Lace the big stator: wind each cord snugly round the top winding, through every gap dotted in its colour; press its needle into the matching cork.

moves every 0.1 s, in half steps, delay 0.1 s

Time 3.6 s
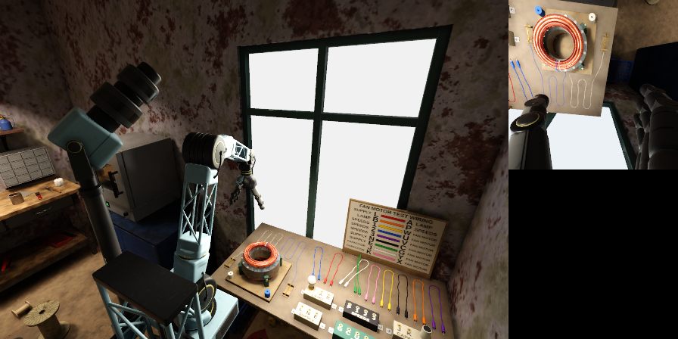C522 R486672539500600500412500547152t500408676i530590678m500590678r470590678e459561434

hold
R500494500
R500482500e500482500
R500466500e500464500
R500452500e500452500
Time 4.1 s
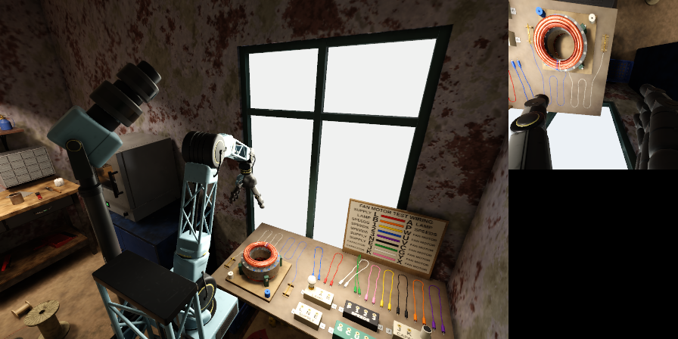C522 R486670539500600500412500547152t500408676i530590678m500590678r470590678e459560434

R501444498e499452497
R500446500e499454497
R500452500e498456499
R500460500e499458502
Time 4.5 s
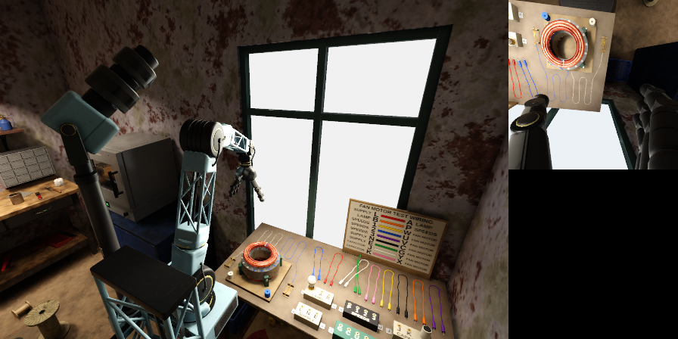C522 R486659539500600500412500547152t500408676i530590678m500590678r470590678e459550434

R500458500e500458500
R501460498e502458501
R500470500e502460504
R500488500e502476504
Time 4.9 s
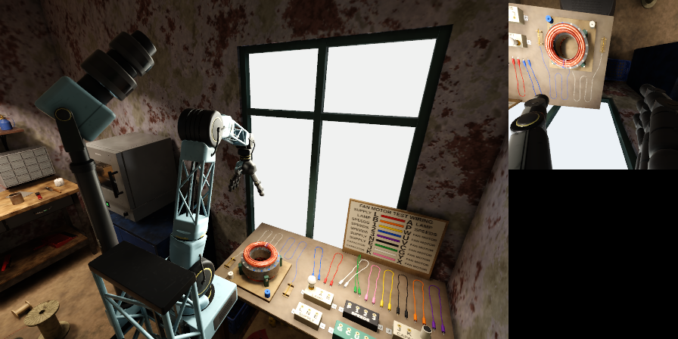C522 R486650539500600500412500547152t500408676i530590678m500590678r470590678e459541434

hold
hold
hold
hold
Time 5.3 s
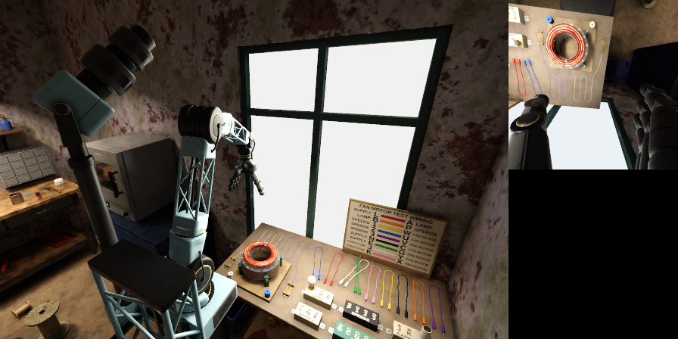C522 R486650539500600500412500547152t500408676i530590678m500590678r470590678e459538434

B499500500
B491500500
B477500500
B462500500
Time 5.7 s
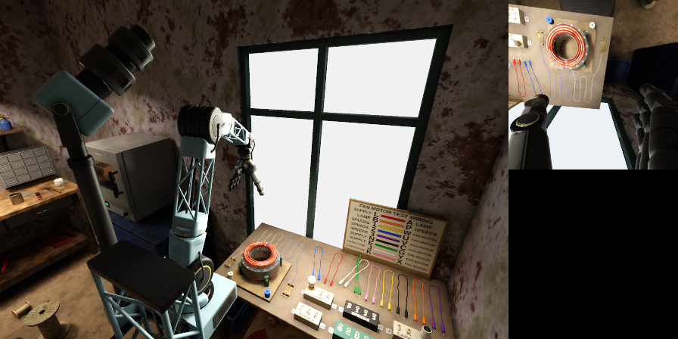C522 R486650538500600500412500547152t500408676i530590678m500590678r470590678e459538433

B450500500
B441500501
B438500501
B439500501
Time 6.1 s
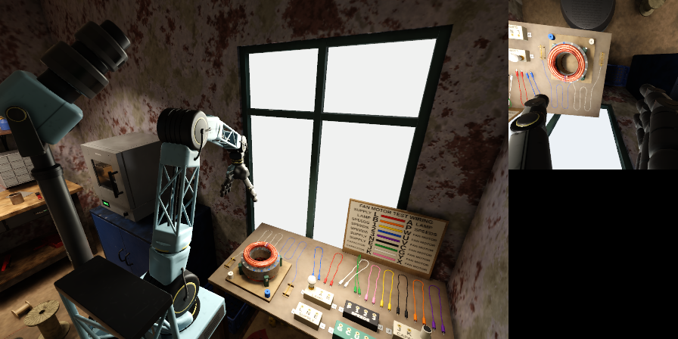C522 R475650518500600500411500547152t500408676i530590678m500590678r470590678e450538417

B445500500
B455500500
B469500500
B484500500
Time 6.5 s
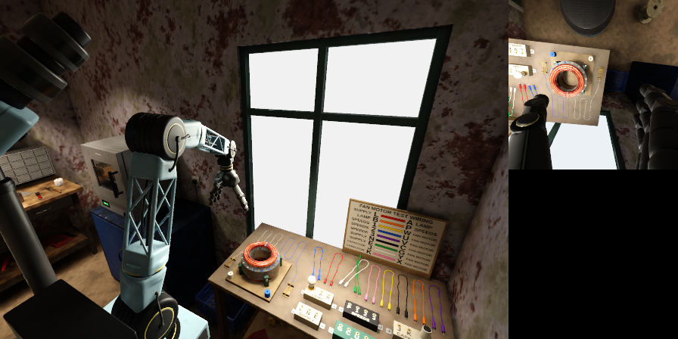C522 R465650499500600501411500546152t500408676i530590678m500590678r470590678e439538397

hold
hold
hold
hold
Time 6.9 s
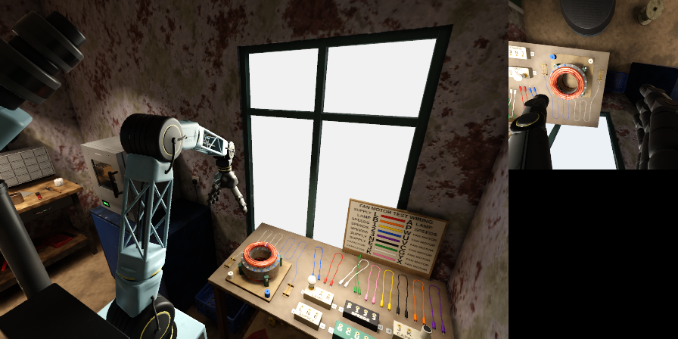C522 R464650498500600500411500546152t500408676i530590678m500590678r470590678e437538393

hold
hold
Ri500502499r500501499
Ri500509496r500509496
Ri500517491r500517491
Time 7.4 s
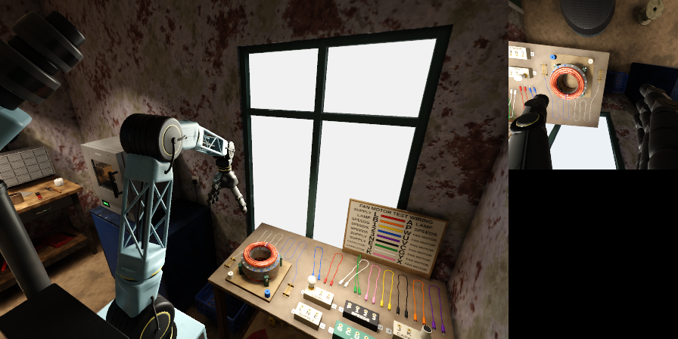C522 R464650498500600500411500546152t500408676i530590678m500590678r470590678e437538393

Ri500523488r500523487
Ri500520488r500519488
Ri500516489r500516489
Ri500511491r500510492
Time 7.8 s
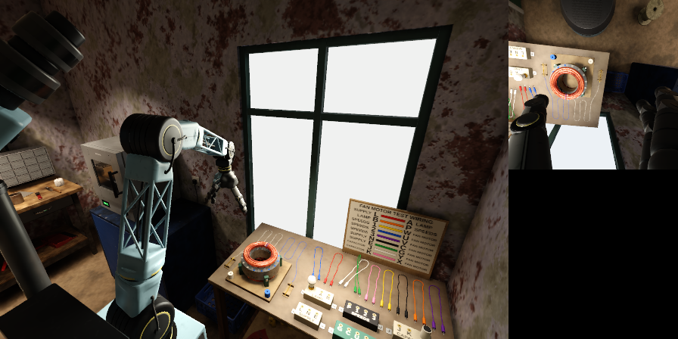C522 R464650498500600500411500546152t500407676i530614666m500590678r470611667e437538393

Ri500510491r500507495
Ri500505496r500505496
R500504500t500503500i500503497m500498500r500504497
R499514504t500506500m500494500
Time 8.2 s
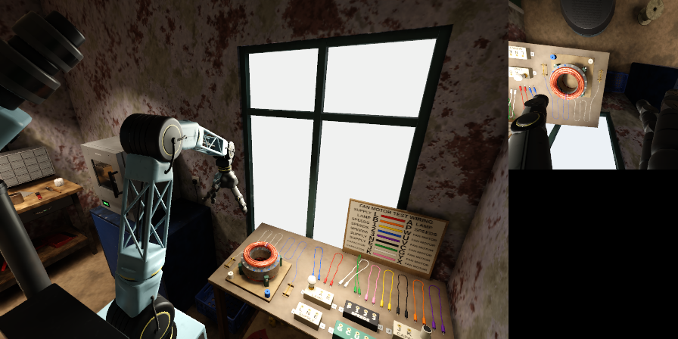C522 R464650498500600500411500546152t500407676i530622659m500590678r470622659e437538393

R499530509t500509500m500491500
R497554515500502500500t500510500m500490500
R495574521t500510499m500490499
R494590527500502500500t500509499m500489499
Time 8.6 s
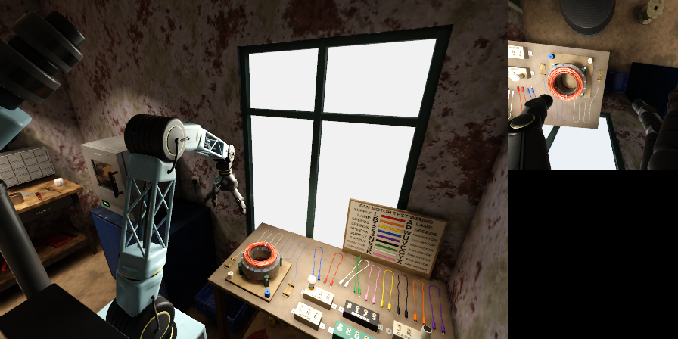C522 R464656499500600500412500547141t500416676i530624657m500581679r470624657e439540397

R494598530500502500500t500507500m500489500
R495600528500502500500t500506500m500489500
R494600527501502498500t500506500m500489500
R492600529501502498500t500507500m500489500
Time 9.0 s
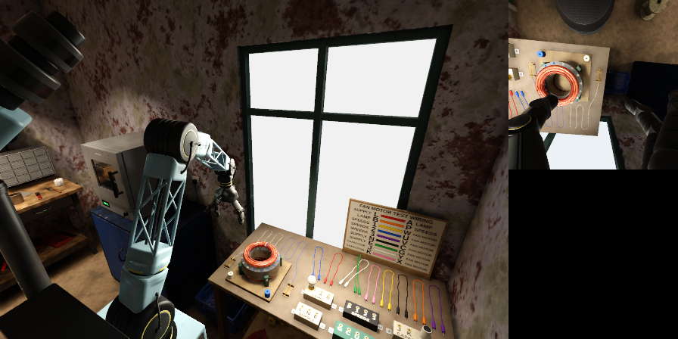C522 R463675505500600499412500548119t500425676i530624657m500568678r470624657e445545409

R492600529t500508500m500489500
R494600530502502501500t500508500m500489500
R495596528503504499500t500509500m500488500
R495588525t500509500m500488500
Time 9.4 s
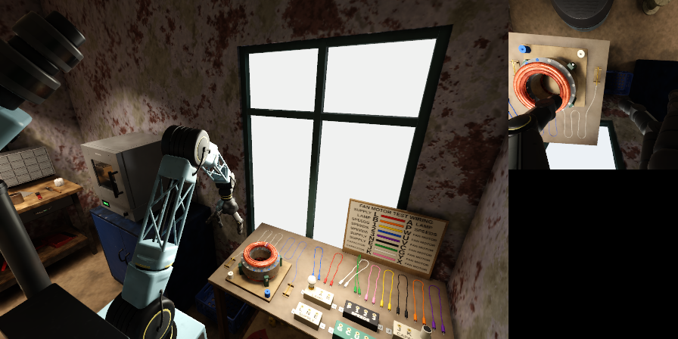C522 R461696511500600499413500550098t500433676i530624657m500555678r470624657e449554423

R494572520t500509499m500488500
R497550512t500509500m500488500
R499528509t500509500m500488500
Rt500509500m500488500
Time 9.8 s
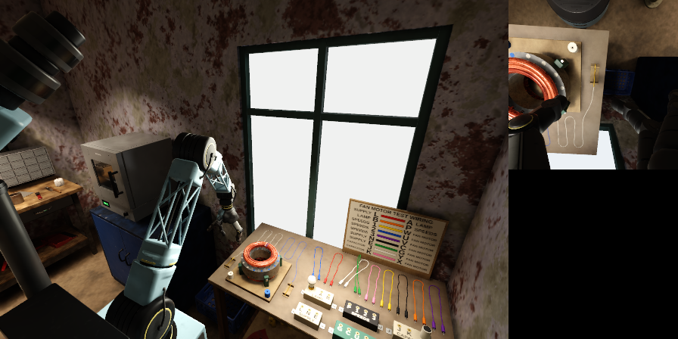C522 R460711516500600500414500551075t500443676i530624657m500541678r470624657e452561433

R500502500t500510500m500488500
Rt500511500m500488500
Rt500512500m500488500
Rt500512500m500489500
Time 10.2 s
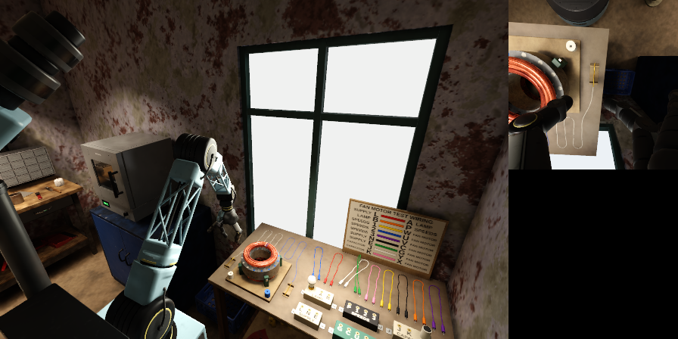C522 R460713516500600500414500551051t500453676i530624657m500527678r470624657e452562434

Rt500512500m500495500
R500500500t500512500m500495500
Rt500513500
Rt500513500
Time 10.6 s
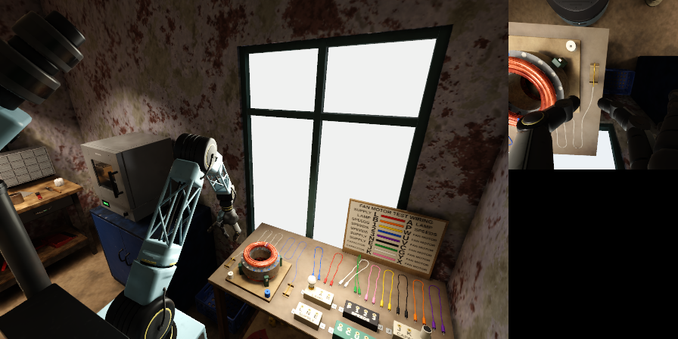C522 R460713516500600500414500551028t500466676i530624657m500518678r470624657e452562434

Rt500513500
Rt500505498i500499501m500492497r500499501
Rt500501500i500501500m500500499r500501500
Rt500502500m500501500
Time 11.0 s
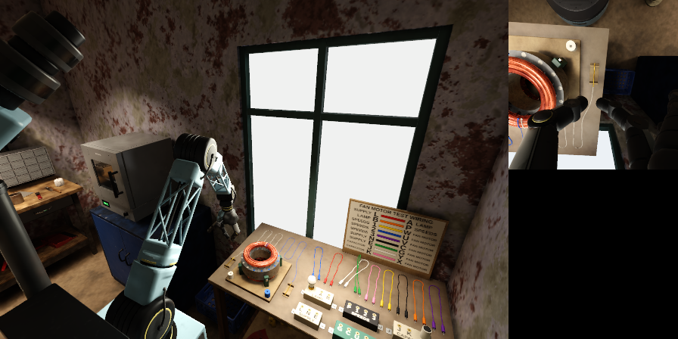C522 R460713516500600500414500551012t500479676i530624657m500514678r470624657e452562434

Rt500505499i500499501m500496499r500499501
Rt500513495i500495504m500483493r500495504
Rt500501500i500500499m500502501r500501499
Rt500499501i500503497r500504496
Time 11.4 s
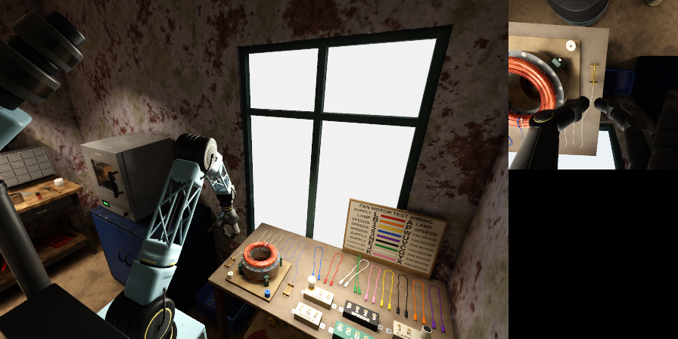C522 R460713516500600500414500551002t500483675i530622659m500508676r470622660e452562434

Ri500503497r500505496
Rr500505496
Ri500503497
Ri500503497r500502498
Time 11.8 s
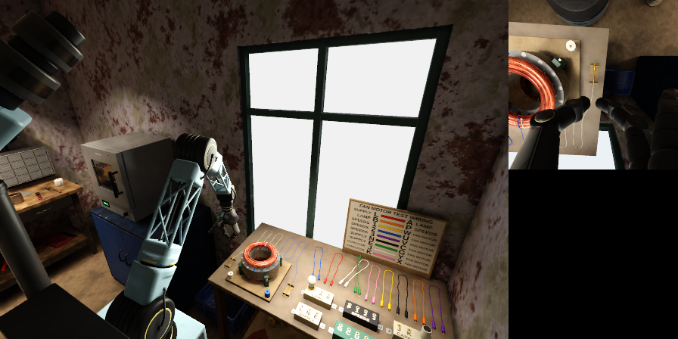C522 R460713516500600500414500551009t500483675i530618663m500515678r470623659e452562434

Ri500503497
hold
Ri500505496
R500504500t500502500i500509492m500498500r500502498
R500516500t500503499i500508493m500495498r500501499
R500538500t500500501i500506494m500499500r500502498
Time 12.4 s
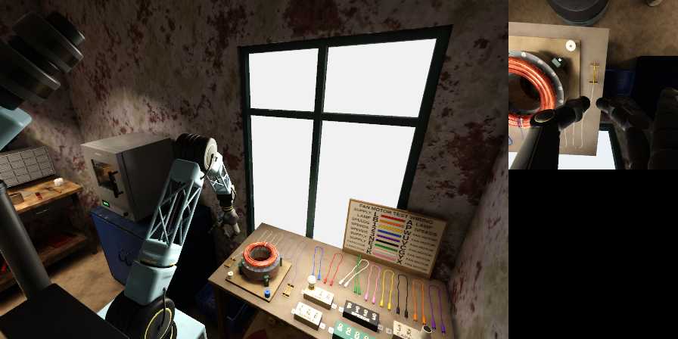C522 R460713516500600500414500551009t500483676i530619662m500515678r470623659e452562434

R499568502500502500500t500501500m500498499
R497592501t500505498i500502498m500492497r500500499
R497602501t500501500i500505496m500500501r500503497
R497598501m500502501r500505496
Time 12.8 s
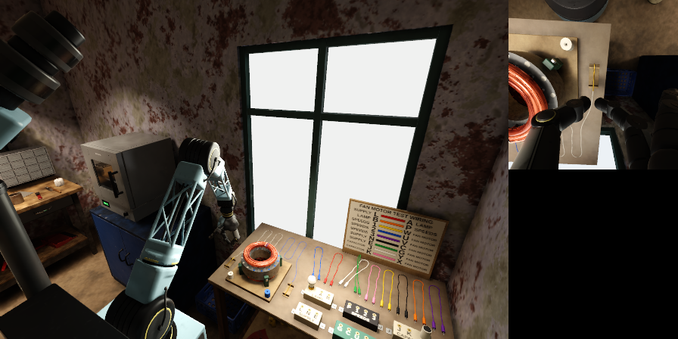C522 R460726516500600500414500552003t500484675i530619662m500511677r470621660e454569441

R497588501i500505496m500505502r500505496
R499574502i500504496r500505496
R500554500i500502498r500501499
R501534498
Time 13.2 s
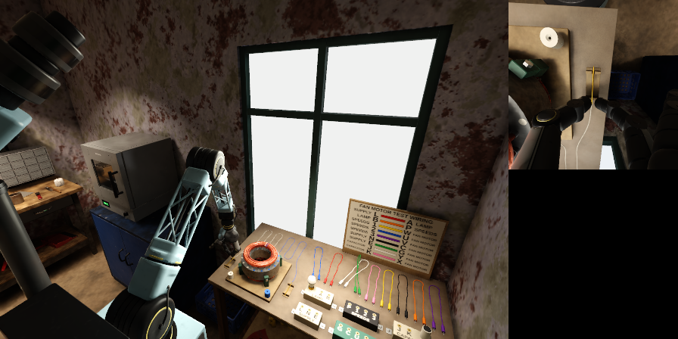C522 R460744517500600500414500552005t500485676i530623658m500513678r470624657e455580451

hold
hold
hold
R500500500
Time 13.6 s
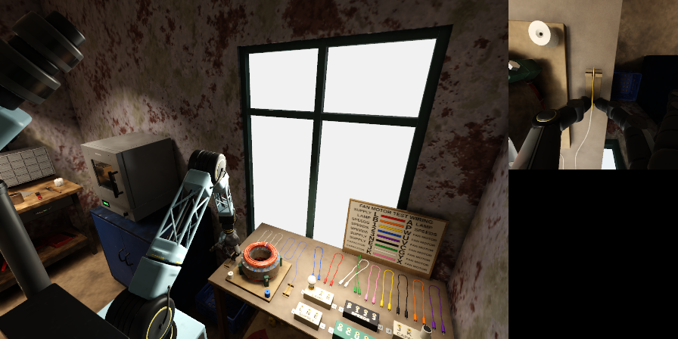C522 R460749516500600500414500552005t500485676i530624657m500513678r470624657e456582453

hold
hold
hold
R500508500
R502516501
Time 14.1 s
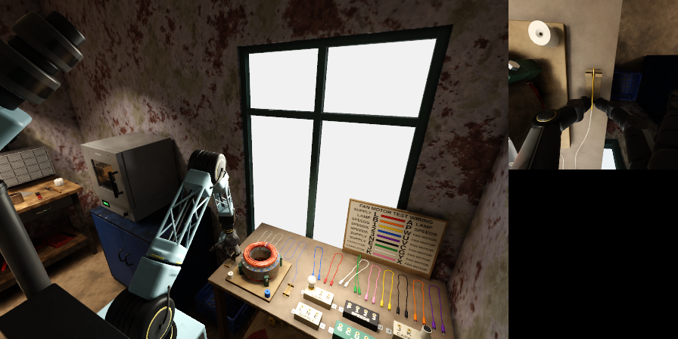C522 R460749517500600500414500552005t500485676i530624657m500513678r470624657e456582453

R502520501500502500500
R502516501
hold
R501504498
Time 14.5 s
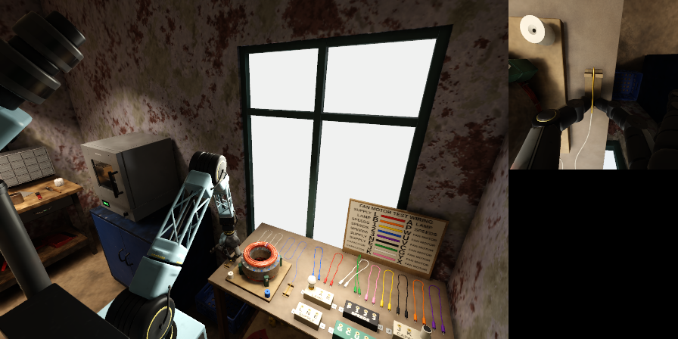C522 R460752517500600500415500553005t500485676i530624657m500513678r470624657e456585455

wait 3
R500502500
R500504500t500499501
R500506500
R500506500
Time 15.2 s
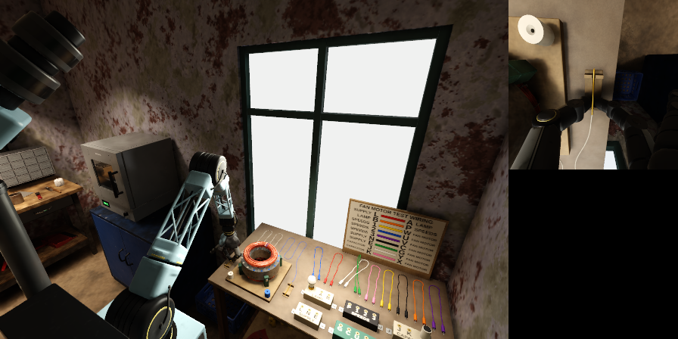C522 R460753517500600500415500553005t500485676i530624657m500513678r470624657e456585455

R500506500
R500500500
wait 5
Rt500503500m500499501
R502500501499498502500t500506499m500496500
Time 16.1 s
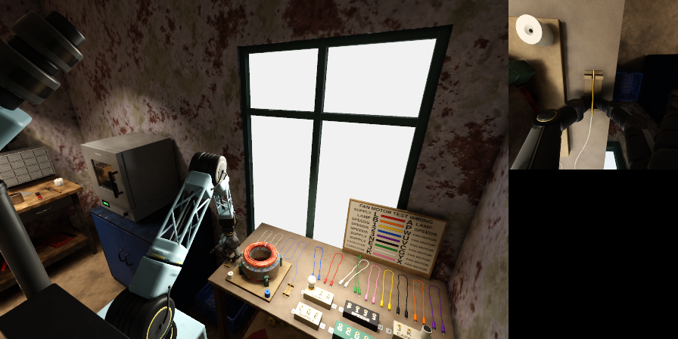C522 R460753516500600500415500553006t500484676i530624657m500513678r470624657e456585456

hold
Rt500501499m500495500
Rt500503499m500497499r500499500
Rt500506498i500494505m500493497r500496503
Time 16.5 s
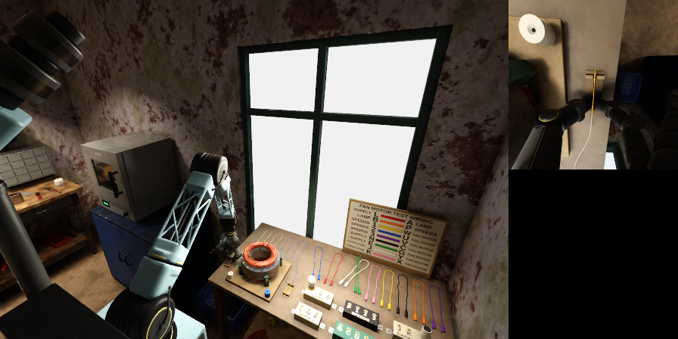C522 R460753516500600500415500552001t500486676i530624657m500511678r470624657e457586455

Rt500508497i500493506m500493496r500493506
Rt500508497i500493506m500493497r500492506
Ri500492506r500492506
Ri500492506r500492506
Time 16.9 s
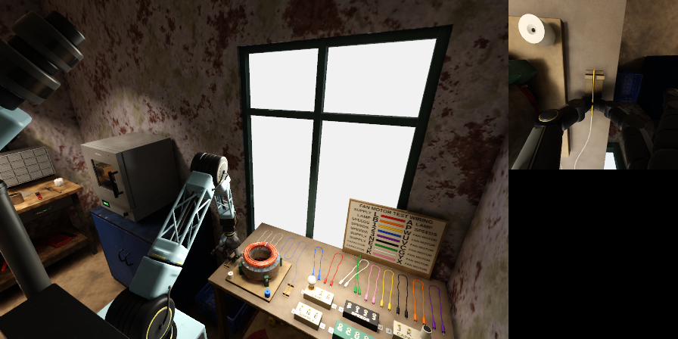C522 R460753516500600500415500552000t500486676i530619662m500509677r470619662e457586455

R499498502i500492506r500492505
R499490502i500492505r500492505
R499478502i500492505r500492505
R496464502i500493504r500492505
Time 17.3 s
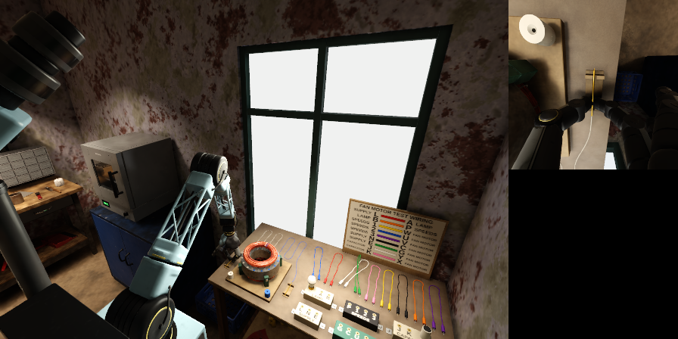C522 R460753516500600500415500552000t500487676i530610669m500509678r470608669e457585455

R497454501t500505498i500494503m500495498r500492504
R495434504t500504499i500498501m500497499r500498501
R495416507i500502498r500504498
R502412518i500506497r500507496
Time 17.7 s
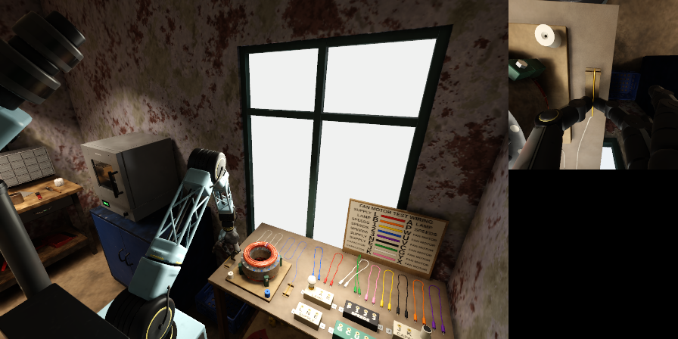C522 R460743517500600500414500552000t500487676i530602673m500510678r470600674e456579450

R513422533i500506496r500507496
R534448557500496500500t500504498m500495498
R550470576500492500500i500500499m500494497r500501500
R563490585497492501500
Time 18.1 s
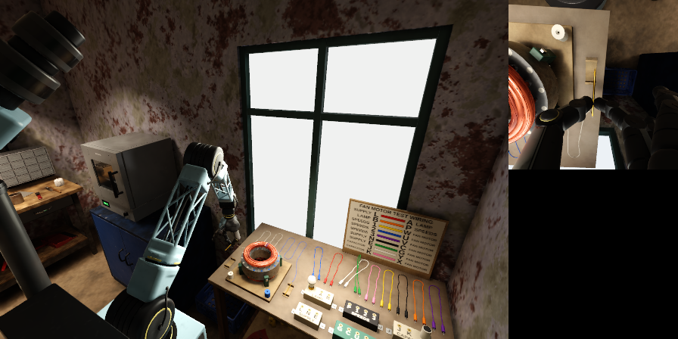C522 R462727524500600500414500551000t500488676i530608670m500510678r470608669e456573445

R572496586500492500500t500503499i500501500m500495498r500501500
R579500576500490500500i500502499r500501499
R589500561501490498500i500502499m500496499
R602502536501490498500t500504498m500495498
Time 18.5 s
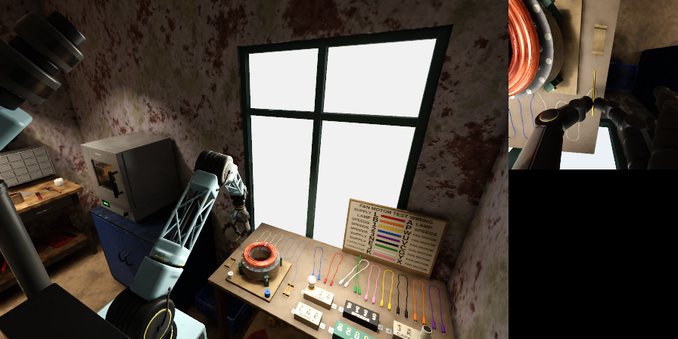C522 R476726540499600499411500545000t500488676i530609669m500510678r470609669e464584451

R607504513503490499500i500499501m500494498r500499500
R612504489502492501500t500505498i500496502m500493497r500497502
R609506475502492501500t500505498i500494504m500492497r500494503
R601506470501492498500i500492505m500491496r500493504
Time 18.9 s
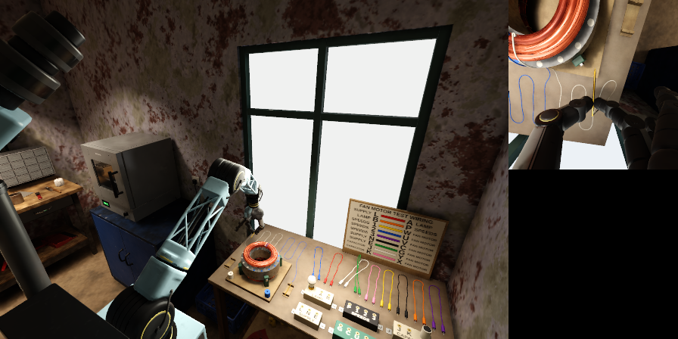C522 R498726544499600499408500539000t500488676i530608669m500510678r470608669e475593451

R588504471501494498500t500506498i500492504r500492504
R564504478501496498500i500493503r500493504
R541504487t500504498i500497501m500494498r500496502
R518500495t500503499i500504498m500496499r500503499
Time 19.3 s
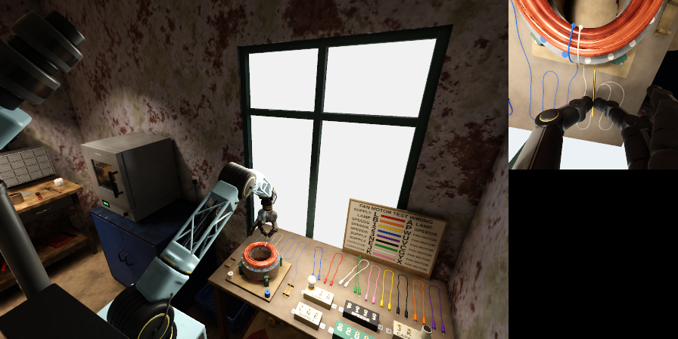C522 R516727539499600500406499535000t500488676i530598674m500510678r470599674e484596447

Ri500508496r500508496
R500500500i500509495r500509495
Ri500507496m500495498r500507496
R500500500500498500500
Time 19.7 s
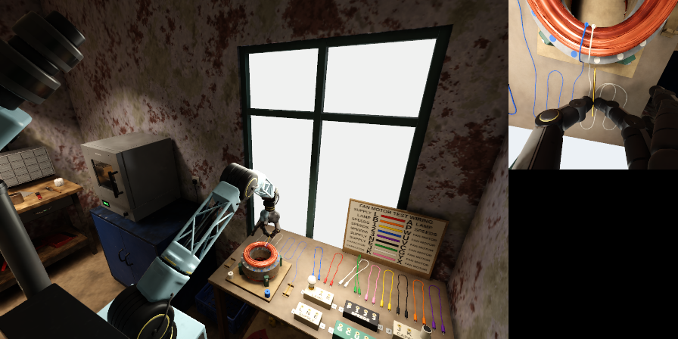C522 R518728538500600500406500534000t500488676i530604671m500510678r470604672e485596447

Ri500504498r500504498
hold
hold
hold
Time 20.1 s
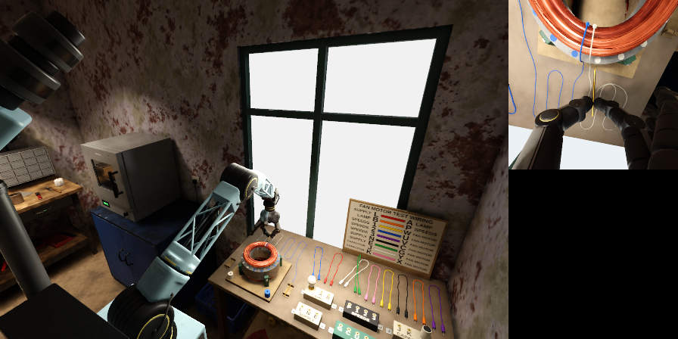C522 R518728538500600500406500534000t500488676i530610668m500510678r470610668e485596447

hold
hold
hold
hold
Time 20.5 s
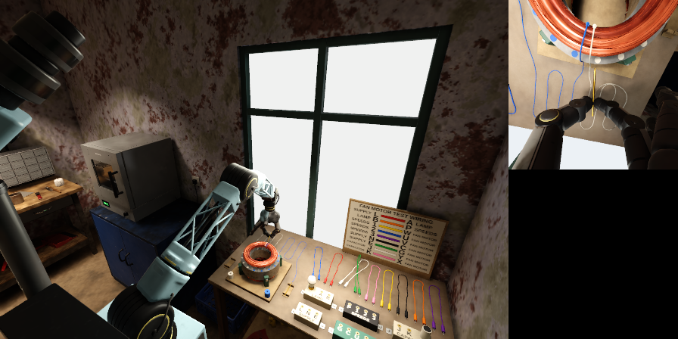C522 R518728538500600500406500534000t500488676i530610668m500510678r470610668e485596446

hold
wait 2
R494502491500502500500
R490506483
R485510475
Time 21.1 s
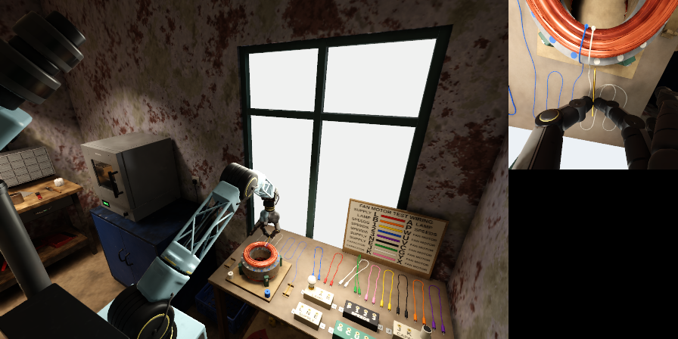C522 R518728537500600500406500534000t500488676i530610668m500510678r470610668e485596446

R484514470
R484508460503502499500
R484498455509502497500
R486492454512500496500
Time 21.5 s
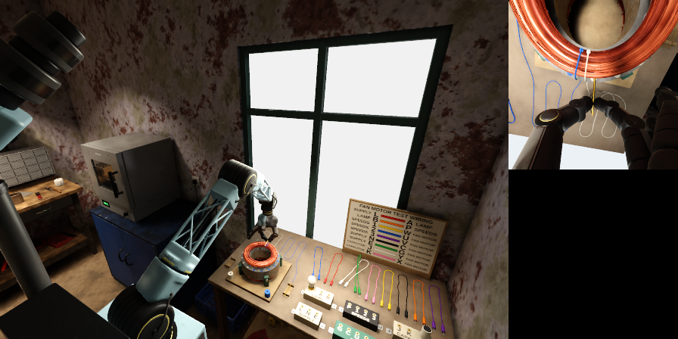C522 R515730531501600502406500535000t500488676i530610668m500510678r470610668e485591444

R485494461511498495500
R491498477
R495500489503500499500t500502499m500496498
Rt500501500m500499500
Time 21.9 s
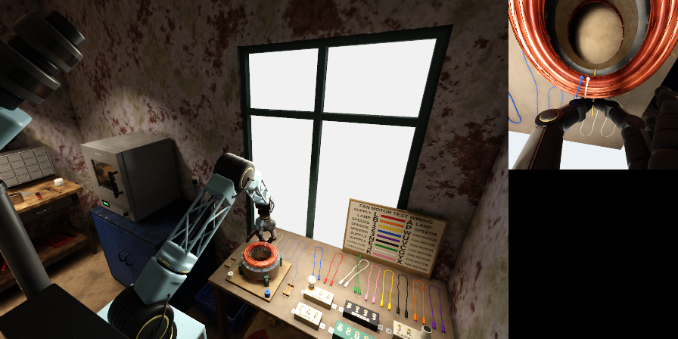C522 R512729524503600508406500535000t500488676i530610668m500510678r470610668e483583438

Rt500499500m500501500
hold
Rt500498500m500501500
Rt500498500
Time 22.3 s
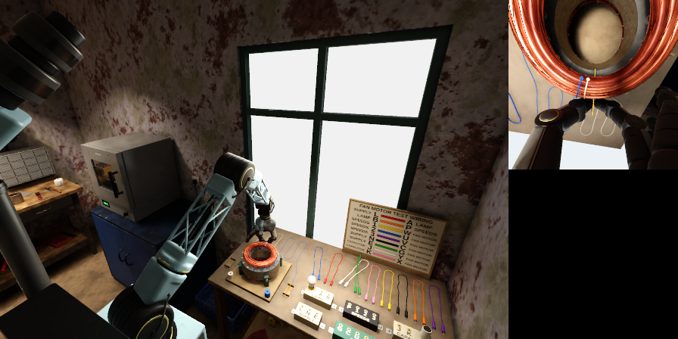C522 R512729524503600509406500535001t500487676i530610668m500512678r470610668e483582437

Rt500495500m500503499
Rt500494500m500504499
R501500498t500493501
Rt500493501m500502500
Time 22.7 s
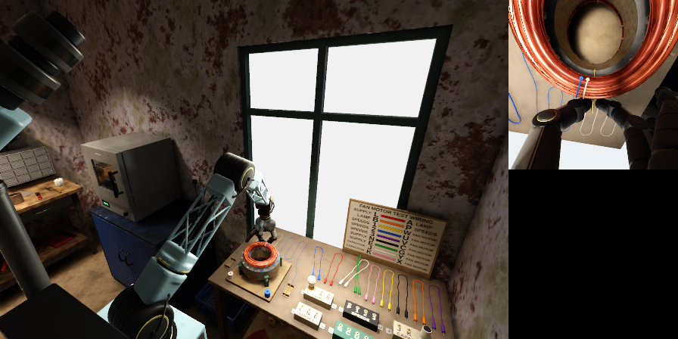C522 R512729524503600509406500535006t500485675i530610668m500515678r470610668e483582437

R502502504497500501500
R513506533491500503500t500495501
R525510566484500506500t500496501
R522510571487500505500t500499501i500505497r500505497
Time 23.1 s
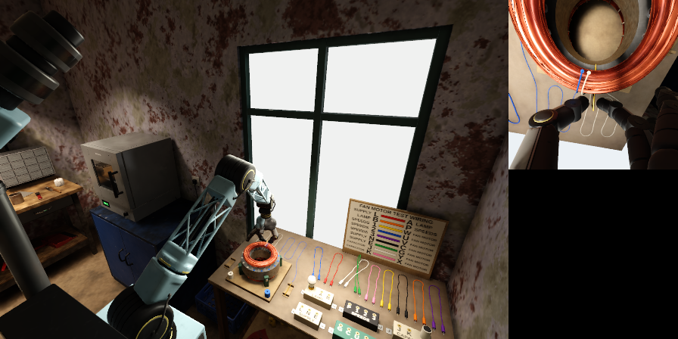C522 R515730530501600503406500535013t500479676i530610668m500516678r470610668e485589442

R509506550493500503500t500502500i500509493r500509493
R495498525t500503500i500511492r500511492
R482498512501498498500t500503499i500509493r500505495
R476500500i500506495r500505496
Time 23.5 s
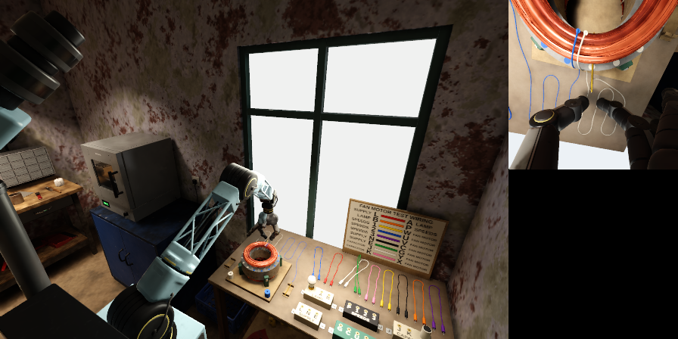C522 R515731537499600499406500535012t500481676i530620661m500516678r470617664e485596447

R479498485i500503497r500505496
R485498473r500504497
R490500469i500504496r500505496
R489500466r500504496
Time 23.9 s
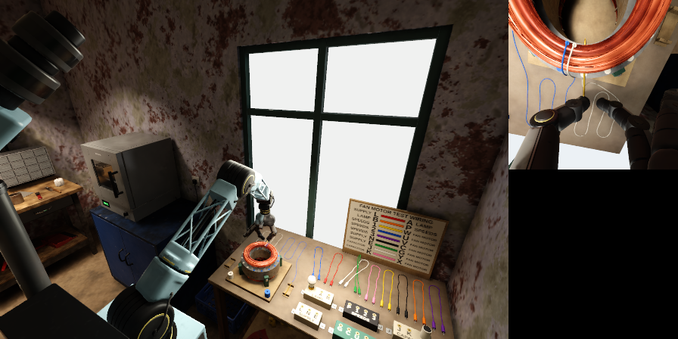C522 R511731534500600500406500534011t500482676i530621660m500516678r470621660e483593446

R489500466
R490500472499500502500r500503497
R492498480r500505496
R495498489r500503497
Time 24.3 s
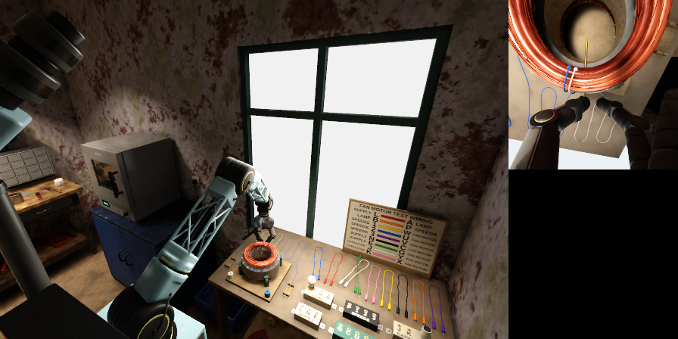C522 R509731528500600500406500534010t500482676i530622660m500516678r470621660e482588443

R498496496r500503497
R500488500
R503480502
R506462502
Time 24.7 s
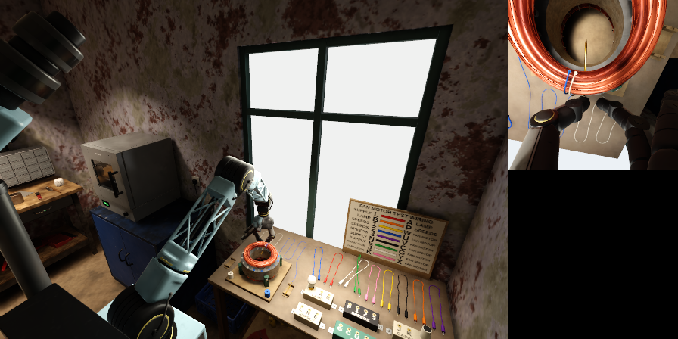C522 R509729527500600500406500534010t500482676i530622660m500516678r470625657e482587442

R507446500
R505446486
R497460469
R490480444
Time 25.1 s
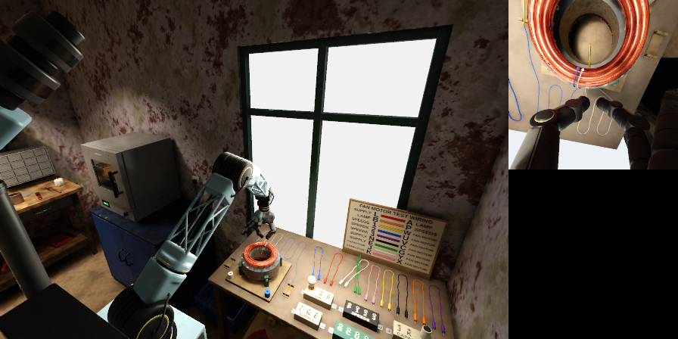C522 R510719525500600500406500534010t500482676i530622660m500516678r470625657e481582438

R483492423
R481498414
R483500418
R486514439
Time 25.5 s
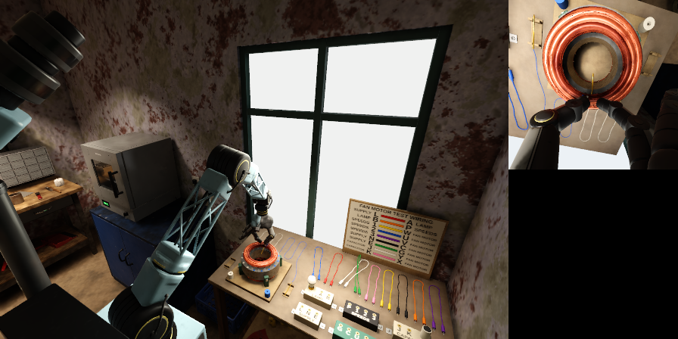C522 R506718510500600500406500534010t500482676i530622660m500516678r470625657e479573430

R492530463
R494538484
R498534496
R498520499
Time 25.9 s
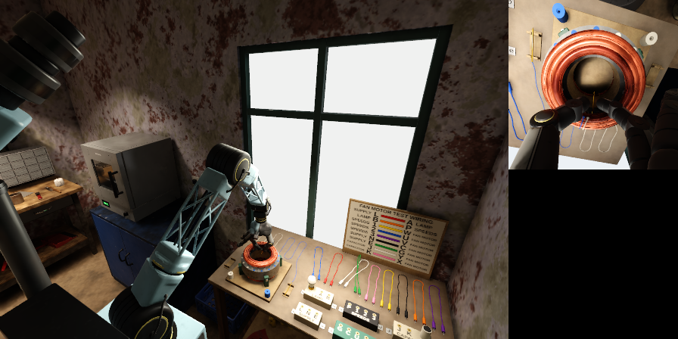C522 R505724503500600500406500534010t500482676i530622660m500516678r470625657e479571427

hold
hold
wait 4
R500512500
R499522502
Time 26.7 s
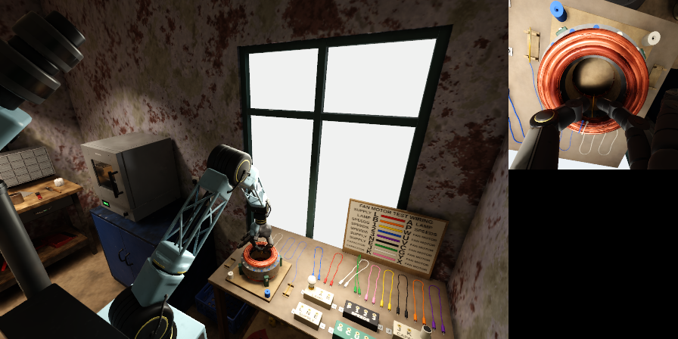C522 R505725503500600499406500534010t500482676i530622660m500516678r470625657e480572428

R499528502
R501522503t500501500i500503497m500499500
R500512500t500505500m500496500
R500506500
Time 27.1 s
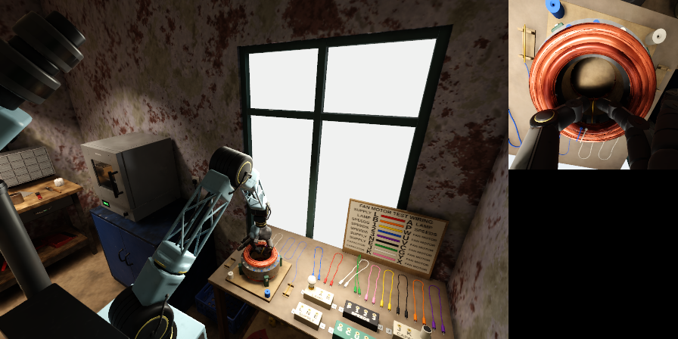C522 R505730504500600499406500534009t500482676i530622660m500515677r470625657e481575430

Rm500497501
Rt500505500m500496500
Rt500505500m500496500
Rt500501500m500499500
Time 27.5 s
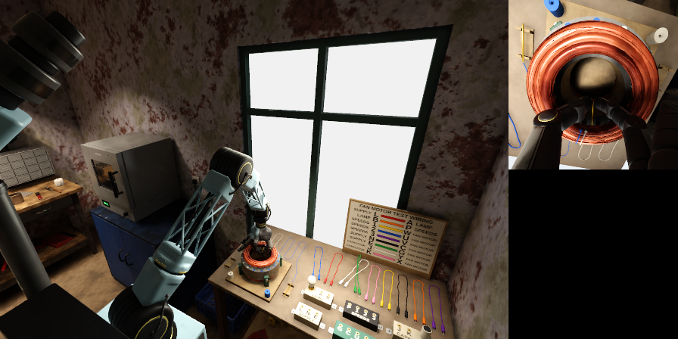C522 R505731504500600499406500534002t500487676i530621661m500512678r470625657e481575431

Rt500502499i500503498m500495498r500498502
Rt500504497i500498501m500490495r500493506
Ri500494505
Rt500506497i500492506r500492506
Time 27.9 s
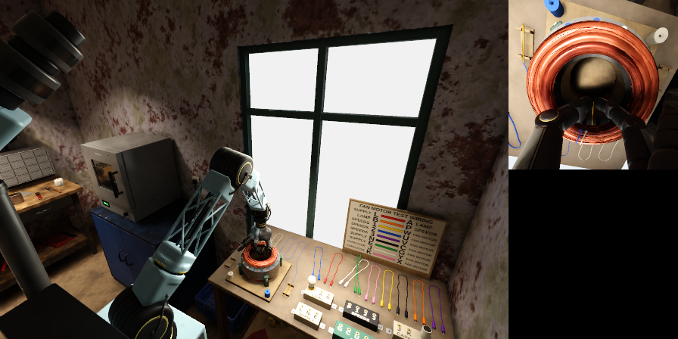C522 R505731504500600499406500534000t500488676i530621660m500510678r470623658e481575431

Ri500492506m500491497r500492506
R497500491t500508497i500492506m500489496r500492506
R492500480i500492505r500492505
R489498463i500492505r500492505
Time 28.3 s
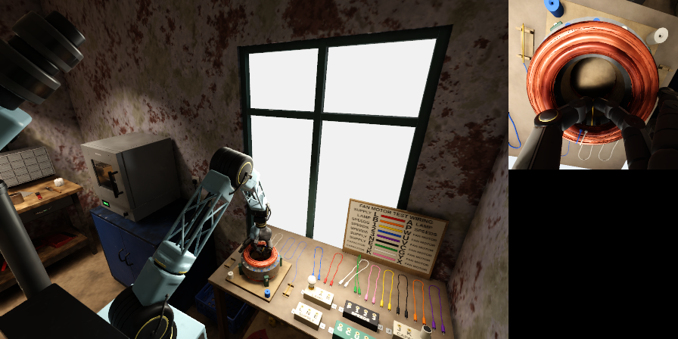C522 R504731503500600499406500534000t500488675i530612667m500510678r470613666e481575430

R485496451i500494504r500492505e485474480
R485492451i500493504m500488495r500492505
R486484464r500492505
R493464476
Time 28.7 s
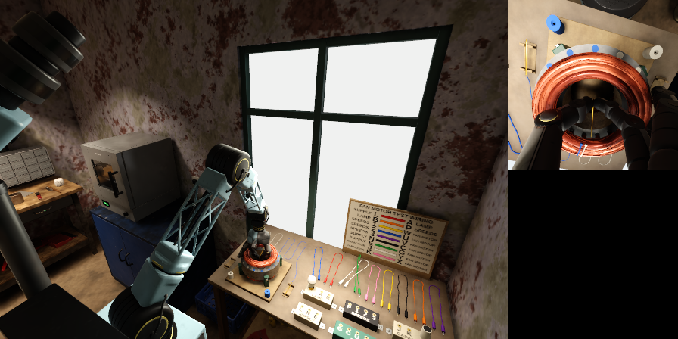C522 R501730495500600500406500534000t500488675i530605672m500510678r470606671e479570427

R496446485i500497501r500494503
R492444480i500497501
R488458468
R481478446i500496502r500498501
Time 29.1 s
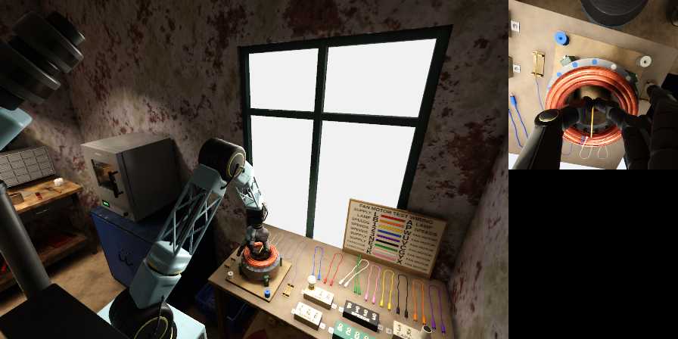C522 R500721490500600500406500534000t500488675i530599674m500510678r470598675e475563420

R473492426
R471498422
R474500431
R484510455
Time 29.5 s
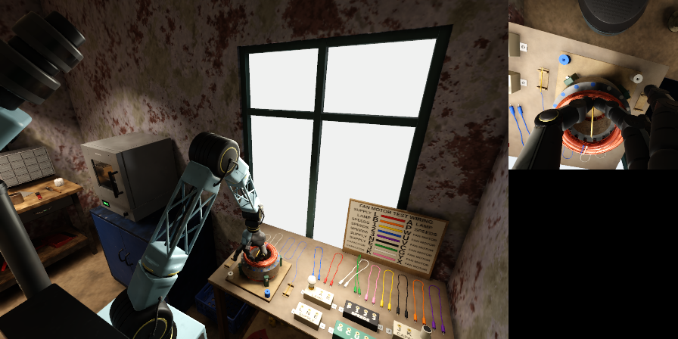C522 R495718477500600500406500534000t500488675i530596676m500510678r470596676e471556412

R493522478
R499526494
R501522506t500506498i500499500m500490496r500499500
R501512506t500502499m500496498
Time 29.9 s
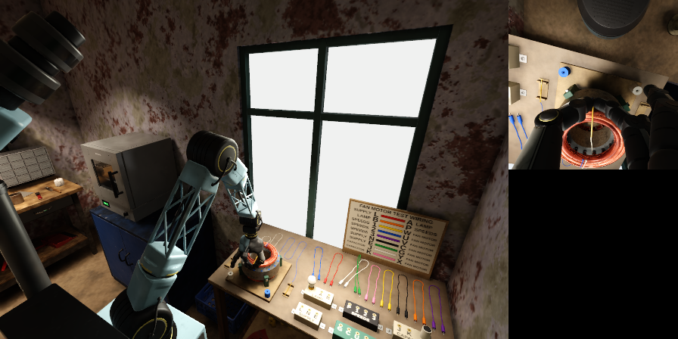C522 R493722471500600500406500534000t500488675i530595676m500510678r470596676e471556411

Rt500499500i500501500m500501500r500501500
Ri500501500r500501500
Rt500499500
R500492500m500501500
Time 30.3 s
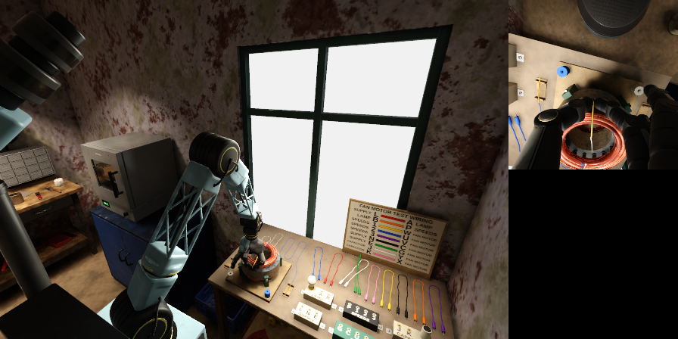C522 R493723472500600499406500534001t500487676i530596676m500511678r470597676e472557412

R500484500t500498500m500502500
R501476506t500497500m500503500
R504472512
R511480530i500514492m500502500r500514492
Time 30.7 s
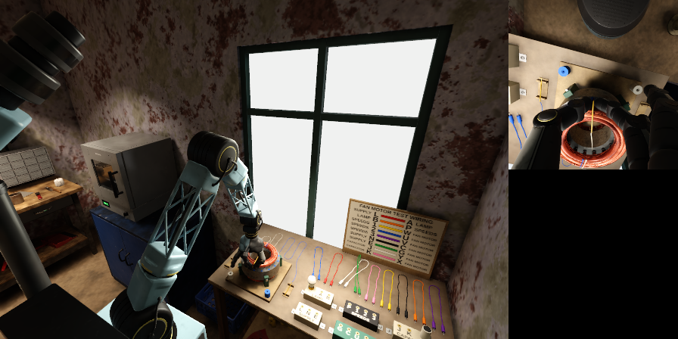C522 R493720472500600499406500534004t500486676i530596676m500513678r470596676e471556411

R519492547t500498500i500520488r500521487
R523500562i500521487r500520487
R522500566i500516489r500514490
R518500551i500510492r500510492
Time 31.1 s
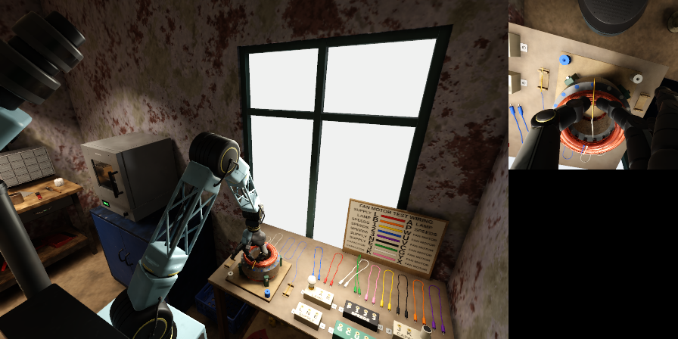C522 R497718481500600499406500534008t500483676i530613666m500515678r470614666e472558413

R513500533i500506494r500507494
R509500516i500504496
R503498507i500505496
hold
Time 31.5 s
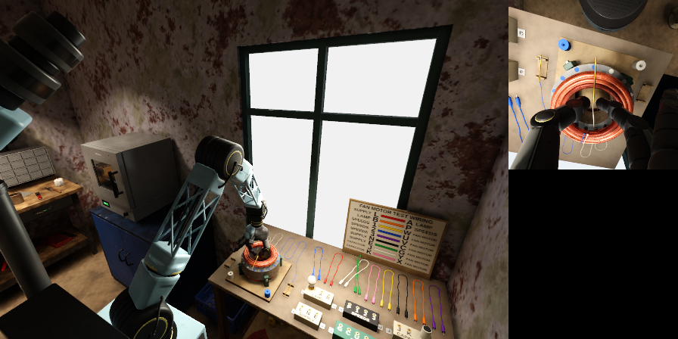C522 R500718488500600499406500534009t500483676i530620661m500515678r470623658e474561417

Rr500501499
Ri500501499
hold
hold
R498512499
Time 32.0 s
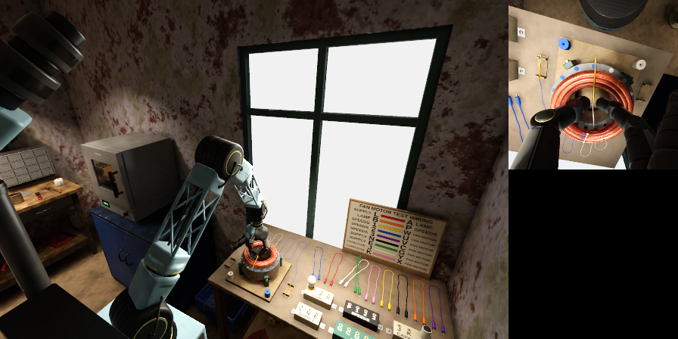C522 R499718489500600499406500534009t500483676i530625657m500515678r470625657e474561417

R498522496
R498526496
R498522499t500501500m500498500
Rt500505500m500495500
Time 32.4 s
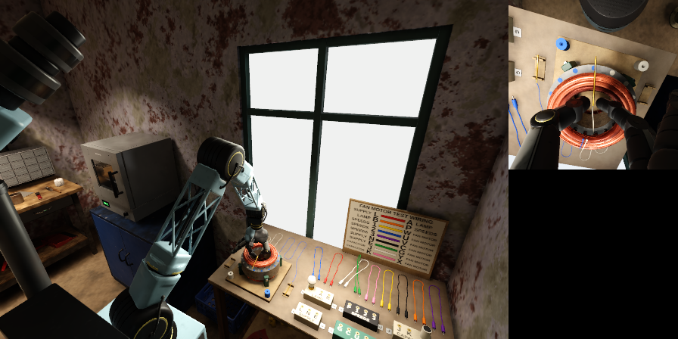C522 R499722488500600499406500534009t500483676i530625657m500515678r470625657e475563419

R500506500m500495500
Rt500505500m500495500
Rt500505500m500495500
Rt500501499m500497498
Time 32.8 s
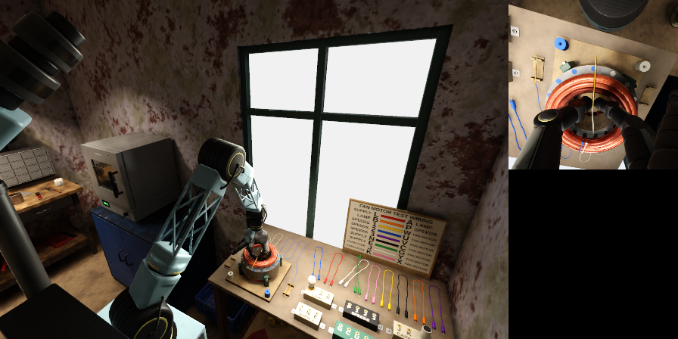C522 R499723488500600499406500534001t500487676i530625657m500511679r470625657e476564420

Rt500503498i500496503m500492496r500495504
Rt500504497i500493506m500490495r500493506
Rt500505498i500493506m500492497r500493506
Ri500492506m500492497r500492506
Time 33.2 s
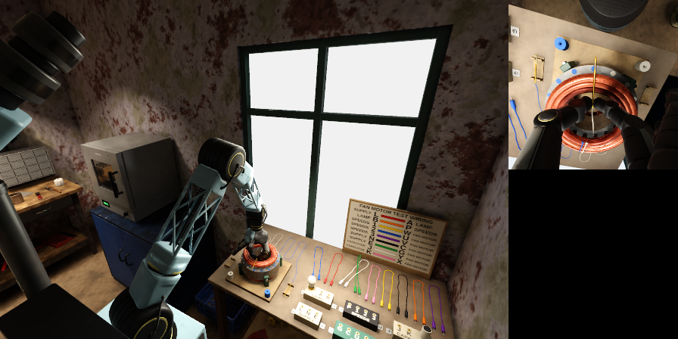C522 R499723488500600499406500534000t500487675i530620661m500509678r470620661e476564420

Rt500505498i500492506r500492506
Rt500506498i500492506m500490496r500492506
Rt500508497i500492505m500488495r500492505e512502493
Ri500492505r500492505e525506485
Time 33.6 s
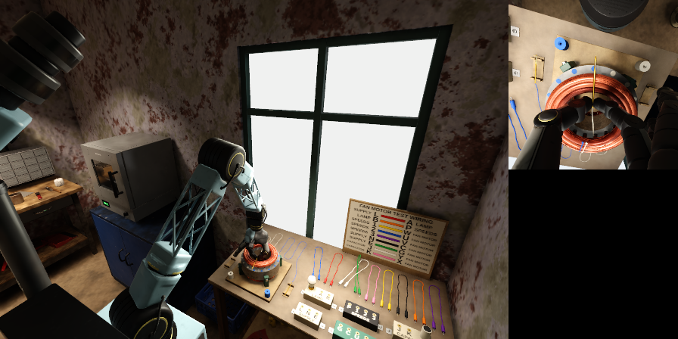C522 R499723488500600499406500534000t500487675i530611668m500509678r470611667e476564420

Ri500492505r500492505e534508479
Ri500492505r500492505e536510479
Rr500492504e536510479
Re537512477
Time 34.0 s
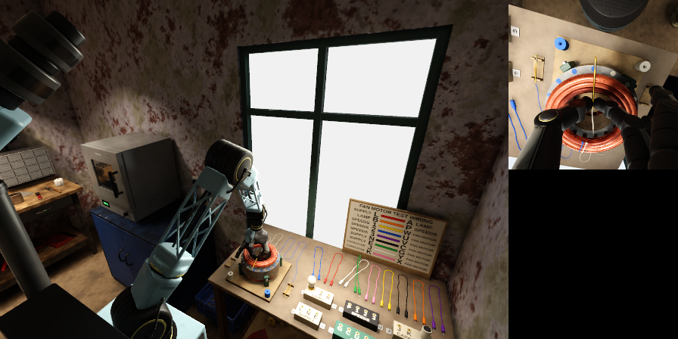C522 R499723488500600499406500534000t500488675i530602674m500509678r470602673e482565416

R500500500e537514477
Rr500497501e537516477
Re539516476
R500500500e539518476
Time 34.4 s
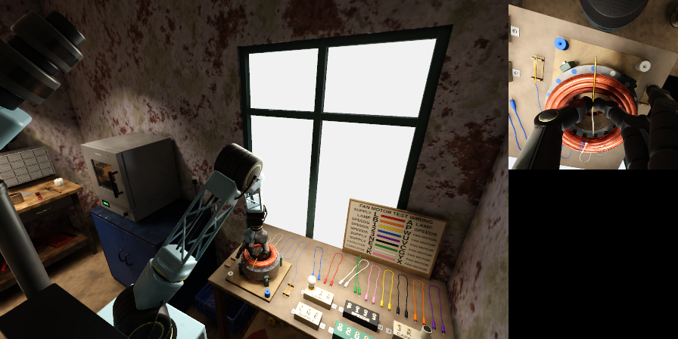C522 R499723488500600499406500534000t500488675i530599675m500509678r470596676e491568411

Re540520477
Re541522475
Re541524475
Re541526475
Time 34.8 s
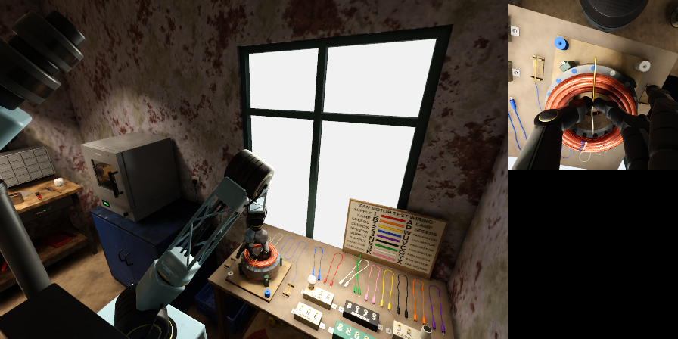C522 R499723488500600499406500534000t500488675i530599675m500509678r470596676e497572407

Re541528475
R500500500e540528474
R501488503e524514480
R502472504e504496483
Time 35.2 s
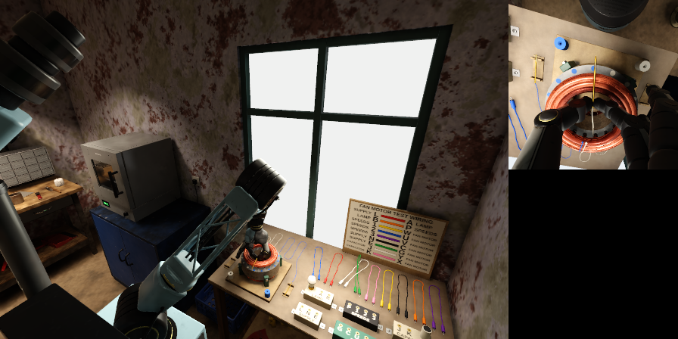C522 R499723488500600499406500534000t500488675i530599675m500509678r470596676e505577402

R503442509e487478479
R504422512e482468473
R504414515e479466474
R503420514502498501500e481470475
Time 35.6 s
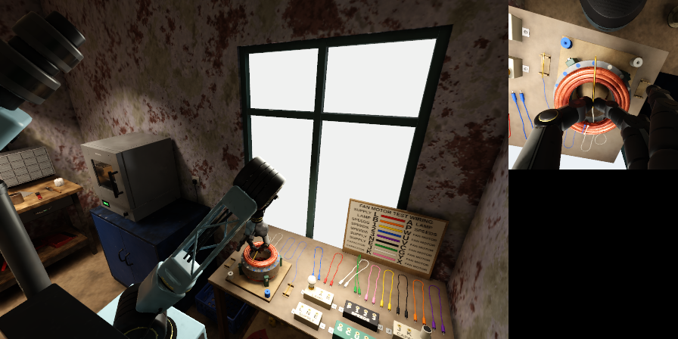C522 R500710490500600500406500534000t500488675i530599675m500509678r470595676e504574397

R503436509508500498500e481470468
R503448507517500497500
R503440507522502496500
R505422511522502496500
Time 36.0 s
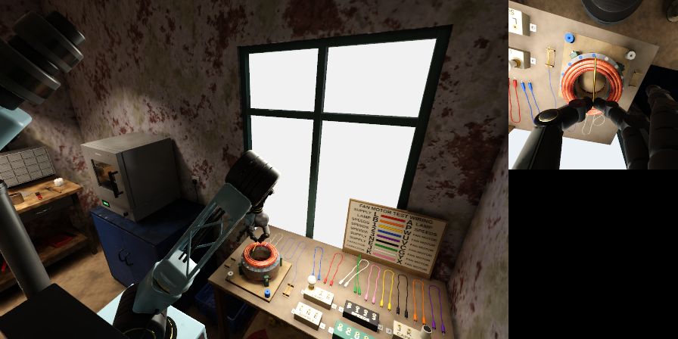C522 R500697492501600508406499533000t500488675i530599675m500509678r470595676e500567391

R505404513524500497500
R506396516524500497500
R508390517527500496500e461460432
R506390519527500496500e461466432
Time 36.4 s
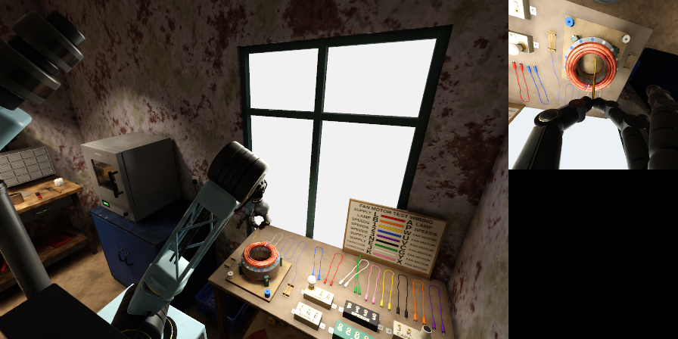C522 R502677496504597524406496534000t500488675i530599675m500509678r470595676e492557379

R508390517527500496500e462470435
R508390517527502496500e462472438
R508390517528502495500e466476440
R506390519528500495500
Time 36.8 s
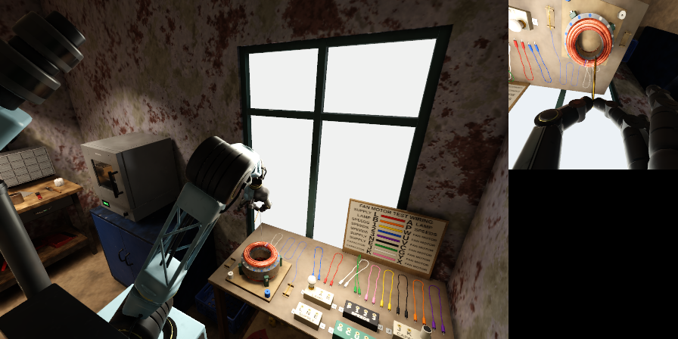C522 R503654500508591542406492533000t500488675i530599675m500509678r470595676e483550365

R506390519527500496500
R506390519527500496500
R508390517527500496500
R508390517528500495500
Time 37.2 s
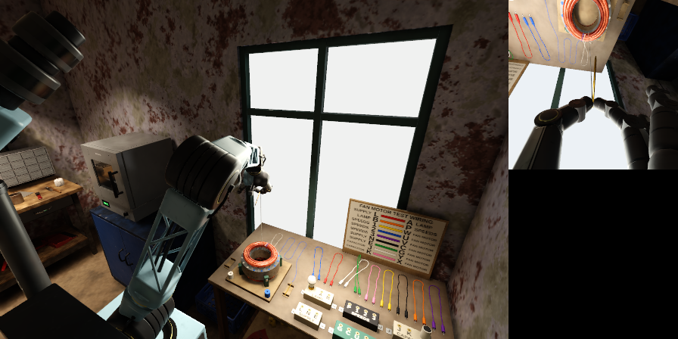C522 R504632504511581558406490532000t500488675i530599675m500509678r470595676e477547355

R509390518528502495500
R506392519527502496500
R506392519527500496500e509508462
R509390518529500496500e512510465
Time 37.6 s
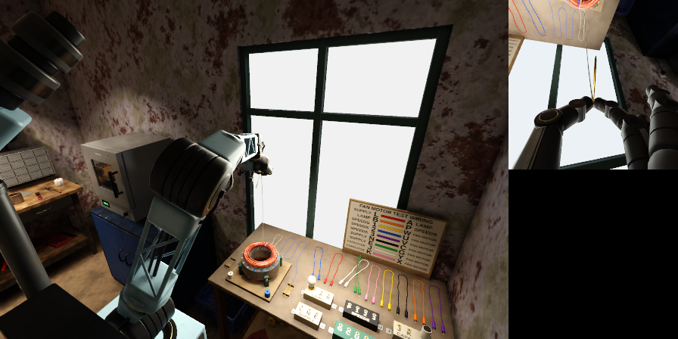C522 R505609508514569571406487531000t500488675i530599675m500509678r470595676e474546347

R509390518529500496500
R506390519528500495500
R505390521528500495500
R508392520528502495500
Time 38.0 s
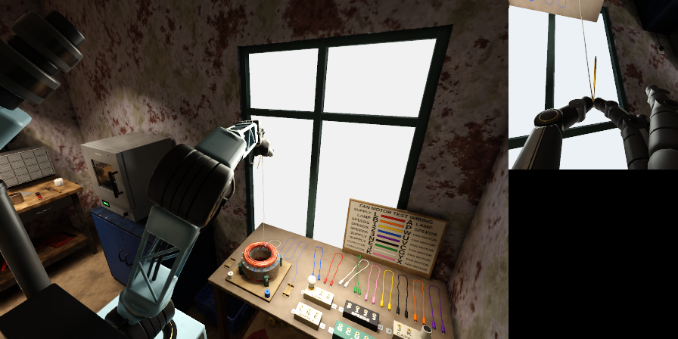C522 R507586512516553583405484528000t500488675i530599675m500509678r470595676e475547341

R509392518528502495500
R506390519528500495500
R506392519528500495500
R509392518528500495500
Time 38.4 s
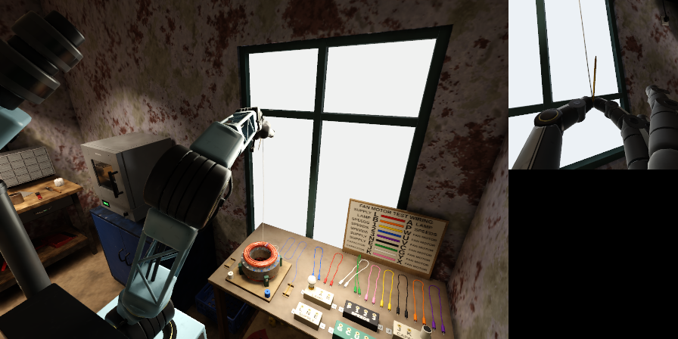C522 R508563516518536591405482525000t500488675i530599675m500509678r470595676e474547339

R508392520528502495500
R505392521528502495500
R507392522528502495500
R507392522528500495500
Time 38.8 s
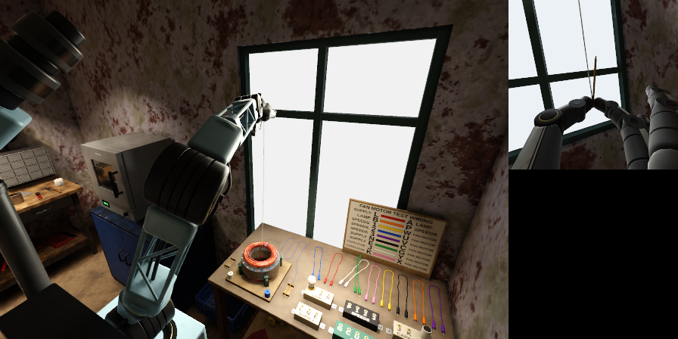C522 R510540520520518596405481523000t500488675i530599675m500509678r470595676e473546341

R508392520529500496500
R508392520529500496500
R506392519528502495500
R507392522528502495500
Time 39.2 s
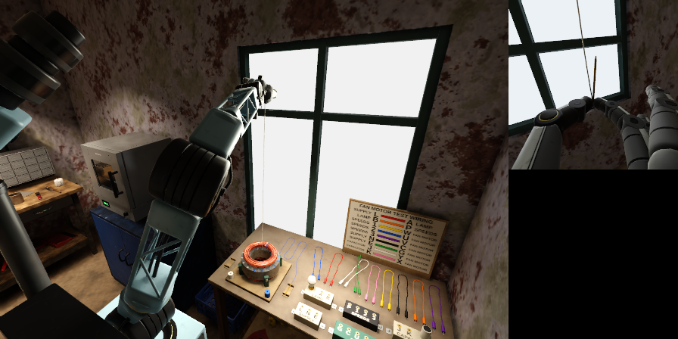C522 R511518524520499598404480519000t500488675i530599675m500509678r470595676e473546346

R507392522528502495500
R507392522528502495500
R507392522528502495500
R504392522529500493500
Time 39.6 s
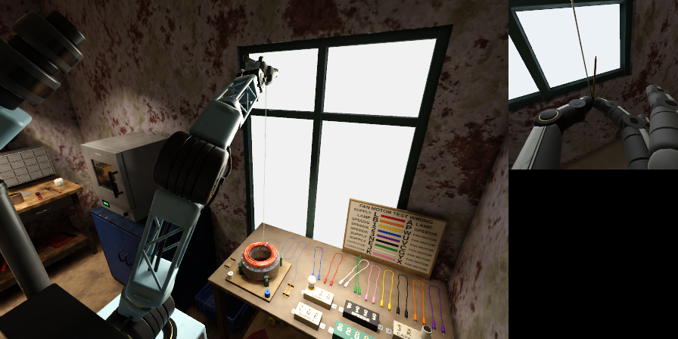C522 R513495528521481596404479517000t500488675i530599675m500509678r470595676e472544354

R505398521528500495500
R509408518525502495500
R504424515519502496500
R499444512515502496500
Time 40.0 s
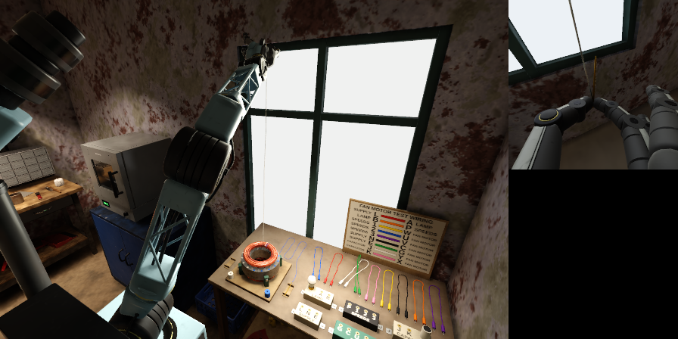C522 R514474532520464591403480513000t500488675i530599675m500509678r470595676e472544365

R503470507
hold
R500500500502500501500
hold
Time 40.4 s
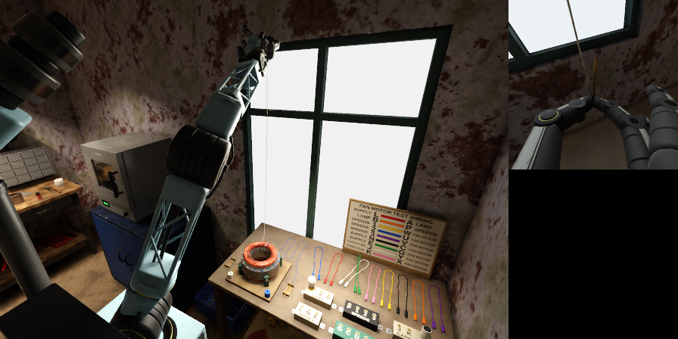C522 R515469533520459589403481513000t500488675i530599675m500509678r470595676e471544370

R500500500
hold
R502496501
R500492500
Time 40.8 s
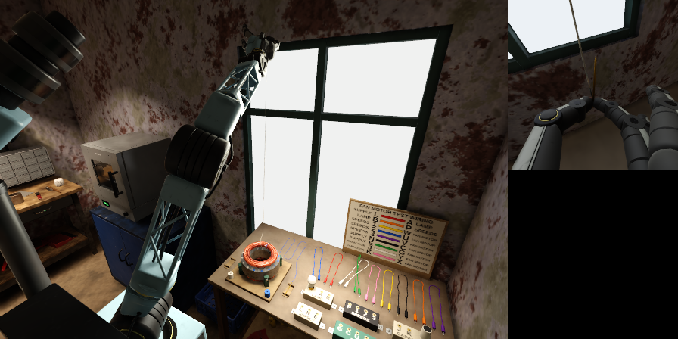C522 R515469533520459589403480513000t500488675i530599675m500509678r470595676e471544370

R499488502
R502488501
R502488501
R502488501
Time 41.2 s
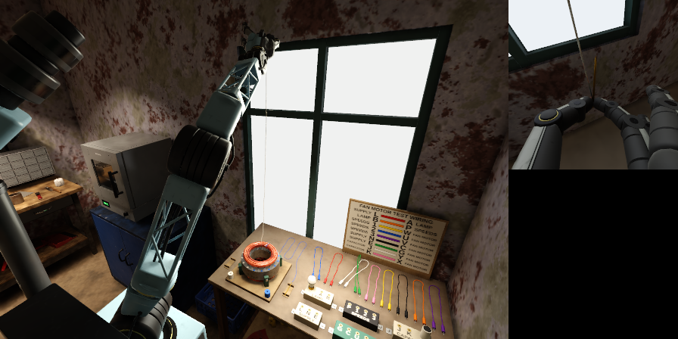C522 R515466533520459589403480513000t500488675i530599675m500509678r470595676e472545371

R500488500
R500488500
R500486500
R500486500
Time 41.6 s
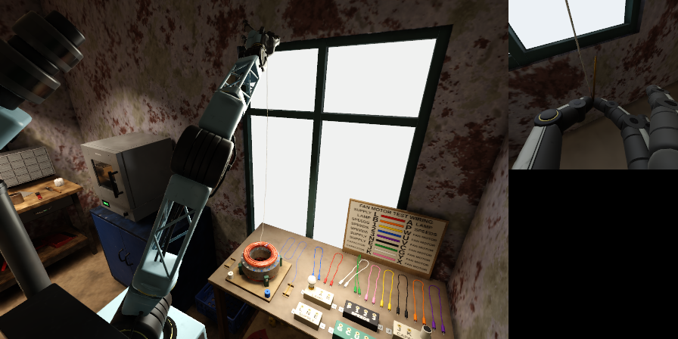C522 R515464533520459589403480513000t500488675i530599675m500509678r470595676e473545373

R499488502
R499488502
R500488500
R500488500
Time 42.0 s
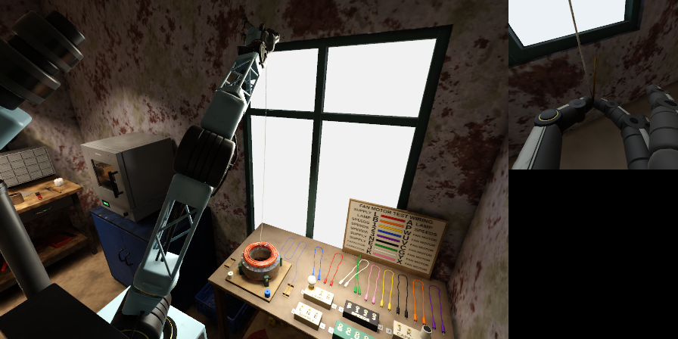C522 R515461534520459589403480513000t500488675i530599675m500509678r470595676e473546374

R502488501
R502488501
R502490501
R500490500
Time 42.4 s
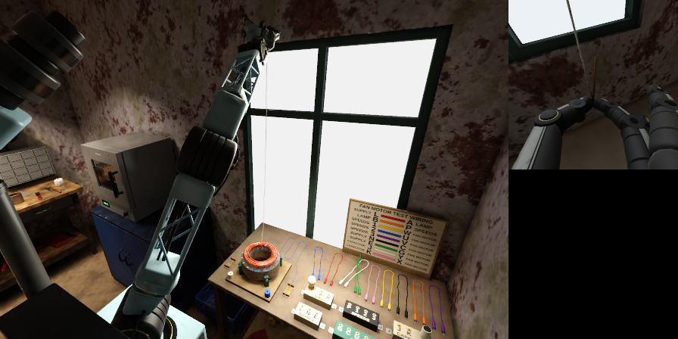C522 R515459534520459589403480513000t500488675i530599675m500509678r470595676e474546376

R497490501
R499492502
R500492500
R501492498
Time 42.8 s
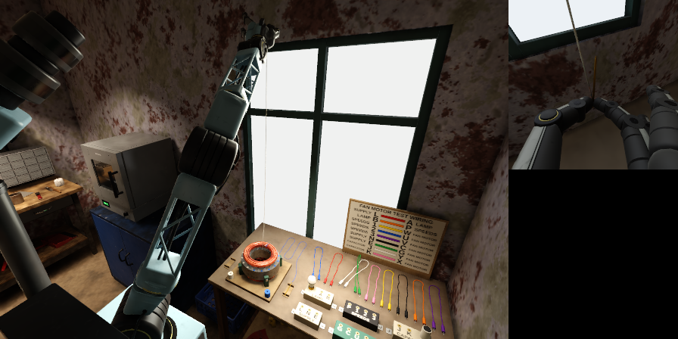C522 R515457534520459589403480513000t500488675i530599675m500509678r470595676e475547378

R500492500
R499492502
R499492502
R500492500
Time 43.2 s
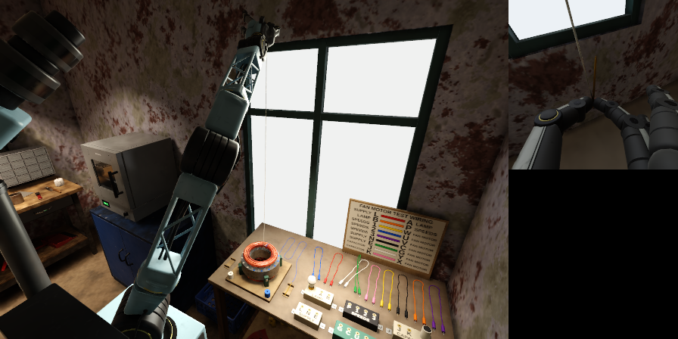C522 R515456534520459589403480513000t500488675i530599675m500509678r470595676e475547379

R501492498
R502492501
R502492501
R499492502
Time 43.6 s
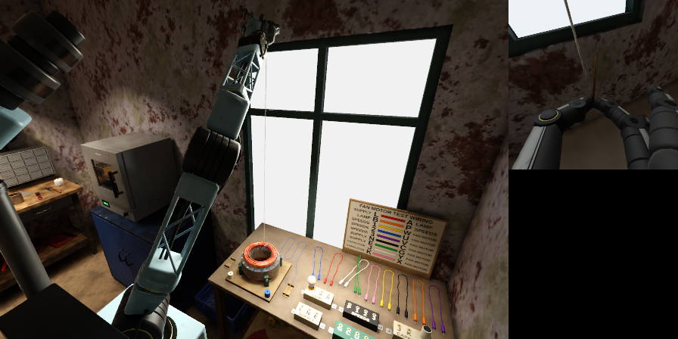C522 R515454534520459589403480513000t500488675i530599675m500509678r470595676e475548381

R498492499
R498490499
R500502500
hold
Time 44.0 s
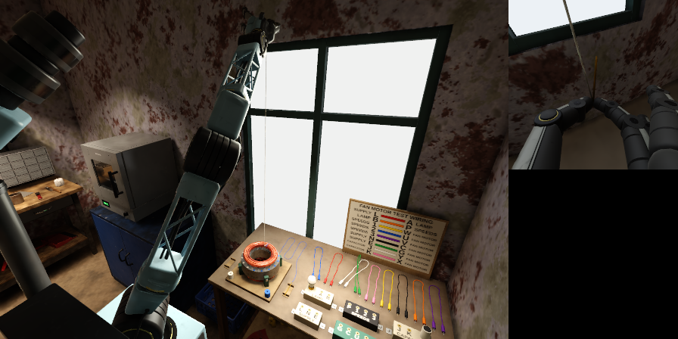C522 R515453534520459589403480513000t500488675i530599675m500509678r470595676e476548382

hold
hold
hold
hold
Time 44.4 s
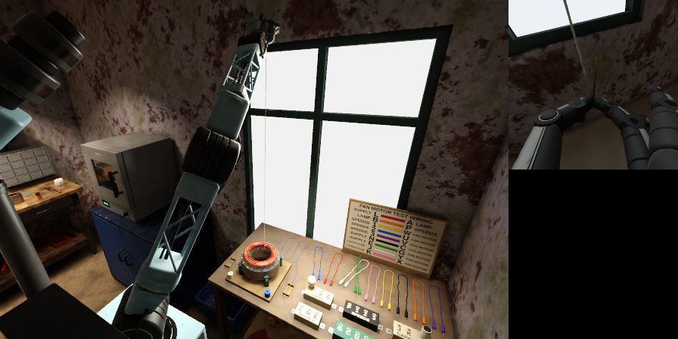C522 R515454535520459589403480513000t500488675i530599675m500509678r470595676e476548381

R502506508
R502516526
R504534551
R502550572
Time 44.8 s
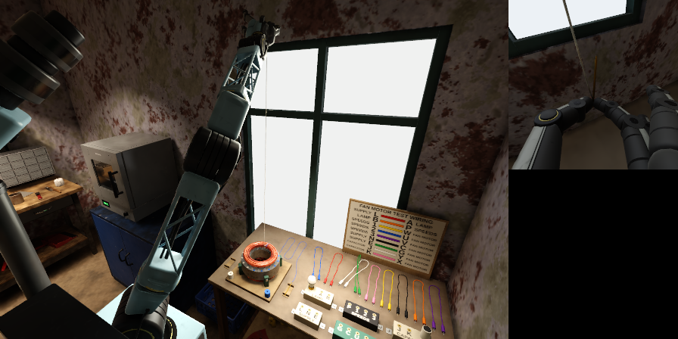C522 R515456538520459589403480513000t500488675i530599675m500509678r470595676e476548383

R503562584
R502570589
R503580580
R504588568498500499500
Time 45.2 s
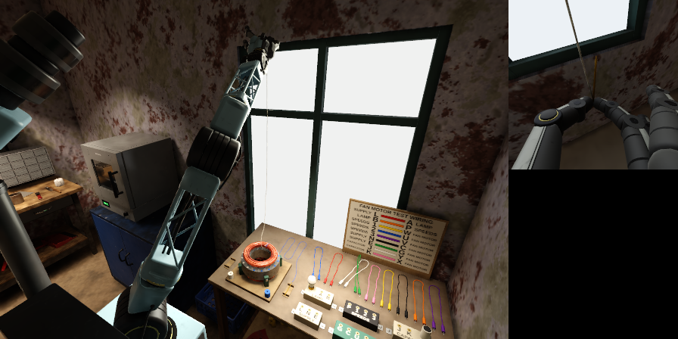C522 R516469555520459589403480512000t500488675i530599675m500509678r470595676e475550393

R504588547486498500500
R505586532473496501500
R506590516464496500500
R504596508464494500500
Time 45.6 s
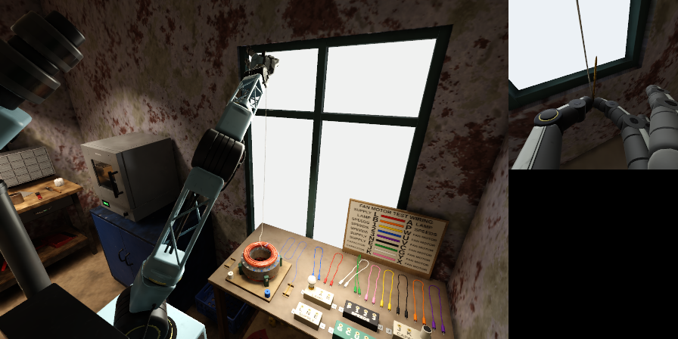C522 R517487565518470593403482513000t500488675i530599675m500509678r470595676e477553397

R501602506467494499500
R503608507470494499500
R500612507471496500500
R499614504474496499500
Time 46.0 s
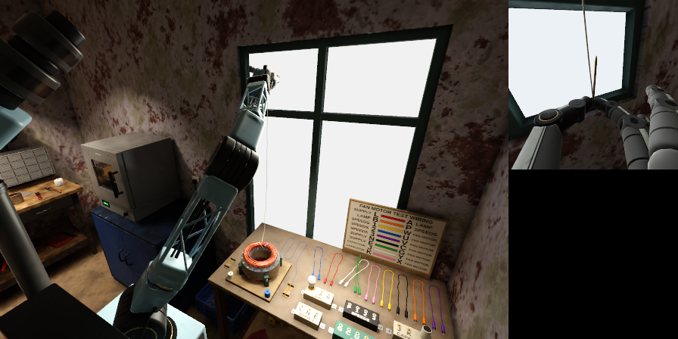C522 R517509566515491598402486514000t500488675i530599675m500509678r470595676e486557393

R496614502476496500500
R498614499476496500500
R497612498476496500500
R493606495476496500500
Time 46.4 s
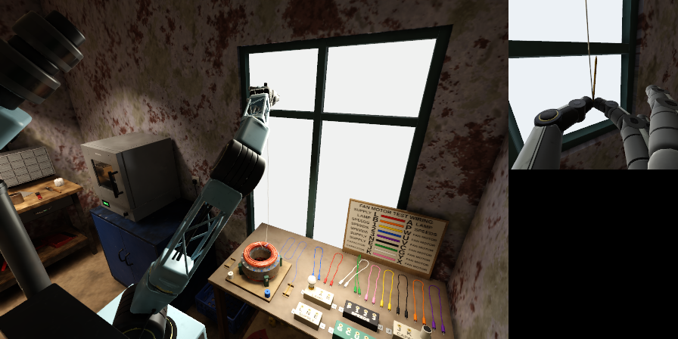C522 R517533566513508599402489514000t500488675i530599675m500509678r470595676e490559388

R493596495470494501500
R495586494464494500500
R495580494461494500500
R491582492464494500500
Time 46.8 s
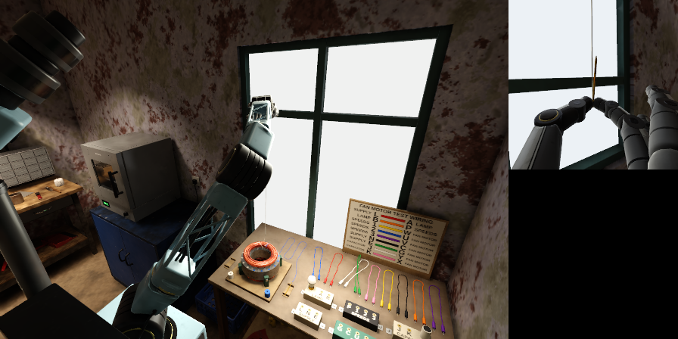C522 R516553565509528595401492512000t500488675i530599675m500509678r470595676e494561387

R490590490468494500500
R491602489471496500500
R491610489471496500500
R486612488471496500500
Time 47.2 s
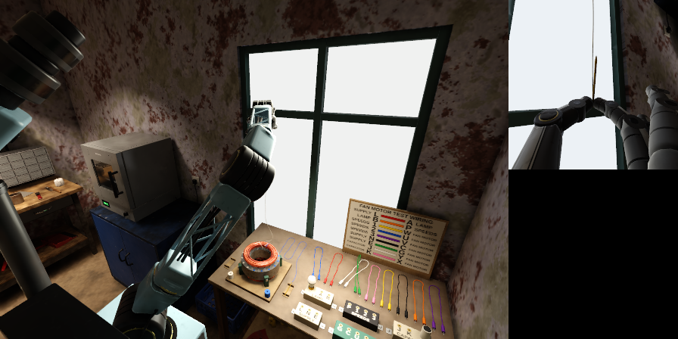C522 R514573563506548587401494510000t500488675i530599675m500509678r470595676e496563390

R489610488473496501500
R489612488473496501500e510516517
R489612488471496500500e511518522
R488612489471496500500e510518528
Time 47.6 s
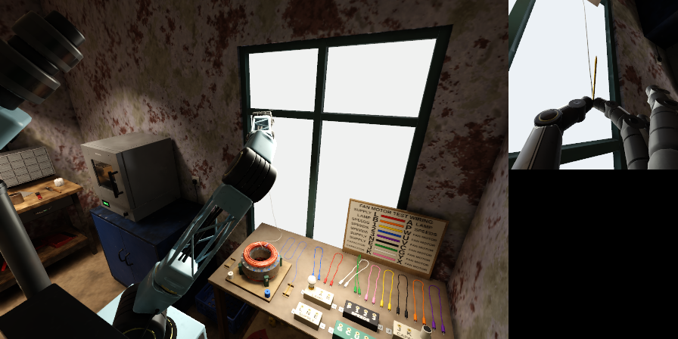C522 R511600560503566575400497507000t500488675i530599675m500509678r470595676e498567393

R488610489471496500500e509518530
R489612488471496500500e507520532
R489612488472496498500e507522536
R489612488472496498500
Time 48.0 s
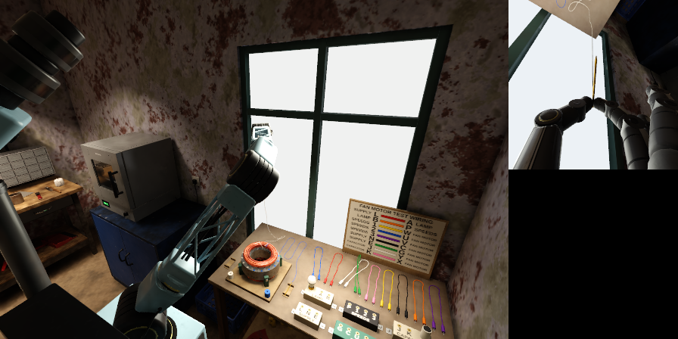C522 R509620558502577563400498505000t500488675i530599675m500509678r470595676e500569398

R488612489473496501500
R488612489473496501500
R488614489471496500500
R488612489472496498500e507536551
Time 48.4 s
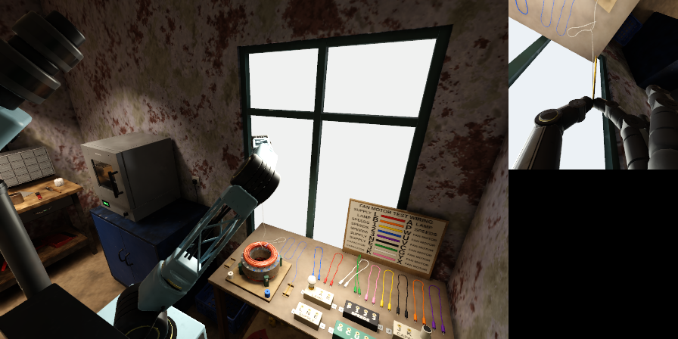C522 R506644555500588548400499502000t500488675i530599675m500509678r470595676e501575406

R488612489472498498500e508542552
R491614489474498499500e506544555
R488614489473496501500e502546557
R488610489473496501500e501550559
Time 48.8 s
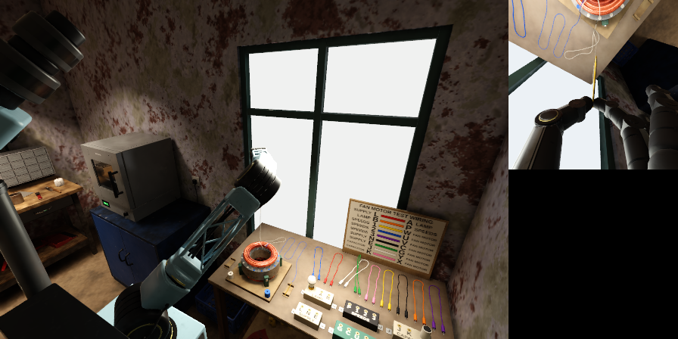C522 R504667553500595530400500500000t500488675i530599675m500509678r470595676e503583416

R488608489474496499500e498552559
R490602490475496497500e497552558
R490580493475496497500
R493560495477496499500
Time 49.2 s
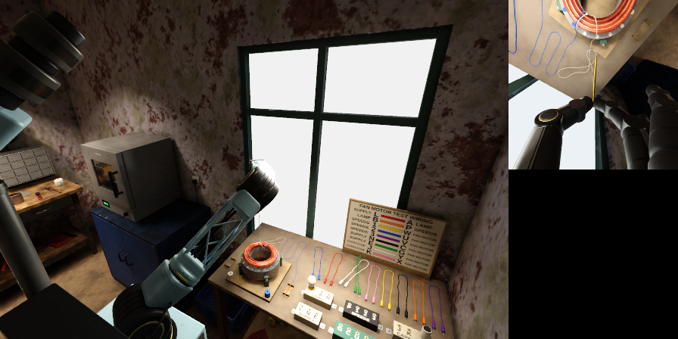C522 R502689550500599512400500497000t500488675i530599675m500509678r470595676e503593427

R495556497481498499500
R495564494488498499500
R494584491
R496600488498500499500e517542511
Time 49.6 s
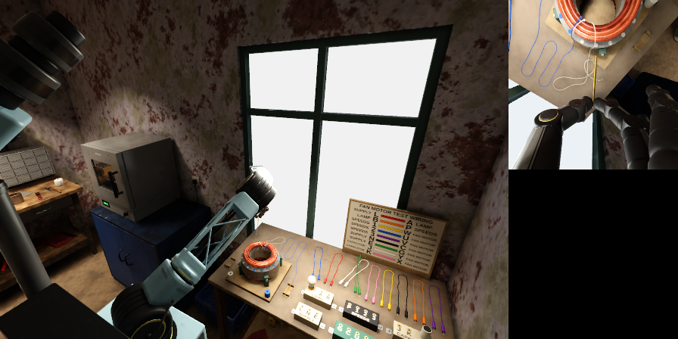C522 R501702549500600501400500495000t500488675i530599675m500509678r470595676e501601436

R499606487
R501598488
R500572490
R499544494
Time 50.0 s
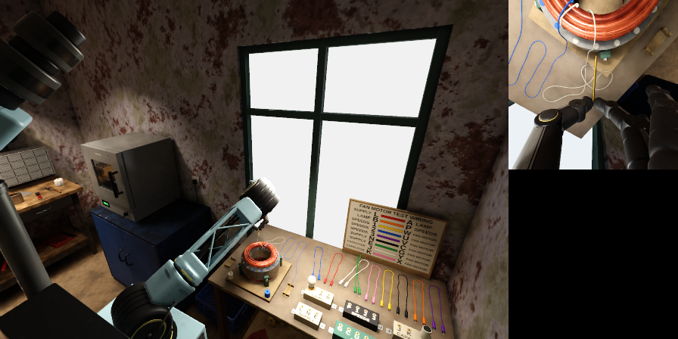C522 R500723546500600500400500495000t500488675i530599675m500509678r470595676e504610439

R499518497
hold
R500500500
hold
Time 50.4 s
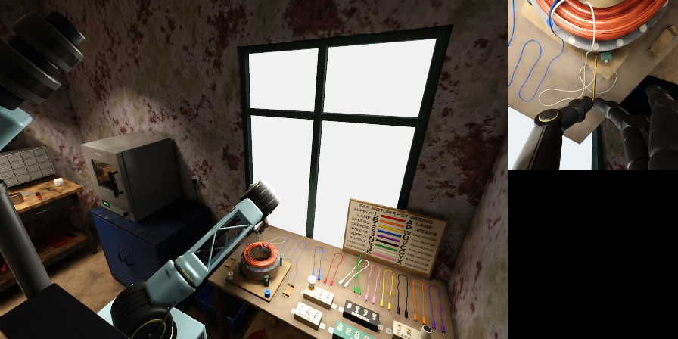C522 R500727546500600500400500495000t500488675i530599675m500509678r470595676e505612440

R500500500
hold
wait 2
R501506488
R501510477
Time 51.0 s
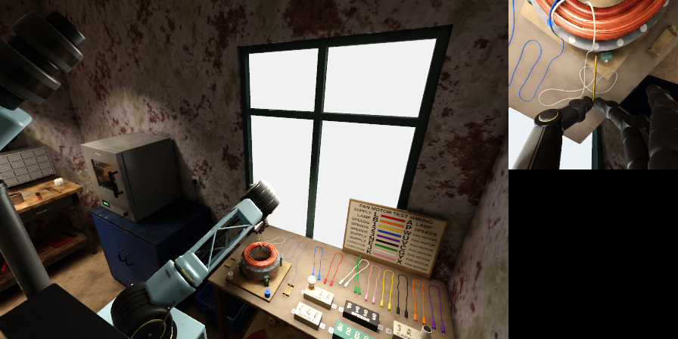C522 R500727546500600500400500495000t500488675i530599675m500509678r470595676e505612440

R502514465t500506498i500500499m500489496
R503512461m500490496
R503508449e523484463
R503504439i500496501e525478456
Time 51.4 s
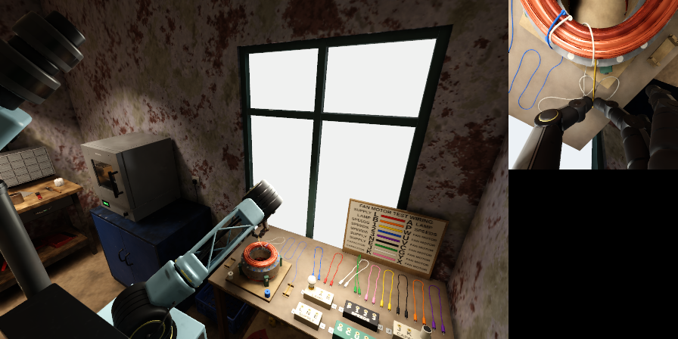C522 R501730537501600500400501495000t500488676i530599674m500509678r470595676e508609434

R503502439t500506498i500496502e519474458
R503502449499498502500
R501500470
R502500487m500491496
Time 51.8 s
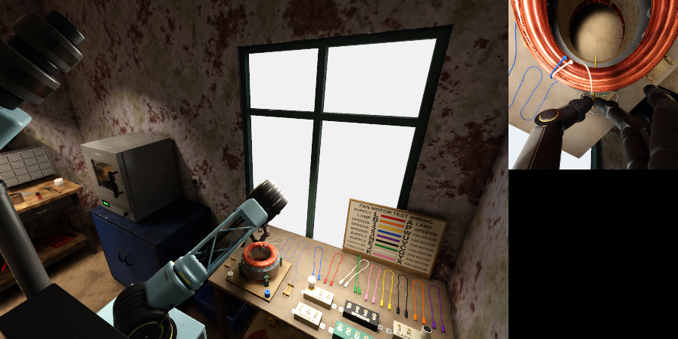C522 R501730528500600501400500494000t500488676i530595676m500509678r470595676e511605427

Rt500503498i500507496m500494497r500507497
Rt500498499i500519490m500501499r500520489
Rt500495500i500523486m500505500r500519489
Ri500520486m500506500r500519488
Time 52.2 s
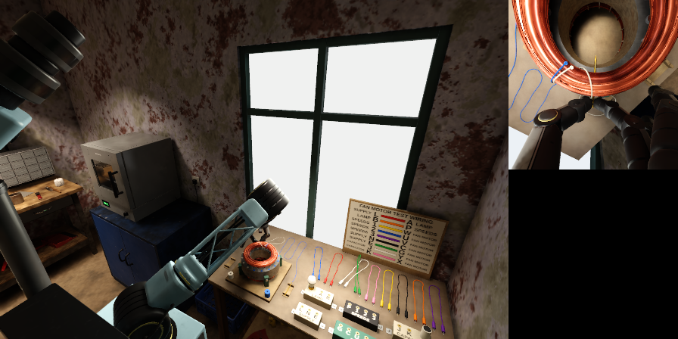C522 R501730527500600500400500494001t500486675i530607670m500510678r470607670e511604426

Rt500496501i500513489r500514489
R499500502
R499500519t500499500i500510491m500501500
R497500537500502500500i500505496
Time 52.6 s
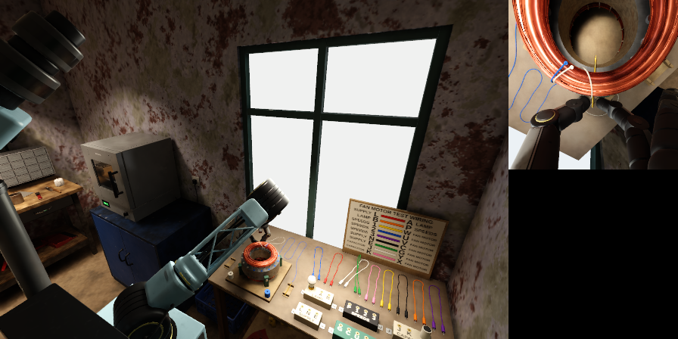C522 R501730527500600500400500494010t500482676i530620661m500515678r470623658e511604426

R493502542i500505496
R492500533
R484498516i500501498
R477498499i500501499
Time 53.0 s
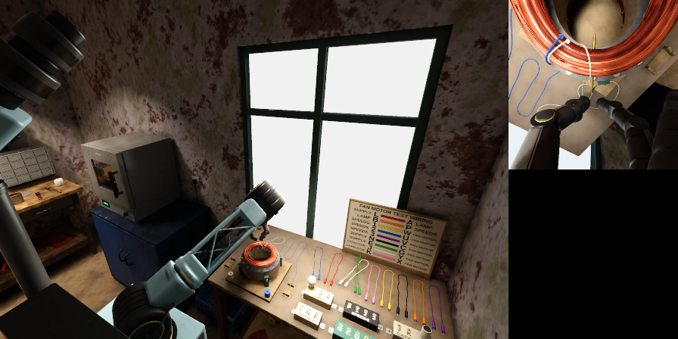C522 R500730535500600500400500495010t500482676i530624658m500516678r470624657e509608432

R480500484i500502498
R490498476i500505496
R499500470i500504496
R500500471i500502498
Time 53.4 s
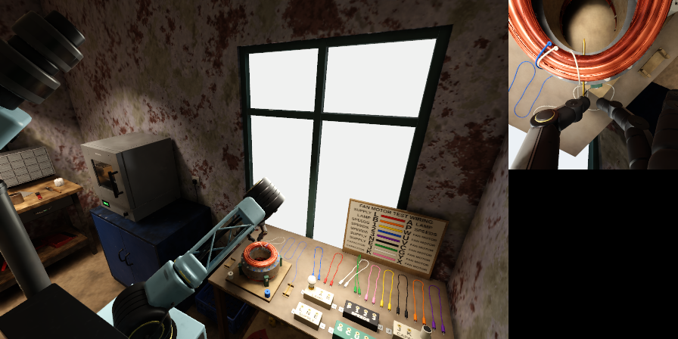C522 R497730531500600500400500495010t500482676i530624658m500516678r470624657e508605431

R501500474
R501498484
R501498491
R501494498
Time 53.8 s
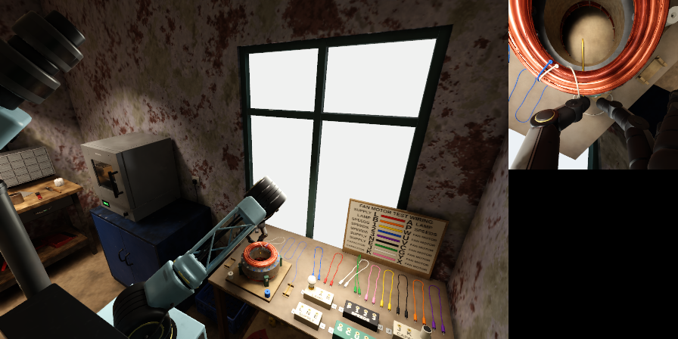C522 R497730527500600500400500495010t500482676i530625657m500516678r470624657e509602428

R502486501e503498495
R502474501e501492491
R506458502e499484487
R507444500e495474482
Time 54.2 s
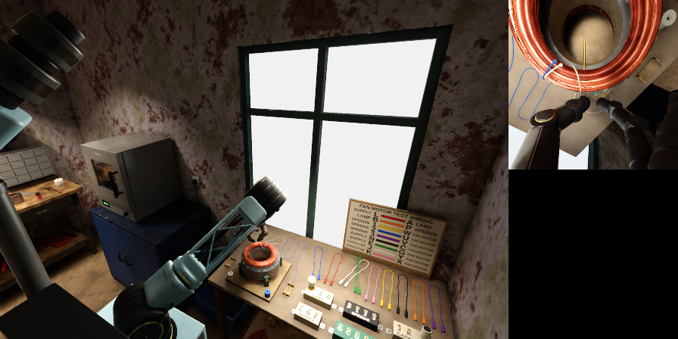C522 R497726527500600500400500495010t500482676i530625657m500516678r470624657e509601427

R507450486e498470474
R508466464e503468463
R512484436e512466447
R516492416
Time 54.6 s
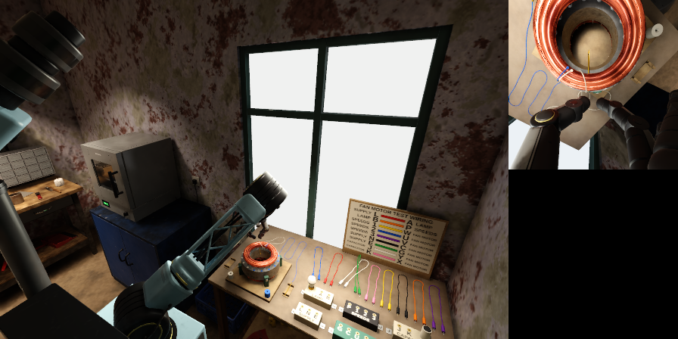C522 R499718522500600500400500495010t500482676i530625657m500516678r470624657e509596421

R517500412
R514504423
R509520448
R504534469
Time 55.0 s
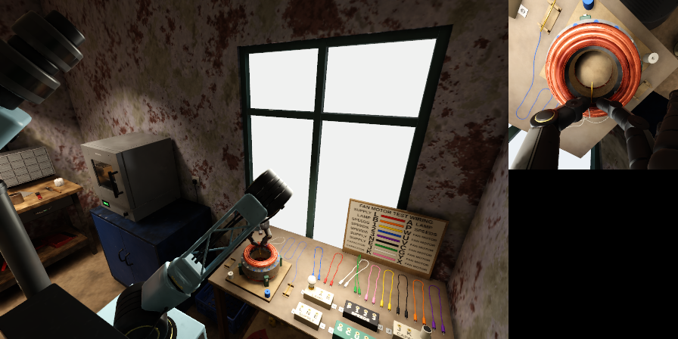C522 R502718506500600501400500495010t500482676i530625657m500516678r470624657e511588409

R501538488
R499530497
R500514500
R500504500
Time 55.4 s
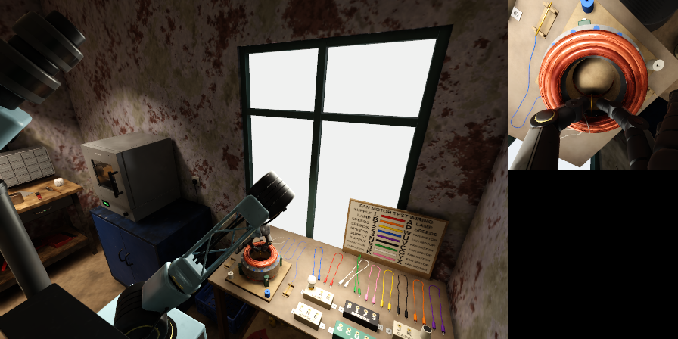C522 R502725503500600500400500495010t500482676i530625657m500516678r470624657e513590408

hold
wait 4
R502512501500498500500e508512503
R502522504e510520507
R502526504500498500500
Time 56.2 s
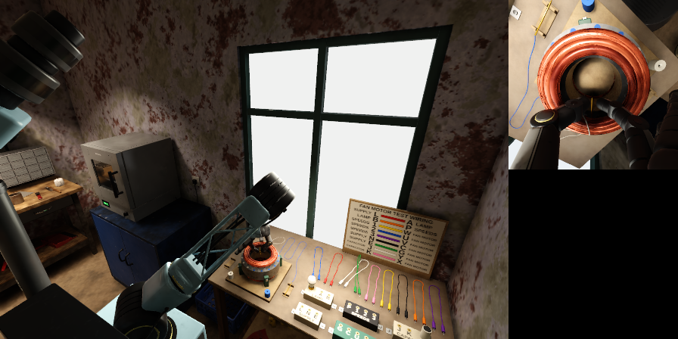C522 R503726503500600500400500494010t500482676i530625657m500516678r470624657e513590409

R501522503t500501500m500499500
R500514500t500505500m500495500
hold
R501502498t500505500m500495500
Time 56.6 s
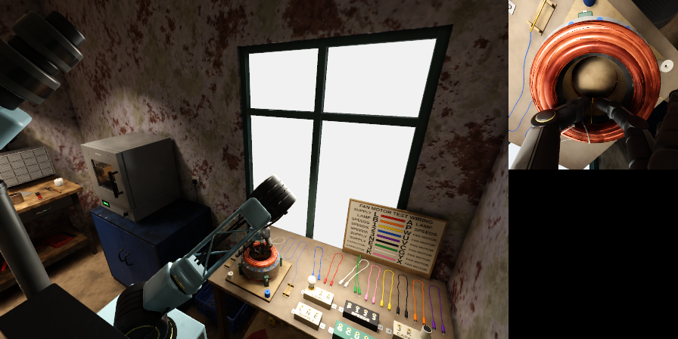C522 R503730504500600500400500494006t500484676i530625657m500513678r470624657e514594410

Rt500505500m500495500
Rt500501500m500498500
Rt500502499i500498502m500495498r500499501
Rt500505497i500493506m500491495r500493506
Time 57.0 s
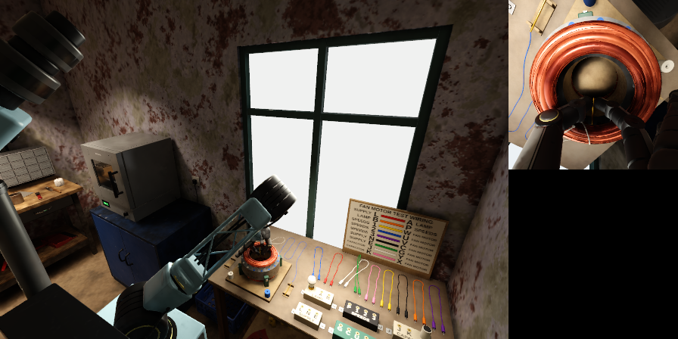C522 R503730504500600500400500494000t500487676i530625657m500511679r470624657e514594410

hold
Rt500506497i500493506m500491496r500492506
Rt500506498i500492506r500492506
R499500497t500507498i500492506m500490496r500492506
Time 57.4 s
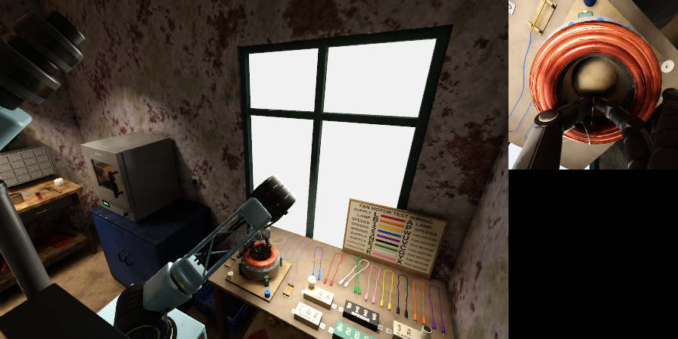C522 R503730504500600500400500494000t500488675i530618663m500510677r470616664e514594410

R501500488i500492506m500489496r500492505
R500498476t500507497i500492505r500492505
R501498460500502500500i500492505m500488495r500492505
R502496448t500507497i500494504r500492505
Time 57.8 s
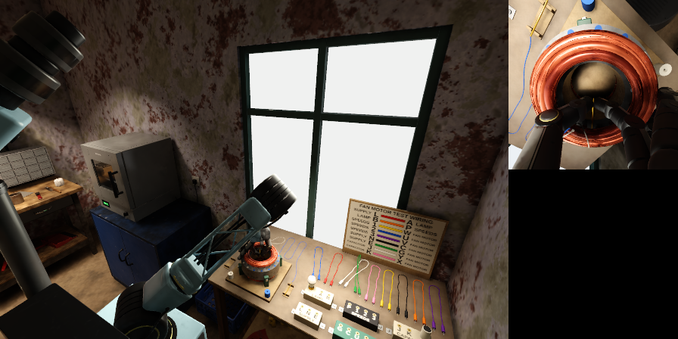C522 R503730501500600500400500494000t500488676i530611668m500510678r470607670e514593409

R501492450i500493504r500492504
R499480463500500500500
R501462477e495474468
R501444484i500496502r500494503e492470466
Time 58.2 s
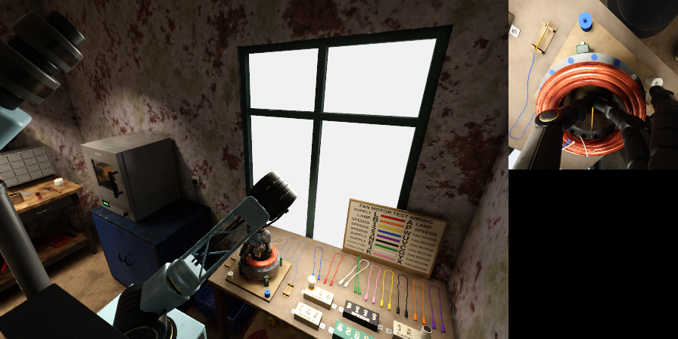C522 R503727492500600501400500495000t500488675i530603673m500510678r470600674e514587402

R500446476500502500500
R497462462500504500500i500496502r500496502
R496480439500506500500
R495494419499508502500
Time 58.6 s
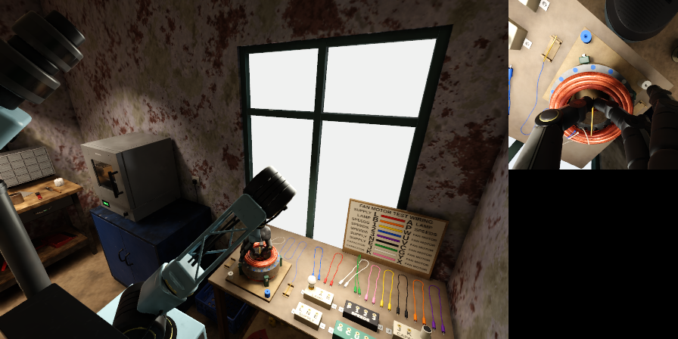C522 R503718486500600501400500497000t500488675i530599675m500510678r470596676e511580394

R494500416499510502500i500497501
R496502432499508502500e489476456
R497512459e499492477
R498522482500502500500i500498501e508508498
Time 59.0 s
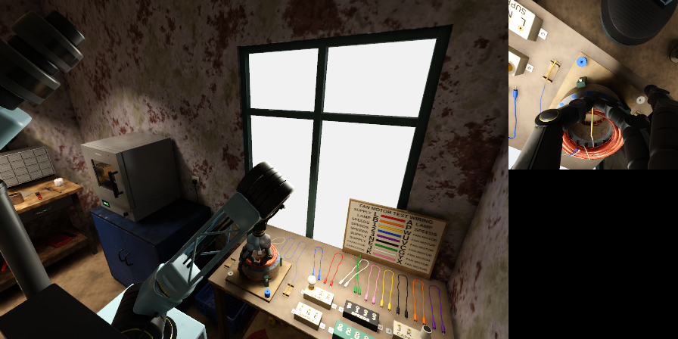C522 R502718470500600501400500503000t500488675i530596676m500510678r470595676e508573384

R499526497e509514511
R501520506t500505498i500499500m500491496
R501510506t500502499m500497499
Rt500499500i500501499m500501500
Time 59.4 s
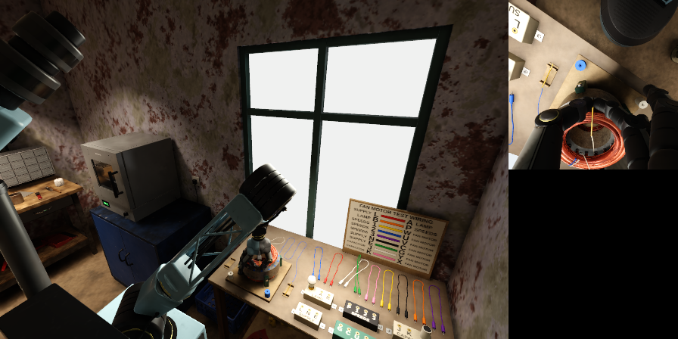C522 R502722470500600501400500503000t500488675i530594676m500510678r470595676e509574385

hold
Rt500499500m500501500
R500490500t500499500
R499480502t500497500m500503500
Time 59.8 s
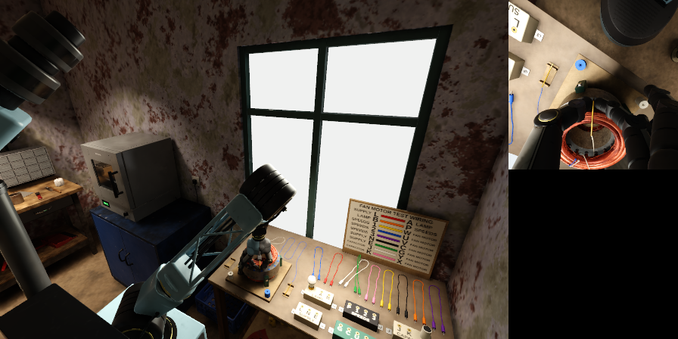C522 R502723470500600501400500503002t500487676i530595676m500512678r470595676e509575385

R500470507t500496500
R499468516t500497500i500504499r500504498
R501478534i500516491r500516491
R503490553t500499500i500520488m500501500r500517491
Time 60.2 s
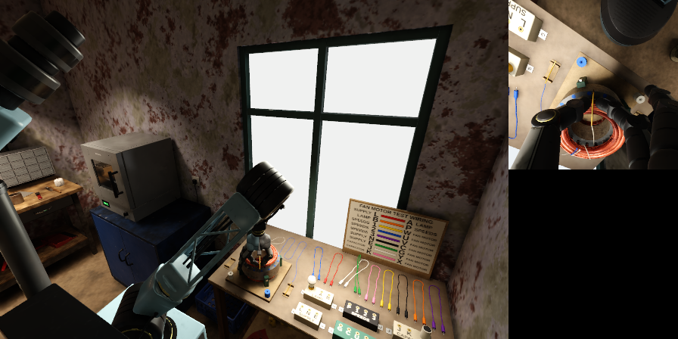C522 R502717472500600501400500503008t500484676i530598675m500514678r470596676e508572384

R503498567i500518488r500516490
R504500568i500515489r500515489
R501500552r500513490e510524536
R502500533500504500500i500507495
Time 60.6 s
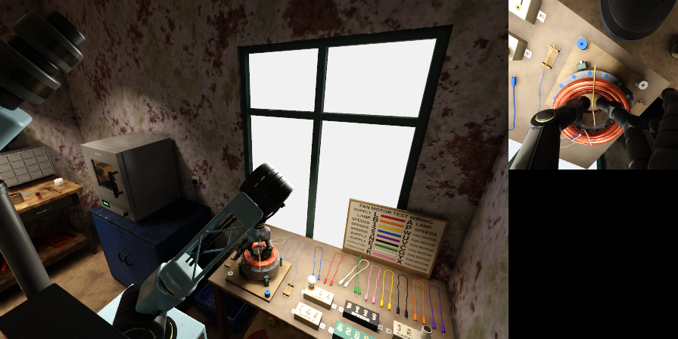C522 R502716485500600500400500503009t500483676i530619661m500515678r470617663e509576392

R501500516500528500500i500504497r500505496
R499500504500556500500
R497498501501580498500
R498498499501592498500e459468521
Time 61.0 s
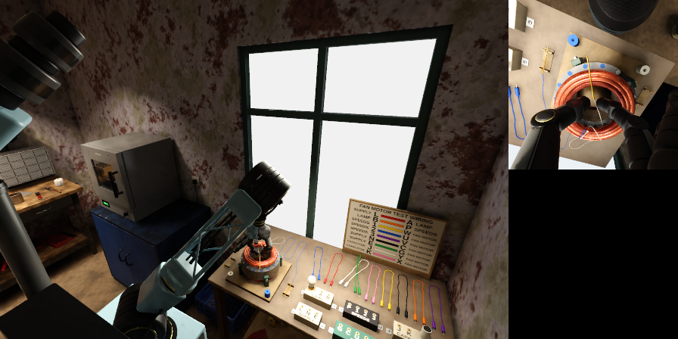C522 R502716488500600500404500529009t500483676i530625657m500515678r470625657e508577396

R501498498500598500500
R501500498500598500500
R500498500500600500500
R498498499500602500500e458474527
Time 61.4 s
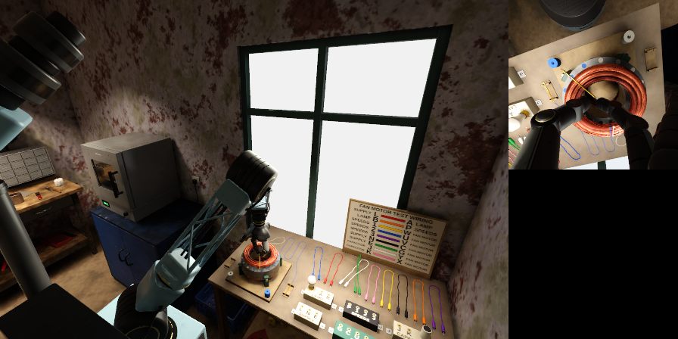C522 R502716488500600500445500584009t500483676i530625657m500515678r470625657e499570401

R500498500500602500500
R501500498500602500500
R500500500501604498500e456482526
R500500500499604497500
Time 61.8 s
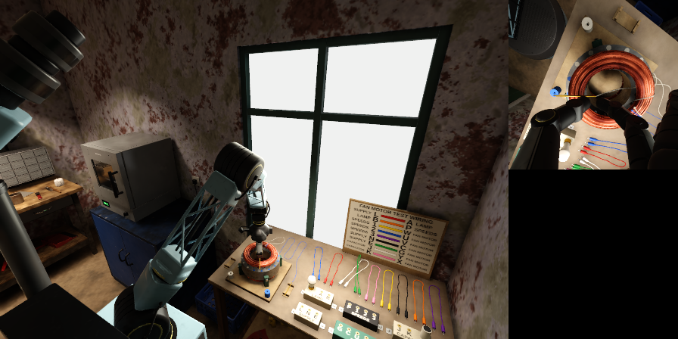C522 R502716488500600500516500599009t500483676i530625657m500515678r470625657e490565407

R500500500500604500500
R500498500500604500500
R500498500500606500500
R500498500501602498500e461488524
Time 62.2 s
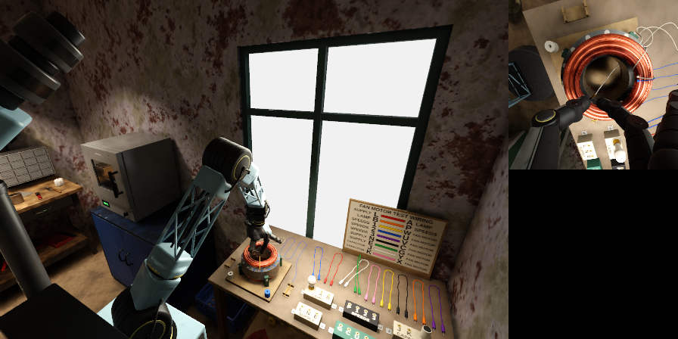C522 R502716488500600500579500561009t500483676i530625657m500515678r470625657e481562412

R498500499500594500500
R500500500500574500500
R499500502500550500500
R500500500499528497500
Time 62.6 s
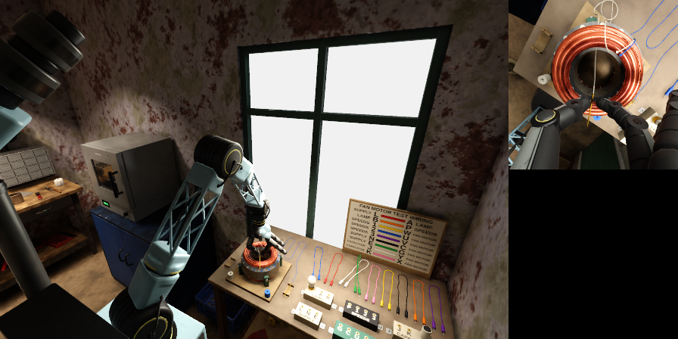C522 R502716488499600500600501502009t500483676i530625657m500515678r470625657e473560418

hold
hold
hold
hold
hold
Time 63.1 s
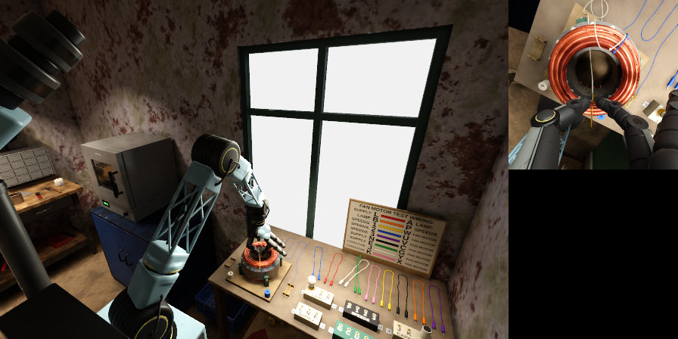C522 R502716488501600500600499497009t500483676i530625657m500515678r470625657e472560418

hold
R500506500
R497514501
R497524501500498500500
R498526499
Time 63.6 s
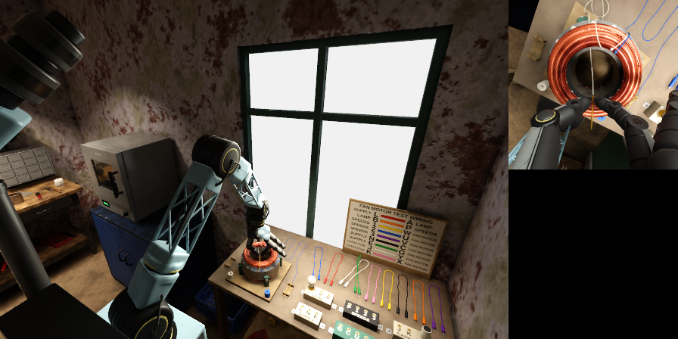C522 R502718488500600500600500497009t500483676i530625657m500515678r470625657e472560419

R501524498
R500518500t500502500m500498500
R500510500t500505500m500494500
R500504500
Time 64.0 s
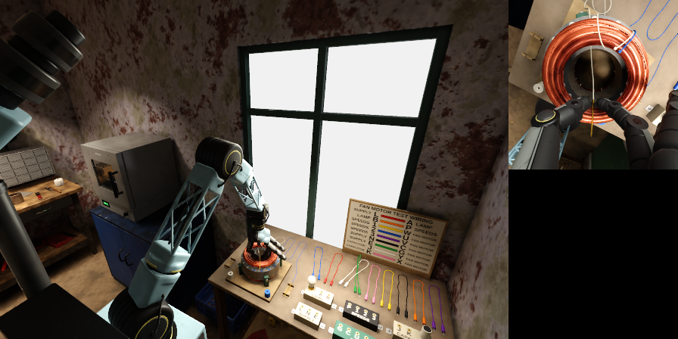C522 R502723488500600500600500498008t500484676i530625657m500514678r470625657e473563422

Rt500505500m500494500
Rt500505500m500495500
Rt500502499i500499501m500495498
Rt500504497i500496504m500490495r500496503
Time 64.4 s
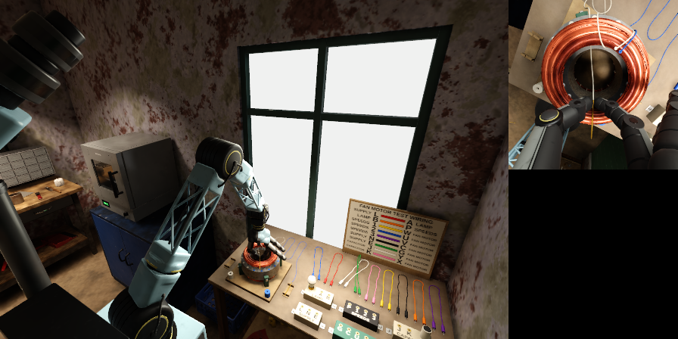C522 R502723488501600500600499498000t500488676i530625657m500511680r470625657e473563422

Rt500505497i500493506r500491507
Rt500507497i500492507m500489495
Ri500492506r500492506
Ri500492506r500492506
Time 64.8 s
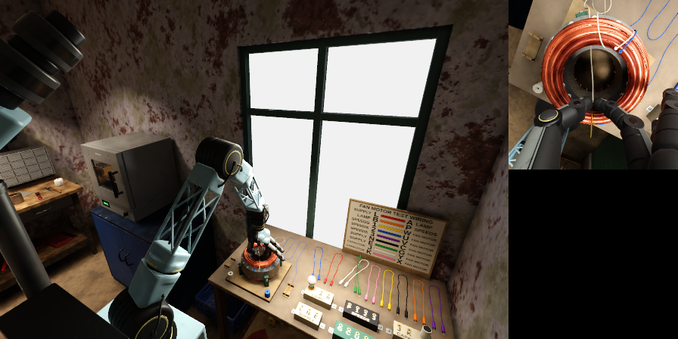C522 R502723488501600500600499498000t500487676i530618663m500509678r470617663e473563422

R500498500t500508497i500492506m500488495r500492505
R499488502t500509497i500492505m500486494r500492505
R499472504i500493504r500492505
R499444509i500497502r500492505
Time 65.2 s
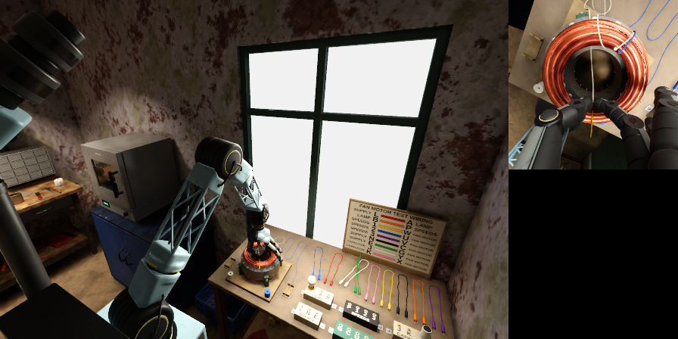C522 R502721488501600500600499498000t500488676i530608670m500509678r470607670e473563421

R498422513i500495503r500492505e483470464
R496414517t500509496i500495503r500493504e480470462
R495420518502500501500i500497502e478474468
R493434517507500500500i500498501
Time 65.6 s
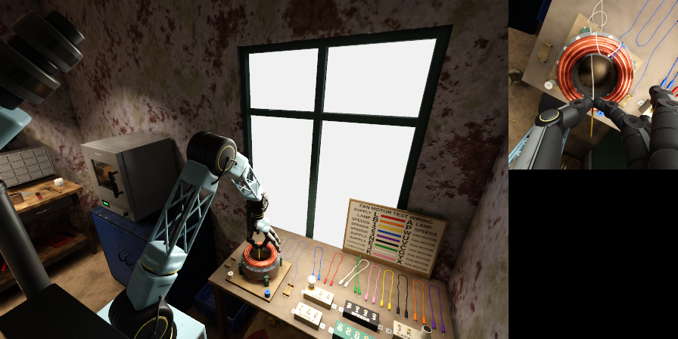C522 R502706491501600500600499498000t500488676i530602673m500509678r470599675e469557415

R493446514514500497500
R493438514518500498500i500500499
R488422521518500498500i500499500
R485406526519500496500i500498501
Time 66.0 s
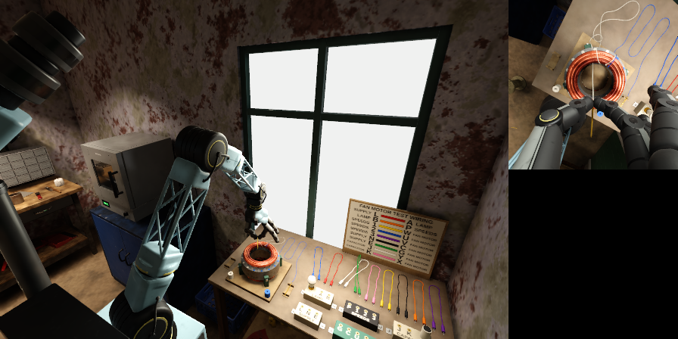C522 R500693495502599510600498498000t500488676i530601674m500509678r470597676e464551408

R484398528522502496500i500495502
R484394528522502496500
R485394529521500497500
R484394530521500497500i500497501
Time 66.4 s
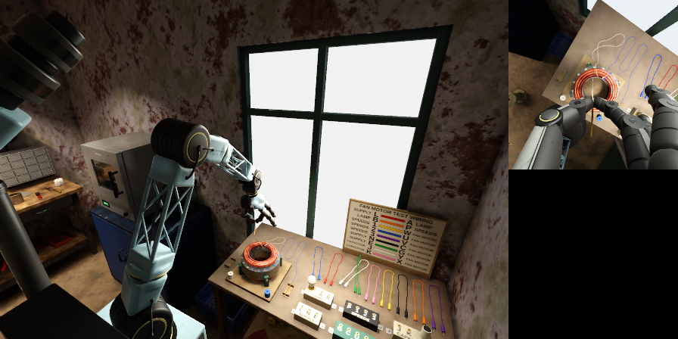C522 R497672500505597525600495496000t500488676i530596676m500509678r470597676e454543396

R485394529522500496500
R484394528522500496500
R482394529522500496500
R484394530521502497500
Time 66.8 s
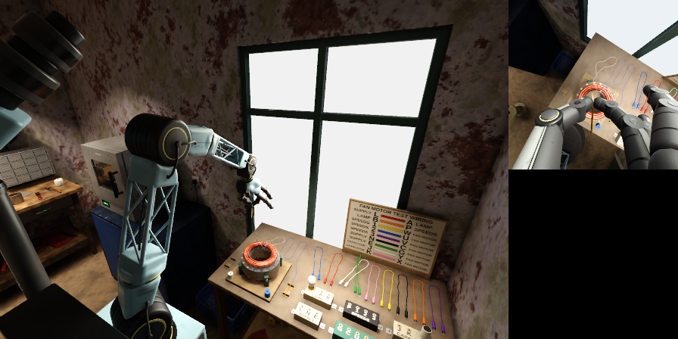C522 R493647508509591541600493495000t500488676i530594676m500509678r470597676e442537384

R485394529521502497500
R485394529522500496500
R484396530522500496500
R484396530522500496500
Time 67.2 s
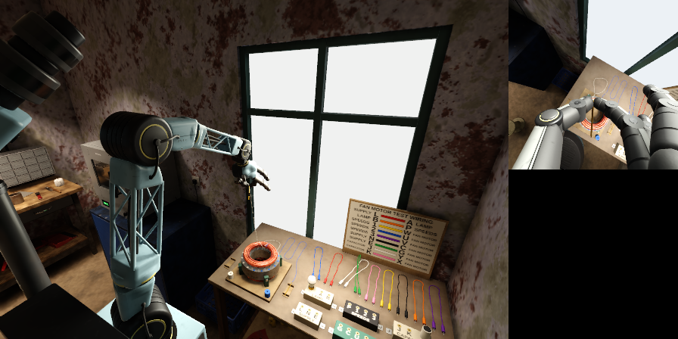C522 R490628513511585552599491493000t500488676i530594676m500509678r470597676e435535379

R484394530522500496500
R485396529522500496500
R484394530524502497500
R484396530524502497500
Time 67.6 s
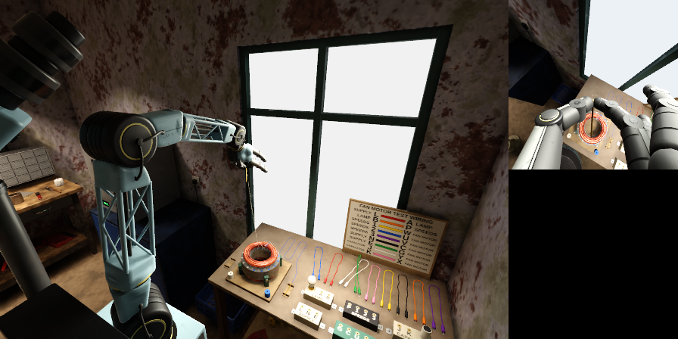C522 R487606520514575564599489492000t500488676i530594676m500509678r470597676e428534373

R484394530522500496500
R485396529522500496500
R485396529522500496500
R484396530522500496500
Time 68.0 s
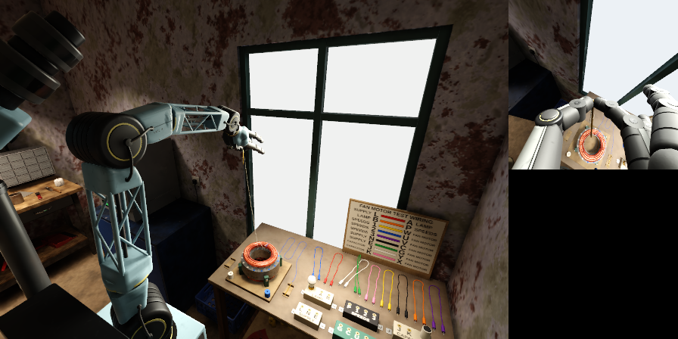C522 R484584526516564575599488489000t500488676i530594676m500509678r470597676e424533370

R484394530522502496500
R484396530524502497500
R484396530525500495500
R484396530523500494500
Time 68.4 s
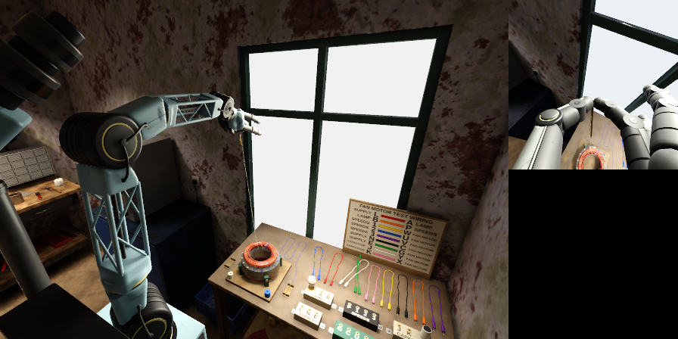C522 R480562532518551584598488486000t500488676i530594676m500509678r470597676e422533368

R486396531522500496500
R486396531522502496500
R484396530522500496500
R481396531523500494500
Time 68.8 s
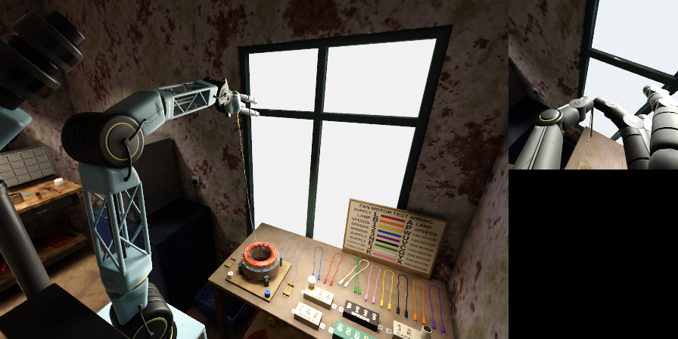C522 R478541539520538590598487484000t500488676i530594676m500509678r470597676e422533369

R483396532525500495500
R483396532525502495500
R484396530522502496500
R485400529522500496500
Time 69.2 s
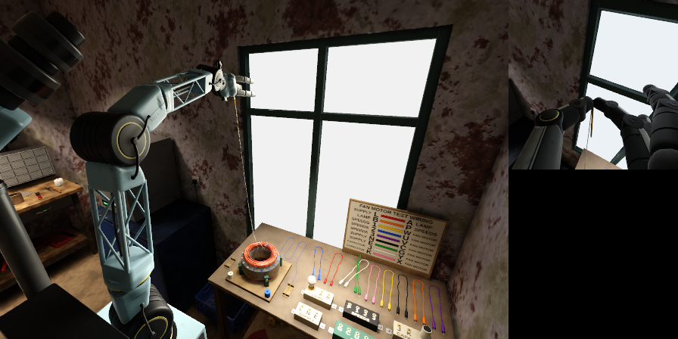C522 R474519545522522595597486481000t500488676i530594676m500509678r470597676e425533372

R485408529522500496500
R491428523517500497500
R491448516512500496500
R497472508
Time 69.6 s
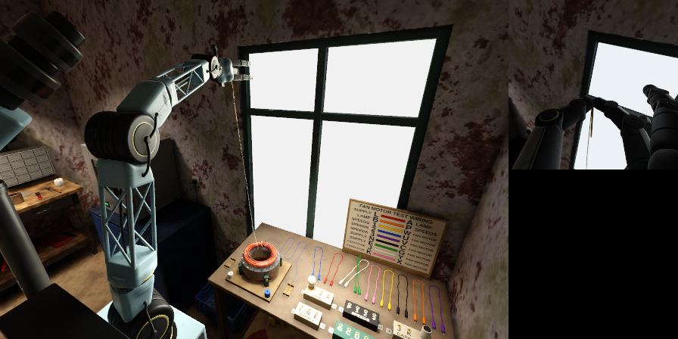C522 R471501550522510597597486479000t500488676i530594676m500509678r470597676e428534378

hold
R500500500502500501500
hold
R500500500
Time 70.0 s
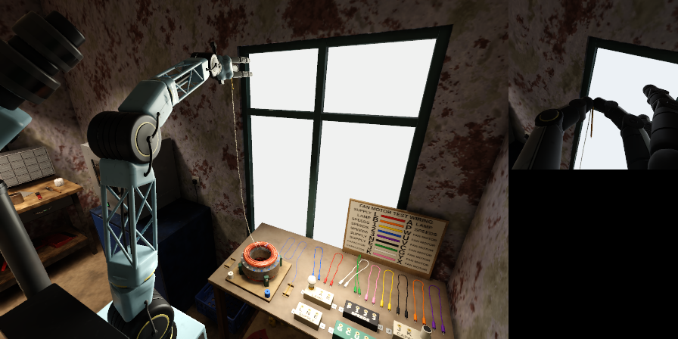C522 R471499551522508597597487479000t500488676i530594676m500509678r470597676e429534379

R499496502e507500500
R499492502e511500502
R502488501
R499486502
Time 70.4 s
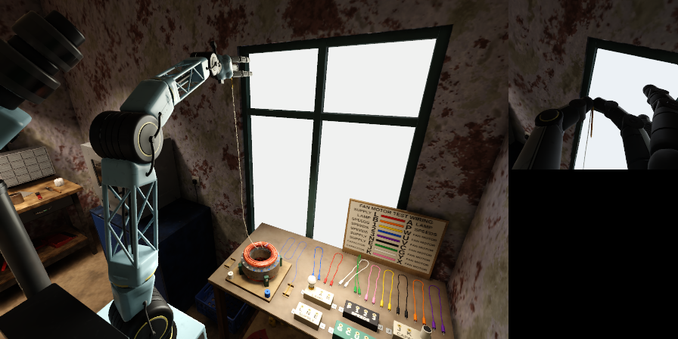C522 R471498551522508597597487479000t500488676i530594676m500509678r470597676e430534379

R496486502
R498490503
R499490502
R499488502
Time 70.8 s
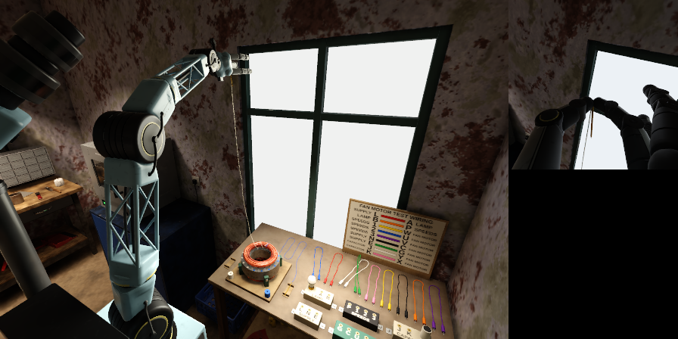C522 R470495552522508597597487479000t500488676i530594676m500509678r470597676e431535380

R499488502
R499488502
R499488502
R499486502
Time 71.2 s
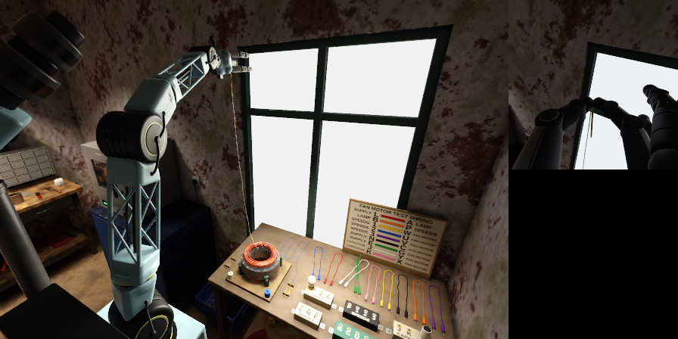C522 R470493552522508597597487479000t500488676i530594676m500509678r470597676e431535382

R499488502
R499488502
R499490502
R499490502
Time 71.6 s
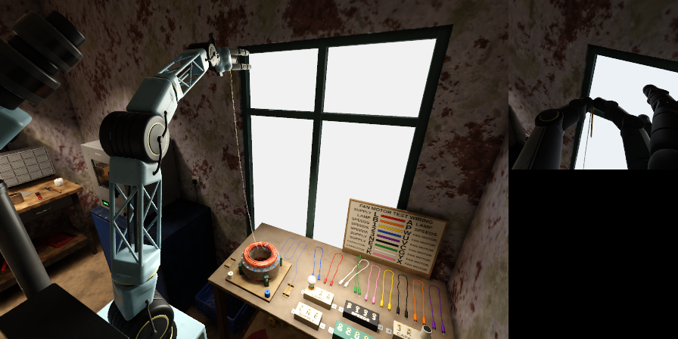C522 R470490553522508597597487479000t500488676i530594676m500509678r470597676e432535383

R499492502
R499492502
R499492502
R499492502
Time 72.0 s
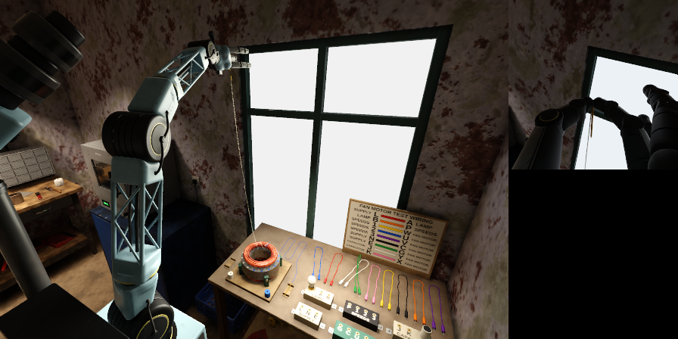C522 R470489553522508597597487479000t500488676i530594676m500509678r470597676e433536384

R500492500
R500492500
R500492500
R499492502
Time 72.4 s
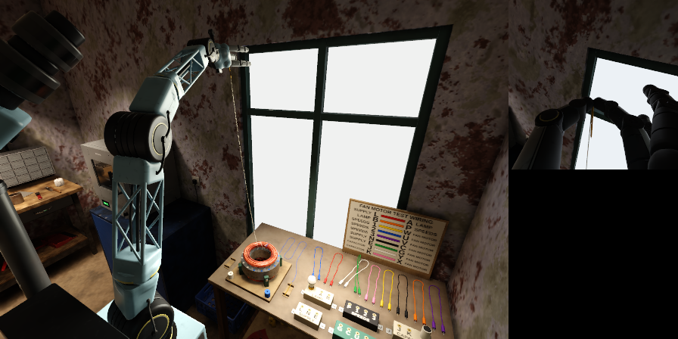C522 R469487553522508597597487479000t500488676i530594676m500509678r470597676e433536386

R499492502
R498492499
R500492500
R499492502
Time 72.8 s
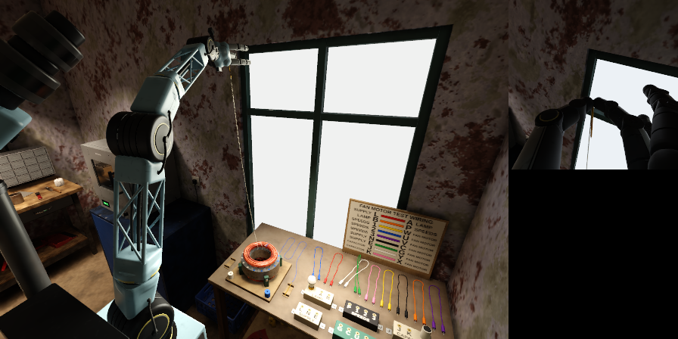C522 R469486553522508597597487479000t500488676i530594676m500509678r470597676e434536387

R499492502
R499494502
R500492500
R500492500
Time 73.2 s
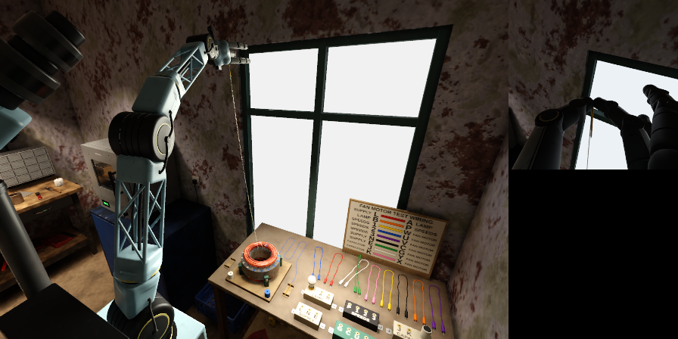C522 R469484554522508597597487479000t500488676i530594676m500509678r470597676e434536388

R499492502
R499492502
R499492502
R499490502
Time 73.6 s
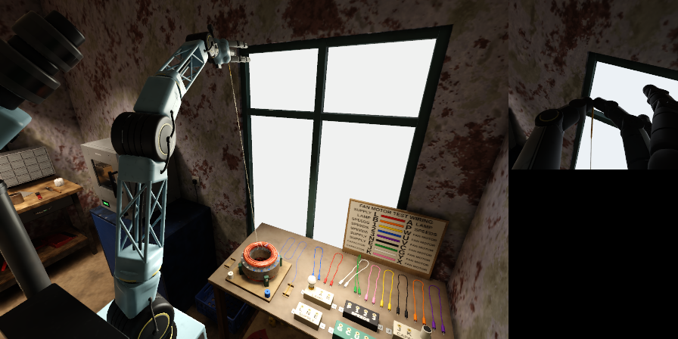C522 R469483554522508597597487479000t500488676i530594676m500509678r470597676e435537389

R497490501
R500500500
hold
hold
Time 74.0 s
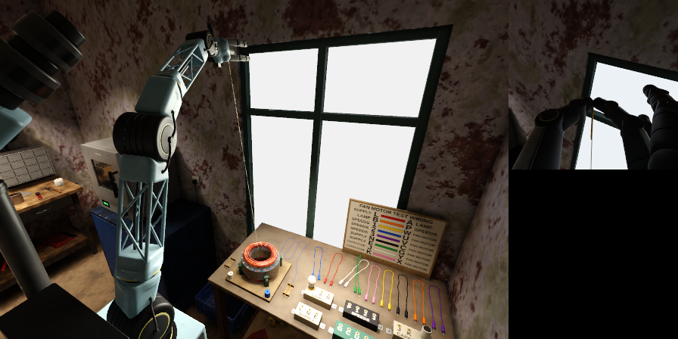C522 R469482554522508597597487479000t500488676i530594676m500509678r470597676e435537390

R498500499
hold
hold
R501502498
R501516498497500501500
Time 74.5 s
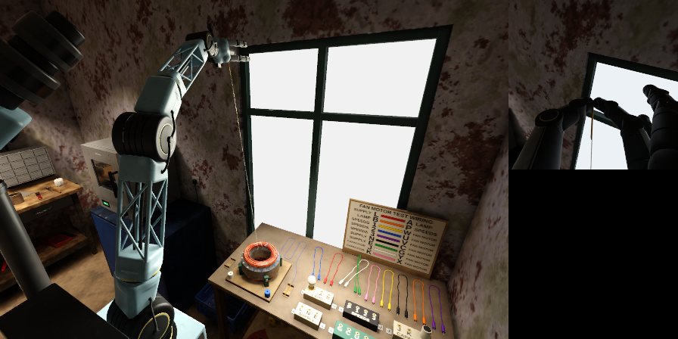C522 R469482554522508597597487479000t500488676i530594676m500509678r470597676e435537390

R501532498494498498500
R502554497488496499500
R506574495486496500500
R509594494481496499500
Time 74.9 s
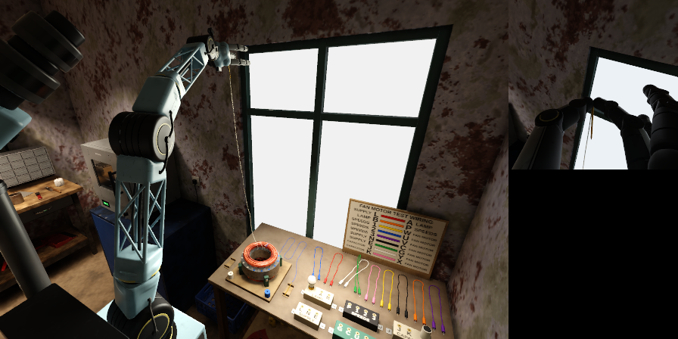C522 R469488554521511597597485481000t500488676i530594676m500509678r470597676e434536387

R508604496478494500500
R506610495477494499500
R508612496476494500500
R508610496476494500500
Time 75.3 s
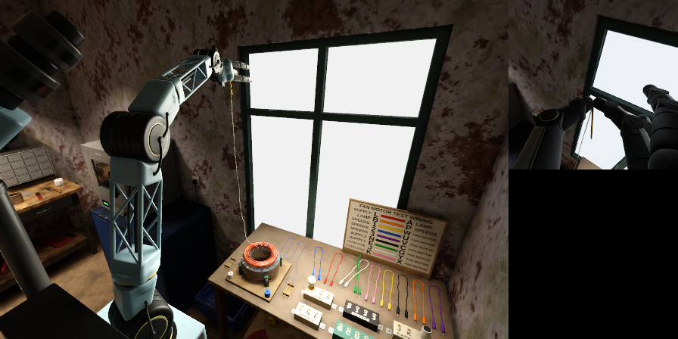C522 R470509553518524595598483487000t500488676i530594676m500509678r470597676e433535382

R506608495477494499500
R506610495477494499500
R506610495476492500500
R508610496476492500500
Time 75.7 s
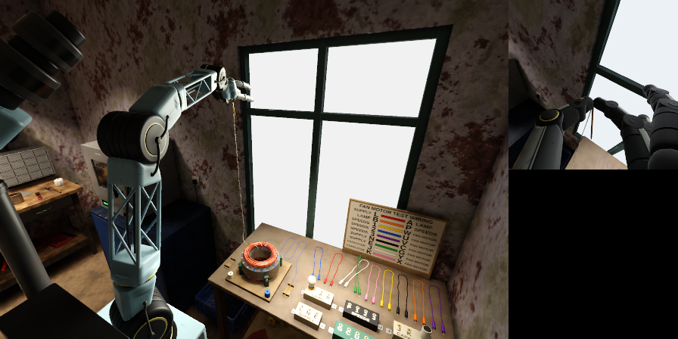C522 R471532552514539591598480493000t500488676i530594676m500509678r470597676e433535381

R509612497476494500500
R506610495477494499500
R506610495477494499500
R508612496477494499500e526506515
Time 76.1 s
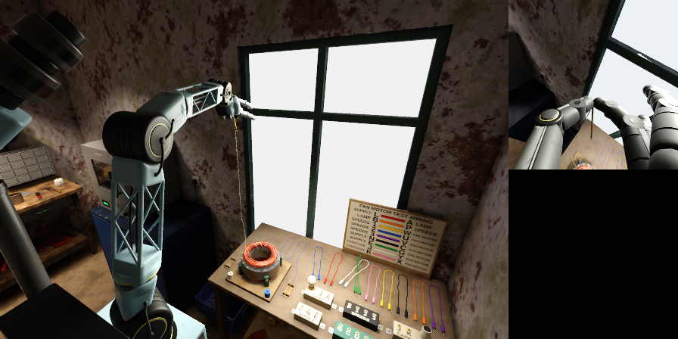C522 R473555551510553584598479502000t500488676i530594676m500509678r470597676e435535382

R509612497477494499500
R508610496477494499500
R503610495476494500500
R504610498477494501500
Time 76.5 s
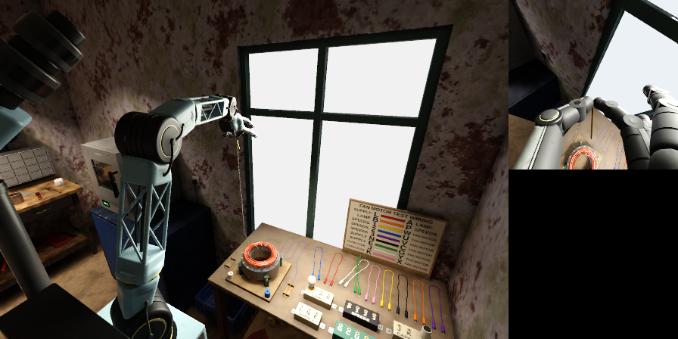C522 R475579550507565575597479509000t500488676i530594676m500509678r470597676e440537386

R507610497478494500500
R508610496477494499500
R506610495477494499500
R507610497477494499500
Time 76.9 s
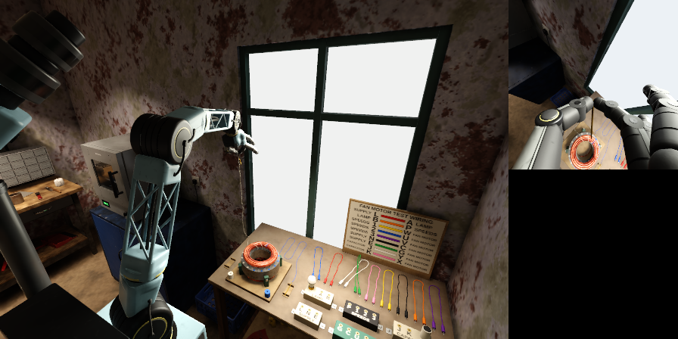C522 R475602549504577564597481516000t500488676i530594676m500509678r470597676e445539392

R508612496477494499500
R507612497477494499500e537526545
R505610496478494500500
R507610497478494500500
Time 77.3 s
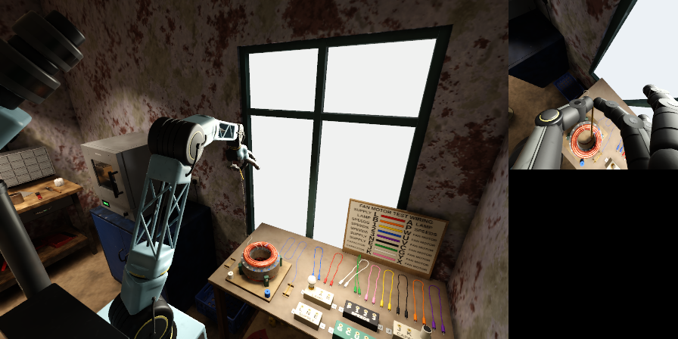C522 R477625548502586551596483524000t500488676i530594676m500509678r470597676e451544401

R505610496478494500500
R504612498477494499500
R507612497477494499500
R508610496477494499500
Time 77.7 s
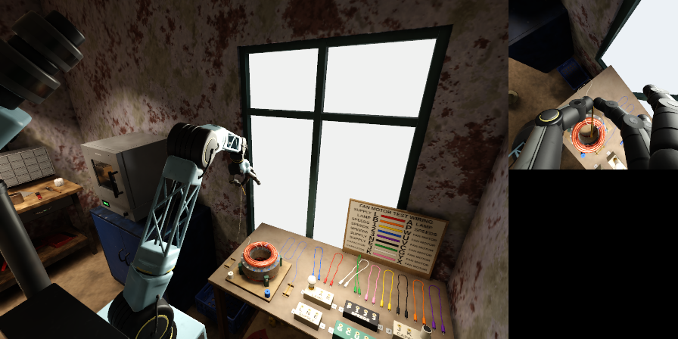C522 R478648547500593537595487530000t500488676i530594676m500509678r470597676e458550412

R508610496479494498500
R505612496479494498500e526550561
R505610496478494500500e526554564
R506604499479494498500e521556561
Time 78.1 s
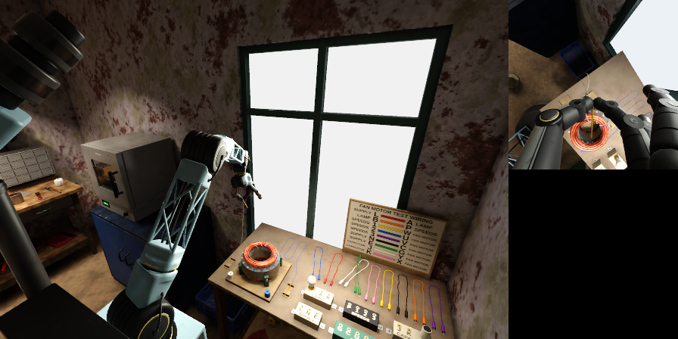C522 R479671546500597523593492536000t500488676i530594676m500509678r470597676e463560425

R504592498479494498500e515552559
R502574497479494498500e510552556
R506560499479494498500
R504560498484496499500
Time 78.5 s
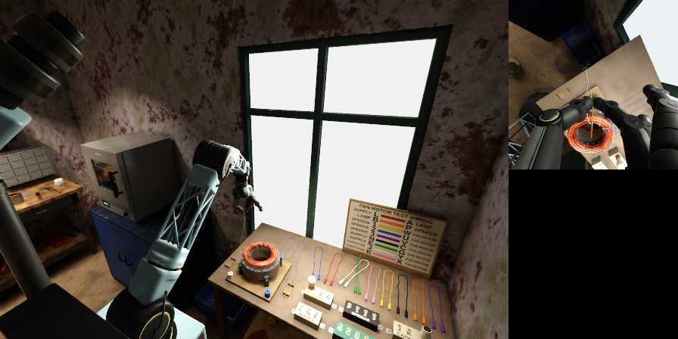C522 R480691545500600508591497541000t500488676i530594676m500509678r470597676e467571437

R502568497
R503586492
R506600492500500500500
R506604492
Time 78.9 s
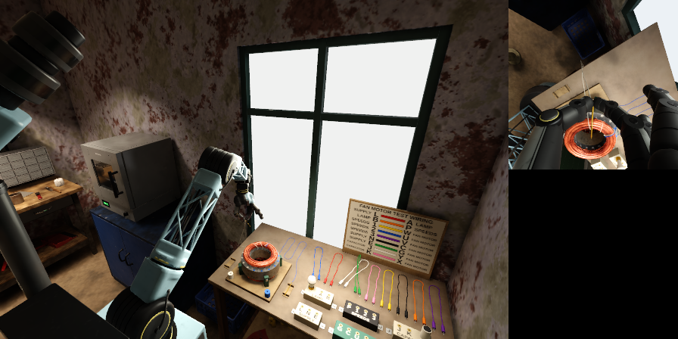C522 R481705544500600500590500543000t500488676i530594676m500509678r470597676e468579444

R506594492e517540524
R502568489e516528516
R502542494
R501518498
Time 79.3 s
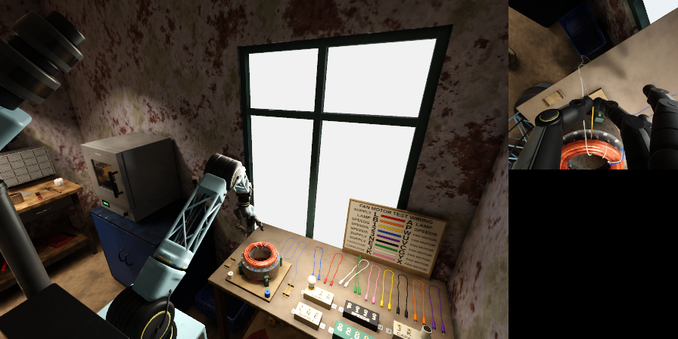C522 R482724543500600500590500543000t500488676i530594676m500509678r470597676e471587450

hold
hold
hold
hold
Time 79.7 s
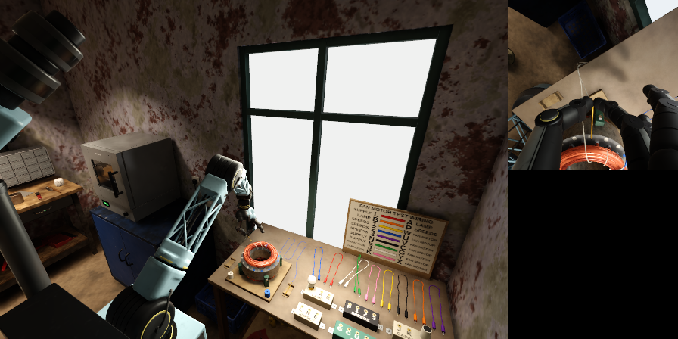C522 R482727542500600500590500543000t500488676i530594676m500509678r470597676e472588450

hold
hold
hold
hold
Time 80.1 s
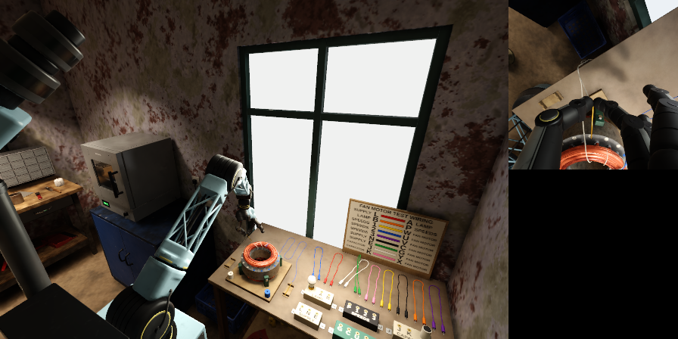C522 R482727542500600500590500543000t500488676i530594676m500509678r470597676e472588450

hold
hold
hold
hold
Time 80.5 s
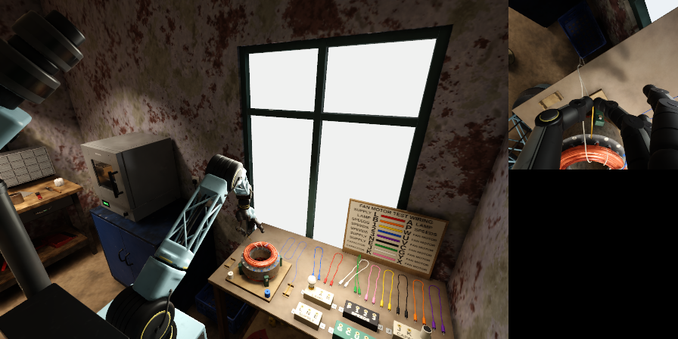C522 R482727542500600500590500543000t500488676i530594676m500509678r470597676e472588450

hold
hold
hold
hold
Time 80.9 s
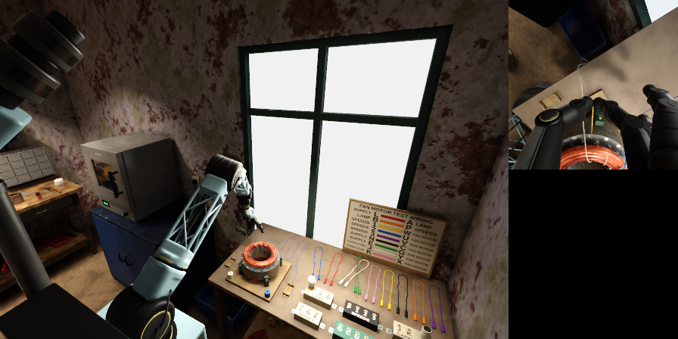C522 R482727542500600500590500543000t500488676i530594676m500509678r470597676e472588450

hold
hold
hold
hold
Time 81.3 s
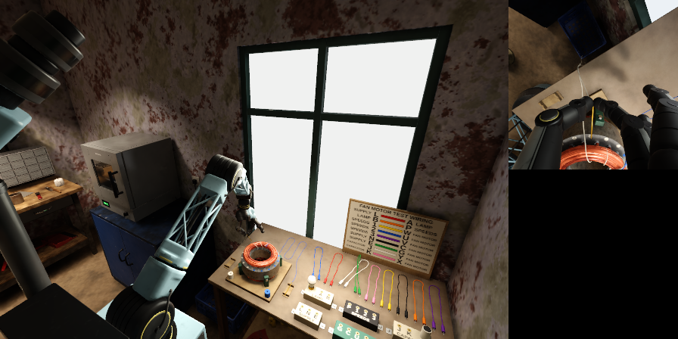C522 R482727542500600500590500543000t500488676i530594676m500509678r470597676e472588450

hold
hold
hold
hold
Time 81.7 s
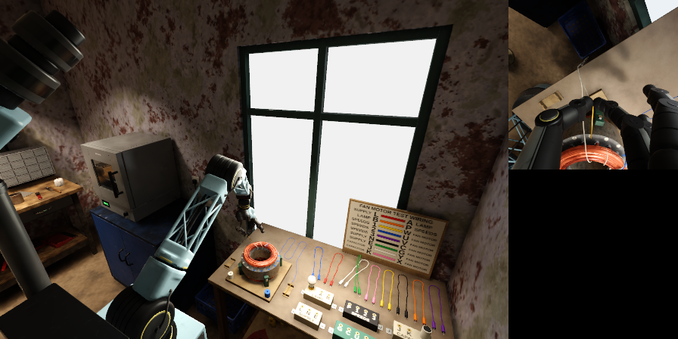C522 R482727542500600500590500543000t500488676i530594676m500509678r470597676e472588450

hold
hold
hold
hold
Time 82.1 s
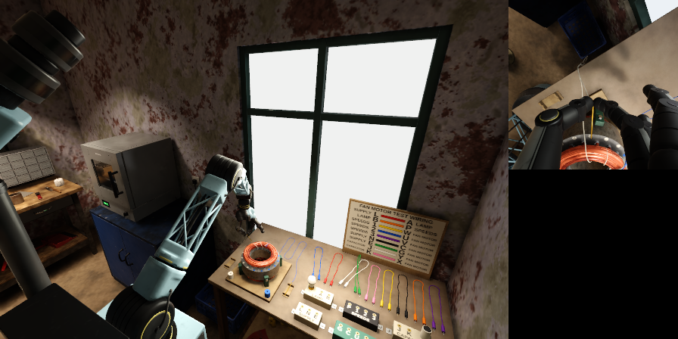C522 R482727542500600500590500543000t500488676i530594676m500509678r470597676e472588450

hold
hold
hold
hold
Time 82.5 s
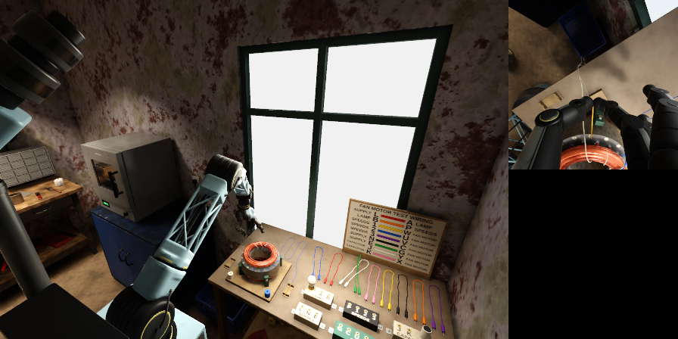C522 R482727542500600500590500543000t500488676i530594676m500509678r470597676e472588450

hold
hold
hold
hold
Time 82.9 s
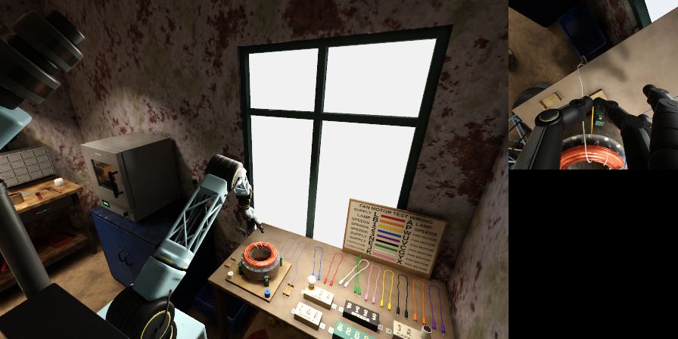C522 R482727542500600500590500543000t500488676i530594676m500509678r470597676e472588450

hold
hold
hold
hold
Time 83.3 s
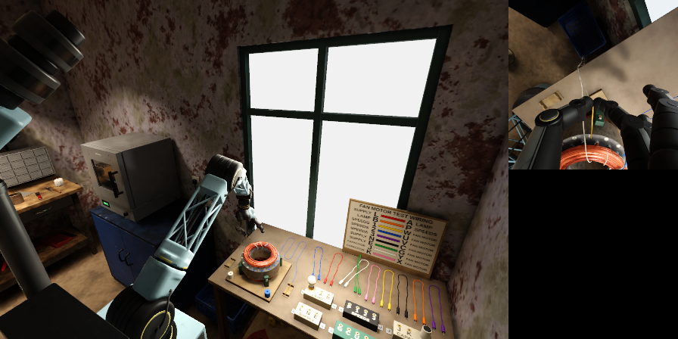C522 R482727542500600500590500543000t500488676i530594676m500509678r470597676e472588450

R504506491
R509510480
R514514469t500507497m500487494
R517512461m500488495
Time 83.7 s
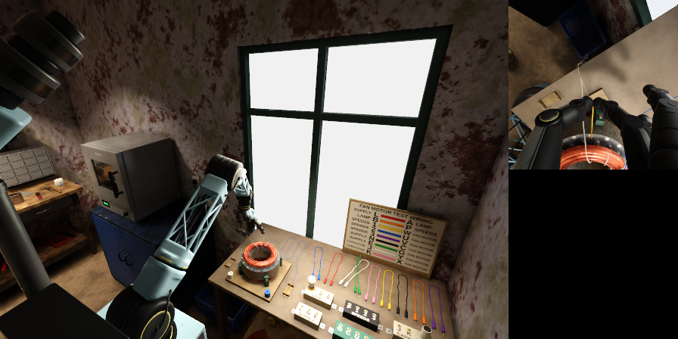C522 R483728541500600500590500543000t500488676i530594676m500509678r470597676e472588449

R521508451
R525502446m500489495
R526500448
R521502456t500506498
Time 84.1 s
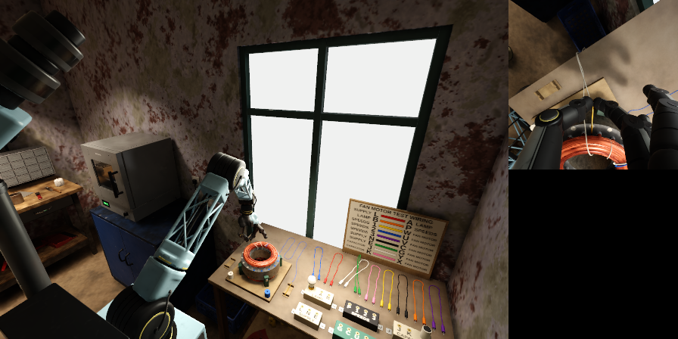C522 R488729530500600501590500543000t500488676i530594676m500509678r470597676e475583443

R514502473
Ri500501500m500489496
Rt500504498i500508496m500493497r500507496
R500500500t500499499i500517491m500500498r500519488
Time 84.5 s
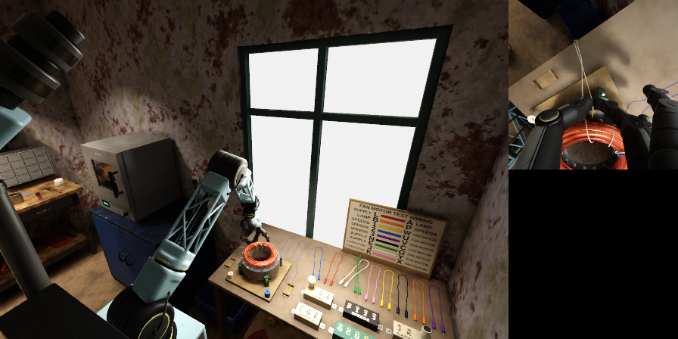C522 R490730525500600501591500543000t500488676i530594676m500509678r470597676e476581441

Rt500495500i500522487m500505499r500520488
Rt500495500i500521486m500506500r500516489
Rt500495500i500515488m500506500r500513490
Rt500497500i500509492m500503500
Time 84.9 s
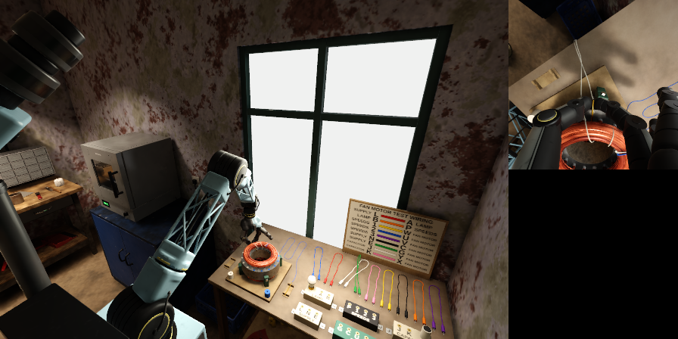C522 R490730525500600500591500543005t500485676i530616664m500513678r470616664e476581442

Rt500499500i500505496m500501500
R498500503
R490500518
R485500533m500499500
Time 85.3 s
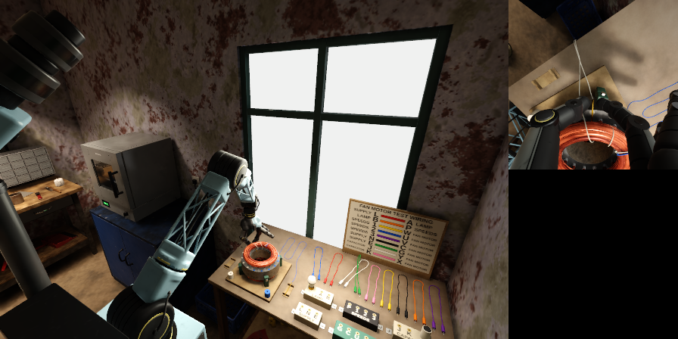C522 R490730525500600500591500543011t500482676i530626656m500516678r470624657e476581442

R484500538
R493500532
R508500520
R521500512
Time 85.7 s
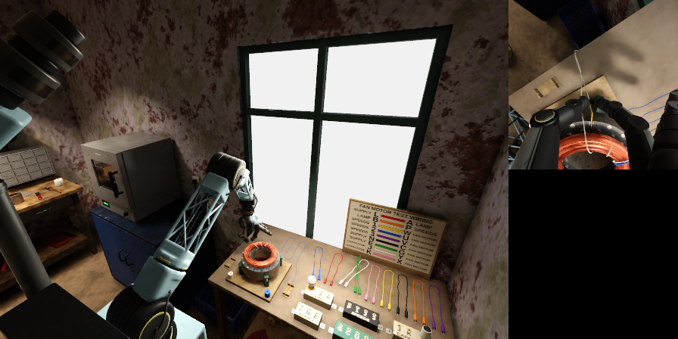C522 R487730532500600500590500543010t500482676i530625657m500515678r470624657e474584446

R525500495e517506492
R520498482e517496485
R515498474
R513498475
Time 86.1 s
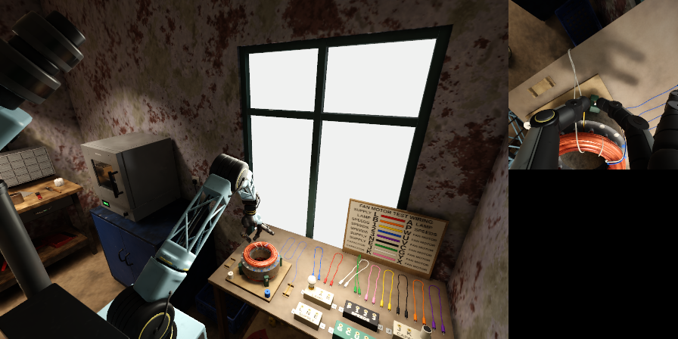C522 R491730532500600500591500542010t500482676i530625657m500515678r470624657e477586445

R510502478
R509500484
R506496492
R501494496
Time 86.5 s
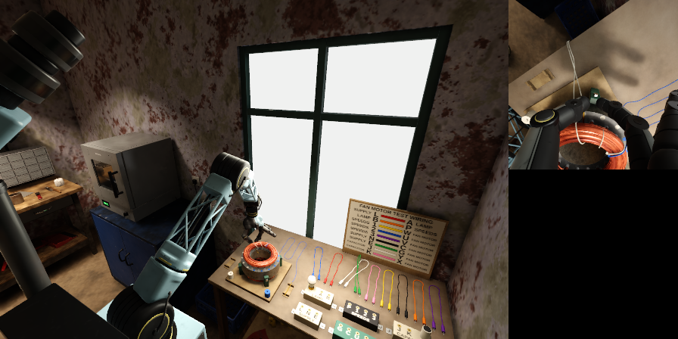C522 R494730527500600501590500543010t500482676i530625657m500515678r470624657e478584442

R498486499
R497474501
R494456501
R492444497
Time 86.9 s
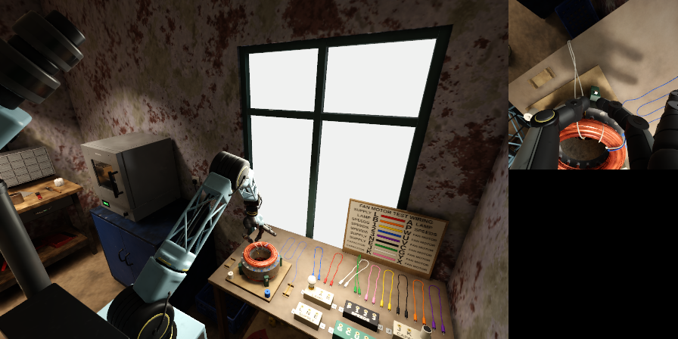C522 R494727527500600500590500543010t500482676i530625657m500515678r470624657e478582441

R498450482
R508466464
R520486439
R525494420
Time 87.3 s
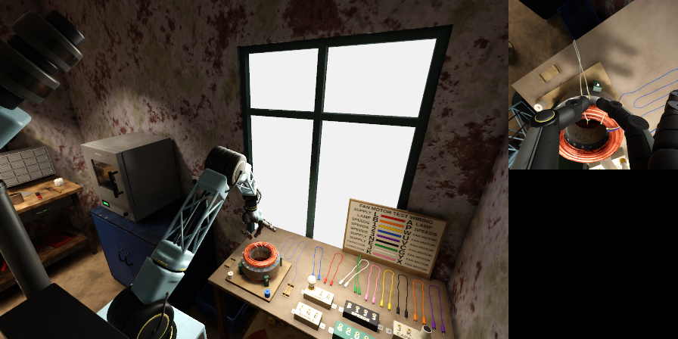C522 R493718524500600501591499542010t500482676i530625657m500515678r470624657e476575435

R529500415e516470448
R525504425
R518520449
R508532471
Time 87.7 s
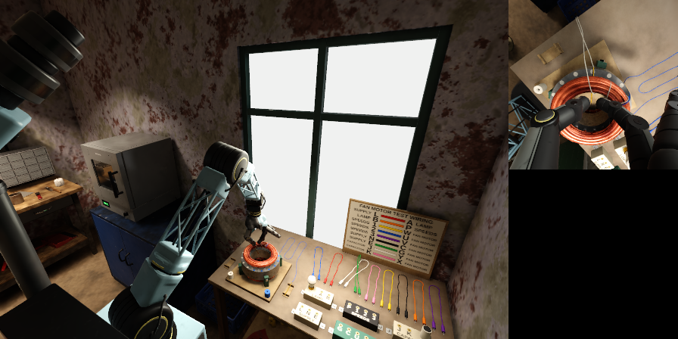C522 R499717508500600501590499543010t500482676i530625657m500515678r470624657e478569426

R503536488
R501530496
R501516498
R499506502
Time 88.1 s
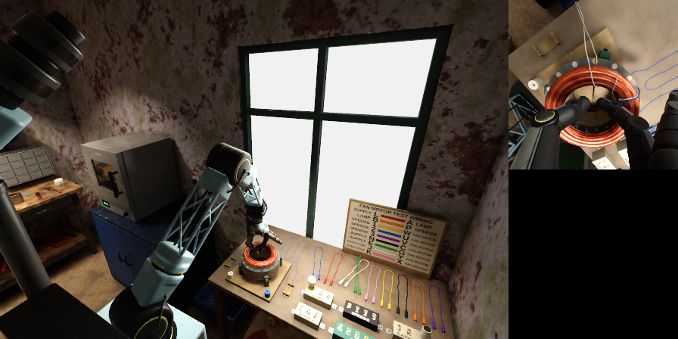C522 R500724504500600500590500543010t500482676i530625657m500515678r470624657e480571426

hold
hold
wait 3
R500506500
R500512500500502500500
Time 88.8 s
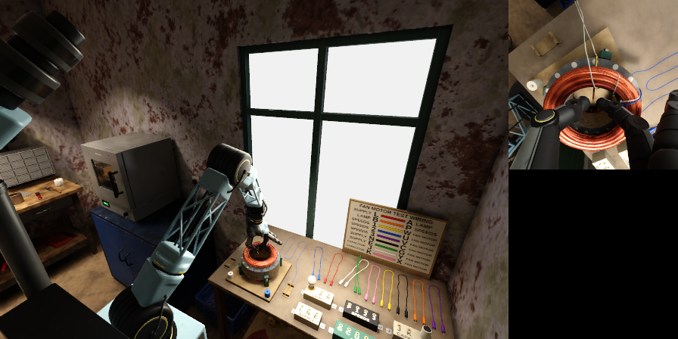C522 R500725504500600500590500543010t500482676i530625657m500515678r470624657e480571427

R502518501
R502520501500502500500
R500520500
R500516500
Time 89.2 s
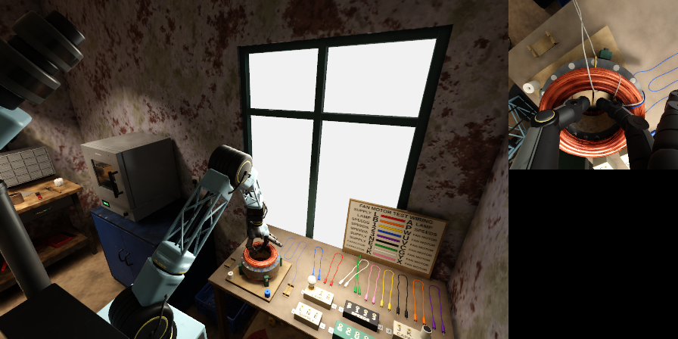C522 R500728504500600500591500541010t500482676i530625657m500515678r470624657e481573429

R500508500
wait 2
Rt500502500m500499500
Rt500505500m500496500
R500502500
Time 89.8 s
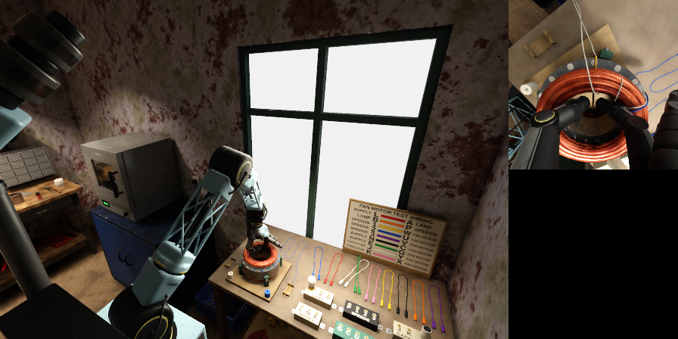C522 R500730504500600501591500541009t500482676i530625657m500514678r470624657e481574430

Rt500505500m500496500
Rt500505500m500496500
Rt500502500m500499500
Rt500503499i500499501m500495498r500499500
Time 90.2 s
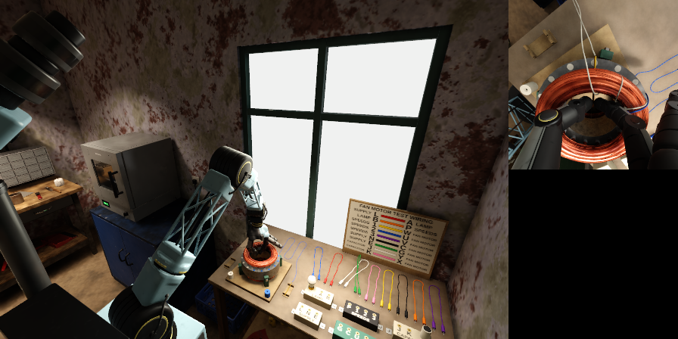C522 R500730504500600500591500541001t500487676i530625657m500511678r470624657e481574430

Rt500506497i500495504m500490496r500496504
Ri500491508r500491507
Rr500491507
Rt500506498i500492506r500492506
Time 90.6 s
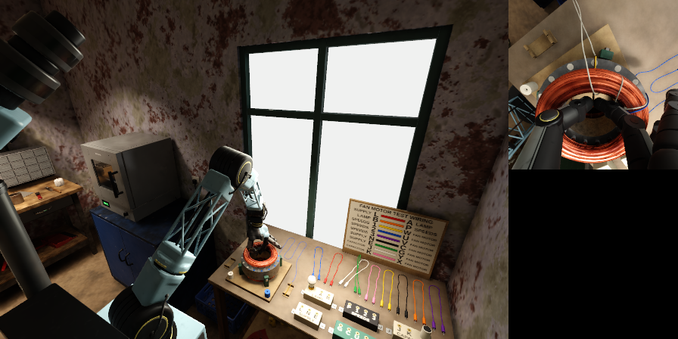C522 R500730504500600500591500541000t500488676i530621661m500510678r470619662e481574430

Ri500492506r500492505
Ri500492506r500492505
Ri500492505r500492505
Ri500495503r500492505
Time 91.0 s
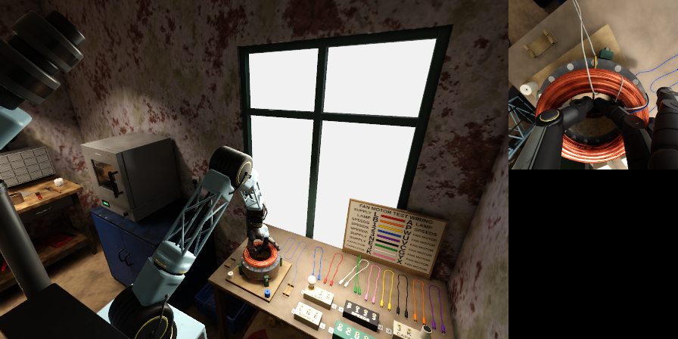C522 R500730504500600500591500541000t500488676i530611668m500510678r470609669e481574430

Ri500498501r500492505
Ri500496502
Rt500507497m500489495
R502502489i500495503m500488495
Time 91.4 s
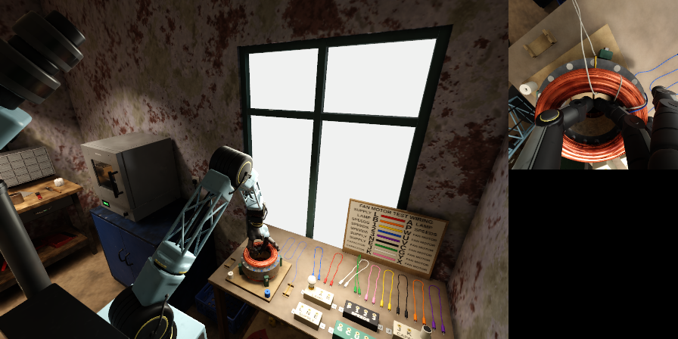C522 R500730504500600500591499542000t500488676i530606671m500510678r470606671e481574430

R509502477i500495502r500495503
R517500458i500496502
R521500449499498502500
R519496450i500496501
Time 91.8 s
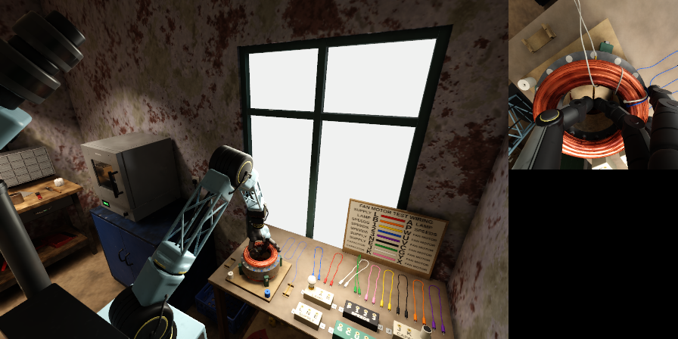C522 R502730500501600500591499542000t500488676i530599674m500510678r470605672e481572428

R516486462e514486466
R510464475
R505444482
R509444480500498500500
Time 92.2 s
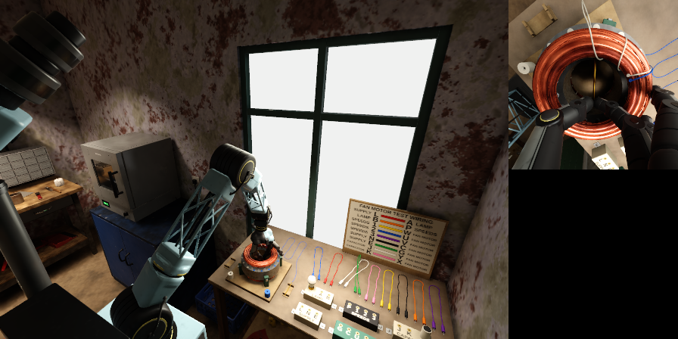C522 R506727493500600500590500543000t500488676i530599674m500510678r470601674e483569421

R519460469500494500500
R538480448499490502500
R548492433499486502500
R549500432500484500500
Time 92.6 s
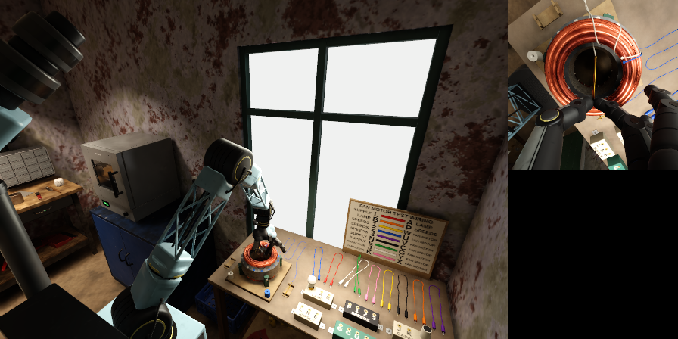C522 R510718486500600500589499546000t500488676i530596675m500510678r470601674e482563412

R541502443500486500500
R527512465
R513524485e521512495
R501526498e517514507
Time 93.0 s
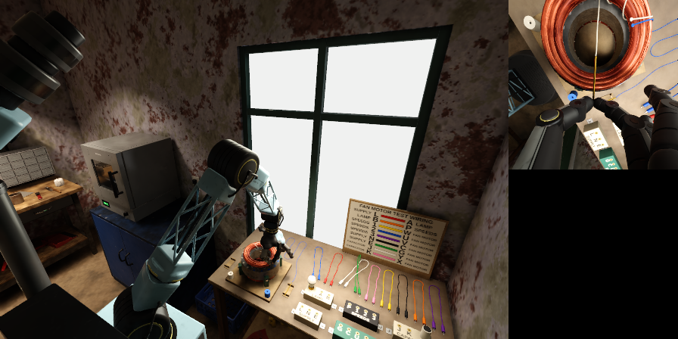C522 R518718475500600501584500554000t500488676i530596675m500510678r470601674e486562405

R498518503500498500500t500506497i500499501m500491496r500499500e508510510
R497510505t500502499m500497499e502506508
Rt500499500i500501500m500501500r500501500e501504506
R500502500i500500499r500501500
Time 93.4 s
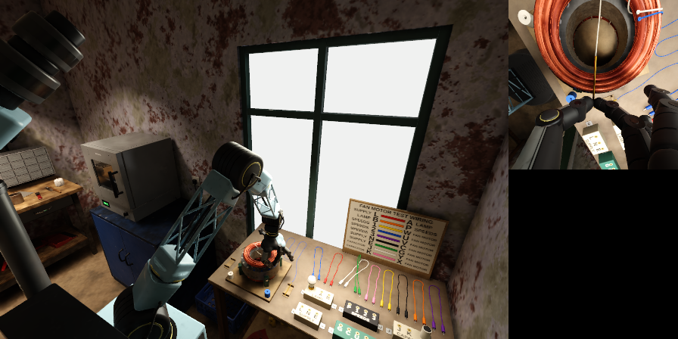C522 R518723475500600500584500555000t500488676i530595676m500510678r470600674e489565406

R501498498t500499500m500501500
R500490500t500499500
R499480502t500496500i500503499m500503500r500501499
R497474505t500495500m500504500
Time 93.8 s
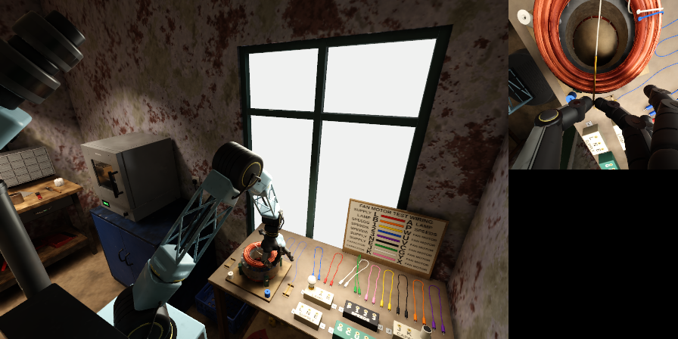C522 R518722475500600500584500555002t500487676i530595675m500512678r470601674e489564406

R492474512t500496500i500505498m500503500r500504497
R482484529i500515492r500513491
R470494547i500519489r500516490
R460500558i500519488r500516489
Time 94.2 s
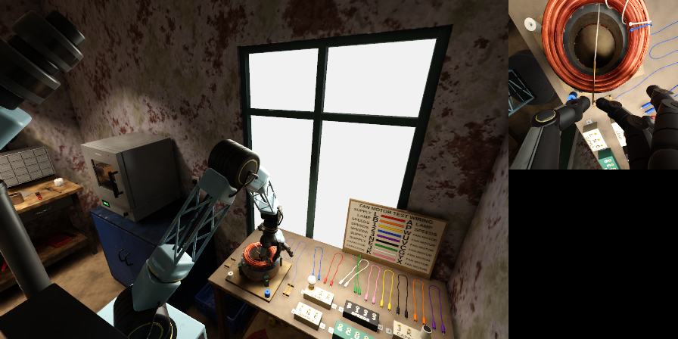C522 R516717477500600501584500555009t500483676i530602673m500515678r470605671e486562406

R462500556i500513490r500512491
R472500541i500508493r500507494
R482500526i500505495r500505496
R494500513
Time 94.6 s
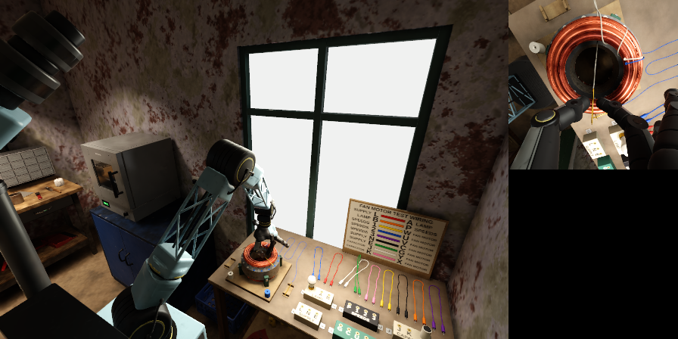C522 R509717488500600500584500555009t500482676i530621660m500515678r470622660e483564413

Ri500502499
R500500500
hold
hold
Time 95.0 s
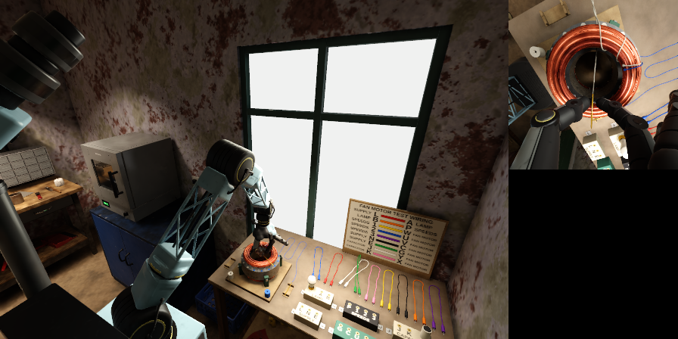C522 R508718490500600500584500555009t500482676i530625656m500515678r470624657e483564414

hold
hold
R499510502e508508503
R496522502500498500500e512514508
R498526503e511514512
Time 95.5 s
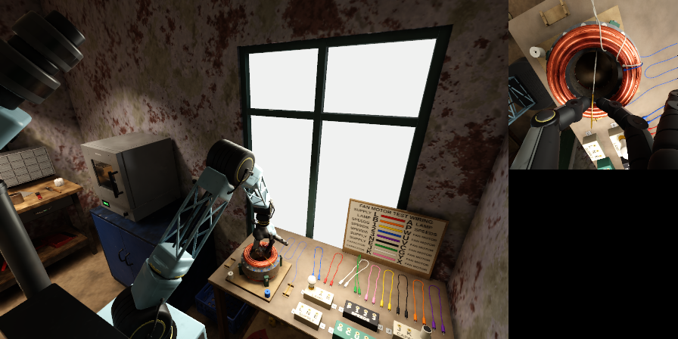C522 R508718490500600501584500555009t500482676i530624657m500515678r470624657e483565414

R499522502t500502500m500498500e507510512
R498514499t500506500m500494500e504506508
Re501504503
Rt500506500m500494500
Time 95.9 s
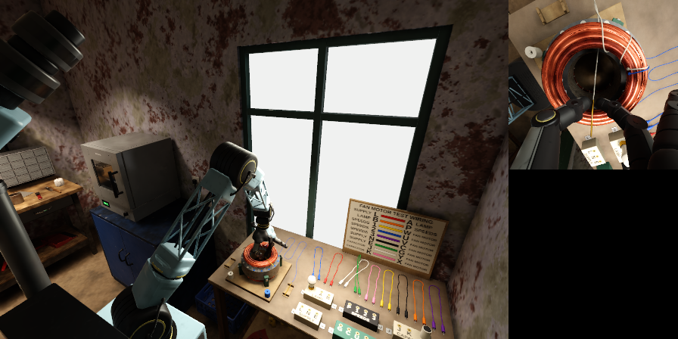C522 R508723490500600500583500556006t500484676i530624657m500513678r470624657e485567416

Rt500501499m500498499
Rt500503498i500499501m500494497r500499501
Rt500505497i500495505m500490495r500494505
Ri500491508m500491496r500492506
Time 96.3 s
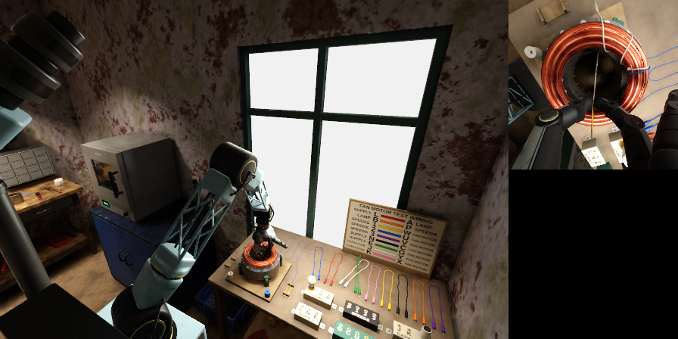C522 R508723490500600500583500556000t500487676i530624657m500510678r470624657e485567416

Rt500506498i500491507r500492506
Ri500492506r500492506
Ri500492506r500492505
R500498500t500506498i500492505m500490496r500492505
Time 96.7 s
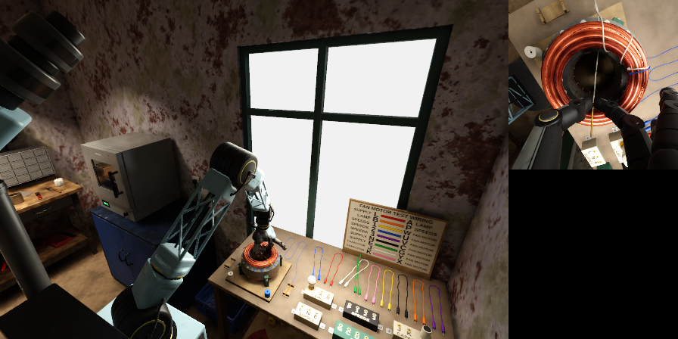C522 R508723490500600500583500556000t500488676i530614665m500509678r470615664e485567416

R501488503t500508497i500492505m500487495r500492505
R498472506m500487494r500492505
R496442509i500494504r500492505
R492420512i500494503m500487494r500492504
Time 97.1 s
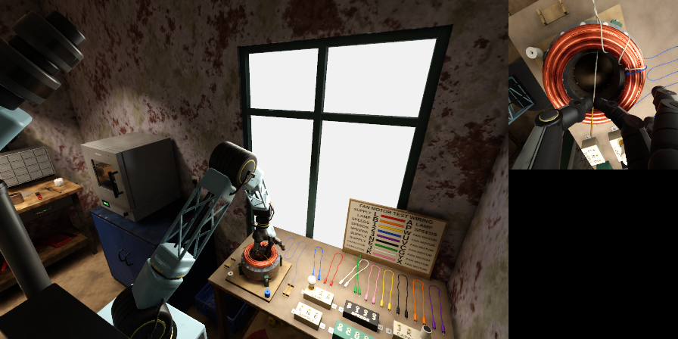C522 R508720491500600501583500556000t500488676i530606671m500509678r470606671e484566415

R490414515r500492504
R487428515502500501500e479472474
R490446515511502505500i500497501r500496502e494478462
R492454512520502509500i500496502
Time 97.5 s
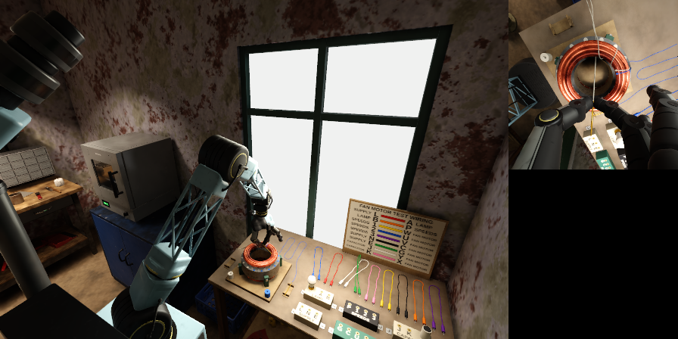C522 R506704494500600501583499556000t500488676i530600674m500509678r470597675e478559410

R490444510528504512500
R484426516530504513500
R478410521531504514500
R479404524533504515500
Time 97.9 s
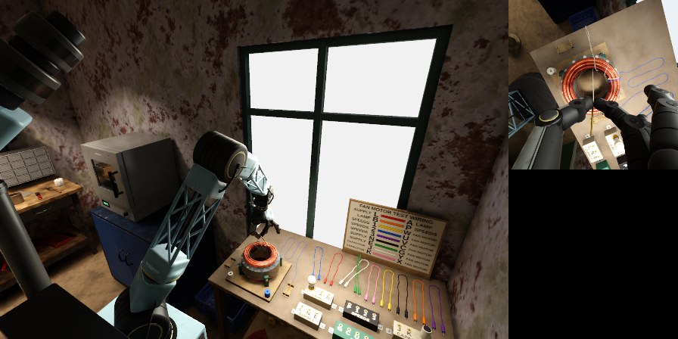C522 R503692497494598518584496553000t500488676i530596676m500509678r470595676e478554398

R479400524535504517500e473466433
R477398526538504516500e455464445
R475398529538506516500e456468451
R476402527535506517500
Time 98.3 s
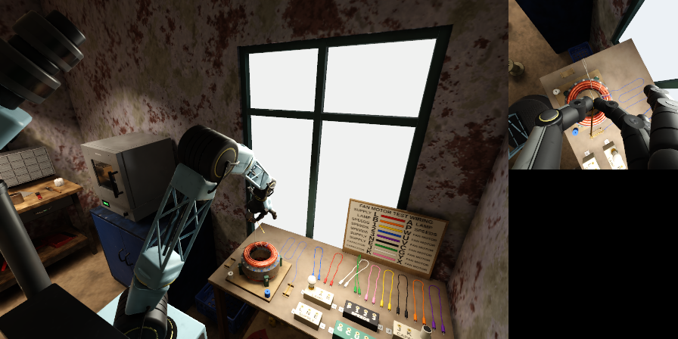C522 R498672502485590541586492550000t500488676i530596676m500509678r470595676e471546384

R480402525535504517500
R480402525536504515500
R477402526536504515500
R476404527536504515500
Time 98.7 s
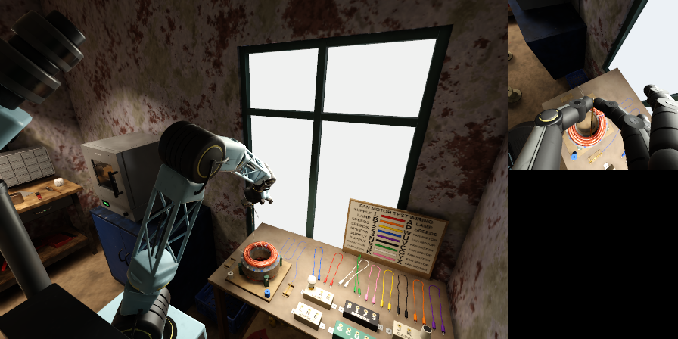C522 R493651508479576561589489544000t500488676i530596676m500509678r470595676e466542374

R478404529536504518500
R478402529536504518500e525510442
R478398529538504516500e537516438
R476396527539504517500e550522437
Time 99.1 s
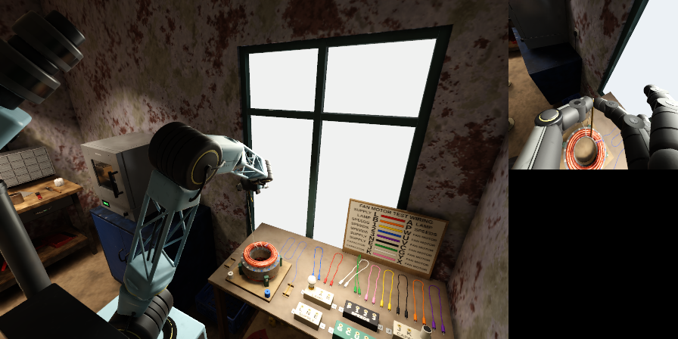C522 R488631514474557578592488539000t500488676i530596676m500509678r470595676e467542364

R475396529536504515500e551522447
R477396530528504512500
R476396532519502508500
R473392532
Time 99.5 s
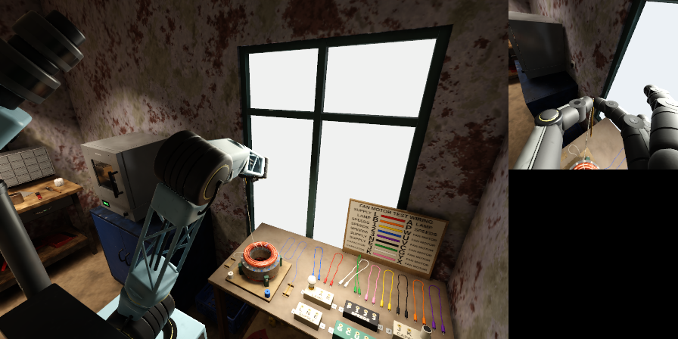C522 R484610520473536589594489533000t500488676i530596676m500509678r470595676e472544354

R475392534
R475392534
R475392534
R476392532
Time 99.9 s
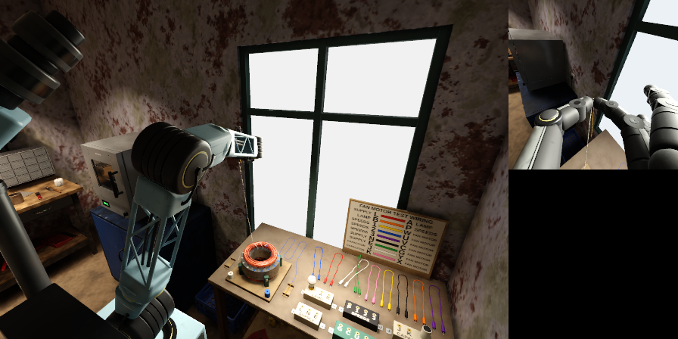C522 R478588527472532591594489533000t500488676i530596676m500509678r470595676e460539358

R476392532
R473394532
R476394532
R475392534
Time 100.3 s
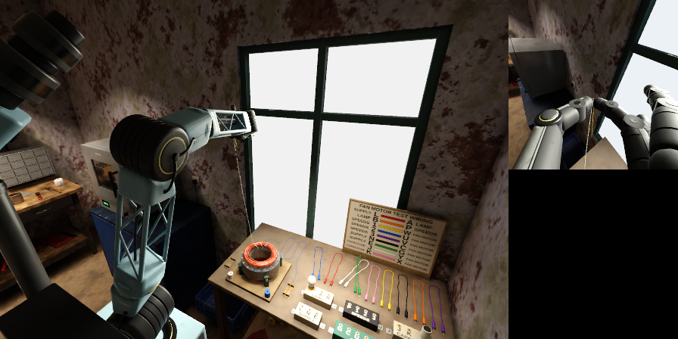C522 R473566533472532590594489533000t500488676i530596676m500509678r470595676e449536364

R476394532
R479400531
R480404530
R478408529
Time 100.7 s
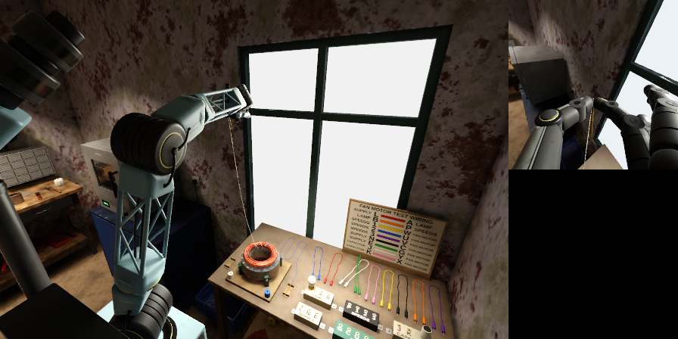C522 R468544540472532590594489533000t500488676i530596676m500509678r470595676e447536370

R479416527
R484432520
R490452515
R495476507
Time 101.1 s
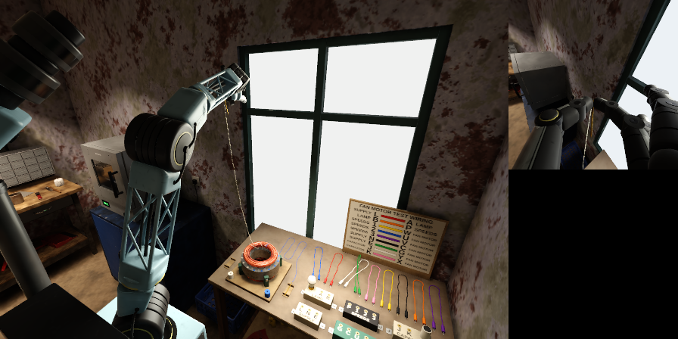C522 R464527545472532590594489533000t500488676i530596676m500509678r470595676e450537377

hold
hold
hold
hold
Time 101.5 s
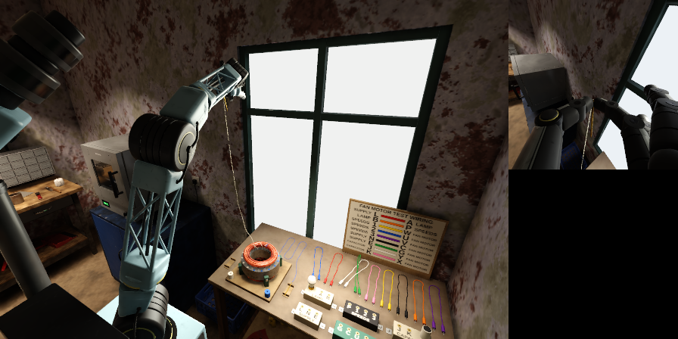C522 R463524546472531591594489533000t500488676i530596676m500509678r470595676e450538378

R499496502
R499490502
R499488502
R499488502
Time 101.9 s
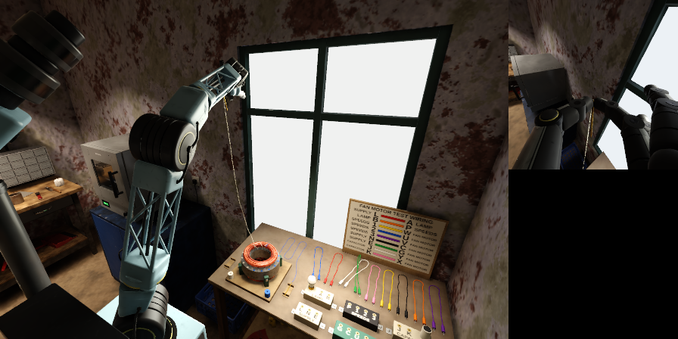C522 R463523546472531591594489533000t500488676i530596676m500509678r470595676e451538378

R496488502
R496488502
R499488502
R499488502
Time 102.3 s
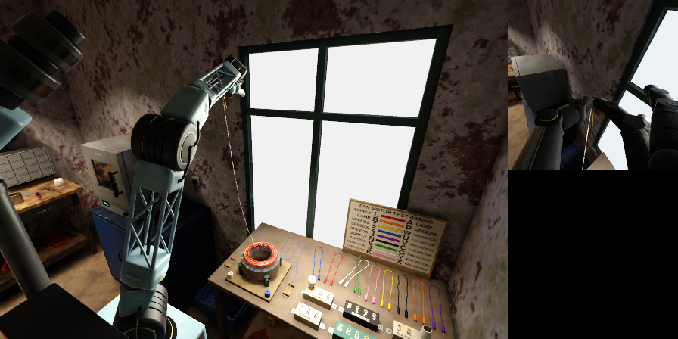C522 R462521547472531591594489533000t500488676i530596676m500509678r470595676e451538379

R499488502
R496488502
R498488503
R499488502
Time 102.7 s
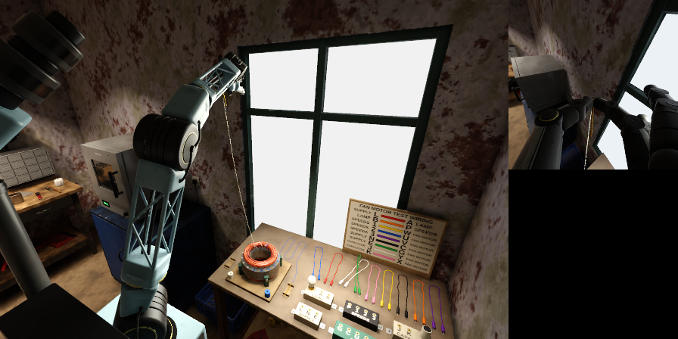C522 R462518547472531591594489533000t500488676i530596676m500509678r470595676e451538381

R499488502
R499488502
R499488502
R499490502
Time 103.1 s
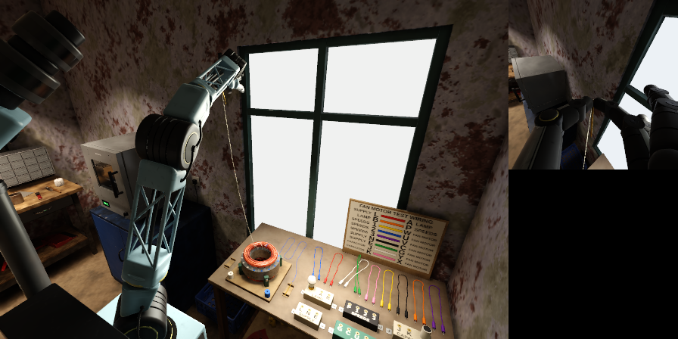C522 R462516547472531591594489533000t500488676i530596676m500509678r470595676e452539382

R499492502
R497492501
R499492502
R499492502
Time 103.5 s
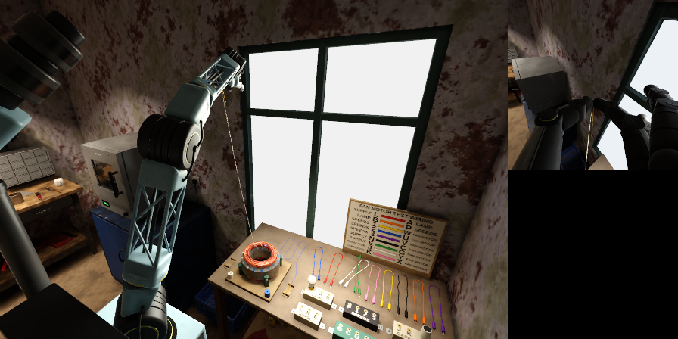C522 R461514548472531591594489533000t500488676i530596676m500509678r470595676e452539383

R499492502
R499492502
R497492501
R499492502
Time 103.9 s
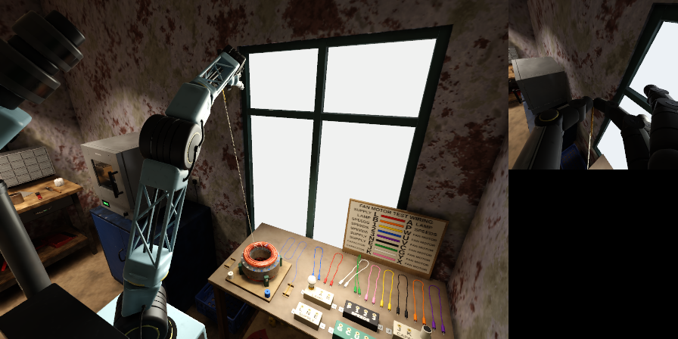C522 R461513548472531591594489533000t500488676i530596676m500509678r470595676e453539384

R500492500
R500492500
R497492501
R496492502
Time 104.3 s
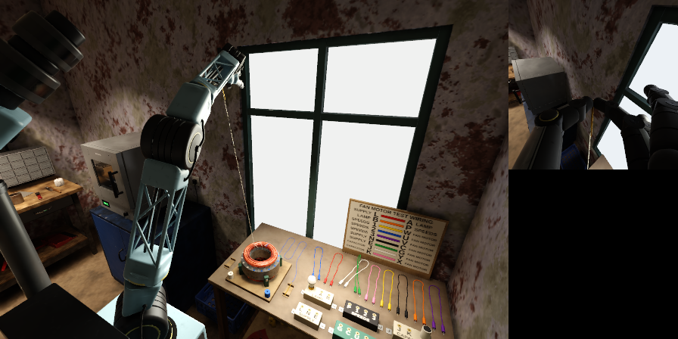C522 R461511548472531591594489533000t500488676i530596676m500509678r470595676e453540385

R498494503
R500492500
R500492500
R500492500
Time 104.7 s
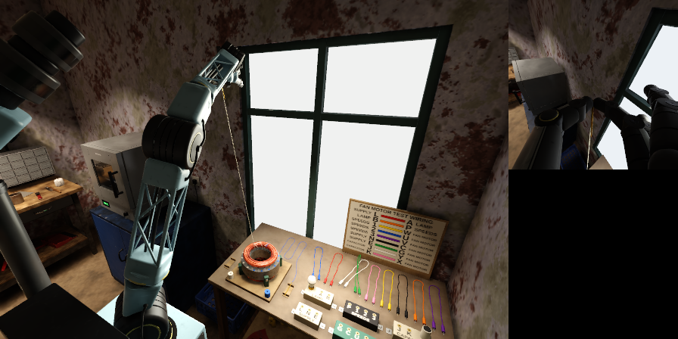C522 R461510549472531591594489533000t500488676i530596676m500509678r470595676e453540386

R499494502
R499492502
R499490502
R499490502
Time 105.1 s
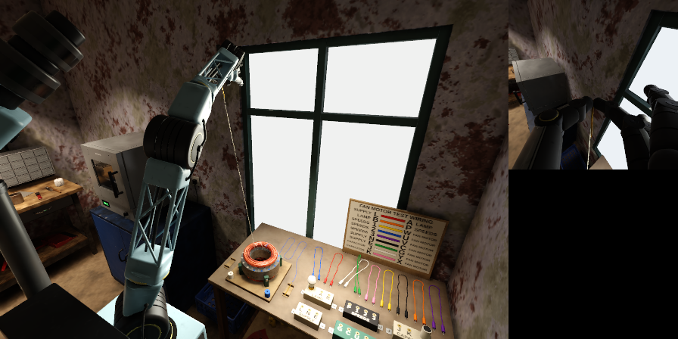C522 R460508549472531591594489533000t500488676i530596676m500509678r470595676e453540387

R500502500
hold
hold
hold
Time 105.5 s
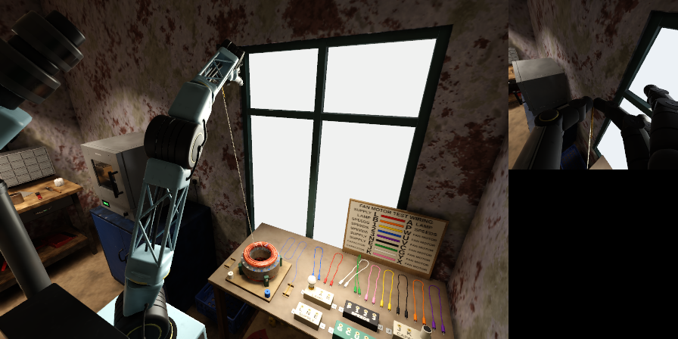C522 R460508549472531591594489533000t500488676i530596676m500509678r470595676e453540388

hold
hold
R501514498498500499500
R502532497495500497500
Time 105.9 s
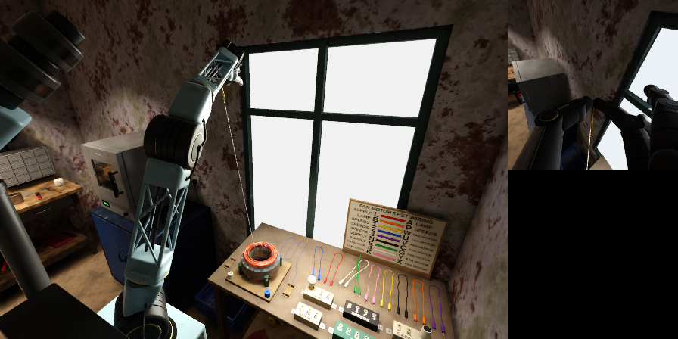C522 R460508549472531591594489533000t500488676i530596676m500509678r470595676e453540388

R502556494492498494500
R500574493487496494500
R503592492484494491500
R504604491482494490500
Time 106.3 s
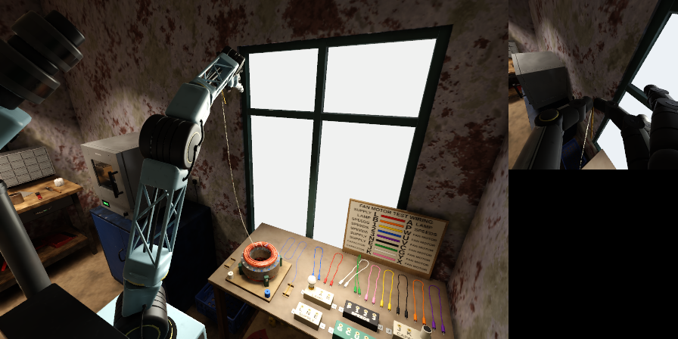C522 R461518548472537589593488535000t500488676i530596676m500509678r470595676e452539385

R504610491481494489500
R502608489481494489500
R503608492481494489500
R504610491480494491500
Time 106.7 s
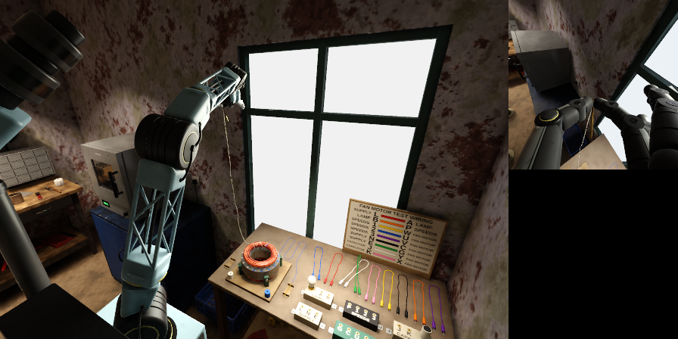C522 R461540546471549582590486540000t500488676i530596676m500509678r470595676e451539383

R502610489480494491500e511504502
R502608489481494489500e513504506
R504608491481494489500e512504508
R504608491481494489500e509506511
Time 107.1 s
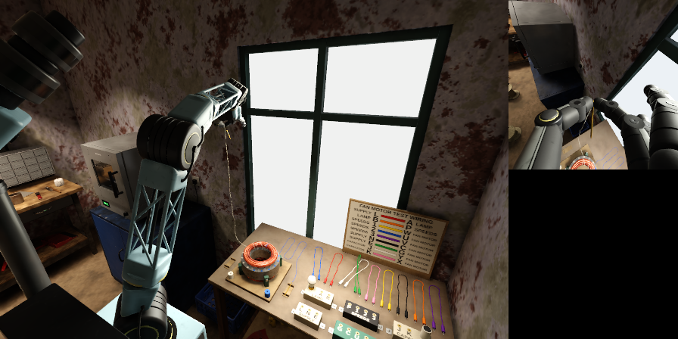C522 R462563544472561574588486546000t500488676i530596676m500509678r470595676e453539383

R501608491481494489500e511506515
R501608491481494489500e512508518
R501610491481494489500e513508521
R504610491481494489500e516510523
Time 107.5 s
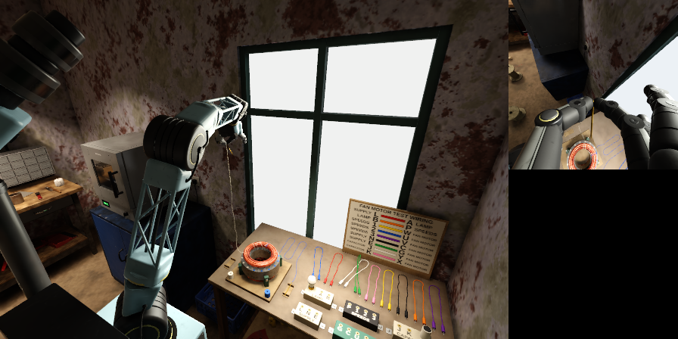C522 R462586542473572564585486551000t500488676i530596676m500509678r470595676e455540385

R501608491481494489500e516512526
R502608489481496489500
R501610491481494489500
R503608492482494488500
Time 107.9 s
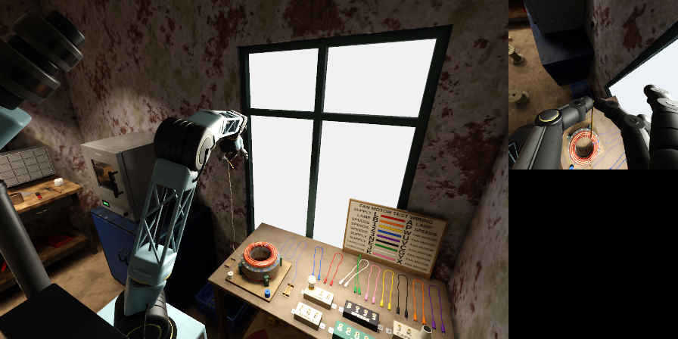C522 R463609540476582553581487557000t500488676i530596676m500509678r470595676e458543390

R503610492482494488500
R503608492481494489500
R501610491482494490500
R503610492482496490500e518524544
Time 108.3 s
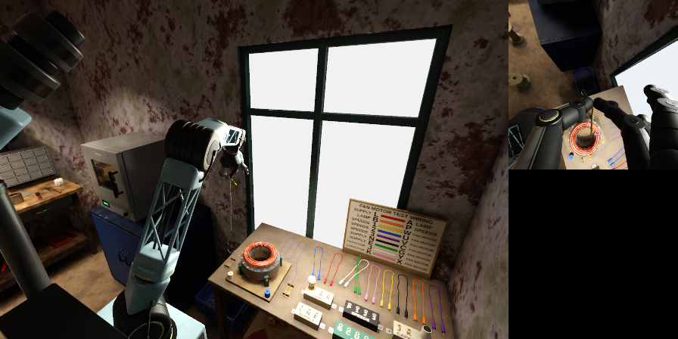C522 R463632538481589541578488562000t500488676i530596676m500509678r470595676e461546398

R501610491481496489500e519526547
R501608491482494488500
R500610493482494488500
R501610491482494490500
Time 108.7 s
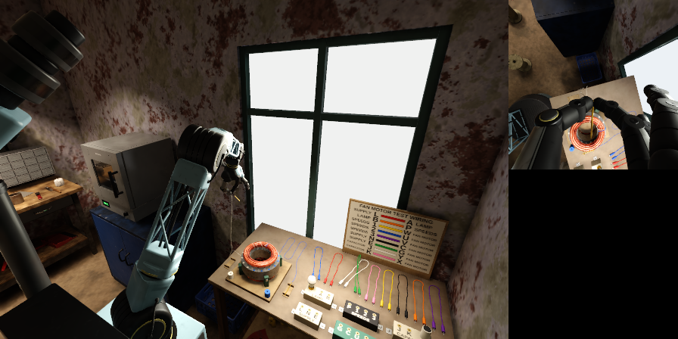C522 R464655537486595528574491566000t500488676i530596676m500509678r470595676e465551408

R501608491482494490500
R503608492483494489500
R500602493483494489500e505540559
R500592493483496489500e505540557
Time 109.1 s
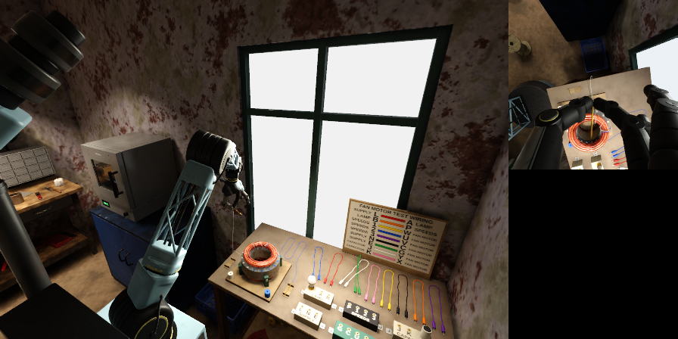C522 R465678535492598516571495570000t500488676i530596676m500509678r470595676e467558420

R502574494481496489500
R499558497481494489500
R499558497488494492500
R502570494
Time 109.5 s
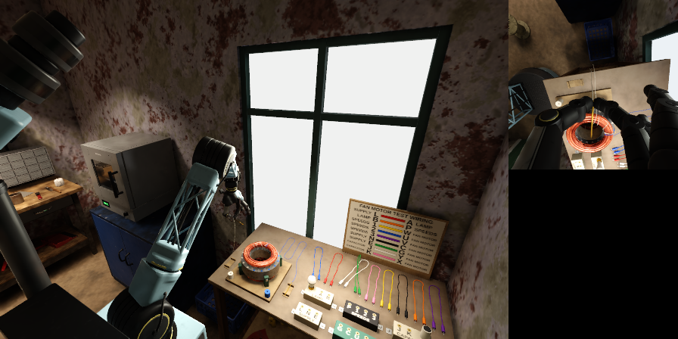C522 R465694533499600502568499573000t500488676i530596676m500509678r470595676e467567432

R507586490
R506600492
R507602493
R507590493e516542533
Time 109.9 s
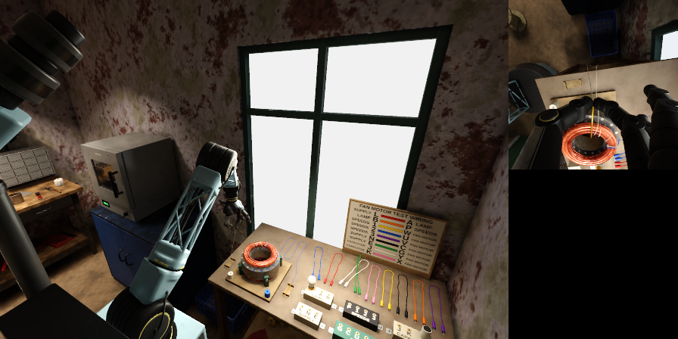C522 R466711532500600500567500574000t500488676i530596676m500509678r470595676e468573438

R505566493e513532523
R502542497e509520516
R501518498e503508507
Re501502503
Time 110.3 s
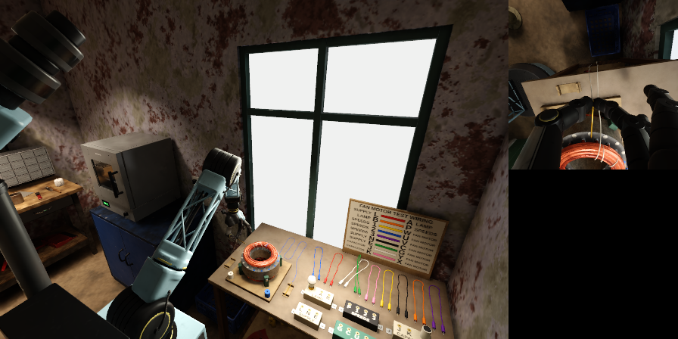C522 R467726531500600500567500574000t500488676i530596676m500509678r470595676e471580444

R501500498
hold
hold
hold
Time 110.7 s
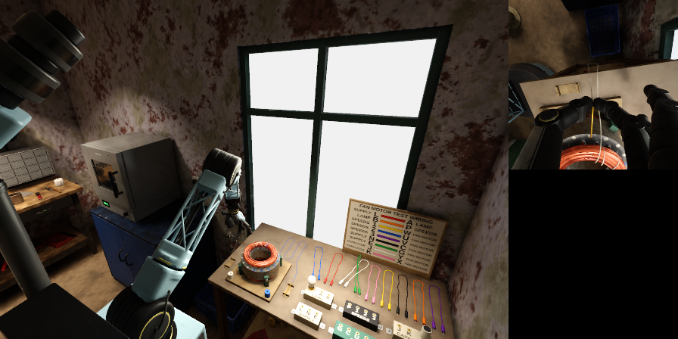C522 R467727531500600501567499574000t500488676i530596676m500509678r470595676e471580444

hold
hold
hold
hold
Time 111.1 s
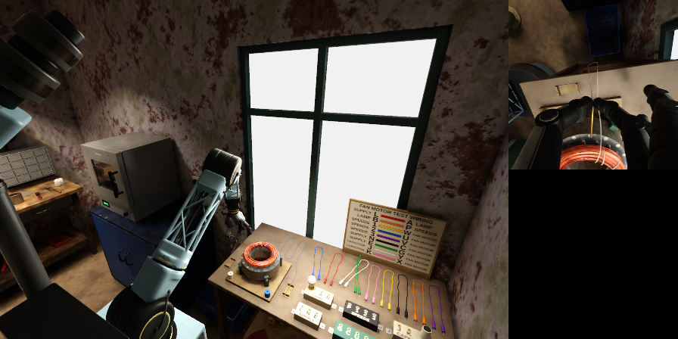C522 R467727531500600501567499574000t500488676i530596676m500509678r470595676e471580444

hold
hold
hold
hold
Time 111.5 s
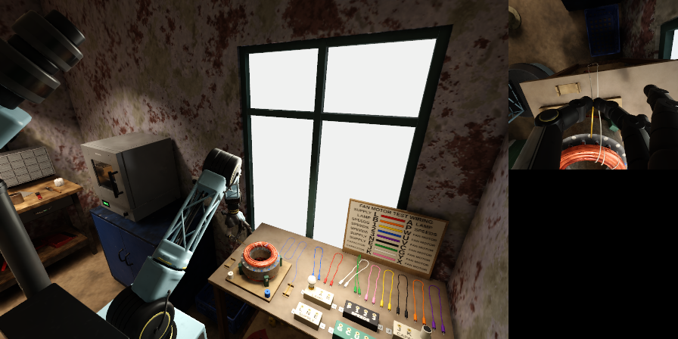C522 R467727531500600501567499574000t500488676i530596676m500509678r470595676e471580444

hold
hold
hold
hold
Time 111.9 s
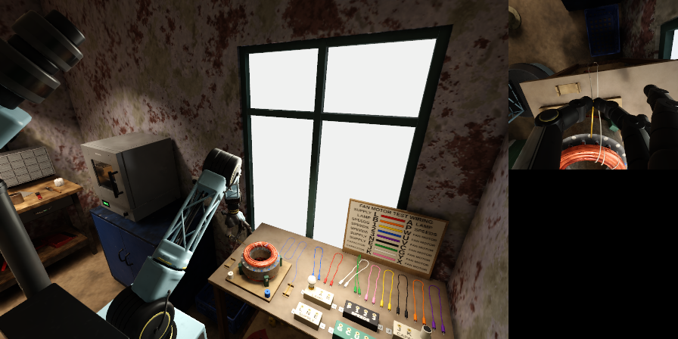C522 R467727531500600501567499574000t500488676i530596676m500509678r470595676e471580444

hold
hold
hold
hold
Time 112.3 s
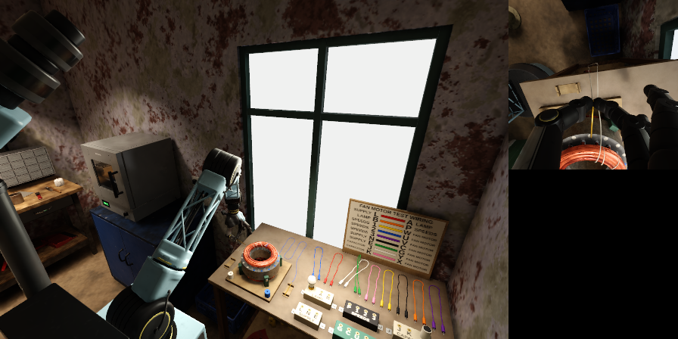C522 R467727531500600501567499574000t500488676i530596676m500509678r470595676e471580444

hold
hold
hold
hold
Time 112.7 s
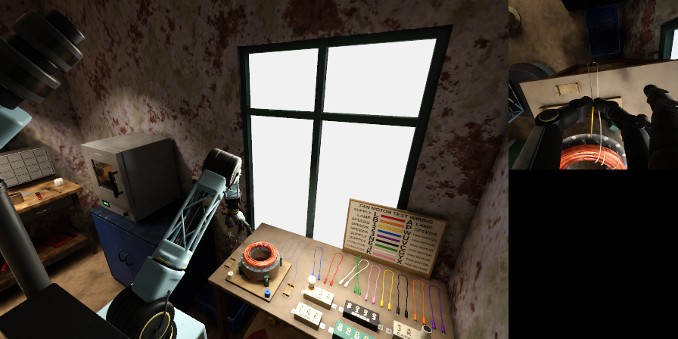C522 R467727531500600501567499574000t500488676i530596676m500509678r470595676e471580444

hold
hold
hold
hold
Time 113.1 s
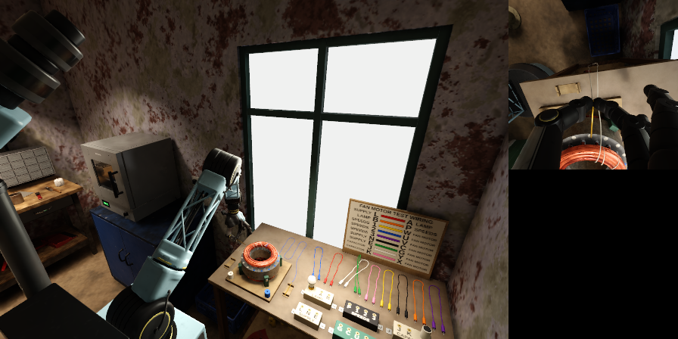C522 R467727531500600501567499574000t500488676i530596676m500509678r470595676e471580444

hold
hold
hold
R507504490
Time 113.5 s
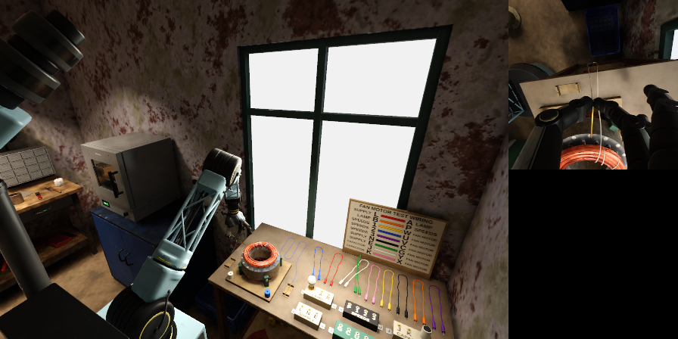C522 R467727531500600501567499574000t500488676i530596676m500509678r470595676e471580444

R514510480t500507497i500499500m500489495
R523514474
R529514472m500490496
R536510464t500506498
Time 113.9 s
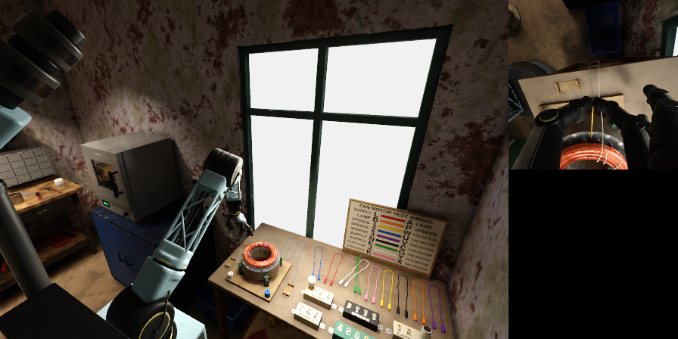C522 R469728528500600501567499574000t500488676i530595676m500509678r470595676e472580443

R545504458
R544500460m500490496
R537500467e523494477
R521502480e516498484
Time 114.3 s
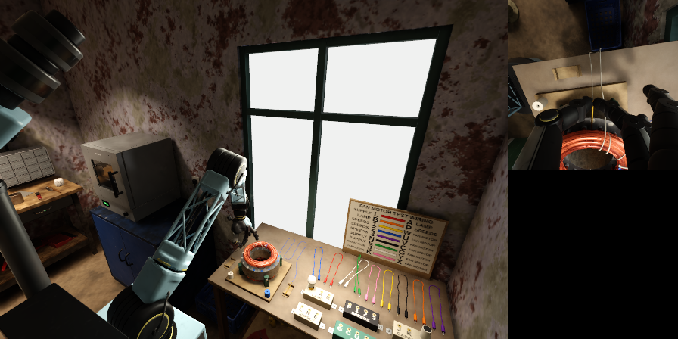C522 R478730520500600501567499574000t500488676i530595676m500509678r470595676e476578438

R510502490m500491496e506502495
R501500498498500499500t500503498i500508496m500494497r500508496e500502500
Rt500498499i500517491m500501499r500517491e499500502
Rt500495500i500522487m500505500r500522487
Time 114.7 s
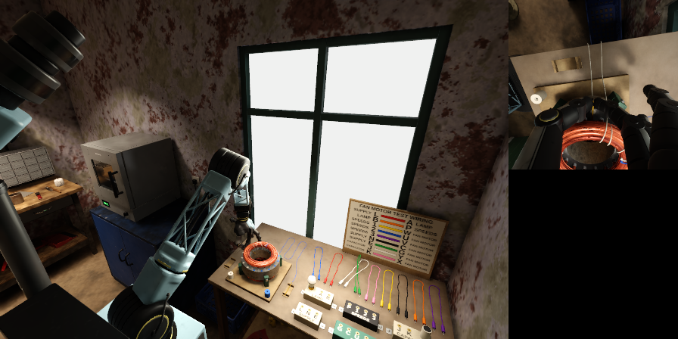C522 R481730517501600501567499574000t500487676i530598675m500510678r470598675e478578436

Rt500495500i500522485m500506500r500519487
Ri500515488r500514489
R496500502i500509492r500510492
R484500513m500501500
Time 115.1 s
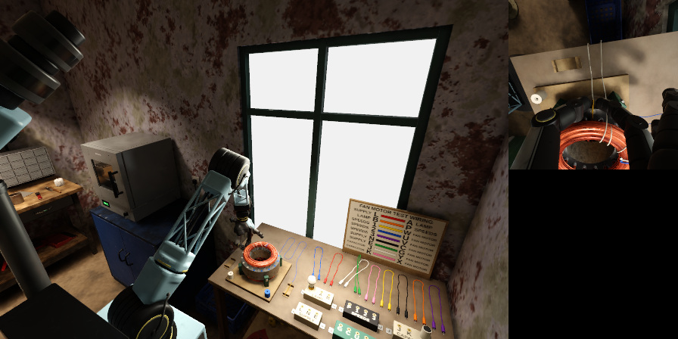C522 R481730517501600500567499574008t500483676i530620661m500515678r470619662e478578436

R473500525
R472500530
R482500526
R499498523
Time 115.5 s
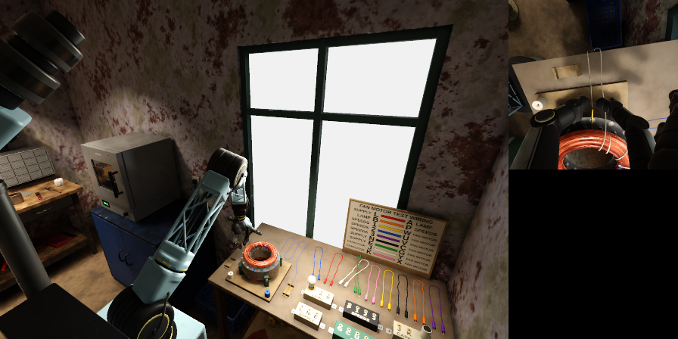C522 R476730521501600500567499574010t500482676i530624657m500516678r470625657e476579439

R515498517
R524500504
R526500491
R524500483
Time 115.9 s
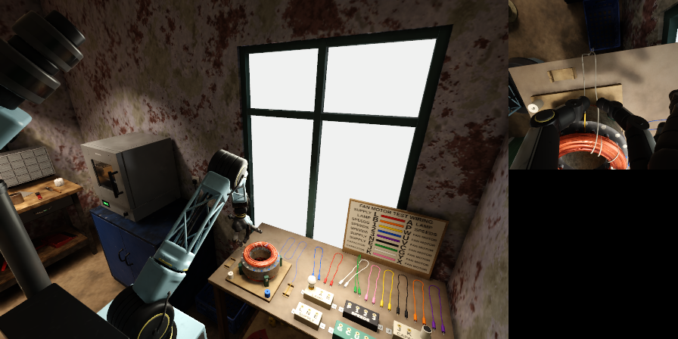C522 R478730525501600500567499574010t500482676i530624657m500516678r470625657e477581441

R521500480
R519500484
R513498487
R507496493
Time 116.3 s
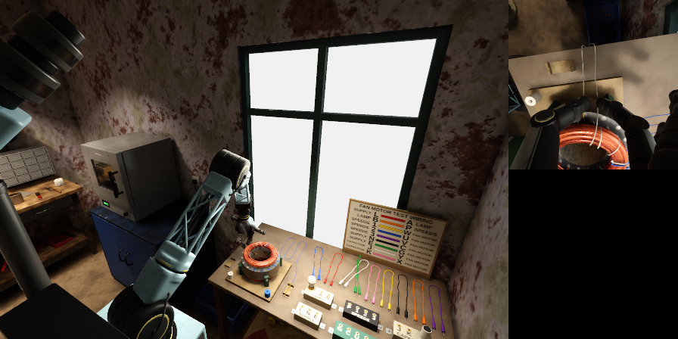C522 R483730521501600500567499574010t500482676i530624657m500516678r470625657e479580438

R501494498
R497486501
R496474499
R495456497
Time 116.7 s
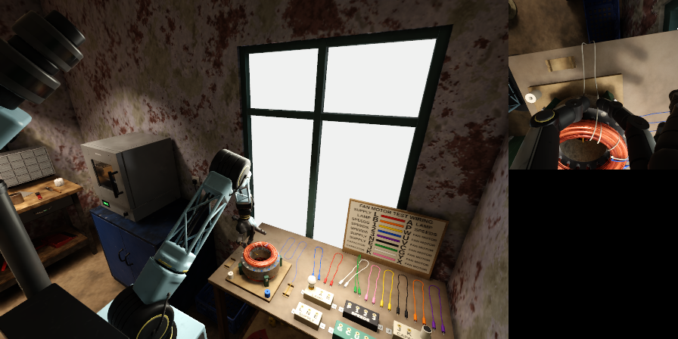C522 R483729521501600500567499574010t500482676i530624657m500516678r470625657e479579437

R496444495e498472472
R506450485e504472466
R521466469e508476464
R542486449
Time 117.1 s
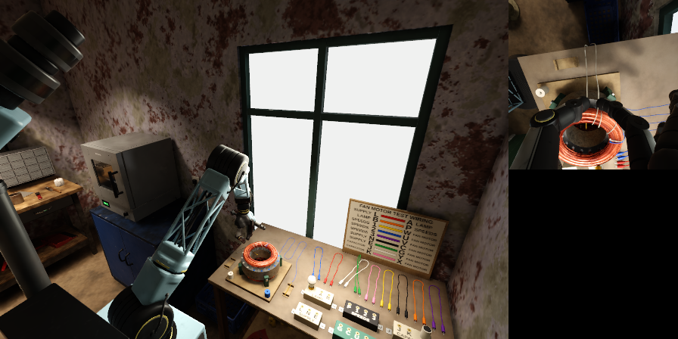C522 R483719519501600501567499574010t500482676i530624657m500516678r470625657e478573432

R556496436
R558500433
R551504440
R535518459
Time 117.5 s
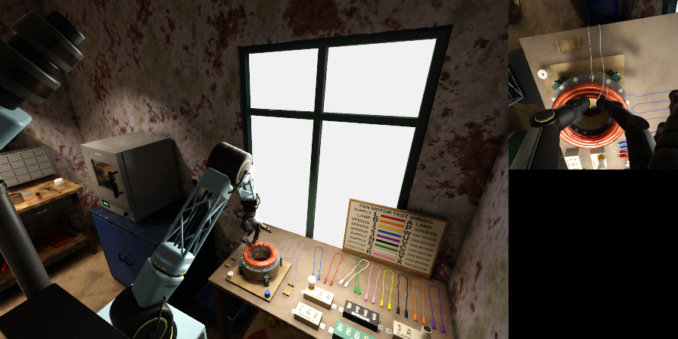C522 R493717507501600501567499574010t500482676i530624657m500516678r470625657e481569423

R521534476
R508536491
R499530497
R498516499
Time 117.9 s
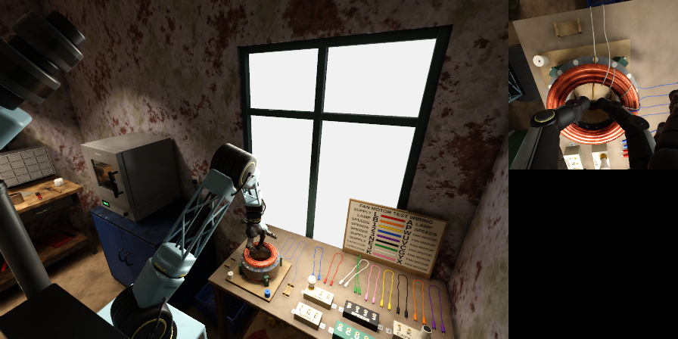C522 R498723502500600501567499574010t500482676i530624657m500516678r470625657e484570422

hold
hold
hold
hold
hold
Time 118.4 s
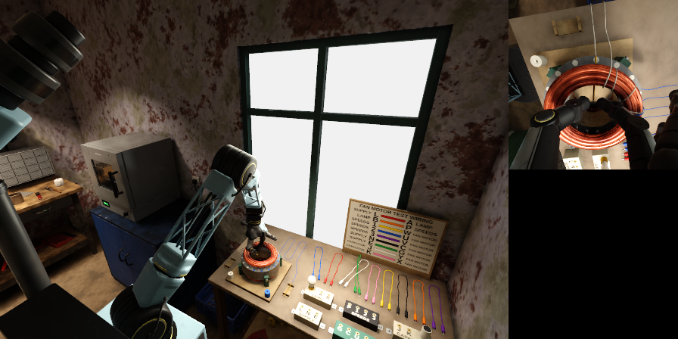C522 R498725501501600500567499574010t500482676i530624657m500516678r470625657e485571423

hold
R499506502
R498512503
R498518503
R498520503
R499520502
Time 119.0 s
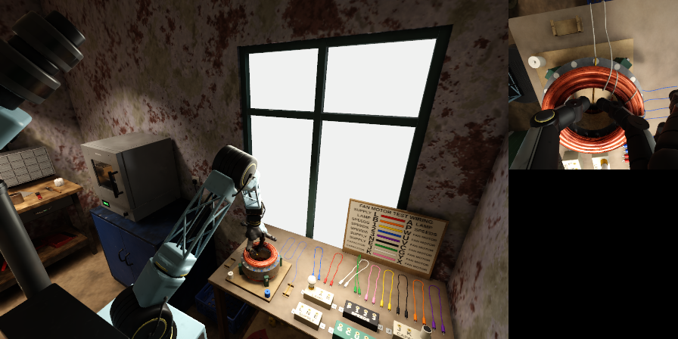C522 R498727502501600500567499574010t500482676i530624657m500516678r470625657e485572424

R500516500t500501500m500499500
R500508500t500504500m500496500
R500504500m500496500
Rt500504500m500496500
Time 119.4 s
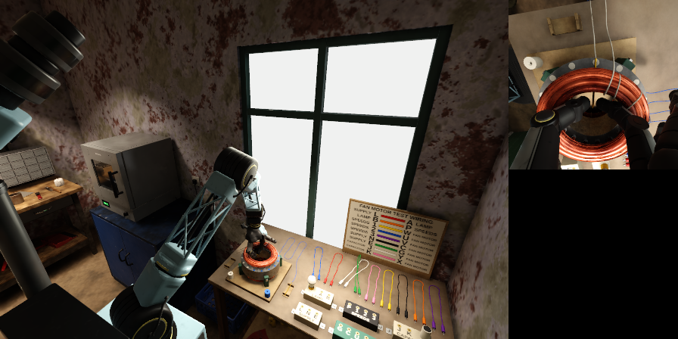C522 R498730502501600500567499574008t500483676i530624657m500514678r470625657e485574426

Rt500504500m500495500
Rt500504500
Rt500499500m500499500
Rt500503499i500499501m500495498r500498501
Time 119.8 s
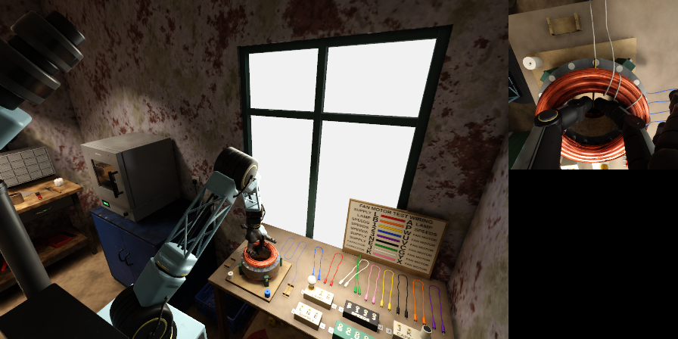C522 R498730502501600500567499574001t500487676i530624657m500511678r470625657e486574426

Rt500506498i500496504m500491496r500494505
Ri500493506r500492507
Ri500492506m500491496r500492506
R501500498t500506497i500492506m500489495r500492506
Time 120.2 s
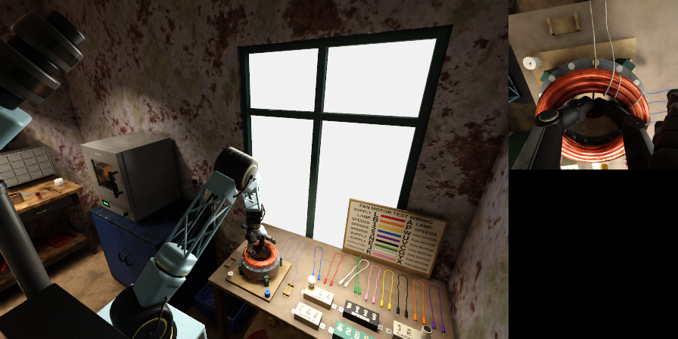C522 R498730502501600500567499574000t500488676i530621659m500510678r470621660e486574426

R508500491t500507497i500492506m500488495r500492506e512502489
R519498484i500492505r500492505e517500482
R534498472t500507497i500492505r500492505e520498478
R540496467i500492505r500492505
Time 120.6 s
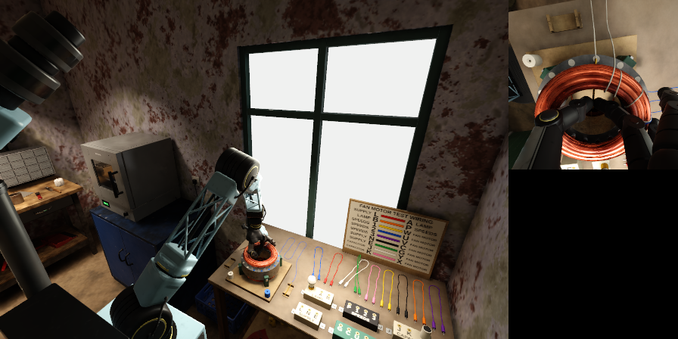C522 R499730501501600500567499574000t500488676i530612667m500509678r470611668e487575424

R537492467i500492504r500492505
R527482475i500492504r500492504
R517460485i500493504r500495503
R512444489
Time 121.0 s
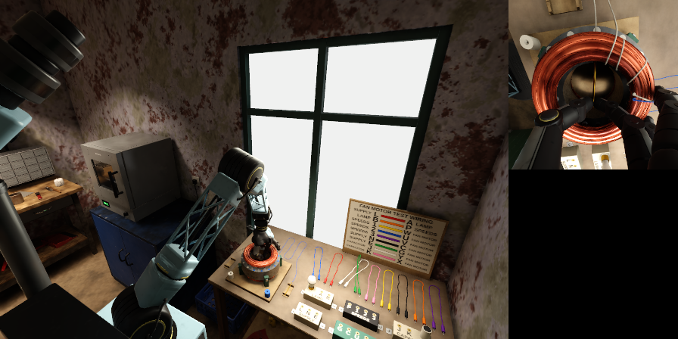C522 R507728495501600501567499574000t500488676i530603671m500509678r470601674e490573419

R517446482i500495503r500497501
R527460475i500495503r500498500
R547480460499500502500
R561492447r500498501
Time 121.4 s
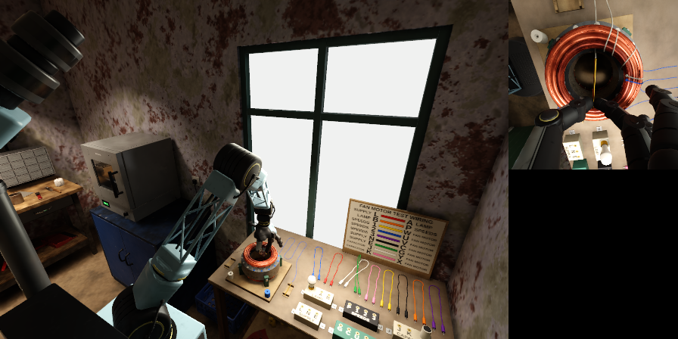C522 R510718491501600501567499574000t500488676i530597675m500509678r470597676e488567412

R563500444e529500457
R552504453
R532514471
R513524487
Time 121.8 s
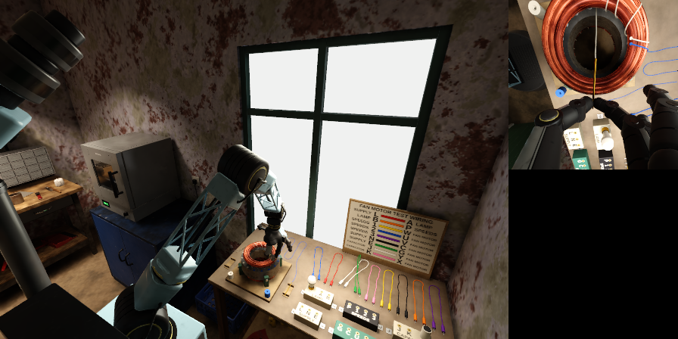C522 R522718481500600501567499574000t500488676i530595676m500509678r470595676e493567404

R501524498
R496518502t500506498m500491497
R496510502t500502499m500497499
R496506502t500499500m500501500
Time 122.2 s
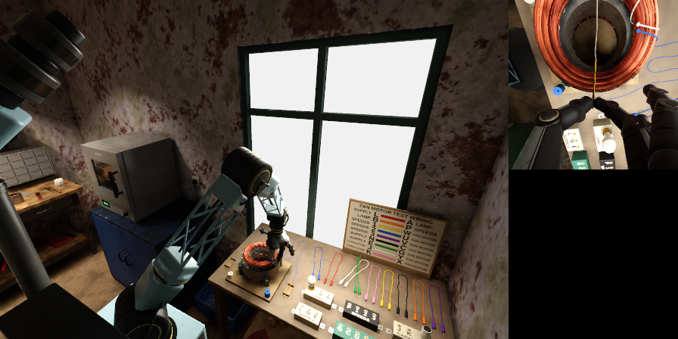C522 R524722479500600500567500574000t500488676i530595677m500510678r470595676e495569405

R499502502
R500498500t500499500
R500490500t500499500m500501500
R499482502t500497500m500503500
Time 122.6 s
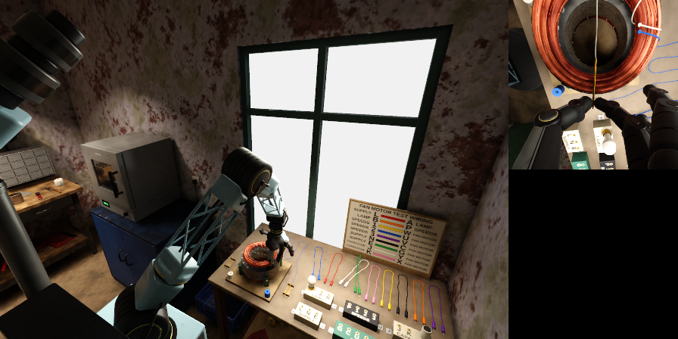C522 R523723479500600500567500574001t500486676i530595677m500511678r470595676e495569405

R495474504t500496499m500504499
R489474509t500497500i500506497r500506497
R474482524i500517491m500502500r500517491
R460492538i500520488r500523486
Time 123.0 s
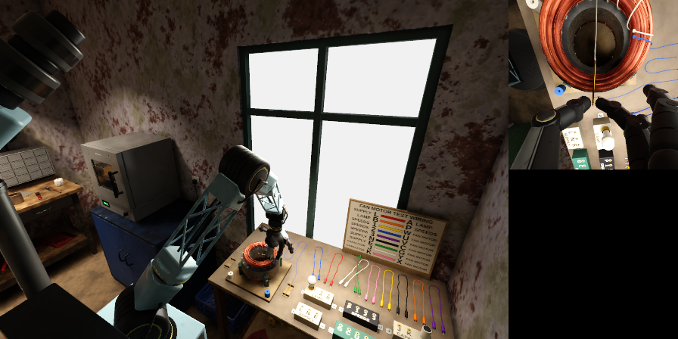C522 R522718480500600500567499574008t500483676i530595676m500514678r470596676e493567404

R450500545i500519487r500520487
R451500544i500514490r500512491e485504529
R462500534i500510492r500508493e491506520
R475500522i500506495r500504496
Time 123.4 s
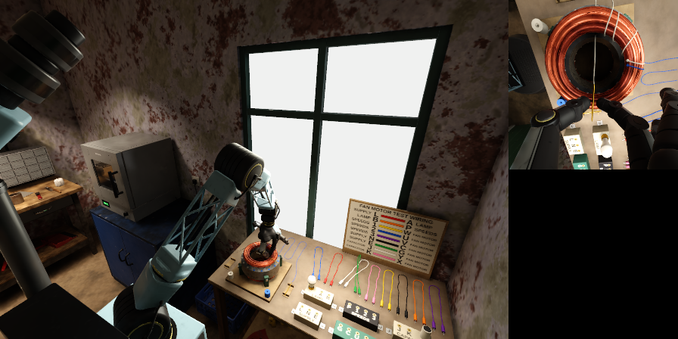C522 R513717489500600500567500574009t500483676i530618663m500515678r470620662e489567410

R489500509i500502498r500505496
Ri500505496
hold
Ri500504496r500504496
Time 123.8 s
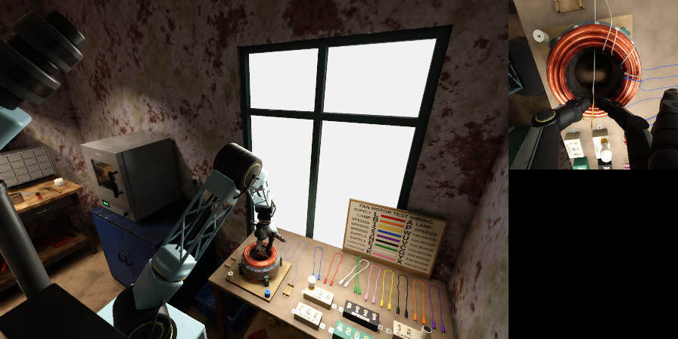C522 R510717491500600500567500574009t500483676i530621660m500515678r470621660e489567412

Ri500501499
Rr500503497
Rr500504496
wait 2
R499510502
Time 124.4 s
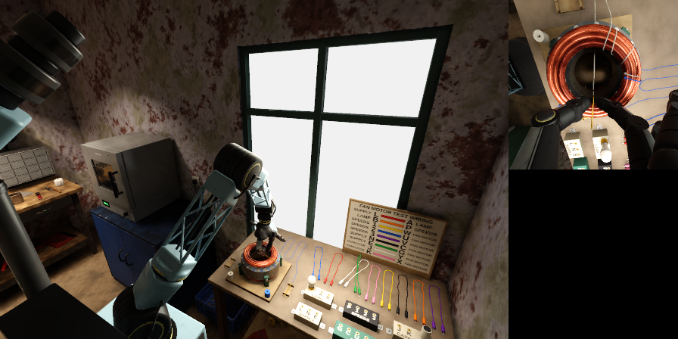C522 R510717491500600500567500574009t500483676i530625657m500515678r470621660e489567411

R501522503
R502526501
R503522499t500502500m500498500r500503497
R501514498t500505500m500495500
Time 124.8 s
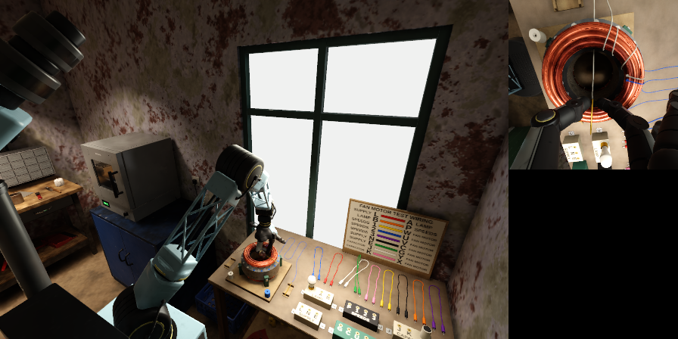C522 R510721492500600500567500574009t500483676i530625657m500515678r470621660e490569413

Rt500505500
Rt500505500m500495500
R500500500t500505500m500495500
Rt500502499i500499501m500496498
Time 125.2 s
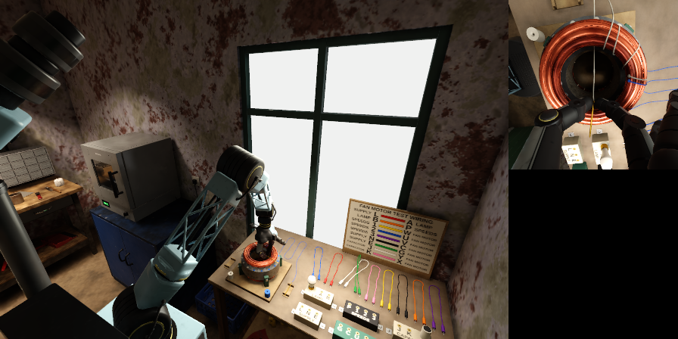C522 R510723492500600500567500574001t500487676i530625657m500511679r470620661e490570414

Rt500504498i500495504m500492496r500501499
Rt500505497i500493506m500491495r500496503
Rt500506497i500493506m500490496r500493506
Ri500492506r500493506
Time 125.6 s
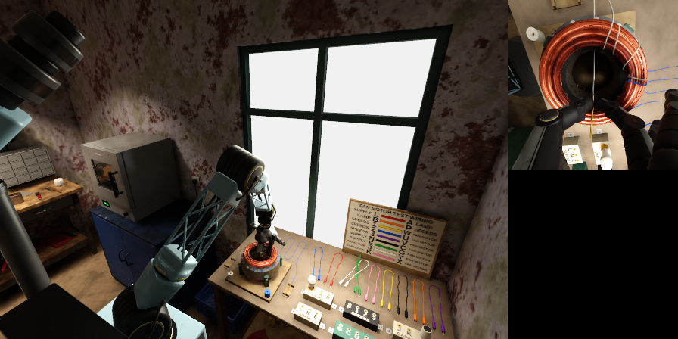C522 R510723492500600500567500574000t500488676i530620661m500510678r470616664e490570414

Ri500492506r500495503
R500496500t500507498i500492506m500489496r500496503
R497486501t500508497i500492505m500487495
R496470502i500492505m500487494r500501499
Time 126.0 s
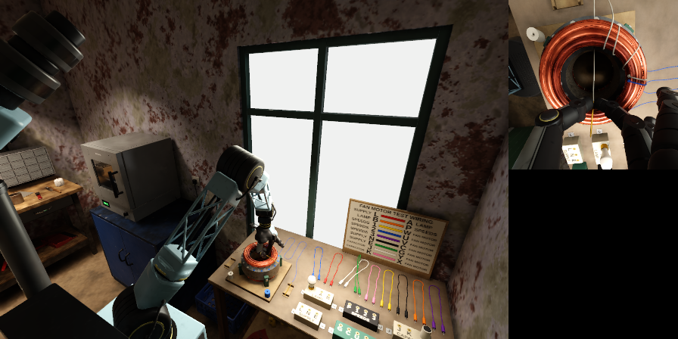C522 R510722492500600500567500574000t500488676i530611668m500510678r470607671e490570414

R491444506t500509496
R489420509i500493504m500487494
R484416513i500494503r500497502
R482426512501500503500r500495503e482472470
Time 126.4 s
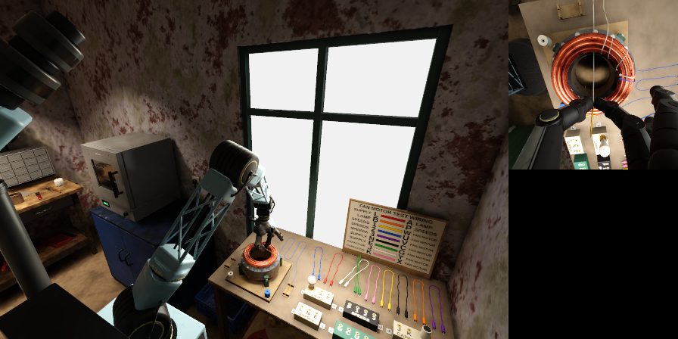C522 R508710493501600501567499574000t500488676i530603673m500510678r470608670e486564411

R485446511507500512500i500496502
R488454507513498521500i500496502r500498501
R484444509518496527500r500498501
R475426515518494530500
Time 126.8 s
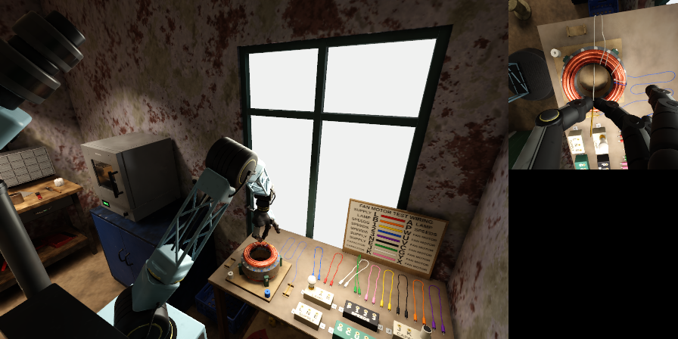C522 R505698495492599506566501575000t500488676i530597675m500510678r470603673e485560403

R469408520520494531500
R468402522521494534500i500499500r500498501e530500435
R468398522522494535500e536506437
R468398522522494535500e537510443
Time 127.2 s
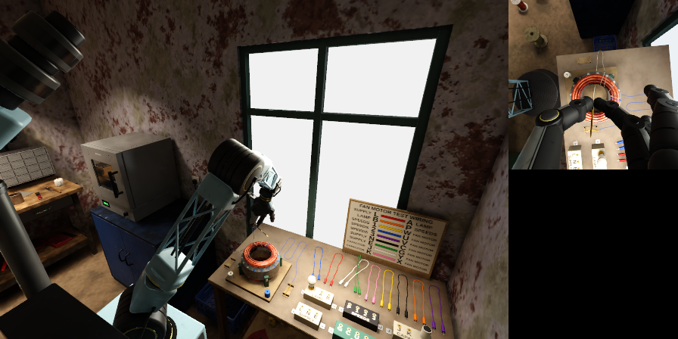C522 R498679500471594519563504578000t500488676i530595676m500510678r470602674e490559390

R465398522522494535500i500499500r500498501e535514449
R465400522522494535500
R467400523521494536500
R467400523521494536500
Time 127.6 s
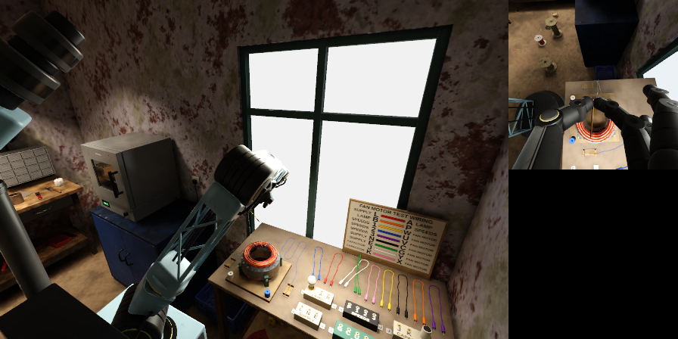C522 R491658504450581531558505581000t500488676i530594676m500510678r470600674e495560380

R464400524521494536500
R464400524522494535500
R464400524522494535500e546538478
R467402523522494535500e547540481
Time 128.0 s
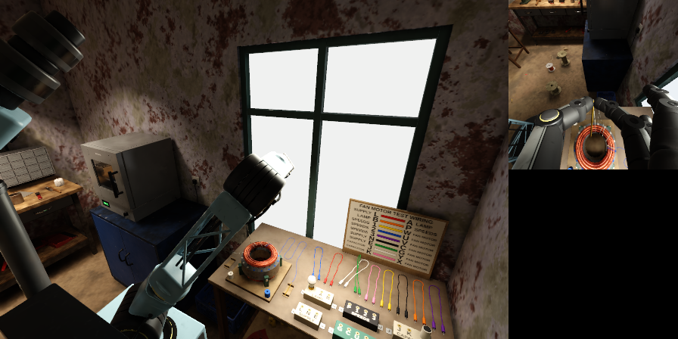C522 R483637509432563539553505584000t500488676i530594676m500510678r470600675e501564374

R464400524520494531500
R463398526515496525500
R460396526
R460396526503500507500
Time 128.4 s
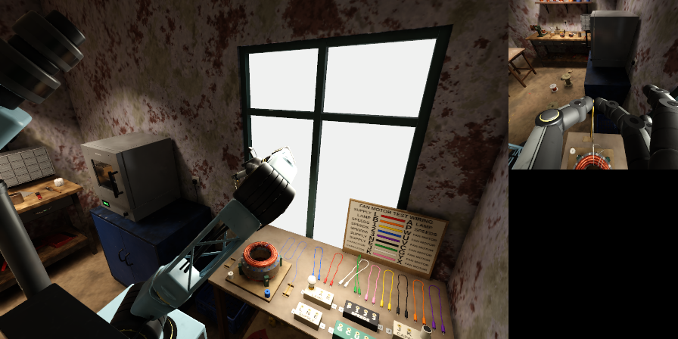C522 R475616514421545542549505587000t500488676i530594676m500510678r470600675e507569372

R459394525
R459394525
R460394526502500501500
R460394526
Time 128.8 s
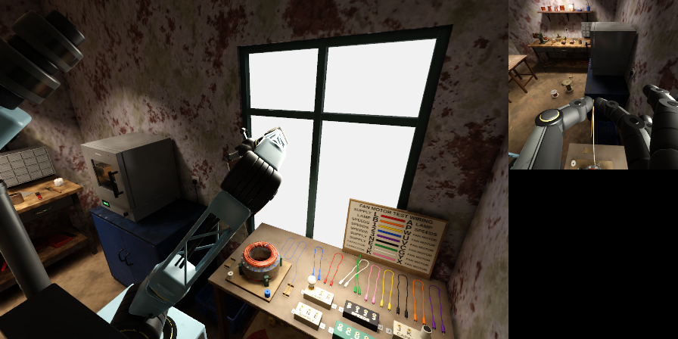C522 R467594519421544543550505587000t500488676i530594676m500510678r470600675e499563376

R460394526
R460394526
R460396526e473488532
R461396524
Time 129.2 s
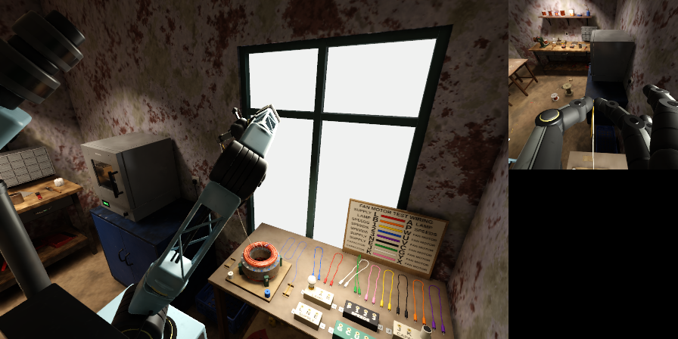C522 R459572524421544542549505587000t500488676i530594676m500510678r470600675e491558382

R464398524
R465406522
R469424517
R478446514
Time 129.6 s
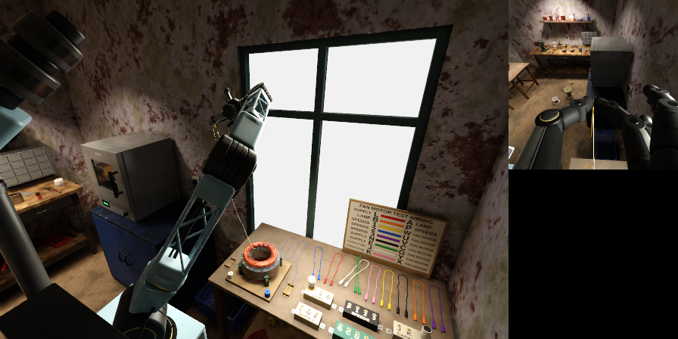C522 R452552529421544542549505587000t500488676i530594676m500510678r470600675e486556390

R491472506
hold
R500500500
R500500500
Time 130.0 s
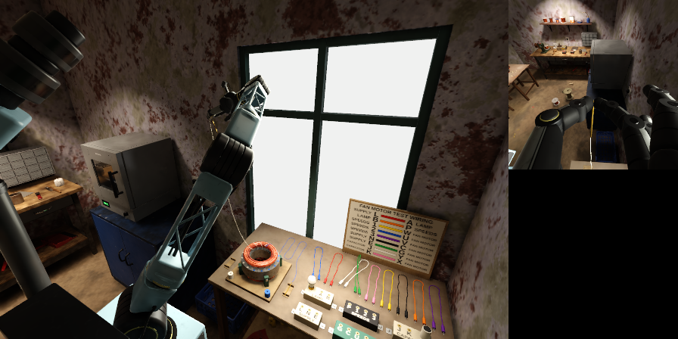C522 R450547530421544543549505587000t500488676i530594676m500510678r470600675e483555394

hold
R500496500
R497492501
R497488501
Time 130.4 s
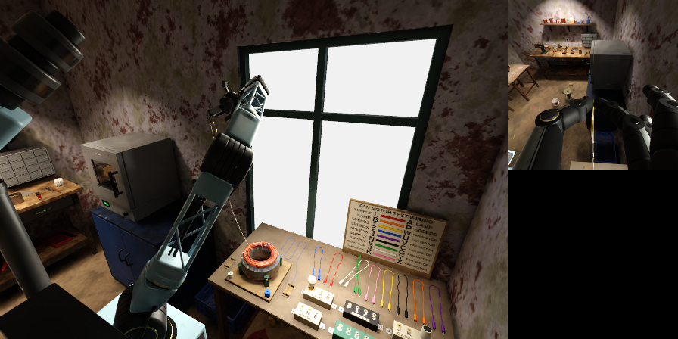C522 R450547530421543543549505587000t500488676i530594676m500510678r470600675e483555394

R496488502
R497488501
R496488502
R496488502
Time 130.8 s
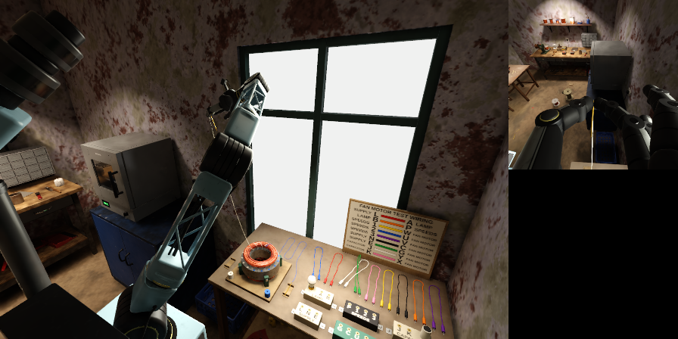C522 R449544530421543543549505587000t500488676i530594676m500510678r470600675e482555395

R496488502
R497488501
R497488501
R497488501
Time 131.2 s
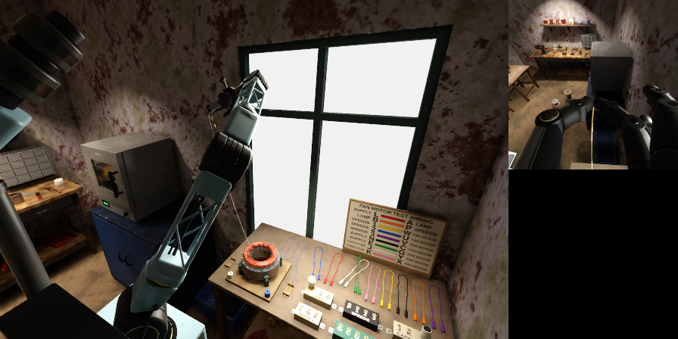C522 R448542531421543543549505587000t500488676i530594676m500510678r470600675e482555396

R497488501
R496488502
R496488502
R498490503
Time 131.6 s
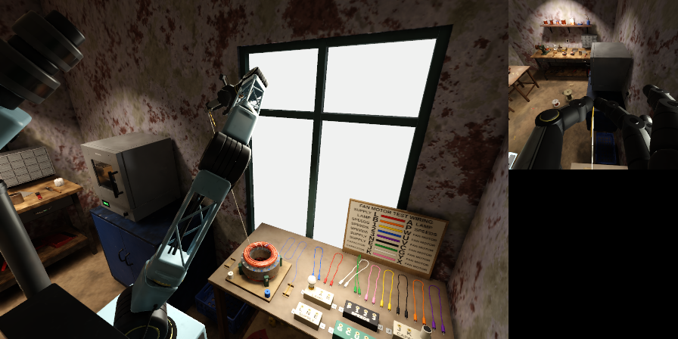C522 R448539531421543543549505587000t500488676i530594676m500510678r470600675e481555398

R500492500
R500492500
R497492501
R496492502
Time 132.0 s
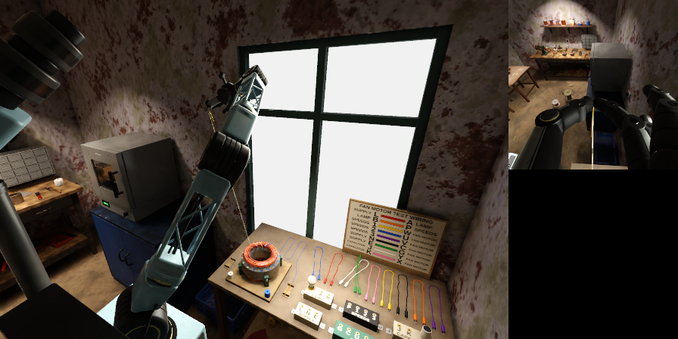C522 R448537531421543543549505587000t500488676i530594676m500510678r470600675e480555399

R497492501
R498492499
R501502498
hold
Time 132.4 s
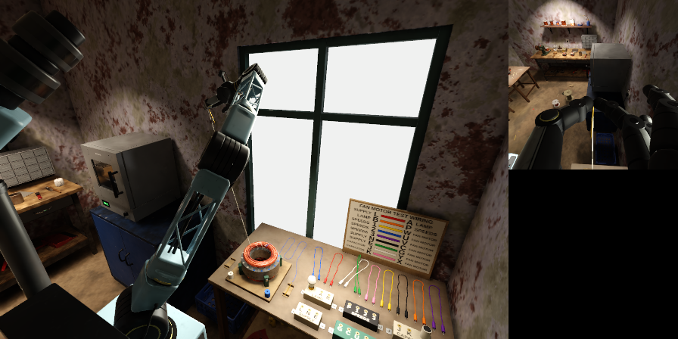C522 R447536531421543543549505587000t500488676i530594676m500510678r470600675e480555400

hold
hold
hold
hold
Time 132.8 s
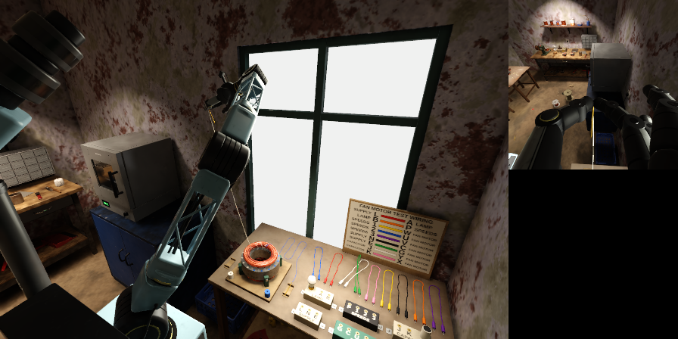C522 R447537531421543543549505587000t500488676i530594676m500510678r470600675e480555399

R501512498499500497500
R501530496499500494500
R502556494495498489500
R503578492493496485500
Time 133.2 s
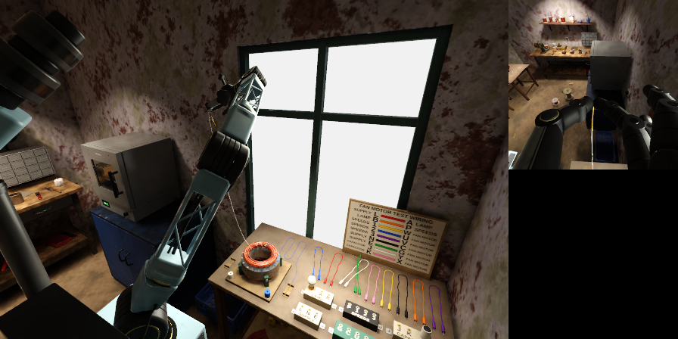C522 R447541531422545542549504587000t500488676i530594676m500510678r470600675e480555398

R505596493492496483500
R504606491492496480500
R505610486492498480500
R505610489490498479500
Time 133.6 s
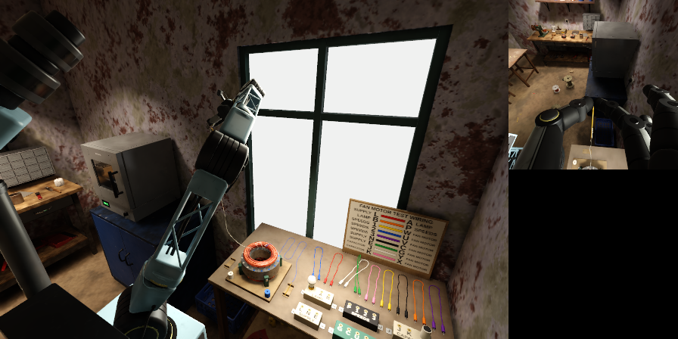C522 R448561529427557537547503588000t500488676i530594676m500510678r470600675e480553394

R505610489491496477500e495494489
R505610489491496477500
R505610489490496479500
R503608488490496479500
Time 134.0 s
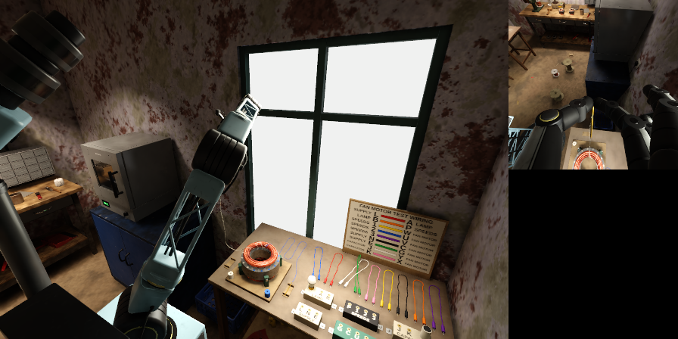C522 R450585527435569532546501589000t500488676i530594676m500510678r470600675e479552391

R502610489491496477500
R502610489491498477500
R503610488491498477500e494498505
R504610491492496480500e496502509
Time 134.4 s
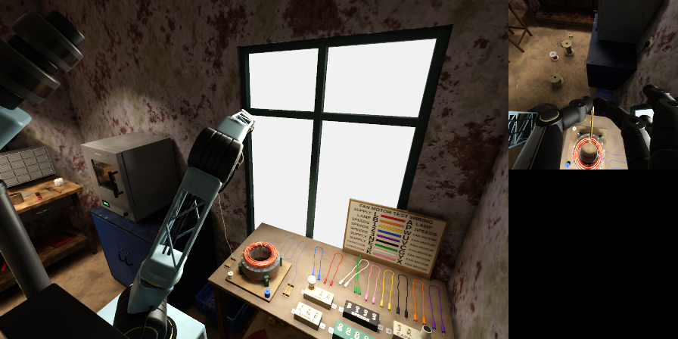C522 R450608525445579526544501590000t500488676i530594676m500510678r470600675e477551391

R504610491492496480500e494502515
R504610491491496477500e490500518
R503610488491498477500
R503610488493498478500
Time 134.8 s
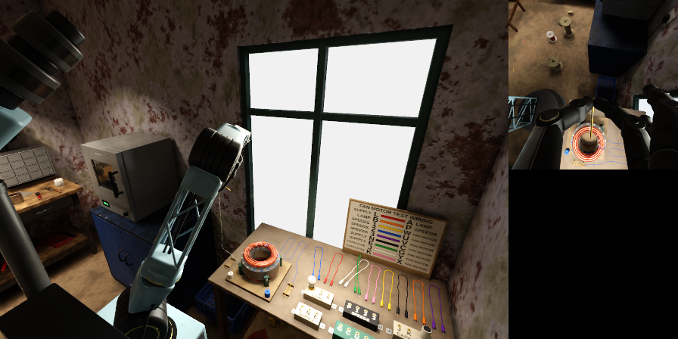C522 R451631523457588520541500591000t500488676i530594676m500510678r470600675e476552394

R505610489493496478500
R502610489491496477500
R501610491490496479500e494512537
R502610489492498480500e495514540
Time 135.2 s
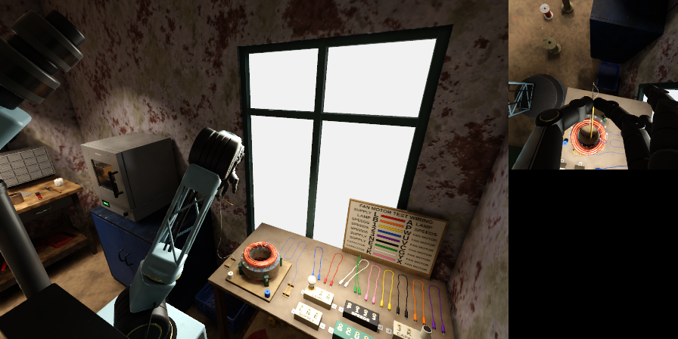C522 R452654520469594513539500592000t500488676i530594676m500510678r470600675e474553400

R505610489493498478500e492514543
R502610489493496478500e489516548
R501608491493496478500e487518551
R501604491493496478500e483520554
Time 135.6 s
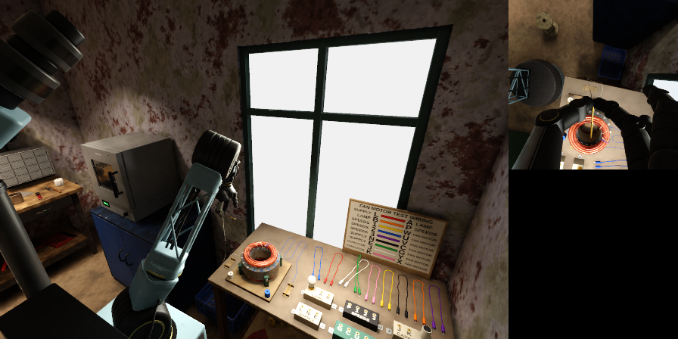C522 R453678518482598507536500593000t500488676i530594676m500510678r470600675e474556409

R501586491493496478500e477516552
R500568493493498478500e473514547
R501562496494498484500
R503570495495498489500
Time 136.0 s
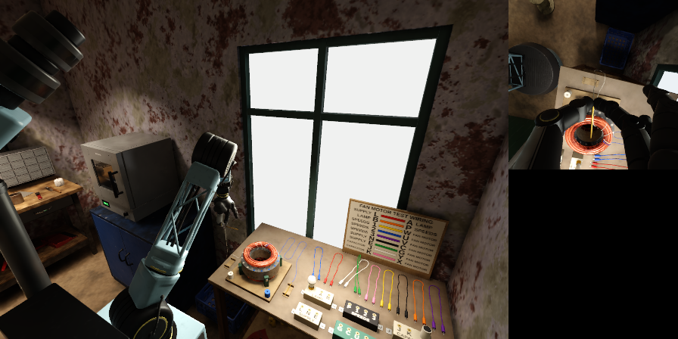C522 R454695517496600501534500594000t500488676i530594676m500510678r470600675e470560420

R509586494
R509600494
R507604493501500498500
R509596494e515542542
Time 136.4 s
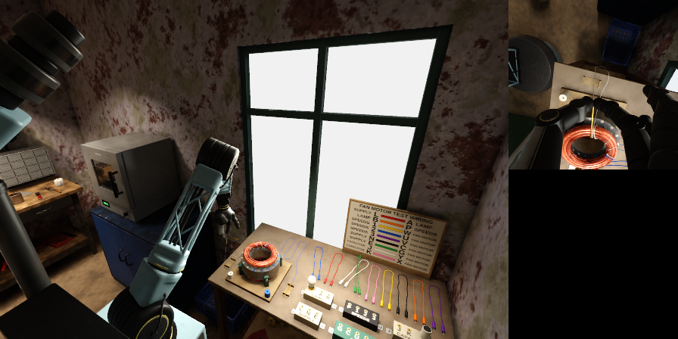C522 R455713515499600500534501594000t500488676i530594676m500510678r470600675e471567429

R507568497
R506542499
R503518499
hold
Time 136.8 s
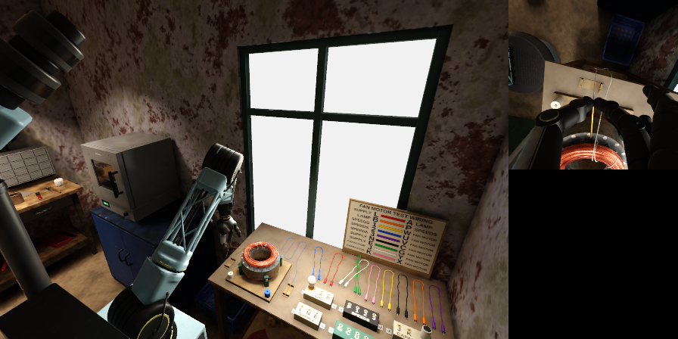C522 R457726515500600500534500594000t500488676i530594676m500510678r470600675e473574436

hold
hold
hold
hold
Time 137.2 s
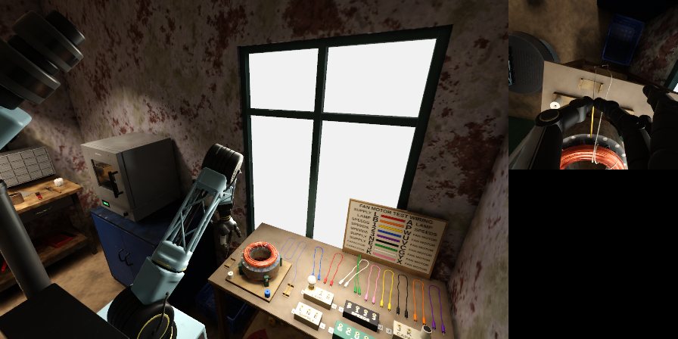C522 R457727515500600500534500594000t500488676i530594676m500510678r470600675e473574436

hold
R506504495
R514508490500498500500t500508497m500488495r500499500
R522512486
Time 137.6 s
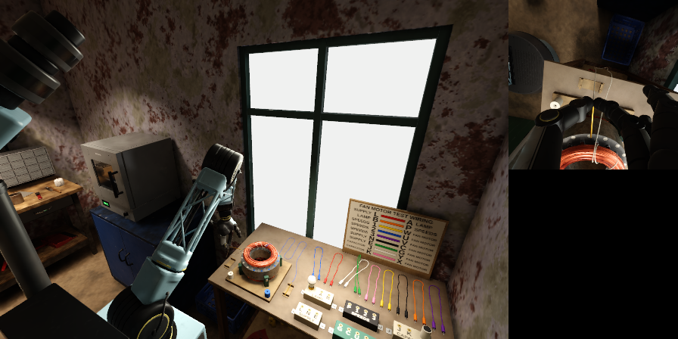C522 R457727514500600500533500594000t500488676i530594676m500510678r470600675e473574436

R527514485500498500500t500507497m500489495r500498500
R536512483m500490496r500497501
R543506483t500506498r500496501
R547502481
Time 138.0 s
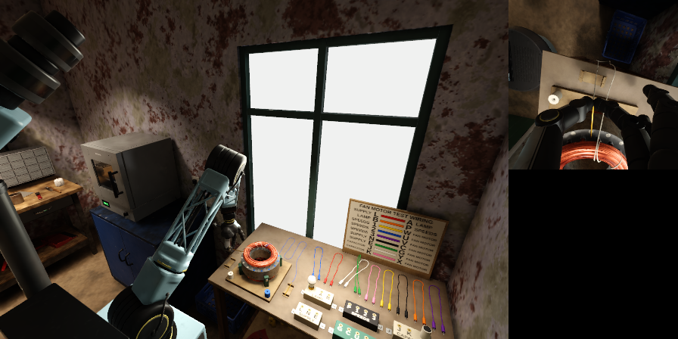C522 R464730511500600500532500595000t500488676i530594676m500510678r470597675e476575435

R548500482
R545502484e528504480
R538502487
R523502491
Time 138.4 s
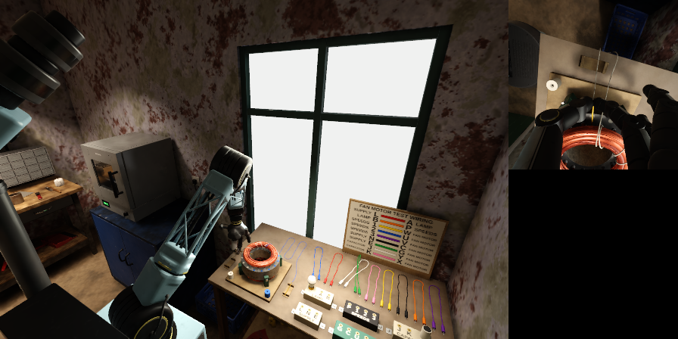C522 R473730508500600500532500595000t500488676i530594676m500510678r470594676e481575431

Ri500501500m500491496r500501500
R500498500t500503498i500508496m500494497r500508497
Rt500498499i500517491m500501499r500519490
Rt500495500i500526484m500505500r500523486
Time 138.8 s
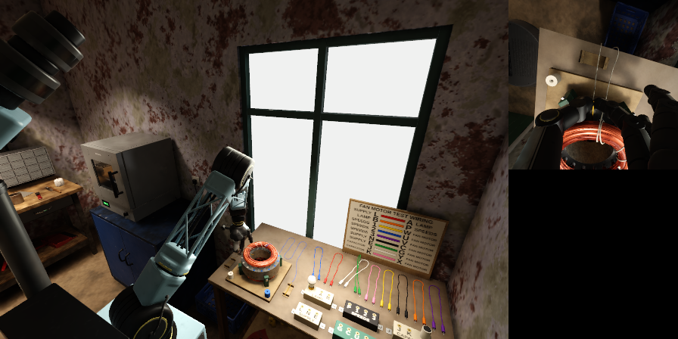C522 R475730507500600500532500595000t500488676i530598675m500510678r470599674e483575430

Rt500495500i500521486m500505500r500519487
Rt500495500i500515489m500505500r500514489
Rt500498500m500502500r500509493
hold
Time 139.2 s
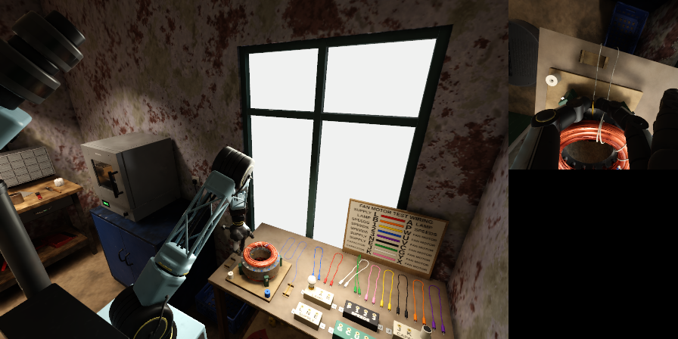C522 R475730507500600500532500595009t500483676i530621661m500515678r470621660e483575430

R497500501i500504496
R481500506
R465500512
R462500517500502500500i500504496
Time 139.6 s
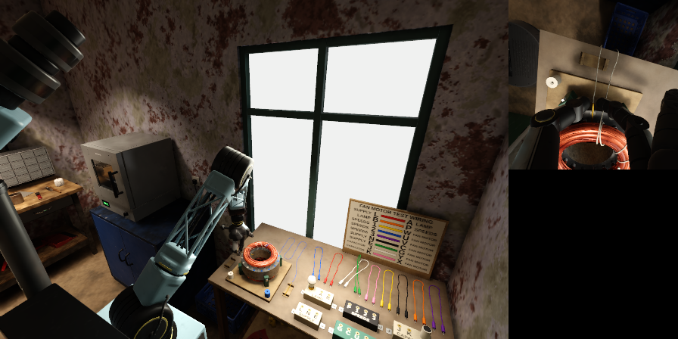C522 R473730508500600500532500595010t500482676i530622660m500516678r470625657e482575430

R472500517i500503497
R491500520
R507500522500502500500
R520500514
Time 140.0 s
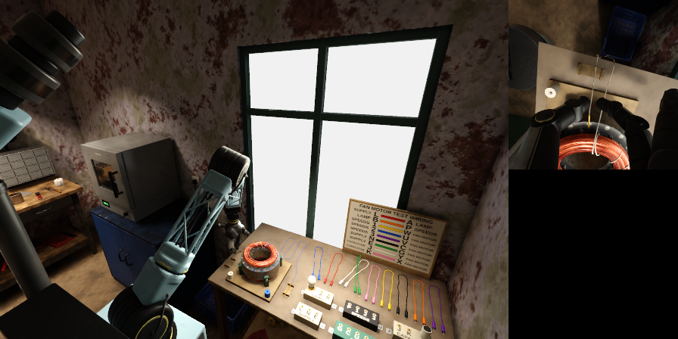C522 R468730512500600500533500594010t500482676i530621661m500516678r470625657e479576434

R528500502i500503497
R530500491
R528500490
R523500491i500503497
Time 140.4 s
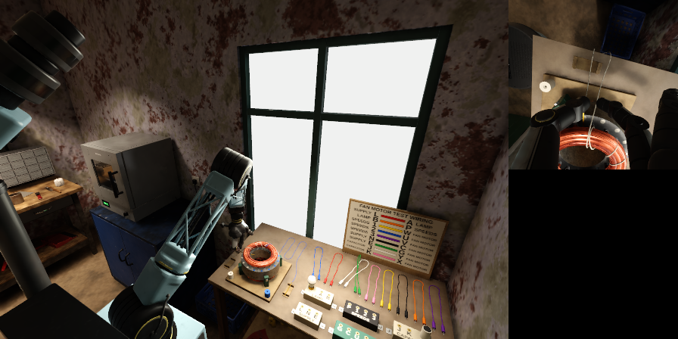C522 R474730512500600500534500594010t500482676i530619662m500516678r470625657e481577433

R516498494
R508498496i500503497
R504494498i500503497
R498486499i500503497
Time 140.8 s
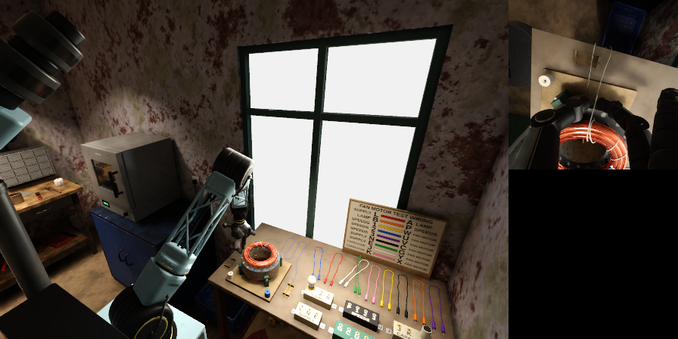C522 R476730511500600500534500594010t500482676i530618663m500516678r470625657e482577432

R497474498
R495456497e498478474
R497444493
R512450486i500506495
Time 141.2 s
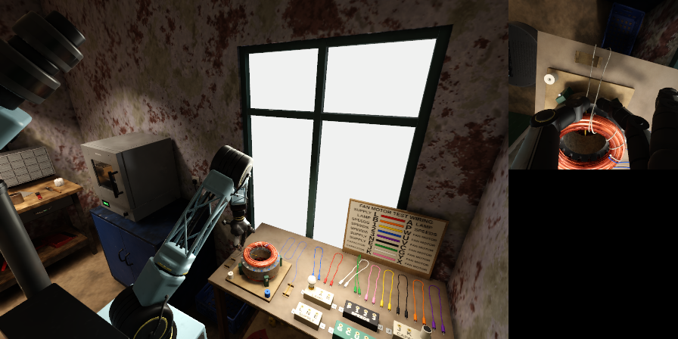C522 R476723511500600500534500594010t500482676i530616665m500516678r470625657e482574429

R531466480
R556484471
R576496463i500505496
R579502459i500505496
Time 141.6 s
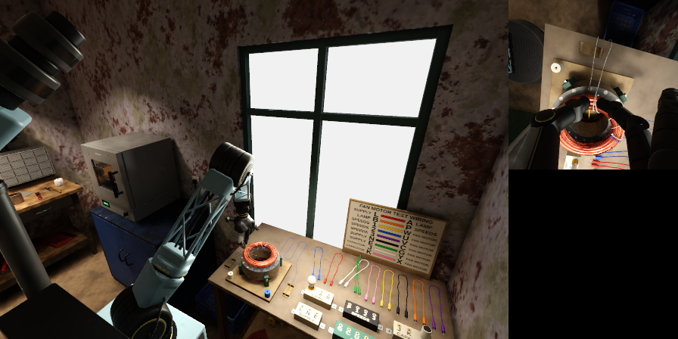C522 R484717506500600500534500594010t500482676i530618663m500516678r470625657e483569422

R571506464i500505496e536504469
R549518475i500504496
R529532486
R511536495
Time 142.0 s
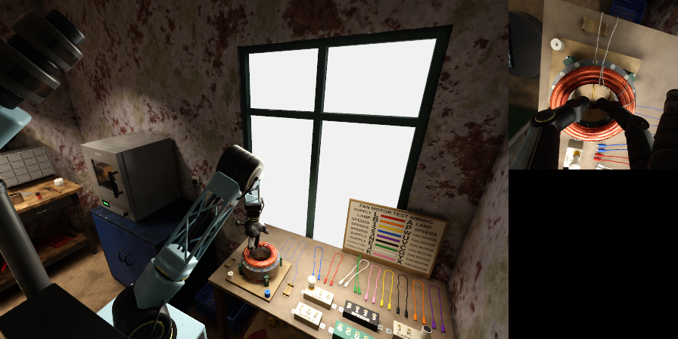C522 R496719500500600500534500594010t500482676i530623659m500516678r470625657e490570416

R501530498
R498516499
hold
hold
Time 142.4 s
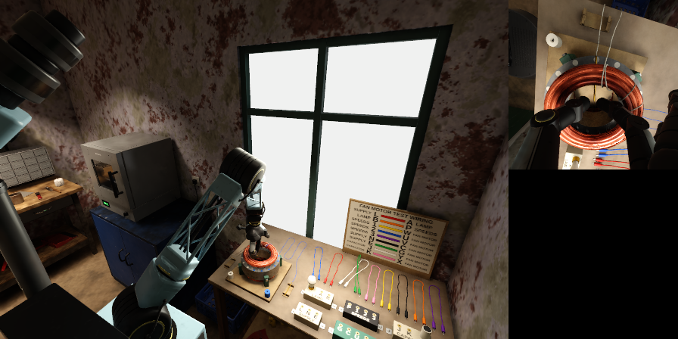C522 R497725499500600500534500594010t500482676i530624657m500516678r470625657e491573418

hold
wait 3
R499506502
R499512504500498500500
R499518504
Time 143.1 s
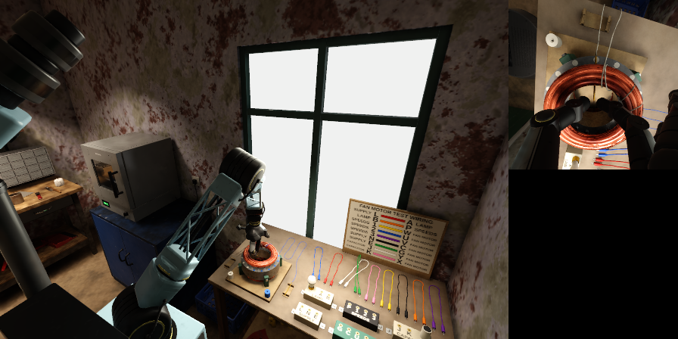C522 R497725499500600500534500594010t500482676i530624657m500516678r470625657e491573418

R498522503500498500500
R497520501500498500500
R499514502t500501500m500499500
R500508500t500505500m500496500
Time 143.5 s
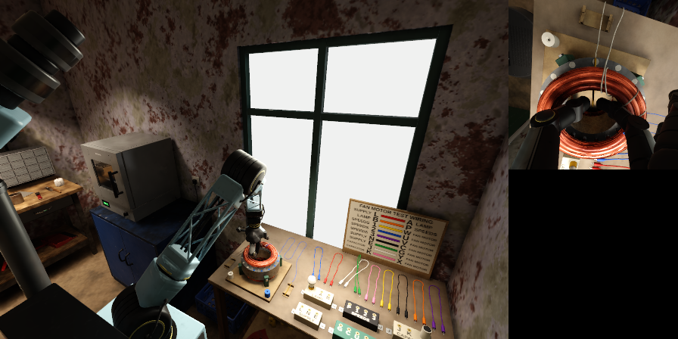C522 R497729500500600500532500595009t500482676i530624657m500515678r470625657e492576421

hold
Rt500505500m500496500
Rt500505500m500496500
Rt500501500m500501500
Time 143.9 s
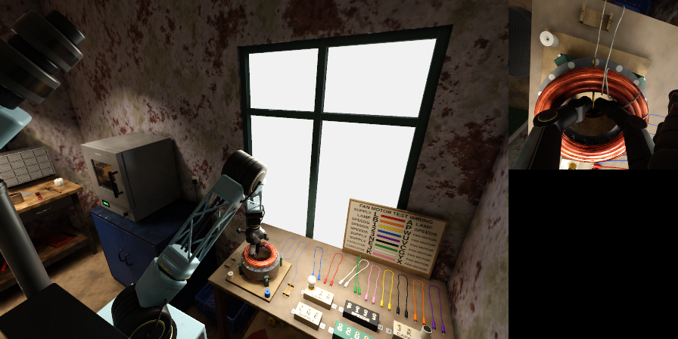C522 R497730500500600500532500595002t500486676i530624657m500511678r470625657e492576421

Rt500503499i500499501m500495498r500499501
Rt500506497i500493506m500490496r500494505
Rr500491508
Ri500492506
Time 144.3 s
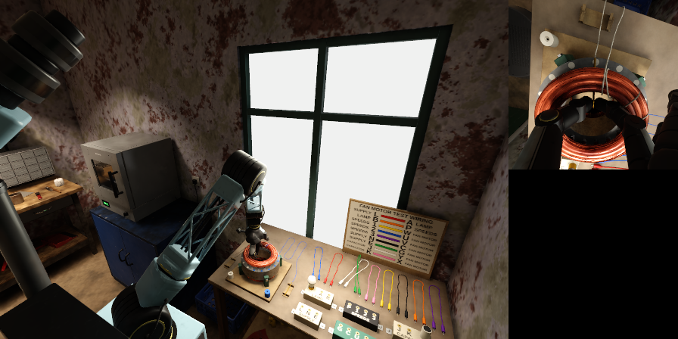C522 R497730500500600500532500595000t500488676i530623658m500510678r470624658e492576421

Ri500492506r500492506
R503500499t500507498i500492506m500490496r500492506
R511500498t500507497i500492505m500489495r500492506
R523500491i500492505r500492505
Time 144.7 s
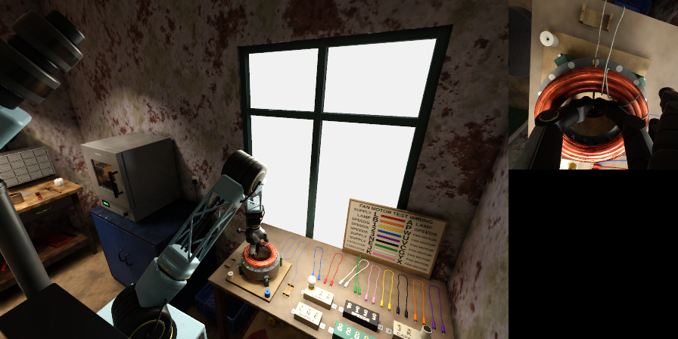C522 R497730500500600500532500595000t500488676i530613666m500510678r470613666e492576421

R539500485500502500500i500492505m500488495r500495503
R550498481t500507497i500492505r500498501e525506474
R547494481i500492505r500495503
R535482485500502500500i500493504r500495503
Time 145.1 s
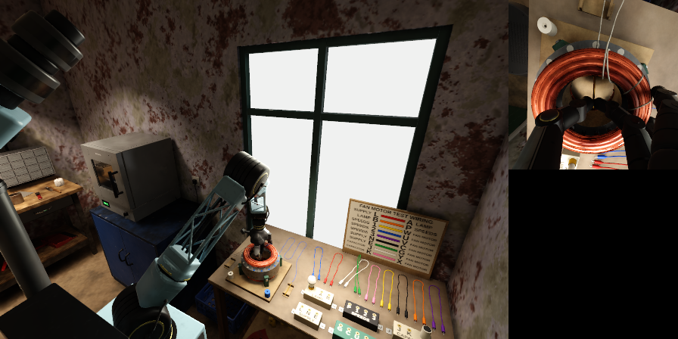C522 R504730498500600500533500594000t500489676i530604672m500510678r470607670e495577418

R521462490
R515444493
R522446496500498500500r500498501
R536460493499496502500
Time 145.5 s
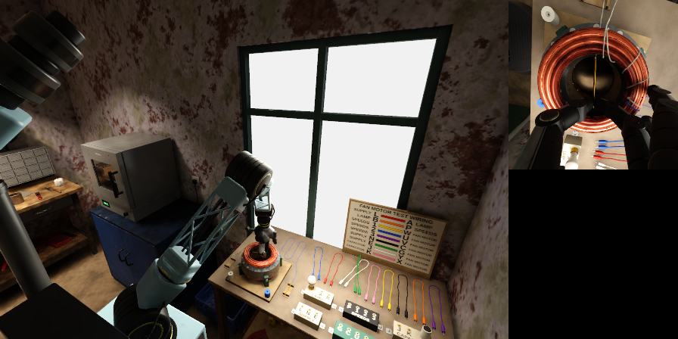C522 R509723496500600500534499594000t500489676i530598675m500510678r470603673e496574413

R561480489499490502500
R581494485500486500500i500499500r500498501e539520471
R582500483500486500500e542526473
R570504487500488500500e535524480
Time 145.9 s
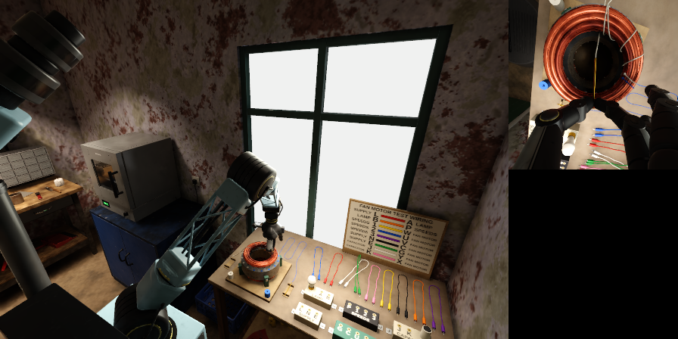C522 R521717493500600500528500596000t500489676i530597676m500510678r470601674e500574407

R542512492i500498501r500498501
R518522498
R501526498
R494520501t500505498m500491497
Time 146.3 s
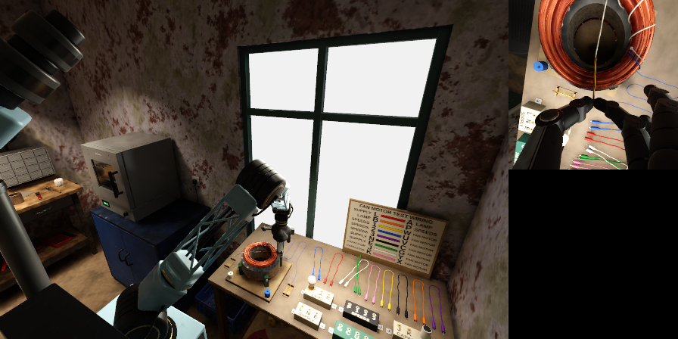C522 R530720492500600500522500597000t500489676i530595676m500510678r470599675e506579405

Rt500502499i500501500m500497499
R497504501t500499500m500501500r500501500
hold
R500500500t500499500
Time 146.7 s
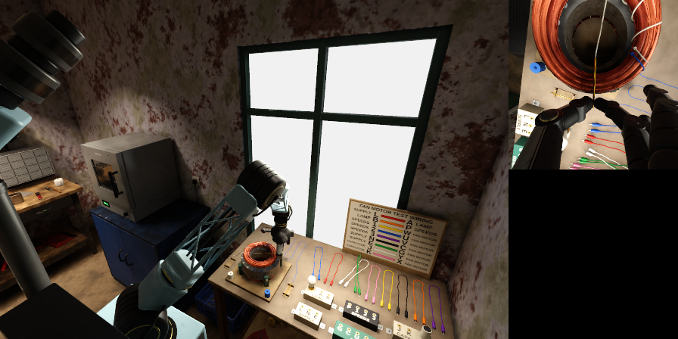C522 R530723492500600500522500597000t500488676i530596676m500511678r470599675e506579406

R499490502t500499500m500501500
R497480501t500497500m500503500
R494474501t500496499m500504499
R486474503t500497500i500505497m500502500r500504497
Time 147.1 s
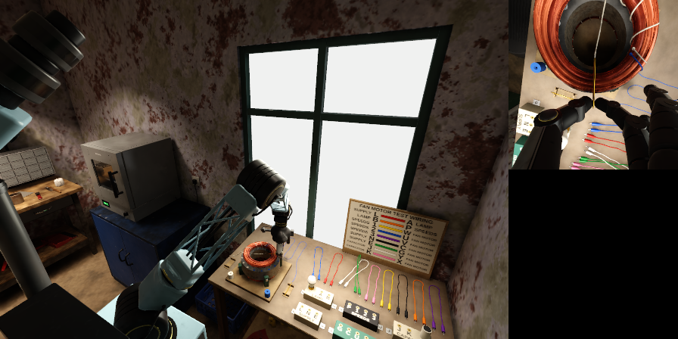C522 R530721492500600500523500597003t500486676i530596676m500513678r470600675e505578405

R466482508t500498500i500514492m500501500r500510494
R446494512i500520487r500512492
R434500515t500499500i500520487r500513491e480488515
R435500516i500515489r500511492
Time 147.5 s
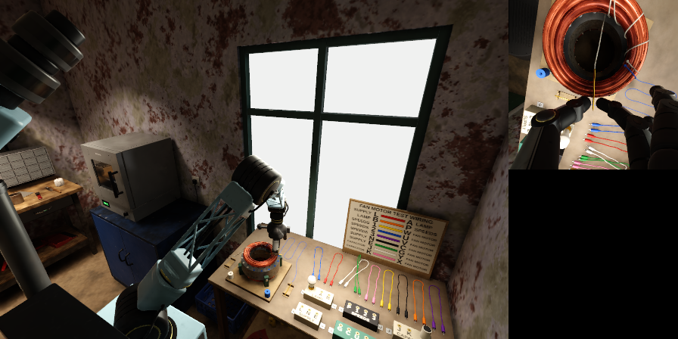C522 R523717493500600500522500597008t500484676i530607670m500515678r470608670e501575406

R450498512i500510492r500512490
R468500507r500509492
R486500503i500505496r500506494
Rr500504497
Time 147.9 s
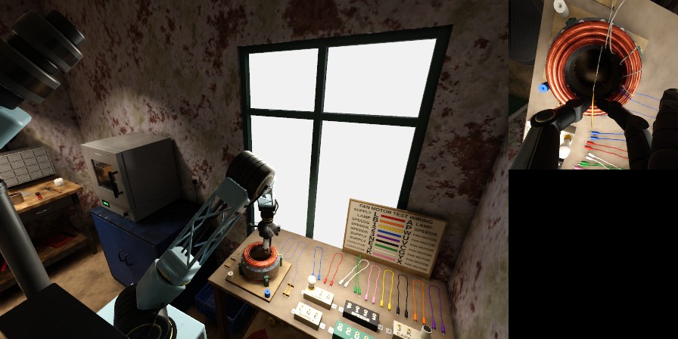C522 R513717496500600500523500597009t500483676i530620661m500515678r470621660e498573409

hold
hold
hold
hold
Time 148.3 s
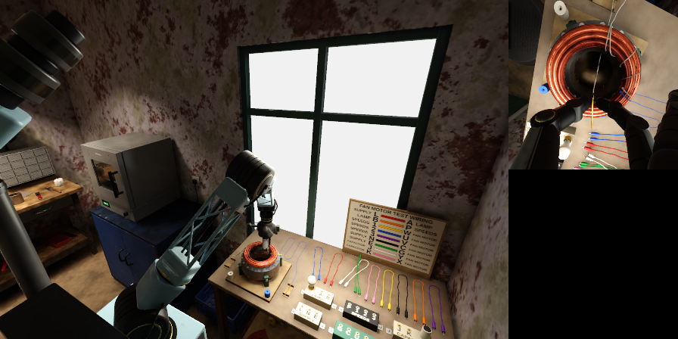C522 R512717496500600500523500597009t500483676i530625657m500515678r470625657e498573409

hold
R500510500500498500500
R500522500
R499526502
R499522502t500501500m500499500
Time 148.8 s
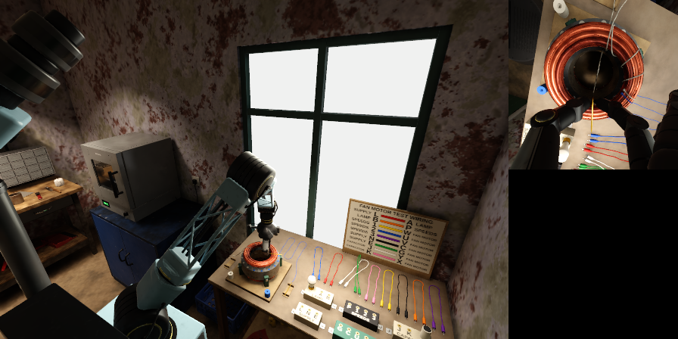C522 R512720496500600500522500598009t500483676i530625657m500515678r470625657e498574410

R500514500t500504500m500496500
hold
Rt500504500m500495500
Rt500504500m500495500
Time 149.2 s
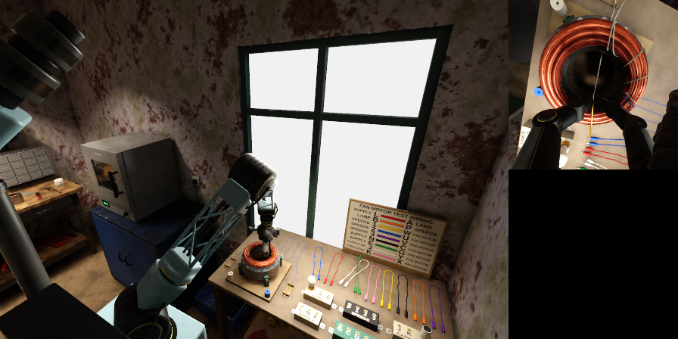C522 R512723496500600500522500598003t500486676i530625657m500512678r470625657e499576411

Rt500504500m500495500
R500500500t500502499i500499501m500497498
Rt500504498i500496504m500493496r500496503
Rt500505497i500493506m500492495r500491507
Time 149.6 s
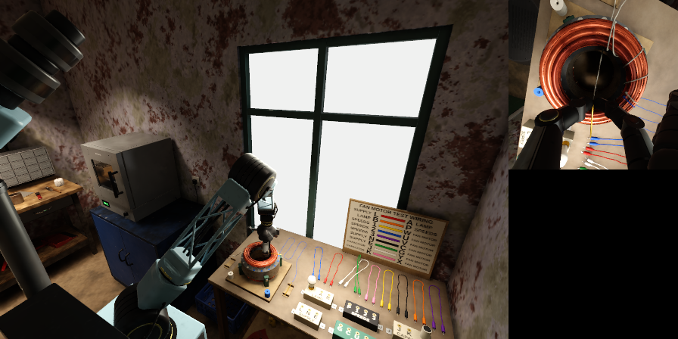C522 R512723496500600500522500598000t500487676i530625657m500510678r470625657e499576411

Rt500506498i500492507m500491497
Ri500489508r500492506
R500498500t500506497i500492506m500490496r500492506
R497488501t500508497m500487495r500492505
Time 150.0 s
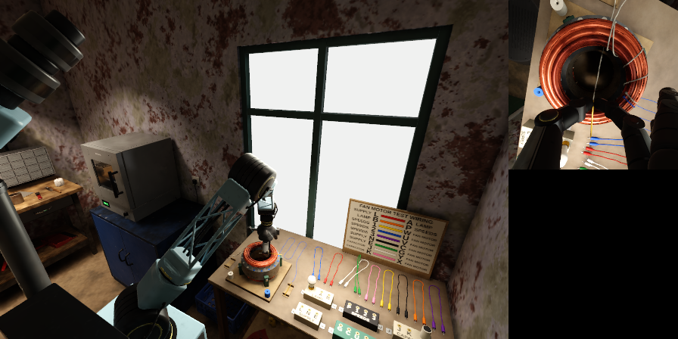C522 R512723496500600500522500598000t500488676i530613667m500510678r470615665e499576411

R494472501i500493504m500487494r500492505
R491444503i500497502r500492505
R485422504i500498501m500487494r500492505e478464473
R479416505i500496502r500492505
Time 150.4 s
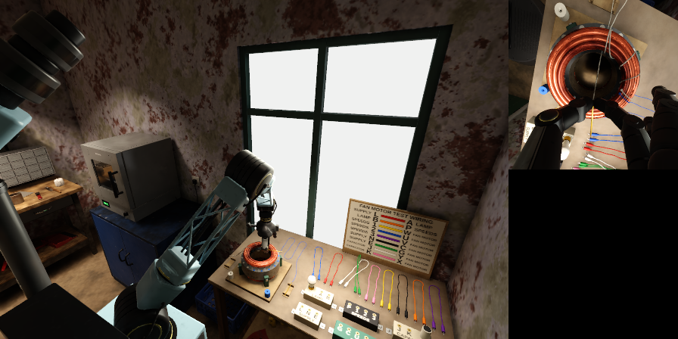C522 R511715496500600500522500598000t500488676i530607671m500509678r470605671e497572409

R477428506501500503500i500496502r500492504
R479446505504502512500i500496502
R482456505509504523500i500496502
R481448504511504530500i500496502r500497501
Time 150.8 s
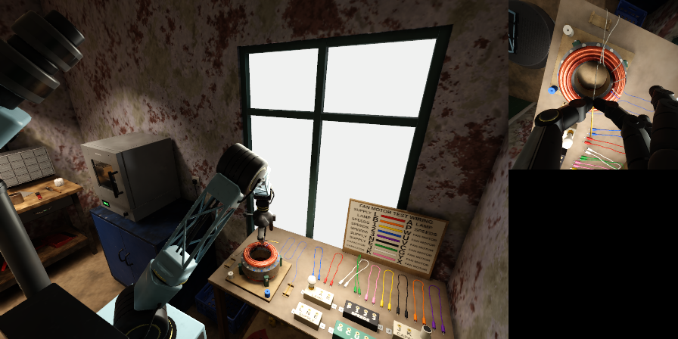C522 R506701497495600502522499597000t500488676i530603673m500509678r470597676e493566403

R469432506513504531500
R457416509513504531500i500496502e525500439
R454408510515504535500e526502438
R457406509516506537500e527506439
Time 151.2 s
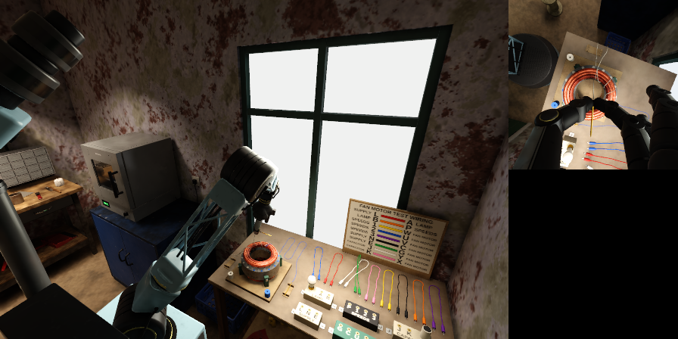C522 R499686499476596512526495597000t500488676i530599675m500509678r470594676e497565392

R454404510515506539500
R452404511515504539500
R453404512516504537500
R454406510516506537500
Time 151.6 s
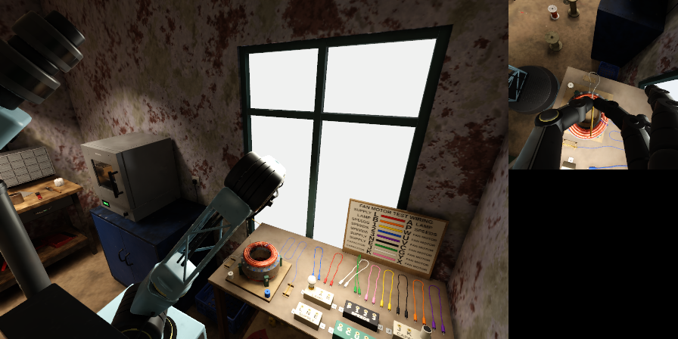C522 R489666501453586522530492595000t500488676i530597676m500509678r470594676e501565381

R452406511515506539500e532520454
R452406511515506539500e535526456
R453406512515504539500
R452406511517504538500
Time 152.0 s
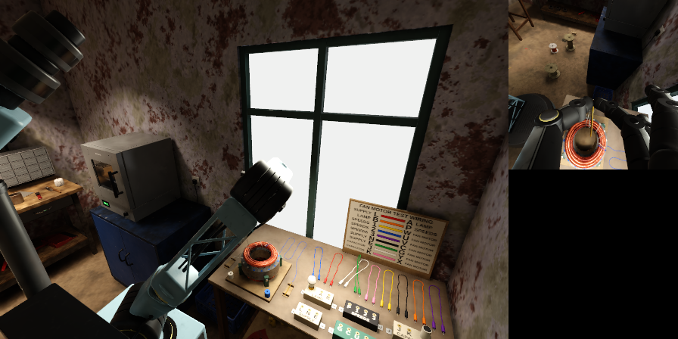C522 R477644504433567534537490592000t500488676i530597676m500509678r470594676e506568370

R450406512516504537500
R453404512515506535500
R452404511511504530500
R449402511506502519500
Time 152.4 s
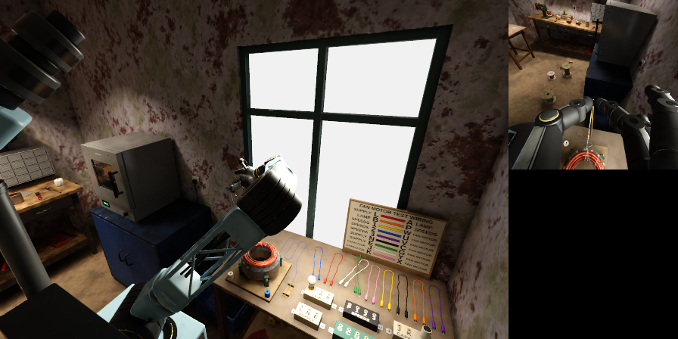C522 R469627506423549541542490590000t500488676i530597676m500509678r470594676e509571365

R448402513
R445400516502500504500
R445400513
R449400514
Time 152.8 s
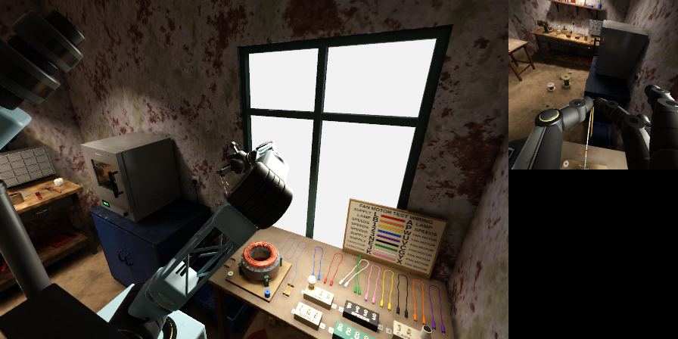C522 R458606509420544542543491590000t500488676i530597676m500509678r470594676e504566364

R448400513
R448404513
R453410512
R464428510
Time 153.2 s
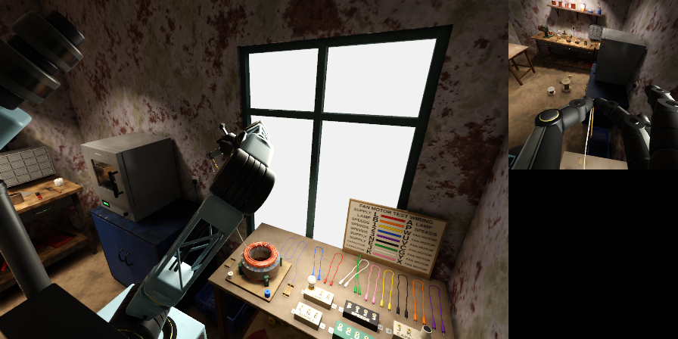C522 R447586511420543542542491590000t500488676i530597676m500509678r470594676e495558366

R474450506
R485476504
R494492501
hold
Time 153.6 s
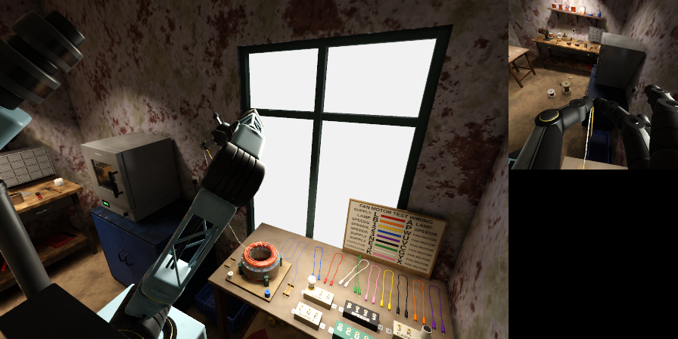C522 R442577512420543542542491590000t500488676i530597676m500509678r470594676e490555368

hold
hold
R500496500
R499492502
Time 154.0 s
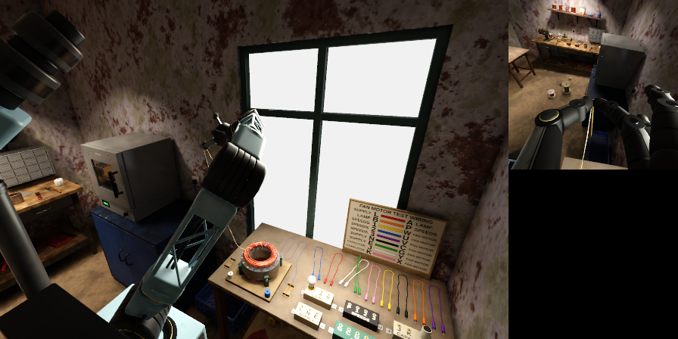C522 R442577512420543542542491590000t500488676i530597676m500509678r470594676e490555368

R497488501
R496488499
R496488499
R497488501
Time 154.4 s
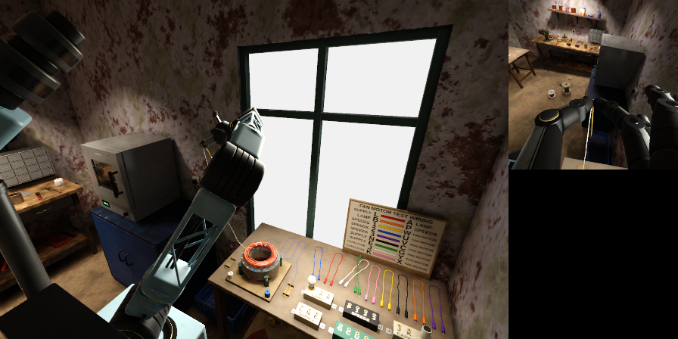C522 R442575512420543542542491590000t500488676i530597676m500509678r470594676e489554368

R496488502
R496490502
R496490499
R497488501
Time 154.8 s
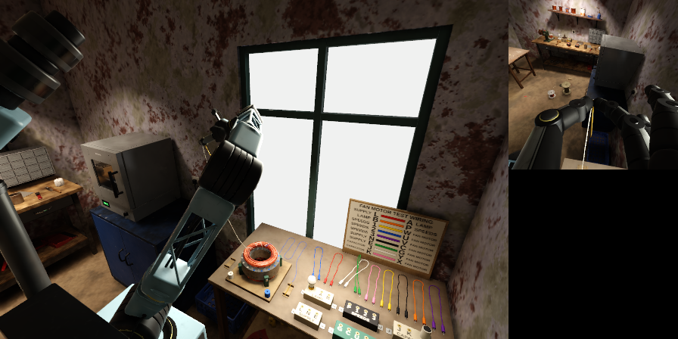C522 R441573513420543542542491590000t500488676i530597676m500509678r470594676e488554368

R497488501
R497488501
R497488501
R497488501
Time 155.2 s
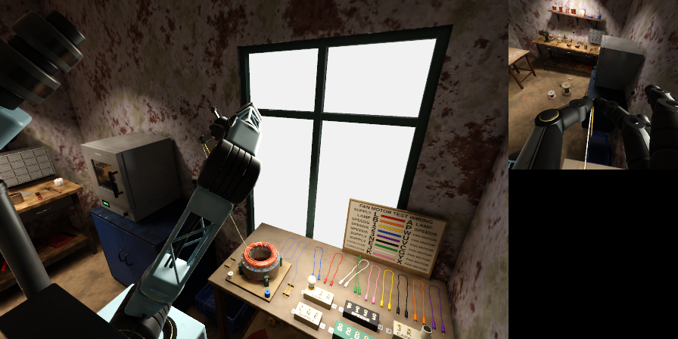C522 R440570513420543542542491590000t500488676i530597676m500509678r470594676e487553369

R494490501
R494492501
R497492501
R497492501
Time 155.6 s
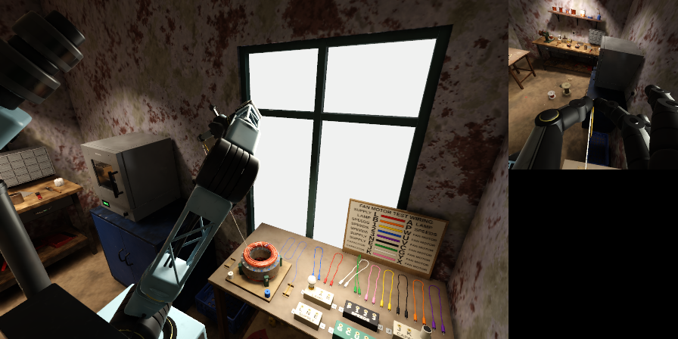C522 R439568513420543542542491590000t500488676i530597676m500509678r470594676e487553369

R497492501
R497492501
R497492501
R497492501
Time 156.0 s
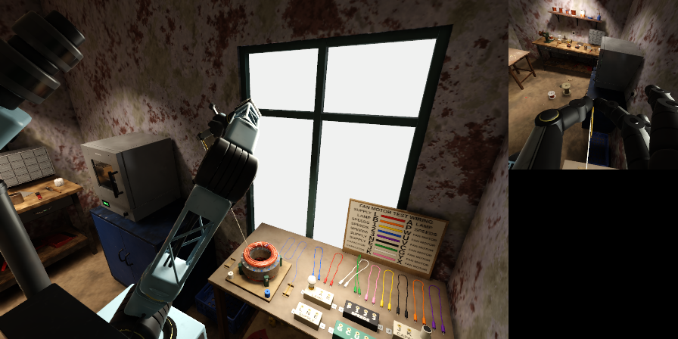C522 R439567513420543542542491590000t500488676i530597676m500509678r470594676e486552369

R497492501
R497492501
R498492499
R497494501
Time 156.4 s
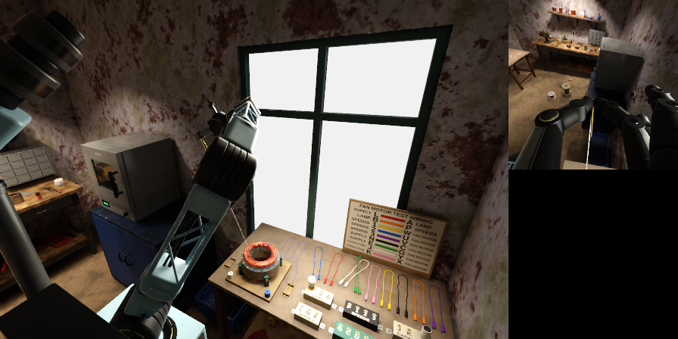C522 R439565513420543542542491590000t500488676i530597676m500509678r470594676e485552370

R497492501
R497492501
R497492501
R497492501
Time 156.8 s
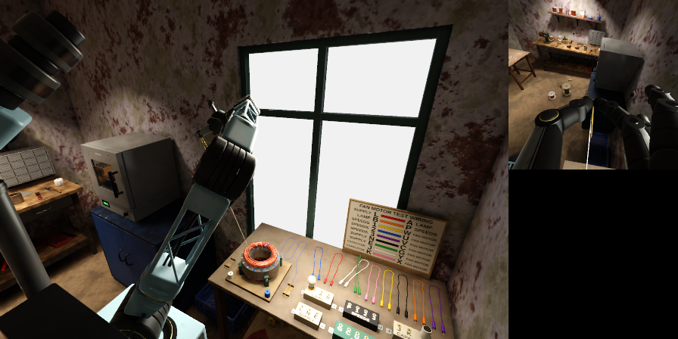C522 R438564513420543542542491590000t500488676i530597676m500509678r470594676e485551370

R500500500
hold
hold
hold
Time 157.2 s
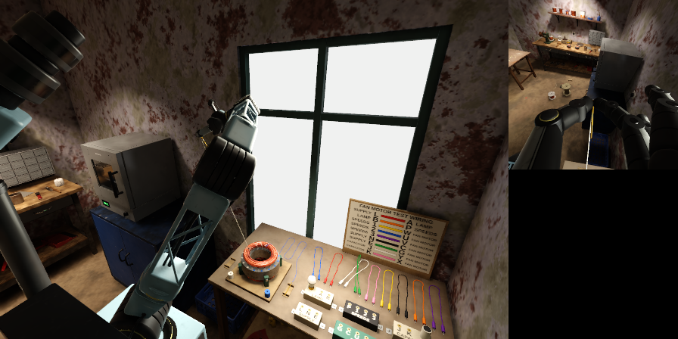C522 R438564513420543542542491590000t500488676i530597676m500509678r470594676e485551370

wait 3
R501512498499500497500
R502528497497498493500
R506556492496496488500
R507580490495494482500
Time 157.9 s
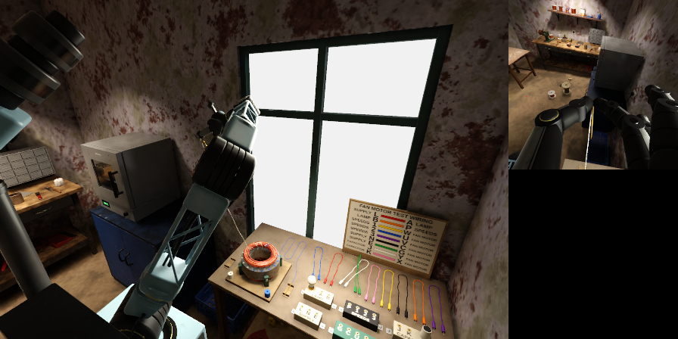C522 R438566513421545542542490590000t500488676i530597676m500509678r470594676e485551370

R509596487494492477500
R509604487494492474500
R509608487492492473500
R510610485492490473500
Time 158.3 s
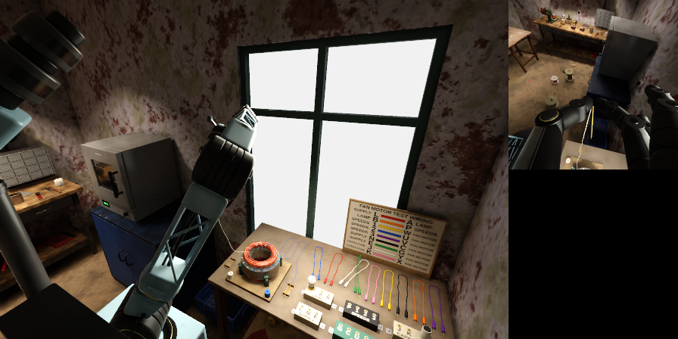C522 R440585510426557536536488593000t500488676i530597676m500509678r470594676e484551370

R510610485492490473500
R510610485492492473500
R509608487492492473500
R509608487494492474500
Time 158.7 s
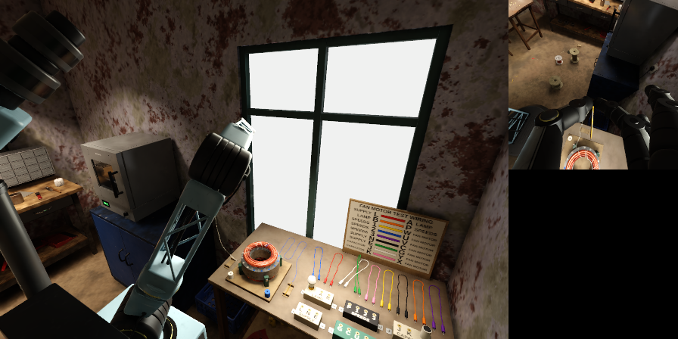C522 R442608507436571528527487595000t500488676i530597676m500509678r470594676e482550373

R509608487494492474500
R510608485492492473500e489498524
R507608486492492473500
R509610487492492473500
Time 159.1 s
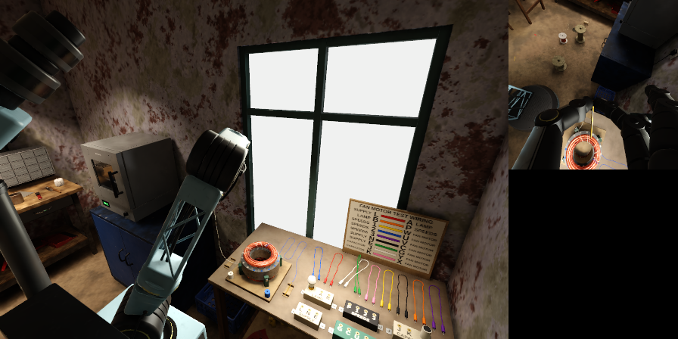C522 R444631504448583521519488597000t500488676i530597676m500509678r470594676e480549377

R509608487494492474500
R507608486494490474500
R510610485494490474500
R509610487493492471500
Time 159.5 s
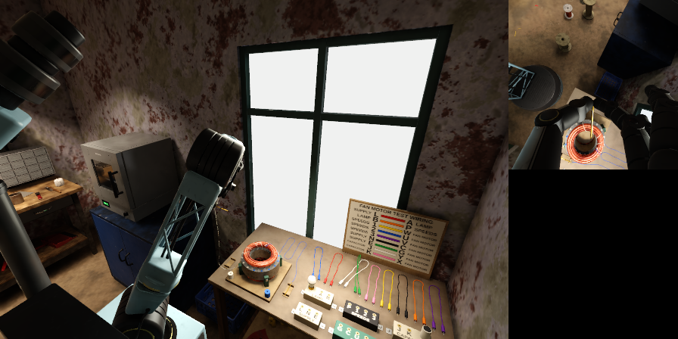C522 R447654502462592513511490599000t500488676i530597676m500509678r470594676e478550384

R507608486493492471500e485504550
R506606487495492472500
R509604487495492475500
R506596487494492477500
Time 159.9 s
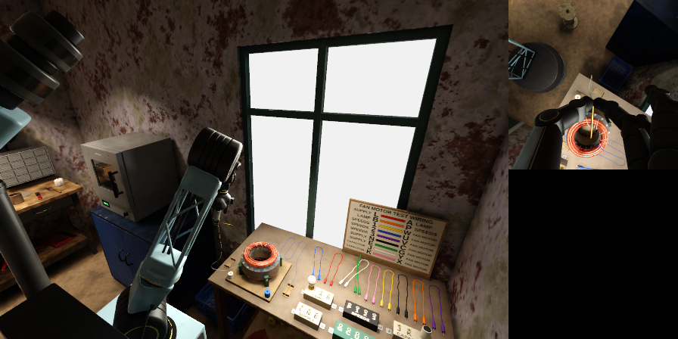C522 R449677499479598507503494600000t500488676i530597676m500509678r470594676e476551395

R502578489494492474500
R503560492495492475500
R503554495496494481500
R505562493498496489500e499520540
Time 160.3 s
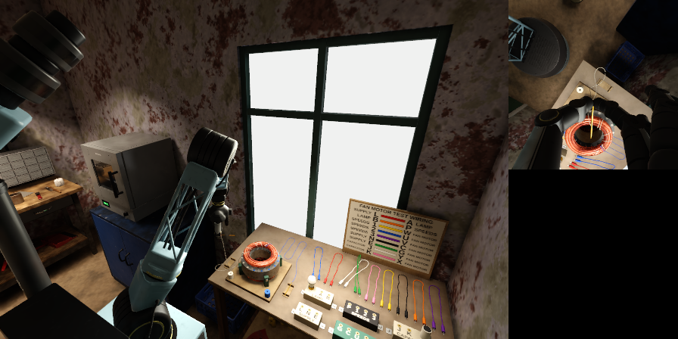C522 R450694497495600501497498600000t500488676i530597676m500509678r470594676e471553406

R509584494e516534547
R511600495e523542555
R511602498e520546560
R510594500e516544555
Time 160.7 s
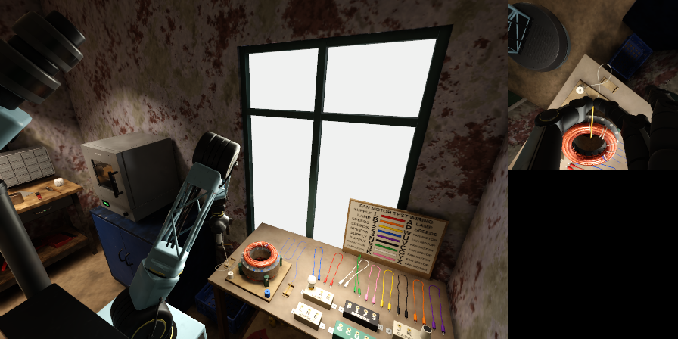C522 R452711495500600500495500600000t500488676i530597676m500509678r470594676e473560416

R508568498e511534541
R506542499501500498500e505520525
R503518499
hold
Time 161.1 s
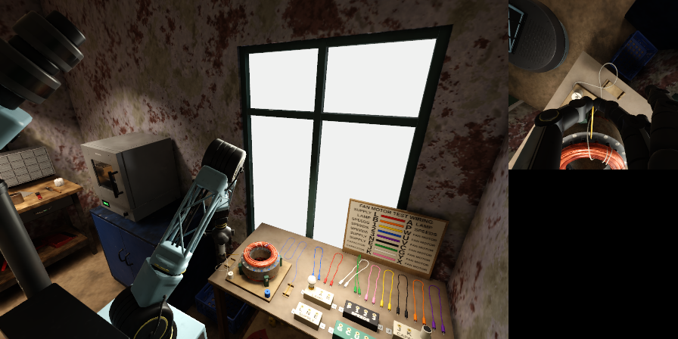C522 R454726495500600500495500600000t500488676i530597676m500509678r470594676e476567425

hold
hold
hold
R500500500
hold
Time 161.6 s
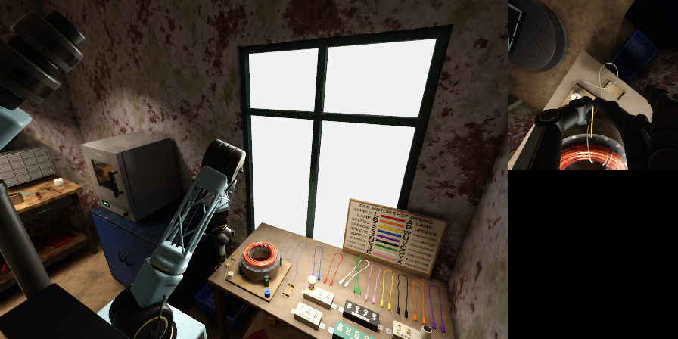C522 R454727495500600500495500600000t500488676i530597676m500509678r470594676e476568426

hold
R509502501
R517506500500498500500t500507497i500499500m500489495
R526512501
R530516501500498500500t500506498i500498500m500490496
R538512502
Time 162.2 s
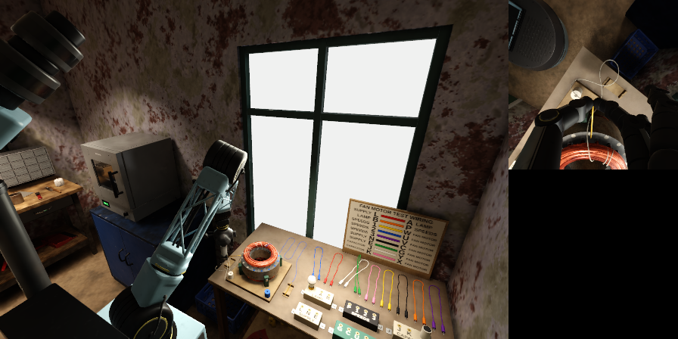C522 R457728496500600500494500600000t500488676i530596676m500509678r470594676e478569426

R545506502
R550502501
R550502501
R545502502
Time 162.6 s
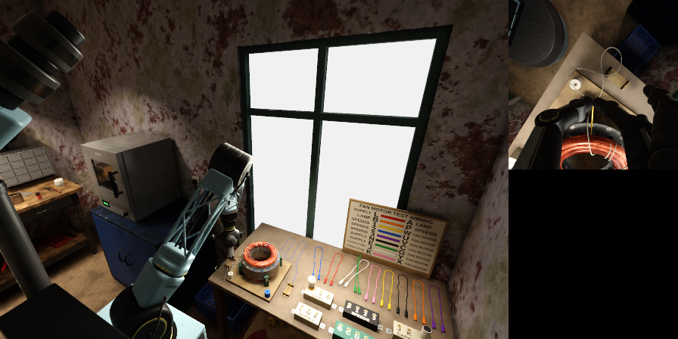C522 R466730496500600500494500600000t500488676i530595676m500509678r470594676e482571425

R538502502
R523500501
R512500501m500491496r500501500
Rt500503498i500508497m500494497r500508496
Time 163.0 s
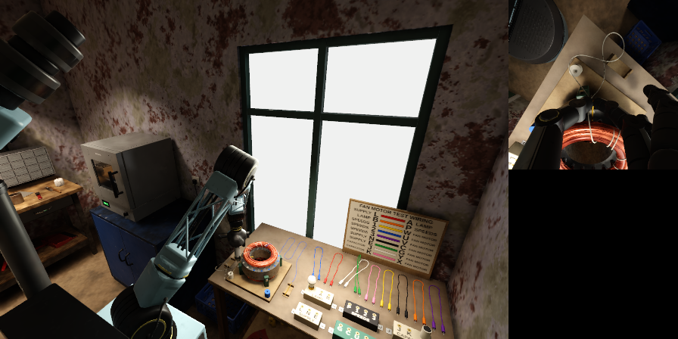C522 R473730496500600500494500600000t500488676i530595676m500509678r470594676e486572423

Rt500498499i500520489m500501499r500520489
Rt500495500i500523486m500505500r500522487
Rt500495500i500519487m500506500r500520487
Rt500495501i500514489r500514489
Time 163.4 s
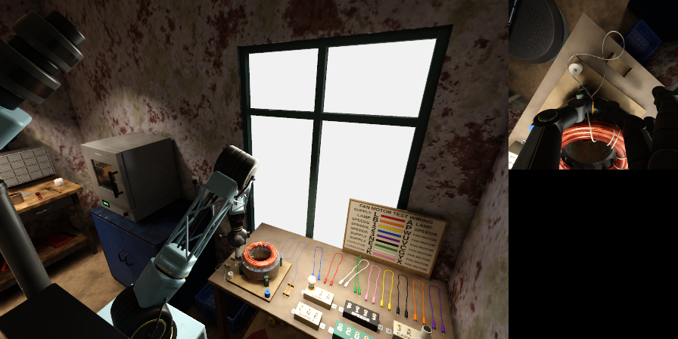C522 R474730496500600500494500600002t500486675i530611668m500511678r470611668e486572423

R496500499e506502499
R479500498t500496500m500501500
R465500498t500498500
R460500502500502500500t500501500
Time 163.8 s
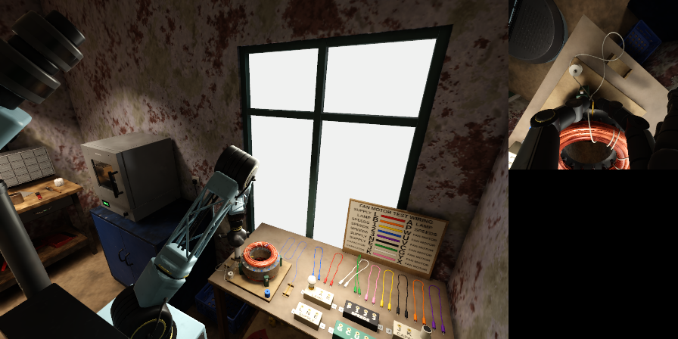C522 R472730496500600500494500600011t500482676i530624657m500516678r470624657e486572423

R467498506
R483500515
R497500522
R513500521
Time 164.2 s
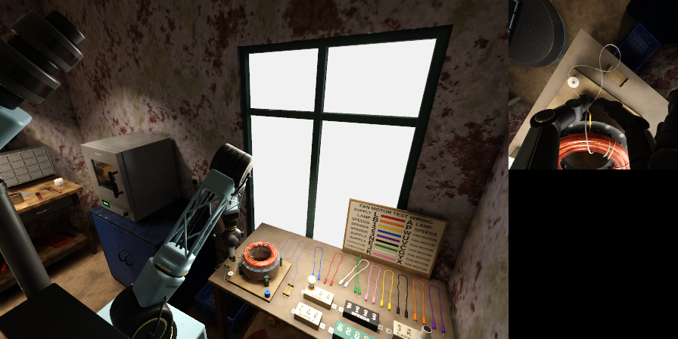C522 R466730497500600500495500600010t500482676i530624657m500516678r470625657e483572426

R523500513
R528500505500502500500
R530500501
R526500501
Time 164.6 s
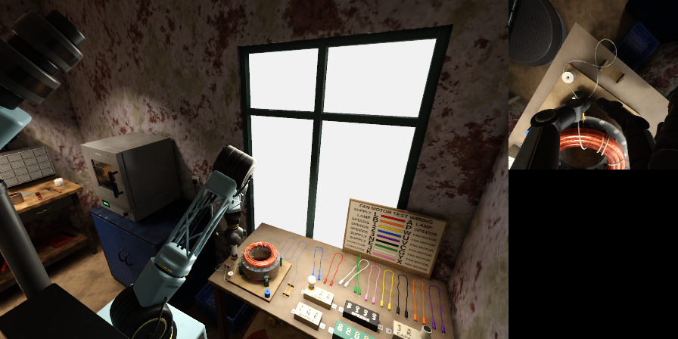C522 R469730501500600500495500600010t500483676i530624657m500516678r470625657e485574426

R517500500
R507496500
R502494501
R500484500
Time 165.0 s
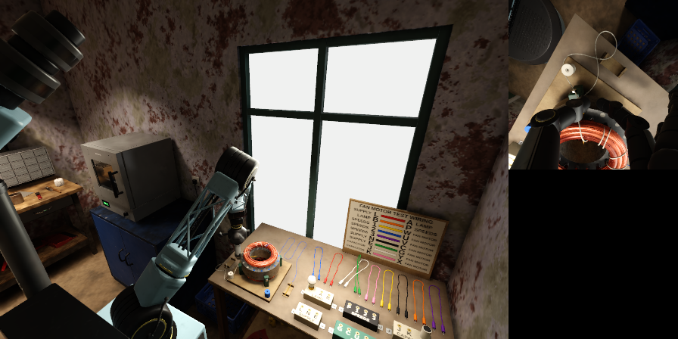C522 R473730501500600500496500600010t500483676i530624657m500516678r470625657e486574425

R499476497
R497456493e498478472
R501444491
R516450491
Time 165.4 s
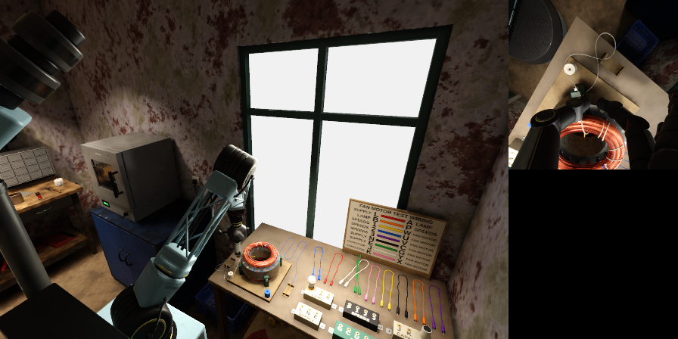C522 R473725500500600500495500600010t500483676i530624657m500516678r470625657e486571422

R536468493
R564486495
R585496493
R588500492
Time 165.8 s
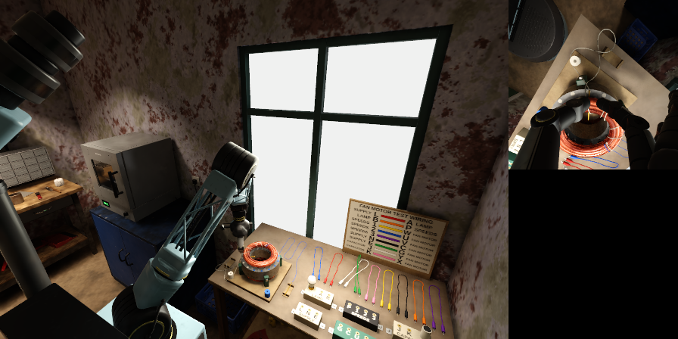C522 R480717499500600500495500600010t500483676i530624657m500516678r470625657e487568415

R578506493
R554518496e532522493
R530532499
R513536502
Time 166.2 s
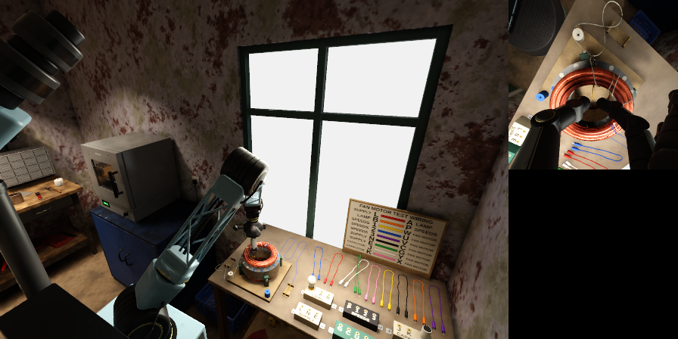C522 R495719497500600500495500600010t500483676i530624657m500516678r470625657e494572412

R503530499
R498516499
hold
R500500500
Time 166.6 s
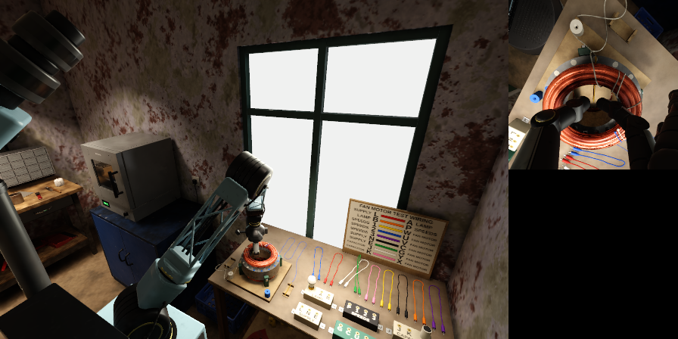C522 R497725497500600500496500600010t500483676i530624657m500516678r470625657e497575414

hold
hold
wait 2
R499504502
R497512501
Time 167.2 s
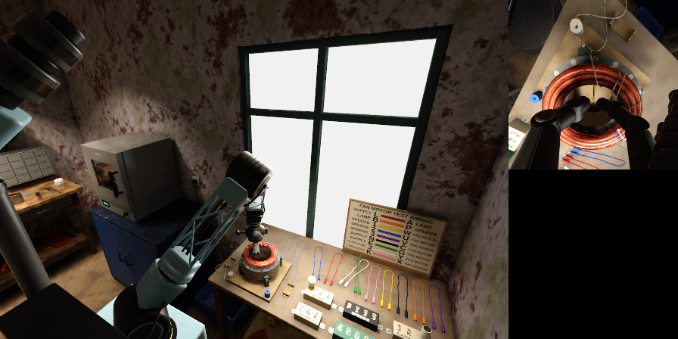C522 R497725497500600500496500600010t500483676i530624657m500516678r470625657e496575414

R496518502
R496522502500498500500
R496518502
R498516499t500502500m500499500
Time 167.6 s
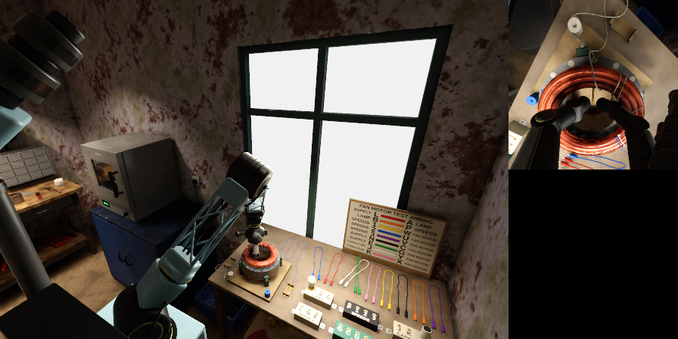C522 R497728498500600500495500600010t500483676i530624657m500516678r470625657e497577416

Rt500505500m500496501
R500506500t500505500m500497501
Rt500505500m500496500
Rt500505500m500494500
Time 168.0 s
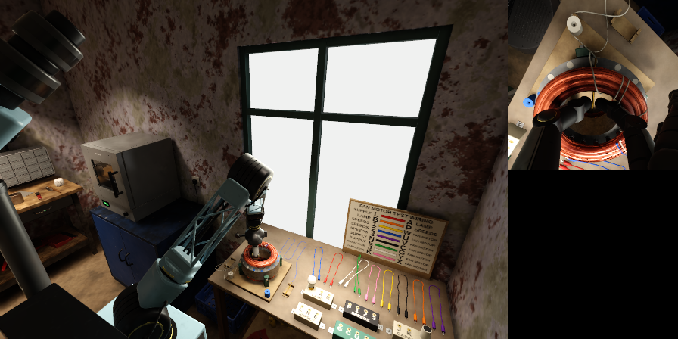C522 R496730498500600500495500600003t500486676i530624657m500512678r470625657e497578417

Rt500501499m500498499
R500500500t500504498i500498502m500493497r500498502
Rt500507497i500493506m500488495r500493506
Rm500489496
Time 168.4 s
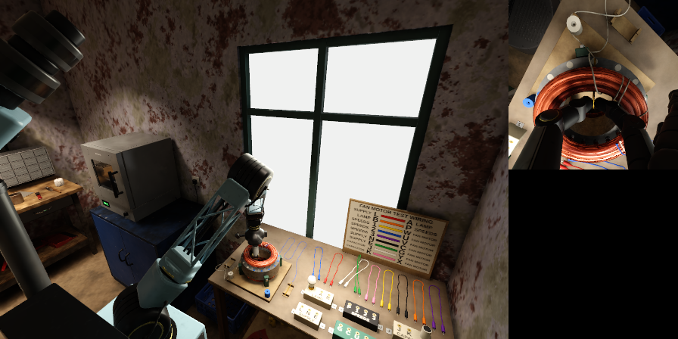C522 R496730498500600500495500600000t500488676i530624657m500511678r470625657e497578417

Ri500492506r500492506
Ri500492506r500492506
R503500499t500508497i500492506m500488495r500492506
R512500501i500492505m500487495r500492505
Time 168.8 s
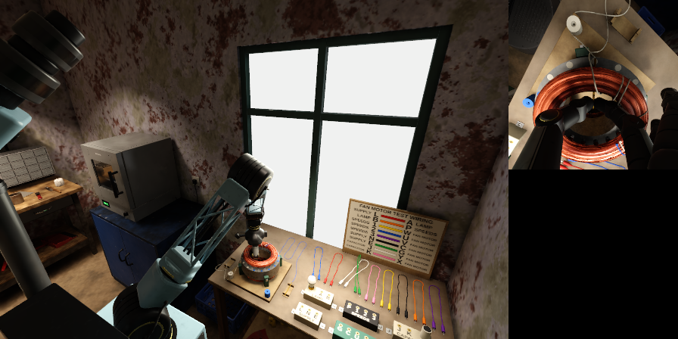C522 R496730498500600500495500600000t500488676i530615664m500510678r470615664e497578417

R524498500i500492505r500492505
R542498499t500508497i500492505m500487494r500492505
R552496499i500492505r500492505
R548492501500502500500i500492505r500492505
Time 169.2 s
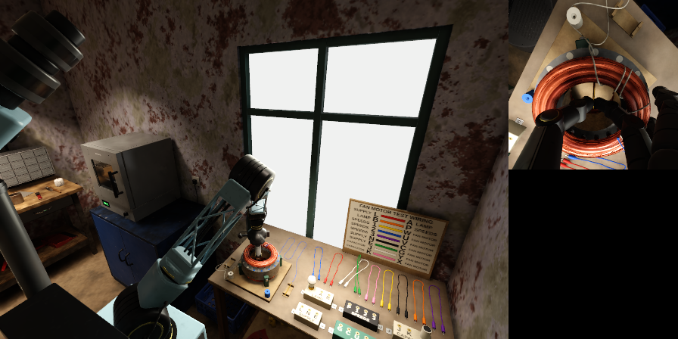C522 R501730498500600500495500600000t500489676i530606671m500510679r470607670e499579416

R536482500e515504481
R523462499
R516446499
R522446503500498500500
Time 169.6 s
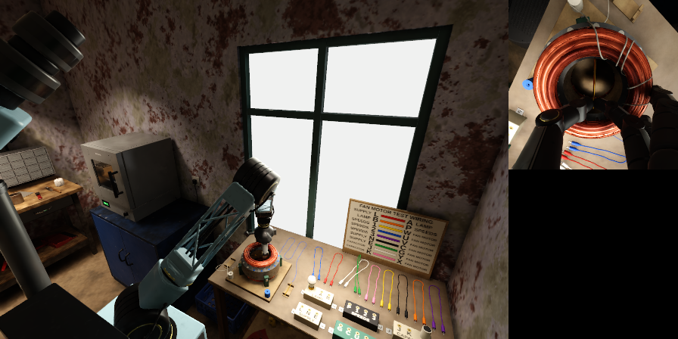C522 R509726498500600500495500600000t500488676i530601674m500510678r470599675e502579412

R535462509500494500500
R563482514500490500500
R581494517500486500500
R580500518500486500500
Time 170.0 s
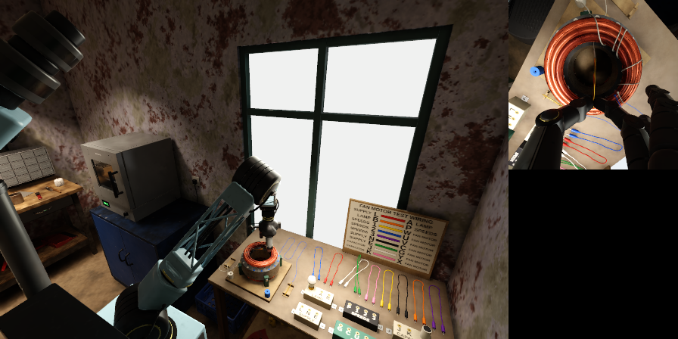C522 R516718500500600501491499600000t500488676i530598675m500510678r470599675e503578408

R567504515500488500500e534540499
R542512509500492500500
R518522505
R499524502
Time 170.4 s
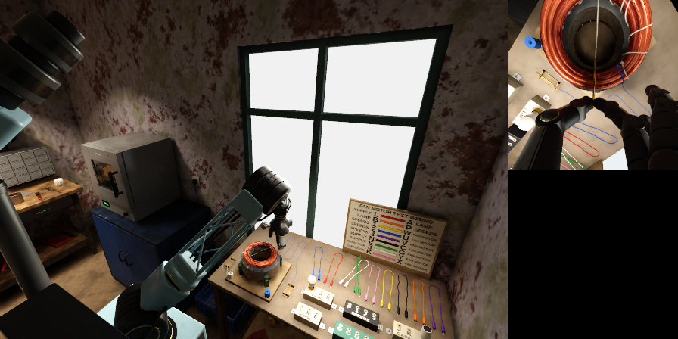C522 R531719503499600500483500598000t500488676i530598675m500510678r470599675e510587408

R493518500t500506498m500490496
R494510498t500502499m500497499
R498504499t500499500m500501500
R500502500
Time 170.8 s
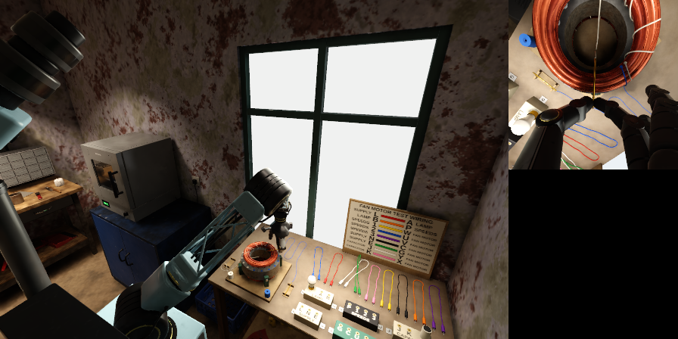C522 R530723503500600500483499599000t500488676i530598675m500510679r470599675e510587409

R500498500t500499500
R500490500t500499500m500501500
R498480499t500497500m500503500
R494470498t500495499i500509495m500505499r500508495
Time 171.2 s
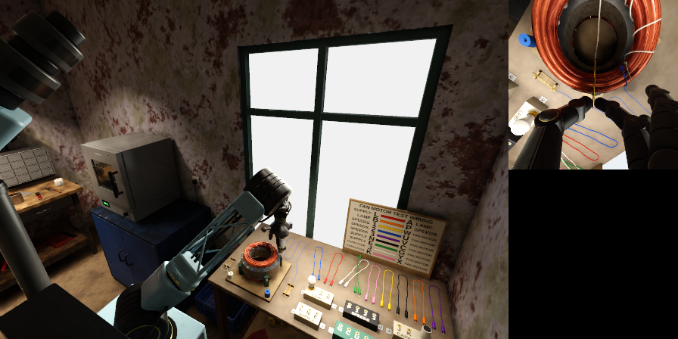C522 R530722503500600501483499599002t500487676i530598675m500512679r470599675e510587409

R485468497i500515491m500503499r500514491
R465476495t500498500i500519487r500519487
R445488492t500499500i500517488r500515489
R435498489i500512491r500513490e478474500
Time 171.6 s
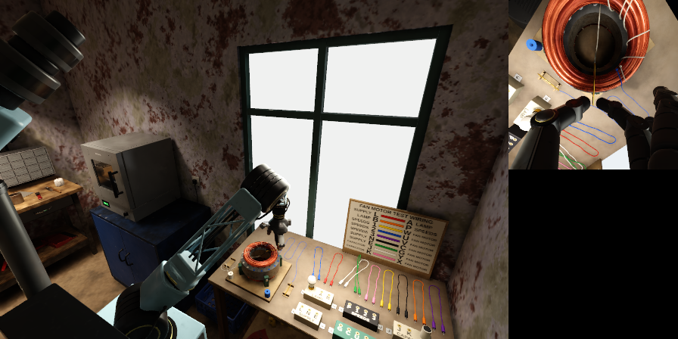C522 R527717502500600501483499599009t500483676i530611668m500515678r470611668e507583407

R435500489i500508494e480476501
R449500489r500505496e484484501
R467500495500504500500i500502498e487488501
R485500497500528500500e484488506
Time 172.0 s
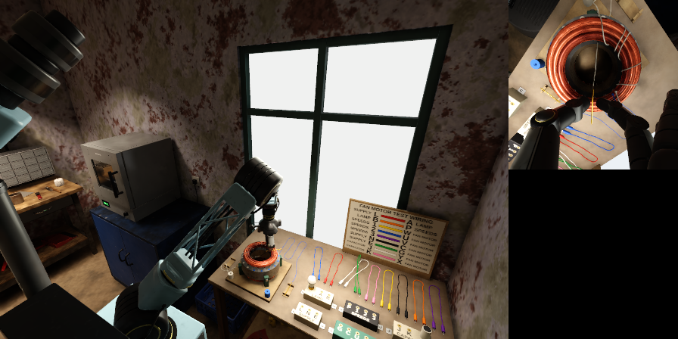C522 R514716500500600501483499599010t500482676i530623659m500515678r470623658e503577408

R497500498500556500500r500501499e475486515
R498500499500580500500
R500498500500592500500
R500498500500598500500
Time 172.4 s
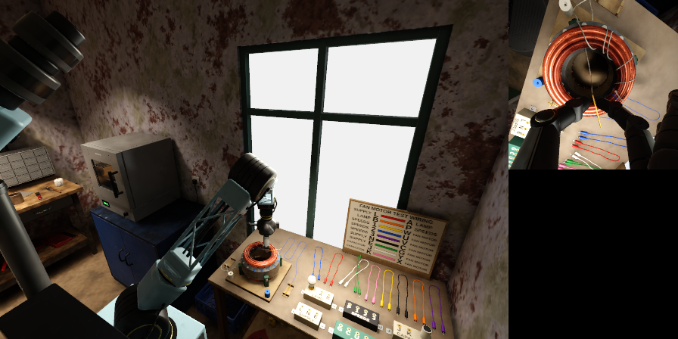C522 R512716499501600500517499598010t500482676i530624657m500515678r470624657e498574410

R500498500500602500500e463482526
R500498500500604500500
R500500500500604500500
R500500500501602498500
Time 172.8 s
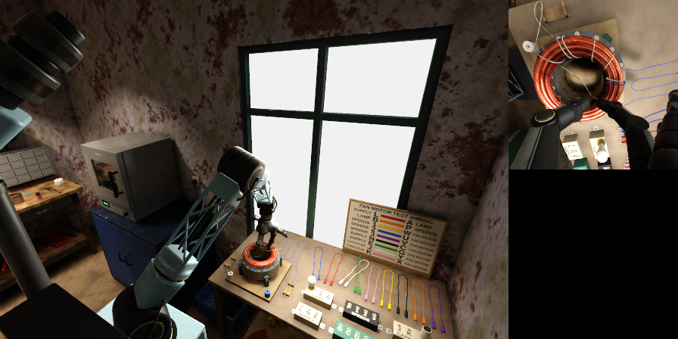C522 R512716499500600500578500562010t500482676i530624657m500515678r470624657e490570416

R499498502501602498500e459486525
R500498500500604500500
R500500500500604500500
R500500500501604498500
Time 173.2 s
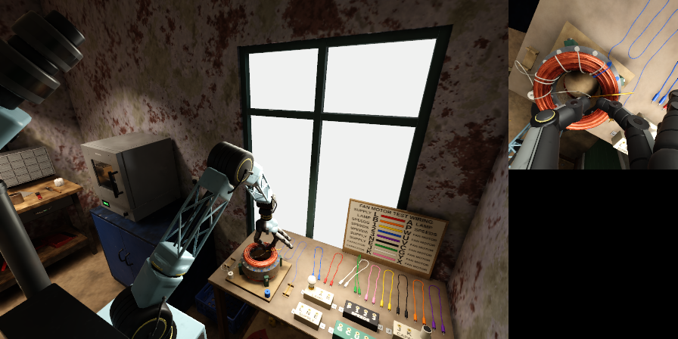C522 R512716499500600500600500493010t500482676i530624657m500515678r470624657e481568421

R498500499499604497500e460494526
R500498500498606499500
R502500501500600500500
R499500502500592500500
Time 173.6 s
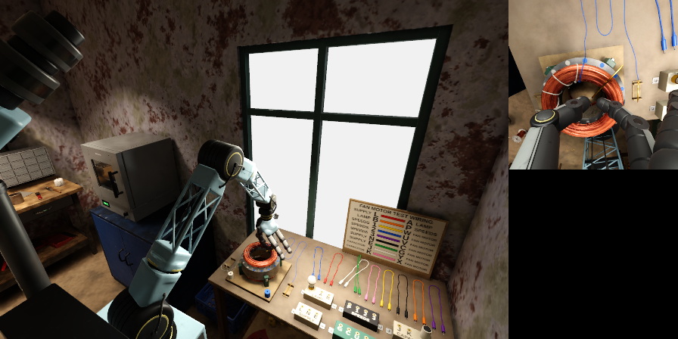C522 R512716499500600499568500427010t500482676i530624657m500515678r470625657e473566427

R498500499500572500500
R500498500500550500500
R501500498501526498500
R500500500
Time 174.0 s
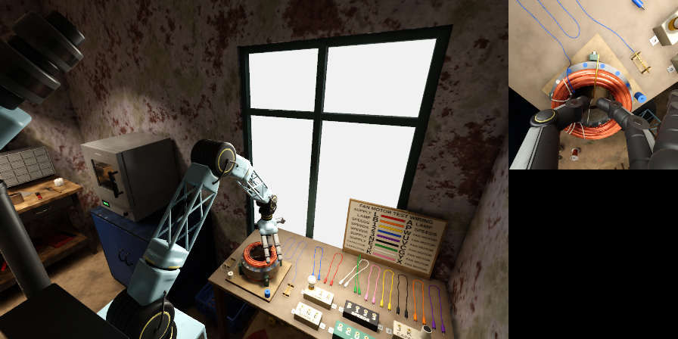C522 R512716499499600500521500402010t500482676i530624657m500515678r470625657e467566431

hold
hold
hold
hold
hold
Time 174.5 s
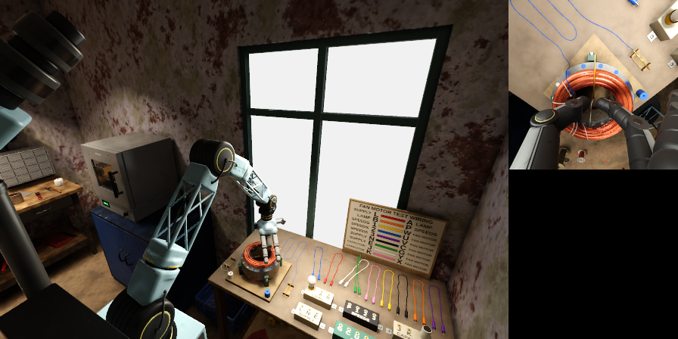C522 R512716500500600500517500401010t500482676i530624657m500515678r470625657e466566431

R501506498
R503514499500498500500
R506522499499496502500
R504526501
R503524499500498500500
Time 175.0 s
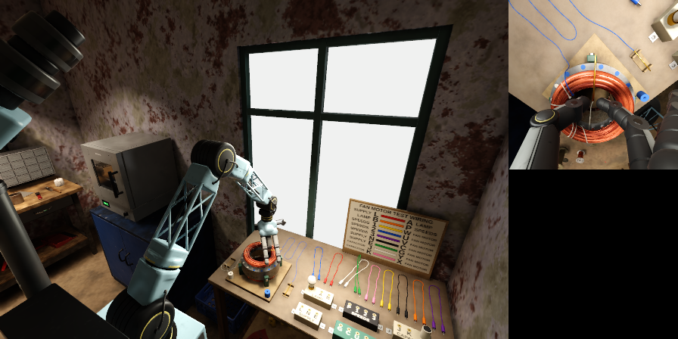C522 R513719499500600500519500402010t500482676i530624657m500515678r470625657e467567432

R501516498t500501500m500499500
R499508497t500505500m500496500
R500504500
Rt500505500m500495500
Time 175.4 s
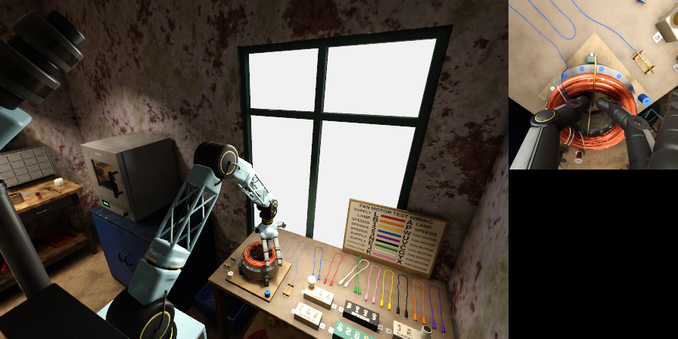C522 R513722499500600500519500402008t500483676i530624657m500514678r470625657e468569434

Rt500505500m500495500
Rt500505500m500495500
Rt500502499i500499501m500497498r500499501
Rt500504498i500495505m500492496r500494505
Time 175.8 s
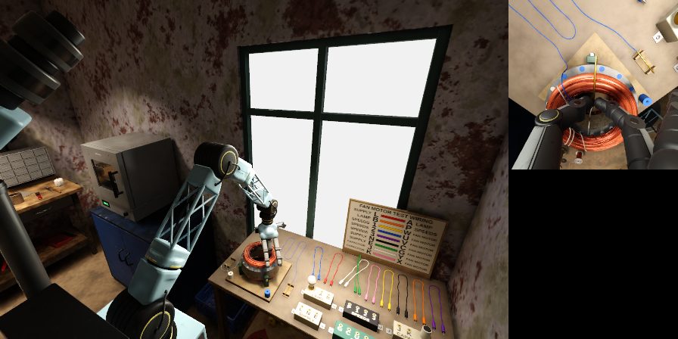C522 R513723499500600500519500402000t500488676i530624657m500511679r470625657e468569434

Rt500504497i500493506m500491495r500493506
Rt500506497i500493506m500490496r500492506
Ri500490508m500491497r500492506
R500498500t500507497i500493505m500490496r500492506
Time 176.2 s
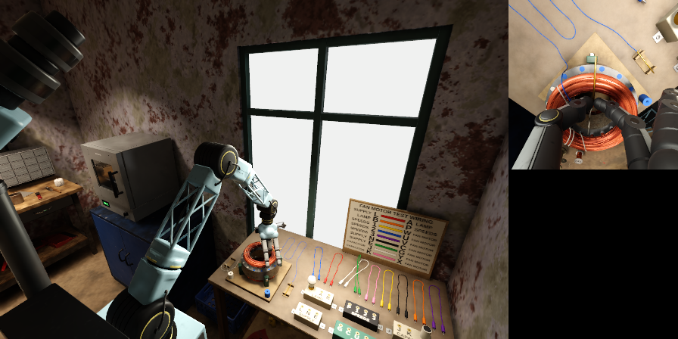C522 R513723499500600500519500402000t500488676i530617664m500510678r470618662e468569434

R498488499t500508497i500494504m500487495r500492505
R494470498r500492505e494484484
R489442498i500496502r500492505e483468472
R483420496i500495503r500492505e472458464
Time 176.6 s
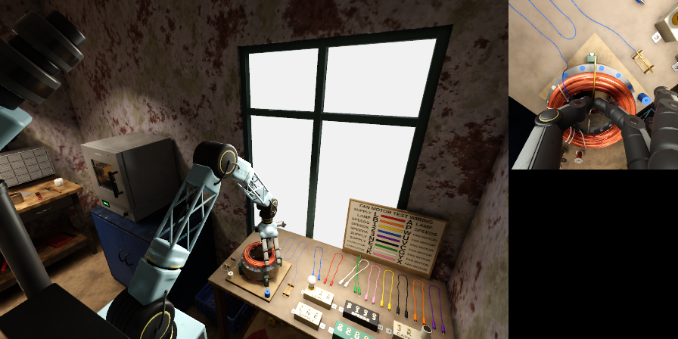C522 R512720499500600500519500402000t500488676i530609670m500510678r470608669e468568432

R476418493i500495503r500492505e467456460
R474430489501500503500i500494503r500492504
R479450488504502512500
R482460488507502524500
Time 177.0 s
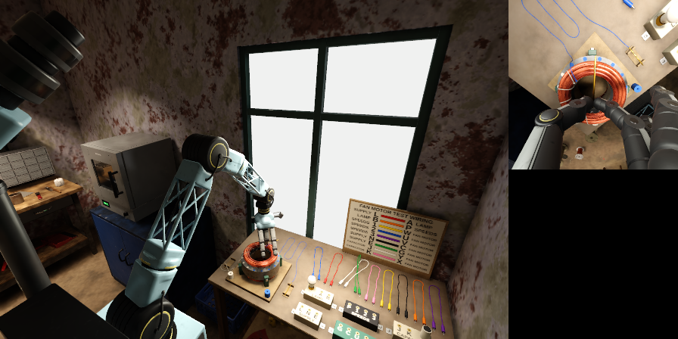C522 R508705498500600501519501402000t500488676i530603673m500509678r470599674e462559424

R475450483511504530500t500509496i500496502r500497501
R464432478513504533500
R453418473515504535500
R450414471516504537500i500497501m500487494
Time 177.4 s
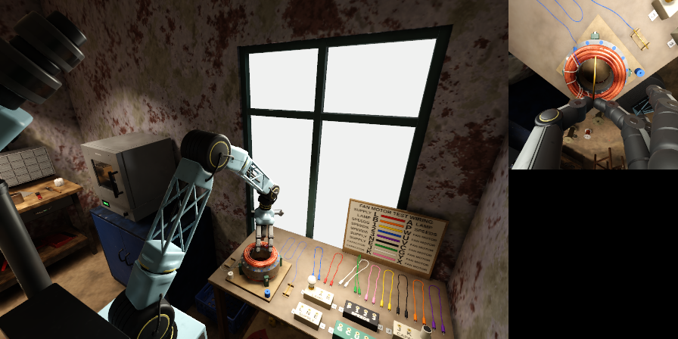C522 R502694495482598508516511402000t500488675i530598675m500509678r470595676e465554414

R450412471516504537500
R448410469515504539500
R448410469515504539500
R450410471515504539500
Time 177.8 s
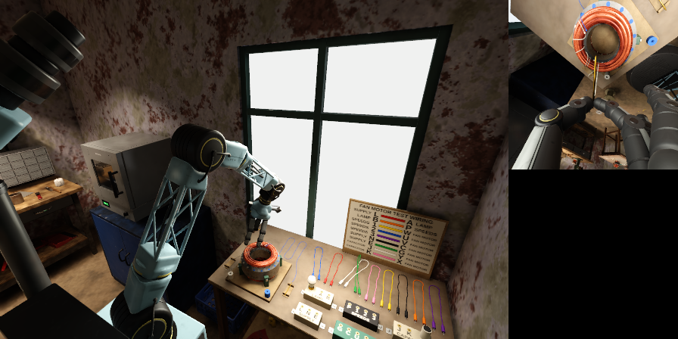C522 R491676489460590519509524403000t500489675i530595676m500509678r470594676e463547399

R448412469516504540500
R447412471516504540500
R447412471516504540500
R448412469515504539500
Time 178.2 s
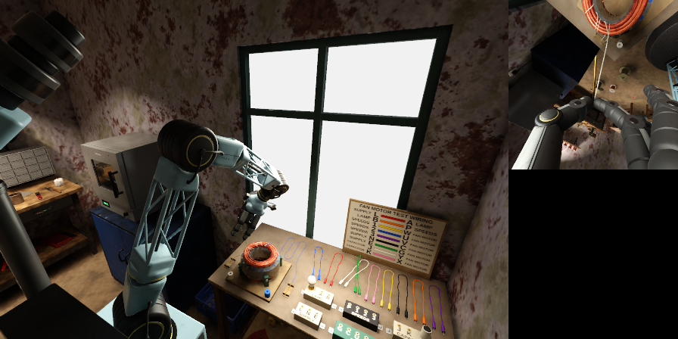C522 R480657483439574529498535406000t500488675i530595676m500509678r470594676e459543389

R448412469516504537500
R447412471516504537500
R447414471517502538500
R450420473516502537500
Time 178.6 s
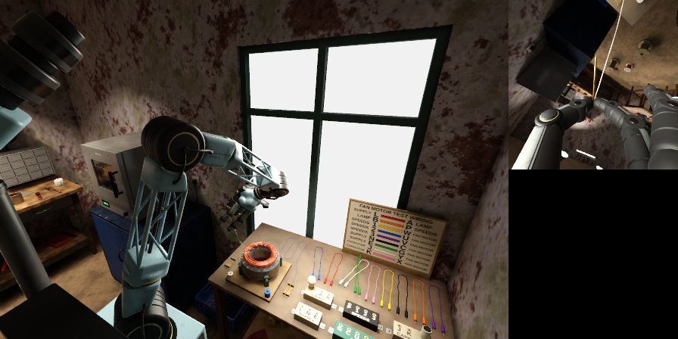C522 R469639477425553539485543411000t500489675i530595676m500509678r470594676e453539381

R461436478513502531500
R474454485509502523500
R486474493
hold
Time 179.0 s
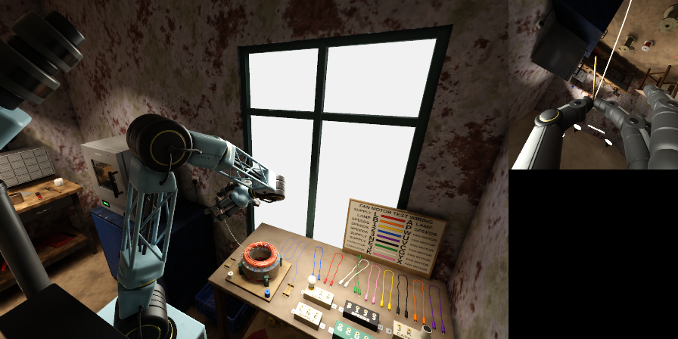C522 R460625473417534544474546415000t500489675i530595676m500509678r470594676e448537377

R500500500
hold
hold
hold
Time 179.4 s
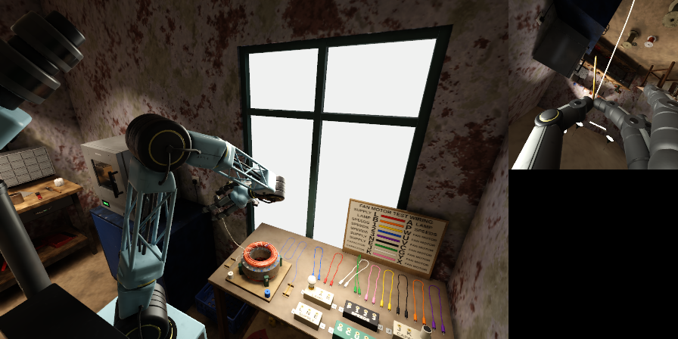C522 R460624473416532544473546415000t500489675i530595676m500509678r470594676e447537377

R500498500
R498494499
R497490498
R495488497
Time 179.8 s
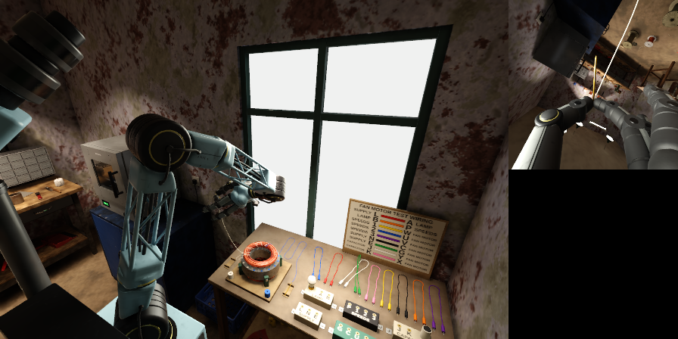C522 R460623473416532544473546415000t500489675i530595676m500509678r470594676e447537377

R497488498
R498490496
R498490496
R495488497
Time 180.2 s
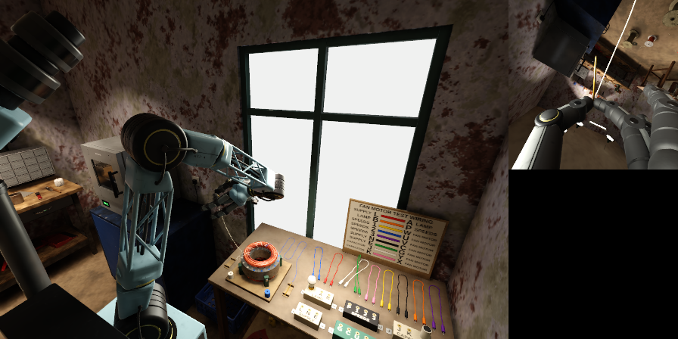C522 R459621472416532544473546415000t500489675i530595676m500509678r470594676e445536376

R497488498
R497488498
R497488498
R497488498
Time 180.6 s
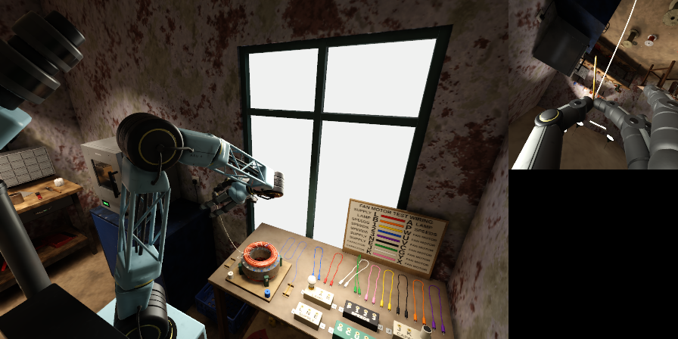C522 R458618471416532544473546415000t500489675i530595676m500509678r470594676e443536375

R497490498
R497490498
R497488498
R495488497
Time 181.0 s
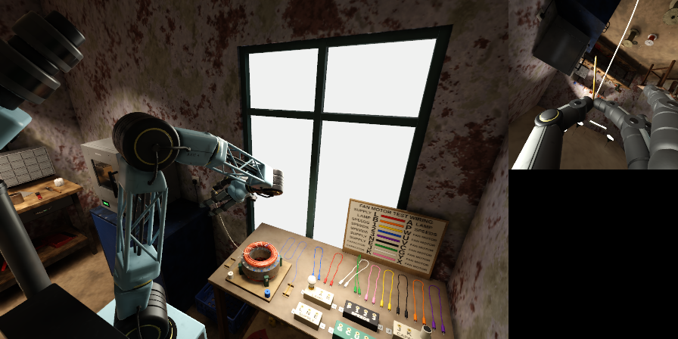C522 R458616471416532544473546415000t500489675i530595676m500509678r470594676e442535374

R495488497
R497488498
R497488498
R497488498
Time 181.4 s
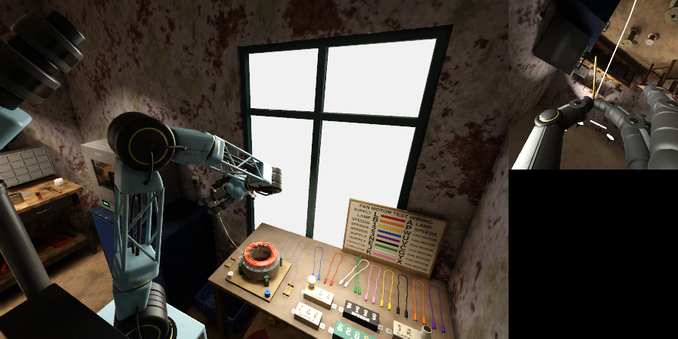C522 R457614470416532544473546415000t500489675i530595676m500509678r470594676e439535373

R498488496
R498488496
R497488498
R497488498
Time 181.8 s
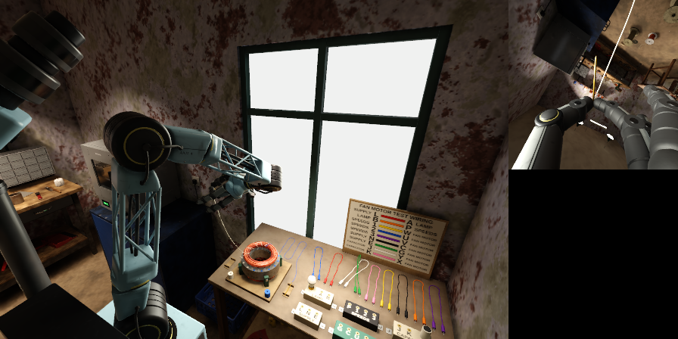C522 R456611470416532544473546415000t500489675i530595676m500509678r470594676e438534372

R497488498
R497490498
R497490498
R497488498
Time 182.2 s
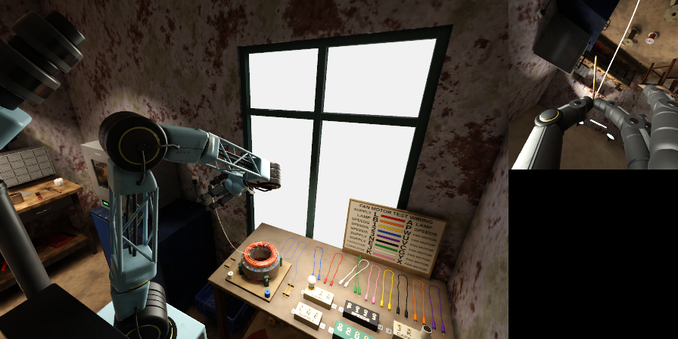C522 R455609469416532544473546415000t500489675i530595676m500509678r470594676e436534371

R497488498
R497488498
R497488498
R497488498
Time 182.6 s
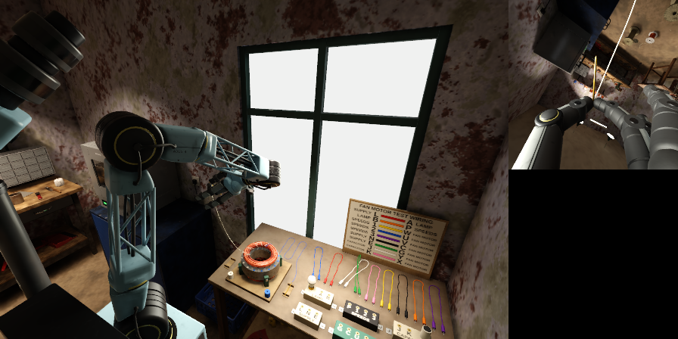C522 R455607469416532544473546415000t500489675i530595676m500509678r470594676e434534370

R495488497
R497490498
R497490498
R497488498
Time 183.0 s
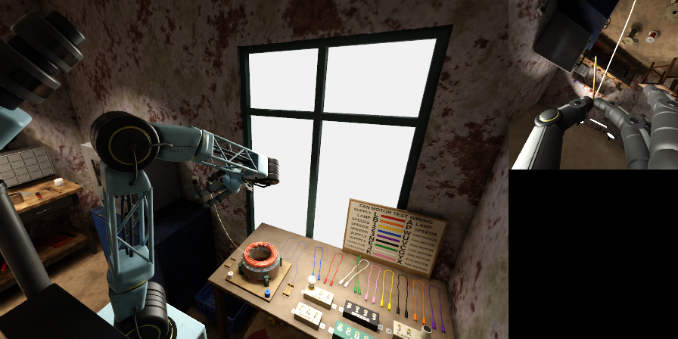C522 R454604468416532544473546415000t500489675i530595676m500509678r470594676e432534369

R496488495
R496488495
R497488498
R497488498
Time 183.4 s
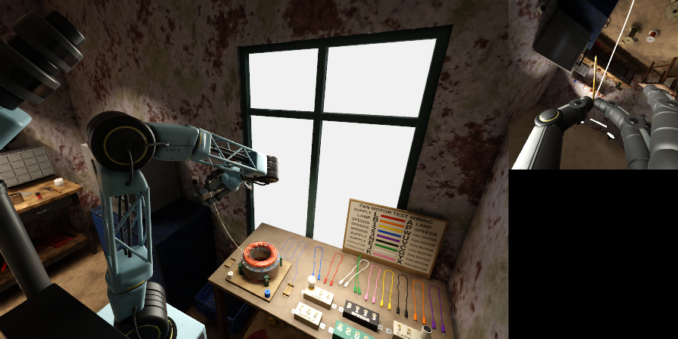C522 R453602468416532544473546415000t500489675i530595676m500509678r470594676e431533368

R497490498
R497490498
R497488498
R497488498
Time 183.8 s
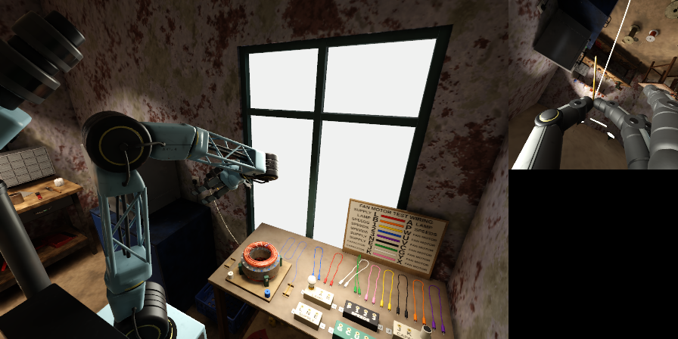C522 R453600467416532544473546415000t500489675i530595676m500509678r470594676e429533368

R497488498
R497488498
R497488498
R495488497
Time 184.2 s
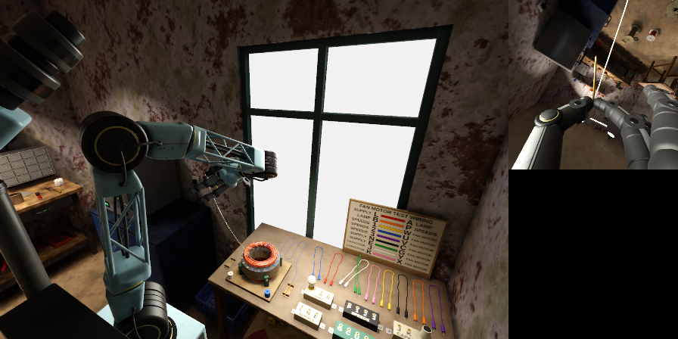C522 R452597467416532544473546415000t500489675i530595676m500509678r470594676e427533367

R498490496
R498490496
R498492499
R498492499
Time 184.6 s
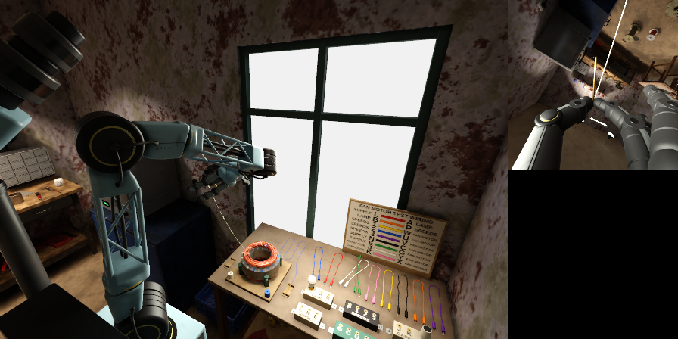C522 R451595466416532544473546415000t500489675i530595676m500509678r470594676e426533366

R498492499
R498492499
R498492499
R498494499
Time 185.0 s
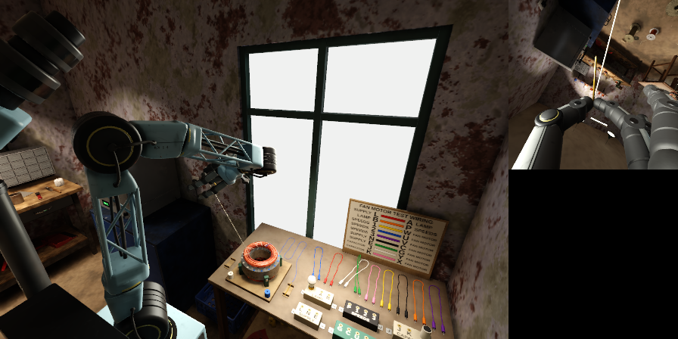C522 R451594466416532544473546415000t500489675i530595676m500509678r470594676e425533366

R497494498
R497492498
R497492498
R498492499
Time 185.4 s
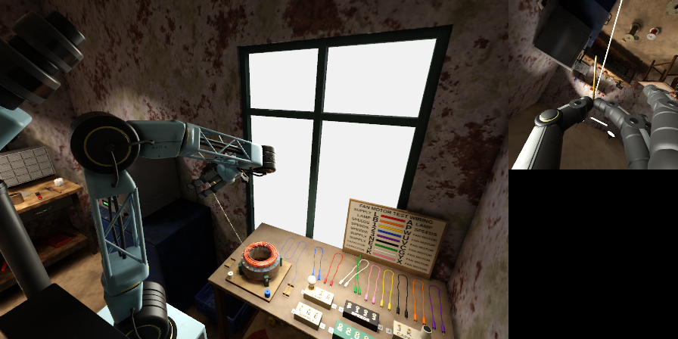C522 R450592465416532544473546415000t500489675i530595676m500509678r470594676e424533365

R499494497
hold
R498498499
hold
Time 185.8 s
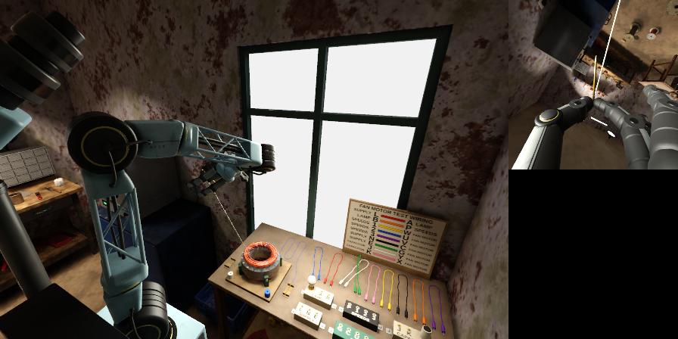C522 R450591465416532544473546415000t500489675i530595676m500509678r470594676e423533365

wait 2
R501496498
R498494499
R497492498
R497492498
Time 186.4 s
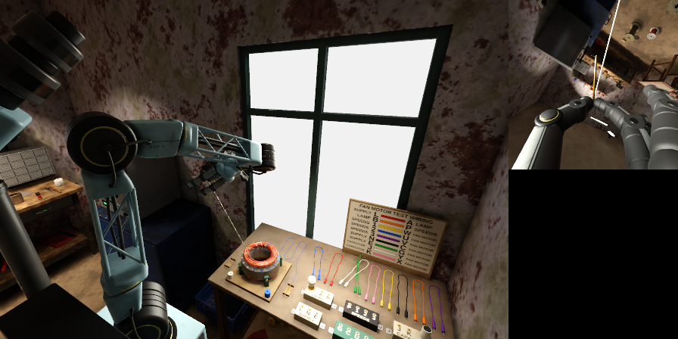C522 R450590465416532544473546415000t500489675i530595676m500509678r470594676e423533365

R499492497
R502502501
hold
hold
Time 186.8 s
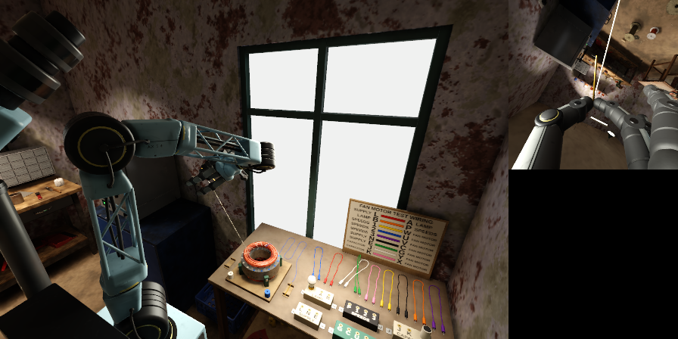C522 R450589465416532544473546415000t500488675i530595676m500509678r470594676e422533364

hold
hold
hold
R502512501499498497500
R502528501498498492500
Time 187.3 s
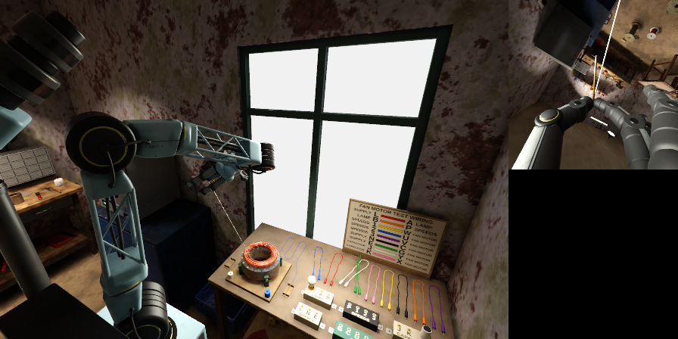C522 R450590465416532544473546415000t500488675i530595676m500509678r470594676e423533365

R504556505495496482500
R504578508493492476500
R505594511491490470500
R507604512489490466500
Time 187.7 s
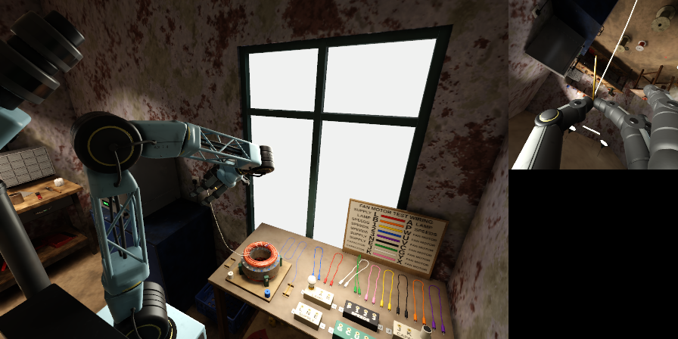C522 R450603466419544539483546413000t500488675i530595676m500509678r470594676e425533366

R507606512490490464500
R505608511490490464500
R507608512490492464500
R505608511489492463500
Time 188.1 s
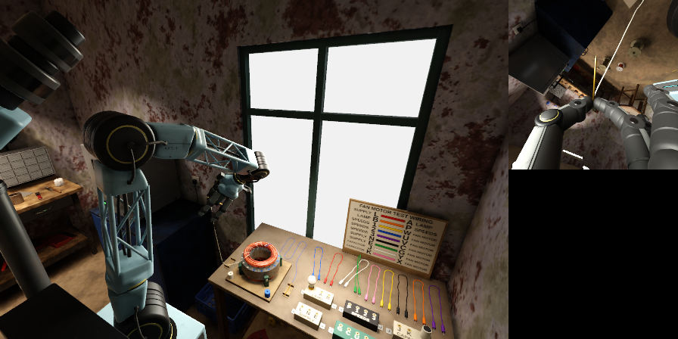C522 R452626468429564530500542409000t500488675i530595676m500509678r470594676e430533370

R505606511489492463500
R505608511489490463500
R507608512492490463500
R504608512492490463500
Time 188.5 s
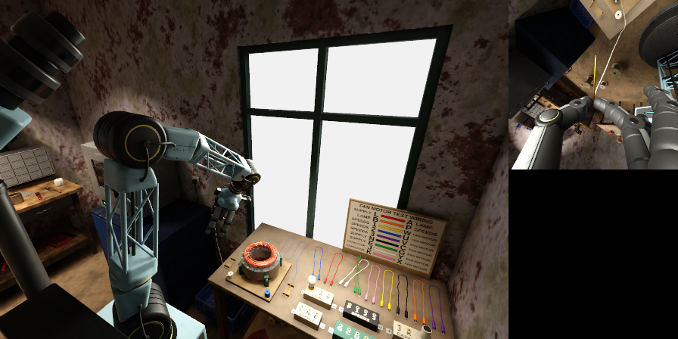C522 R454649470445581520516534407000t500488675i530595676m500509678r470594676e434534374

R502608511492492463500
R505610511489492463500
R505610511489492463500
R504608512490492464500
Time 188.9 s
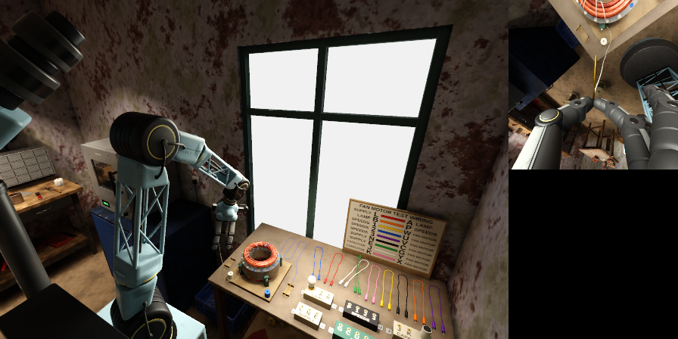C522 R455672473465593511530522407000t500489675i530595676m500509678r470594676e439536381

R502598511492492466500e525516551
R502586508493492468500
R502566504493492471500
R499550504493494471500
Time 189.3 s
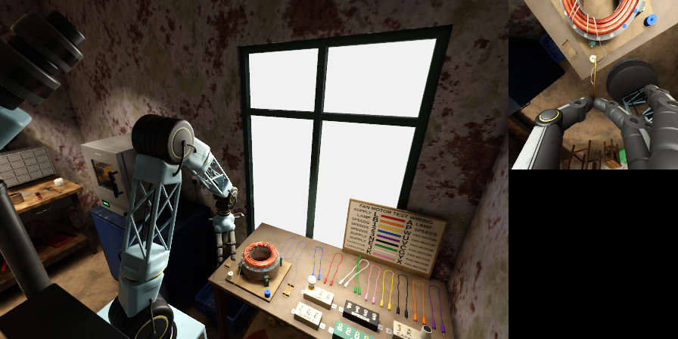C522 R456692474486599503539509409000t500489675i530595676m500509678r470594676e444540393

R499548504494496477500
R502560504497498486500
R508582506
R511598505499500497500
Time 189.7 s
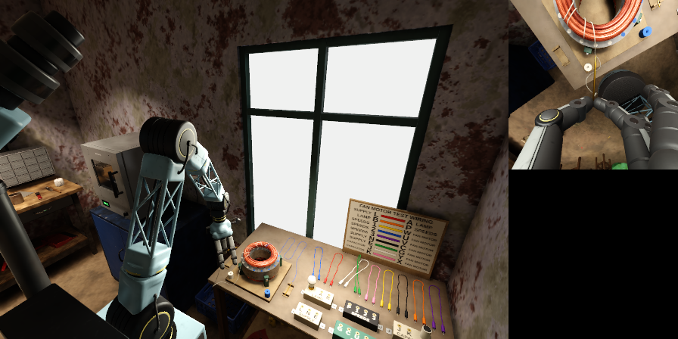C522 R457703475499600500543501410000t500489675i530595676m500509678r470594676e444543403

R508600506
R509592504
R509568501e522536554
R504542501e513524533
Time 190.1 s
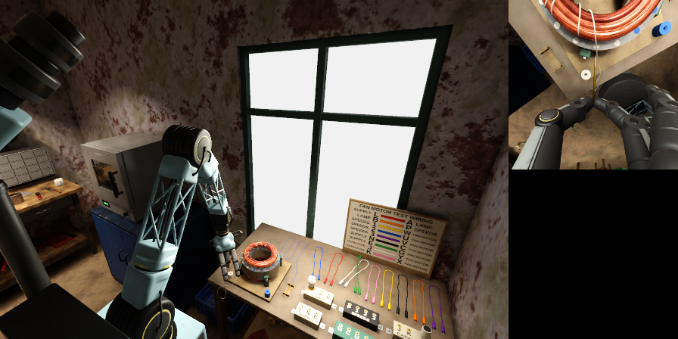C522 R459723476499600499543500410000t500489675i530595676m500509678r470594676e450552419

R502518501e504510515
Re499502504
hold
hold
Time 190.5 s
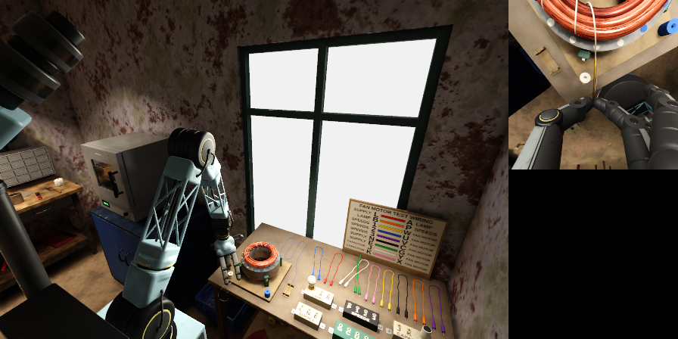C522 R459727477499600500543500410000t500489675i530595676m500509678r470594676e452555424

hold
hold
hold
hold
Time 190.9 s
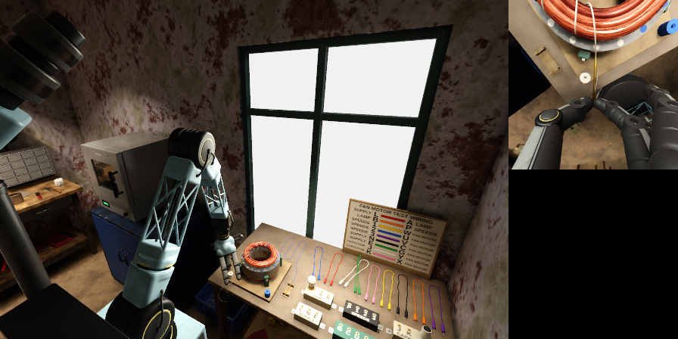C522 R459727477500600500543500410000t500489675i530595676m500509678r470594676e452555423

hold
hold
hold
hold
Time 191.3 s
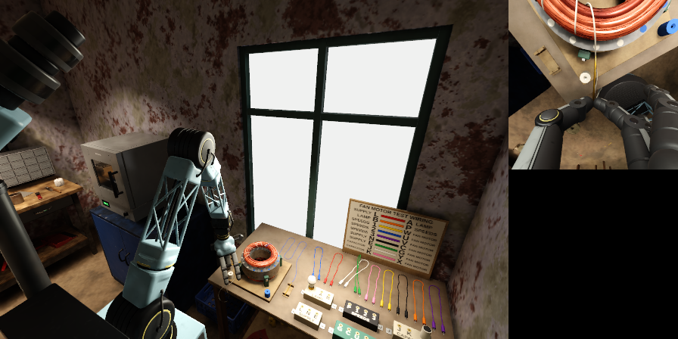C522 R459727477500600500543500410000t500489675i530595676m500509678r470594676e452555423

hold
hold
R509506501500502500500
R521512505t500507497i500499500m500489495
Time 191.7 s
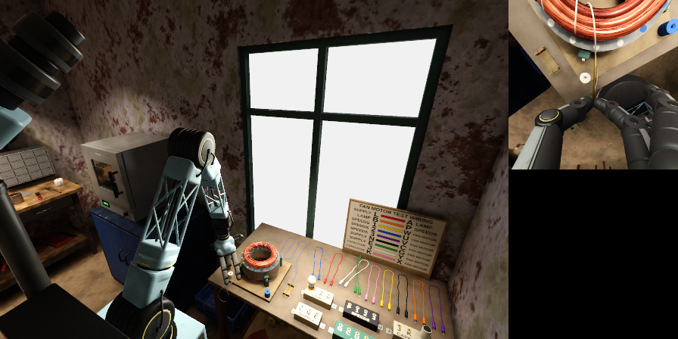C522 R459727477500600500543500410000t500489675i530595676m500509678r470594676e452555423

R532516510
R539514517t500506498m500490496
R545508523
R553504529m500491496
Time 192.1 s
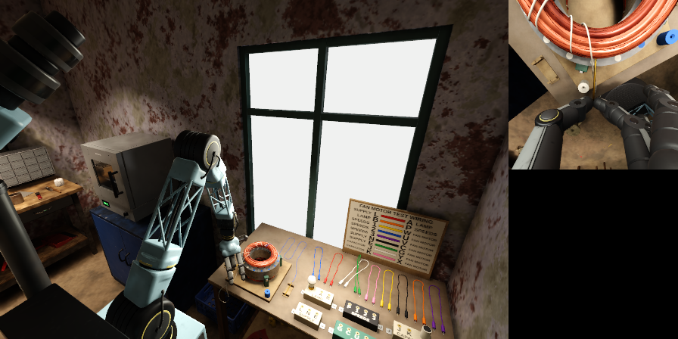C522 R466730479499600500542500409000t500488676i530594676m500509678r470594676e456558426

R551502528
R543502522
R525500513e517508500
R511500505t500505498m500493497e508502498
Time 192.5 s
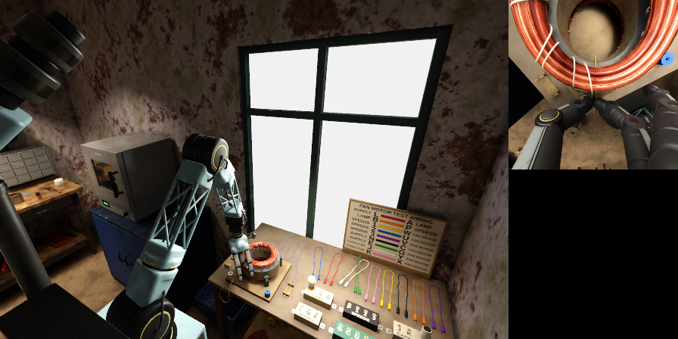C522 R475730484499600500542500409000t500488676i530594676m500510678r470594676e462561427

Rt500501499m500498499e503500499
Rt500499500m500501500
hold
Rt500499500
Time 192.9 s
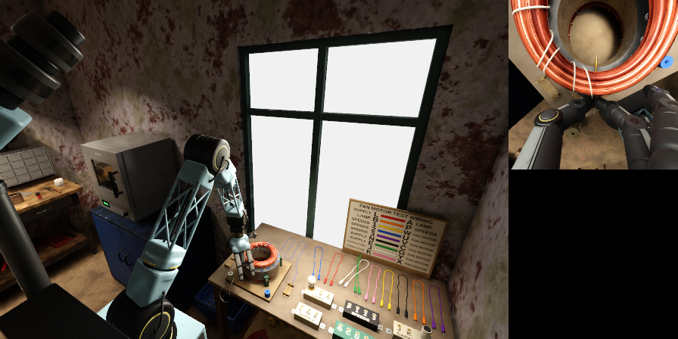C522 R476730485499600500542500409001t500487676i530594676m500511678r470594676e463561427

Rt500499500m500501500
Rt500496500i500502499m500503500r500502499
Rt500495500m500504500
Rt500496500i500507497r500507497
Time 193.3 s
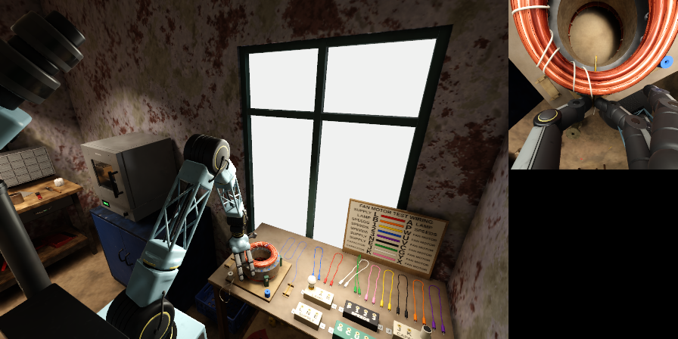C522 R476730485500600500542500409004t500485676i530595676m500513678r470595676e463561427

Rt500498500i500517491r500517490
R497500498i500520488r500520488
R482500490i500519488r500519488
R467500485i500513490r500514490
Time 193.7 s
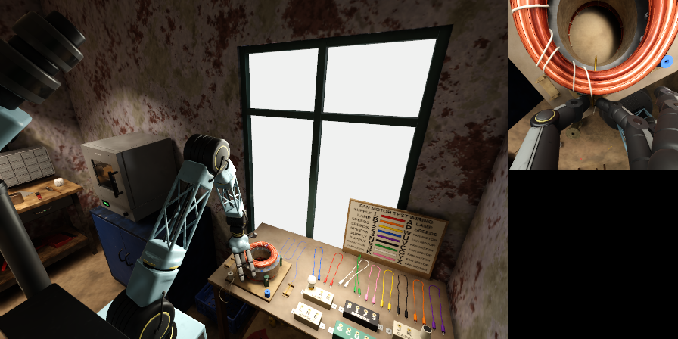C522 R476730484499600500542500409010t500482676i530612667m500515678r470612667e463561427

R465498481i500509493r500509493
R473498479i500504496
R493500478500498500500i500503497r500505496
R509500477i500505496
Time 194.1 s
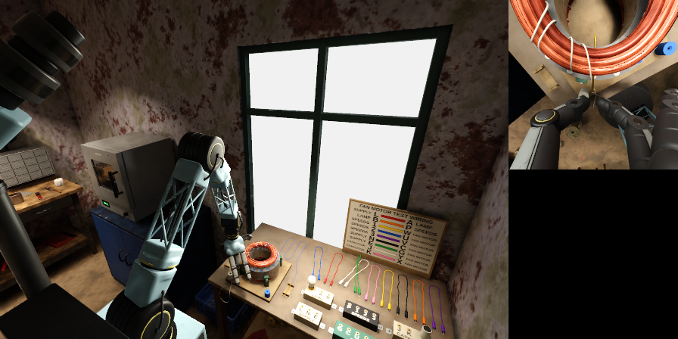C522 R469730481500600500542500409010t500482676i530620661m500515678r470622660e459559427

R522500489i500503497r500502498
R527500499
R528500509i500505496
R526500511i500505496
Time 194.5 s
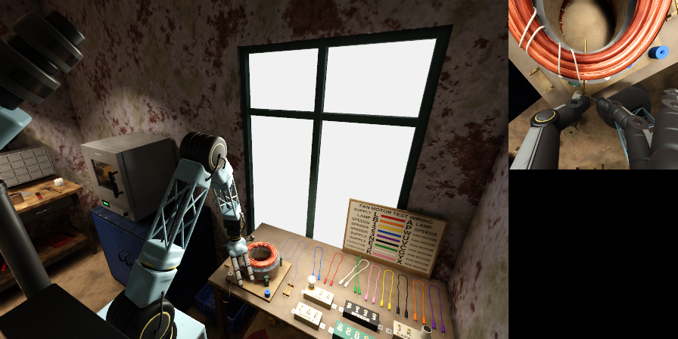C522 R474730479500600500543500410010t500482676i530619662m500515678r470625657e461559425

R522500510
R516500509i500504497
R508496506e508502496
R502492501e505498493
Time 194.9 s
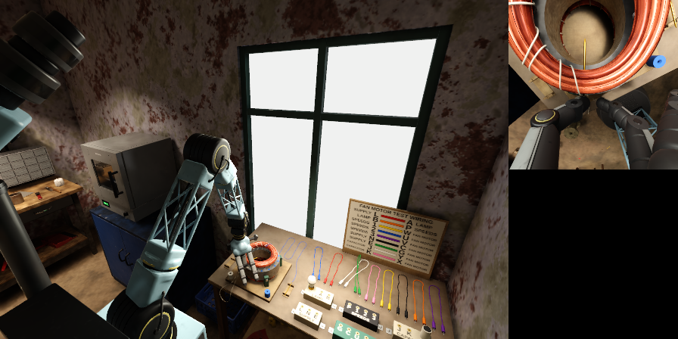C522 R478730481499600500543500410010t500482676i530625657m500515678r470625657e463560425

R498486499e498492489
R497476501e491486484
R495458504e485476473
R498444506e482472466
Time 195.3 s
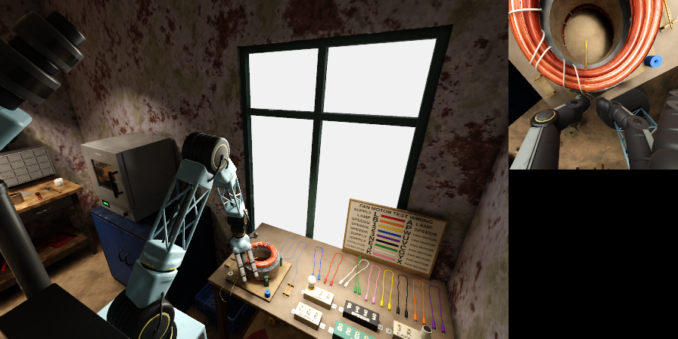C522 R477726481500600500543500410010t500482676i530624658m500515678r470625657e463559423

R510450514e492480473
R527466524e509496487
R554486537
R572496544
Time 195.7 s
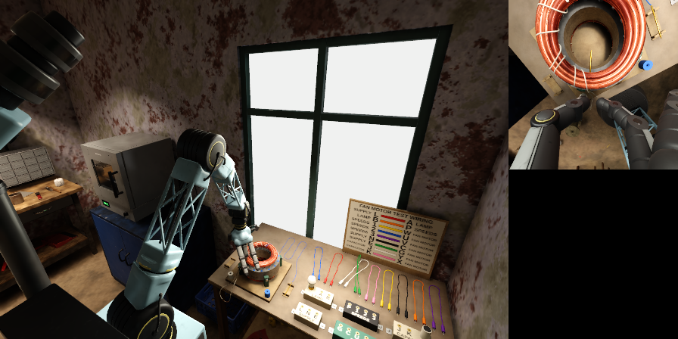C522 R481717485500600500543500410010t500482676i530624658m500515678r470625657e461555418

R575502546
R567506541
R546518529
R526532515
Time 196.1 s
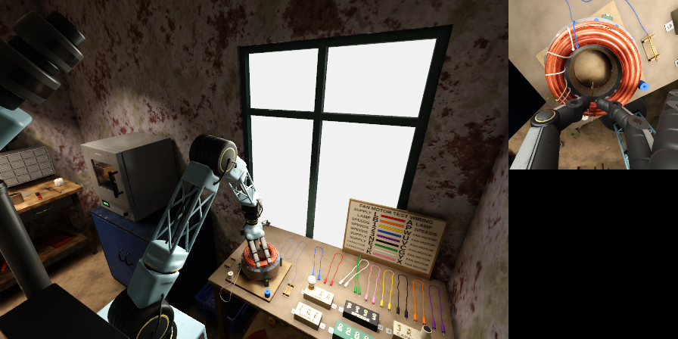C522 R495718493499600500543500410010t500482676i530624658m500515678r470625657e469561422

R510536507
R503530502e513516513
R500516500e508508506
Re503502499
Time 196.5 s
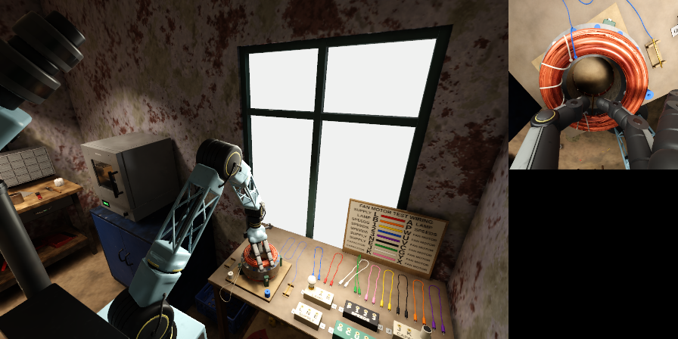C522 R497725495499600500543500410010t500482676i530624658m500515678r470625657e473566426

hold
hold
hold
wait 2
R500512500
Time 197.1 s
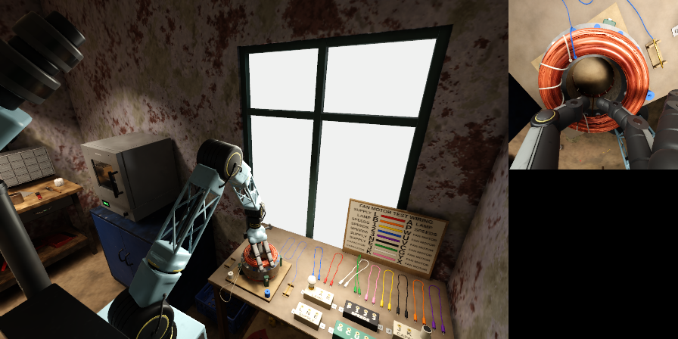C522 R497725495500600500543500410010t500482676i530624658m500515678r470625657e473566426

R500522500500502500500
R500528500
R498524499t500502500m500498500
R498514499t500505500m500494500
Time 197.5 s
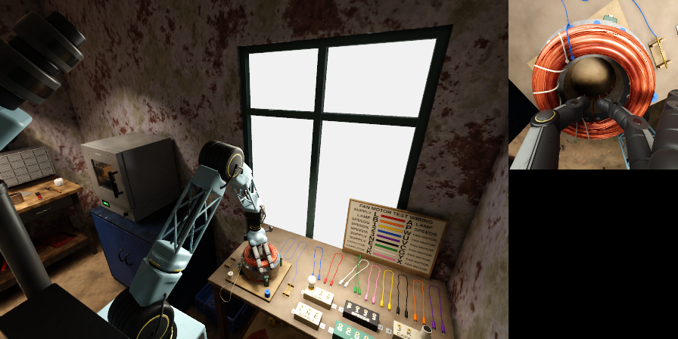C522 R497729495499600500542500409010t500482676i530624658m500515678r470625657e474568428

R500506500
Rt500505500m500494500
Rt500505500m500495500
Rt500502499m500496498r500499501
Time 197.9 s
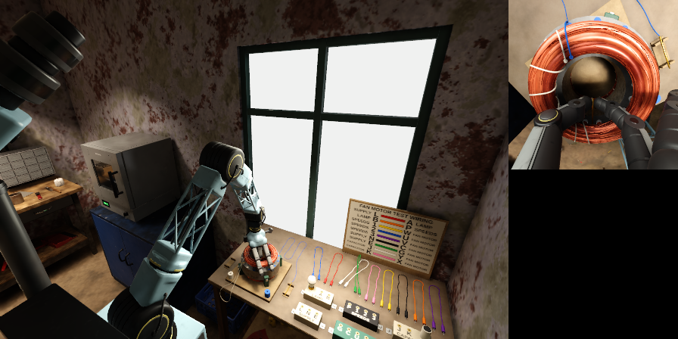C522 R497730495500600500542500409001t500487676i530624658m500511679r470625657e474569429

Rt500504497i500497502m500491495r500495505
Rt500505497i500492506m500490495r500493506
Rt500507497i500490508m500490496r500493506
Ri500492506r500490508
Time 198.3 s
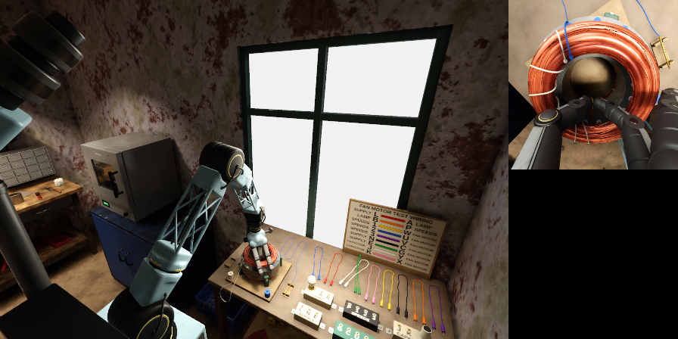C522 R497730495500600500542500409000t500487676i530616665m500509678r470618662e474569429

Ri500495503r500493505
Ri500496503m500490496r500494504
R507500505t500507497m500488494
R517500511i500497502m500487494r500496502
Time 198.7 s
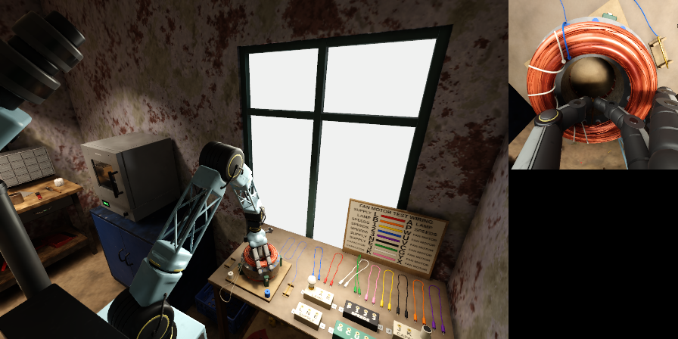C522 R498730494500600500542500409000t500488675i530611669m500509678r470609669e474569429

R534500518r500495503
R546500524500498500500t500508497m500488495r500494503
R545494523i500497502r500494503
R534486518
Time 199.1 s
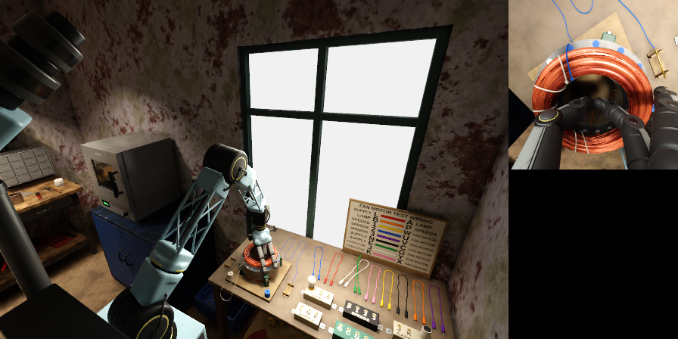C522 R505730498500600499542500409000t500488675i530609670m500509678r470605671e477571430

R523466513i500497502r500493504e511492483
R514448507
R519442511502498501500i500499500r500494503
R528456516500496500500
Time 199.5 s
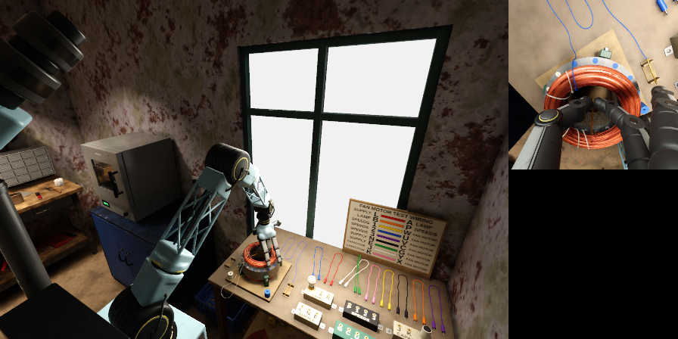C522 R509722501500600500543500410000t500488675i530606672m500509678r470599675e479570427

R546478532500492500500i500499500
R564492544500488500500i500496502r500498501
R568500546500486500500i500494503r500498501
R561502542500486500500e539544514
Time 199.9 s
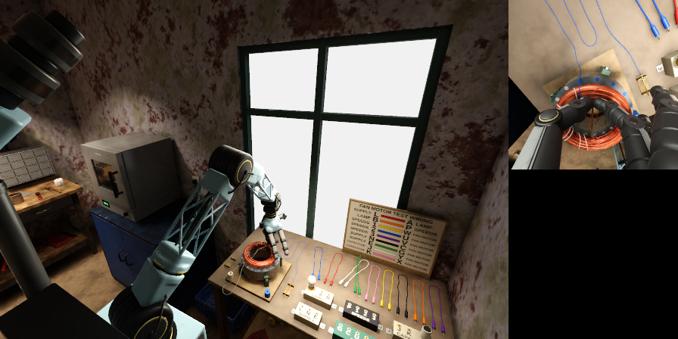C522 R520717508500600500549500413000t500488675i530604672m500509678r470596676e482572427

R541510528i500495502
R523520513i500496502r500499500
R505524503i500496502
R496520499t500507497i500497501m500489495
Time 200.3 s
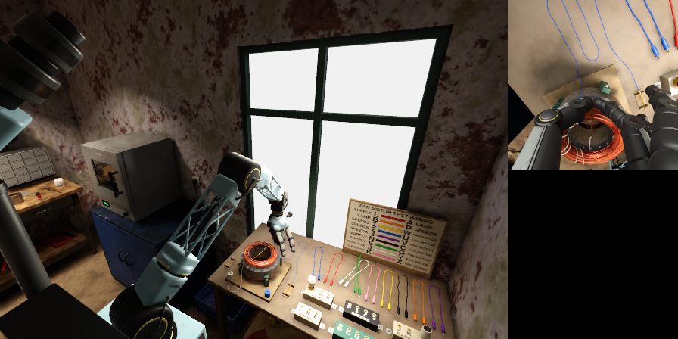C522 R527720513499600500553500415000t500488675i530598675m500509678r470594677e488580430

R495512497t500503499i500499500m500495498
R497506498t500499500i500502499m500500501r500501500
R498502499m500501500
Rt500499500
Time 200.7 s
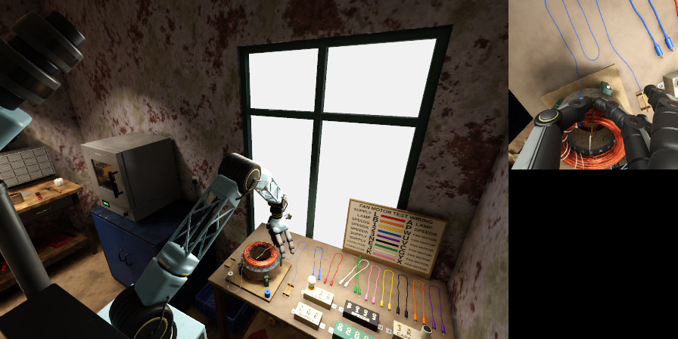C522 R526723512500600500553500415000t500487676i530597675m500511679r470595676e488581431

R500494500t500499500m500501499
R500484500t500498499m500502499
R497476498t500496499m500504499
R490472493m500503500
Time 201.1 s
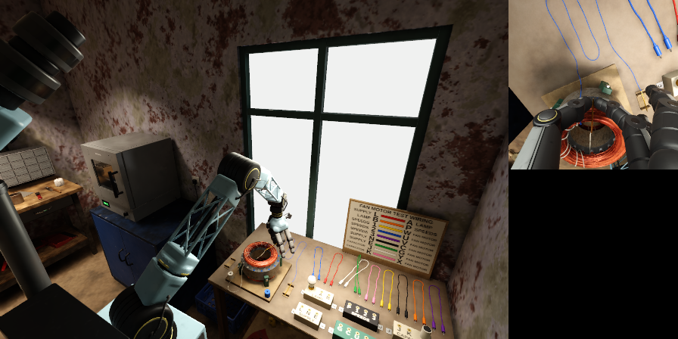C522 R526721512500600500553500415003t500485675i530598675m500512678r470595676e487580431

R474478485t500498500i500512493m500503500r500513493
R458490473t500499501i500517490r500520488
R446498466i500516490r500522486
R443500463i500515489r500516489e478466480
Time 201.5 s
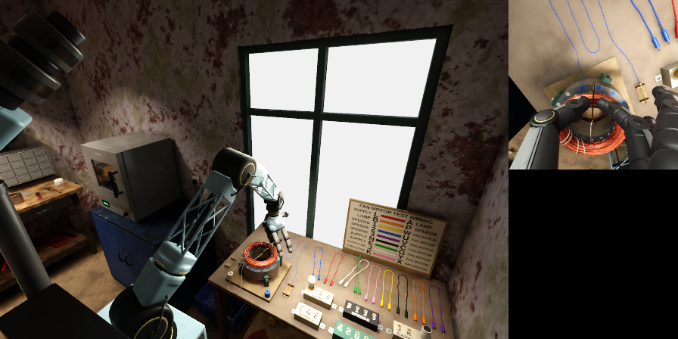C522 R520717508500600500553500415009t500483675i530610668m500515678r470609669e484575428

R453498470i500511491r500511491
R467500477i500509493r500507494
R482500490
hold
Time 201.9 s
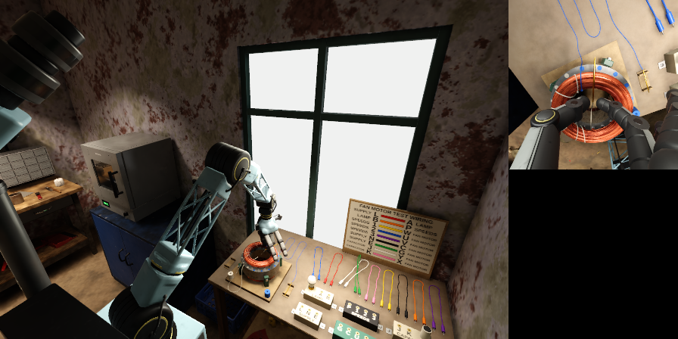C522 R511717503500600500553500415010t500482676i530623658m500515678r470623659e479569425

R500500500
Rr500501499
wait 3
R500510500
R501522498500498500500
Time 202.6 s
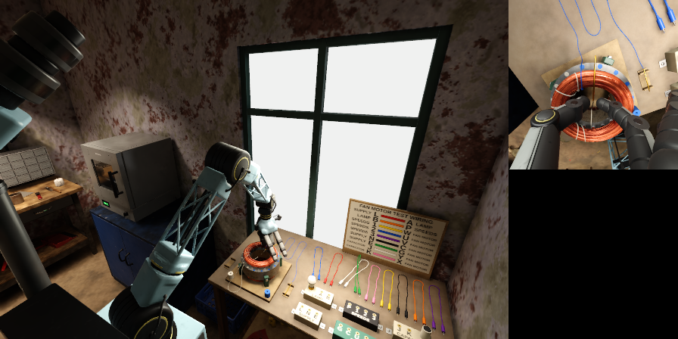C522 R511717503500600500553500415010t500482676i530624657m500515678r470624657e479569425

R501526498
R500522500t500502500m500499500
R500514500t500505500m500496500
Rt500505500
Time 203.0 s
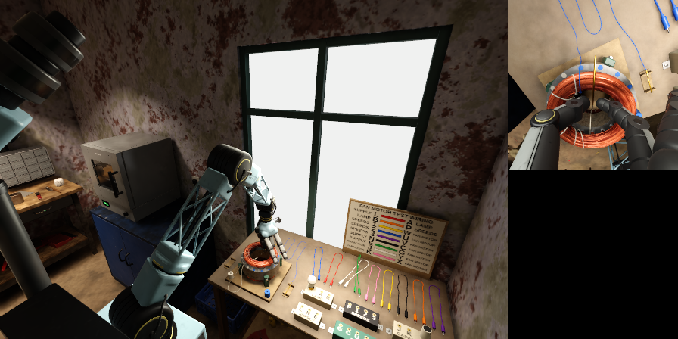C522 R511722503500600500553500416009t500483676i530624657m500515678r470624657e480571427

Rt500505500m500496500
Rt500505500m500496500
R499500502m500495500
Rt500502499i500499501m500496499r500499501
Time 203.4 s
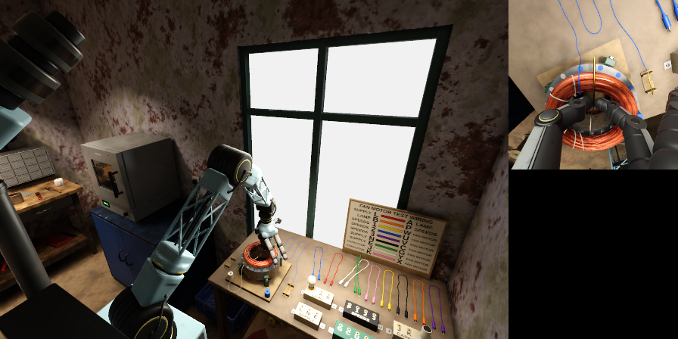C522 R511723503500600500553500415001t500488676i530624657m500512678r470624657e481572427

R500500500t500504497i500496504m500492496r500494505
Rt500505497i500493506m500491495r500493506
Rt500507497i500492507m500490496r500492506
Ri500492506m500491497r500492506
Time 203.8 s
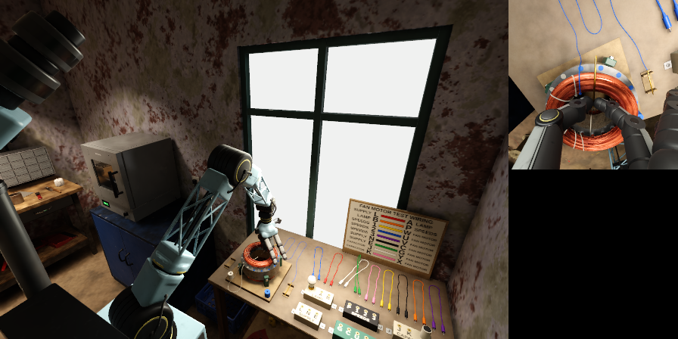C522 R511723503500600500553500415000t500488676i530621660m500510678r470620660e481572427

R500498500t500508497i500492506m500489496r500492506
R498488499t500509497i500492506m500487495r500492505
R497472498i500492505m500486494r500492505
R491446496r500492505
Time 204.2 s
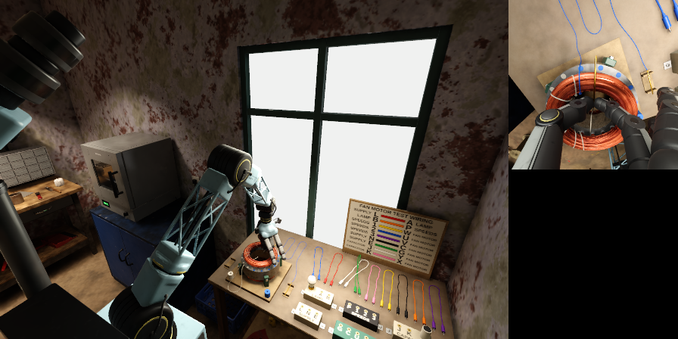C522 R511722503500600500553500415000t500489676i530612667m500510678r470611667e480571427

R486428493i500497502r500492505e477460463
R480422486i500495502r500492505
R480430484499502502500i500495503r500491504
R481446485498502513500i500497502
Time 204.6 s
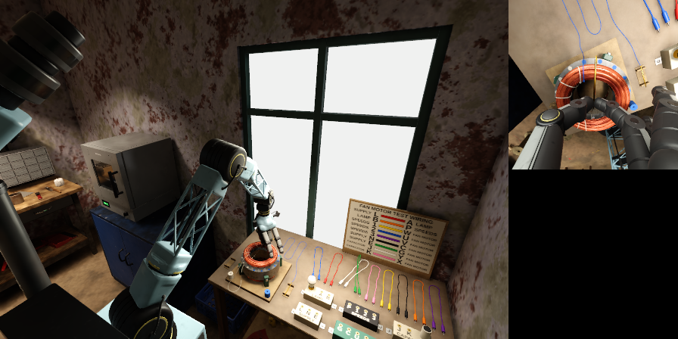C522 R508709501500600500553500415000t500489676i530606671m500510678r470602673e476564420

R483460486497504522500i500496502r500495502
R482456480497504529500i500498501
R472442474497504529500
R462426467496506534500i500499500e516484452
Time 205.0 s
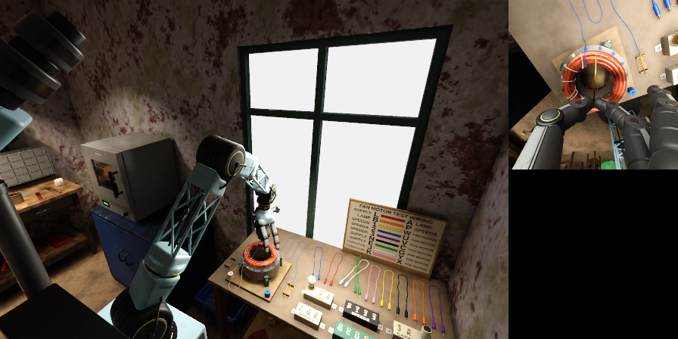C522 R504699498488599499551505414000t500489676i530600675m500510678r470595676e476560414

R457418463495506535500e515484450
R458416462496506538500
R456414462496506538500i500497501
R454414461495506540500
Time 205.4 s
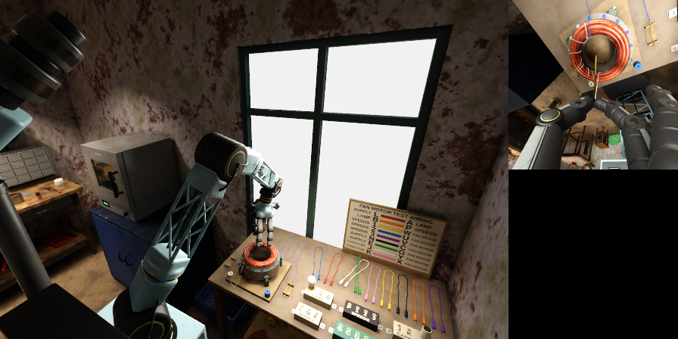C522 R496683491466594498545514412000t500489676i530599675m500510678r470594676e478556403

R456414462495506540500i500496501
R457416461495506540500
R456414462495506540500
R453416463495504540500e504492466
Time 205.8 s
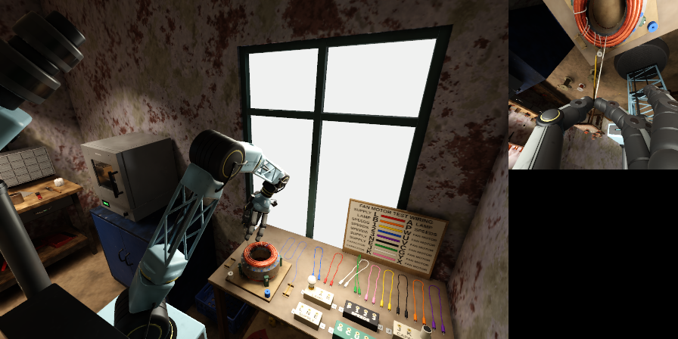C522 R486665483443582497536522409000t500489676i530594676m500510678r470594676e476552395

R454416461496504538500e500490464
R455414460497504529500
R452412460498502518500
R450414463
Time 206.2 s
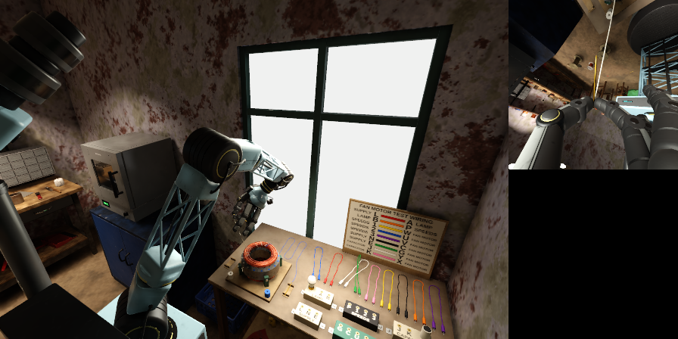C522 R476647475426567498527527408000t500489676i530594676m500510678r470594676e474549388

R453420466
R463438472
R475456480
R488480492
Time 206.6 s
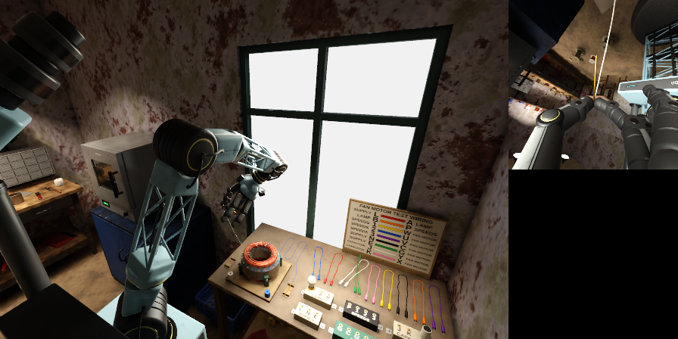C522 R466631468424565498526527407000t500489676i530594676m500510678r470594676e460541381

hold
R500500500
hold
hold
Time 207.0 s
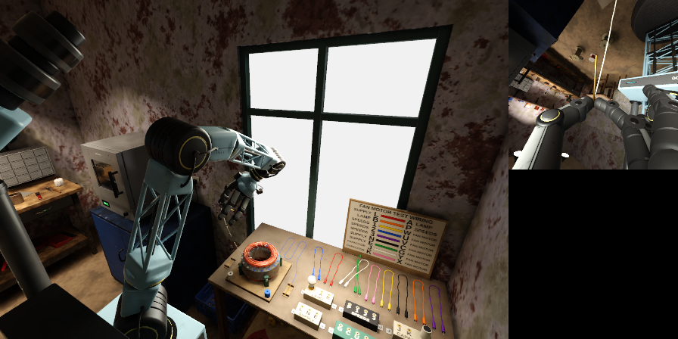C522 R465629467423564497526527407000t500489676i530594676m500510678r470594676e457540380

R500496500
R498492499
R498488496
R496488495
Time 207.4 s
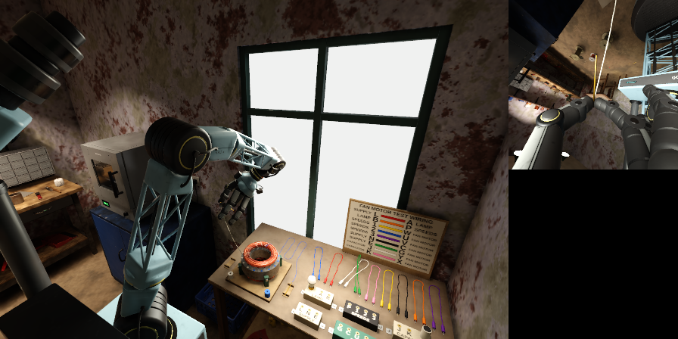C522 R465628466423564497526527407000t500489676i530594676m500510678r470594676e457540380

R497488498
R497490498
R497488498
R498488496
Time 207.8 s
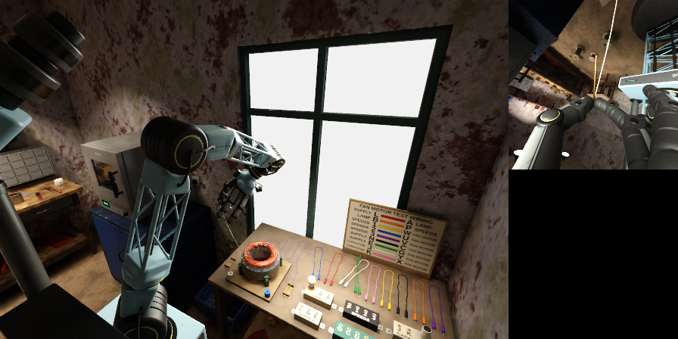C522 R464625466423564497526527407000t500489676i530594676m500510678r470594676e455540379

R498488496
R497490498
R497488498
R497488498
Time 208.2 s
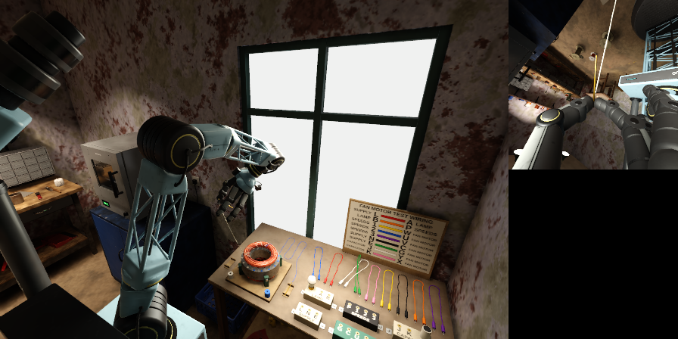C522 R464623465423564497526527407000t500489676i530594676m500510678r470594676e454539378

R498488496
R496490495
R497490498
R497490498
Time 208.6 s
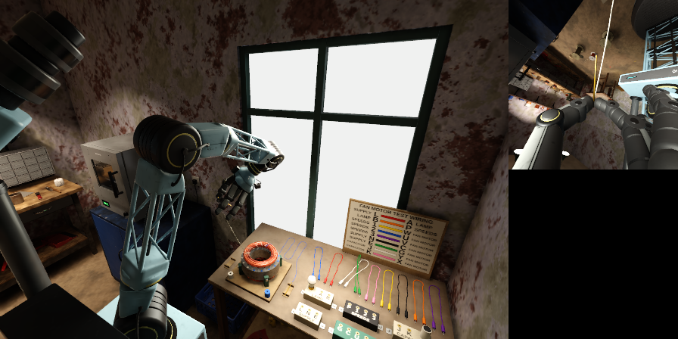C522 R463621464423564497526527407000t500489676i530594676m500510678r470594676e452538378

R498492499
R498492499
R497492498
R497492498
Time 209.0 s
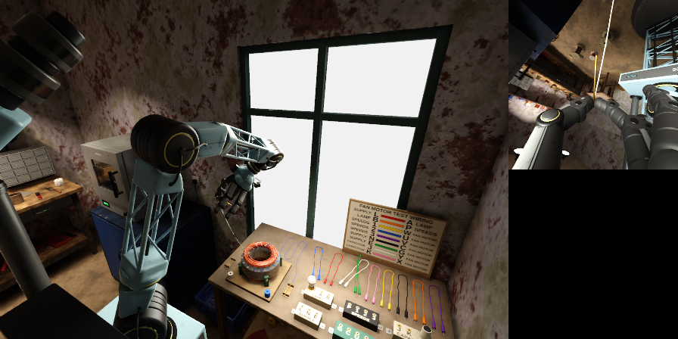C522 R462619464423564497526527407000t500489676i530594676m500510678r470594676e451538377

R497494498
R498494499
R498492499
R498492499
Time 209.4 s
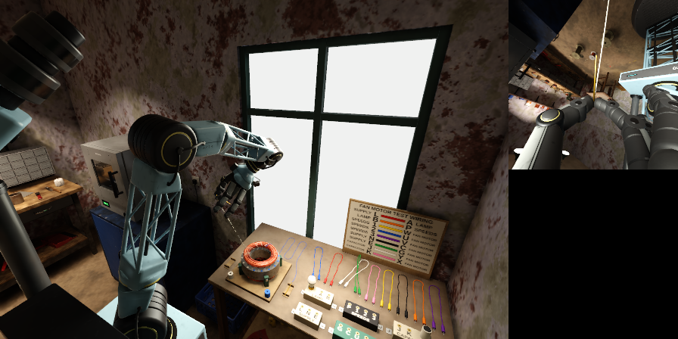C522 R462618464423564497526527407000t500489676i530594676m500510678r470594676e450538377

R498492496
R498494496
R497492498
R498492499
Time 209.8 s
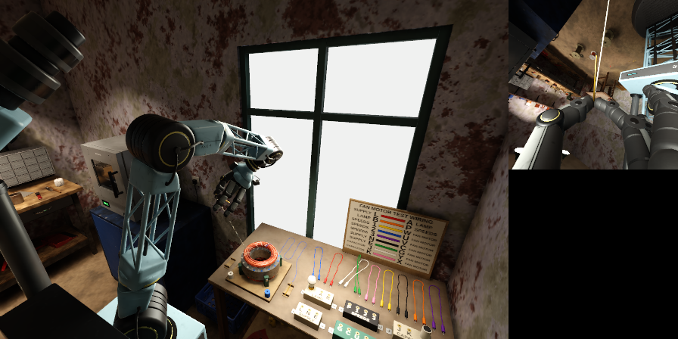C522 R462616463423564497526527407000t500489676i530594676m500510678r470594676e449537376

R498492499
R499494497
R497492498
R497492498
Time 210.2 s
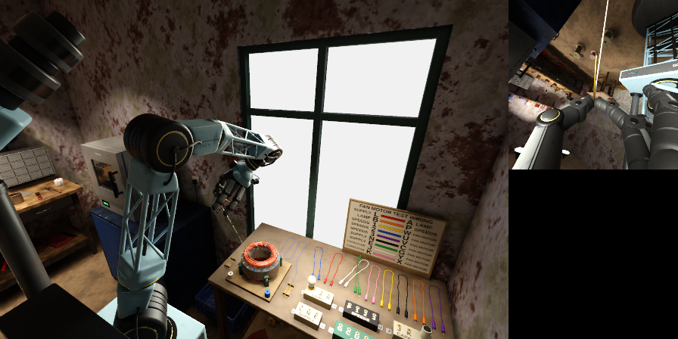C522 R461615463423564497526527407000t500489676i530594676m500510678r470594676e448537376

R497492498
R499492497
R499492497
R500502500
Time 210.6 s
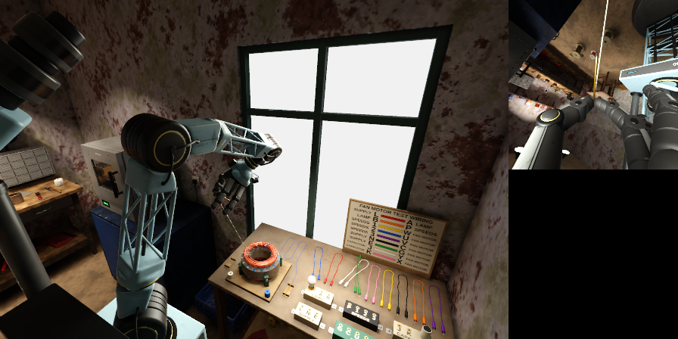C522 R461613463423564497526527407000t500489676i530594676m500510678r470594676e447537376

hold
hold
hold
hold
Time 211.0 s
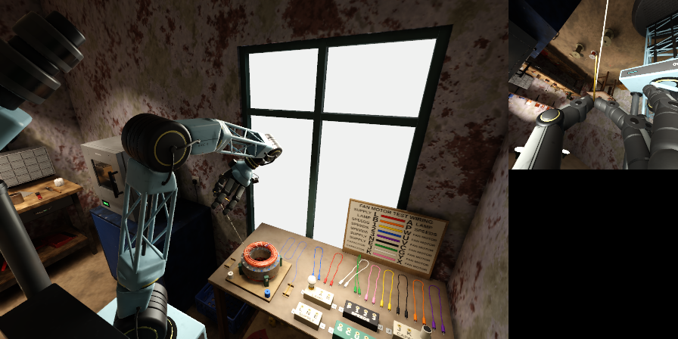C522 R461613463423564497526527407000t500489676i530594676m500510678r470594676e447537376

hold
R501510498501500498500
R503526499502498494500
R504552498503494485500
R506574499505490479500
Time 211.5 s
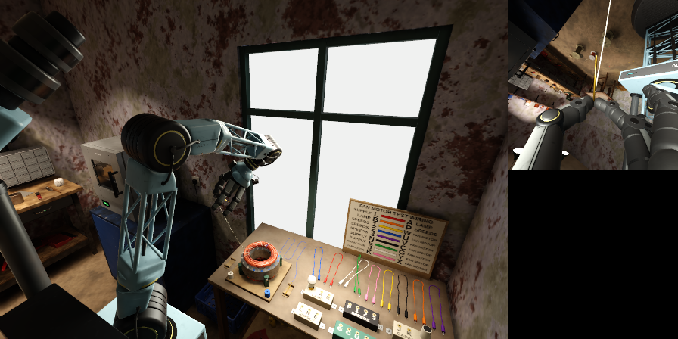C522 R461616462424565497527527408000t500489676i530594676m500510678r470594676e447537376

R507592497506488473500
R508602496508486471500
R508606496509486470500
R508606496508486467500
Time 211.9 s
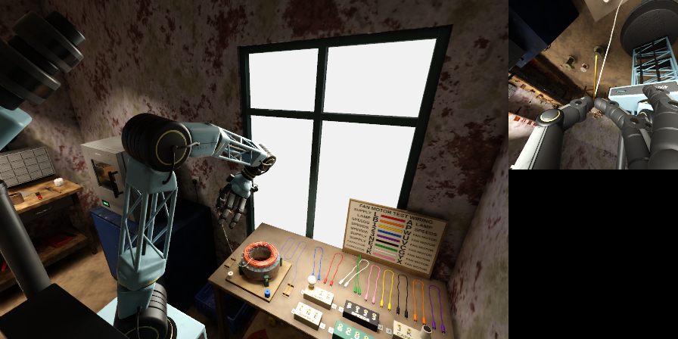C522 R463634462436577494539526412000t500489676i530594676m500510678r470594676e447537377

R507604497508486467500
R507604497508486467500
R509606497507486468500
R508606496508488467500e504502508
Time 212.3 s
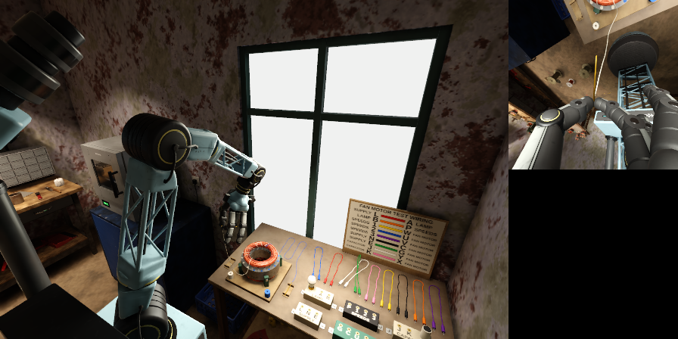C522 R464656461454589493553521418000t500489676i530594676m500510678r470594676e446537379

R508606496510488468500
R506606495510488468500
R505600496509488470500
R505592496508488471500
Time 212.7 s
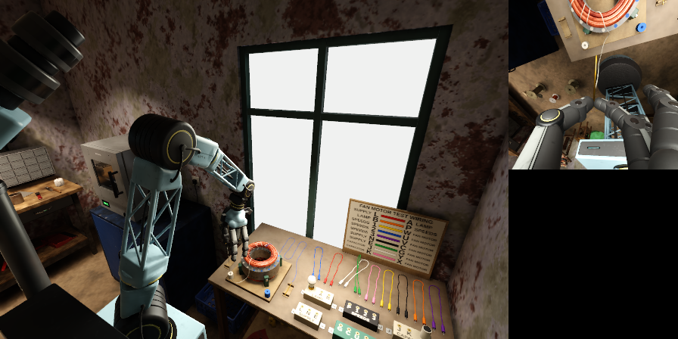C522 R467679460475597495564513424000t500489676i530594676m500510678r470594676e449538382

R505574496508488471500
R504560498508488471500
R503556499506492477500
R503564499503496488500
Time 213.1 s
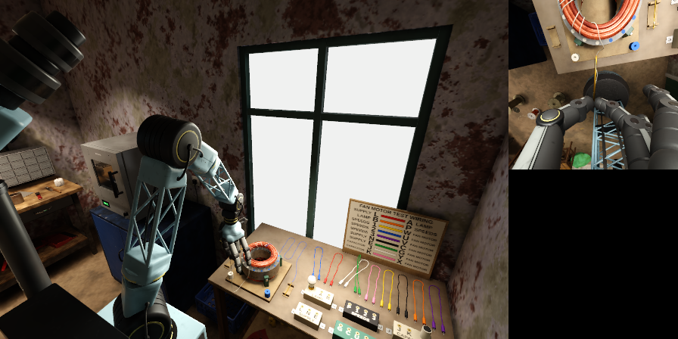C522 R468695460494600498572503431000t500489676i530594676m500510678r470594676e450540388

R508584503502498494500
R509598504e556542570
R505598506e555546576
R505588506
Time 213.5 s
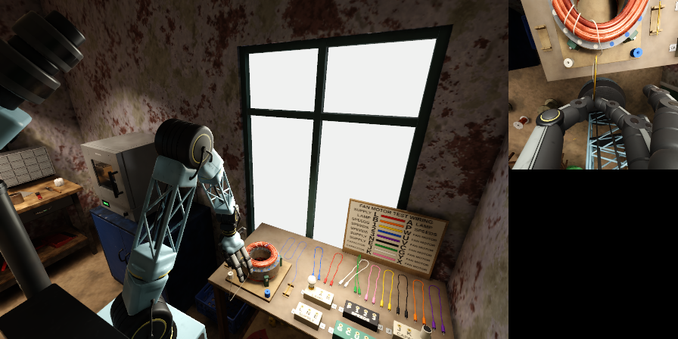C522 R469712460499600500574500433000t500489676i530594676m500510678r470594676e458545399

R505564503
R503542502
R502518501
hold
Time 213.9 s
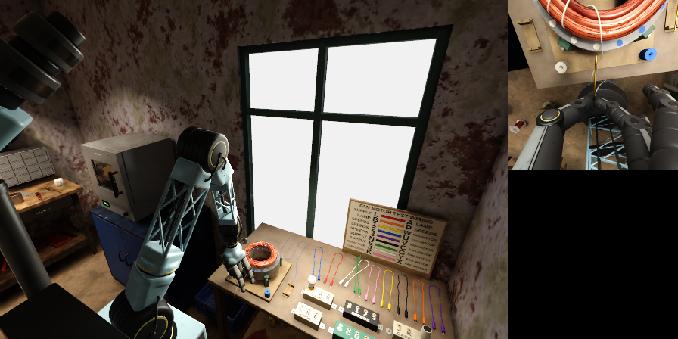C522 R470726461499600500574500433000t500489676i530594676m500510678r470594676e464553411

hold
hold
hold
hold
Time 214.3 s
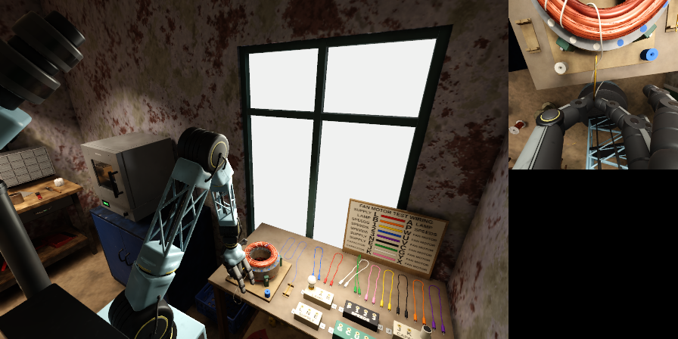C522 R470727461500600500574500433000t500489676i530594676m500510678r470594676e464553412

hold
hold
hold
hold
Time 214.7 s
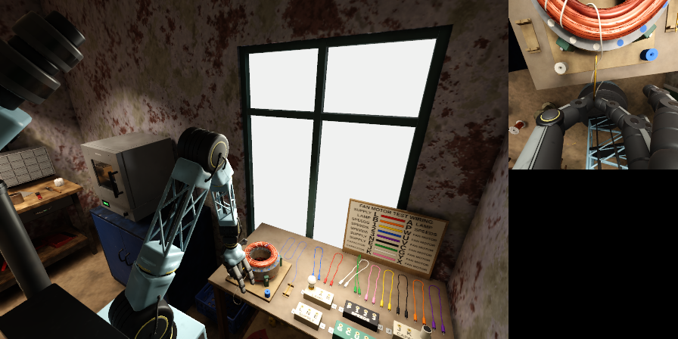C522 R470727461500600500574500433000t500489676i530594676m500510678r470594676e464553412

hold
hold
hold
hold
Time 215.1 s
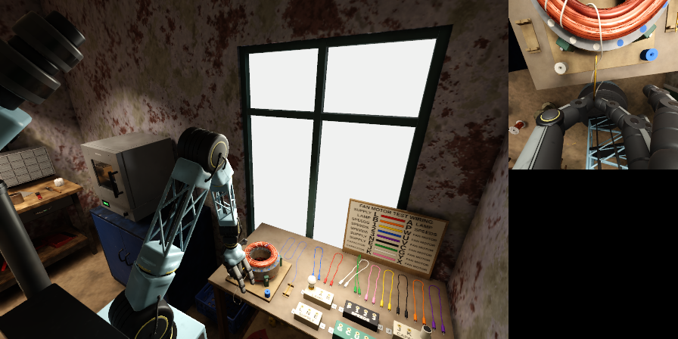C522 R470727461500600500574500433000t500489676i530594676m500510678r470594676e464553412

hold
hold
R507504507500502500500
R516510516t500508497m500488495
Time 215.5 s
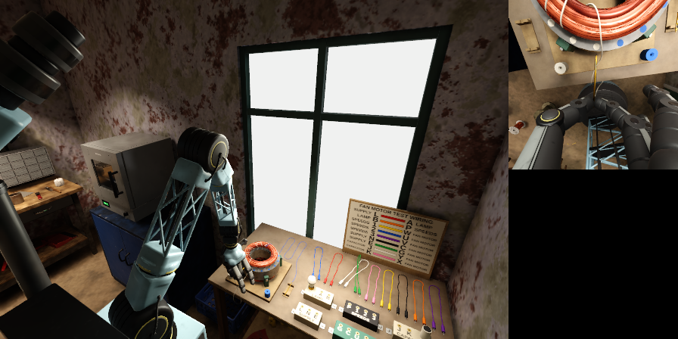C522 R470727461500600500574500433000t500489676i530594676m500510678r470594676e464553412

R524514526500502500500t500507497m500489495
R527514531
R534510538m500490496
R541504543e531522511
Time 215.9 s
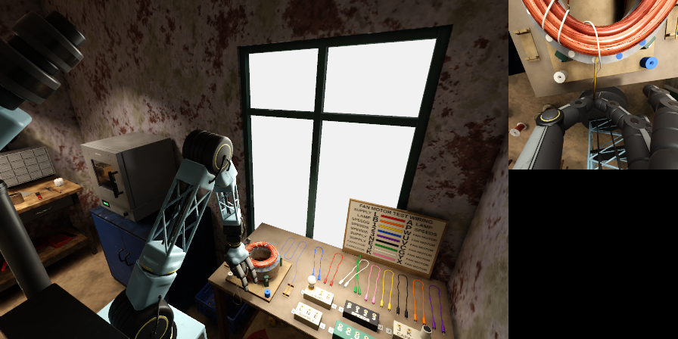C522 R474729466500600500573500432000t500489676i530594676m500511678r470594676e467556415

R539502542
R532502534t500506497
R519502522
Rt500505498m500493497
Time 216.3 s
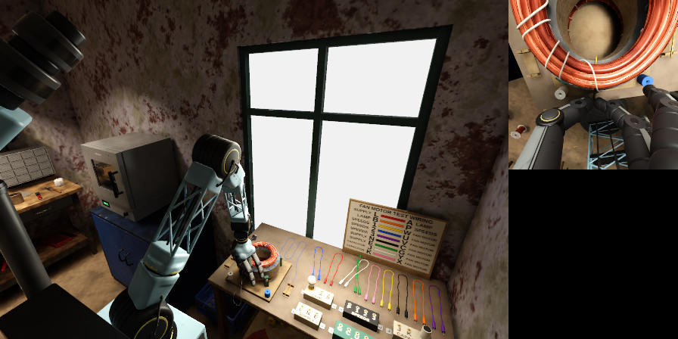C522 R483730475500600500573500432000t500489676i530594676m500511678r470594676e473561418

Rt500502499m500497499
Rt500499500m500501500
hold
Rt500499500m500501500
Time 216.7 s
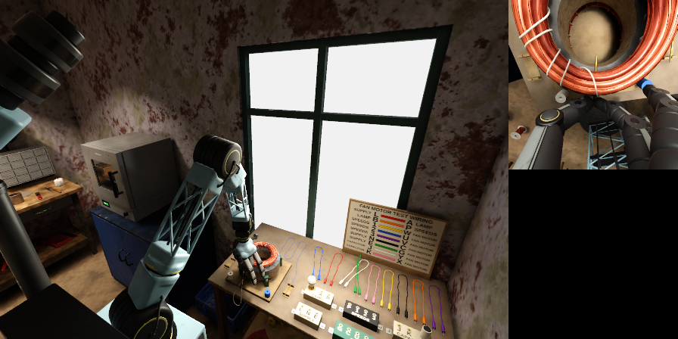C522 R483730476500600500573500432000t500489676i530594676m500512679r470594676e473561418

Rt500499500
Rt500496500i500504498m500503500r500504498
Rt500495500m500504500
Ri500507497r500507497
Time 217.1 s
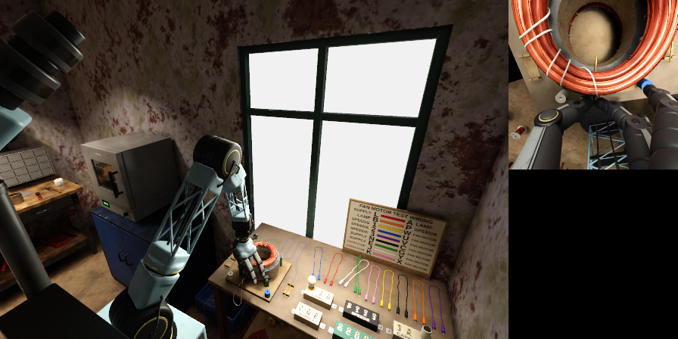C522 R483730476500600500573500432004t500486676i530595675m500514679r470596676e473561418

Ri500516491m500501500r500516491
R499500497i500519489r500520488
R489500485r500518488
R476500471i500511492r500513490
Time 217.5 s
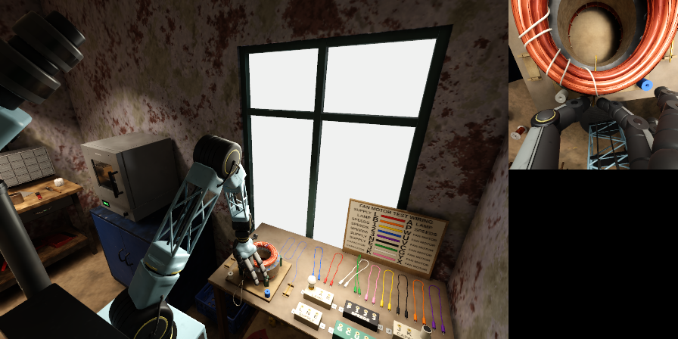C522 R483730475500600500573500432010t500483676i530612666m500516679r470613666e473561418

R474498468i500509493r500508493
R483498472500498500500i500508494
R501500477r500503497
R517502482i500502498
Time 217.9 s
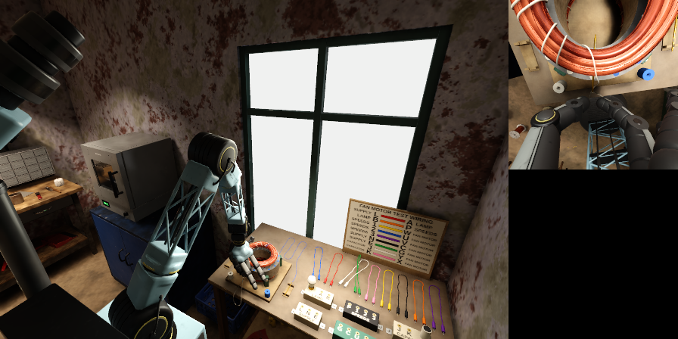C522 R479730469500600500574500432010t500483676i530624658m500516679r470623658e470558416

R524500497
R524500511r500501500
R522500520e520512499
R520500521i500503497
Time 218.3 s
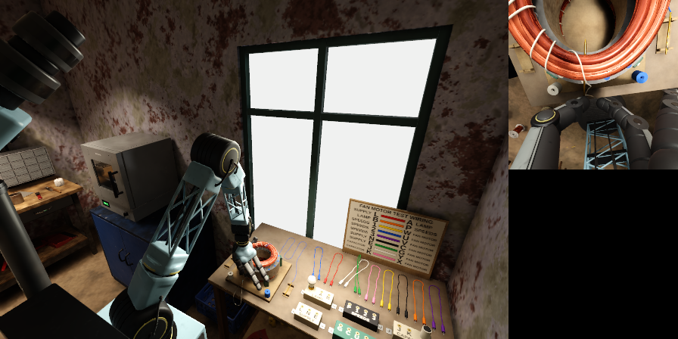C522 R483730469500600500574500433010t500483676i530620661m500516679r470625656e472558415

R518500517i500503497
R511500512i500503497
R504498508i500503497
R501494503i500503497
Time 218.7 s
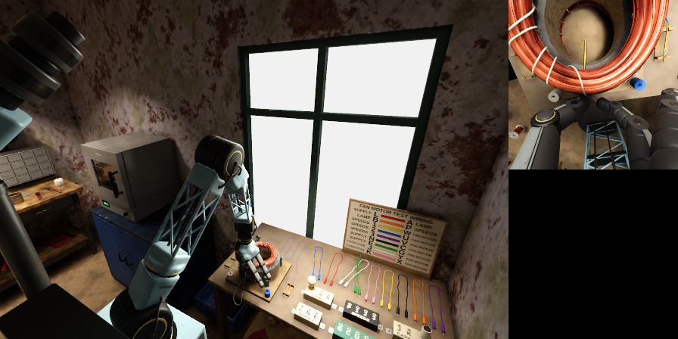C522 R486730472500600500574500433010t500483676i530618663m500516679r470625657e475560415

R498484499i500503497
R497474501
R494458501i500505496
R495446504
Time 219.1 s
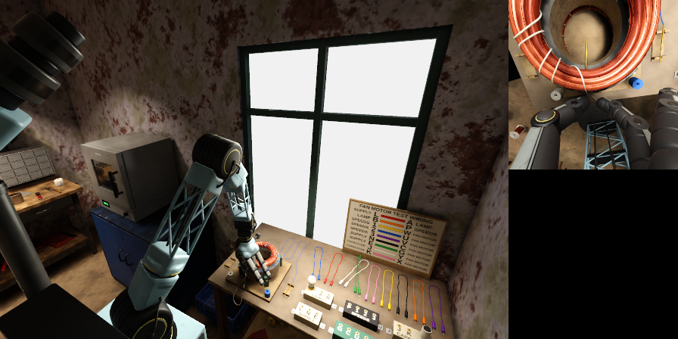C522 R486726473500600500574500433010t500483676i530616665m500516679r470625657e474559414

R504450515
R519466532i500505496
R536486556i500504496e526518511
R549496570
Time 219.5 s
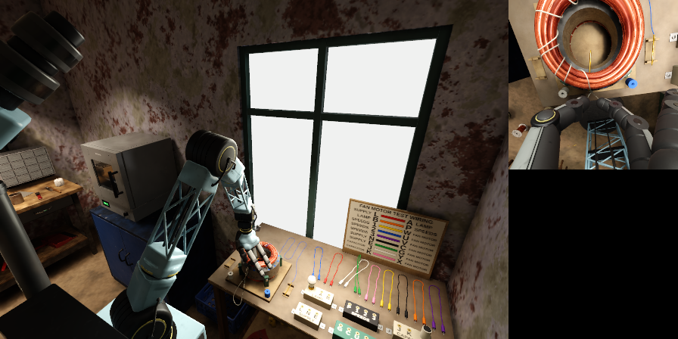C522 R488717477500600500574500433010t500483676i530621660m500516679r470625657e471555409

R551502571i500504496
R544506564i500503497
R530518545
R519532525
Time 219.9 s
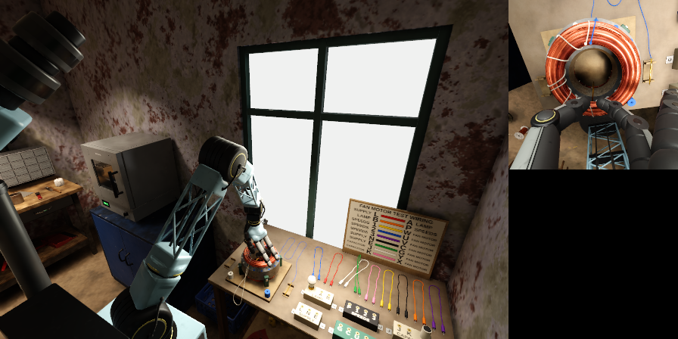C522 R497718491499600500574500433010t500483676i530620661m500516679r470625657e477562415

R509536508i500503497
R502530501
R498516499i500503497
Ri500503497
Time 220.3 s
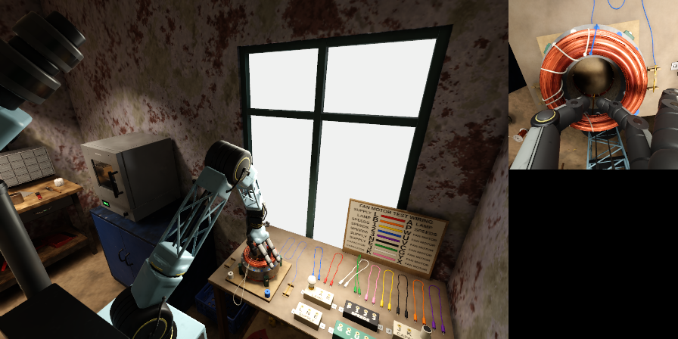C522 R499724493500600500574500433010t500483676i530619662m500516679r470625657e480567420

Ri500503497
Ri500503497
Ri500503497
hold
Ri500505496
Ri500506495
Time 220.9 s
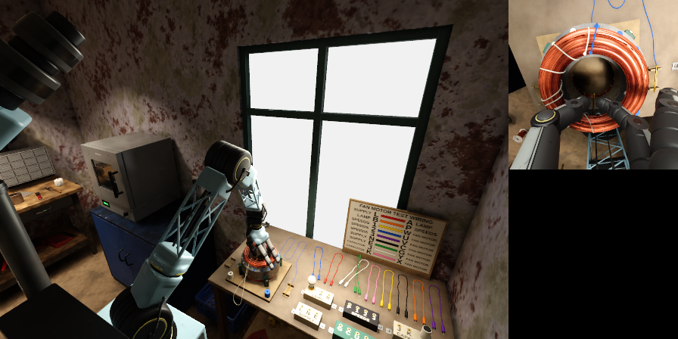C522 R499725493500600500574500433010t500483676i530615665m500516679r470625657e480567421

hold
Ri500505496
R500502500i500505496
R501510498i500505496
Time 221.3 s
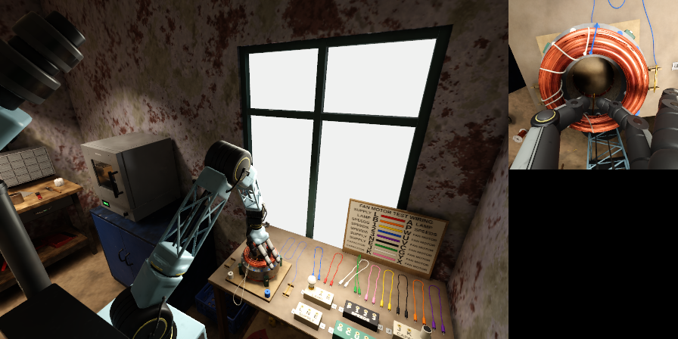C522 R499724493500600500574500433010t500483676i530619662m500516679r470625657e480567421

R503522499500502500500i500503497e513514506
R503526499
R502524501t500502500i500502498m500497500
R500514500t500506500m500494500
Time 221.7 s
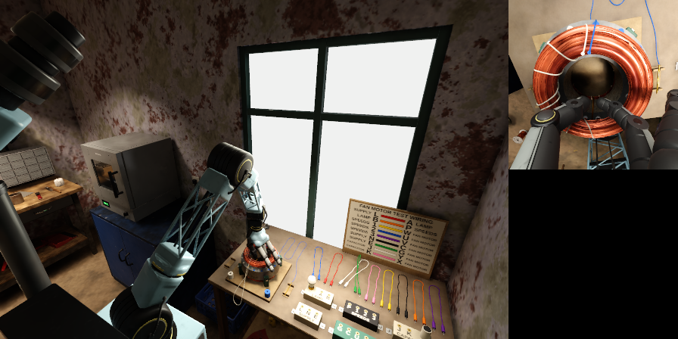C522 R499729493500600500573500432010t500483676i530624658m500516679r470625657e482570422

hold
Rt500506500m500494500
Rt500501500m500497499
Rt500503498i500497502m500493497r500498501
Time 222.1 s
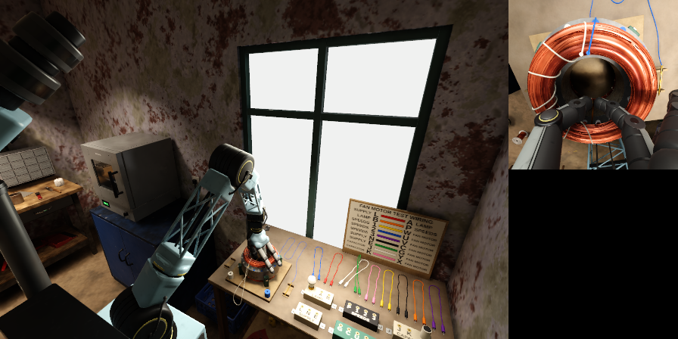C522 R499730493500600500573500432001t500487676i530625657m500511679r470625657e482570423

Rt500505497i500493506m500490495r500494505
Rt500506497i500493506r500492506
Rt500507497i500492506m500490496r500492506
Ri500492506r500492506
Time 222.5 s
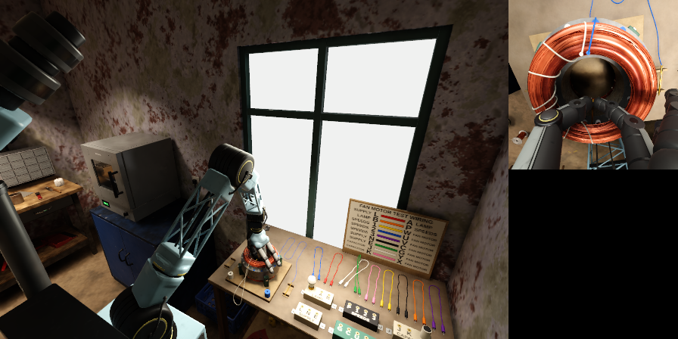C522 R499730493500600500573500432000t500488676i530619661m500509678r470620661e482570423

Rt500506498i500492506r500492505
R502500501t500507497i500492505m500489495r500492505
R508500510t500508497i500492505m500488495r500492505
R517500521i500492505r500492505
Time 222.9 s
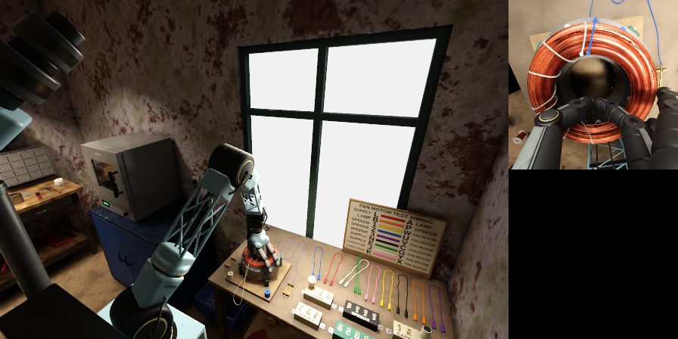C522 R499730493500600500573500432000t500488676i530610668m500509678r470610668e482570423

R530500535500498500500i500492505r500492505
R536496544i500492505r500492504
R530486538r500491504
R521470526
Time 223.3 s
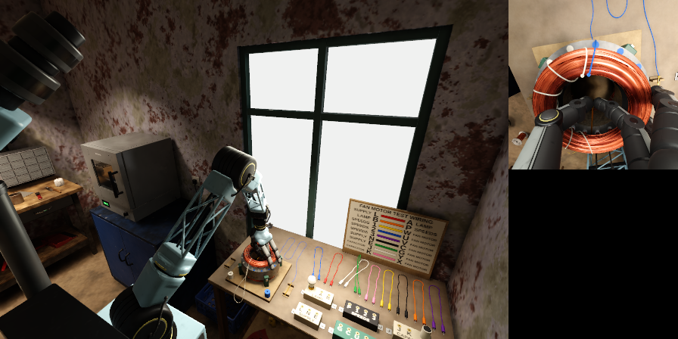C522 R504730499500600500574500432000t500488676i530602673m500509678r470603672e485574425

R509450518r500493504e500484483
R501440513500498500500
R494452513500492500500i500499500r500496502
R489474512500484500500
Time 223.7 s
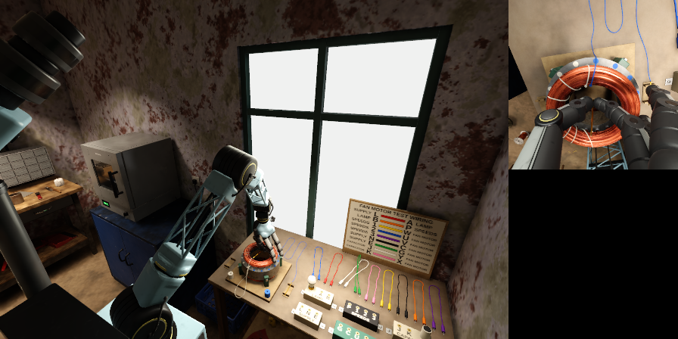C522 R507721503500600500574500433000t500488676i530599675m500509678r470597675e485571423

R488490511500474500500
R487496508500466500500i500498501
R483500510500462500500
R481500514500460500500
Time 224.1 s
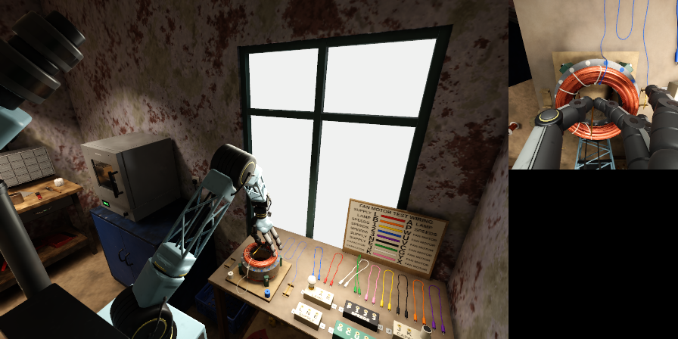C522 R505717505500600500584500446000t500488676i530598675m500509678r470595676e484571422

R477500516499460502500e513512499
R477500516499462502500e514512500
R477502516500462500500e512510501
R477500516500462500500
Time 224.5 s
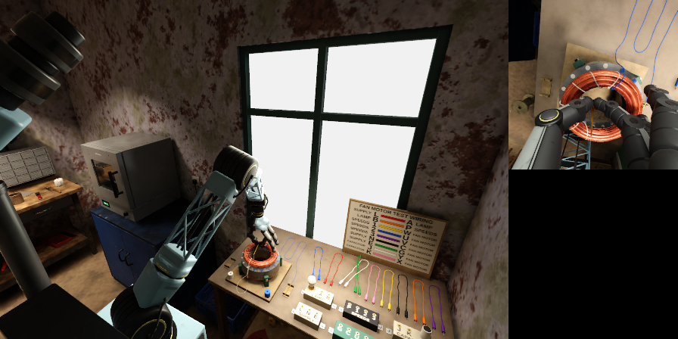C522 R500717508500600499596500472000t500488676i530596676m500509678r470595676e486573422

R478500514500462500500
R480500515502462501500
R480500515502462501500
R477500516500462500500
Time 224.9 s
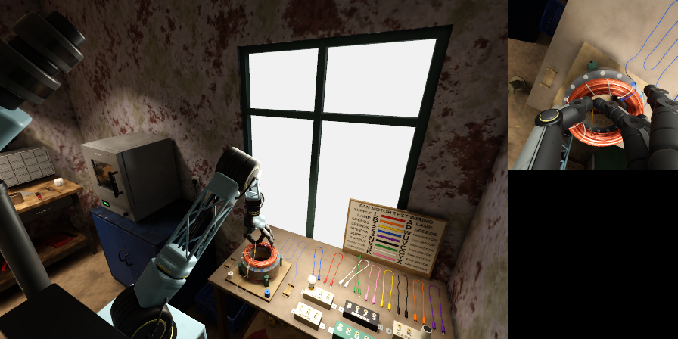C522 R496718512500600500600500499000t500488676i530596676m500509678r470595676e488574423

R477500516500462500500
R474500516500462500500e511514505
R478500514500462500500
R478500514500462500500
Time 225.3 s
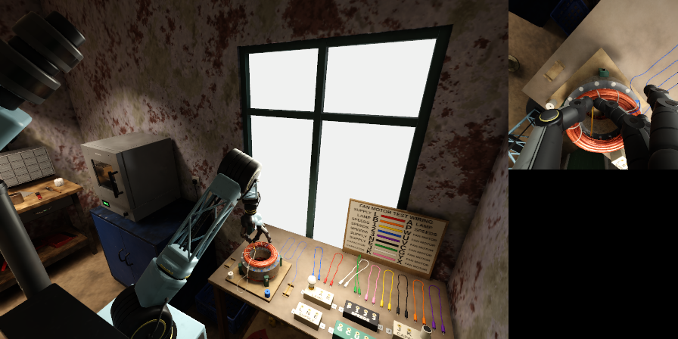C522 R491718515500600500596500527000t500488676i530596676m500509678r470595676e489576424

R477500516499462502500
R477500516499462502500
R485500511500462500500
R490502508500464500500
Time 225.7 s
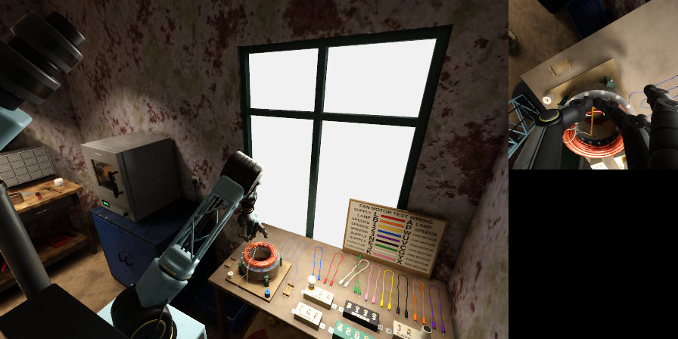C522 R487718518500600499586501552000t500488676i530596676m500509678r470595676e491579426

R489510505500478500500
R492522504e509516508
R496524499
R503520495500500500500t500506498i500499500m500490496
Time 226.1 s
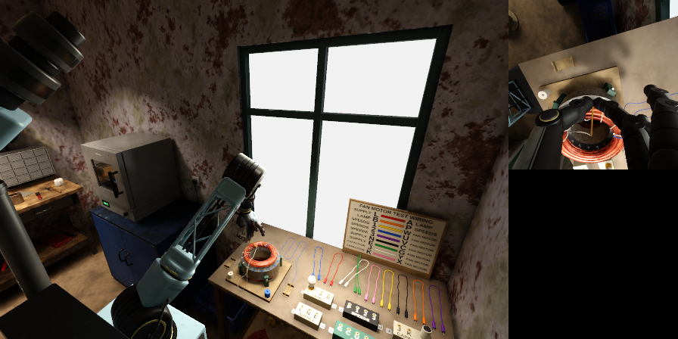C522 R485720519500600499575500566000t500488676i530596676m500509678r470595676e492581427

R503512495t500502499i500499500m500497499
Rt500499500i500501500m500501500
R500502500i500501500
R501498498t500499500m500501500
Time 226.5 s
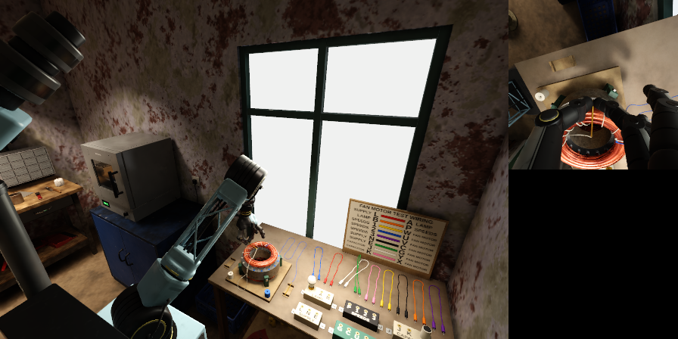C522 R485723519500600499575500566000t500487676i530595676m500511679r470595676e493583428

R501486498t500499500
R501476498t500497500m500503500
R503472495503500502500t500496499m500504499
R508478491505500506500t500497500i500503498r500504498
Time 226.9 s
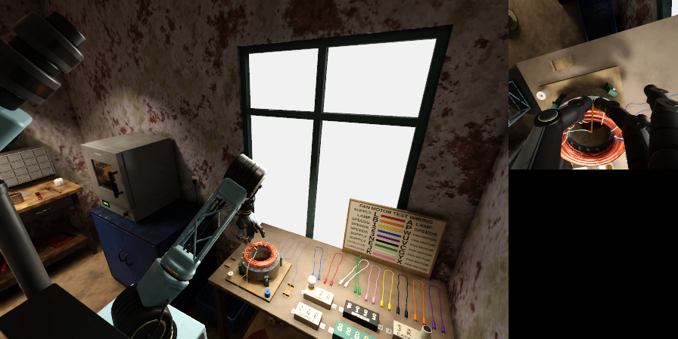C522 R485720519500600499575500566003t500486676i530596676m500512679r470595676e492581427

R513488485513500513500i500515491r500515492
R515498481522500520500i500517490m500501500r500517491
R521502476529500525500i500518488r500520487
R524502473530500528500i500515489r500517488e567512413
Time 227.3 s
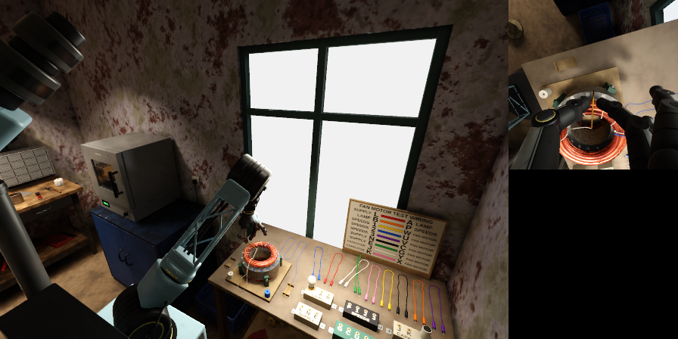C522 R487717516492599508575500566009t500483676i530607670m500515678r470606670e498580418

R525502471530500528500i500512491e565518411
R524504473530500528500r500507494e569530409
R525504471530502528500i500504497r500503497e578546403
R526504472530502528500r500502498e583564397
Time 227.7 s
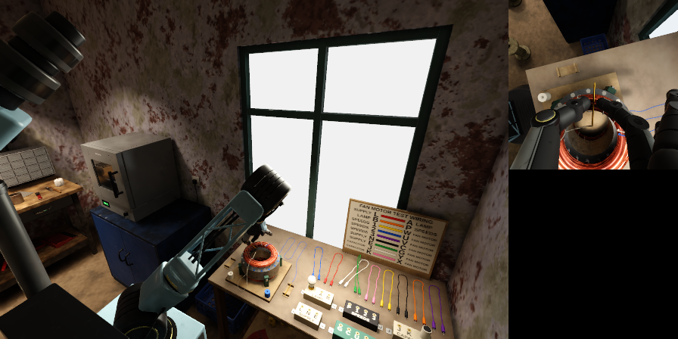C522 R491718511475593528575500566009t500483676i530623658m500515678r470622659e511583400

R524504473530500528500e590586387
R523504474531500526500e590608382
R521504476527500524500
R516504480522500520500
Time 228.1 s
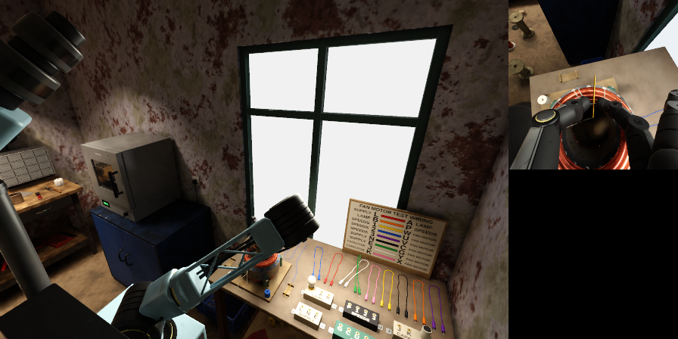C522 R496718506460579546575500566009t500483676i530624657m500515678r470624657e527598379

R508502488513500513500
R502500497505500506500
hold
hold
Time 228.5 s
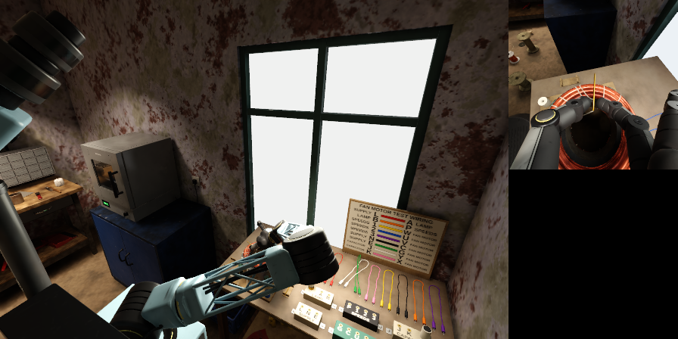C522 R498718504453570553575500566009t500483676i530624658m500515678r470624657e535611367

hold
hold
hold
R503512499
R506522499
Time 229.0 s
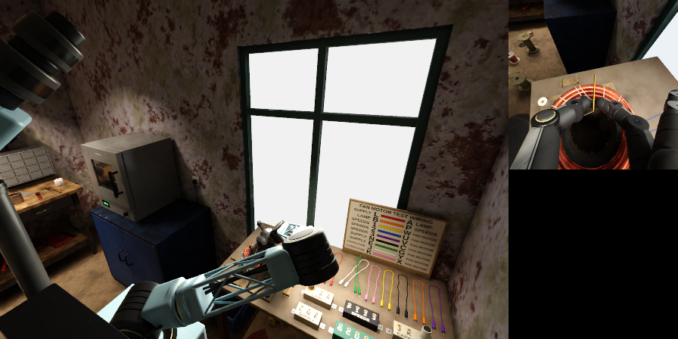C522 R498718504453570554575500566009t500483676i530624658m500515678r470624657e536612367

R506526499
R503522499t500502500m500499500
R500514500t500505500m500496500
Rt500505500
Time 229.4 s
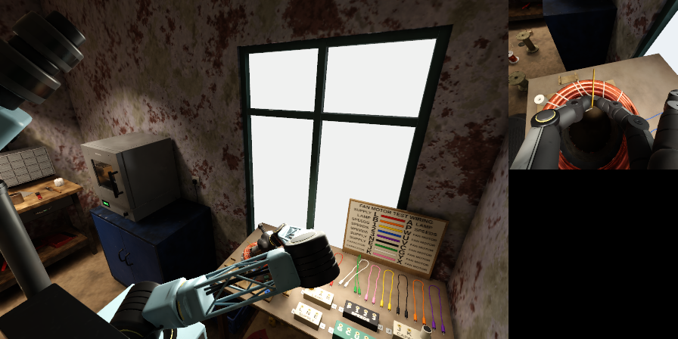C522 R499722504453570554575500566009t500483676i530624658m500515678r470624657e537615367

R500502500t500505500m500496500
Rt500505500m500495500
Rt500501500m500499500
Rt500504499i500499500m500495498r500498502
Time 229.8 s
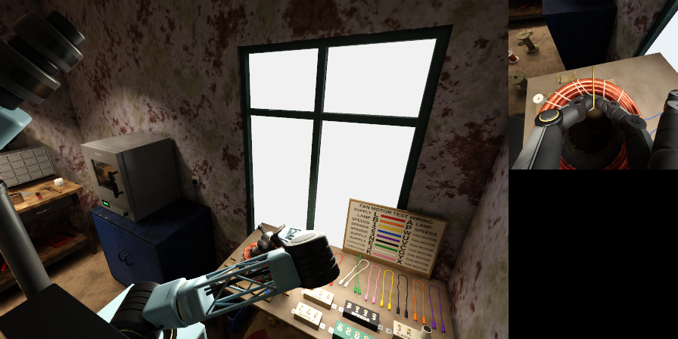C522 R499724504453570554575500566001t500488676i530624658m500512678r470624657e537615368

Rt500507497i500495504m500489496r500494505
Ri500491507r500493506
Ri500492506m500490496r500492506
Ri500494504r500492506
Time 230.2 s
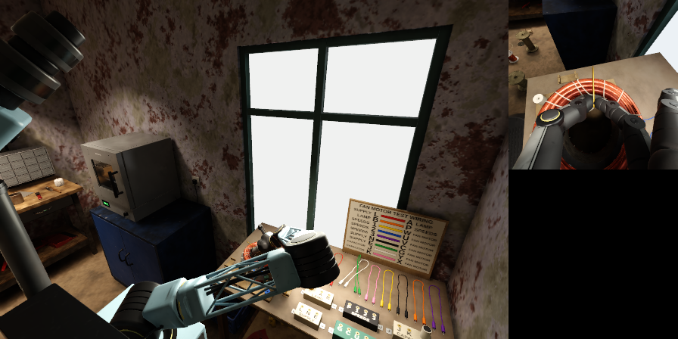C522 R499724504453570554575500566000t500489676i530616664m500511678r470620661e537615368

R500496500t500508497i500498501m500489495r500492506
R498486499t500509496i500501499m500487494r500492505
R495472497i500503498m500486494r500492505
R491444492t500509496r500492505
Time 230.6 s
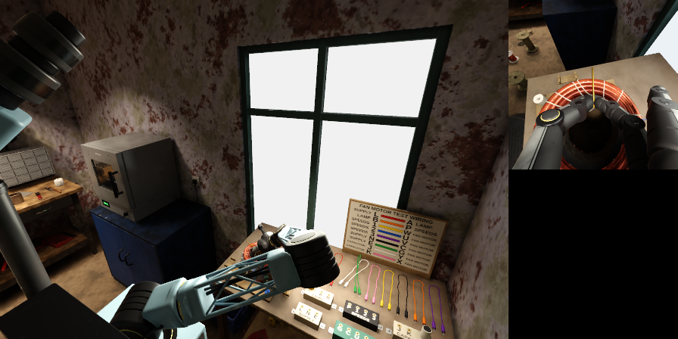C522 R499722504453570554575500566000t500489676i530604673m500510678r470611667e536614367

R487422487r500492505
R485420480r500492505
R481436478498500499500i500503498r500491504e475446473
R482454483492502487500e461426497
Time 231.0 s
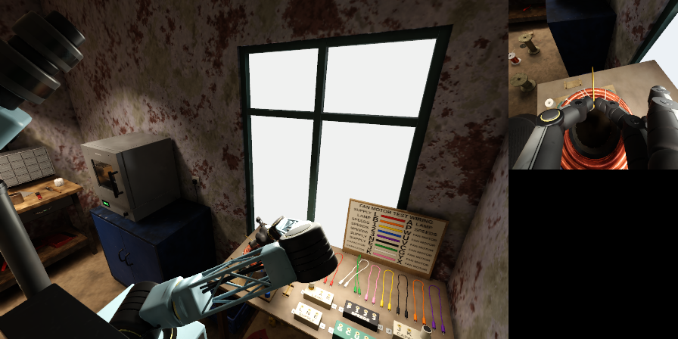C522 R497709501453570554575500566000t500489676i530605672m500510678r470602673e532604363

R483466486484502477500e442400521
R476460481482502470500e426388530
R472452474480502469500e418388521
R469444467480502469500e409390516
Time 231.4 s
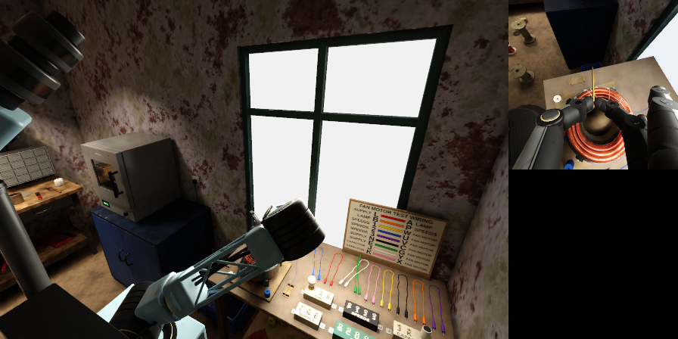C522 R493701497464580548576496565000t500489676i530605672m500510678r470595676e521586365

R467444467480502469500e403396514
R465444469480502469500e402406513
R465442466478502468500e406418510
R467442467478502468500e412432508
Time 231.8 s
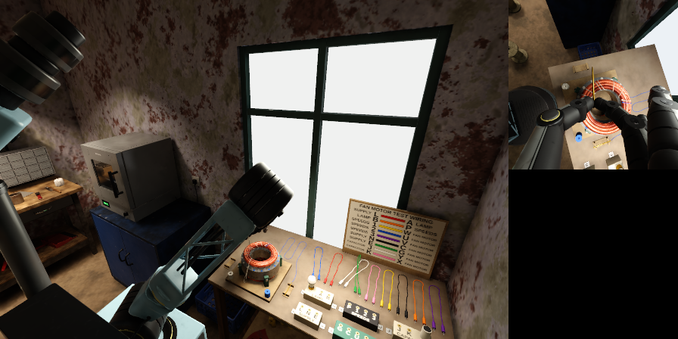C522 R487690490484592537576488564000t500489676i530605672m500510678r470595676e502564367

R468444469480502469500e414438509
R468446469479504471500e402438513
R467444467479504471500e388436518
R464444468478502468500e378440518
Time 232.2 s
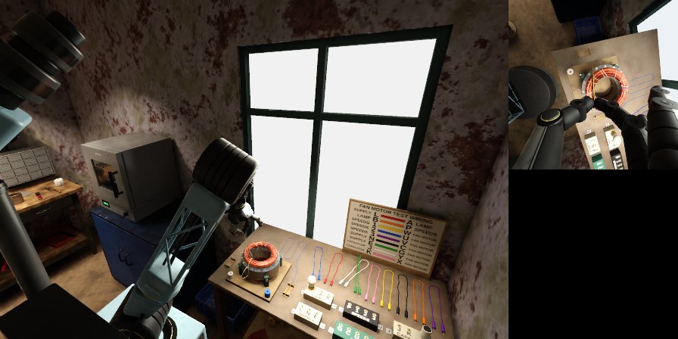C522 R481679483505597523574481565000t500489676i530605672m500510678r470595676e483550369

R464442468478502468500e379448517
R465442466478502468500e383458515
R465442466478502468500
R463442465477504467500
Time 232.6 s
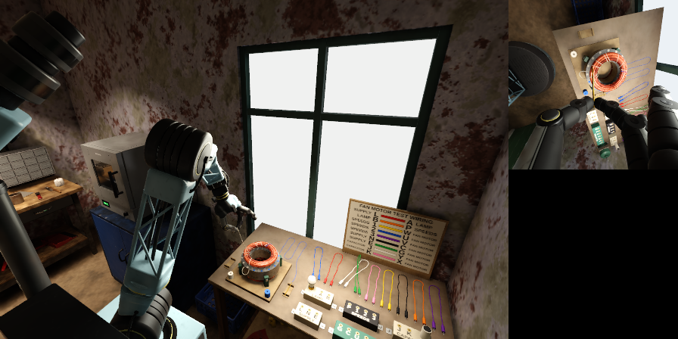C522 R474667476527596509570474567000t500489676i530605672m500510678r470595676e458539371

R463444465475504469500
R468448469479504471500
R475456473483502476500
R484470481489502485500
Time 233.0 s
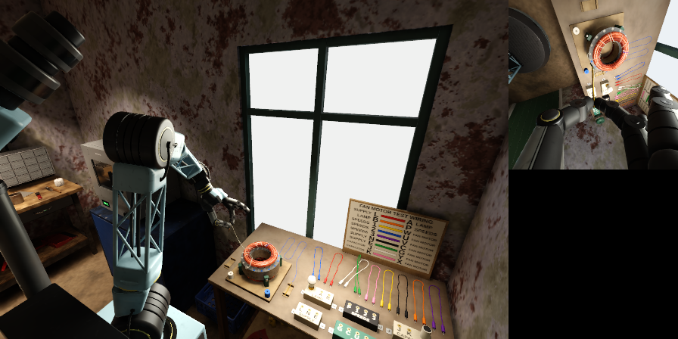C522 R467656469548588495565469569000t500489676i530605672m500510678r470595676e438535373

R491488492
R499498497497500498500
hold
hold
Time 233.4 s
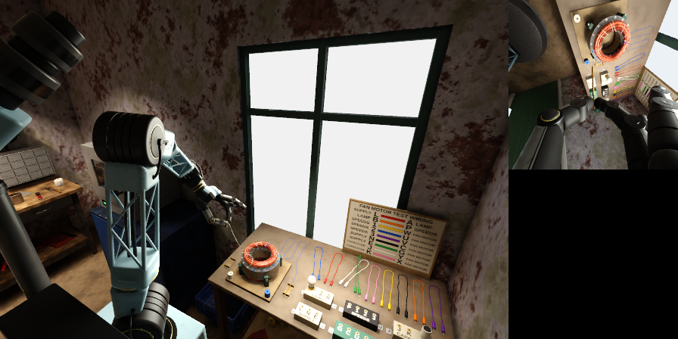C522 R465652466554584490563468571000t500489676i530605672m500510678r470595676e435534374

hold
hold
Re494500501
Re484498501
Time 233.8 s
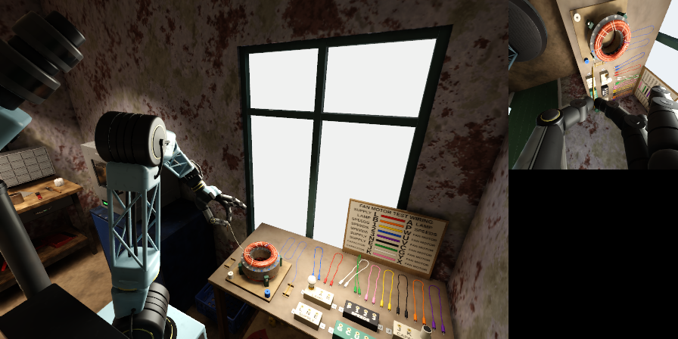C522 R465652466554583490563468571000t500489676i530605672m500510678r470595676e435534374

R500500500e477498501
Re477498501
Re480498501
hold
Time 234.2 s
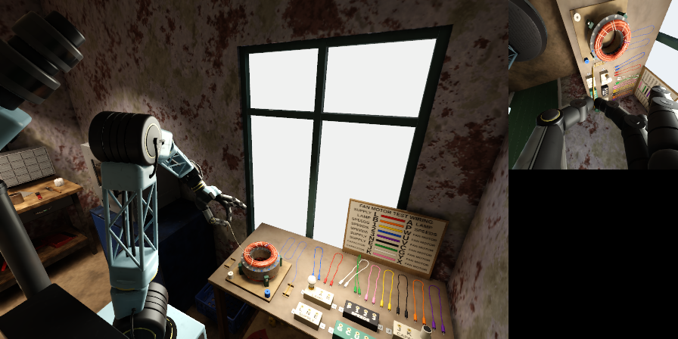C522 R465652466554583490563468571000t500489676i530605672m500510678r470595676e432534374

Re483500500
hold
Re483500500
hold
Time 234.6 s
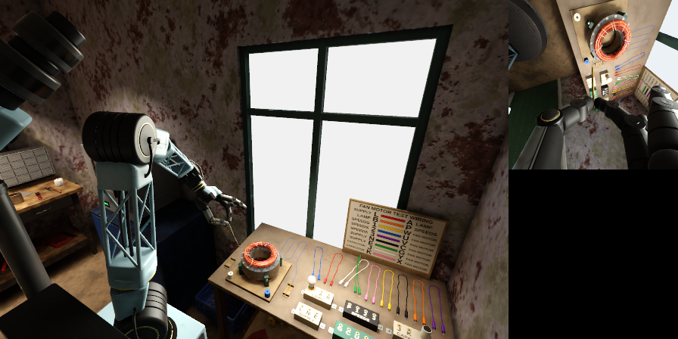C522 R465652466554583490563468571000t500489676i530605672m500510678r470595676e429534374

hold
Re490498500
hold
hold
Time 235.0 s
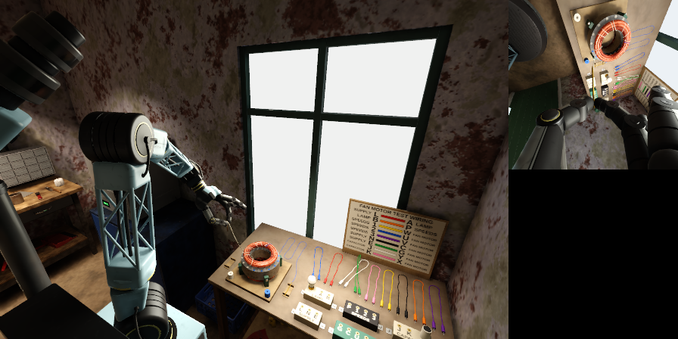C522 R465652466554583490563468571000t500489676i530605672m500510678r470595676e427534375

Re491500499
hold
hold
hold
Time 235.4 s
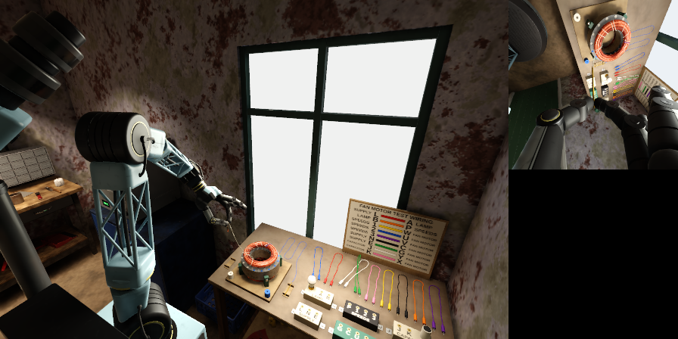C522 R465652466554584490563468571000t500489676i530605672m500510678r470595676e425534375

Re492500502
hold
hold
hold
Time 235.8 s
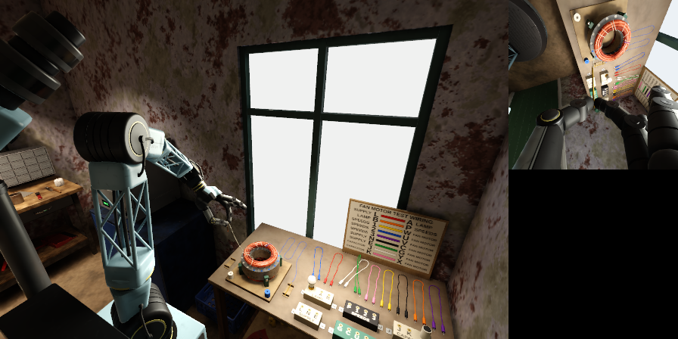C522 R465652466554583490563468571000t500489676i530605672m500510678r470595676e424534375

hold
hold
Re492500502
hold
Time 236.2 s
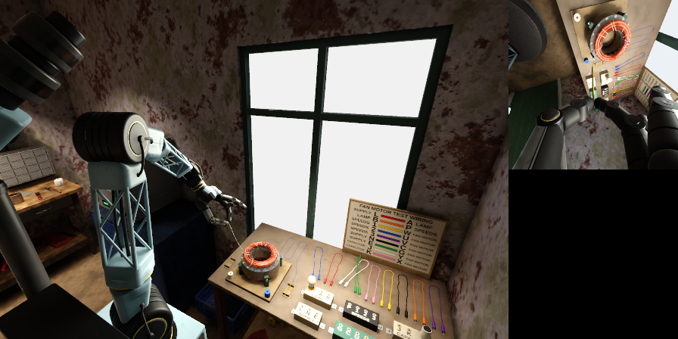C522 R465652466554583490563468571000t500489676i530605672m500510678r470595676e424534375

hold
hold
hold
hold
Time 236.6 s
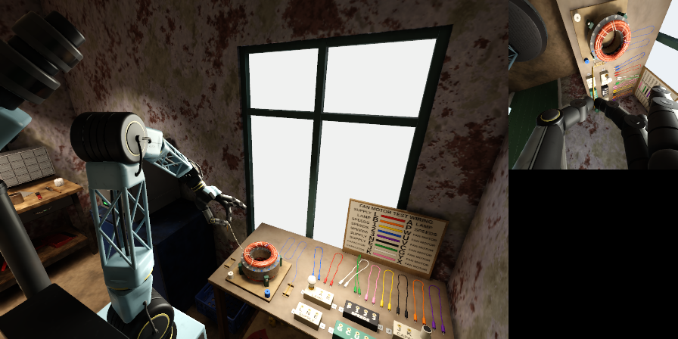C522 R465652466554583490563468571000t500489676i530605672m500510678r470595676e423534375

hold
Re490500500
hold
R498496499
R497490498
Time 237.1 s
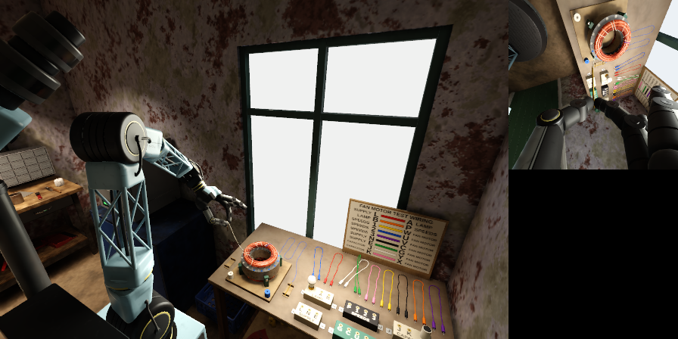C522 R465652466554584490563468571000t500489676i530605672m500510678r470595676e422534375

R495488497
R496488495
R497488498
R497488498
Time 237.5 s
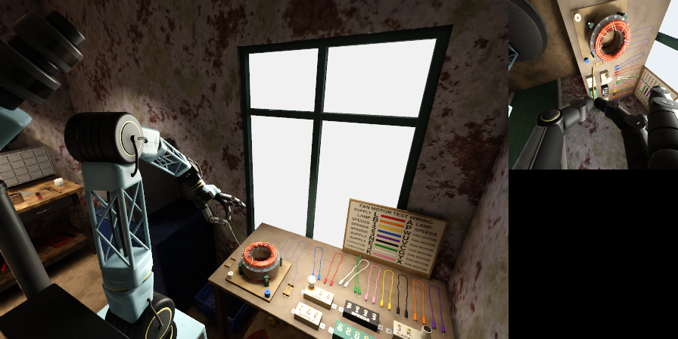C522 R465650465554583490563468571000t500489676i530605672m500510678r470595676e421533373

R495490497
R496490495
R496488495
R498488496
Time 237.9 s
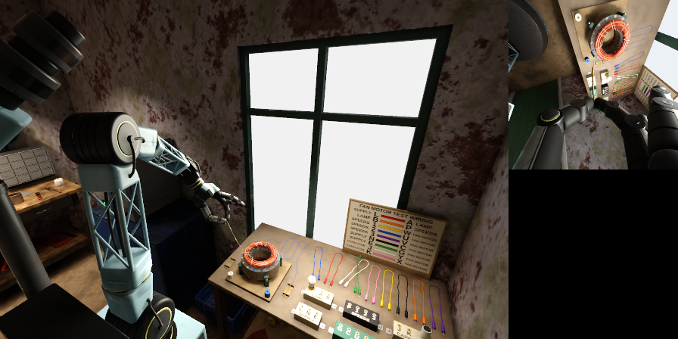C522 R464648465554583490563468571000t500489676i530605672m500510678r470595676e420533371

R497488498
R497490498
R495490497
R496490495
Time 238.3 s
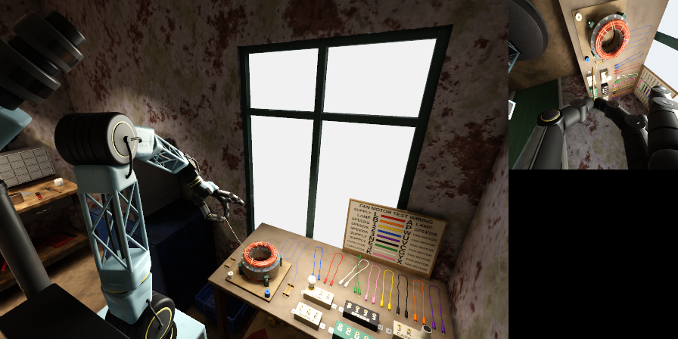C522 R463646464554583490563468571000t500489676i530605672m500510678r470595676e419533369

R498490496
R498492499
R498492499
R497492498
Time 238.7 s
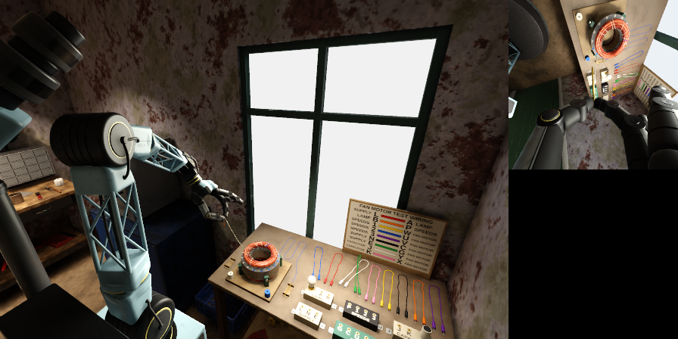C522 R462644463554583490563468571000t500489676i530605672m500510678r470595676e419533368

R497492498
R497492498
R498492499
R498492499
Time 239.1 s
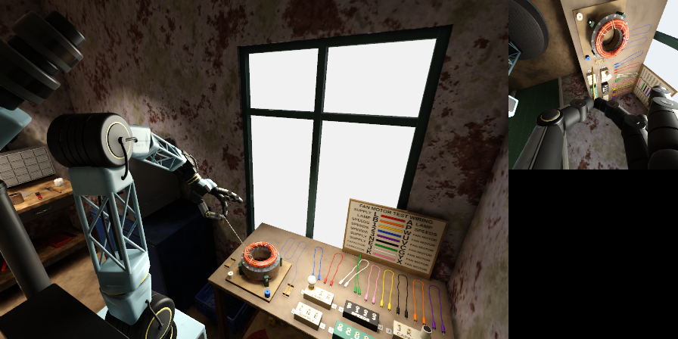C522 R462642463554583490563468571000t500489676i530605672m500510678r470595676e418533367

R499494497
R498494496
R498492496
R497492498
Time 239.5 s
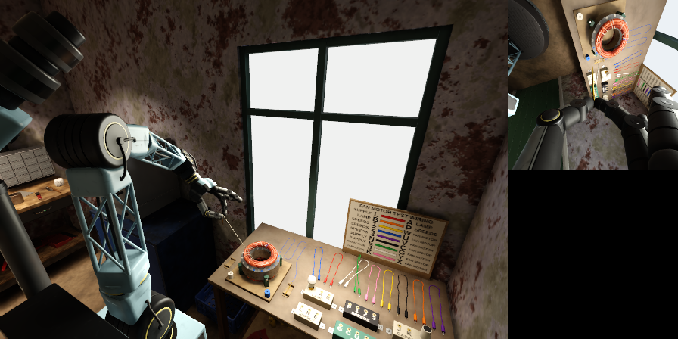C522 R461641463554583490563468571000t500489676i530605672m500510678r470595676e417533366

R498492499
R498492499
R497492498
R500502500
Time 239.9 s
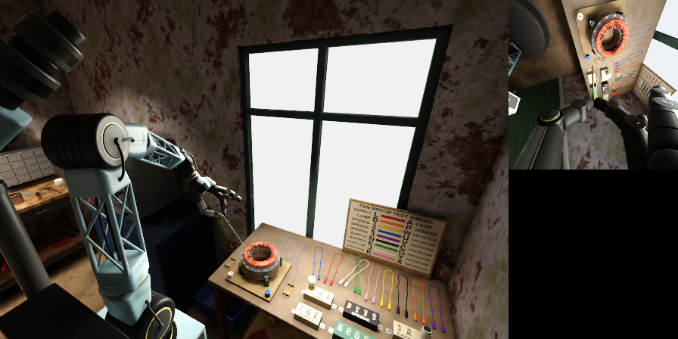C522 R461639462554583490563468571000t500489676i530605672m500510678r470595676e417533364

hold
hold
hold
hold
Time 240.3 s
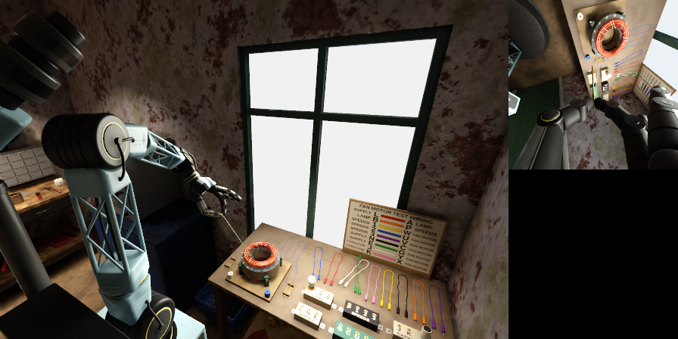C522 R461640462554583490563468571000t500489676i530605672m500510678r470595676e417533365

hold
R500512500497498501500
R500528500496494499500
R500556500491488496500
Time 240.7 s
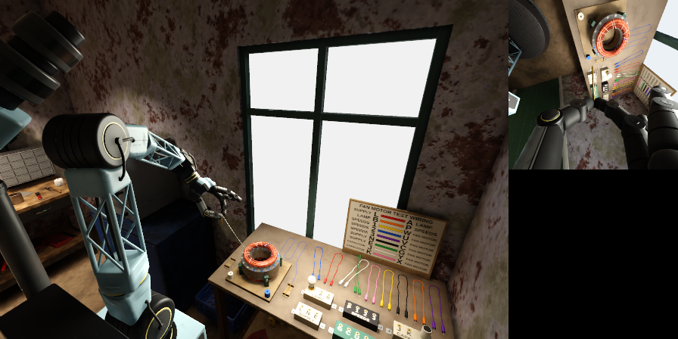C522 R461641462554583489562469572000t500489676i530605672m500510678r470595676e417533365

R498580499486484493500
R497600501484480491500
R499608502481476492500
R497610501481476492500
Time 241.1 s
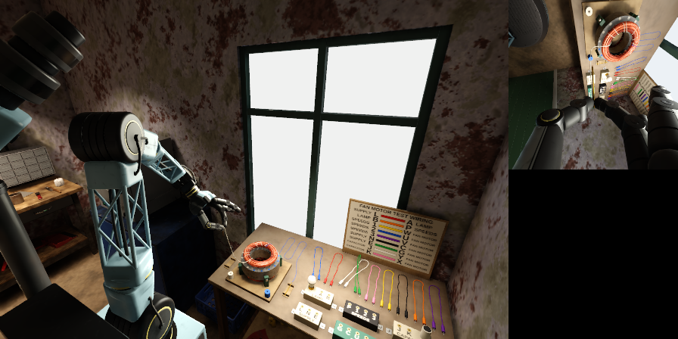C522 R461658462560579488552474582000t500489676i530605672m500510678r470595676e421534376

R497610501481476492500
R497610501483476493500
R498606499481476492500
R498594503481476492500
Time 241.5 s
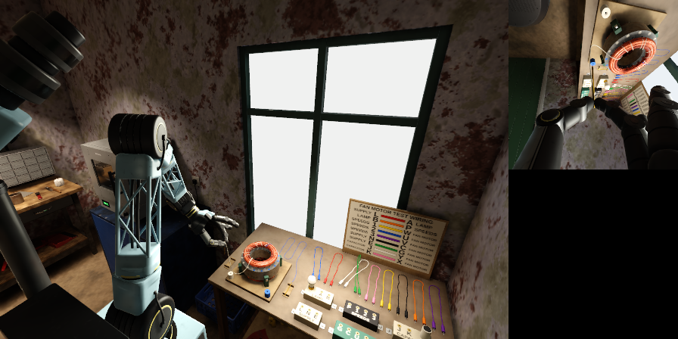C522 R461681462566574488536483592000t500489676i530605672m500510678r470595676e427538397

R498584511481476492500
R499580523487482494500
R500580536
R500576560e521560597
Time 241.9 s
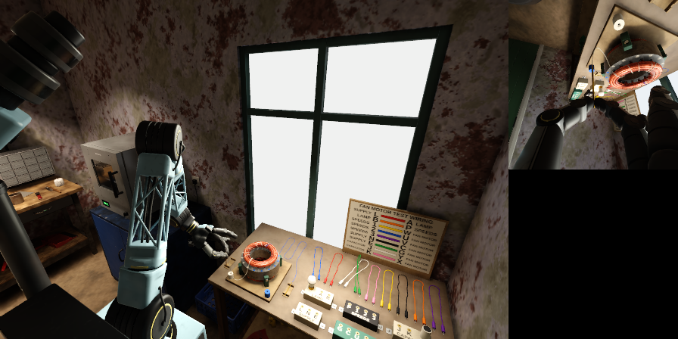C522 R460698466572569489521493597000t500489676i530605672m500510678r470595676e431548419

R501568576
R503558577
R501546566500498500500
R498540545
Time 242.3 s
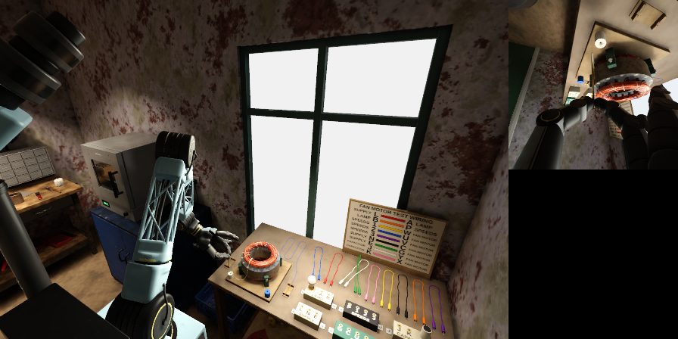C522 R461712480572569489522493597000t500489676i530605672m500510678r470595676e434560437

R500538524
R502536511
R501528503
R500516500
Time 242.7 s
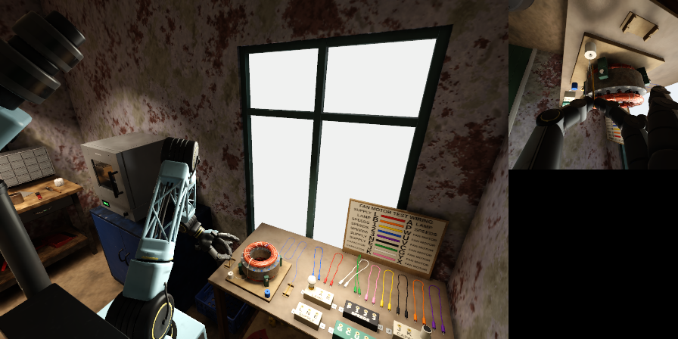C522 R461720485572569489521493597000t500489676i530605672m500510678r470595676e434568446

hold
hold
hold
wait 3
R496506499
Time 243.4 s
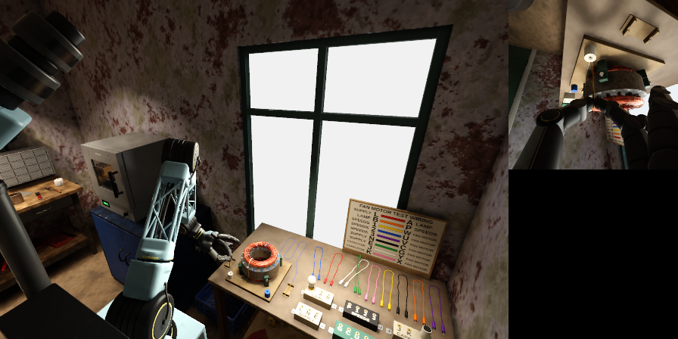C522 R461721485572569490521493598000t500489676i530605672m500510678r470595676e434569447

R494512498498500499500
R491516499499498497500
R491518499498498496500
R492516497
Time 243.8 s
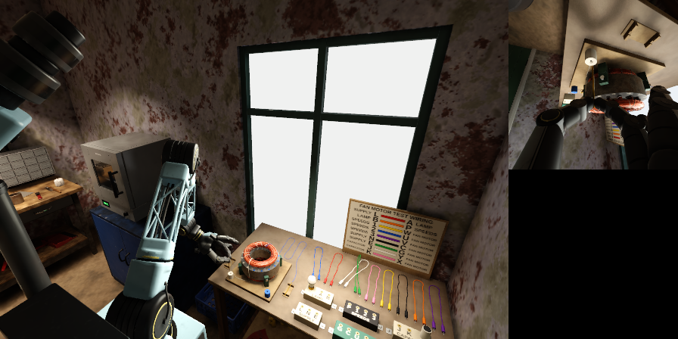C522 R459724485573568490520493598000t500489676i530605672m500510678r470595676e433571449

R497512498
R499508497
hold
R500500500
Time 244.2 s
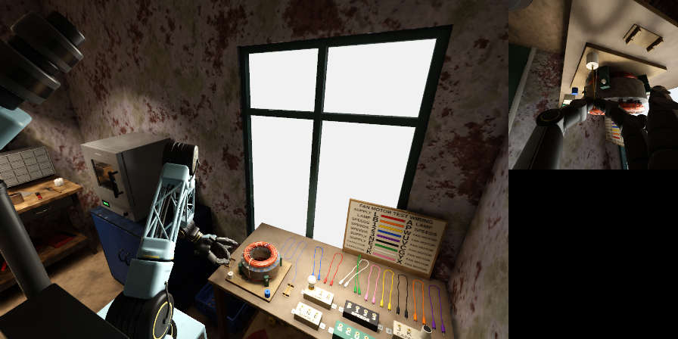C522 R459726484573567489520494598000t500489676i530605672m500510678r470595676e432573452

hold
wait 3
R503502499
R506504499
R507504497e511504502
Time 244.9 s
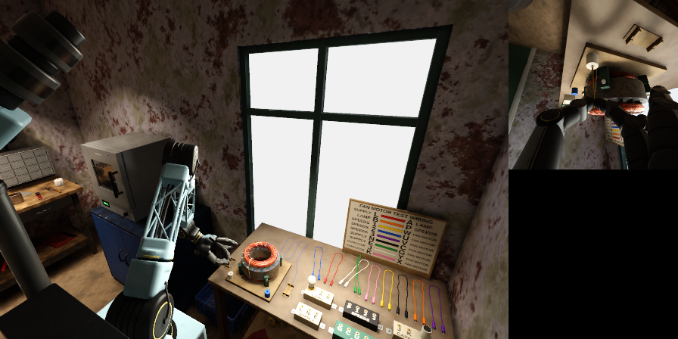C522 R459726485573567489520494598000t500489676i530605672m500510678r470595676e432573452

R507504497
R506504499
R504506501
R502506501
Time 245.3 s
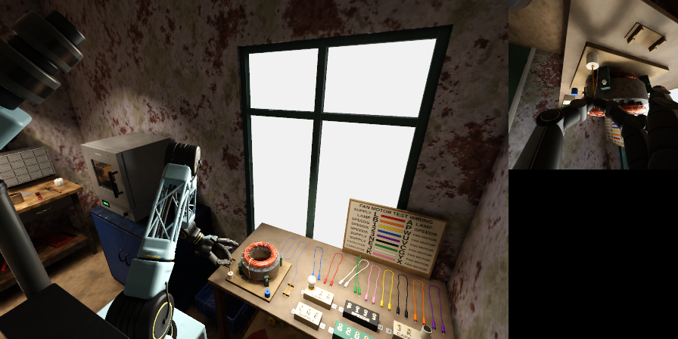C522 R460727484573567490520494598000t500489676i530605672m500510678r470595676e434574452

R500506500
R498508499
R498508499
R500508500
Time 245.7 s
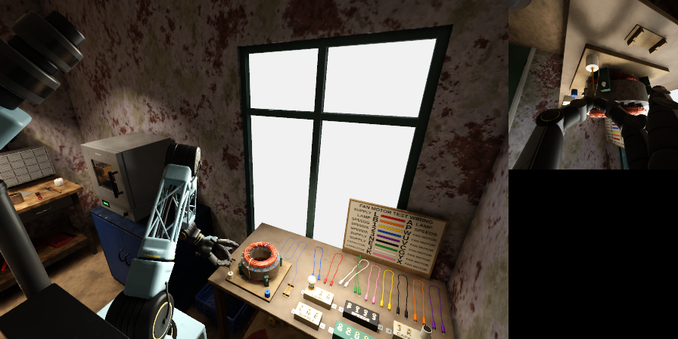C522 R460729484573567489520494598000t500489676i530605672m500510678r470595676e434575453

hold
R500502500
hold
hold
Rt500511495m500483492
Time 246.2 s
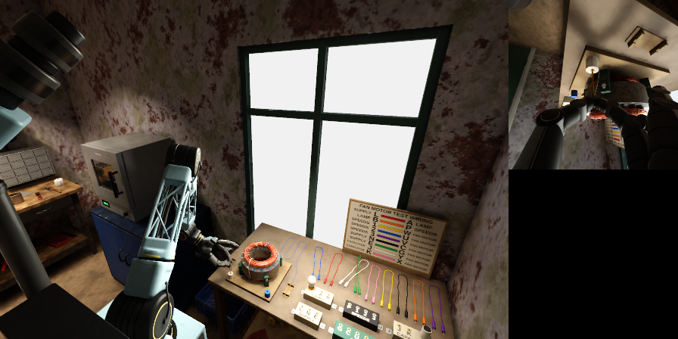C522 R460729485573567489520494598000t500489676i530605672m500510678r470595676e434576454

R501502498t500512495m500482492r500500501
R501506498
R500506500
R500506500
R500504500
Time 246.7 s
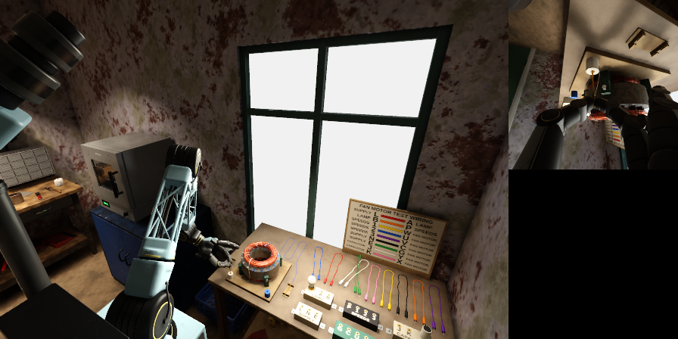C522 R460730484573567489520494598000t500490676i530605672m500510678r470595676e434577455

R500504500
R500504500
R500506500
R500506500
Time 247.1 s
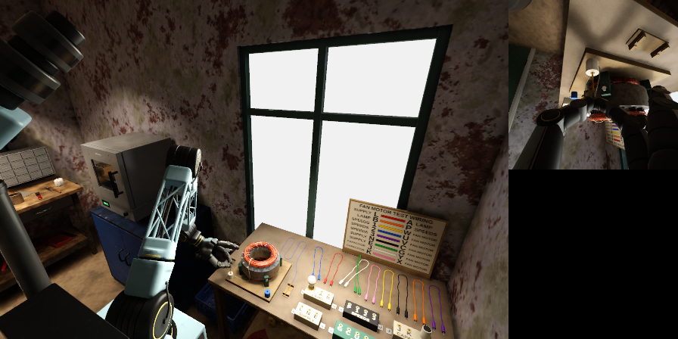C522 R460731484573567489520494598000t500490676i530605672m500510678r470595677e434577455

R500506500
hold
hold
R500500500
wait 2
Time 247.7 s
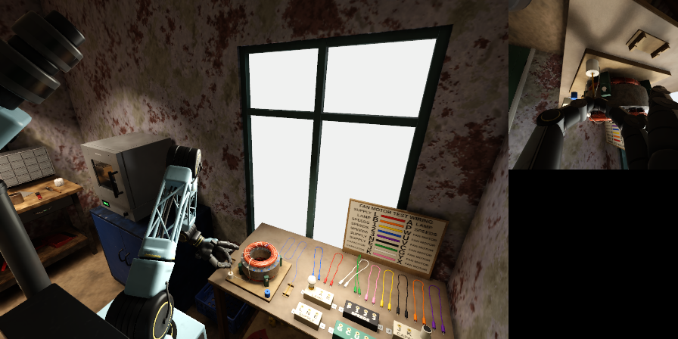C522 R460731484573567489520494598000t500490676i530605672m500510678r470595677e433578455

hold
R500500500
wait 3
Rt500511495i500504497r500500499
Rt500506497i500505496m500488495r500509495
Rt500498499i500513491m500498498r500517491
Rt500493500i500520484m500504500r500523487
Rt500493500i500519485m500505500r500519487
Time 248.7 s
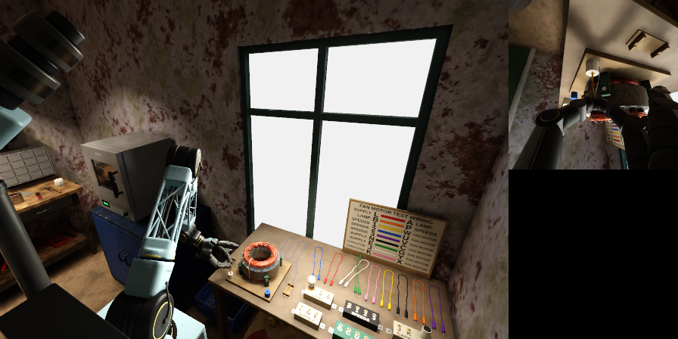C522 R460731484573567489520494598000t500488676i530609670m500511678r470606671e433578455

Rt500493500m500505500r500512491
Rt500497500i500507494m500503500r500509492
Ri500505496m500501500
hold
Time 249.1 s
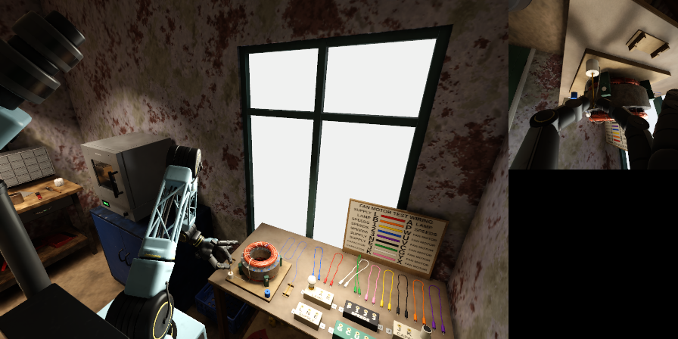C522 R460732484573567489520494598011t500482676i530623659m500516678r470623659e433578455

Ri500501499
R498498499i500501499r500503497
R493492500r500503497
R484482501i500502498
R476468503r500503497
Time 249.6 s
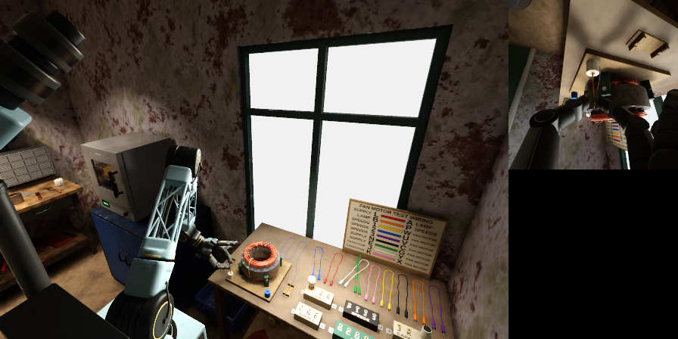C522 R459731484573567489520494598011t500482676i530623659m500516678r470620661e433577455

R471456504r500503497
R468450505r500503497
R468446505i500503497r500503497
R468434505r500503497
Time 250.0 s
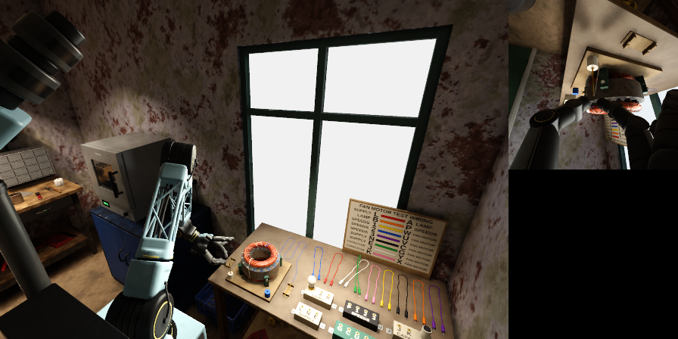C522 R454723485573567490520493598011t500482676i530623659m500516678r470618663e430572450

R471426504502500501500e494454452
R479434503502500508500r500505496
R491452499500500517500
R501464498501498527500
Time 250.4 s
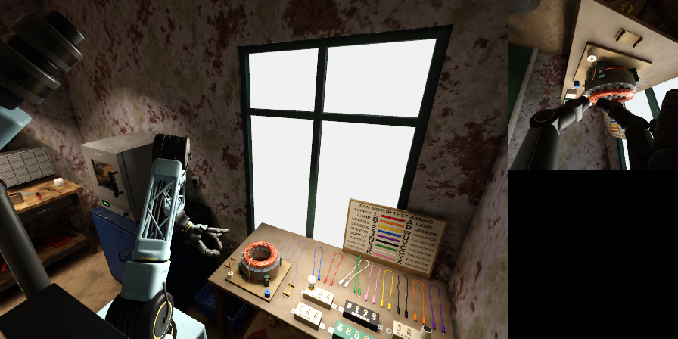C522 R448709486572569491519493598011t500482676i530622659m500516678r470616664e429562441

R506466499502498533500r500505496
R506460499503498538500r500504496
R507456500503498538500
R507454500505496539500r500504496
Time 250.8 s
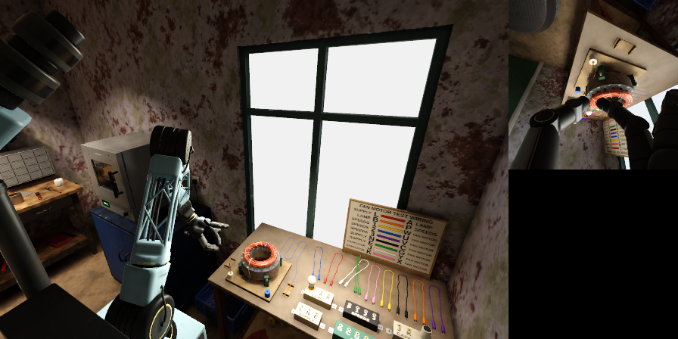C522 R448702486555583492519496598011t500482676i530622659m500516678r470622660e436553426

R508454498505496539500r500503497
R508454498505496539500
R508454498503498538500t500501500e514474430
R508456498502498540500r500503497e506478438
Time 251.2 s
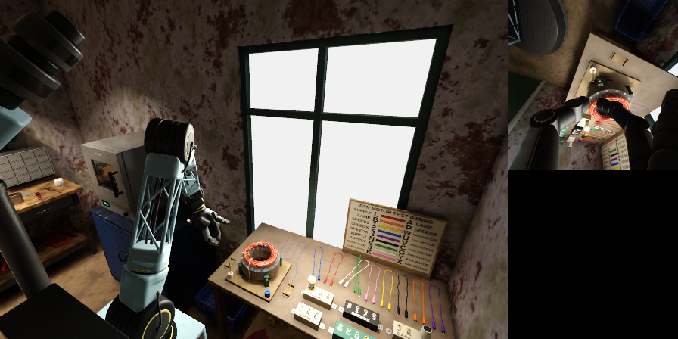C522 R448693486532595496517498599011t500482676i530622659m500516678r470620661e442545409

R506456502503496538500e506482448
R507462500503496534500r500503497e514488459
R507472500504498527500r500503497
R503486499500500517500r500503497
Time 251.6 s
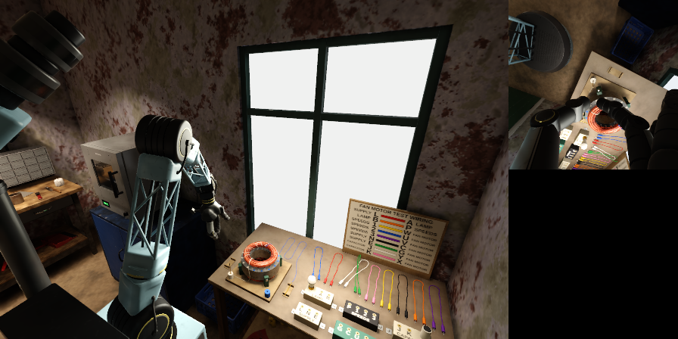C522 R449684486507600499514500599010t500483676i530622659m500516678r470619662e443541398

R502494501r500507494
hold
Rr500507494
Rt500499500r500502498
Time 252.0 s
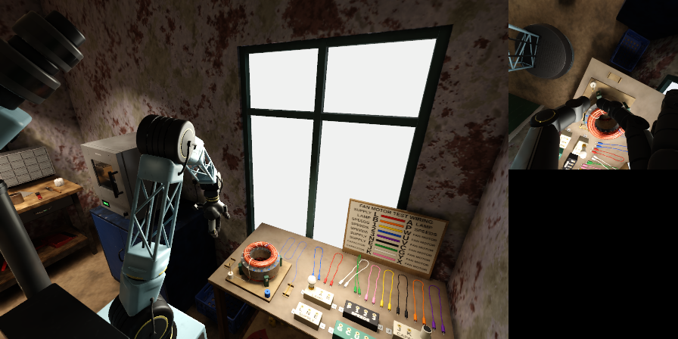C522 R449682486500600499514501599010t500483676i530622659m500516678r470622660e445541396

Rt500487505i500498502m500512504r500495504
Rt500463509i500490508m500531506r500485512
Rt500440504i500479514m500556504r500474517
Rt500439497i500472516m500555499r500472516
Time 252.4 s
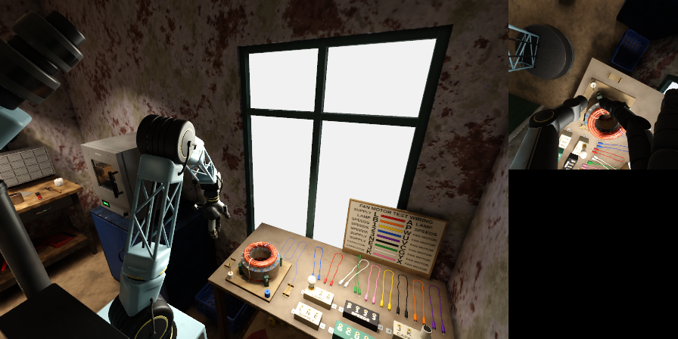C522 R449682486500600499514501599031t500472680i530620661m500527682r470619662e445541396

Rt500452492i500477512m500545495
Rt500474493m500526494r500490504
Rt500487495
Rt500495498
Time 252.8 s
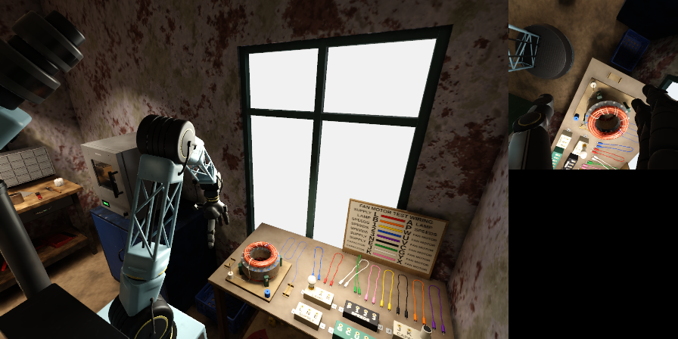C522 R449682486500600499514501599150t500412678i530592677m500585680r470592677e445541396

R503500499t500499499i500497500m500500499r500497501
R514504497500494500500t500504499i500494500m500496499r500494500
R531510494500488500500t500508500i500491500m500492500r500491501
R558518489500478500500t500510500i500490500m500490500r500489500
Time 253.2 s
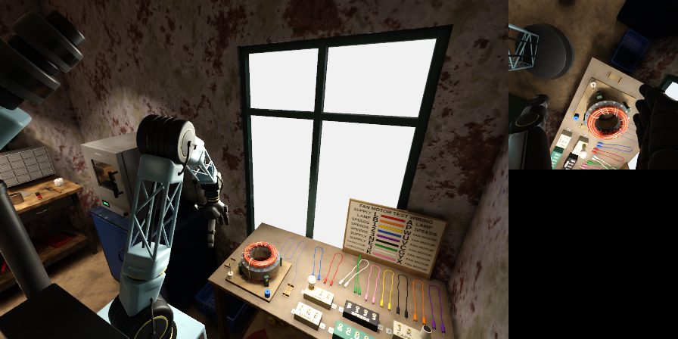C522 R451683486500600499511501599152t500411676i530586678m500586678r470587678e446541396

R582526483500470500500t500510500i500490500m500490500r500489500
R598532480502464501500t500509499i500490499m500490499r500490499
R603532481500462500500t500507499i500489499m500490499r500490499
R606532480500462500500t500506499i500489499m500490499r500490499
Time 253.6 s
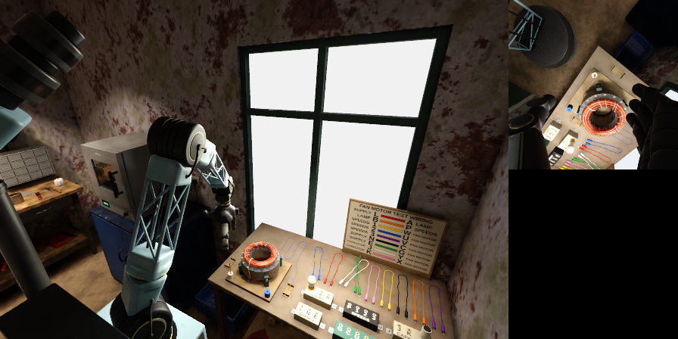C522 R465687483499600500493500600130t500422677i530575678m500575679r470575679e453543396

R606532480501462498500t500506500i500489500m500489500r500489500
R606534480501462498500t500507500i500489500m500489500r500489500
R604532479501462498500t500508500i500489501m500488501r500489501e571528493
R604532479498462499500t500509500i500489500m500488500r500488500e573532489
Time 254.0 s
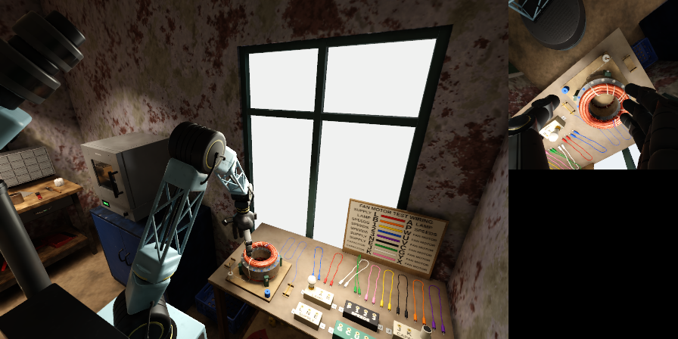C522 R487694479499600500466500594111t500428676i530562678m500562678r470562678e466547396

R606532480498462499500t500510500i500488500m500488500r500488500
R604534479500462500500t500510500i500488500m500488500r500488500
R605534482501462498500t500510500i500488500m500489500r500489500
R604532479501462498500t500510500i500488500m500488500r500489500
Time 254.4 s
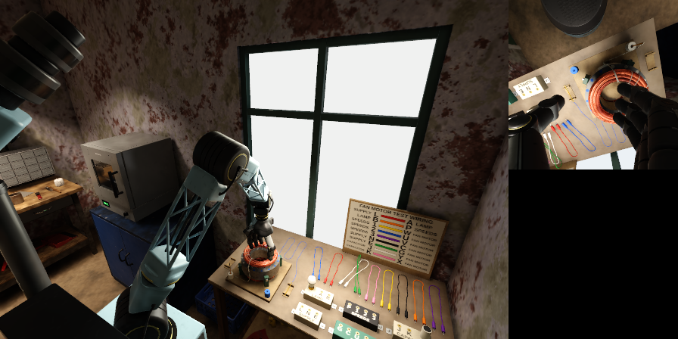C522 R508701475499600499441500581087t500438676i530548678m500548678r470548678e482554393

R603532481501462498500t500510500i500488500m500488500r500488500
R598530480501462498500t500510500i500488500m500488500r500488500
R589528483501466498500t500511500i500488500m500488500r500488500
R564520488499476497500t500512500i500488500m500488500r500488500
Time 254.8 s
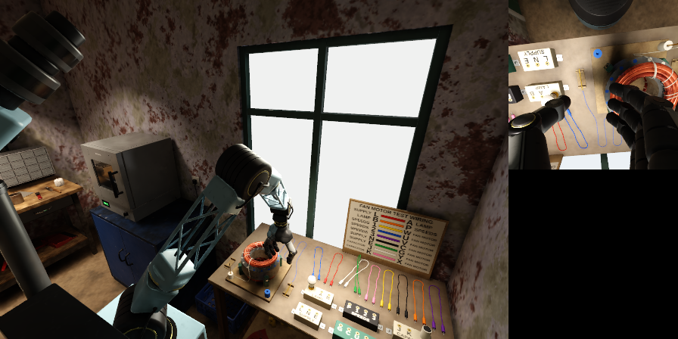C522 R529707471499600500421500562063t500449676i530534678m500535678r470535678e496563390

R541512494499486497500t500512500i500488500m500488500r500488500
R517506497t500512500i500488500m500488500r500488500
R507500497500498500500t500512500i500495500m500495500r500495500
Rt500513500i500495500m500495500r500495500
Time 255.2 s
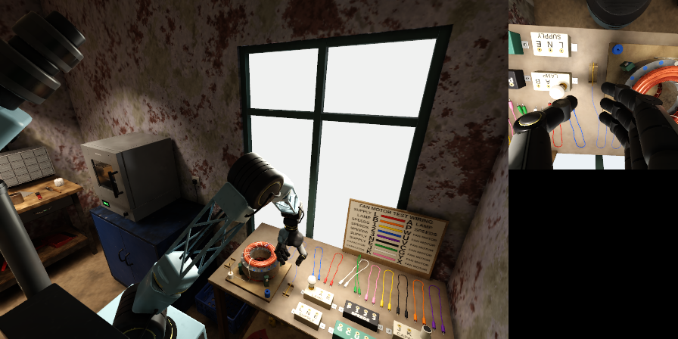C522 R539710469500600500414500551036t500461676i530520678m500521678r470521678e502568388

Rt500513500m500497500r500497500
R497500501t500513500
Rt500502499
Rt500504498i500497499m500497499r500496499
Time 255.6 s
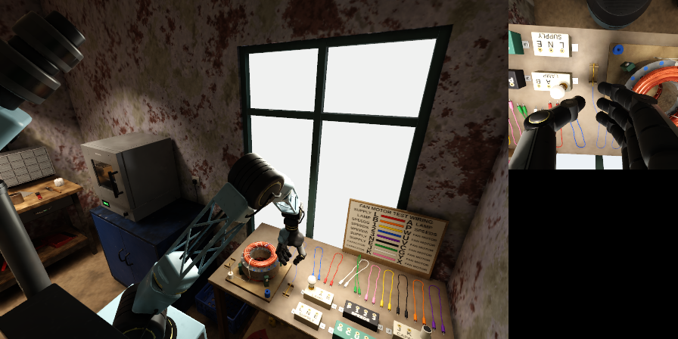C522 R539710469500600500414500551017t500475676i530516678m500516678r470516678e502568388

Rt500503500i500499500m500499500r500499500
Rt500504500i500501500m500501500
Ri500501500m500501500
Ri500499500m500499500r500500499
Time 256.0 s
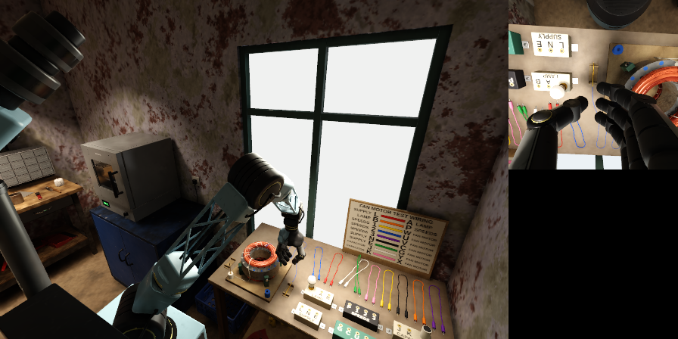C522 R539710469500600500414500551012t500479676i530514678m500515678r470514678e502568388

Rt500505498i500497499m500497499r500498499
Rt500499500i500501500m500500501r500501500
Rt500503499i500499499m500499499r500499500
Rt500505498i500498499m500498499r500497499
Rt500508498i500496499m500496498r500496499
hold
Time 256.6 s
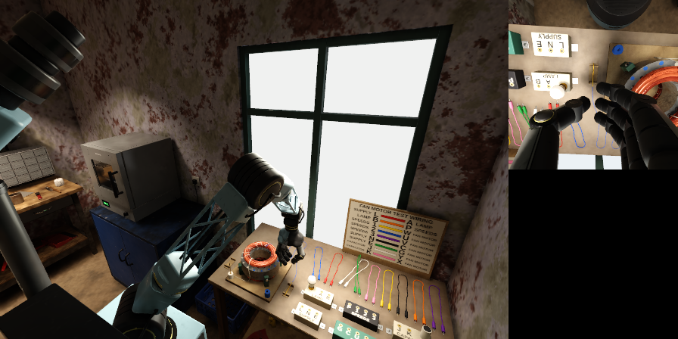C522 R539710469500600500414500551005t500484674i530513677m500513677r470513677e502568388

Rt500497502i500503501m500503501r500503501
hold
hold
R500510500t500499501i500500501m500500501r500500501e508506498
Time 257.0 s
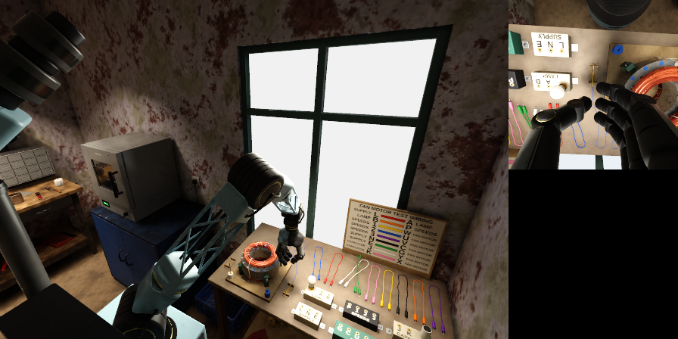C522 R539710469500600500414500551006t500485675i530514677m500514678r470514677e502568388

R501522498t500502500i500499500m500499500r500499500e513512502
R499544497t500500501i500499500m500499500r500499500e519520511
R499562497t500502500i500499500m500499500r500499500e524528519
R499582497t500500501e528538526
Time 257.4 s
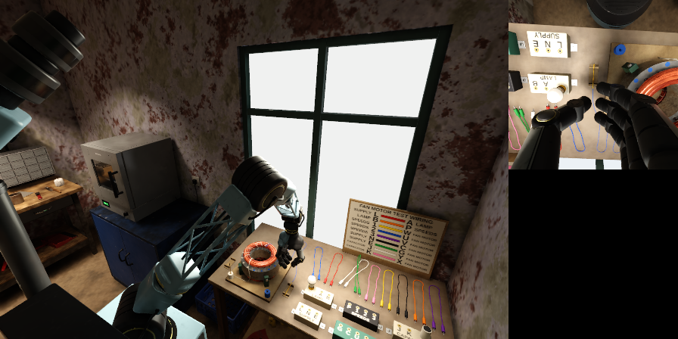C522 R539718469500600499414500551006t500484676i530514678m500514678r470514678e506572390

R499590497e530546530
R498588496e528544529
R499576497e524540529
R498568499e521536526
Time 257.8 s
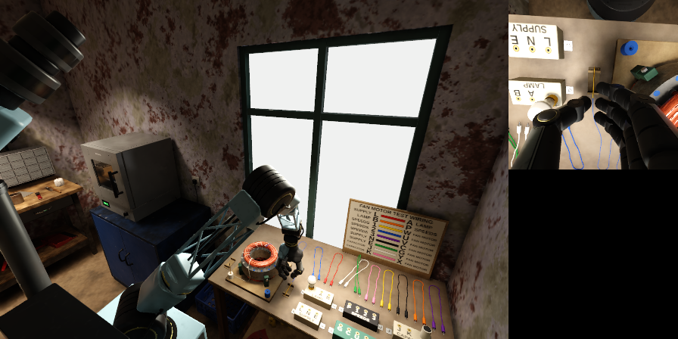C522 R539734468500600499414500551005t500485676i530513678m500513678r470513678e510579394

R500560500t500500499e517534524
R500546500e512526518
R500530500e507516512
R498514499e503506507
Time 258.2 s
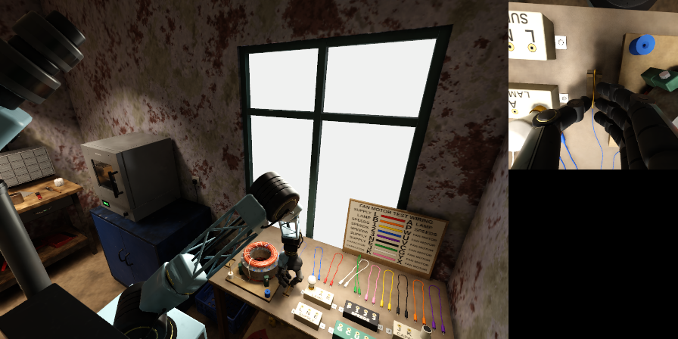C522 R539746468500600500414500551005t500485676i530513678m500513678r470513678e514586399

Re501500503
hold
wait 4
R501508503
R501516506
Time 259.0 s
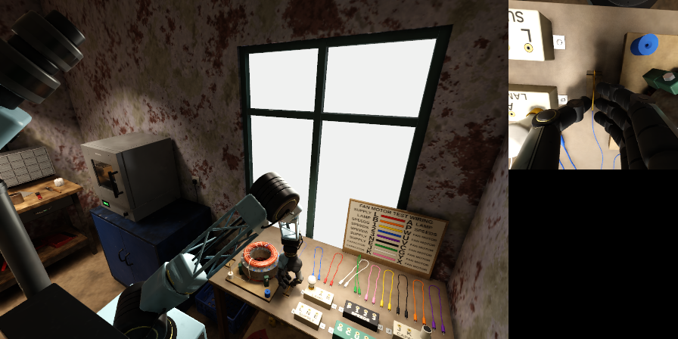C522 R539747468500600500414500551005t500485675i530513678m500513678r470513678e515587400

R501520506
R501516503
hold
R500504500
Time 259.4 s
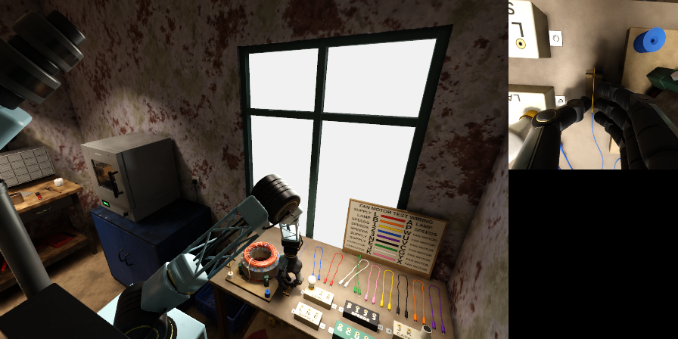C522 R539750469500600500414500551005t500485675i530513678m500513678r470513678e516590402

hold
hold
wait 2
R498504499
R500506500
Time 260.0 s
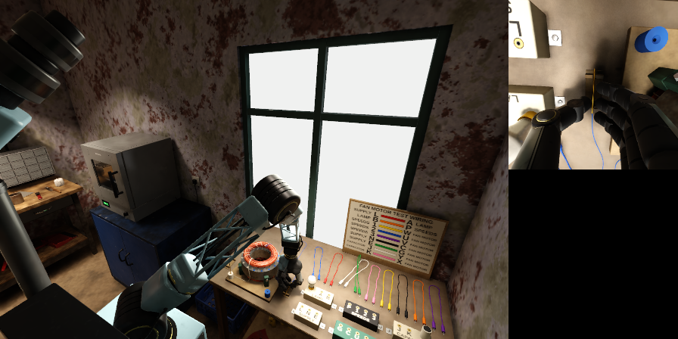C522 R539751469500600500414500551005t500485675i530513678m500513678r470513678e516590402

R499506502
R499504502
R498504499
R501506498
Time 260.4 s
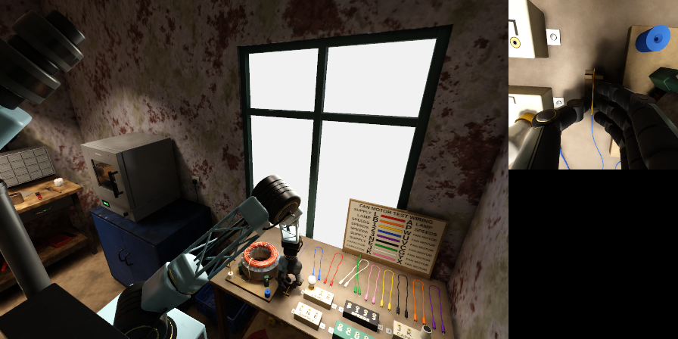C522 R539752469500600500414500551005t500485675i530513678m500513678r470513678e516591403

R500506500
R500504500
R500504500
R500500500
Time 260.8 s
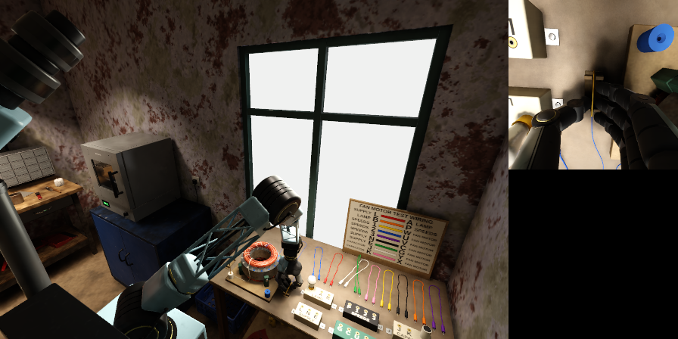C522 R539753469500600500414500551005t500485675i530513678m500513678r470513678e516591403

Rr500501500
hold
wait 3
R500500500500498500500t500501500i500498500m500498500r500498500
R500500500501498498500t500504500i500495500m500495500r500496500
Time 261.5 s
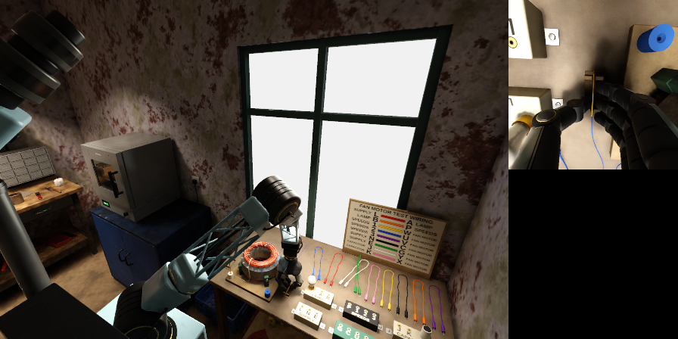C522 R539753469500600500414500551005t500484676i530513678m500513678r470513678e516591403

hold
Rt500499500i500495500m500495500r500495500
Rt500501500i500500499m500499500r500500499
Rt500504498i500499499m500499499r500499499
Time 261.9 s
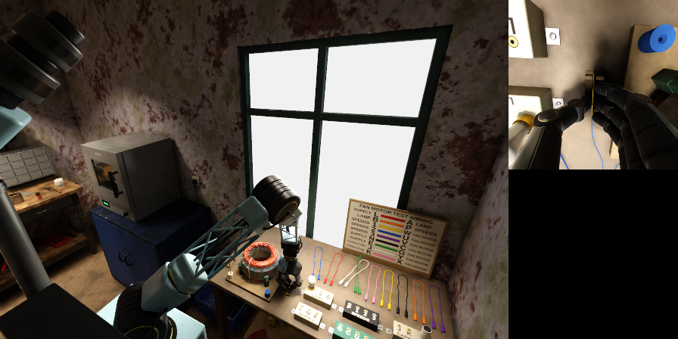C522 R539753469501600500414500551001t500485676i530509678m500509678r470510678e516591403

Rt500508498i500497499m500497499r500498499
Rt500508497
Rm500497499
hold
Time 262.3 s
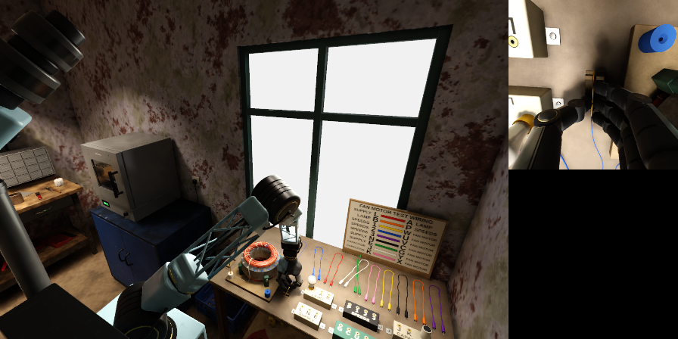C522 R539753469501600500414501551000t500486676i530509678m500509678r470509677e516591403

R500498500
R500490500
R500480500
R501468498t500505498i500498499
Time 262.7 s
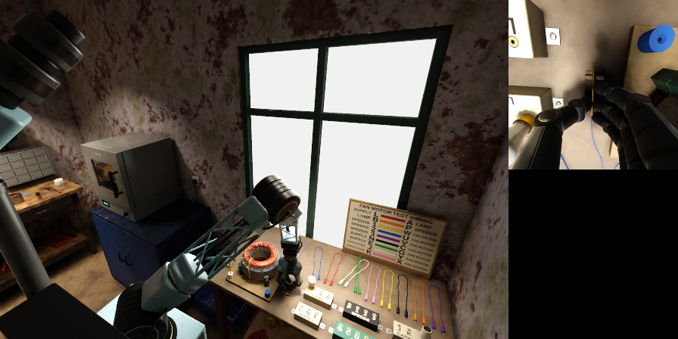C522 R539752469501600500414500551000t500487676i530509678m500509678r470509678e516590403

R501460498t500504499m500498499r500499500
R503440499
R504422498
R507404497t500505498m500497499r500498499
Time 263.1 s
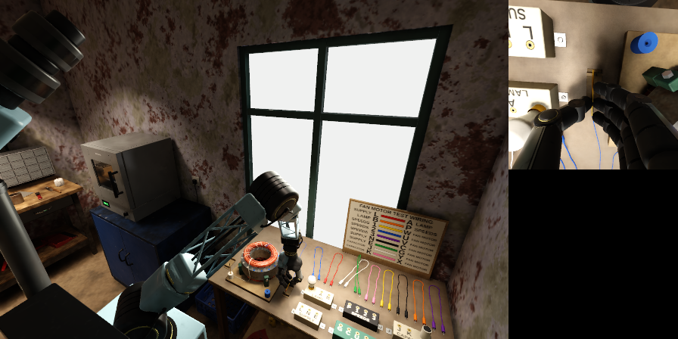C522 R540744469501600500414500551000t500486676i530509678m500509678r470510678e513585400

R508398498i500498499r500497499
R513402513499502502500t500506498i500497499m500496499
R520414531499506502500
R528436558499514502500
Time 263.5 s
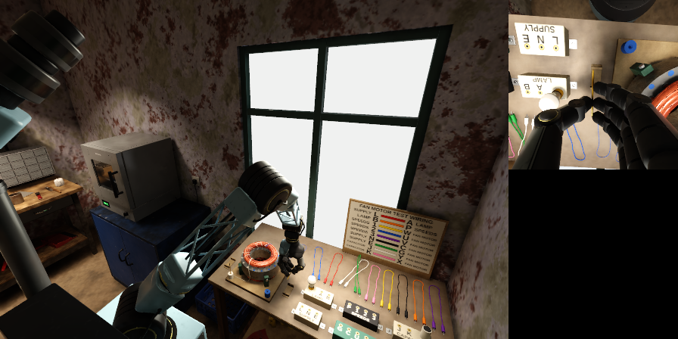C522 R541724469501600500414501551000t500487676i530508678m500509678r470510678e507575392

R533460579500520500500t500506497m500496498r500497499e506522538
R529482595500524500500
R517494599500526500500t500506498
R486498595500526500500t500505498m500497499
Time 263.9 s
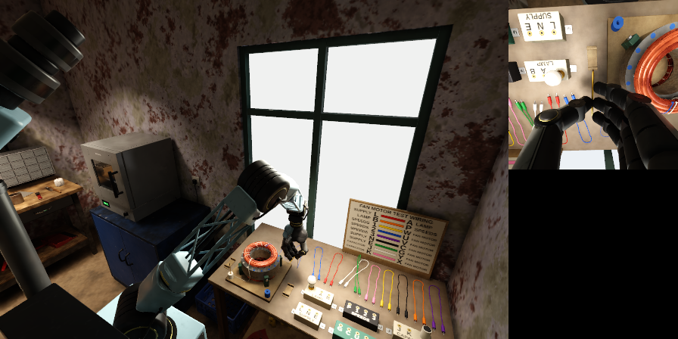C522 R548714486500600500423500563000t500487676i530508678m500509678r470510678e508579402

R457498584501526498500t500506498
R429500568501526498500m500496499
R414500555501524498500
R412502544501520498500
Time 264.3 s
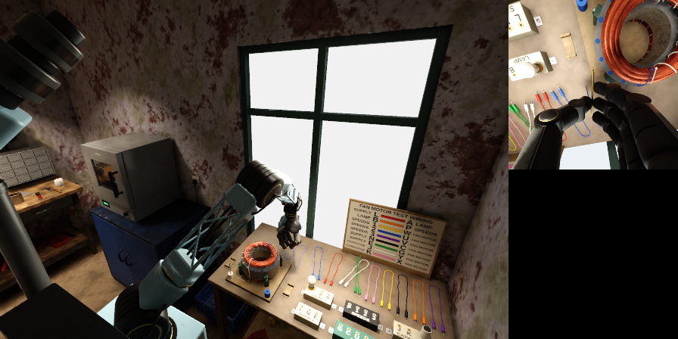C522 R540714501500600500434500575000t500487676i530508678m500509679r470510678e503581412

R421502538501516498500m500496498
R442500528500512500500e478494521
R464500517500508500500
R484502506
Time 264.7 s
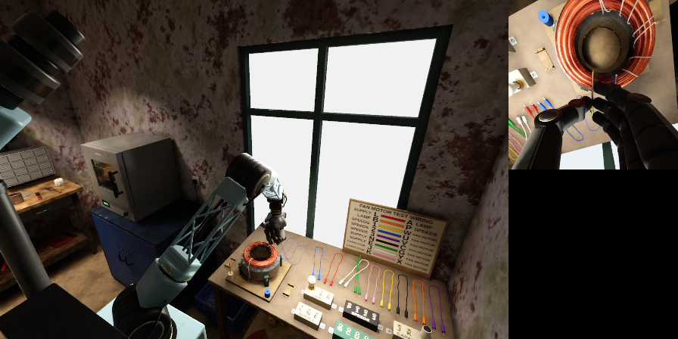C522 R523714509501600500444501583000t500487676i530508678m500509678r470510678e495578419

R494500501t500505498i500498499m500497499
hold
hold
hold
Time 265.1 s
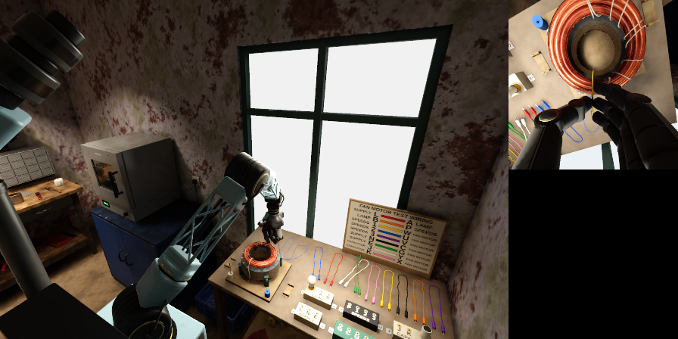C522 R522714510501600500445500584000t500487676i530508678m500509678r470510678e495578420

hold
hold
hold
R499508502
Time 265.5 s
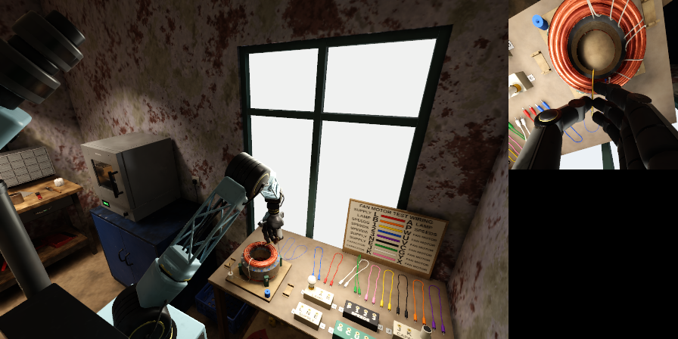C522 R522714510501600500445500584000t500487676i530509678m500509679r470510678e495578420

R499514502
R496522502
R496522502
R496522502
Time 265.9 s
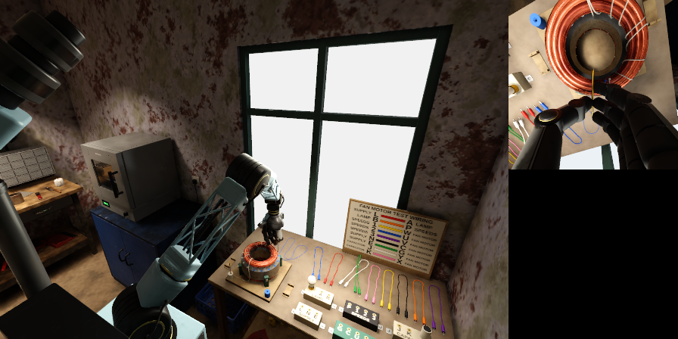C522 R522717510501600500445500584000t500487676i530509678m500509679r470510678e496579421

R499518502r500498499
Rt500502499i500500499m500499499r500500499
Rt500498500i500504500m500504500r500504500
Rt500495500i500507500m500507500r500506500
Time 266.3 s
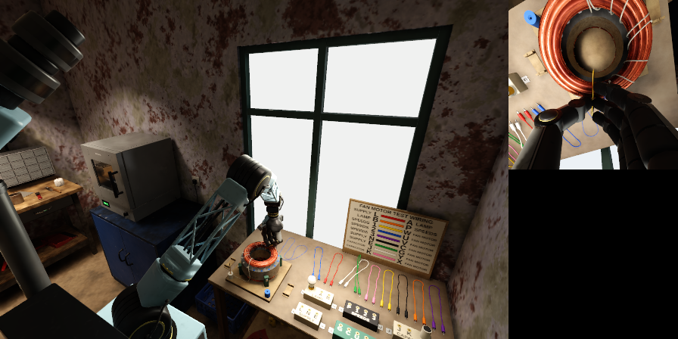C522 R522720511501600500445500583000t500487676i530509678m500509678r470510678e496580422

R498504499t500495500i500507500m500507500r500506500
R498504499t500494500i500507500m500506499
Ri500506501m500503500r500502500
Rt500495501m500501500
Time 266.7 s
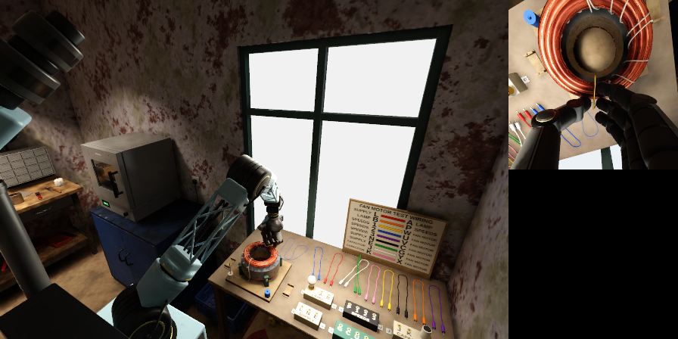C522 R522720511501600500445500583009t500484675i530515677m500516678r470516678e496581422

Rm500499500
Rt500501500i500502501r500499500
Rt500505498i500500501m500498499r500498499
Rt500506498i500499500
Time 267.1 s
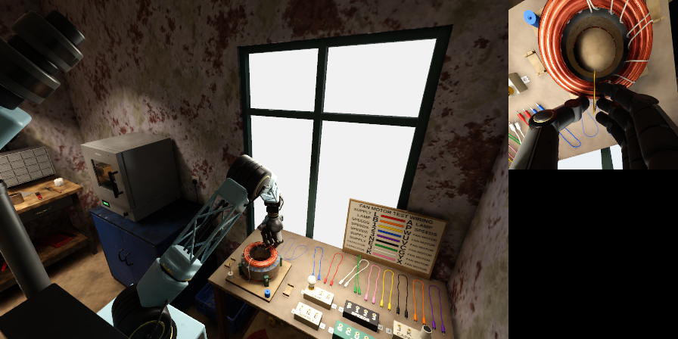C522 R522720511501600500445500583012t500481675i530516677m500516678r470516678e496581422

R500502500
R503498502r500499500
R509490504t500496502i500501501m500501501r500501501
R516478509
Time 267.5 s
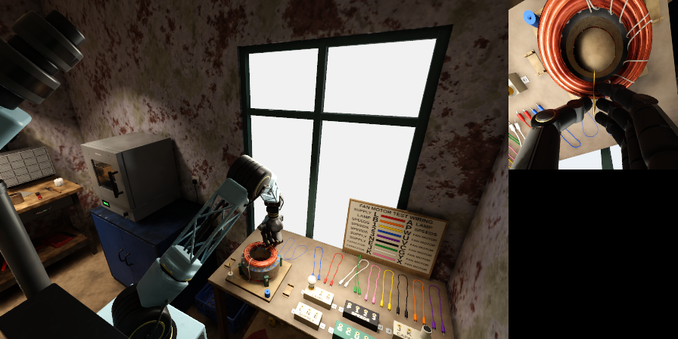C522 R522720511501600500445500583006t500486674i530515677m500515677r470515677e496581422

R520470514
R518472512
R513482509
hold
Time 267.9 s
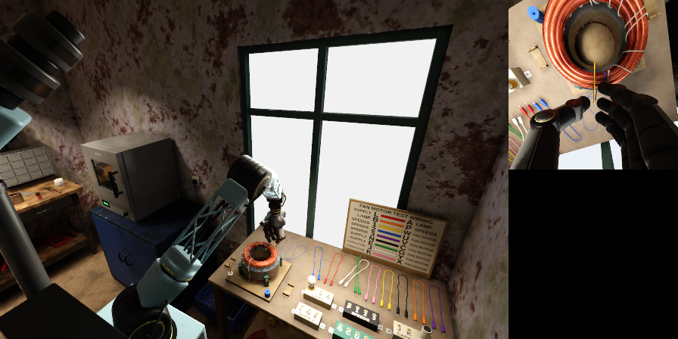C522 R525715513501600500445500583011t500482676i530516678m500516678r470516678e496581422

hold
R500500500
hold
Ri500501500r500501500
Rt500489504i500515504m500510503r500516504
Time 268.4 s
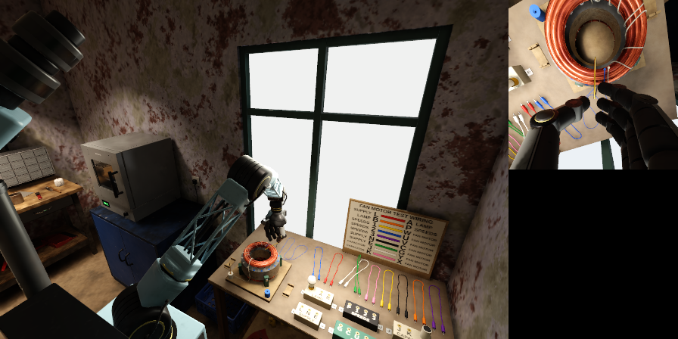C522 R526714514501600500445500583011t500482676i530516678m500516678r470516678e496581422

Rt500469508i500548506m500534507r500550506
Rt500443505i500581495m500549505r500582495
Rt500443500i500581484m500551500r500585481
Rt500453494i500564474m500544494r500555480
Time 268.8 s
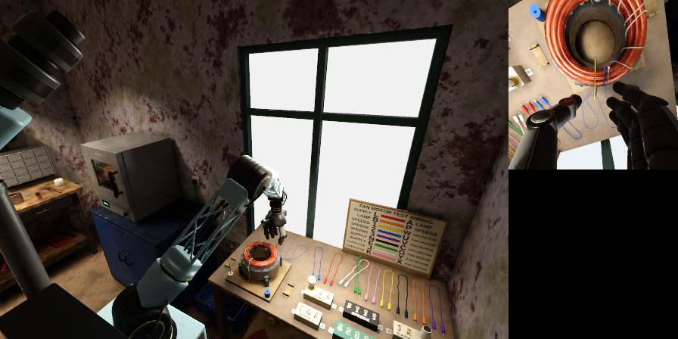C522 R526714514501600500445500583063t500458683i530558685m500544685r470559685e496581422

Rt500472493i500534480m500530493r500526486
Rt500485495i500518487r500516489
Rt500491497r500511491
Rt500496498i500504497m500500499r500509493
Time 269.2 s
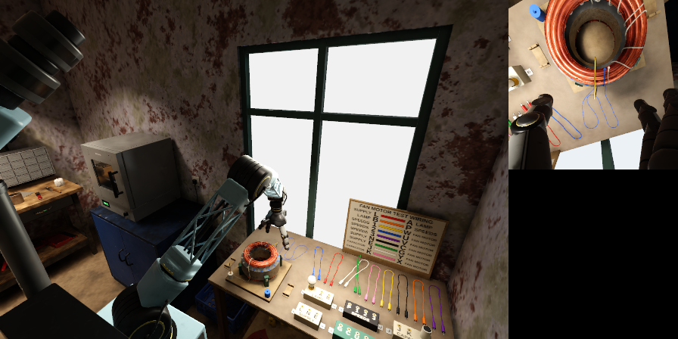C522 R526714514501600500445500583152t500413678i530621660m500588679r470616664e496581422

R500504500t500502499m500495500
R500508500t500507499m500491500
R500512500t500509499m500490500
R501512498t500510499m500489500
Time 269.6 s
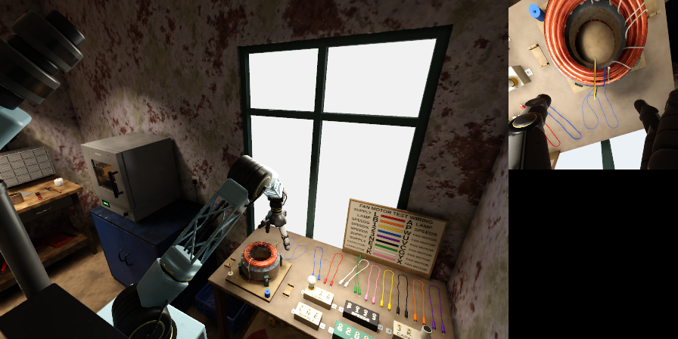C522 R526715514501600500445500584148t500413677i530625657m500584678r470625657e497581422

R499512497t500509500m500489500
R500510500t500508500m500489500
Rt500507500m500489500
Rt500506500m500489500
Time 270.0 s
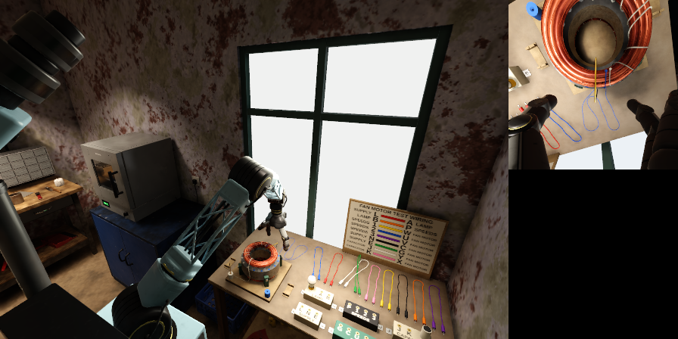C522 R526717513501600500445500584124t500424676i530625657m500571678r470624657e497582423

Rt500507500m500489500
Rt500507500m500488500
Rt500508500m500488500
Rt500509500m500488500
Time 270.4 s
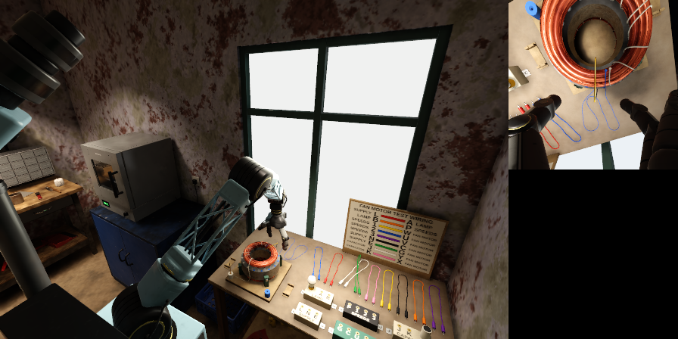C522 R526718514501600500445500584103t500431676i530625657m500558678r470624657e497582423

Rt500509500m500488500
Rt500509500m500488500
Rt500509499m500488500
Rt500510500m500488500
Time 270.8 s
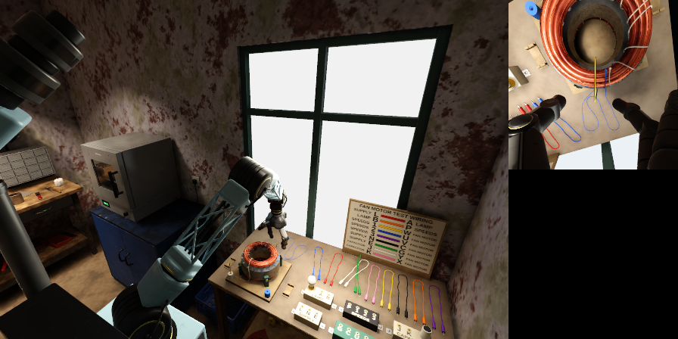C522 R526717514501600500445500584080t500440676i530625657m500544678r470624657e497582423

Rt500509500m500488500
Rt500510500m500488500
Rt500511500m500488500
Rt500512500m500488500
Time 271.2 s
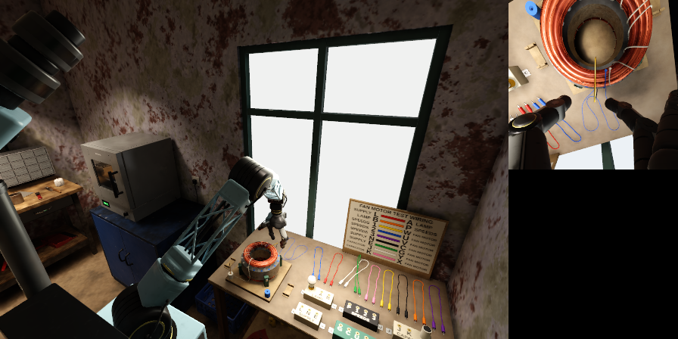C522 R526717514501600500445500584056t500450676i530625657m500530678r470624657e497582423

Rt500512500m500489500
Rt500512500m500494500
Rt500512500m500496500
Rt500513500
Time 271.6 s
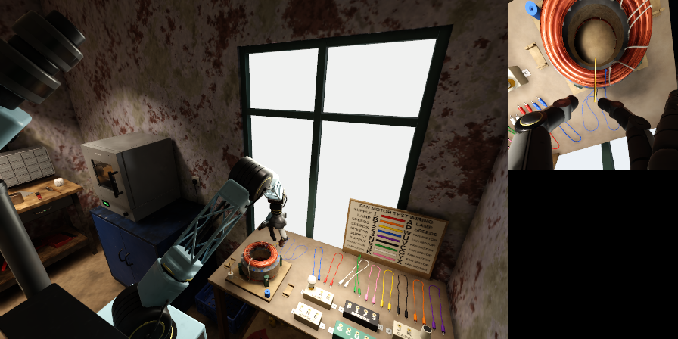C522 R526717514501600500445500584031t500463676i530625657m500517678r470624657e497582423

Rt500513500
Rt500513500
Rt500502499i500499501m500496498
Rt500502500i500499500m500499500
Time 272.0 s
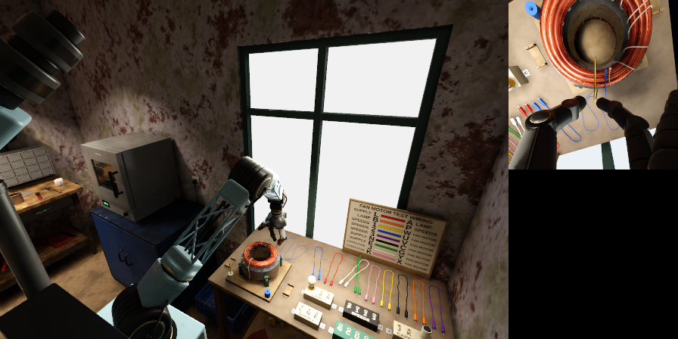C522 R526717514501600500445500584015t500477676i530625657m500516678r470624657e497582423

Rt500503500
Rt500504499m500498499
Rt500506498i500499500m500493497r500497503
Rt500502500i500505496m500501500r500500499
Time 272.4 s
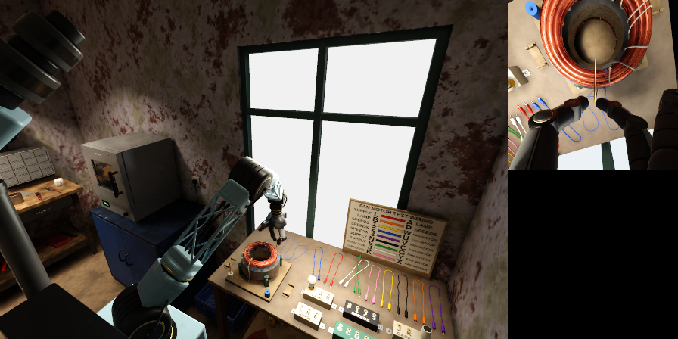C522 R526717514501600500445500584011t500480676i530620661m500514678r470624657e497582423

Ri500508493r500501499
hold
Ri500504496
hold
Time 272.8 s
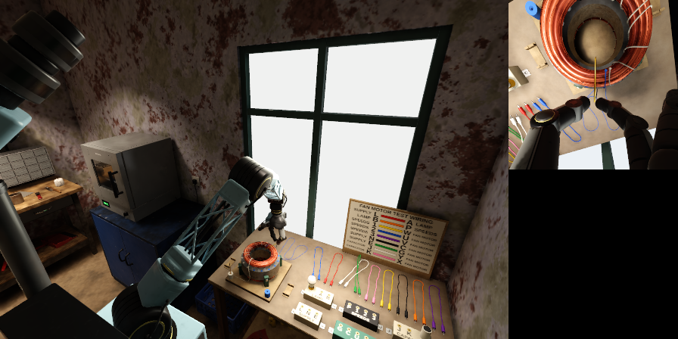C522 R526717514501600500445500584009t500482676i530624658m500514678r470625657e497582423

hold
R499510502500496500500
R498520506500490500500
R498526506
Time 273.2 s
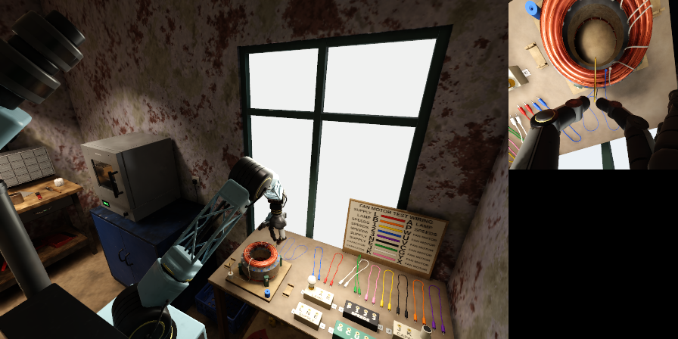C522 R526718514501600500444500583009t500482676i530624657m500515678r470625657e497583423

R499524504500496500500t500502500m500499500
R500514500t500505500m500496500
R500506500t500505500
Rt500505500m500495500
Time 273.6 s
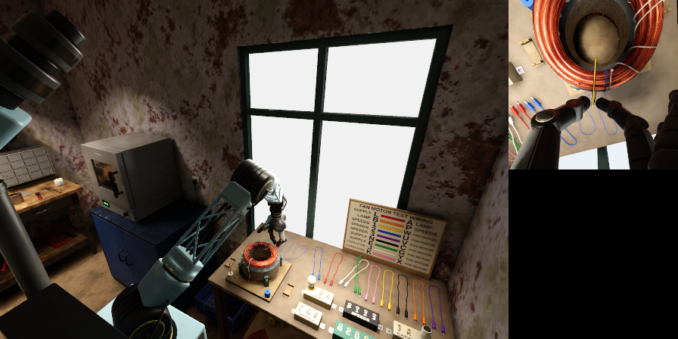C522 R526723515501600500441500581007t500484676i530624657m500514678r470625657e499586425

Rt500505500m500495500
Rt500502500m500499500
Rt500503499i500499501m500496498r500498501
Rt500505497i500494505m500491496r500494505
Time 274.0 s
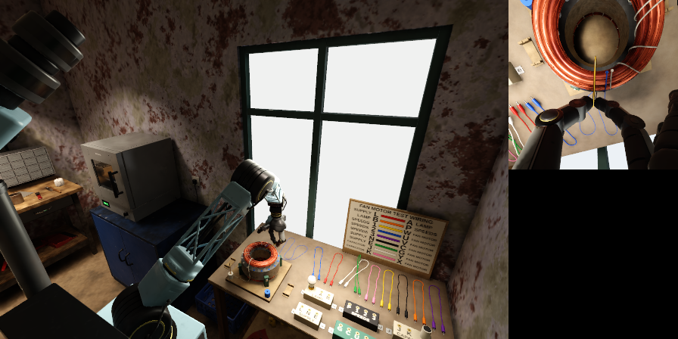C522 R526723515501600500441500581000t500488677i530624657m500511679r470625657e499586425

Ri500493506m500491496r500493506
Rt500506497i500492506m500490496r500492506
Ri500492506r500492506
R500498500i500492506r500492506
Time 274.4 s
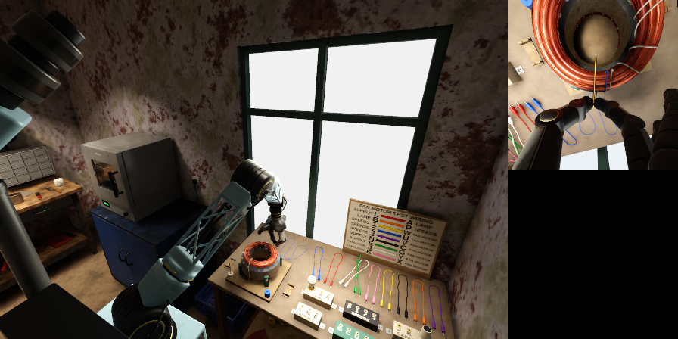C522 R526723515501600500441500581000t500488676i530618662m500510678r470618662e499586425

R502490501i500492505r500492505
R505480503i500492505r500492505
R513480513500496500500i500492505r500492505
R522484525499490502500i500492505r500492505
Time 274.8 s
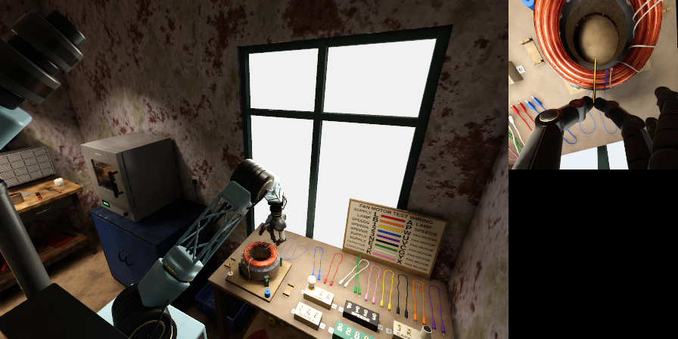C522 R526721515501600500441500581000t500488676i530608669m500510678r470608669e498585424

R538494540499482502500i500492505r500492505
R549498553500478500500i500491504r500492504
R548504557500478500500
R535510555500480500500
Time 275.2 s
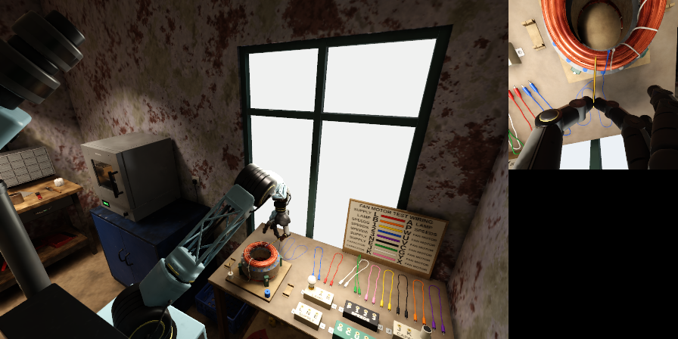C522 R533719522500600500433500574000t500488676i530599674m500510678r470599675e502592428

R513524545501486498500i500498501r500497501
R492536536
R484534523
R483526515
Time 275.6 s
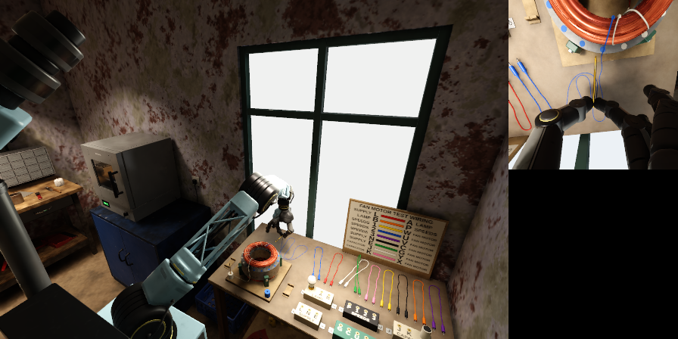C522 R537723532500600500425500567000t500488676i530595676m500510678r470595676e503602434

R491512506e502508504
hold
hold
hold
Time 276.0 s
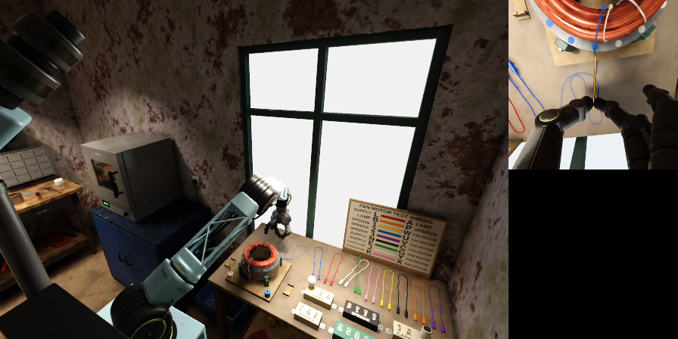C522 R535727534500600500426500567000t500488676i530594676m500510678r470594676e503604436

hold
hold
hold
R498504492500502500500
R497508483
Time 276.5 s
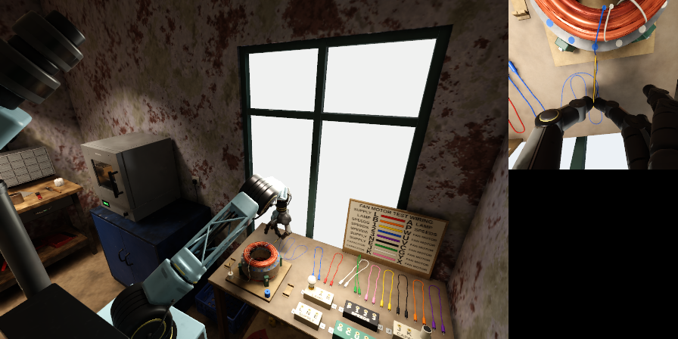C522 R535727534500600500426500567000t500488676i530594676m500510678r470594676e503604436

R493512478500502500500
R483514479
R471512475
R465504469
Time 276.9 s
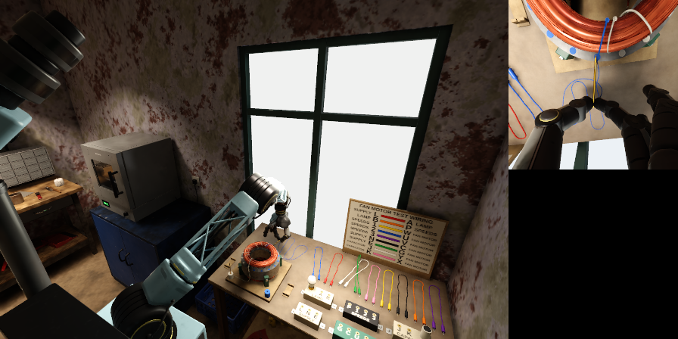C522 R533730530501600500426500568000t500488676i530594676m500510678r470594676e503602434

R463500465
R464502464
R468502466
R474500470
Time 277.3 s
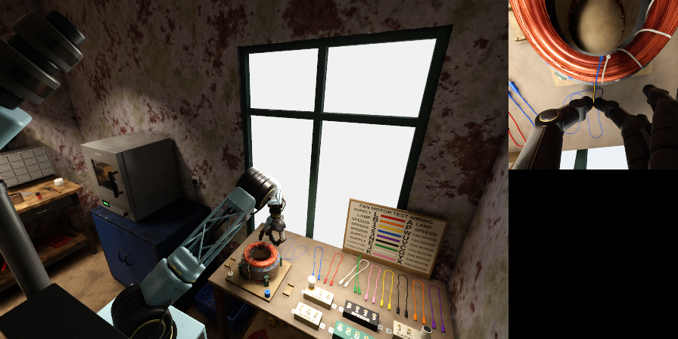C522 R525730523501600500426500568000t500488676i530594676m500510678r470594676e501595431

R485500483
R495500494t500504498m500493497
R498500499t500501499m500498499
Rt500499500m500501500
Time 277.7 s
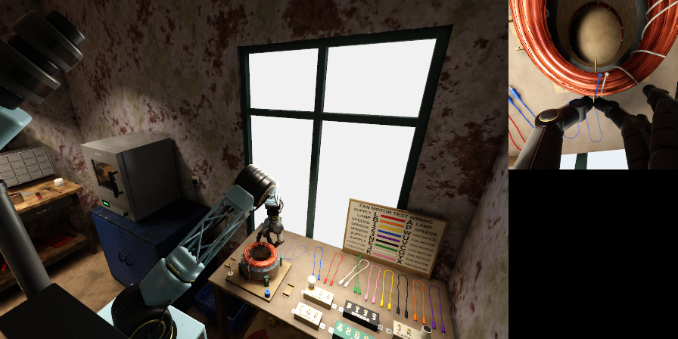C522 R523730520501600500426500568000t500488676i530594676m500510678r470594676e500592429

hold
Rt500499500m500501500
Rt500499500m500501500
Rt500497500m500503500
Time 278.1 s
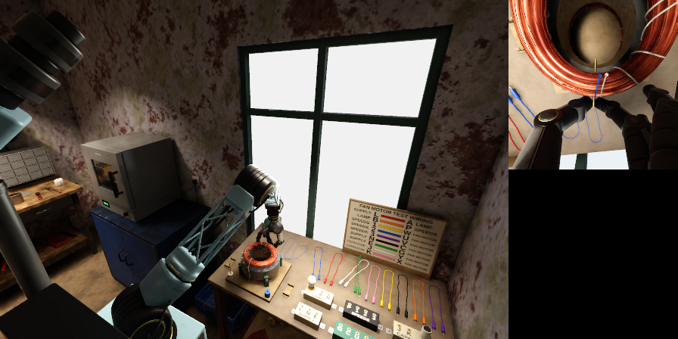C522 R522730519501600500426500568002t500487676i530594676m500512678r470594676e500592429

Rt500497500
Rt500497500i500507497r500507497
Ri500514493r500515492
R503500502i500514493
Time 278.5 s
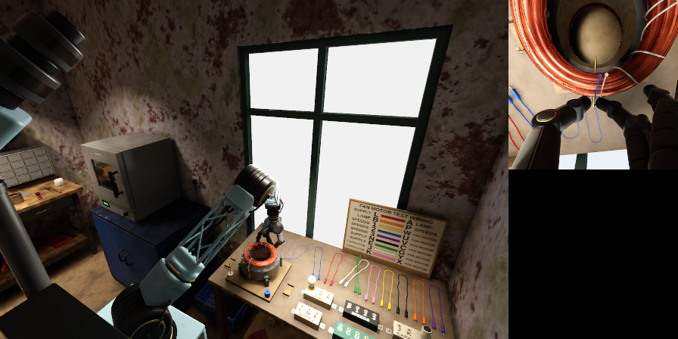C522 R522730519501600500426500568007t500484676i530597675m500515678r470597675e500592429

R514500515
R525500527i500507495r500507496
R525500531i500510493r500511493
R515502527500498500500t500499500i500512491r500512491
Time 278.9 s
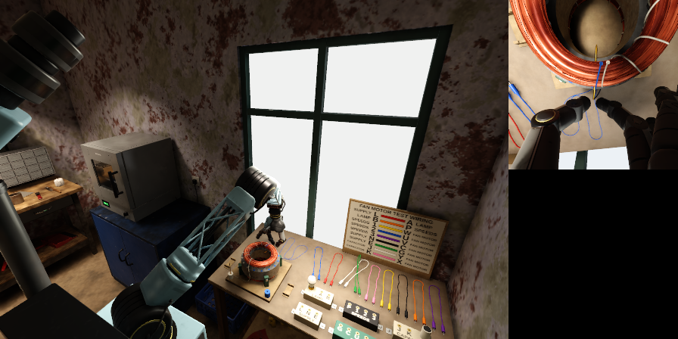C522 R526730523500600500426500568008t500483676i530610668m500515678r470611668e501594431

R499498523i500511492r500510492
R483500518i500507494
R475500505i500504496r500503497
R474500489i500502498r500505496
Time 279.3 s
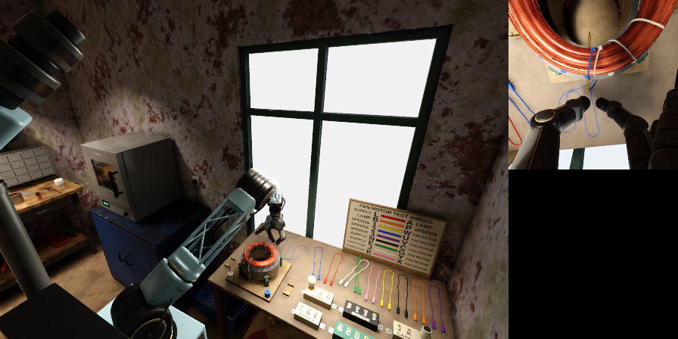C522 R525730527500600500426500567009t500482676i530622659m500515678r470619662e501597433

R479498478i500505496e499482487
R481500478i500505496r500503497
R485500483r500505496
R486498488r500505496
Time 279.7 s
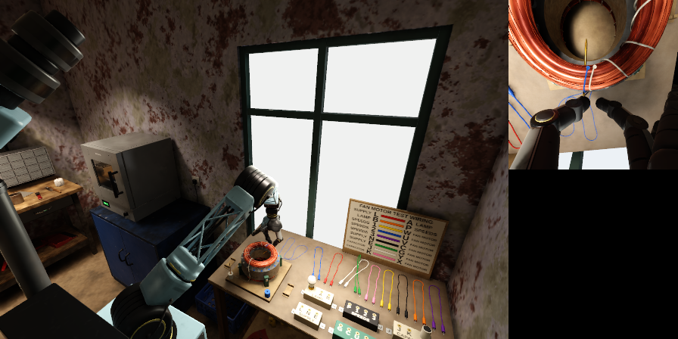C522 R521730524501600500426500567009t500482676i530625657m500515678r470620661e500594432

Rr500505496
R498494499r500503497
R503486499r500501499
R503474499r500501499
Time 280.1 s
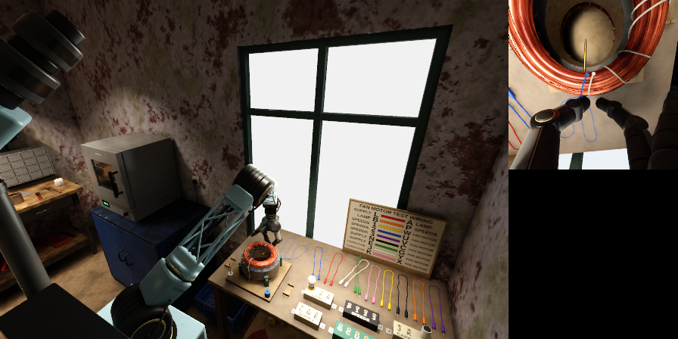C522 R519730522500600500426500567009t500482676i530623658m500515678r470623658e499592431

R504456498r500503497
R505444496
R497450483
R484466467
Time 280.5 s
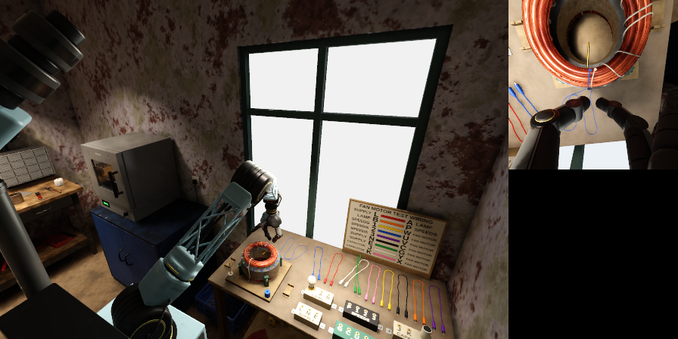C522 R520720522501600500426500567009t500482676i530623658m500515678r470622659e498588428

R465484445
R453492431
R448500428
R455504435
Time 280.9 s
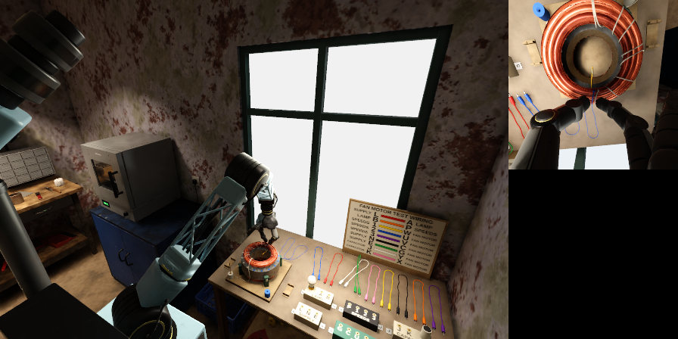C522 R513717510501600501426500567009t500482676i530623658m500515678r470622659e495578421

R468520454e498486482
R482532473e508506498
R494536491
R498530499
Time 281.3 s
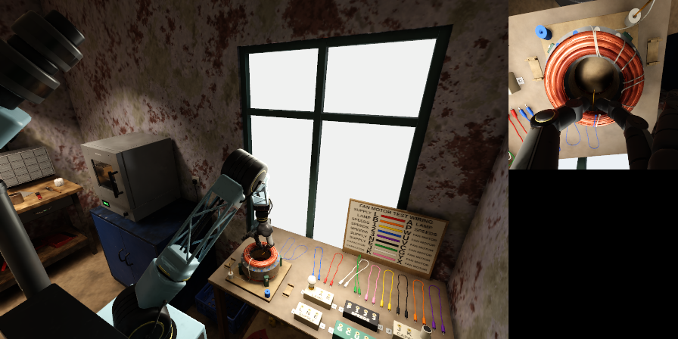C522 R507722502501600500426500567009t500482676i530623658m500515678r470622659e493574417

R498518499
hold
hold
hold
hold
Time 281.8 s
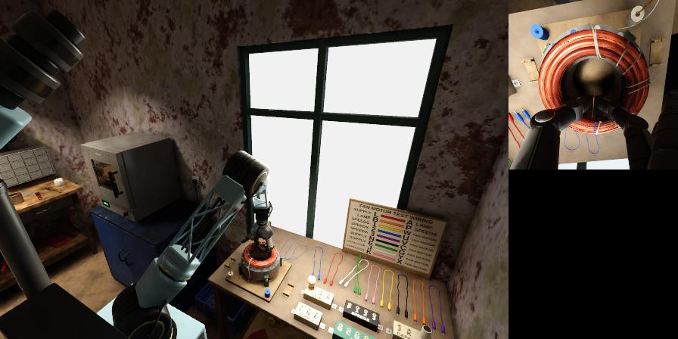C522 R507725502500600500426500567009t500482676i530623658m500515678r470622659e494576419

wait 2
R501510503
R499522504
R499528504
R499524502t500502500m500498500r500503497
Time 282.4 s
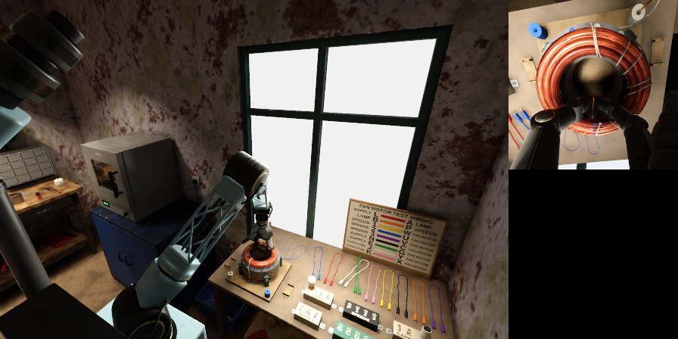C522 R507727502500600500426500567009t500482676i530623658m500515678r470622659e494577420

R500514500t500505500m500495500
Rm500495500
R500502500t500505500m500495500r500503497
Rt500505500m500495500
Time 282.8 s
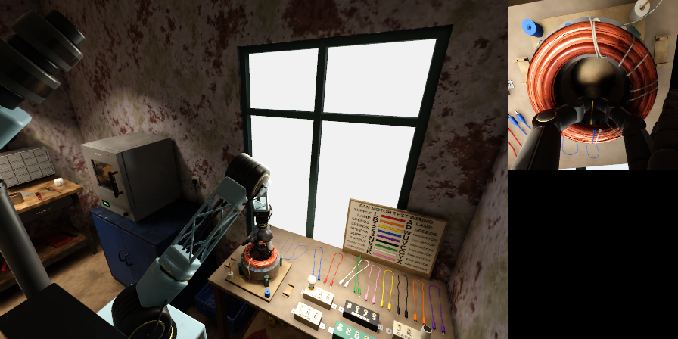C522 R507730503500600500426500567002t500486676i530623658m500511678r470622660e495579422

Rt500503499i500501499m500495498r500503497
Rt500506498i500498502m500490496r500500499
Rt500507497i500493506m500488495r500495504
Ri500490508r500493506
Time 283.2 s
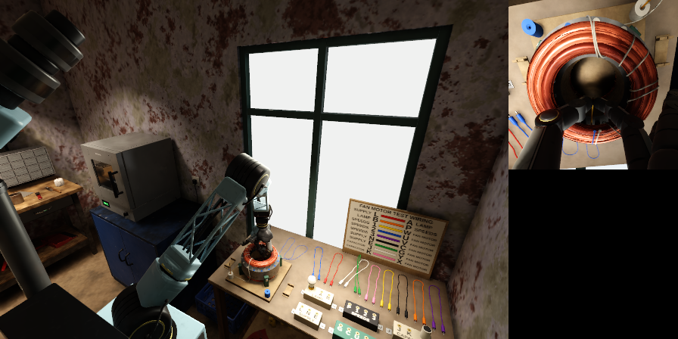C522 R507730503500600500426500567000t500487676i530623659m500510679r470620661e495579422

Ri500490508r500494505
Ri500492506r500495503
R498500499t500508497i500495504m500488495r500496503
R492500490t500509496m500487494
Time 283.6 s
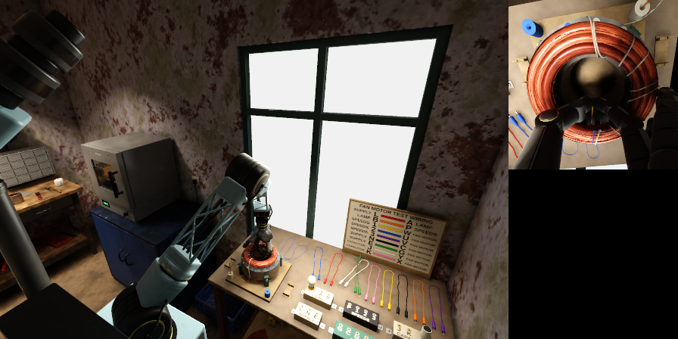C522 R507730503500600500426500567000t500487676i530612667m500509679r470611668e495579422

R485500480i500497502r500501499
R474500468
R466498457i500497502
R469492460r500497502
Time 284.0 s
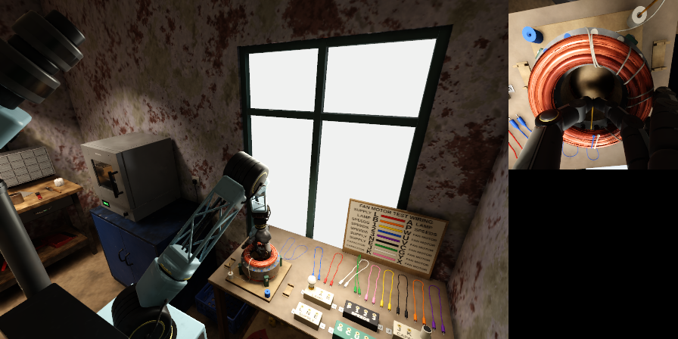C522 R503730499500600500426500567000t500488676i530610669m500509679r470608670e493577421

R478478473r500495503
R485460483
R489444488499498502500
R486446478499494502500
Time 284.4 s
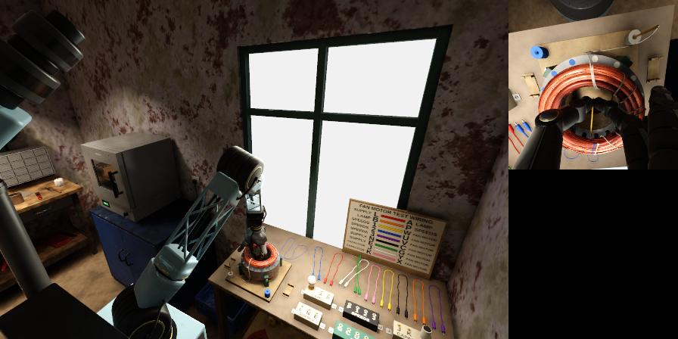C522 R498726493501600500426500567000t500488676i530606672m500509679r470604672e489570416

R482462463500488500500r500498501
R472484442500482500500
R463494426500478500500
R463500426499476502500
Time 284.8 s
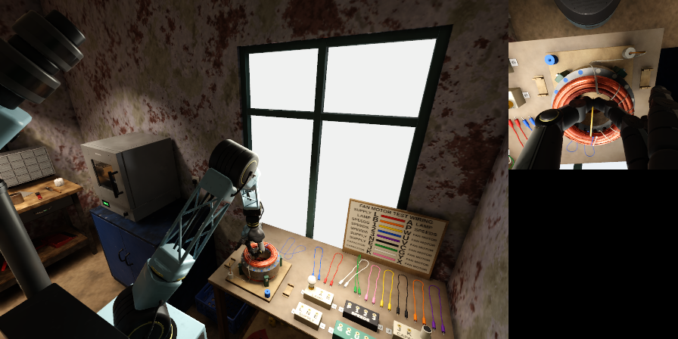C522 R495718486501600501421500561000t500488676i530606672m500509679r470602673e485563408

R470502441499480502500r500498501
R483512464499488502500
R494522484
R501526498
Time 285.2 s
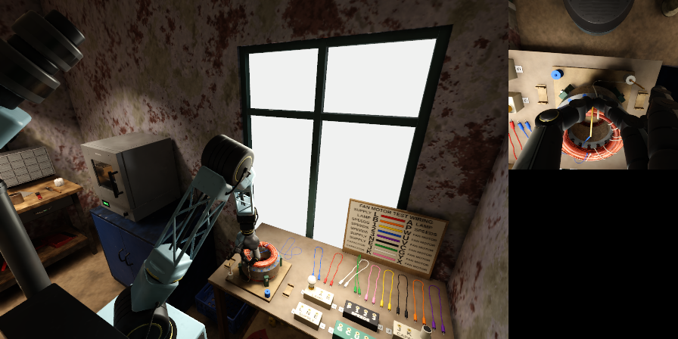C522 R489719474500600501413500550000t500488676i530606672m500509679r470601674e483558402

R504520505t500506498m500490496r500499500e513516513
R501510506t500502499i500501500m500496499e510510507
Rt500499500m500501500r500501500e505504503
R500502500
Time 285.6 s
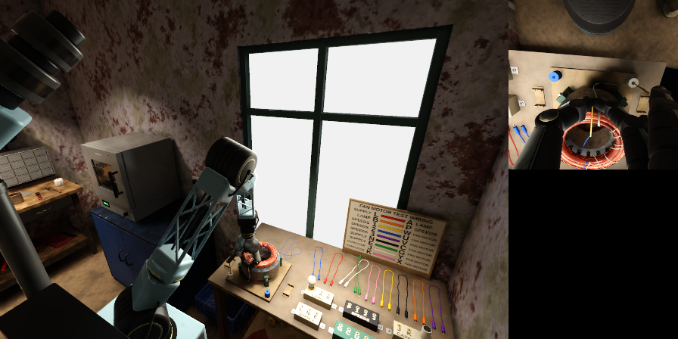C522 R489723474500600500413500550000t500488676i530606672m500509679r470599675e485561405

R500500500t500499500
R500490500i500498501m500501500
R500480500t500497500i500498502m500503500
R502474504t500494499i500506497m500506499r500507495
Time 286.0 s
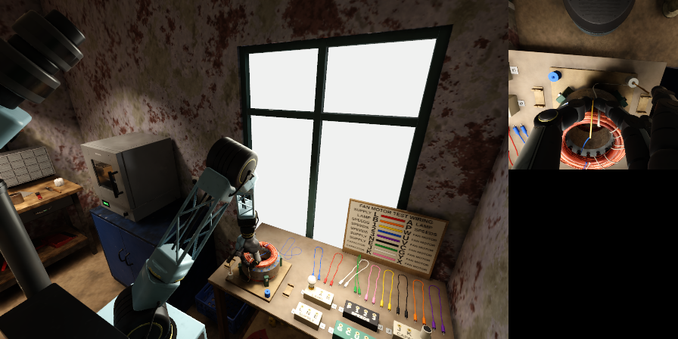C522 R489722474500600500413500550002t500486676i530606671m500511679r470601674e485560404

R508476513t500496499i500513491m500505499r500510493
R520484531t500498500i500511492m500503500r500519487
R527494545i500506496
R533500559i500505496m500499500r500513490
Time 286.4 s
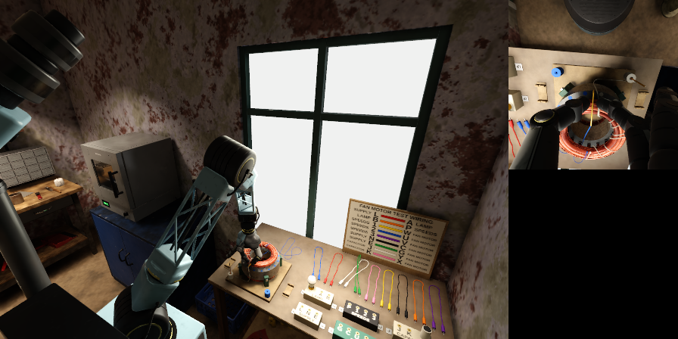C522 R491718477500600500413500550011t500482676i530613667m500516678r470611668e485559403

R533500559i500505496
R526498547i500507494r500504496
R517500528i500507493r500504496
R508500513
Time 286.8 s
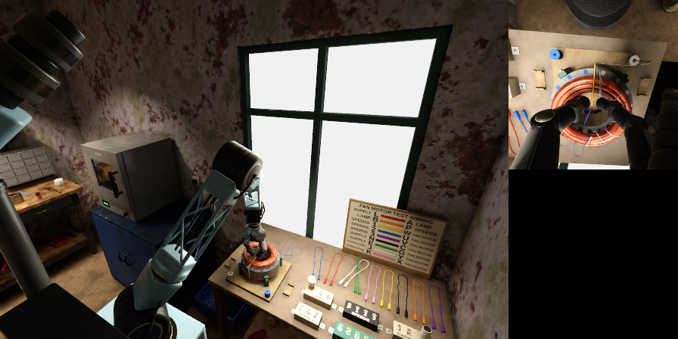C522 R497717488500600500413500550010t500482676i530619662m500515678r470622660e489565408

Rr500505496
Ri500502498
Ri500501500
Rr500501499
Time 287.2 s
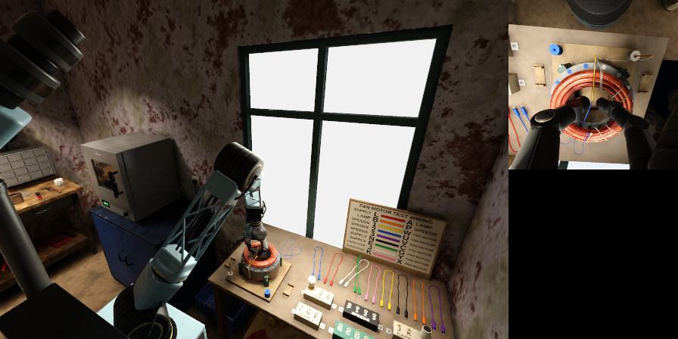C522 R498718490500600500413500550010t500482676i530624657m500515678r470624658e490566409

hold
hold
R499510497
R499520497500502500500
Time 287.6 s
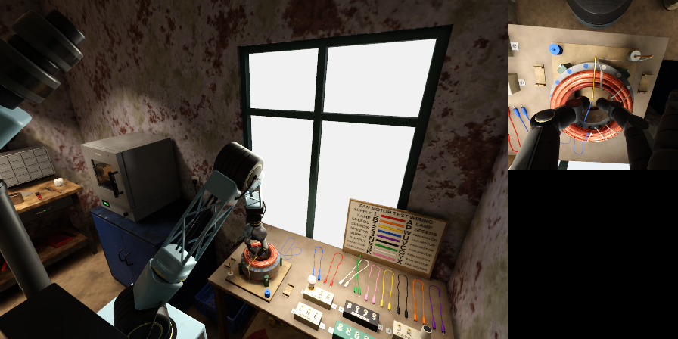C522 R498718489500600500413500550010t500482676i530625657m500515678r470625657e489566409

R499526497
R498522499t500502500m500498500
R498514499t500506500m500494500
hold
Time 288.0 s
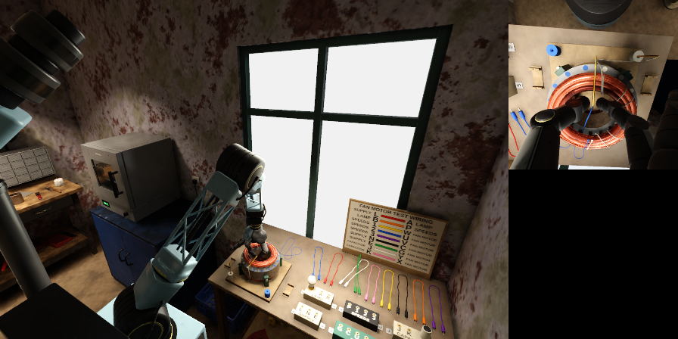C522 R498722489500600500414500550009t500482676i530624657m500515678r470625657e490568411

Rt500506500m500494500
R500500500t500506500m500495500
Rt500503498m500495497r500498502
Rt500505497i500496504m500490495r500494505
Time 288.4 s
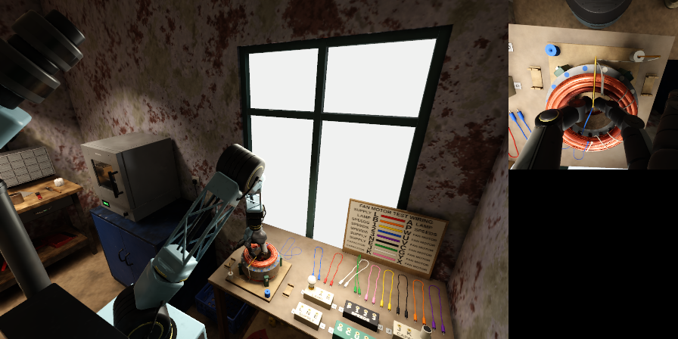C522 R498723489500600500414500550000t500487677i530624657m500511679r470625657e491568411

Ri500491507r500493506
Rt500506498m500489496r500493506
Rt500506498i500492506m500490496r500492506
Ri500492506r500492506
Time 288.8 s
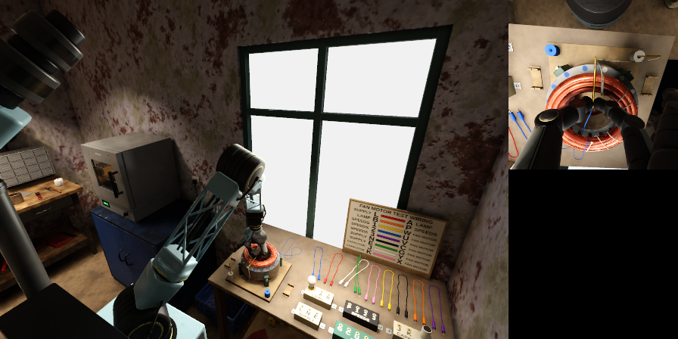C522 R498723489500600500414500550000t500488676i530617663m500510678r470619662e491568411

Ri500492505r500492506
Ri500492505r500492505
Ri500492505r500493505
Ri500492505r500496502
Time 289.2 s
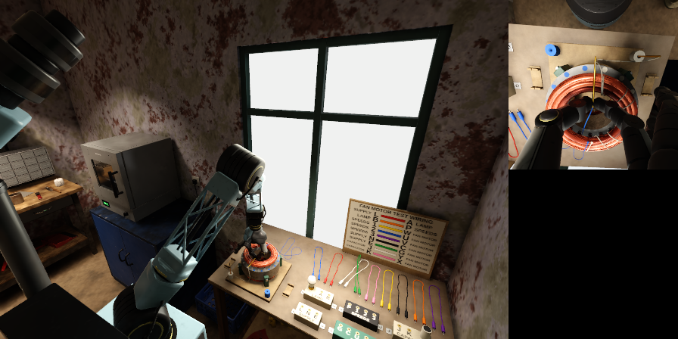C522 R498723489500600500414500550000t500488676i530608669m500509678r470610669e491568411

Ri500492505r500496502
Rr500501499
hold
R500498500t500507497i500499500m500488495
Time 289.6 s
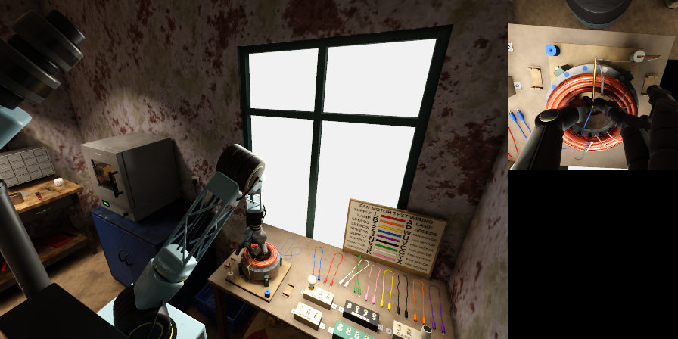C522 R498723489500600500414500550000t500488676i530599675m500509678r470600675e491568411

R502488501t500509496m500486494
R503472502
R507442507i500498501e489478473
R508420510i500497501e483470464
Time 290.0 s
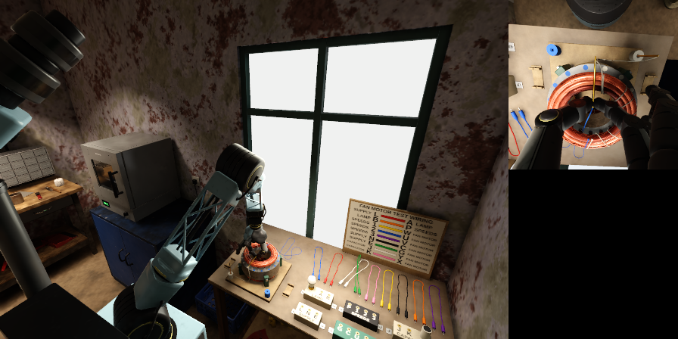C522 R498720489500600500414500550000t500488676i530598675m500509678r470603673e490567410

R510412510e482470463
R508420510501500498500e481472468
R509436508508500496500e477470467
R505448506516498494500
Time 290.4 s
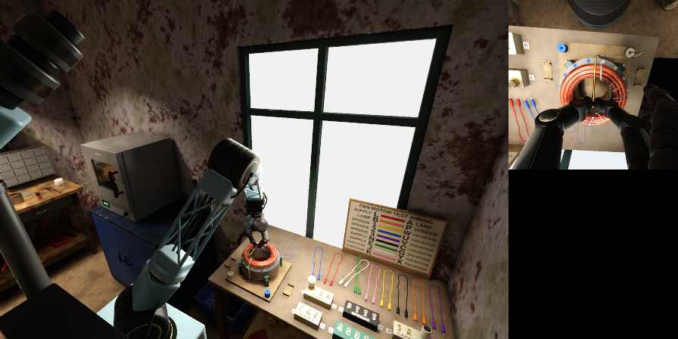C522 R500704491501600501414500550000t500488676i530595676m500509678r470603673e486561403

R507442505519498494500
R509424508520498492500
R511404512523498491500
R511394512523498491500
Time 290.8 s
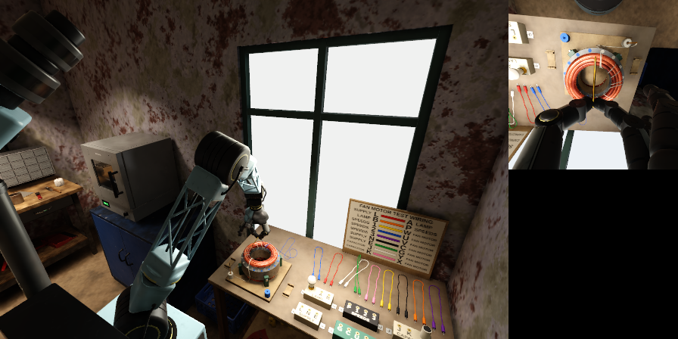C522 R501691493505599513413498549000t500488676i530595676m500509678r470603673e479553394

R512390511524498490500
R514390512526498491500
R513390513526496491500
R514390512526496491500
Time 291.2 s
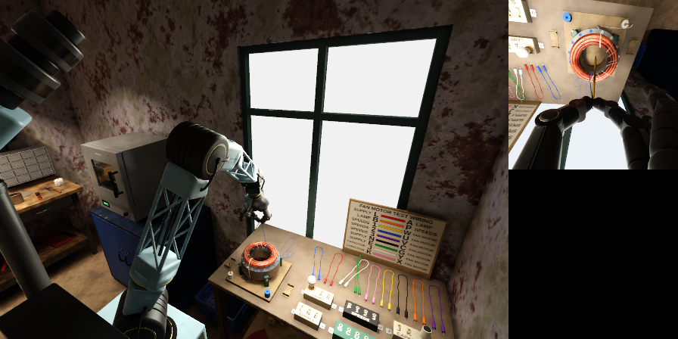C522 R504669496512595530412496548000t500488676i530595676m500509678r470603673e466543381

R513394513524498490500
R513396513524498490500
R511404512523498491500
R512412511520498492500
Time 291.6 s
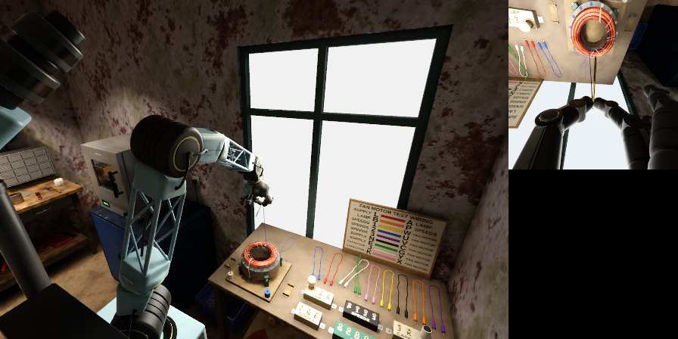C522 R507646499518587546411494545000t500488676i530595676m500509678r470603673e453537371

R510422510519498494500
R508432510516498494500
R509440508515498496500
R509442508513498495500
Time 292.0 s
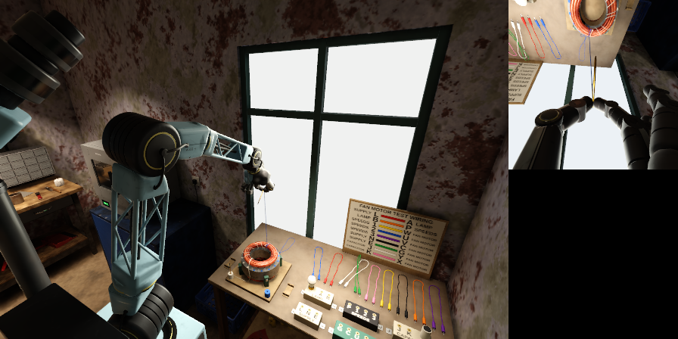C522 R509629501521579557410493543000t500488676i530595676m500509678r470603673e443535366

R508446506513498495500
R504454505511498495500
R504462505509498497500
R505464506509498497500
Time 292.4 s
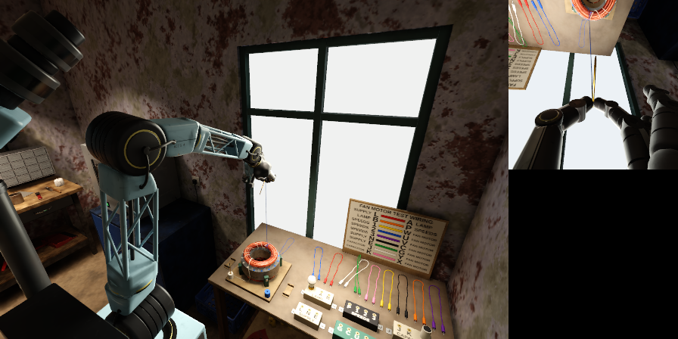C522 R510618503523573564409493541000t500488676i530595676m500509678r470603673e436534364

R507464505509500497500
R505462503509500497500e501500484
R507452507512498496500e524502465
R510430510516498494500e544506446
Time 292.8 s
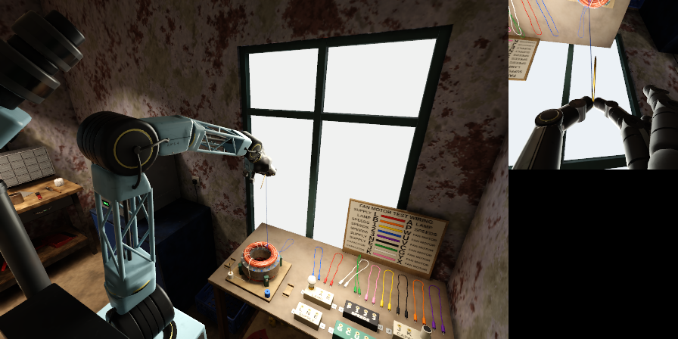C522 R511611504525569568409492540000t500488676i530595676m500509678r470603673e434533362

R512412511520498492500e553510437
R511400512523498491500e556514436
R513396513526496491500e553516444
R514392515526496491500e544514453
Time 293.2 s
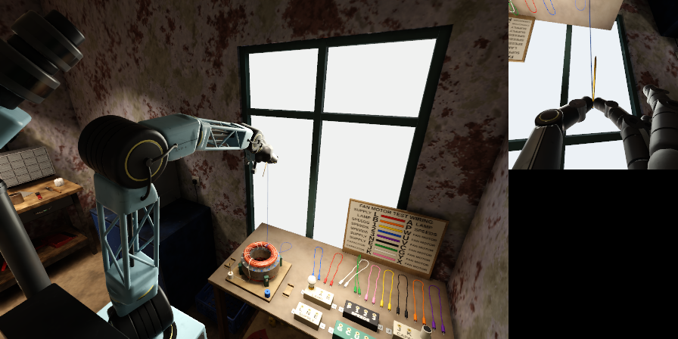C522 R513591507527556578408492538000t500488676i530595676m500509678r470603673e446536349

R514392515526498491500e534512465
R511392515527498489500e525510474
R513392516527496489500e524510480
R514392515527496489500e526508484
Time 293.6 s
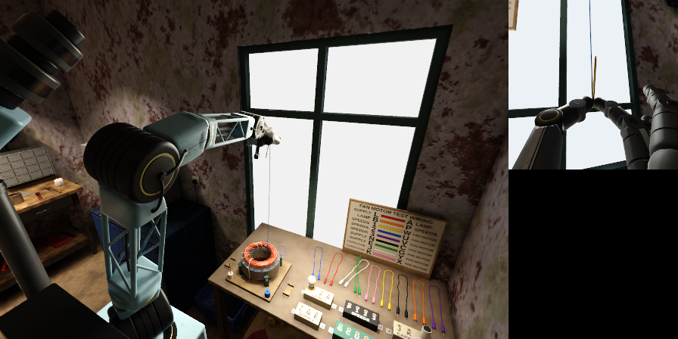C522 R516571510529542586407492535000t500488676i530595676m500509678r470603673e450537344

R516394516524498490500e530510489
R513394516527498489500e529510493
R513392516527498489500
R514392515527498489500
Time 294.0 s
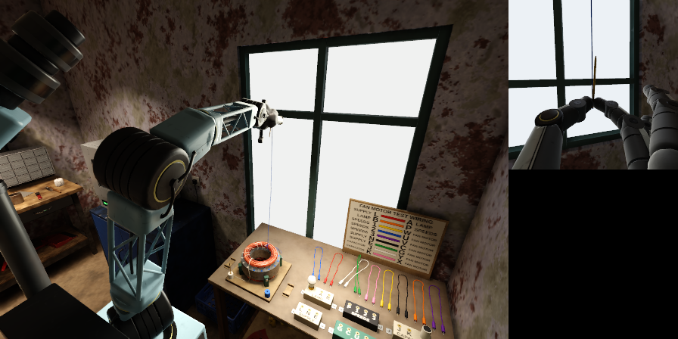C522 R519548513529524593405493532000t500488676i530595676m500509678r470603673e455539342

R514392515527496489500
R515394517527496489500
R518392517527498489500
R512392518527498489500
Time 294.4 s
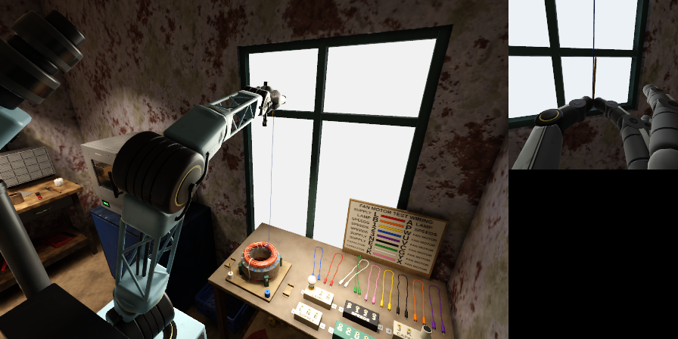C522 R522525516528505596404494528000t500488676i530595676m500509678r470603673e463541343

R512392518527498489500
R513392516527498489500
R515394517527498489500
R512394518527496489500
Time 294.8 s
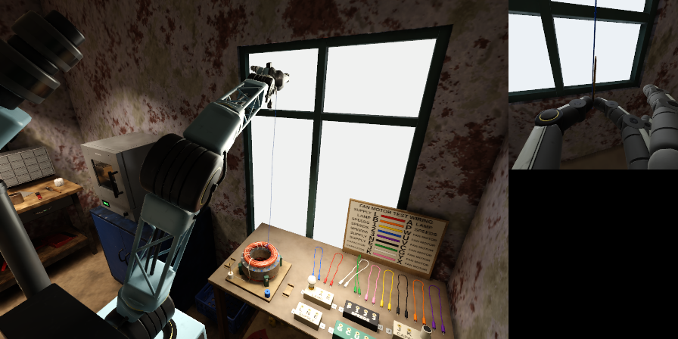C522 R525503519526486595404496526000t500488676i530595676m500509678r470603673e471544348

R514394519526496491500
R516400516524498490500
R511408515524498490500
R507426512520498492500
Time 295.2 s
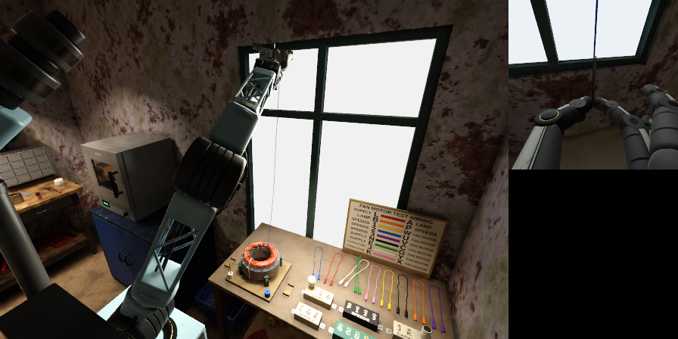C522 R528481522523468592403498523000t500488676i530595676m500509678r470603673e481548357

R508446510513500495500
R502472504507500497500
R496490502
hold
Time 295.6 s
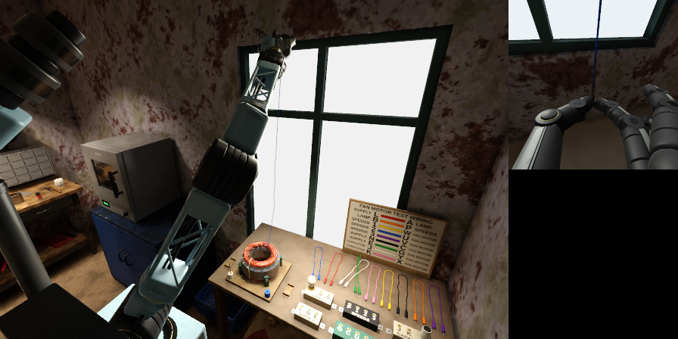C522 R529469524521459589403500523000t500488676i530595676m500509678r470603673e486552365

hold
hold
R497494501
R498490499
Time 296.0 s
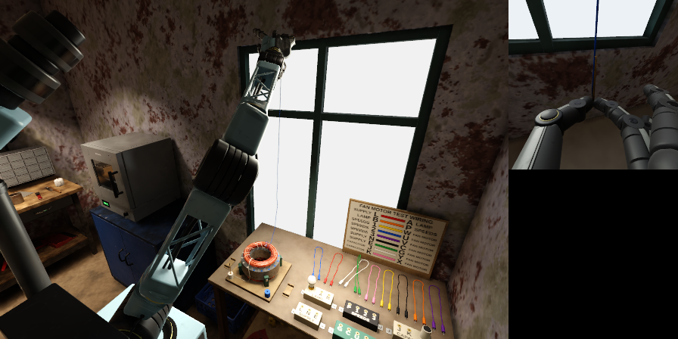C522 R529469524521459589403500523000t500488676i530595676m500509678r470603673e486552365

R500488500
R500488500
R499488502
R500486500
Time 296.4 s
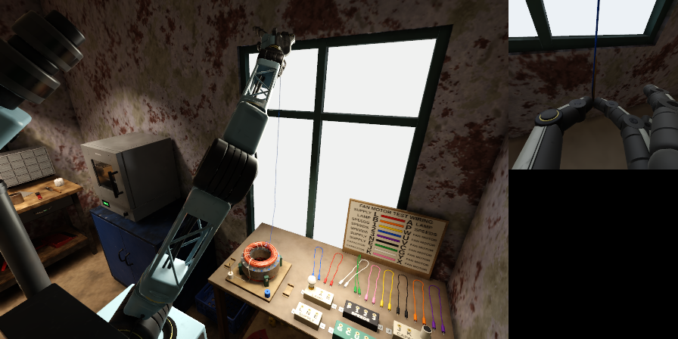C522 R529467524521459589403500522000t500488676i530595676m500509678r470603673e486552366

R500486500
R502488501
R501488503
R502488501
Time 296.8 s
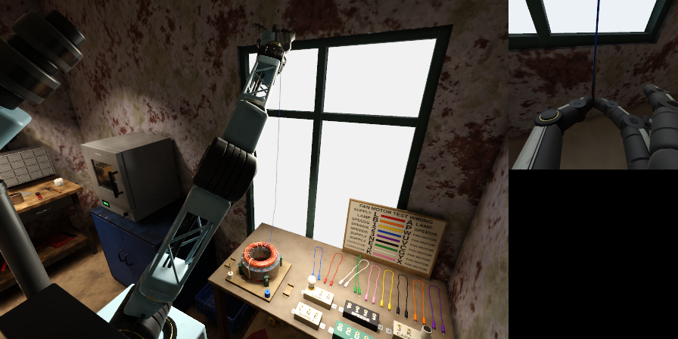C522 R529464525521459589403500522000t500488676i530595676m500509678r470603673e485551368

R500488500
R501488498
R500488500
R499488502
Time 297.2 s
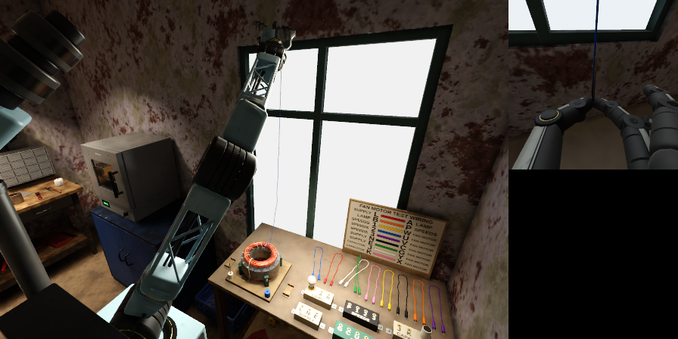C522 R530462525521459589403500522000t500488676i530595676m500509678r470603673e485551370

R499488502
R500486500
R500488500
R502492501
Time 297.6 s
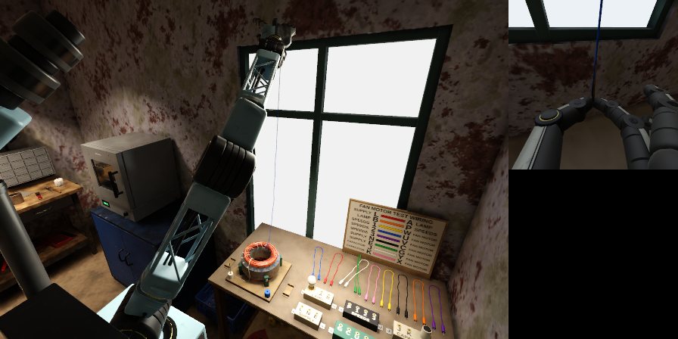C522 R530459525521459589403500522000t500488676i530595676m500509678r470603673e484551372

R502492501
R503492499
R500492500
R500492500
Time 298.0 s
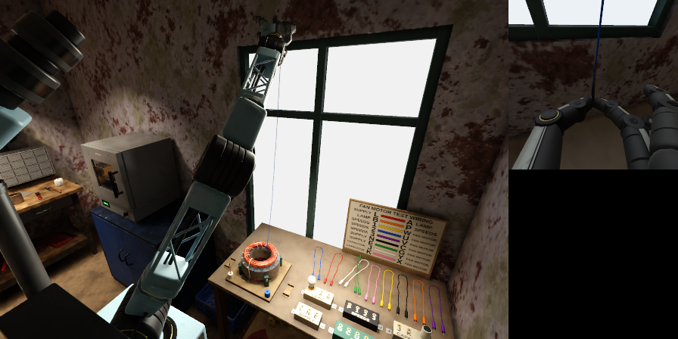C522 R530457525521459589403500522000t500488676i530595676m500509678r470603673e484551374

R500492500
R500492500
R500492500
R500492500
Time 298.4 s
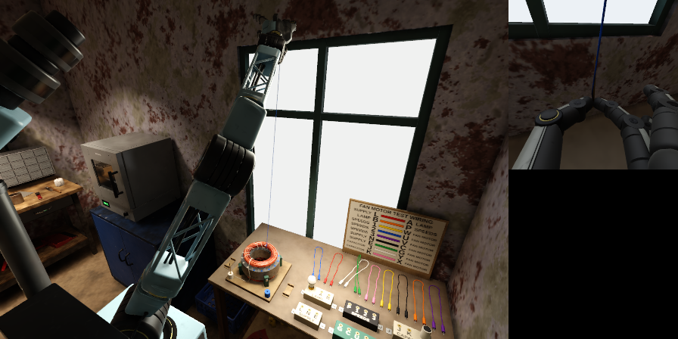C522 R530456525521459589403500522000t500488676i530595676m500509678r470603673e484551375

R500492500
R500492500
R499492502
R499492502
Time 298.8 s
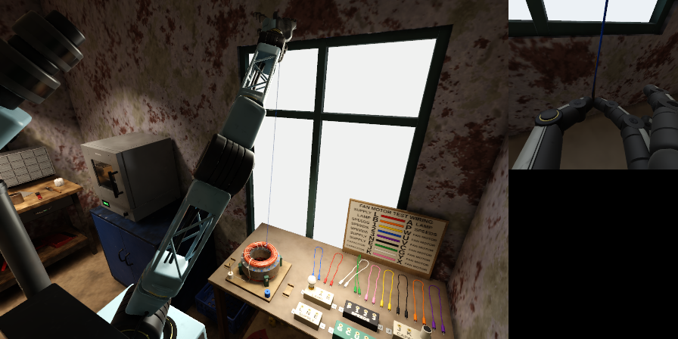C522 R530454525521459589403500522000t500488676i530595676m500509678r470603673e484551376

R500490500
R501502498
hold
hold
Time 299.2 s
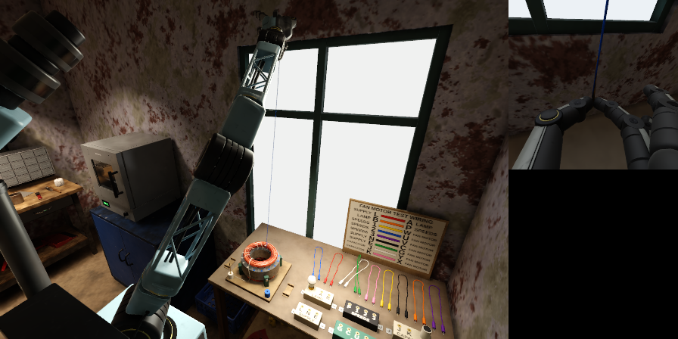C522 R530453525521459589403500522000t500488676i530595676m500509678r470603673e483551377

hold
hold
hold
R509508504
R521520512
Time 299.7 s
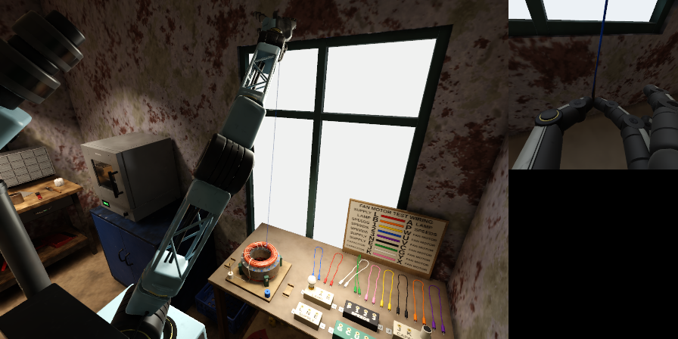C522 R530454525521459589403500522000t500488676i530595676m500509678r470603673e484551377

R542538524
R558554532501500498500
R568570539
R569580540
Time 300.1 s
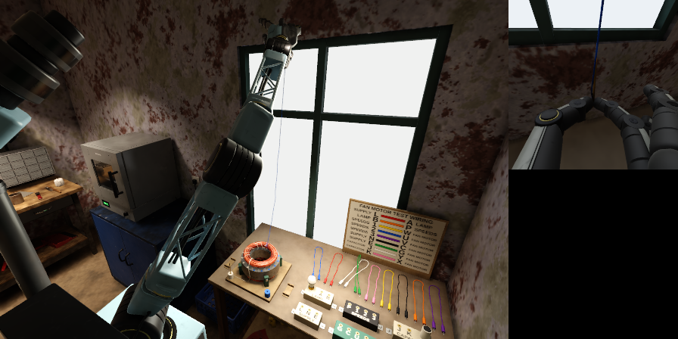C522 R537461529521458589403500523000t500488676i530595676m500509678r470603673e490556380

R560586536499500502500
R546588529495502504500
R530582520486504510500
R517576514478508519500
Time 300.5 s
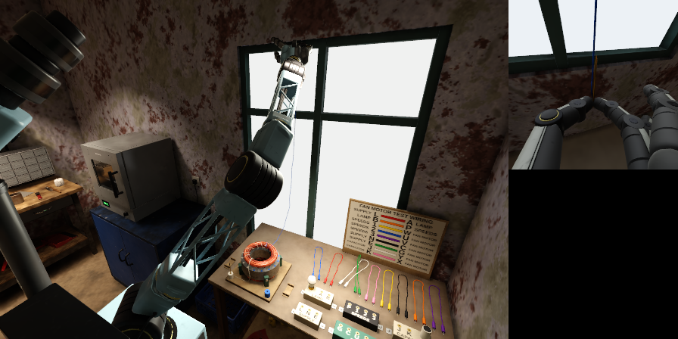C522 R550478537522460589403499523000t500488676i530595676m500509678r470603673e501565382

R512580511473510522500
R512592508473510522500
R516604509474510521500
R517610507475510519500
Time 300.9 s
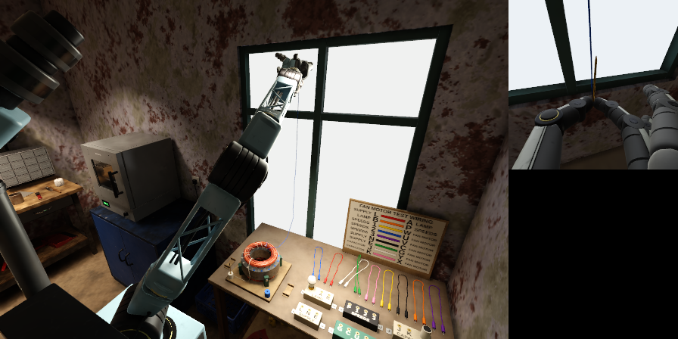C522 R553496540530477593405491529000t500488676i530595676m500509678r470603673e490556378

R510610507476508517500
R505612506479508517500
R508614503480508515500
R504612501480508515500
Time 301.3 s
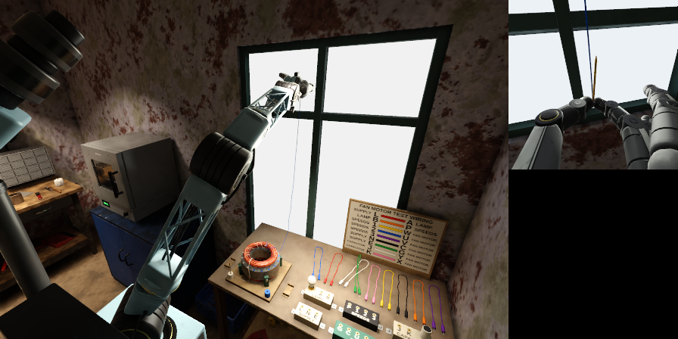C522 R556519542537496593408484536000t500488676i530595676m500509678r470603673e482550376

R501608498480506515500
R501604496480506515500
R500596493476508517500
R497582493471510521500e451482532
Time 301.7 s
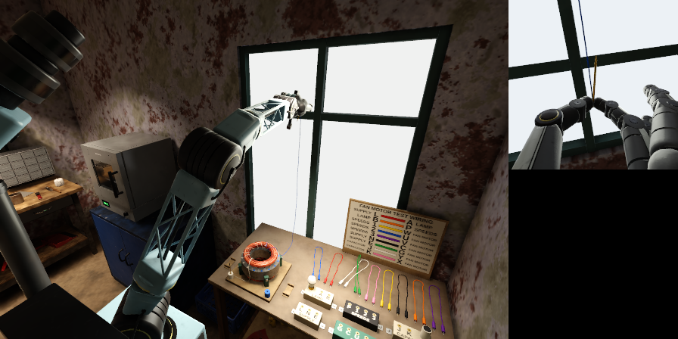C522 R557542541541512590412480543000t500488676i530595676m500509678r470603673e476547377

R493574493470512523500
R494576491473512522500
R497590486474510521500
R497600483478508519500
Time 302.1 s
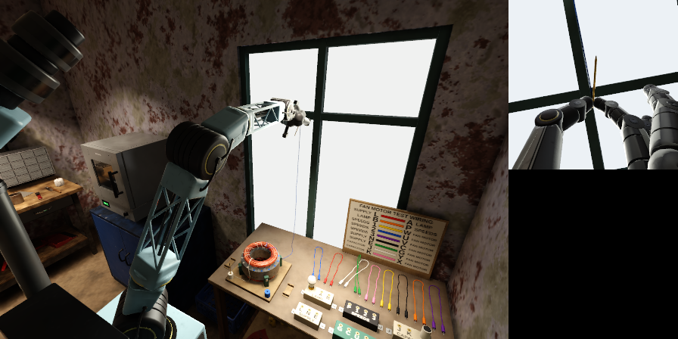C522 R556560540544535583418476553000t500488676i530595676m500509678r470603673e468544383

R493608485478508519500
R491610484478508519500
R493610485476508517500
R496612485477508516500
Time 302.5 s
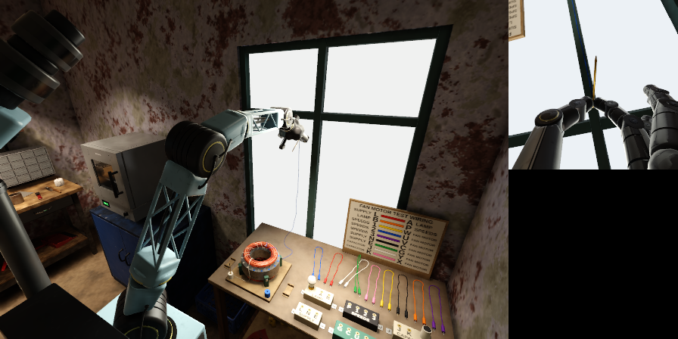C522 R555582536542553574425475561000t500488676i530595676m500509678r470603673e466544386

R493612485479508517500
R493612485478508519500
R496612485478508519500
R496612485478508519500
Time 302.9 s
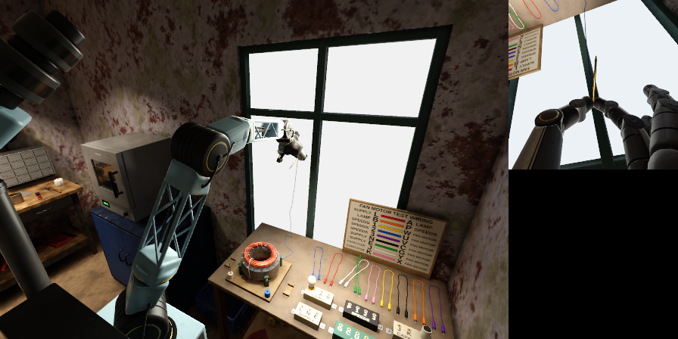C522 R554605533539568562431476569000t500488676i530595676m500509678r470603673e468546391

R496612485479508517500
R495612487477508516500
R495612487477508516500
R495612487478506519500
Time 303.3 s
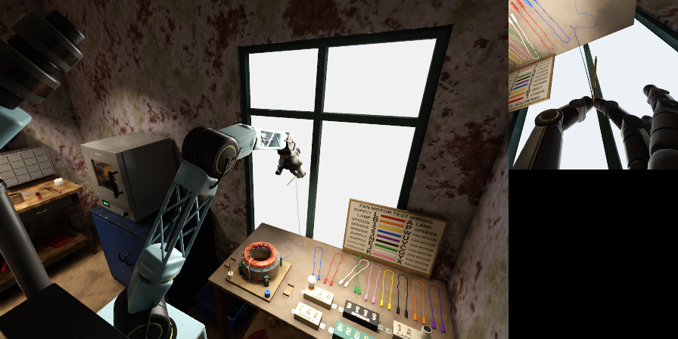C522 R553629530533581549438479576000t500488676i530595676m500509678r470603673e473551398

R494612484478506519500
R496612485479508517500e542542538
R495614487479508517500e541544540
R495614487479508517500e540548544
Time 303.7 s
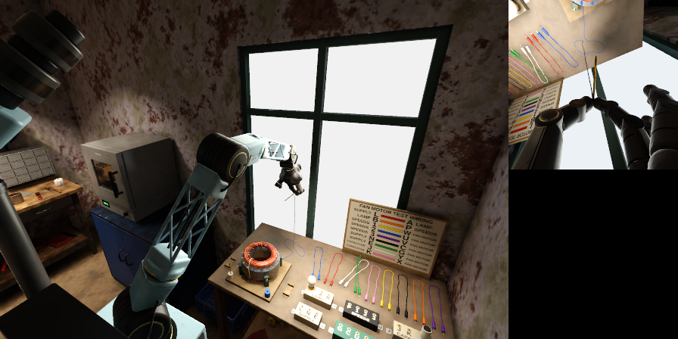C522 R552652526524591534444484581000t500488676i530595676m500509678r470603673e480558406

R496612485479508517500
R496612485479508517500
R495608487479508517500
R496602488480506515500
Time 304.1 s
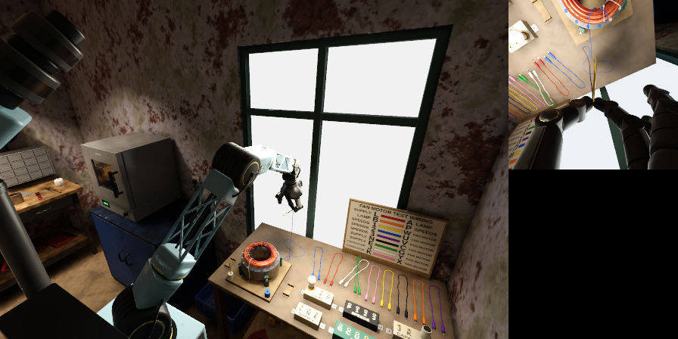C522 R550676523514597519450490586000t500488676i530595676m500509678r470603673e488568415

R497582491480506515500
R497562493481506514500
R497554493485506511500
R497562493490504508500
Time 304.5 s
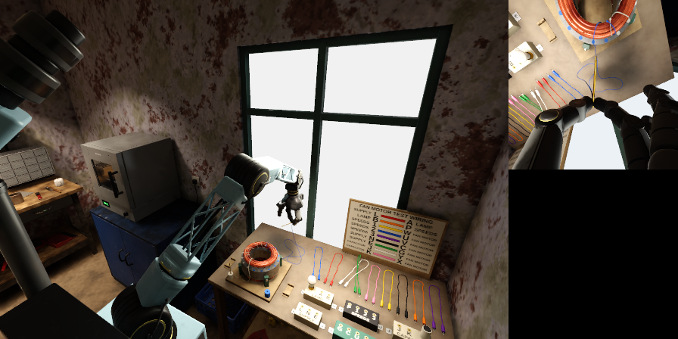C522 R549693521504600505455498589000t500488676i530595676m500509678r470603673e495581424

R494582491
R491600492
R488606492
R490598493
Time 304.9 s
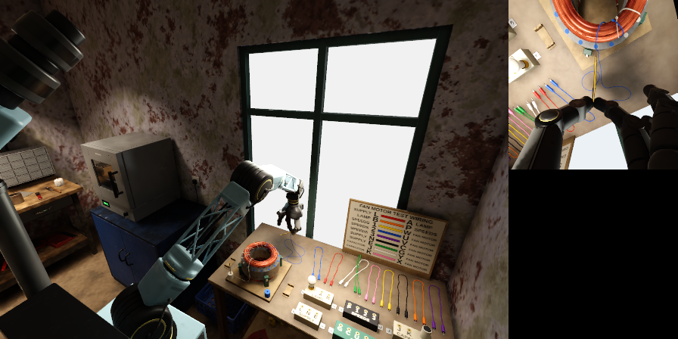C522 R548710519500600500457500590000t500488676i530595676m500509678r470603673e498589429

R493574495
R495548497
R497522498
hold
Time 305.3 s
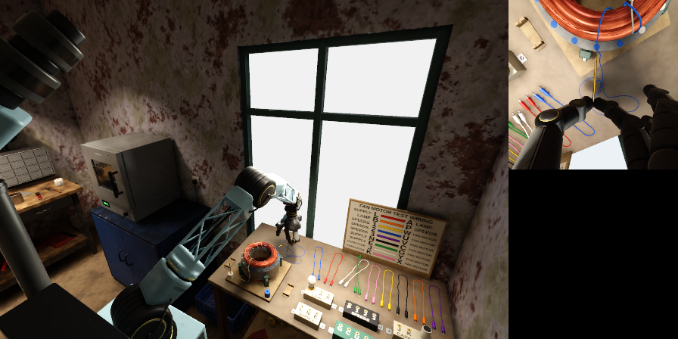C522 R547726518500600500457500590000t500488676i530595676m500509678r470603673e500595432

hold
hold
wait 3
R493506493
R485512487500502500500t500508497m500487495
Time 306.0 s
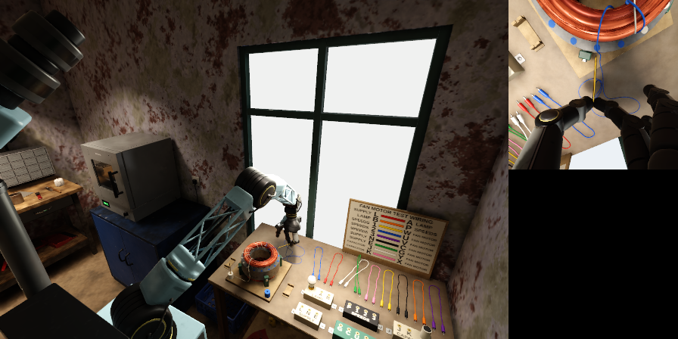C522 R547727518501600500457500590000t500488676i530595676m500509678r470603673e501595432

R472514484t500507497m500488495
R461512486m500489495
R449508482
R444504479
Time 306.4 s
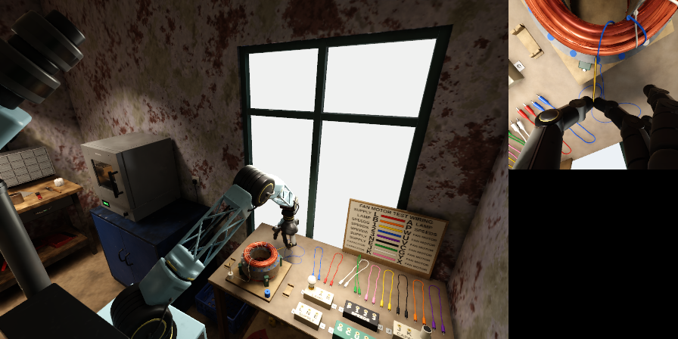C522 R542729515501600500458500591000t500488676i530595676m500509678r470603673e499592431

R447500478t500506498e486472488
R455502481m500490496e489478488
R475502487e493488493
R487500494r500506496e497494498
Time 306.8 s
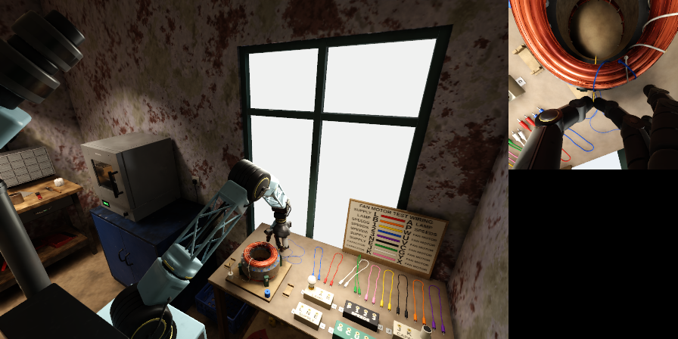C522 R531730511501600500458500591000t500488676i530595676m500509678r470603673e496586429

Rt500504498i500507496m500494497e500498500
Rt500499499i500517491m500501498r500512492
Rt500495500i500523487m500505500r500519486
Rt500495500i500520487m500506500
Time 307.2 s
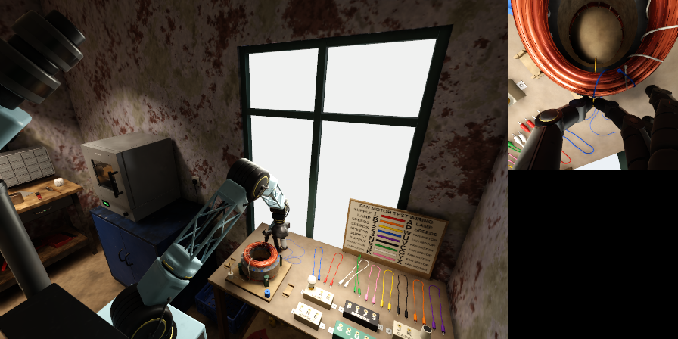C522 R530730510501600500458500591000t500487676i530601673m500510678r470606671e495586429

Rt500495500i500514489r500510492
R500500500t500497500i500509493m500502500r500505496
Rt500499500r500504496
R503500502
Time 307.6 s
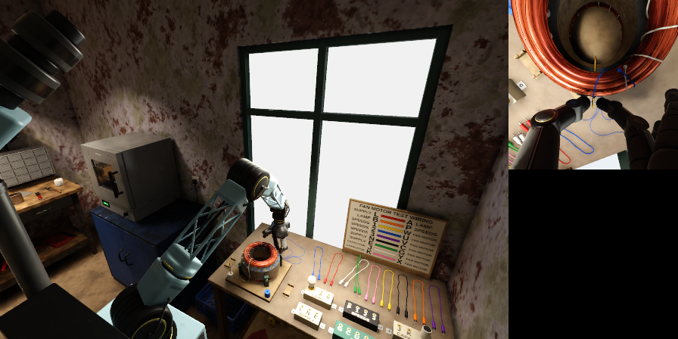C522 R530730510501600500458500591010t500482676i530622659m500516678r470621660e495586429

R519500508r500504497
R533500515r500505496
R535500519r500504496
R525500520r500501499
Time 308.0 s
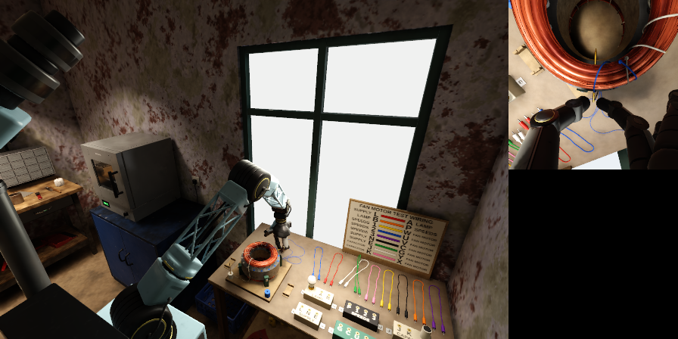C522 R533730512501600500457500591010t500482676i530624657m500516678r470624658e496588430

R507500522500498500500
R491500523r500503497
R479500513r500503497
R472500498
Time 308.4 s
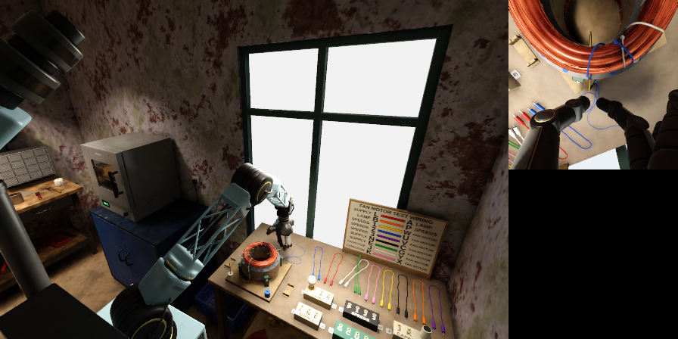C522 R535730516500600500457500590010t500482676i530624657m500516678r470623659e497591432

R472498488
R473500486
R478500490
R485498494
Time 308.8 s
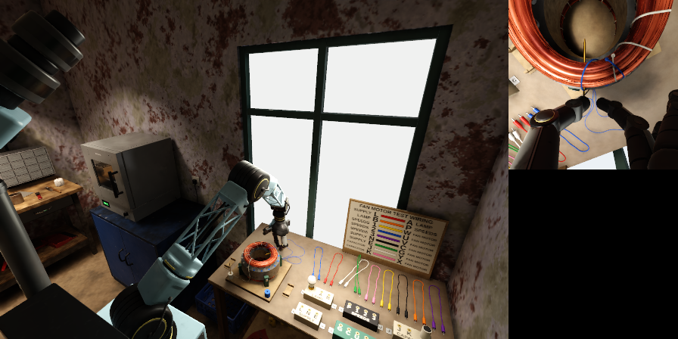C522 R530730515500600500457500590010t500482676i530624657m500516678r470622659e495588432

R492498497
R498494499
R501486498
R504474498
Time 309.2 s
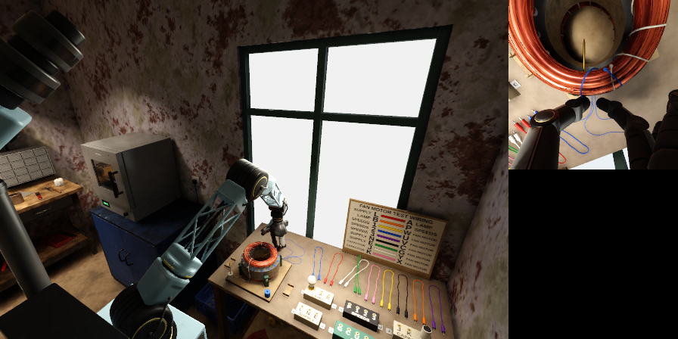C522 R528730514500600500457500590010t500482676i530624657m500516678r470622659e494587432

R505456496
R503444495
R489450485
R470466477
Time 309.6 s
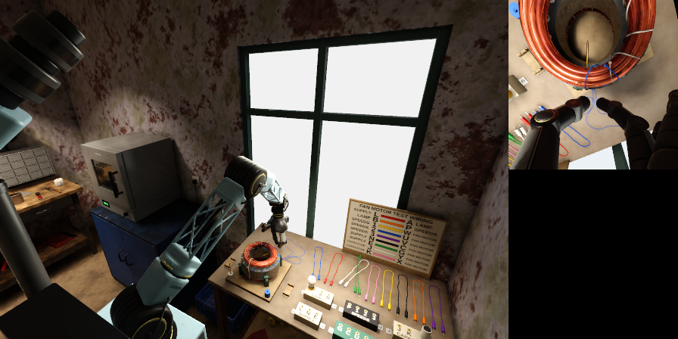C522 R528722514501600500457500590010t500482676i530624657m500516678r470622659e493583429

R447484464
R430494457
R426500452
R435504458
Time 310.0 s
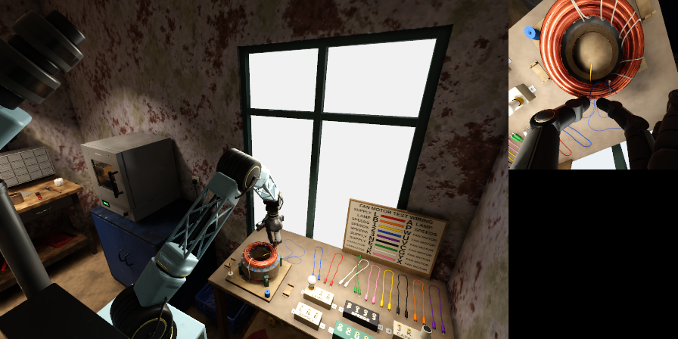C522 R519717507501600500457500590010t500482676i530624657m500516678r470622659e487574424

R454518471
R472532484
R487538494
R497530498
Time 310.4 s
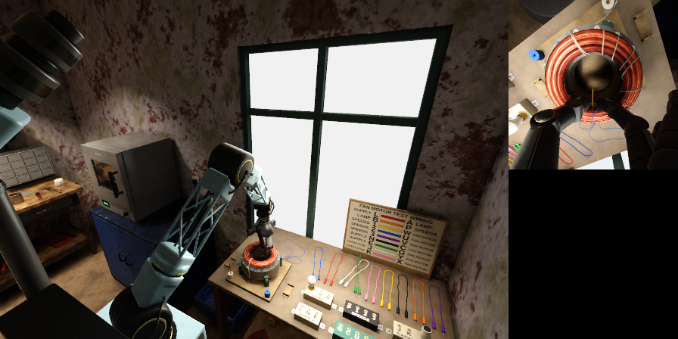C522 R509721501501600500457500590010t500482676i530624657m500516678r470622659e483570423

R500516500
hold
hold
hold
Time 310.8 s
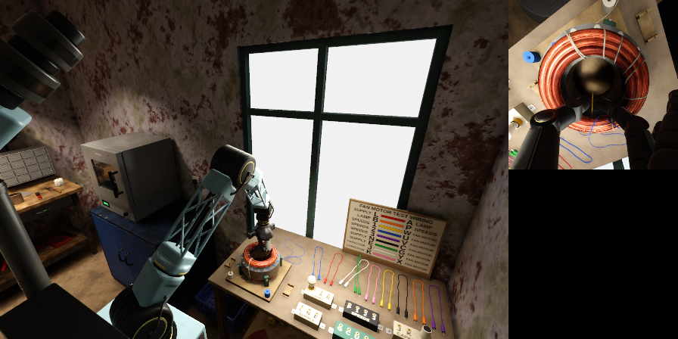C522 R508725500500600500457500590010t500482676i530624657m500516678r470622659e484572425

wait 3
R501512498500498500500
R503522499
R503528499500498500500
R502522501t500501500m500498500r500502498
R501514498t500505500m500495500
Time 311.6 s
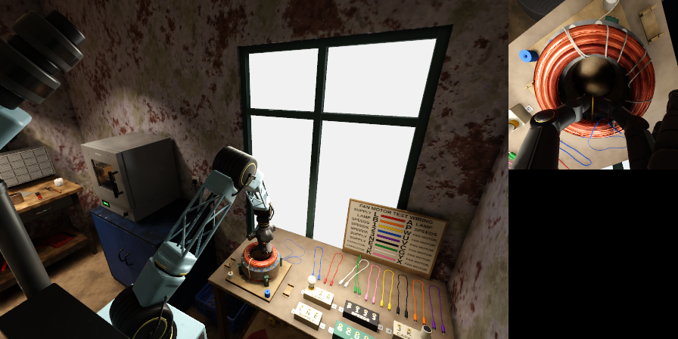C522 R509728500500600500456500590010t500482676i530624657m500516678r470622659e485574426

hold
R500502500t500505500m500495500
Rt500505500m500495500
Rt500502500m500498500
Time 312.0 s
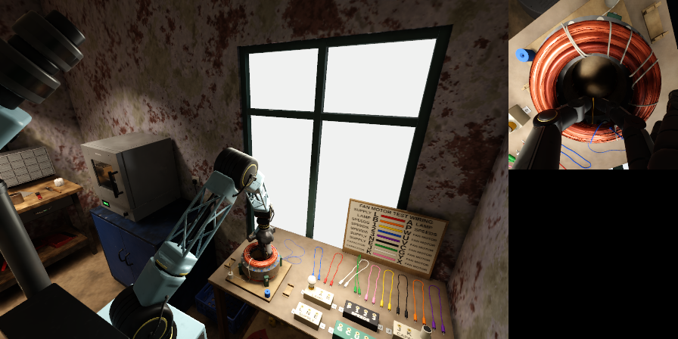C522 R509730500500600500456500590002t500486676i530624657m500511678r470621660e485575427

Rt500502499i500499501m500496498
Rt500505497i500494505m500491495r500499501
Ri500493506r500494505
Rt500506497i500493506m500491496r500491507
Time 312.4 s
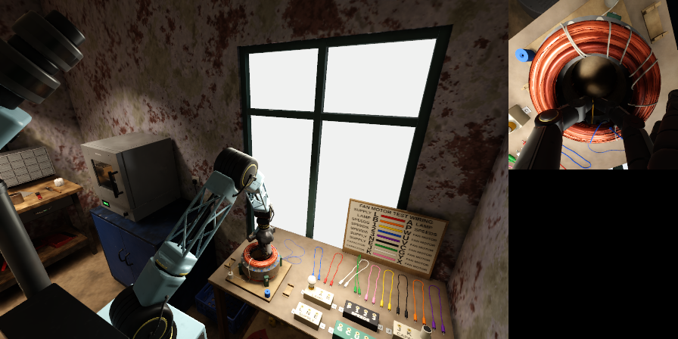C522 R509730500500600500456500590000t500487676i530623658m500510678r470621660e485575427

Rt500506498i500492506r500491507
R498500499t500507498i500492506m500490497r500493505
R489500495i500492506m500489496r500494504
R478498490t500507497i500492505m500488495r500497502
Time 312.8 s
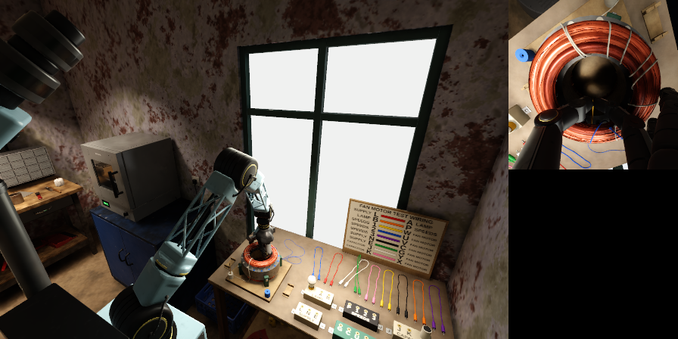C522 R509730500500600500456500590000t500488675i530614666m500510678r470612668e485575427

R461498483i500492505r500496502
R453496477500502500500i500493504r500496502
R456492479i500493504r500496502
R465482483i500494503r500494503
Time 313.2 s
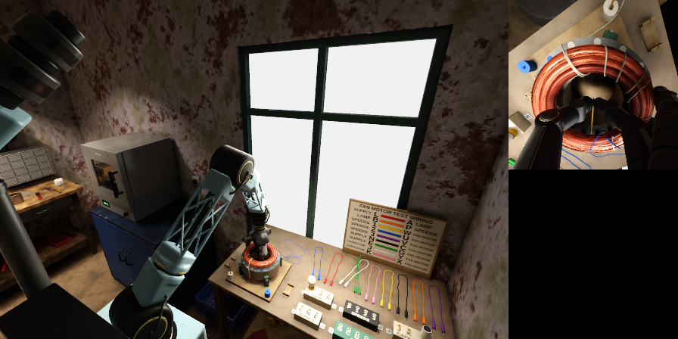C522 R502730497500600500456500590000t500488676i530606671m500509678r470607670e482572426

R479462488i500494503r500493504
R486442493i500495503r500494503
R482444488500498500500i500495502r500494503
R470462477500494500500
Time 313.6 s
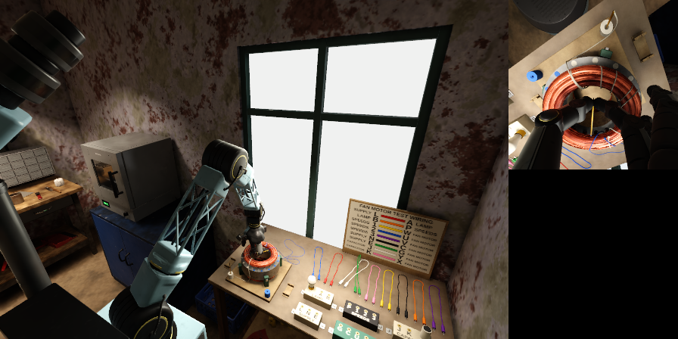C522 R497723495501600500457500590000t500488675i530599674m500509678r470601674e477565422

R450482463499488502500
R433492452499484502500i500498501r500497501
R433498452500482500500
R443502459500484500500
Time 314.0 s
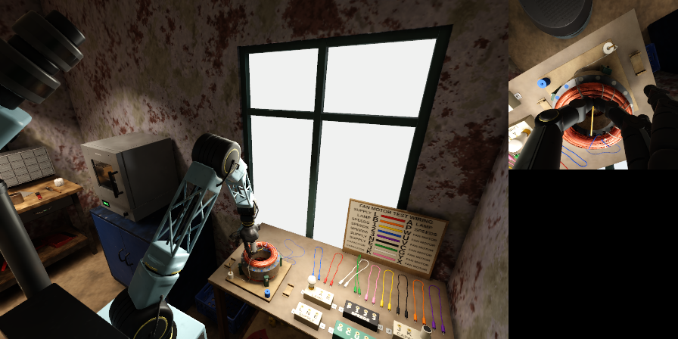C522 R487718488500600500450500587000t500488675i530595676m500509678r470596676e471559416

R466514475499490502500
R485524487
R498524499
R503518502t500505498m500491496
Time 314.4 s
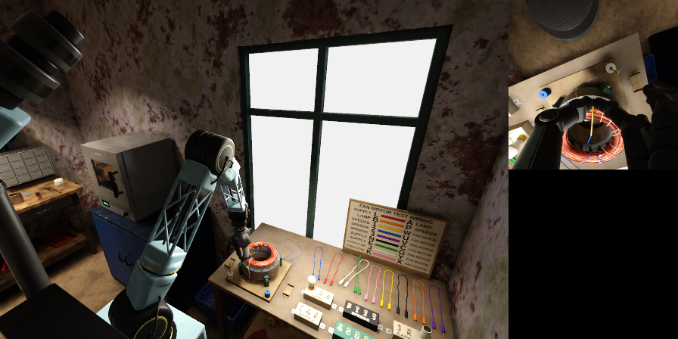C522 R479720482500600500444500583000t500488675i530594677m500509678r470594676e468557415

R505510503t500502499m500497499
R503506502t500499500m500501500
hold
R500498500t500499500m500501500
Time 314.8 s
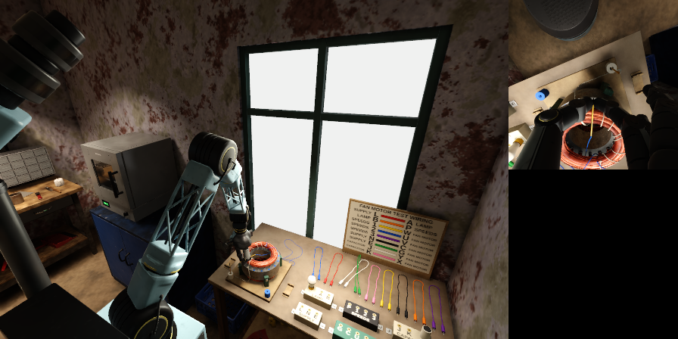C522 R480723482500600500444500583000t500487676i530594677m500510678r470594676e470558417

R501490498t500499500
R501480498t500497500m500503500
R505474503t500496500m500504500
R513474509t500497500i500502499r500502499
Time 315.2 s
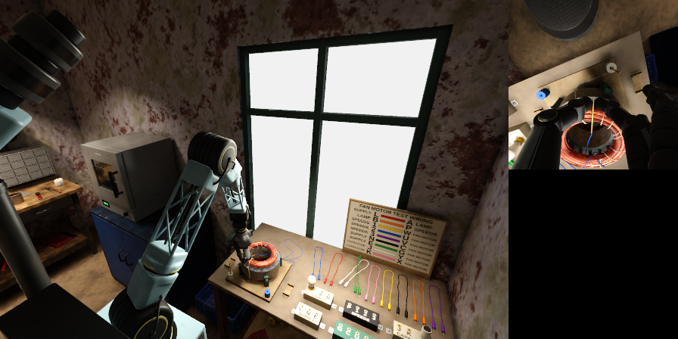C522 R480721482500600500444500583003t500486676i530594677m500512678r470594676e469557416

R530484520i500516491r500515492
R545494531i500523487r500520489e528516502
R554500537i500523485r500520488e535524509
R557500537i500515489r500516489e534524511
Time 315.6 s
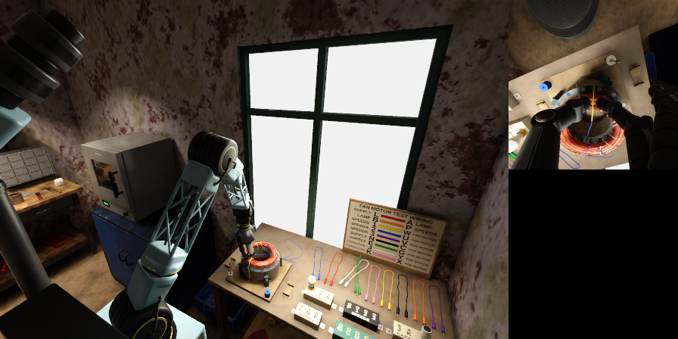C522 R485717486500600500444500583009t500483676i530607670m500515679r470606671e471558415

R544500528r500511491e524518511
R526500518i500509492r500507494e513512506
R512500508r500503497e505506503
Rr500505496e500502500
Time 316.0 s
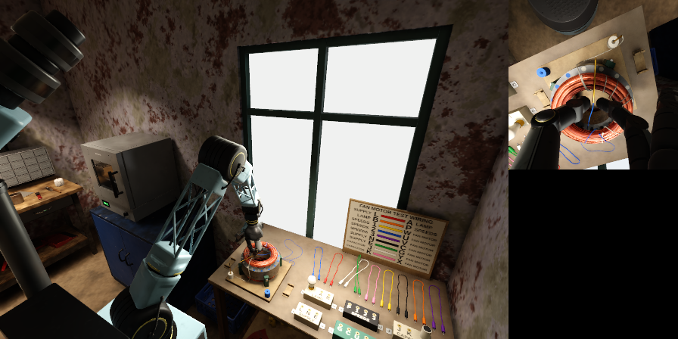C522 R494718492500600500444500583009t500483676i530618663m500516679r470621661e477562417

R500500500
hold
Rr500501499
hold
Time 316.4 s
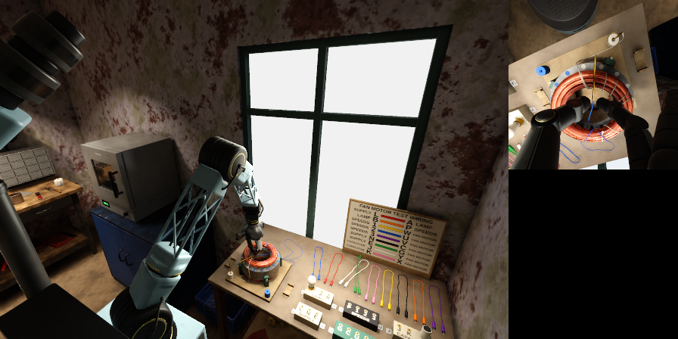C522 R495718492500600500444500583009t500483676i530623658m500516679r470625657e477562417

hold
R498510499
R496522499500498500500
R496526499
R497522501t500502500i500502498m500497499
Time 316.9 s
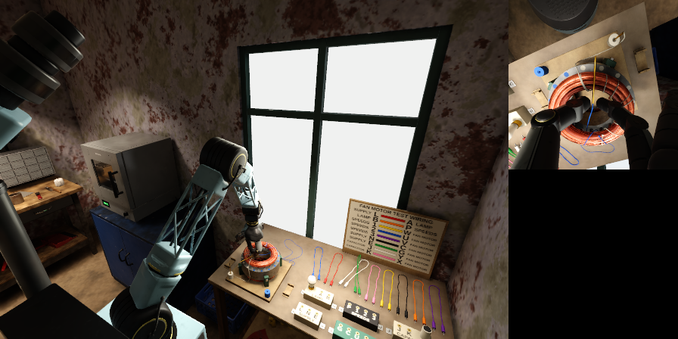C522 R494720492500600500443500582009t500483676i530623658m500516679r470625657e477563418

R500514500t500505500m500494499
R500508500
Rt500505500i500502498m500495500
Rt500505500m500496500
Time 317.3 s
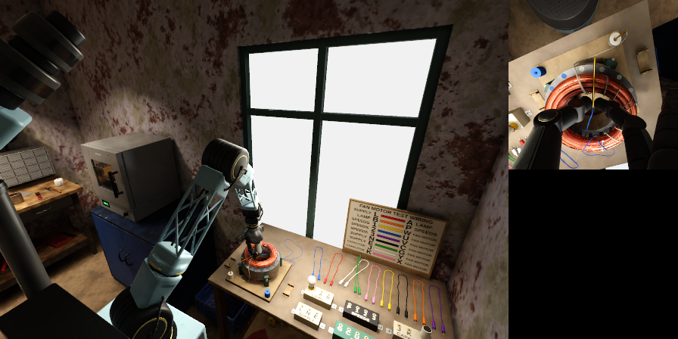C522 R494723492500600500443500582001t500486676i530622659m500511678r470625657e478565420

Rt500502499i500502498m500496499r500499501
Rt500504498i500499501m500492496r500495504
Rt500504497i500494505m500491495r500493506
Rt500507498i500491507m500490496r500493506
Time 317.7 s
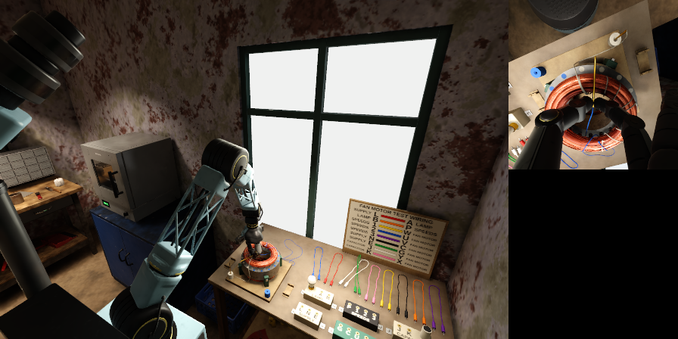C522 R494723492500600500443500582000t500488676i530621661m500510678r470622659e478565420

Rt500507498i500490507r500492506
Ri500492506r500492506
Ri500492505m500490496r500492506
R502490501t500508496i500492505m500486494r500492505
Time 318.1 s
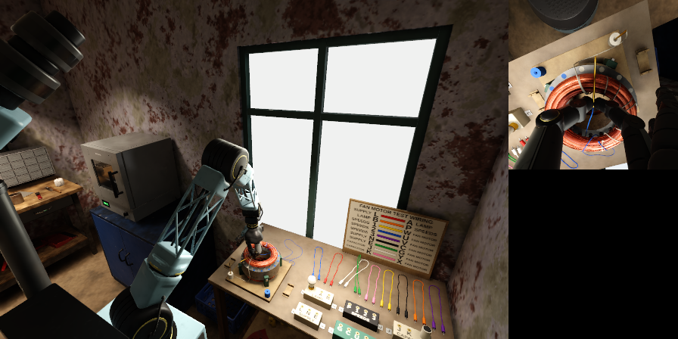C522 R494723492500600500443500582000t500488676i530611668m500510678r470613667e478565420

R504478501i500496502r500492505
R508452503t500509496i500496502
R512428503i500496502r500494503
R517414504i500495503m500486494r500495503
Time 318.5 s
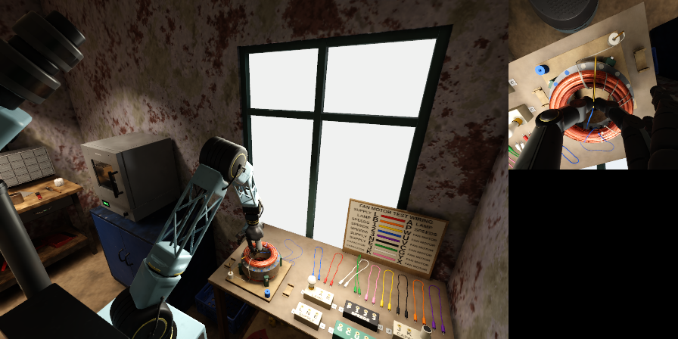C522 R495716493500600500443500582000t500489676i530604672m500510678r470605672e477563417

R518418502i500495502r500495502
R518432502503500495500i500496502r500496502
R516446501510500490500
R516442499513500487500i500497501r500496502
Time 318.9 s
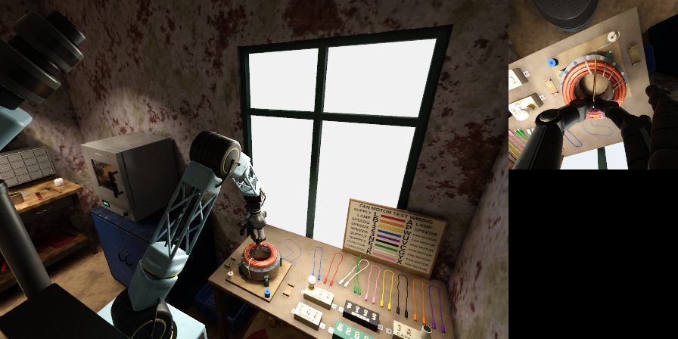C522 R499700494504600504443499582000t500489676i530598675m500510678r470598675e471554408

R521426497513500487500
R527410499513500487500
R530400499515500486500
R533394498515500486500
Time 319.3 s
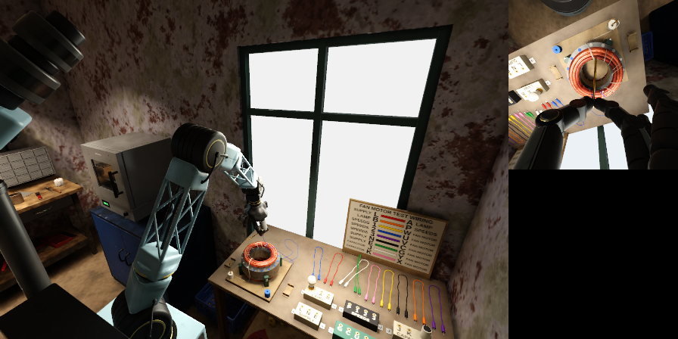C522 R504685493511599512443496582000t500489676i530595676m500510678r470596676e464548400

R534392499516500484500
R534394499516500484500
R534396499516500484500
R533394498516500484500
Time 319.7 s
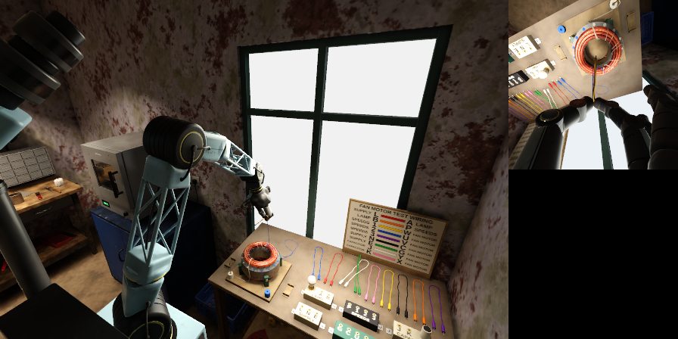C522 R511663494522595523442494581000t500489676i530595676m500510678r470595676e453540389

R534394499516500484500
R534394499516500484500
R534396499515500486500
R533396498515500486500
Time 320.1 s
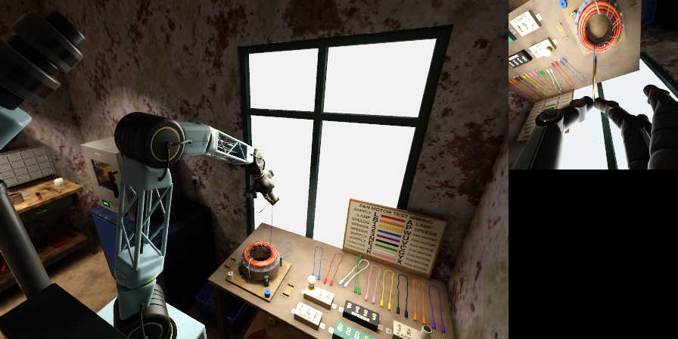C522 R518641494532589534441491580000t500489676i530595676m500510678r470595676e442536379

R533396498516500484500
R534394499517500482500
R534394499517500485500
R534396499517500485500
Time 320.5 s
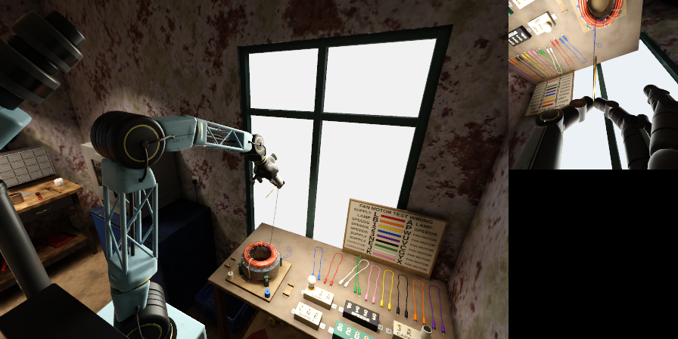C522 R525619494541580543440488579000t500489676i530595676m500510678r470595676e433534373

R534396499516500484500
R533396501516500484500
R534394499516500484500
R536396498516500484500
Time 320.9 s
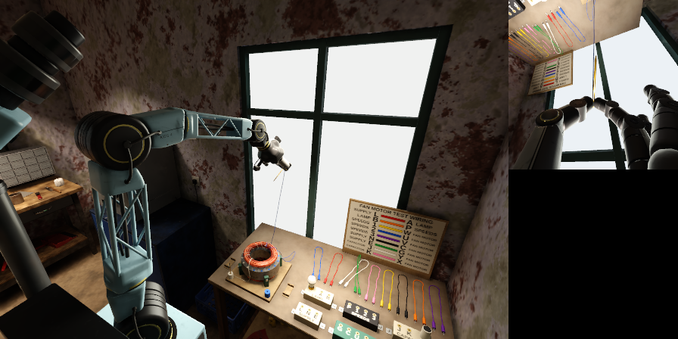C522 R532597494549570552439486578000t500489676i530595676m500510678r470595676e427533369

R534396499517498482500
R533396501517498482500
R534396499516500484500
R534396499517500485500
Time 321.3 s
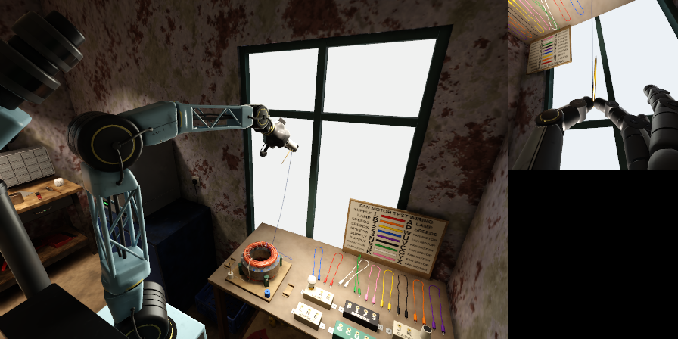C522 R539576494556558559436484575000t500489676i530595676m500510678r470595676e424533367

R533396501517500485500
R534396499517500482500
R533396501517500482500
R534396499517500482500
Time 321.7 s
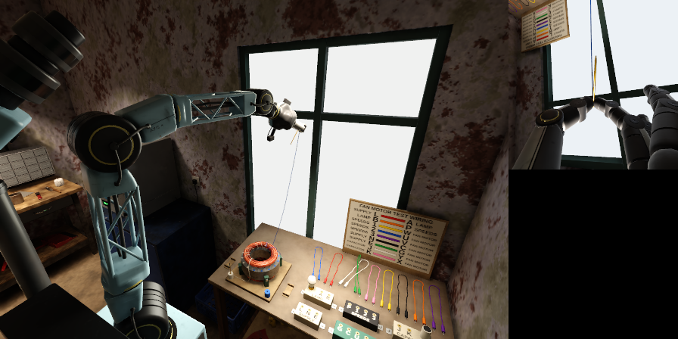C522 R547554494561545565434483573000t500489676i530595676m500510678r470595676e424533366

R536396500517500485500
R536396500517500485500
R535398502517500482500
R533396501517500482500
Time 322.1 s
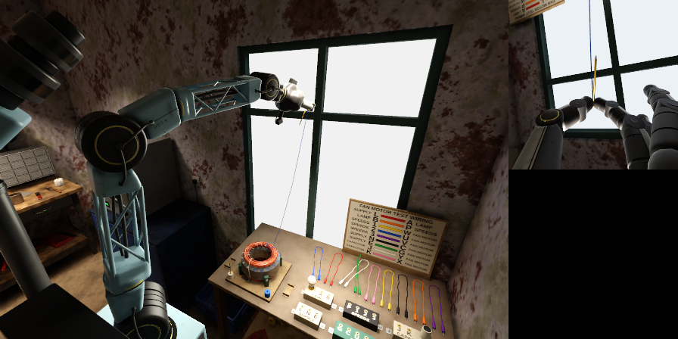C522 R554532494565531570433481571000t500489676i530595676m500510678r470595676e426533367

R533396501517500482500
R534400499516500484500
R533406501516500484500
R526420501513500487500
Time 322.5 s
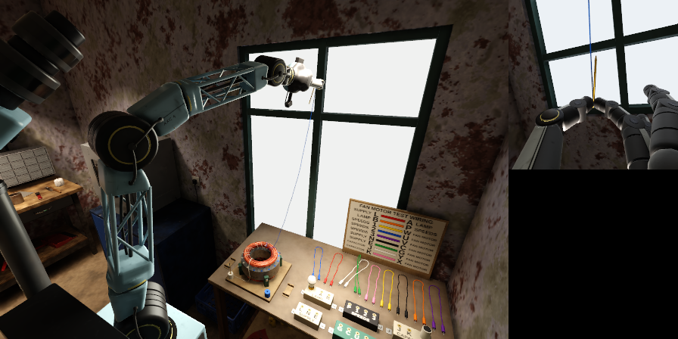C522 R561511494568516572430481569000t500489676i530595676m500510678r470595676e432533370

R521440502511500491500
R512464501507500493500
hold
hold
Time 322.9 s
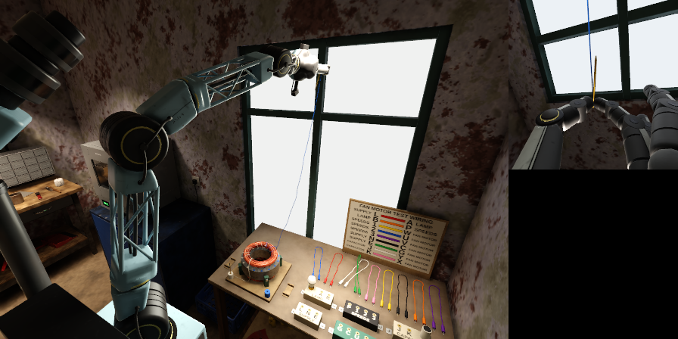C522 R565499494568507573429481568000t500489676i530595676m500510678r470595676e436534372

hold
hold
R502498501
R502492501
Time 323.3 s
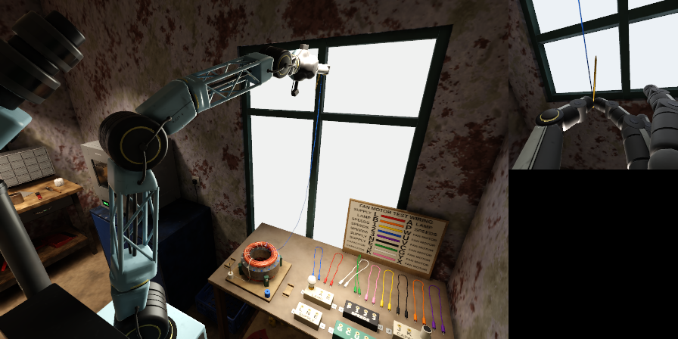C522 R565500494568507573429481568000t500489676i530595676m500510678r470595676e436534372

R503490499e512500496
R503490499e512500496
R504488498e510500500
R501486498
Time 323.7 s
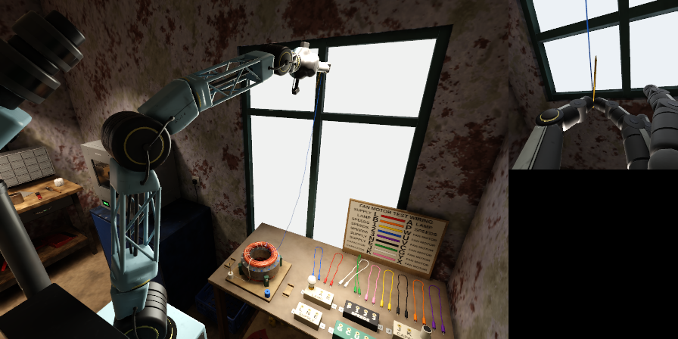C522 R565498494568507573429481568000t500489676i530595676m500510678r470595676e438534371

R500486500
R503488499
R503488499
R503488499
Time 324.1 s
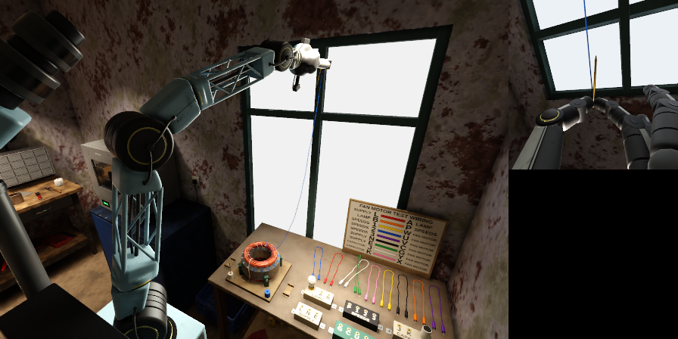C522 R566495494568507573429481568000t500489676i530595676m500510678r470595676e439534372

R502488501
R503488499
R504488501
R503488499
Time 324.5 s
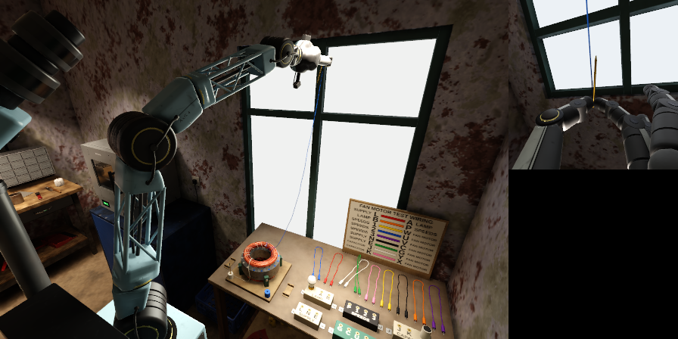C522 R566493494568507573429481568000t500489676i530595676m500510678r470595676e440535373

R501488498
R501490498
R501490498
R503492499
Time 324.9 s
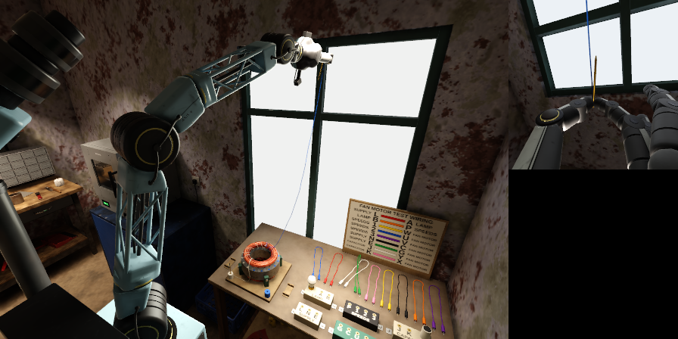C522 R567490494568507573429481568000t500489676i530595676m500510678r470595676e442535373

R502492501
R502492501
R501492498
R501494498
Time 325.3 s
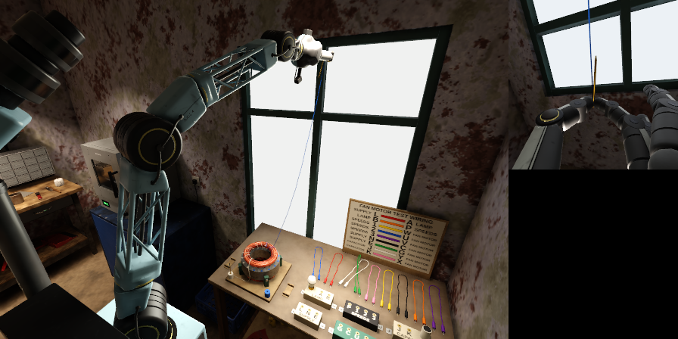C522 R567489494568507573429481568000t500489676i530595676m500510678r470595676e443535374

R503494499
R502492501
R502492501
R501492498
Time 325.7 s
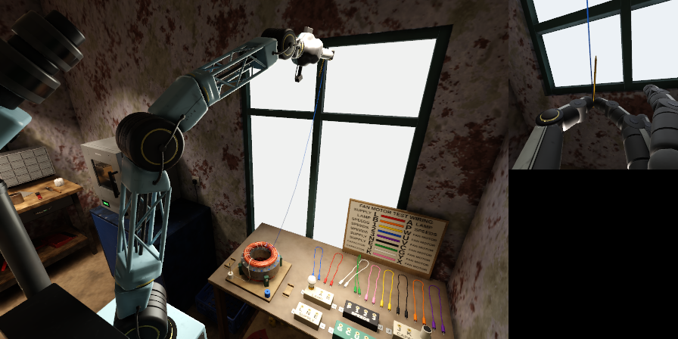C522 R567487494568507573429481568000t500489676i530595676m500510678r470595676e444536374

R501492498
R503492499
R502492501
R500492500
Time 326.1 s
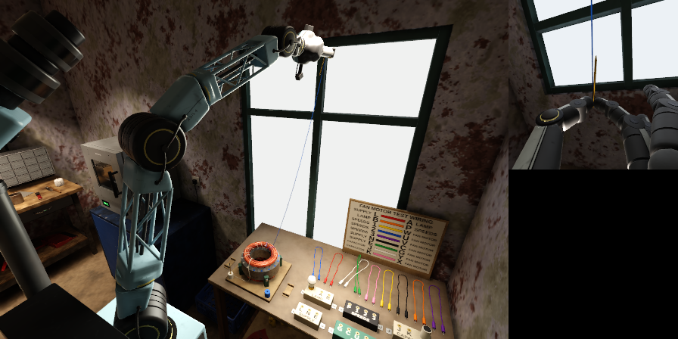C522 R568486494568507573429481568000t500489676i530595676m500510678r470595676e445536375

R501492498
R501492498
R503492499
R503492499
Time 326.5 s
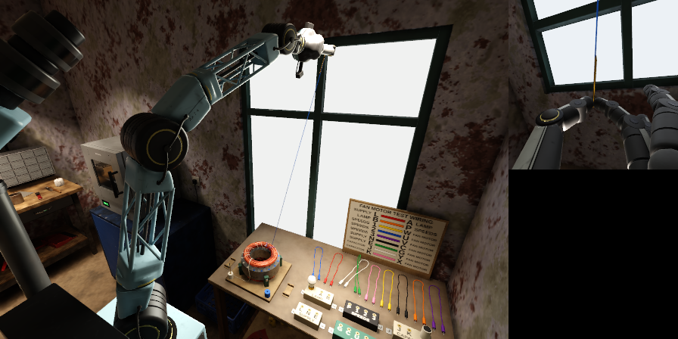C522 R568484494568507573429481568000t500489676i530595676m500510678r470595676e446536376

R503492499
R503492499
R503492499
R500500500
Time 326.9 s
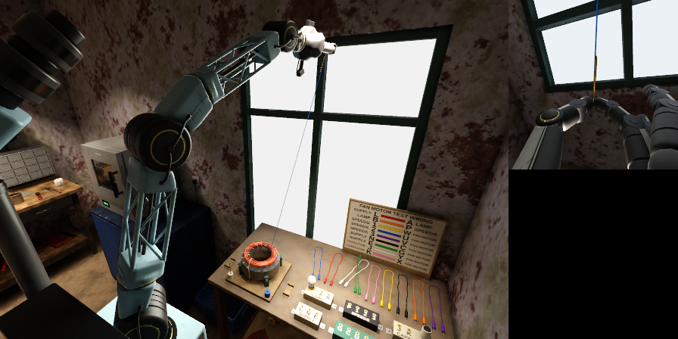C522 R569483494568507573429481568000t500489676i530595676m500510678r470595676e447537376

hold
hold
hold
R500500500
hold
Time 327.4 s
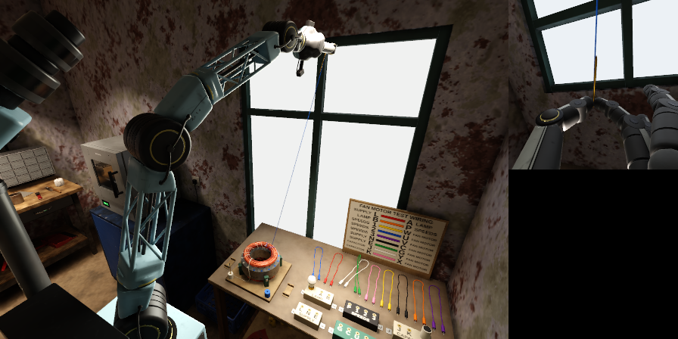C522 R568483494568507573429481568000t500489676i530595676m500510678r470595676e447537376

hold
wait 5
R498516499498500503500
R497534501498502506500
R494558501496504509500
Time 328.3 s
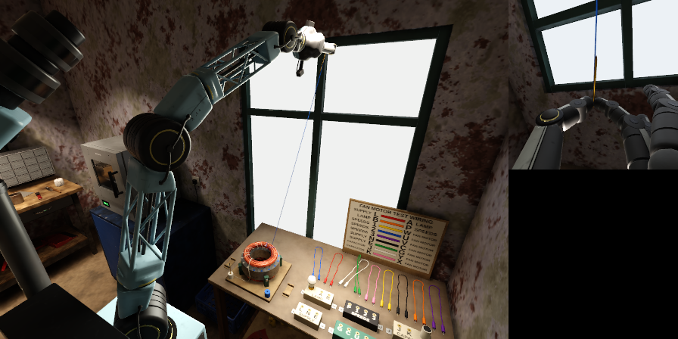C522 R568484494568508573429481568000t500489676i530595676m500510678r470595676e447536376

R493574503491504513500
R492592504489506517500
R493604503489506519500
R492610504489506519500
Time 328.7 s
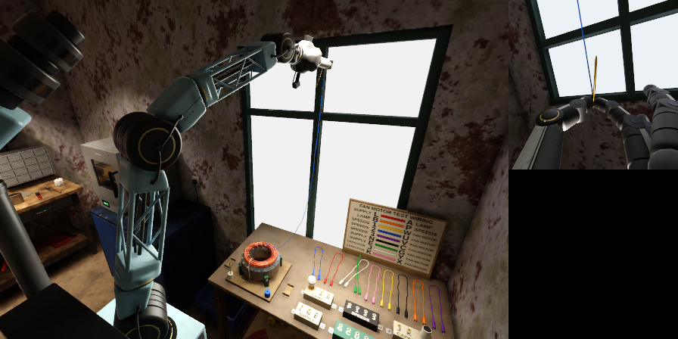C522 R567499494569517570433479571000t500489676i530595676m500510678r470595676e442535374

R492610502488506521500
R492610504488508521500
R494610505488508521500
R492610504486508520500
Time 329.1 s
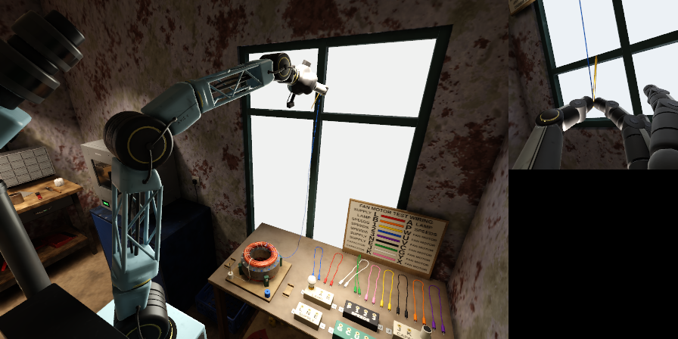C522 R566522495569531565440475576000t500489676i530595676m500510678r470595676e438534373

R492610502486506520500
R493608503488506521500
R492610504488506521500
R494610505488508521500
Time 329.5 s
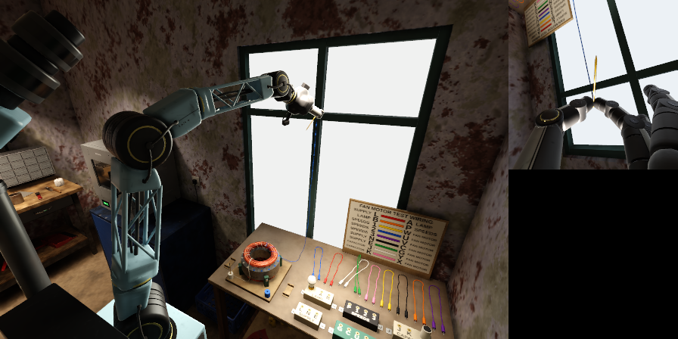C522 R564545496567545559447474581000t500489676i530595676m500510678r470595676e438534374

R492610504488508521500
R492610504488506521500
R495610504486506520500
R495610504488508521500
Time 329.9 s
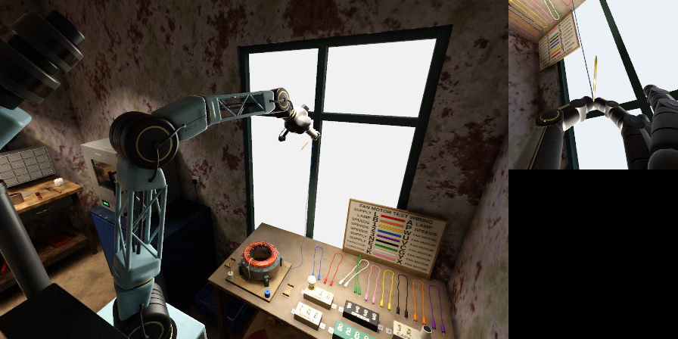C522 R562568496562559551455474585000t500489676i530595676m500510678r470595676e440535377

R494612505489508519500
R493610503489506519500
R493610503488506521500
R494610505488506521500
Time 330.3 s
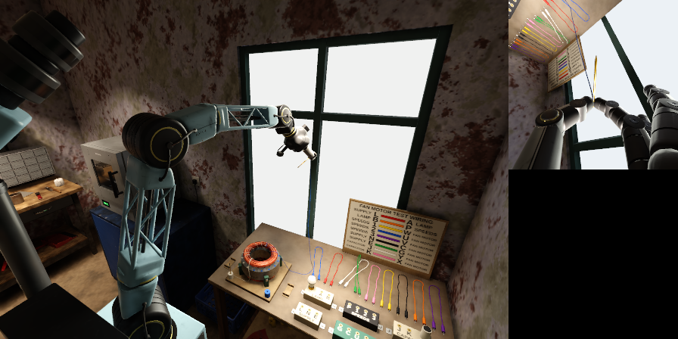C522 R561591497556571543463475589000t500489676i530595676m500510678r470595676e445537381

R494612505486506520500
R492610504488506518500
R493610503489508519500e545520531
R495610504489508519500
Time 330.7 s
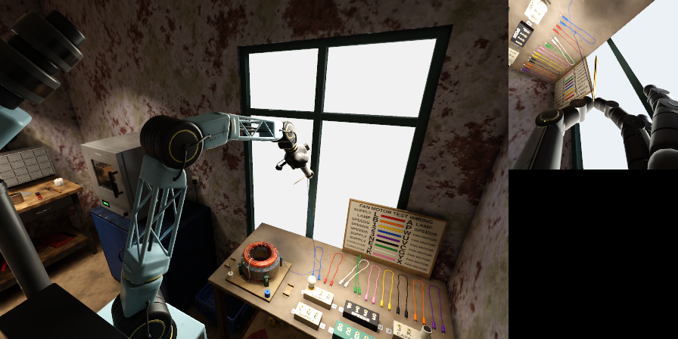C522 R559614498547581534470478593000t500489676i530595676m500510678r470595676e452540388

R497612505489506519500
R494612505489506519500
R492610504489506519500
R493610503488506521500
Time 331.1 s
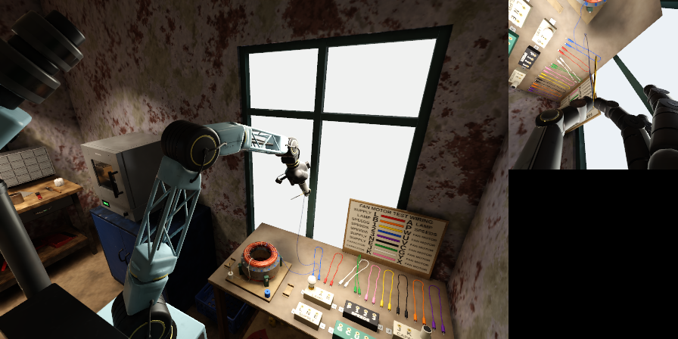C522 R558637498537589526477482596000t500489676i530595676m500510678r470595676e462545395

R495612504488506521500
R494612505489508519500
R494610505489508519500
R495610504489506519500
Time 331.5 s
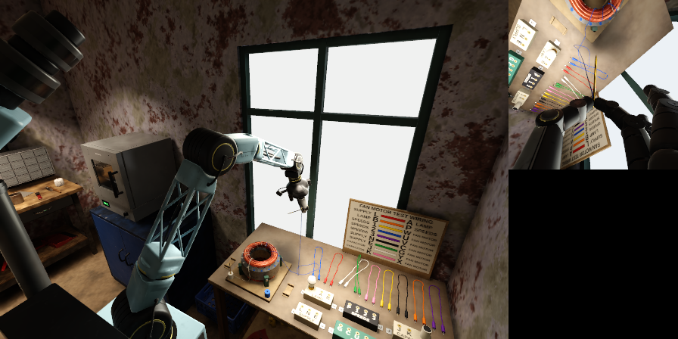C522 R557661499525596516484487598000t500489676i530595676m500510678r470595676e472553404

R496610502489506519500
R496604502489506517500
R495592504490506515500
R495574504490506518500
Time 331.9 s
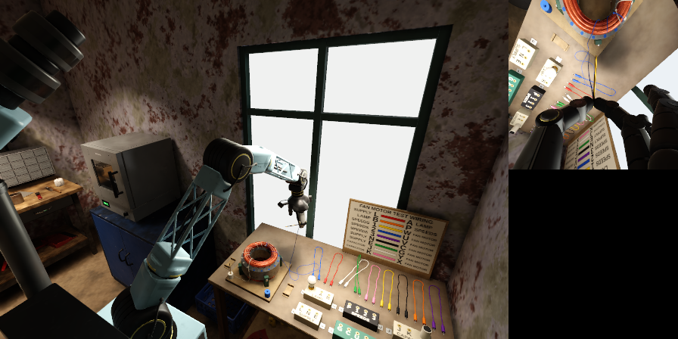C522 R555683500512599508490493599000t500489676i530595676m500510678r470595676e482563413

R498560503489508519500
R499558502493506514500
R494568501
R492586502
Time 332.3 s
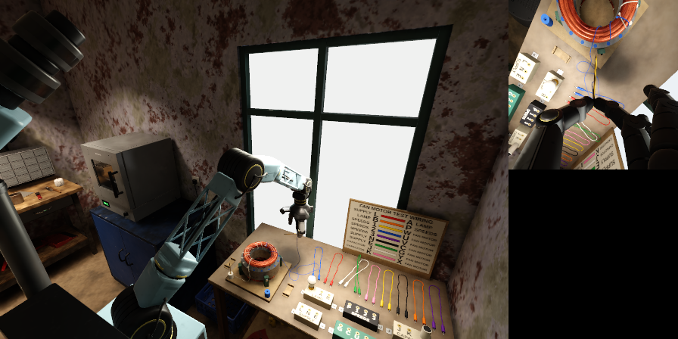C522 R554699500500600500496500600000t500489676i530595676m500510678r470595676e492575421

R490600500
R490604500
R488594499
R491568499
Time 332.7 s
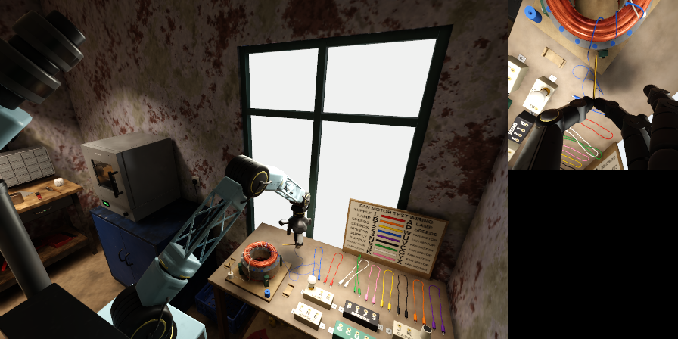C522 R553717500500600500496500600000t500489676i530595676m500510678r470595676e495581425

R496542499500500500500
R498518499
hold
hold
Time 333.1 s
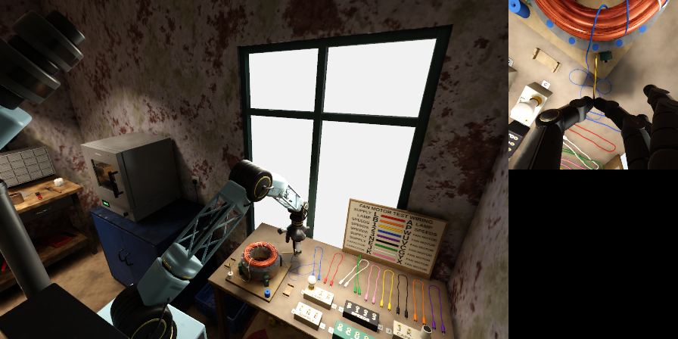C522 R551727500500600500496500600000t500489676i530595676m500510678r470595676e497586428

hold
hold
hold
hold
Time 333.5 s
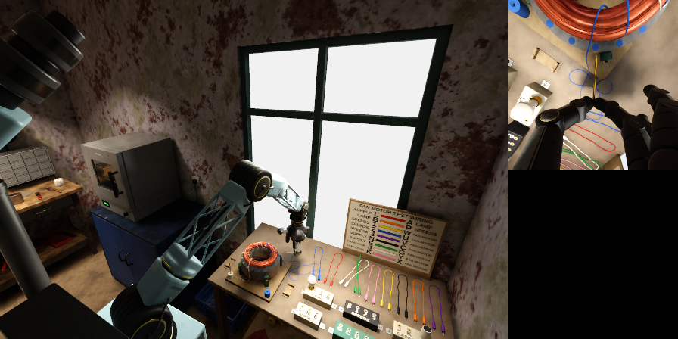C522 R551727500500600500496500600000t500489676i530595676m500510678r470595676e497586427

hold
hold
hold
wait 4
R488506499500498500500
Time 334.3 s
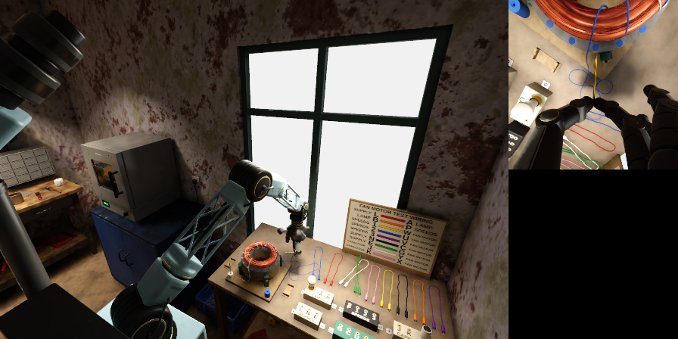C522 R551727500500600500496500600000t500489676i530595676m500510678r470595676e497586427

R478512497t500507497i500499500m500488495r500499500
R465514498e496494499
R460512499m500489495e490490500
R448510498m500489496
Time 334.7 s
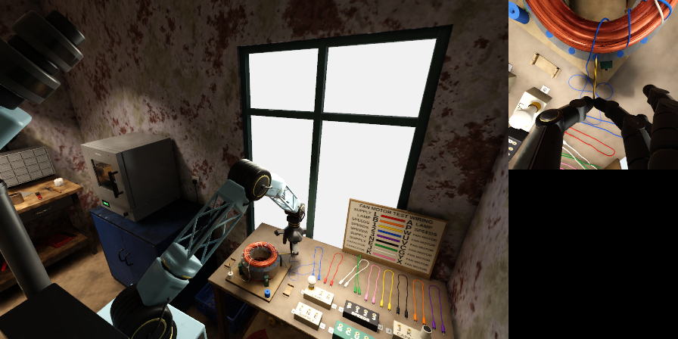C522 R546729500500600500495500600000t500489676i530594676m500510678r470594677e496585428

R439506497t500506498m500490496
R439502497
R452500496
R470502499
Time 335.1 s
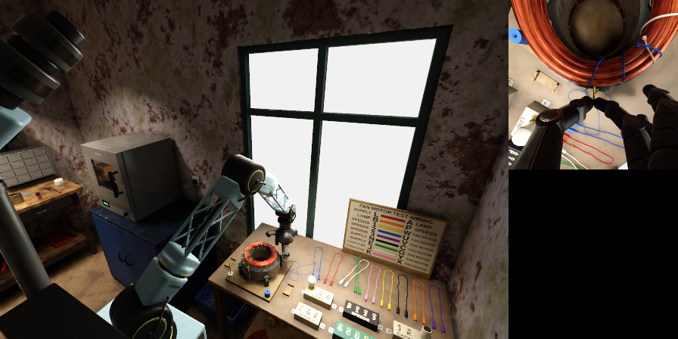C522 R535730499500600500495500600000t500488676i530594676m500510678r470594676e491581428

Ri500501500r500501500
Rt500503498i500508496m500494497r500508496
Rt500498499i500517491m500500499r500517491
Rt500494500i500522487m500505500r500522486
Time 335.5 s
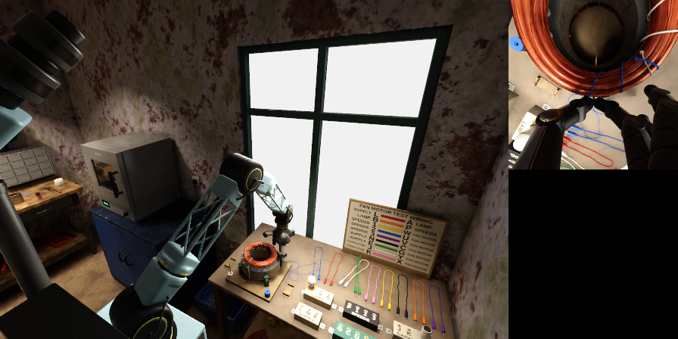C522 R532730499500600500495500600000t500488676i530598674m500510678r470598675e490580429

Rm500505500r500520486
Rt500495500i500514490m500505500r500515488
Ri500510492m500502500r500509493
Rt500499500
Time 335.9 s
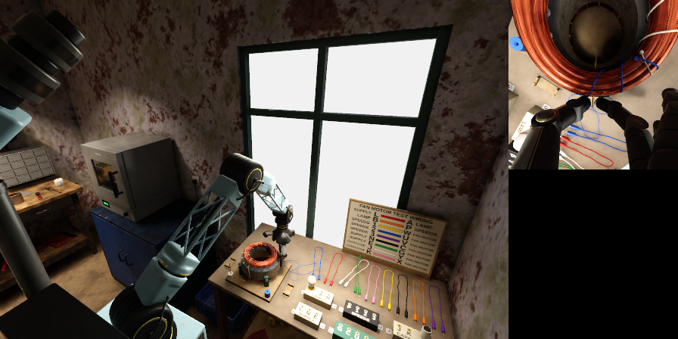C522 R532730499500600500495500600009t500483676i530620661m500515678r470621660e490580429

R503498499r500502498
R519498501
R536500500
R541502504
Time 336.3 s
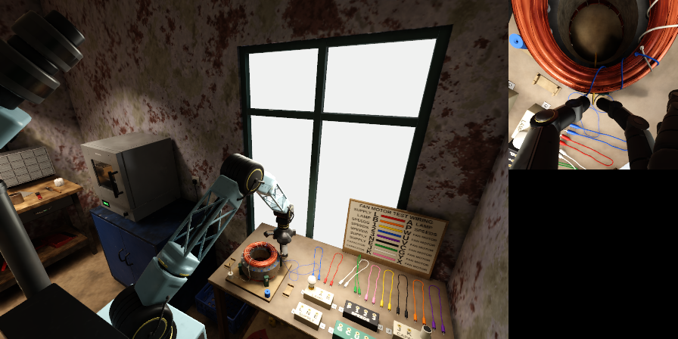C522 R535730499500600500495500600010t500482676i530624657m500516678r470624657e490580429

R532500510r500501500
R514500519
R499500523
R485500519
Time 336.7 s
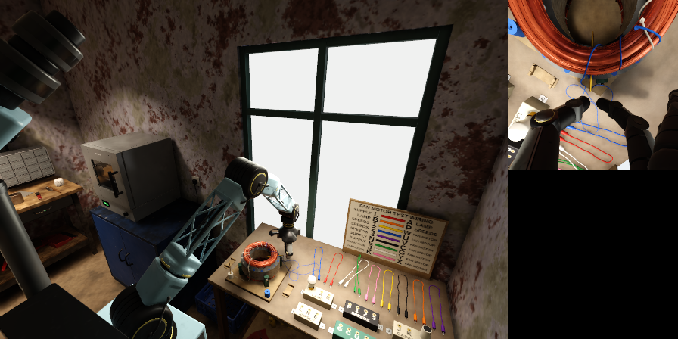C522 R540730502500600500495500600010t500482676i530624657m500516678r470626656e493584429

R474500509
R470498501
R471498500
R477500499500502500500
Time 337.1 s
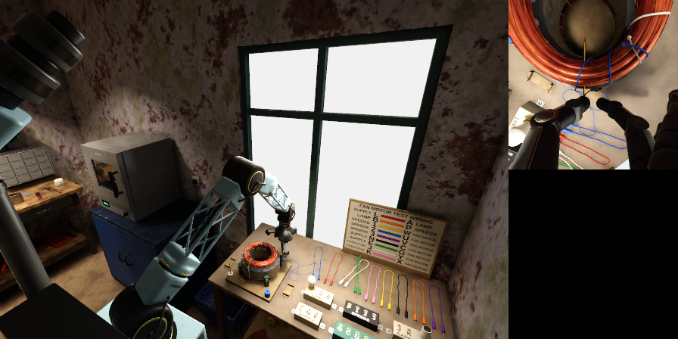C522 R535730504500600500495500600010t500482676i530624657m500516678r470625657e491583431

R481500499
R491496499
R497494501
R501486498
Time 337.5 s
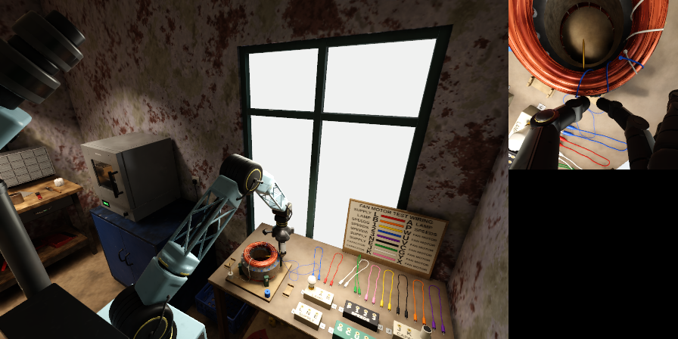C522 R532730504500600500496500600010t500482676i530624657m500516678r470625657e489582431

R502476497
R503456495
R500444493
R484450491
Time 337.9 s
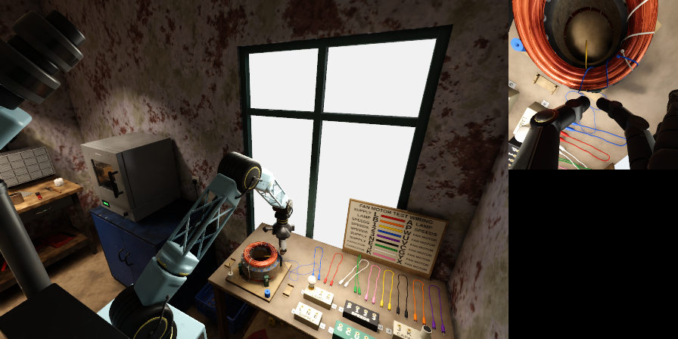C522 R533723503500600500496500600010t500482676i530624657m500516678r470625657e488579429

R464466490
R437484489
R418494485
R414500485
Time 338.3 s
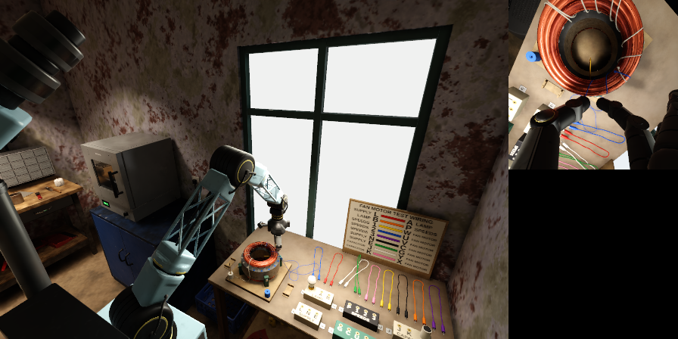C522 R523718501500600500496500600010t500482676i530625657m500516678r470625657e483572426

R424504487
R446518490
R470534494
R487538498
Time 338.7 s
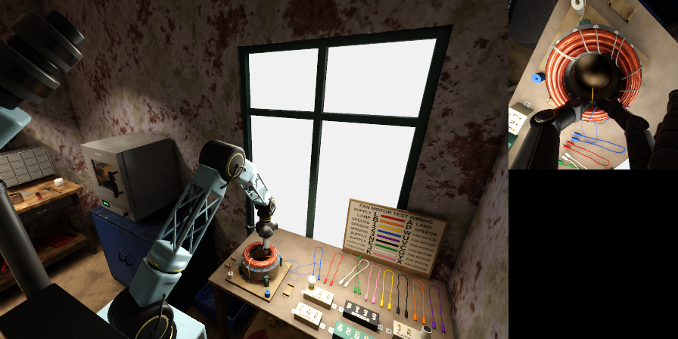C522 R510720498500600500496500600010t500482676i530625657m500516678r470625657e475567426

R497530501
R500514500
R501504498
hold
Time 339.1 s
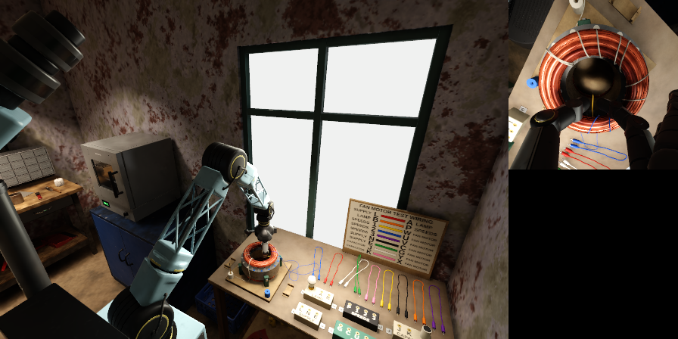C522 R509725498500600500496500600010t500482676i530625657m500516678r470625657e476569428

hold
R500500500
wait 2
R500510500500498500500
R500522500
R502528501500498500500
R502522501t500502500m500498500
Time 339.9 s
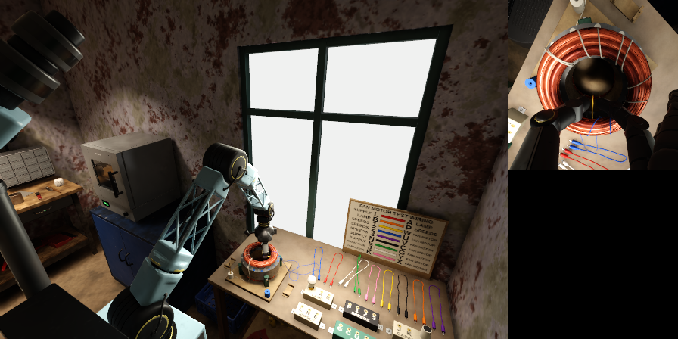C522 R509727498500600500495500600010t500482676i530625657m500516678r470625657e477571429

R500512500t500505500m500495500
R500506500
Rt500505500m500495500
Rt500505500m500495500
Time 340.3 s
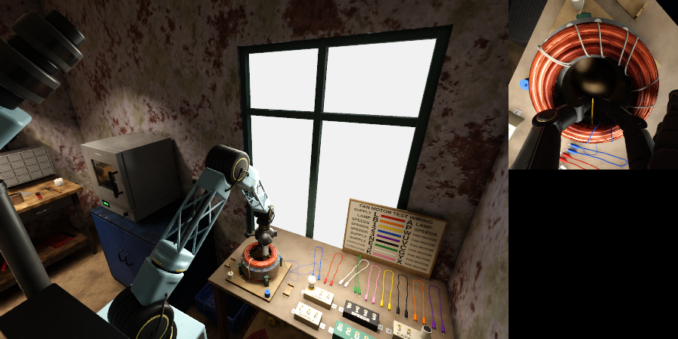C522 R509730498500600500494500600003t500485676i530625657m500512678r470625657e478572431

Rt500501500m500499500
Rt500502499i500498501m500495498r500499501
Rt500505497i500493506m500491495r500495505
Ri500493506m500491496r500491508
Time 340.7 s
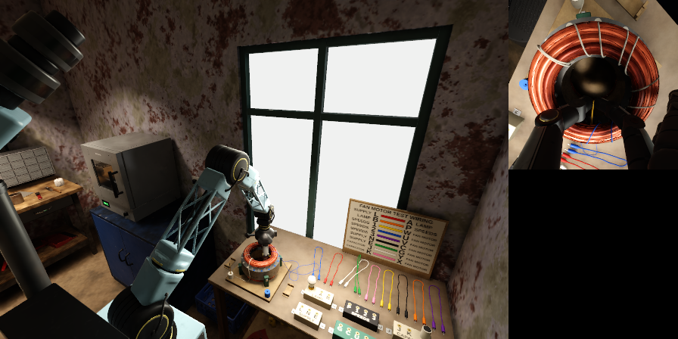C522 R509730498500600500494500600000t500487676i530624657m500511679r470625657e478572431

Rt500506497i500492506m500491496r500491507
Rt500506498i500492506r500492506
R498500499t500507497i500492506m500490496r500492506
R488500499i500492505m500489495r500492505
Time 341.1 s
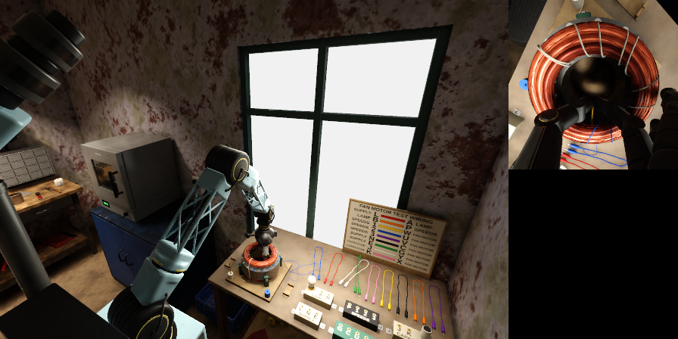C522 R509730498500600500494500600000t500488675i530615665m500510678r470615665e478572431

R475498497t500508497i500492505r500492505
R458498498i500492505r500493504
R446496497500502500500i500492505r500493504
R452490499i500492505r500493504
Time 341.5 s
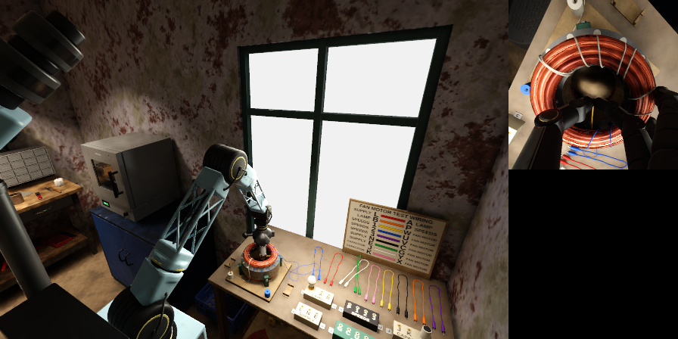C522 R504730498500600500494500600000t500488675i530607670m500510678r470606671e476571431

R463480497i500493503
R478462497
R484444499
R476446503500504500500i500497501m500488495r500497501
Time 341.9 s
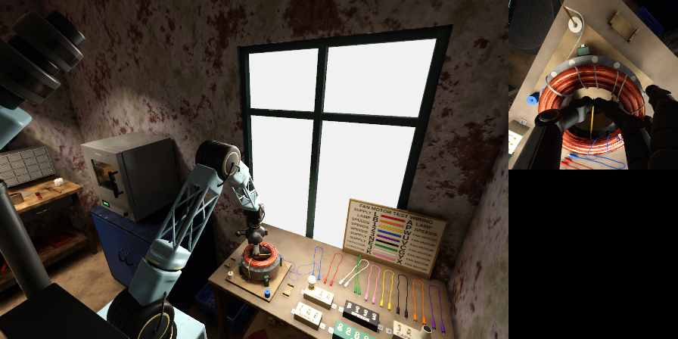C522 R497726498500600500495500600000t500488675i530597675m500510678r470601674e470567430

R461462507500510500500
R438482513500516500500r500497501
R420494518500520500500r500496501
R418500517499520502500
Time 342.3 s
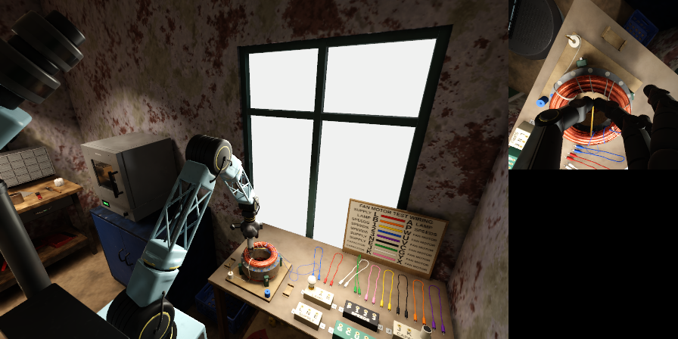C522 R489718499500600501502499600000t500488675i530595676m500510678r470598675e463561427

R434502515499518502500
R461512507500512500500
R482522502
R497524501
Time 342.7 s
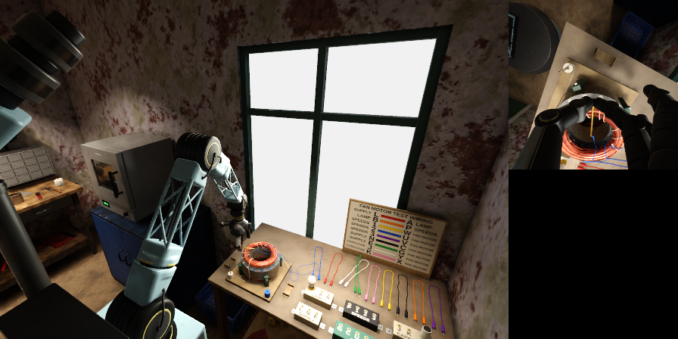C522 R475719502500600500514500599000t500488675i530595676m500510678r470594676e455560430

R504520501t500505498m500491497
R506512499t500502499m500497499
Rt500499500m500501500
hold
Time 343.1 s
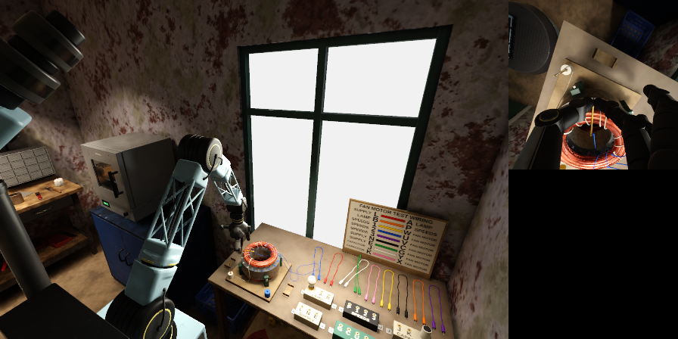C522 R475723502500600500514500599000t500488675i530595676m500510678r470594676e456563433

R500498500t500499500
R500490500t500499500m500501500
R500482500t500497500i500502499m500503500r500502499
R506474499t500496500m500504500
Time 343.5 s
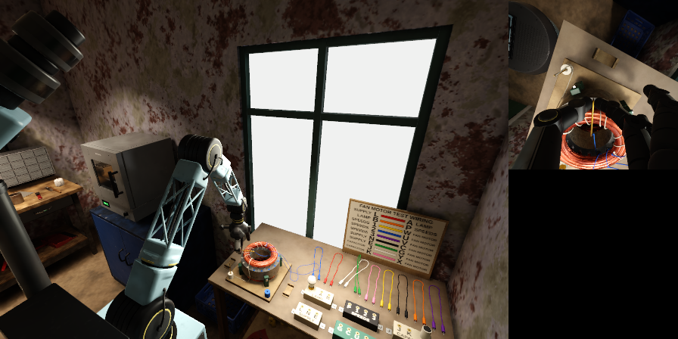C522 R475722502500600500514500599002t500486676i530595676m500512678r470594676e456562432

R514474497t500497500i500507497m500503500r500507497
R535482495i500515492r500515492
R554494491t500499500i500517490r500521488
R567500490i500516490r500519488
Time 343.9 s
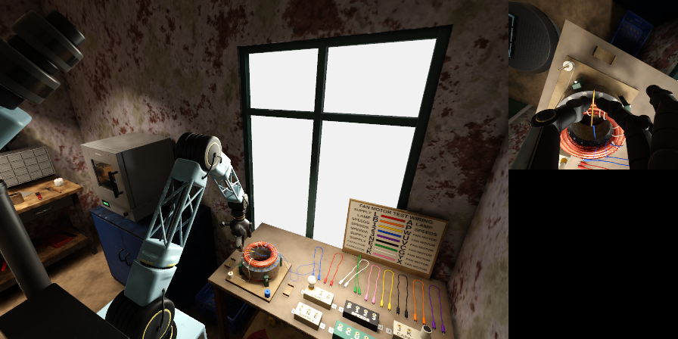C522 R478717501500600500514500599008t500483676i530601673m500515678r470601673e456560429

R567500490i500514490r500515489
R552500492i500511492r500509493
R533500494i500508494r500506495
R516500499
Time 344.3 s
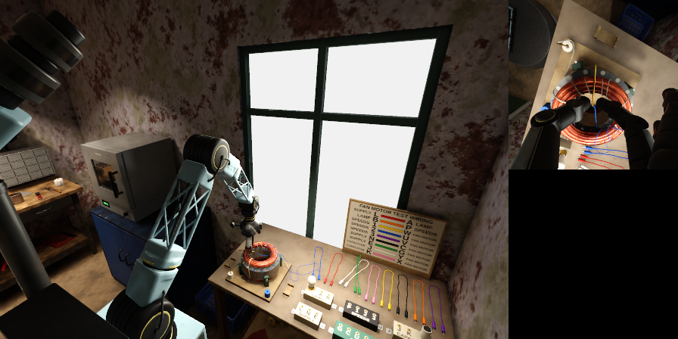C522 R491717499500600500514500599009t500483676i530620661m500515678r470621660e463562428

hold
Rr500501499
Ri500501499
hold
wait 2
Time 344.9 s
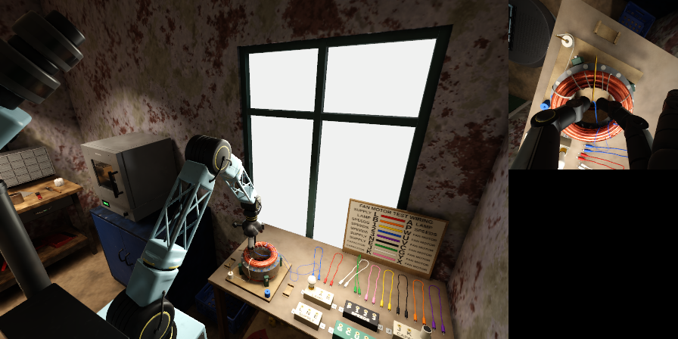C522 R493718499500600500514500599009t500483676i530623658m500515678r470624657e464562428

R499510502500502500500i500502498
R497522501500506500500
R497528501
R498522499t500502500i500502498m500498500
R500512500t500505500m500495500
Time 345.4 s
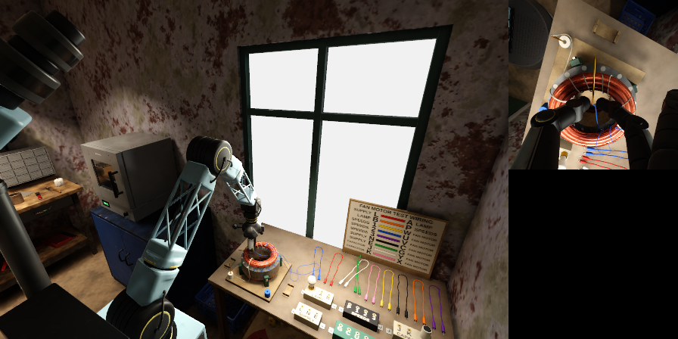C522 R493721499500600500517500599009t500483676i530623659m500515678r470624657e464564430

R500506500m500495500
Rt500505500m500494500
Rt500505500m500495500
R500500500t500502499i500502498m500496498
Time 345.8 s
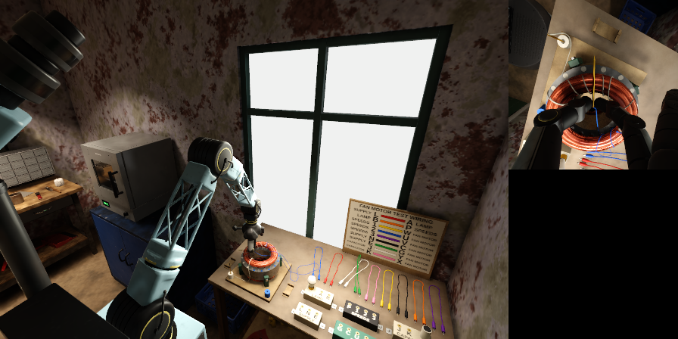C522 R493723499500600500517500599001t500487676i530622659m500511679r470624657e465565431

Rt500504498i500499500m500492496r500495504
Rt500505497i500494505m500490495r500493506
Rt500506498i500492506m500490496r500492506
Ri500493505r500492506
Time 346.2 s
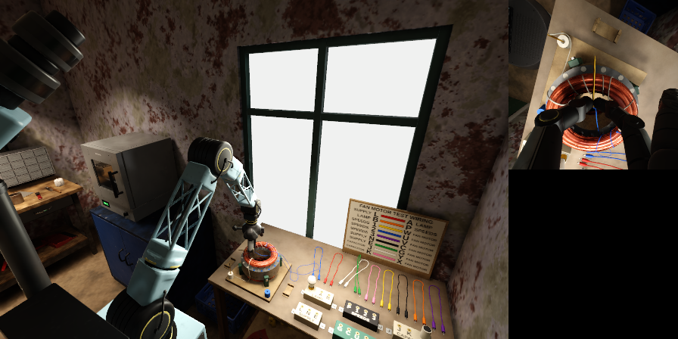C522 R493723499500600500517500599000t500488676i530618663m500510678r470621660e465565431

Rt500506498i500495503r500492506
R500498500t500507497i500499501m500489495r500492505
R503486499t500508496m500487494r500492505
R506470499i500503498m500486494r500492505
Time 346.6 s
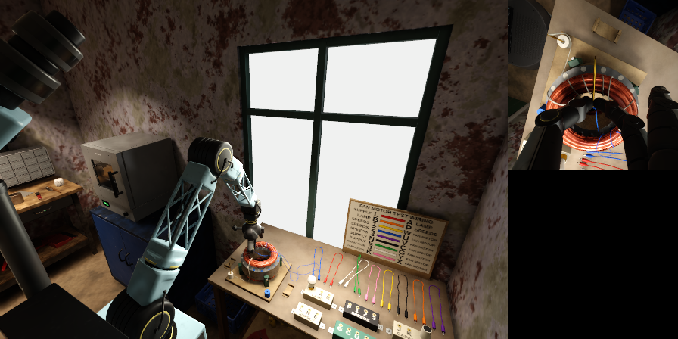C522 R493723499500600500517500599000t500488676i530606672m500510678r470612667e465565431

R510442500r500492505
R514422500t500508497r500492504
R518416498i500501499r500492504
R519426496498500499500r500493504
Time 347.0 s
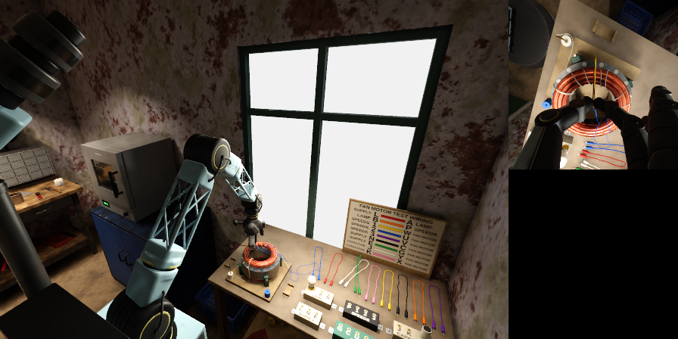C522 R495712499500600501517499599000t500488675i530606672m500510678r470602672e463560425

R516444499498498489500
R513454499499496477500
R514444497499496470500
R523424494498496467500
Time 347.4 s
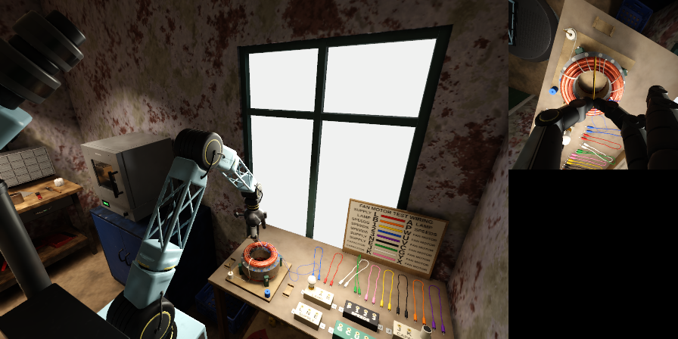C522 R498700499508600500515499599000t500488676i530603673m500509678r470596676e457554420

R532408493496496463500
R532400493494494462500
R533396494495494461500
R534396492495494461500
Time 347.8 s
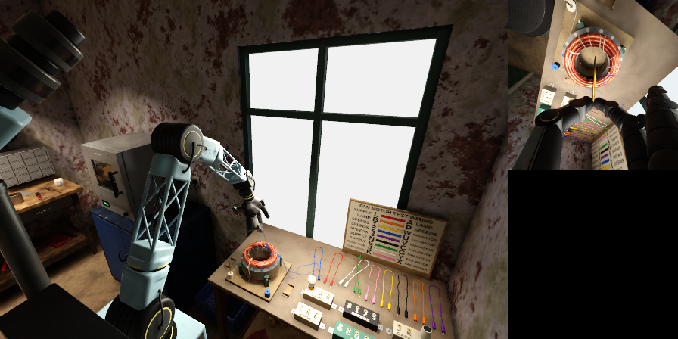C522 R504682498531595499512497599000t500488676i530603674m500509678r470595676e443547414

R537398492498494460500
R536398493497494459500
R534396492497494459500
R534396492497496459500
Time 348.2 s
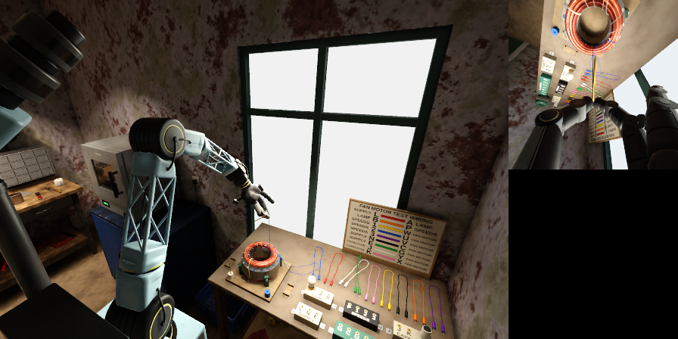C522 R512661496555583500506496600000t500488676i530603674m500509678r470595676e434542407

R536398493497496459500
R536400493495494461500
R537400492495494461500
R536398490497494459500
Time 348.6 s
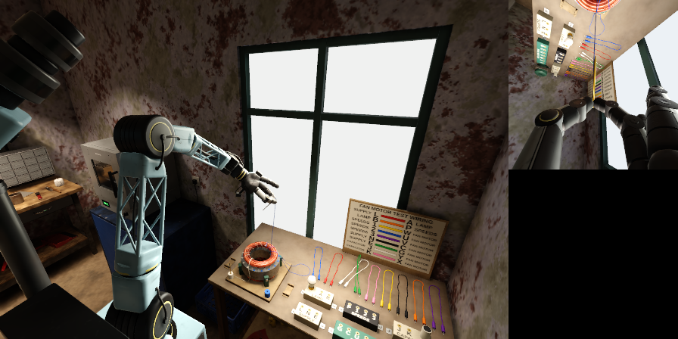C522 R520640494575566500502497600000t500488676i530603674m500509678r470595676e428539400

R537398492497494459500
R536400493497494459500
R539400493498496464500
R539398493499496473500
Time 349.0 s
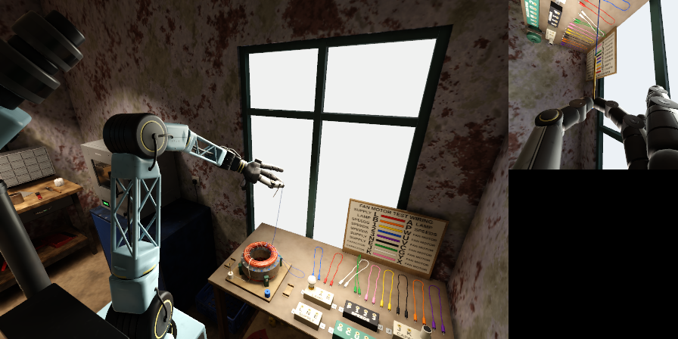C522 R528618493590543503497499600000t500488676i530603674m500509678r470595676e426537395

R539396493499498484500
R540394491
R542394492
R543392491
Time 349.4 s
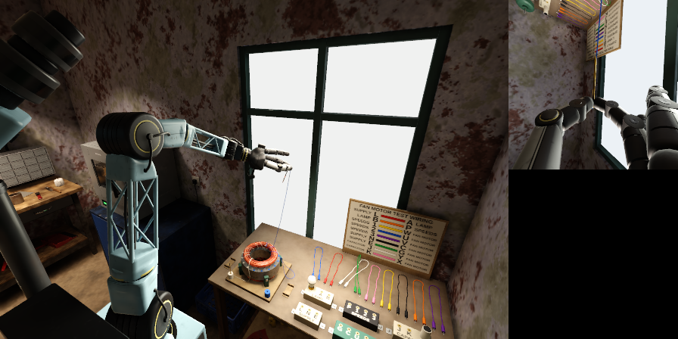C522 R536597491595532504496500600000t500488676i530603674m500509678r470595676e426536389

R543394491
R540394491
R541394494
R540392491
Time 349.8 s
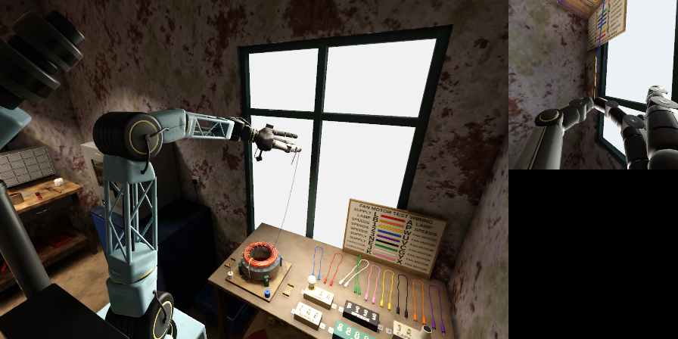C522 R545575489595532504496501600000t500488676i530603674m500509678r470595676e427535385

R540394491
R542394492
R541394494
R542394492
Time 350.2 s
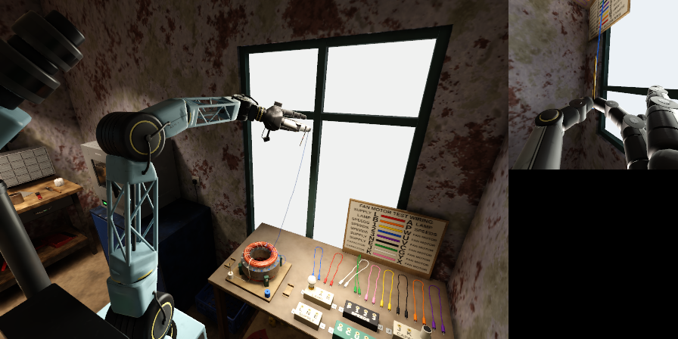C522 R554550488595532504496500600000t500488676i530603674m500509678r470595676e429536387

R540398491
R537404492
R528424495
R519446496
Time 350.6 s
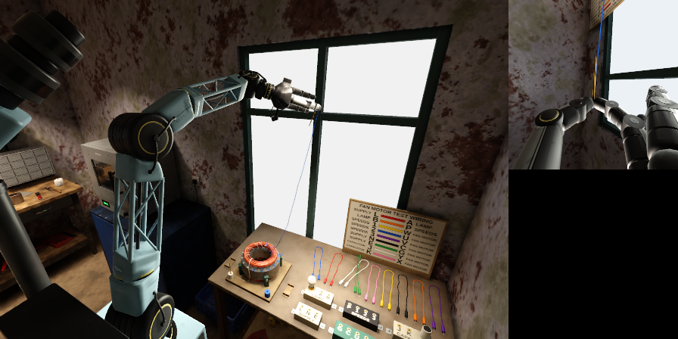C522 R561532486595532504496500600000t500488676i530603674m500509678r470595676e432537391

R509472497
R504490498
hold
hold
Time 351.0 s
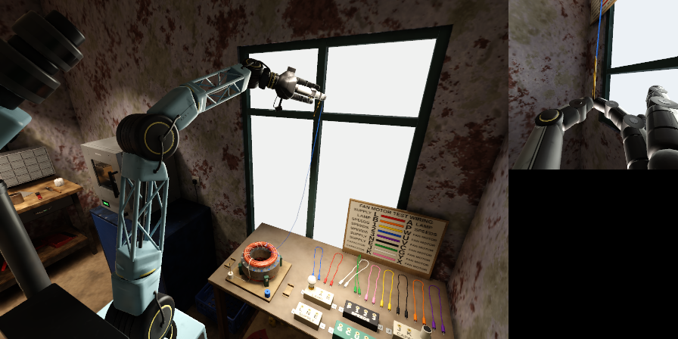C522 R564525486595532504496500600000t500488676i530603674m500509678r470595676e434538393

hold
R502498501
R503492499
R503488499
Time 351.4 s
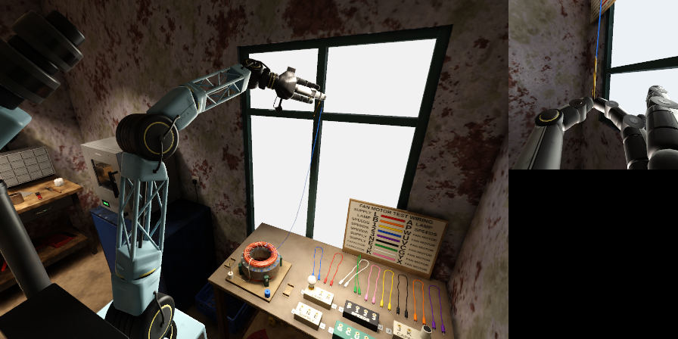C522 R564525486595532504496500600000t500488676i530603674m500509678r470595676e434538393

R503488499
R503488499
R503488499
R504486498
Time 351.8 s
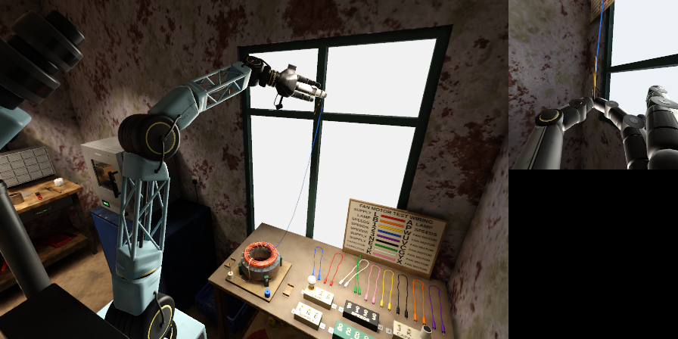C522 R564522486595532504496500600000t500488676i530603674m500509678r470595676e435538394

R502488497
R504490498
R503488499
R503488499
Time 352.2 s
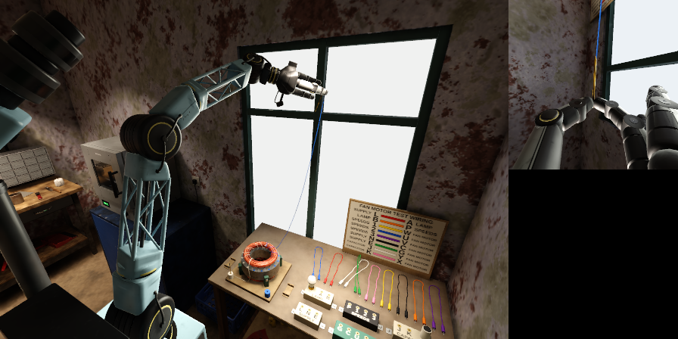C522 R565520485595532504496500600000t500488676i530603674m500509678r470595676e435538395

R503488499
R504488498
R503488499
R503490499
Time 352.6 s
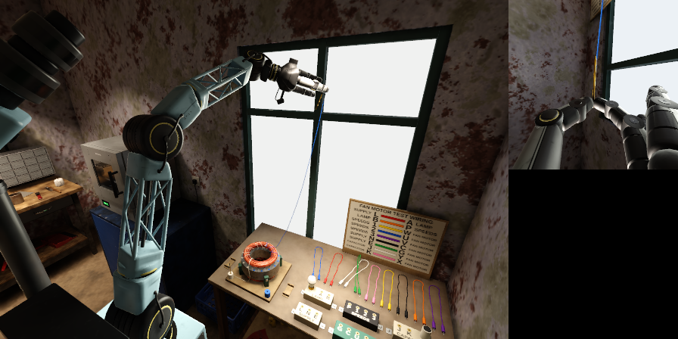C522 R566517485595532504496500600000t500488676i530603674m500509678r470595676e436539396

R501492498
R501492498
R501490498
R502490501
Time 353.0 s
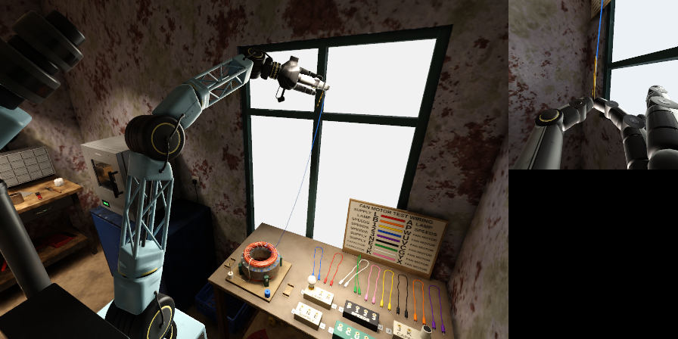C522 R566516485595532504496500600000t500488676i530603674m500509678r470595676e437539397

R502492501
R503494499
R502492497
R503492499
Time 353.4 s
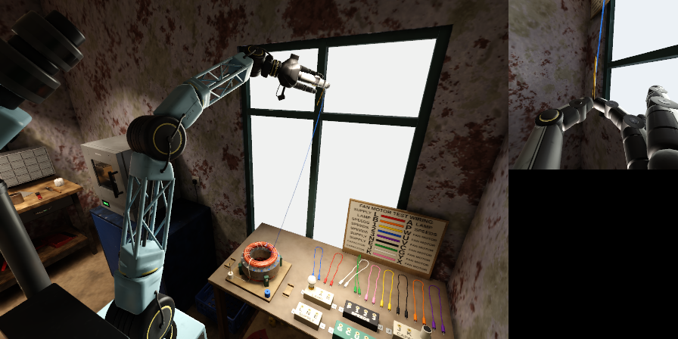C522 R566514485595532504496500600000t500488676i530603674m500509678r470595676e438540398

R503492499
R503494499
R501492498
R501492498
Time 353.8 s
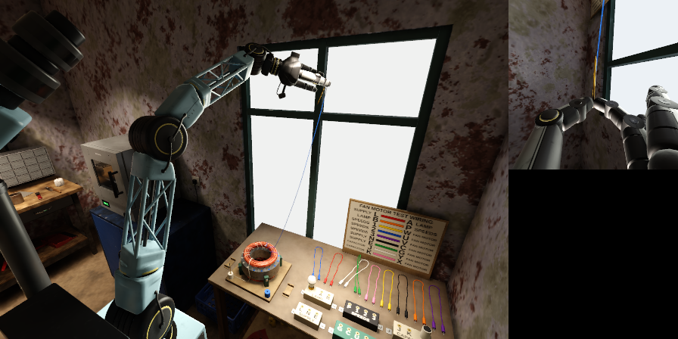C522 R567512485595532504496500600000t500488676i530603674m500509678r470595676e438540399

R502492501
R503494499
R501492498
R501490498
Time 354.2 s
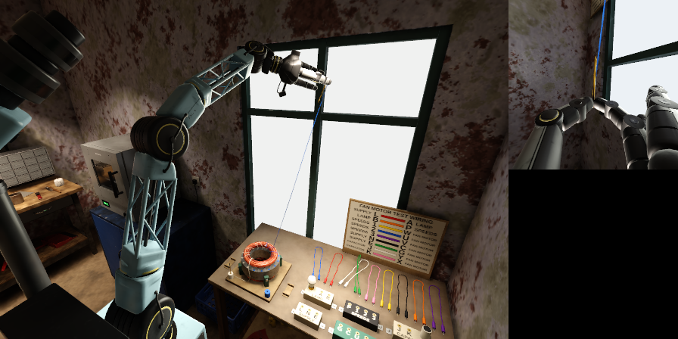C522 R567511485595532504496500600000t500488676i530603674m500509678r470595676e439540399

R500490500
R502492501
R503492499
R501492498
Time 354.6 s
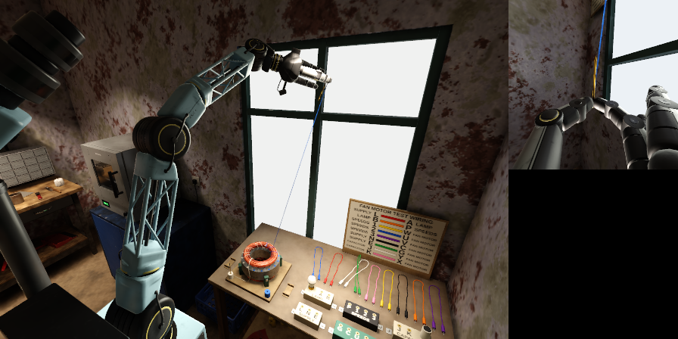C522 R567509485595532504496500600000t500488676i530603674m500509678r470595676e440541400

R501492498
R500500500
hold
hold
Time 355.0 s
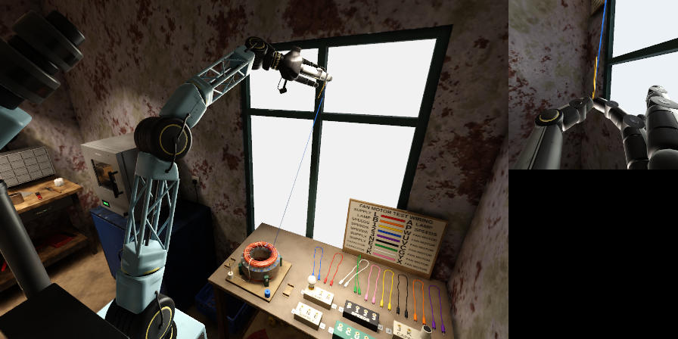C522 R568508485595532504496500600000t500488676i530603674m500509678r470595676e440541401

hold
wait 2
R498514499501502503500
R497532498501502506500
R496556499500502510500
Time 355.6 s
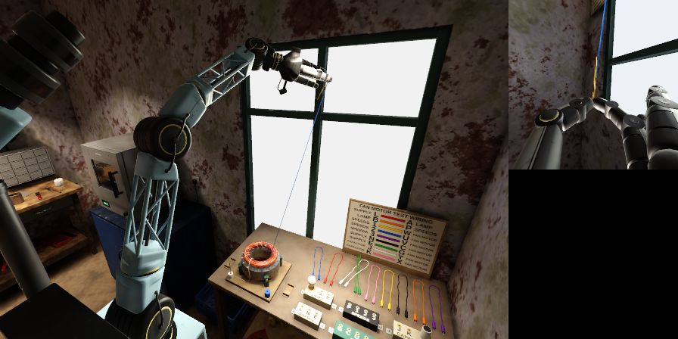C522 R568509485595532504496500600000t500488676i530603674m500509678r470595676e440541401

R494574498503504514500
R491592499502506518500
R491604499503506521500
R492610497503506521500
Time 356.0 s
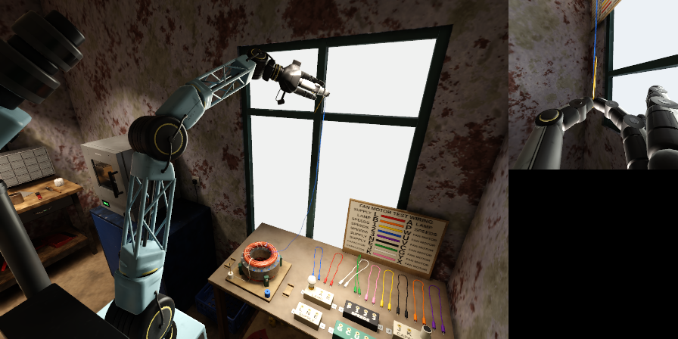C522 R566527485591542501499499600000t500488676i530603674m500509678r470595676e438539397

R493610495503506521500
R492608497504506522500
R491608499504506522500
R489608498504504522500
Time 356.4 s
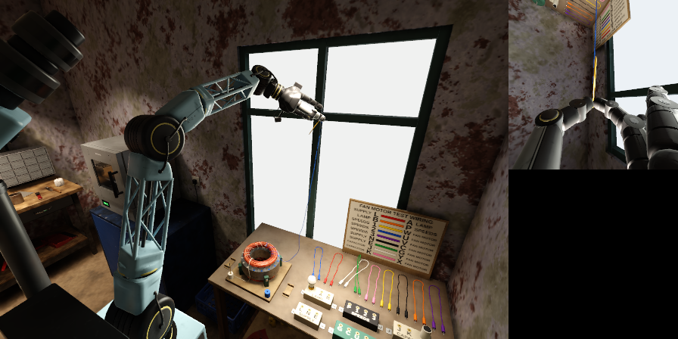C522 R564547484585553499503497600000t500488676i530603674m500509678r470595676e437539396

R491610496503504521500
R492608497503506521500
R493610500504506522500
R493610500504506522500
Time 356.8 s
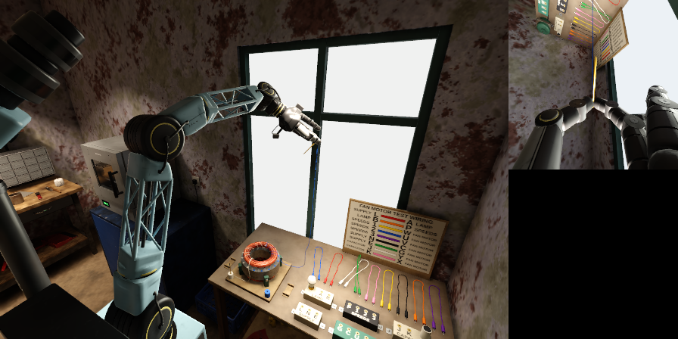C522 R562569483577564497507495600000t500488676i530603674m500509678r470595676e438539396

R491608496504506522500
R492608494503504521500
R492608497503504521500
R492608497503506521500
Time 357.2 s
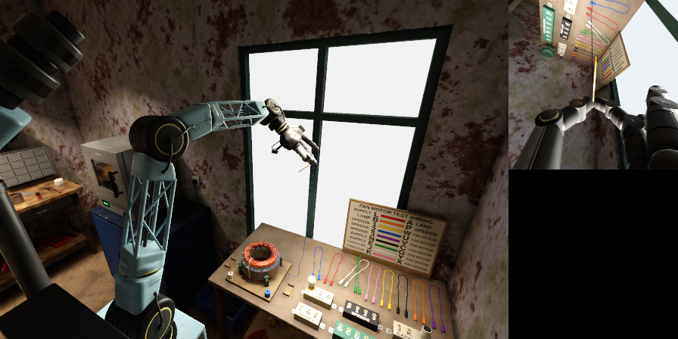C522 R560592483566575496512494599000t500488676i530603674m500509678r470595676e440540397

R492608497504506522500
R491610499504504522500
R491610499504504522500
R492610497503506521500
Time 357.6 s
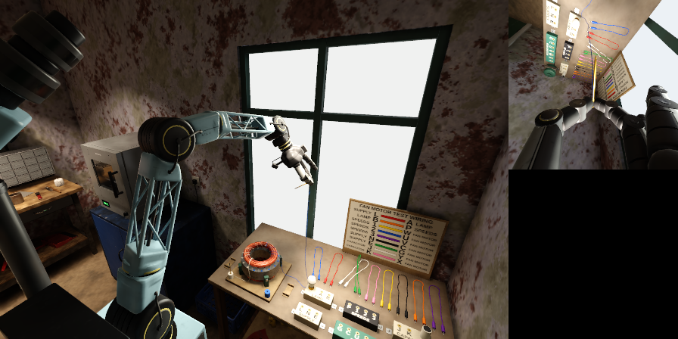C522 R559615483554584496517494598000t500488676i530603674m500509678r470595676e443542401

R494608498503506521500
R493608495503506521500
R493610495504504522500
R492610497505504521500
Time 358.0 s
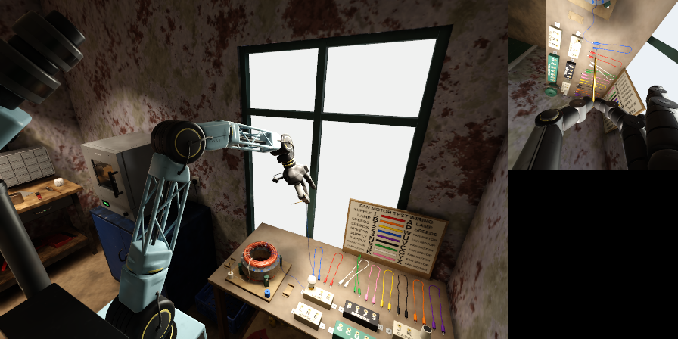C522 R557638482541591495522495597000t500488676i530603674m500509678r470595676e449545406

R492610497505506521500
R492608497503506521500
R492610497503504521500
R492610497505504521500
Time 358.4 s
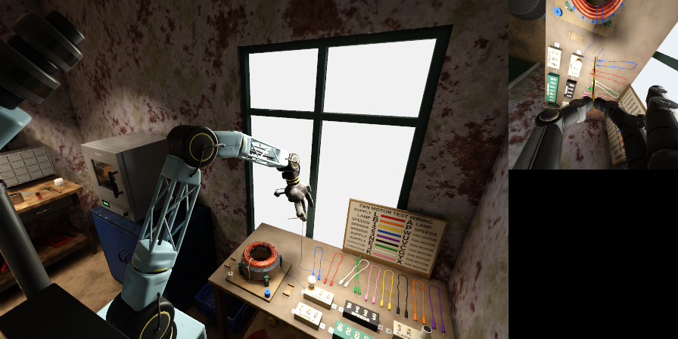C522 R555661482528596496526497596000t500488676i530603674m500509678r470595676e458550412

R492608497505506521500
R492602497504506519500
R494594498504506519500
R494576498505506521500
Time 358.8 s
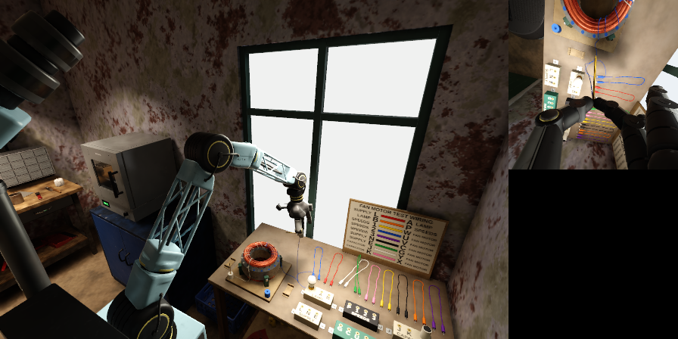C522 R553683481514599497530498595000t500488676i530603674m500509678r470595676e468557417

R498560496504506522500
R497558498
R496570499
R489586502502500501500
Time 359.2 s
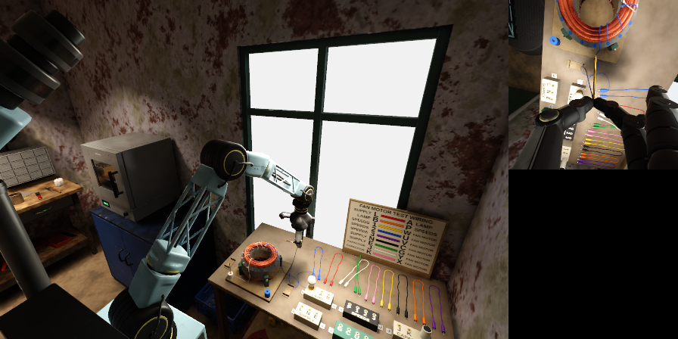C522 R552698481500600499534501594000t500488676i530603674m500509678r470595676e478564419

R489600502
R490602500
R489592502
R491564503
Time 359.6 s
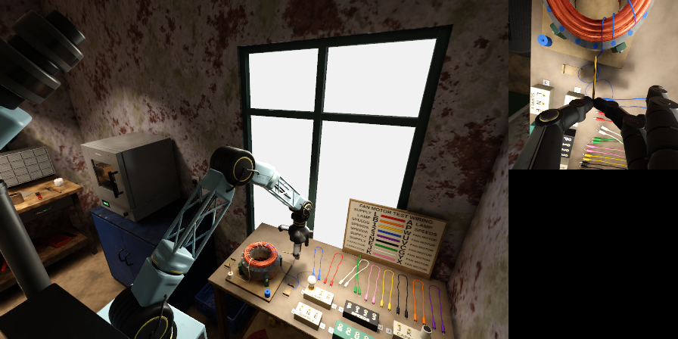C522 R550717481500600499534501594000t500488676i530603674m500509678r470595676e484572425

R496542502
R500518500
R498506499
hold
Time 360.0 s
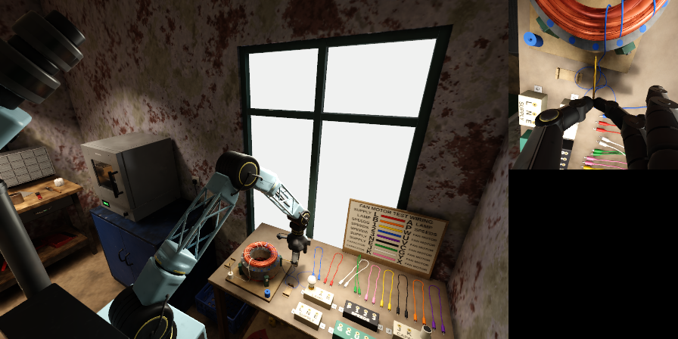C522 R549727482500600500534500594000t500488676i530603674m500509678r470595676e486577428

hold
hold
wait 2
R491506503
R481512506t500507497m500488495r500499500
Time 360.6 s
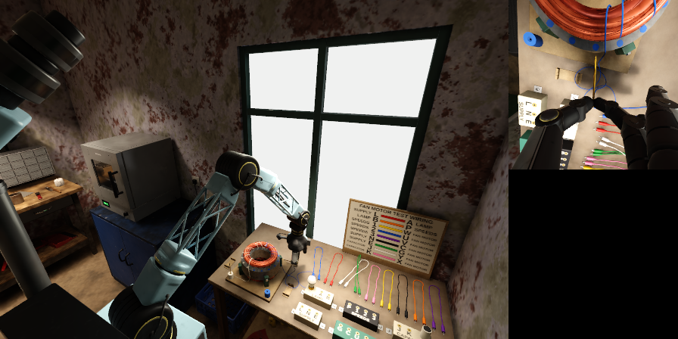C522 R549727482500600500534500594000t500488676i530603674m500509678r470595676e486576428

R469514510500498500500m500489495
R462512513t500506497
R452508518m500490496
R442504521t500506498
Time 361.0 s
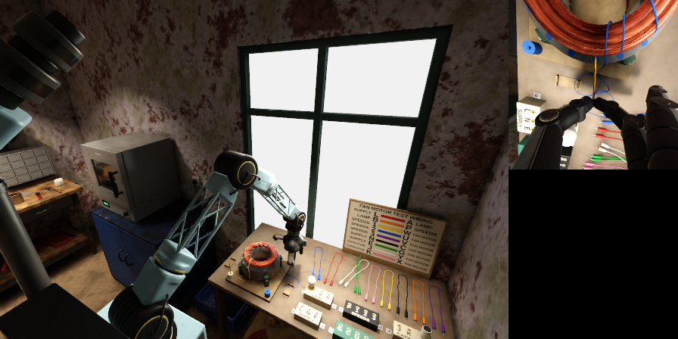C522 R543730483500600500533500594000t500488676i530603674m500510678r470594676e484576430

R443502519
R453502516
R473502511
R489500505r500501500
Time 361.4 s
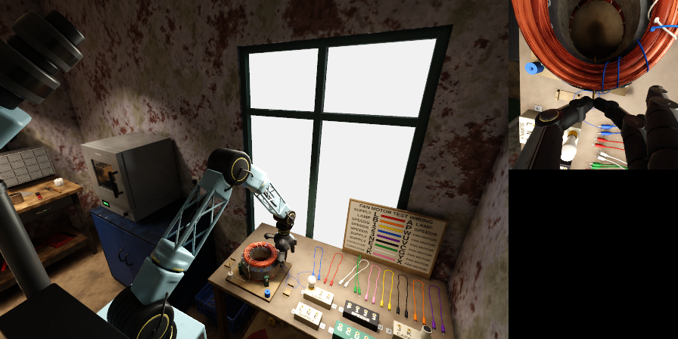C522 R532730487500600500533500594000t500488676i530603674m500510678r470594676e479574433

Rt500503498i500510494m500494497r500508496
Rt500498499i500517488m500501499r500520489
Rt500495500i500514490m500505500r500522487
Rt500495500i500516487m500506500r500520487
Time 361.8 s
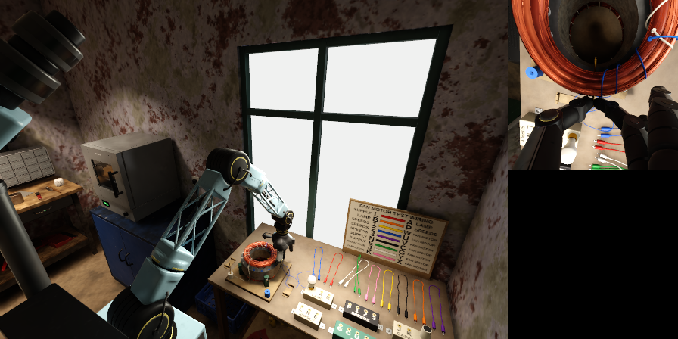C522 R531730488500600500533500594001t500487675i530612667m500511678r470606670e478574433

Rt500495500r500514489
Rt500498500m500502500
hold
R503500499r500504496
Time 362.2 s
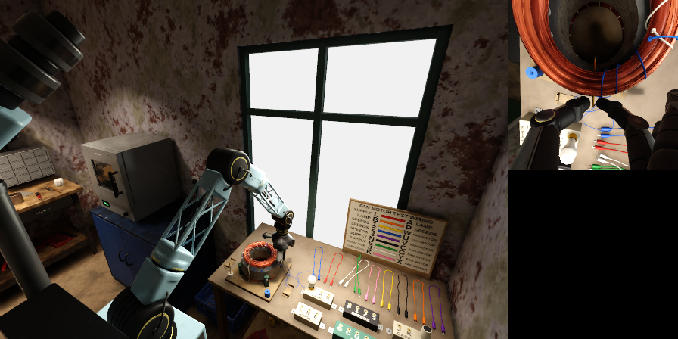C522 R531730488500600500533500594010t500482676i530624658m500516678r470622660e478574433

R517500492
R535500488
R540500488
R534500497500502500500
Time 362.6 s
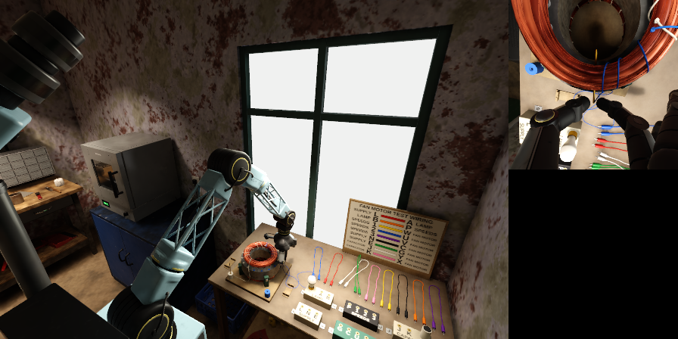C522 R534730487500600500533500594010t500482676i530625657m500516678r470622660e480575432

R519500511
R509500523
R494500523
R480500518
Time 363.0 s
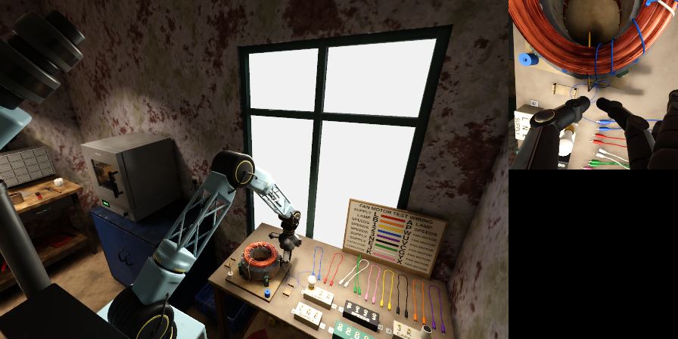C522 R539731488500600500534500594010t500482676i530625657m500516678r470622660e482577433

R472498512
R473500511
R478500507
R484500506
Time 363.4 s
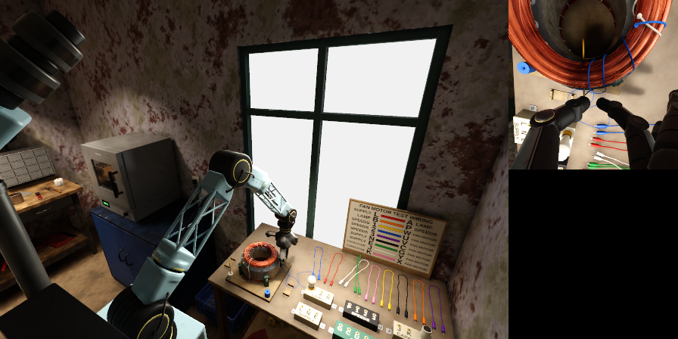C522 R535730491500600500534500594010t500482676i530625657m500516678r470622660e480577434

R491496503
R497494501
R499486497
R501474496
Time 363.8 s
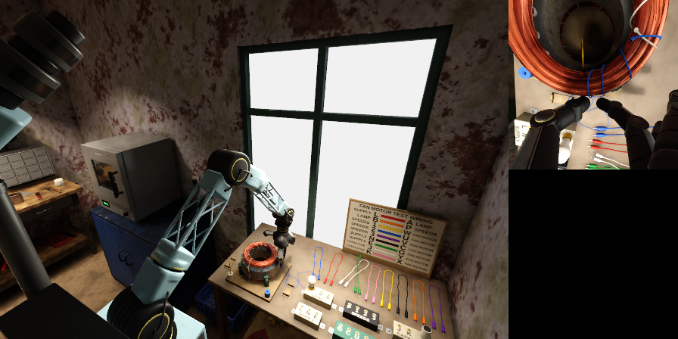C522 R532730492500600500534500594010t500482676i530625657m500516678r470622660e478576435

R502456494
R500444493
R485450497
R463466504
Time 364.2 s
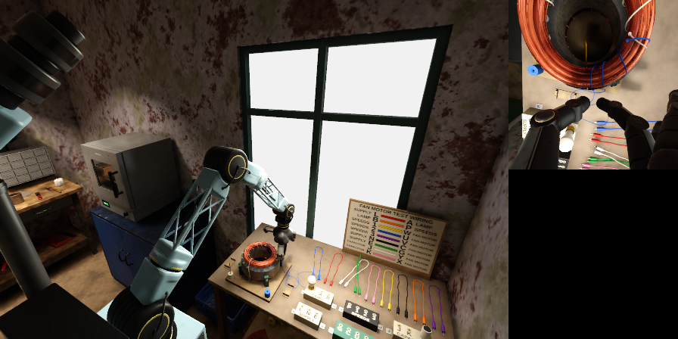C522 R532721491500600500534500594010t500482676i530625657m500516678r470622660e475570430

R435484514
R417496518
R413500521
R423506517
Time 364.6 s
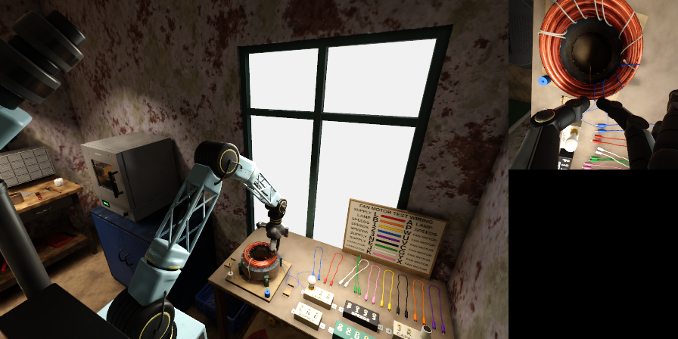C522 R519718494500600500534500594010t500482676i530625657m500516678r470622660e466566431

R446518512
R471532507
R489536502
R497530501
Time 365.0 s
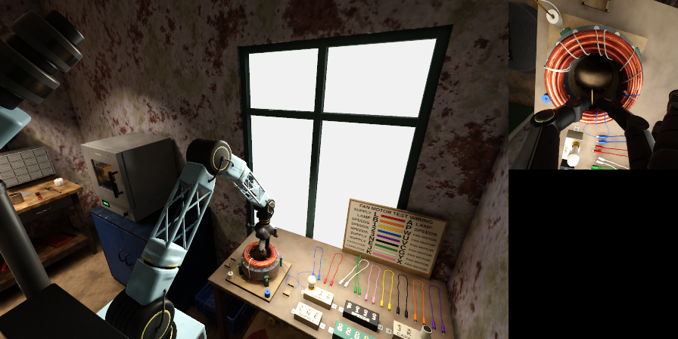C522 R509721496500600500534500594010t500482676i530625657m500516678r470622660e463566433

R500516500
R500506500
hold
hold
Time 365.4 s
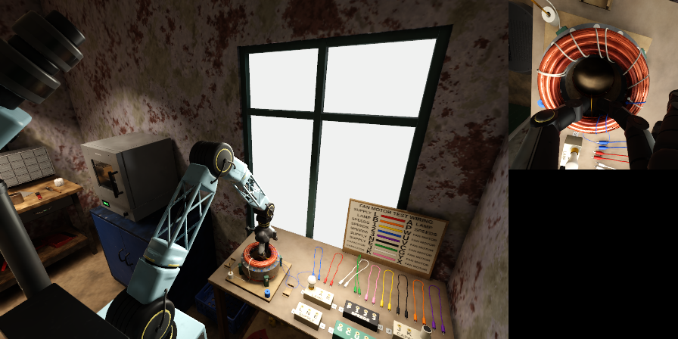C522 R509725496500600500534500594010t500482676i530625657m500516678r470622660e464568435

hold
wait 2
R499510497500494500500
R501520496500488500500
R501526496500490500500
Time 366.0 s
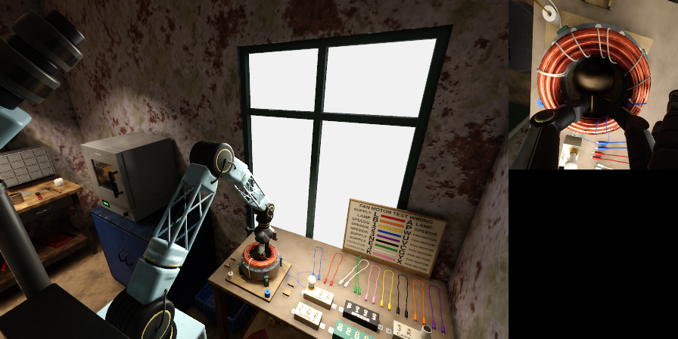C522 R509726495500600500531500595010t500482676i530625657m500516678r470622660e465568435

R501522498t500501500m500498500r500503497
R498516499t500504500m500495500
hold
Rt500504500m500495500
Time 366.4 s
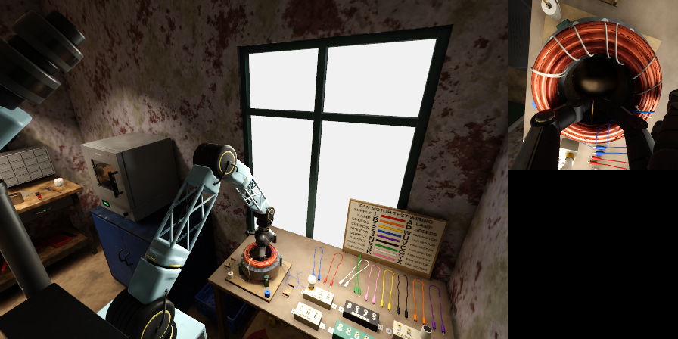C522 R509730495500600500528500596006t500484676i530625657m500513678r470621660e467571437

Rt500504500m500495500
Rt500504500m500495500
Rt500501499i500499501m500497498r500503497
Rt500504498i500495504m500493496r500501499
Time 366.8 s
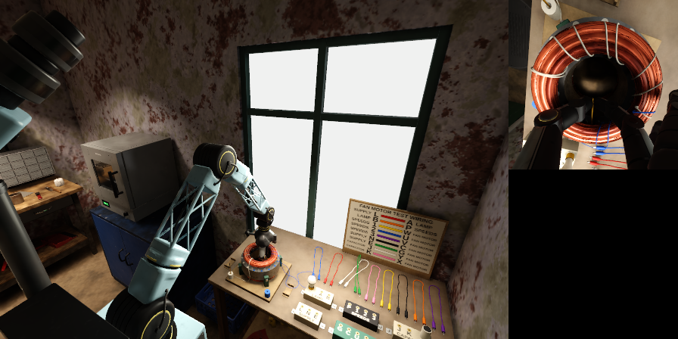C522 R509730495500600500528500596000t500487676i530625657m500510679r470621660e467571437

Rt500505497i500493506m500491495r500496504
Ri500493506r500493506
Ri500492506r500492506
Rt500506498i500492506m500491496r500492505
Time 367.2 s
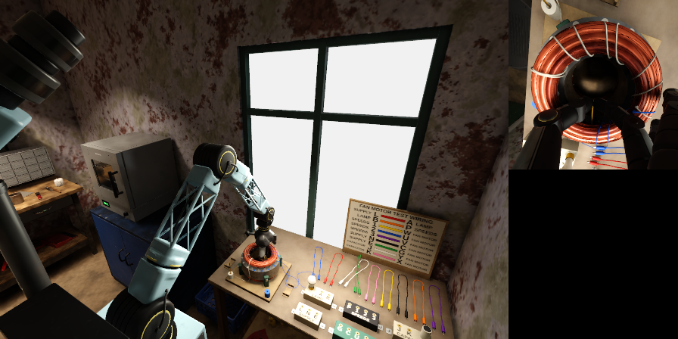C522 R509730495500600500528500596000t500487675i530618663m500509678r470616665e467571437

R492500504t500507498i500492506m500489496r500494504
R482500509500502500500i500492505r500493504
R464500514500506500500i500492505m500489495r500492505
R452498518500508500500i500492505
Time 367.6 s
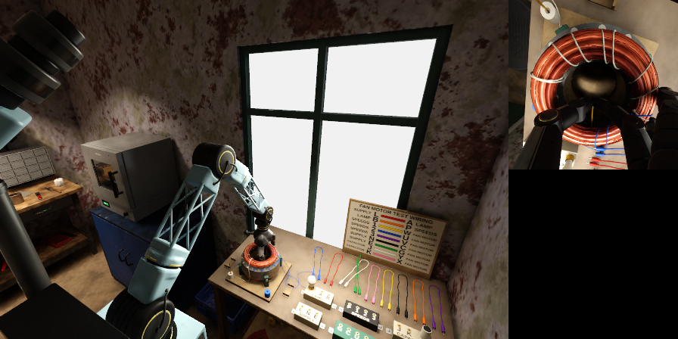C522 R506730496500600500529500596000t500488676i530610668m500509678r470607670e466570437

R453492519500506500500i500492505r500494503
R461484515t500507497i500492504m500488495
R473466508497502501500e467482495
R485446504i500496502r500494503e468472483
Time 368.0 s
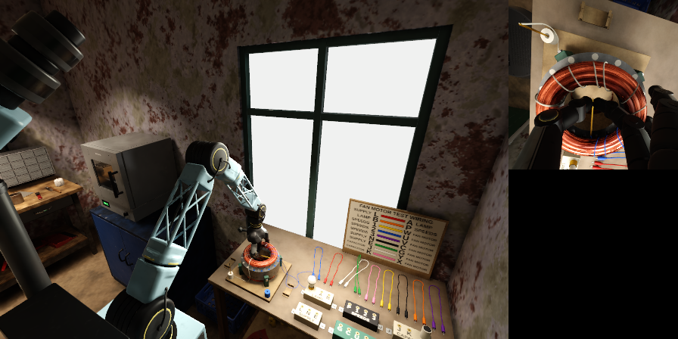C522 R498728500500600500533500594000t500487676i530600674m500509678r470603673e460569438

R481442504500498500500i500495502r500494503
R468458505500492500500
R442478507500486500500r500496501
R420492511500482500500
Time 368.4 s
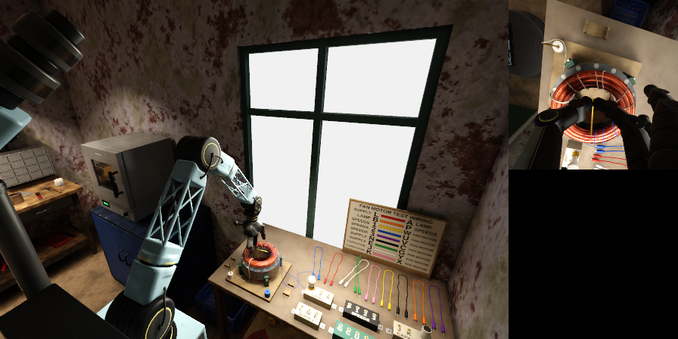C522 R492718501500600500531500595000t500488676i530595676m500509678r470597676e454563435

R416498510500482500500
R428502509499482502500
R453512504499488502500
R476522503
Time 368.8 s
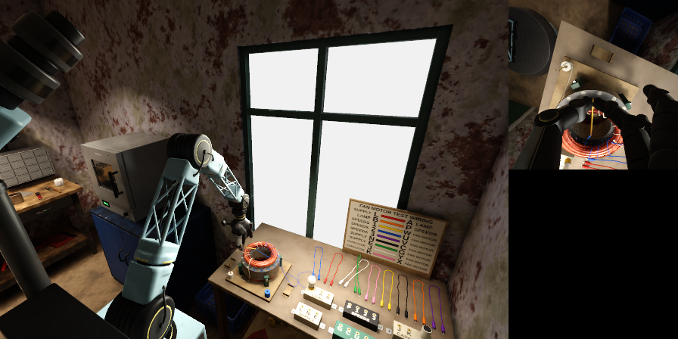C522 R477718503500600500518500598000t500488676i530595676m500509678r470594676e447561434

R497524501
R506520499500500500500t500506498m500490496
R507512497t500502499m500496498
R503506499t500499500m500501500
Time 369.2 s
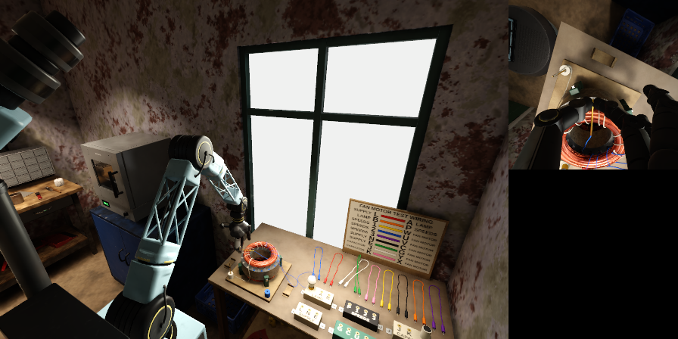C522 R476722503500600499517501599000t500488676i530595676m500509678r470594676e447562437

hold
Rt500499500
R500492500t500499500m500501500
R500482500t500497500i500502499m500502500r500502499
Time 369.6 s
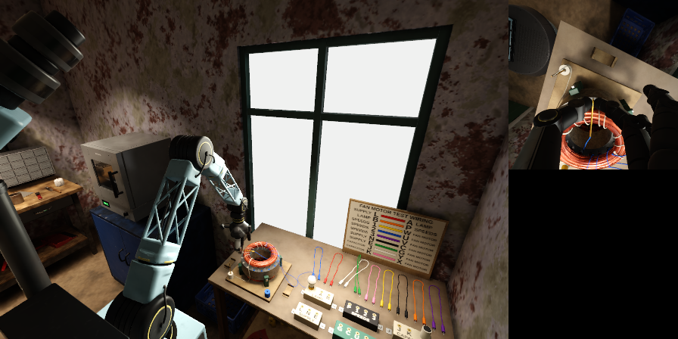C522 R476723503500600499517501599002t500486676i530595676m500511678r470594676e447563437

R506474499t500496500m500504500
R512472496i500505498r500505498
R532482493t500499500i500515492r500517491
R550492491i500517490r500520489
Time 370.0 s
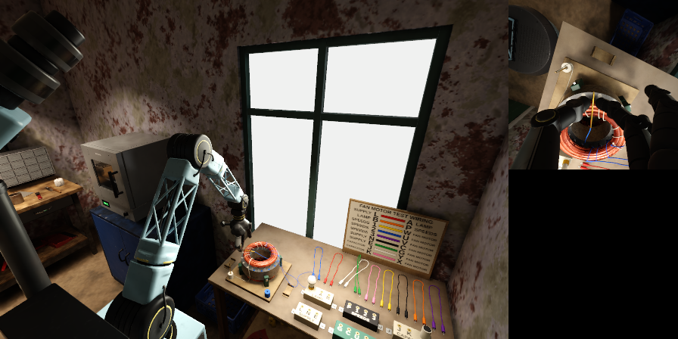C522 R477718502500600500517500599008t500483676i530598675m500514678r470598674e447561434

R564500488i500516490r500516490
R568500489i500515489r500513490
R556500490i500511491r500510492
R536500493i500509493
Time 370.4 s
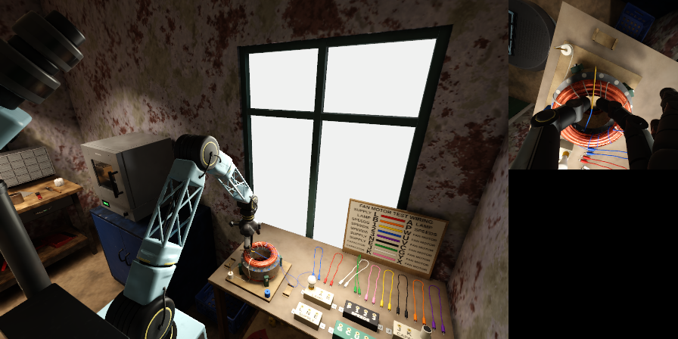C522 R490717500500600499517501599009t500483676i530618663m500515678r470618662e453562433

R517500497r500505496
hold
hold
hold
hold
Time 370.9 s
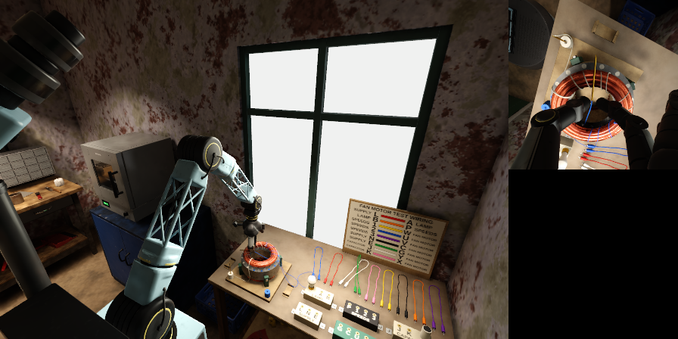C522 R494717500500600499517501598009t500483676i530625657m500515678r470624657e456562432

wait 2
R498512499500504500500
R497522498500506500500
R497528498500506500500
R498522499t500502500m500498500
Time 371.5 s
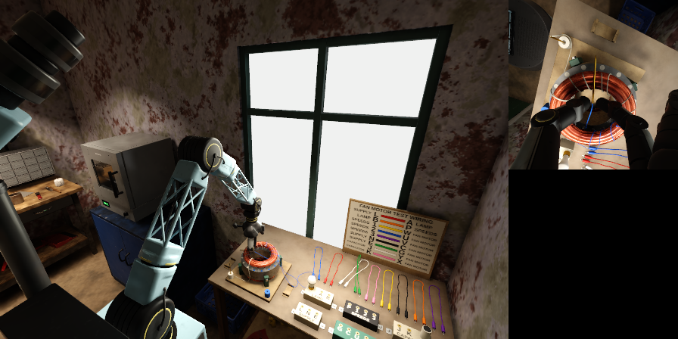C522 R493720499500600499520501598009t500483676i530625657m500515678r470624657e456563434

R498514499t500505500m500494500
R500508500t500505500
Rt500505500m500494500
Rt500502500m500498500
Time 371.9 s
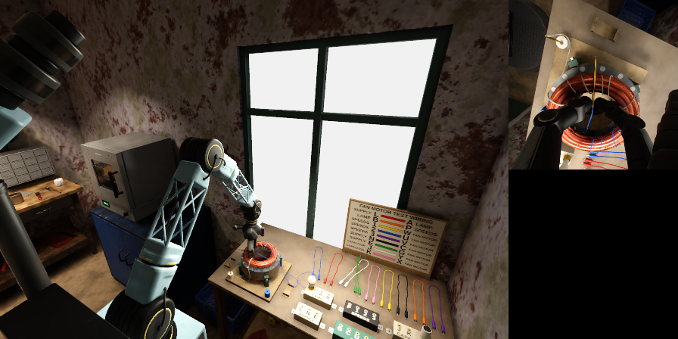C522 R493723499500600499521501598001t500487676i530625657m500511679r470624657e457565435

Rt500503498i500499501m500494497r500499501
Rt500505497i500496504m500490495r500493506
Ri500492507
Rt500506498i500491507r500492506
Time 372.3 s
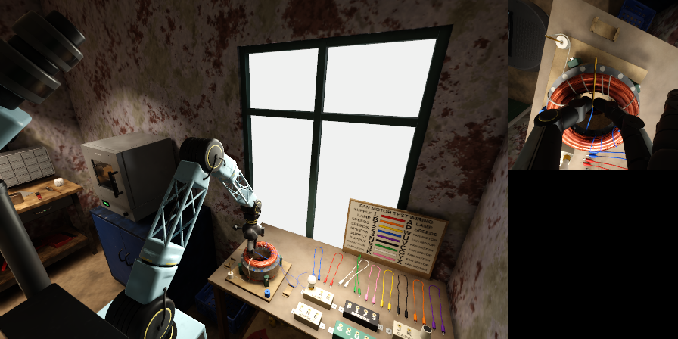C522 R493723499500600500521500598000t500487676i530623659m500509678r470621660e457565435

Ri500492506r500492506
Ri500492506r500492506
R500498500t500507497i500492505m500489495r500492505
R501486498t500508496i500492505m500487494r500492505
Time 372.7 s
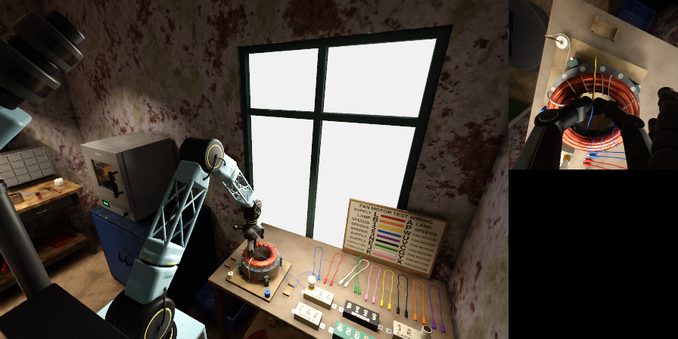C522 R493723499500600500521500598000t500487676i530613667m500509678r470612667e457565435

R504470498i500493505r500492505
R511442495t500508497i500492504r500492505
R515420493i500494503m500486494r500492505
R518416491i500499500r500493503
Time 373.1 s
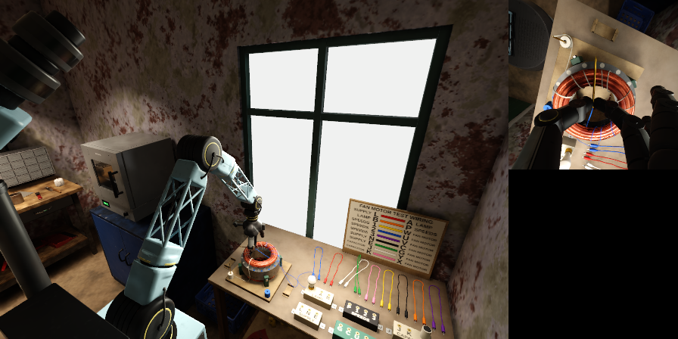C522 R495715499500600500521500598000t500488675i530603673m500509678r470603673e455562432

R518426491498502499500i500497501
R517444492495504489500i500495502r500497501
R513454495491504477500i500495502m500487494r500497501
R516444491489506470500i500495502
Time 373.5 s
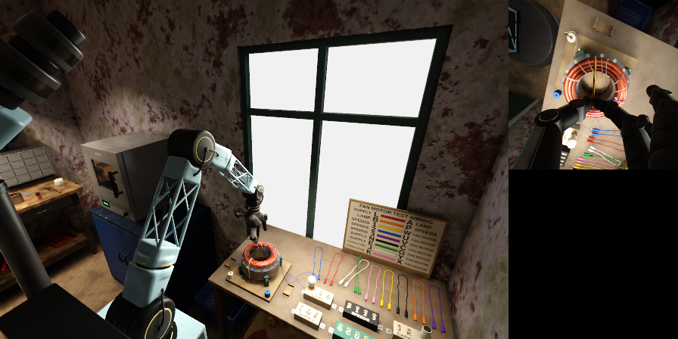C522 R498701497505600498522501597000t500488676i530598675m500509678r470597675e451555424

R523424487487506469500
R533406484487508467500
R534400482486508464500
R534398482484508463500
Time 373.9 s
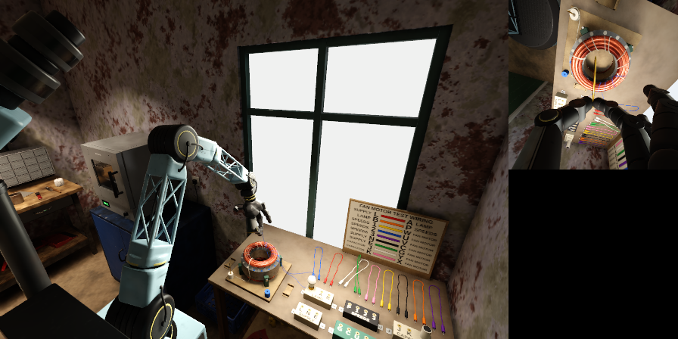C522 R504685494526596489528503596000t500488676i530595676m500509678r470594676e439551422

R535398480484508463500
R537398482485508461500
R537398482485508461500
R537398482484508463500
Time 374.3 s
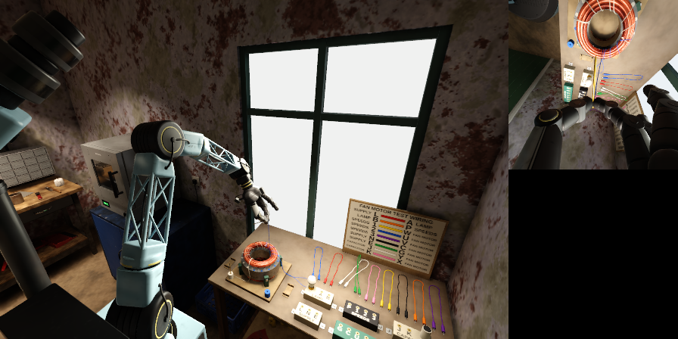C522 R511664489548585479534504594000t500488676i530595676m500509678r470594676e429547418

R537398482484508463500
R537398482484508463500
R537398482484508460500
R537398482484508460500
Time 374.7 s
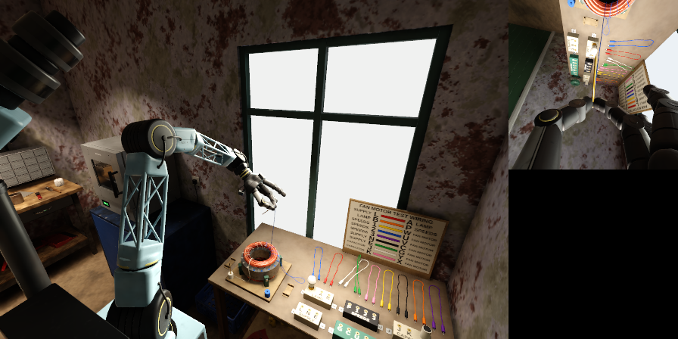C522 R519643485565569468540504591000t500488676i530595676m500509678r470594676e424546416

R537400482484508463500
R537400482487506467500
R540398481488506472500
R541396479492504483500
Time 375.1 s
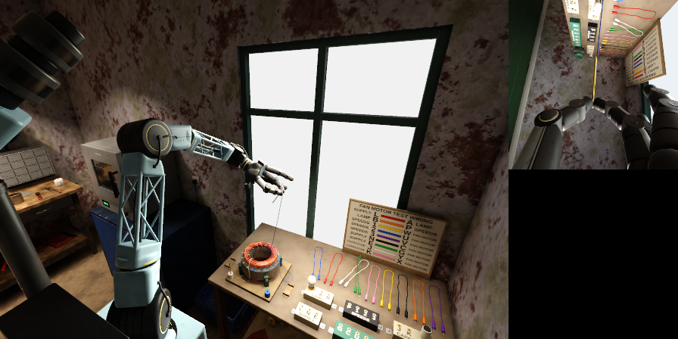C522 R527622481577549459545502589000t500488676i530595676m500509678r470594676e421545416

R541394479
R541394475
R541394475
R542394478
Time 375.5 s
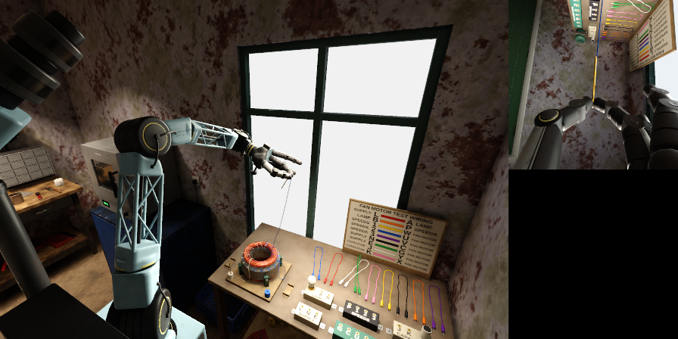C522 R535600476579544458547501588000t500488676i530595676m500509678r470594676e422543411

R541396479
R542396478
R542396478
R542394478
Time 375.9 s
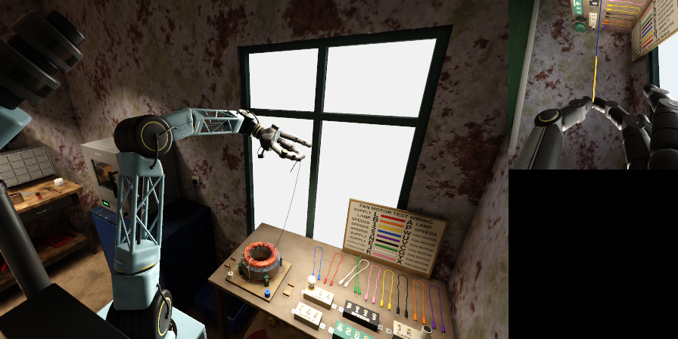C522 R545576472579544458547501588000t500488676i530595676m500509678r470594676e426541405

R540394477
R539398478
R537406482
R529426486
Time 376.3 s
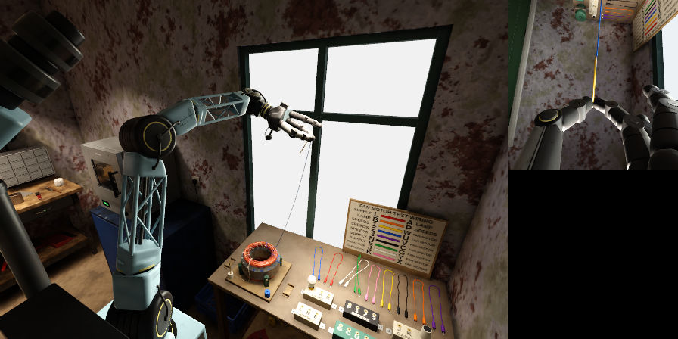C522 R552557468579544458547501588000t500488676i530595676m500509678r470594676e428541405

R521448490
R510472492
hold
R500500500
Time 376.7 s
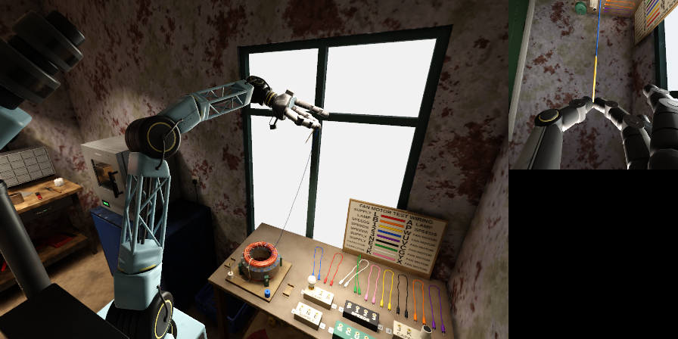C522 R556548466579544458547501588000t500488676i530595676m500509678r470594676e431542406

hold
R500500500498500499500
R500500500
R500498500
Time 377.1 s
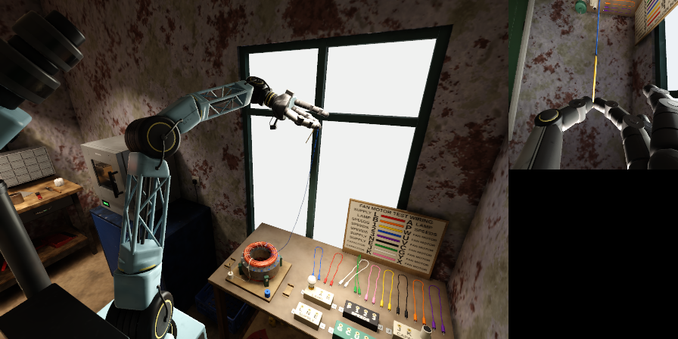C522 R556548466580543457547502588000t500488676i530595676m500509678r470594676e431542406

R502494501
R503490499
R502488497
R502488497
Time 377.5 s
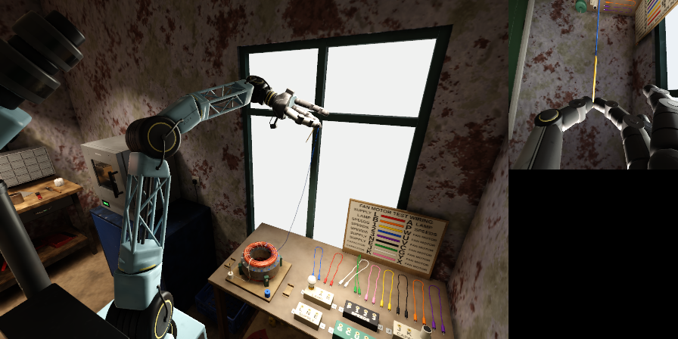C522 R556547466580543457547502588000t500488676i530595676m500509678r470594676e431542407

R502488497
R504490498
R504490498
R504488498
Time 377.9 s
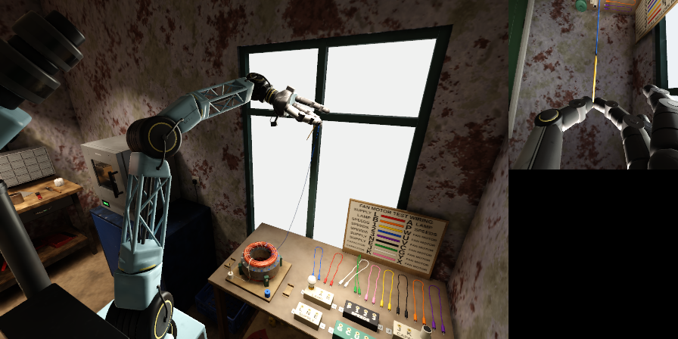C522 R557544465580543457547502588000t500488676i530595676m500509678r470594676e432542407

R501488498
R501488498
R503488499
R504488498
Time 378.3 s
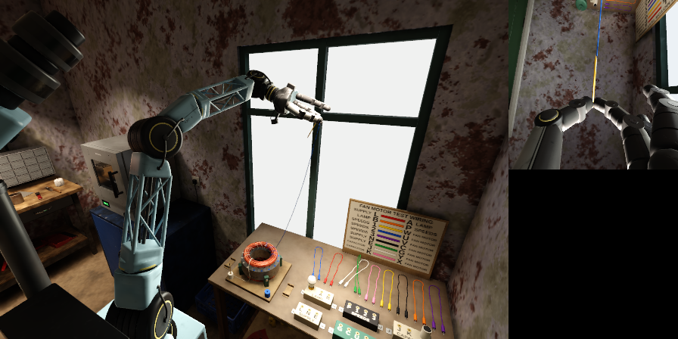C522 R557542465580543457546502589000t500488676i530595676m500509678r470594676e432542407

R504488498
R502490497
R501490498
R501492498
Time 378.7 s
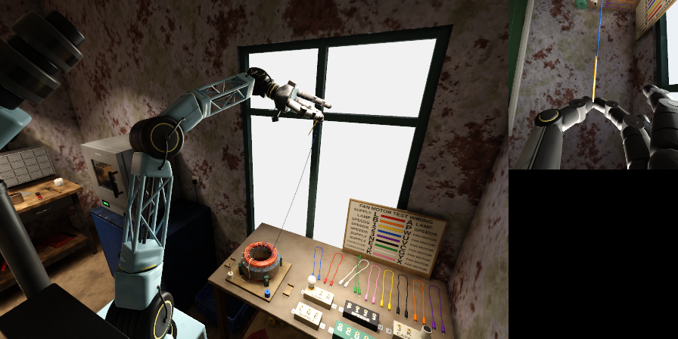C522 R558540464580543457546502589000t500488676i530595676m500509678r470594676e433543408

R501492498
R502492497
R502492497
R503492499
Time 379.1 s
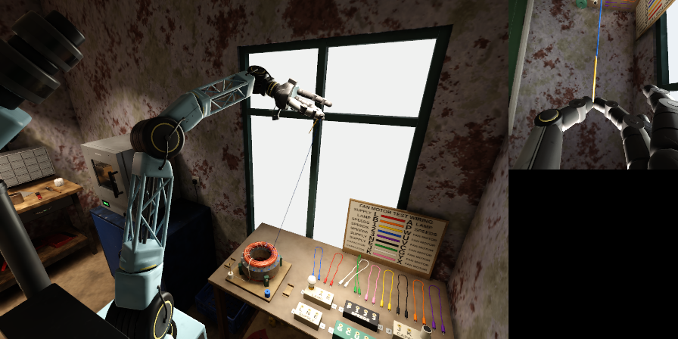C522 R558538464580543457547502589000t500488676i530595676m500509678r470594676e433543408

R503492499
R501492498
R501492498
R501490498
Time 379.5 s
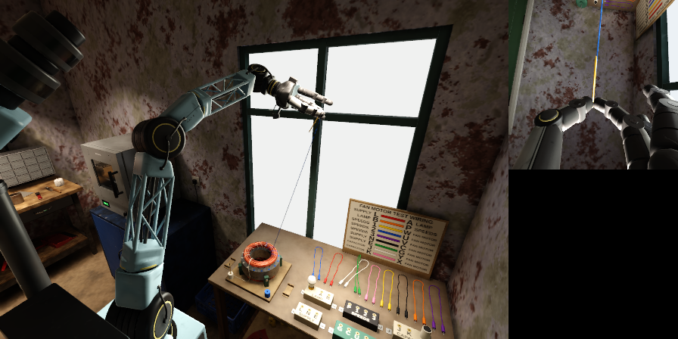C522 R559537464580543457547502588000t500488676i530595676m500509678r470594676e434543409

R503492499
R503492499
R502492497
R500500500
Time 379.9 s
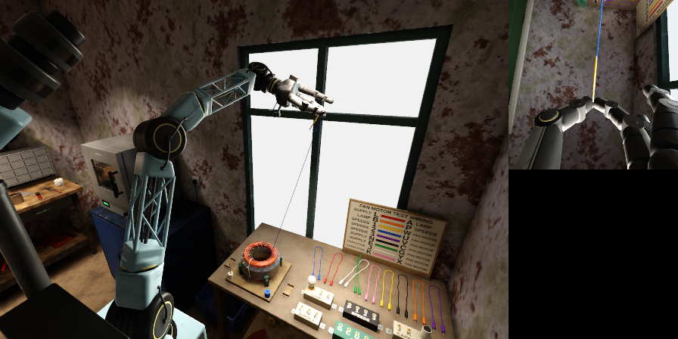C522 R559535464580543457547502588000t500488676i530595676m500509678r470594676e434543409

hold
hold
hold
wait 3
R498514499503500502500
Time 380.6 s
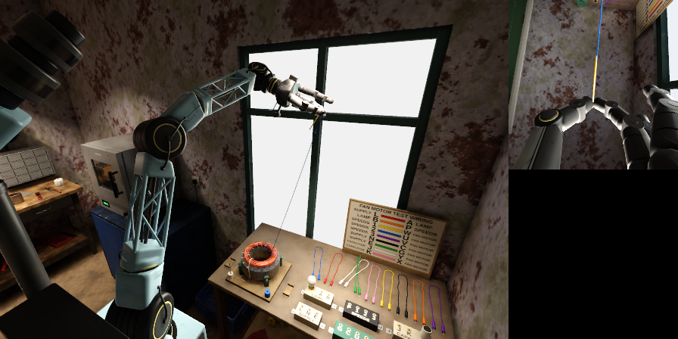C522 R559535464580543457547502589000t500488676i530595676m500509678r470594676e434543409

R497532498504502505500
R494556498506502509500
R492578502508502513500
R490598500511504515500
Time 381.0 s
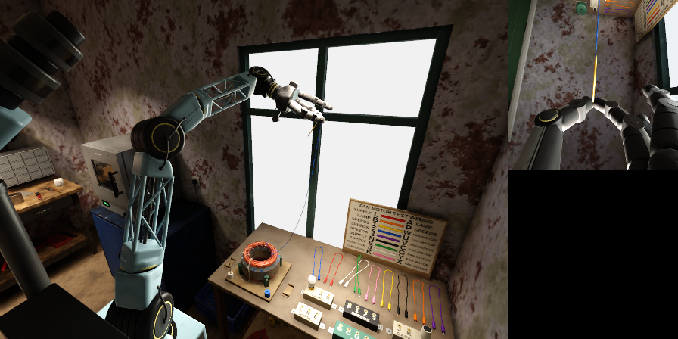C522 R558543464577548458547501588000t500488676i530595676m500509678r470594676e434543408

R489608498514506519500
R489612498514506519500
R489612498514504519500
R488612499514504519500
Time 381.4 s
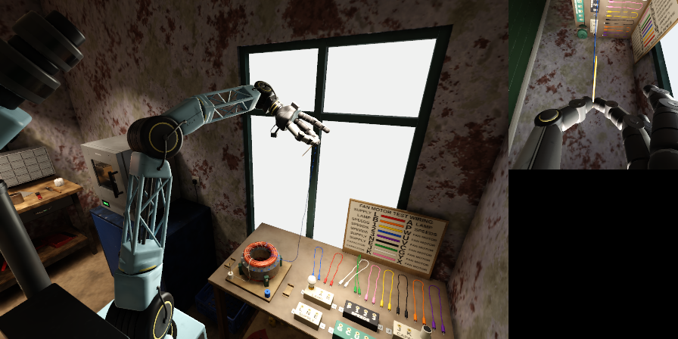C522 R556566464570560460550499586000t500488676i530595676m500509678r470594676e433542405

R488610499515504520500
R490612500514504519500
R489610498514504519500
R488612497514504519500
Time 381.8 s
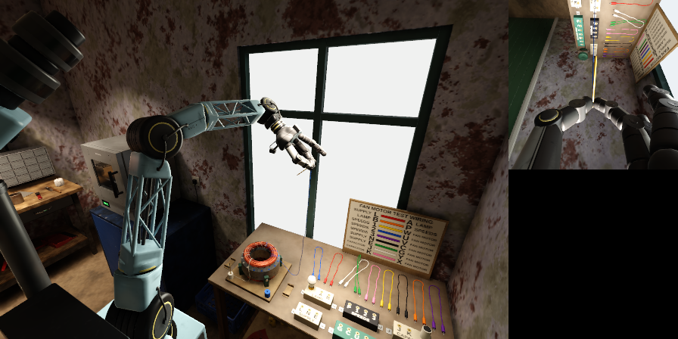C522 R553589464560571464553498585000t500488676i530595676m500509678r470594676e434541403

R488612499515504520500
R488612499515504520500
R490610500514504519500
R488612499514504519500
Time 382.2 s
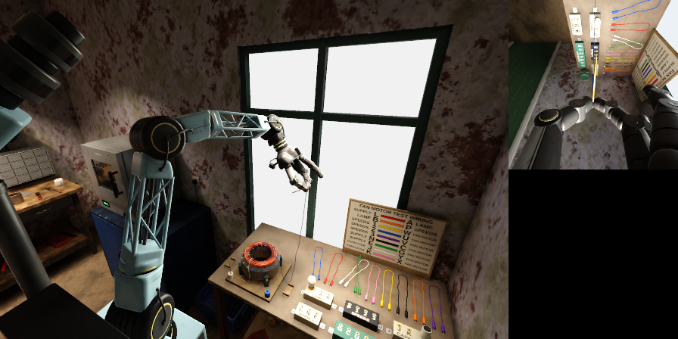C522 R550613464549582470556497583000t500488676i530595676m500509678r470594676e436541403

R489612498514504519500
R489612498514504519500
R489610498515504517500
R488612499515504517500
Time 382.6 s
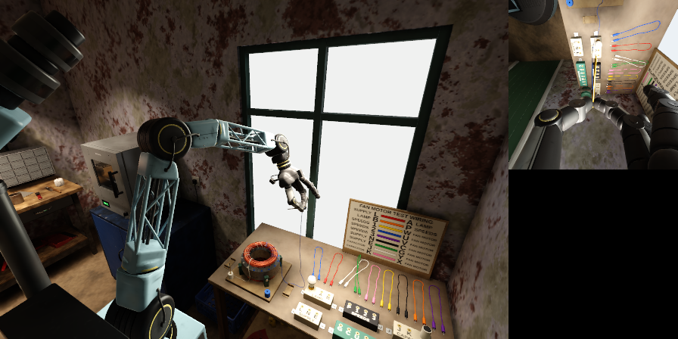C522 R548636464537590475559498581000t500488676i530595676m500509678r470594676e439543406

R489612498514504519500
R489612498515504520500
R489612498515506520500
R489612498515506517500
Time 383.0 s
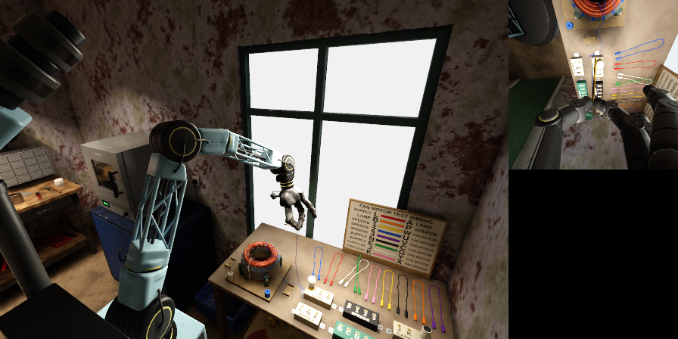C522 R545663464522596484563498578000t500488676i530595676m500509678r470594676e447546410

R489612498515504517500
R488610499515504517500
R489604498515504517500
R492588497515504517500
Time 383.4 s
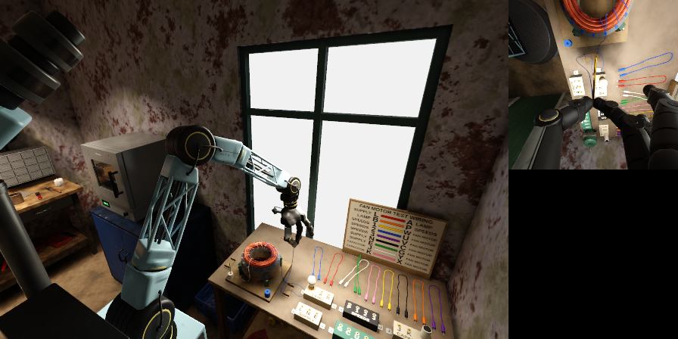C522 R543683464512599492565499576000t500488676i530595676m500509678r470594676e454550414

R494572498513504516500
R495566497510502514500e541524511
R493570500508502510500
R492586504
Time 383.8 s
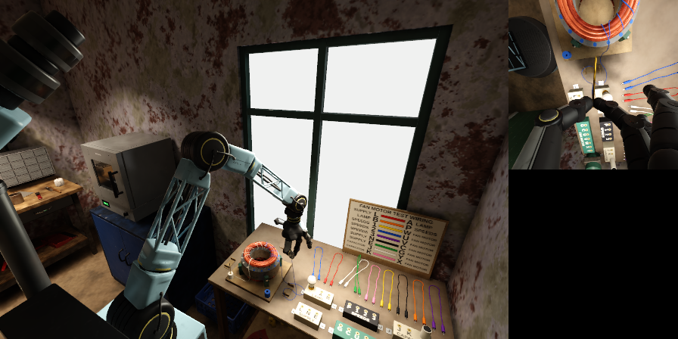C522 R541699463501600499567500574000t500488676i530595676m500509678r470594676e464555416

R491600506
R491604506
R491596506
R492570504
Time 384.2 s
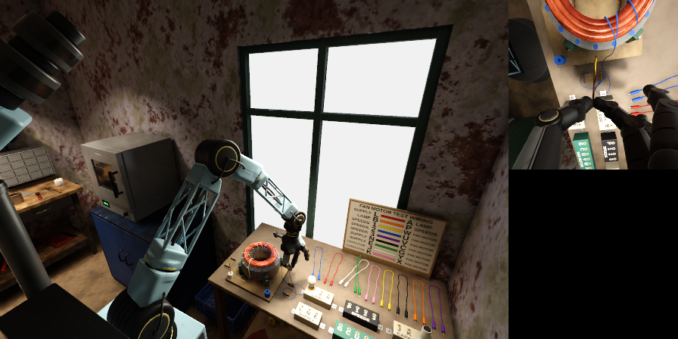C522 R539721465500600500567500574000t500488676i530595676m500509678r470594676e473565425

R496544502
R497518501
R500506500
hold
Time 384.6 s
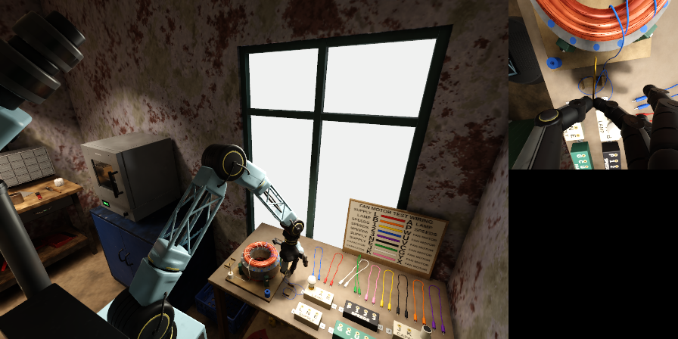C522 R539727465500600500567500574000t500488676i530595676m500509678r470594676e476568427

hold
hold
hold
hold
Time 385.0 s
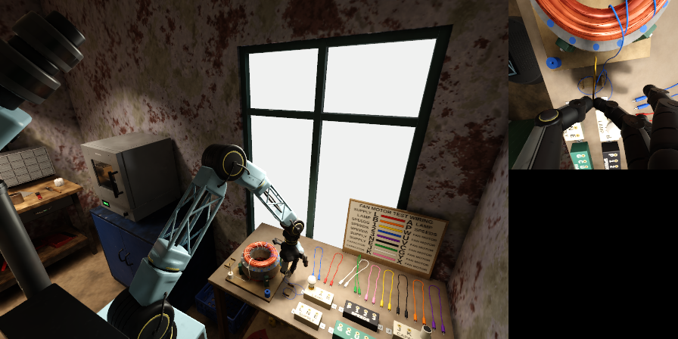C522 R539727465500600500567500574000t500488676i530595676m500509678r470594676e476568427

hold
hold
hold
hold
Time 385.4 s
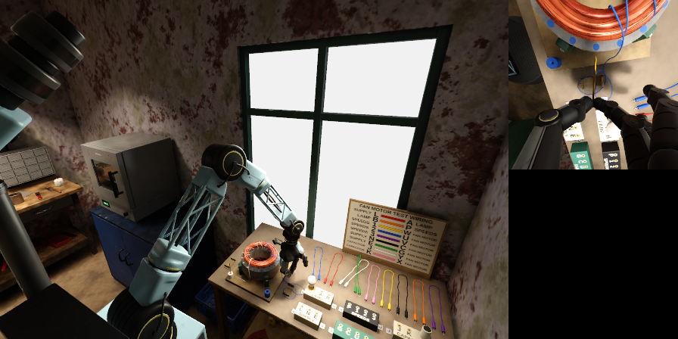C522 R539727465500600500567500574000t500488676i530595676m500509678r470594676e476568427

hold
hold
hold
hold
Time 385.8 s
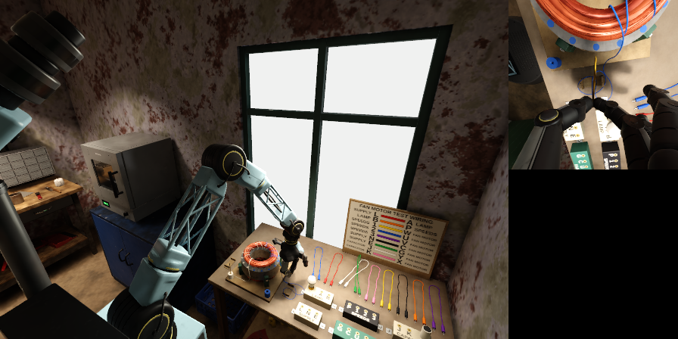C522 R539727465500600500567500574000t500488676i530595676m500509678r470594676e476568427

hold
hold
hold
R493506507
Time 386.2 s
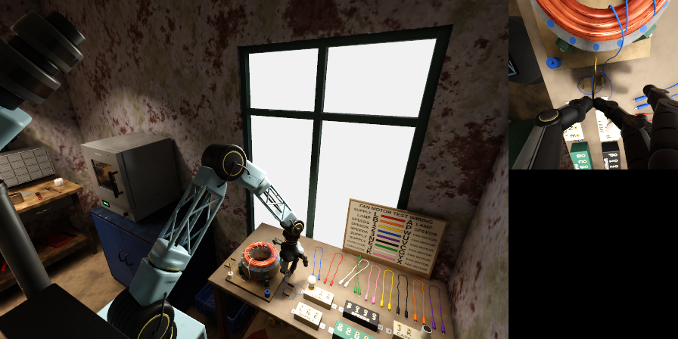C522 R539727465500600500567500574000t500488676i530595676m500509678r470594676e476568427

R483510515500498500500t500507497m500488495
R474514524m500489495
R469514527t500506498
R462510534m500490496
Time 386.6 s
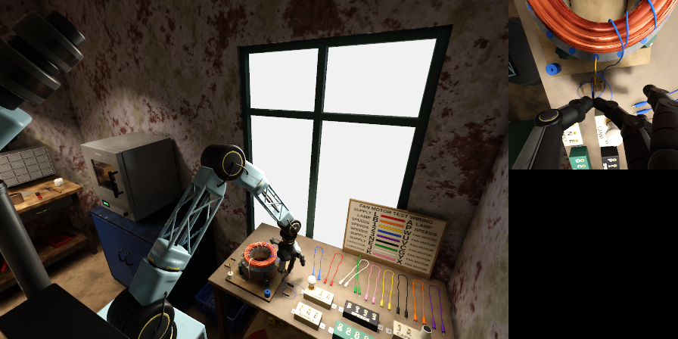C522 R535729468500600500567500574000t500488676i530595676m500509678r470594676e475569429

R456506540
R457502538
R463502533
R478502521
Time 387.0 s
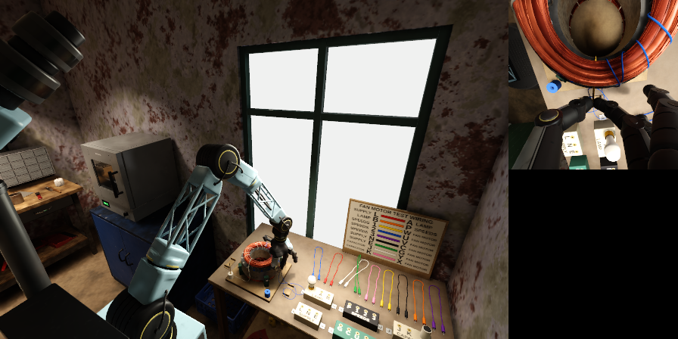C522 R527730476500600500567500574000t500488676i530595676m500509678r470594676e470570433

Rm500491496r500501500
Rt500503498i500508496m500494497r500508496
Rt500498500i500517491m500501499r500520489
Rt500495500i500525484m500505500r500522487
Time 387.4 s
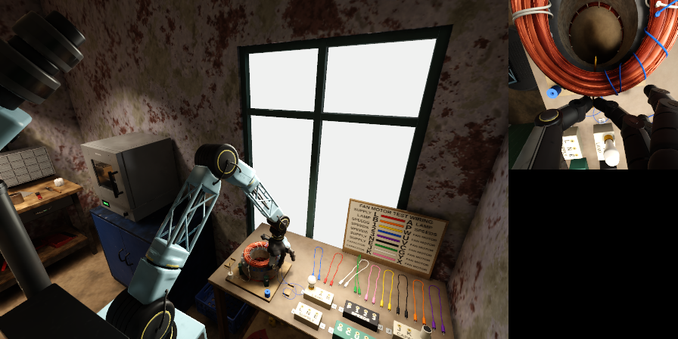C522 R525730478500600500567500574000t500487676i530598675m500510678r470598674e468570435

Rt500495500i500517489m500506500r500521486
Rt500496500i500514490m500505500r500514489
Rt500498500i500508494
Ri500506495m500501500
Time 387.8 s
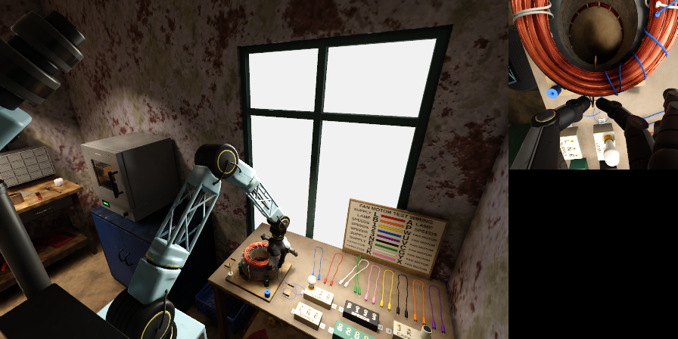C522 R525730478500600500567500574009t500483676i530621660m500515678r470622659e468570435

R501500498
R513500487
R527500475
R534498472
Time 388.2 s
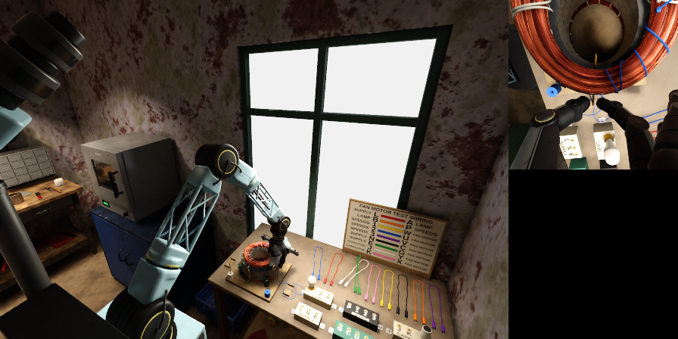C522 R527730477500600500567500574010t500482676i530625657m500516678r470625657e469570434

R530498482
R522500503500502500500
R518500517
R503500524
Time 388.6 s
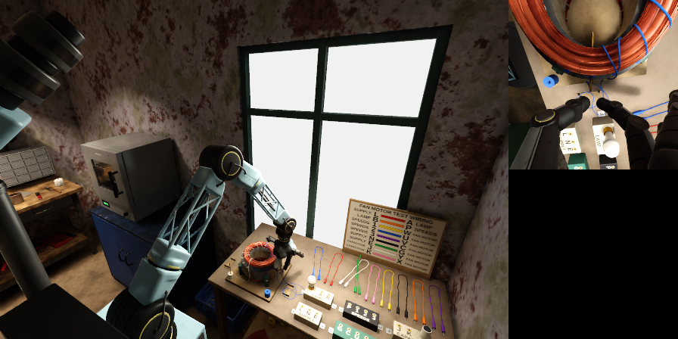C522 R532730474500600500567500574010t500482676i530625657m500516678r470625657e473571432

R489500524
R480500522
R479500520
R481500516
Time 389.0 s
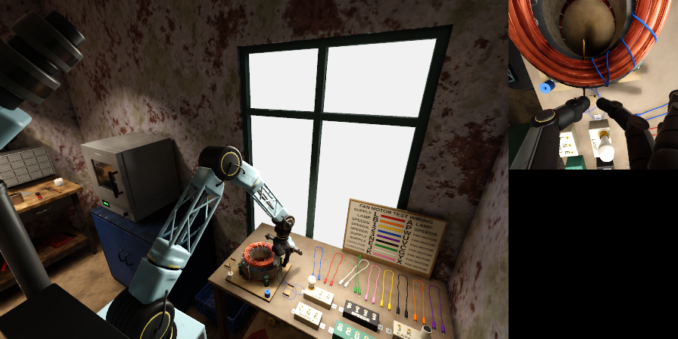C522 R530730479500600500567500574010t500482676i530625657m500516678r470625657e471572435

R487498513
R493496507
R499494502
R499486497
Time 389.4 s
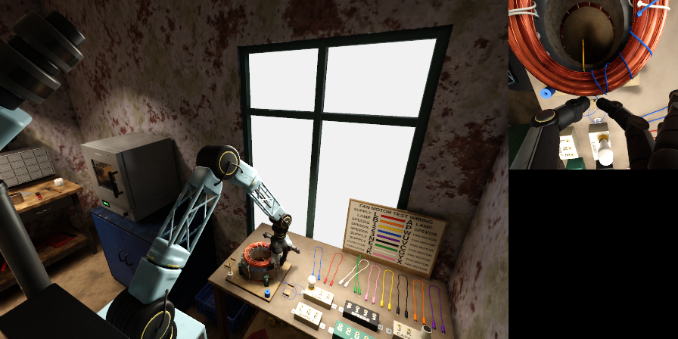C522 R528730481500600500567500574010t500482676i530625657m500516678r470625657e469572436

R501474496
R499456494
R496444495e474468482
R482450505
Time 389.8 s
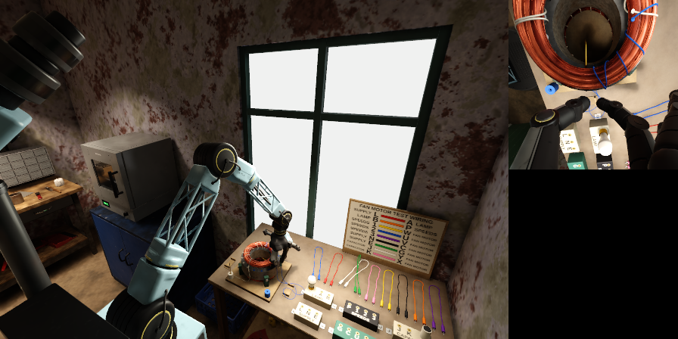C522 R528724480500600500567500574010t500482676i530625657m500516678r470625657e468569433

R466466518
R446486536
R431496547
R426502551
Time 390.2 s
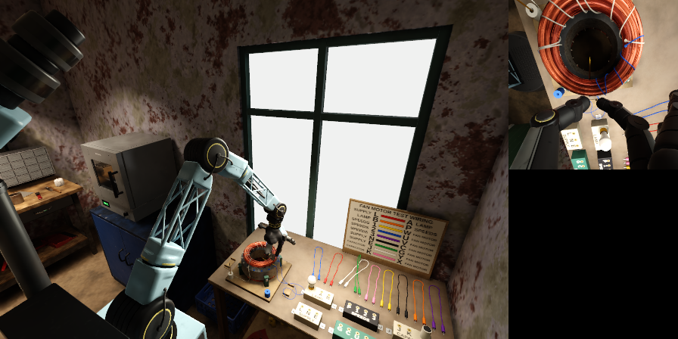C522 R520717485500600500567500574010t500482676i530625657m500516678r470625657e461564432

R435504545
R457518531
R476532517
R490538508
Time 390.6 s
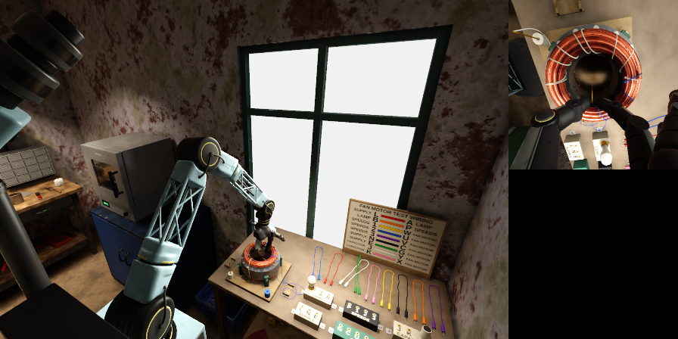C522 R508720493500600500567500574010t500482676i530625657m500516678r470625657e454565437

R498530503
R501516498
hold
hold
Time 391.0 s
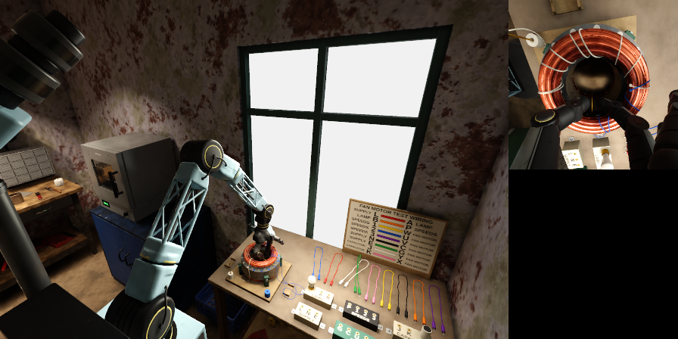C522 R507725494500600500567500574010t500482676i530625657m500516678r470625657e455568440

hold
hold
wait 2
R500510500500496500500
R500522500500494500500
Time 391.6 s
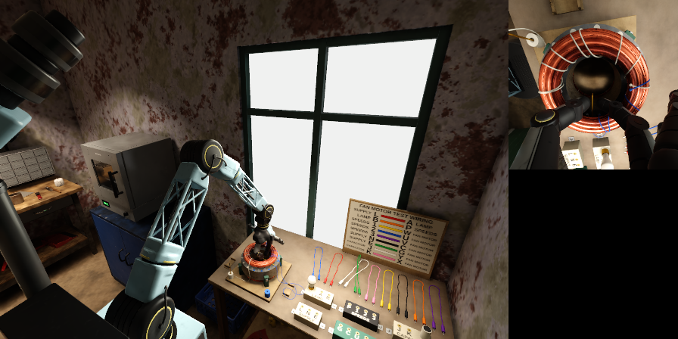C522 R507725494500600500567500574010t500482676i530625657m500516678r470625657e455568440

R500528500500494500500
R500524500t500502500m500499500
R499514497t500505500m500495500
hold
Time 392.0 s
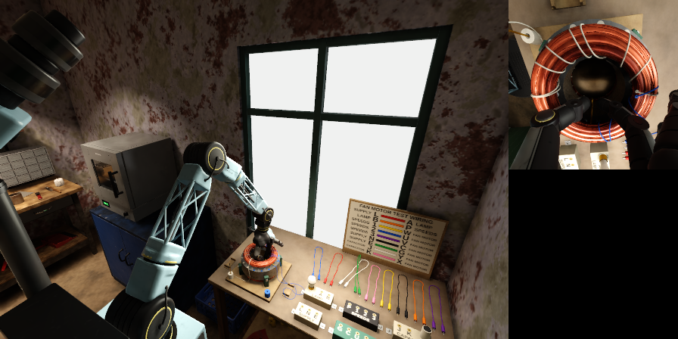C522 R507730494500600500565500576009t500483676i530625657m500515678r470625657e457570441

Rt500505500m500495500
R500500500t500505500m500495500
Rt500502500m500498500
Rt500502499i500498502m500496498r500499501
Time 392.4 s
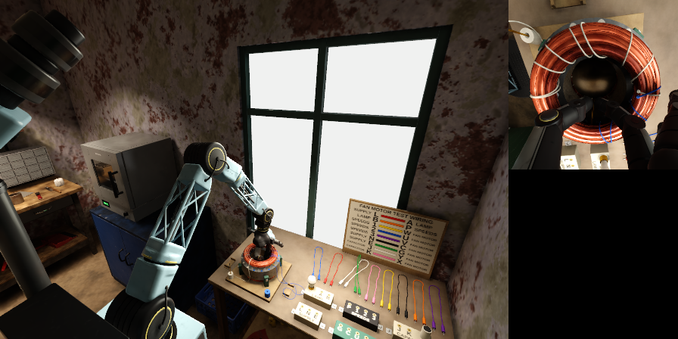C522 R507730493500600500565500576000t500488676i530625657m500511679r470625657e457570442

Rt500505497i500493506m500491495r500494506
Rr500493506
Rt500506497i500492506m500491496r500493506
Rt500506498i500492506r500492506
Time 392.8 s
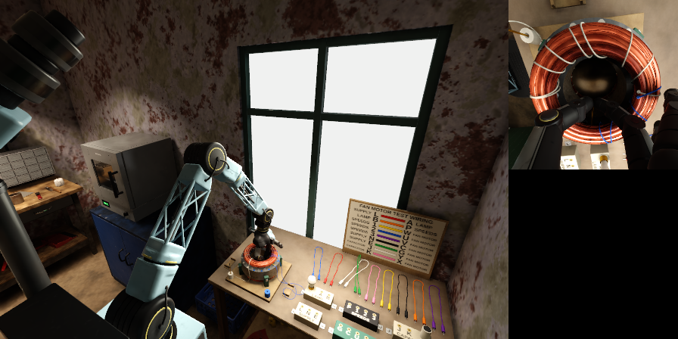C522 R507730493500600500565500576000t500488675i530619662m500510677r470619662e457570442

Ri500492506r500492506
R497500505t500507497i500492505m500489496r500492506
R487498513500502500500i500492505r500492505
R474498524i500492505m500488495r500492505
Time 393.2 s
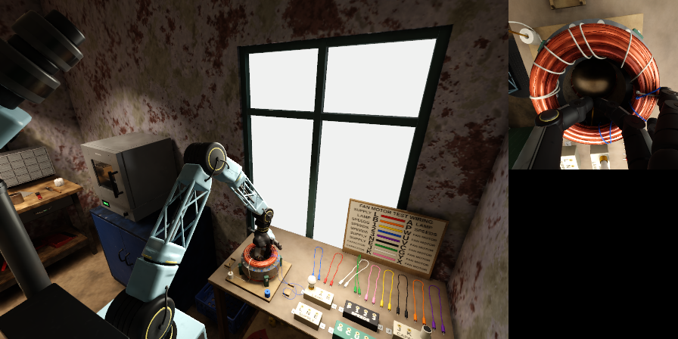C522 R507730494500600500565500576000t500488676i530610668m500510678r470611668e457571442

R462498534500504500500t500507497i500492505r500493504
R461494536i500492505r500493504
R471486528500502500500i500492504r500494503
R479470517
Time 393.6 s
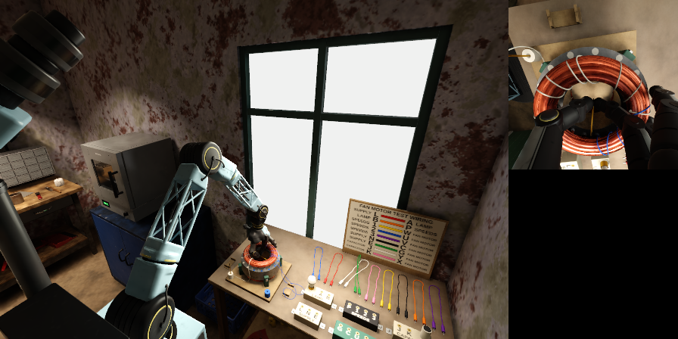C522 R500729501500600500567500574000t500488675i530602673m500510678r470604672e453571444

R488448511i500495502r500494503
R485442514500502500500i500496502r500495502
R480454522500504500500r500496502
R466476540500508500500r500496501
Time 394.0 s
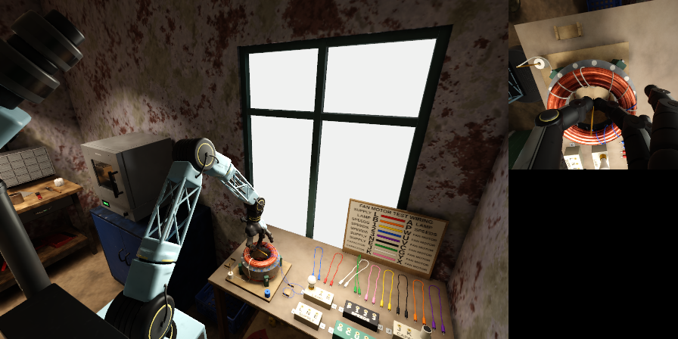C522 R497720504500600501568499574000t500488675i530596676m500510678r470597675e448567442

R452492559500510500500
R446498565500510500500
R450502558500510500500e460520531
R466508540500508500500e471520524
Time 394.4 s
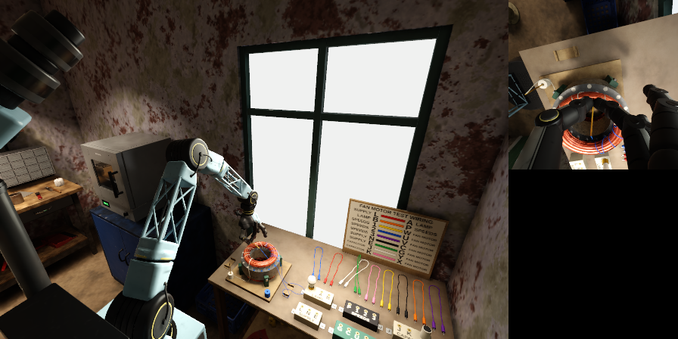C522 R486718516500600500573500568000t500488675i530595677m500510678r470594676e439569446

R481520521
R495524507
R504520498m500489495
R505512493t500503499m500495498
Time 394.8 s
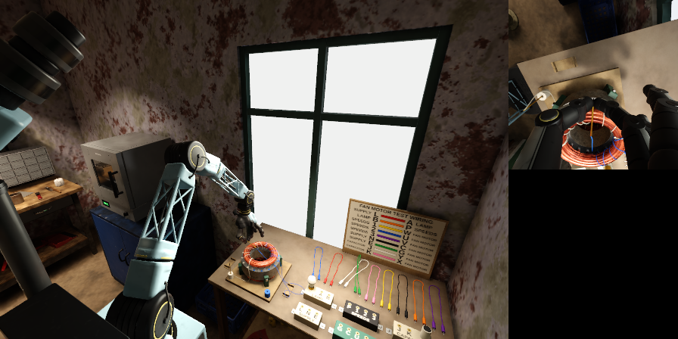C522 R484721519500600500574500567000t500488675i530595677m500510678r470594676e438572449

R502508497t500499500m500500501
Rm500501500
Rt500499500
R501494498t500499500m500501499
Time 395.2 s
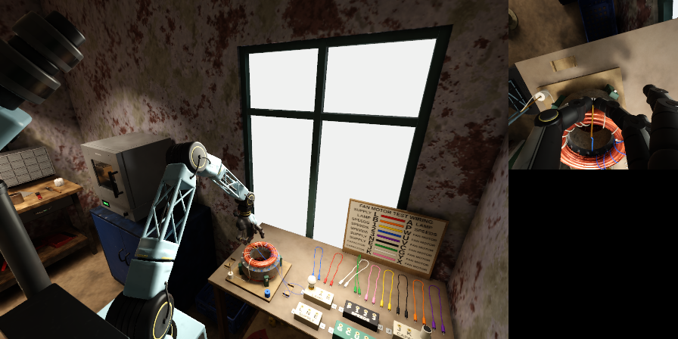C522 R484723519500600500574500567001t500487676i530595677m500511678r470594676e439572450

R501484498t500498500i500502499m500501500r500502499
R502476497t500496500m500503500
R507472493t500497500
R518478481i500514493r500513494
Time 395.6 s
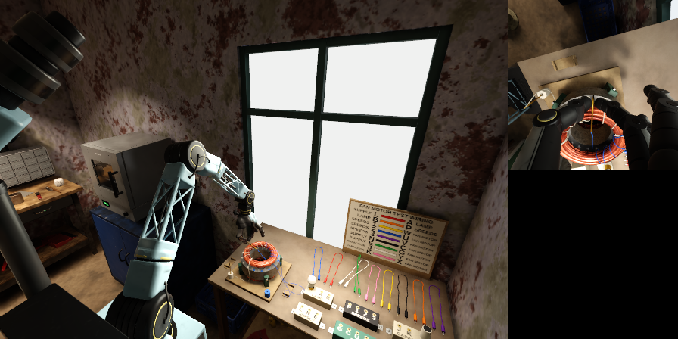C522 R485720518500600500574500567005t500485676i530596676m500513678r470595675e438571448

R532488464t500499500i500519489r500516491
R542498453t500499500i500518489m500501500r500520488
R548500448i500513490r500518488
R539500457i500512491r500513490
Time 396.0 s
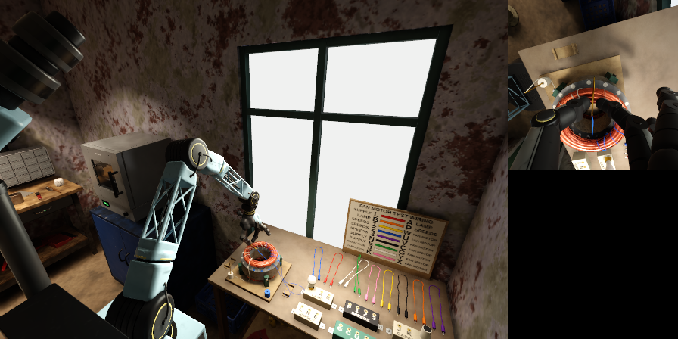C522 R491717511500600501574500567008t500483676i530614666m500515678r470613666e441568444

R527500468i500509493r500508494
R513500485i500506495
R505500493r500502498
R501500498
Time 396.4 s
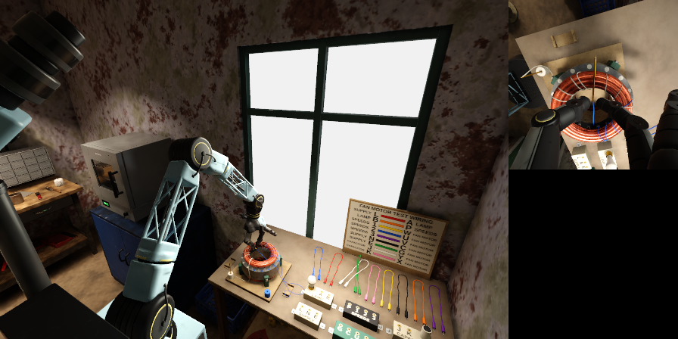C522 R496717505500600501574500567009t500483676i530624658m500515678r470625657e445566441

Ri500503497r500501499
Rr500503497
Rr500503497
Rr500504496
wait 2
R499512502500502500500
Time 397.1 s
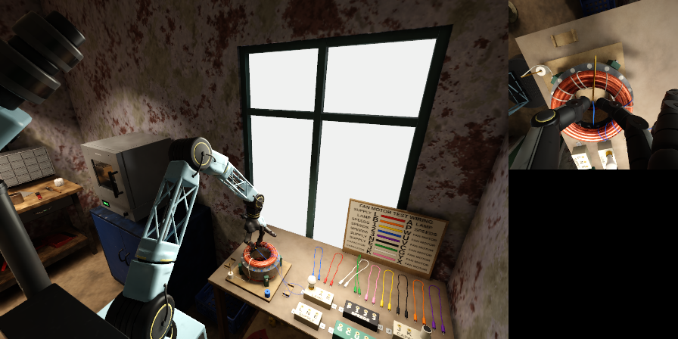C522 R497717505500600500574500567009t500483676i530622659m500515678r470621660e445566441

R499522502
R499528502
R500522500t500502500i500503497m500498500r500503497
R500514500t500505500m500495500
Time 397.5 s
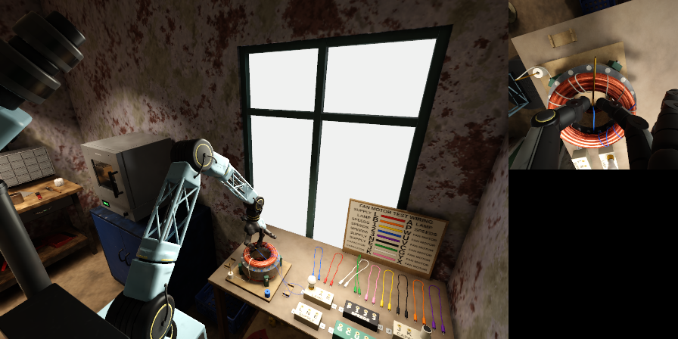C522 R496722505500600500575500566009t500483676i530622659m500515678r470621660e446568443

hold
Rt500505500i500503497m500495500
Rt500505500m500495500
Rt500502499i500503497m500496498
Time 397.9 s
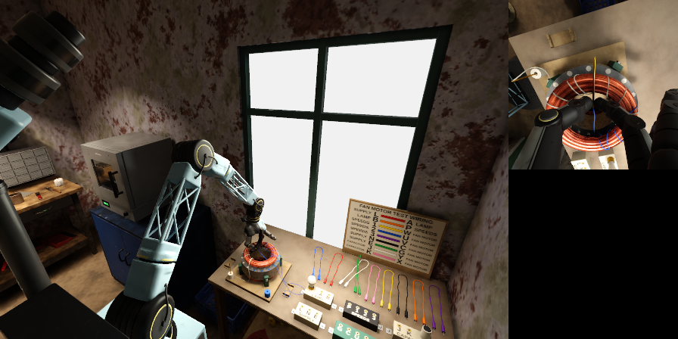C522 R496723505500600500575500566001t500487676i530621660m500511679r470620661e446569444

Rt500504498i500499500m500492496r500501499
Rt500505497i500495504m500491495r500496503
Rt500506497i500493506m500490496r500493506
Ri500494504r500493505
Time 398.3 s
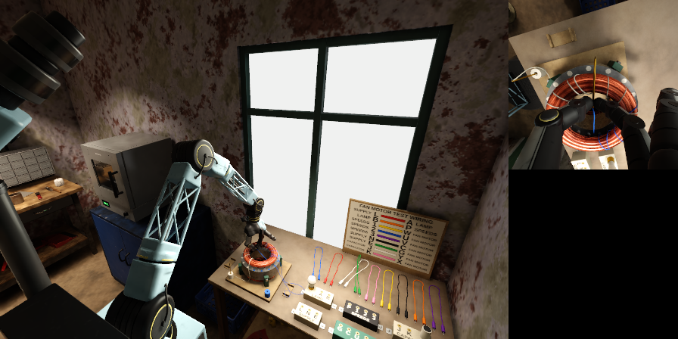C522 R496723505500600500575500566000t500488676i530615665m500510678r470616664e446569444

Ri500496503r500495503
R501498498t500507498i500497502m500489496r500497502
R502488497t500508497i500494504m500487495r500494504
R503472495i500497502m500487494r500493504
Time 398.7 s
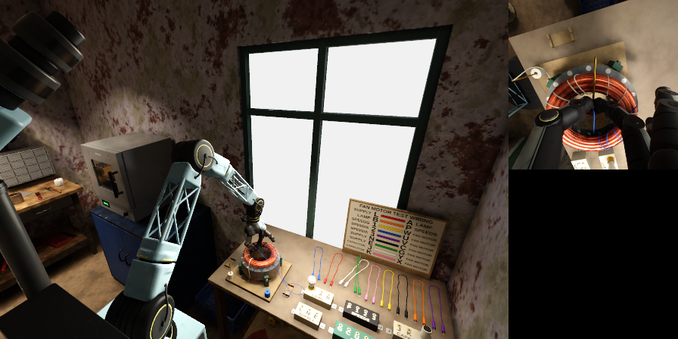C522 R496723505500600500575500566000t500488676i530610669m500510678r470610669e446569444

R507442493i500497502r500495503
R512420489i500498501m500487494r500496502
R516416484t500509496r500496502
R515428481498500499500
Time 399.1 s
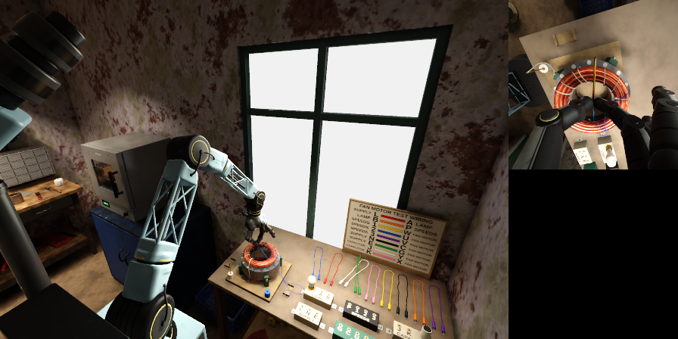C522 R498710503500600501575499566000t500488676i530606671m500509678r470603673e445563439

R513446485488500492500i500497501r500496502
R511456488481498485500
R513448485476496479500i500496502r500497501
R523428477474496477500i500495503r500497501e443492505
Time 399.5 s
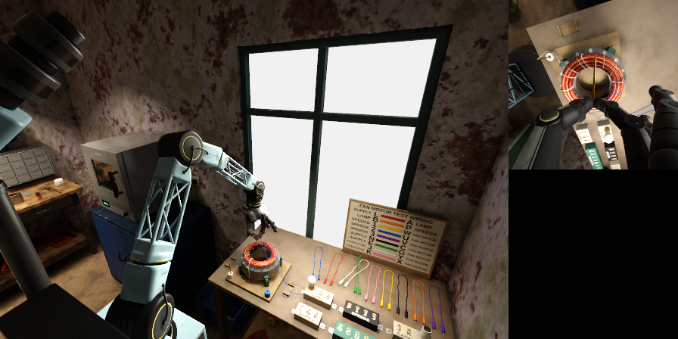C522 R501699500507600493574500567000t500488676i530602673m500509678r470599675e440559434

R530410467473496476500
R530404467472494474500i500496502r500497501
R531402465470494472500
R531402465469496471500
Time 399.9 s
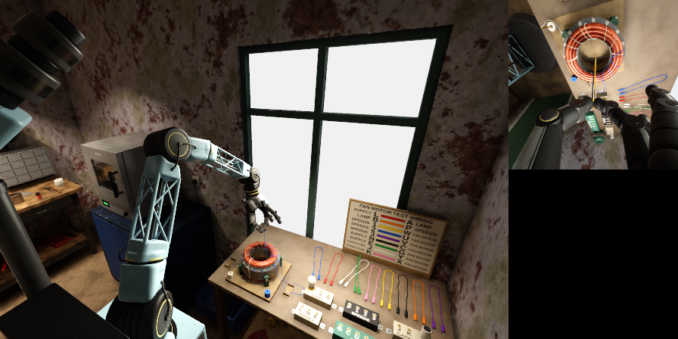C522 R507681493524594476572499570000t500488676i530598676m500509678r470595676e429556433

R532402464468496473500
R531404465468494473500
R531402465469494471500i500499500
R532402464469496471500
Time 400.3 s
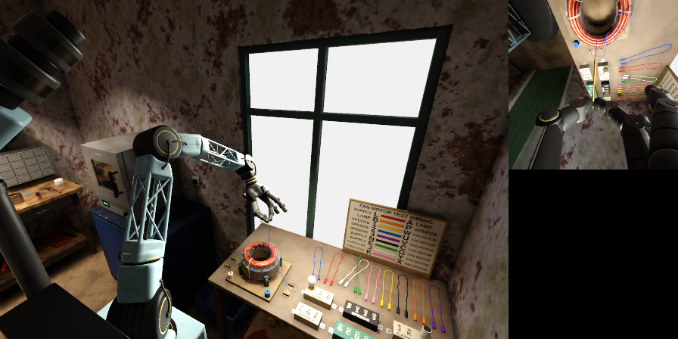C522 R514661485541582459569501572000t500488676i530597676m500509678r470594676e422555431

R532402464470496472500
R534402465470496472500i500499500
R532404464468494473500
R532404464468494473500
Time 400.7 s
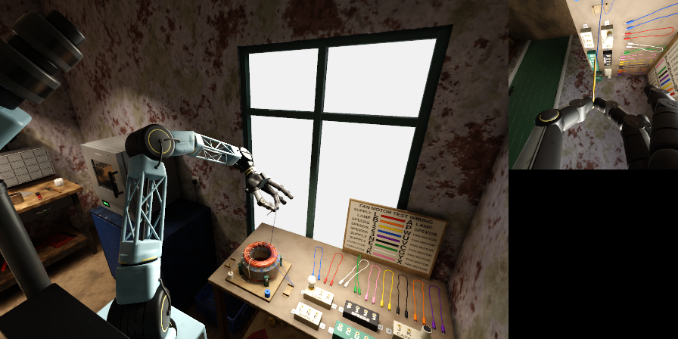C522 R521640477556563447568502574000t500488676i530595676m500509678r470594676e417553430

R532404464473496476500
R534402460479498481500
R535400459486498488500
R537400460
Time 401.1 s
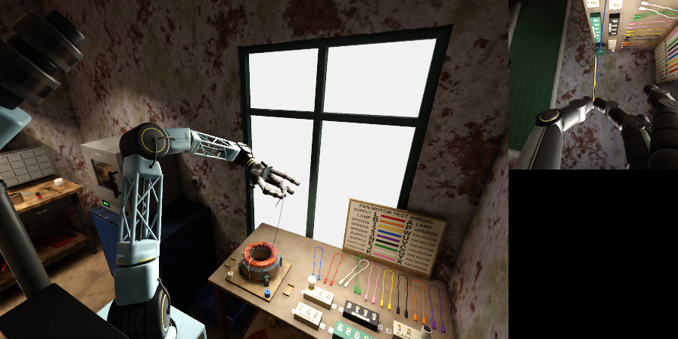C522 R528620470565545439566505575000t500488676i530595676m500509678r470594676e414552427

R537398460e508476460
R537398460
R534400460
R535400459
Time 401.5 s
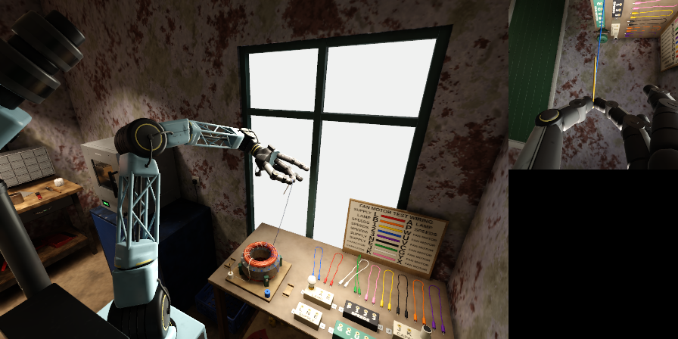C522 R535599462566544439566505575000t500488676i530595676m500509678r470594676e416546418

R535402459
R533408462
R526428472
R518450481
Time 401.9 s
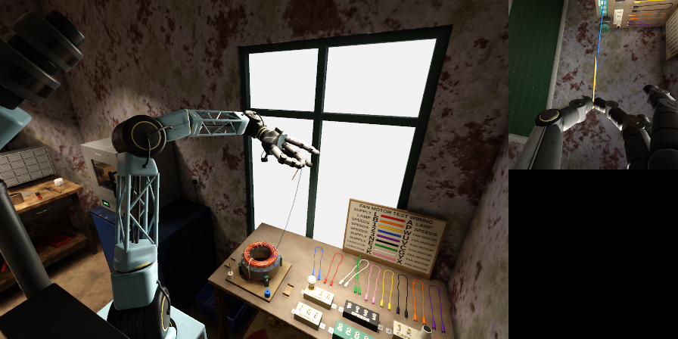C522 R542580454566544439566505575000t500488676i530595676m500509678r470594676e419543410

R508474491
hold
hold
R500502500
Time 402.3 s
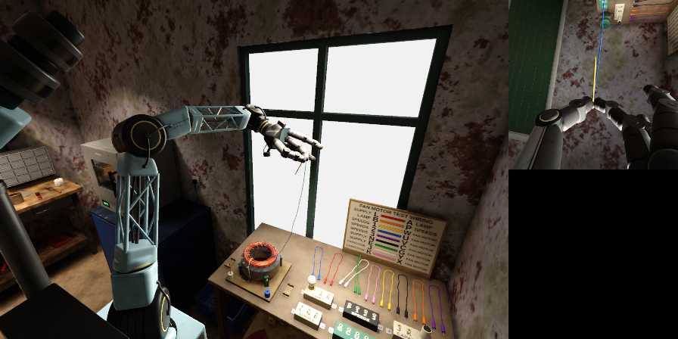C522 R544575452566544439566505575000t500488676i530595676m500509678r470594676e420542408

hold
hold
R500498500
R501494498
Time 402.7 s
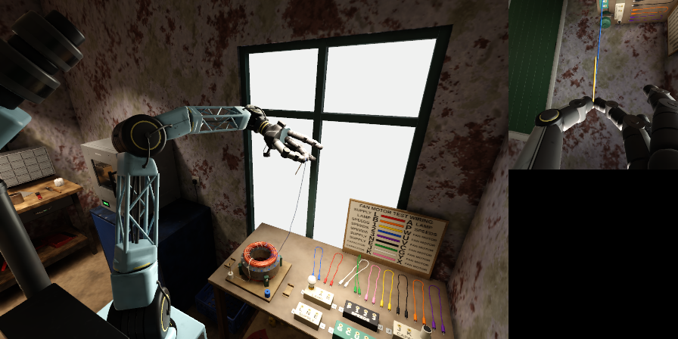C522 R544575452566543439566505575000t500488676i530595676m500509678r470594676e420542408

R502490497
R503488495
R502488497
R502488497
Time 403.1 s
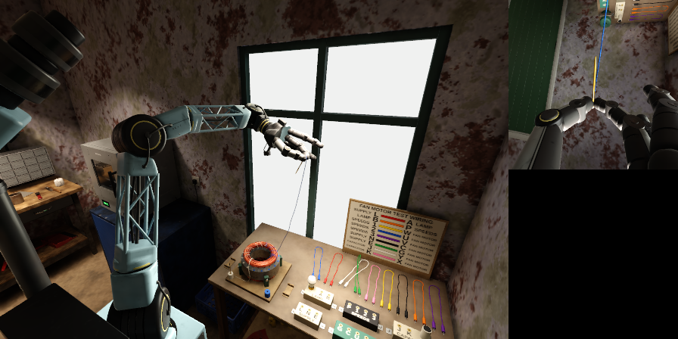C522 R544573451566543439566506575000t500488676i530595676m500509678r470594676e421542408

R502488497
R504488498
R504488498
R502488497
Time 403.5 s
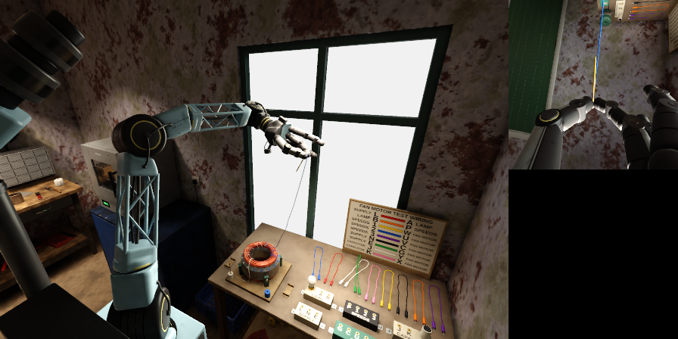C522 R545571451566543439566505575000t500488676i530595676m500509678r470594676e421541407

R502488497
R502488497
R502490497
R502488497
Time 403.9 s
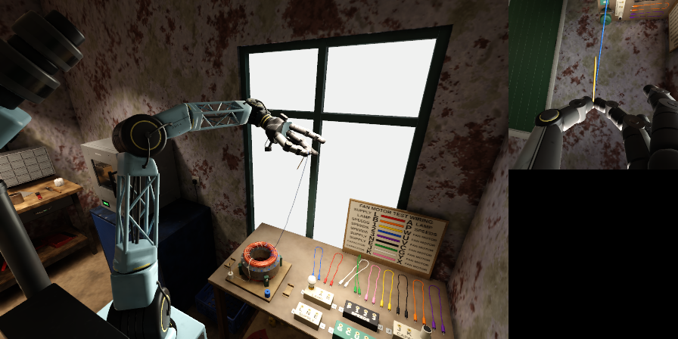C522 R545568450566543439566506575000t500488676i530595676m500509678r470594676e421541407

R502488497
R502490497
R501494498
R501492498
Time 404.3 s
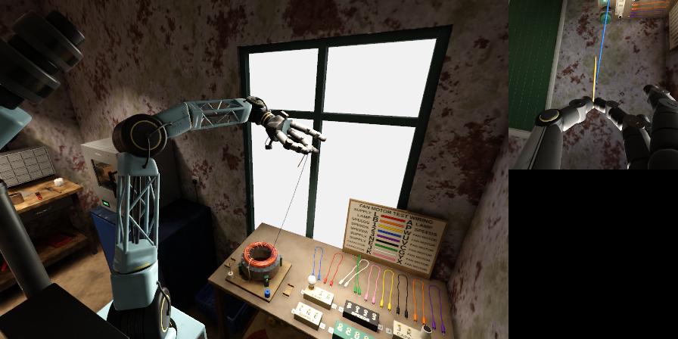C522 R546566450566543439566505575000t500488676i530595676m500509678r470594676e422541407

R501492498
R502492497
R502492497
R502492497
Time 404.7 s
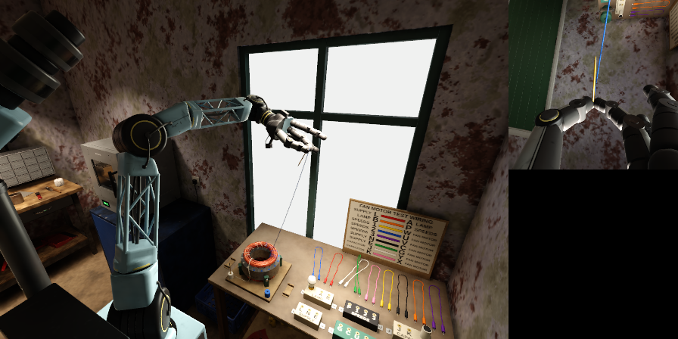C522 R546565449566543439566506575000t500488676i530595676m500509678r470594676e422541406

R501492498
R501492498
R502492497
R502494497
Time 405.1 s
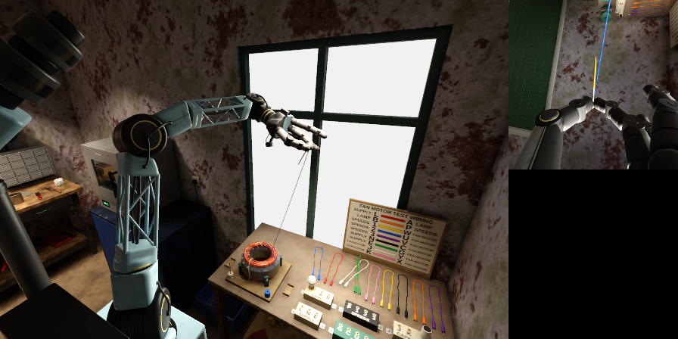C522 R546563449566543439566505575000t500488676i530595676m500509678r470594676e422541406

R502492497
R500500500
hold
hold
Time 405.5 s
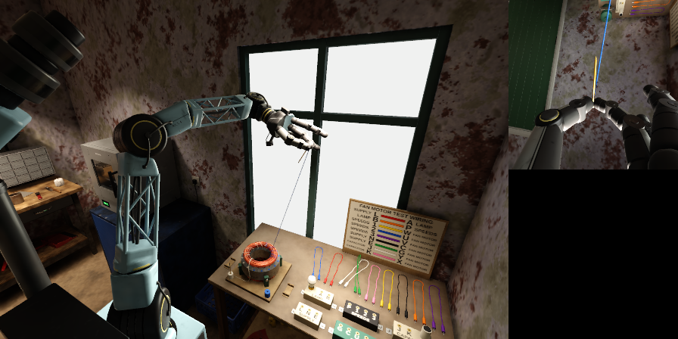C522 R546563449566543439566505575000t500488676i530595676m500509678r470594676e422541406

hold
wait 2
R497512501503502502500
R496530499505504503500
R493556500510506507500
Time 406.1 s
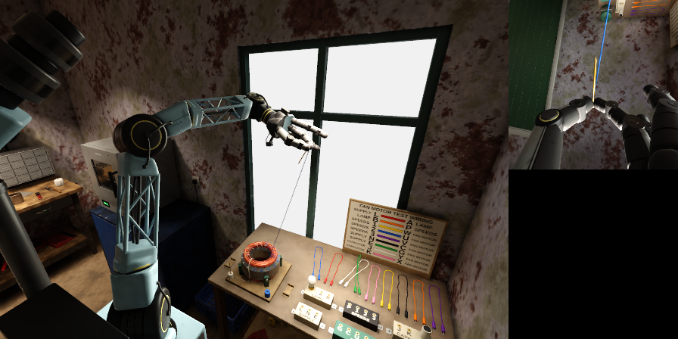C522 R546564449566544439566505575000t500488676i530595676m500509678r470594676e422541406

R489580502515506510500
R486598503520508514500
R484606501521508515500
R485610504523508516500
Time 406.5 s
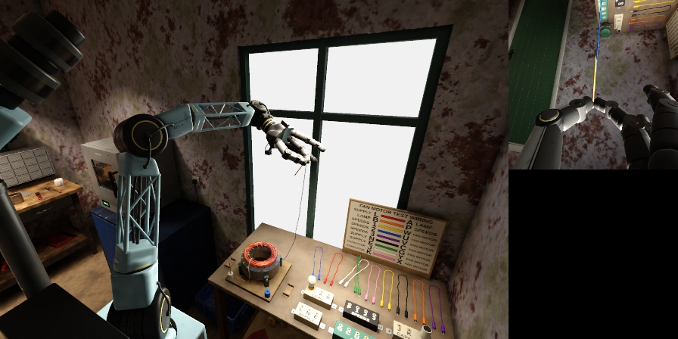C522 R544579449560554440569503572000t500488676i530595676m500509678r470594676e423541406

R484610501523508516500
R484610501523510516500
R484610501523510516500
R483610503523508516500
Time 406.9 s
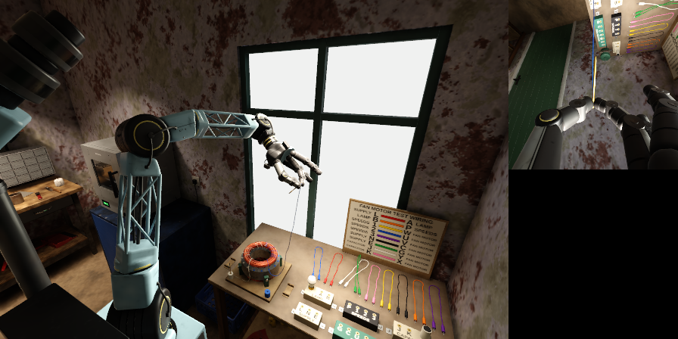C522 R541602449550568446574499568000t500488676i530595676m500509678r470594676e424541406

R483608500523508516500
R483608500523508516500
R484610501523508516500
R484610501523508516500
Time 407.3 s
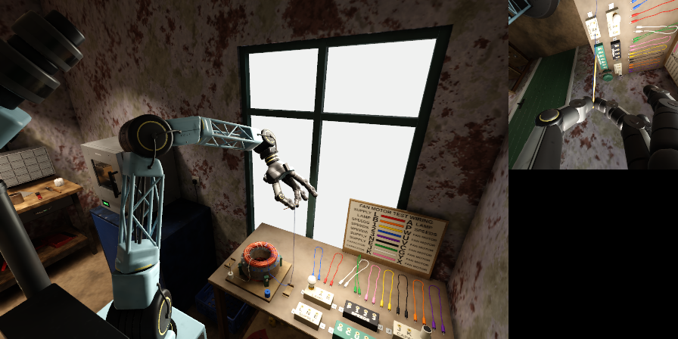C522 R537625450539580454578498563000t500488676i530595676m500509678r470594676e426541407

R486610500523510516500e513506509
R486610500525510517500e515506513
R486610500523508516500
R484610501524508514500
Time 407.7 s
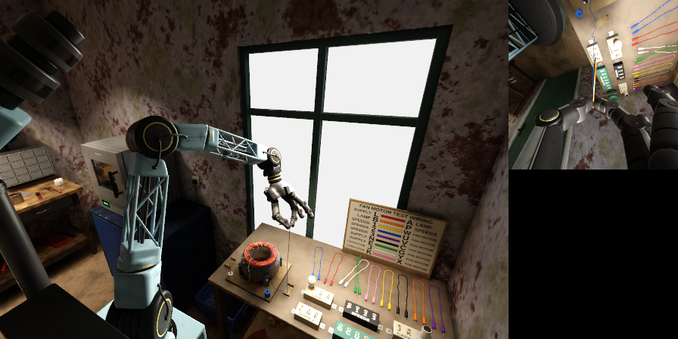C522 R533648451527590465582497557000t500488676i530595676m500509678r470594676e430543410

R484610499524508514500
R483610500523508516500
R484610499523508516500
R486606500523510516500
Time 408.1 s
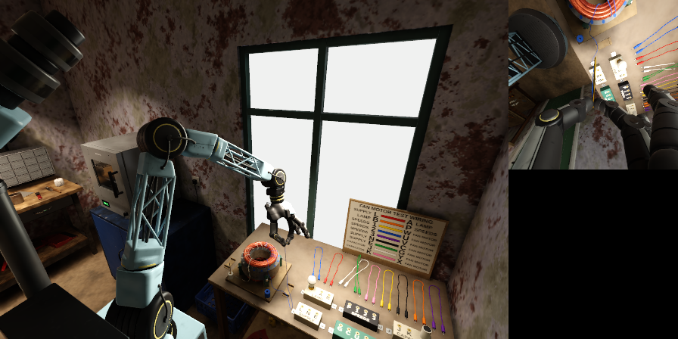C522 R530671451516596478586498551000t500488676i530595676m500509678r470594676e435545413

R486598500523508513500
R490578500523508513500
R491562499523508513500
R493556500517506511500
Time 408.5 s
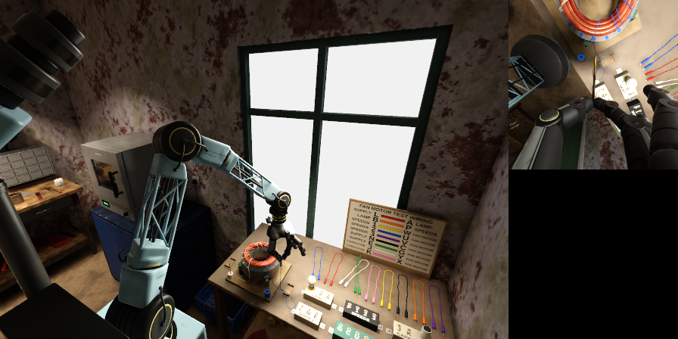C522 R527692452505600492589499545000t500488676i530595676m500509678r470594676e444548416

R492564502510502507500
R491584506
R491600506
R493604507e542548553
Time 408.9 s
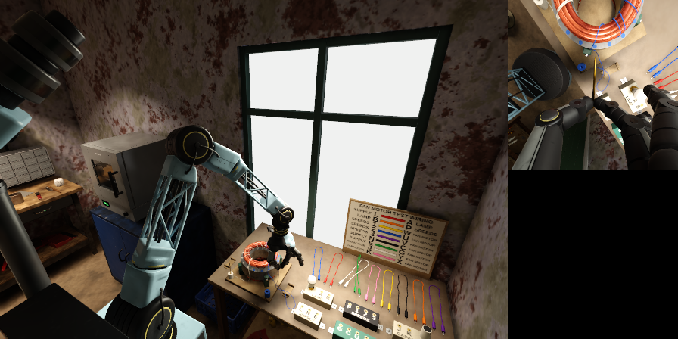C522 R525705452500600499590501543000t500488676i530595676m500509678r470594676e453552419

R493594510e538546548
R495568507e531536533
R498542503
R499518502
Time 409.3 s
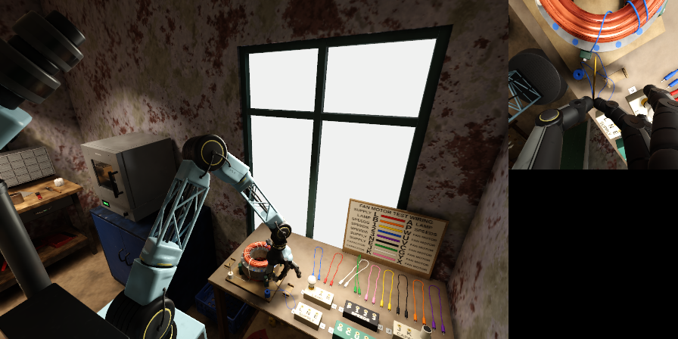C522 R524725454499600499590501543000t500488676i530595676m500509678r470594676e461562429

R499506502
hold
hold
hold
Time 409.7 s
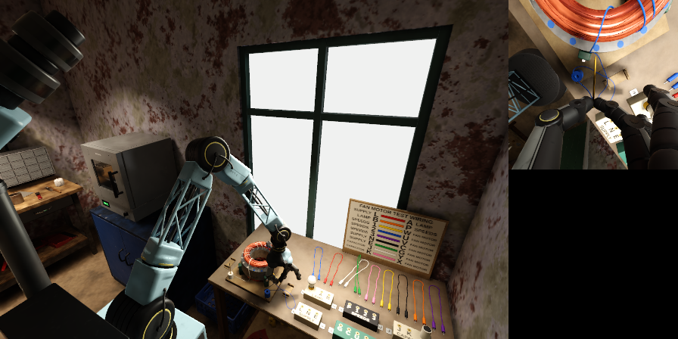C522 R524727454500600500590501543000t500488676i530595676m500509678r470594676e462563430

hold
hold
R496506509t500508497m500488495
R492512519
R487514530t500507497m500489495
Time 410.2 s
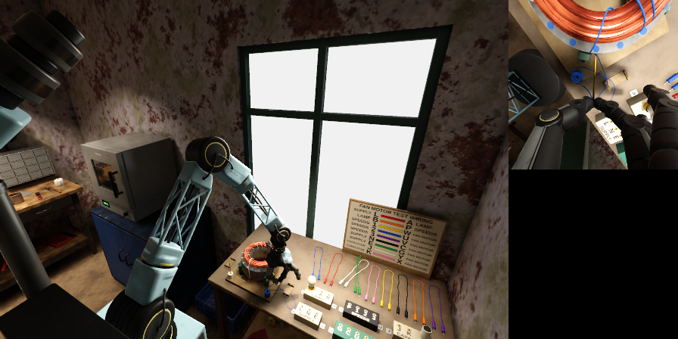C522 R523728455500600500590500543000t500488676i530595676m500509678r470594676e462563430

R482512536m500490496
R477508547t500506498
R474504555
R474502552
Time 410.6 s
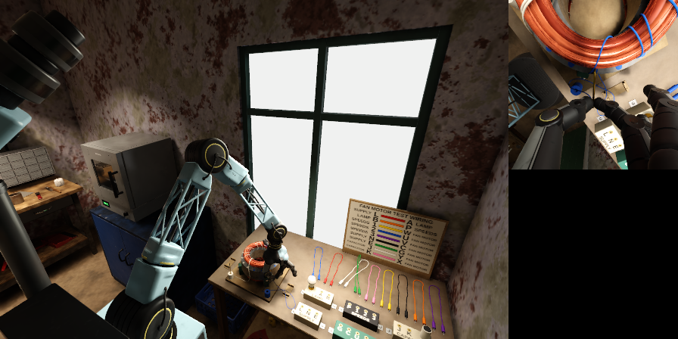C522 R519730463500600499590501543000t500488676i530595676m500510678r470594676e460566435

R479502544
R487502525
Rm500491496
Rt500503498i500508496m500494497r500508496
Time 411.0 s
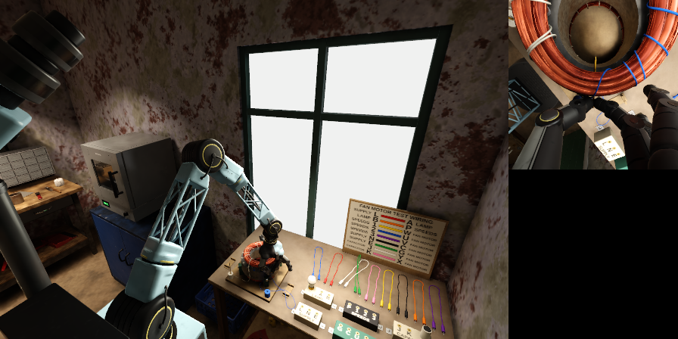C522 R516731471500600499590501543000t500488676i530595676m500510678r470594676e456568439

R500498500t500498499i500517491m500501499r500520489
Rt500495500i500523486m500505500r500520489
Rt500495500i500519487m500506500r500520487
Rt500495500i500515489r500514489
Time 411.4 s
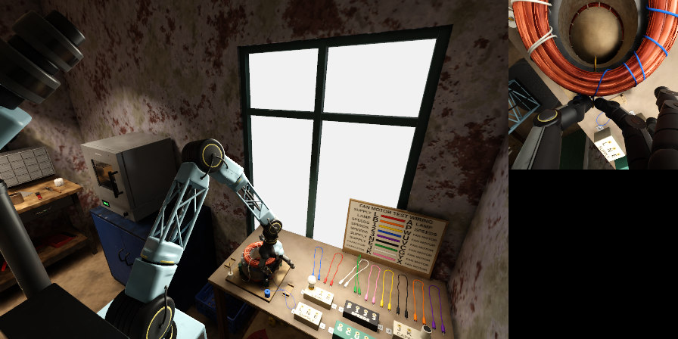C522 R516730471500600500590501543004t500485676i530613666m500512678r470613667e456567439

Rt500498500i500509493m500502500
Ri500505496
R502500497
R510500482i500501499r500501499
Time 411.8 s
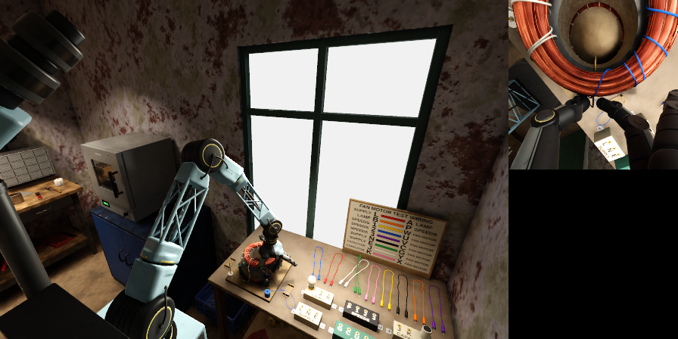C522 R516730471500600500590501543010t500482676i530623658m500516678r470624658e456567439

R515500467
R520500463
R521500473
R522500493
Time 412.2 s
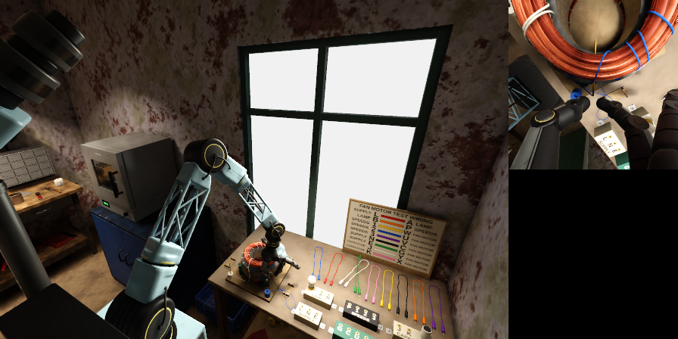C522 R519730465500600500590500543010t500482676i530623659m500516678r470624657e459566436

R520500509
R513500521
R499500526
R490500529
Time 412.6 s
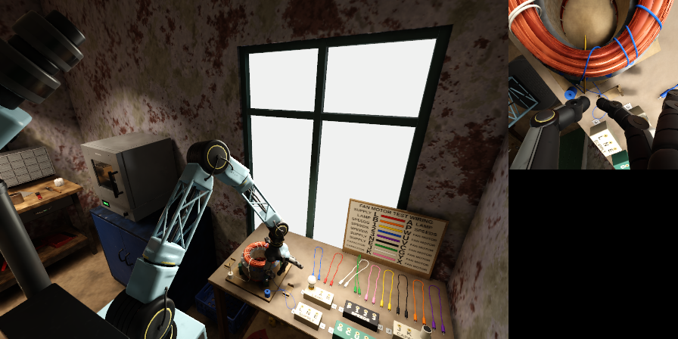C522 R522730467499600500590501543010t500482676i530623659m500516678r470624657e461568437

R487500525
R490500522
R493500517
R497498508
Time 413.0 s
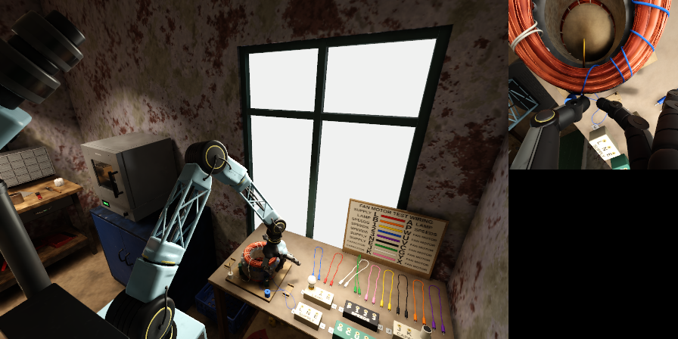C522 R520730472500600499590501543010t500482676i530623659m500516678r470624657e459569439

R499494502
R499484497
R498474496
R496456495
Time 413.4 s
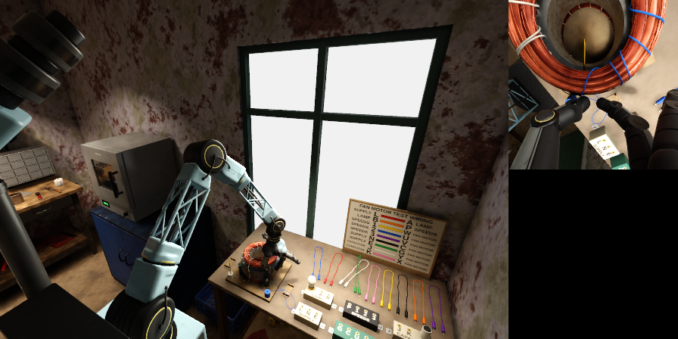C522 R520728473500600500590500543010t500482676i530623659m500516678r470624657e457567438

R495444497e469470479
R486450510
R475468529
R463486554
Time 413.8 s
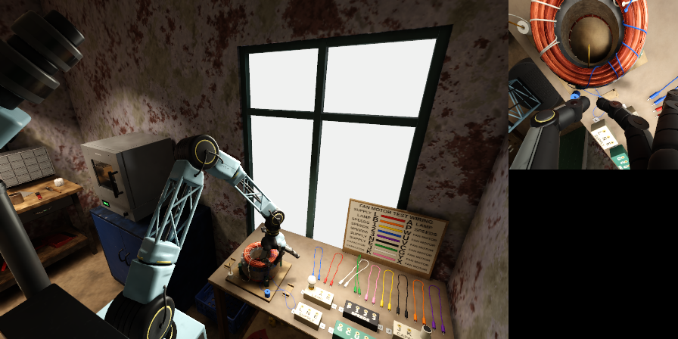C522 R518719473500600500590500543010t500482676i530623659m500516678r470624657e452563435

R456494572
R454500575
R459506567
R471520546
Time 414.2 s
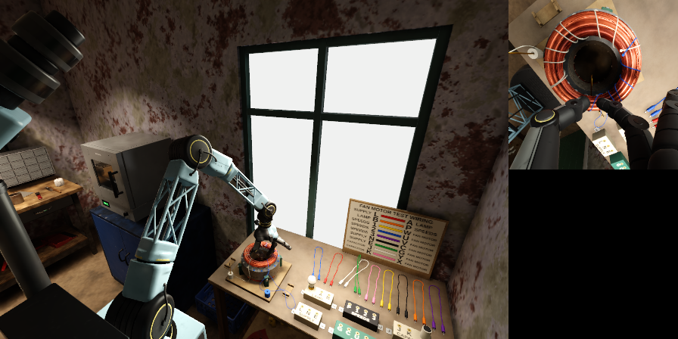C522 R509718487500600499590501543010t500482676i530623659m500516678r470624657e446564439

R484532528
R493536510
R499530502
R501516498
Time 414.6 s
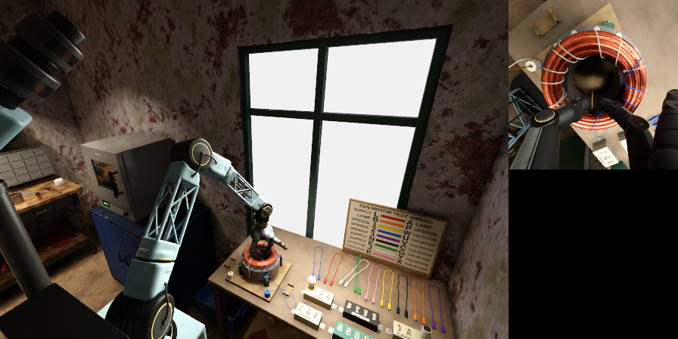C522 R506724492499600499590501543010t500482676i530623659m500516678r470624657e444568444

hold
hold
hold
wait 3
R498512499
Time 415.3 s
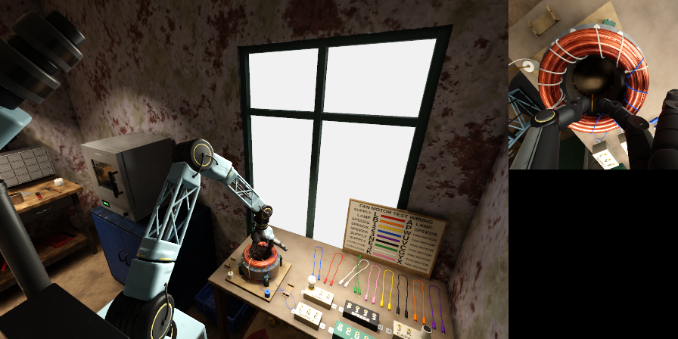C522 R506725492500600500590501543010t500482676i530623659m500516678r470624657e445569445

R497522498500498500500
R499526497
R501522498t500501500m500498500
R501514498t500505500m500495500
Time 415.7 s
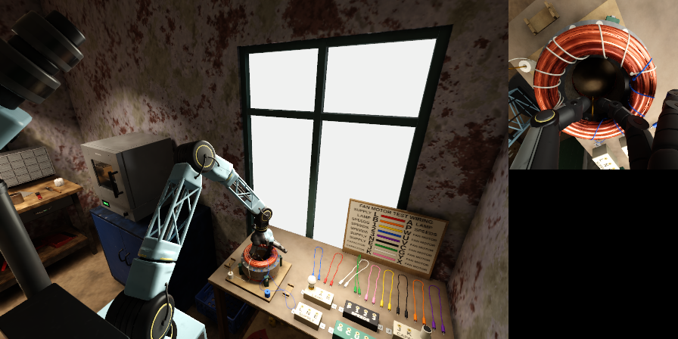C522 R506729492500600499590501544010t500482676i530623659m500516678r470624657e447571446

hold
Rt500505500m500495500
R500500500t500505500m500495500
Rt500501500m500499500
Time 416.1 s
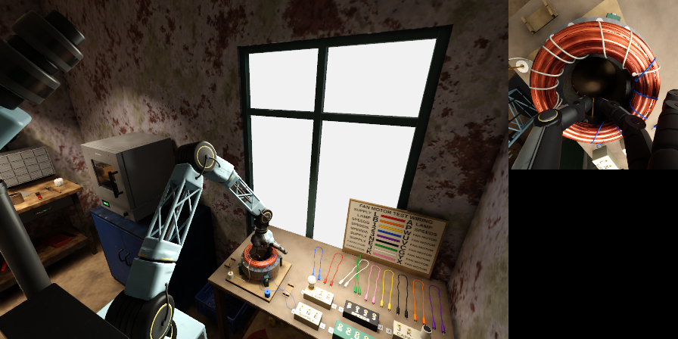C522 R506730492500600500590501544001t500487676i530623659m500511678r470624657e447572447

Rt500502499i500501499m500495498r500499501
Rt500505497i500497503m500491495r500493506
Ri500492506
Rt500506497i500490508m500491496r500492506
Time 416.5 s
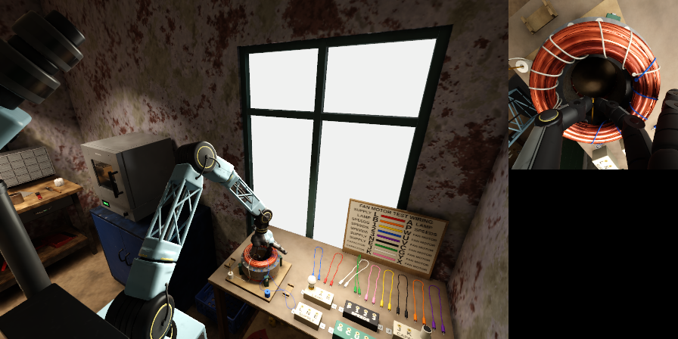C522 R506730492500600500590501544000t500487676i530621660m500510678r470621660e447572447

Rt500506498r500492506
R499500502t500507498i500492505m500490496r500492506
R493500510i500493505m500489495r500492505
R488500521t500507497i500493505m500488495r500492505
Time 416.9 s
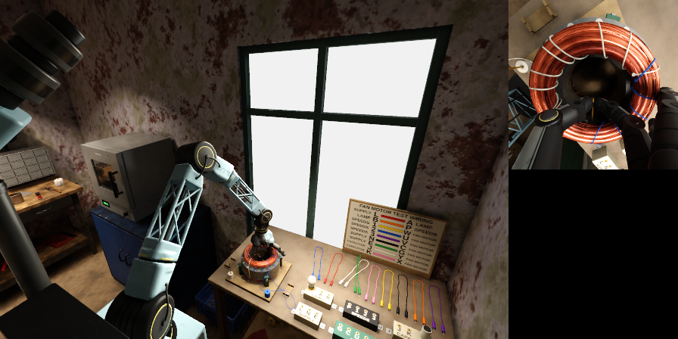C522 R506730492500600500590501544000t500488676i530611668m500510678r470612667e447572447

R482498536i500492505r500492505
R477496547500502500500t500507497i500495504r500492505
R479492544i500497502r500492505
R485480533i500498501r500492504
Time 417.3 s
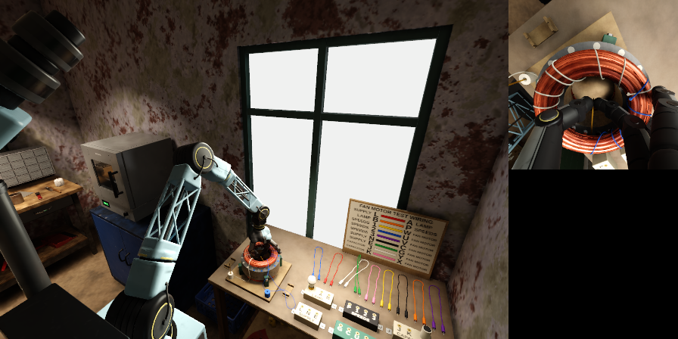C522 R502730500500600500591500542000t500488675i530606671m500510678r470605671e444574450

R490460522e477488494
R490444515e474478485
R486446520500498500500i500498501r500495502
R479462531500494500500i500497501r500496502
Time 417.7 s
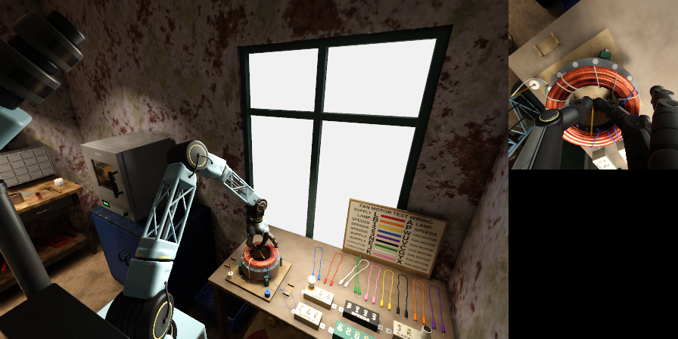C522 R500721504500600500590500543000t500488675i530604672m500510678r470598675e440572449

R464482553500488500500
R454494568500486500500i500497501
R452500567500484500500i500495502
R462504556500486500500
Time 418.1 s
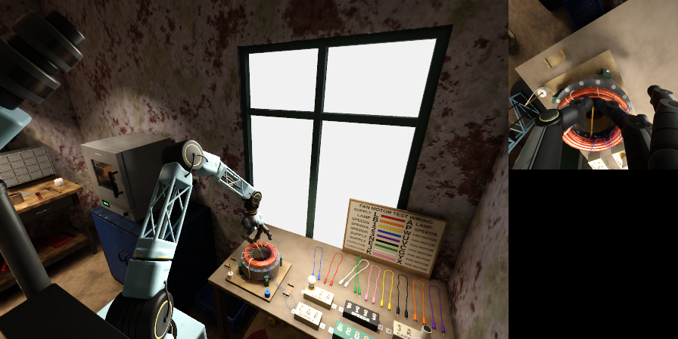C522 R492718515500600500587500550000t500488675i530600674m500510678r470594677e435572450

R476512535i500495502
R490522515
R498524499
R503518495t500505498m500491497
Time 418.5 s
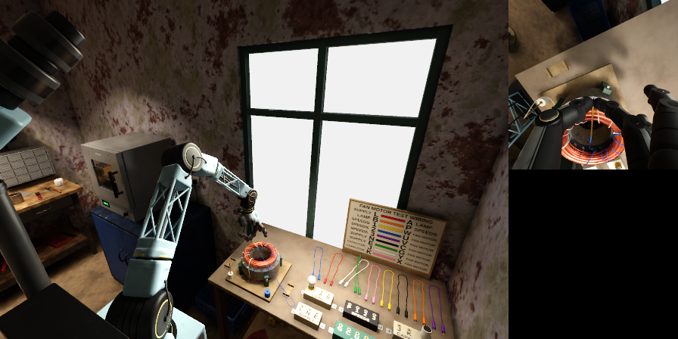C522 R487721522500600500584500554000t500488675i530595676m500510678r470594677e433575453

R503510495t500502499i500501500m500497499
Rt500499500m500501500
hold
R500498500t500499500
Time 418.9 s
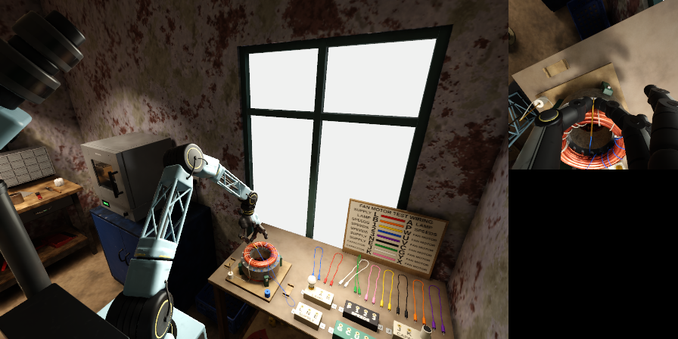C522 R488723521500600500584500554001t500487676i530596676m500511678r470594677e434576454

R500490500t500499500m500501500
R501482498t500497500m500503500
R503474495t500496499m500503499
R507474486t500497500i500505497r500506497
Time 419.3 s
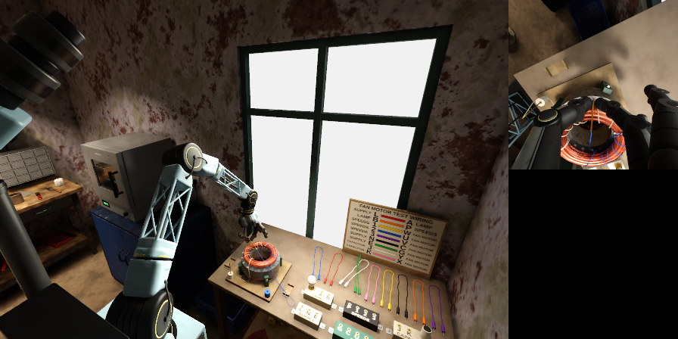C522 R488720521500600500584500554004t500485676i530596676m500513678r470594677e434575453

R519482469i500516491m500502500r500517491
R529492454i500519489r500523486
R537498446i500519488r500521486
R538502444t500499500i500514490r500514489e519486484
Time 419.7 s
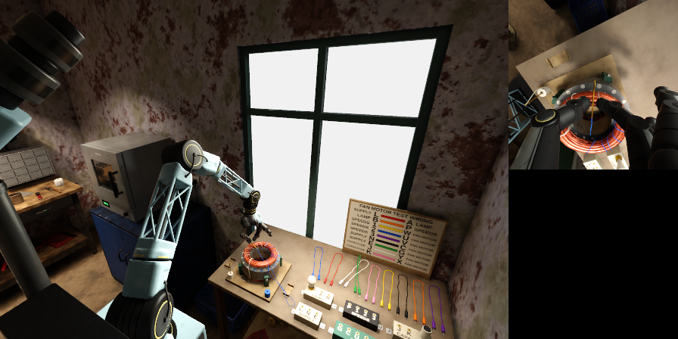C522 R492717514500600500584500554008t500483676i530612667m500515678r470612667e435571449

R528500456i500509492r500509493
R516500472i500505495r500505496
R509500487i500504496
Ri500503497r500501499
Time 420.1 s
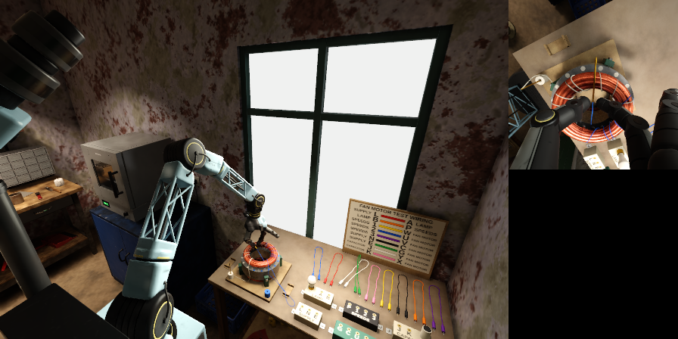C522 R497717506500600500584500554009t500482676i530619662m500515678r470624658e438569446

Ri500503497
Ri500503497
Ri500503497
Ri500503497
Ri500503497
Ri500504497
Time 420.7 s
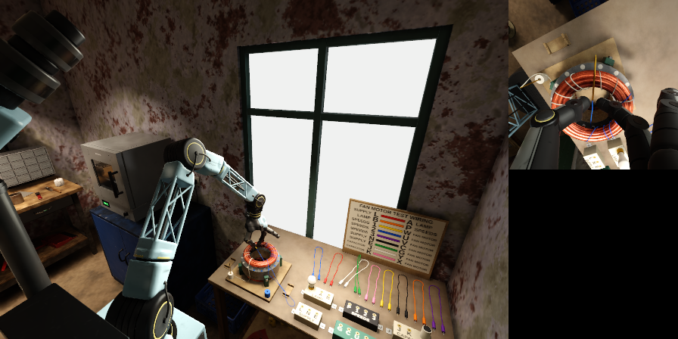C522 R498717506500600500584500554009t500482676i530617664m500515678r470624657e438569446

Ri500505496
hold
R500502500i500505496
R499512502500502500500i500505496
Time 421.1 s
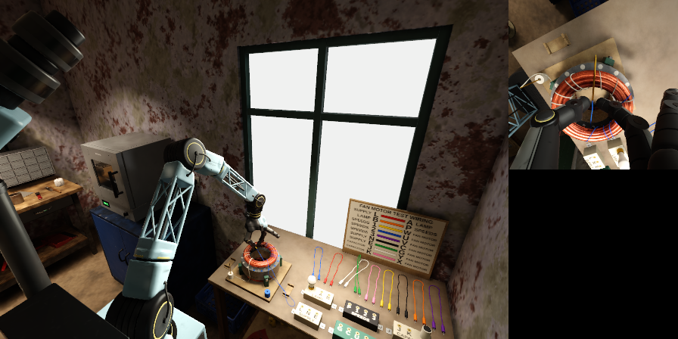C522 R498717506500600500584500554009t500482676i530620661m500515678r470624657e438569446

R498522503500504500500
R497526501500504500500
R497522501t500501500m500499500
R498512499t500504500m500496500
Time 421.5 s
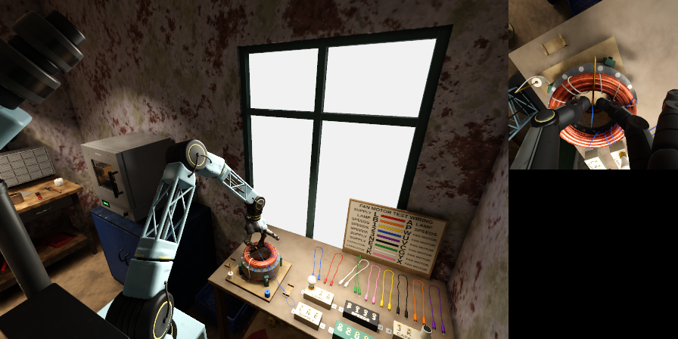C522 R497722506500600500585500552009t500482676i530623659m500515678r470624657e439571448

R499506502
R500502500t500504500m500496500
Rt500504500m500495500
Rt500504500
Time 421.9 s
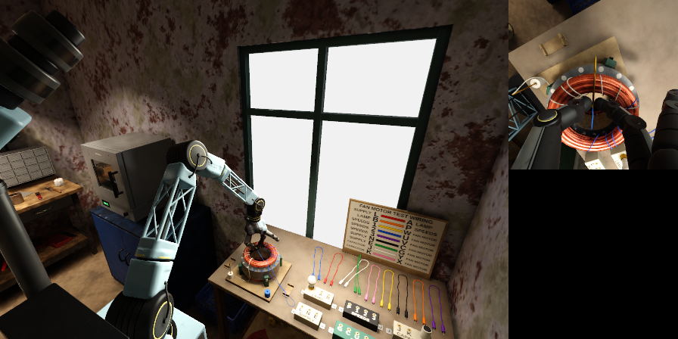C522 R497723506500600500585500552002t500486676i530623659m500511678r470624657e439572449

Rt500501500m500499500
Rt500503498i500500499m500495497r500498502
Rt500505497i500496504m500491495r500493506
Ri500492506
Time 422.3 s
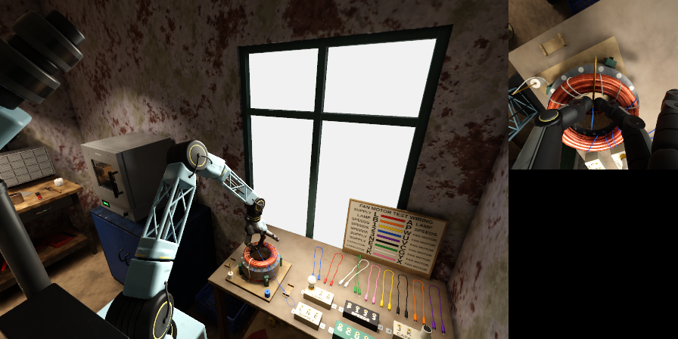C522 R497723506500600500585500552000t500487676i530621660m500510678r470624658e439572449

Rt500505498i500492506m500492497r500492506
Ri500492506r500492506
Ri500492505r500492506
Ri500492505r500492505
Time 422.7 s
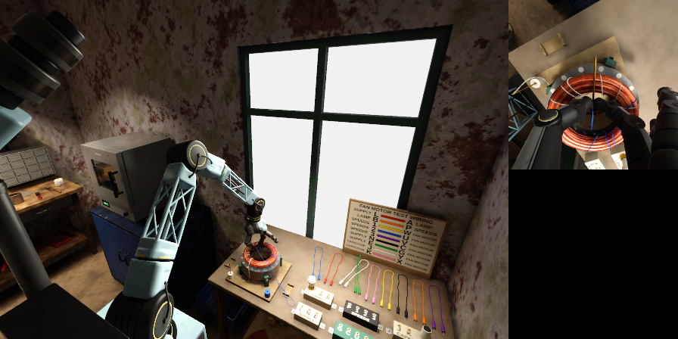C522 R497723506500600500585500552000t500488675i530612667m500510678r470614665e439572449

Ri500494504r500492505
Ri500493504r500492505
Rr500492505
Ri500496502r500492504
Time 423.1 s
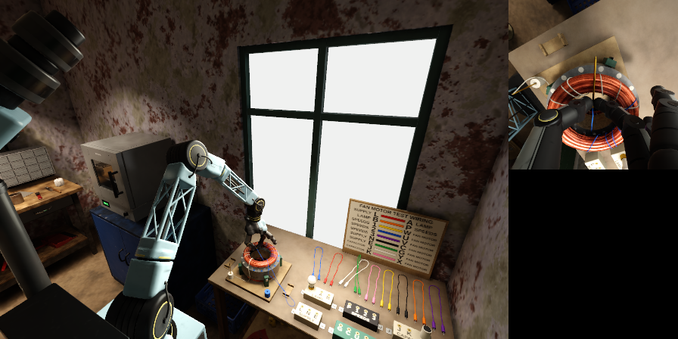C522 R497723506500600500585500552000t500487675i530603673m500510678r470605671e439572449

R500498500t500506498i500497501m500490496
R501488498t500507498i500497501m500489496
R502472497i500497501r500496502
R504444491t500507497i500496502
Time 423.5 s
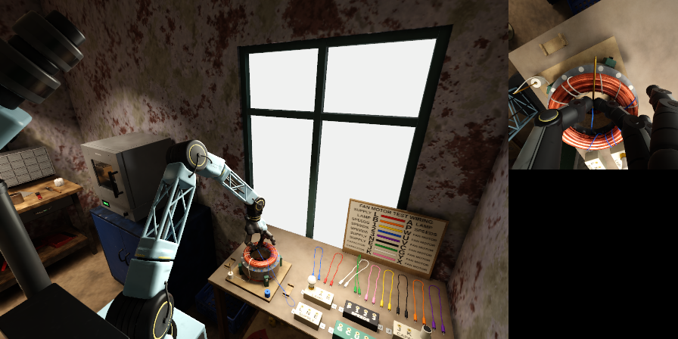C522 R497722506500600500585500552000t500488675i530599675m500509678r470598675e439571449

R506422485m500489495
R506418477
R504428473498500499500
R501446477490500493500
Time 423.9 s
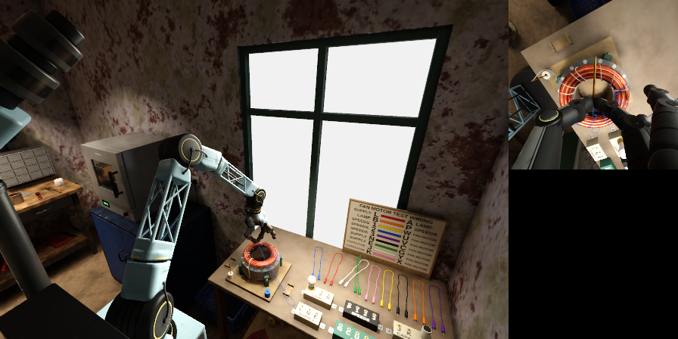C522 R498707503500600501585500552000t500488675i530595676m500509678r470595676e437563441

R497456479481500485500
R495450475479498478500
R498434464477498477500
R499416451474498475500e425484482
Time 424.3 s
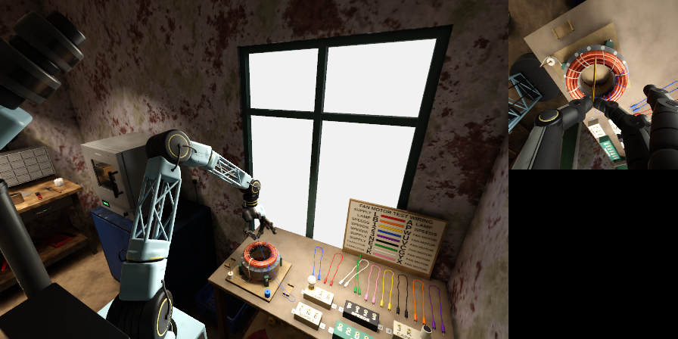C522 R498696497511599490585496553000t500488675i530595676m500509678r470595676e428559437

R499410448472498474500e421484480
R496408449472498471500e427484476
R498406446472500471500
R501408445470500470500
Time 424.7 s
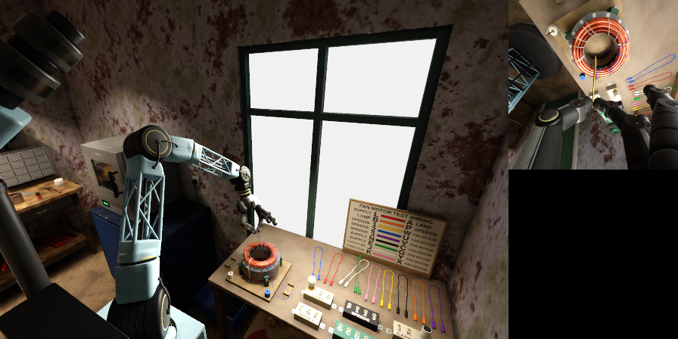C522 R498678486529592473583490555000t500488675i530595676m500509678r470595676e414555432

R500408447469498471500
R497408447469498471500
R498406446470500472500
R500408444472500471500
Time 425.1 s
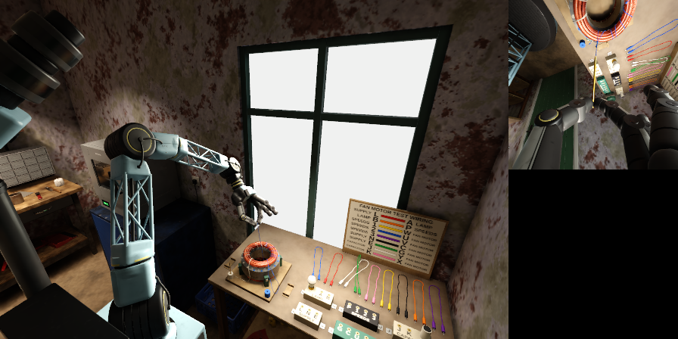C522 R499656473547576455580485558000t500488675i530595676m500509678r470595676e401551424

R498408446470498470500
R498408446469498471500
R498408446470500472500
R501408445474500475500e469494471
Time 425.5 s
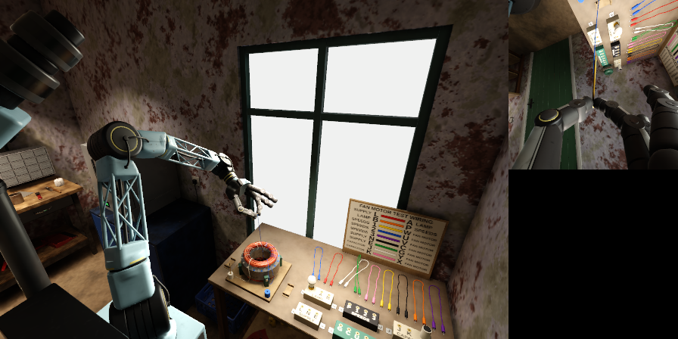C522 R499639463559559445576481562000t500488675i530595676m500509678r470595676e396549418

R501406442477500477500
R501406442484500484500
R503404442
R506406441
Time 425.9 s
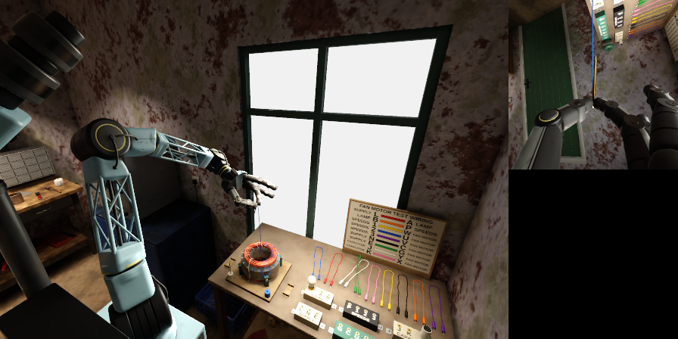C522 R499620451566544439573479565000t500488675i530595676m500509678r470595676e393545408

R504412445
R502432458
R502452472
R502476487
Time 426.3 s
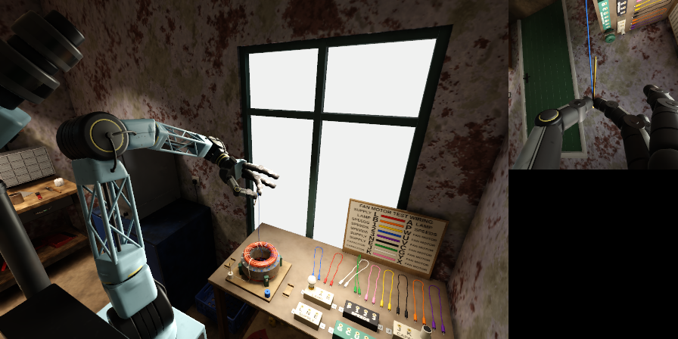C522 R500604441566544439573479565000t500488675i530595676m500509678r470595676e404536387

R498490496
hold
hold
hold
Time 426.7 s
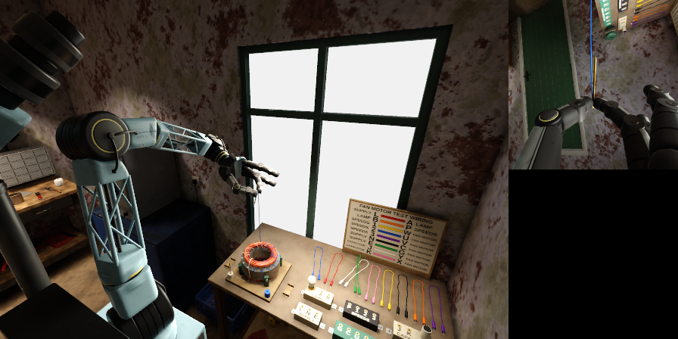C522 R500602440566543439573480565000t500488675i530595676m500509678r470595676e407535383

R501496498
R499492497
R501490496
R501488496
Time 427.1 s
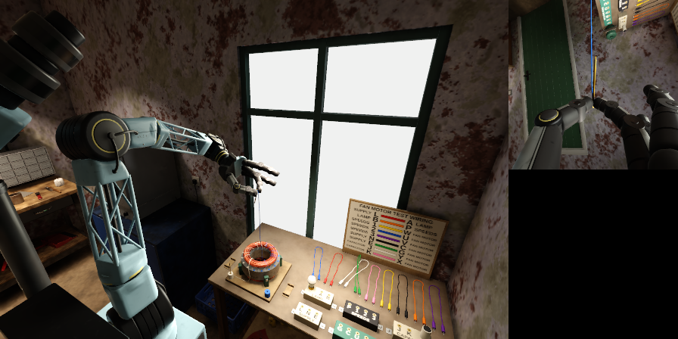C522 R500601440566543438573480565000t500488675i530595676m500509678r470595676e407535383

R501488496
R499488494
R499490494
R499490497
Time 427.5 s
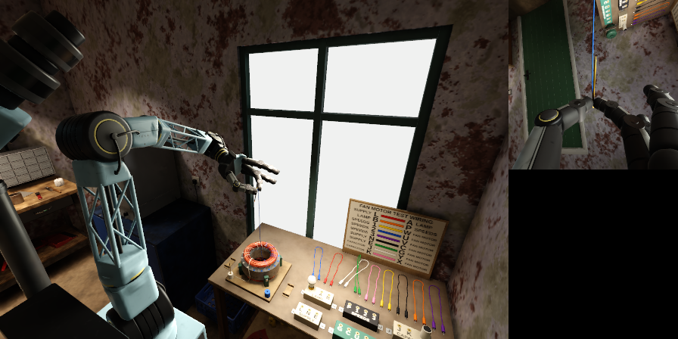C522 R500599439566543439573480565000t500488675i530595676m500509678r470595676e410534380

R499488497
R501488496
R500488493
R499490494
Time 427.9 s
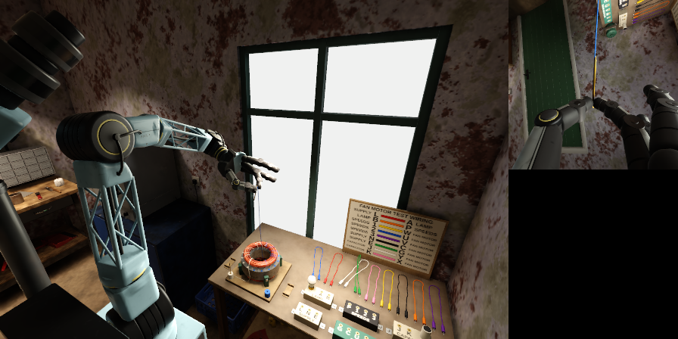C522 R500596438566543439573480565000t500488675i530595676m500509678r470595676e413534378

R498488496
R501488496
R501490496
R501492496
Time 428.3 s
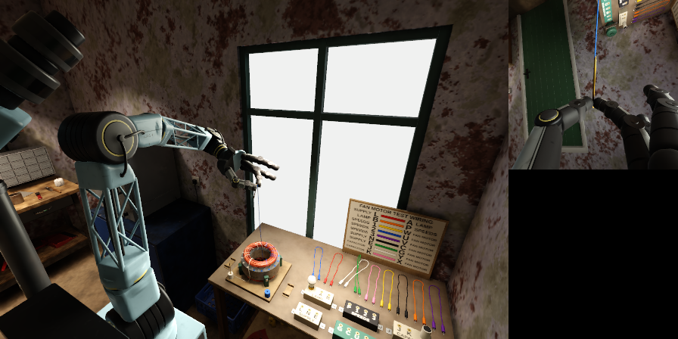C522 R500594437566543439573479565000t500488675i530595676m500509678r470595676e416533375

R499492497
R499492497
R499494497
R499494497
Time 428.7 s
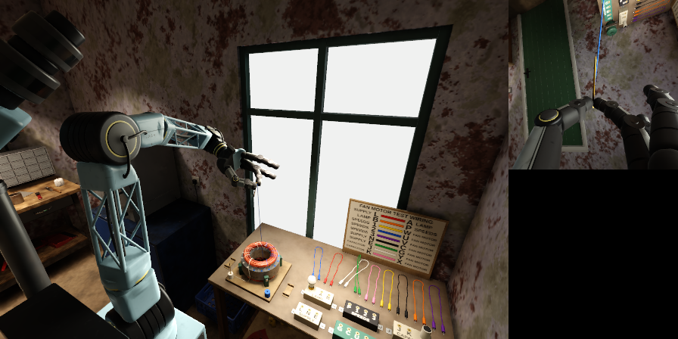C522 R499592437566543439573480565000t500488675i530595676m500509678r470595676e419533373

R499492497
R499492497
R499492497
R499494497
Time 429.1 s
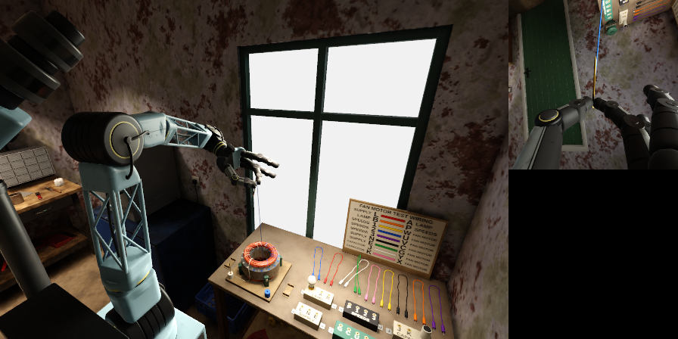C522 R499591436566543439573480565000t500488675i530595676m500509678r470595676e421533371

R499492497
R499492497
R501492496
R499492497
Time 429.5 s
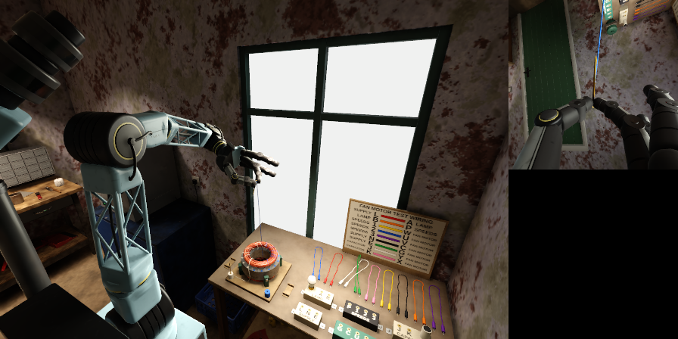C522 R499589435566543439573480565000t500488675i530595676m500509678r470595676e424533369

R499492497
R499492497
R500502500
hold
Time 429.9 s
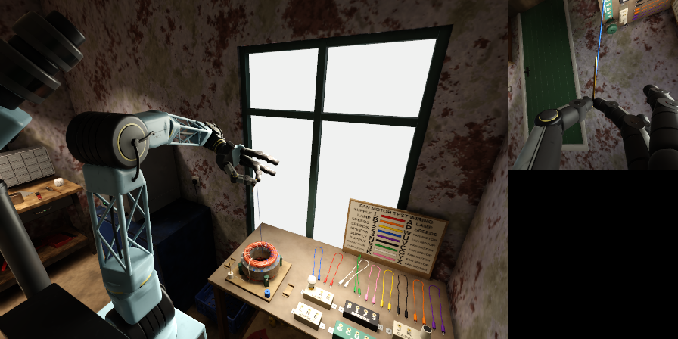C522 R499588435566543439573480565000t500488675i530595676m500509678r470595676e426533368

hold
hold
hold
hold
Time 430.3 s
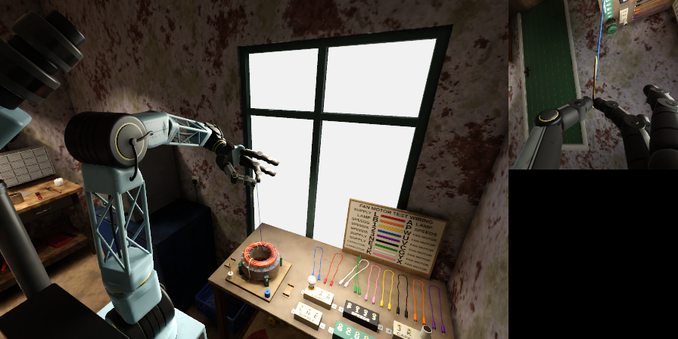C522 R499589435566543439573480565000t500488675i530595676m500509678r470595676e425533369

R500512500503502502500
R502528501507504505500
R505554503513506509500
R503578509520510514500
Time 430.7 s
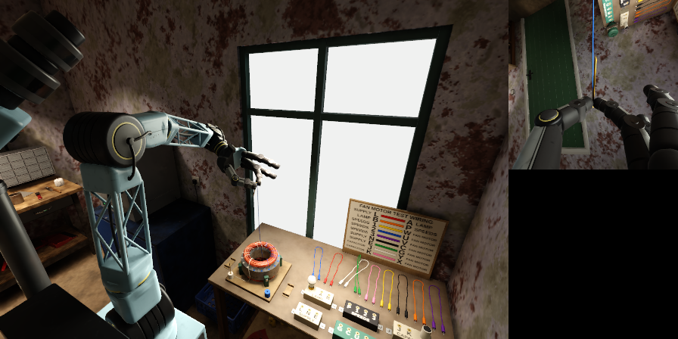C522 R500593435564546438575479563000t500488675i530595676m500509678r470595676e423533370

R508596510524512514500
R508604510528512516500
R507608512529512518500e472508537
R508608510531512519500e478508536
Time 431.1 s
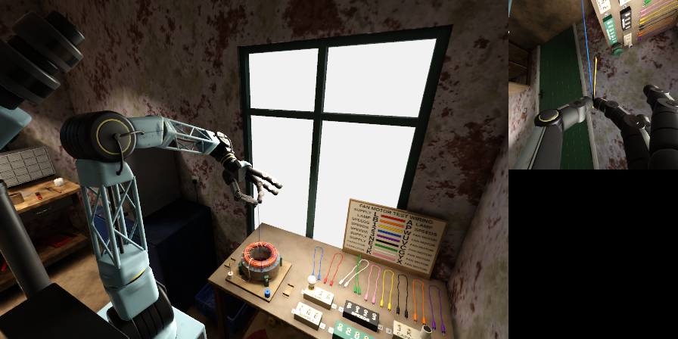C522 R500613438553562442582478552000t500488675i530595676m500509678r470595676e413534379

R508608510530512516500
R507608512530512516500
R509610508531512519500
R508610510531512519500
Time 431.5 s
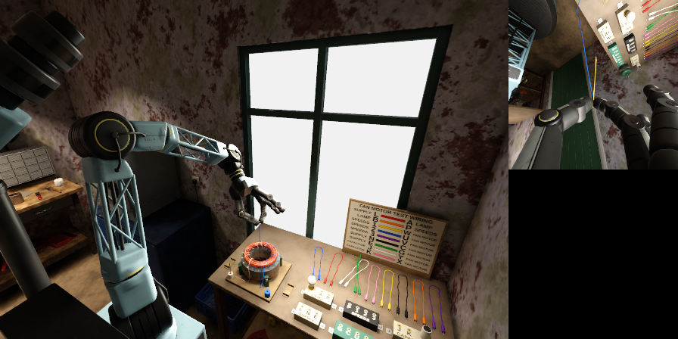C522 R502636440540578451589479540000t500488675i530595676m500509678r470595676e408536389

R506608509529512518500
R506608509530512516500
R506608509530512516500
R507604507530512516500e526512540
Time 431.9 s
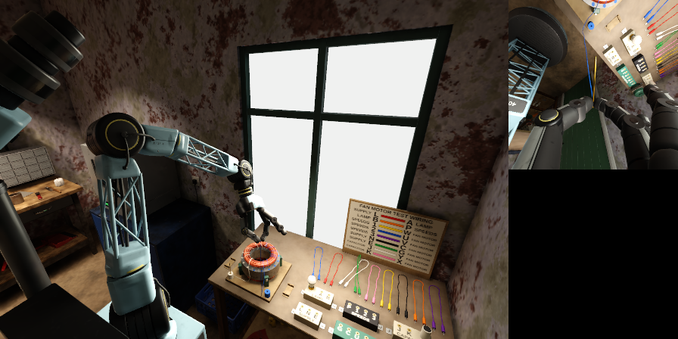C522 R503659442526590464595483527000t500488675i530595676m500509678r470595676e410539399

R507598507528512516500e524514546
R504592508526510515500e531514540
R504586508524510514500e541512533
R505582506525510513500e548512526
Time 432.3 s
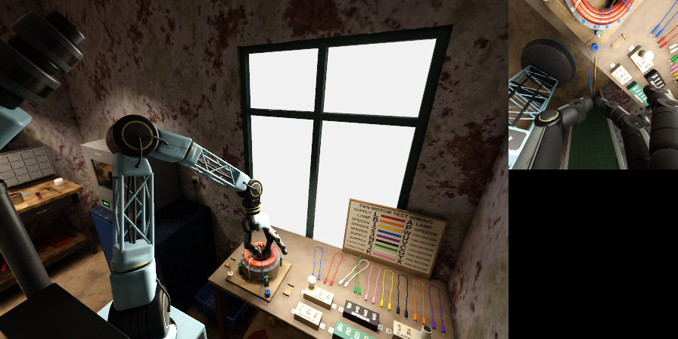C522 R504679444513597479598490517000t500488675i530595676m500509678r470595676e415543409

R504576505524510511500
R502564504524510514500
R501552503524510514500
R503552502519506511500
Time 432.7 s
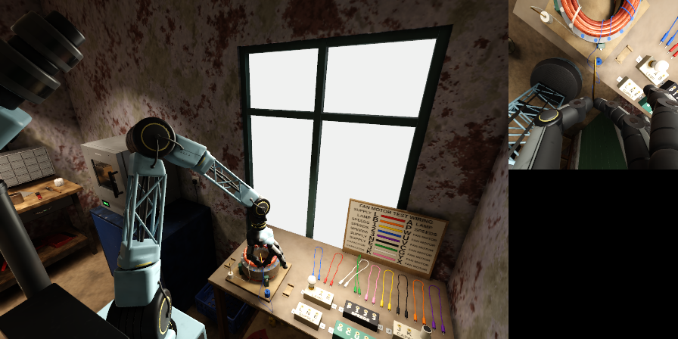C522 R505694445503600493600497508000t500488675i530595676m500509678r470595676e425545415

R501562506511504505500
R499584512
R498600513
R499602512
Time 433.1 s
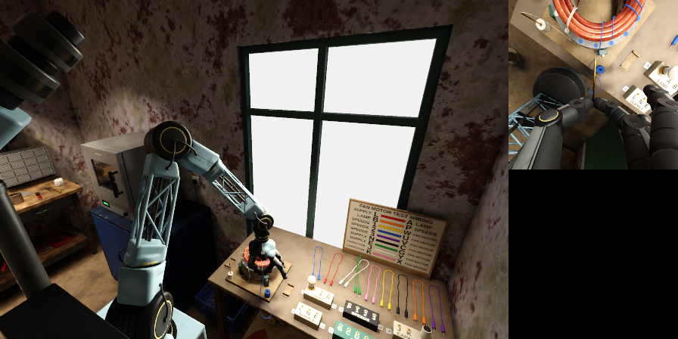C522 R505709447500600499600500505000t500488675i530595676m500509678r470595676e435549421

R499588509
R498562506503498499500
R499536504e524518519
R499514502
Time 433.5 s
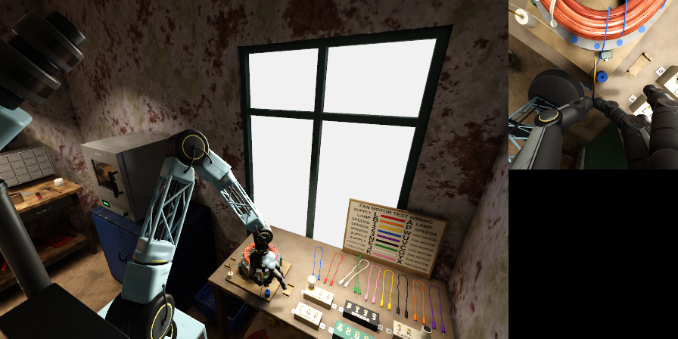C522 R506726449500600500600500505000t500488675i530595676m500509678r470595676e446559433

R499504502
hold
hold
hold
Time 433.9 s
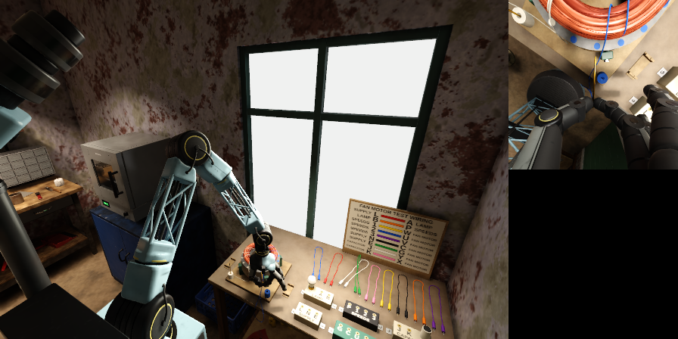C522 R505727449500600500600500505000t500488675i530595676m500509678r470595676e446559433

hold
hold
hold
hold
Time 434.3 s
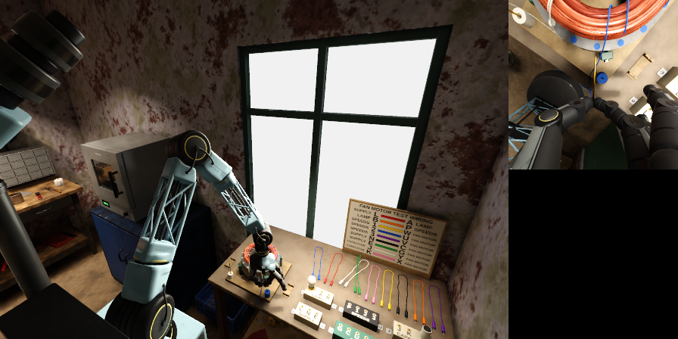C522 R505727449500600500600500505000t500488675i530595676m500509678r470595676e446559433

hold
hold
hold
hold
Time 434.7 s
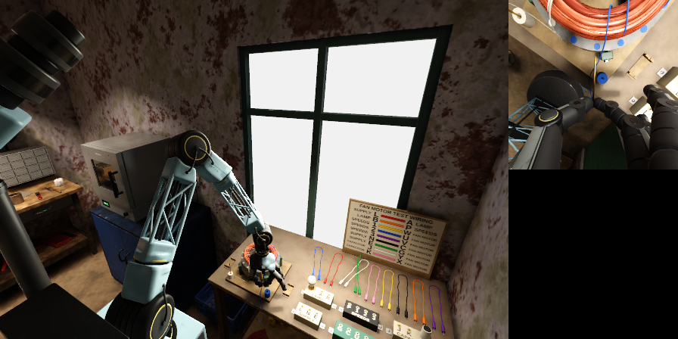C522 R505727449500600500600500505000t500488675i530595676m500509678r470595676e446559433

hold
hold
hold
hold
R499506512
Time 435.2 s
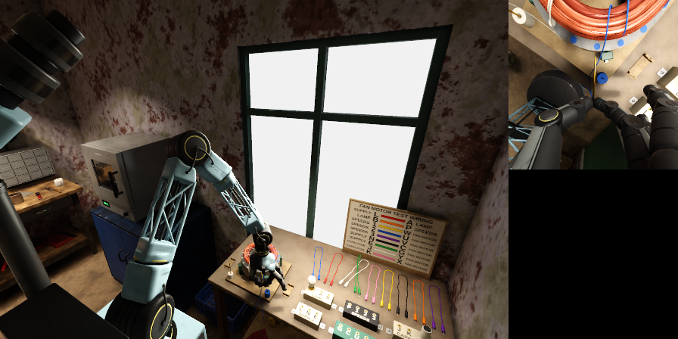C522 R505727449500600500600500505000t500488675i530595676m500509678r470595676e446559433

R499512523500502500500
R499516533t500506498i500499500m500490496
R497516539m500491496
R498510552
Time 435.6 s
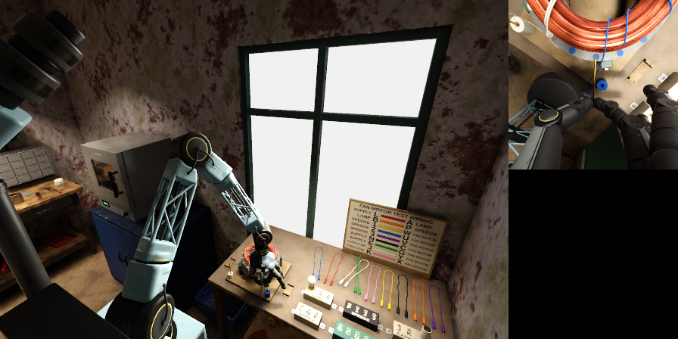C522 R505729454500600500600500505000t500488675i530594677m500509678r470595676e446562436

R497504561t500506498
R498502559
R498502549
R499502530
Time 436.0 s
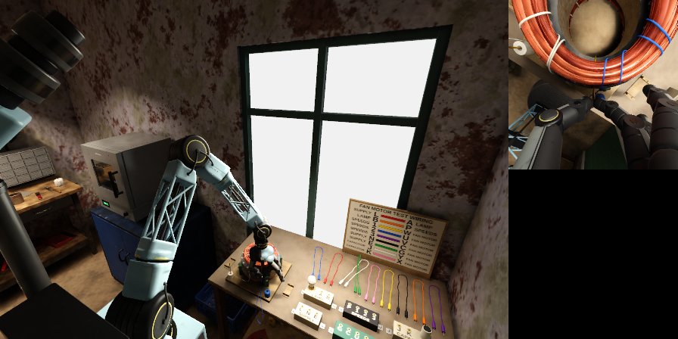C522 R505730465500600500600500505000t500488676i530594676m500509678r470595676e443566442

R500500514t500504498m500493497
Rt500501499m500498499
Rt500499500m500501500
hold
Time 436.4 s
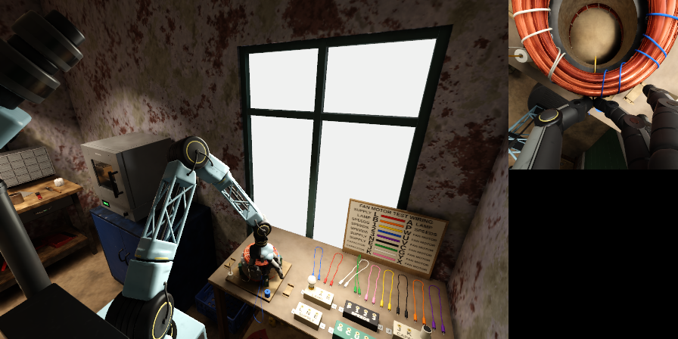C522 R505730468500600500600500505000t500487676i530594676m500510678r470595676e442567444

Rt500499500m500501500
Rt500498500
Rt500496500m500503500
Rt500495500
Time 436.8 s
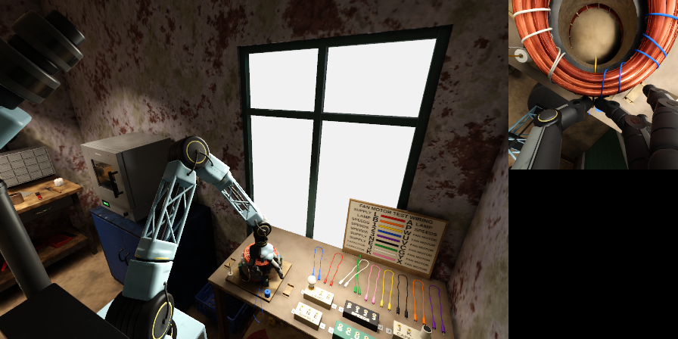C522 R505730468500600500600500505002t500486676i530594676m500512678r470595676e442567444

Rt500495500
hold
R499500497
R501500481
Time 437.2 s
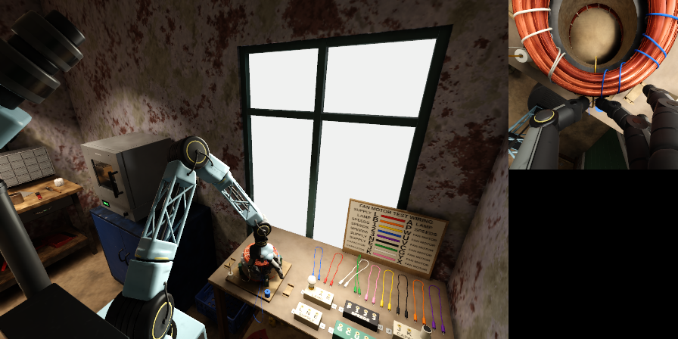C522 R504730468500600500600500505010t500481676i530594676m500514678r470595676e442567444

R502500462t500501500i500502499r500502499
R505498457i500515492m500501500r500515492
R508498467i500517491r500519489
R517500485t500501500i500517490r500519489
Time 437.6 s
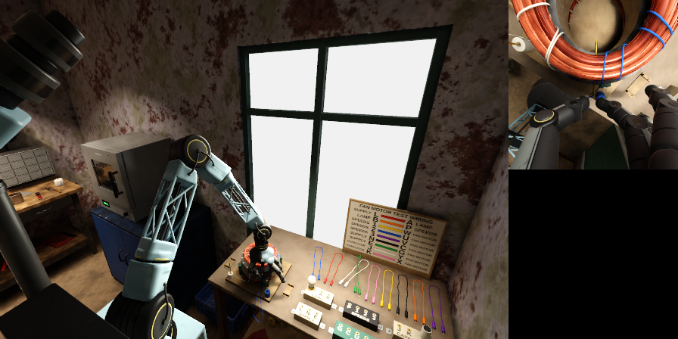C522 R505730462500600500600500505010t500482676i530601673m500515678r470602673e444565441

R524500500500498500500i500516489r500515489
R521500515i500514490r500512491
R510500524i500511492r500508493e493514517
R500500532
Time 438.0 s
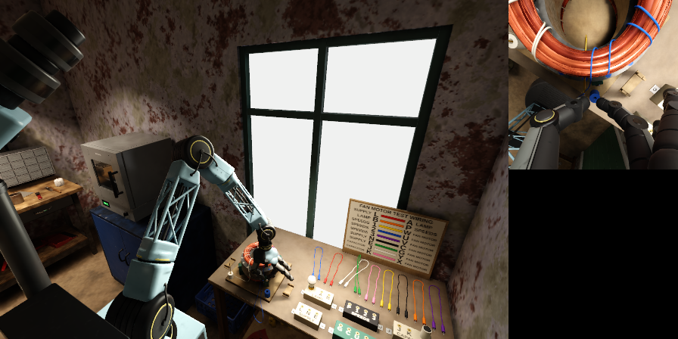C522 R509730462500600501600500505010t500482676i530621660m500515678r470621660e447565440

R499500530i500502498r500502498
R499500523
R499500516i500502498r500501499
R499498509i500503497
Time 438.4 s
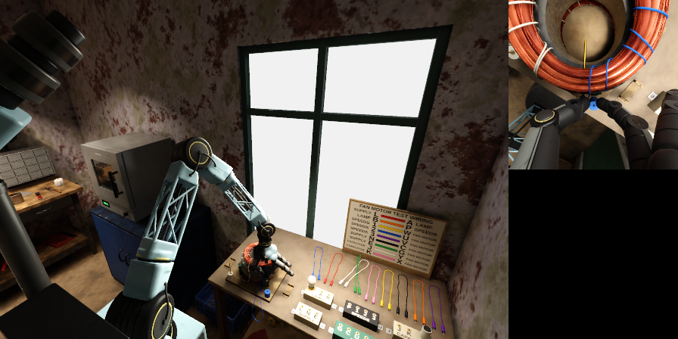C522 R509730468500600500600500505010t500482676i530622659m500515678r470624658e444568444

R501494503
R501486498
R497474498i500504496
R495456497
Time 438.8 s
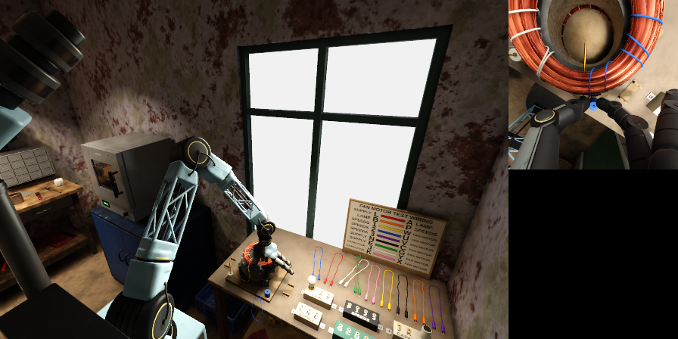C522 R509728468500600500600500505010t500482676i530622660m500515678r470624657e443567444

R493444500
R491452513
R490468536
R488484564
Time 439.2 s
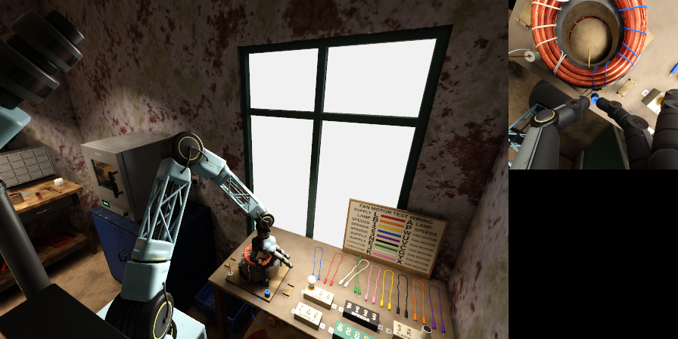C522 R507719470500600501600500505010t500482676i530622659m500515678r470624657e439562439

R487494583
R486502585
R486506577
R490520554
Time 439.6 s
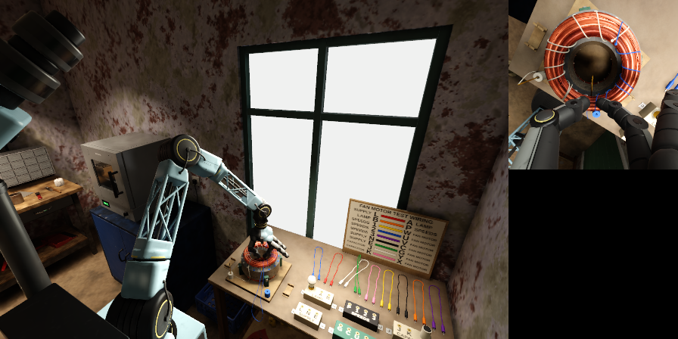C522 R504718486500600500600500505010t500482676i530622659m500515678r470624657e434566444

R494532530e500530529
R498536511
R501528503
R500516500
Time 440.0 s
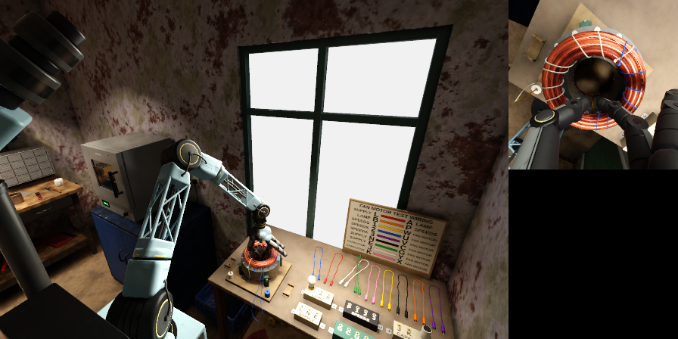C522 R503724492500600500600500505010t500482676i530622659m500515678r470624657e433572450

hold
hold
hold
hold
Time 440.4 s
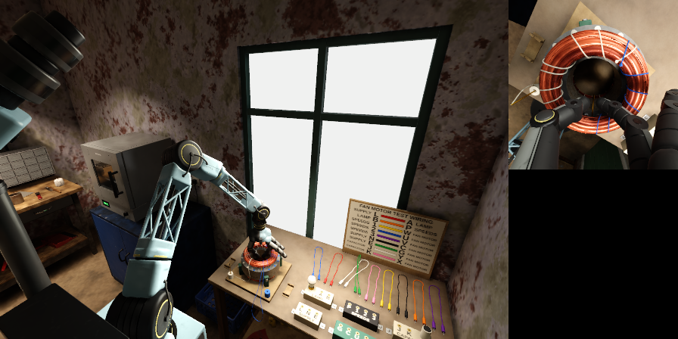C522 R503725492500600500600500505010t500482676i530622659m500515678r470624657e434573451

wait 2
R501510498500502500500
R502522497500504500500
R502526497
R501522498t500501500i500503497m500497499
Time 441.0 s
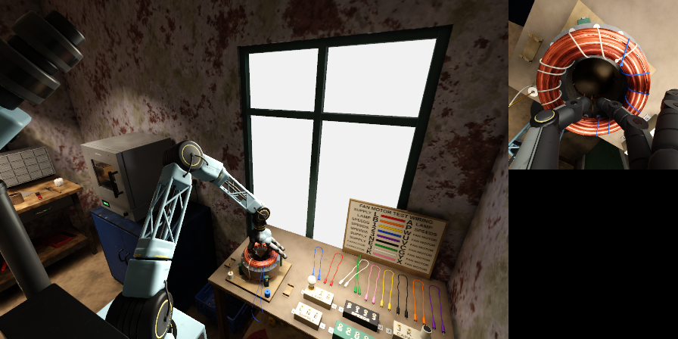C522 R504727492500600500600500504010t500482676i530622659m500515678r470624657e435574452

R500514500t500504500m500494499
R500508500m500495500
Rt500504500i500503497m500496500
Rt500504500m500496500
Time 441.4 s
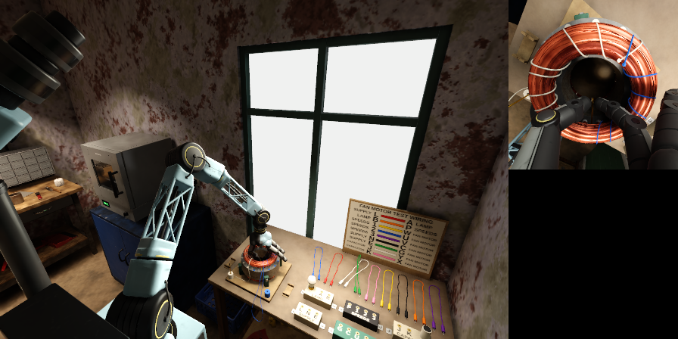C522 R504730492500600500600500504003t500485676i530621660m500511678r470624657e436575453

Rt500505500m500495500
Rt500502499i500503497m500496498r500499501
Rt500504498i500500499m500492496r500494505
Rt500504497i500495504m500491495r500493506
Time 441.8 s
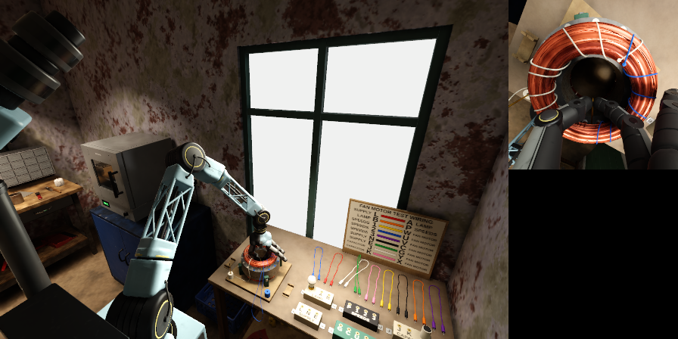C522 R504730491500600500600500504000t500487676i530621661m500510679r470624657e436575453

Rt500506497i500493505m500490496r500492506
Rt500506498i500494505m500491497r500492506
R499500502i500496503m500490496r500492506
R498500511t500508497i500497502m500488495r500492505
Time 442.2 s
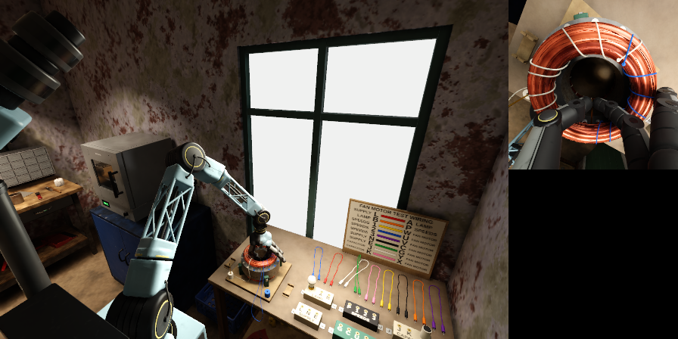C522 R504730491500600501600500503000t500487675i530612667m500508678r470616664e436575453

R498500521i500497502r500492505
R497498537500498500500r500492505
R497498551i500497502r500492505
R495494550500498500500i500497502r500492505
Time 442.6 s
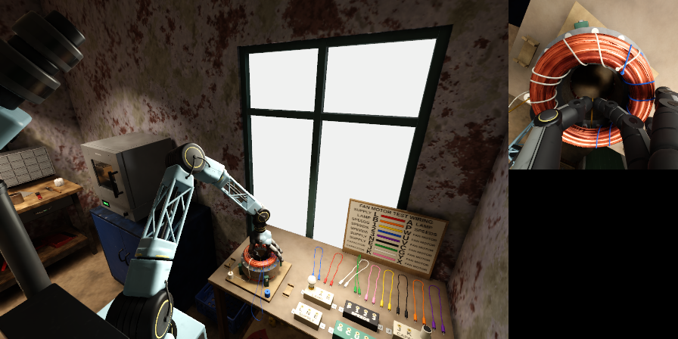C522 R504730495500600501600500504000t500487676i530610669m500508678r470606670e435577454

R498486538500498500500i500497502r500491504
R497464525
R499444516
R495442521500498500500
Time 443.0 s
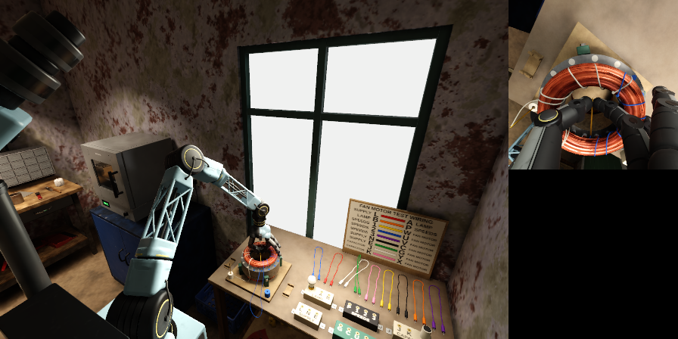C522 R503727504500600500600500505000t500487676i530607671m500508678r470599674e433578456

R493458532500496500500
R489480558499490502500e485514514
R485492579500486500500
R482500582500486500500
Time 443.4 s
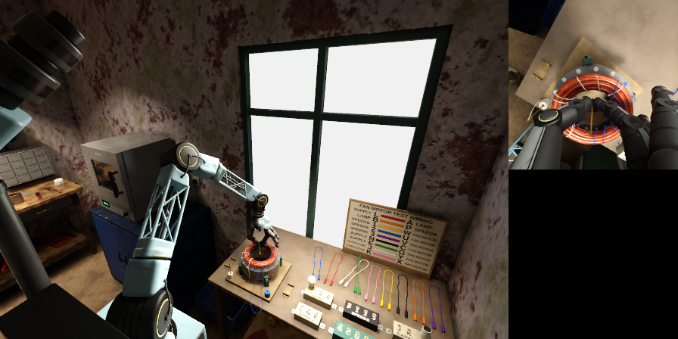C522 R502718511500600500600500508000t500487676i530606671m500508678r470596675e430577455

R483502571500486500500
R491510545
R497522522
R499526504
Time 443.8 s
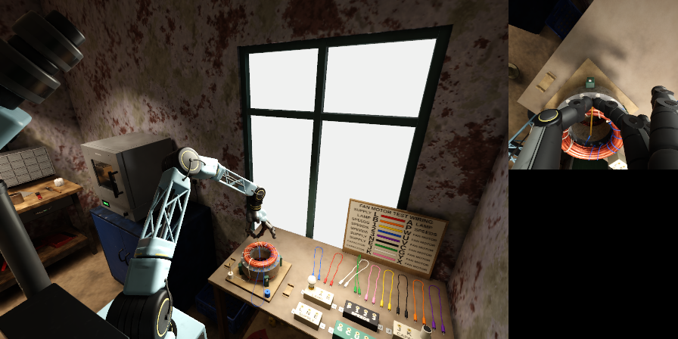C522 R498718525500600500598500518000t500487676i530606671m500508678r470596675e429583460

R501520496t500506498m500490496r500499501
R500510493t500503499m500496498
R501504496t500499500m500501500r500501500
R500502500r500500499
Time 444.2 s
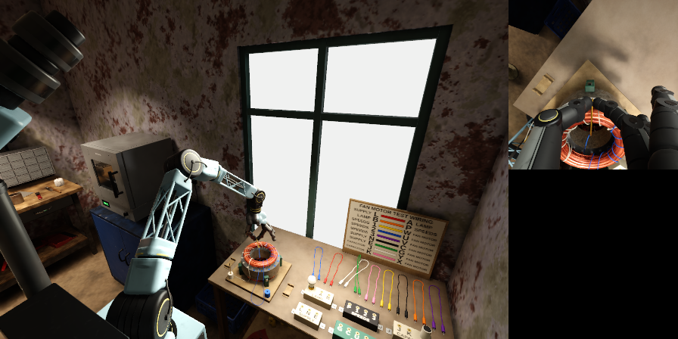C522 R498723525500600500598500517000t500487676i530606671m500508678r470595676e430585462

R500500500t500499500
R500492500t500499500m500501500
R501482498t500497500i500501499m500502500r500503499
R502476494t500495499m500505499
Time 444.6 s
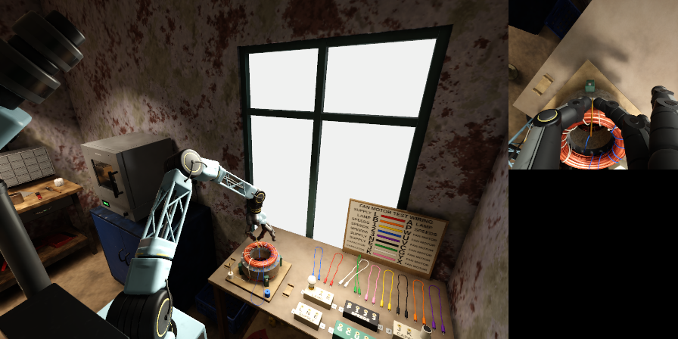C522 R498722525500600500598500517002t500485676i530606671m500510678r470595675e430585461

R502474487t500497500i500503498r500505498
R504480469i500510493m500504500r500515492
R508490450t500501500i500513491r500519488
R512498436t500501500r500519488
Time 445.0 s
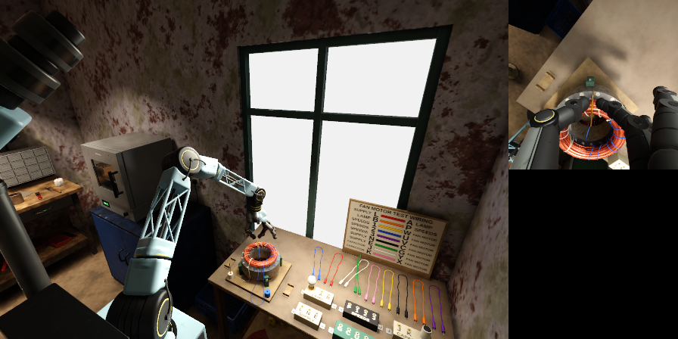C522 R499718522500600500598500518009t500482676i530610669m500515678r470601673e429581459

R512500433i500508493r500514490e504474476
R508500445i500505496r500508494e502480482
R506500463r500505496e502488489
R505500482i500505496
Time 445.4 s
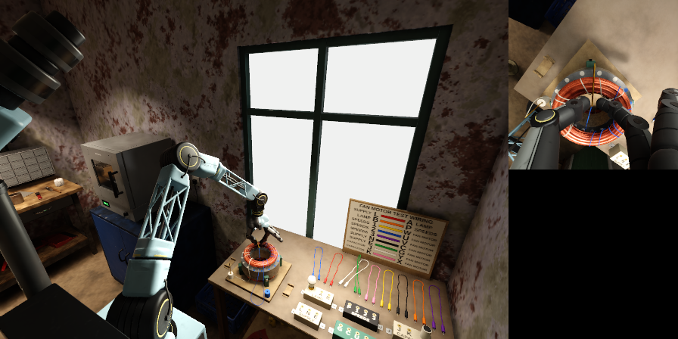C522 R501718509500600501598500517009t500483676i530618662m500515678r470621660e431575454

Ri500505496r500502498
R500500500
hold
Ri500502498
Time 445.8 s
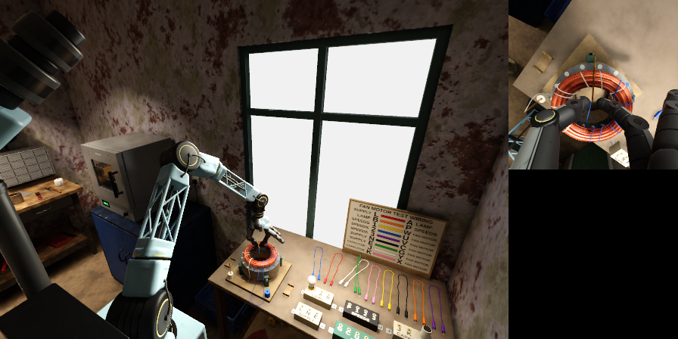C522 R501718507500600500598500517009t500483676i530623659m500515678r470624657e431574453

hold
hold
R499510502i500503497
R498522503
R499526504
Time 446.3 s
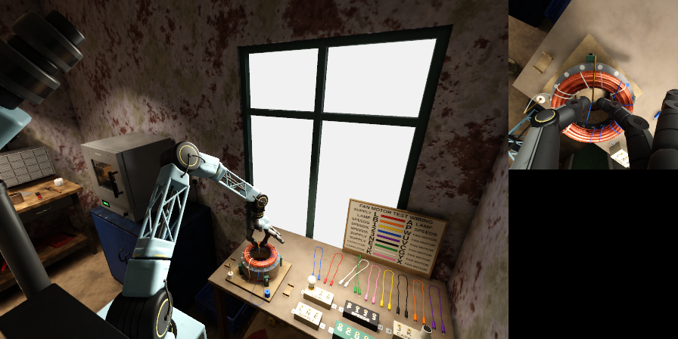C522 R501719507500600500598500517009t500483676i530623659m500515678r470624657e431575453

R501522503t500501500i500502498m500498500
R500514500t500505500m500495500
hold
Rt500505500m500495500
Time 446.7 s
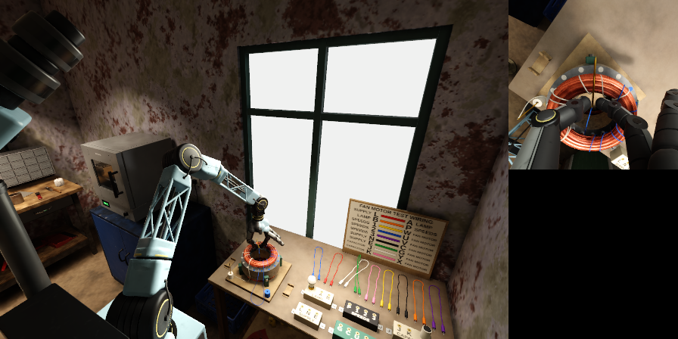C522 R501723508500600500598500517005t500485676i530622660m500513678r470624657e432577455

Rt500505500m500495500
Rt500501500m500498500
Rt500503498i500501499m500494497r500498502
Rt500505497i500497503m500491495r500493506
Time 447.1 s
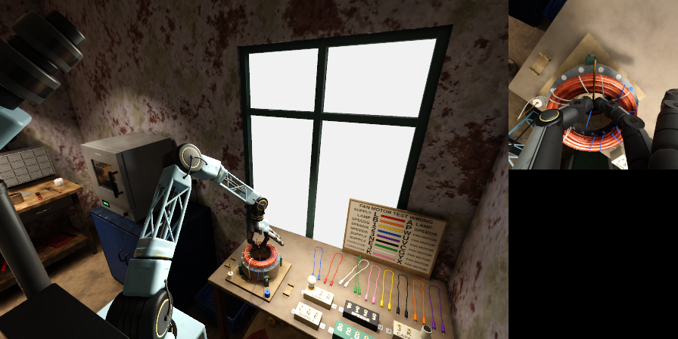C522 R501723508500600500598500517000t500487676i530622660m500511679r470624657e432577455

Ri500493506
Rt500506498i500491507m500491497r500492506
Ri500492506r500492506
Rt500507498i500494505m500490496r500492506
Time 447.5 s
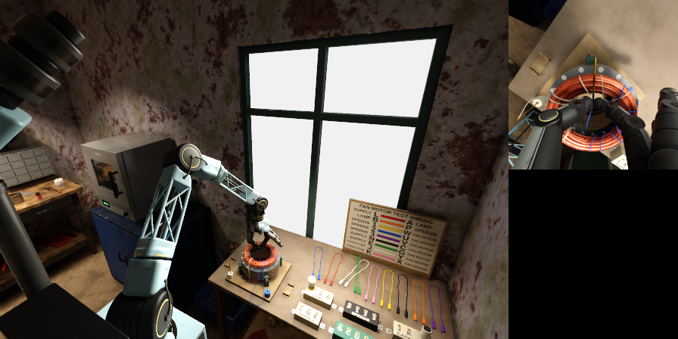C522 R501723508500600500598500517000t500488675i530614666m500510678r470616663e432577455

R499488497t500507497i500495503m500489495r500492505
R499474494t500508497m500488495r500492505
R501446488r500492505
R501426484r500492505
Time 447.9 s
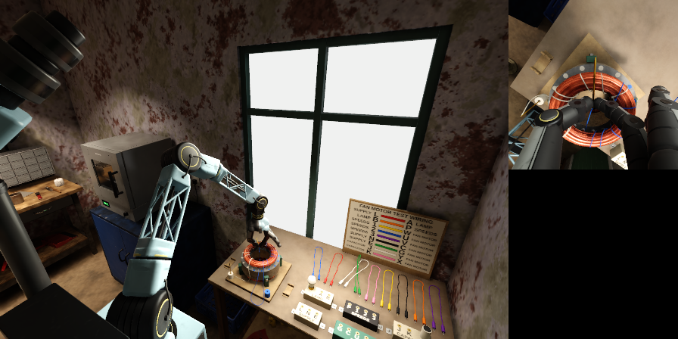C522 R501719507500600500598500517000t500488676i530604673m500509678r470607670e431576454

R500420478i500505497r500492505
R496430473497500501500
R495448475489500495500e464482485
R496458478479500488500
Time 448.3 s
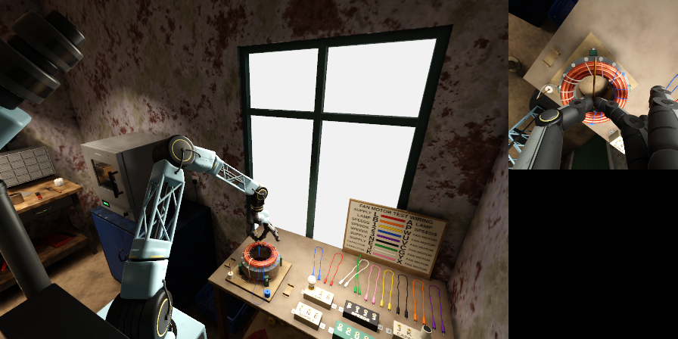C522 R501704502500600500598500517000t500488676i530606671m500509678r470599675e429567446

R491452474474498485500
R492440463472498484500
R493424449471498482500
R491418446469498481500
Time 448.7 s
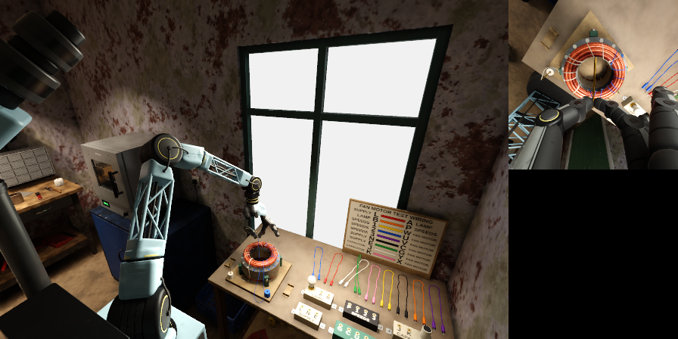C522 R500693495511598483598493519000t500488676i530608670m500509678r470598675e418565445

R487414445466498482500
R489414442465500481500e435500489
R489412442465500481500e436502490
R488414443465498481500
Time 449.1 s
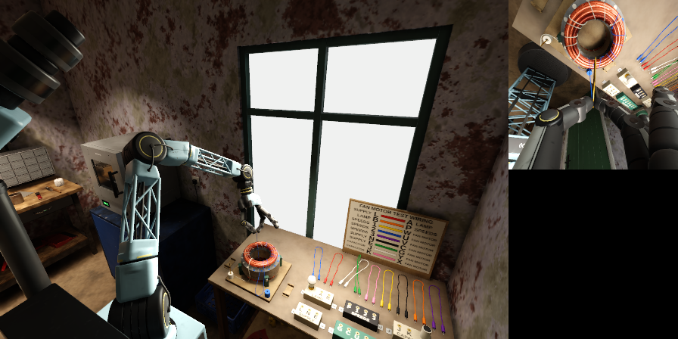C522 R498676483523590463596484522000t500488676i530608670m500509678r470598675e405563441

R489414442465498481500
R490414440463498480500
R489414442463498480500
R488414443466498482500
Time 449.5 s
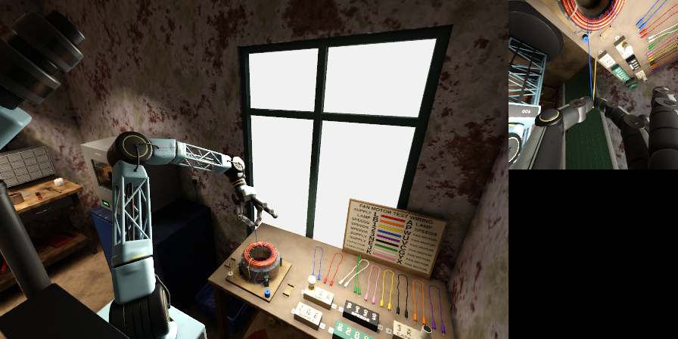C522 R496658471535576444593477528000t500488676i530608670m500509678r470598675e395562437

R490414440477500487500
R492412437487500494500
R494412435
R493420442e497458430
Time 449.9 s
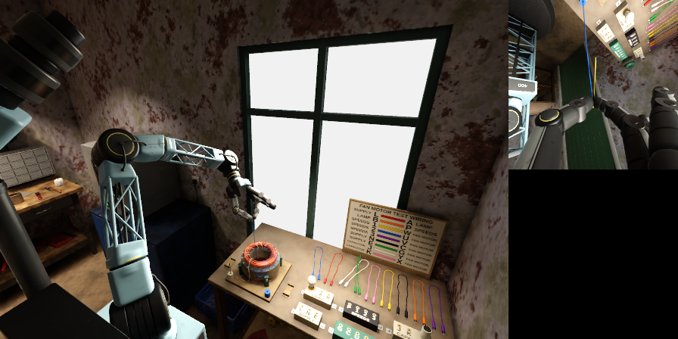C522 R494640458541565436591474532000t500488676i530608670m500509678r470598675e388557428

R494438455
R496456471
R499476484
hold
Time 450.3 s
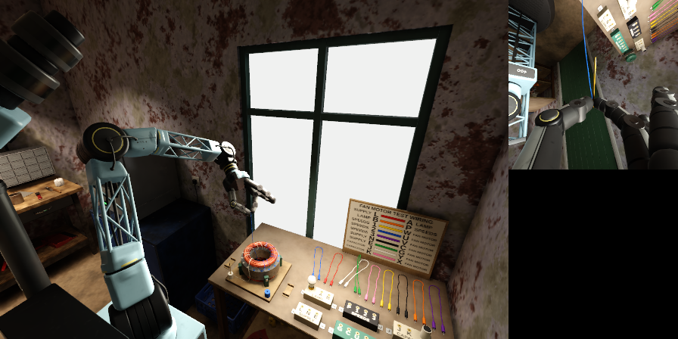C522 R493628450541565436591474532000t500488676i530608670m500509678r470598675e388549415

hold
hold
hold
R499494497
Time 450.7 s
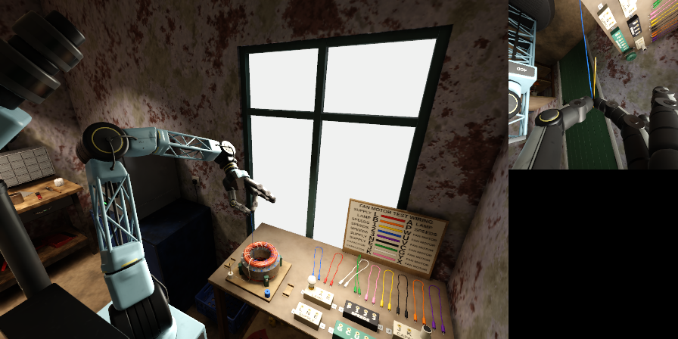C522 R493628449541565435591474532000t500488676i530608670m500509678r470598675e388549415

R498490496
R499488494
R499490494
R499490497
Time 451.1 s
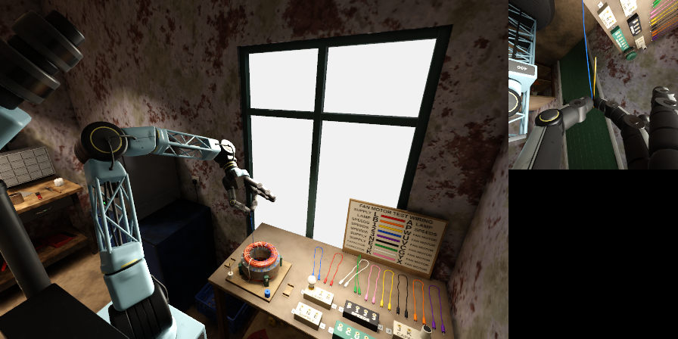C522 R493626449541565435591474532000t500488676i530608670m500509678r470598675e389548413

R499488497
R499488494
R499488494
R499488494
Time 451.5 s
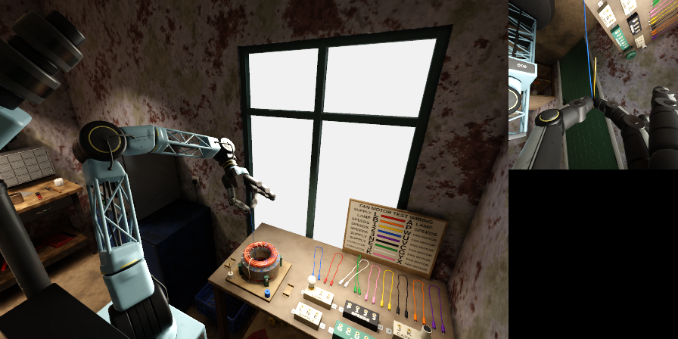C522 R493624448541565435591474532000t500488676i530608670m500509678r470598675e389547411

R501488496
R501490496
R499490494
R498488496
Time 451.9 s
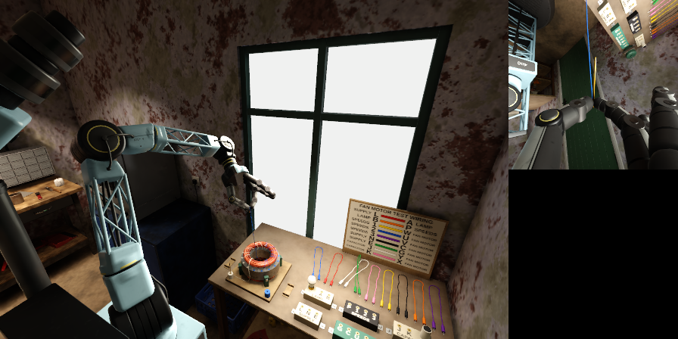C522 R493621447541565435591474532000t500488676i530608670m500509678r470598675e389546409

R498488496
R499490497
R501492496
R501492496
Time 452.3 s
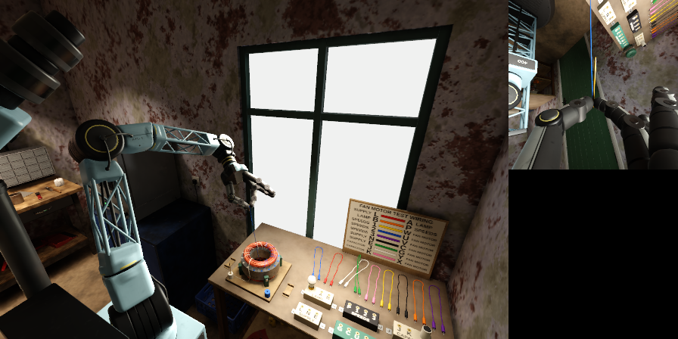C522 R492619446541565435591474532000t500488676i530608670m500509678r470598675e389546408

R499494497
R499494497
R499492497
R499492497
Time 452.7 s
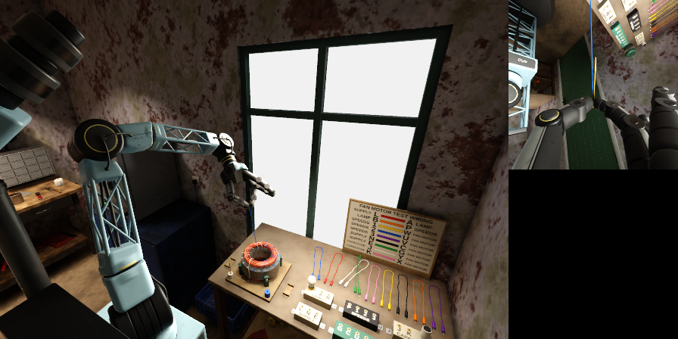C522 R492618446541565435591474532000t500488676i530608670m500509678r470598675e390545407

R499492497
R499492497
R499492497
R499494497
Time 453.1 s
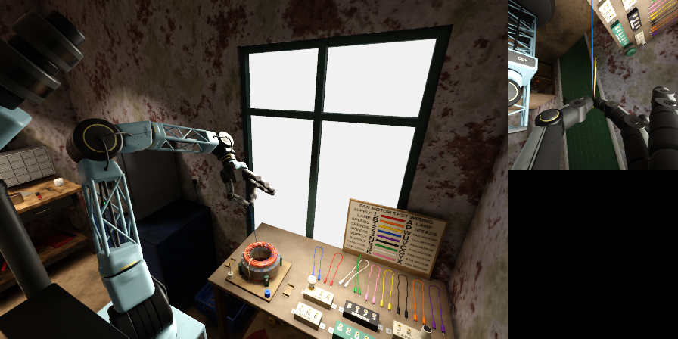C522 R492616445541565435591474532000t500488676i530608670m500509678r470598675e390544405

R499494497
R499492497
R501492496
R501492496
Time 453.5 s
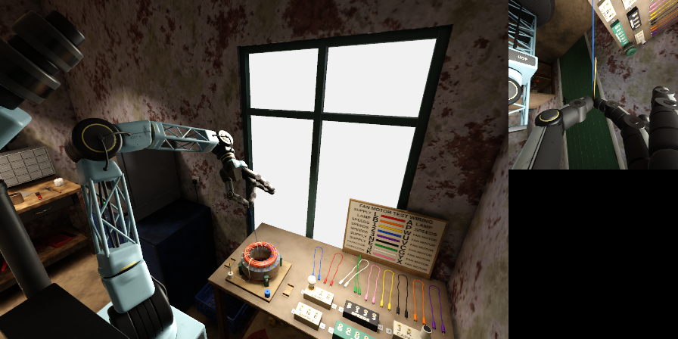C522 R492615445541565435591474532000t500488676i530608670m500509678r470598675e390544404

R499492497
R499492497
R499492497
R500502500
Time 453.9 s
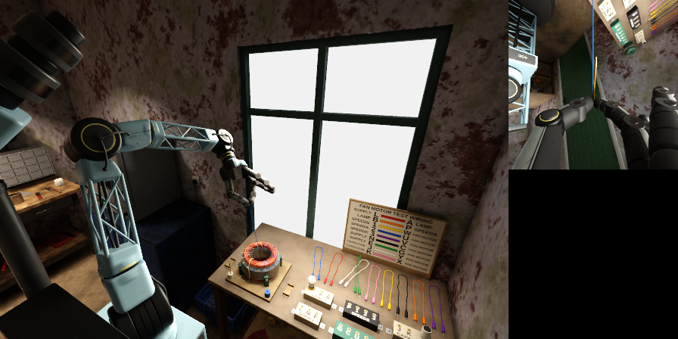C522 R492613444541565435591474532000t500488676i530608670m500509678r470598675e391543403

hold
hold
hold
hold
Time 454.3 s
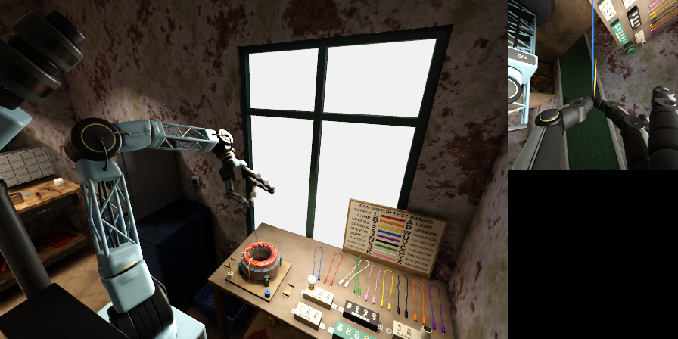C522 R492614444541564435591474532000t500488676i530608670m500509678r470598675e390544403

hold
R499512502503502499500
R499528502508506503500
R498554503514510505500
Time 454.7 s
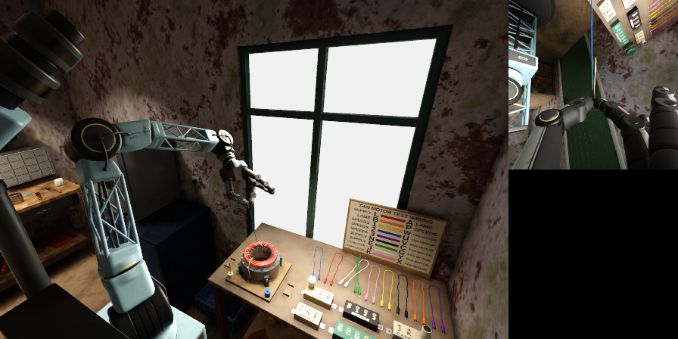C522 R492615444540565436592474530000t500488676i530608670m500509678r470598675e390544403

R498574503521512505500
R495592504527516506500
R494602505530518509500
R497608505532518510500
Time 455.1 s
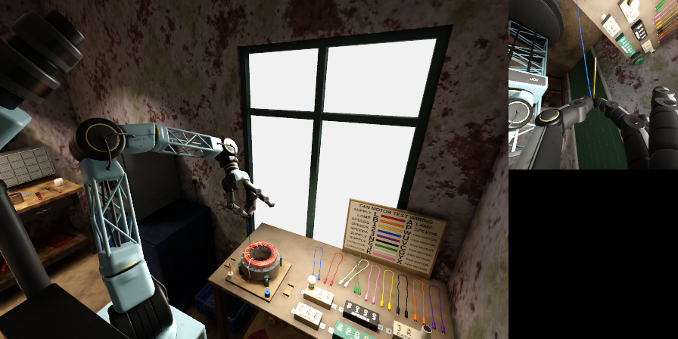C522 R490632445531576443595474517000t500488676i530608670m500509678r470598675e392544406

R497608505530518509500
R492606504532518510500
R494606505533518508500
R494606505533516508500
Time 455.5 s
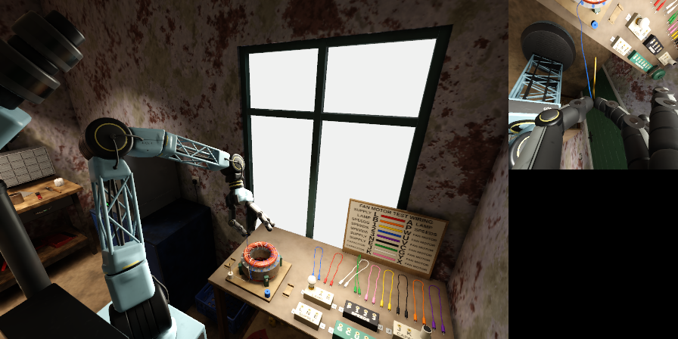C522 R489654447519588456598479499000t500488676i530608670m500510678r470598675e396545409

R493606503533516508500
R492608504533518508500
R495606504532518507500
R495600504529516508500
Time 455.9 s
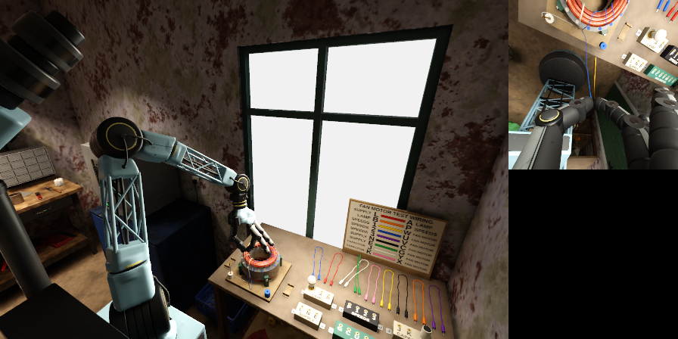C522 R488677448509596474598486483000t500488676i530608670m500509678r470598675e402545411

R495590504529516508500e540502515
R496572502529516508500
R497556501527514506500
R497554501521510505500
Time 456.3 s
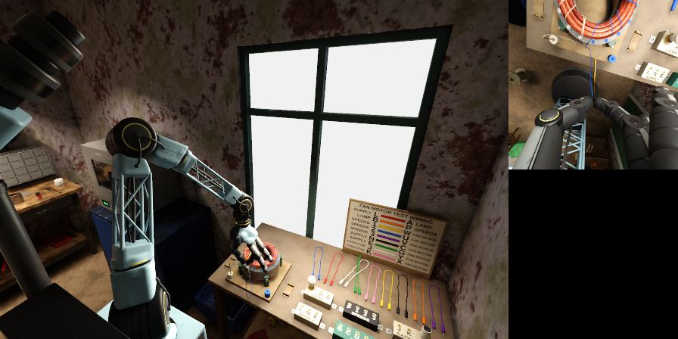C522 R487694449502600491595496470000t500488676i530608670m500509678r470598676e410546416

R498562503515506503500
R497582508
R500596510
R502598508
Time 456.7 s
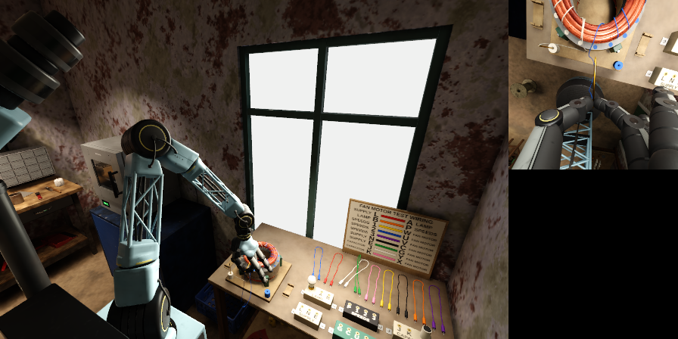C522 R486709450500600500594500466000t500488676i530608670m500509678r470598676e419548421

R503590509e544546567
R501566506e535536548
R499540504
R501516503
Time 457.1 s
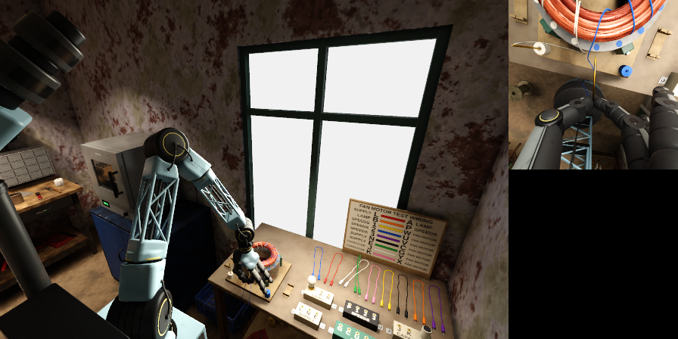C522 R487726452500600499594500466000t500488676i530608670m500509678r470598675e427558435

R500506500
hold
hold
hold
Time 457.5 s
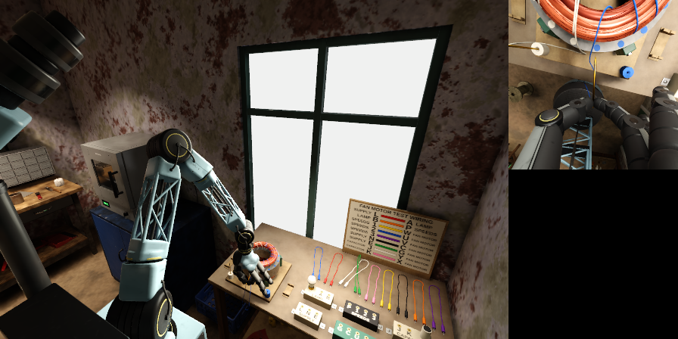C522 R487727452500600500594500466000t500488676i530608670m500509678r470598675e429559436

hold
hold
hold
hold
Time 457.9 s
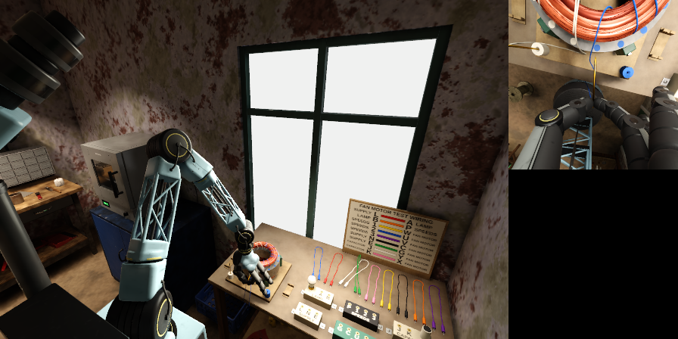C522 R487727452500600500594500466000t500488676i530608670m500509678r470598675e429559436

hold
hold
hold
hold
R504506508500502500500
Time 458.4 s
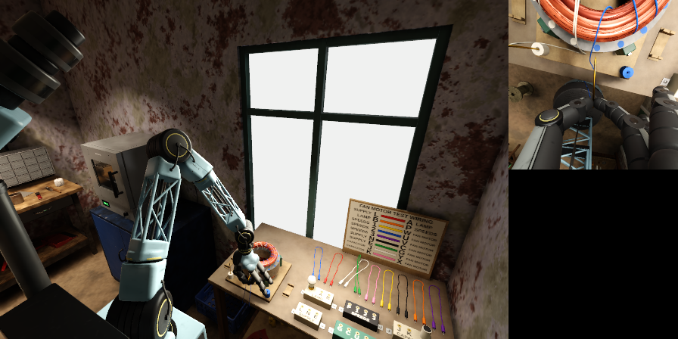C522 R487727452500600500594500466000t500488676i530608670m500509678r470598675e429559436

R509512518
R513516531500502500500t500506497m500489495
R515514539m500490496
R518508548t500506498
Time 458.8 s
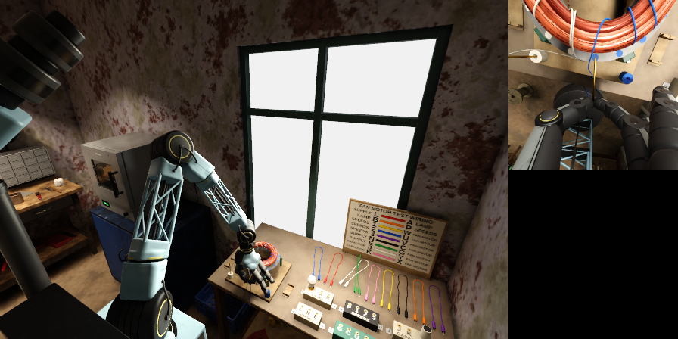C522 R489730458500600500594500465000t500488676i530608670m500510678r470598675e430562441

R520504555
R520502552
R516502545
R510500528m500491496
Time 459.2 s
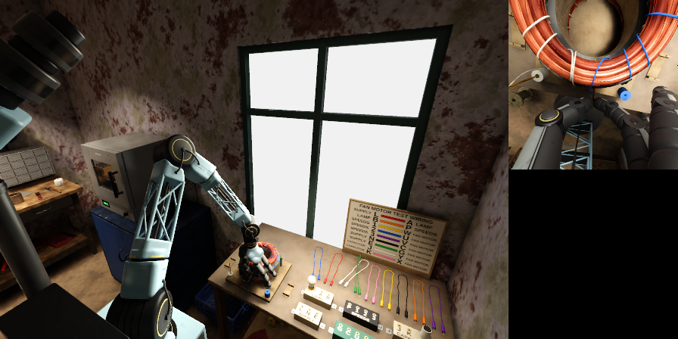C522 R492730467500600500594500465000t500488676i530608670m500510678r470598675e429566445

Rt500504498m500493497
R502500501t500501499m500498499
Rt500499500m500501500
hold
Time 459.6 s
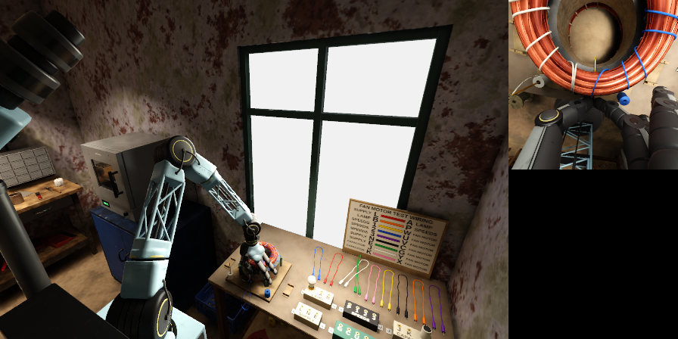C522 R493730470500600500594500465000t500487676i530608670m500510678r470598675e429568447

Rt500499500m500501500
Rt500499500
Rt500496500m500503500
Rt500495500m500504500
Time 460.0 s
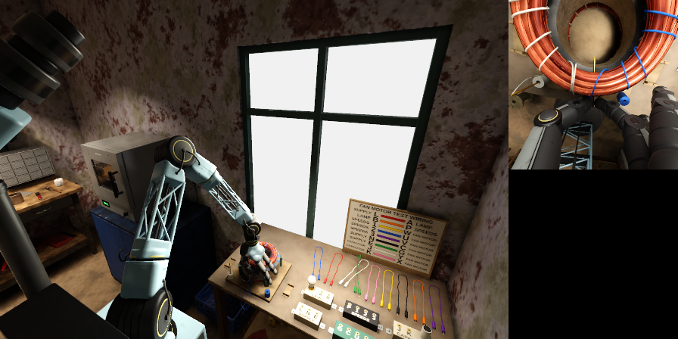C522 R493730470500600500594500465002t500486676i530608670m500512679r470598675e429568447

Ri500502499r500503498
Rt500498500i500508494r500515491
R499500497i500511492r500516490
R494500481r500516489
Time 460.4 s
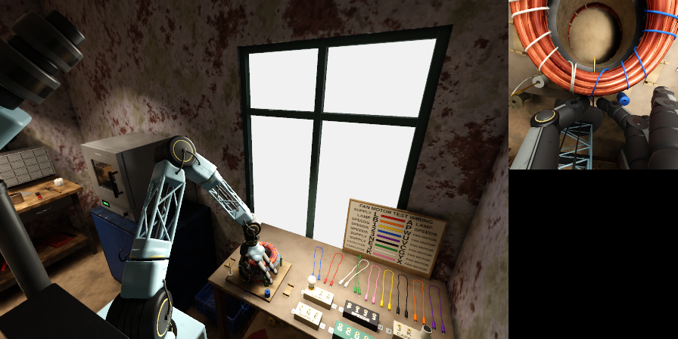C522 R493730470500600500594500465010t500482676i530610669m500515679r470605671e429568447

R488498465i500509493r500512491
R488498460i500508493r500510492e500486486
R495498468500498500500i500505496r500508494
R509502480i500505496r500505496
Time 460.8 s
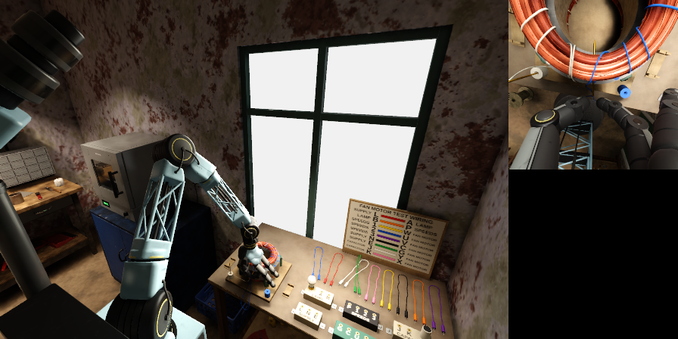C522 R491730463500600500594500465010t500482676i530620662m500516679r470621660e430565444

R521500490i500505496
R525500505
R519500518r500501499
R514500526
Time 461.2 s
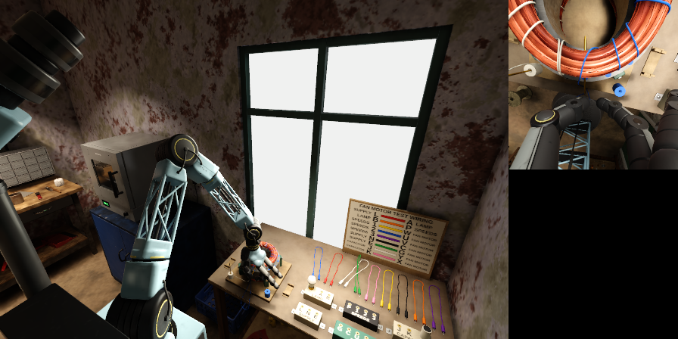C522 R495730463500600500594500466010t500482676i530624658m500516679r470623659e432565444

R511500527r500503497
R507500524
R506500516
R503498509
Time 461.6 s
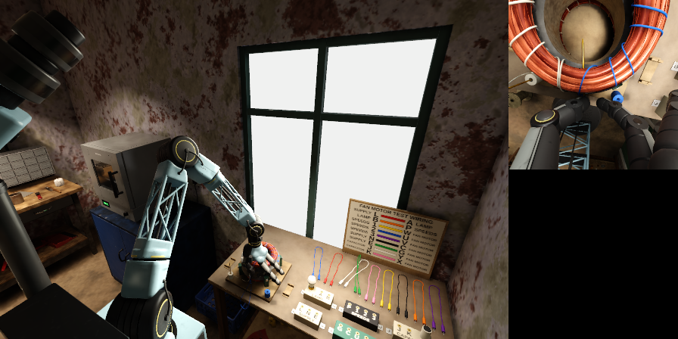C522 R497730468500600500594500466010t500482676i530625657m500516679r470623659e432568447

R501494503
R498486499
R497474498
R494456498
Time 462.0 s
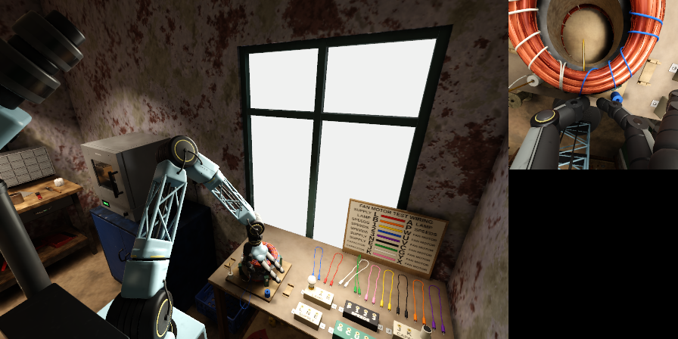C522 R497728468500600500594500466010t500482676i530625657m500516679r470622659e431567446

R493444503
R498450518
R506466538
R513486562e485522526
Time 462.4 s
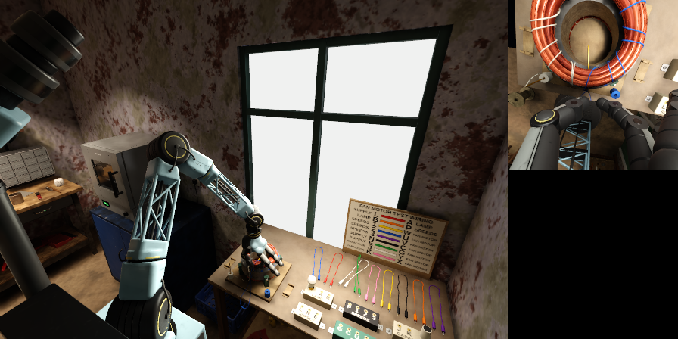C522 R496718470500600500594500466010t500482676i530625657m500516679r470622659e426562441

R518496580e489538541
R519502586
R518506576
R513518552
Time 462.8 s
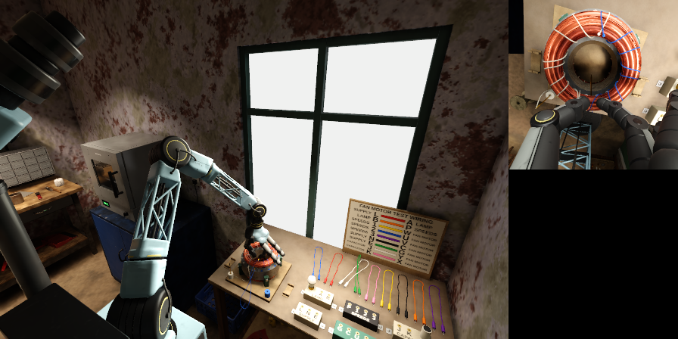C522 R500718486500600499594500466010t500482676i530625657m500516679r470622659e424569448

R509532530
R504536512
R501530503
R498516499
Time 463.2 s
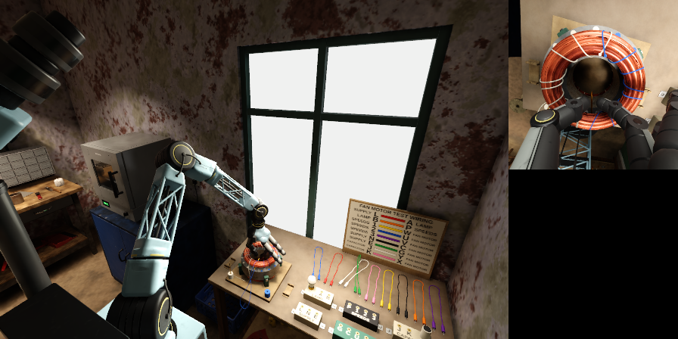C522 R501724492500600499594500466010t500482676i530625657m500516679r470622659e426575454

hold
hold
hold
hold
hold
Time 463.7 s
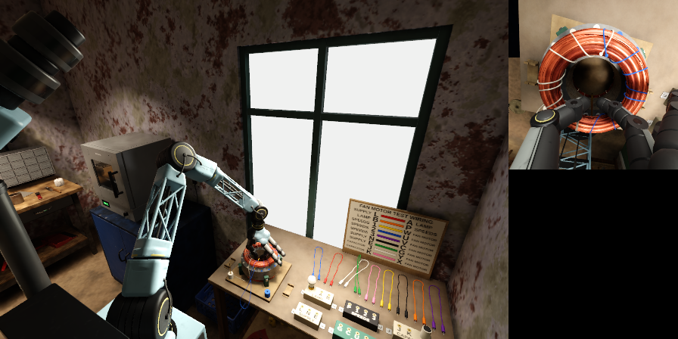C522 R501725492500600500594500466010t500482676i530625657m500516679r470622659e427575454

hold
R499510502500496500500
R497522501500492500500
R497526501
R498524499t500502500m500497500r500502498
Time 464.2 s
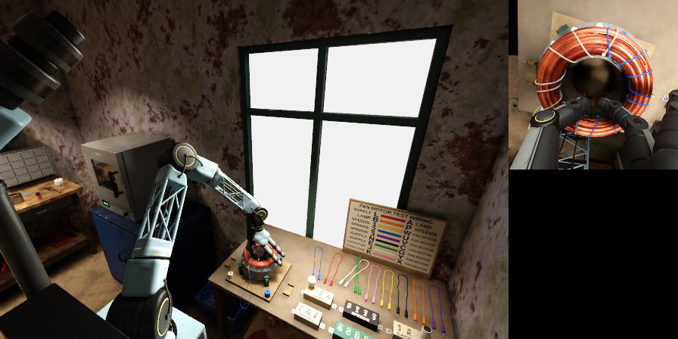C522 R501728492500600500595500469010t500482676i530625657m500516679r470622659e428576455

R498514499t500505500m500494500
R500506500t500505500
Rt500505500m500493499r500503497
R500500500t500505500m500493499
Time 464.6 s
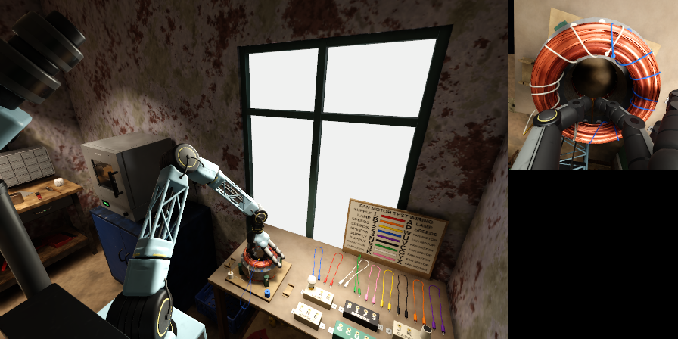C522 R501730492500600500595500469002t500486676i530625657m500511679r470621660e429578456

Rt500502499m500496498
Rt500504498i500497503m500493497r500501499
Rt500506497i500493506m500490495r500497503
Ri500493506r500493506
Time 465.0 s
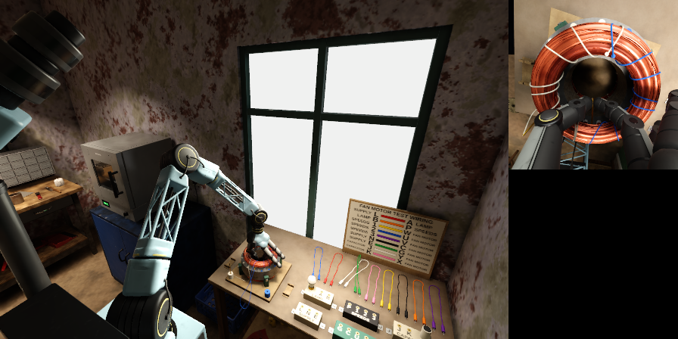C522 R501730492500600500595500469000t500487676i530624658m500509679r470620661e429578456

Ri500492506m500490496r500492506
Ri500492506r500492506
Rt500507497i500492506m500489495r500494504
R504500508t500508497i500492505m500488495r500494504
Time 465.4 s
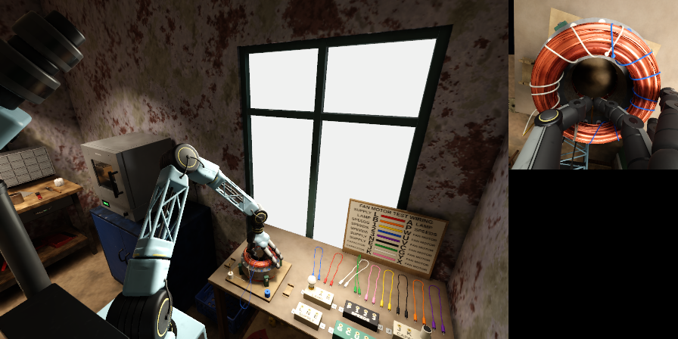C522 R501730492500600500595500469000t500487676i530614666m500509678r470612668e429578456

R508500520i500492505
R516500537500502500500i500492505m500487495r500496503
R518498551500504500500i500492505r500496502
R519492547500504500500i500492505m500487494r500498501e498526521
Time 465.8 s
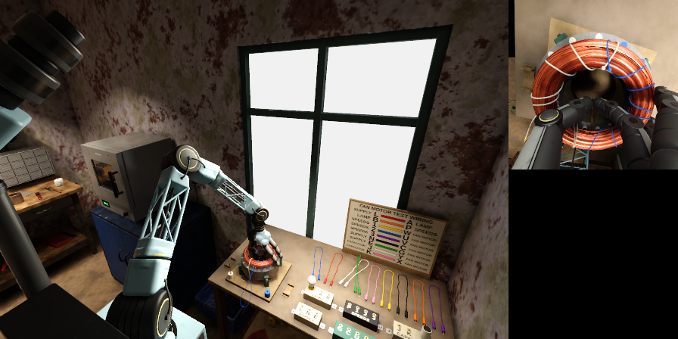C522 R503730497500600500595500468000t500488676i530606671m500509678r470607671e429580458

R512480535500502500500r500499500
R507462522r500496502
R503442514r500496502
R497446512502496501500r500494503
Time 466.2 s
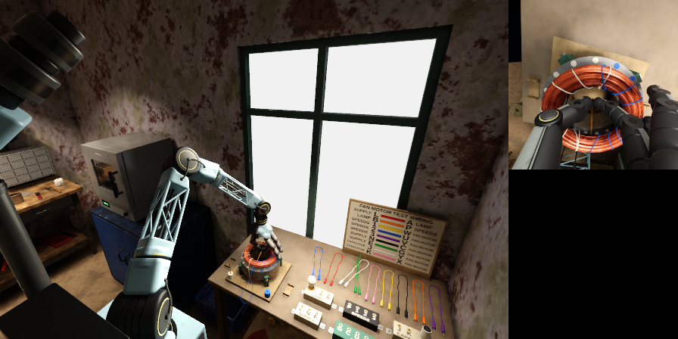C522 R505725504500600500594500466000t500487676i530600675m500509678r470605672e428583460

R488464514502490501500
R485484514500480500500r500495502
R484492513500470500500r500496502
R481498514500464500500r500496502
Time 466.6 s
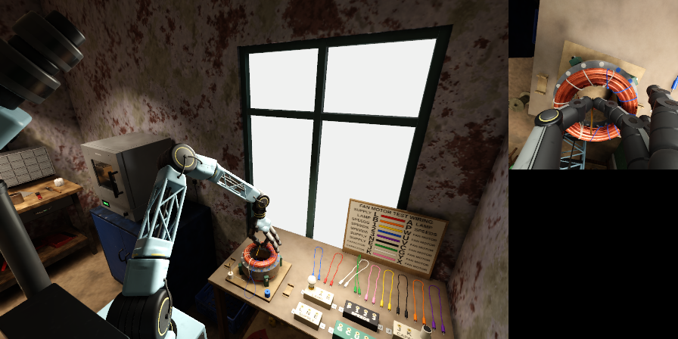C522 R503718507500600500597500476000t500487676i530600675m500509678r470599675e426578457

R478500514500464500500
R474500516499464502500
R474500516500464500500
R474500516500464500500e491498499
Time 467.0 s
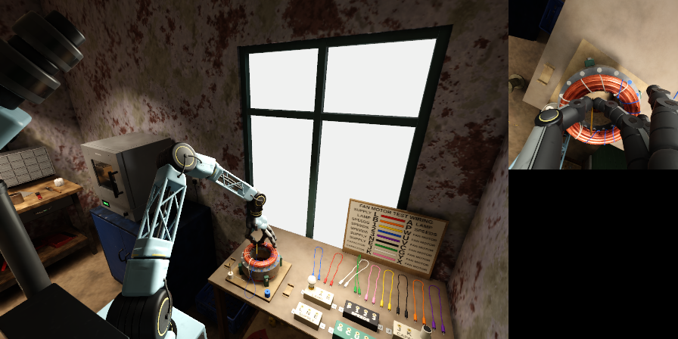C522 R498718510500600500600500502000t500487676i530600675m500509678r470596676e427576455

R474500516500464500500e491498499
R473500518500464500500
R475500519500464500500
R474498516500464500500
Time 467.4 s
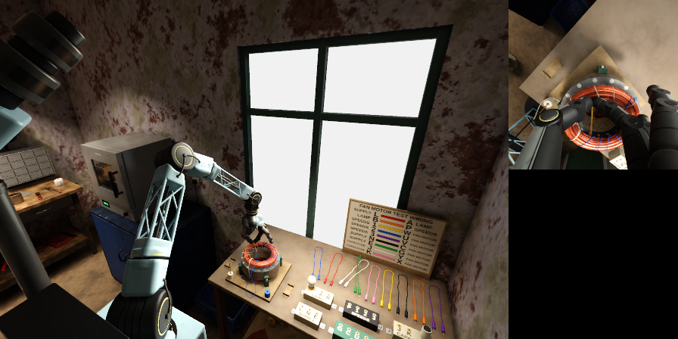C522 R493718513500600500596500528000t500487676i530600675m500509678r470596676e425576454

R473498518500462500500
R474500516500462500500
R476500517500464500500
R481500514499466502500
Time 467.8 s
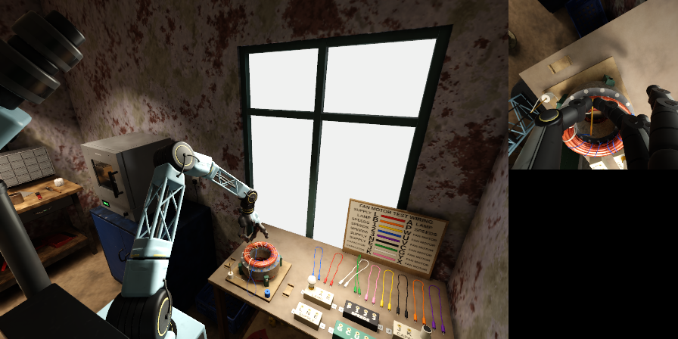C522 R488718517500600500585500552000t500487676i530600675m500508678r470596676e425574453

R486502510499470502500
R491510506500480500500
R491520503
R496524499
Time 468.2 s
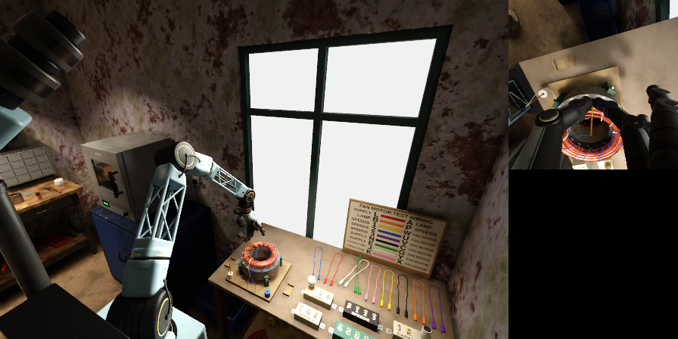C522 R484720519500600500574500567000t500487676i530600675m500508678r470596676e427575454

R502522497t500507497m500489495r500499500
R505514496t500503499m500495498
Rt500499500m500501500r500501500
Rr500501500
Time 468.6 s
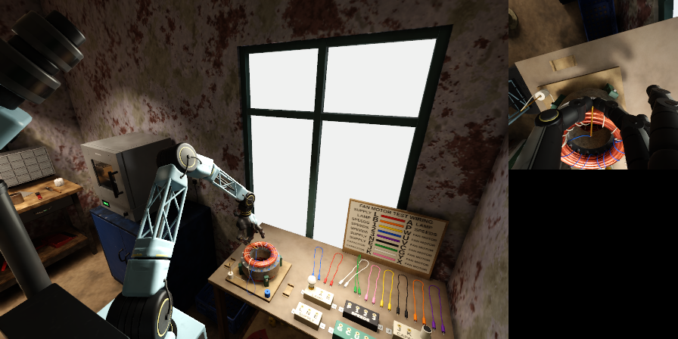C522 R485723518500600500575500567000t500487676i530600675m500509679r470595676e427576455

Rt500499500
R501490498t500499500m500500499
R501478498t500497500m500502500
R503472495502500501500t500495499i500506497m500506499r500506497
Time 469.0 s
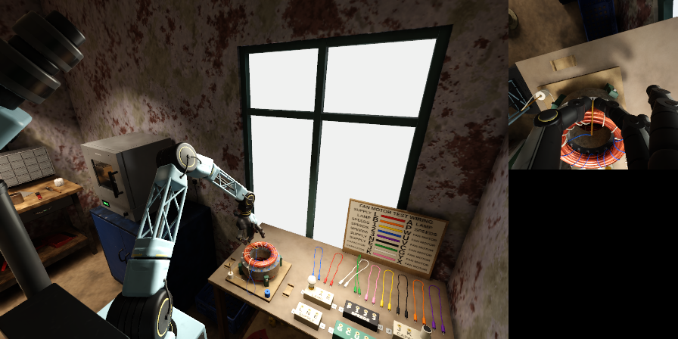C522 R485722518500600500575500567002t500485676i530600675m500511678r470596676e427576454

R507476493505500503500i500514491r500516491
R512488486511500512500t500498500i500517488m500504500r500517490
R517496482520500521500i500514490m500501500r500516490e571472464
R521500476526500525500t500501500i500512491r500513490e584474458
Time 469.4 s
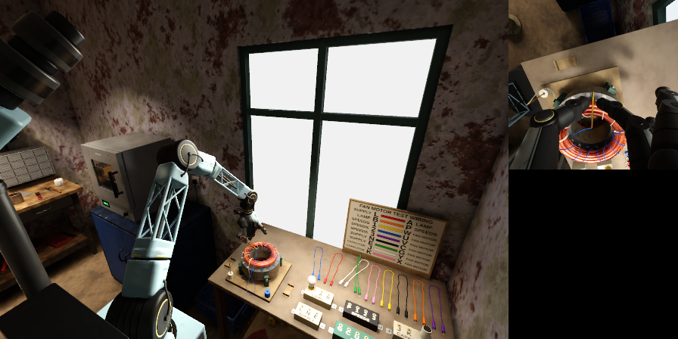C522 R486718517495600505575500567011t500481676i530613666m500516678r470611668e431572450

R524500473530500528500i500508493r500511491e584480458
R525502471530500528500i500505496r500508493e582488462
R524504473530500528500i500504497e579496469
R525502474530500528500e576504474
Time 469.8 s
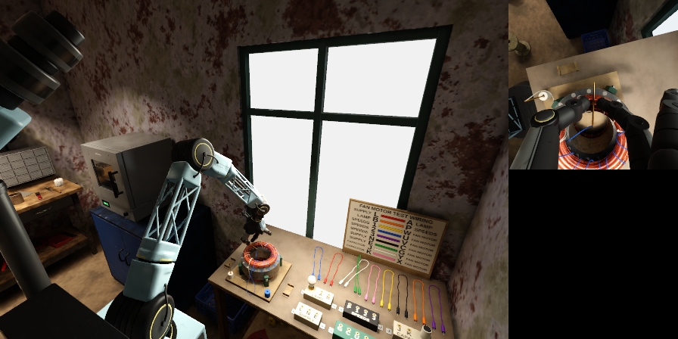C522 R491718512478594524574501567010t500482676i530621661m500516678r470623658e447568443

R524502473530500528500i500503497e581510473
R524504473530500528500e590516472
R525504471530500528500e594520470
R523504474529500525500e586526474
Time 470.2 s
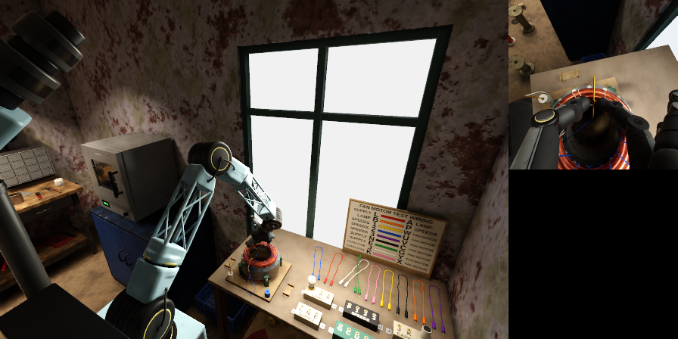C522 R495718507461582542574501567010t500482676i530625657m500516678r470624657e463569437

R519504479524500521500e573526478
R511502488516500516500e548520487
Re522510496
hold
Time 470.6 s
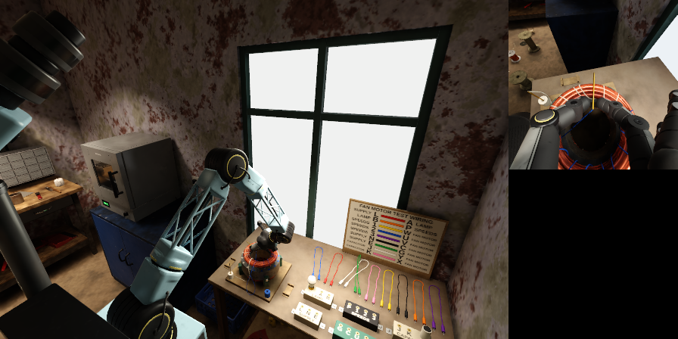C522 R498718503452570553574500567010t500482676i530625657m500516678r470624657e477574433

hold
hold
hold
hold
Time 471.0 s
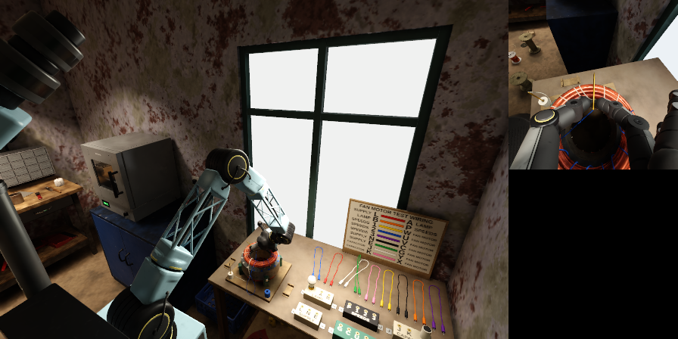C522 R498718504452570553574500567010t500482676i530625657m500516678r470624657e477574433

R502510501
R504520501500498500500
R504526501
R502522501500498500500t500501500m500499500
R500514500t500505500m500495500
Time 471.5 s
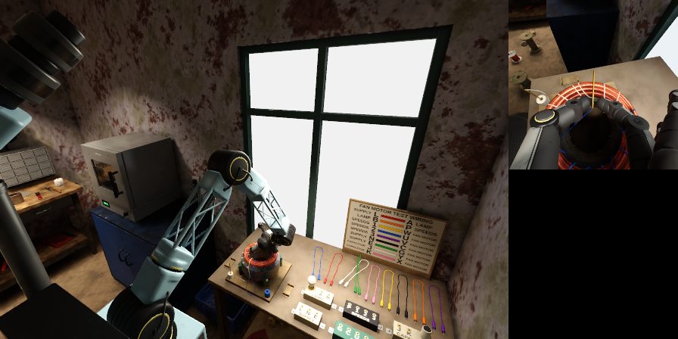C522 R499722504451570552573501568010t500482676i530625657m500516678r470624657e479576434

R500506500
Rt500505500m500495500
Rt500505500m500495500
Rt500505500m500495500
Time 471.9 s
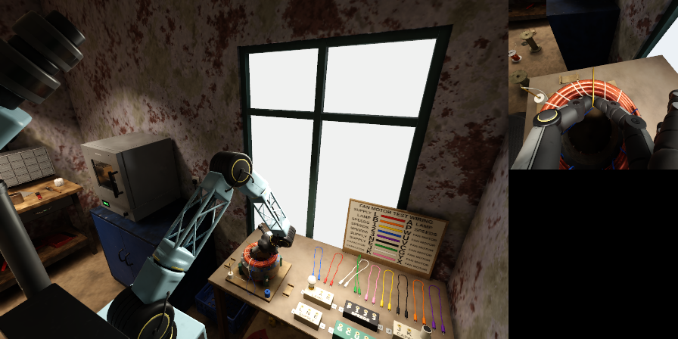C522 R499724504451570552573501568002t500486676i530625657m500512678r470624657e480578435

Rt500502499i500499501m500496498r500499501
Rt500504498i500493506m500492496r500494505
Rt500507497m500488495r500493506
Ri500492506r500492506
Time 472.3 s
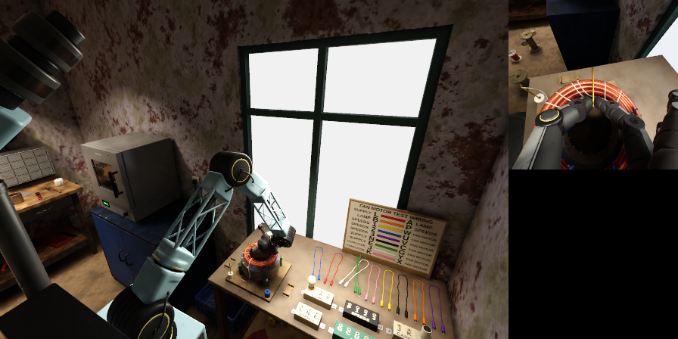C522 R499724504451570552573501568000t500488676i530623658m500510678r470623658e480578435

Ri500492506r500492506
Ri500492506r500492506
R501490498t500509496i500492505m500486494r500492505
R499476497t500510496i500492505m500485493r500492505
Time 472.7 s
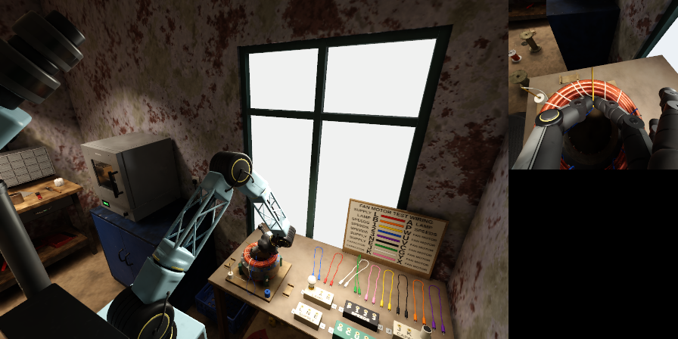C522 R499724504451570552573501568000t500488676i530613666m500510678r470613666e480578435

R497450491i500492505r500492505
R494426484i500492505r500492505
R494420477i500492505r500492505
R496432471497500501500
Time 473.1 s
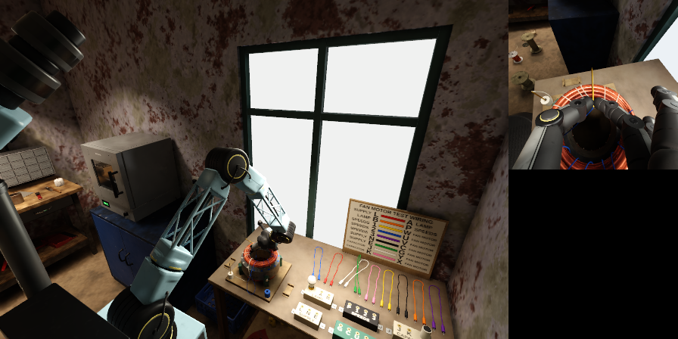C522 R498714502451570553573500568000t500489676i530604672m500510678r470604672e476571430

R497454476491508503500
R495470482481518506500e461472490
R496474481476524507500
R494466474476526507500
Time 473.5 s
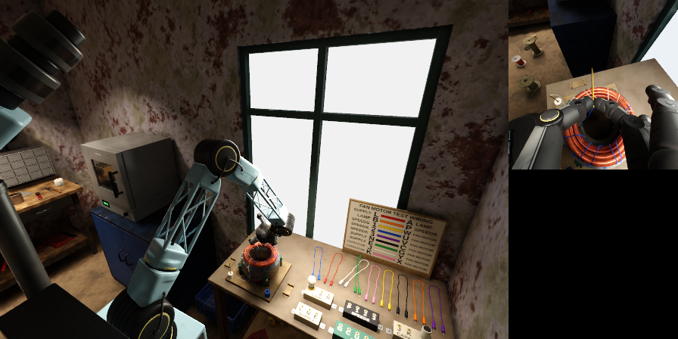C522 R498704497453572551577506563000t500489676i530599675m500510678r470598675e469563424

R496458463476526507500
R497452459473526508500
R494452462472526510500
R493454461473526508500
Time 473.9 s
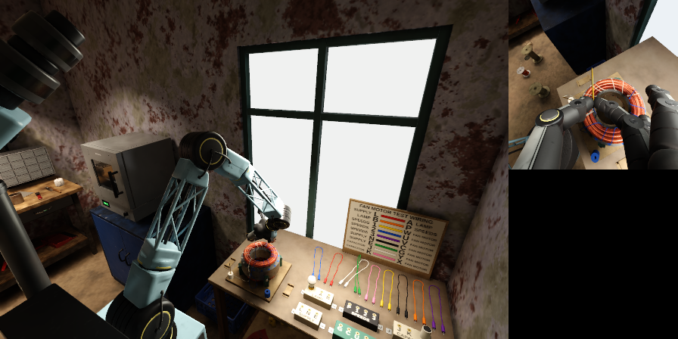C522 R497696490458578546587520545000t500489676i530598675m500510678r470598675e460555419

R494452459473526508500
R494452459473526508500
R495452461473526508500
R495454461473526508500
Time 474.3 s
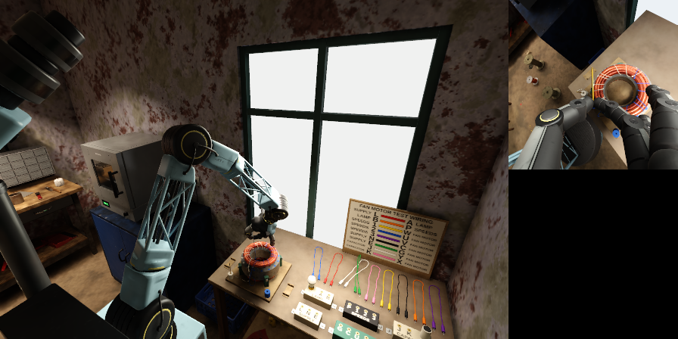C522 R496686482461584538592532522000t500489676i530598675m500510678r470598675e451548412

R497452459472526510500
R495452461472526510500
R495452461473526508500
R494454459473526508500
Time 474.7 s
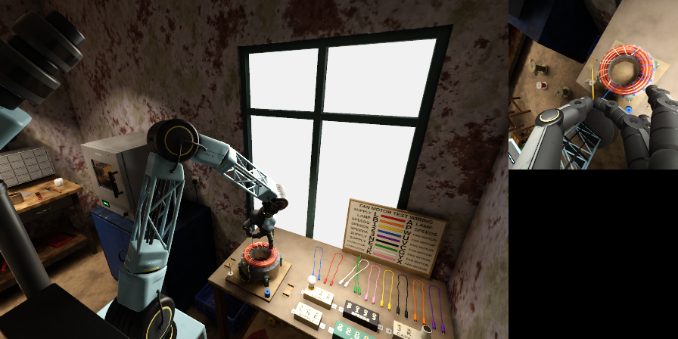C522 R495677473463588529592540497000t500489676i530598675m500510678r470598675e444544406

R497454459472526510500
R497454462472526510500
R497454462472526510500
R494452459473526508500
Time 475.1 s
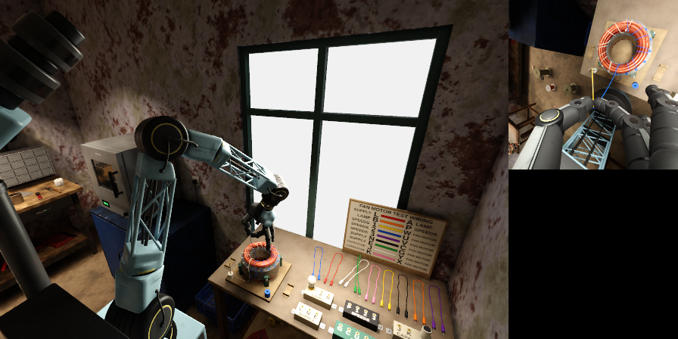C522 R494667465462590520586542472000t500489676i530598675m500510678r470598675e439540400

R494452459472524510500
R495454461472524510500
R498458464474524509500
R497462469478520507500e491498496
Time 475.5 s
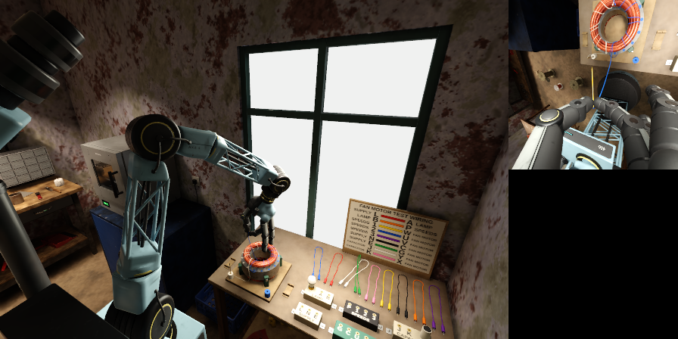C522 R493658456459591509576539448000t500489676i530598675m500510678r470598675e436539395

R497474479485514504500
hold
hold
R501500498499498502500
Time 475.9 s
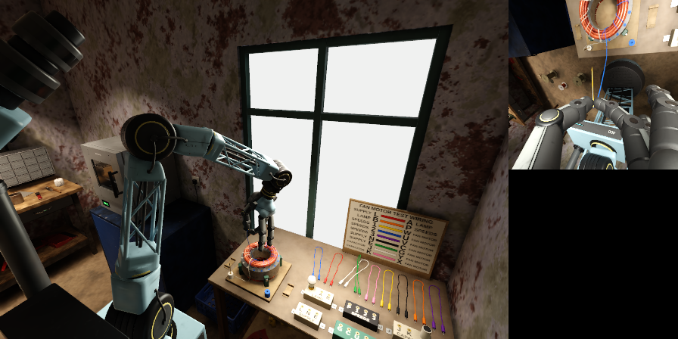C522 R492652452457590504568535436000t500489676i530598675m500510678r470598675e434538393

hold
hold
hold
R500498500
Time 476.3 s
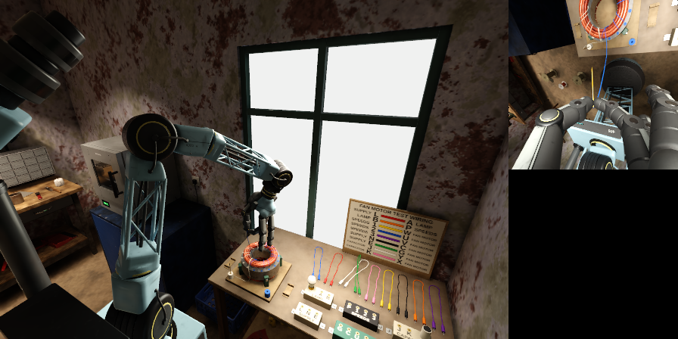C522 R492652451457590504569535437000t500489676i530598675m500510678r470598675e434538394

R499494497
R499490497
R499490494
R499490494
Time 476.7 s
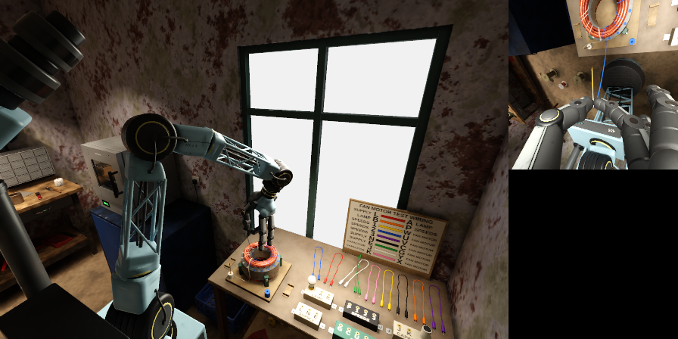C522 R492651451457590504569535437000t500489676i530598675m500510678r470598675e434538393

R499488494
R499488494
R499488494
R499490494
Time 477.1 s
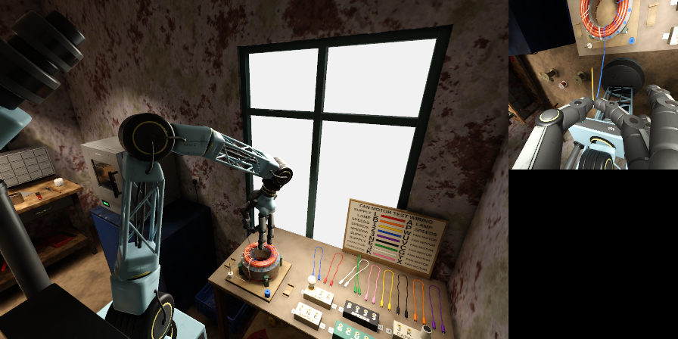C522 R492649450457590504569535437000t500489676i530598675m500510678r470598675e434537391

R499488494
R499488494
R499488497
R499490497
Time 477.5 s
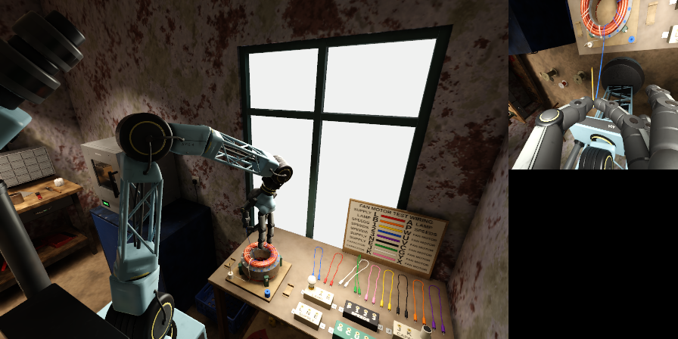C522 R492647449457590504569535437000t500489676i530598675m500510678r470598675e433537389

R499490494
R499490494
R499490494
R499492497
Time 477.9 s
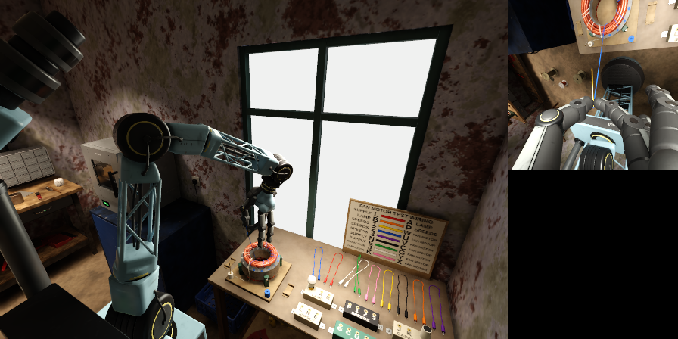C522 R492644448457590504569535437000t500489676i530598675m500510678r470598675e433536387

R499492497
R499492497
R501492496
R501494496
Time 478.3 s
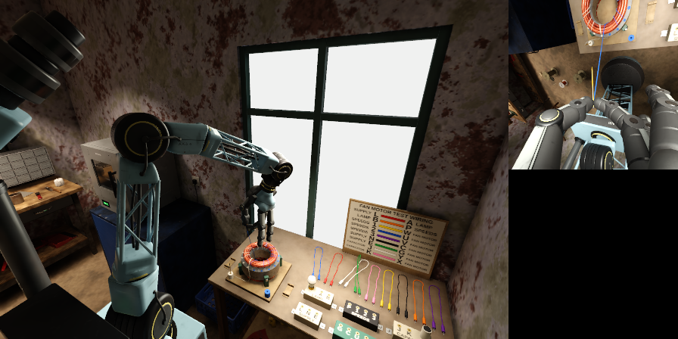C522 R492643447457590504569535437000t500489676i530598675m500510678r470598675e432536386

R499492497
R500500500
hold
hold
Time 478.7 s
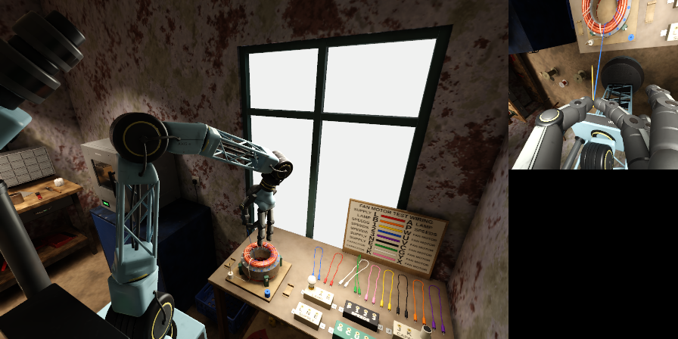C522 R492642447457590504569535437000t500489676i530598675m500510678r470598675e432536385

hold
hold
hold
R500512500496504502500
R500528500492508504500
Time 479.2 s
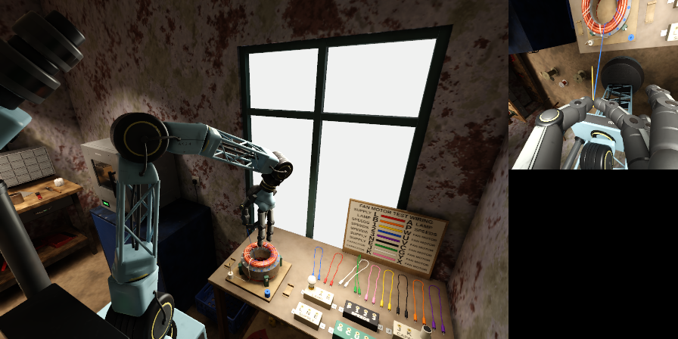C522 R492642447457590504569535437000t500489676i530598675m500510678r470598675e432536385

R501554503484514509500
R502574504479520510500
R502588504473524511500
R502590501472524512500
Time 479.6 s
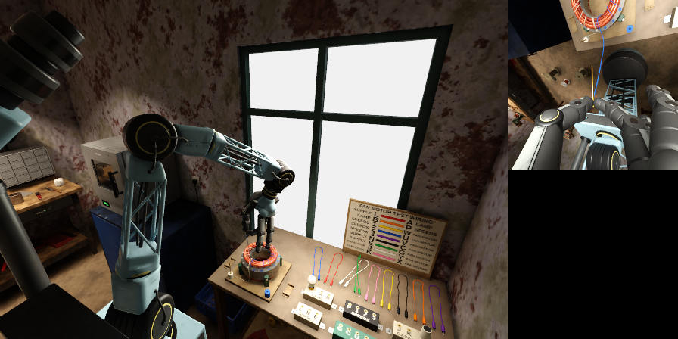C522 R492654447452587498559531425000t500489676i530598675m500510678r470598675e437541401

R503590499472524512500
R502588501473524511500
R502588501473524511500
R502588501475524512500
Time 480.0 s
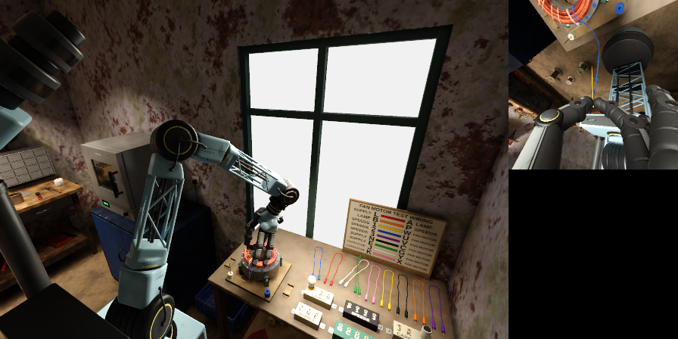C522 R492670447444582491544521413000t500489676i530598675m500510678r470598675e443548416

R503582502475524512500
R503574499476522510500e535564577
R504562501476522510500
R507556505476522510500
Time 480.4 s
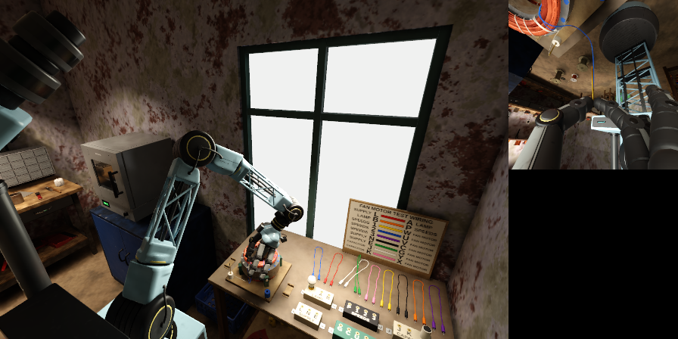C522 R492687447435575487528507404000t500489676i530598675m500510678r470598675e452561433

R519558508483516508500
R530566513491508503500
R549570521
R565572530
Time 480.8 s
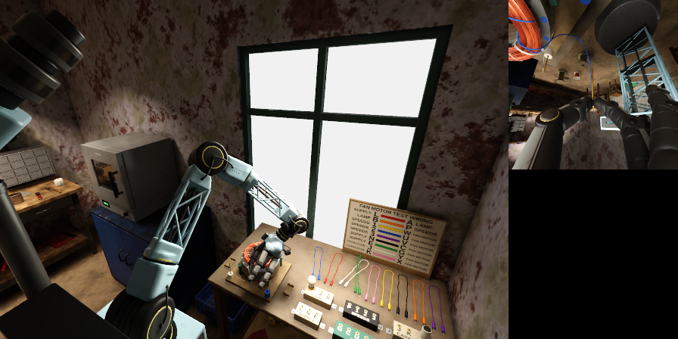C522 R496700449429569485517495401000t500489676i530598675m500510678r470598675e460574444

R572562530
R564552527
R545544519
R525540513
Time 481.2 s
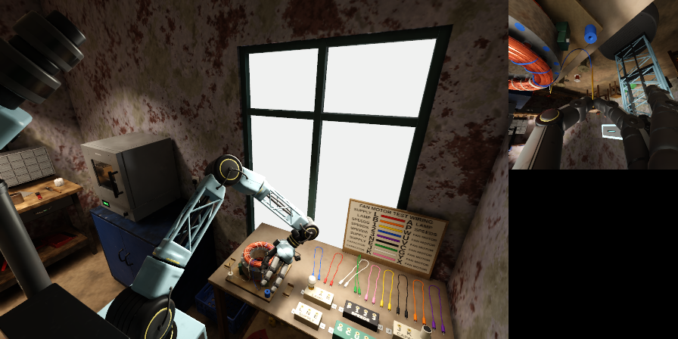C522 R509713455429569484517495402000t500489676i530598675m500510678r470598675e472589451

R511536505
R503530502
R500518500
hold
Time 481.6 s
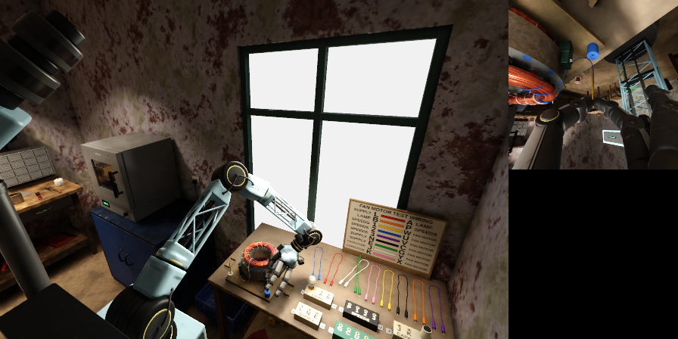C522 R512721457429569485516495401000t500489676i530598675m500510678r470598675e476596453

hold
hold
hold
hold
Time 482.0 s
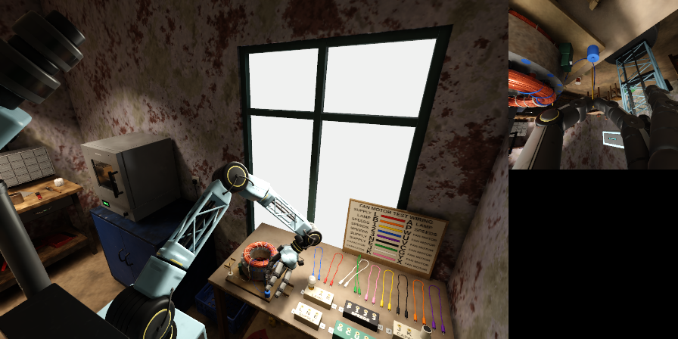C522 R512721456430569485516495401000t500489676i530598675m500510678r470598675e476596453

hold
R503506499499502502500
R507510500
R510516500499502502500
R510516500497502501500
R506516499
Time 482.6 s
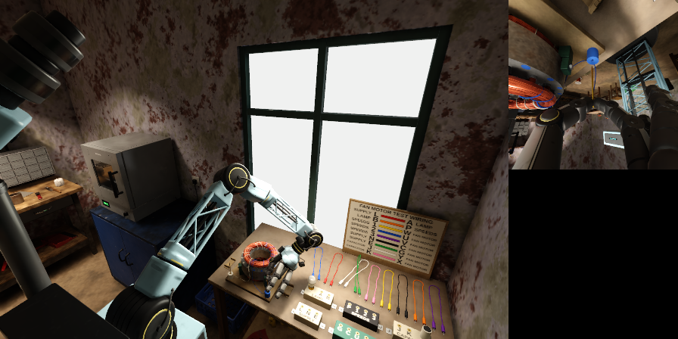C522 R513723457429569485515495401000t500489676i530598675m500510678r470598675e478598453

R503512499499500502500
R500508500
hold
hold
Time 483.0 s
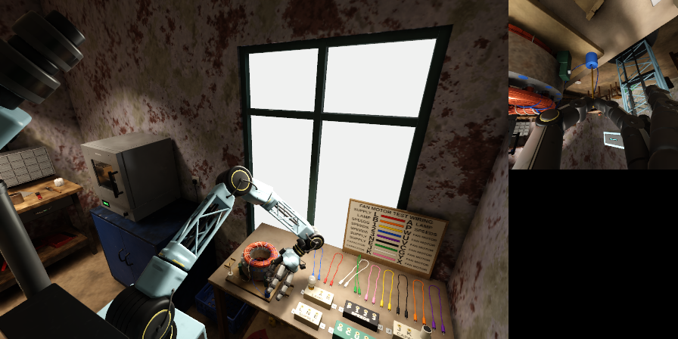C522 R514726456428568485515494401000t500489676i530598675m500510678r470598675e480601454

hold
hold
R497502501
R494504498
R494504498
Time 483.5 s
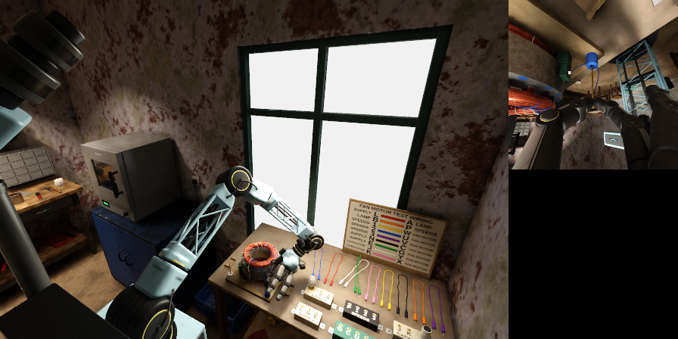C522 R514726456428568485515494401000t500489676i530598675m500510678r470598675e479601454

R494504498e491502506
R494504498
R496506499
R500506500
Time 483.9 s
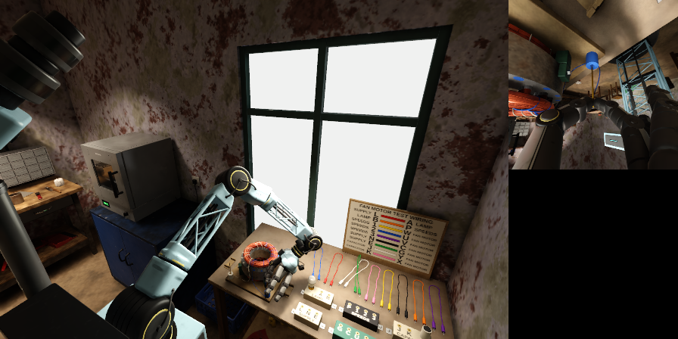C522 R512727456428568485515494401000t500489676i530598675m500510678r470598675e478601455

R503506499
R502506501
R500508500
R500508500
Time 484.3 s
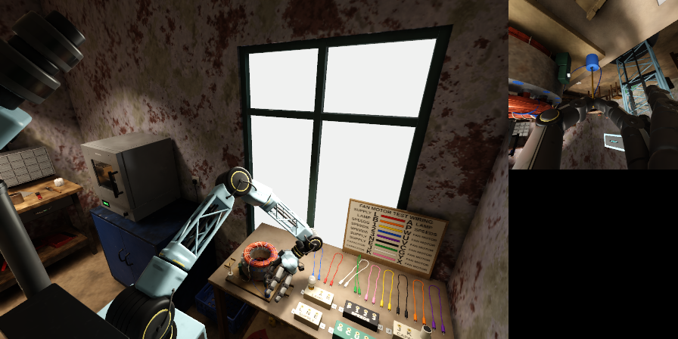C522 R513728456428568485515494401000t500489676i530598675m500510678r470598675e479602455

R501506498
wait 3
Rt500512495m500482492
R500502500m500481491
R500504500
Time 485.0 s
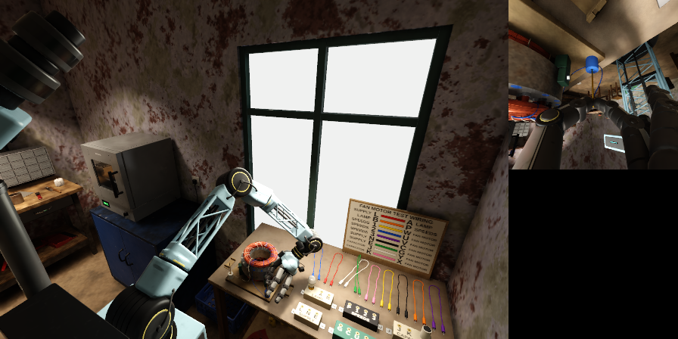C522 R513729456428568485515494401000t500489676i530598675m500510678r470598675e479603455

R500506500
R500506500
R500506500
R500506500
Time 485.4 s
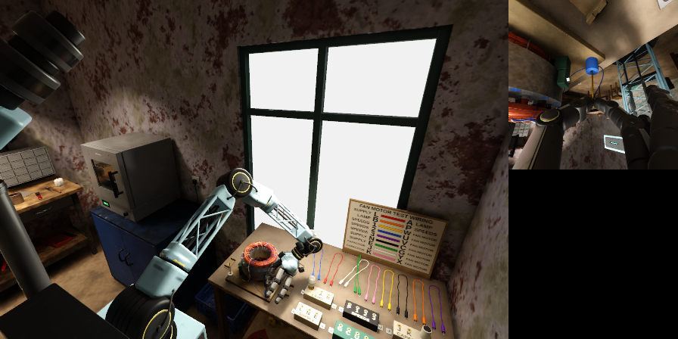C522 R513731456428568485515494401000t500489676i530598675m500510678r470598675e480604456

hold
R498504499
R497506501
R499508502
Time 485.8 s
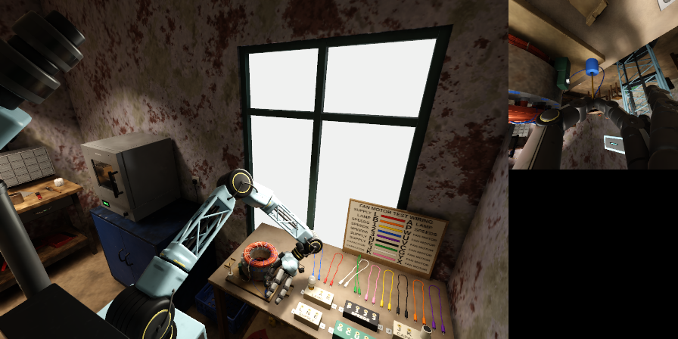C522 R513731456428568485515494401000t500489676i530598675m500510678r470598675e480604456

hold
R500504500
R500500500
hold
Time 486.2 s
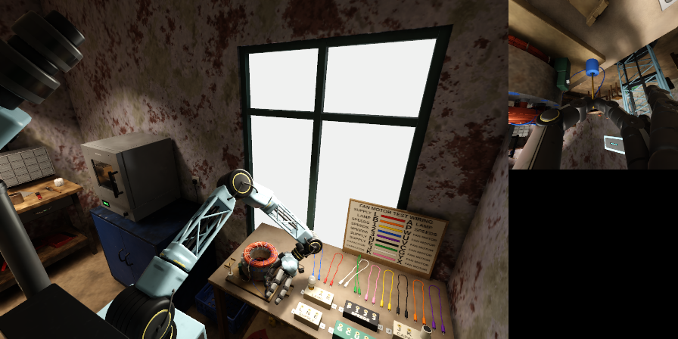C522 R513732456428568485515494401000t500489676i530598675m500510678r470598675e480605456

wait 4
Rt500511495i500501499m500483492r500502499
Rt500504497i500511493m500491495r500511493
Rt500497500i500520487m500501499r500516490
Rt500494500i500519487m500505500r500522485
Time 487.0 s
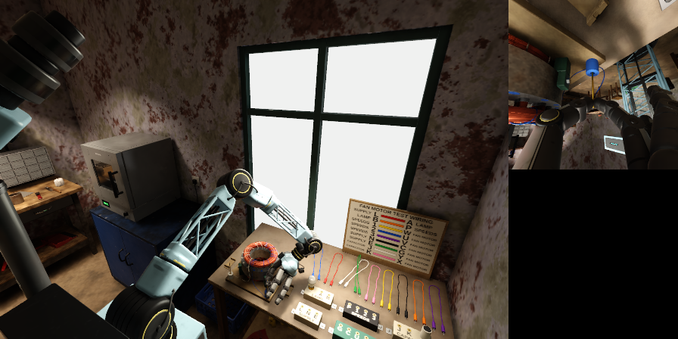C522 R513731456428568485515494401000t500488676i530603672m500510678r470603672e480604456

Rt500494500i500517487m500506500
Rt500494500i500510492m500506500r500511491
Rt500497500m500502500r500505495
Rt500499500i500503498
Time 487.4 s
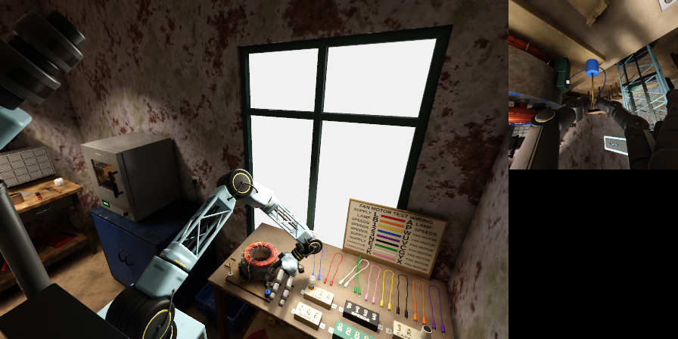C522 R513732456428568485515494401010t500482676i530623658m500516678r470622659e480605456

Rr500504496
Rt500501500
R503494499r500505496
R509486501r500505496
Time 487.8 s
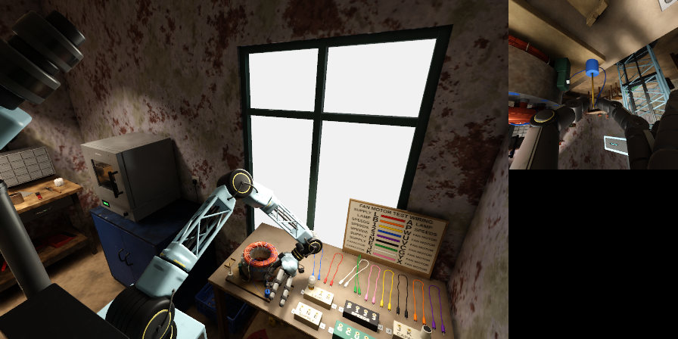C522 R513732456428568485515494401010t500482676i530625657m500516678r470621660e480604456

R518474502
R525462505r500501499
R530454506r500501499
R532450507
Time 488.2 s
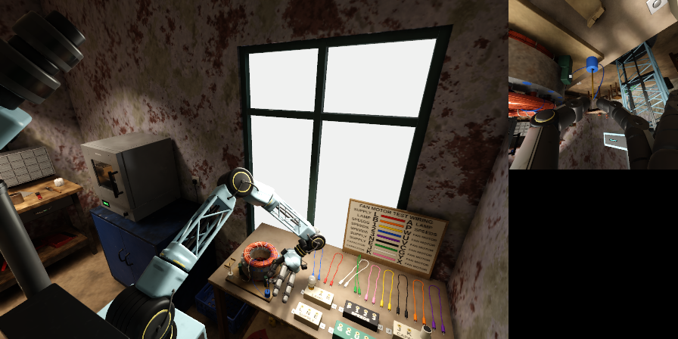C522 R517726457428568485515494401010t500483676i530625657m500516678r470624658e480603454

R532442507
R533430505
R528428505501500496500
R517440504502500489500
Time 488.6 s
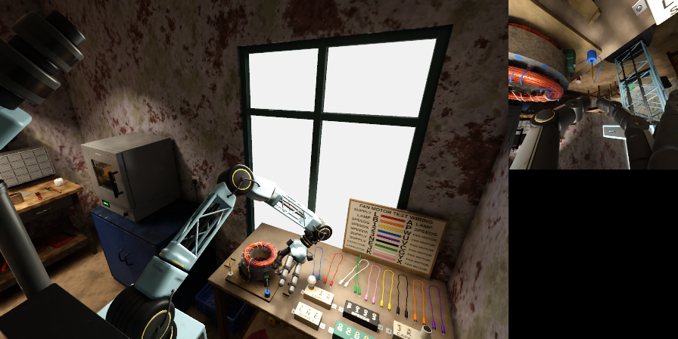C522 R524713458429568485515494401010t500483676i530625657m500516678r470623658e481598451

R503454502505498482500
R498464499508496474500
R497464498508496467500t500496500m500504500
R496458499509496462500t500493500m500507500e416424481
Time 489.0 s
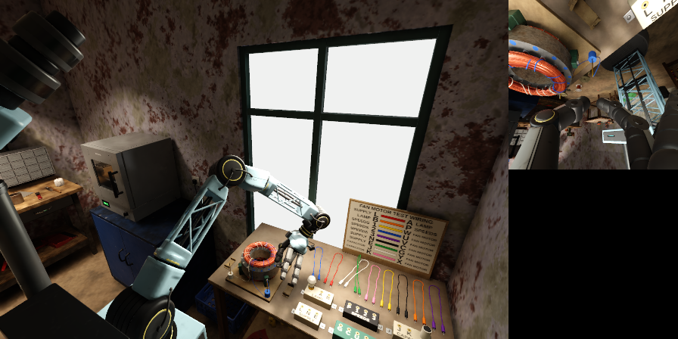C522 R525704459439579487516496401010t500483676i530625657m500516678r470623658e474587448

R493454500509496462500t500490500m500510500e412422476
R493452500509496462500t500488500m500511500e412424469
R494452498509496462500t500487500m500512500
R494454498509496462500t500487500m500512500
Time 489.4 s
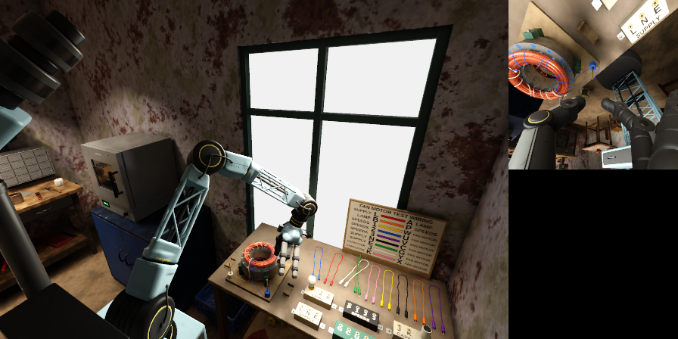C522 R524695459462592492517498401031t500472676i530625657m500526678r470623658e457571443

R493454500509496462500t500487500m500512500
R493454500509496462500t500487500m500512500
R494458498508496467500t500488500m500511500
R494464498506496470500m500508500
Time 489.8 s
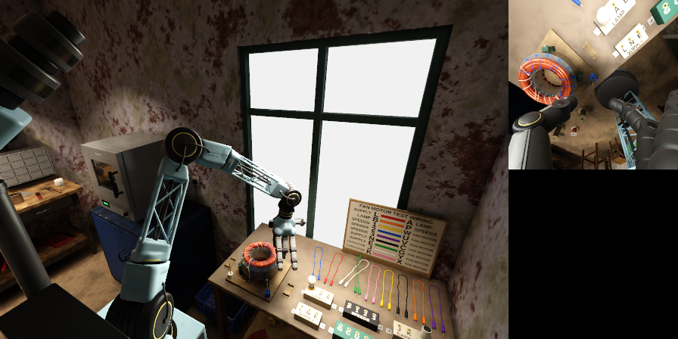C522 R524686459488599498519500402059t500458676i530625657m500540678r470623658e441557432

R498474499503498478500
hold
R500496500501500496500
hold
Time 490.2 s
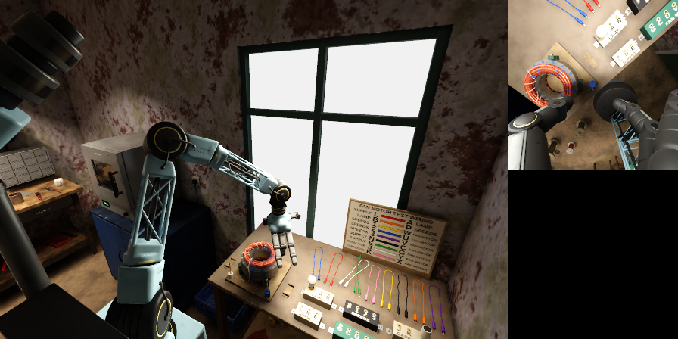C522 R524681458500600500521500402071t500452676i530625657m500546678r470623658e431551425

hold
hold
hold
hold
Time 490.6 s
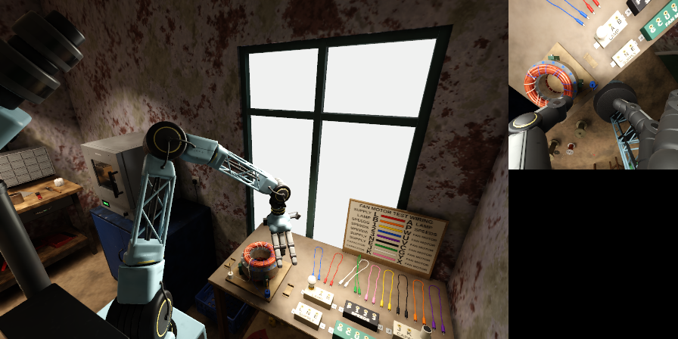C522 R523681458501600500521500402071t500452676i530625657m500546678r470623658e431551424

R500500500
hold
hold
hold
hold
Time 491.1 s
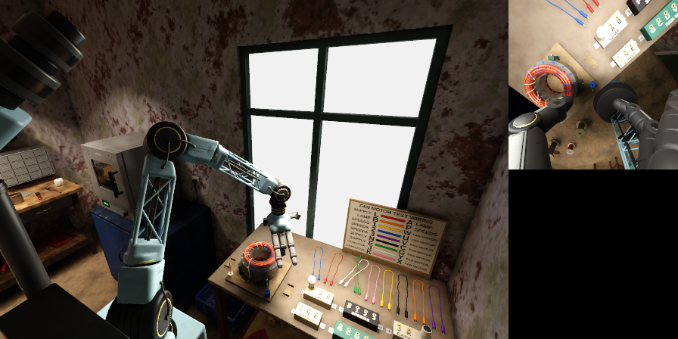C522 R524681459501600500521500402071t500452676i530625657m500546678r470623658e431551424

hold
hold
hold
hold
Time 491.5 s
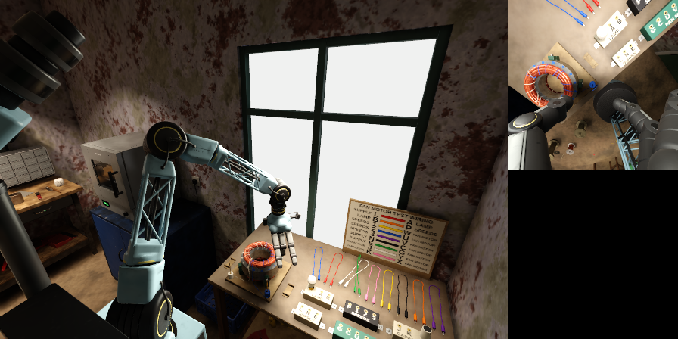C522 R523681459501600500521500402071t500452676i530625657m500546678r470623658e431551424

done
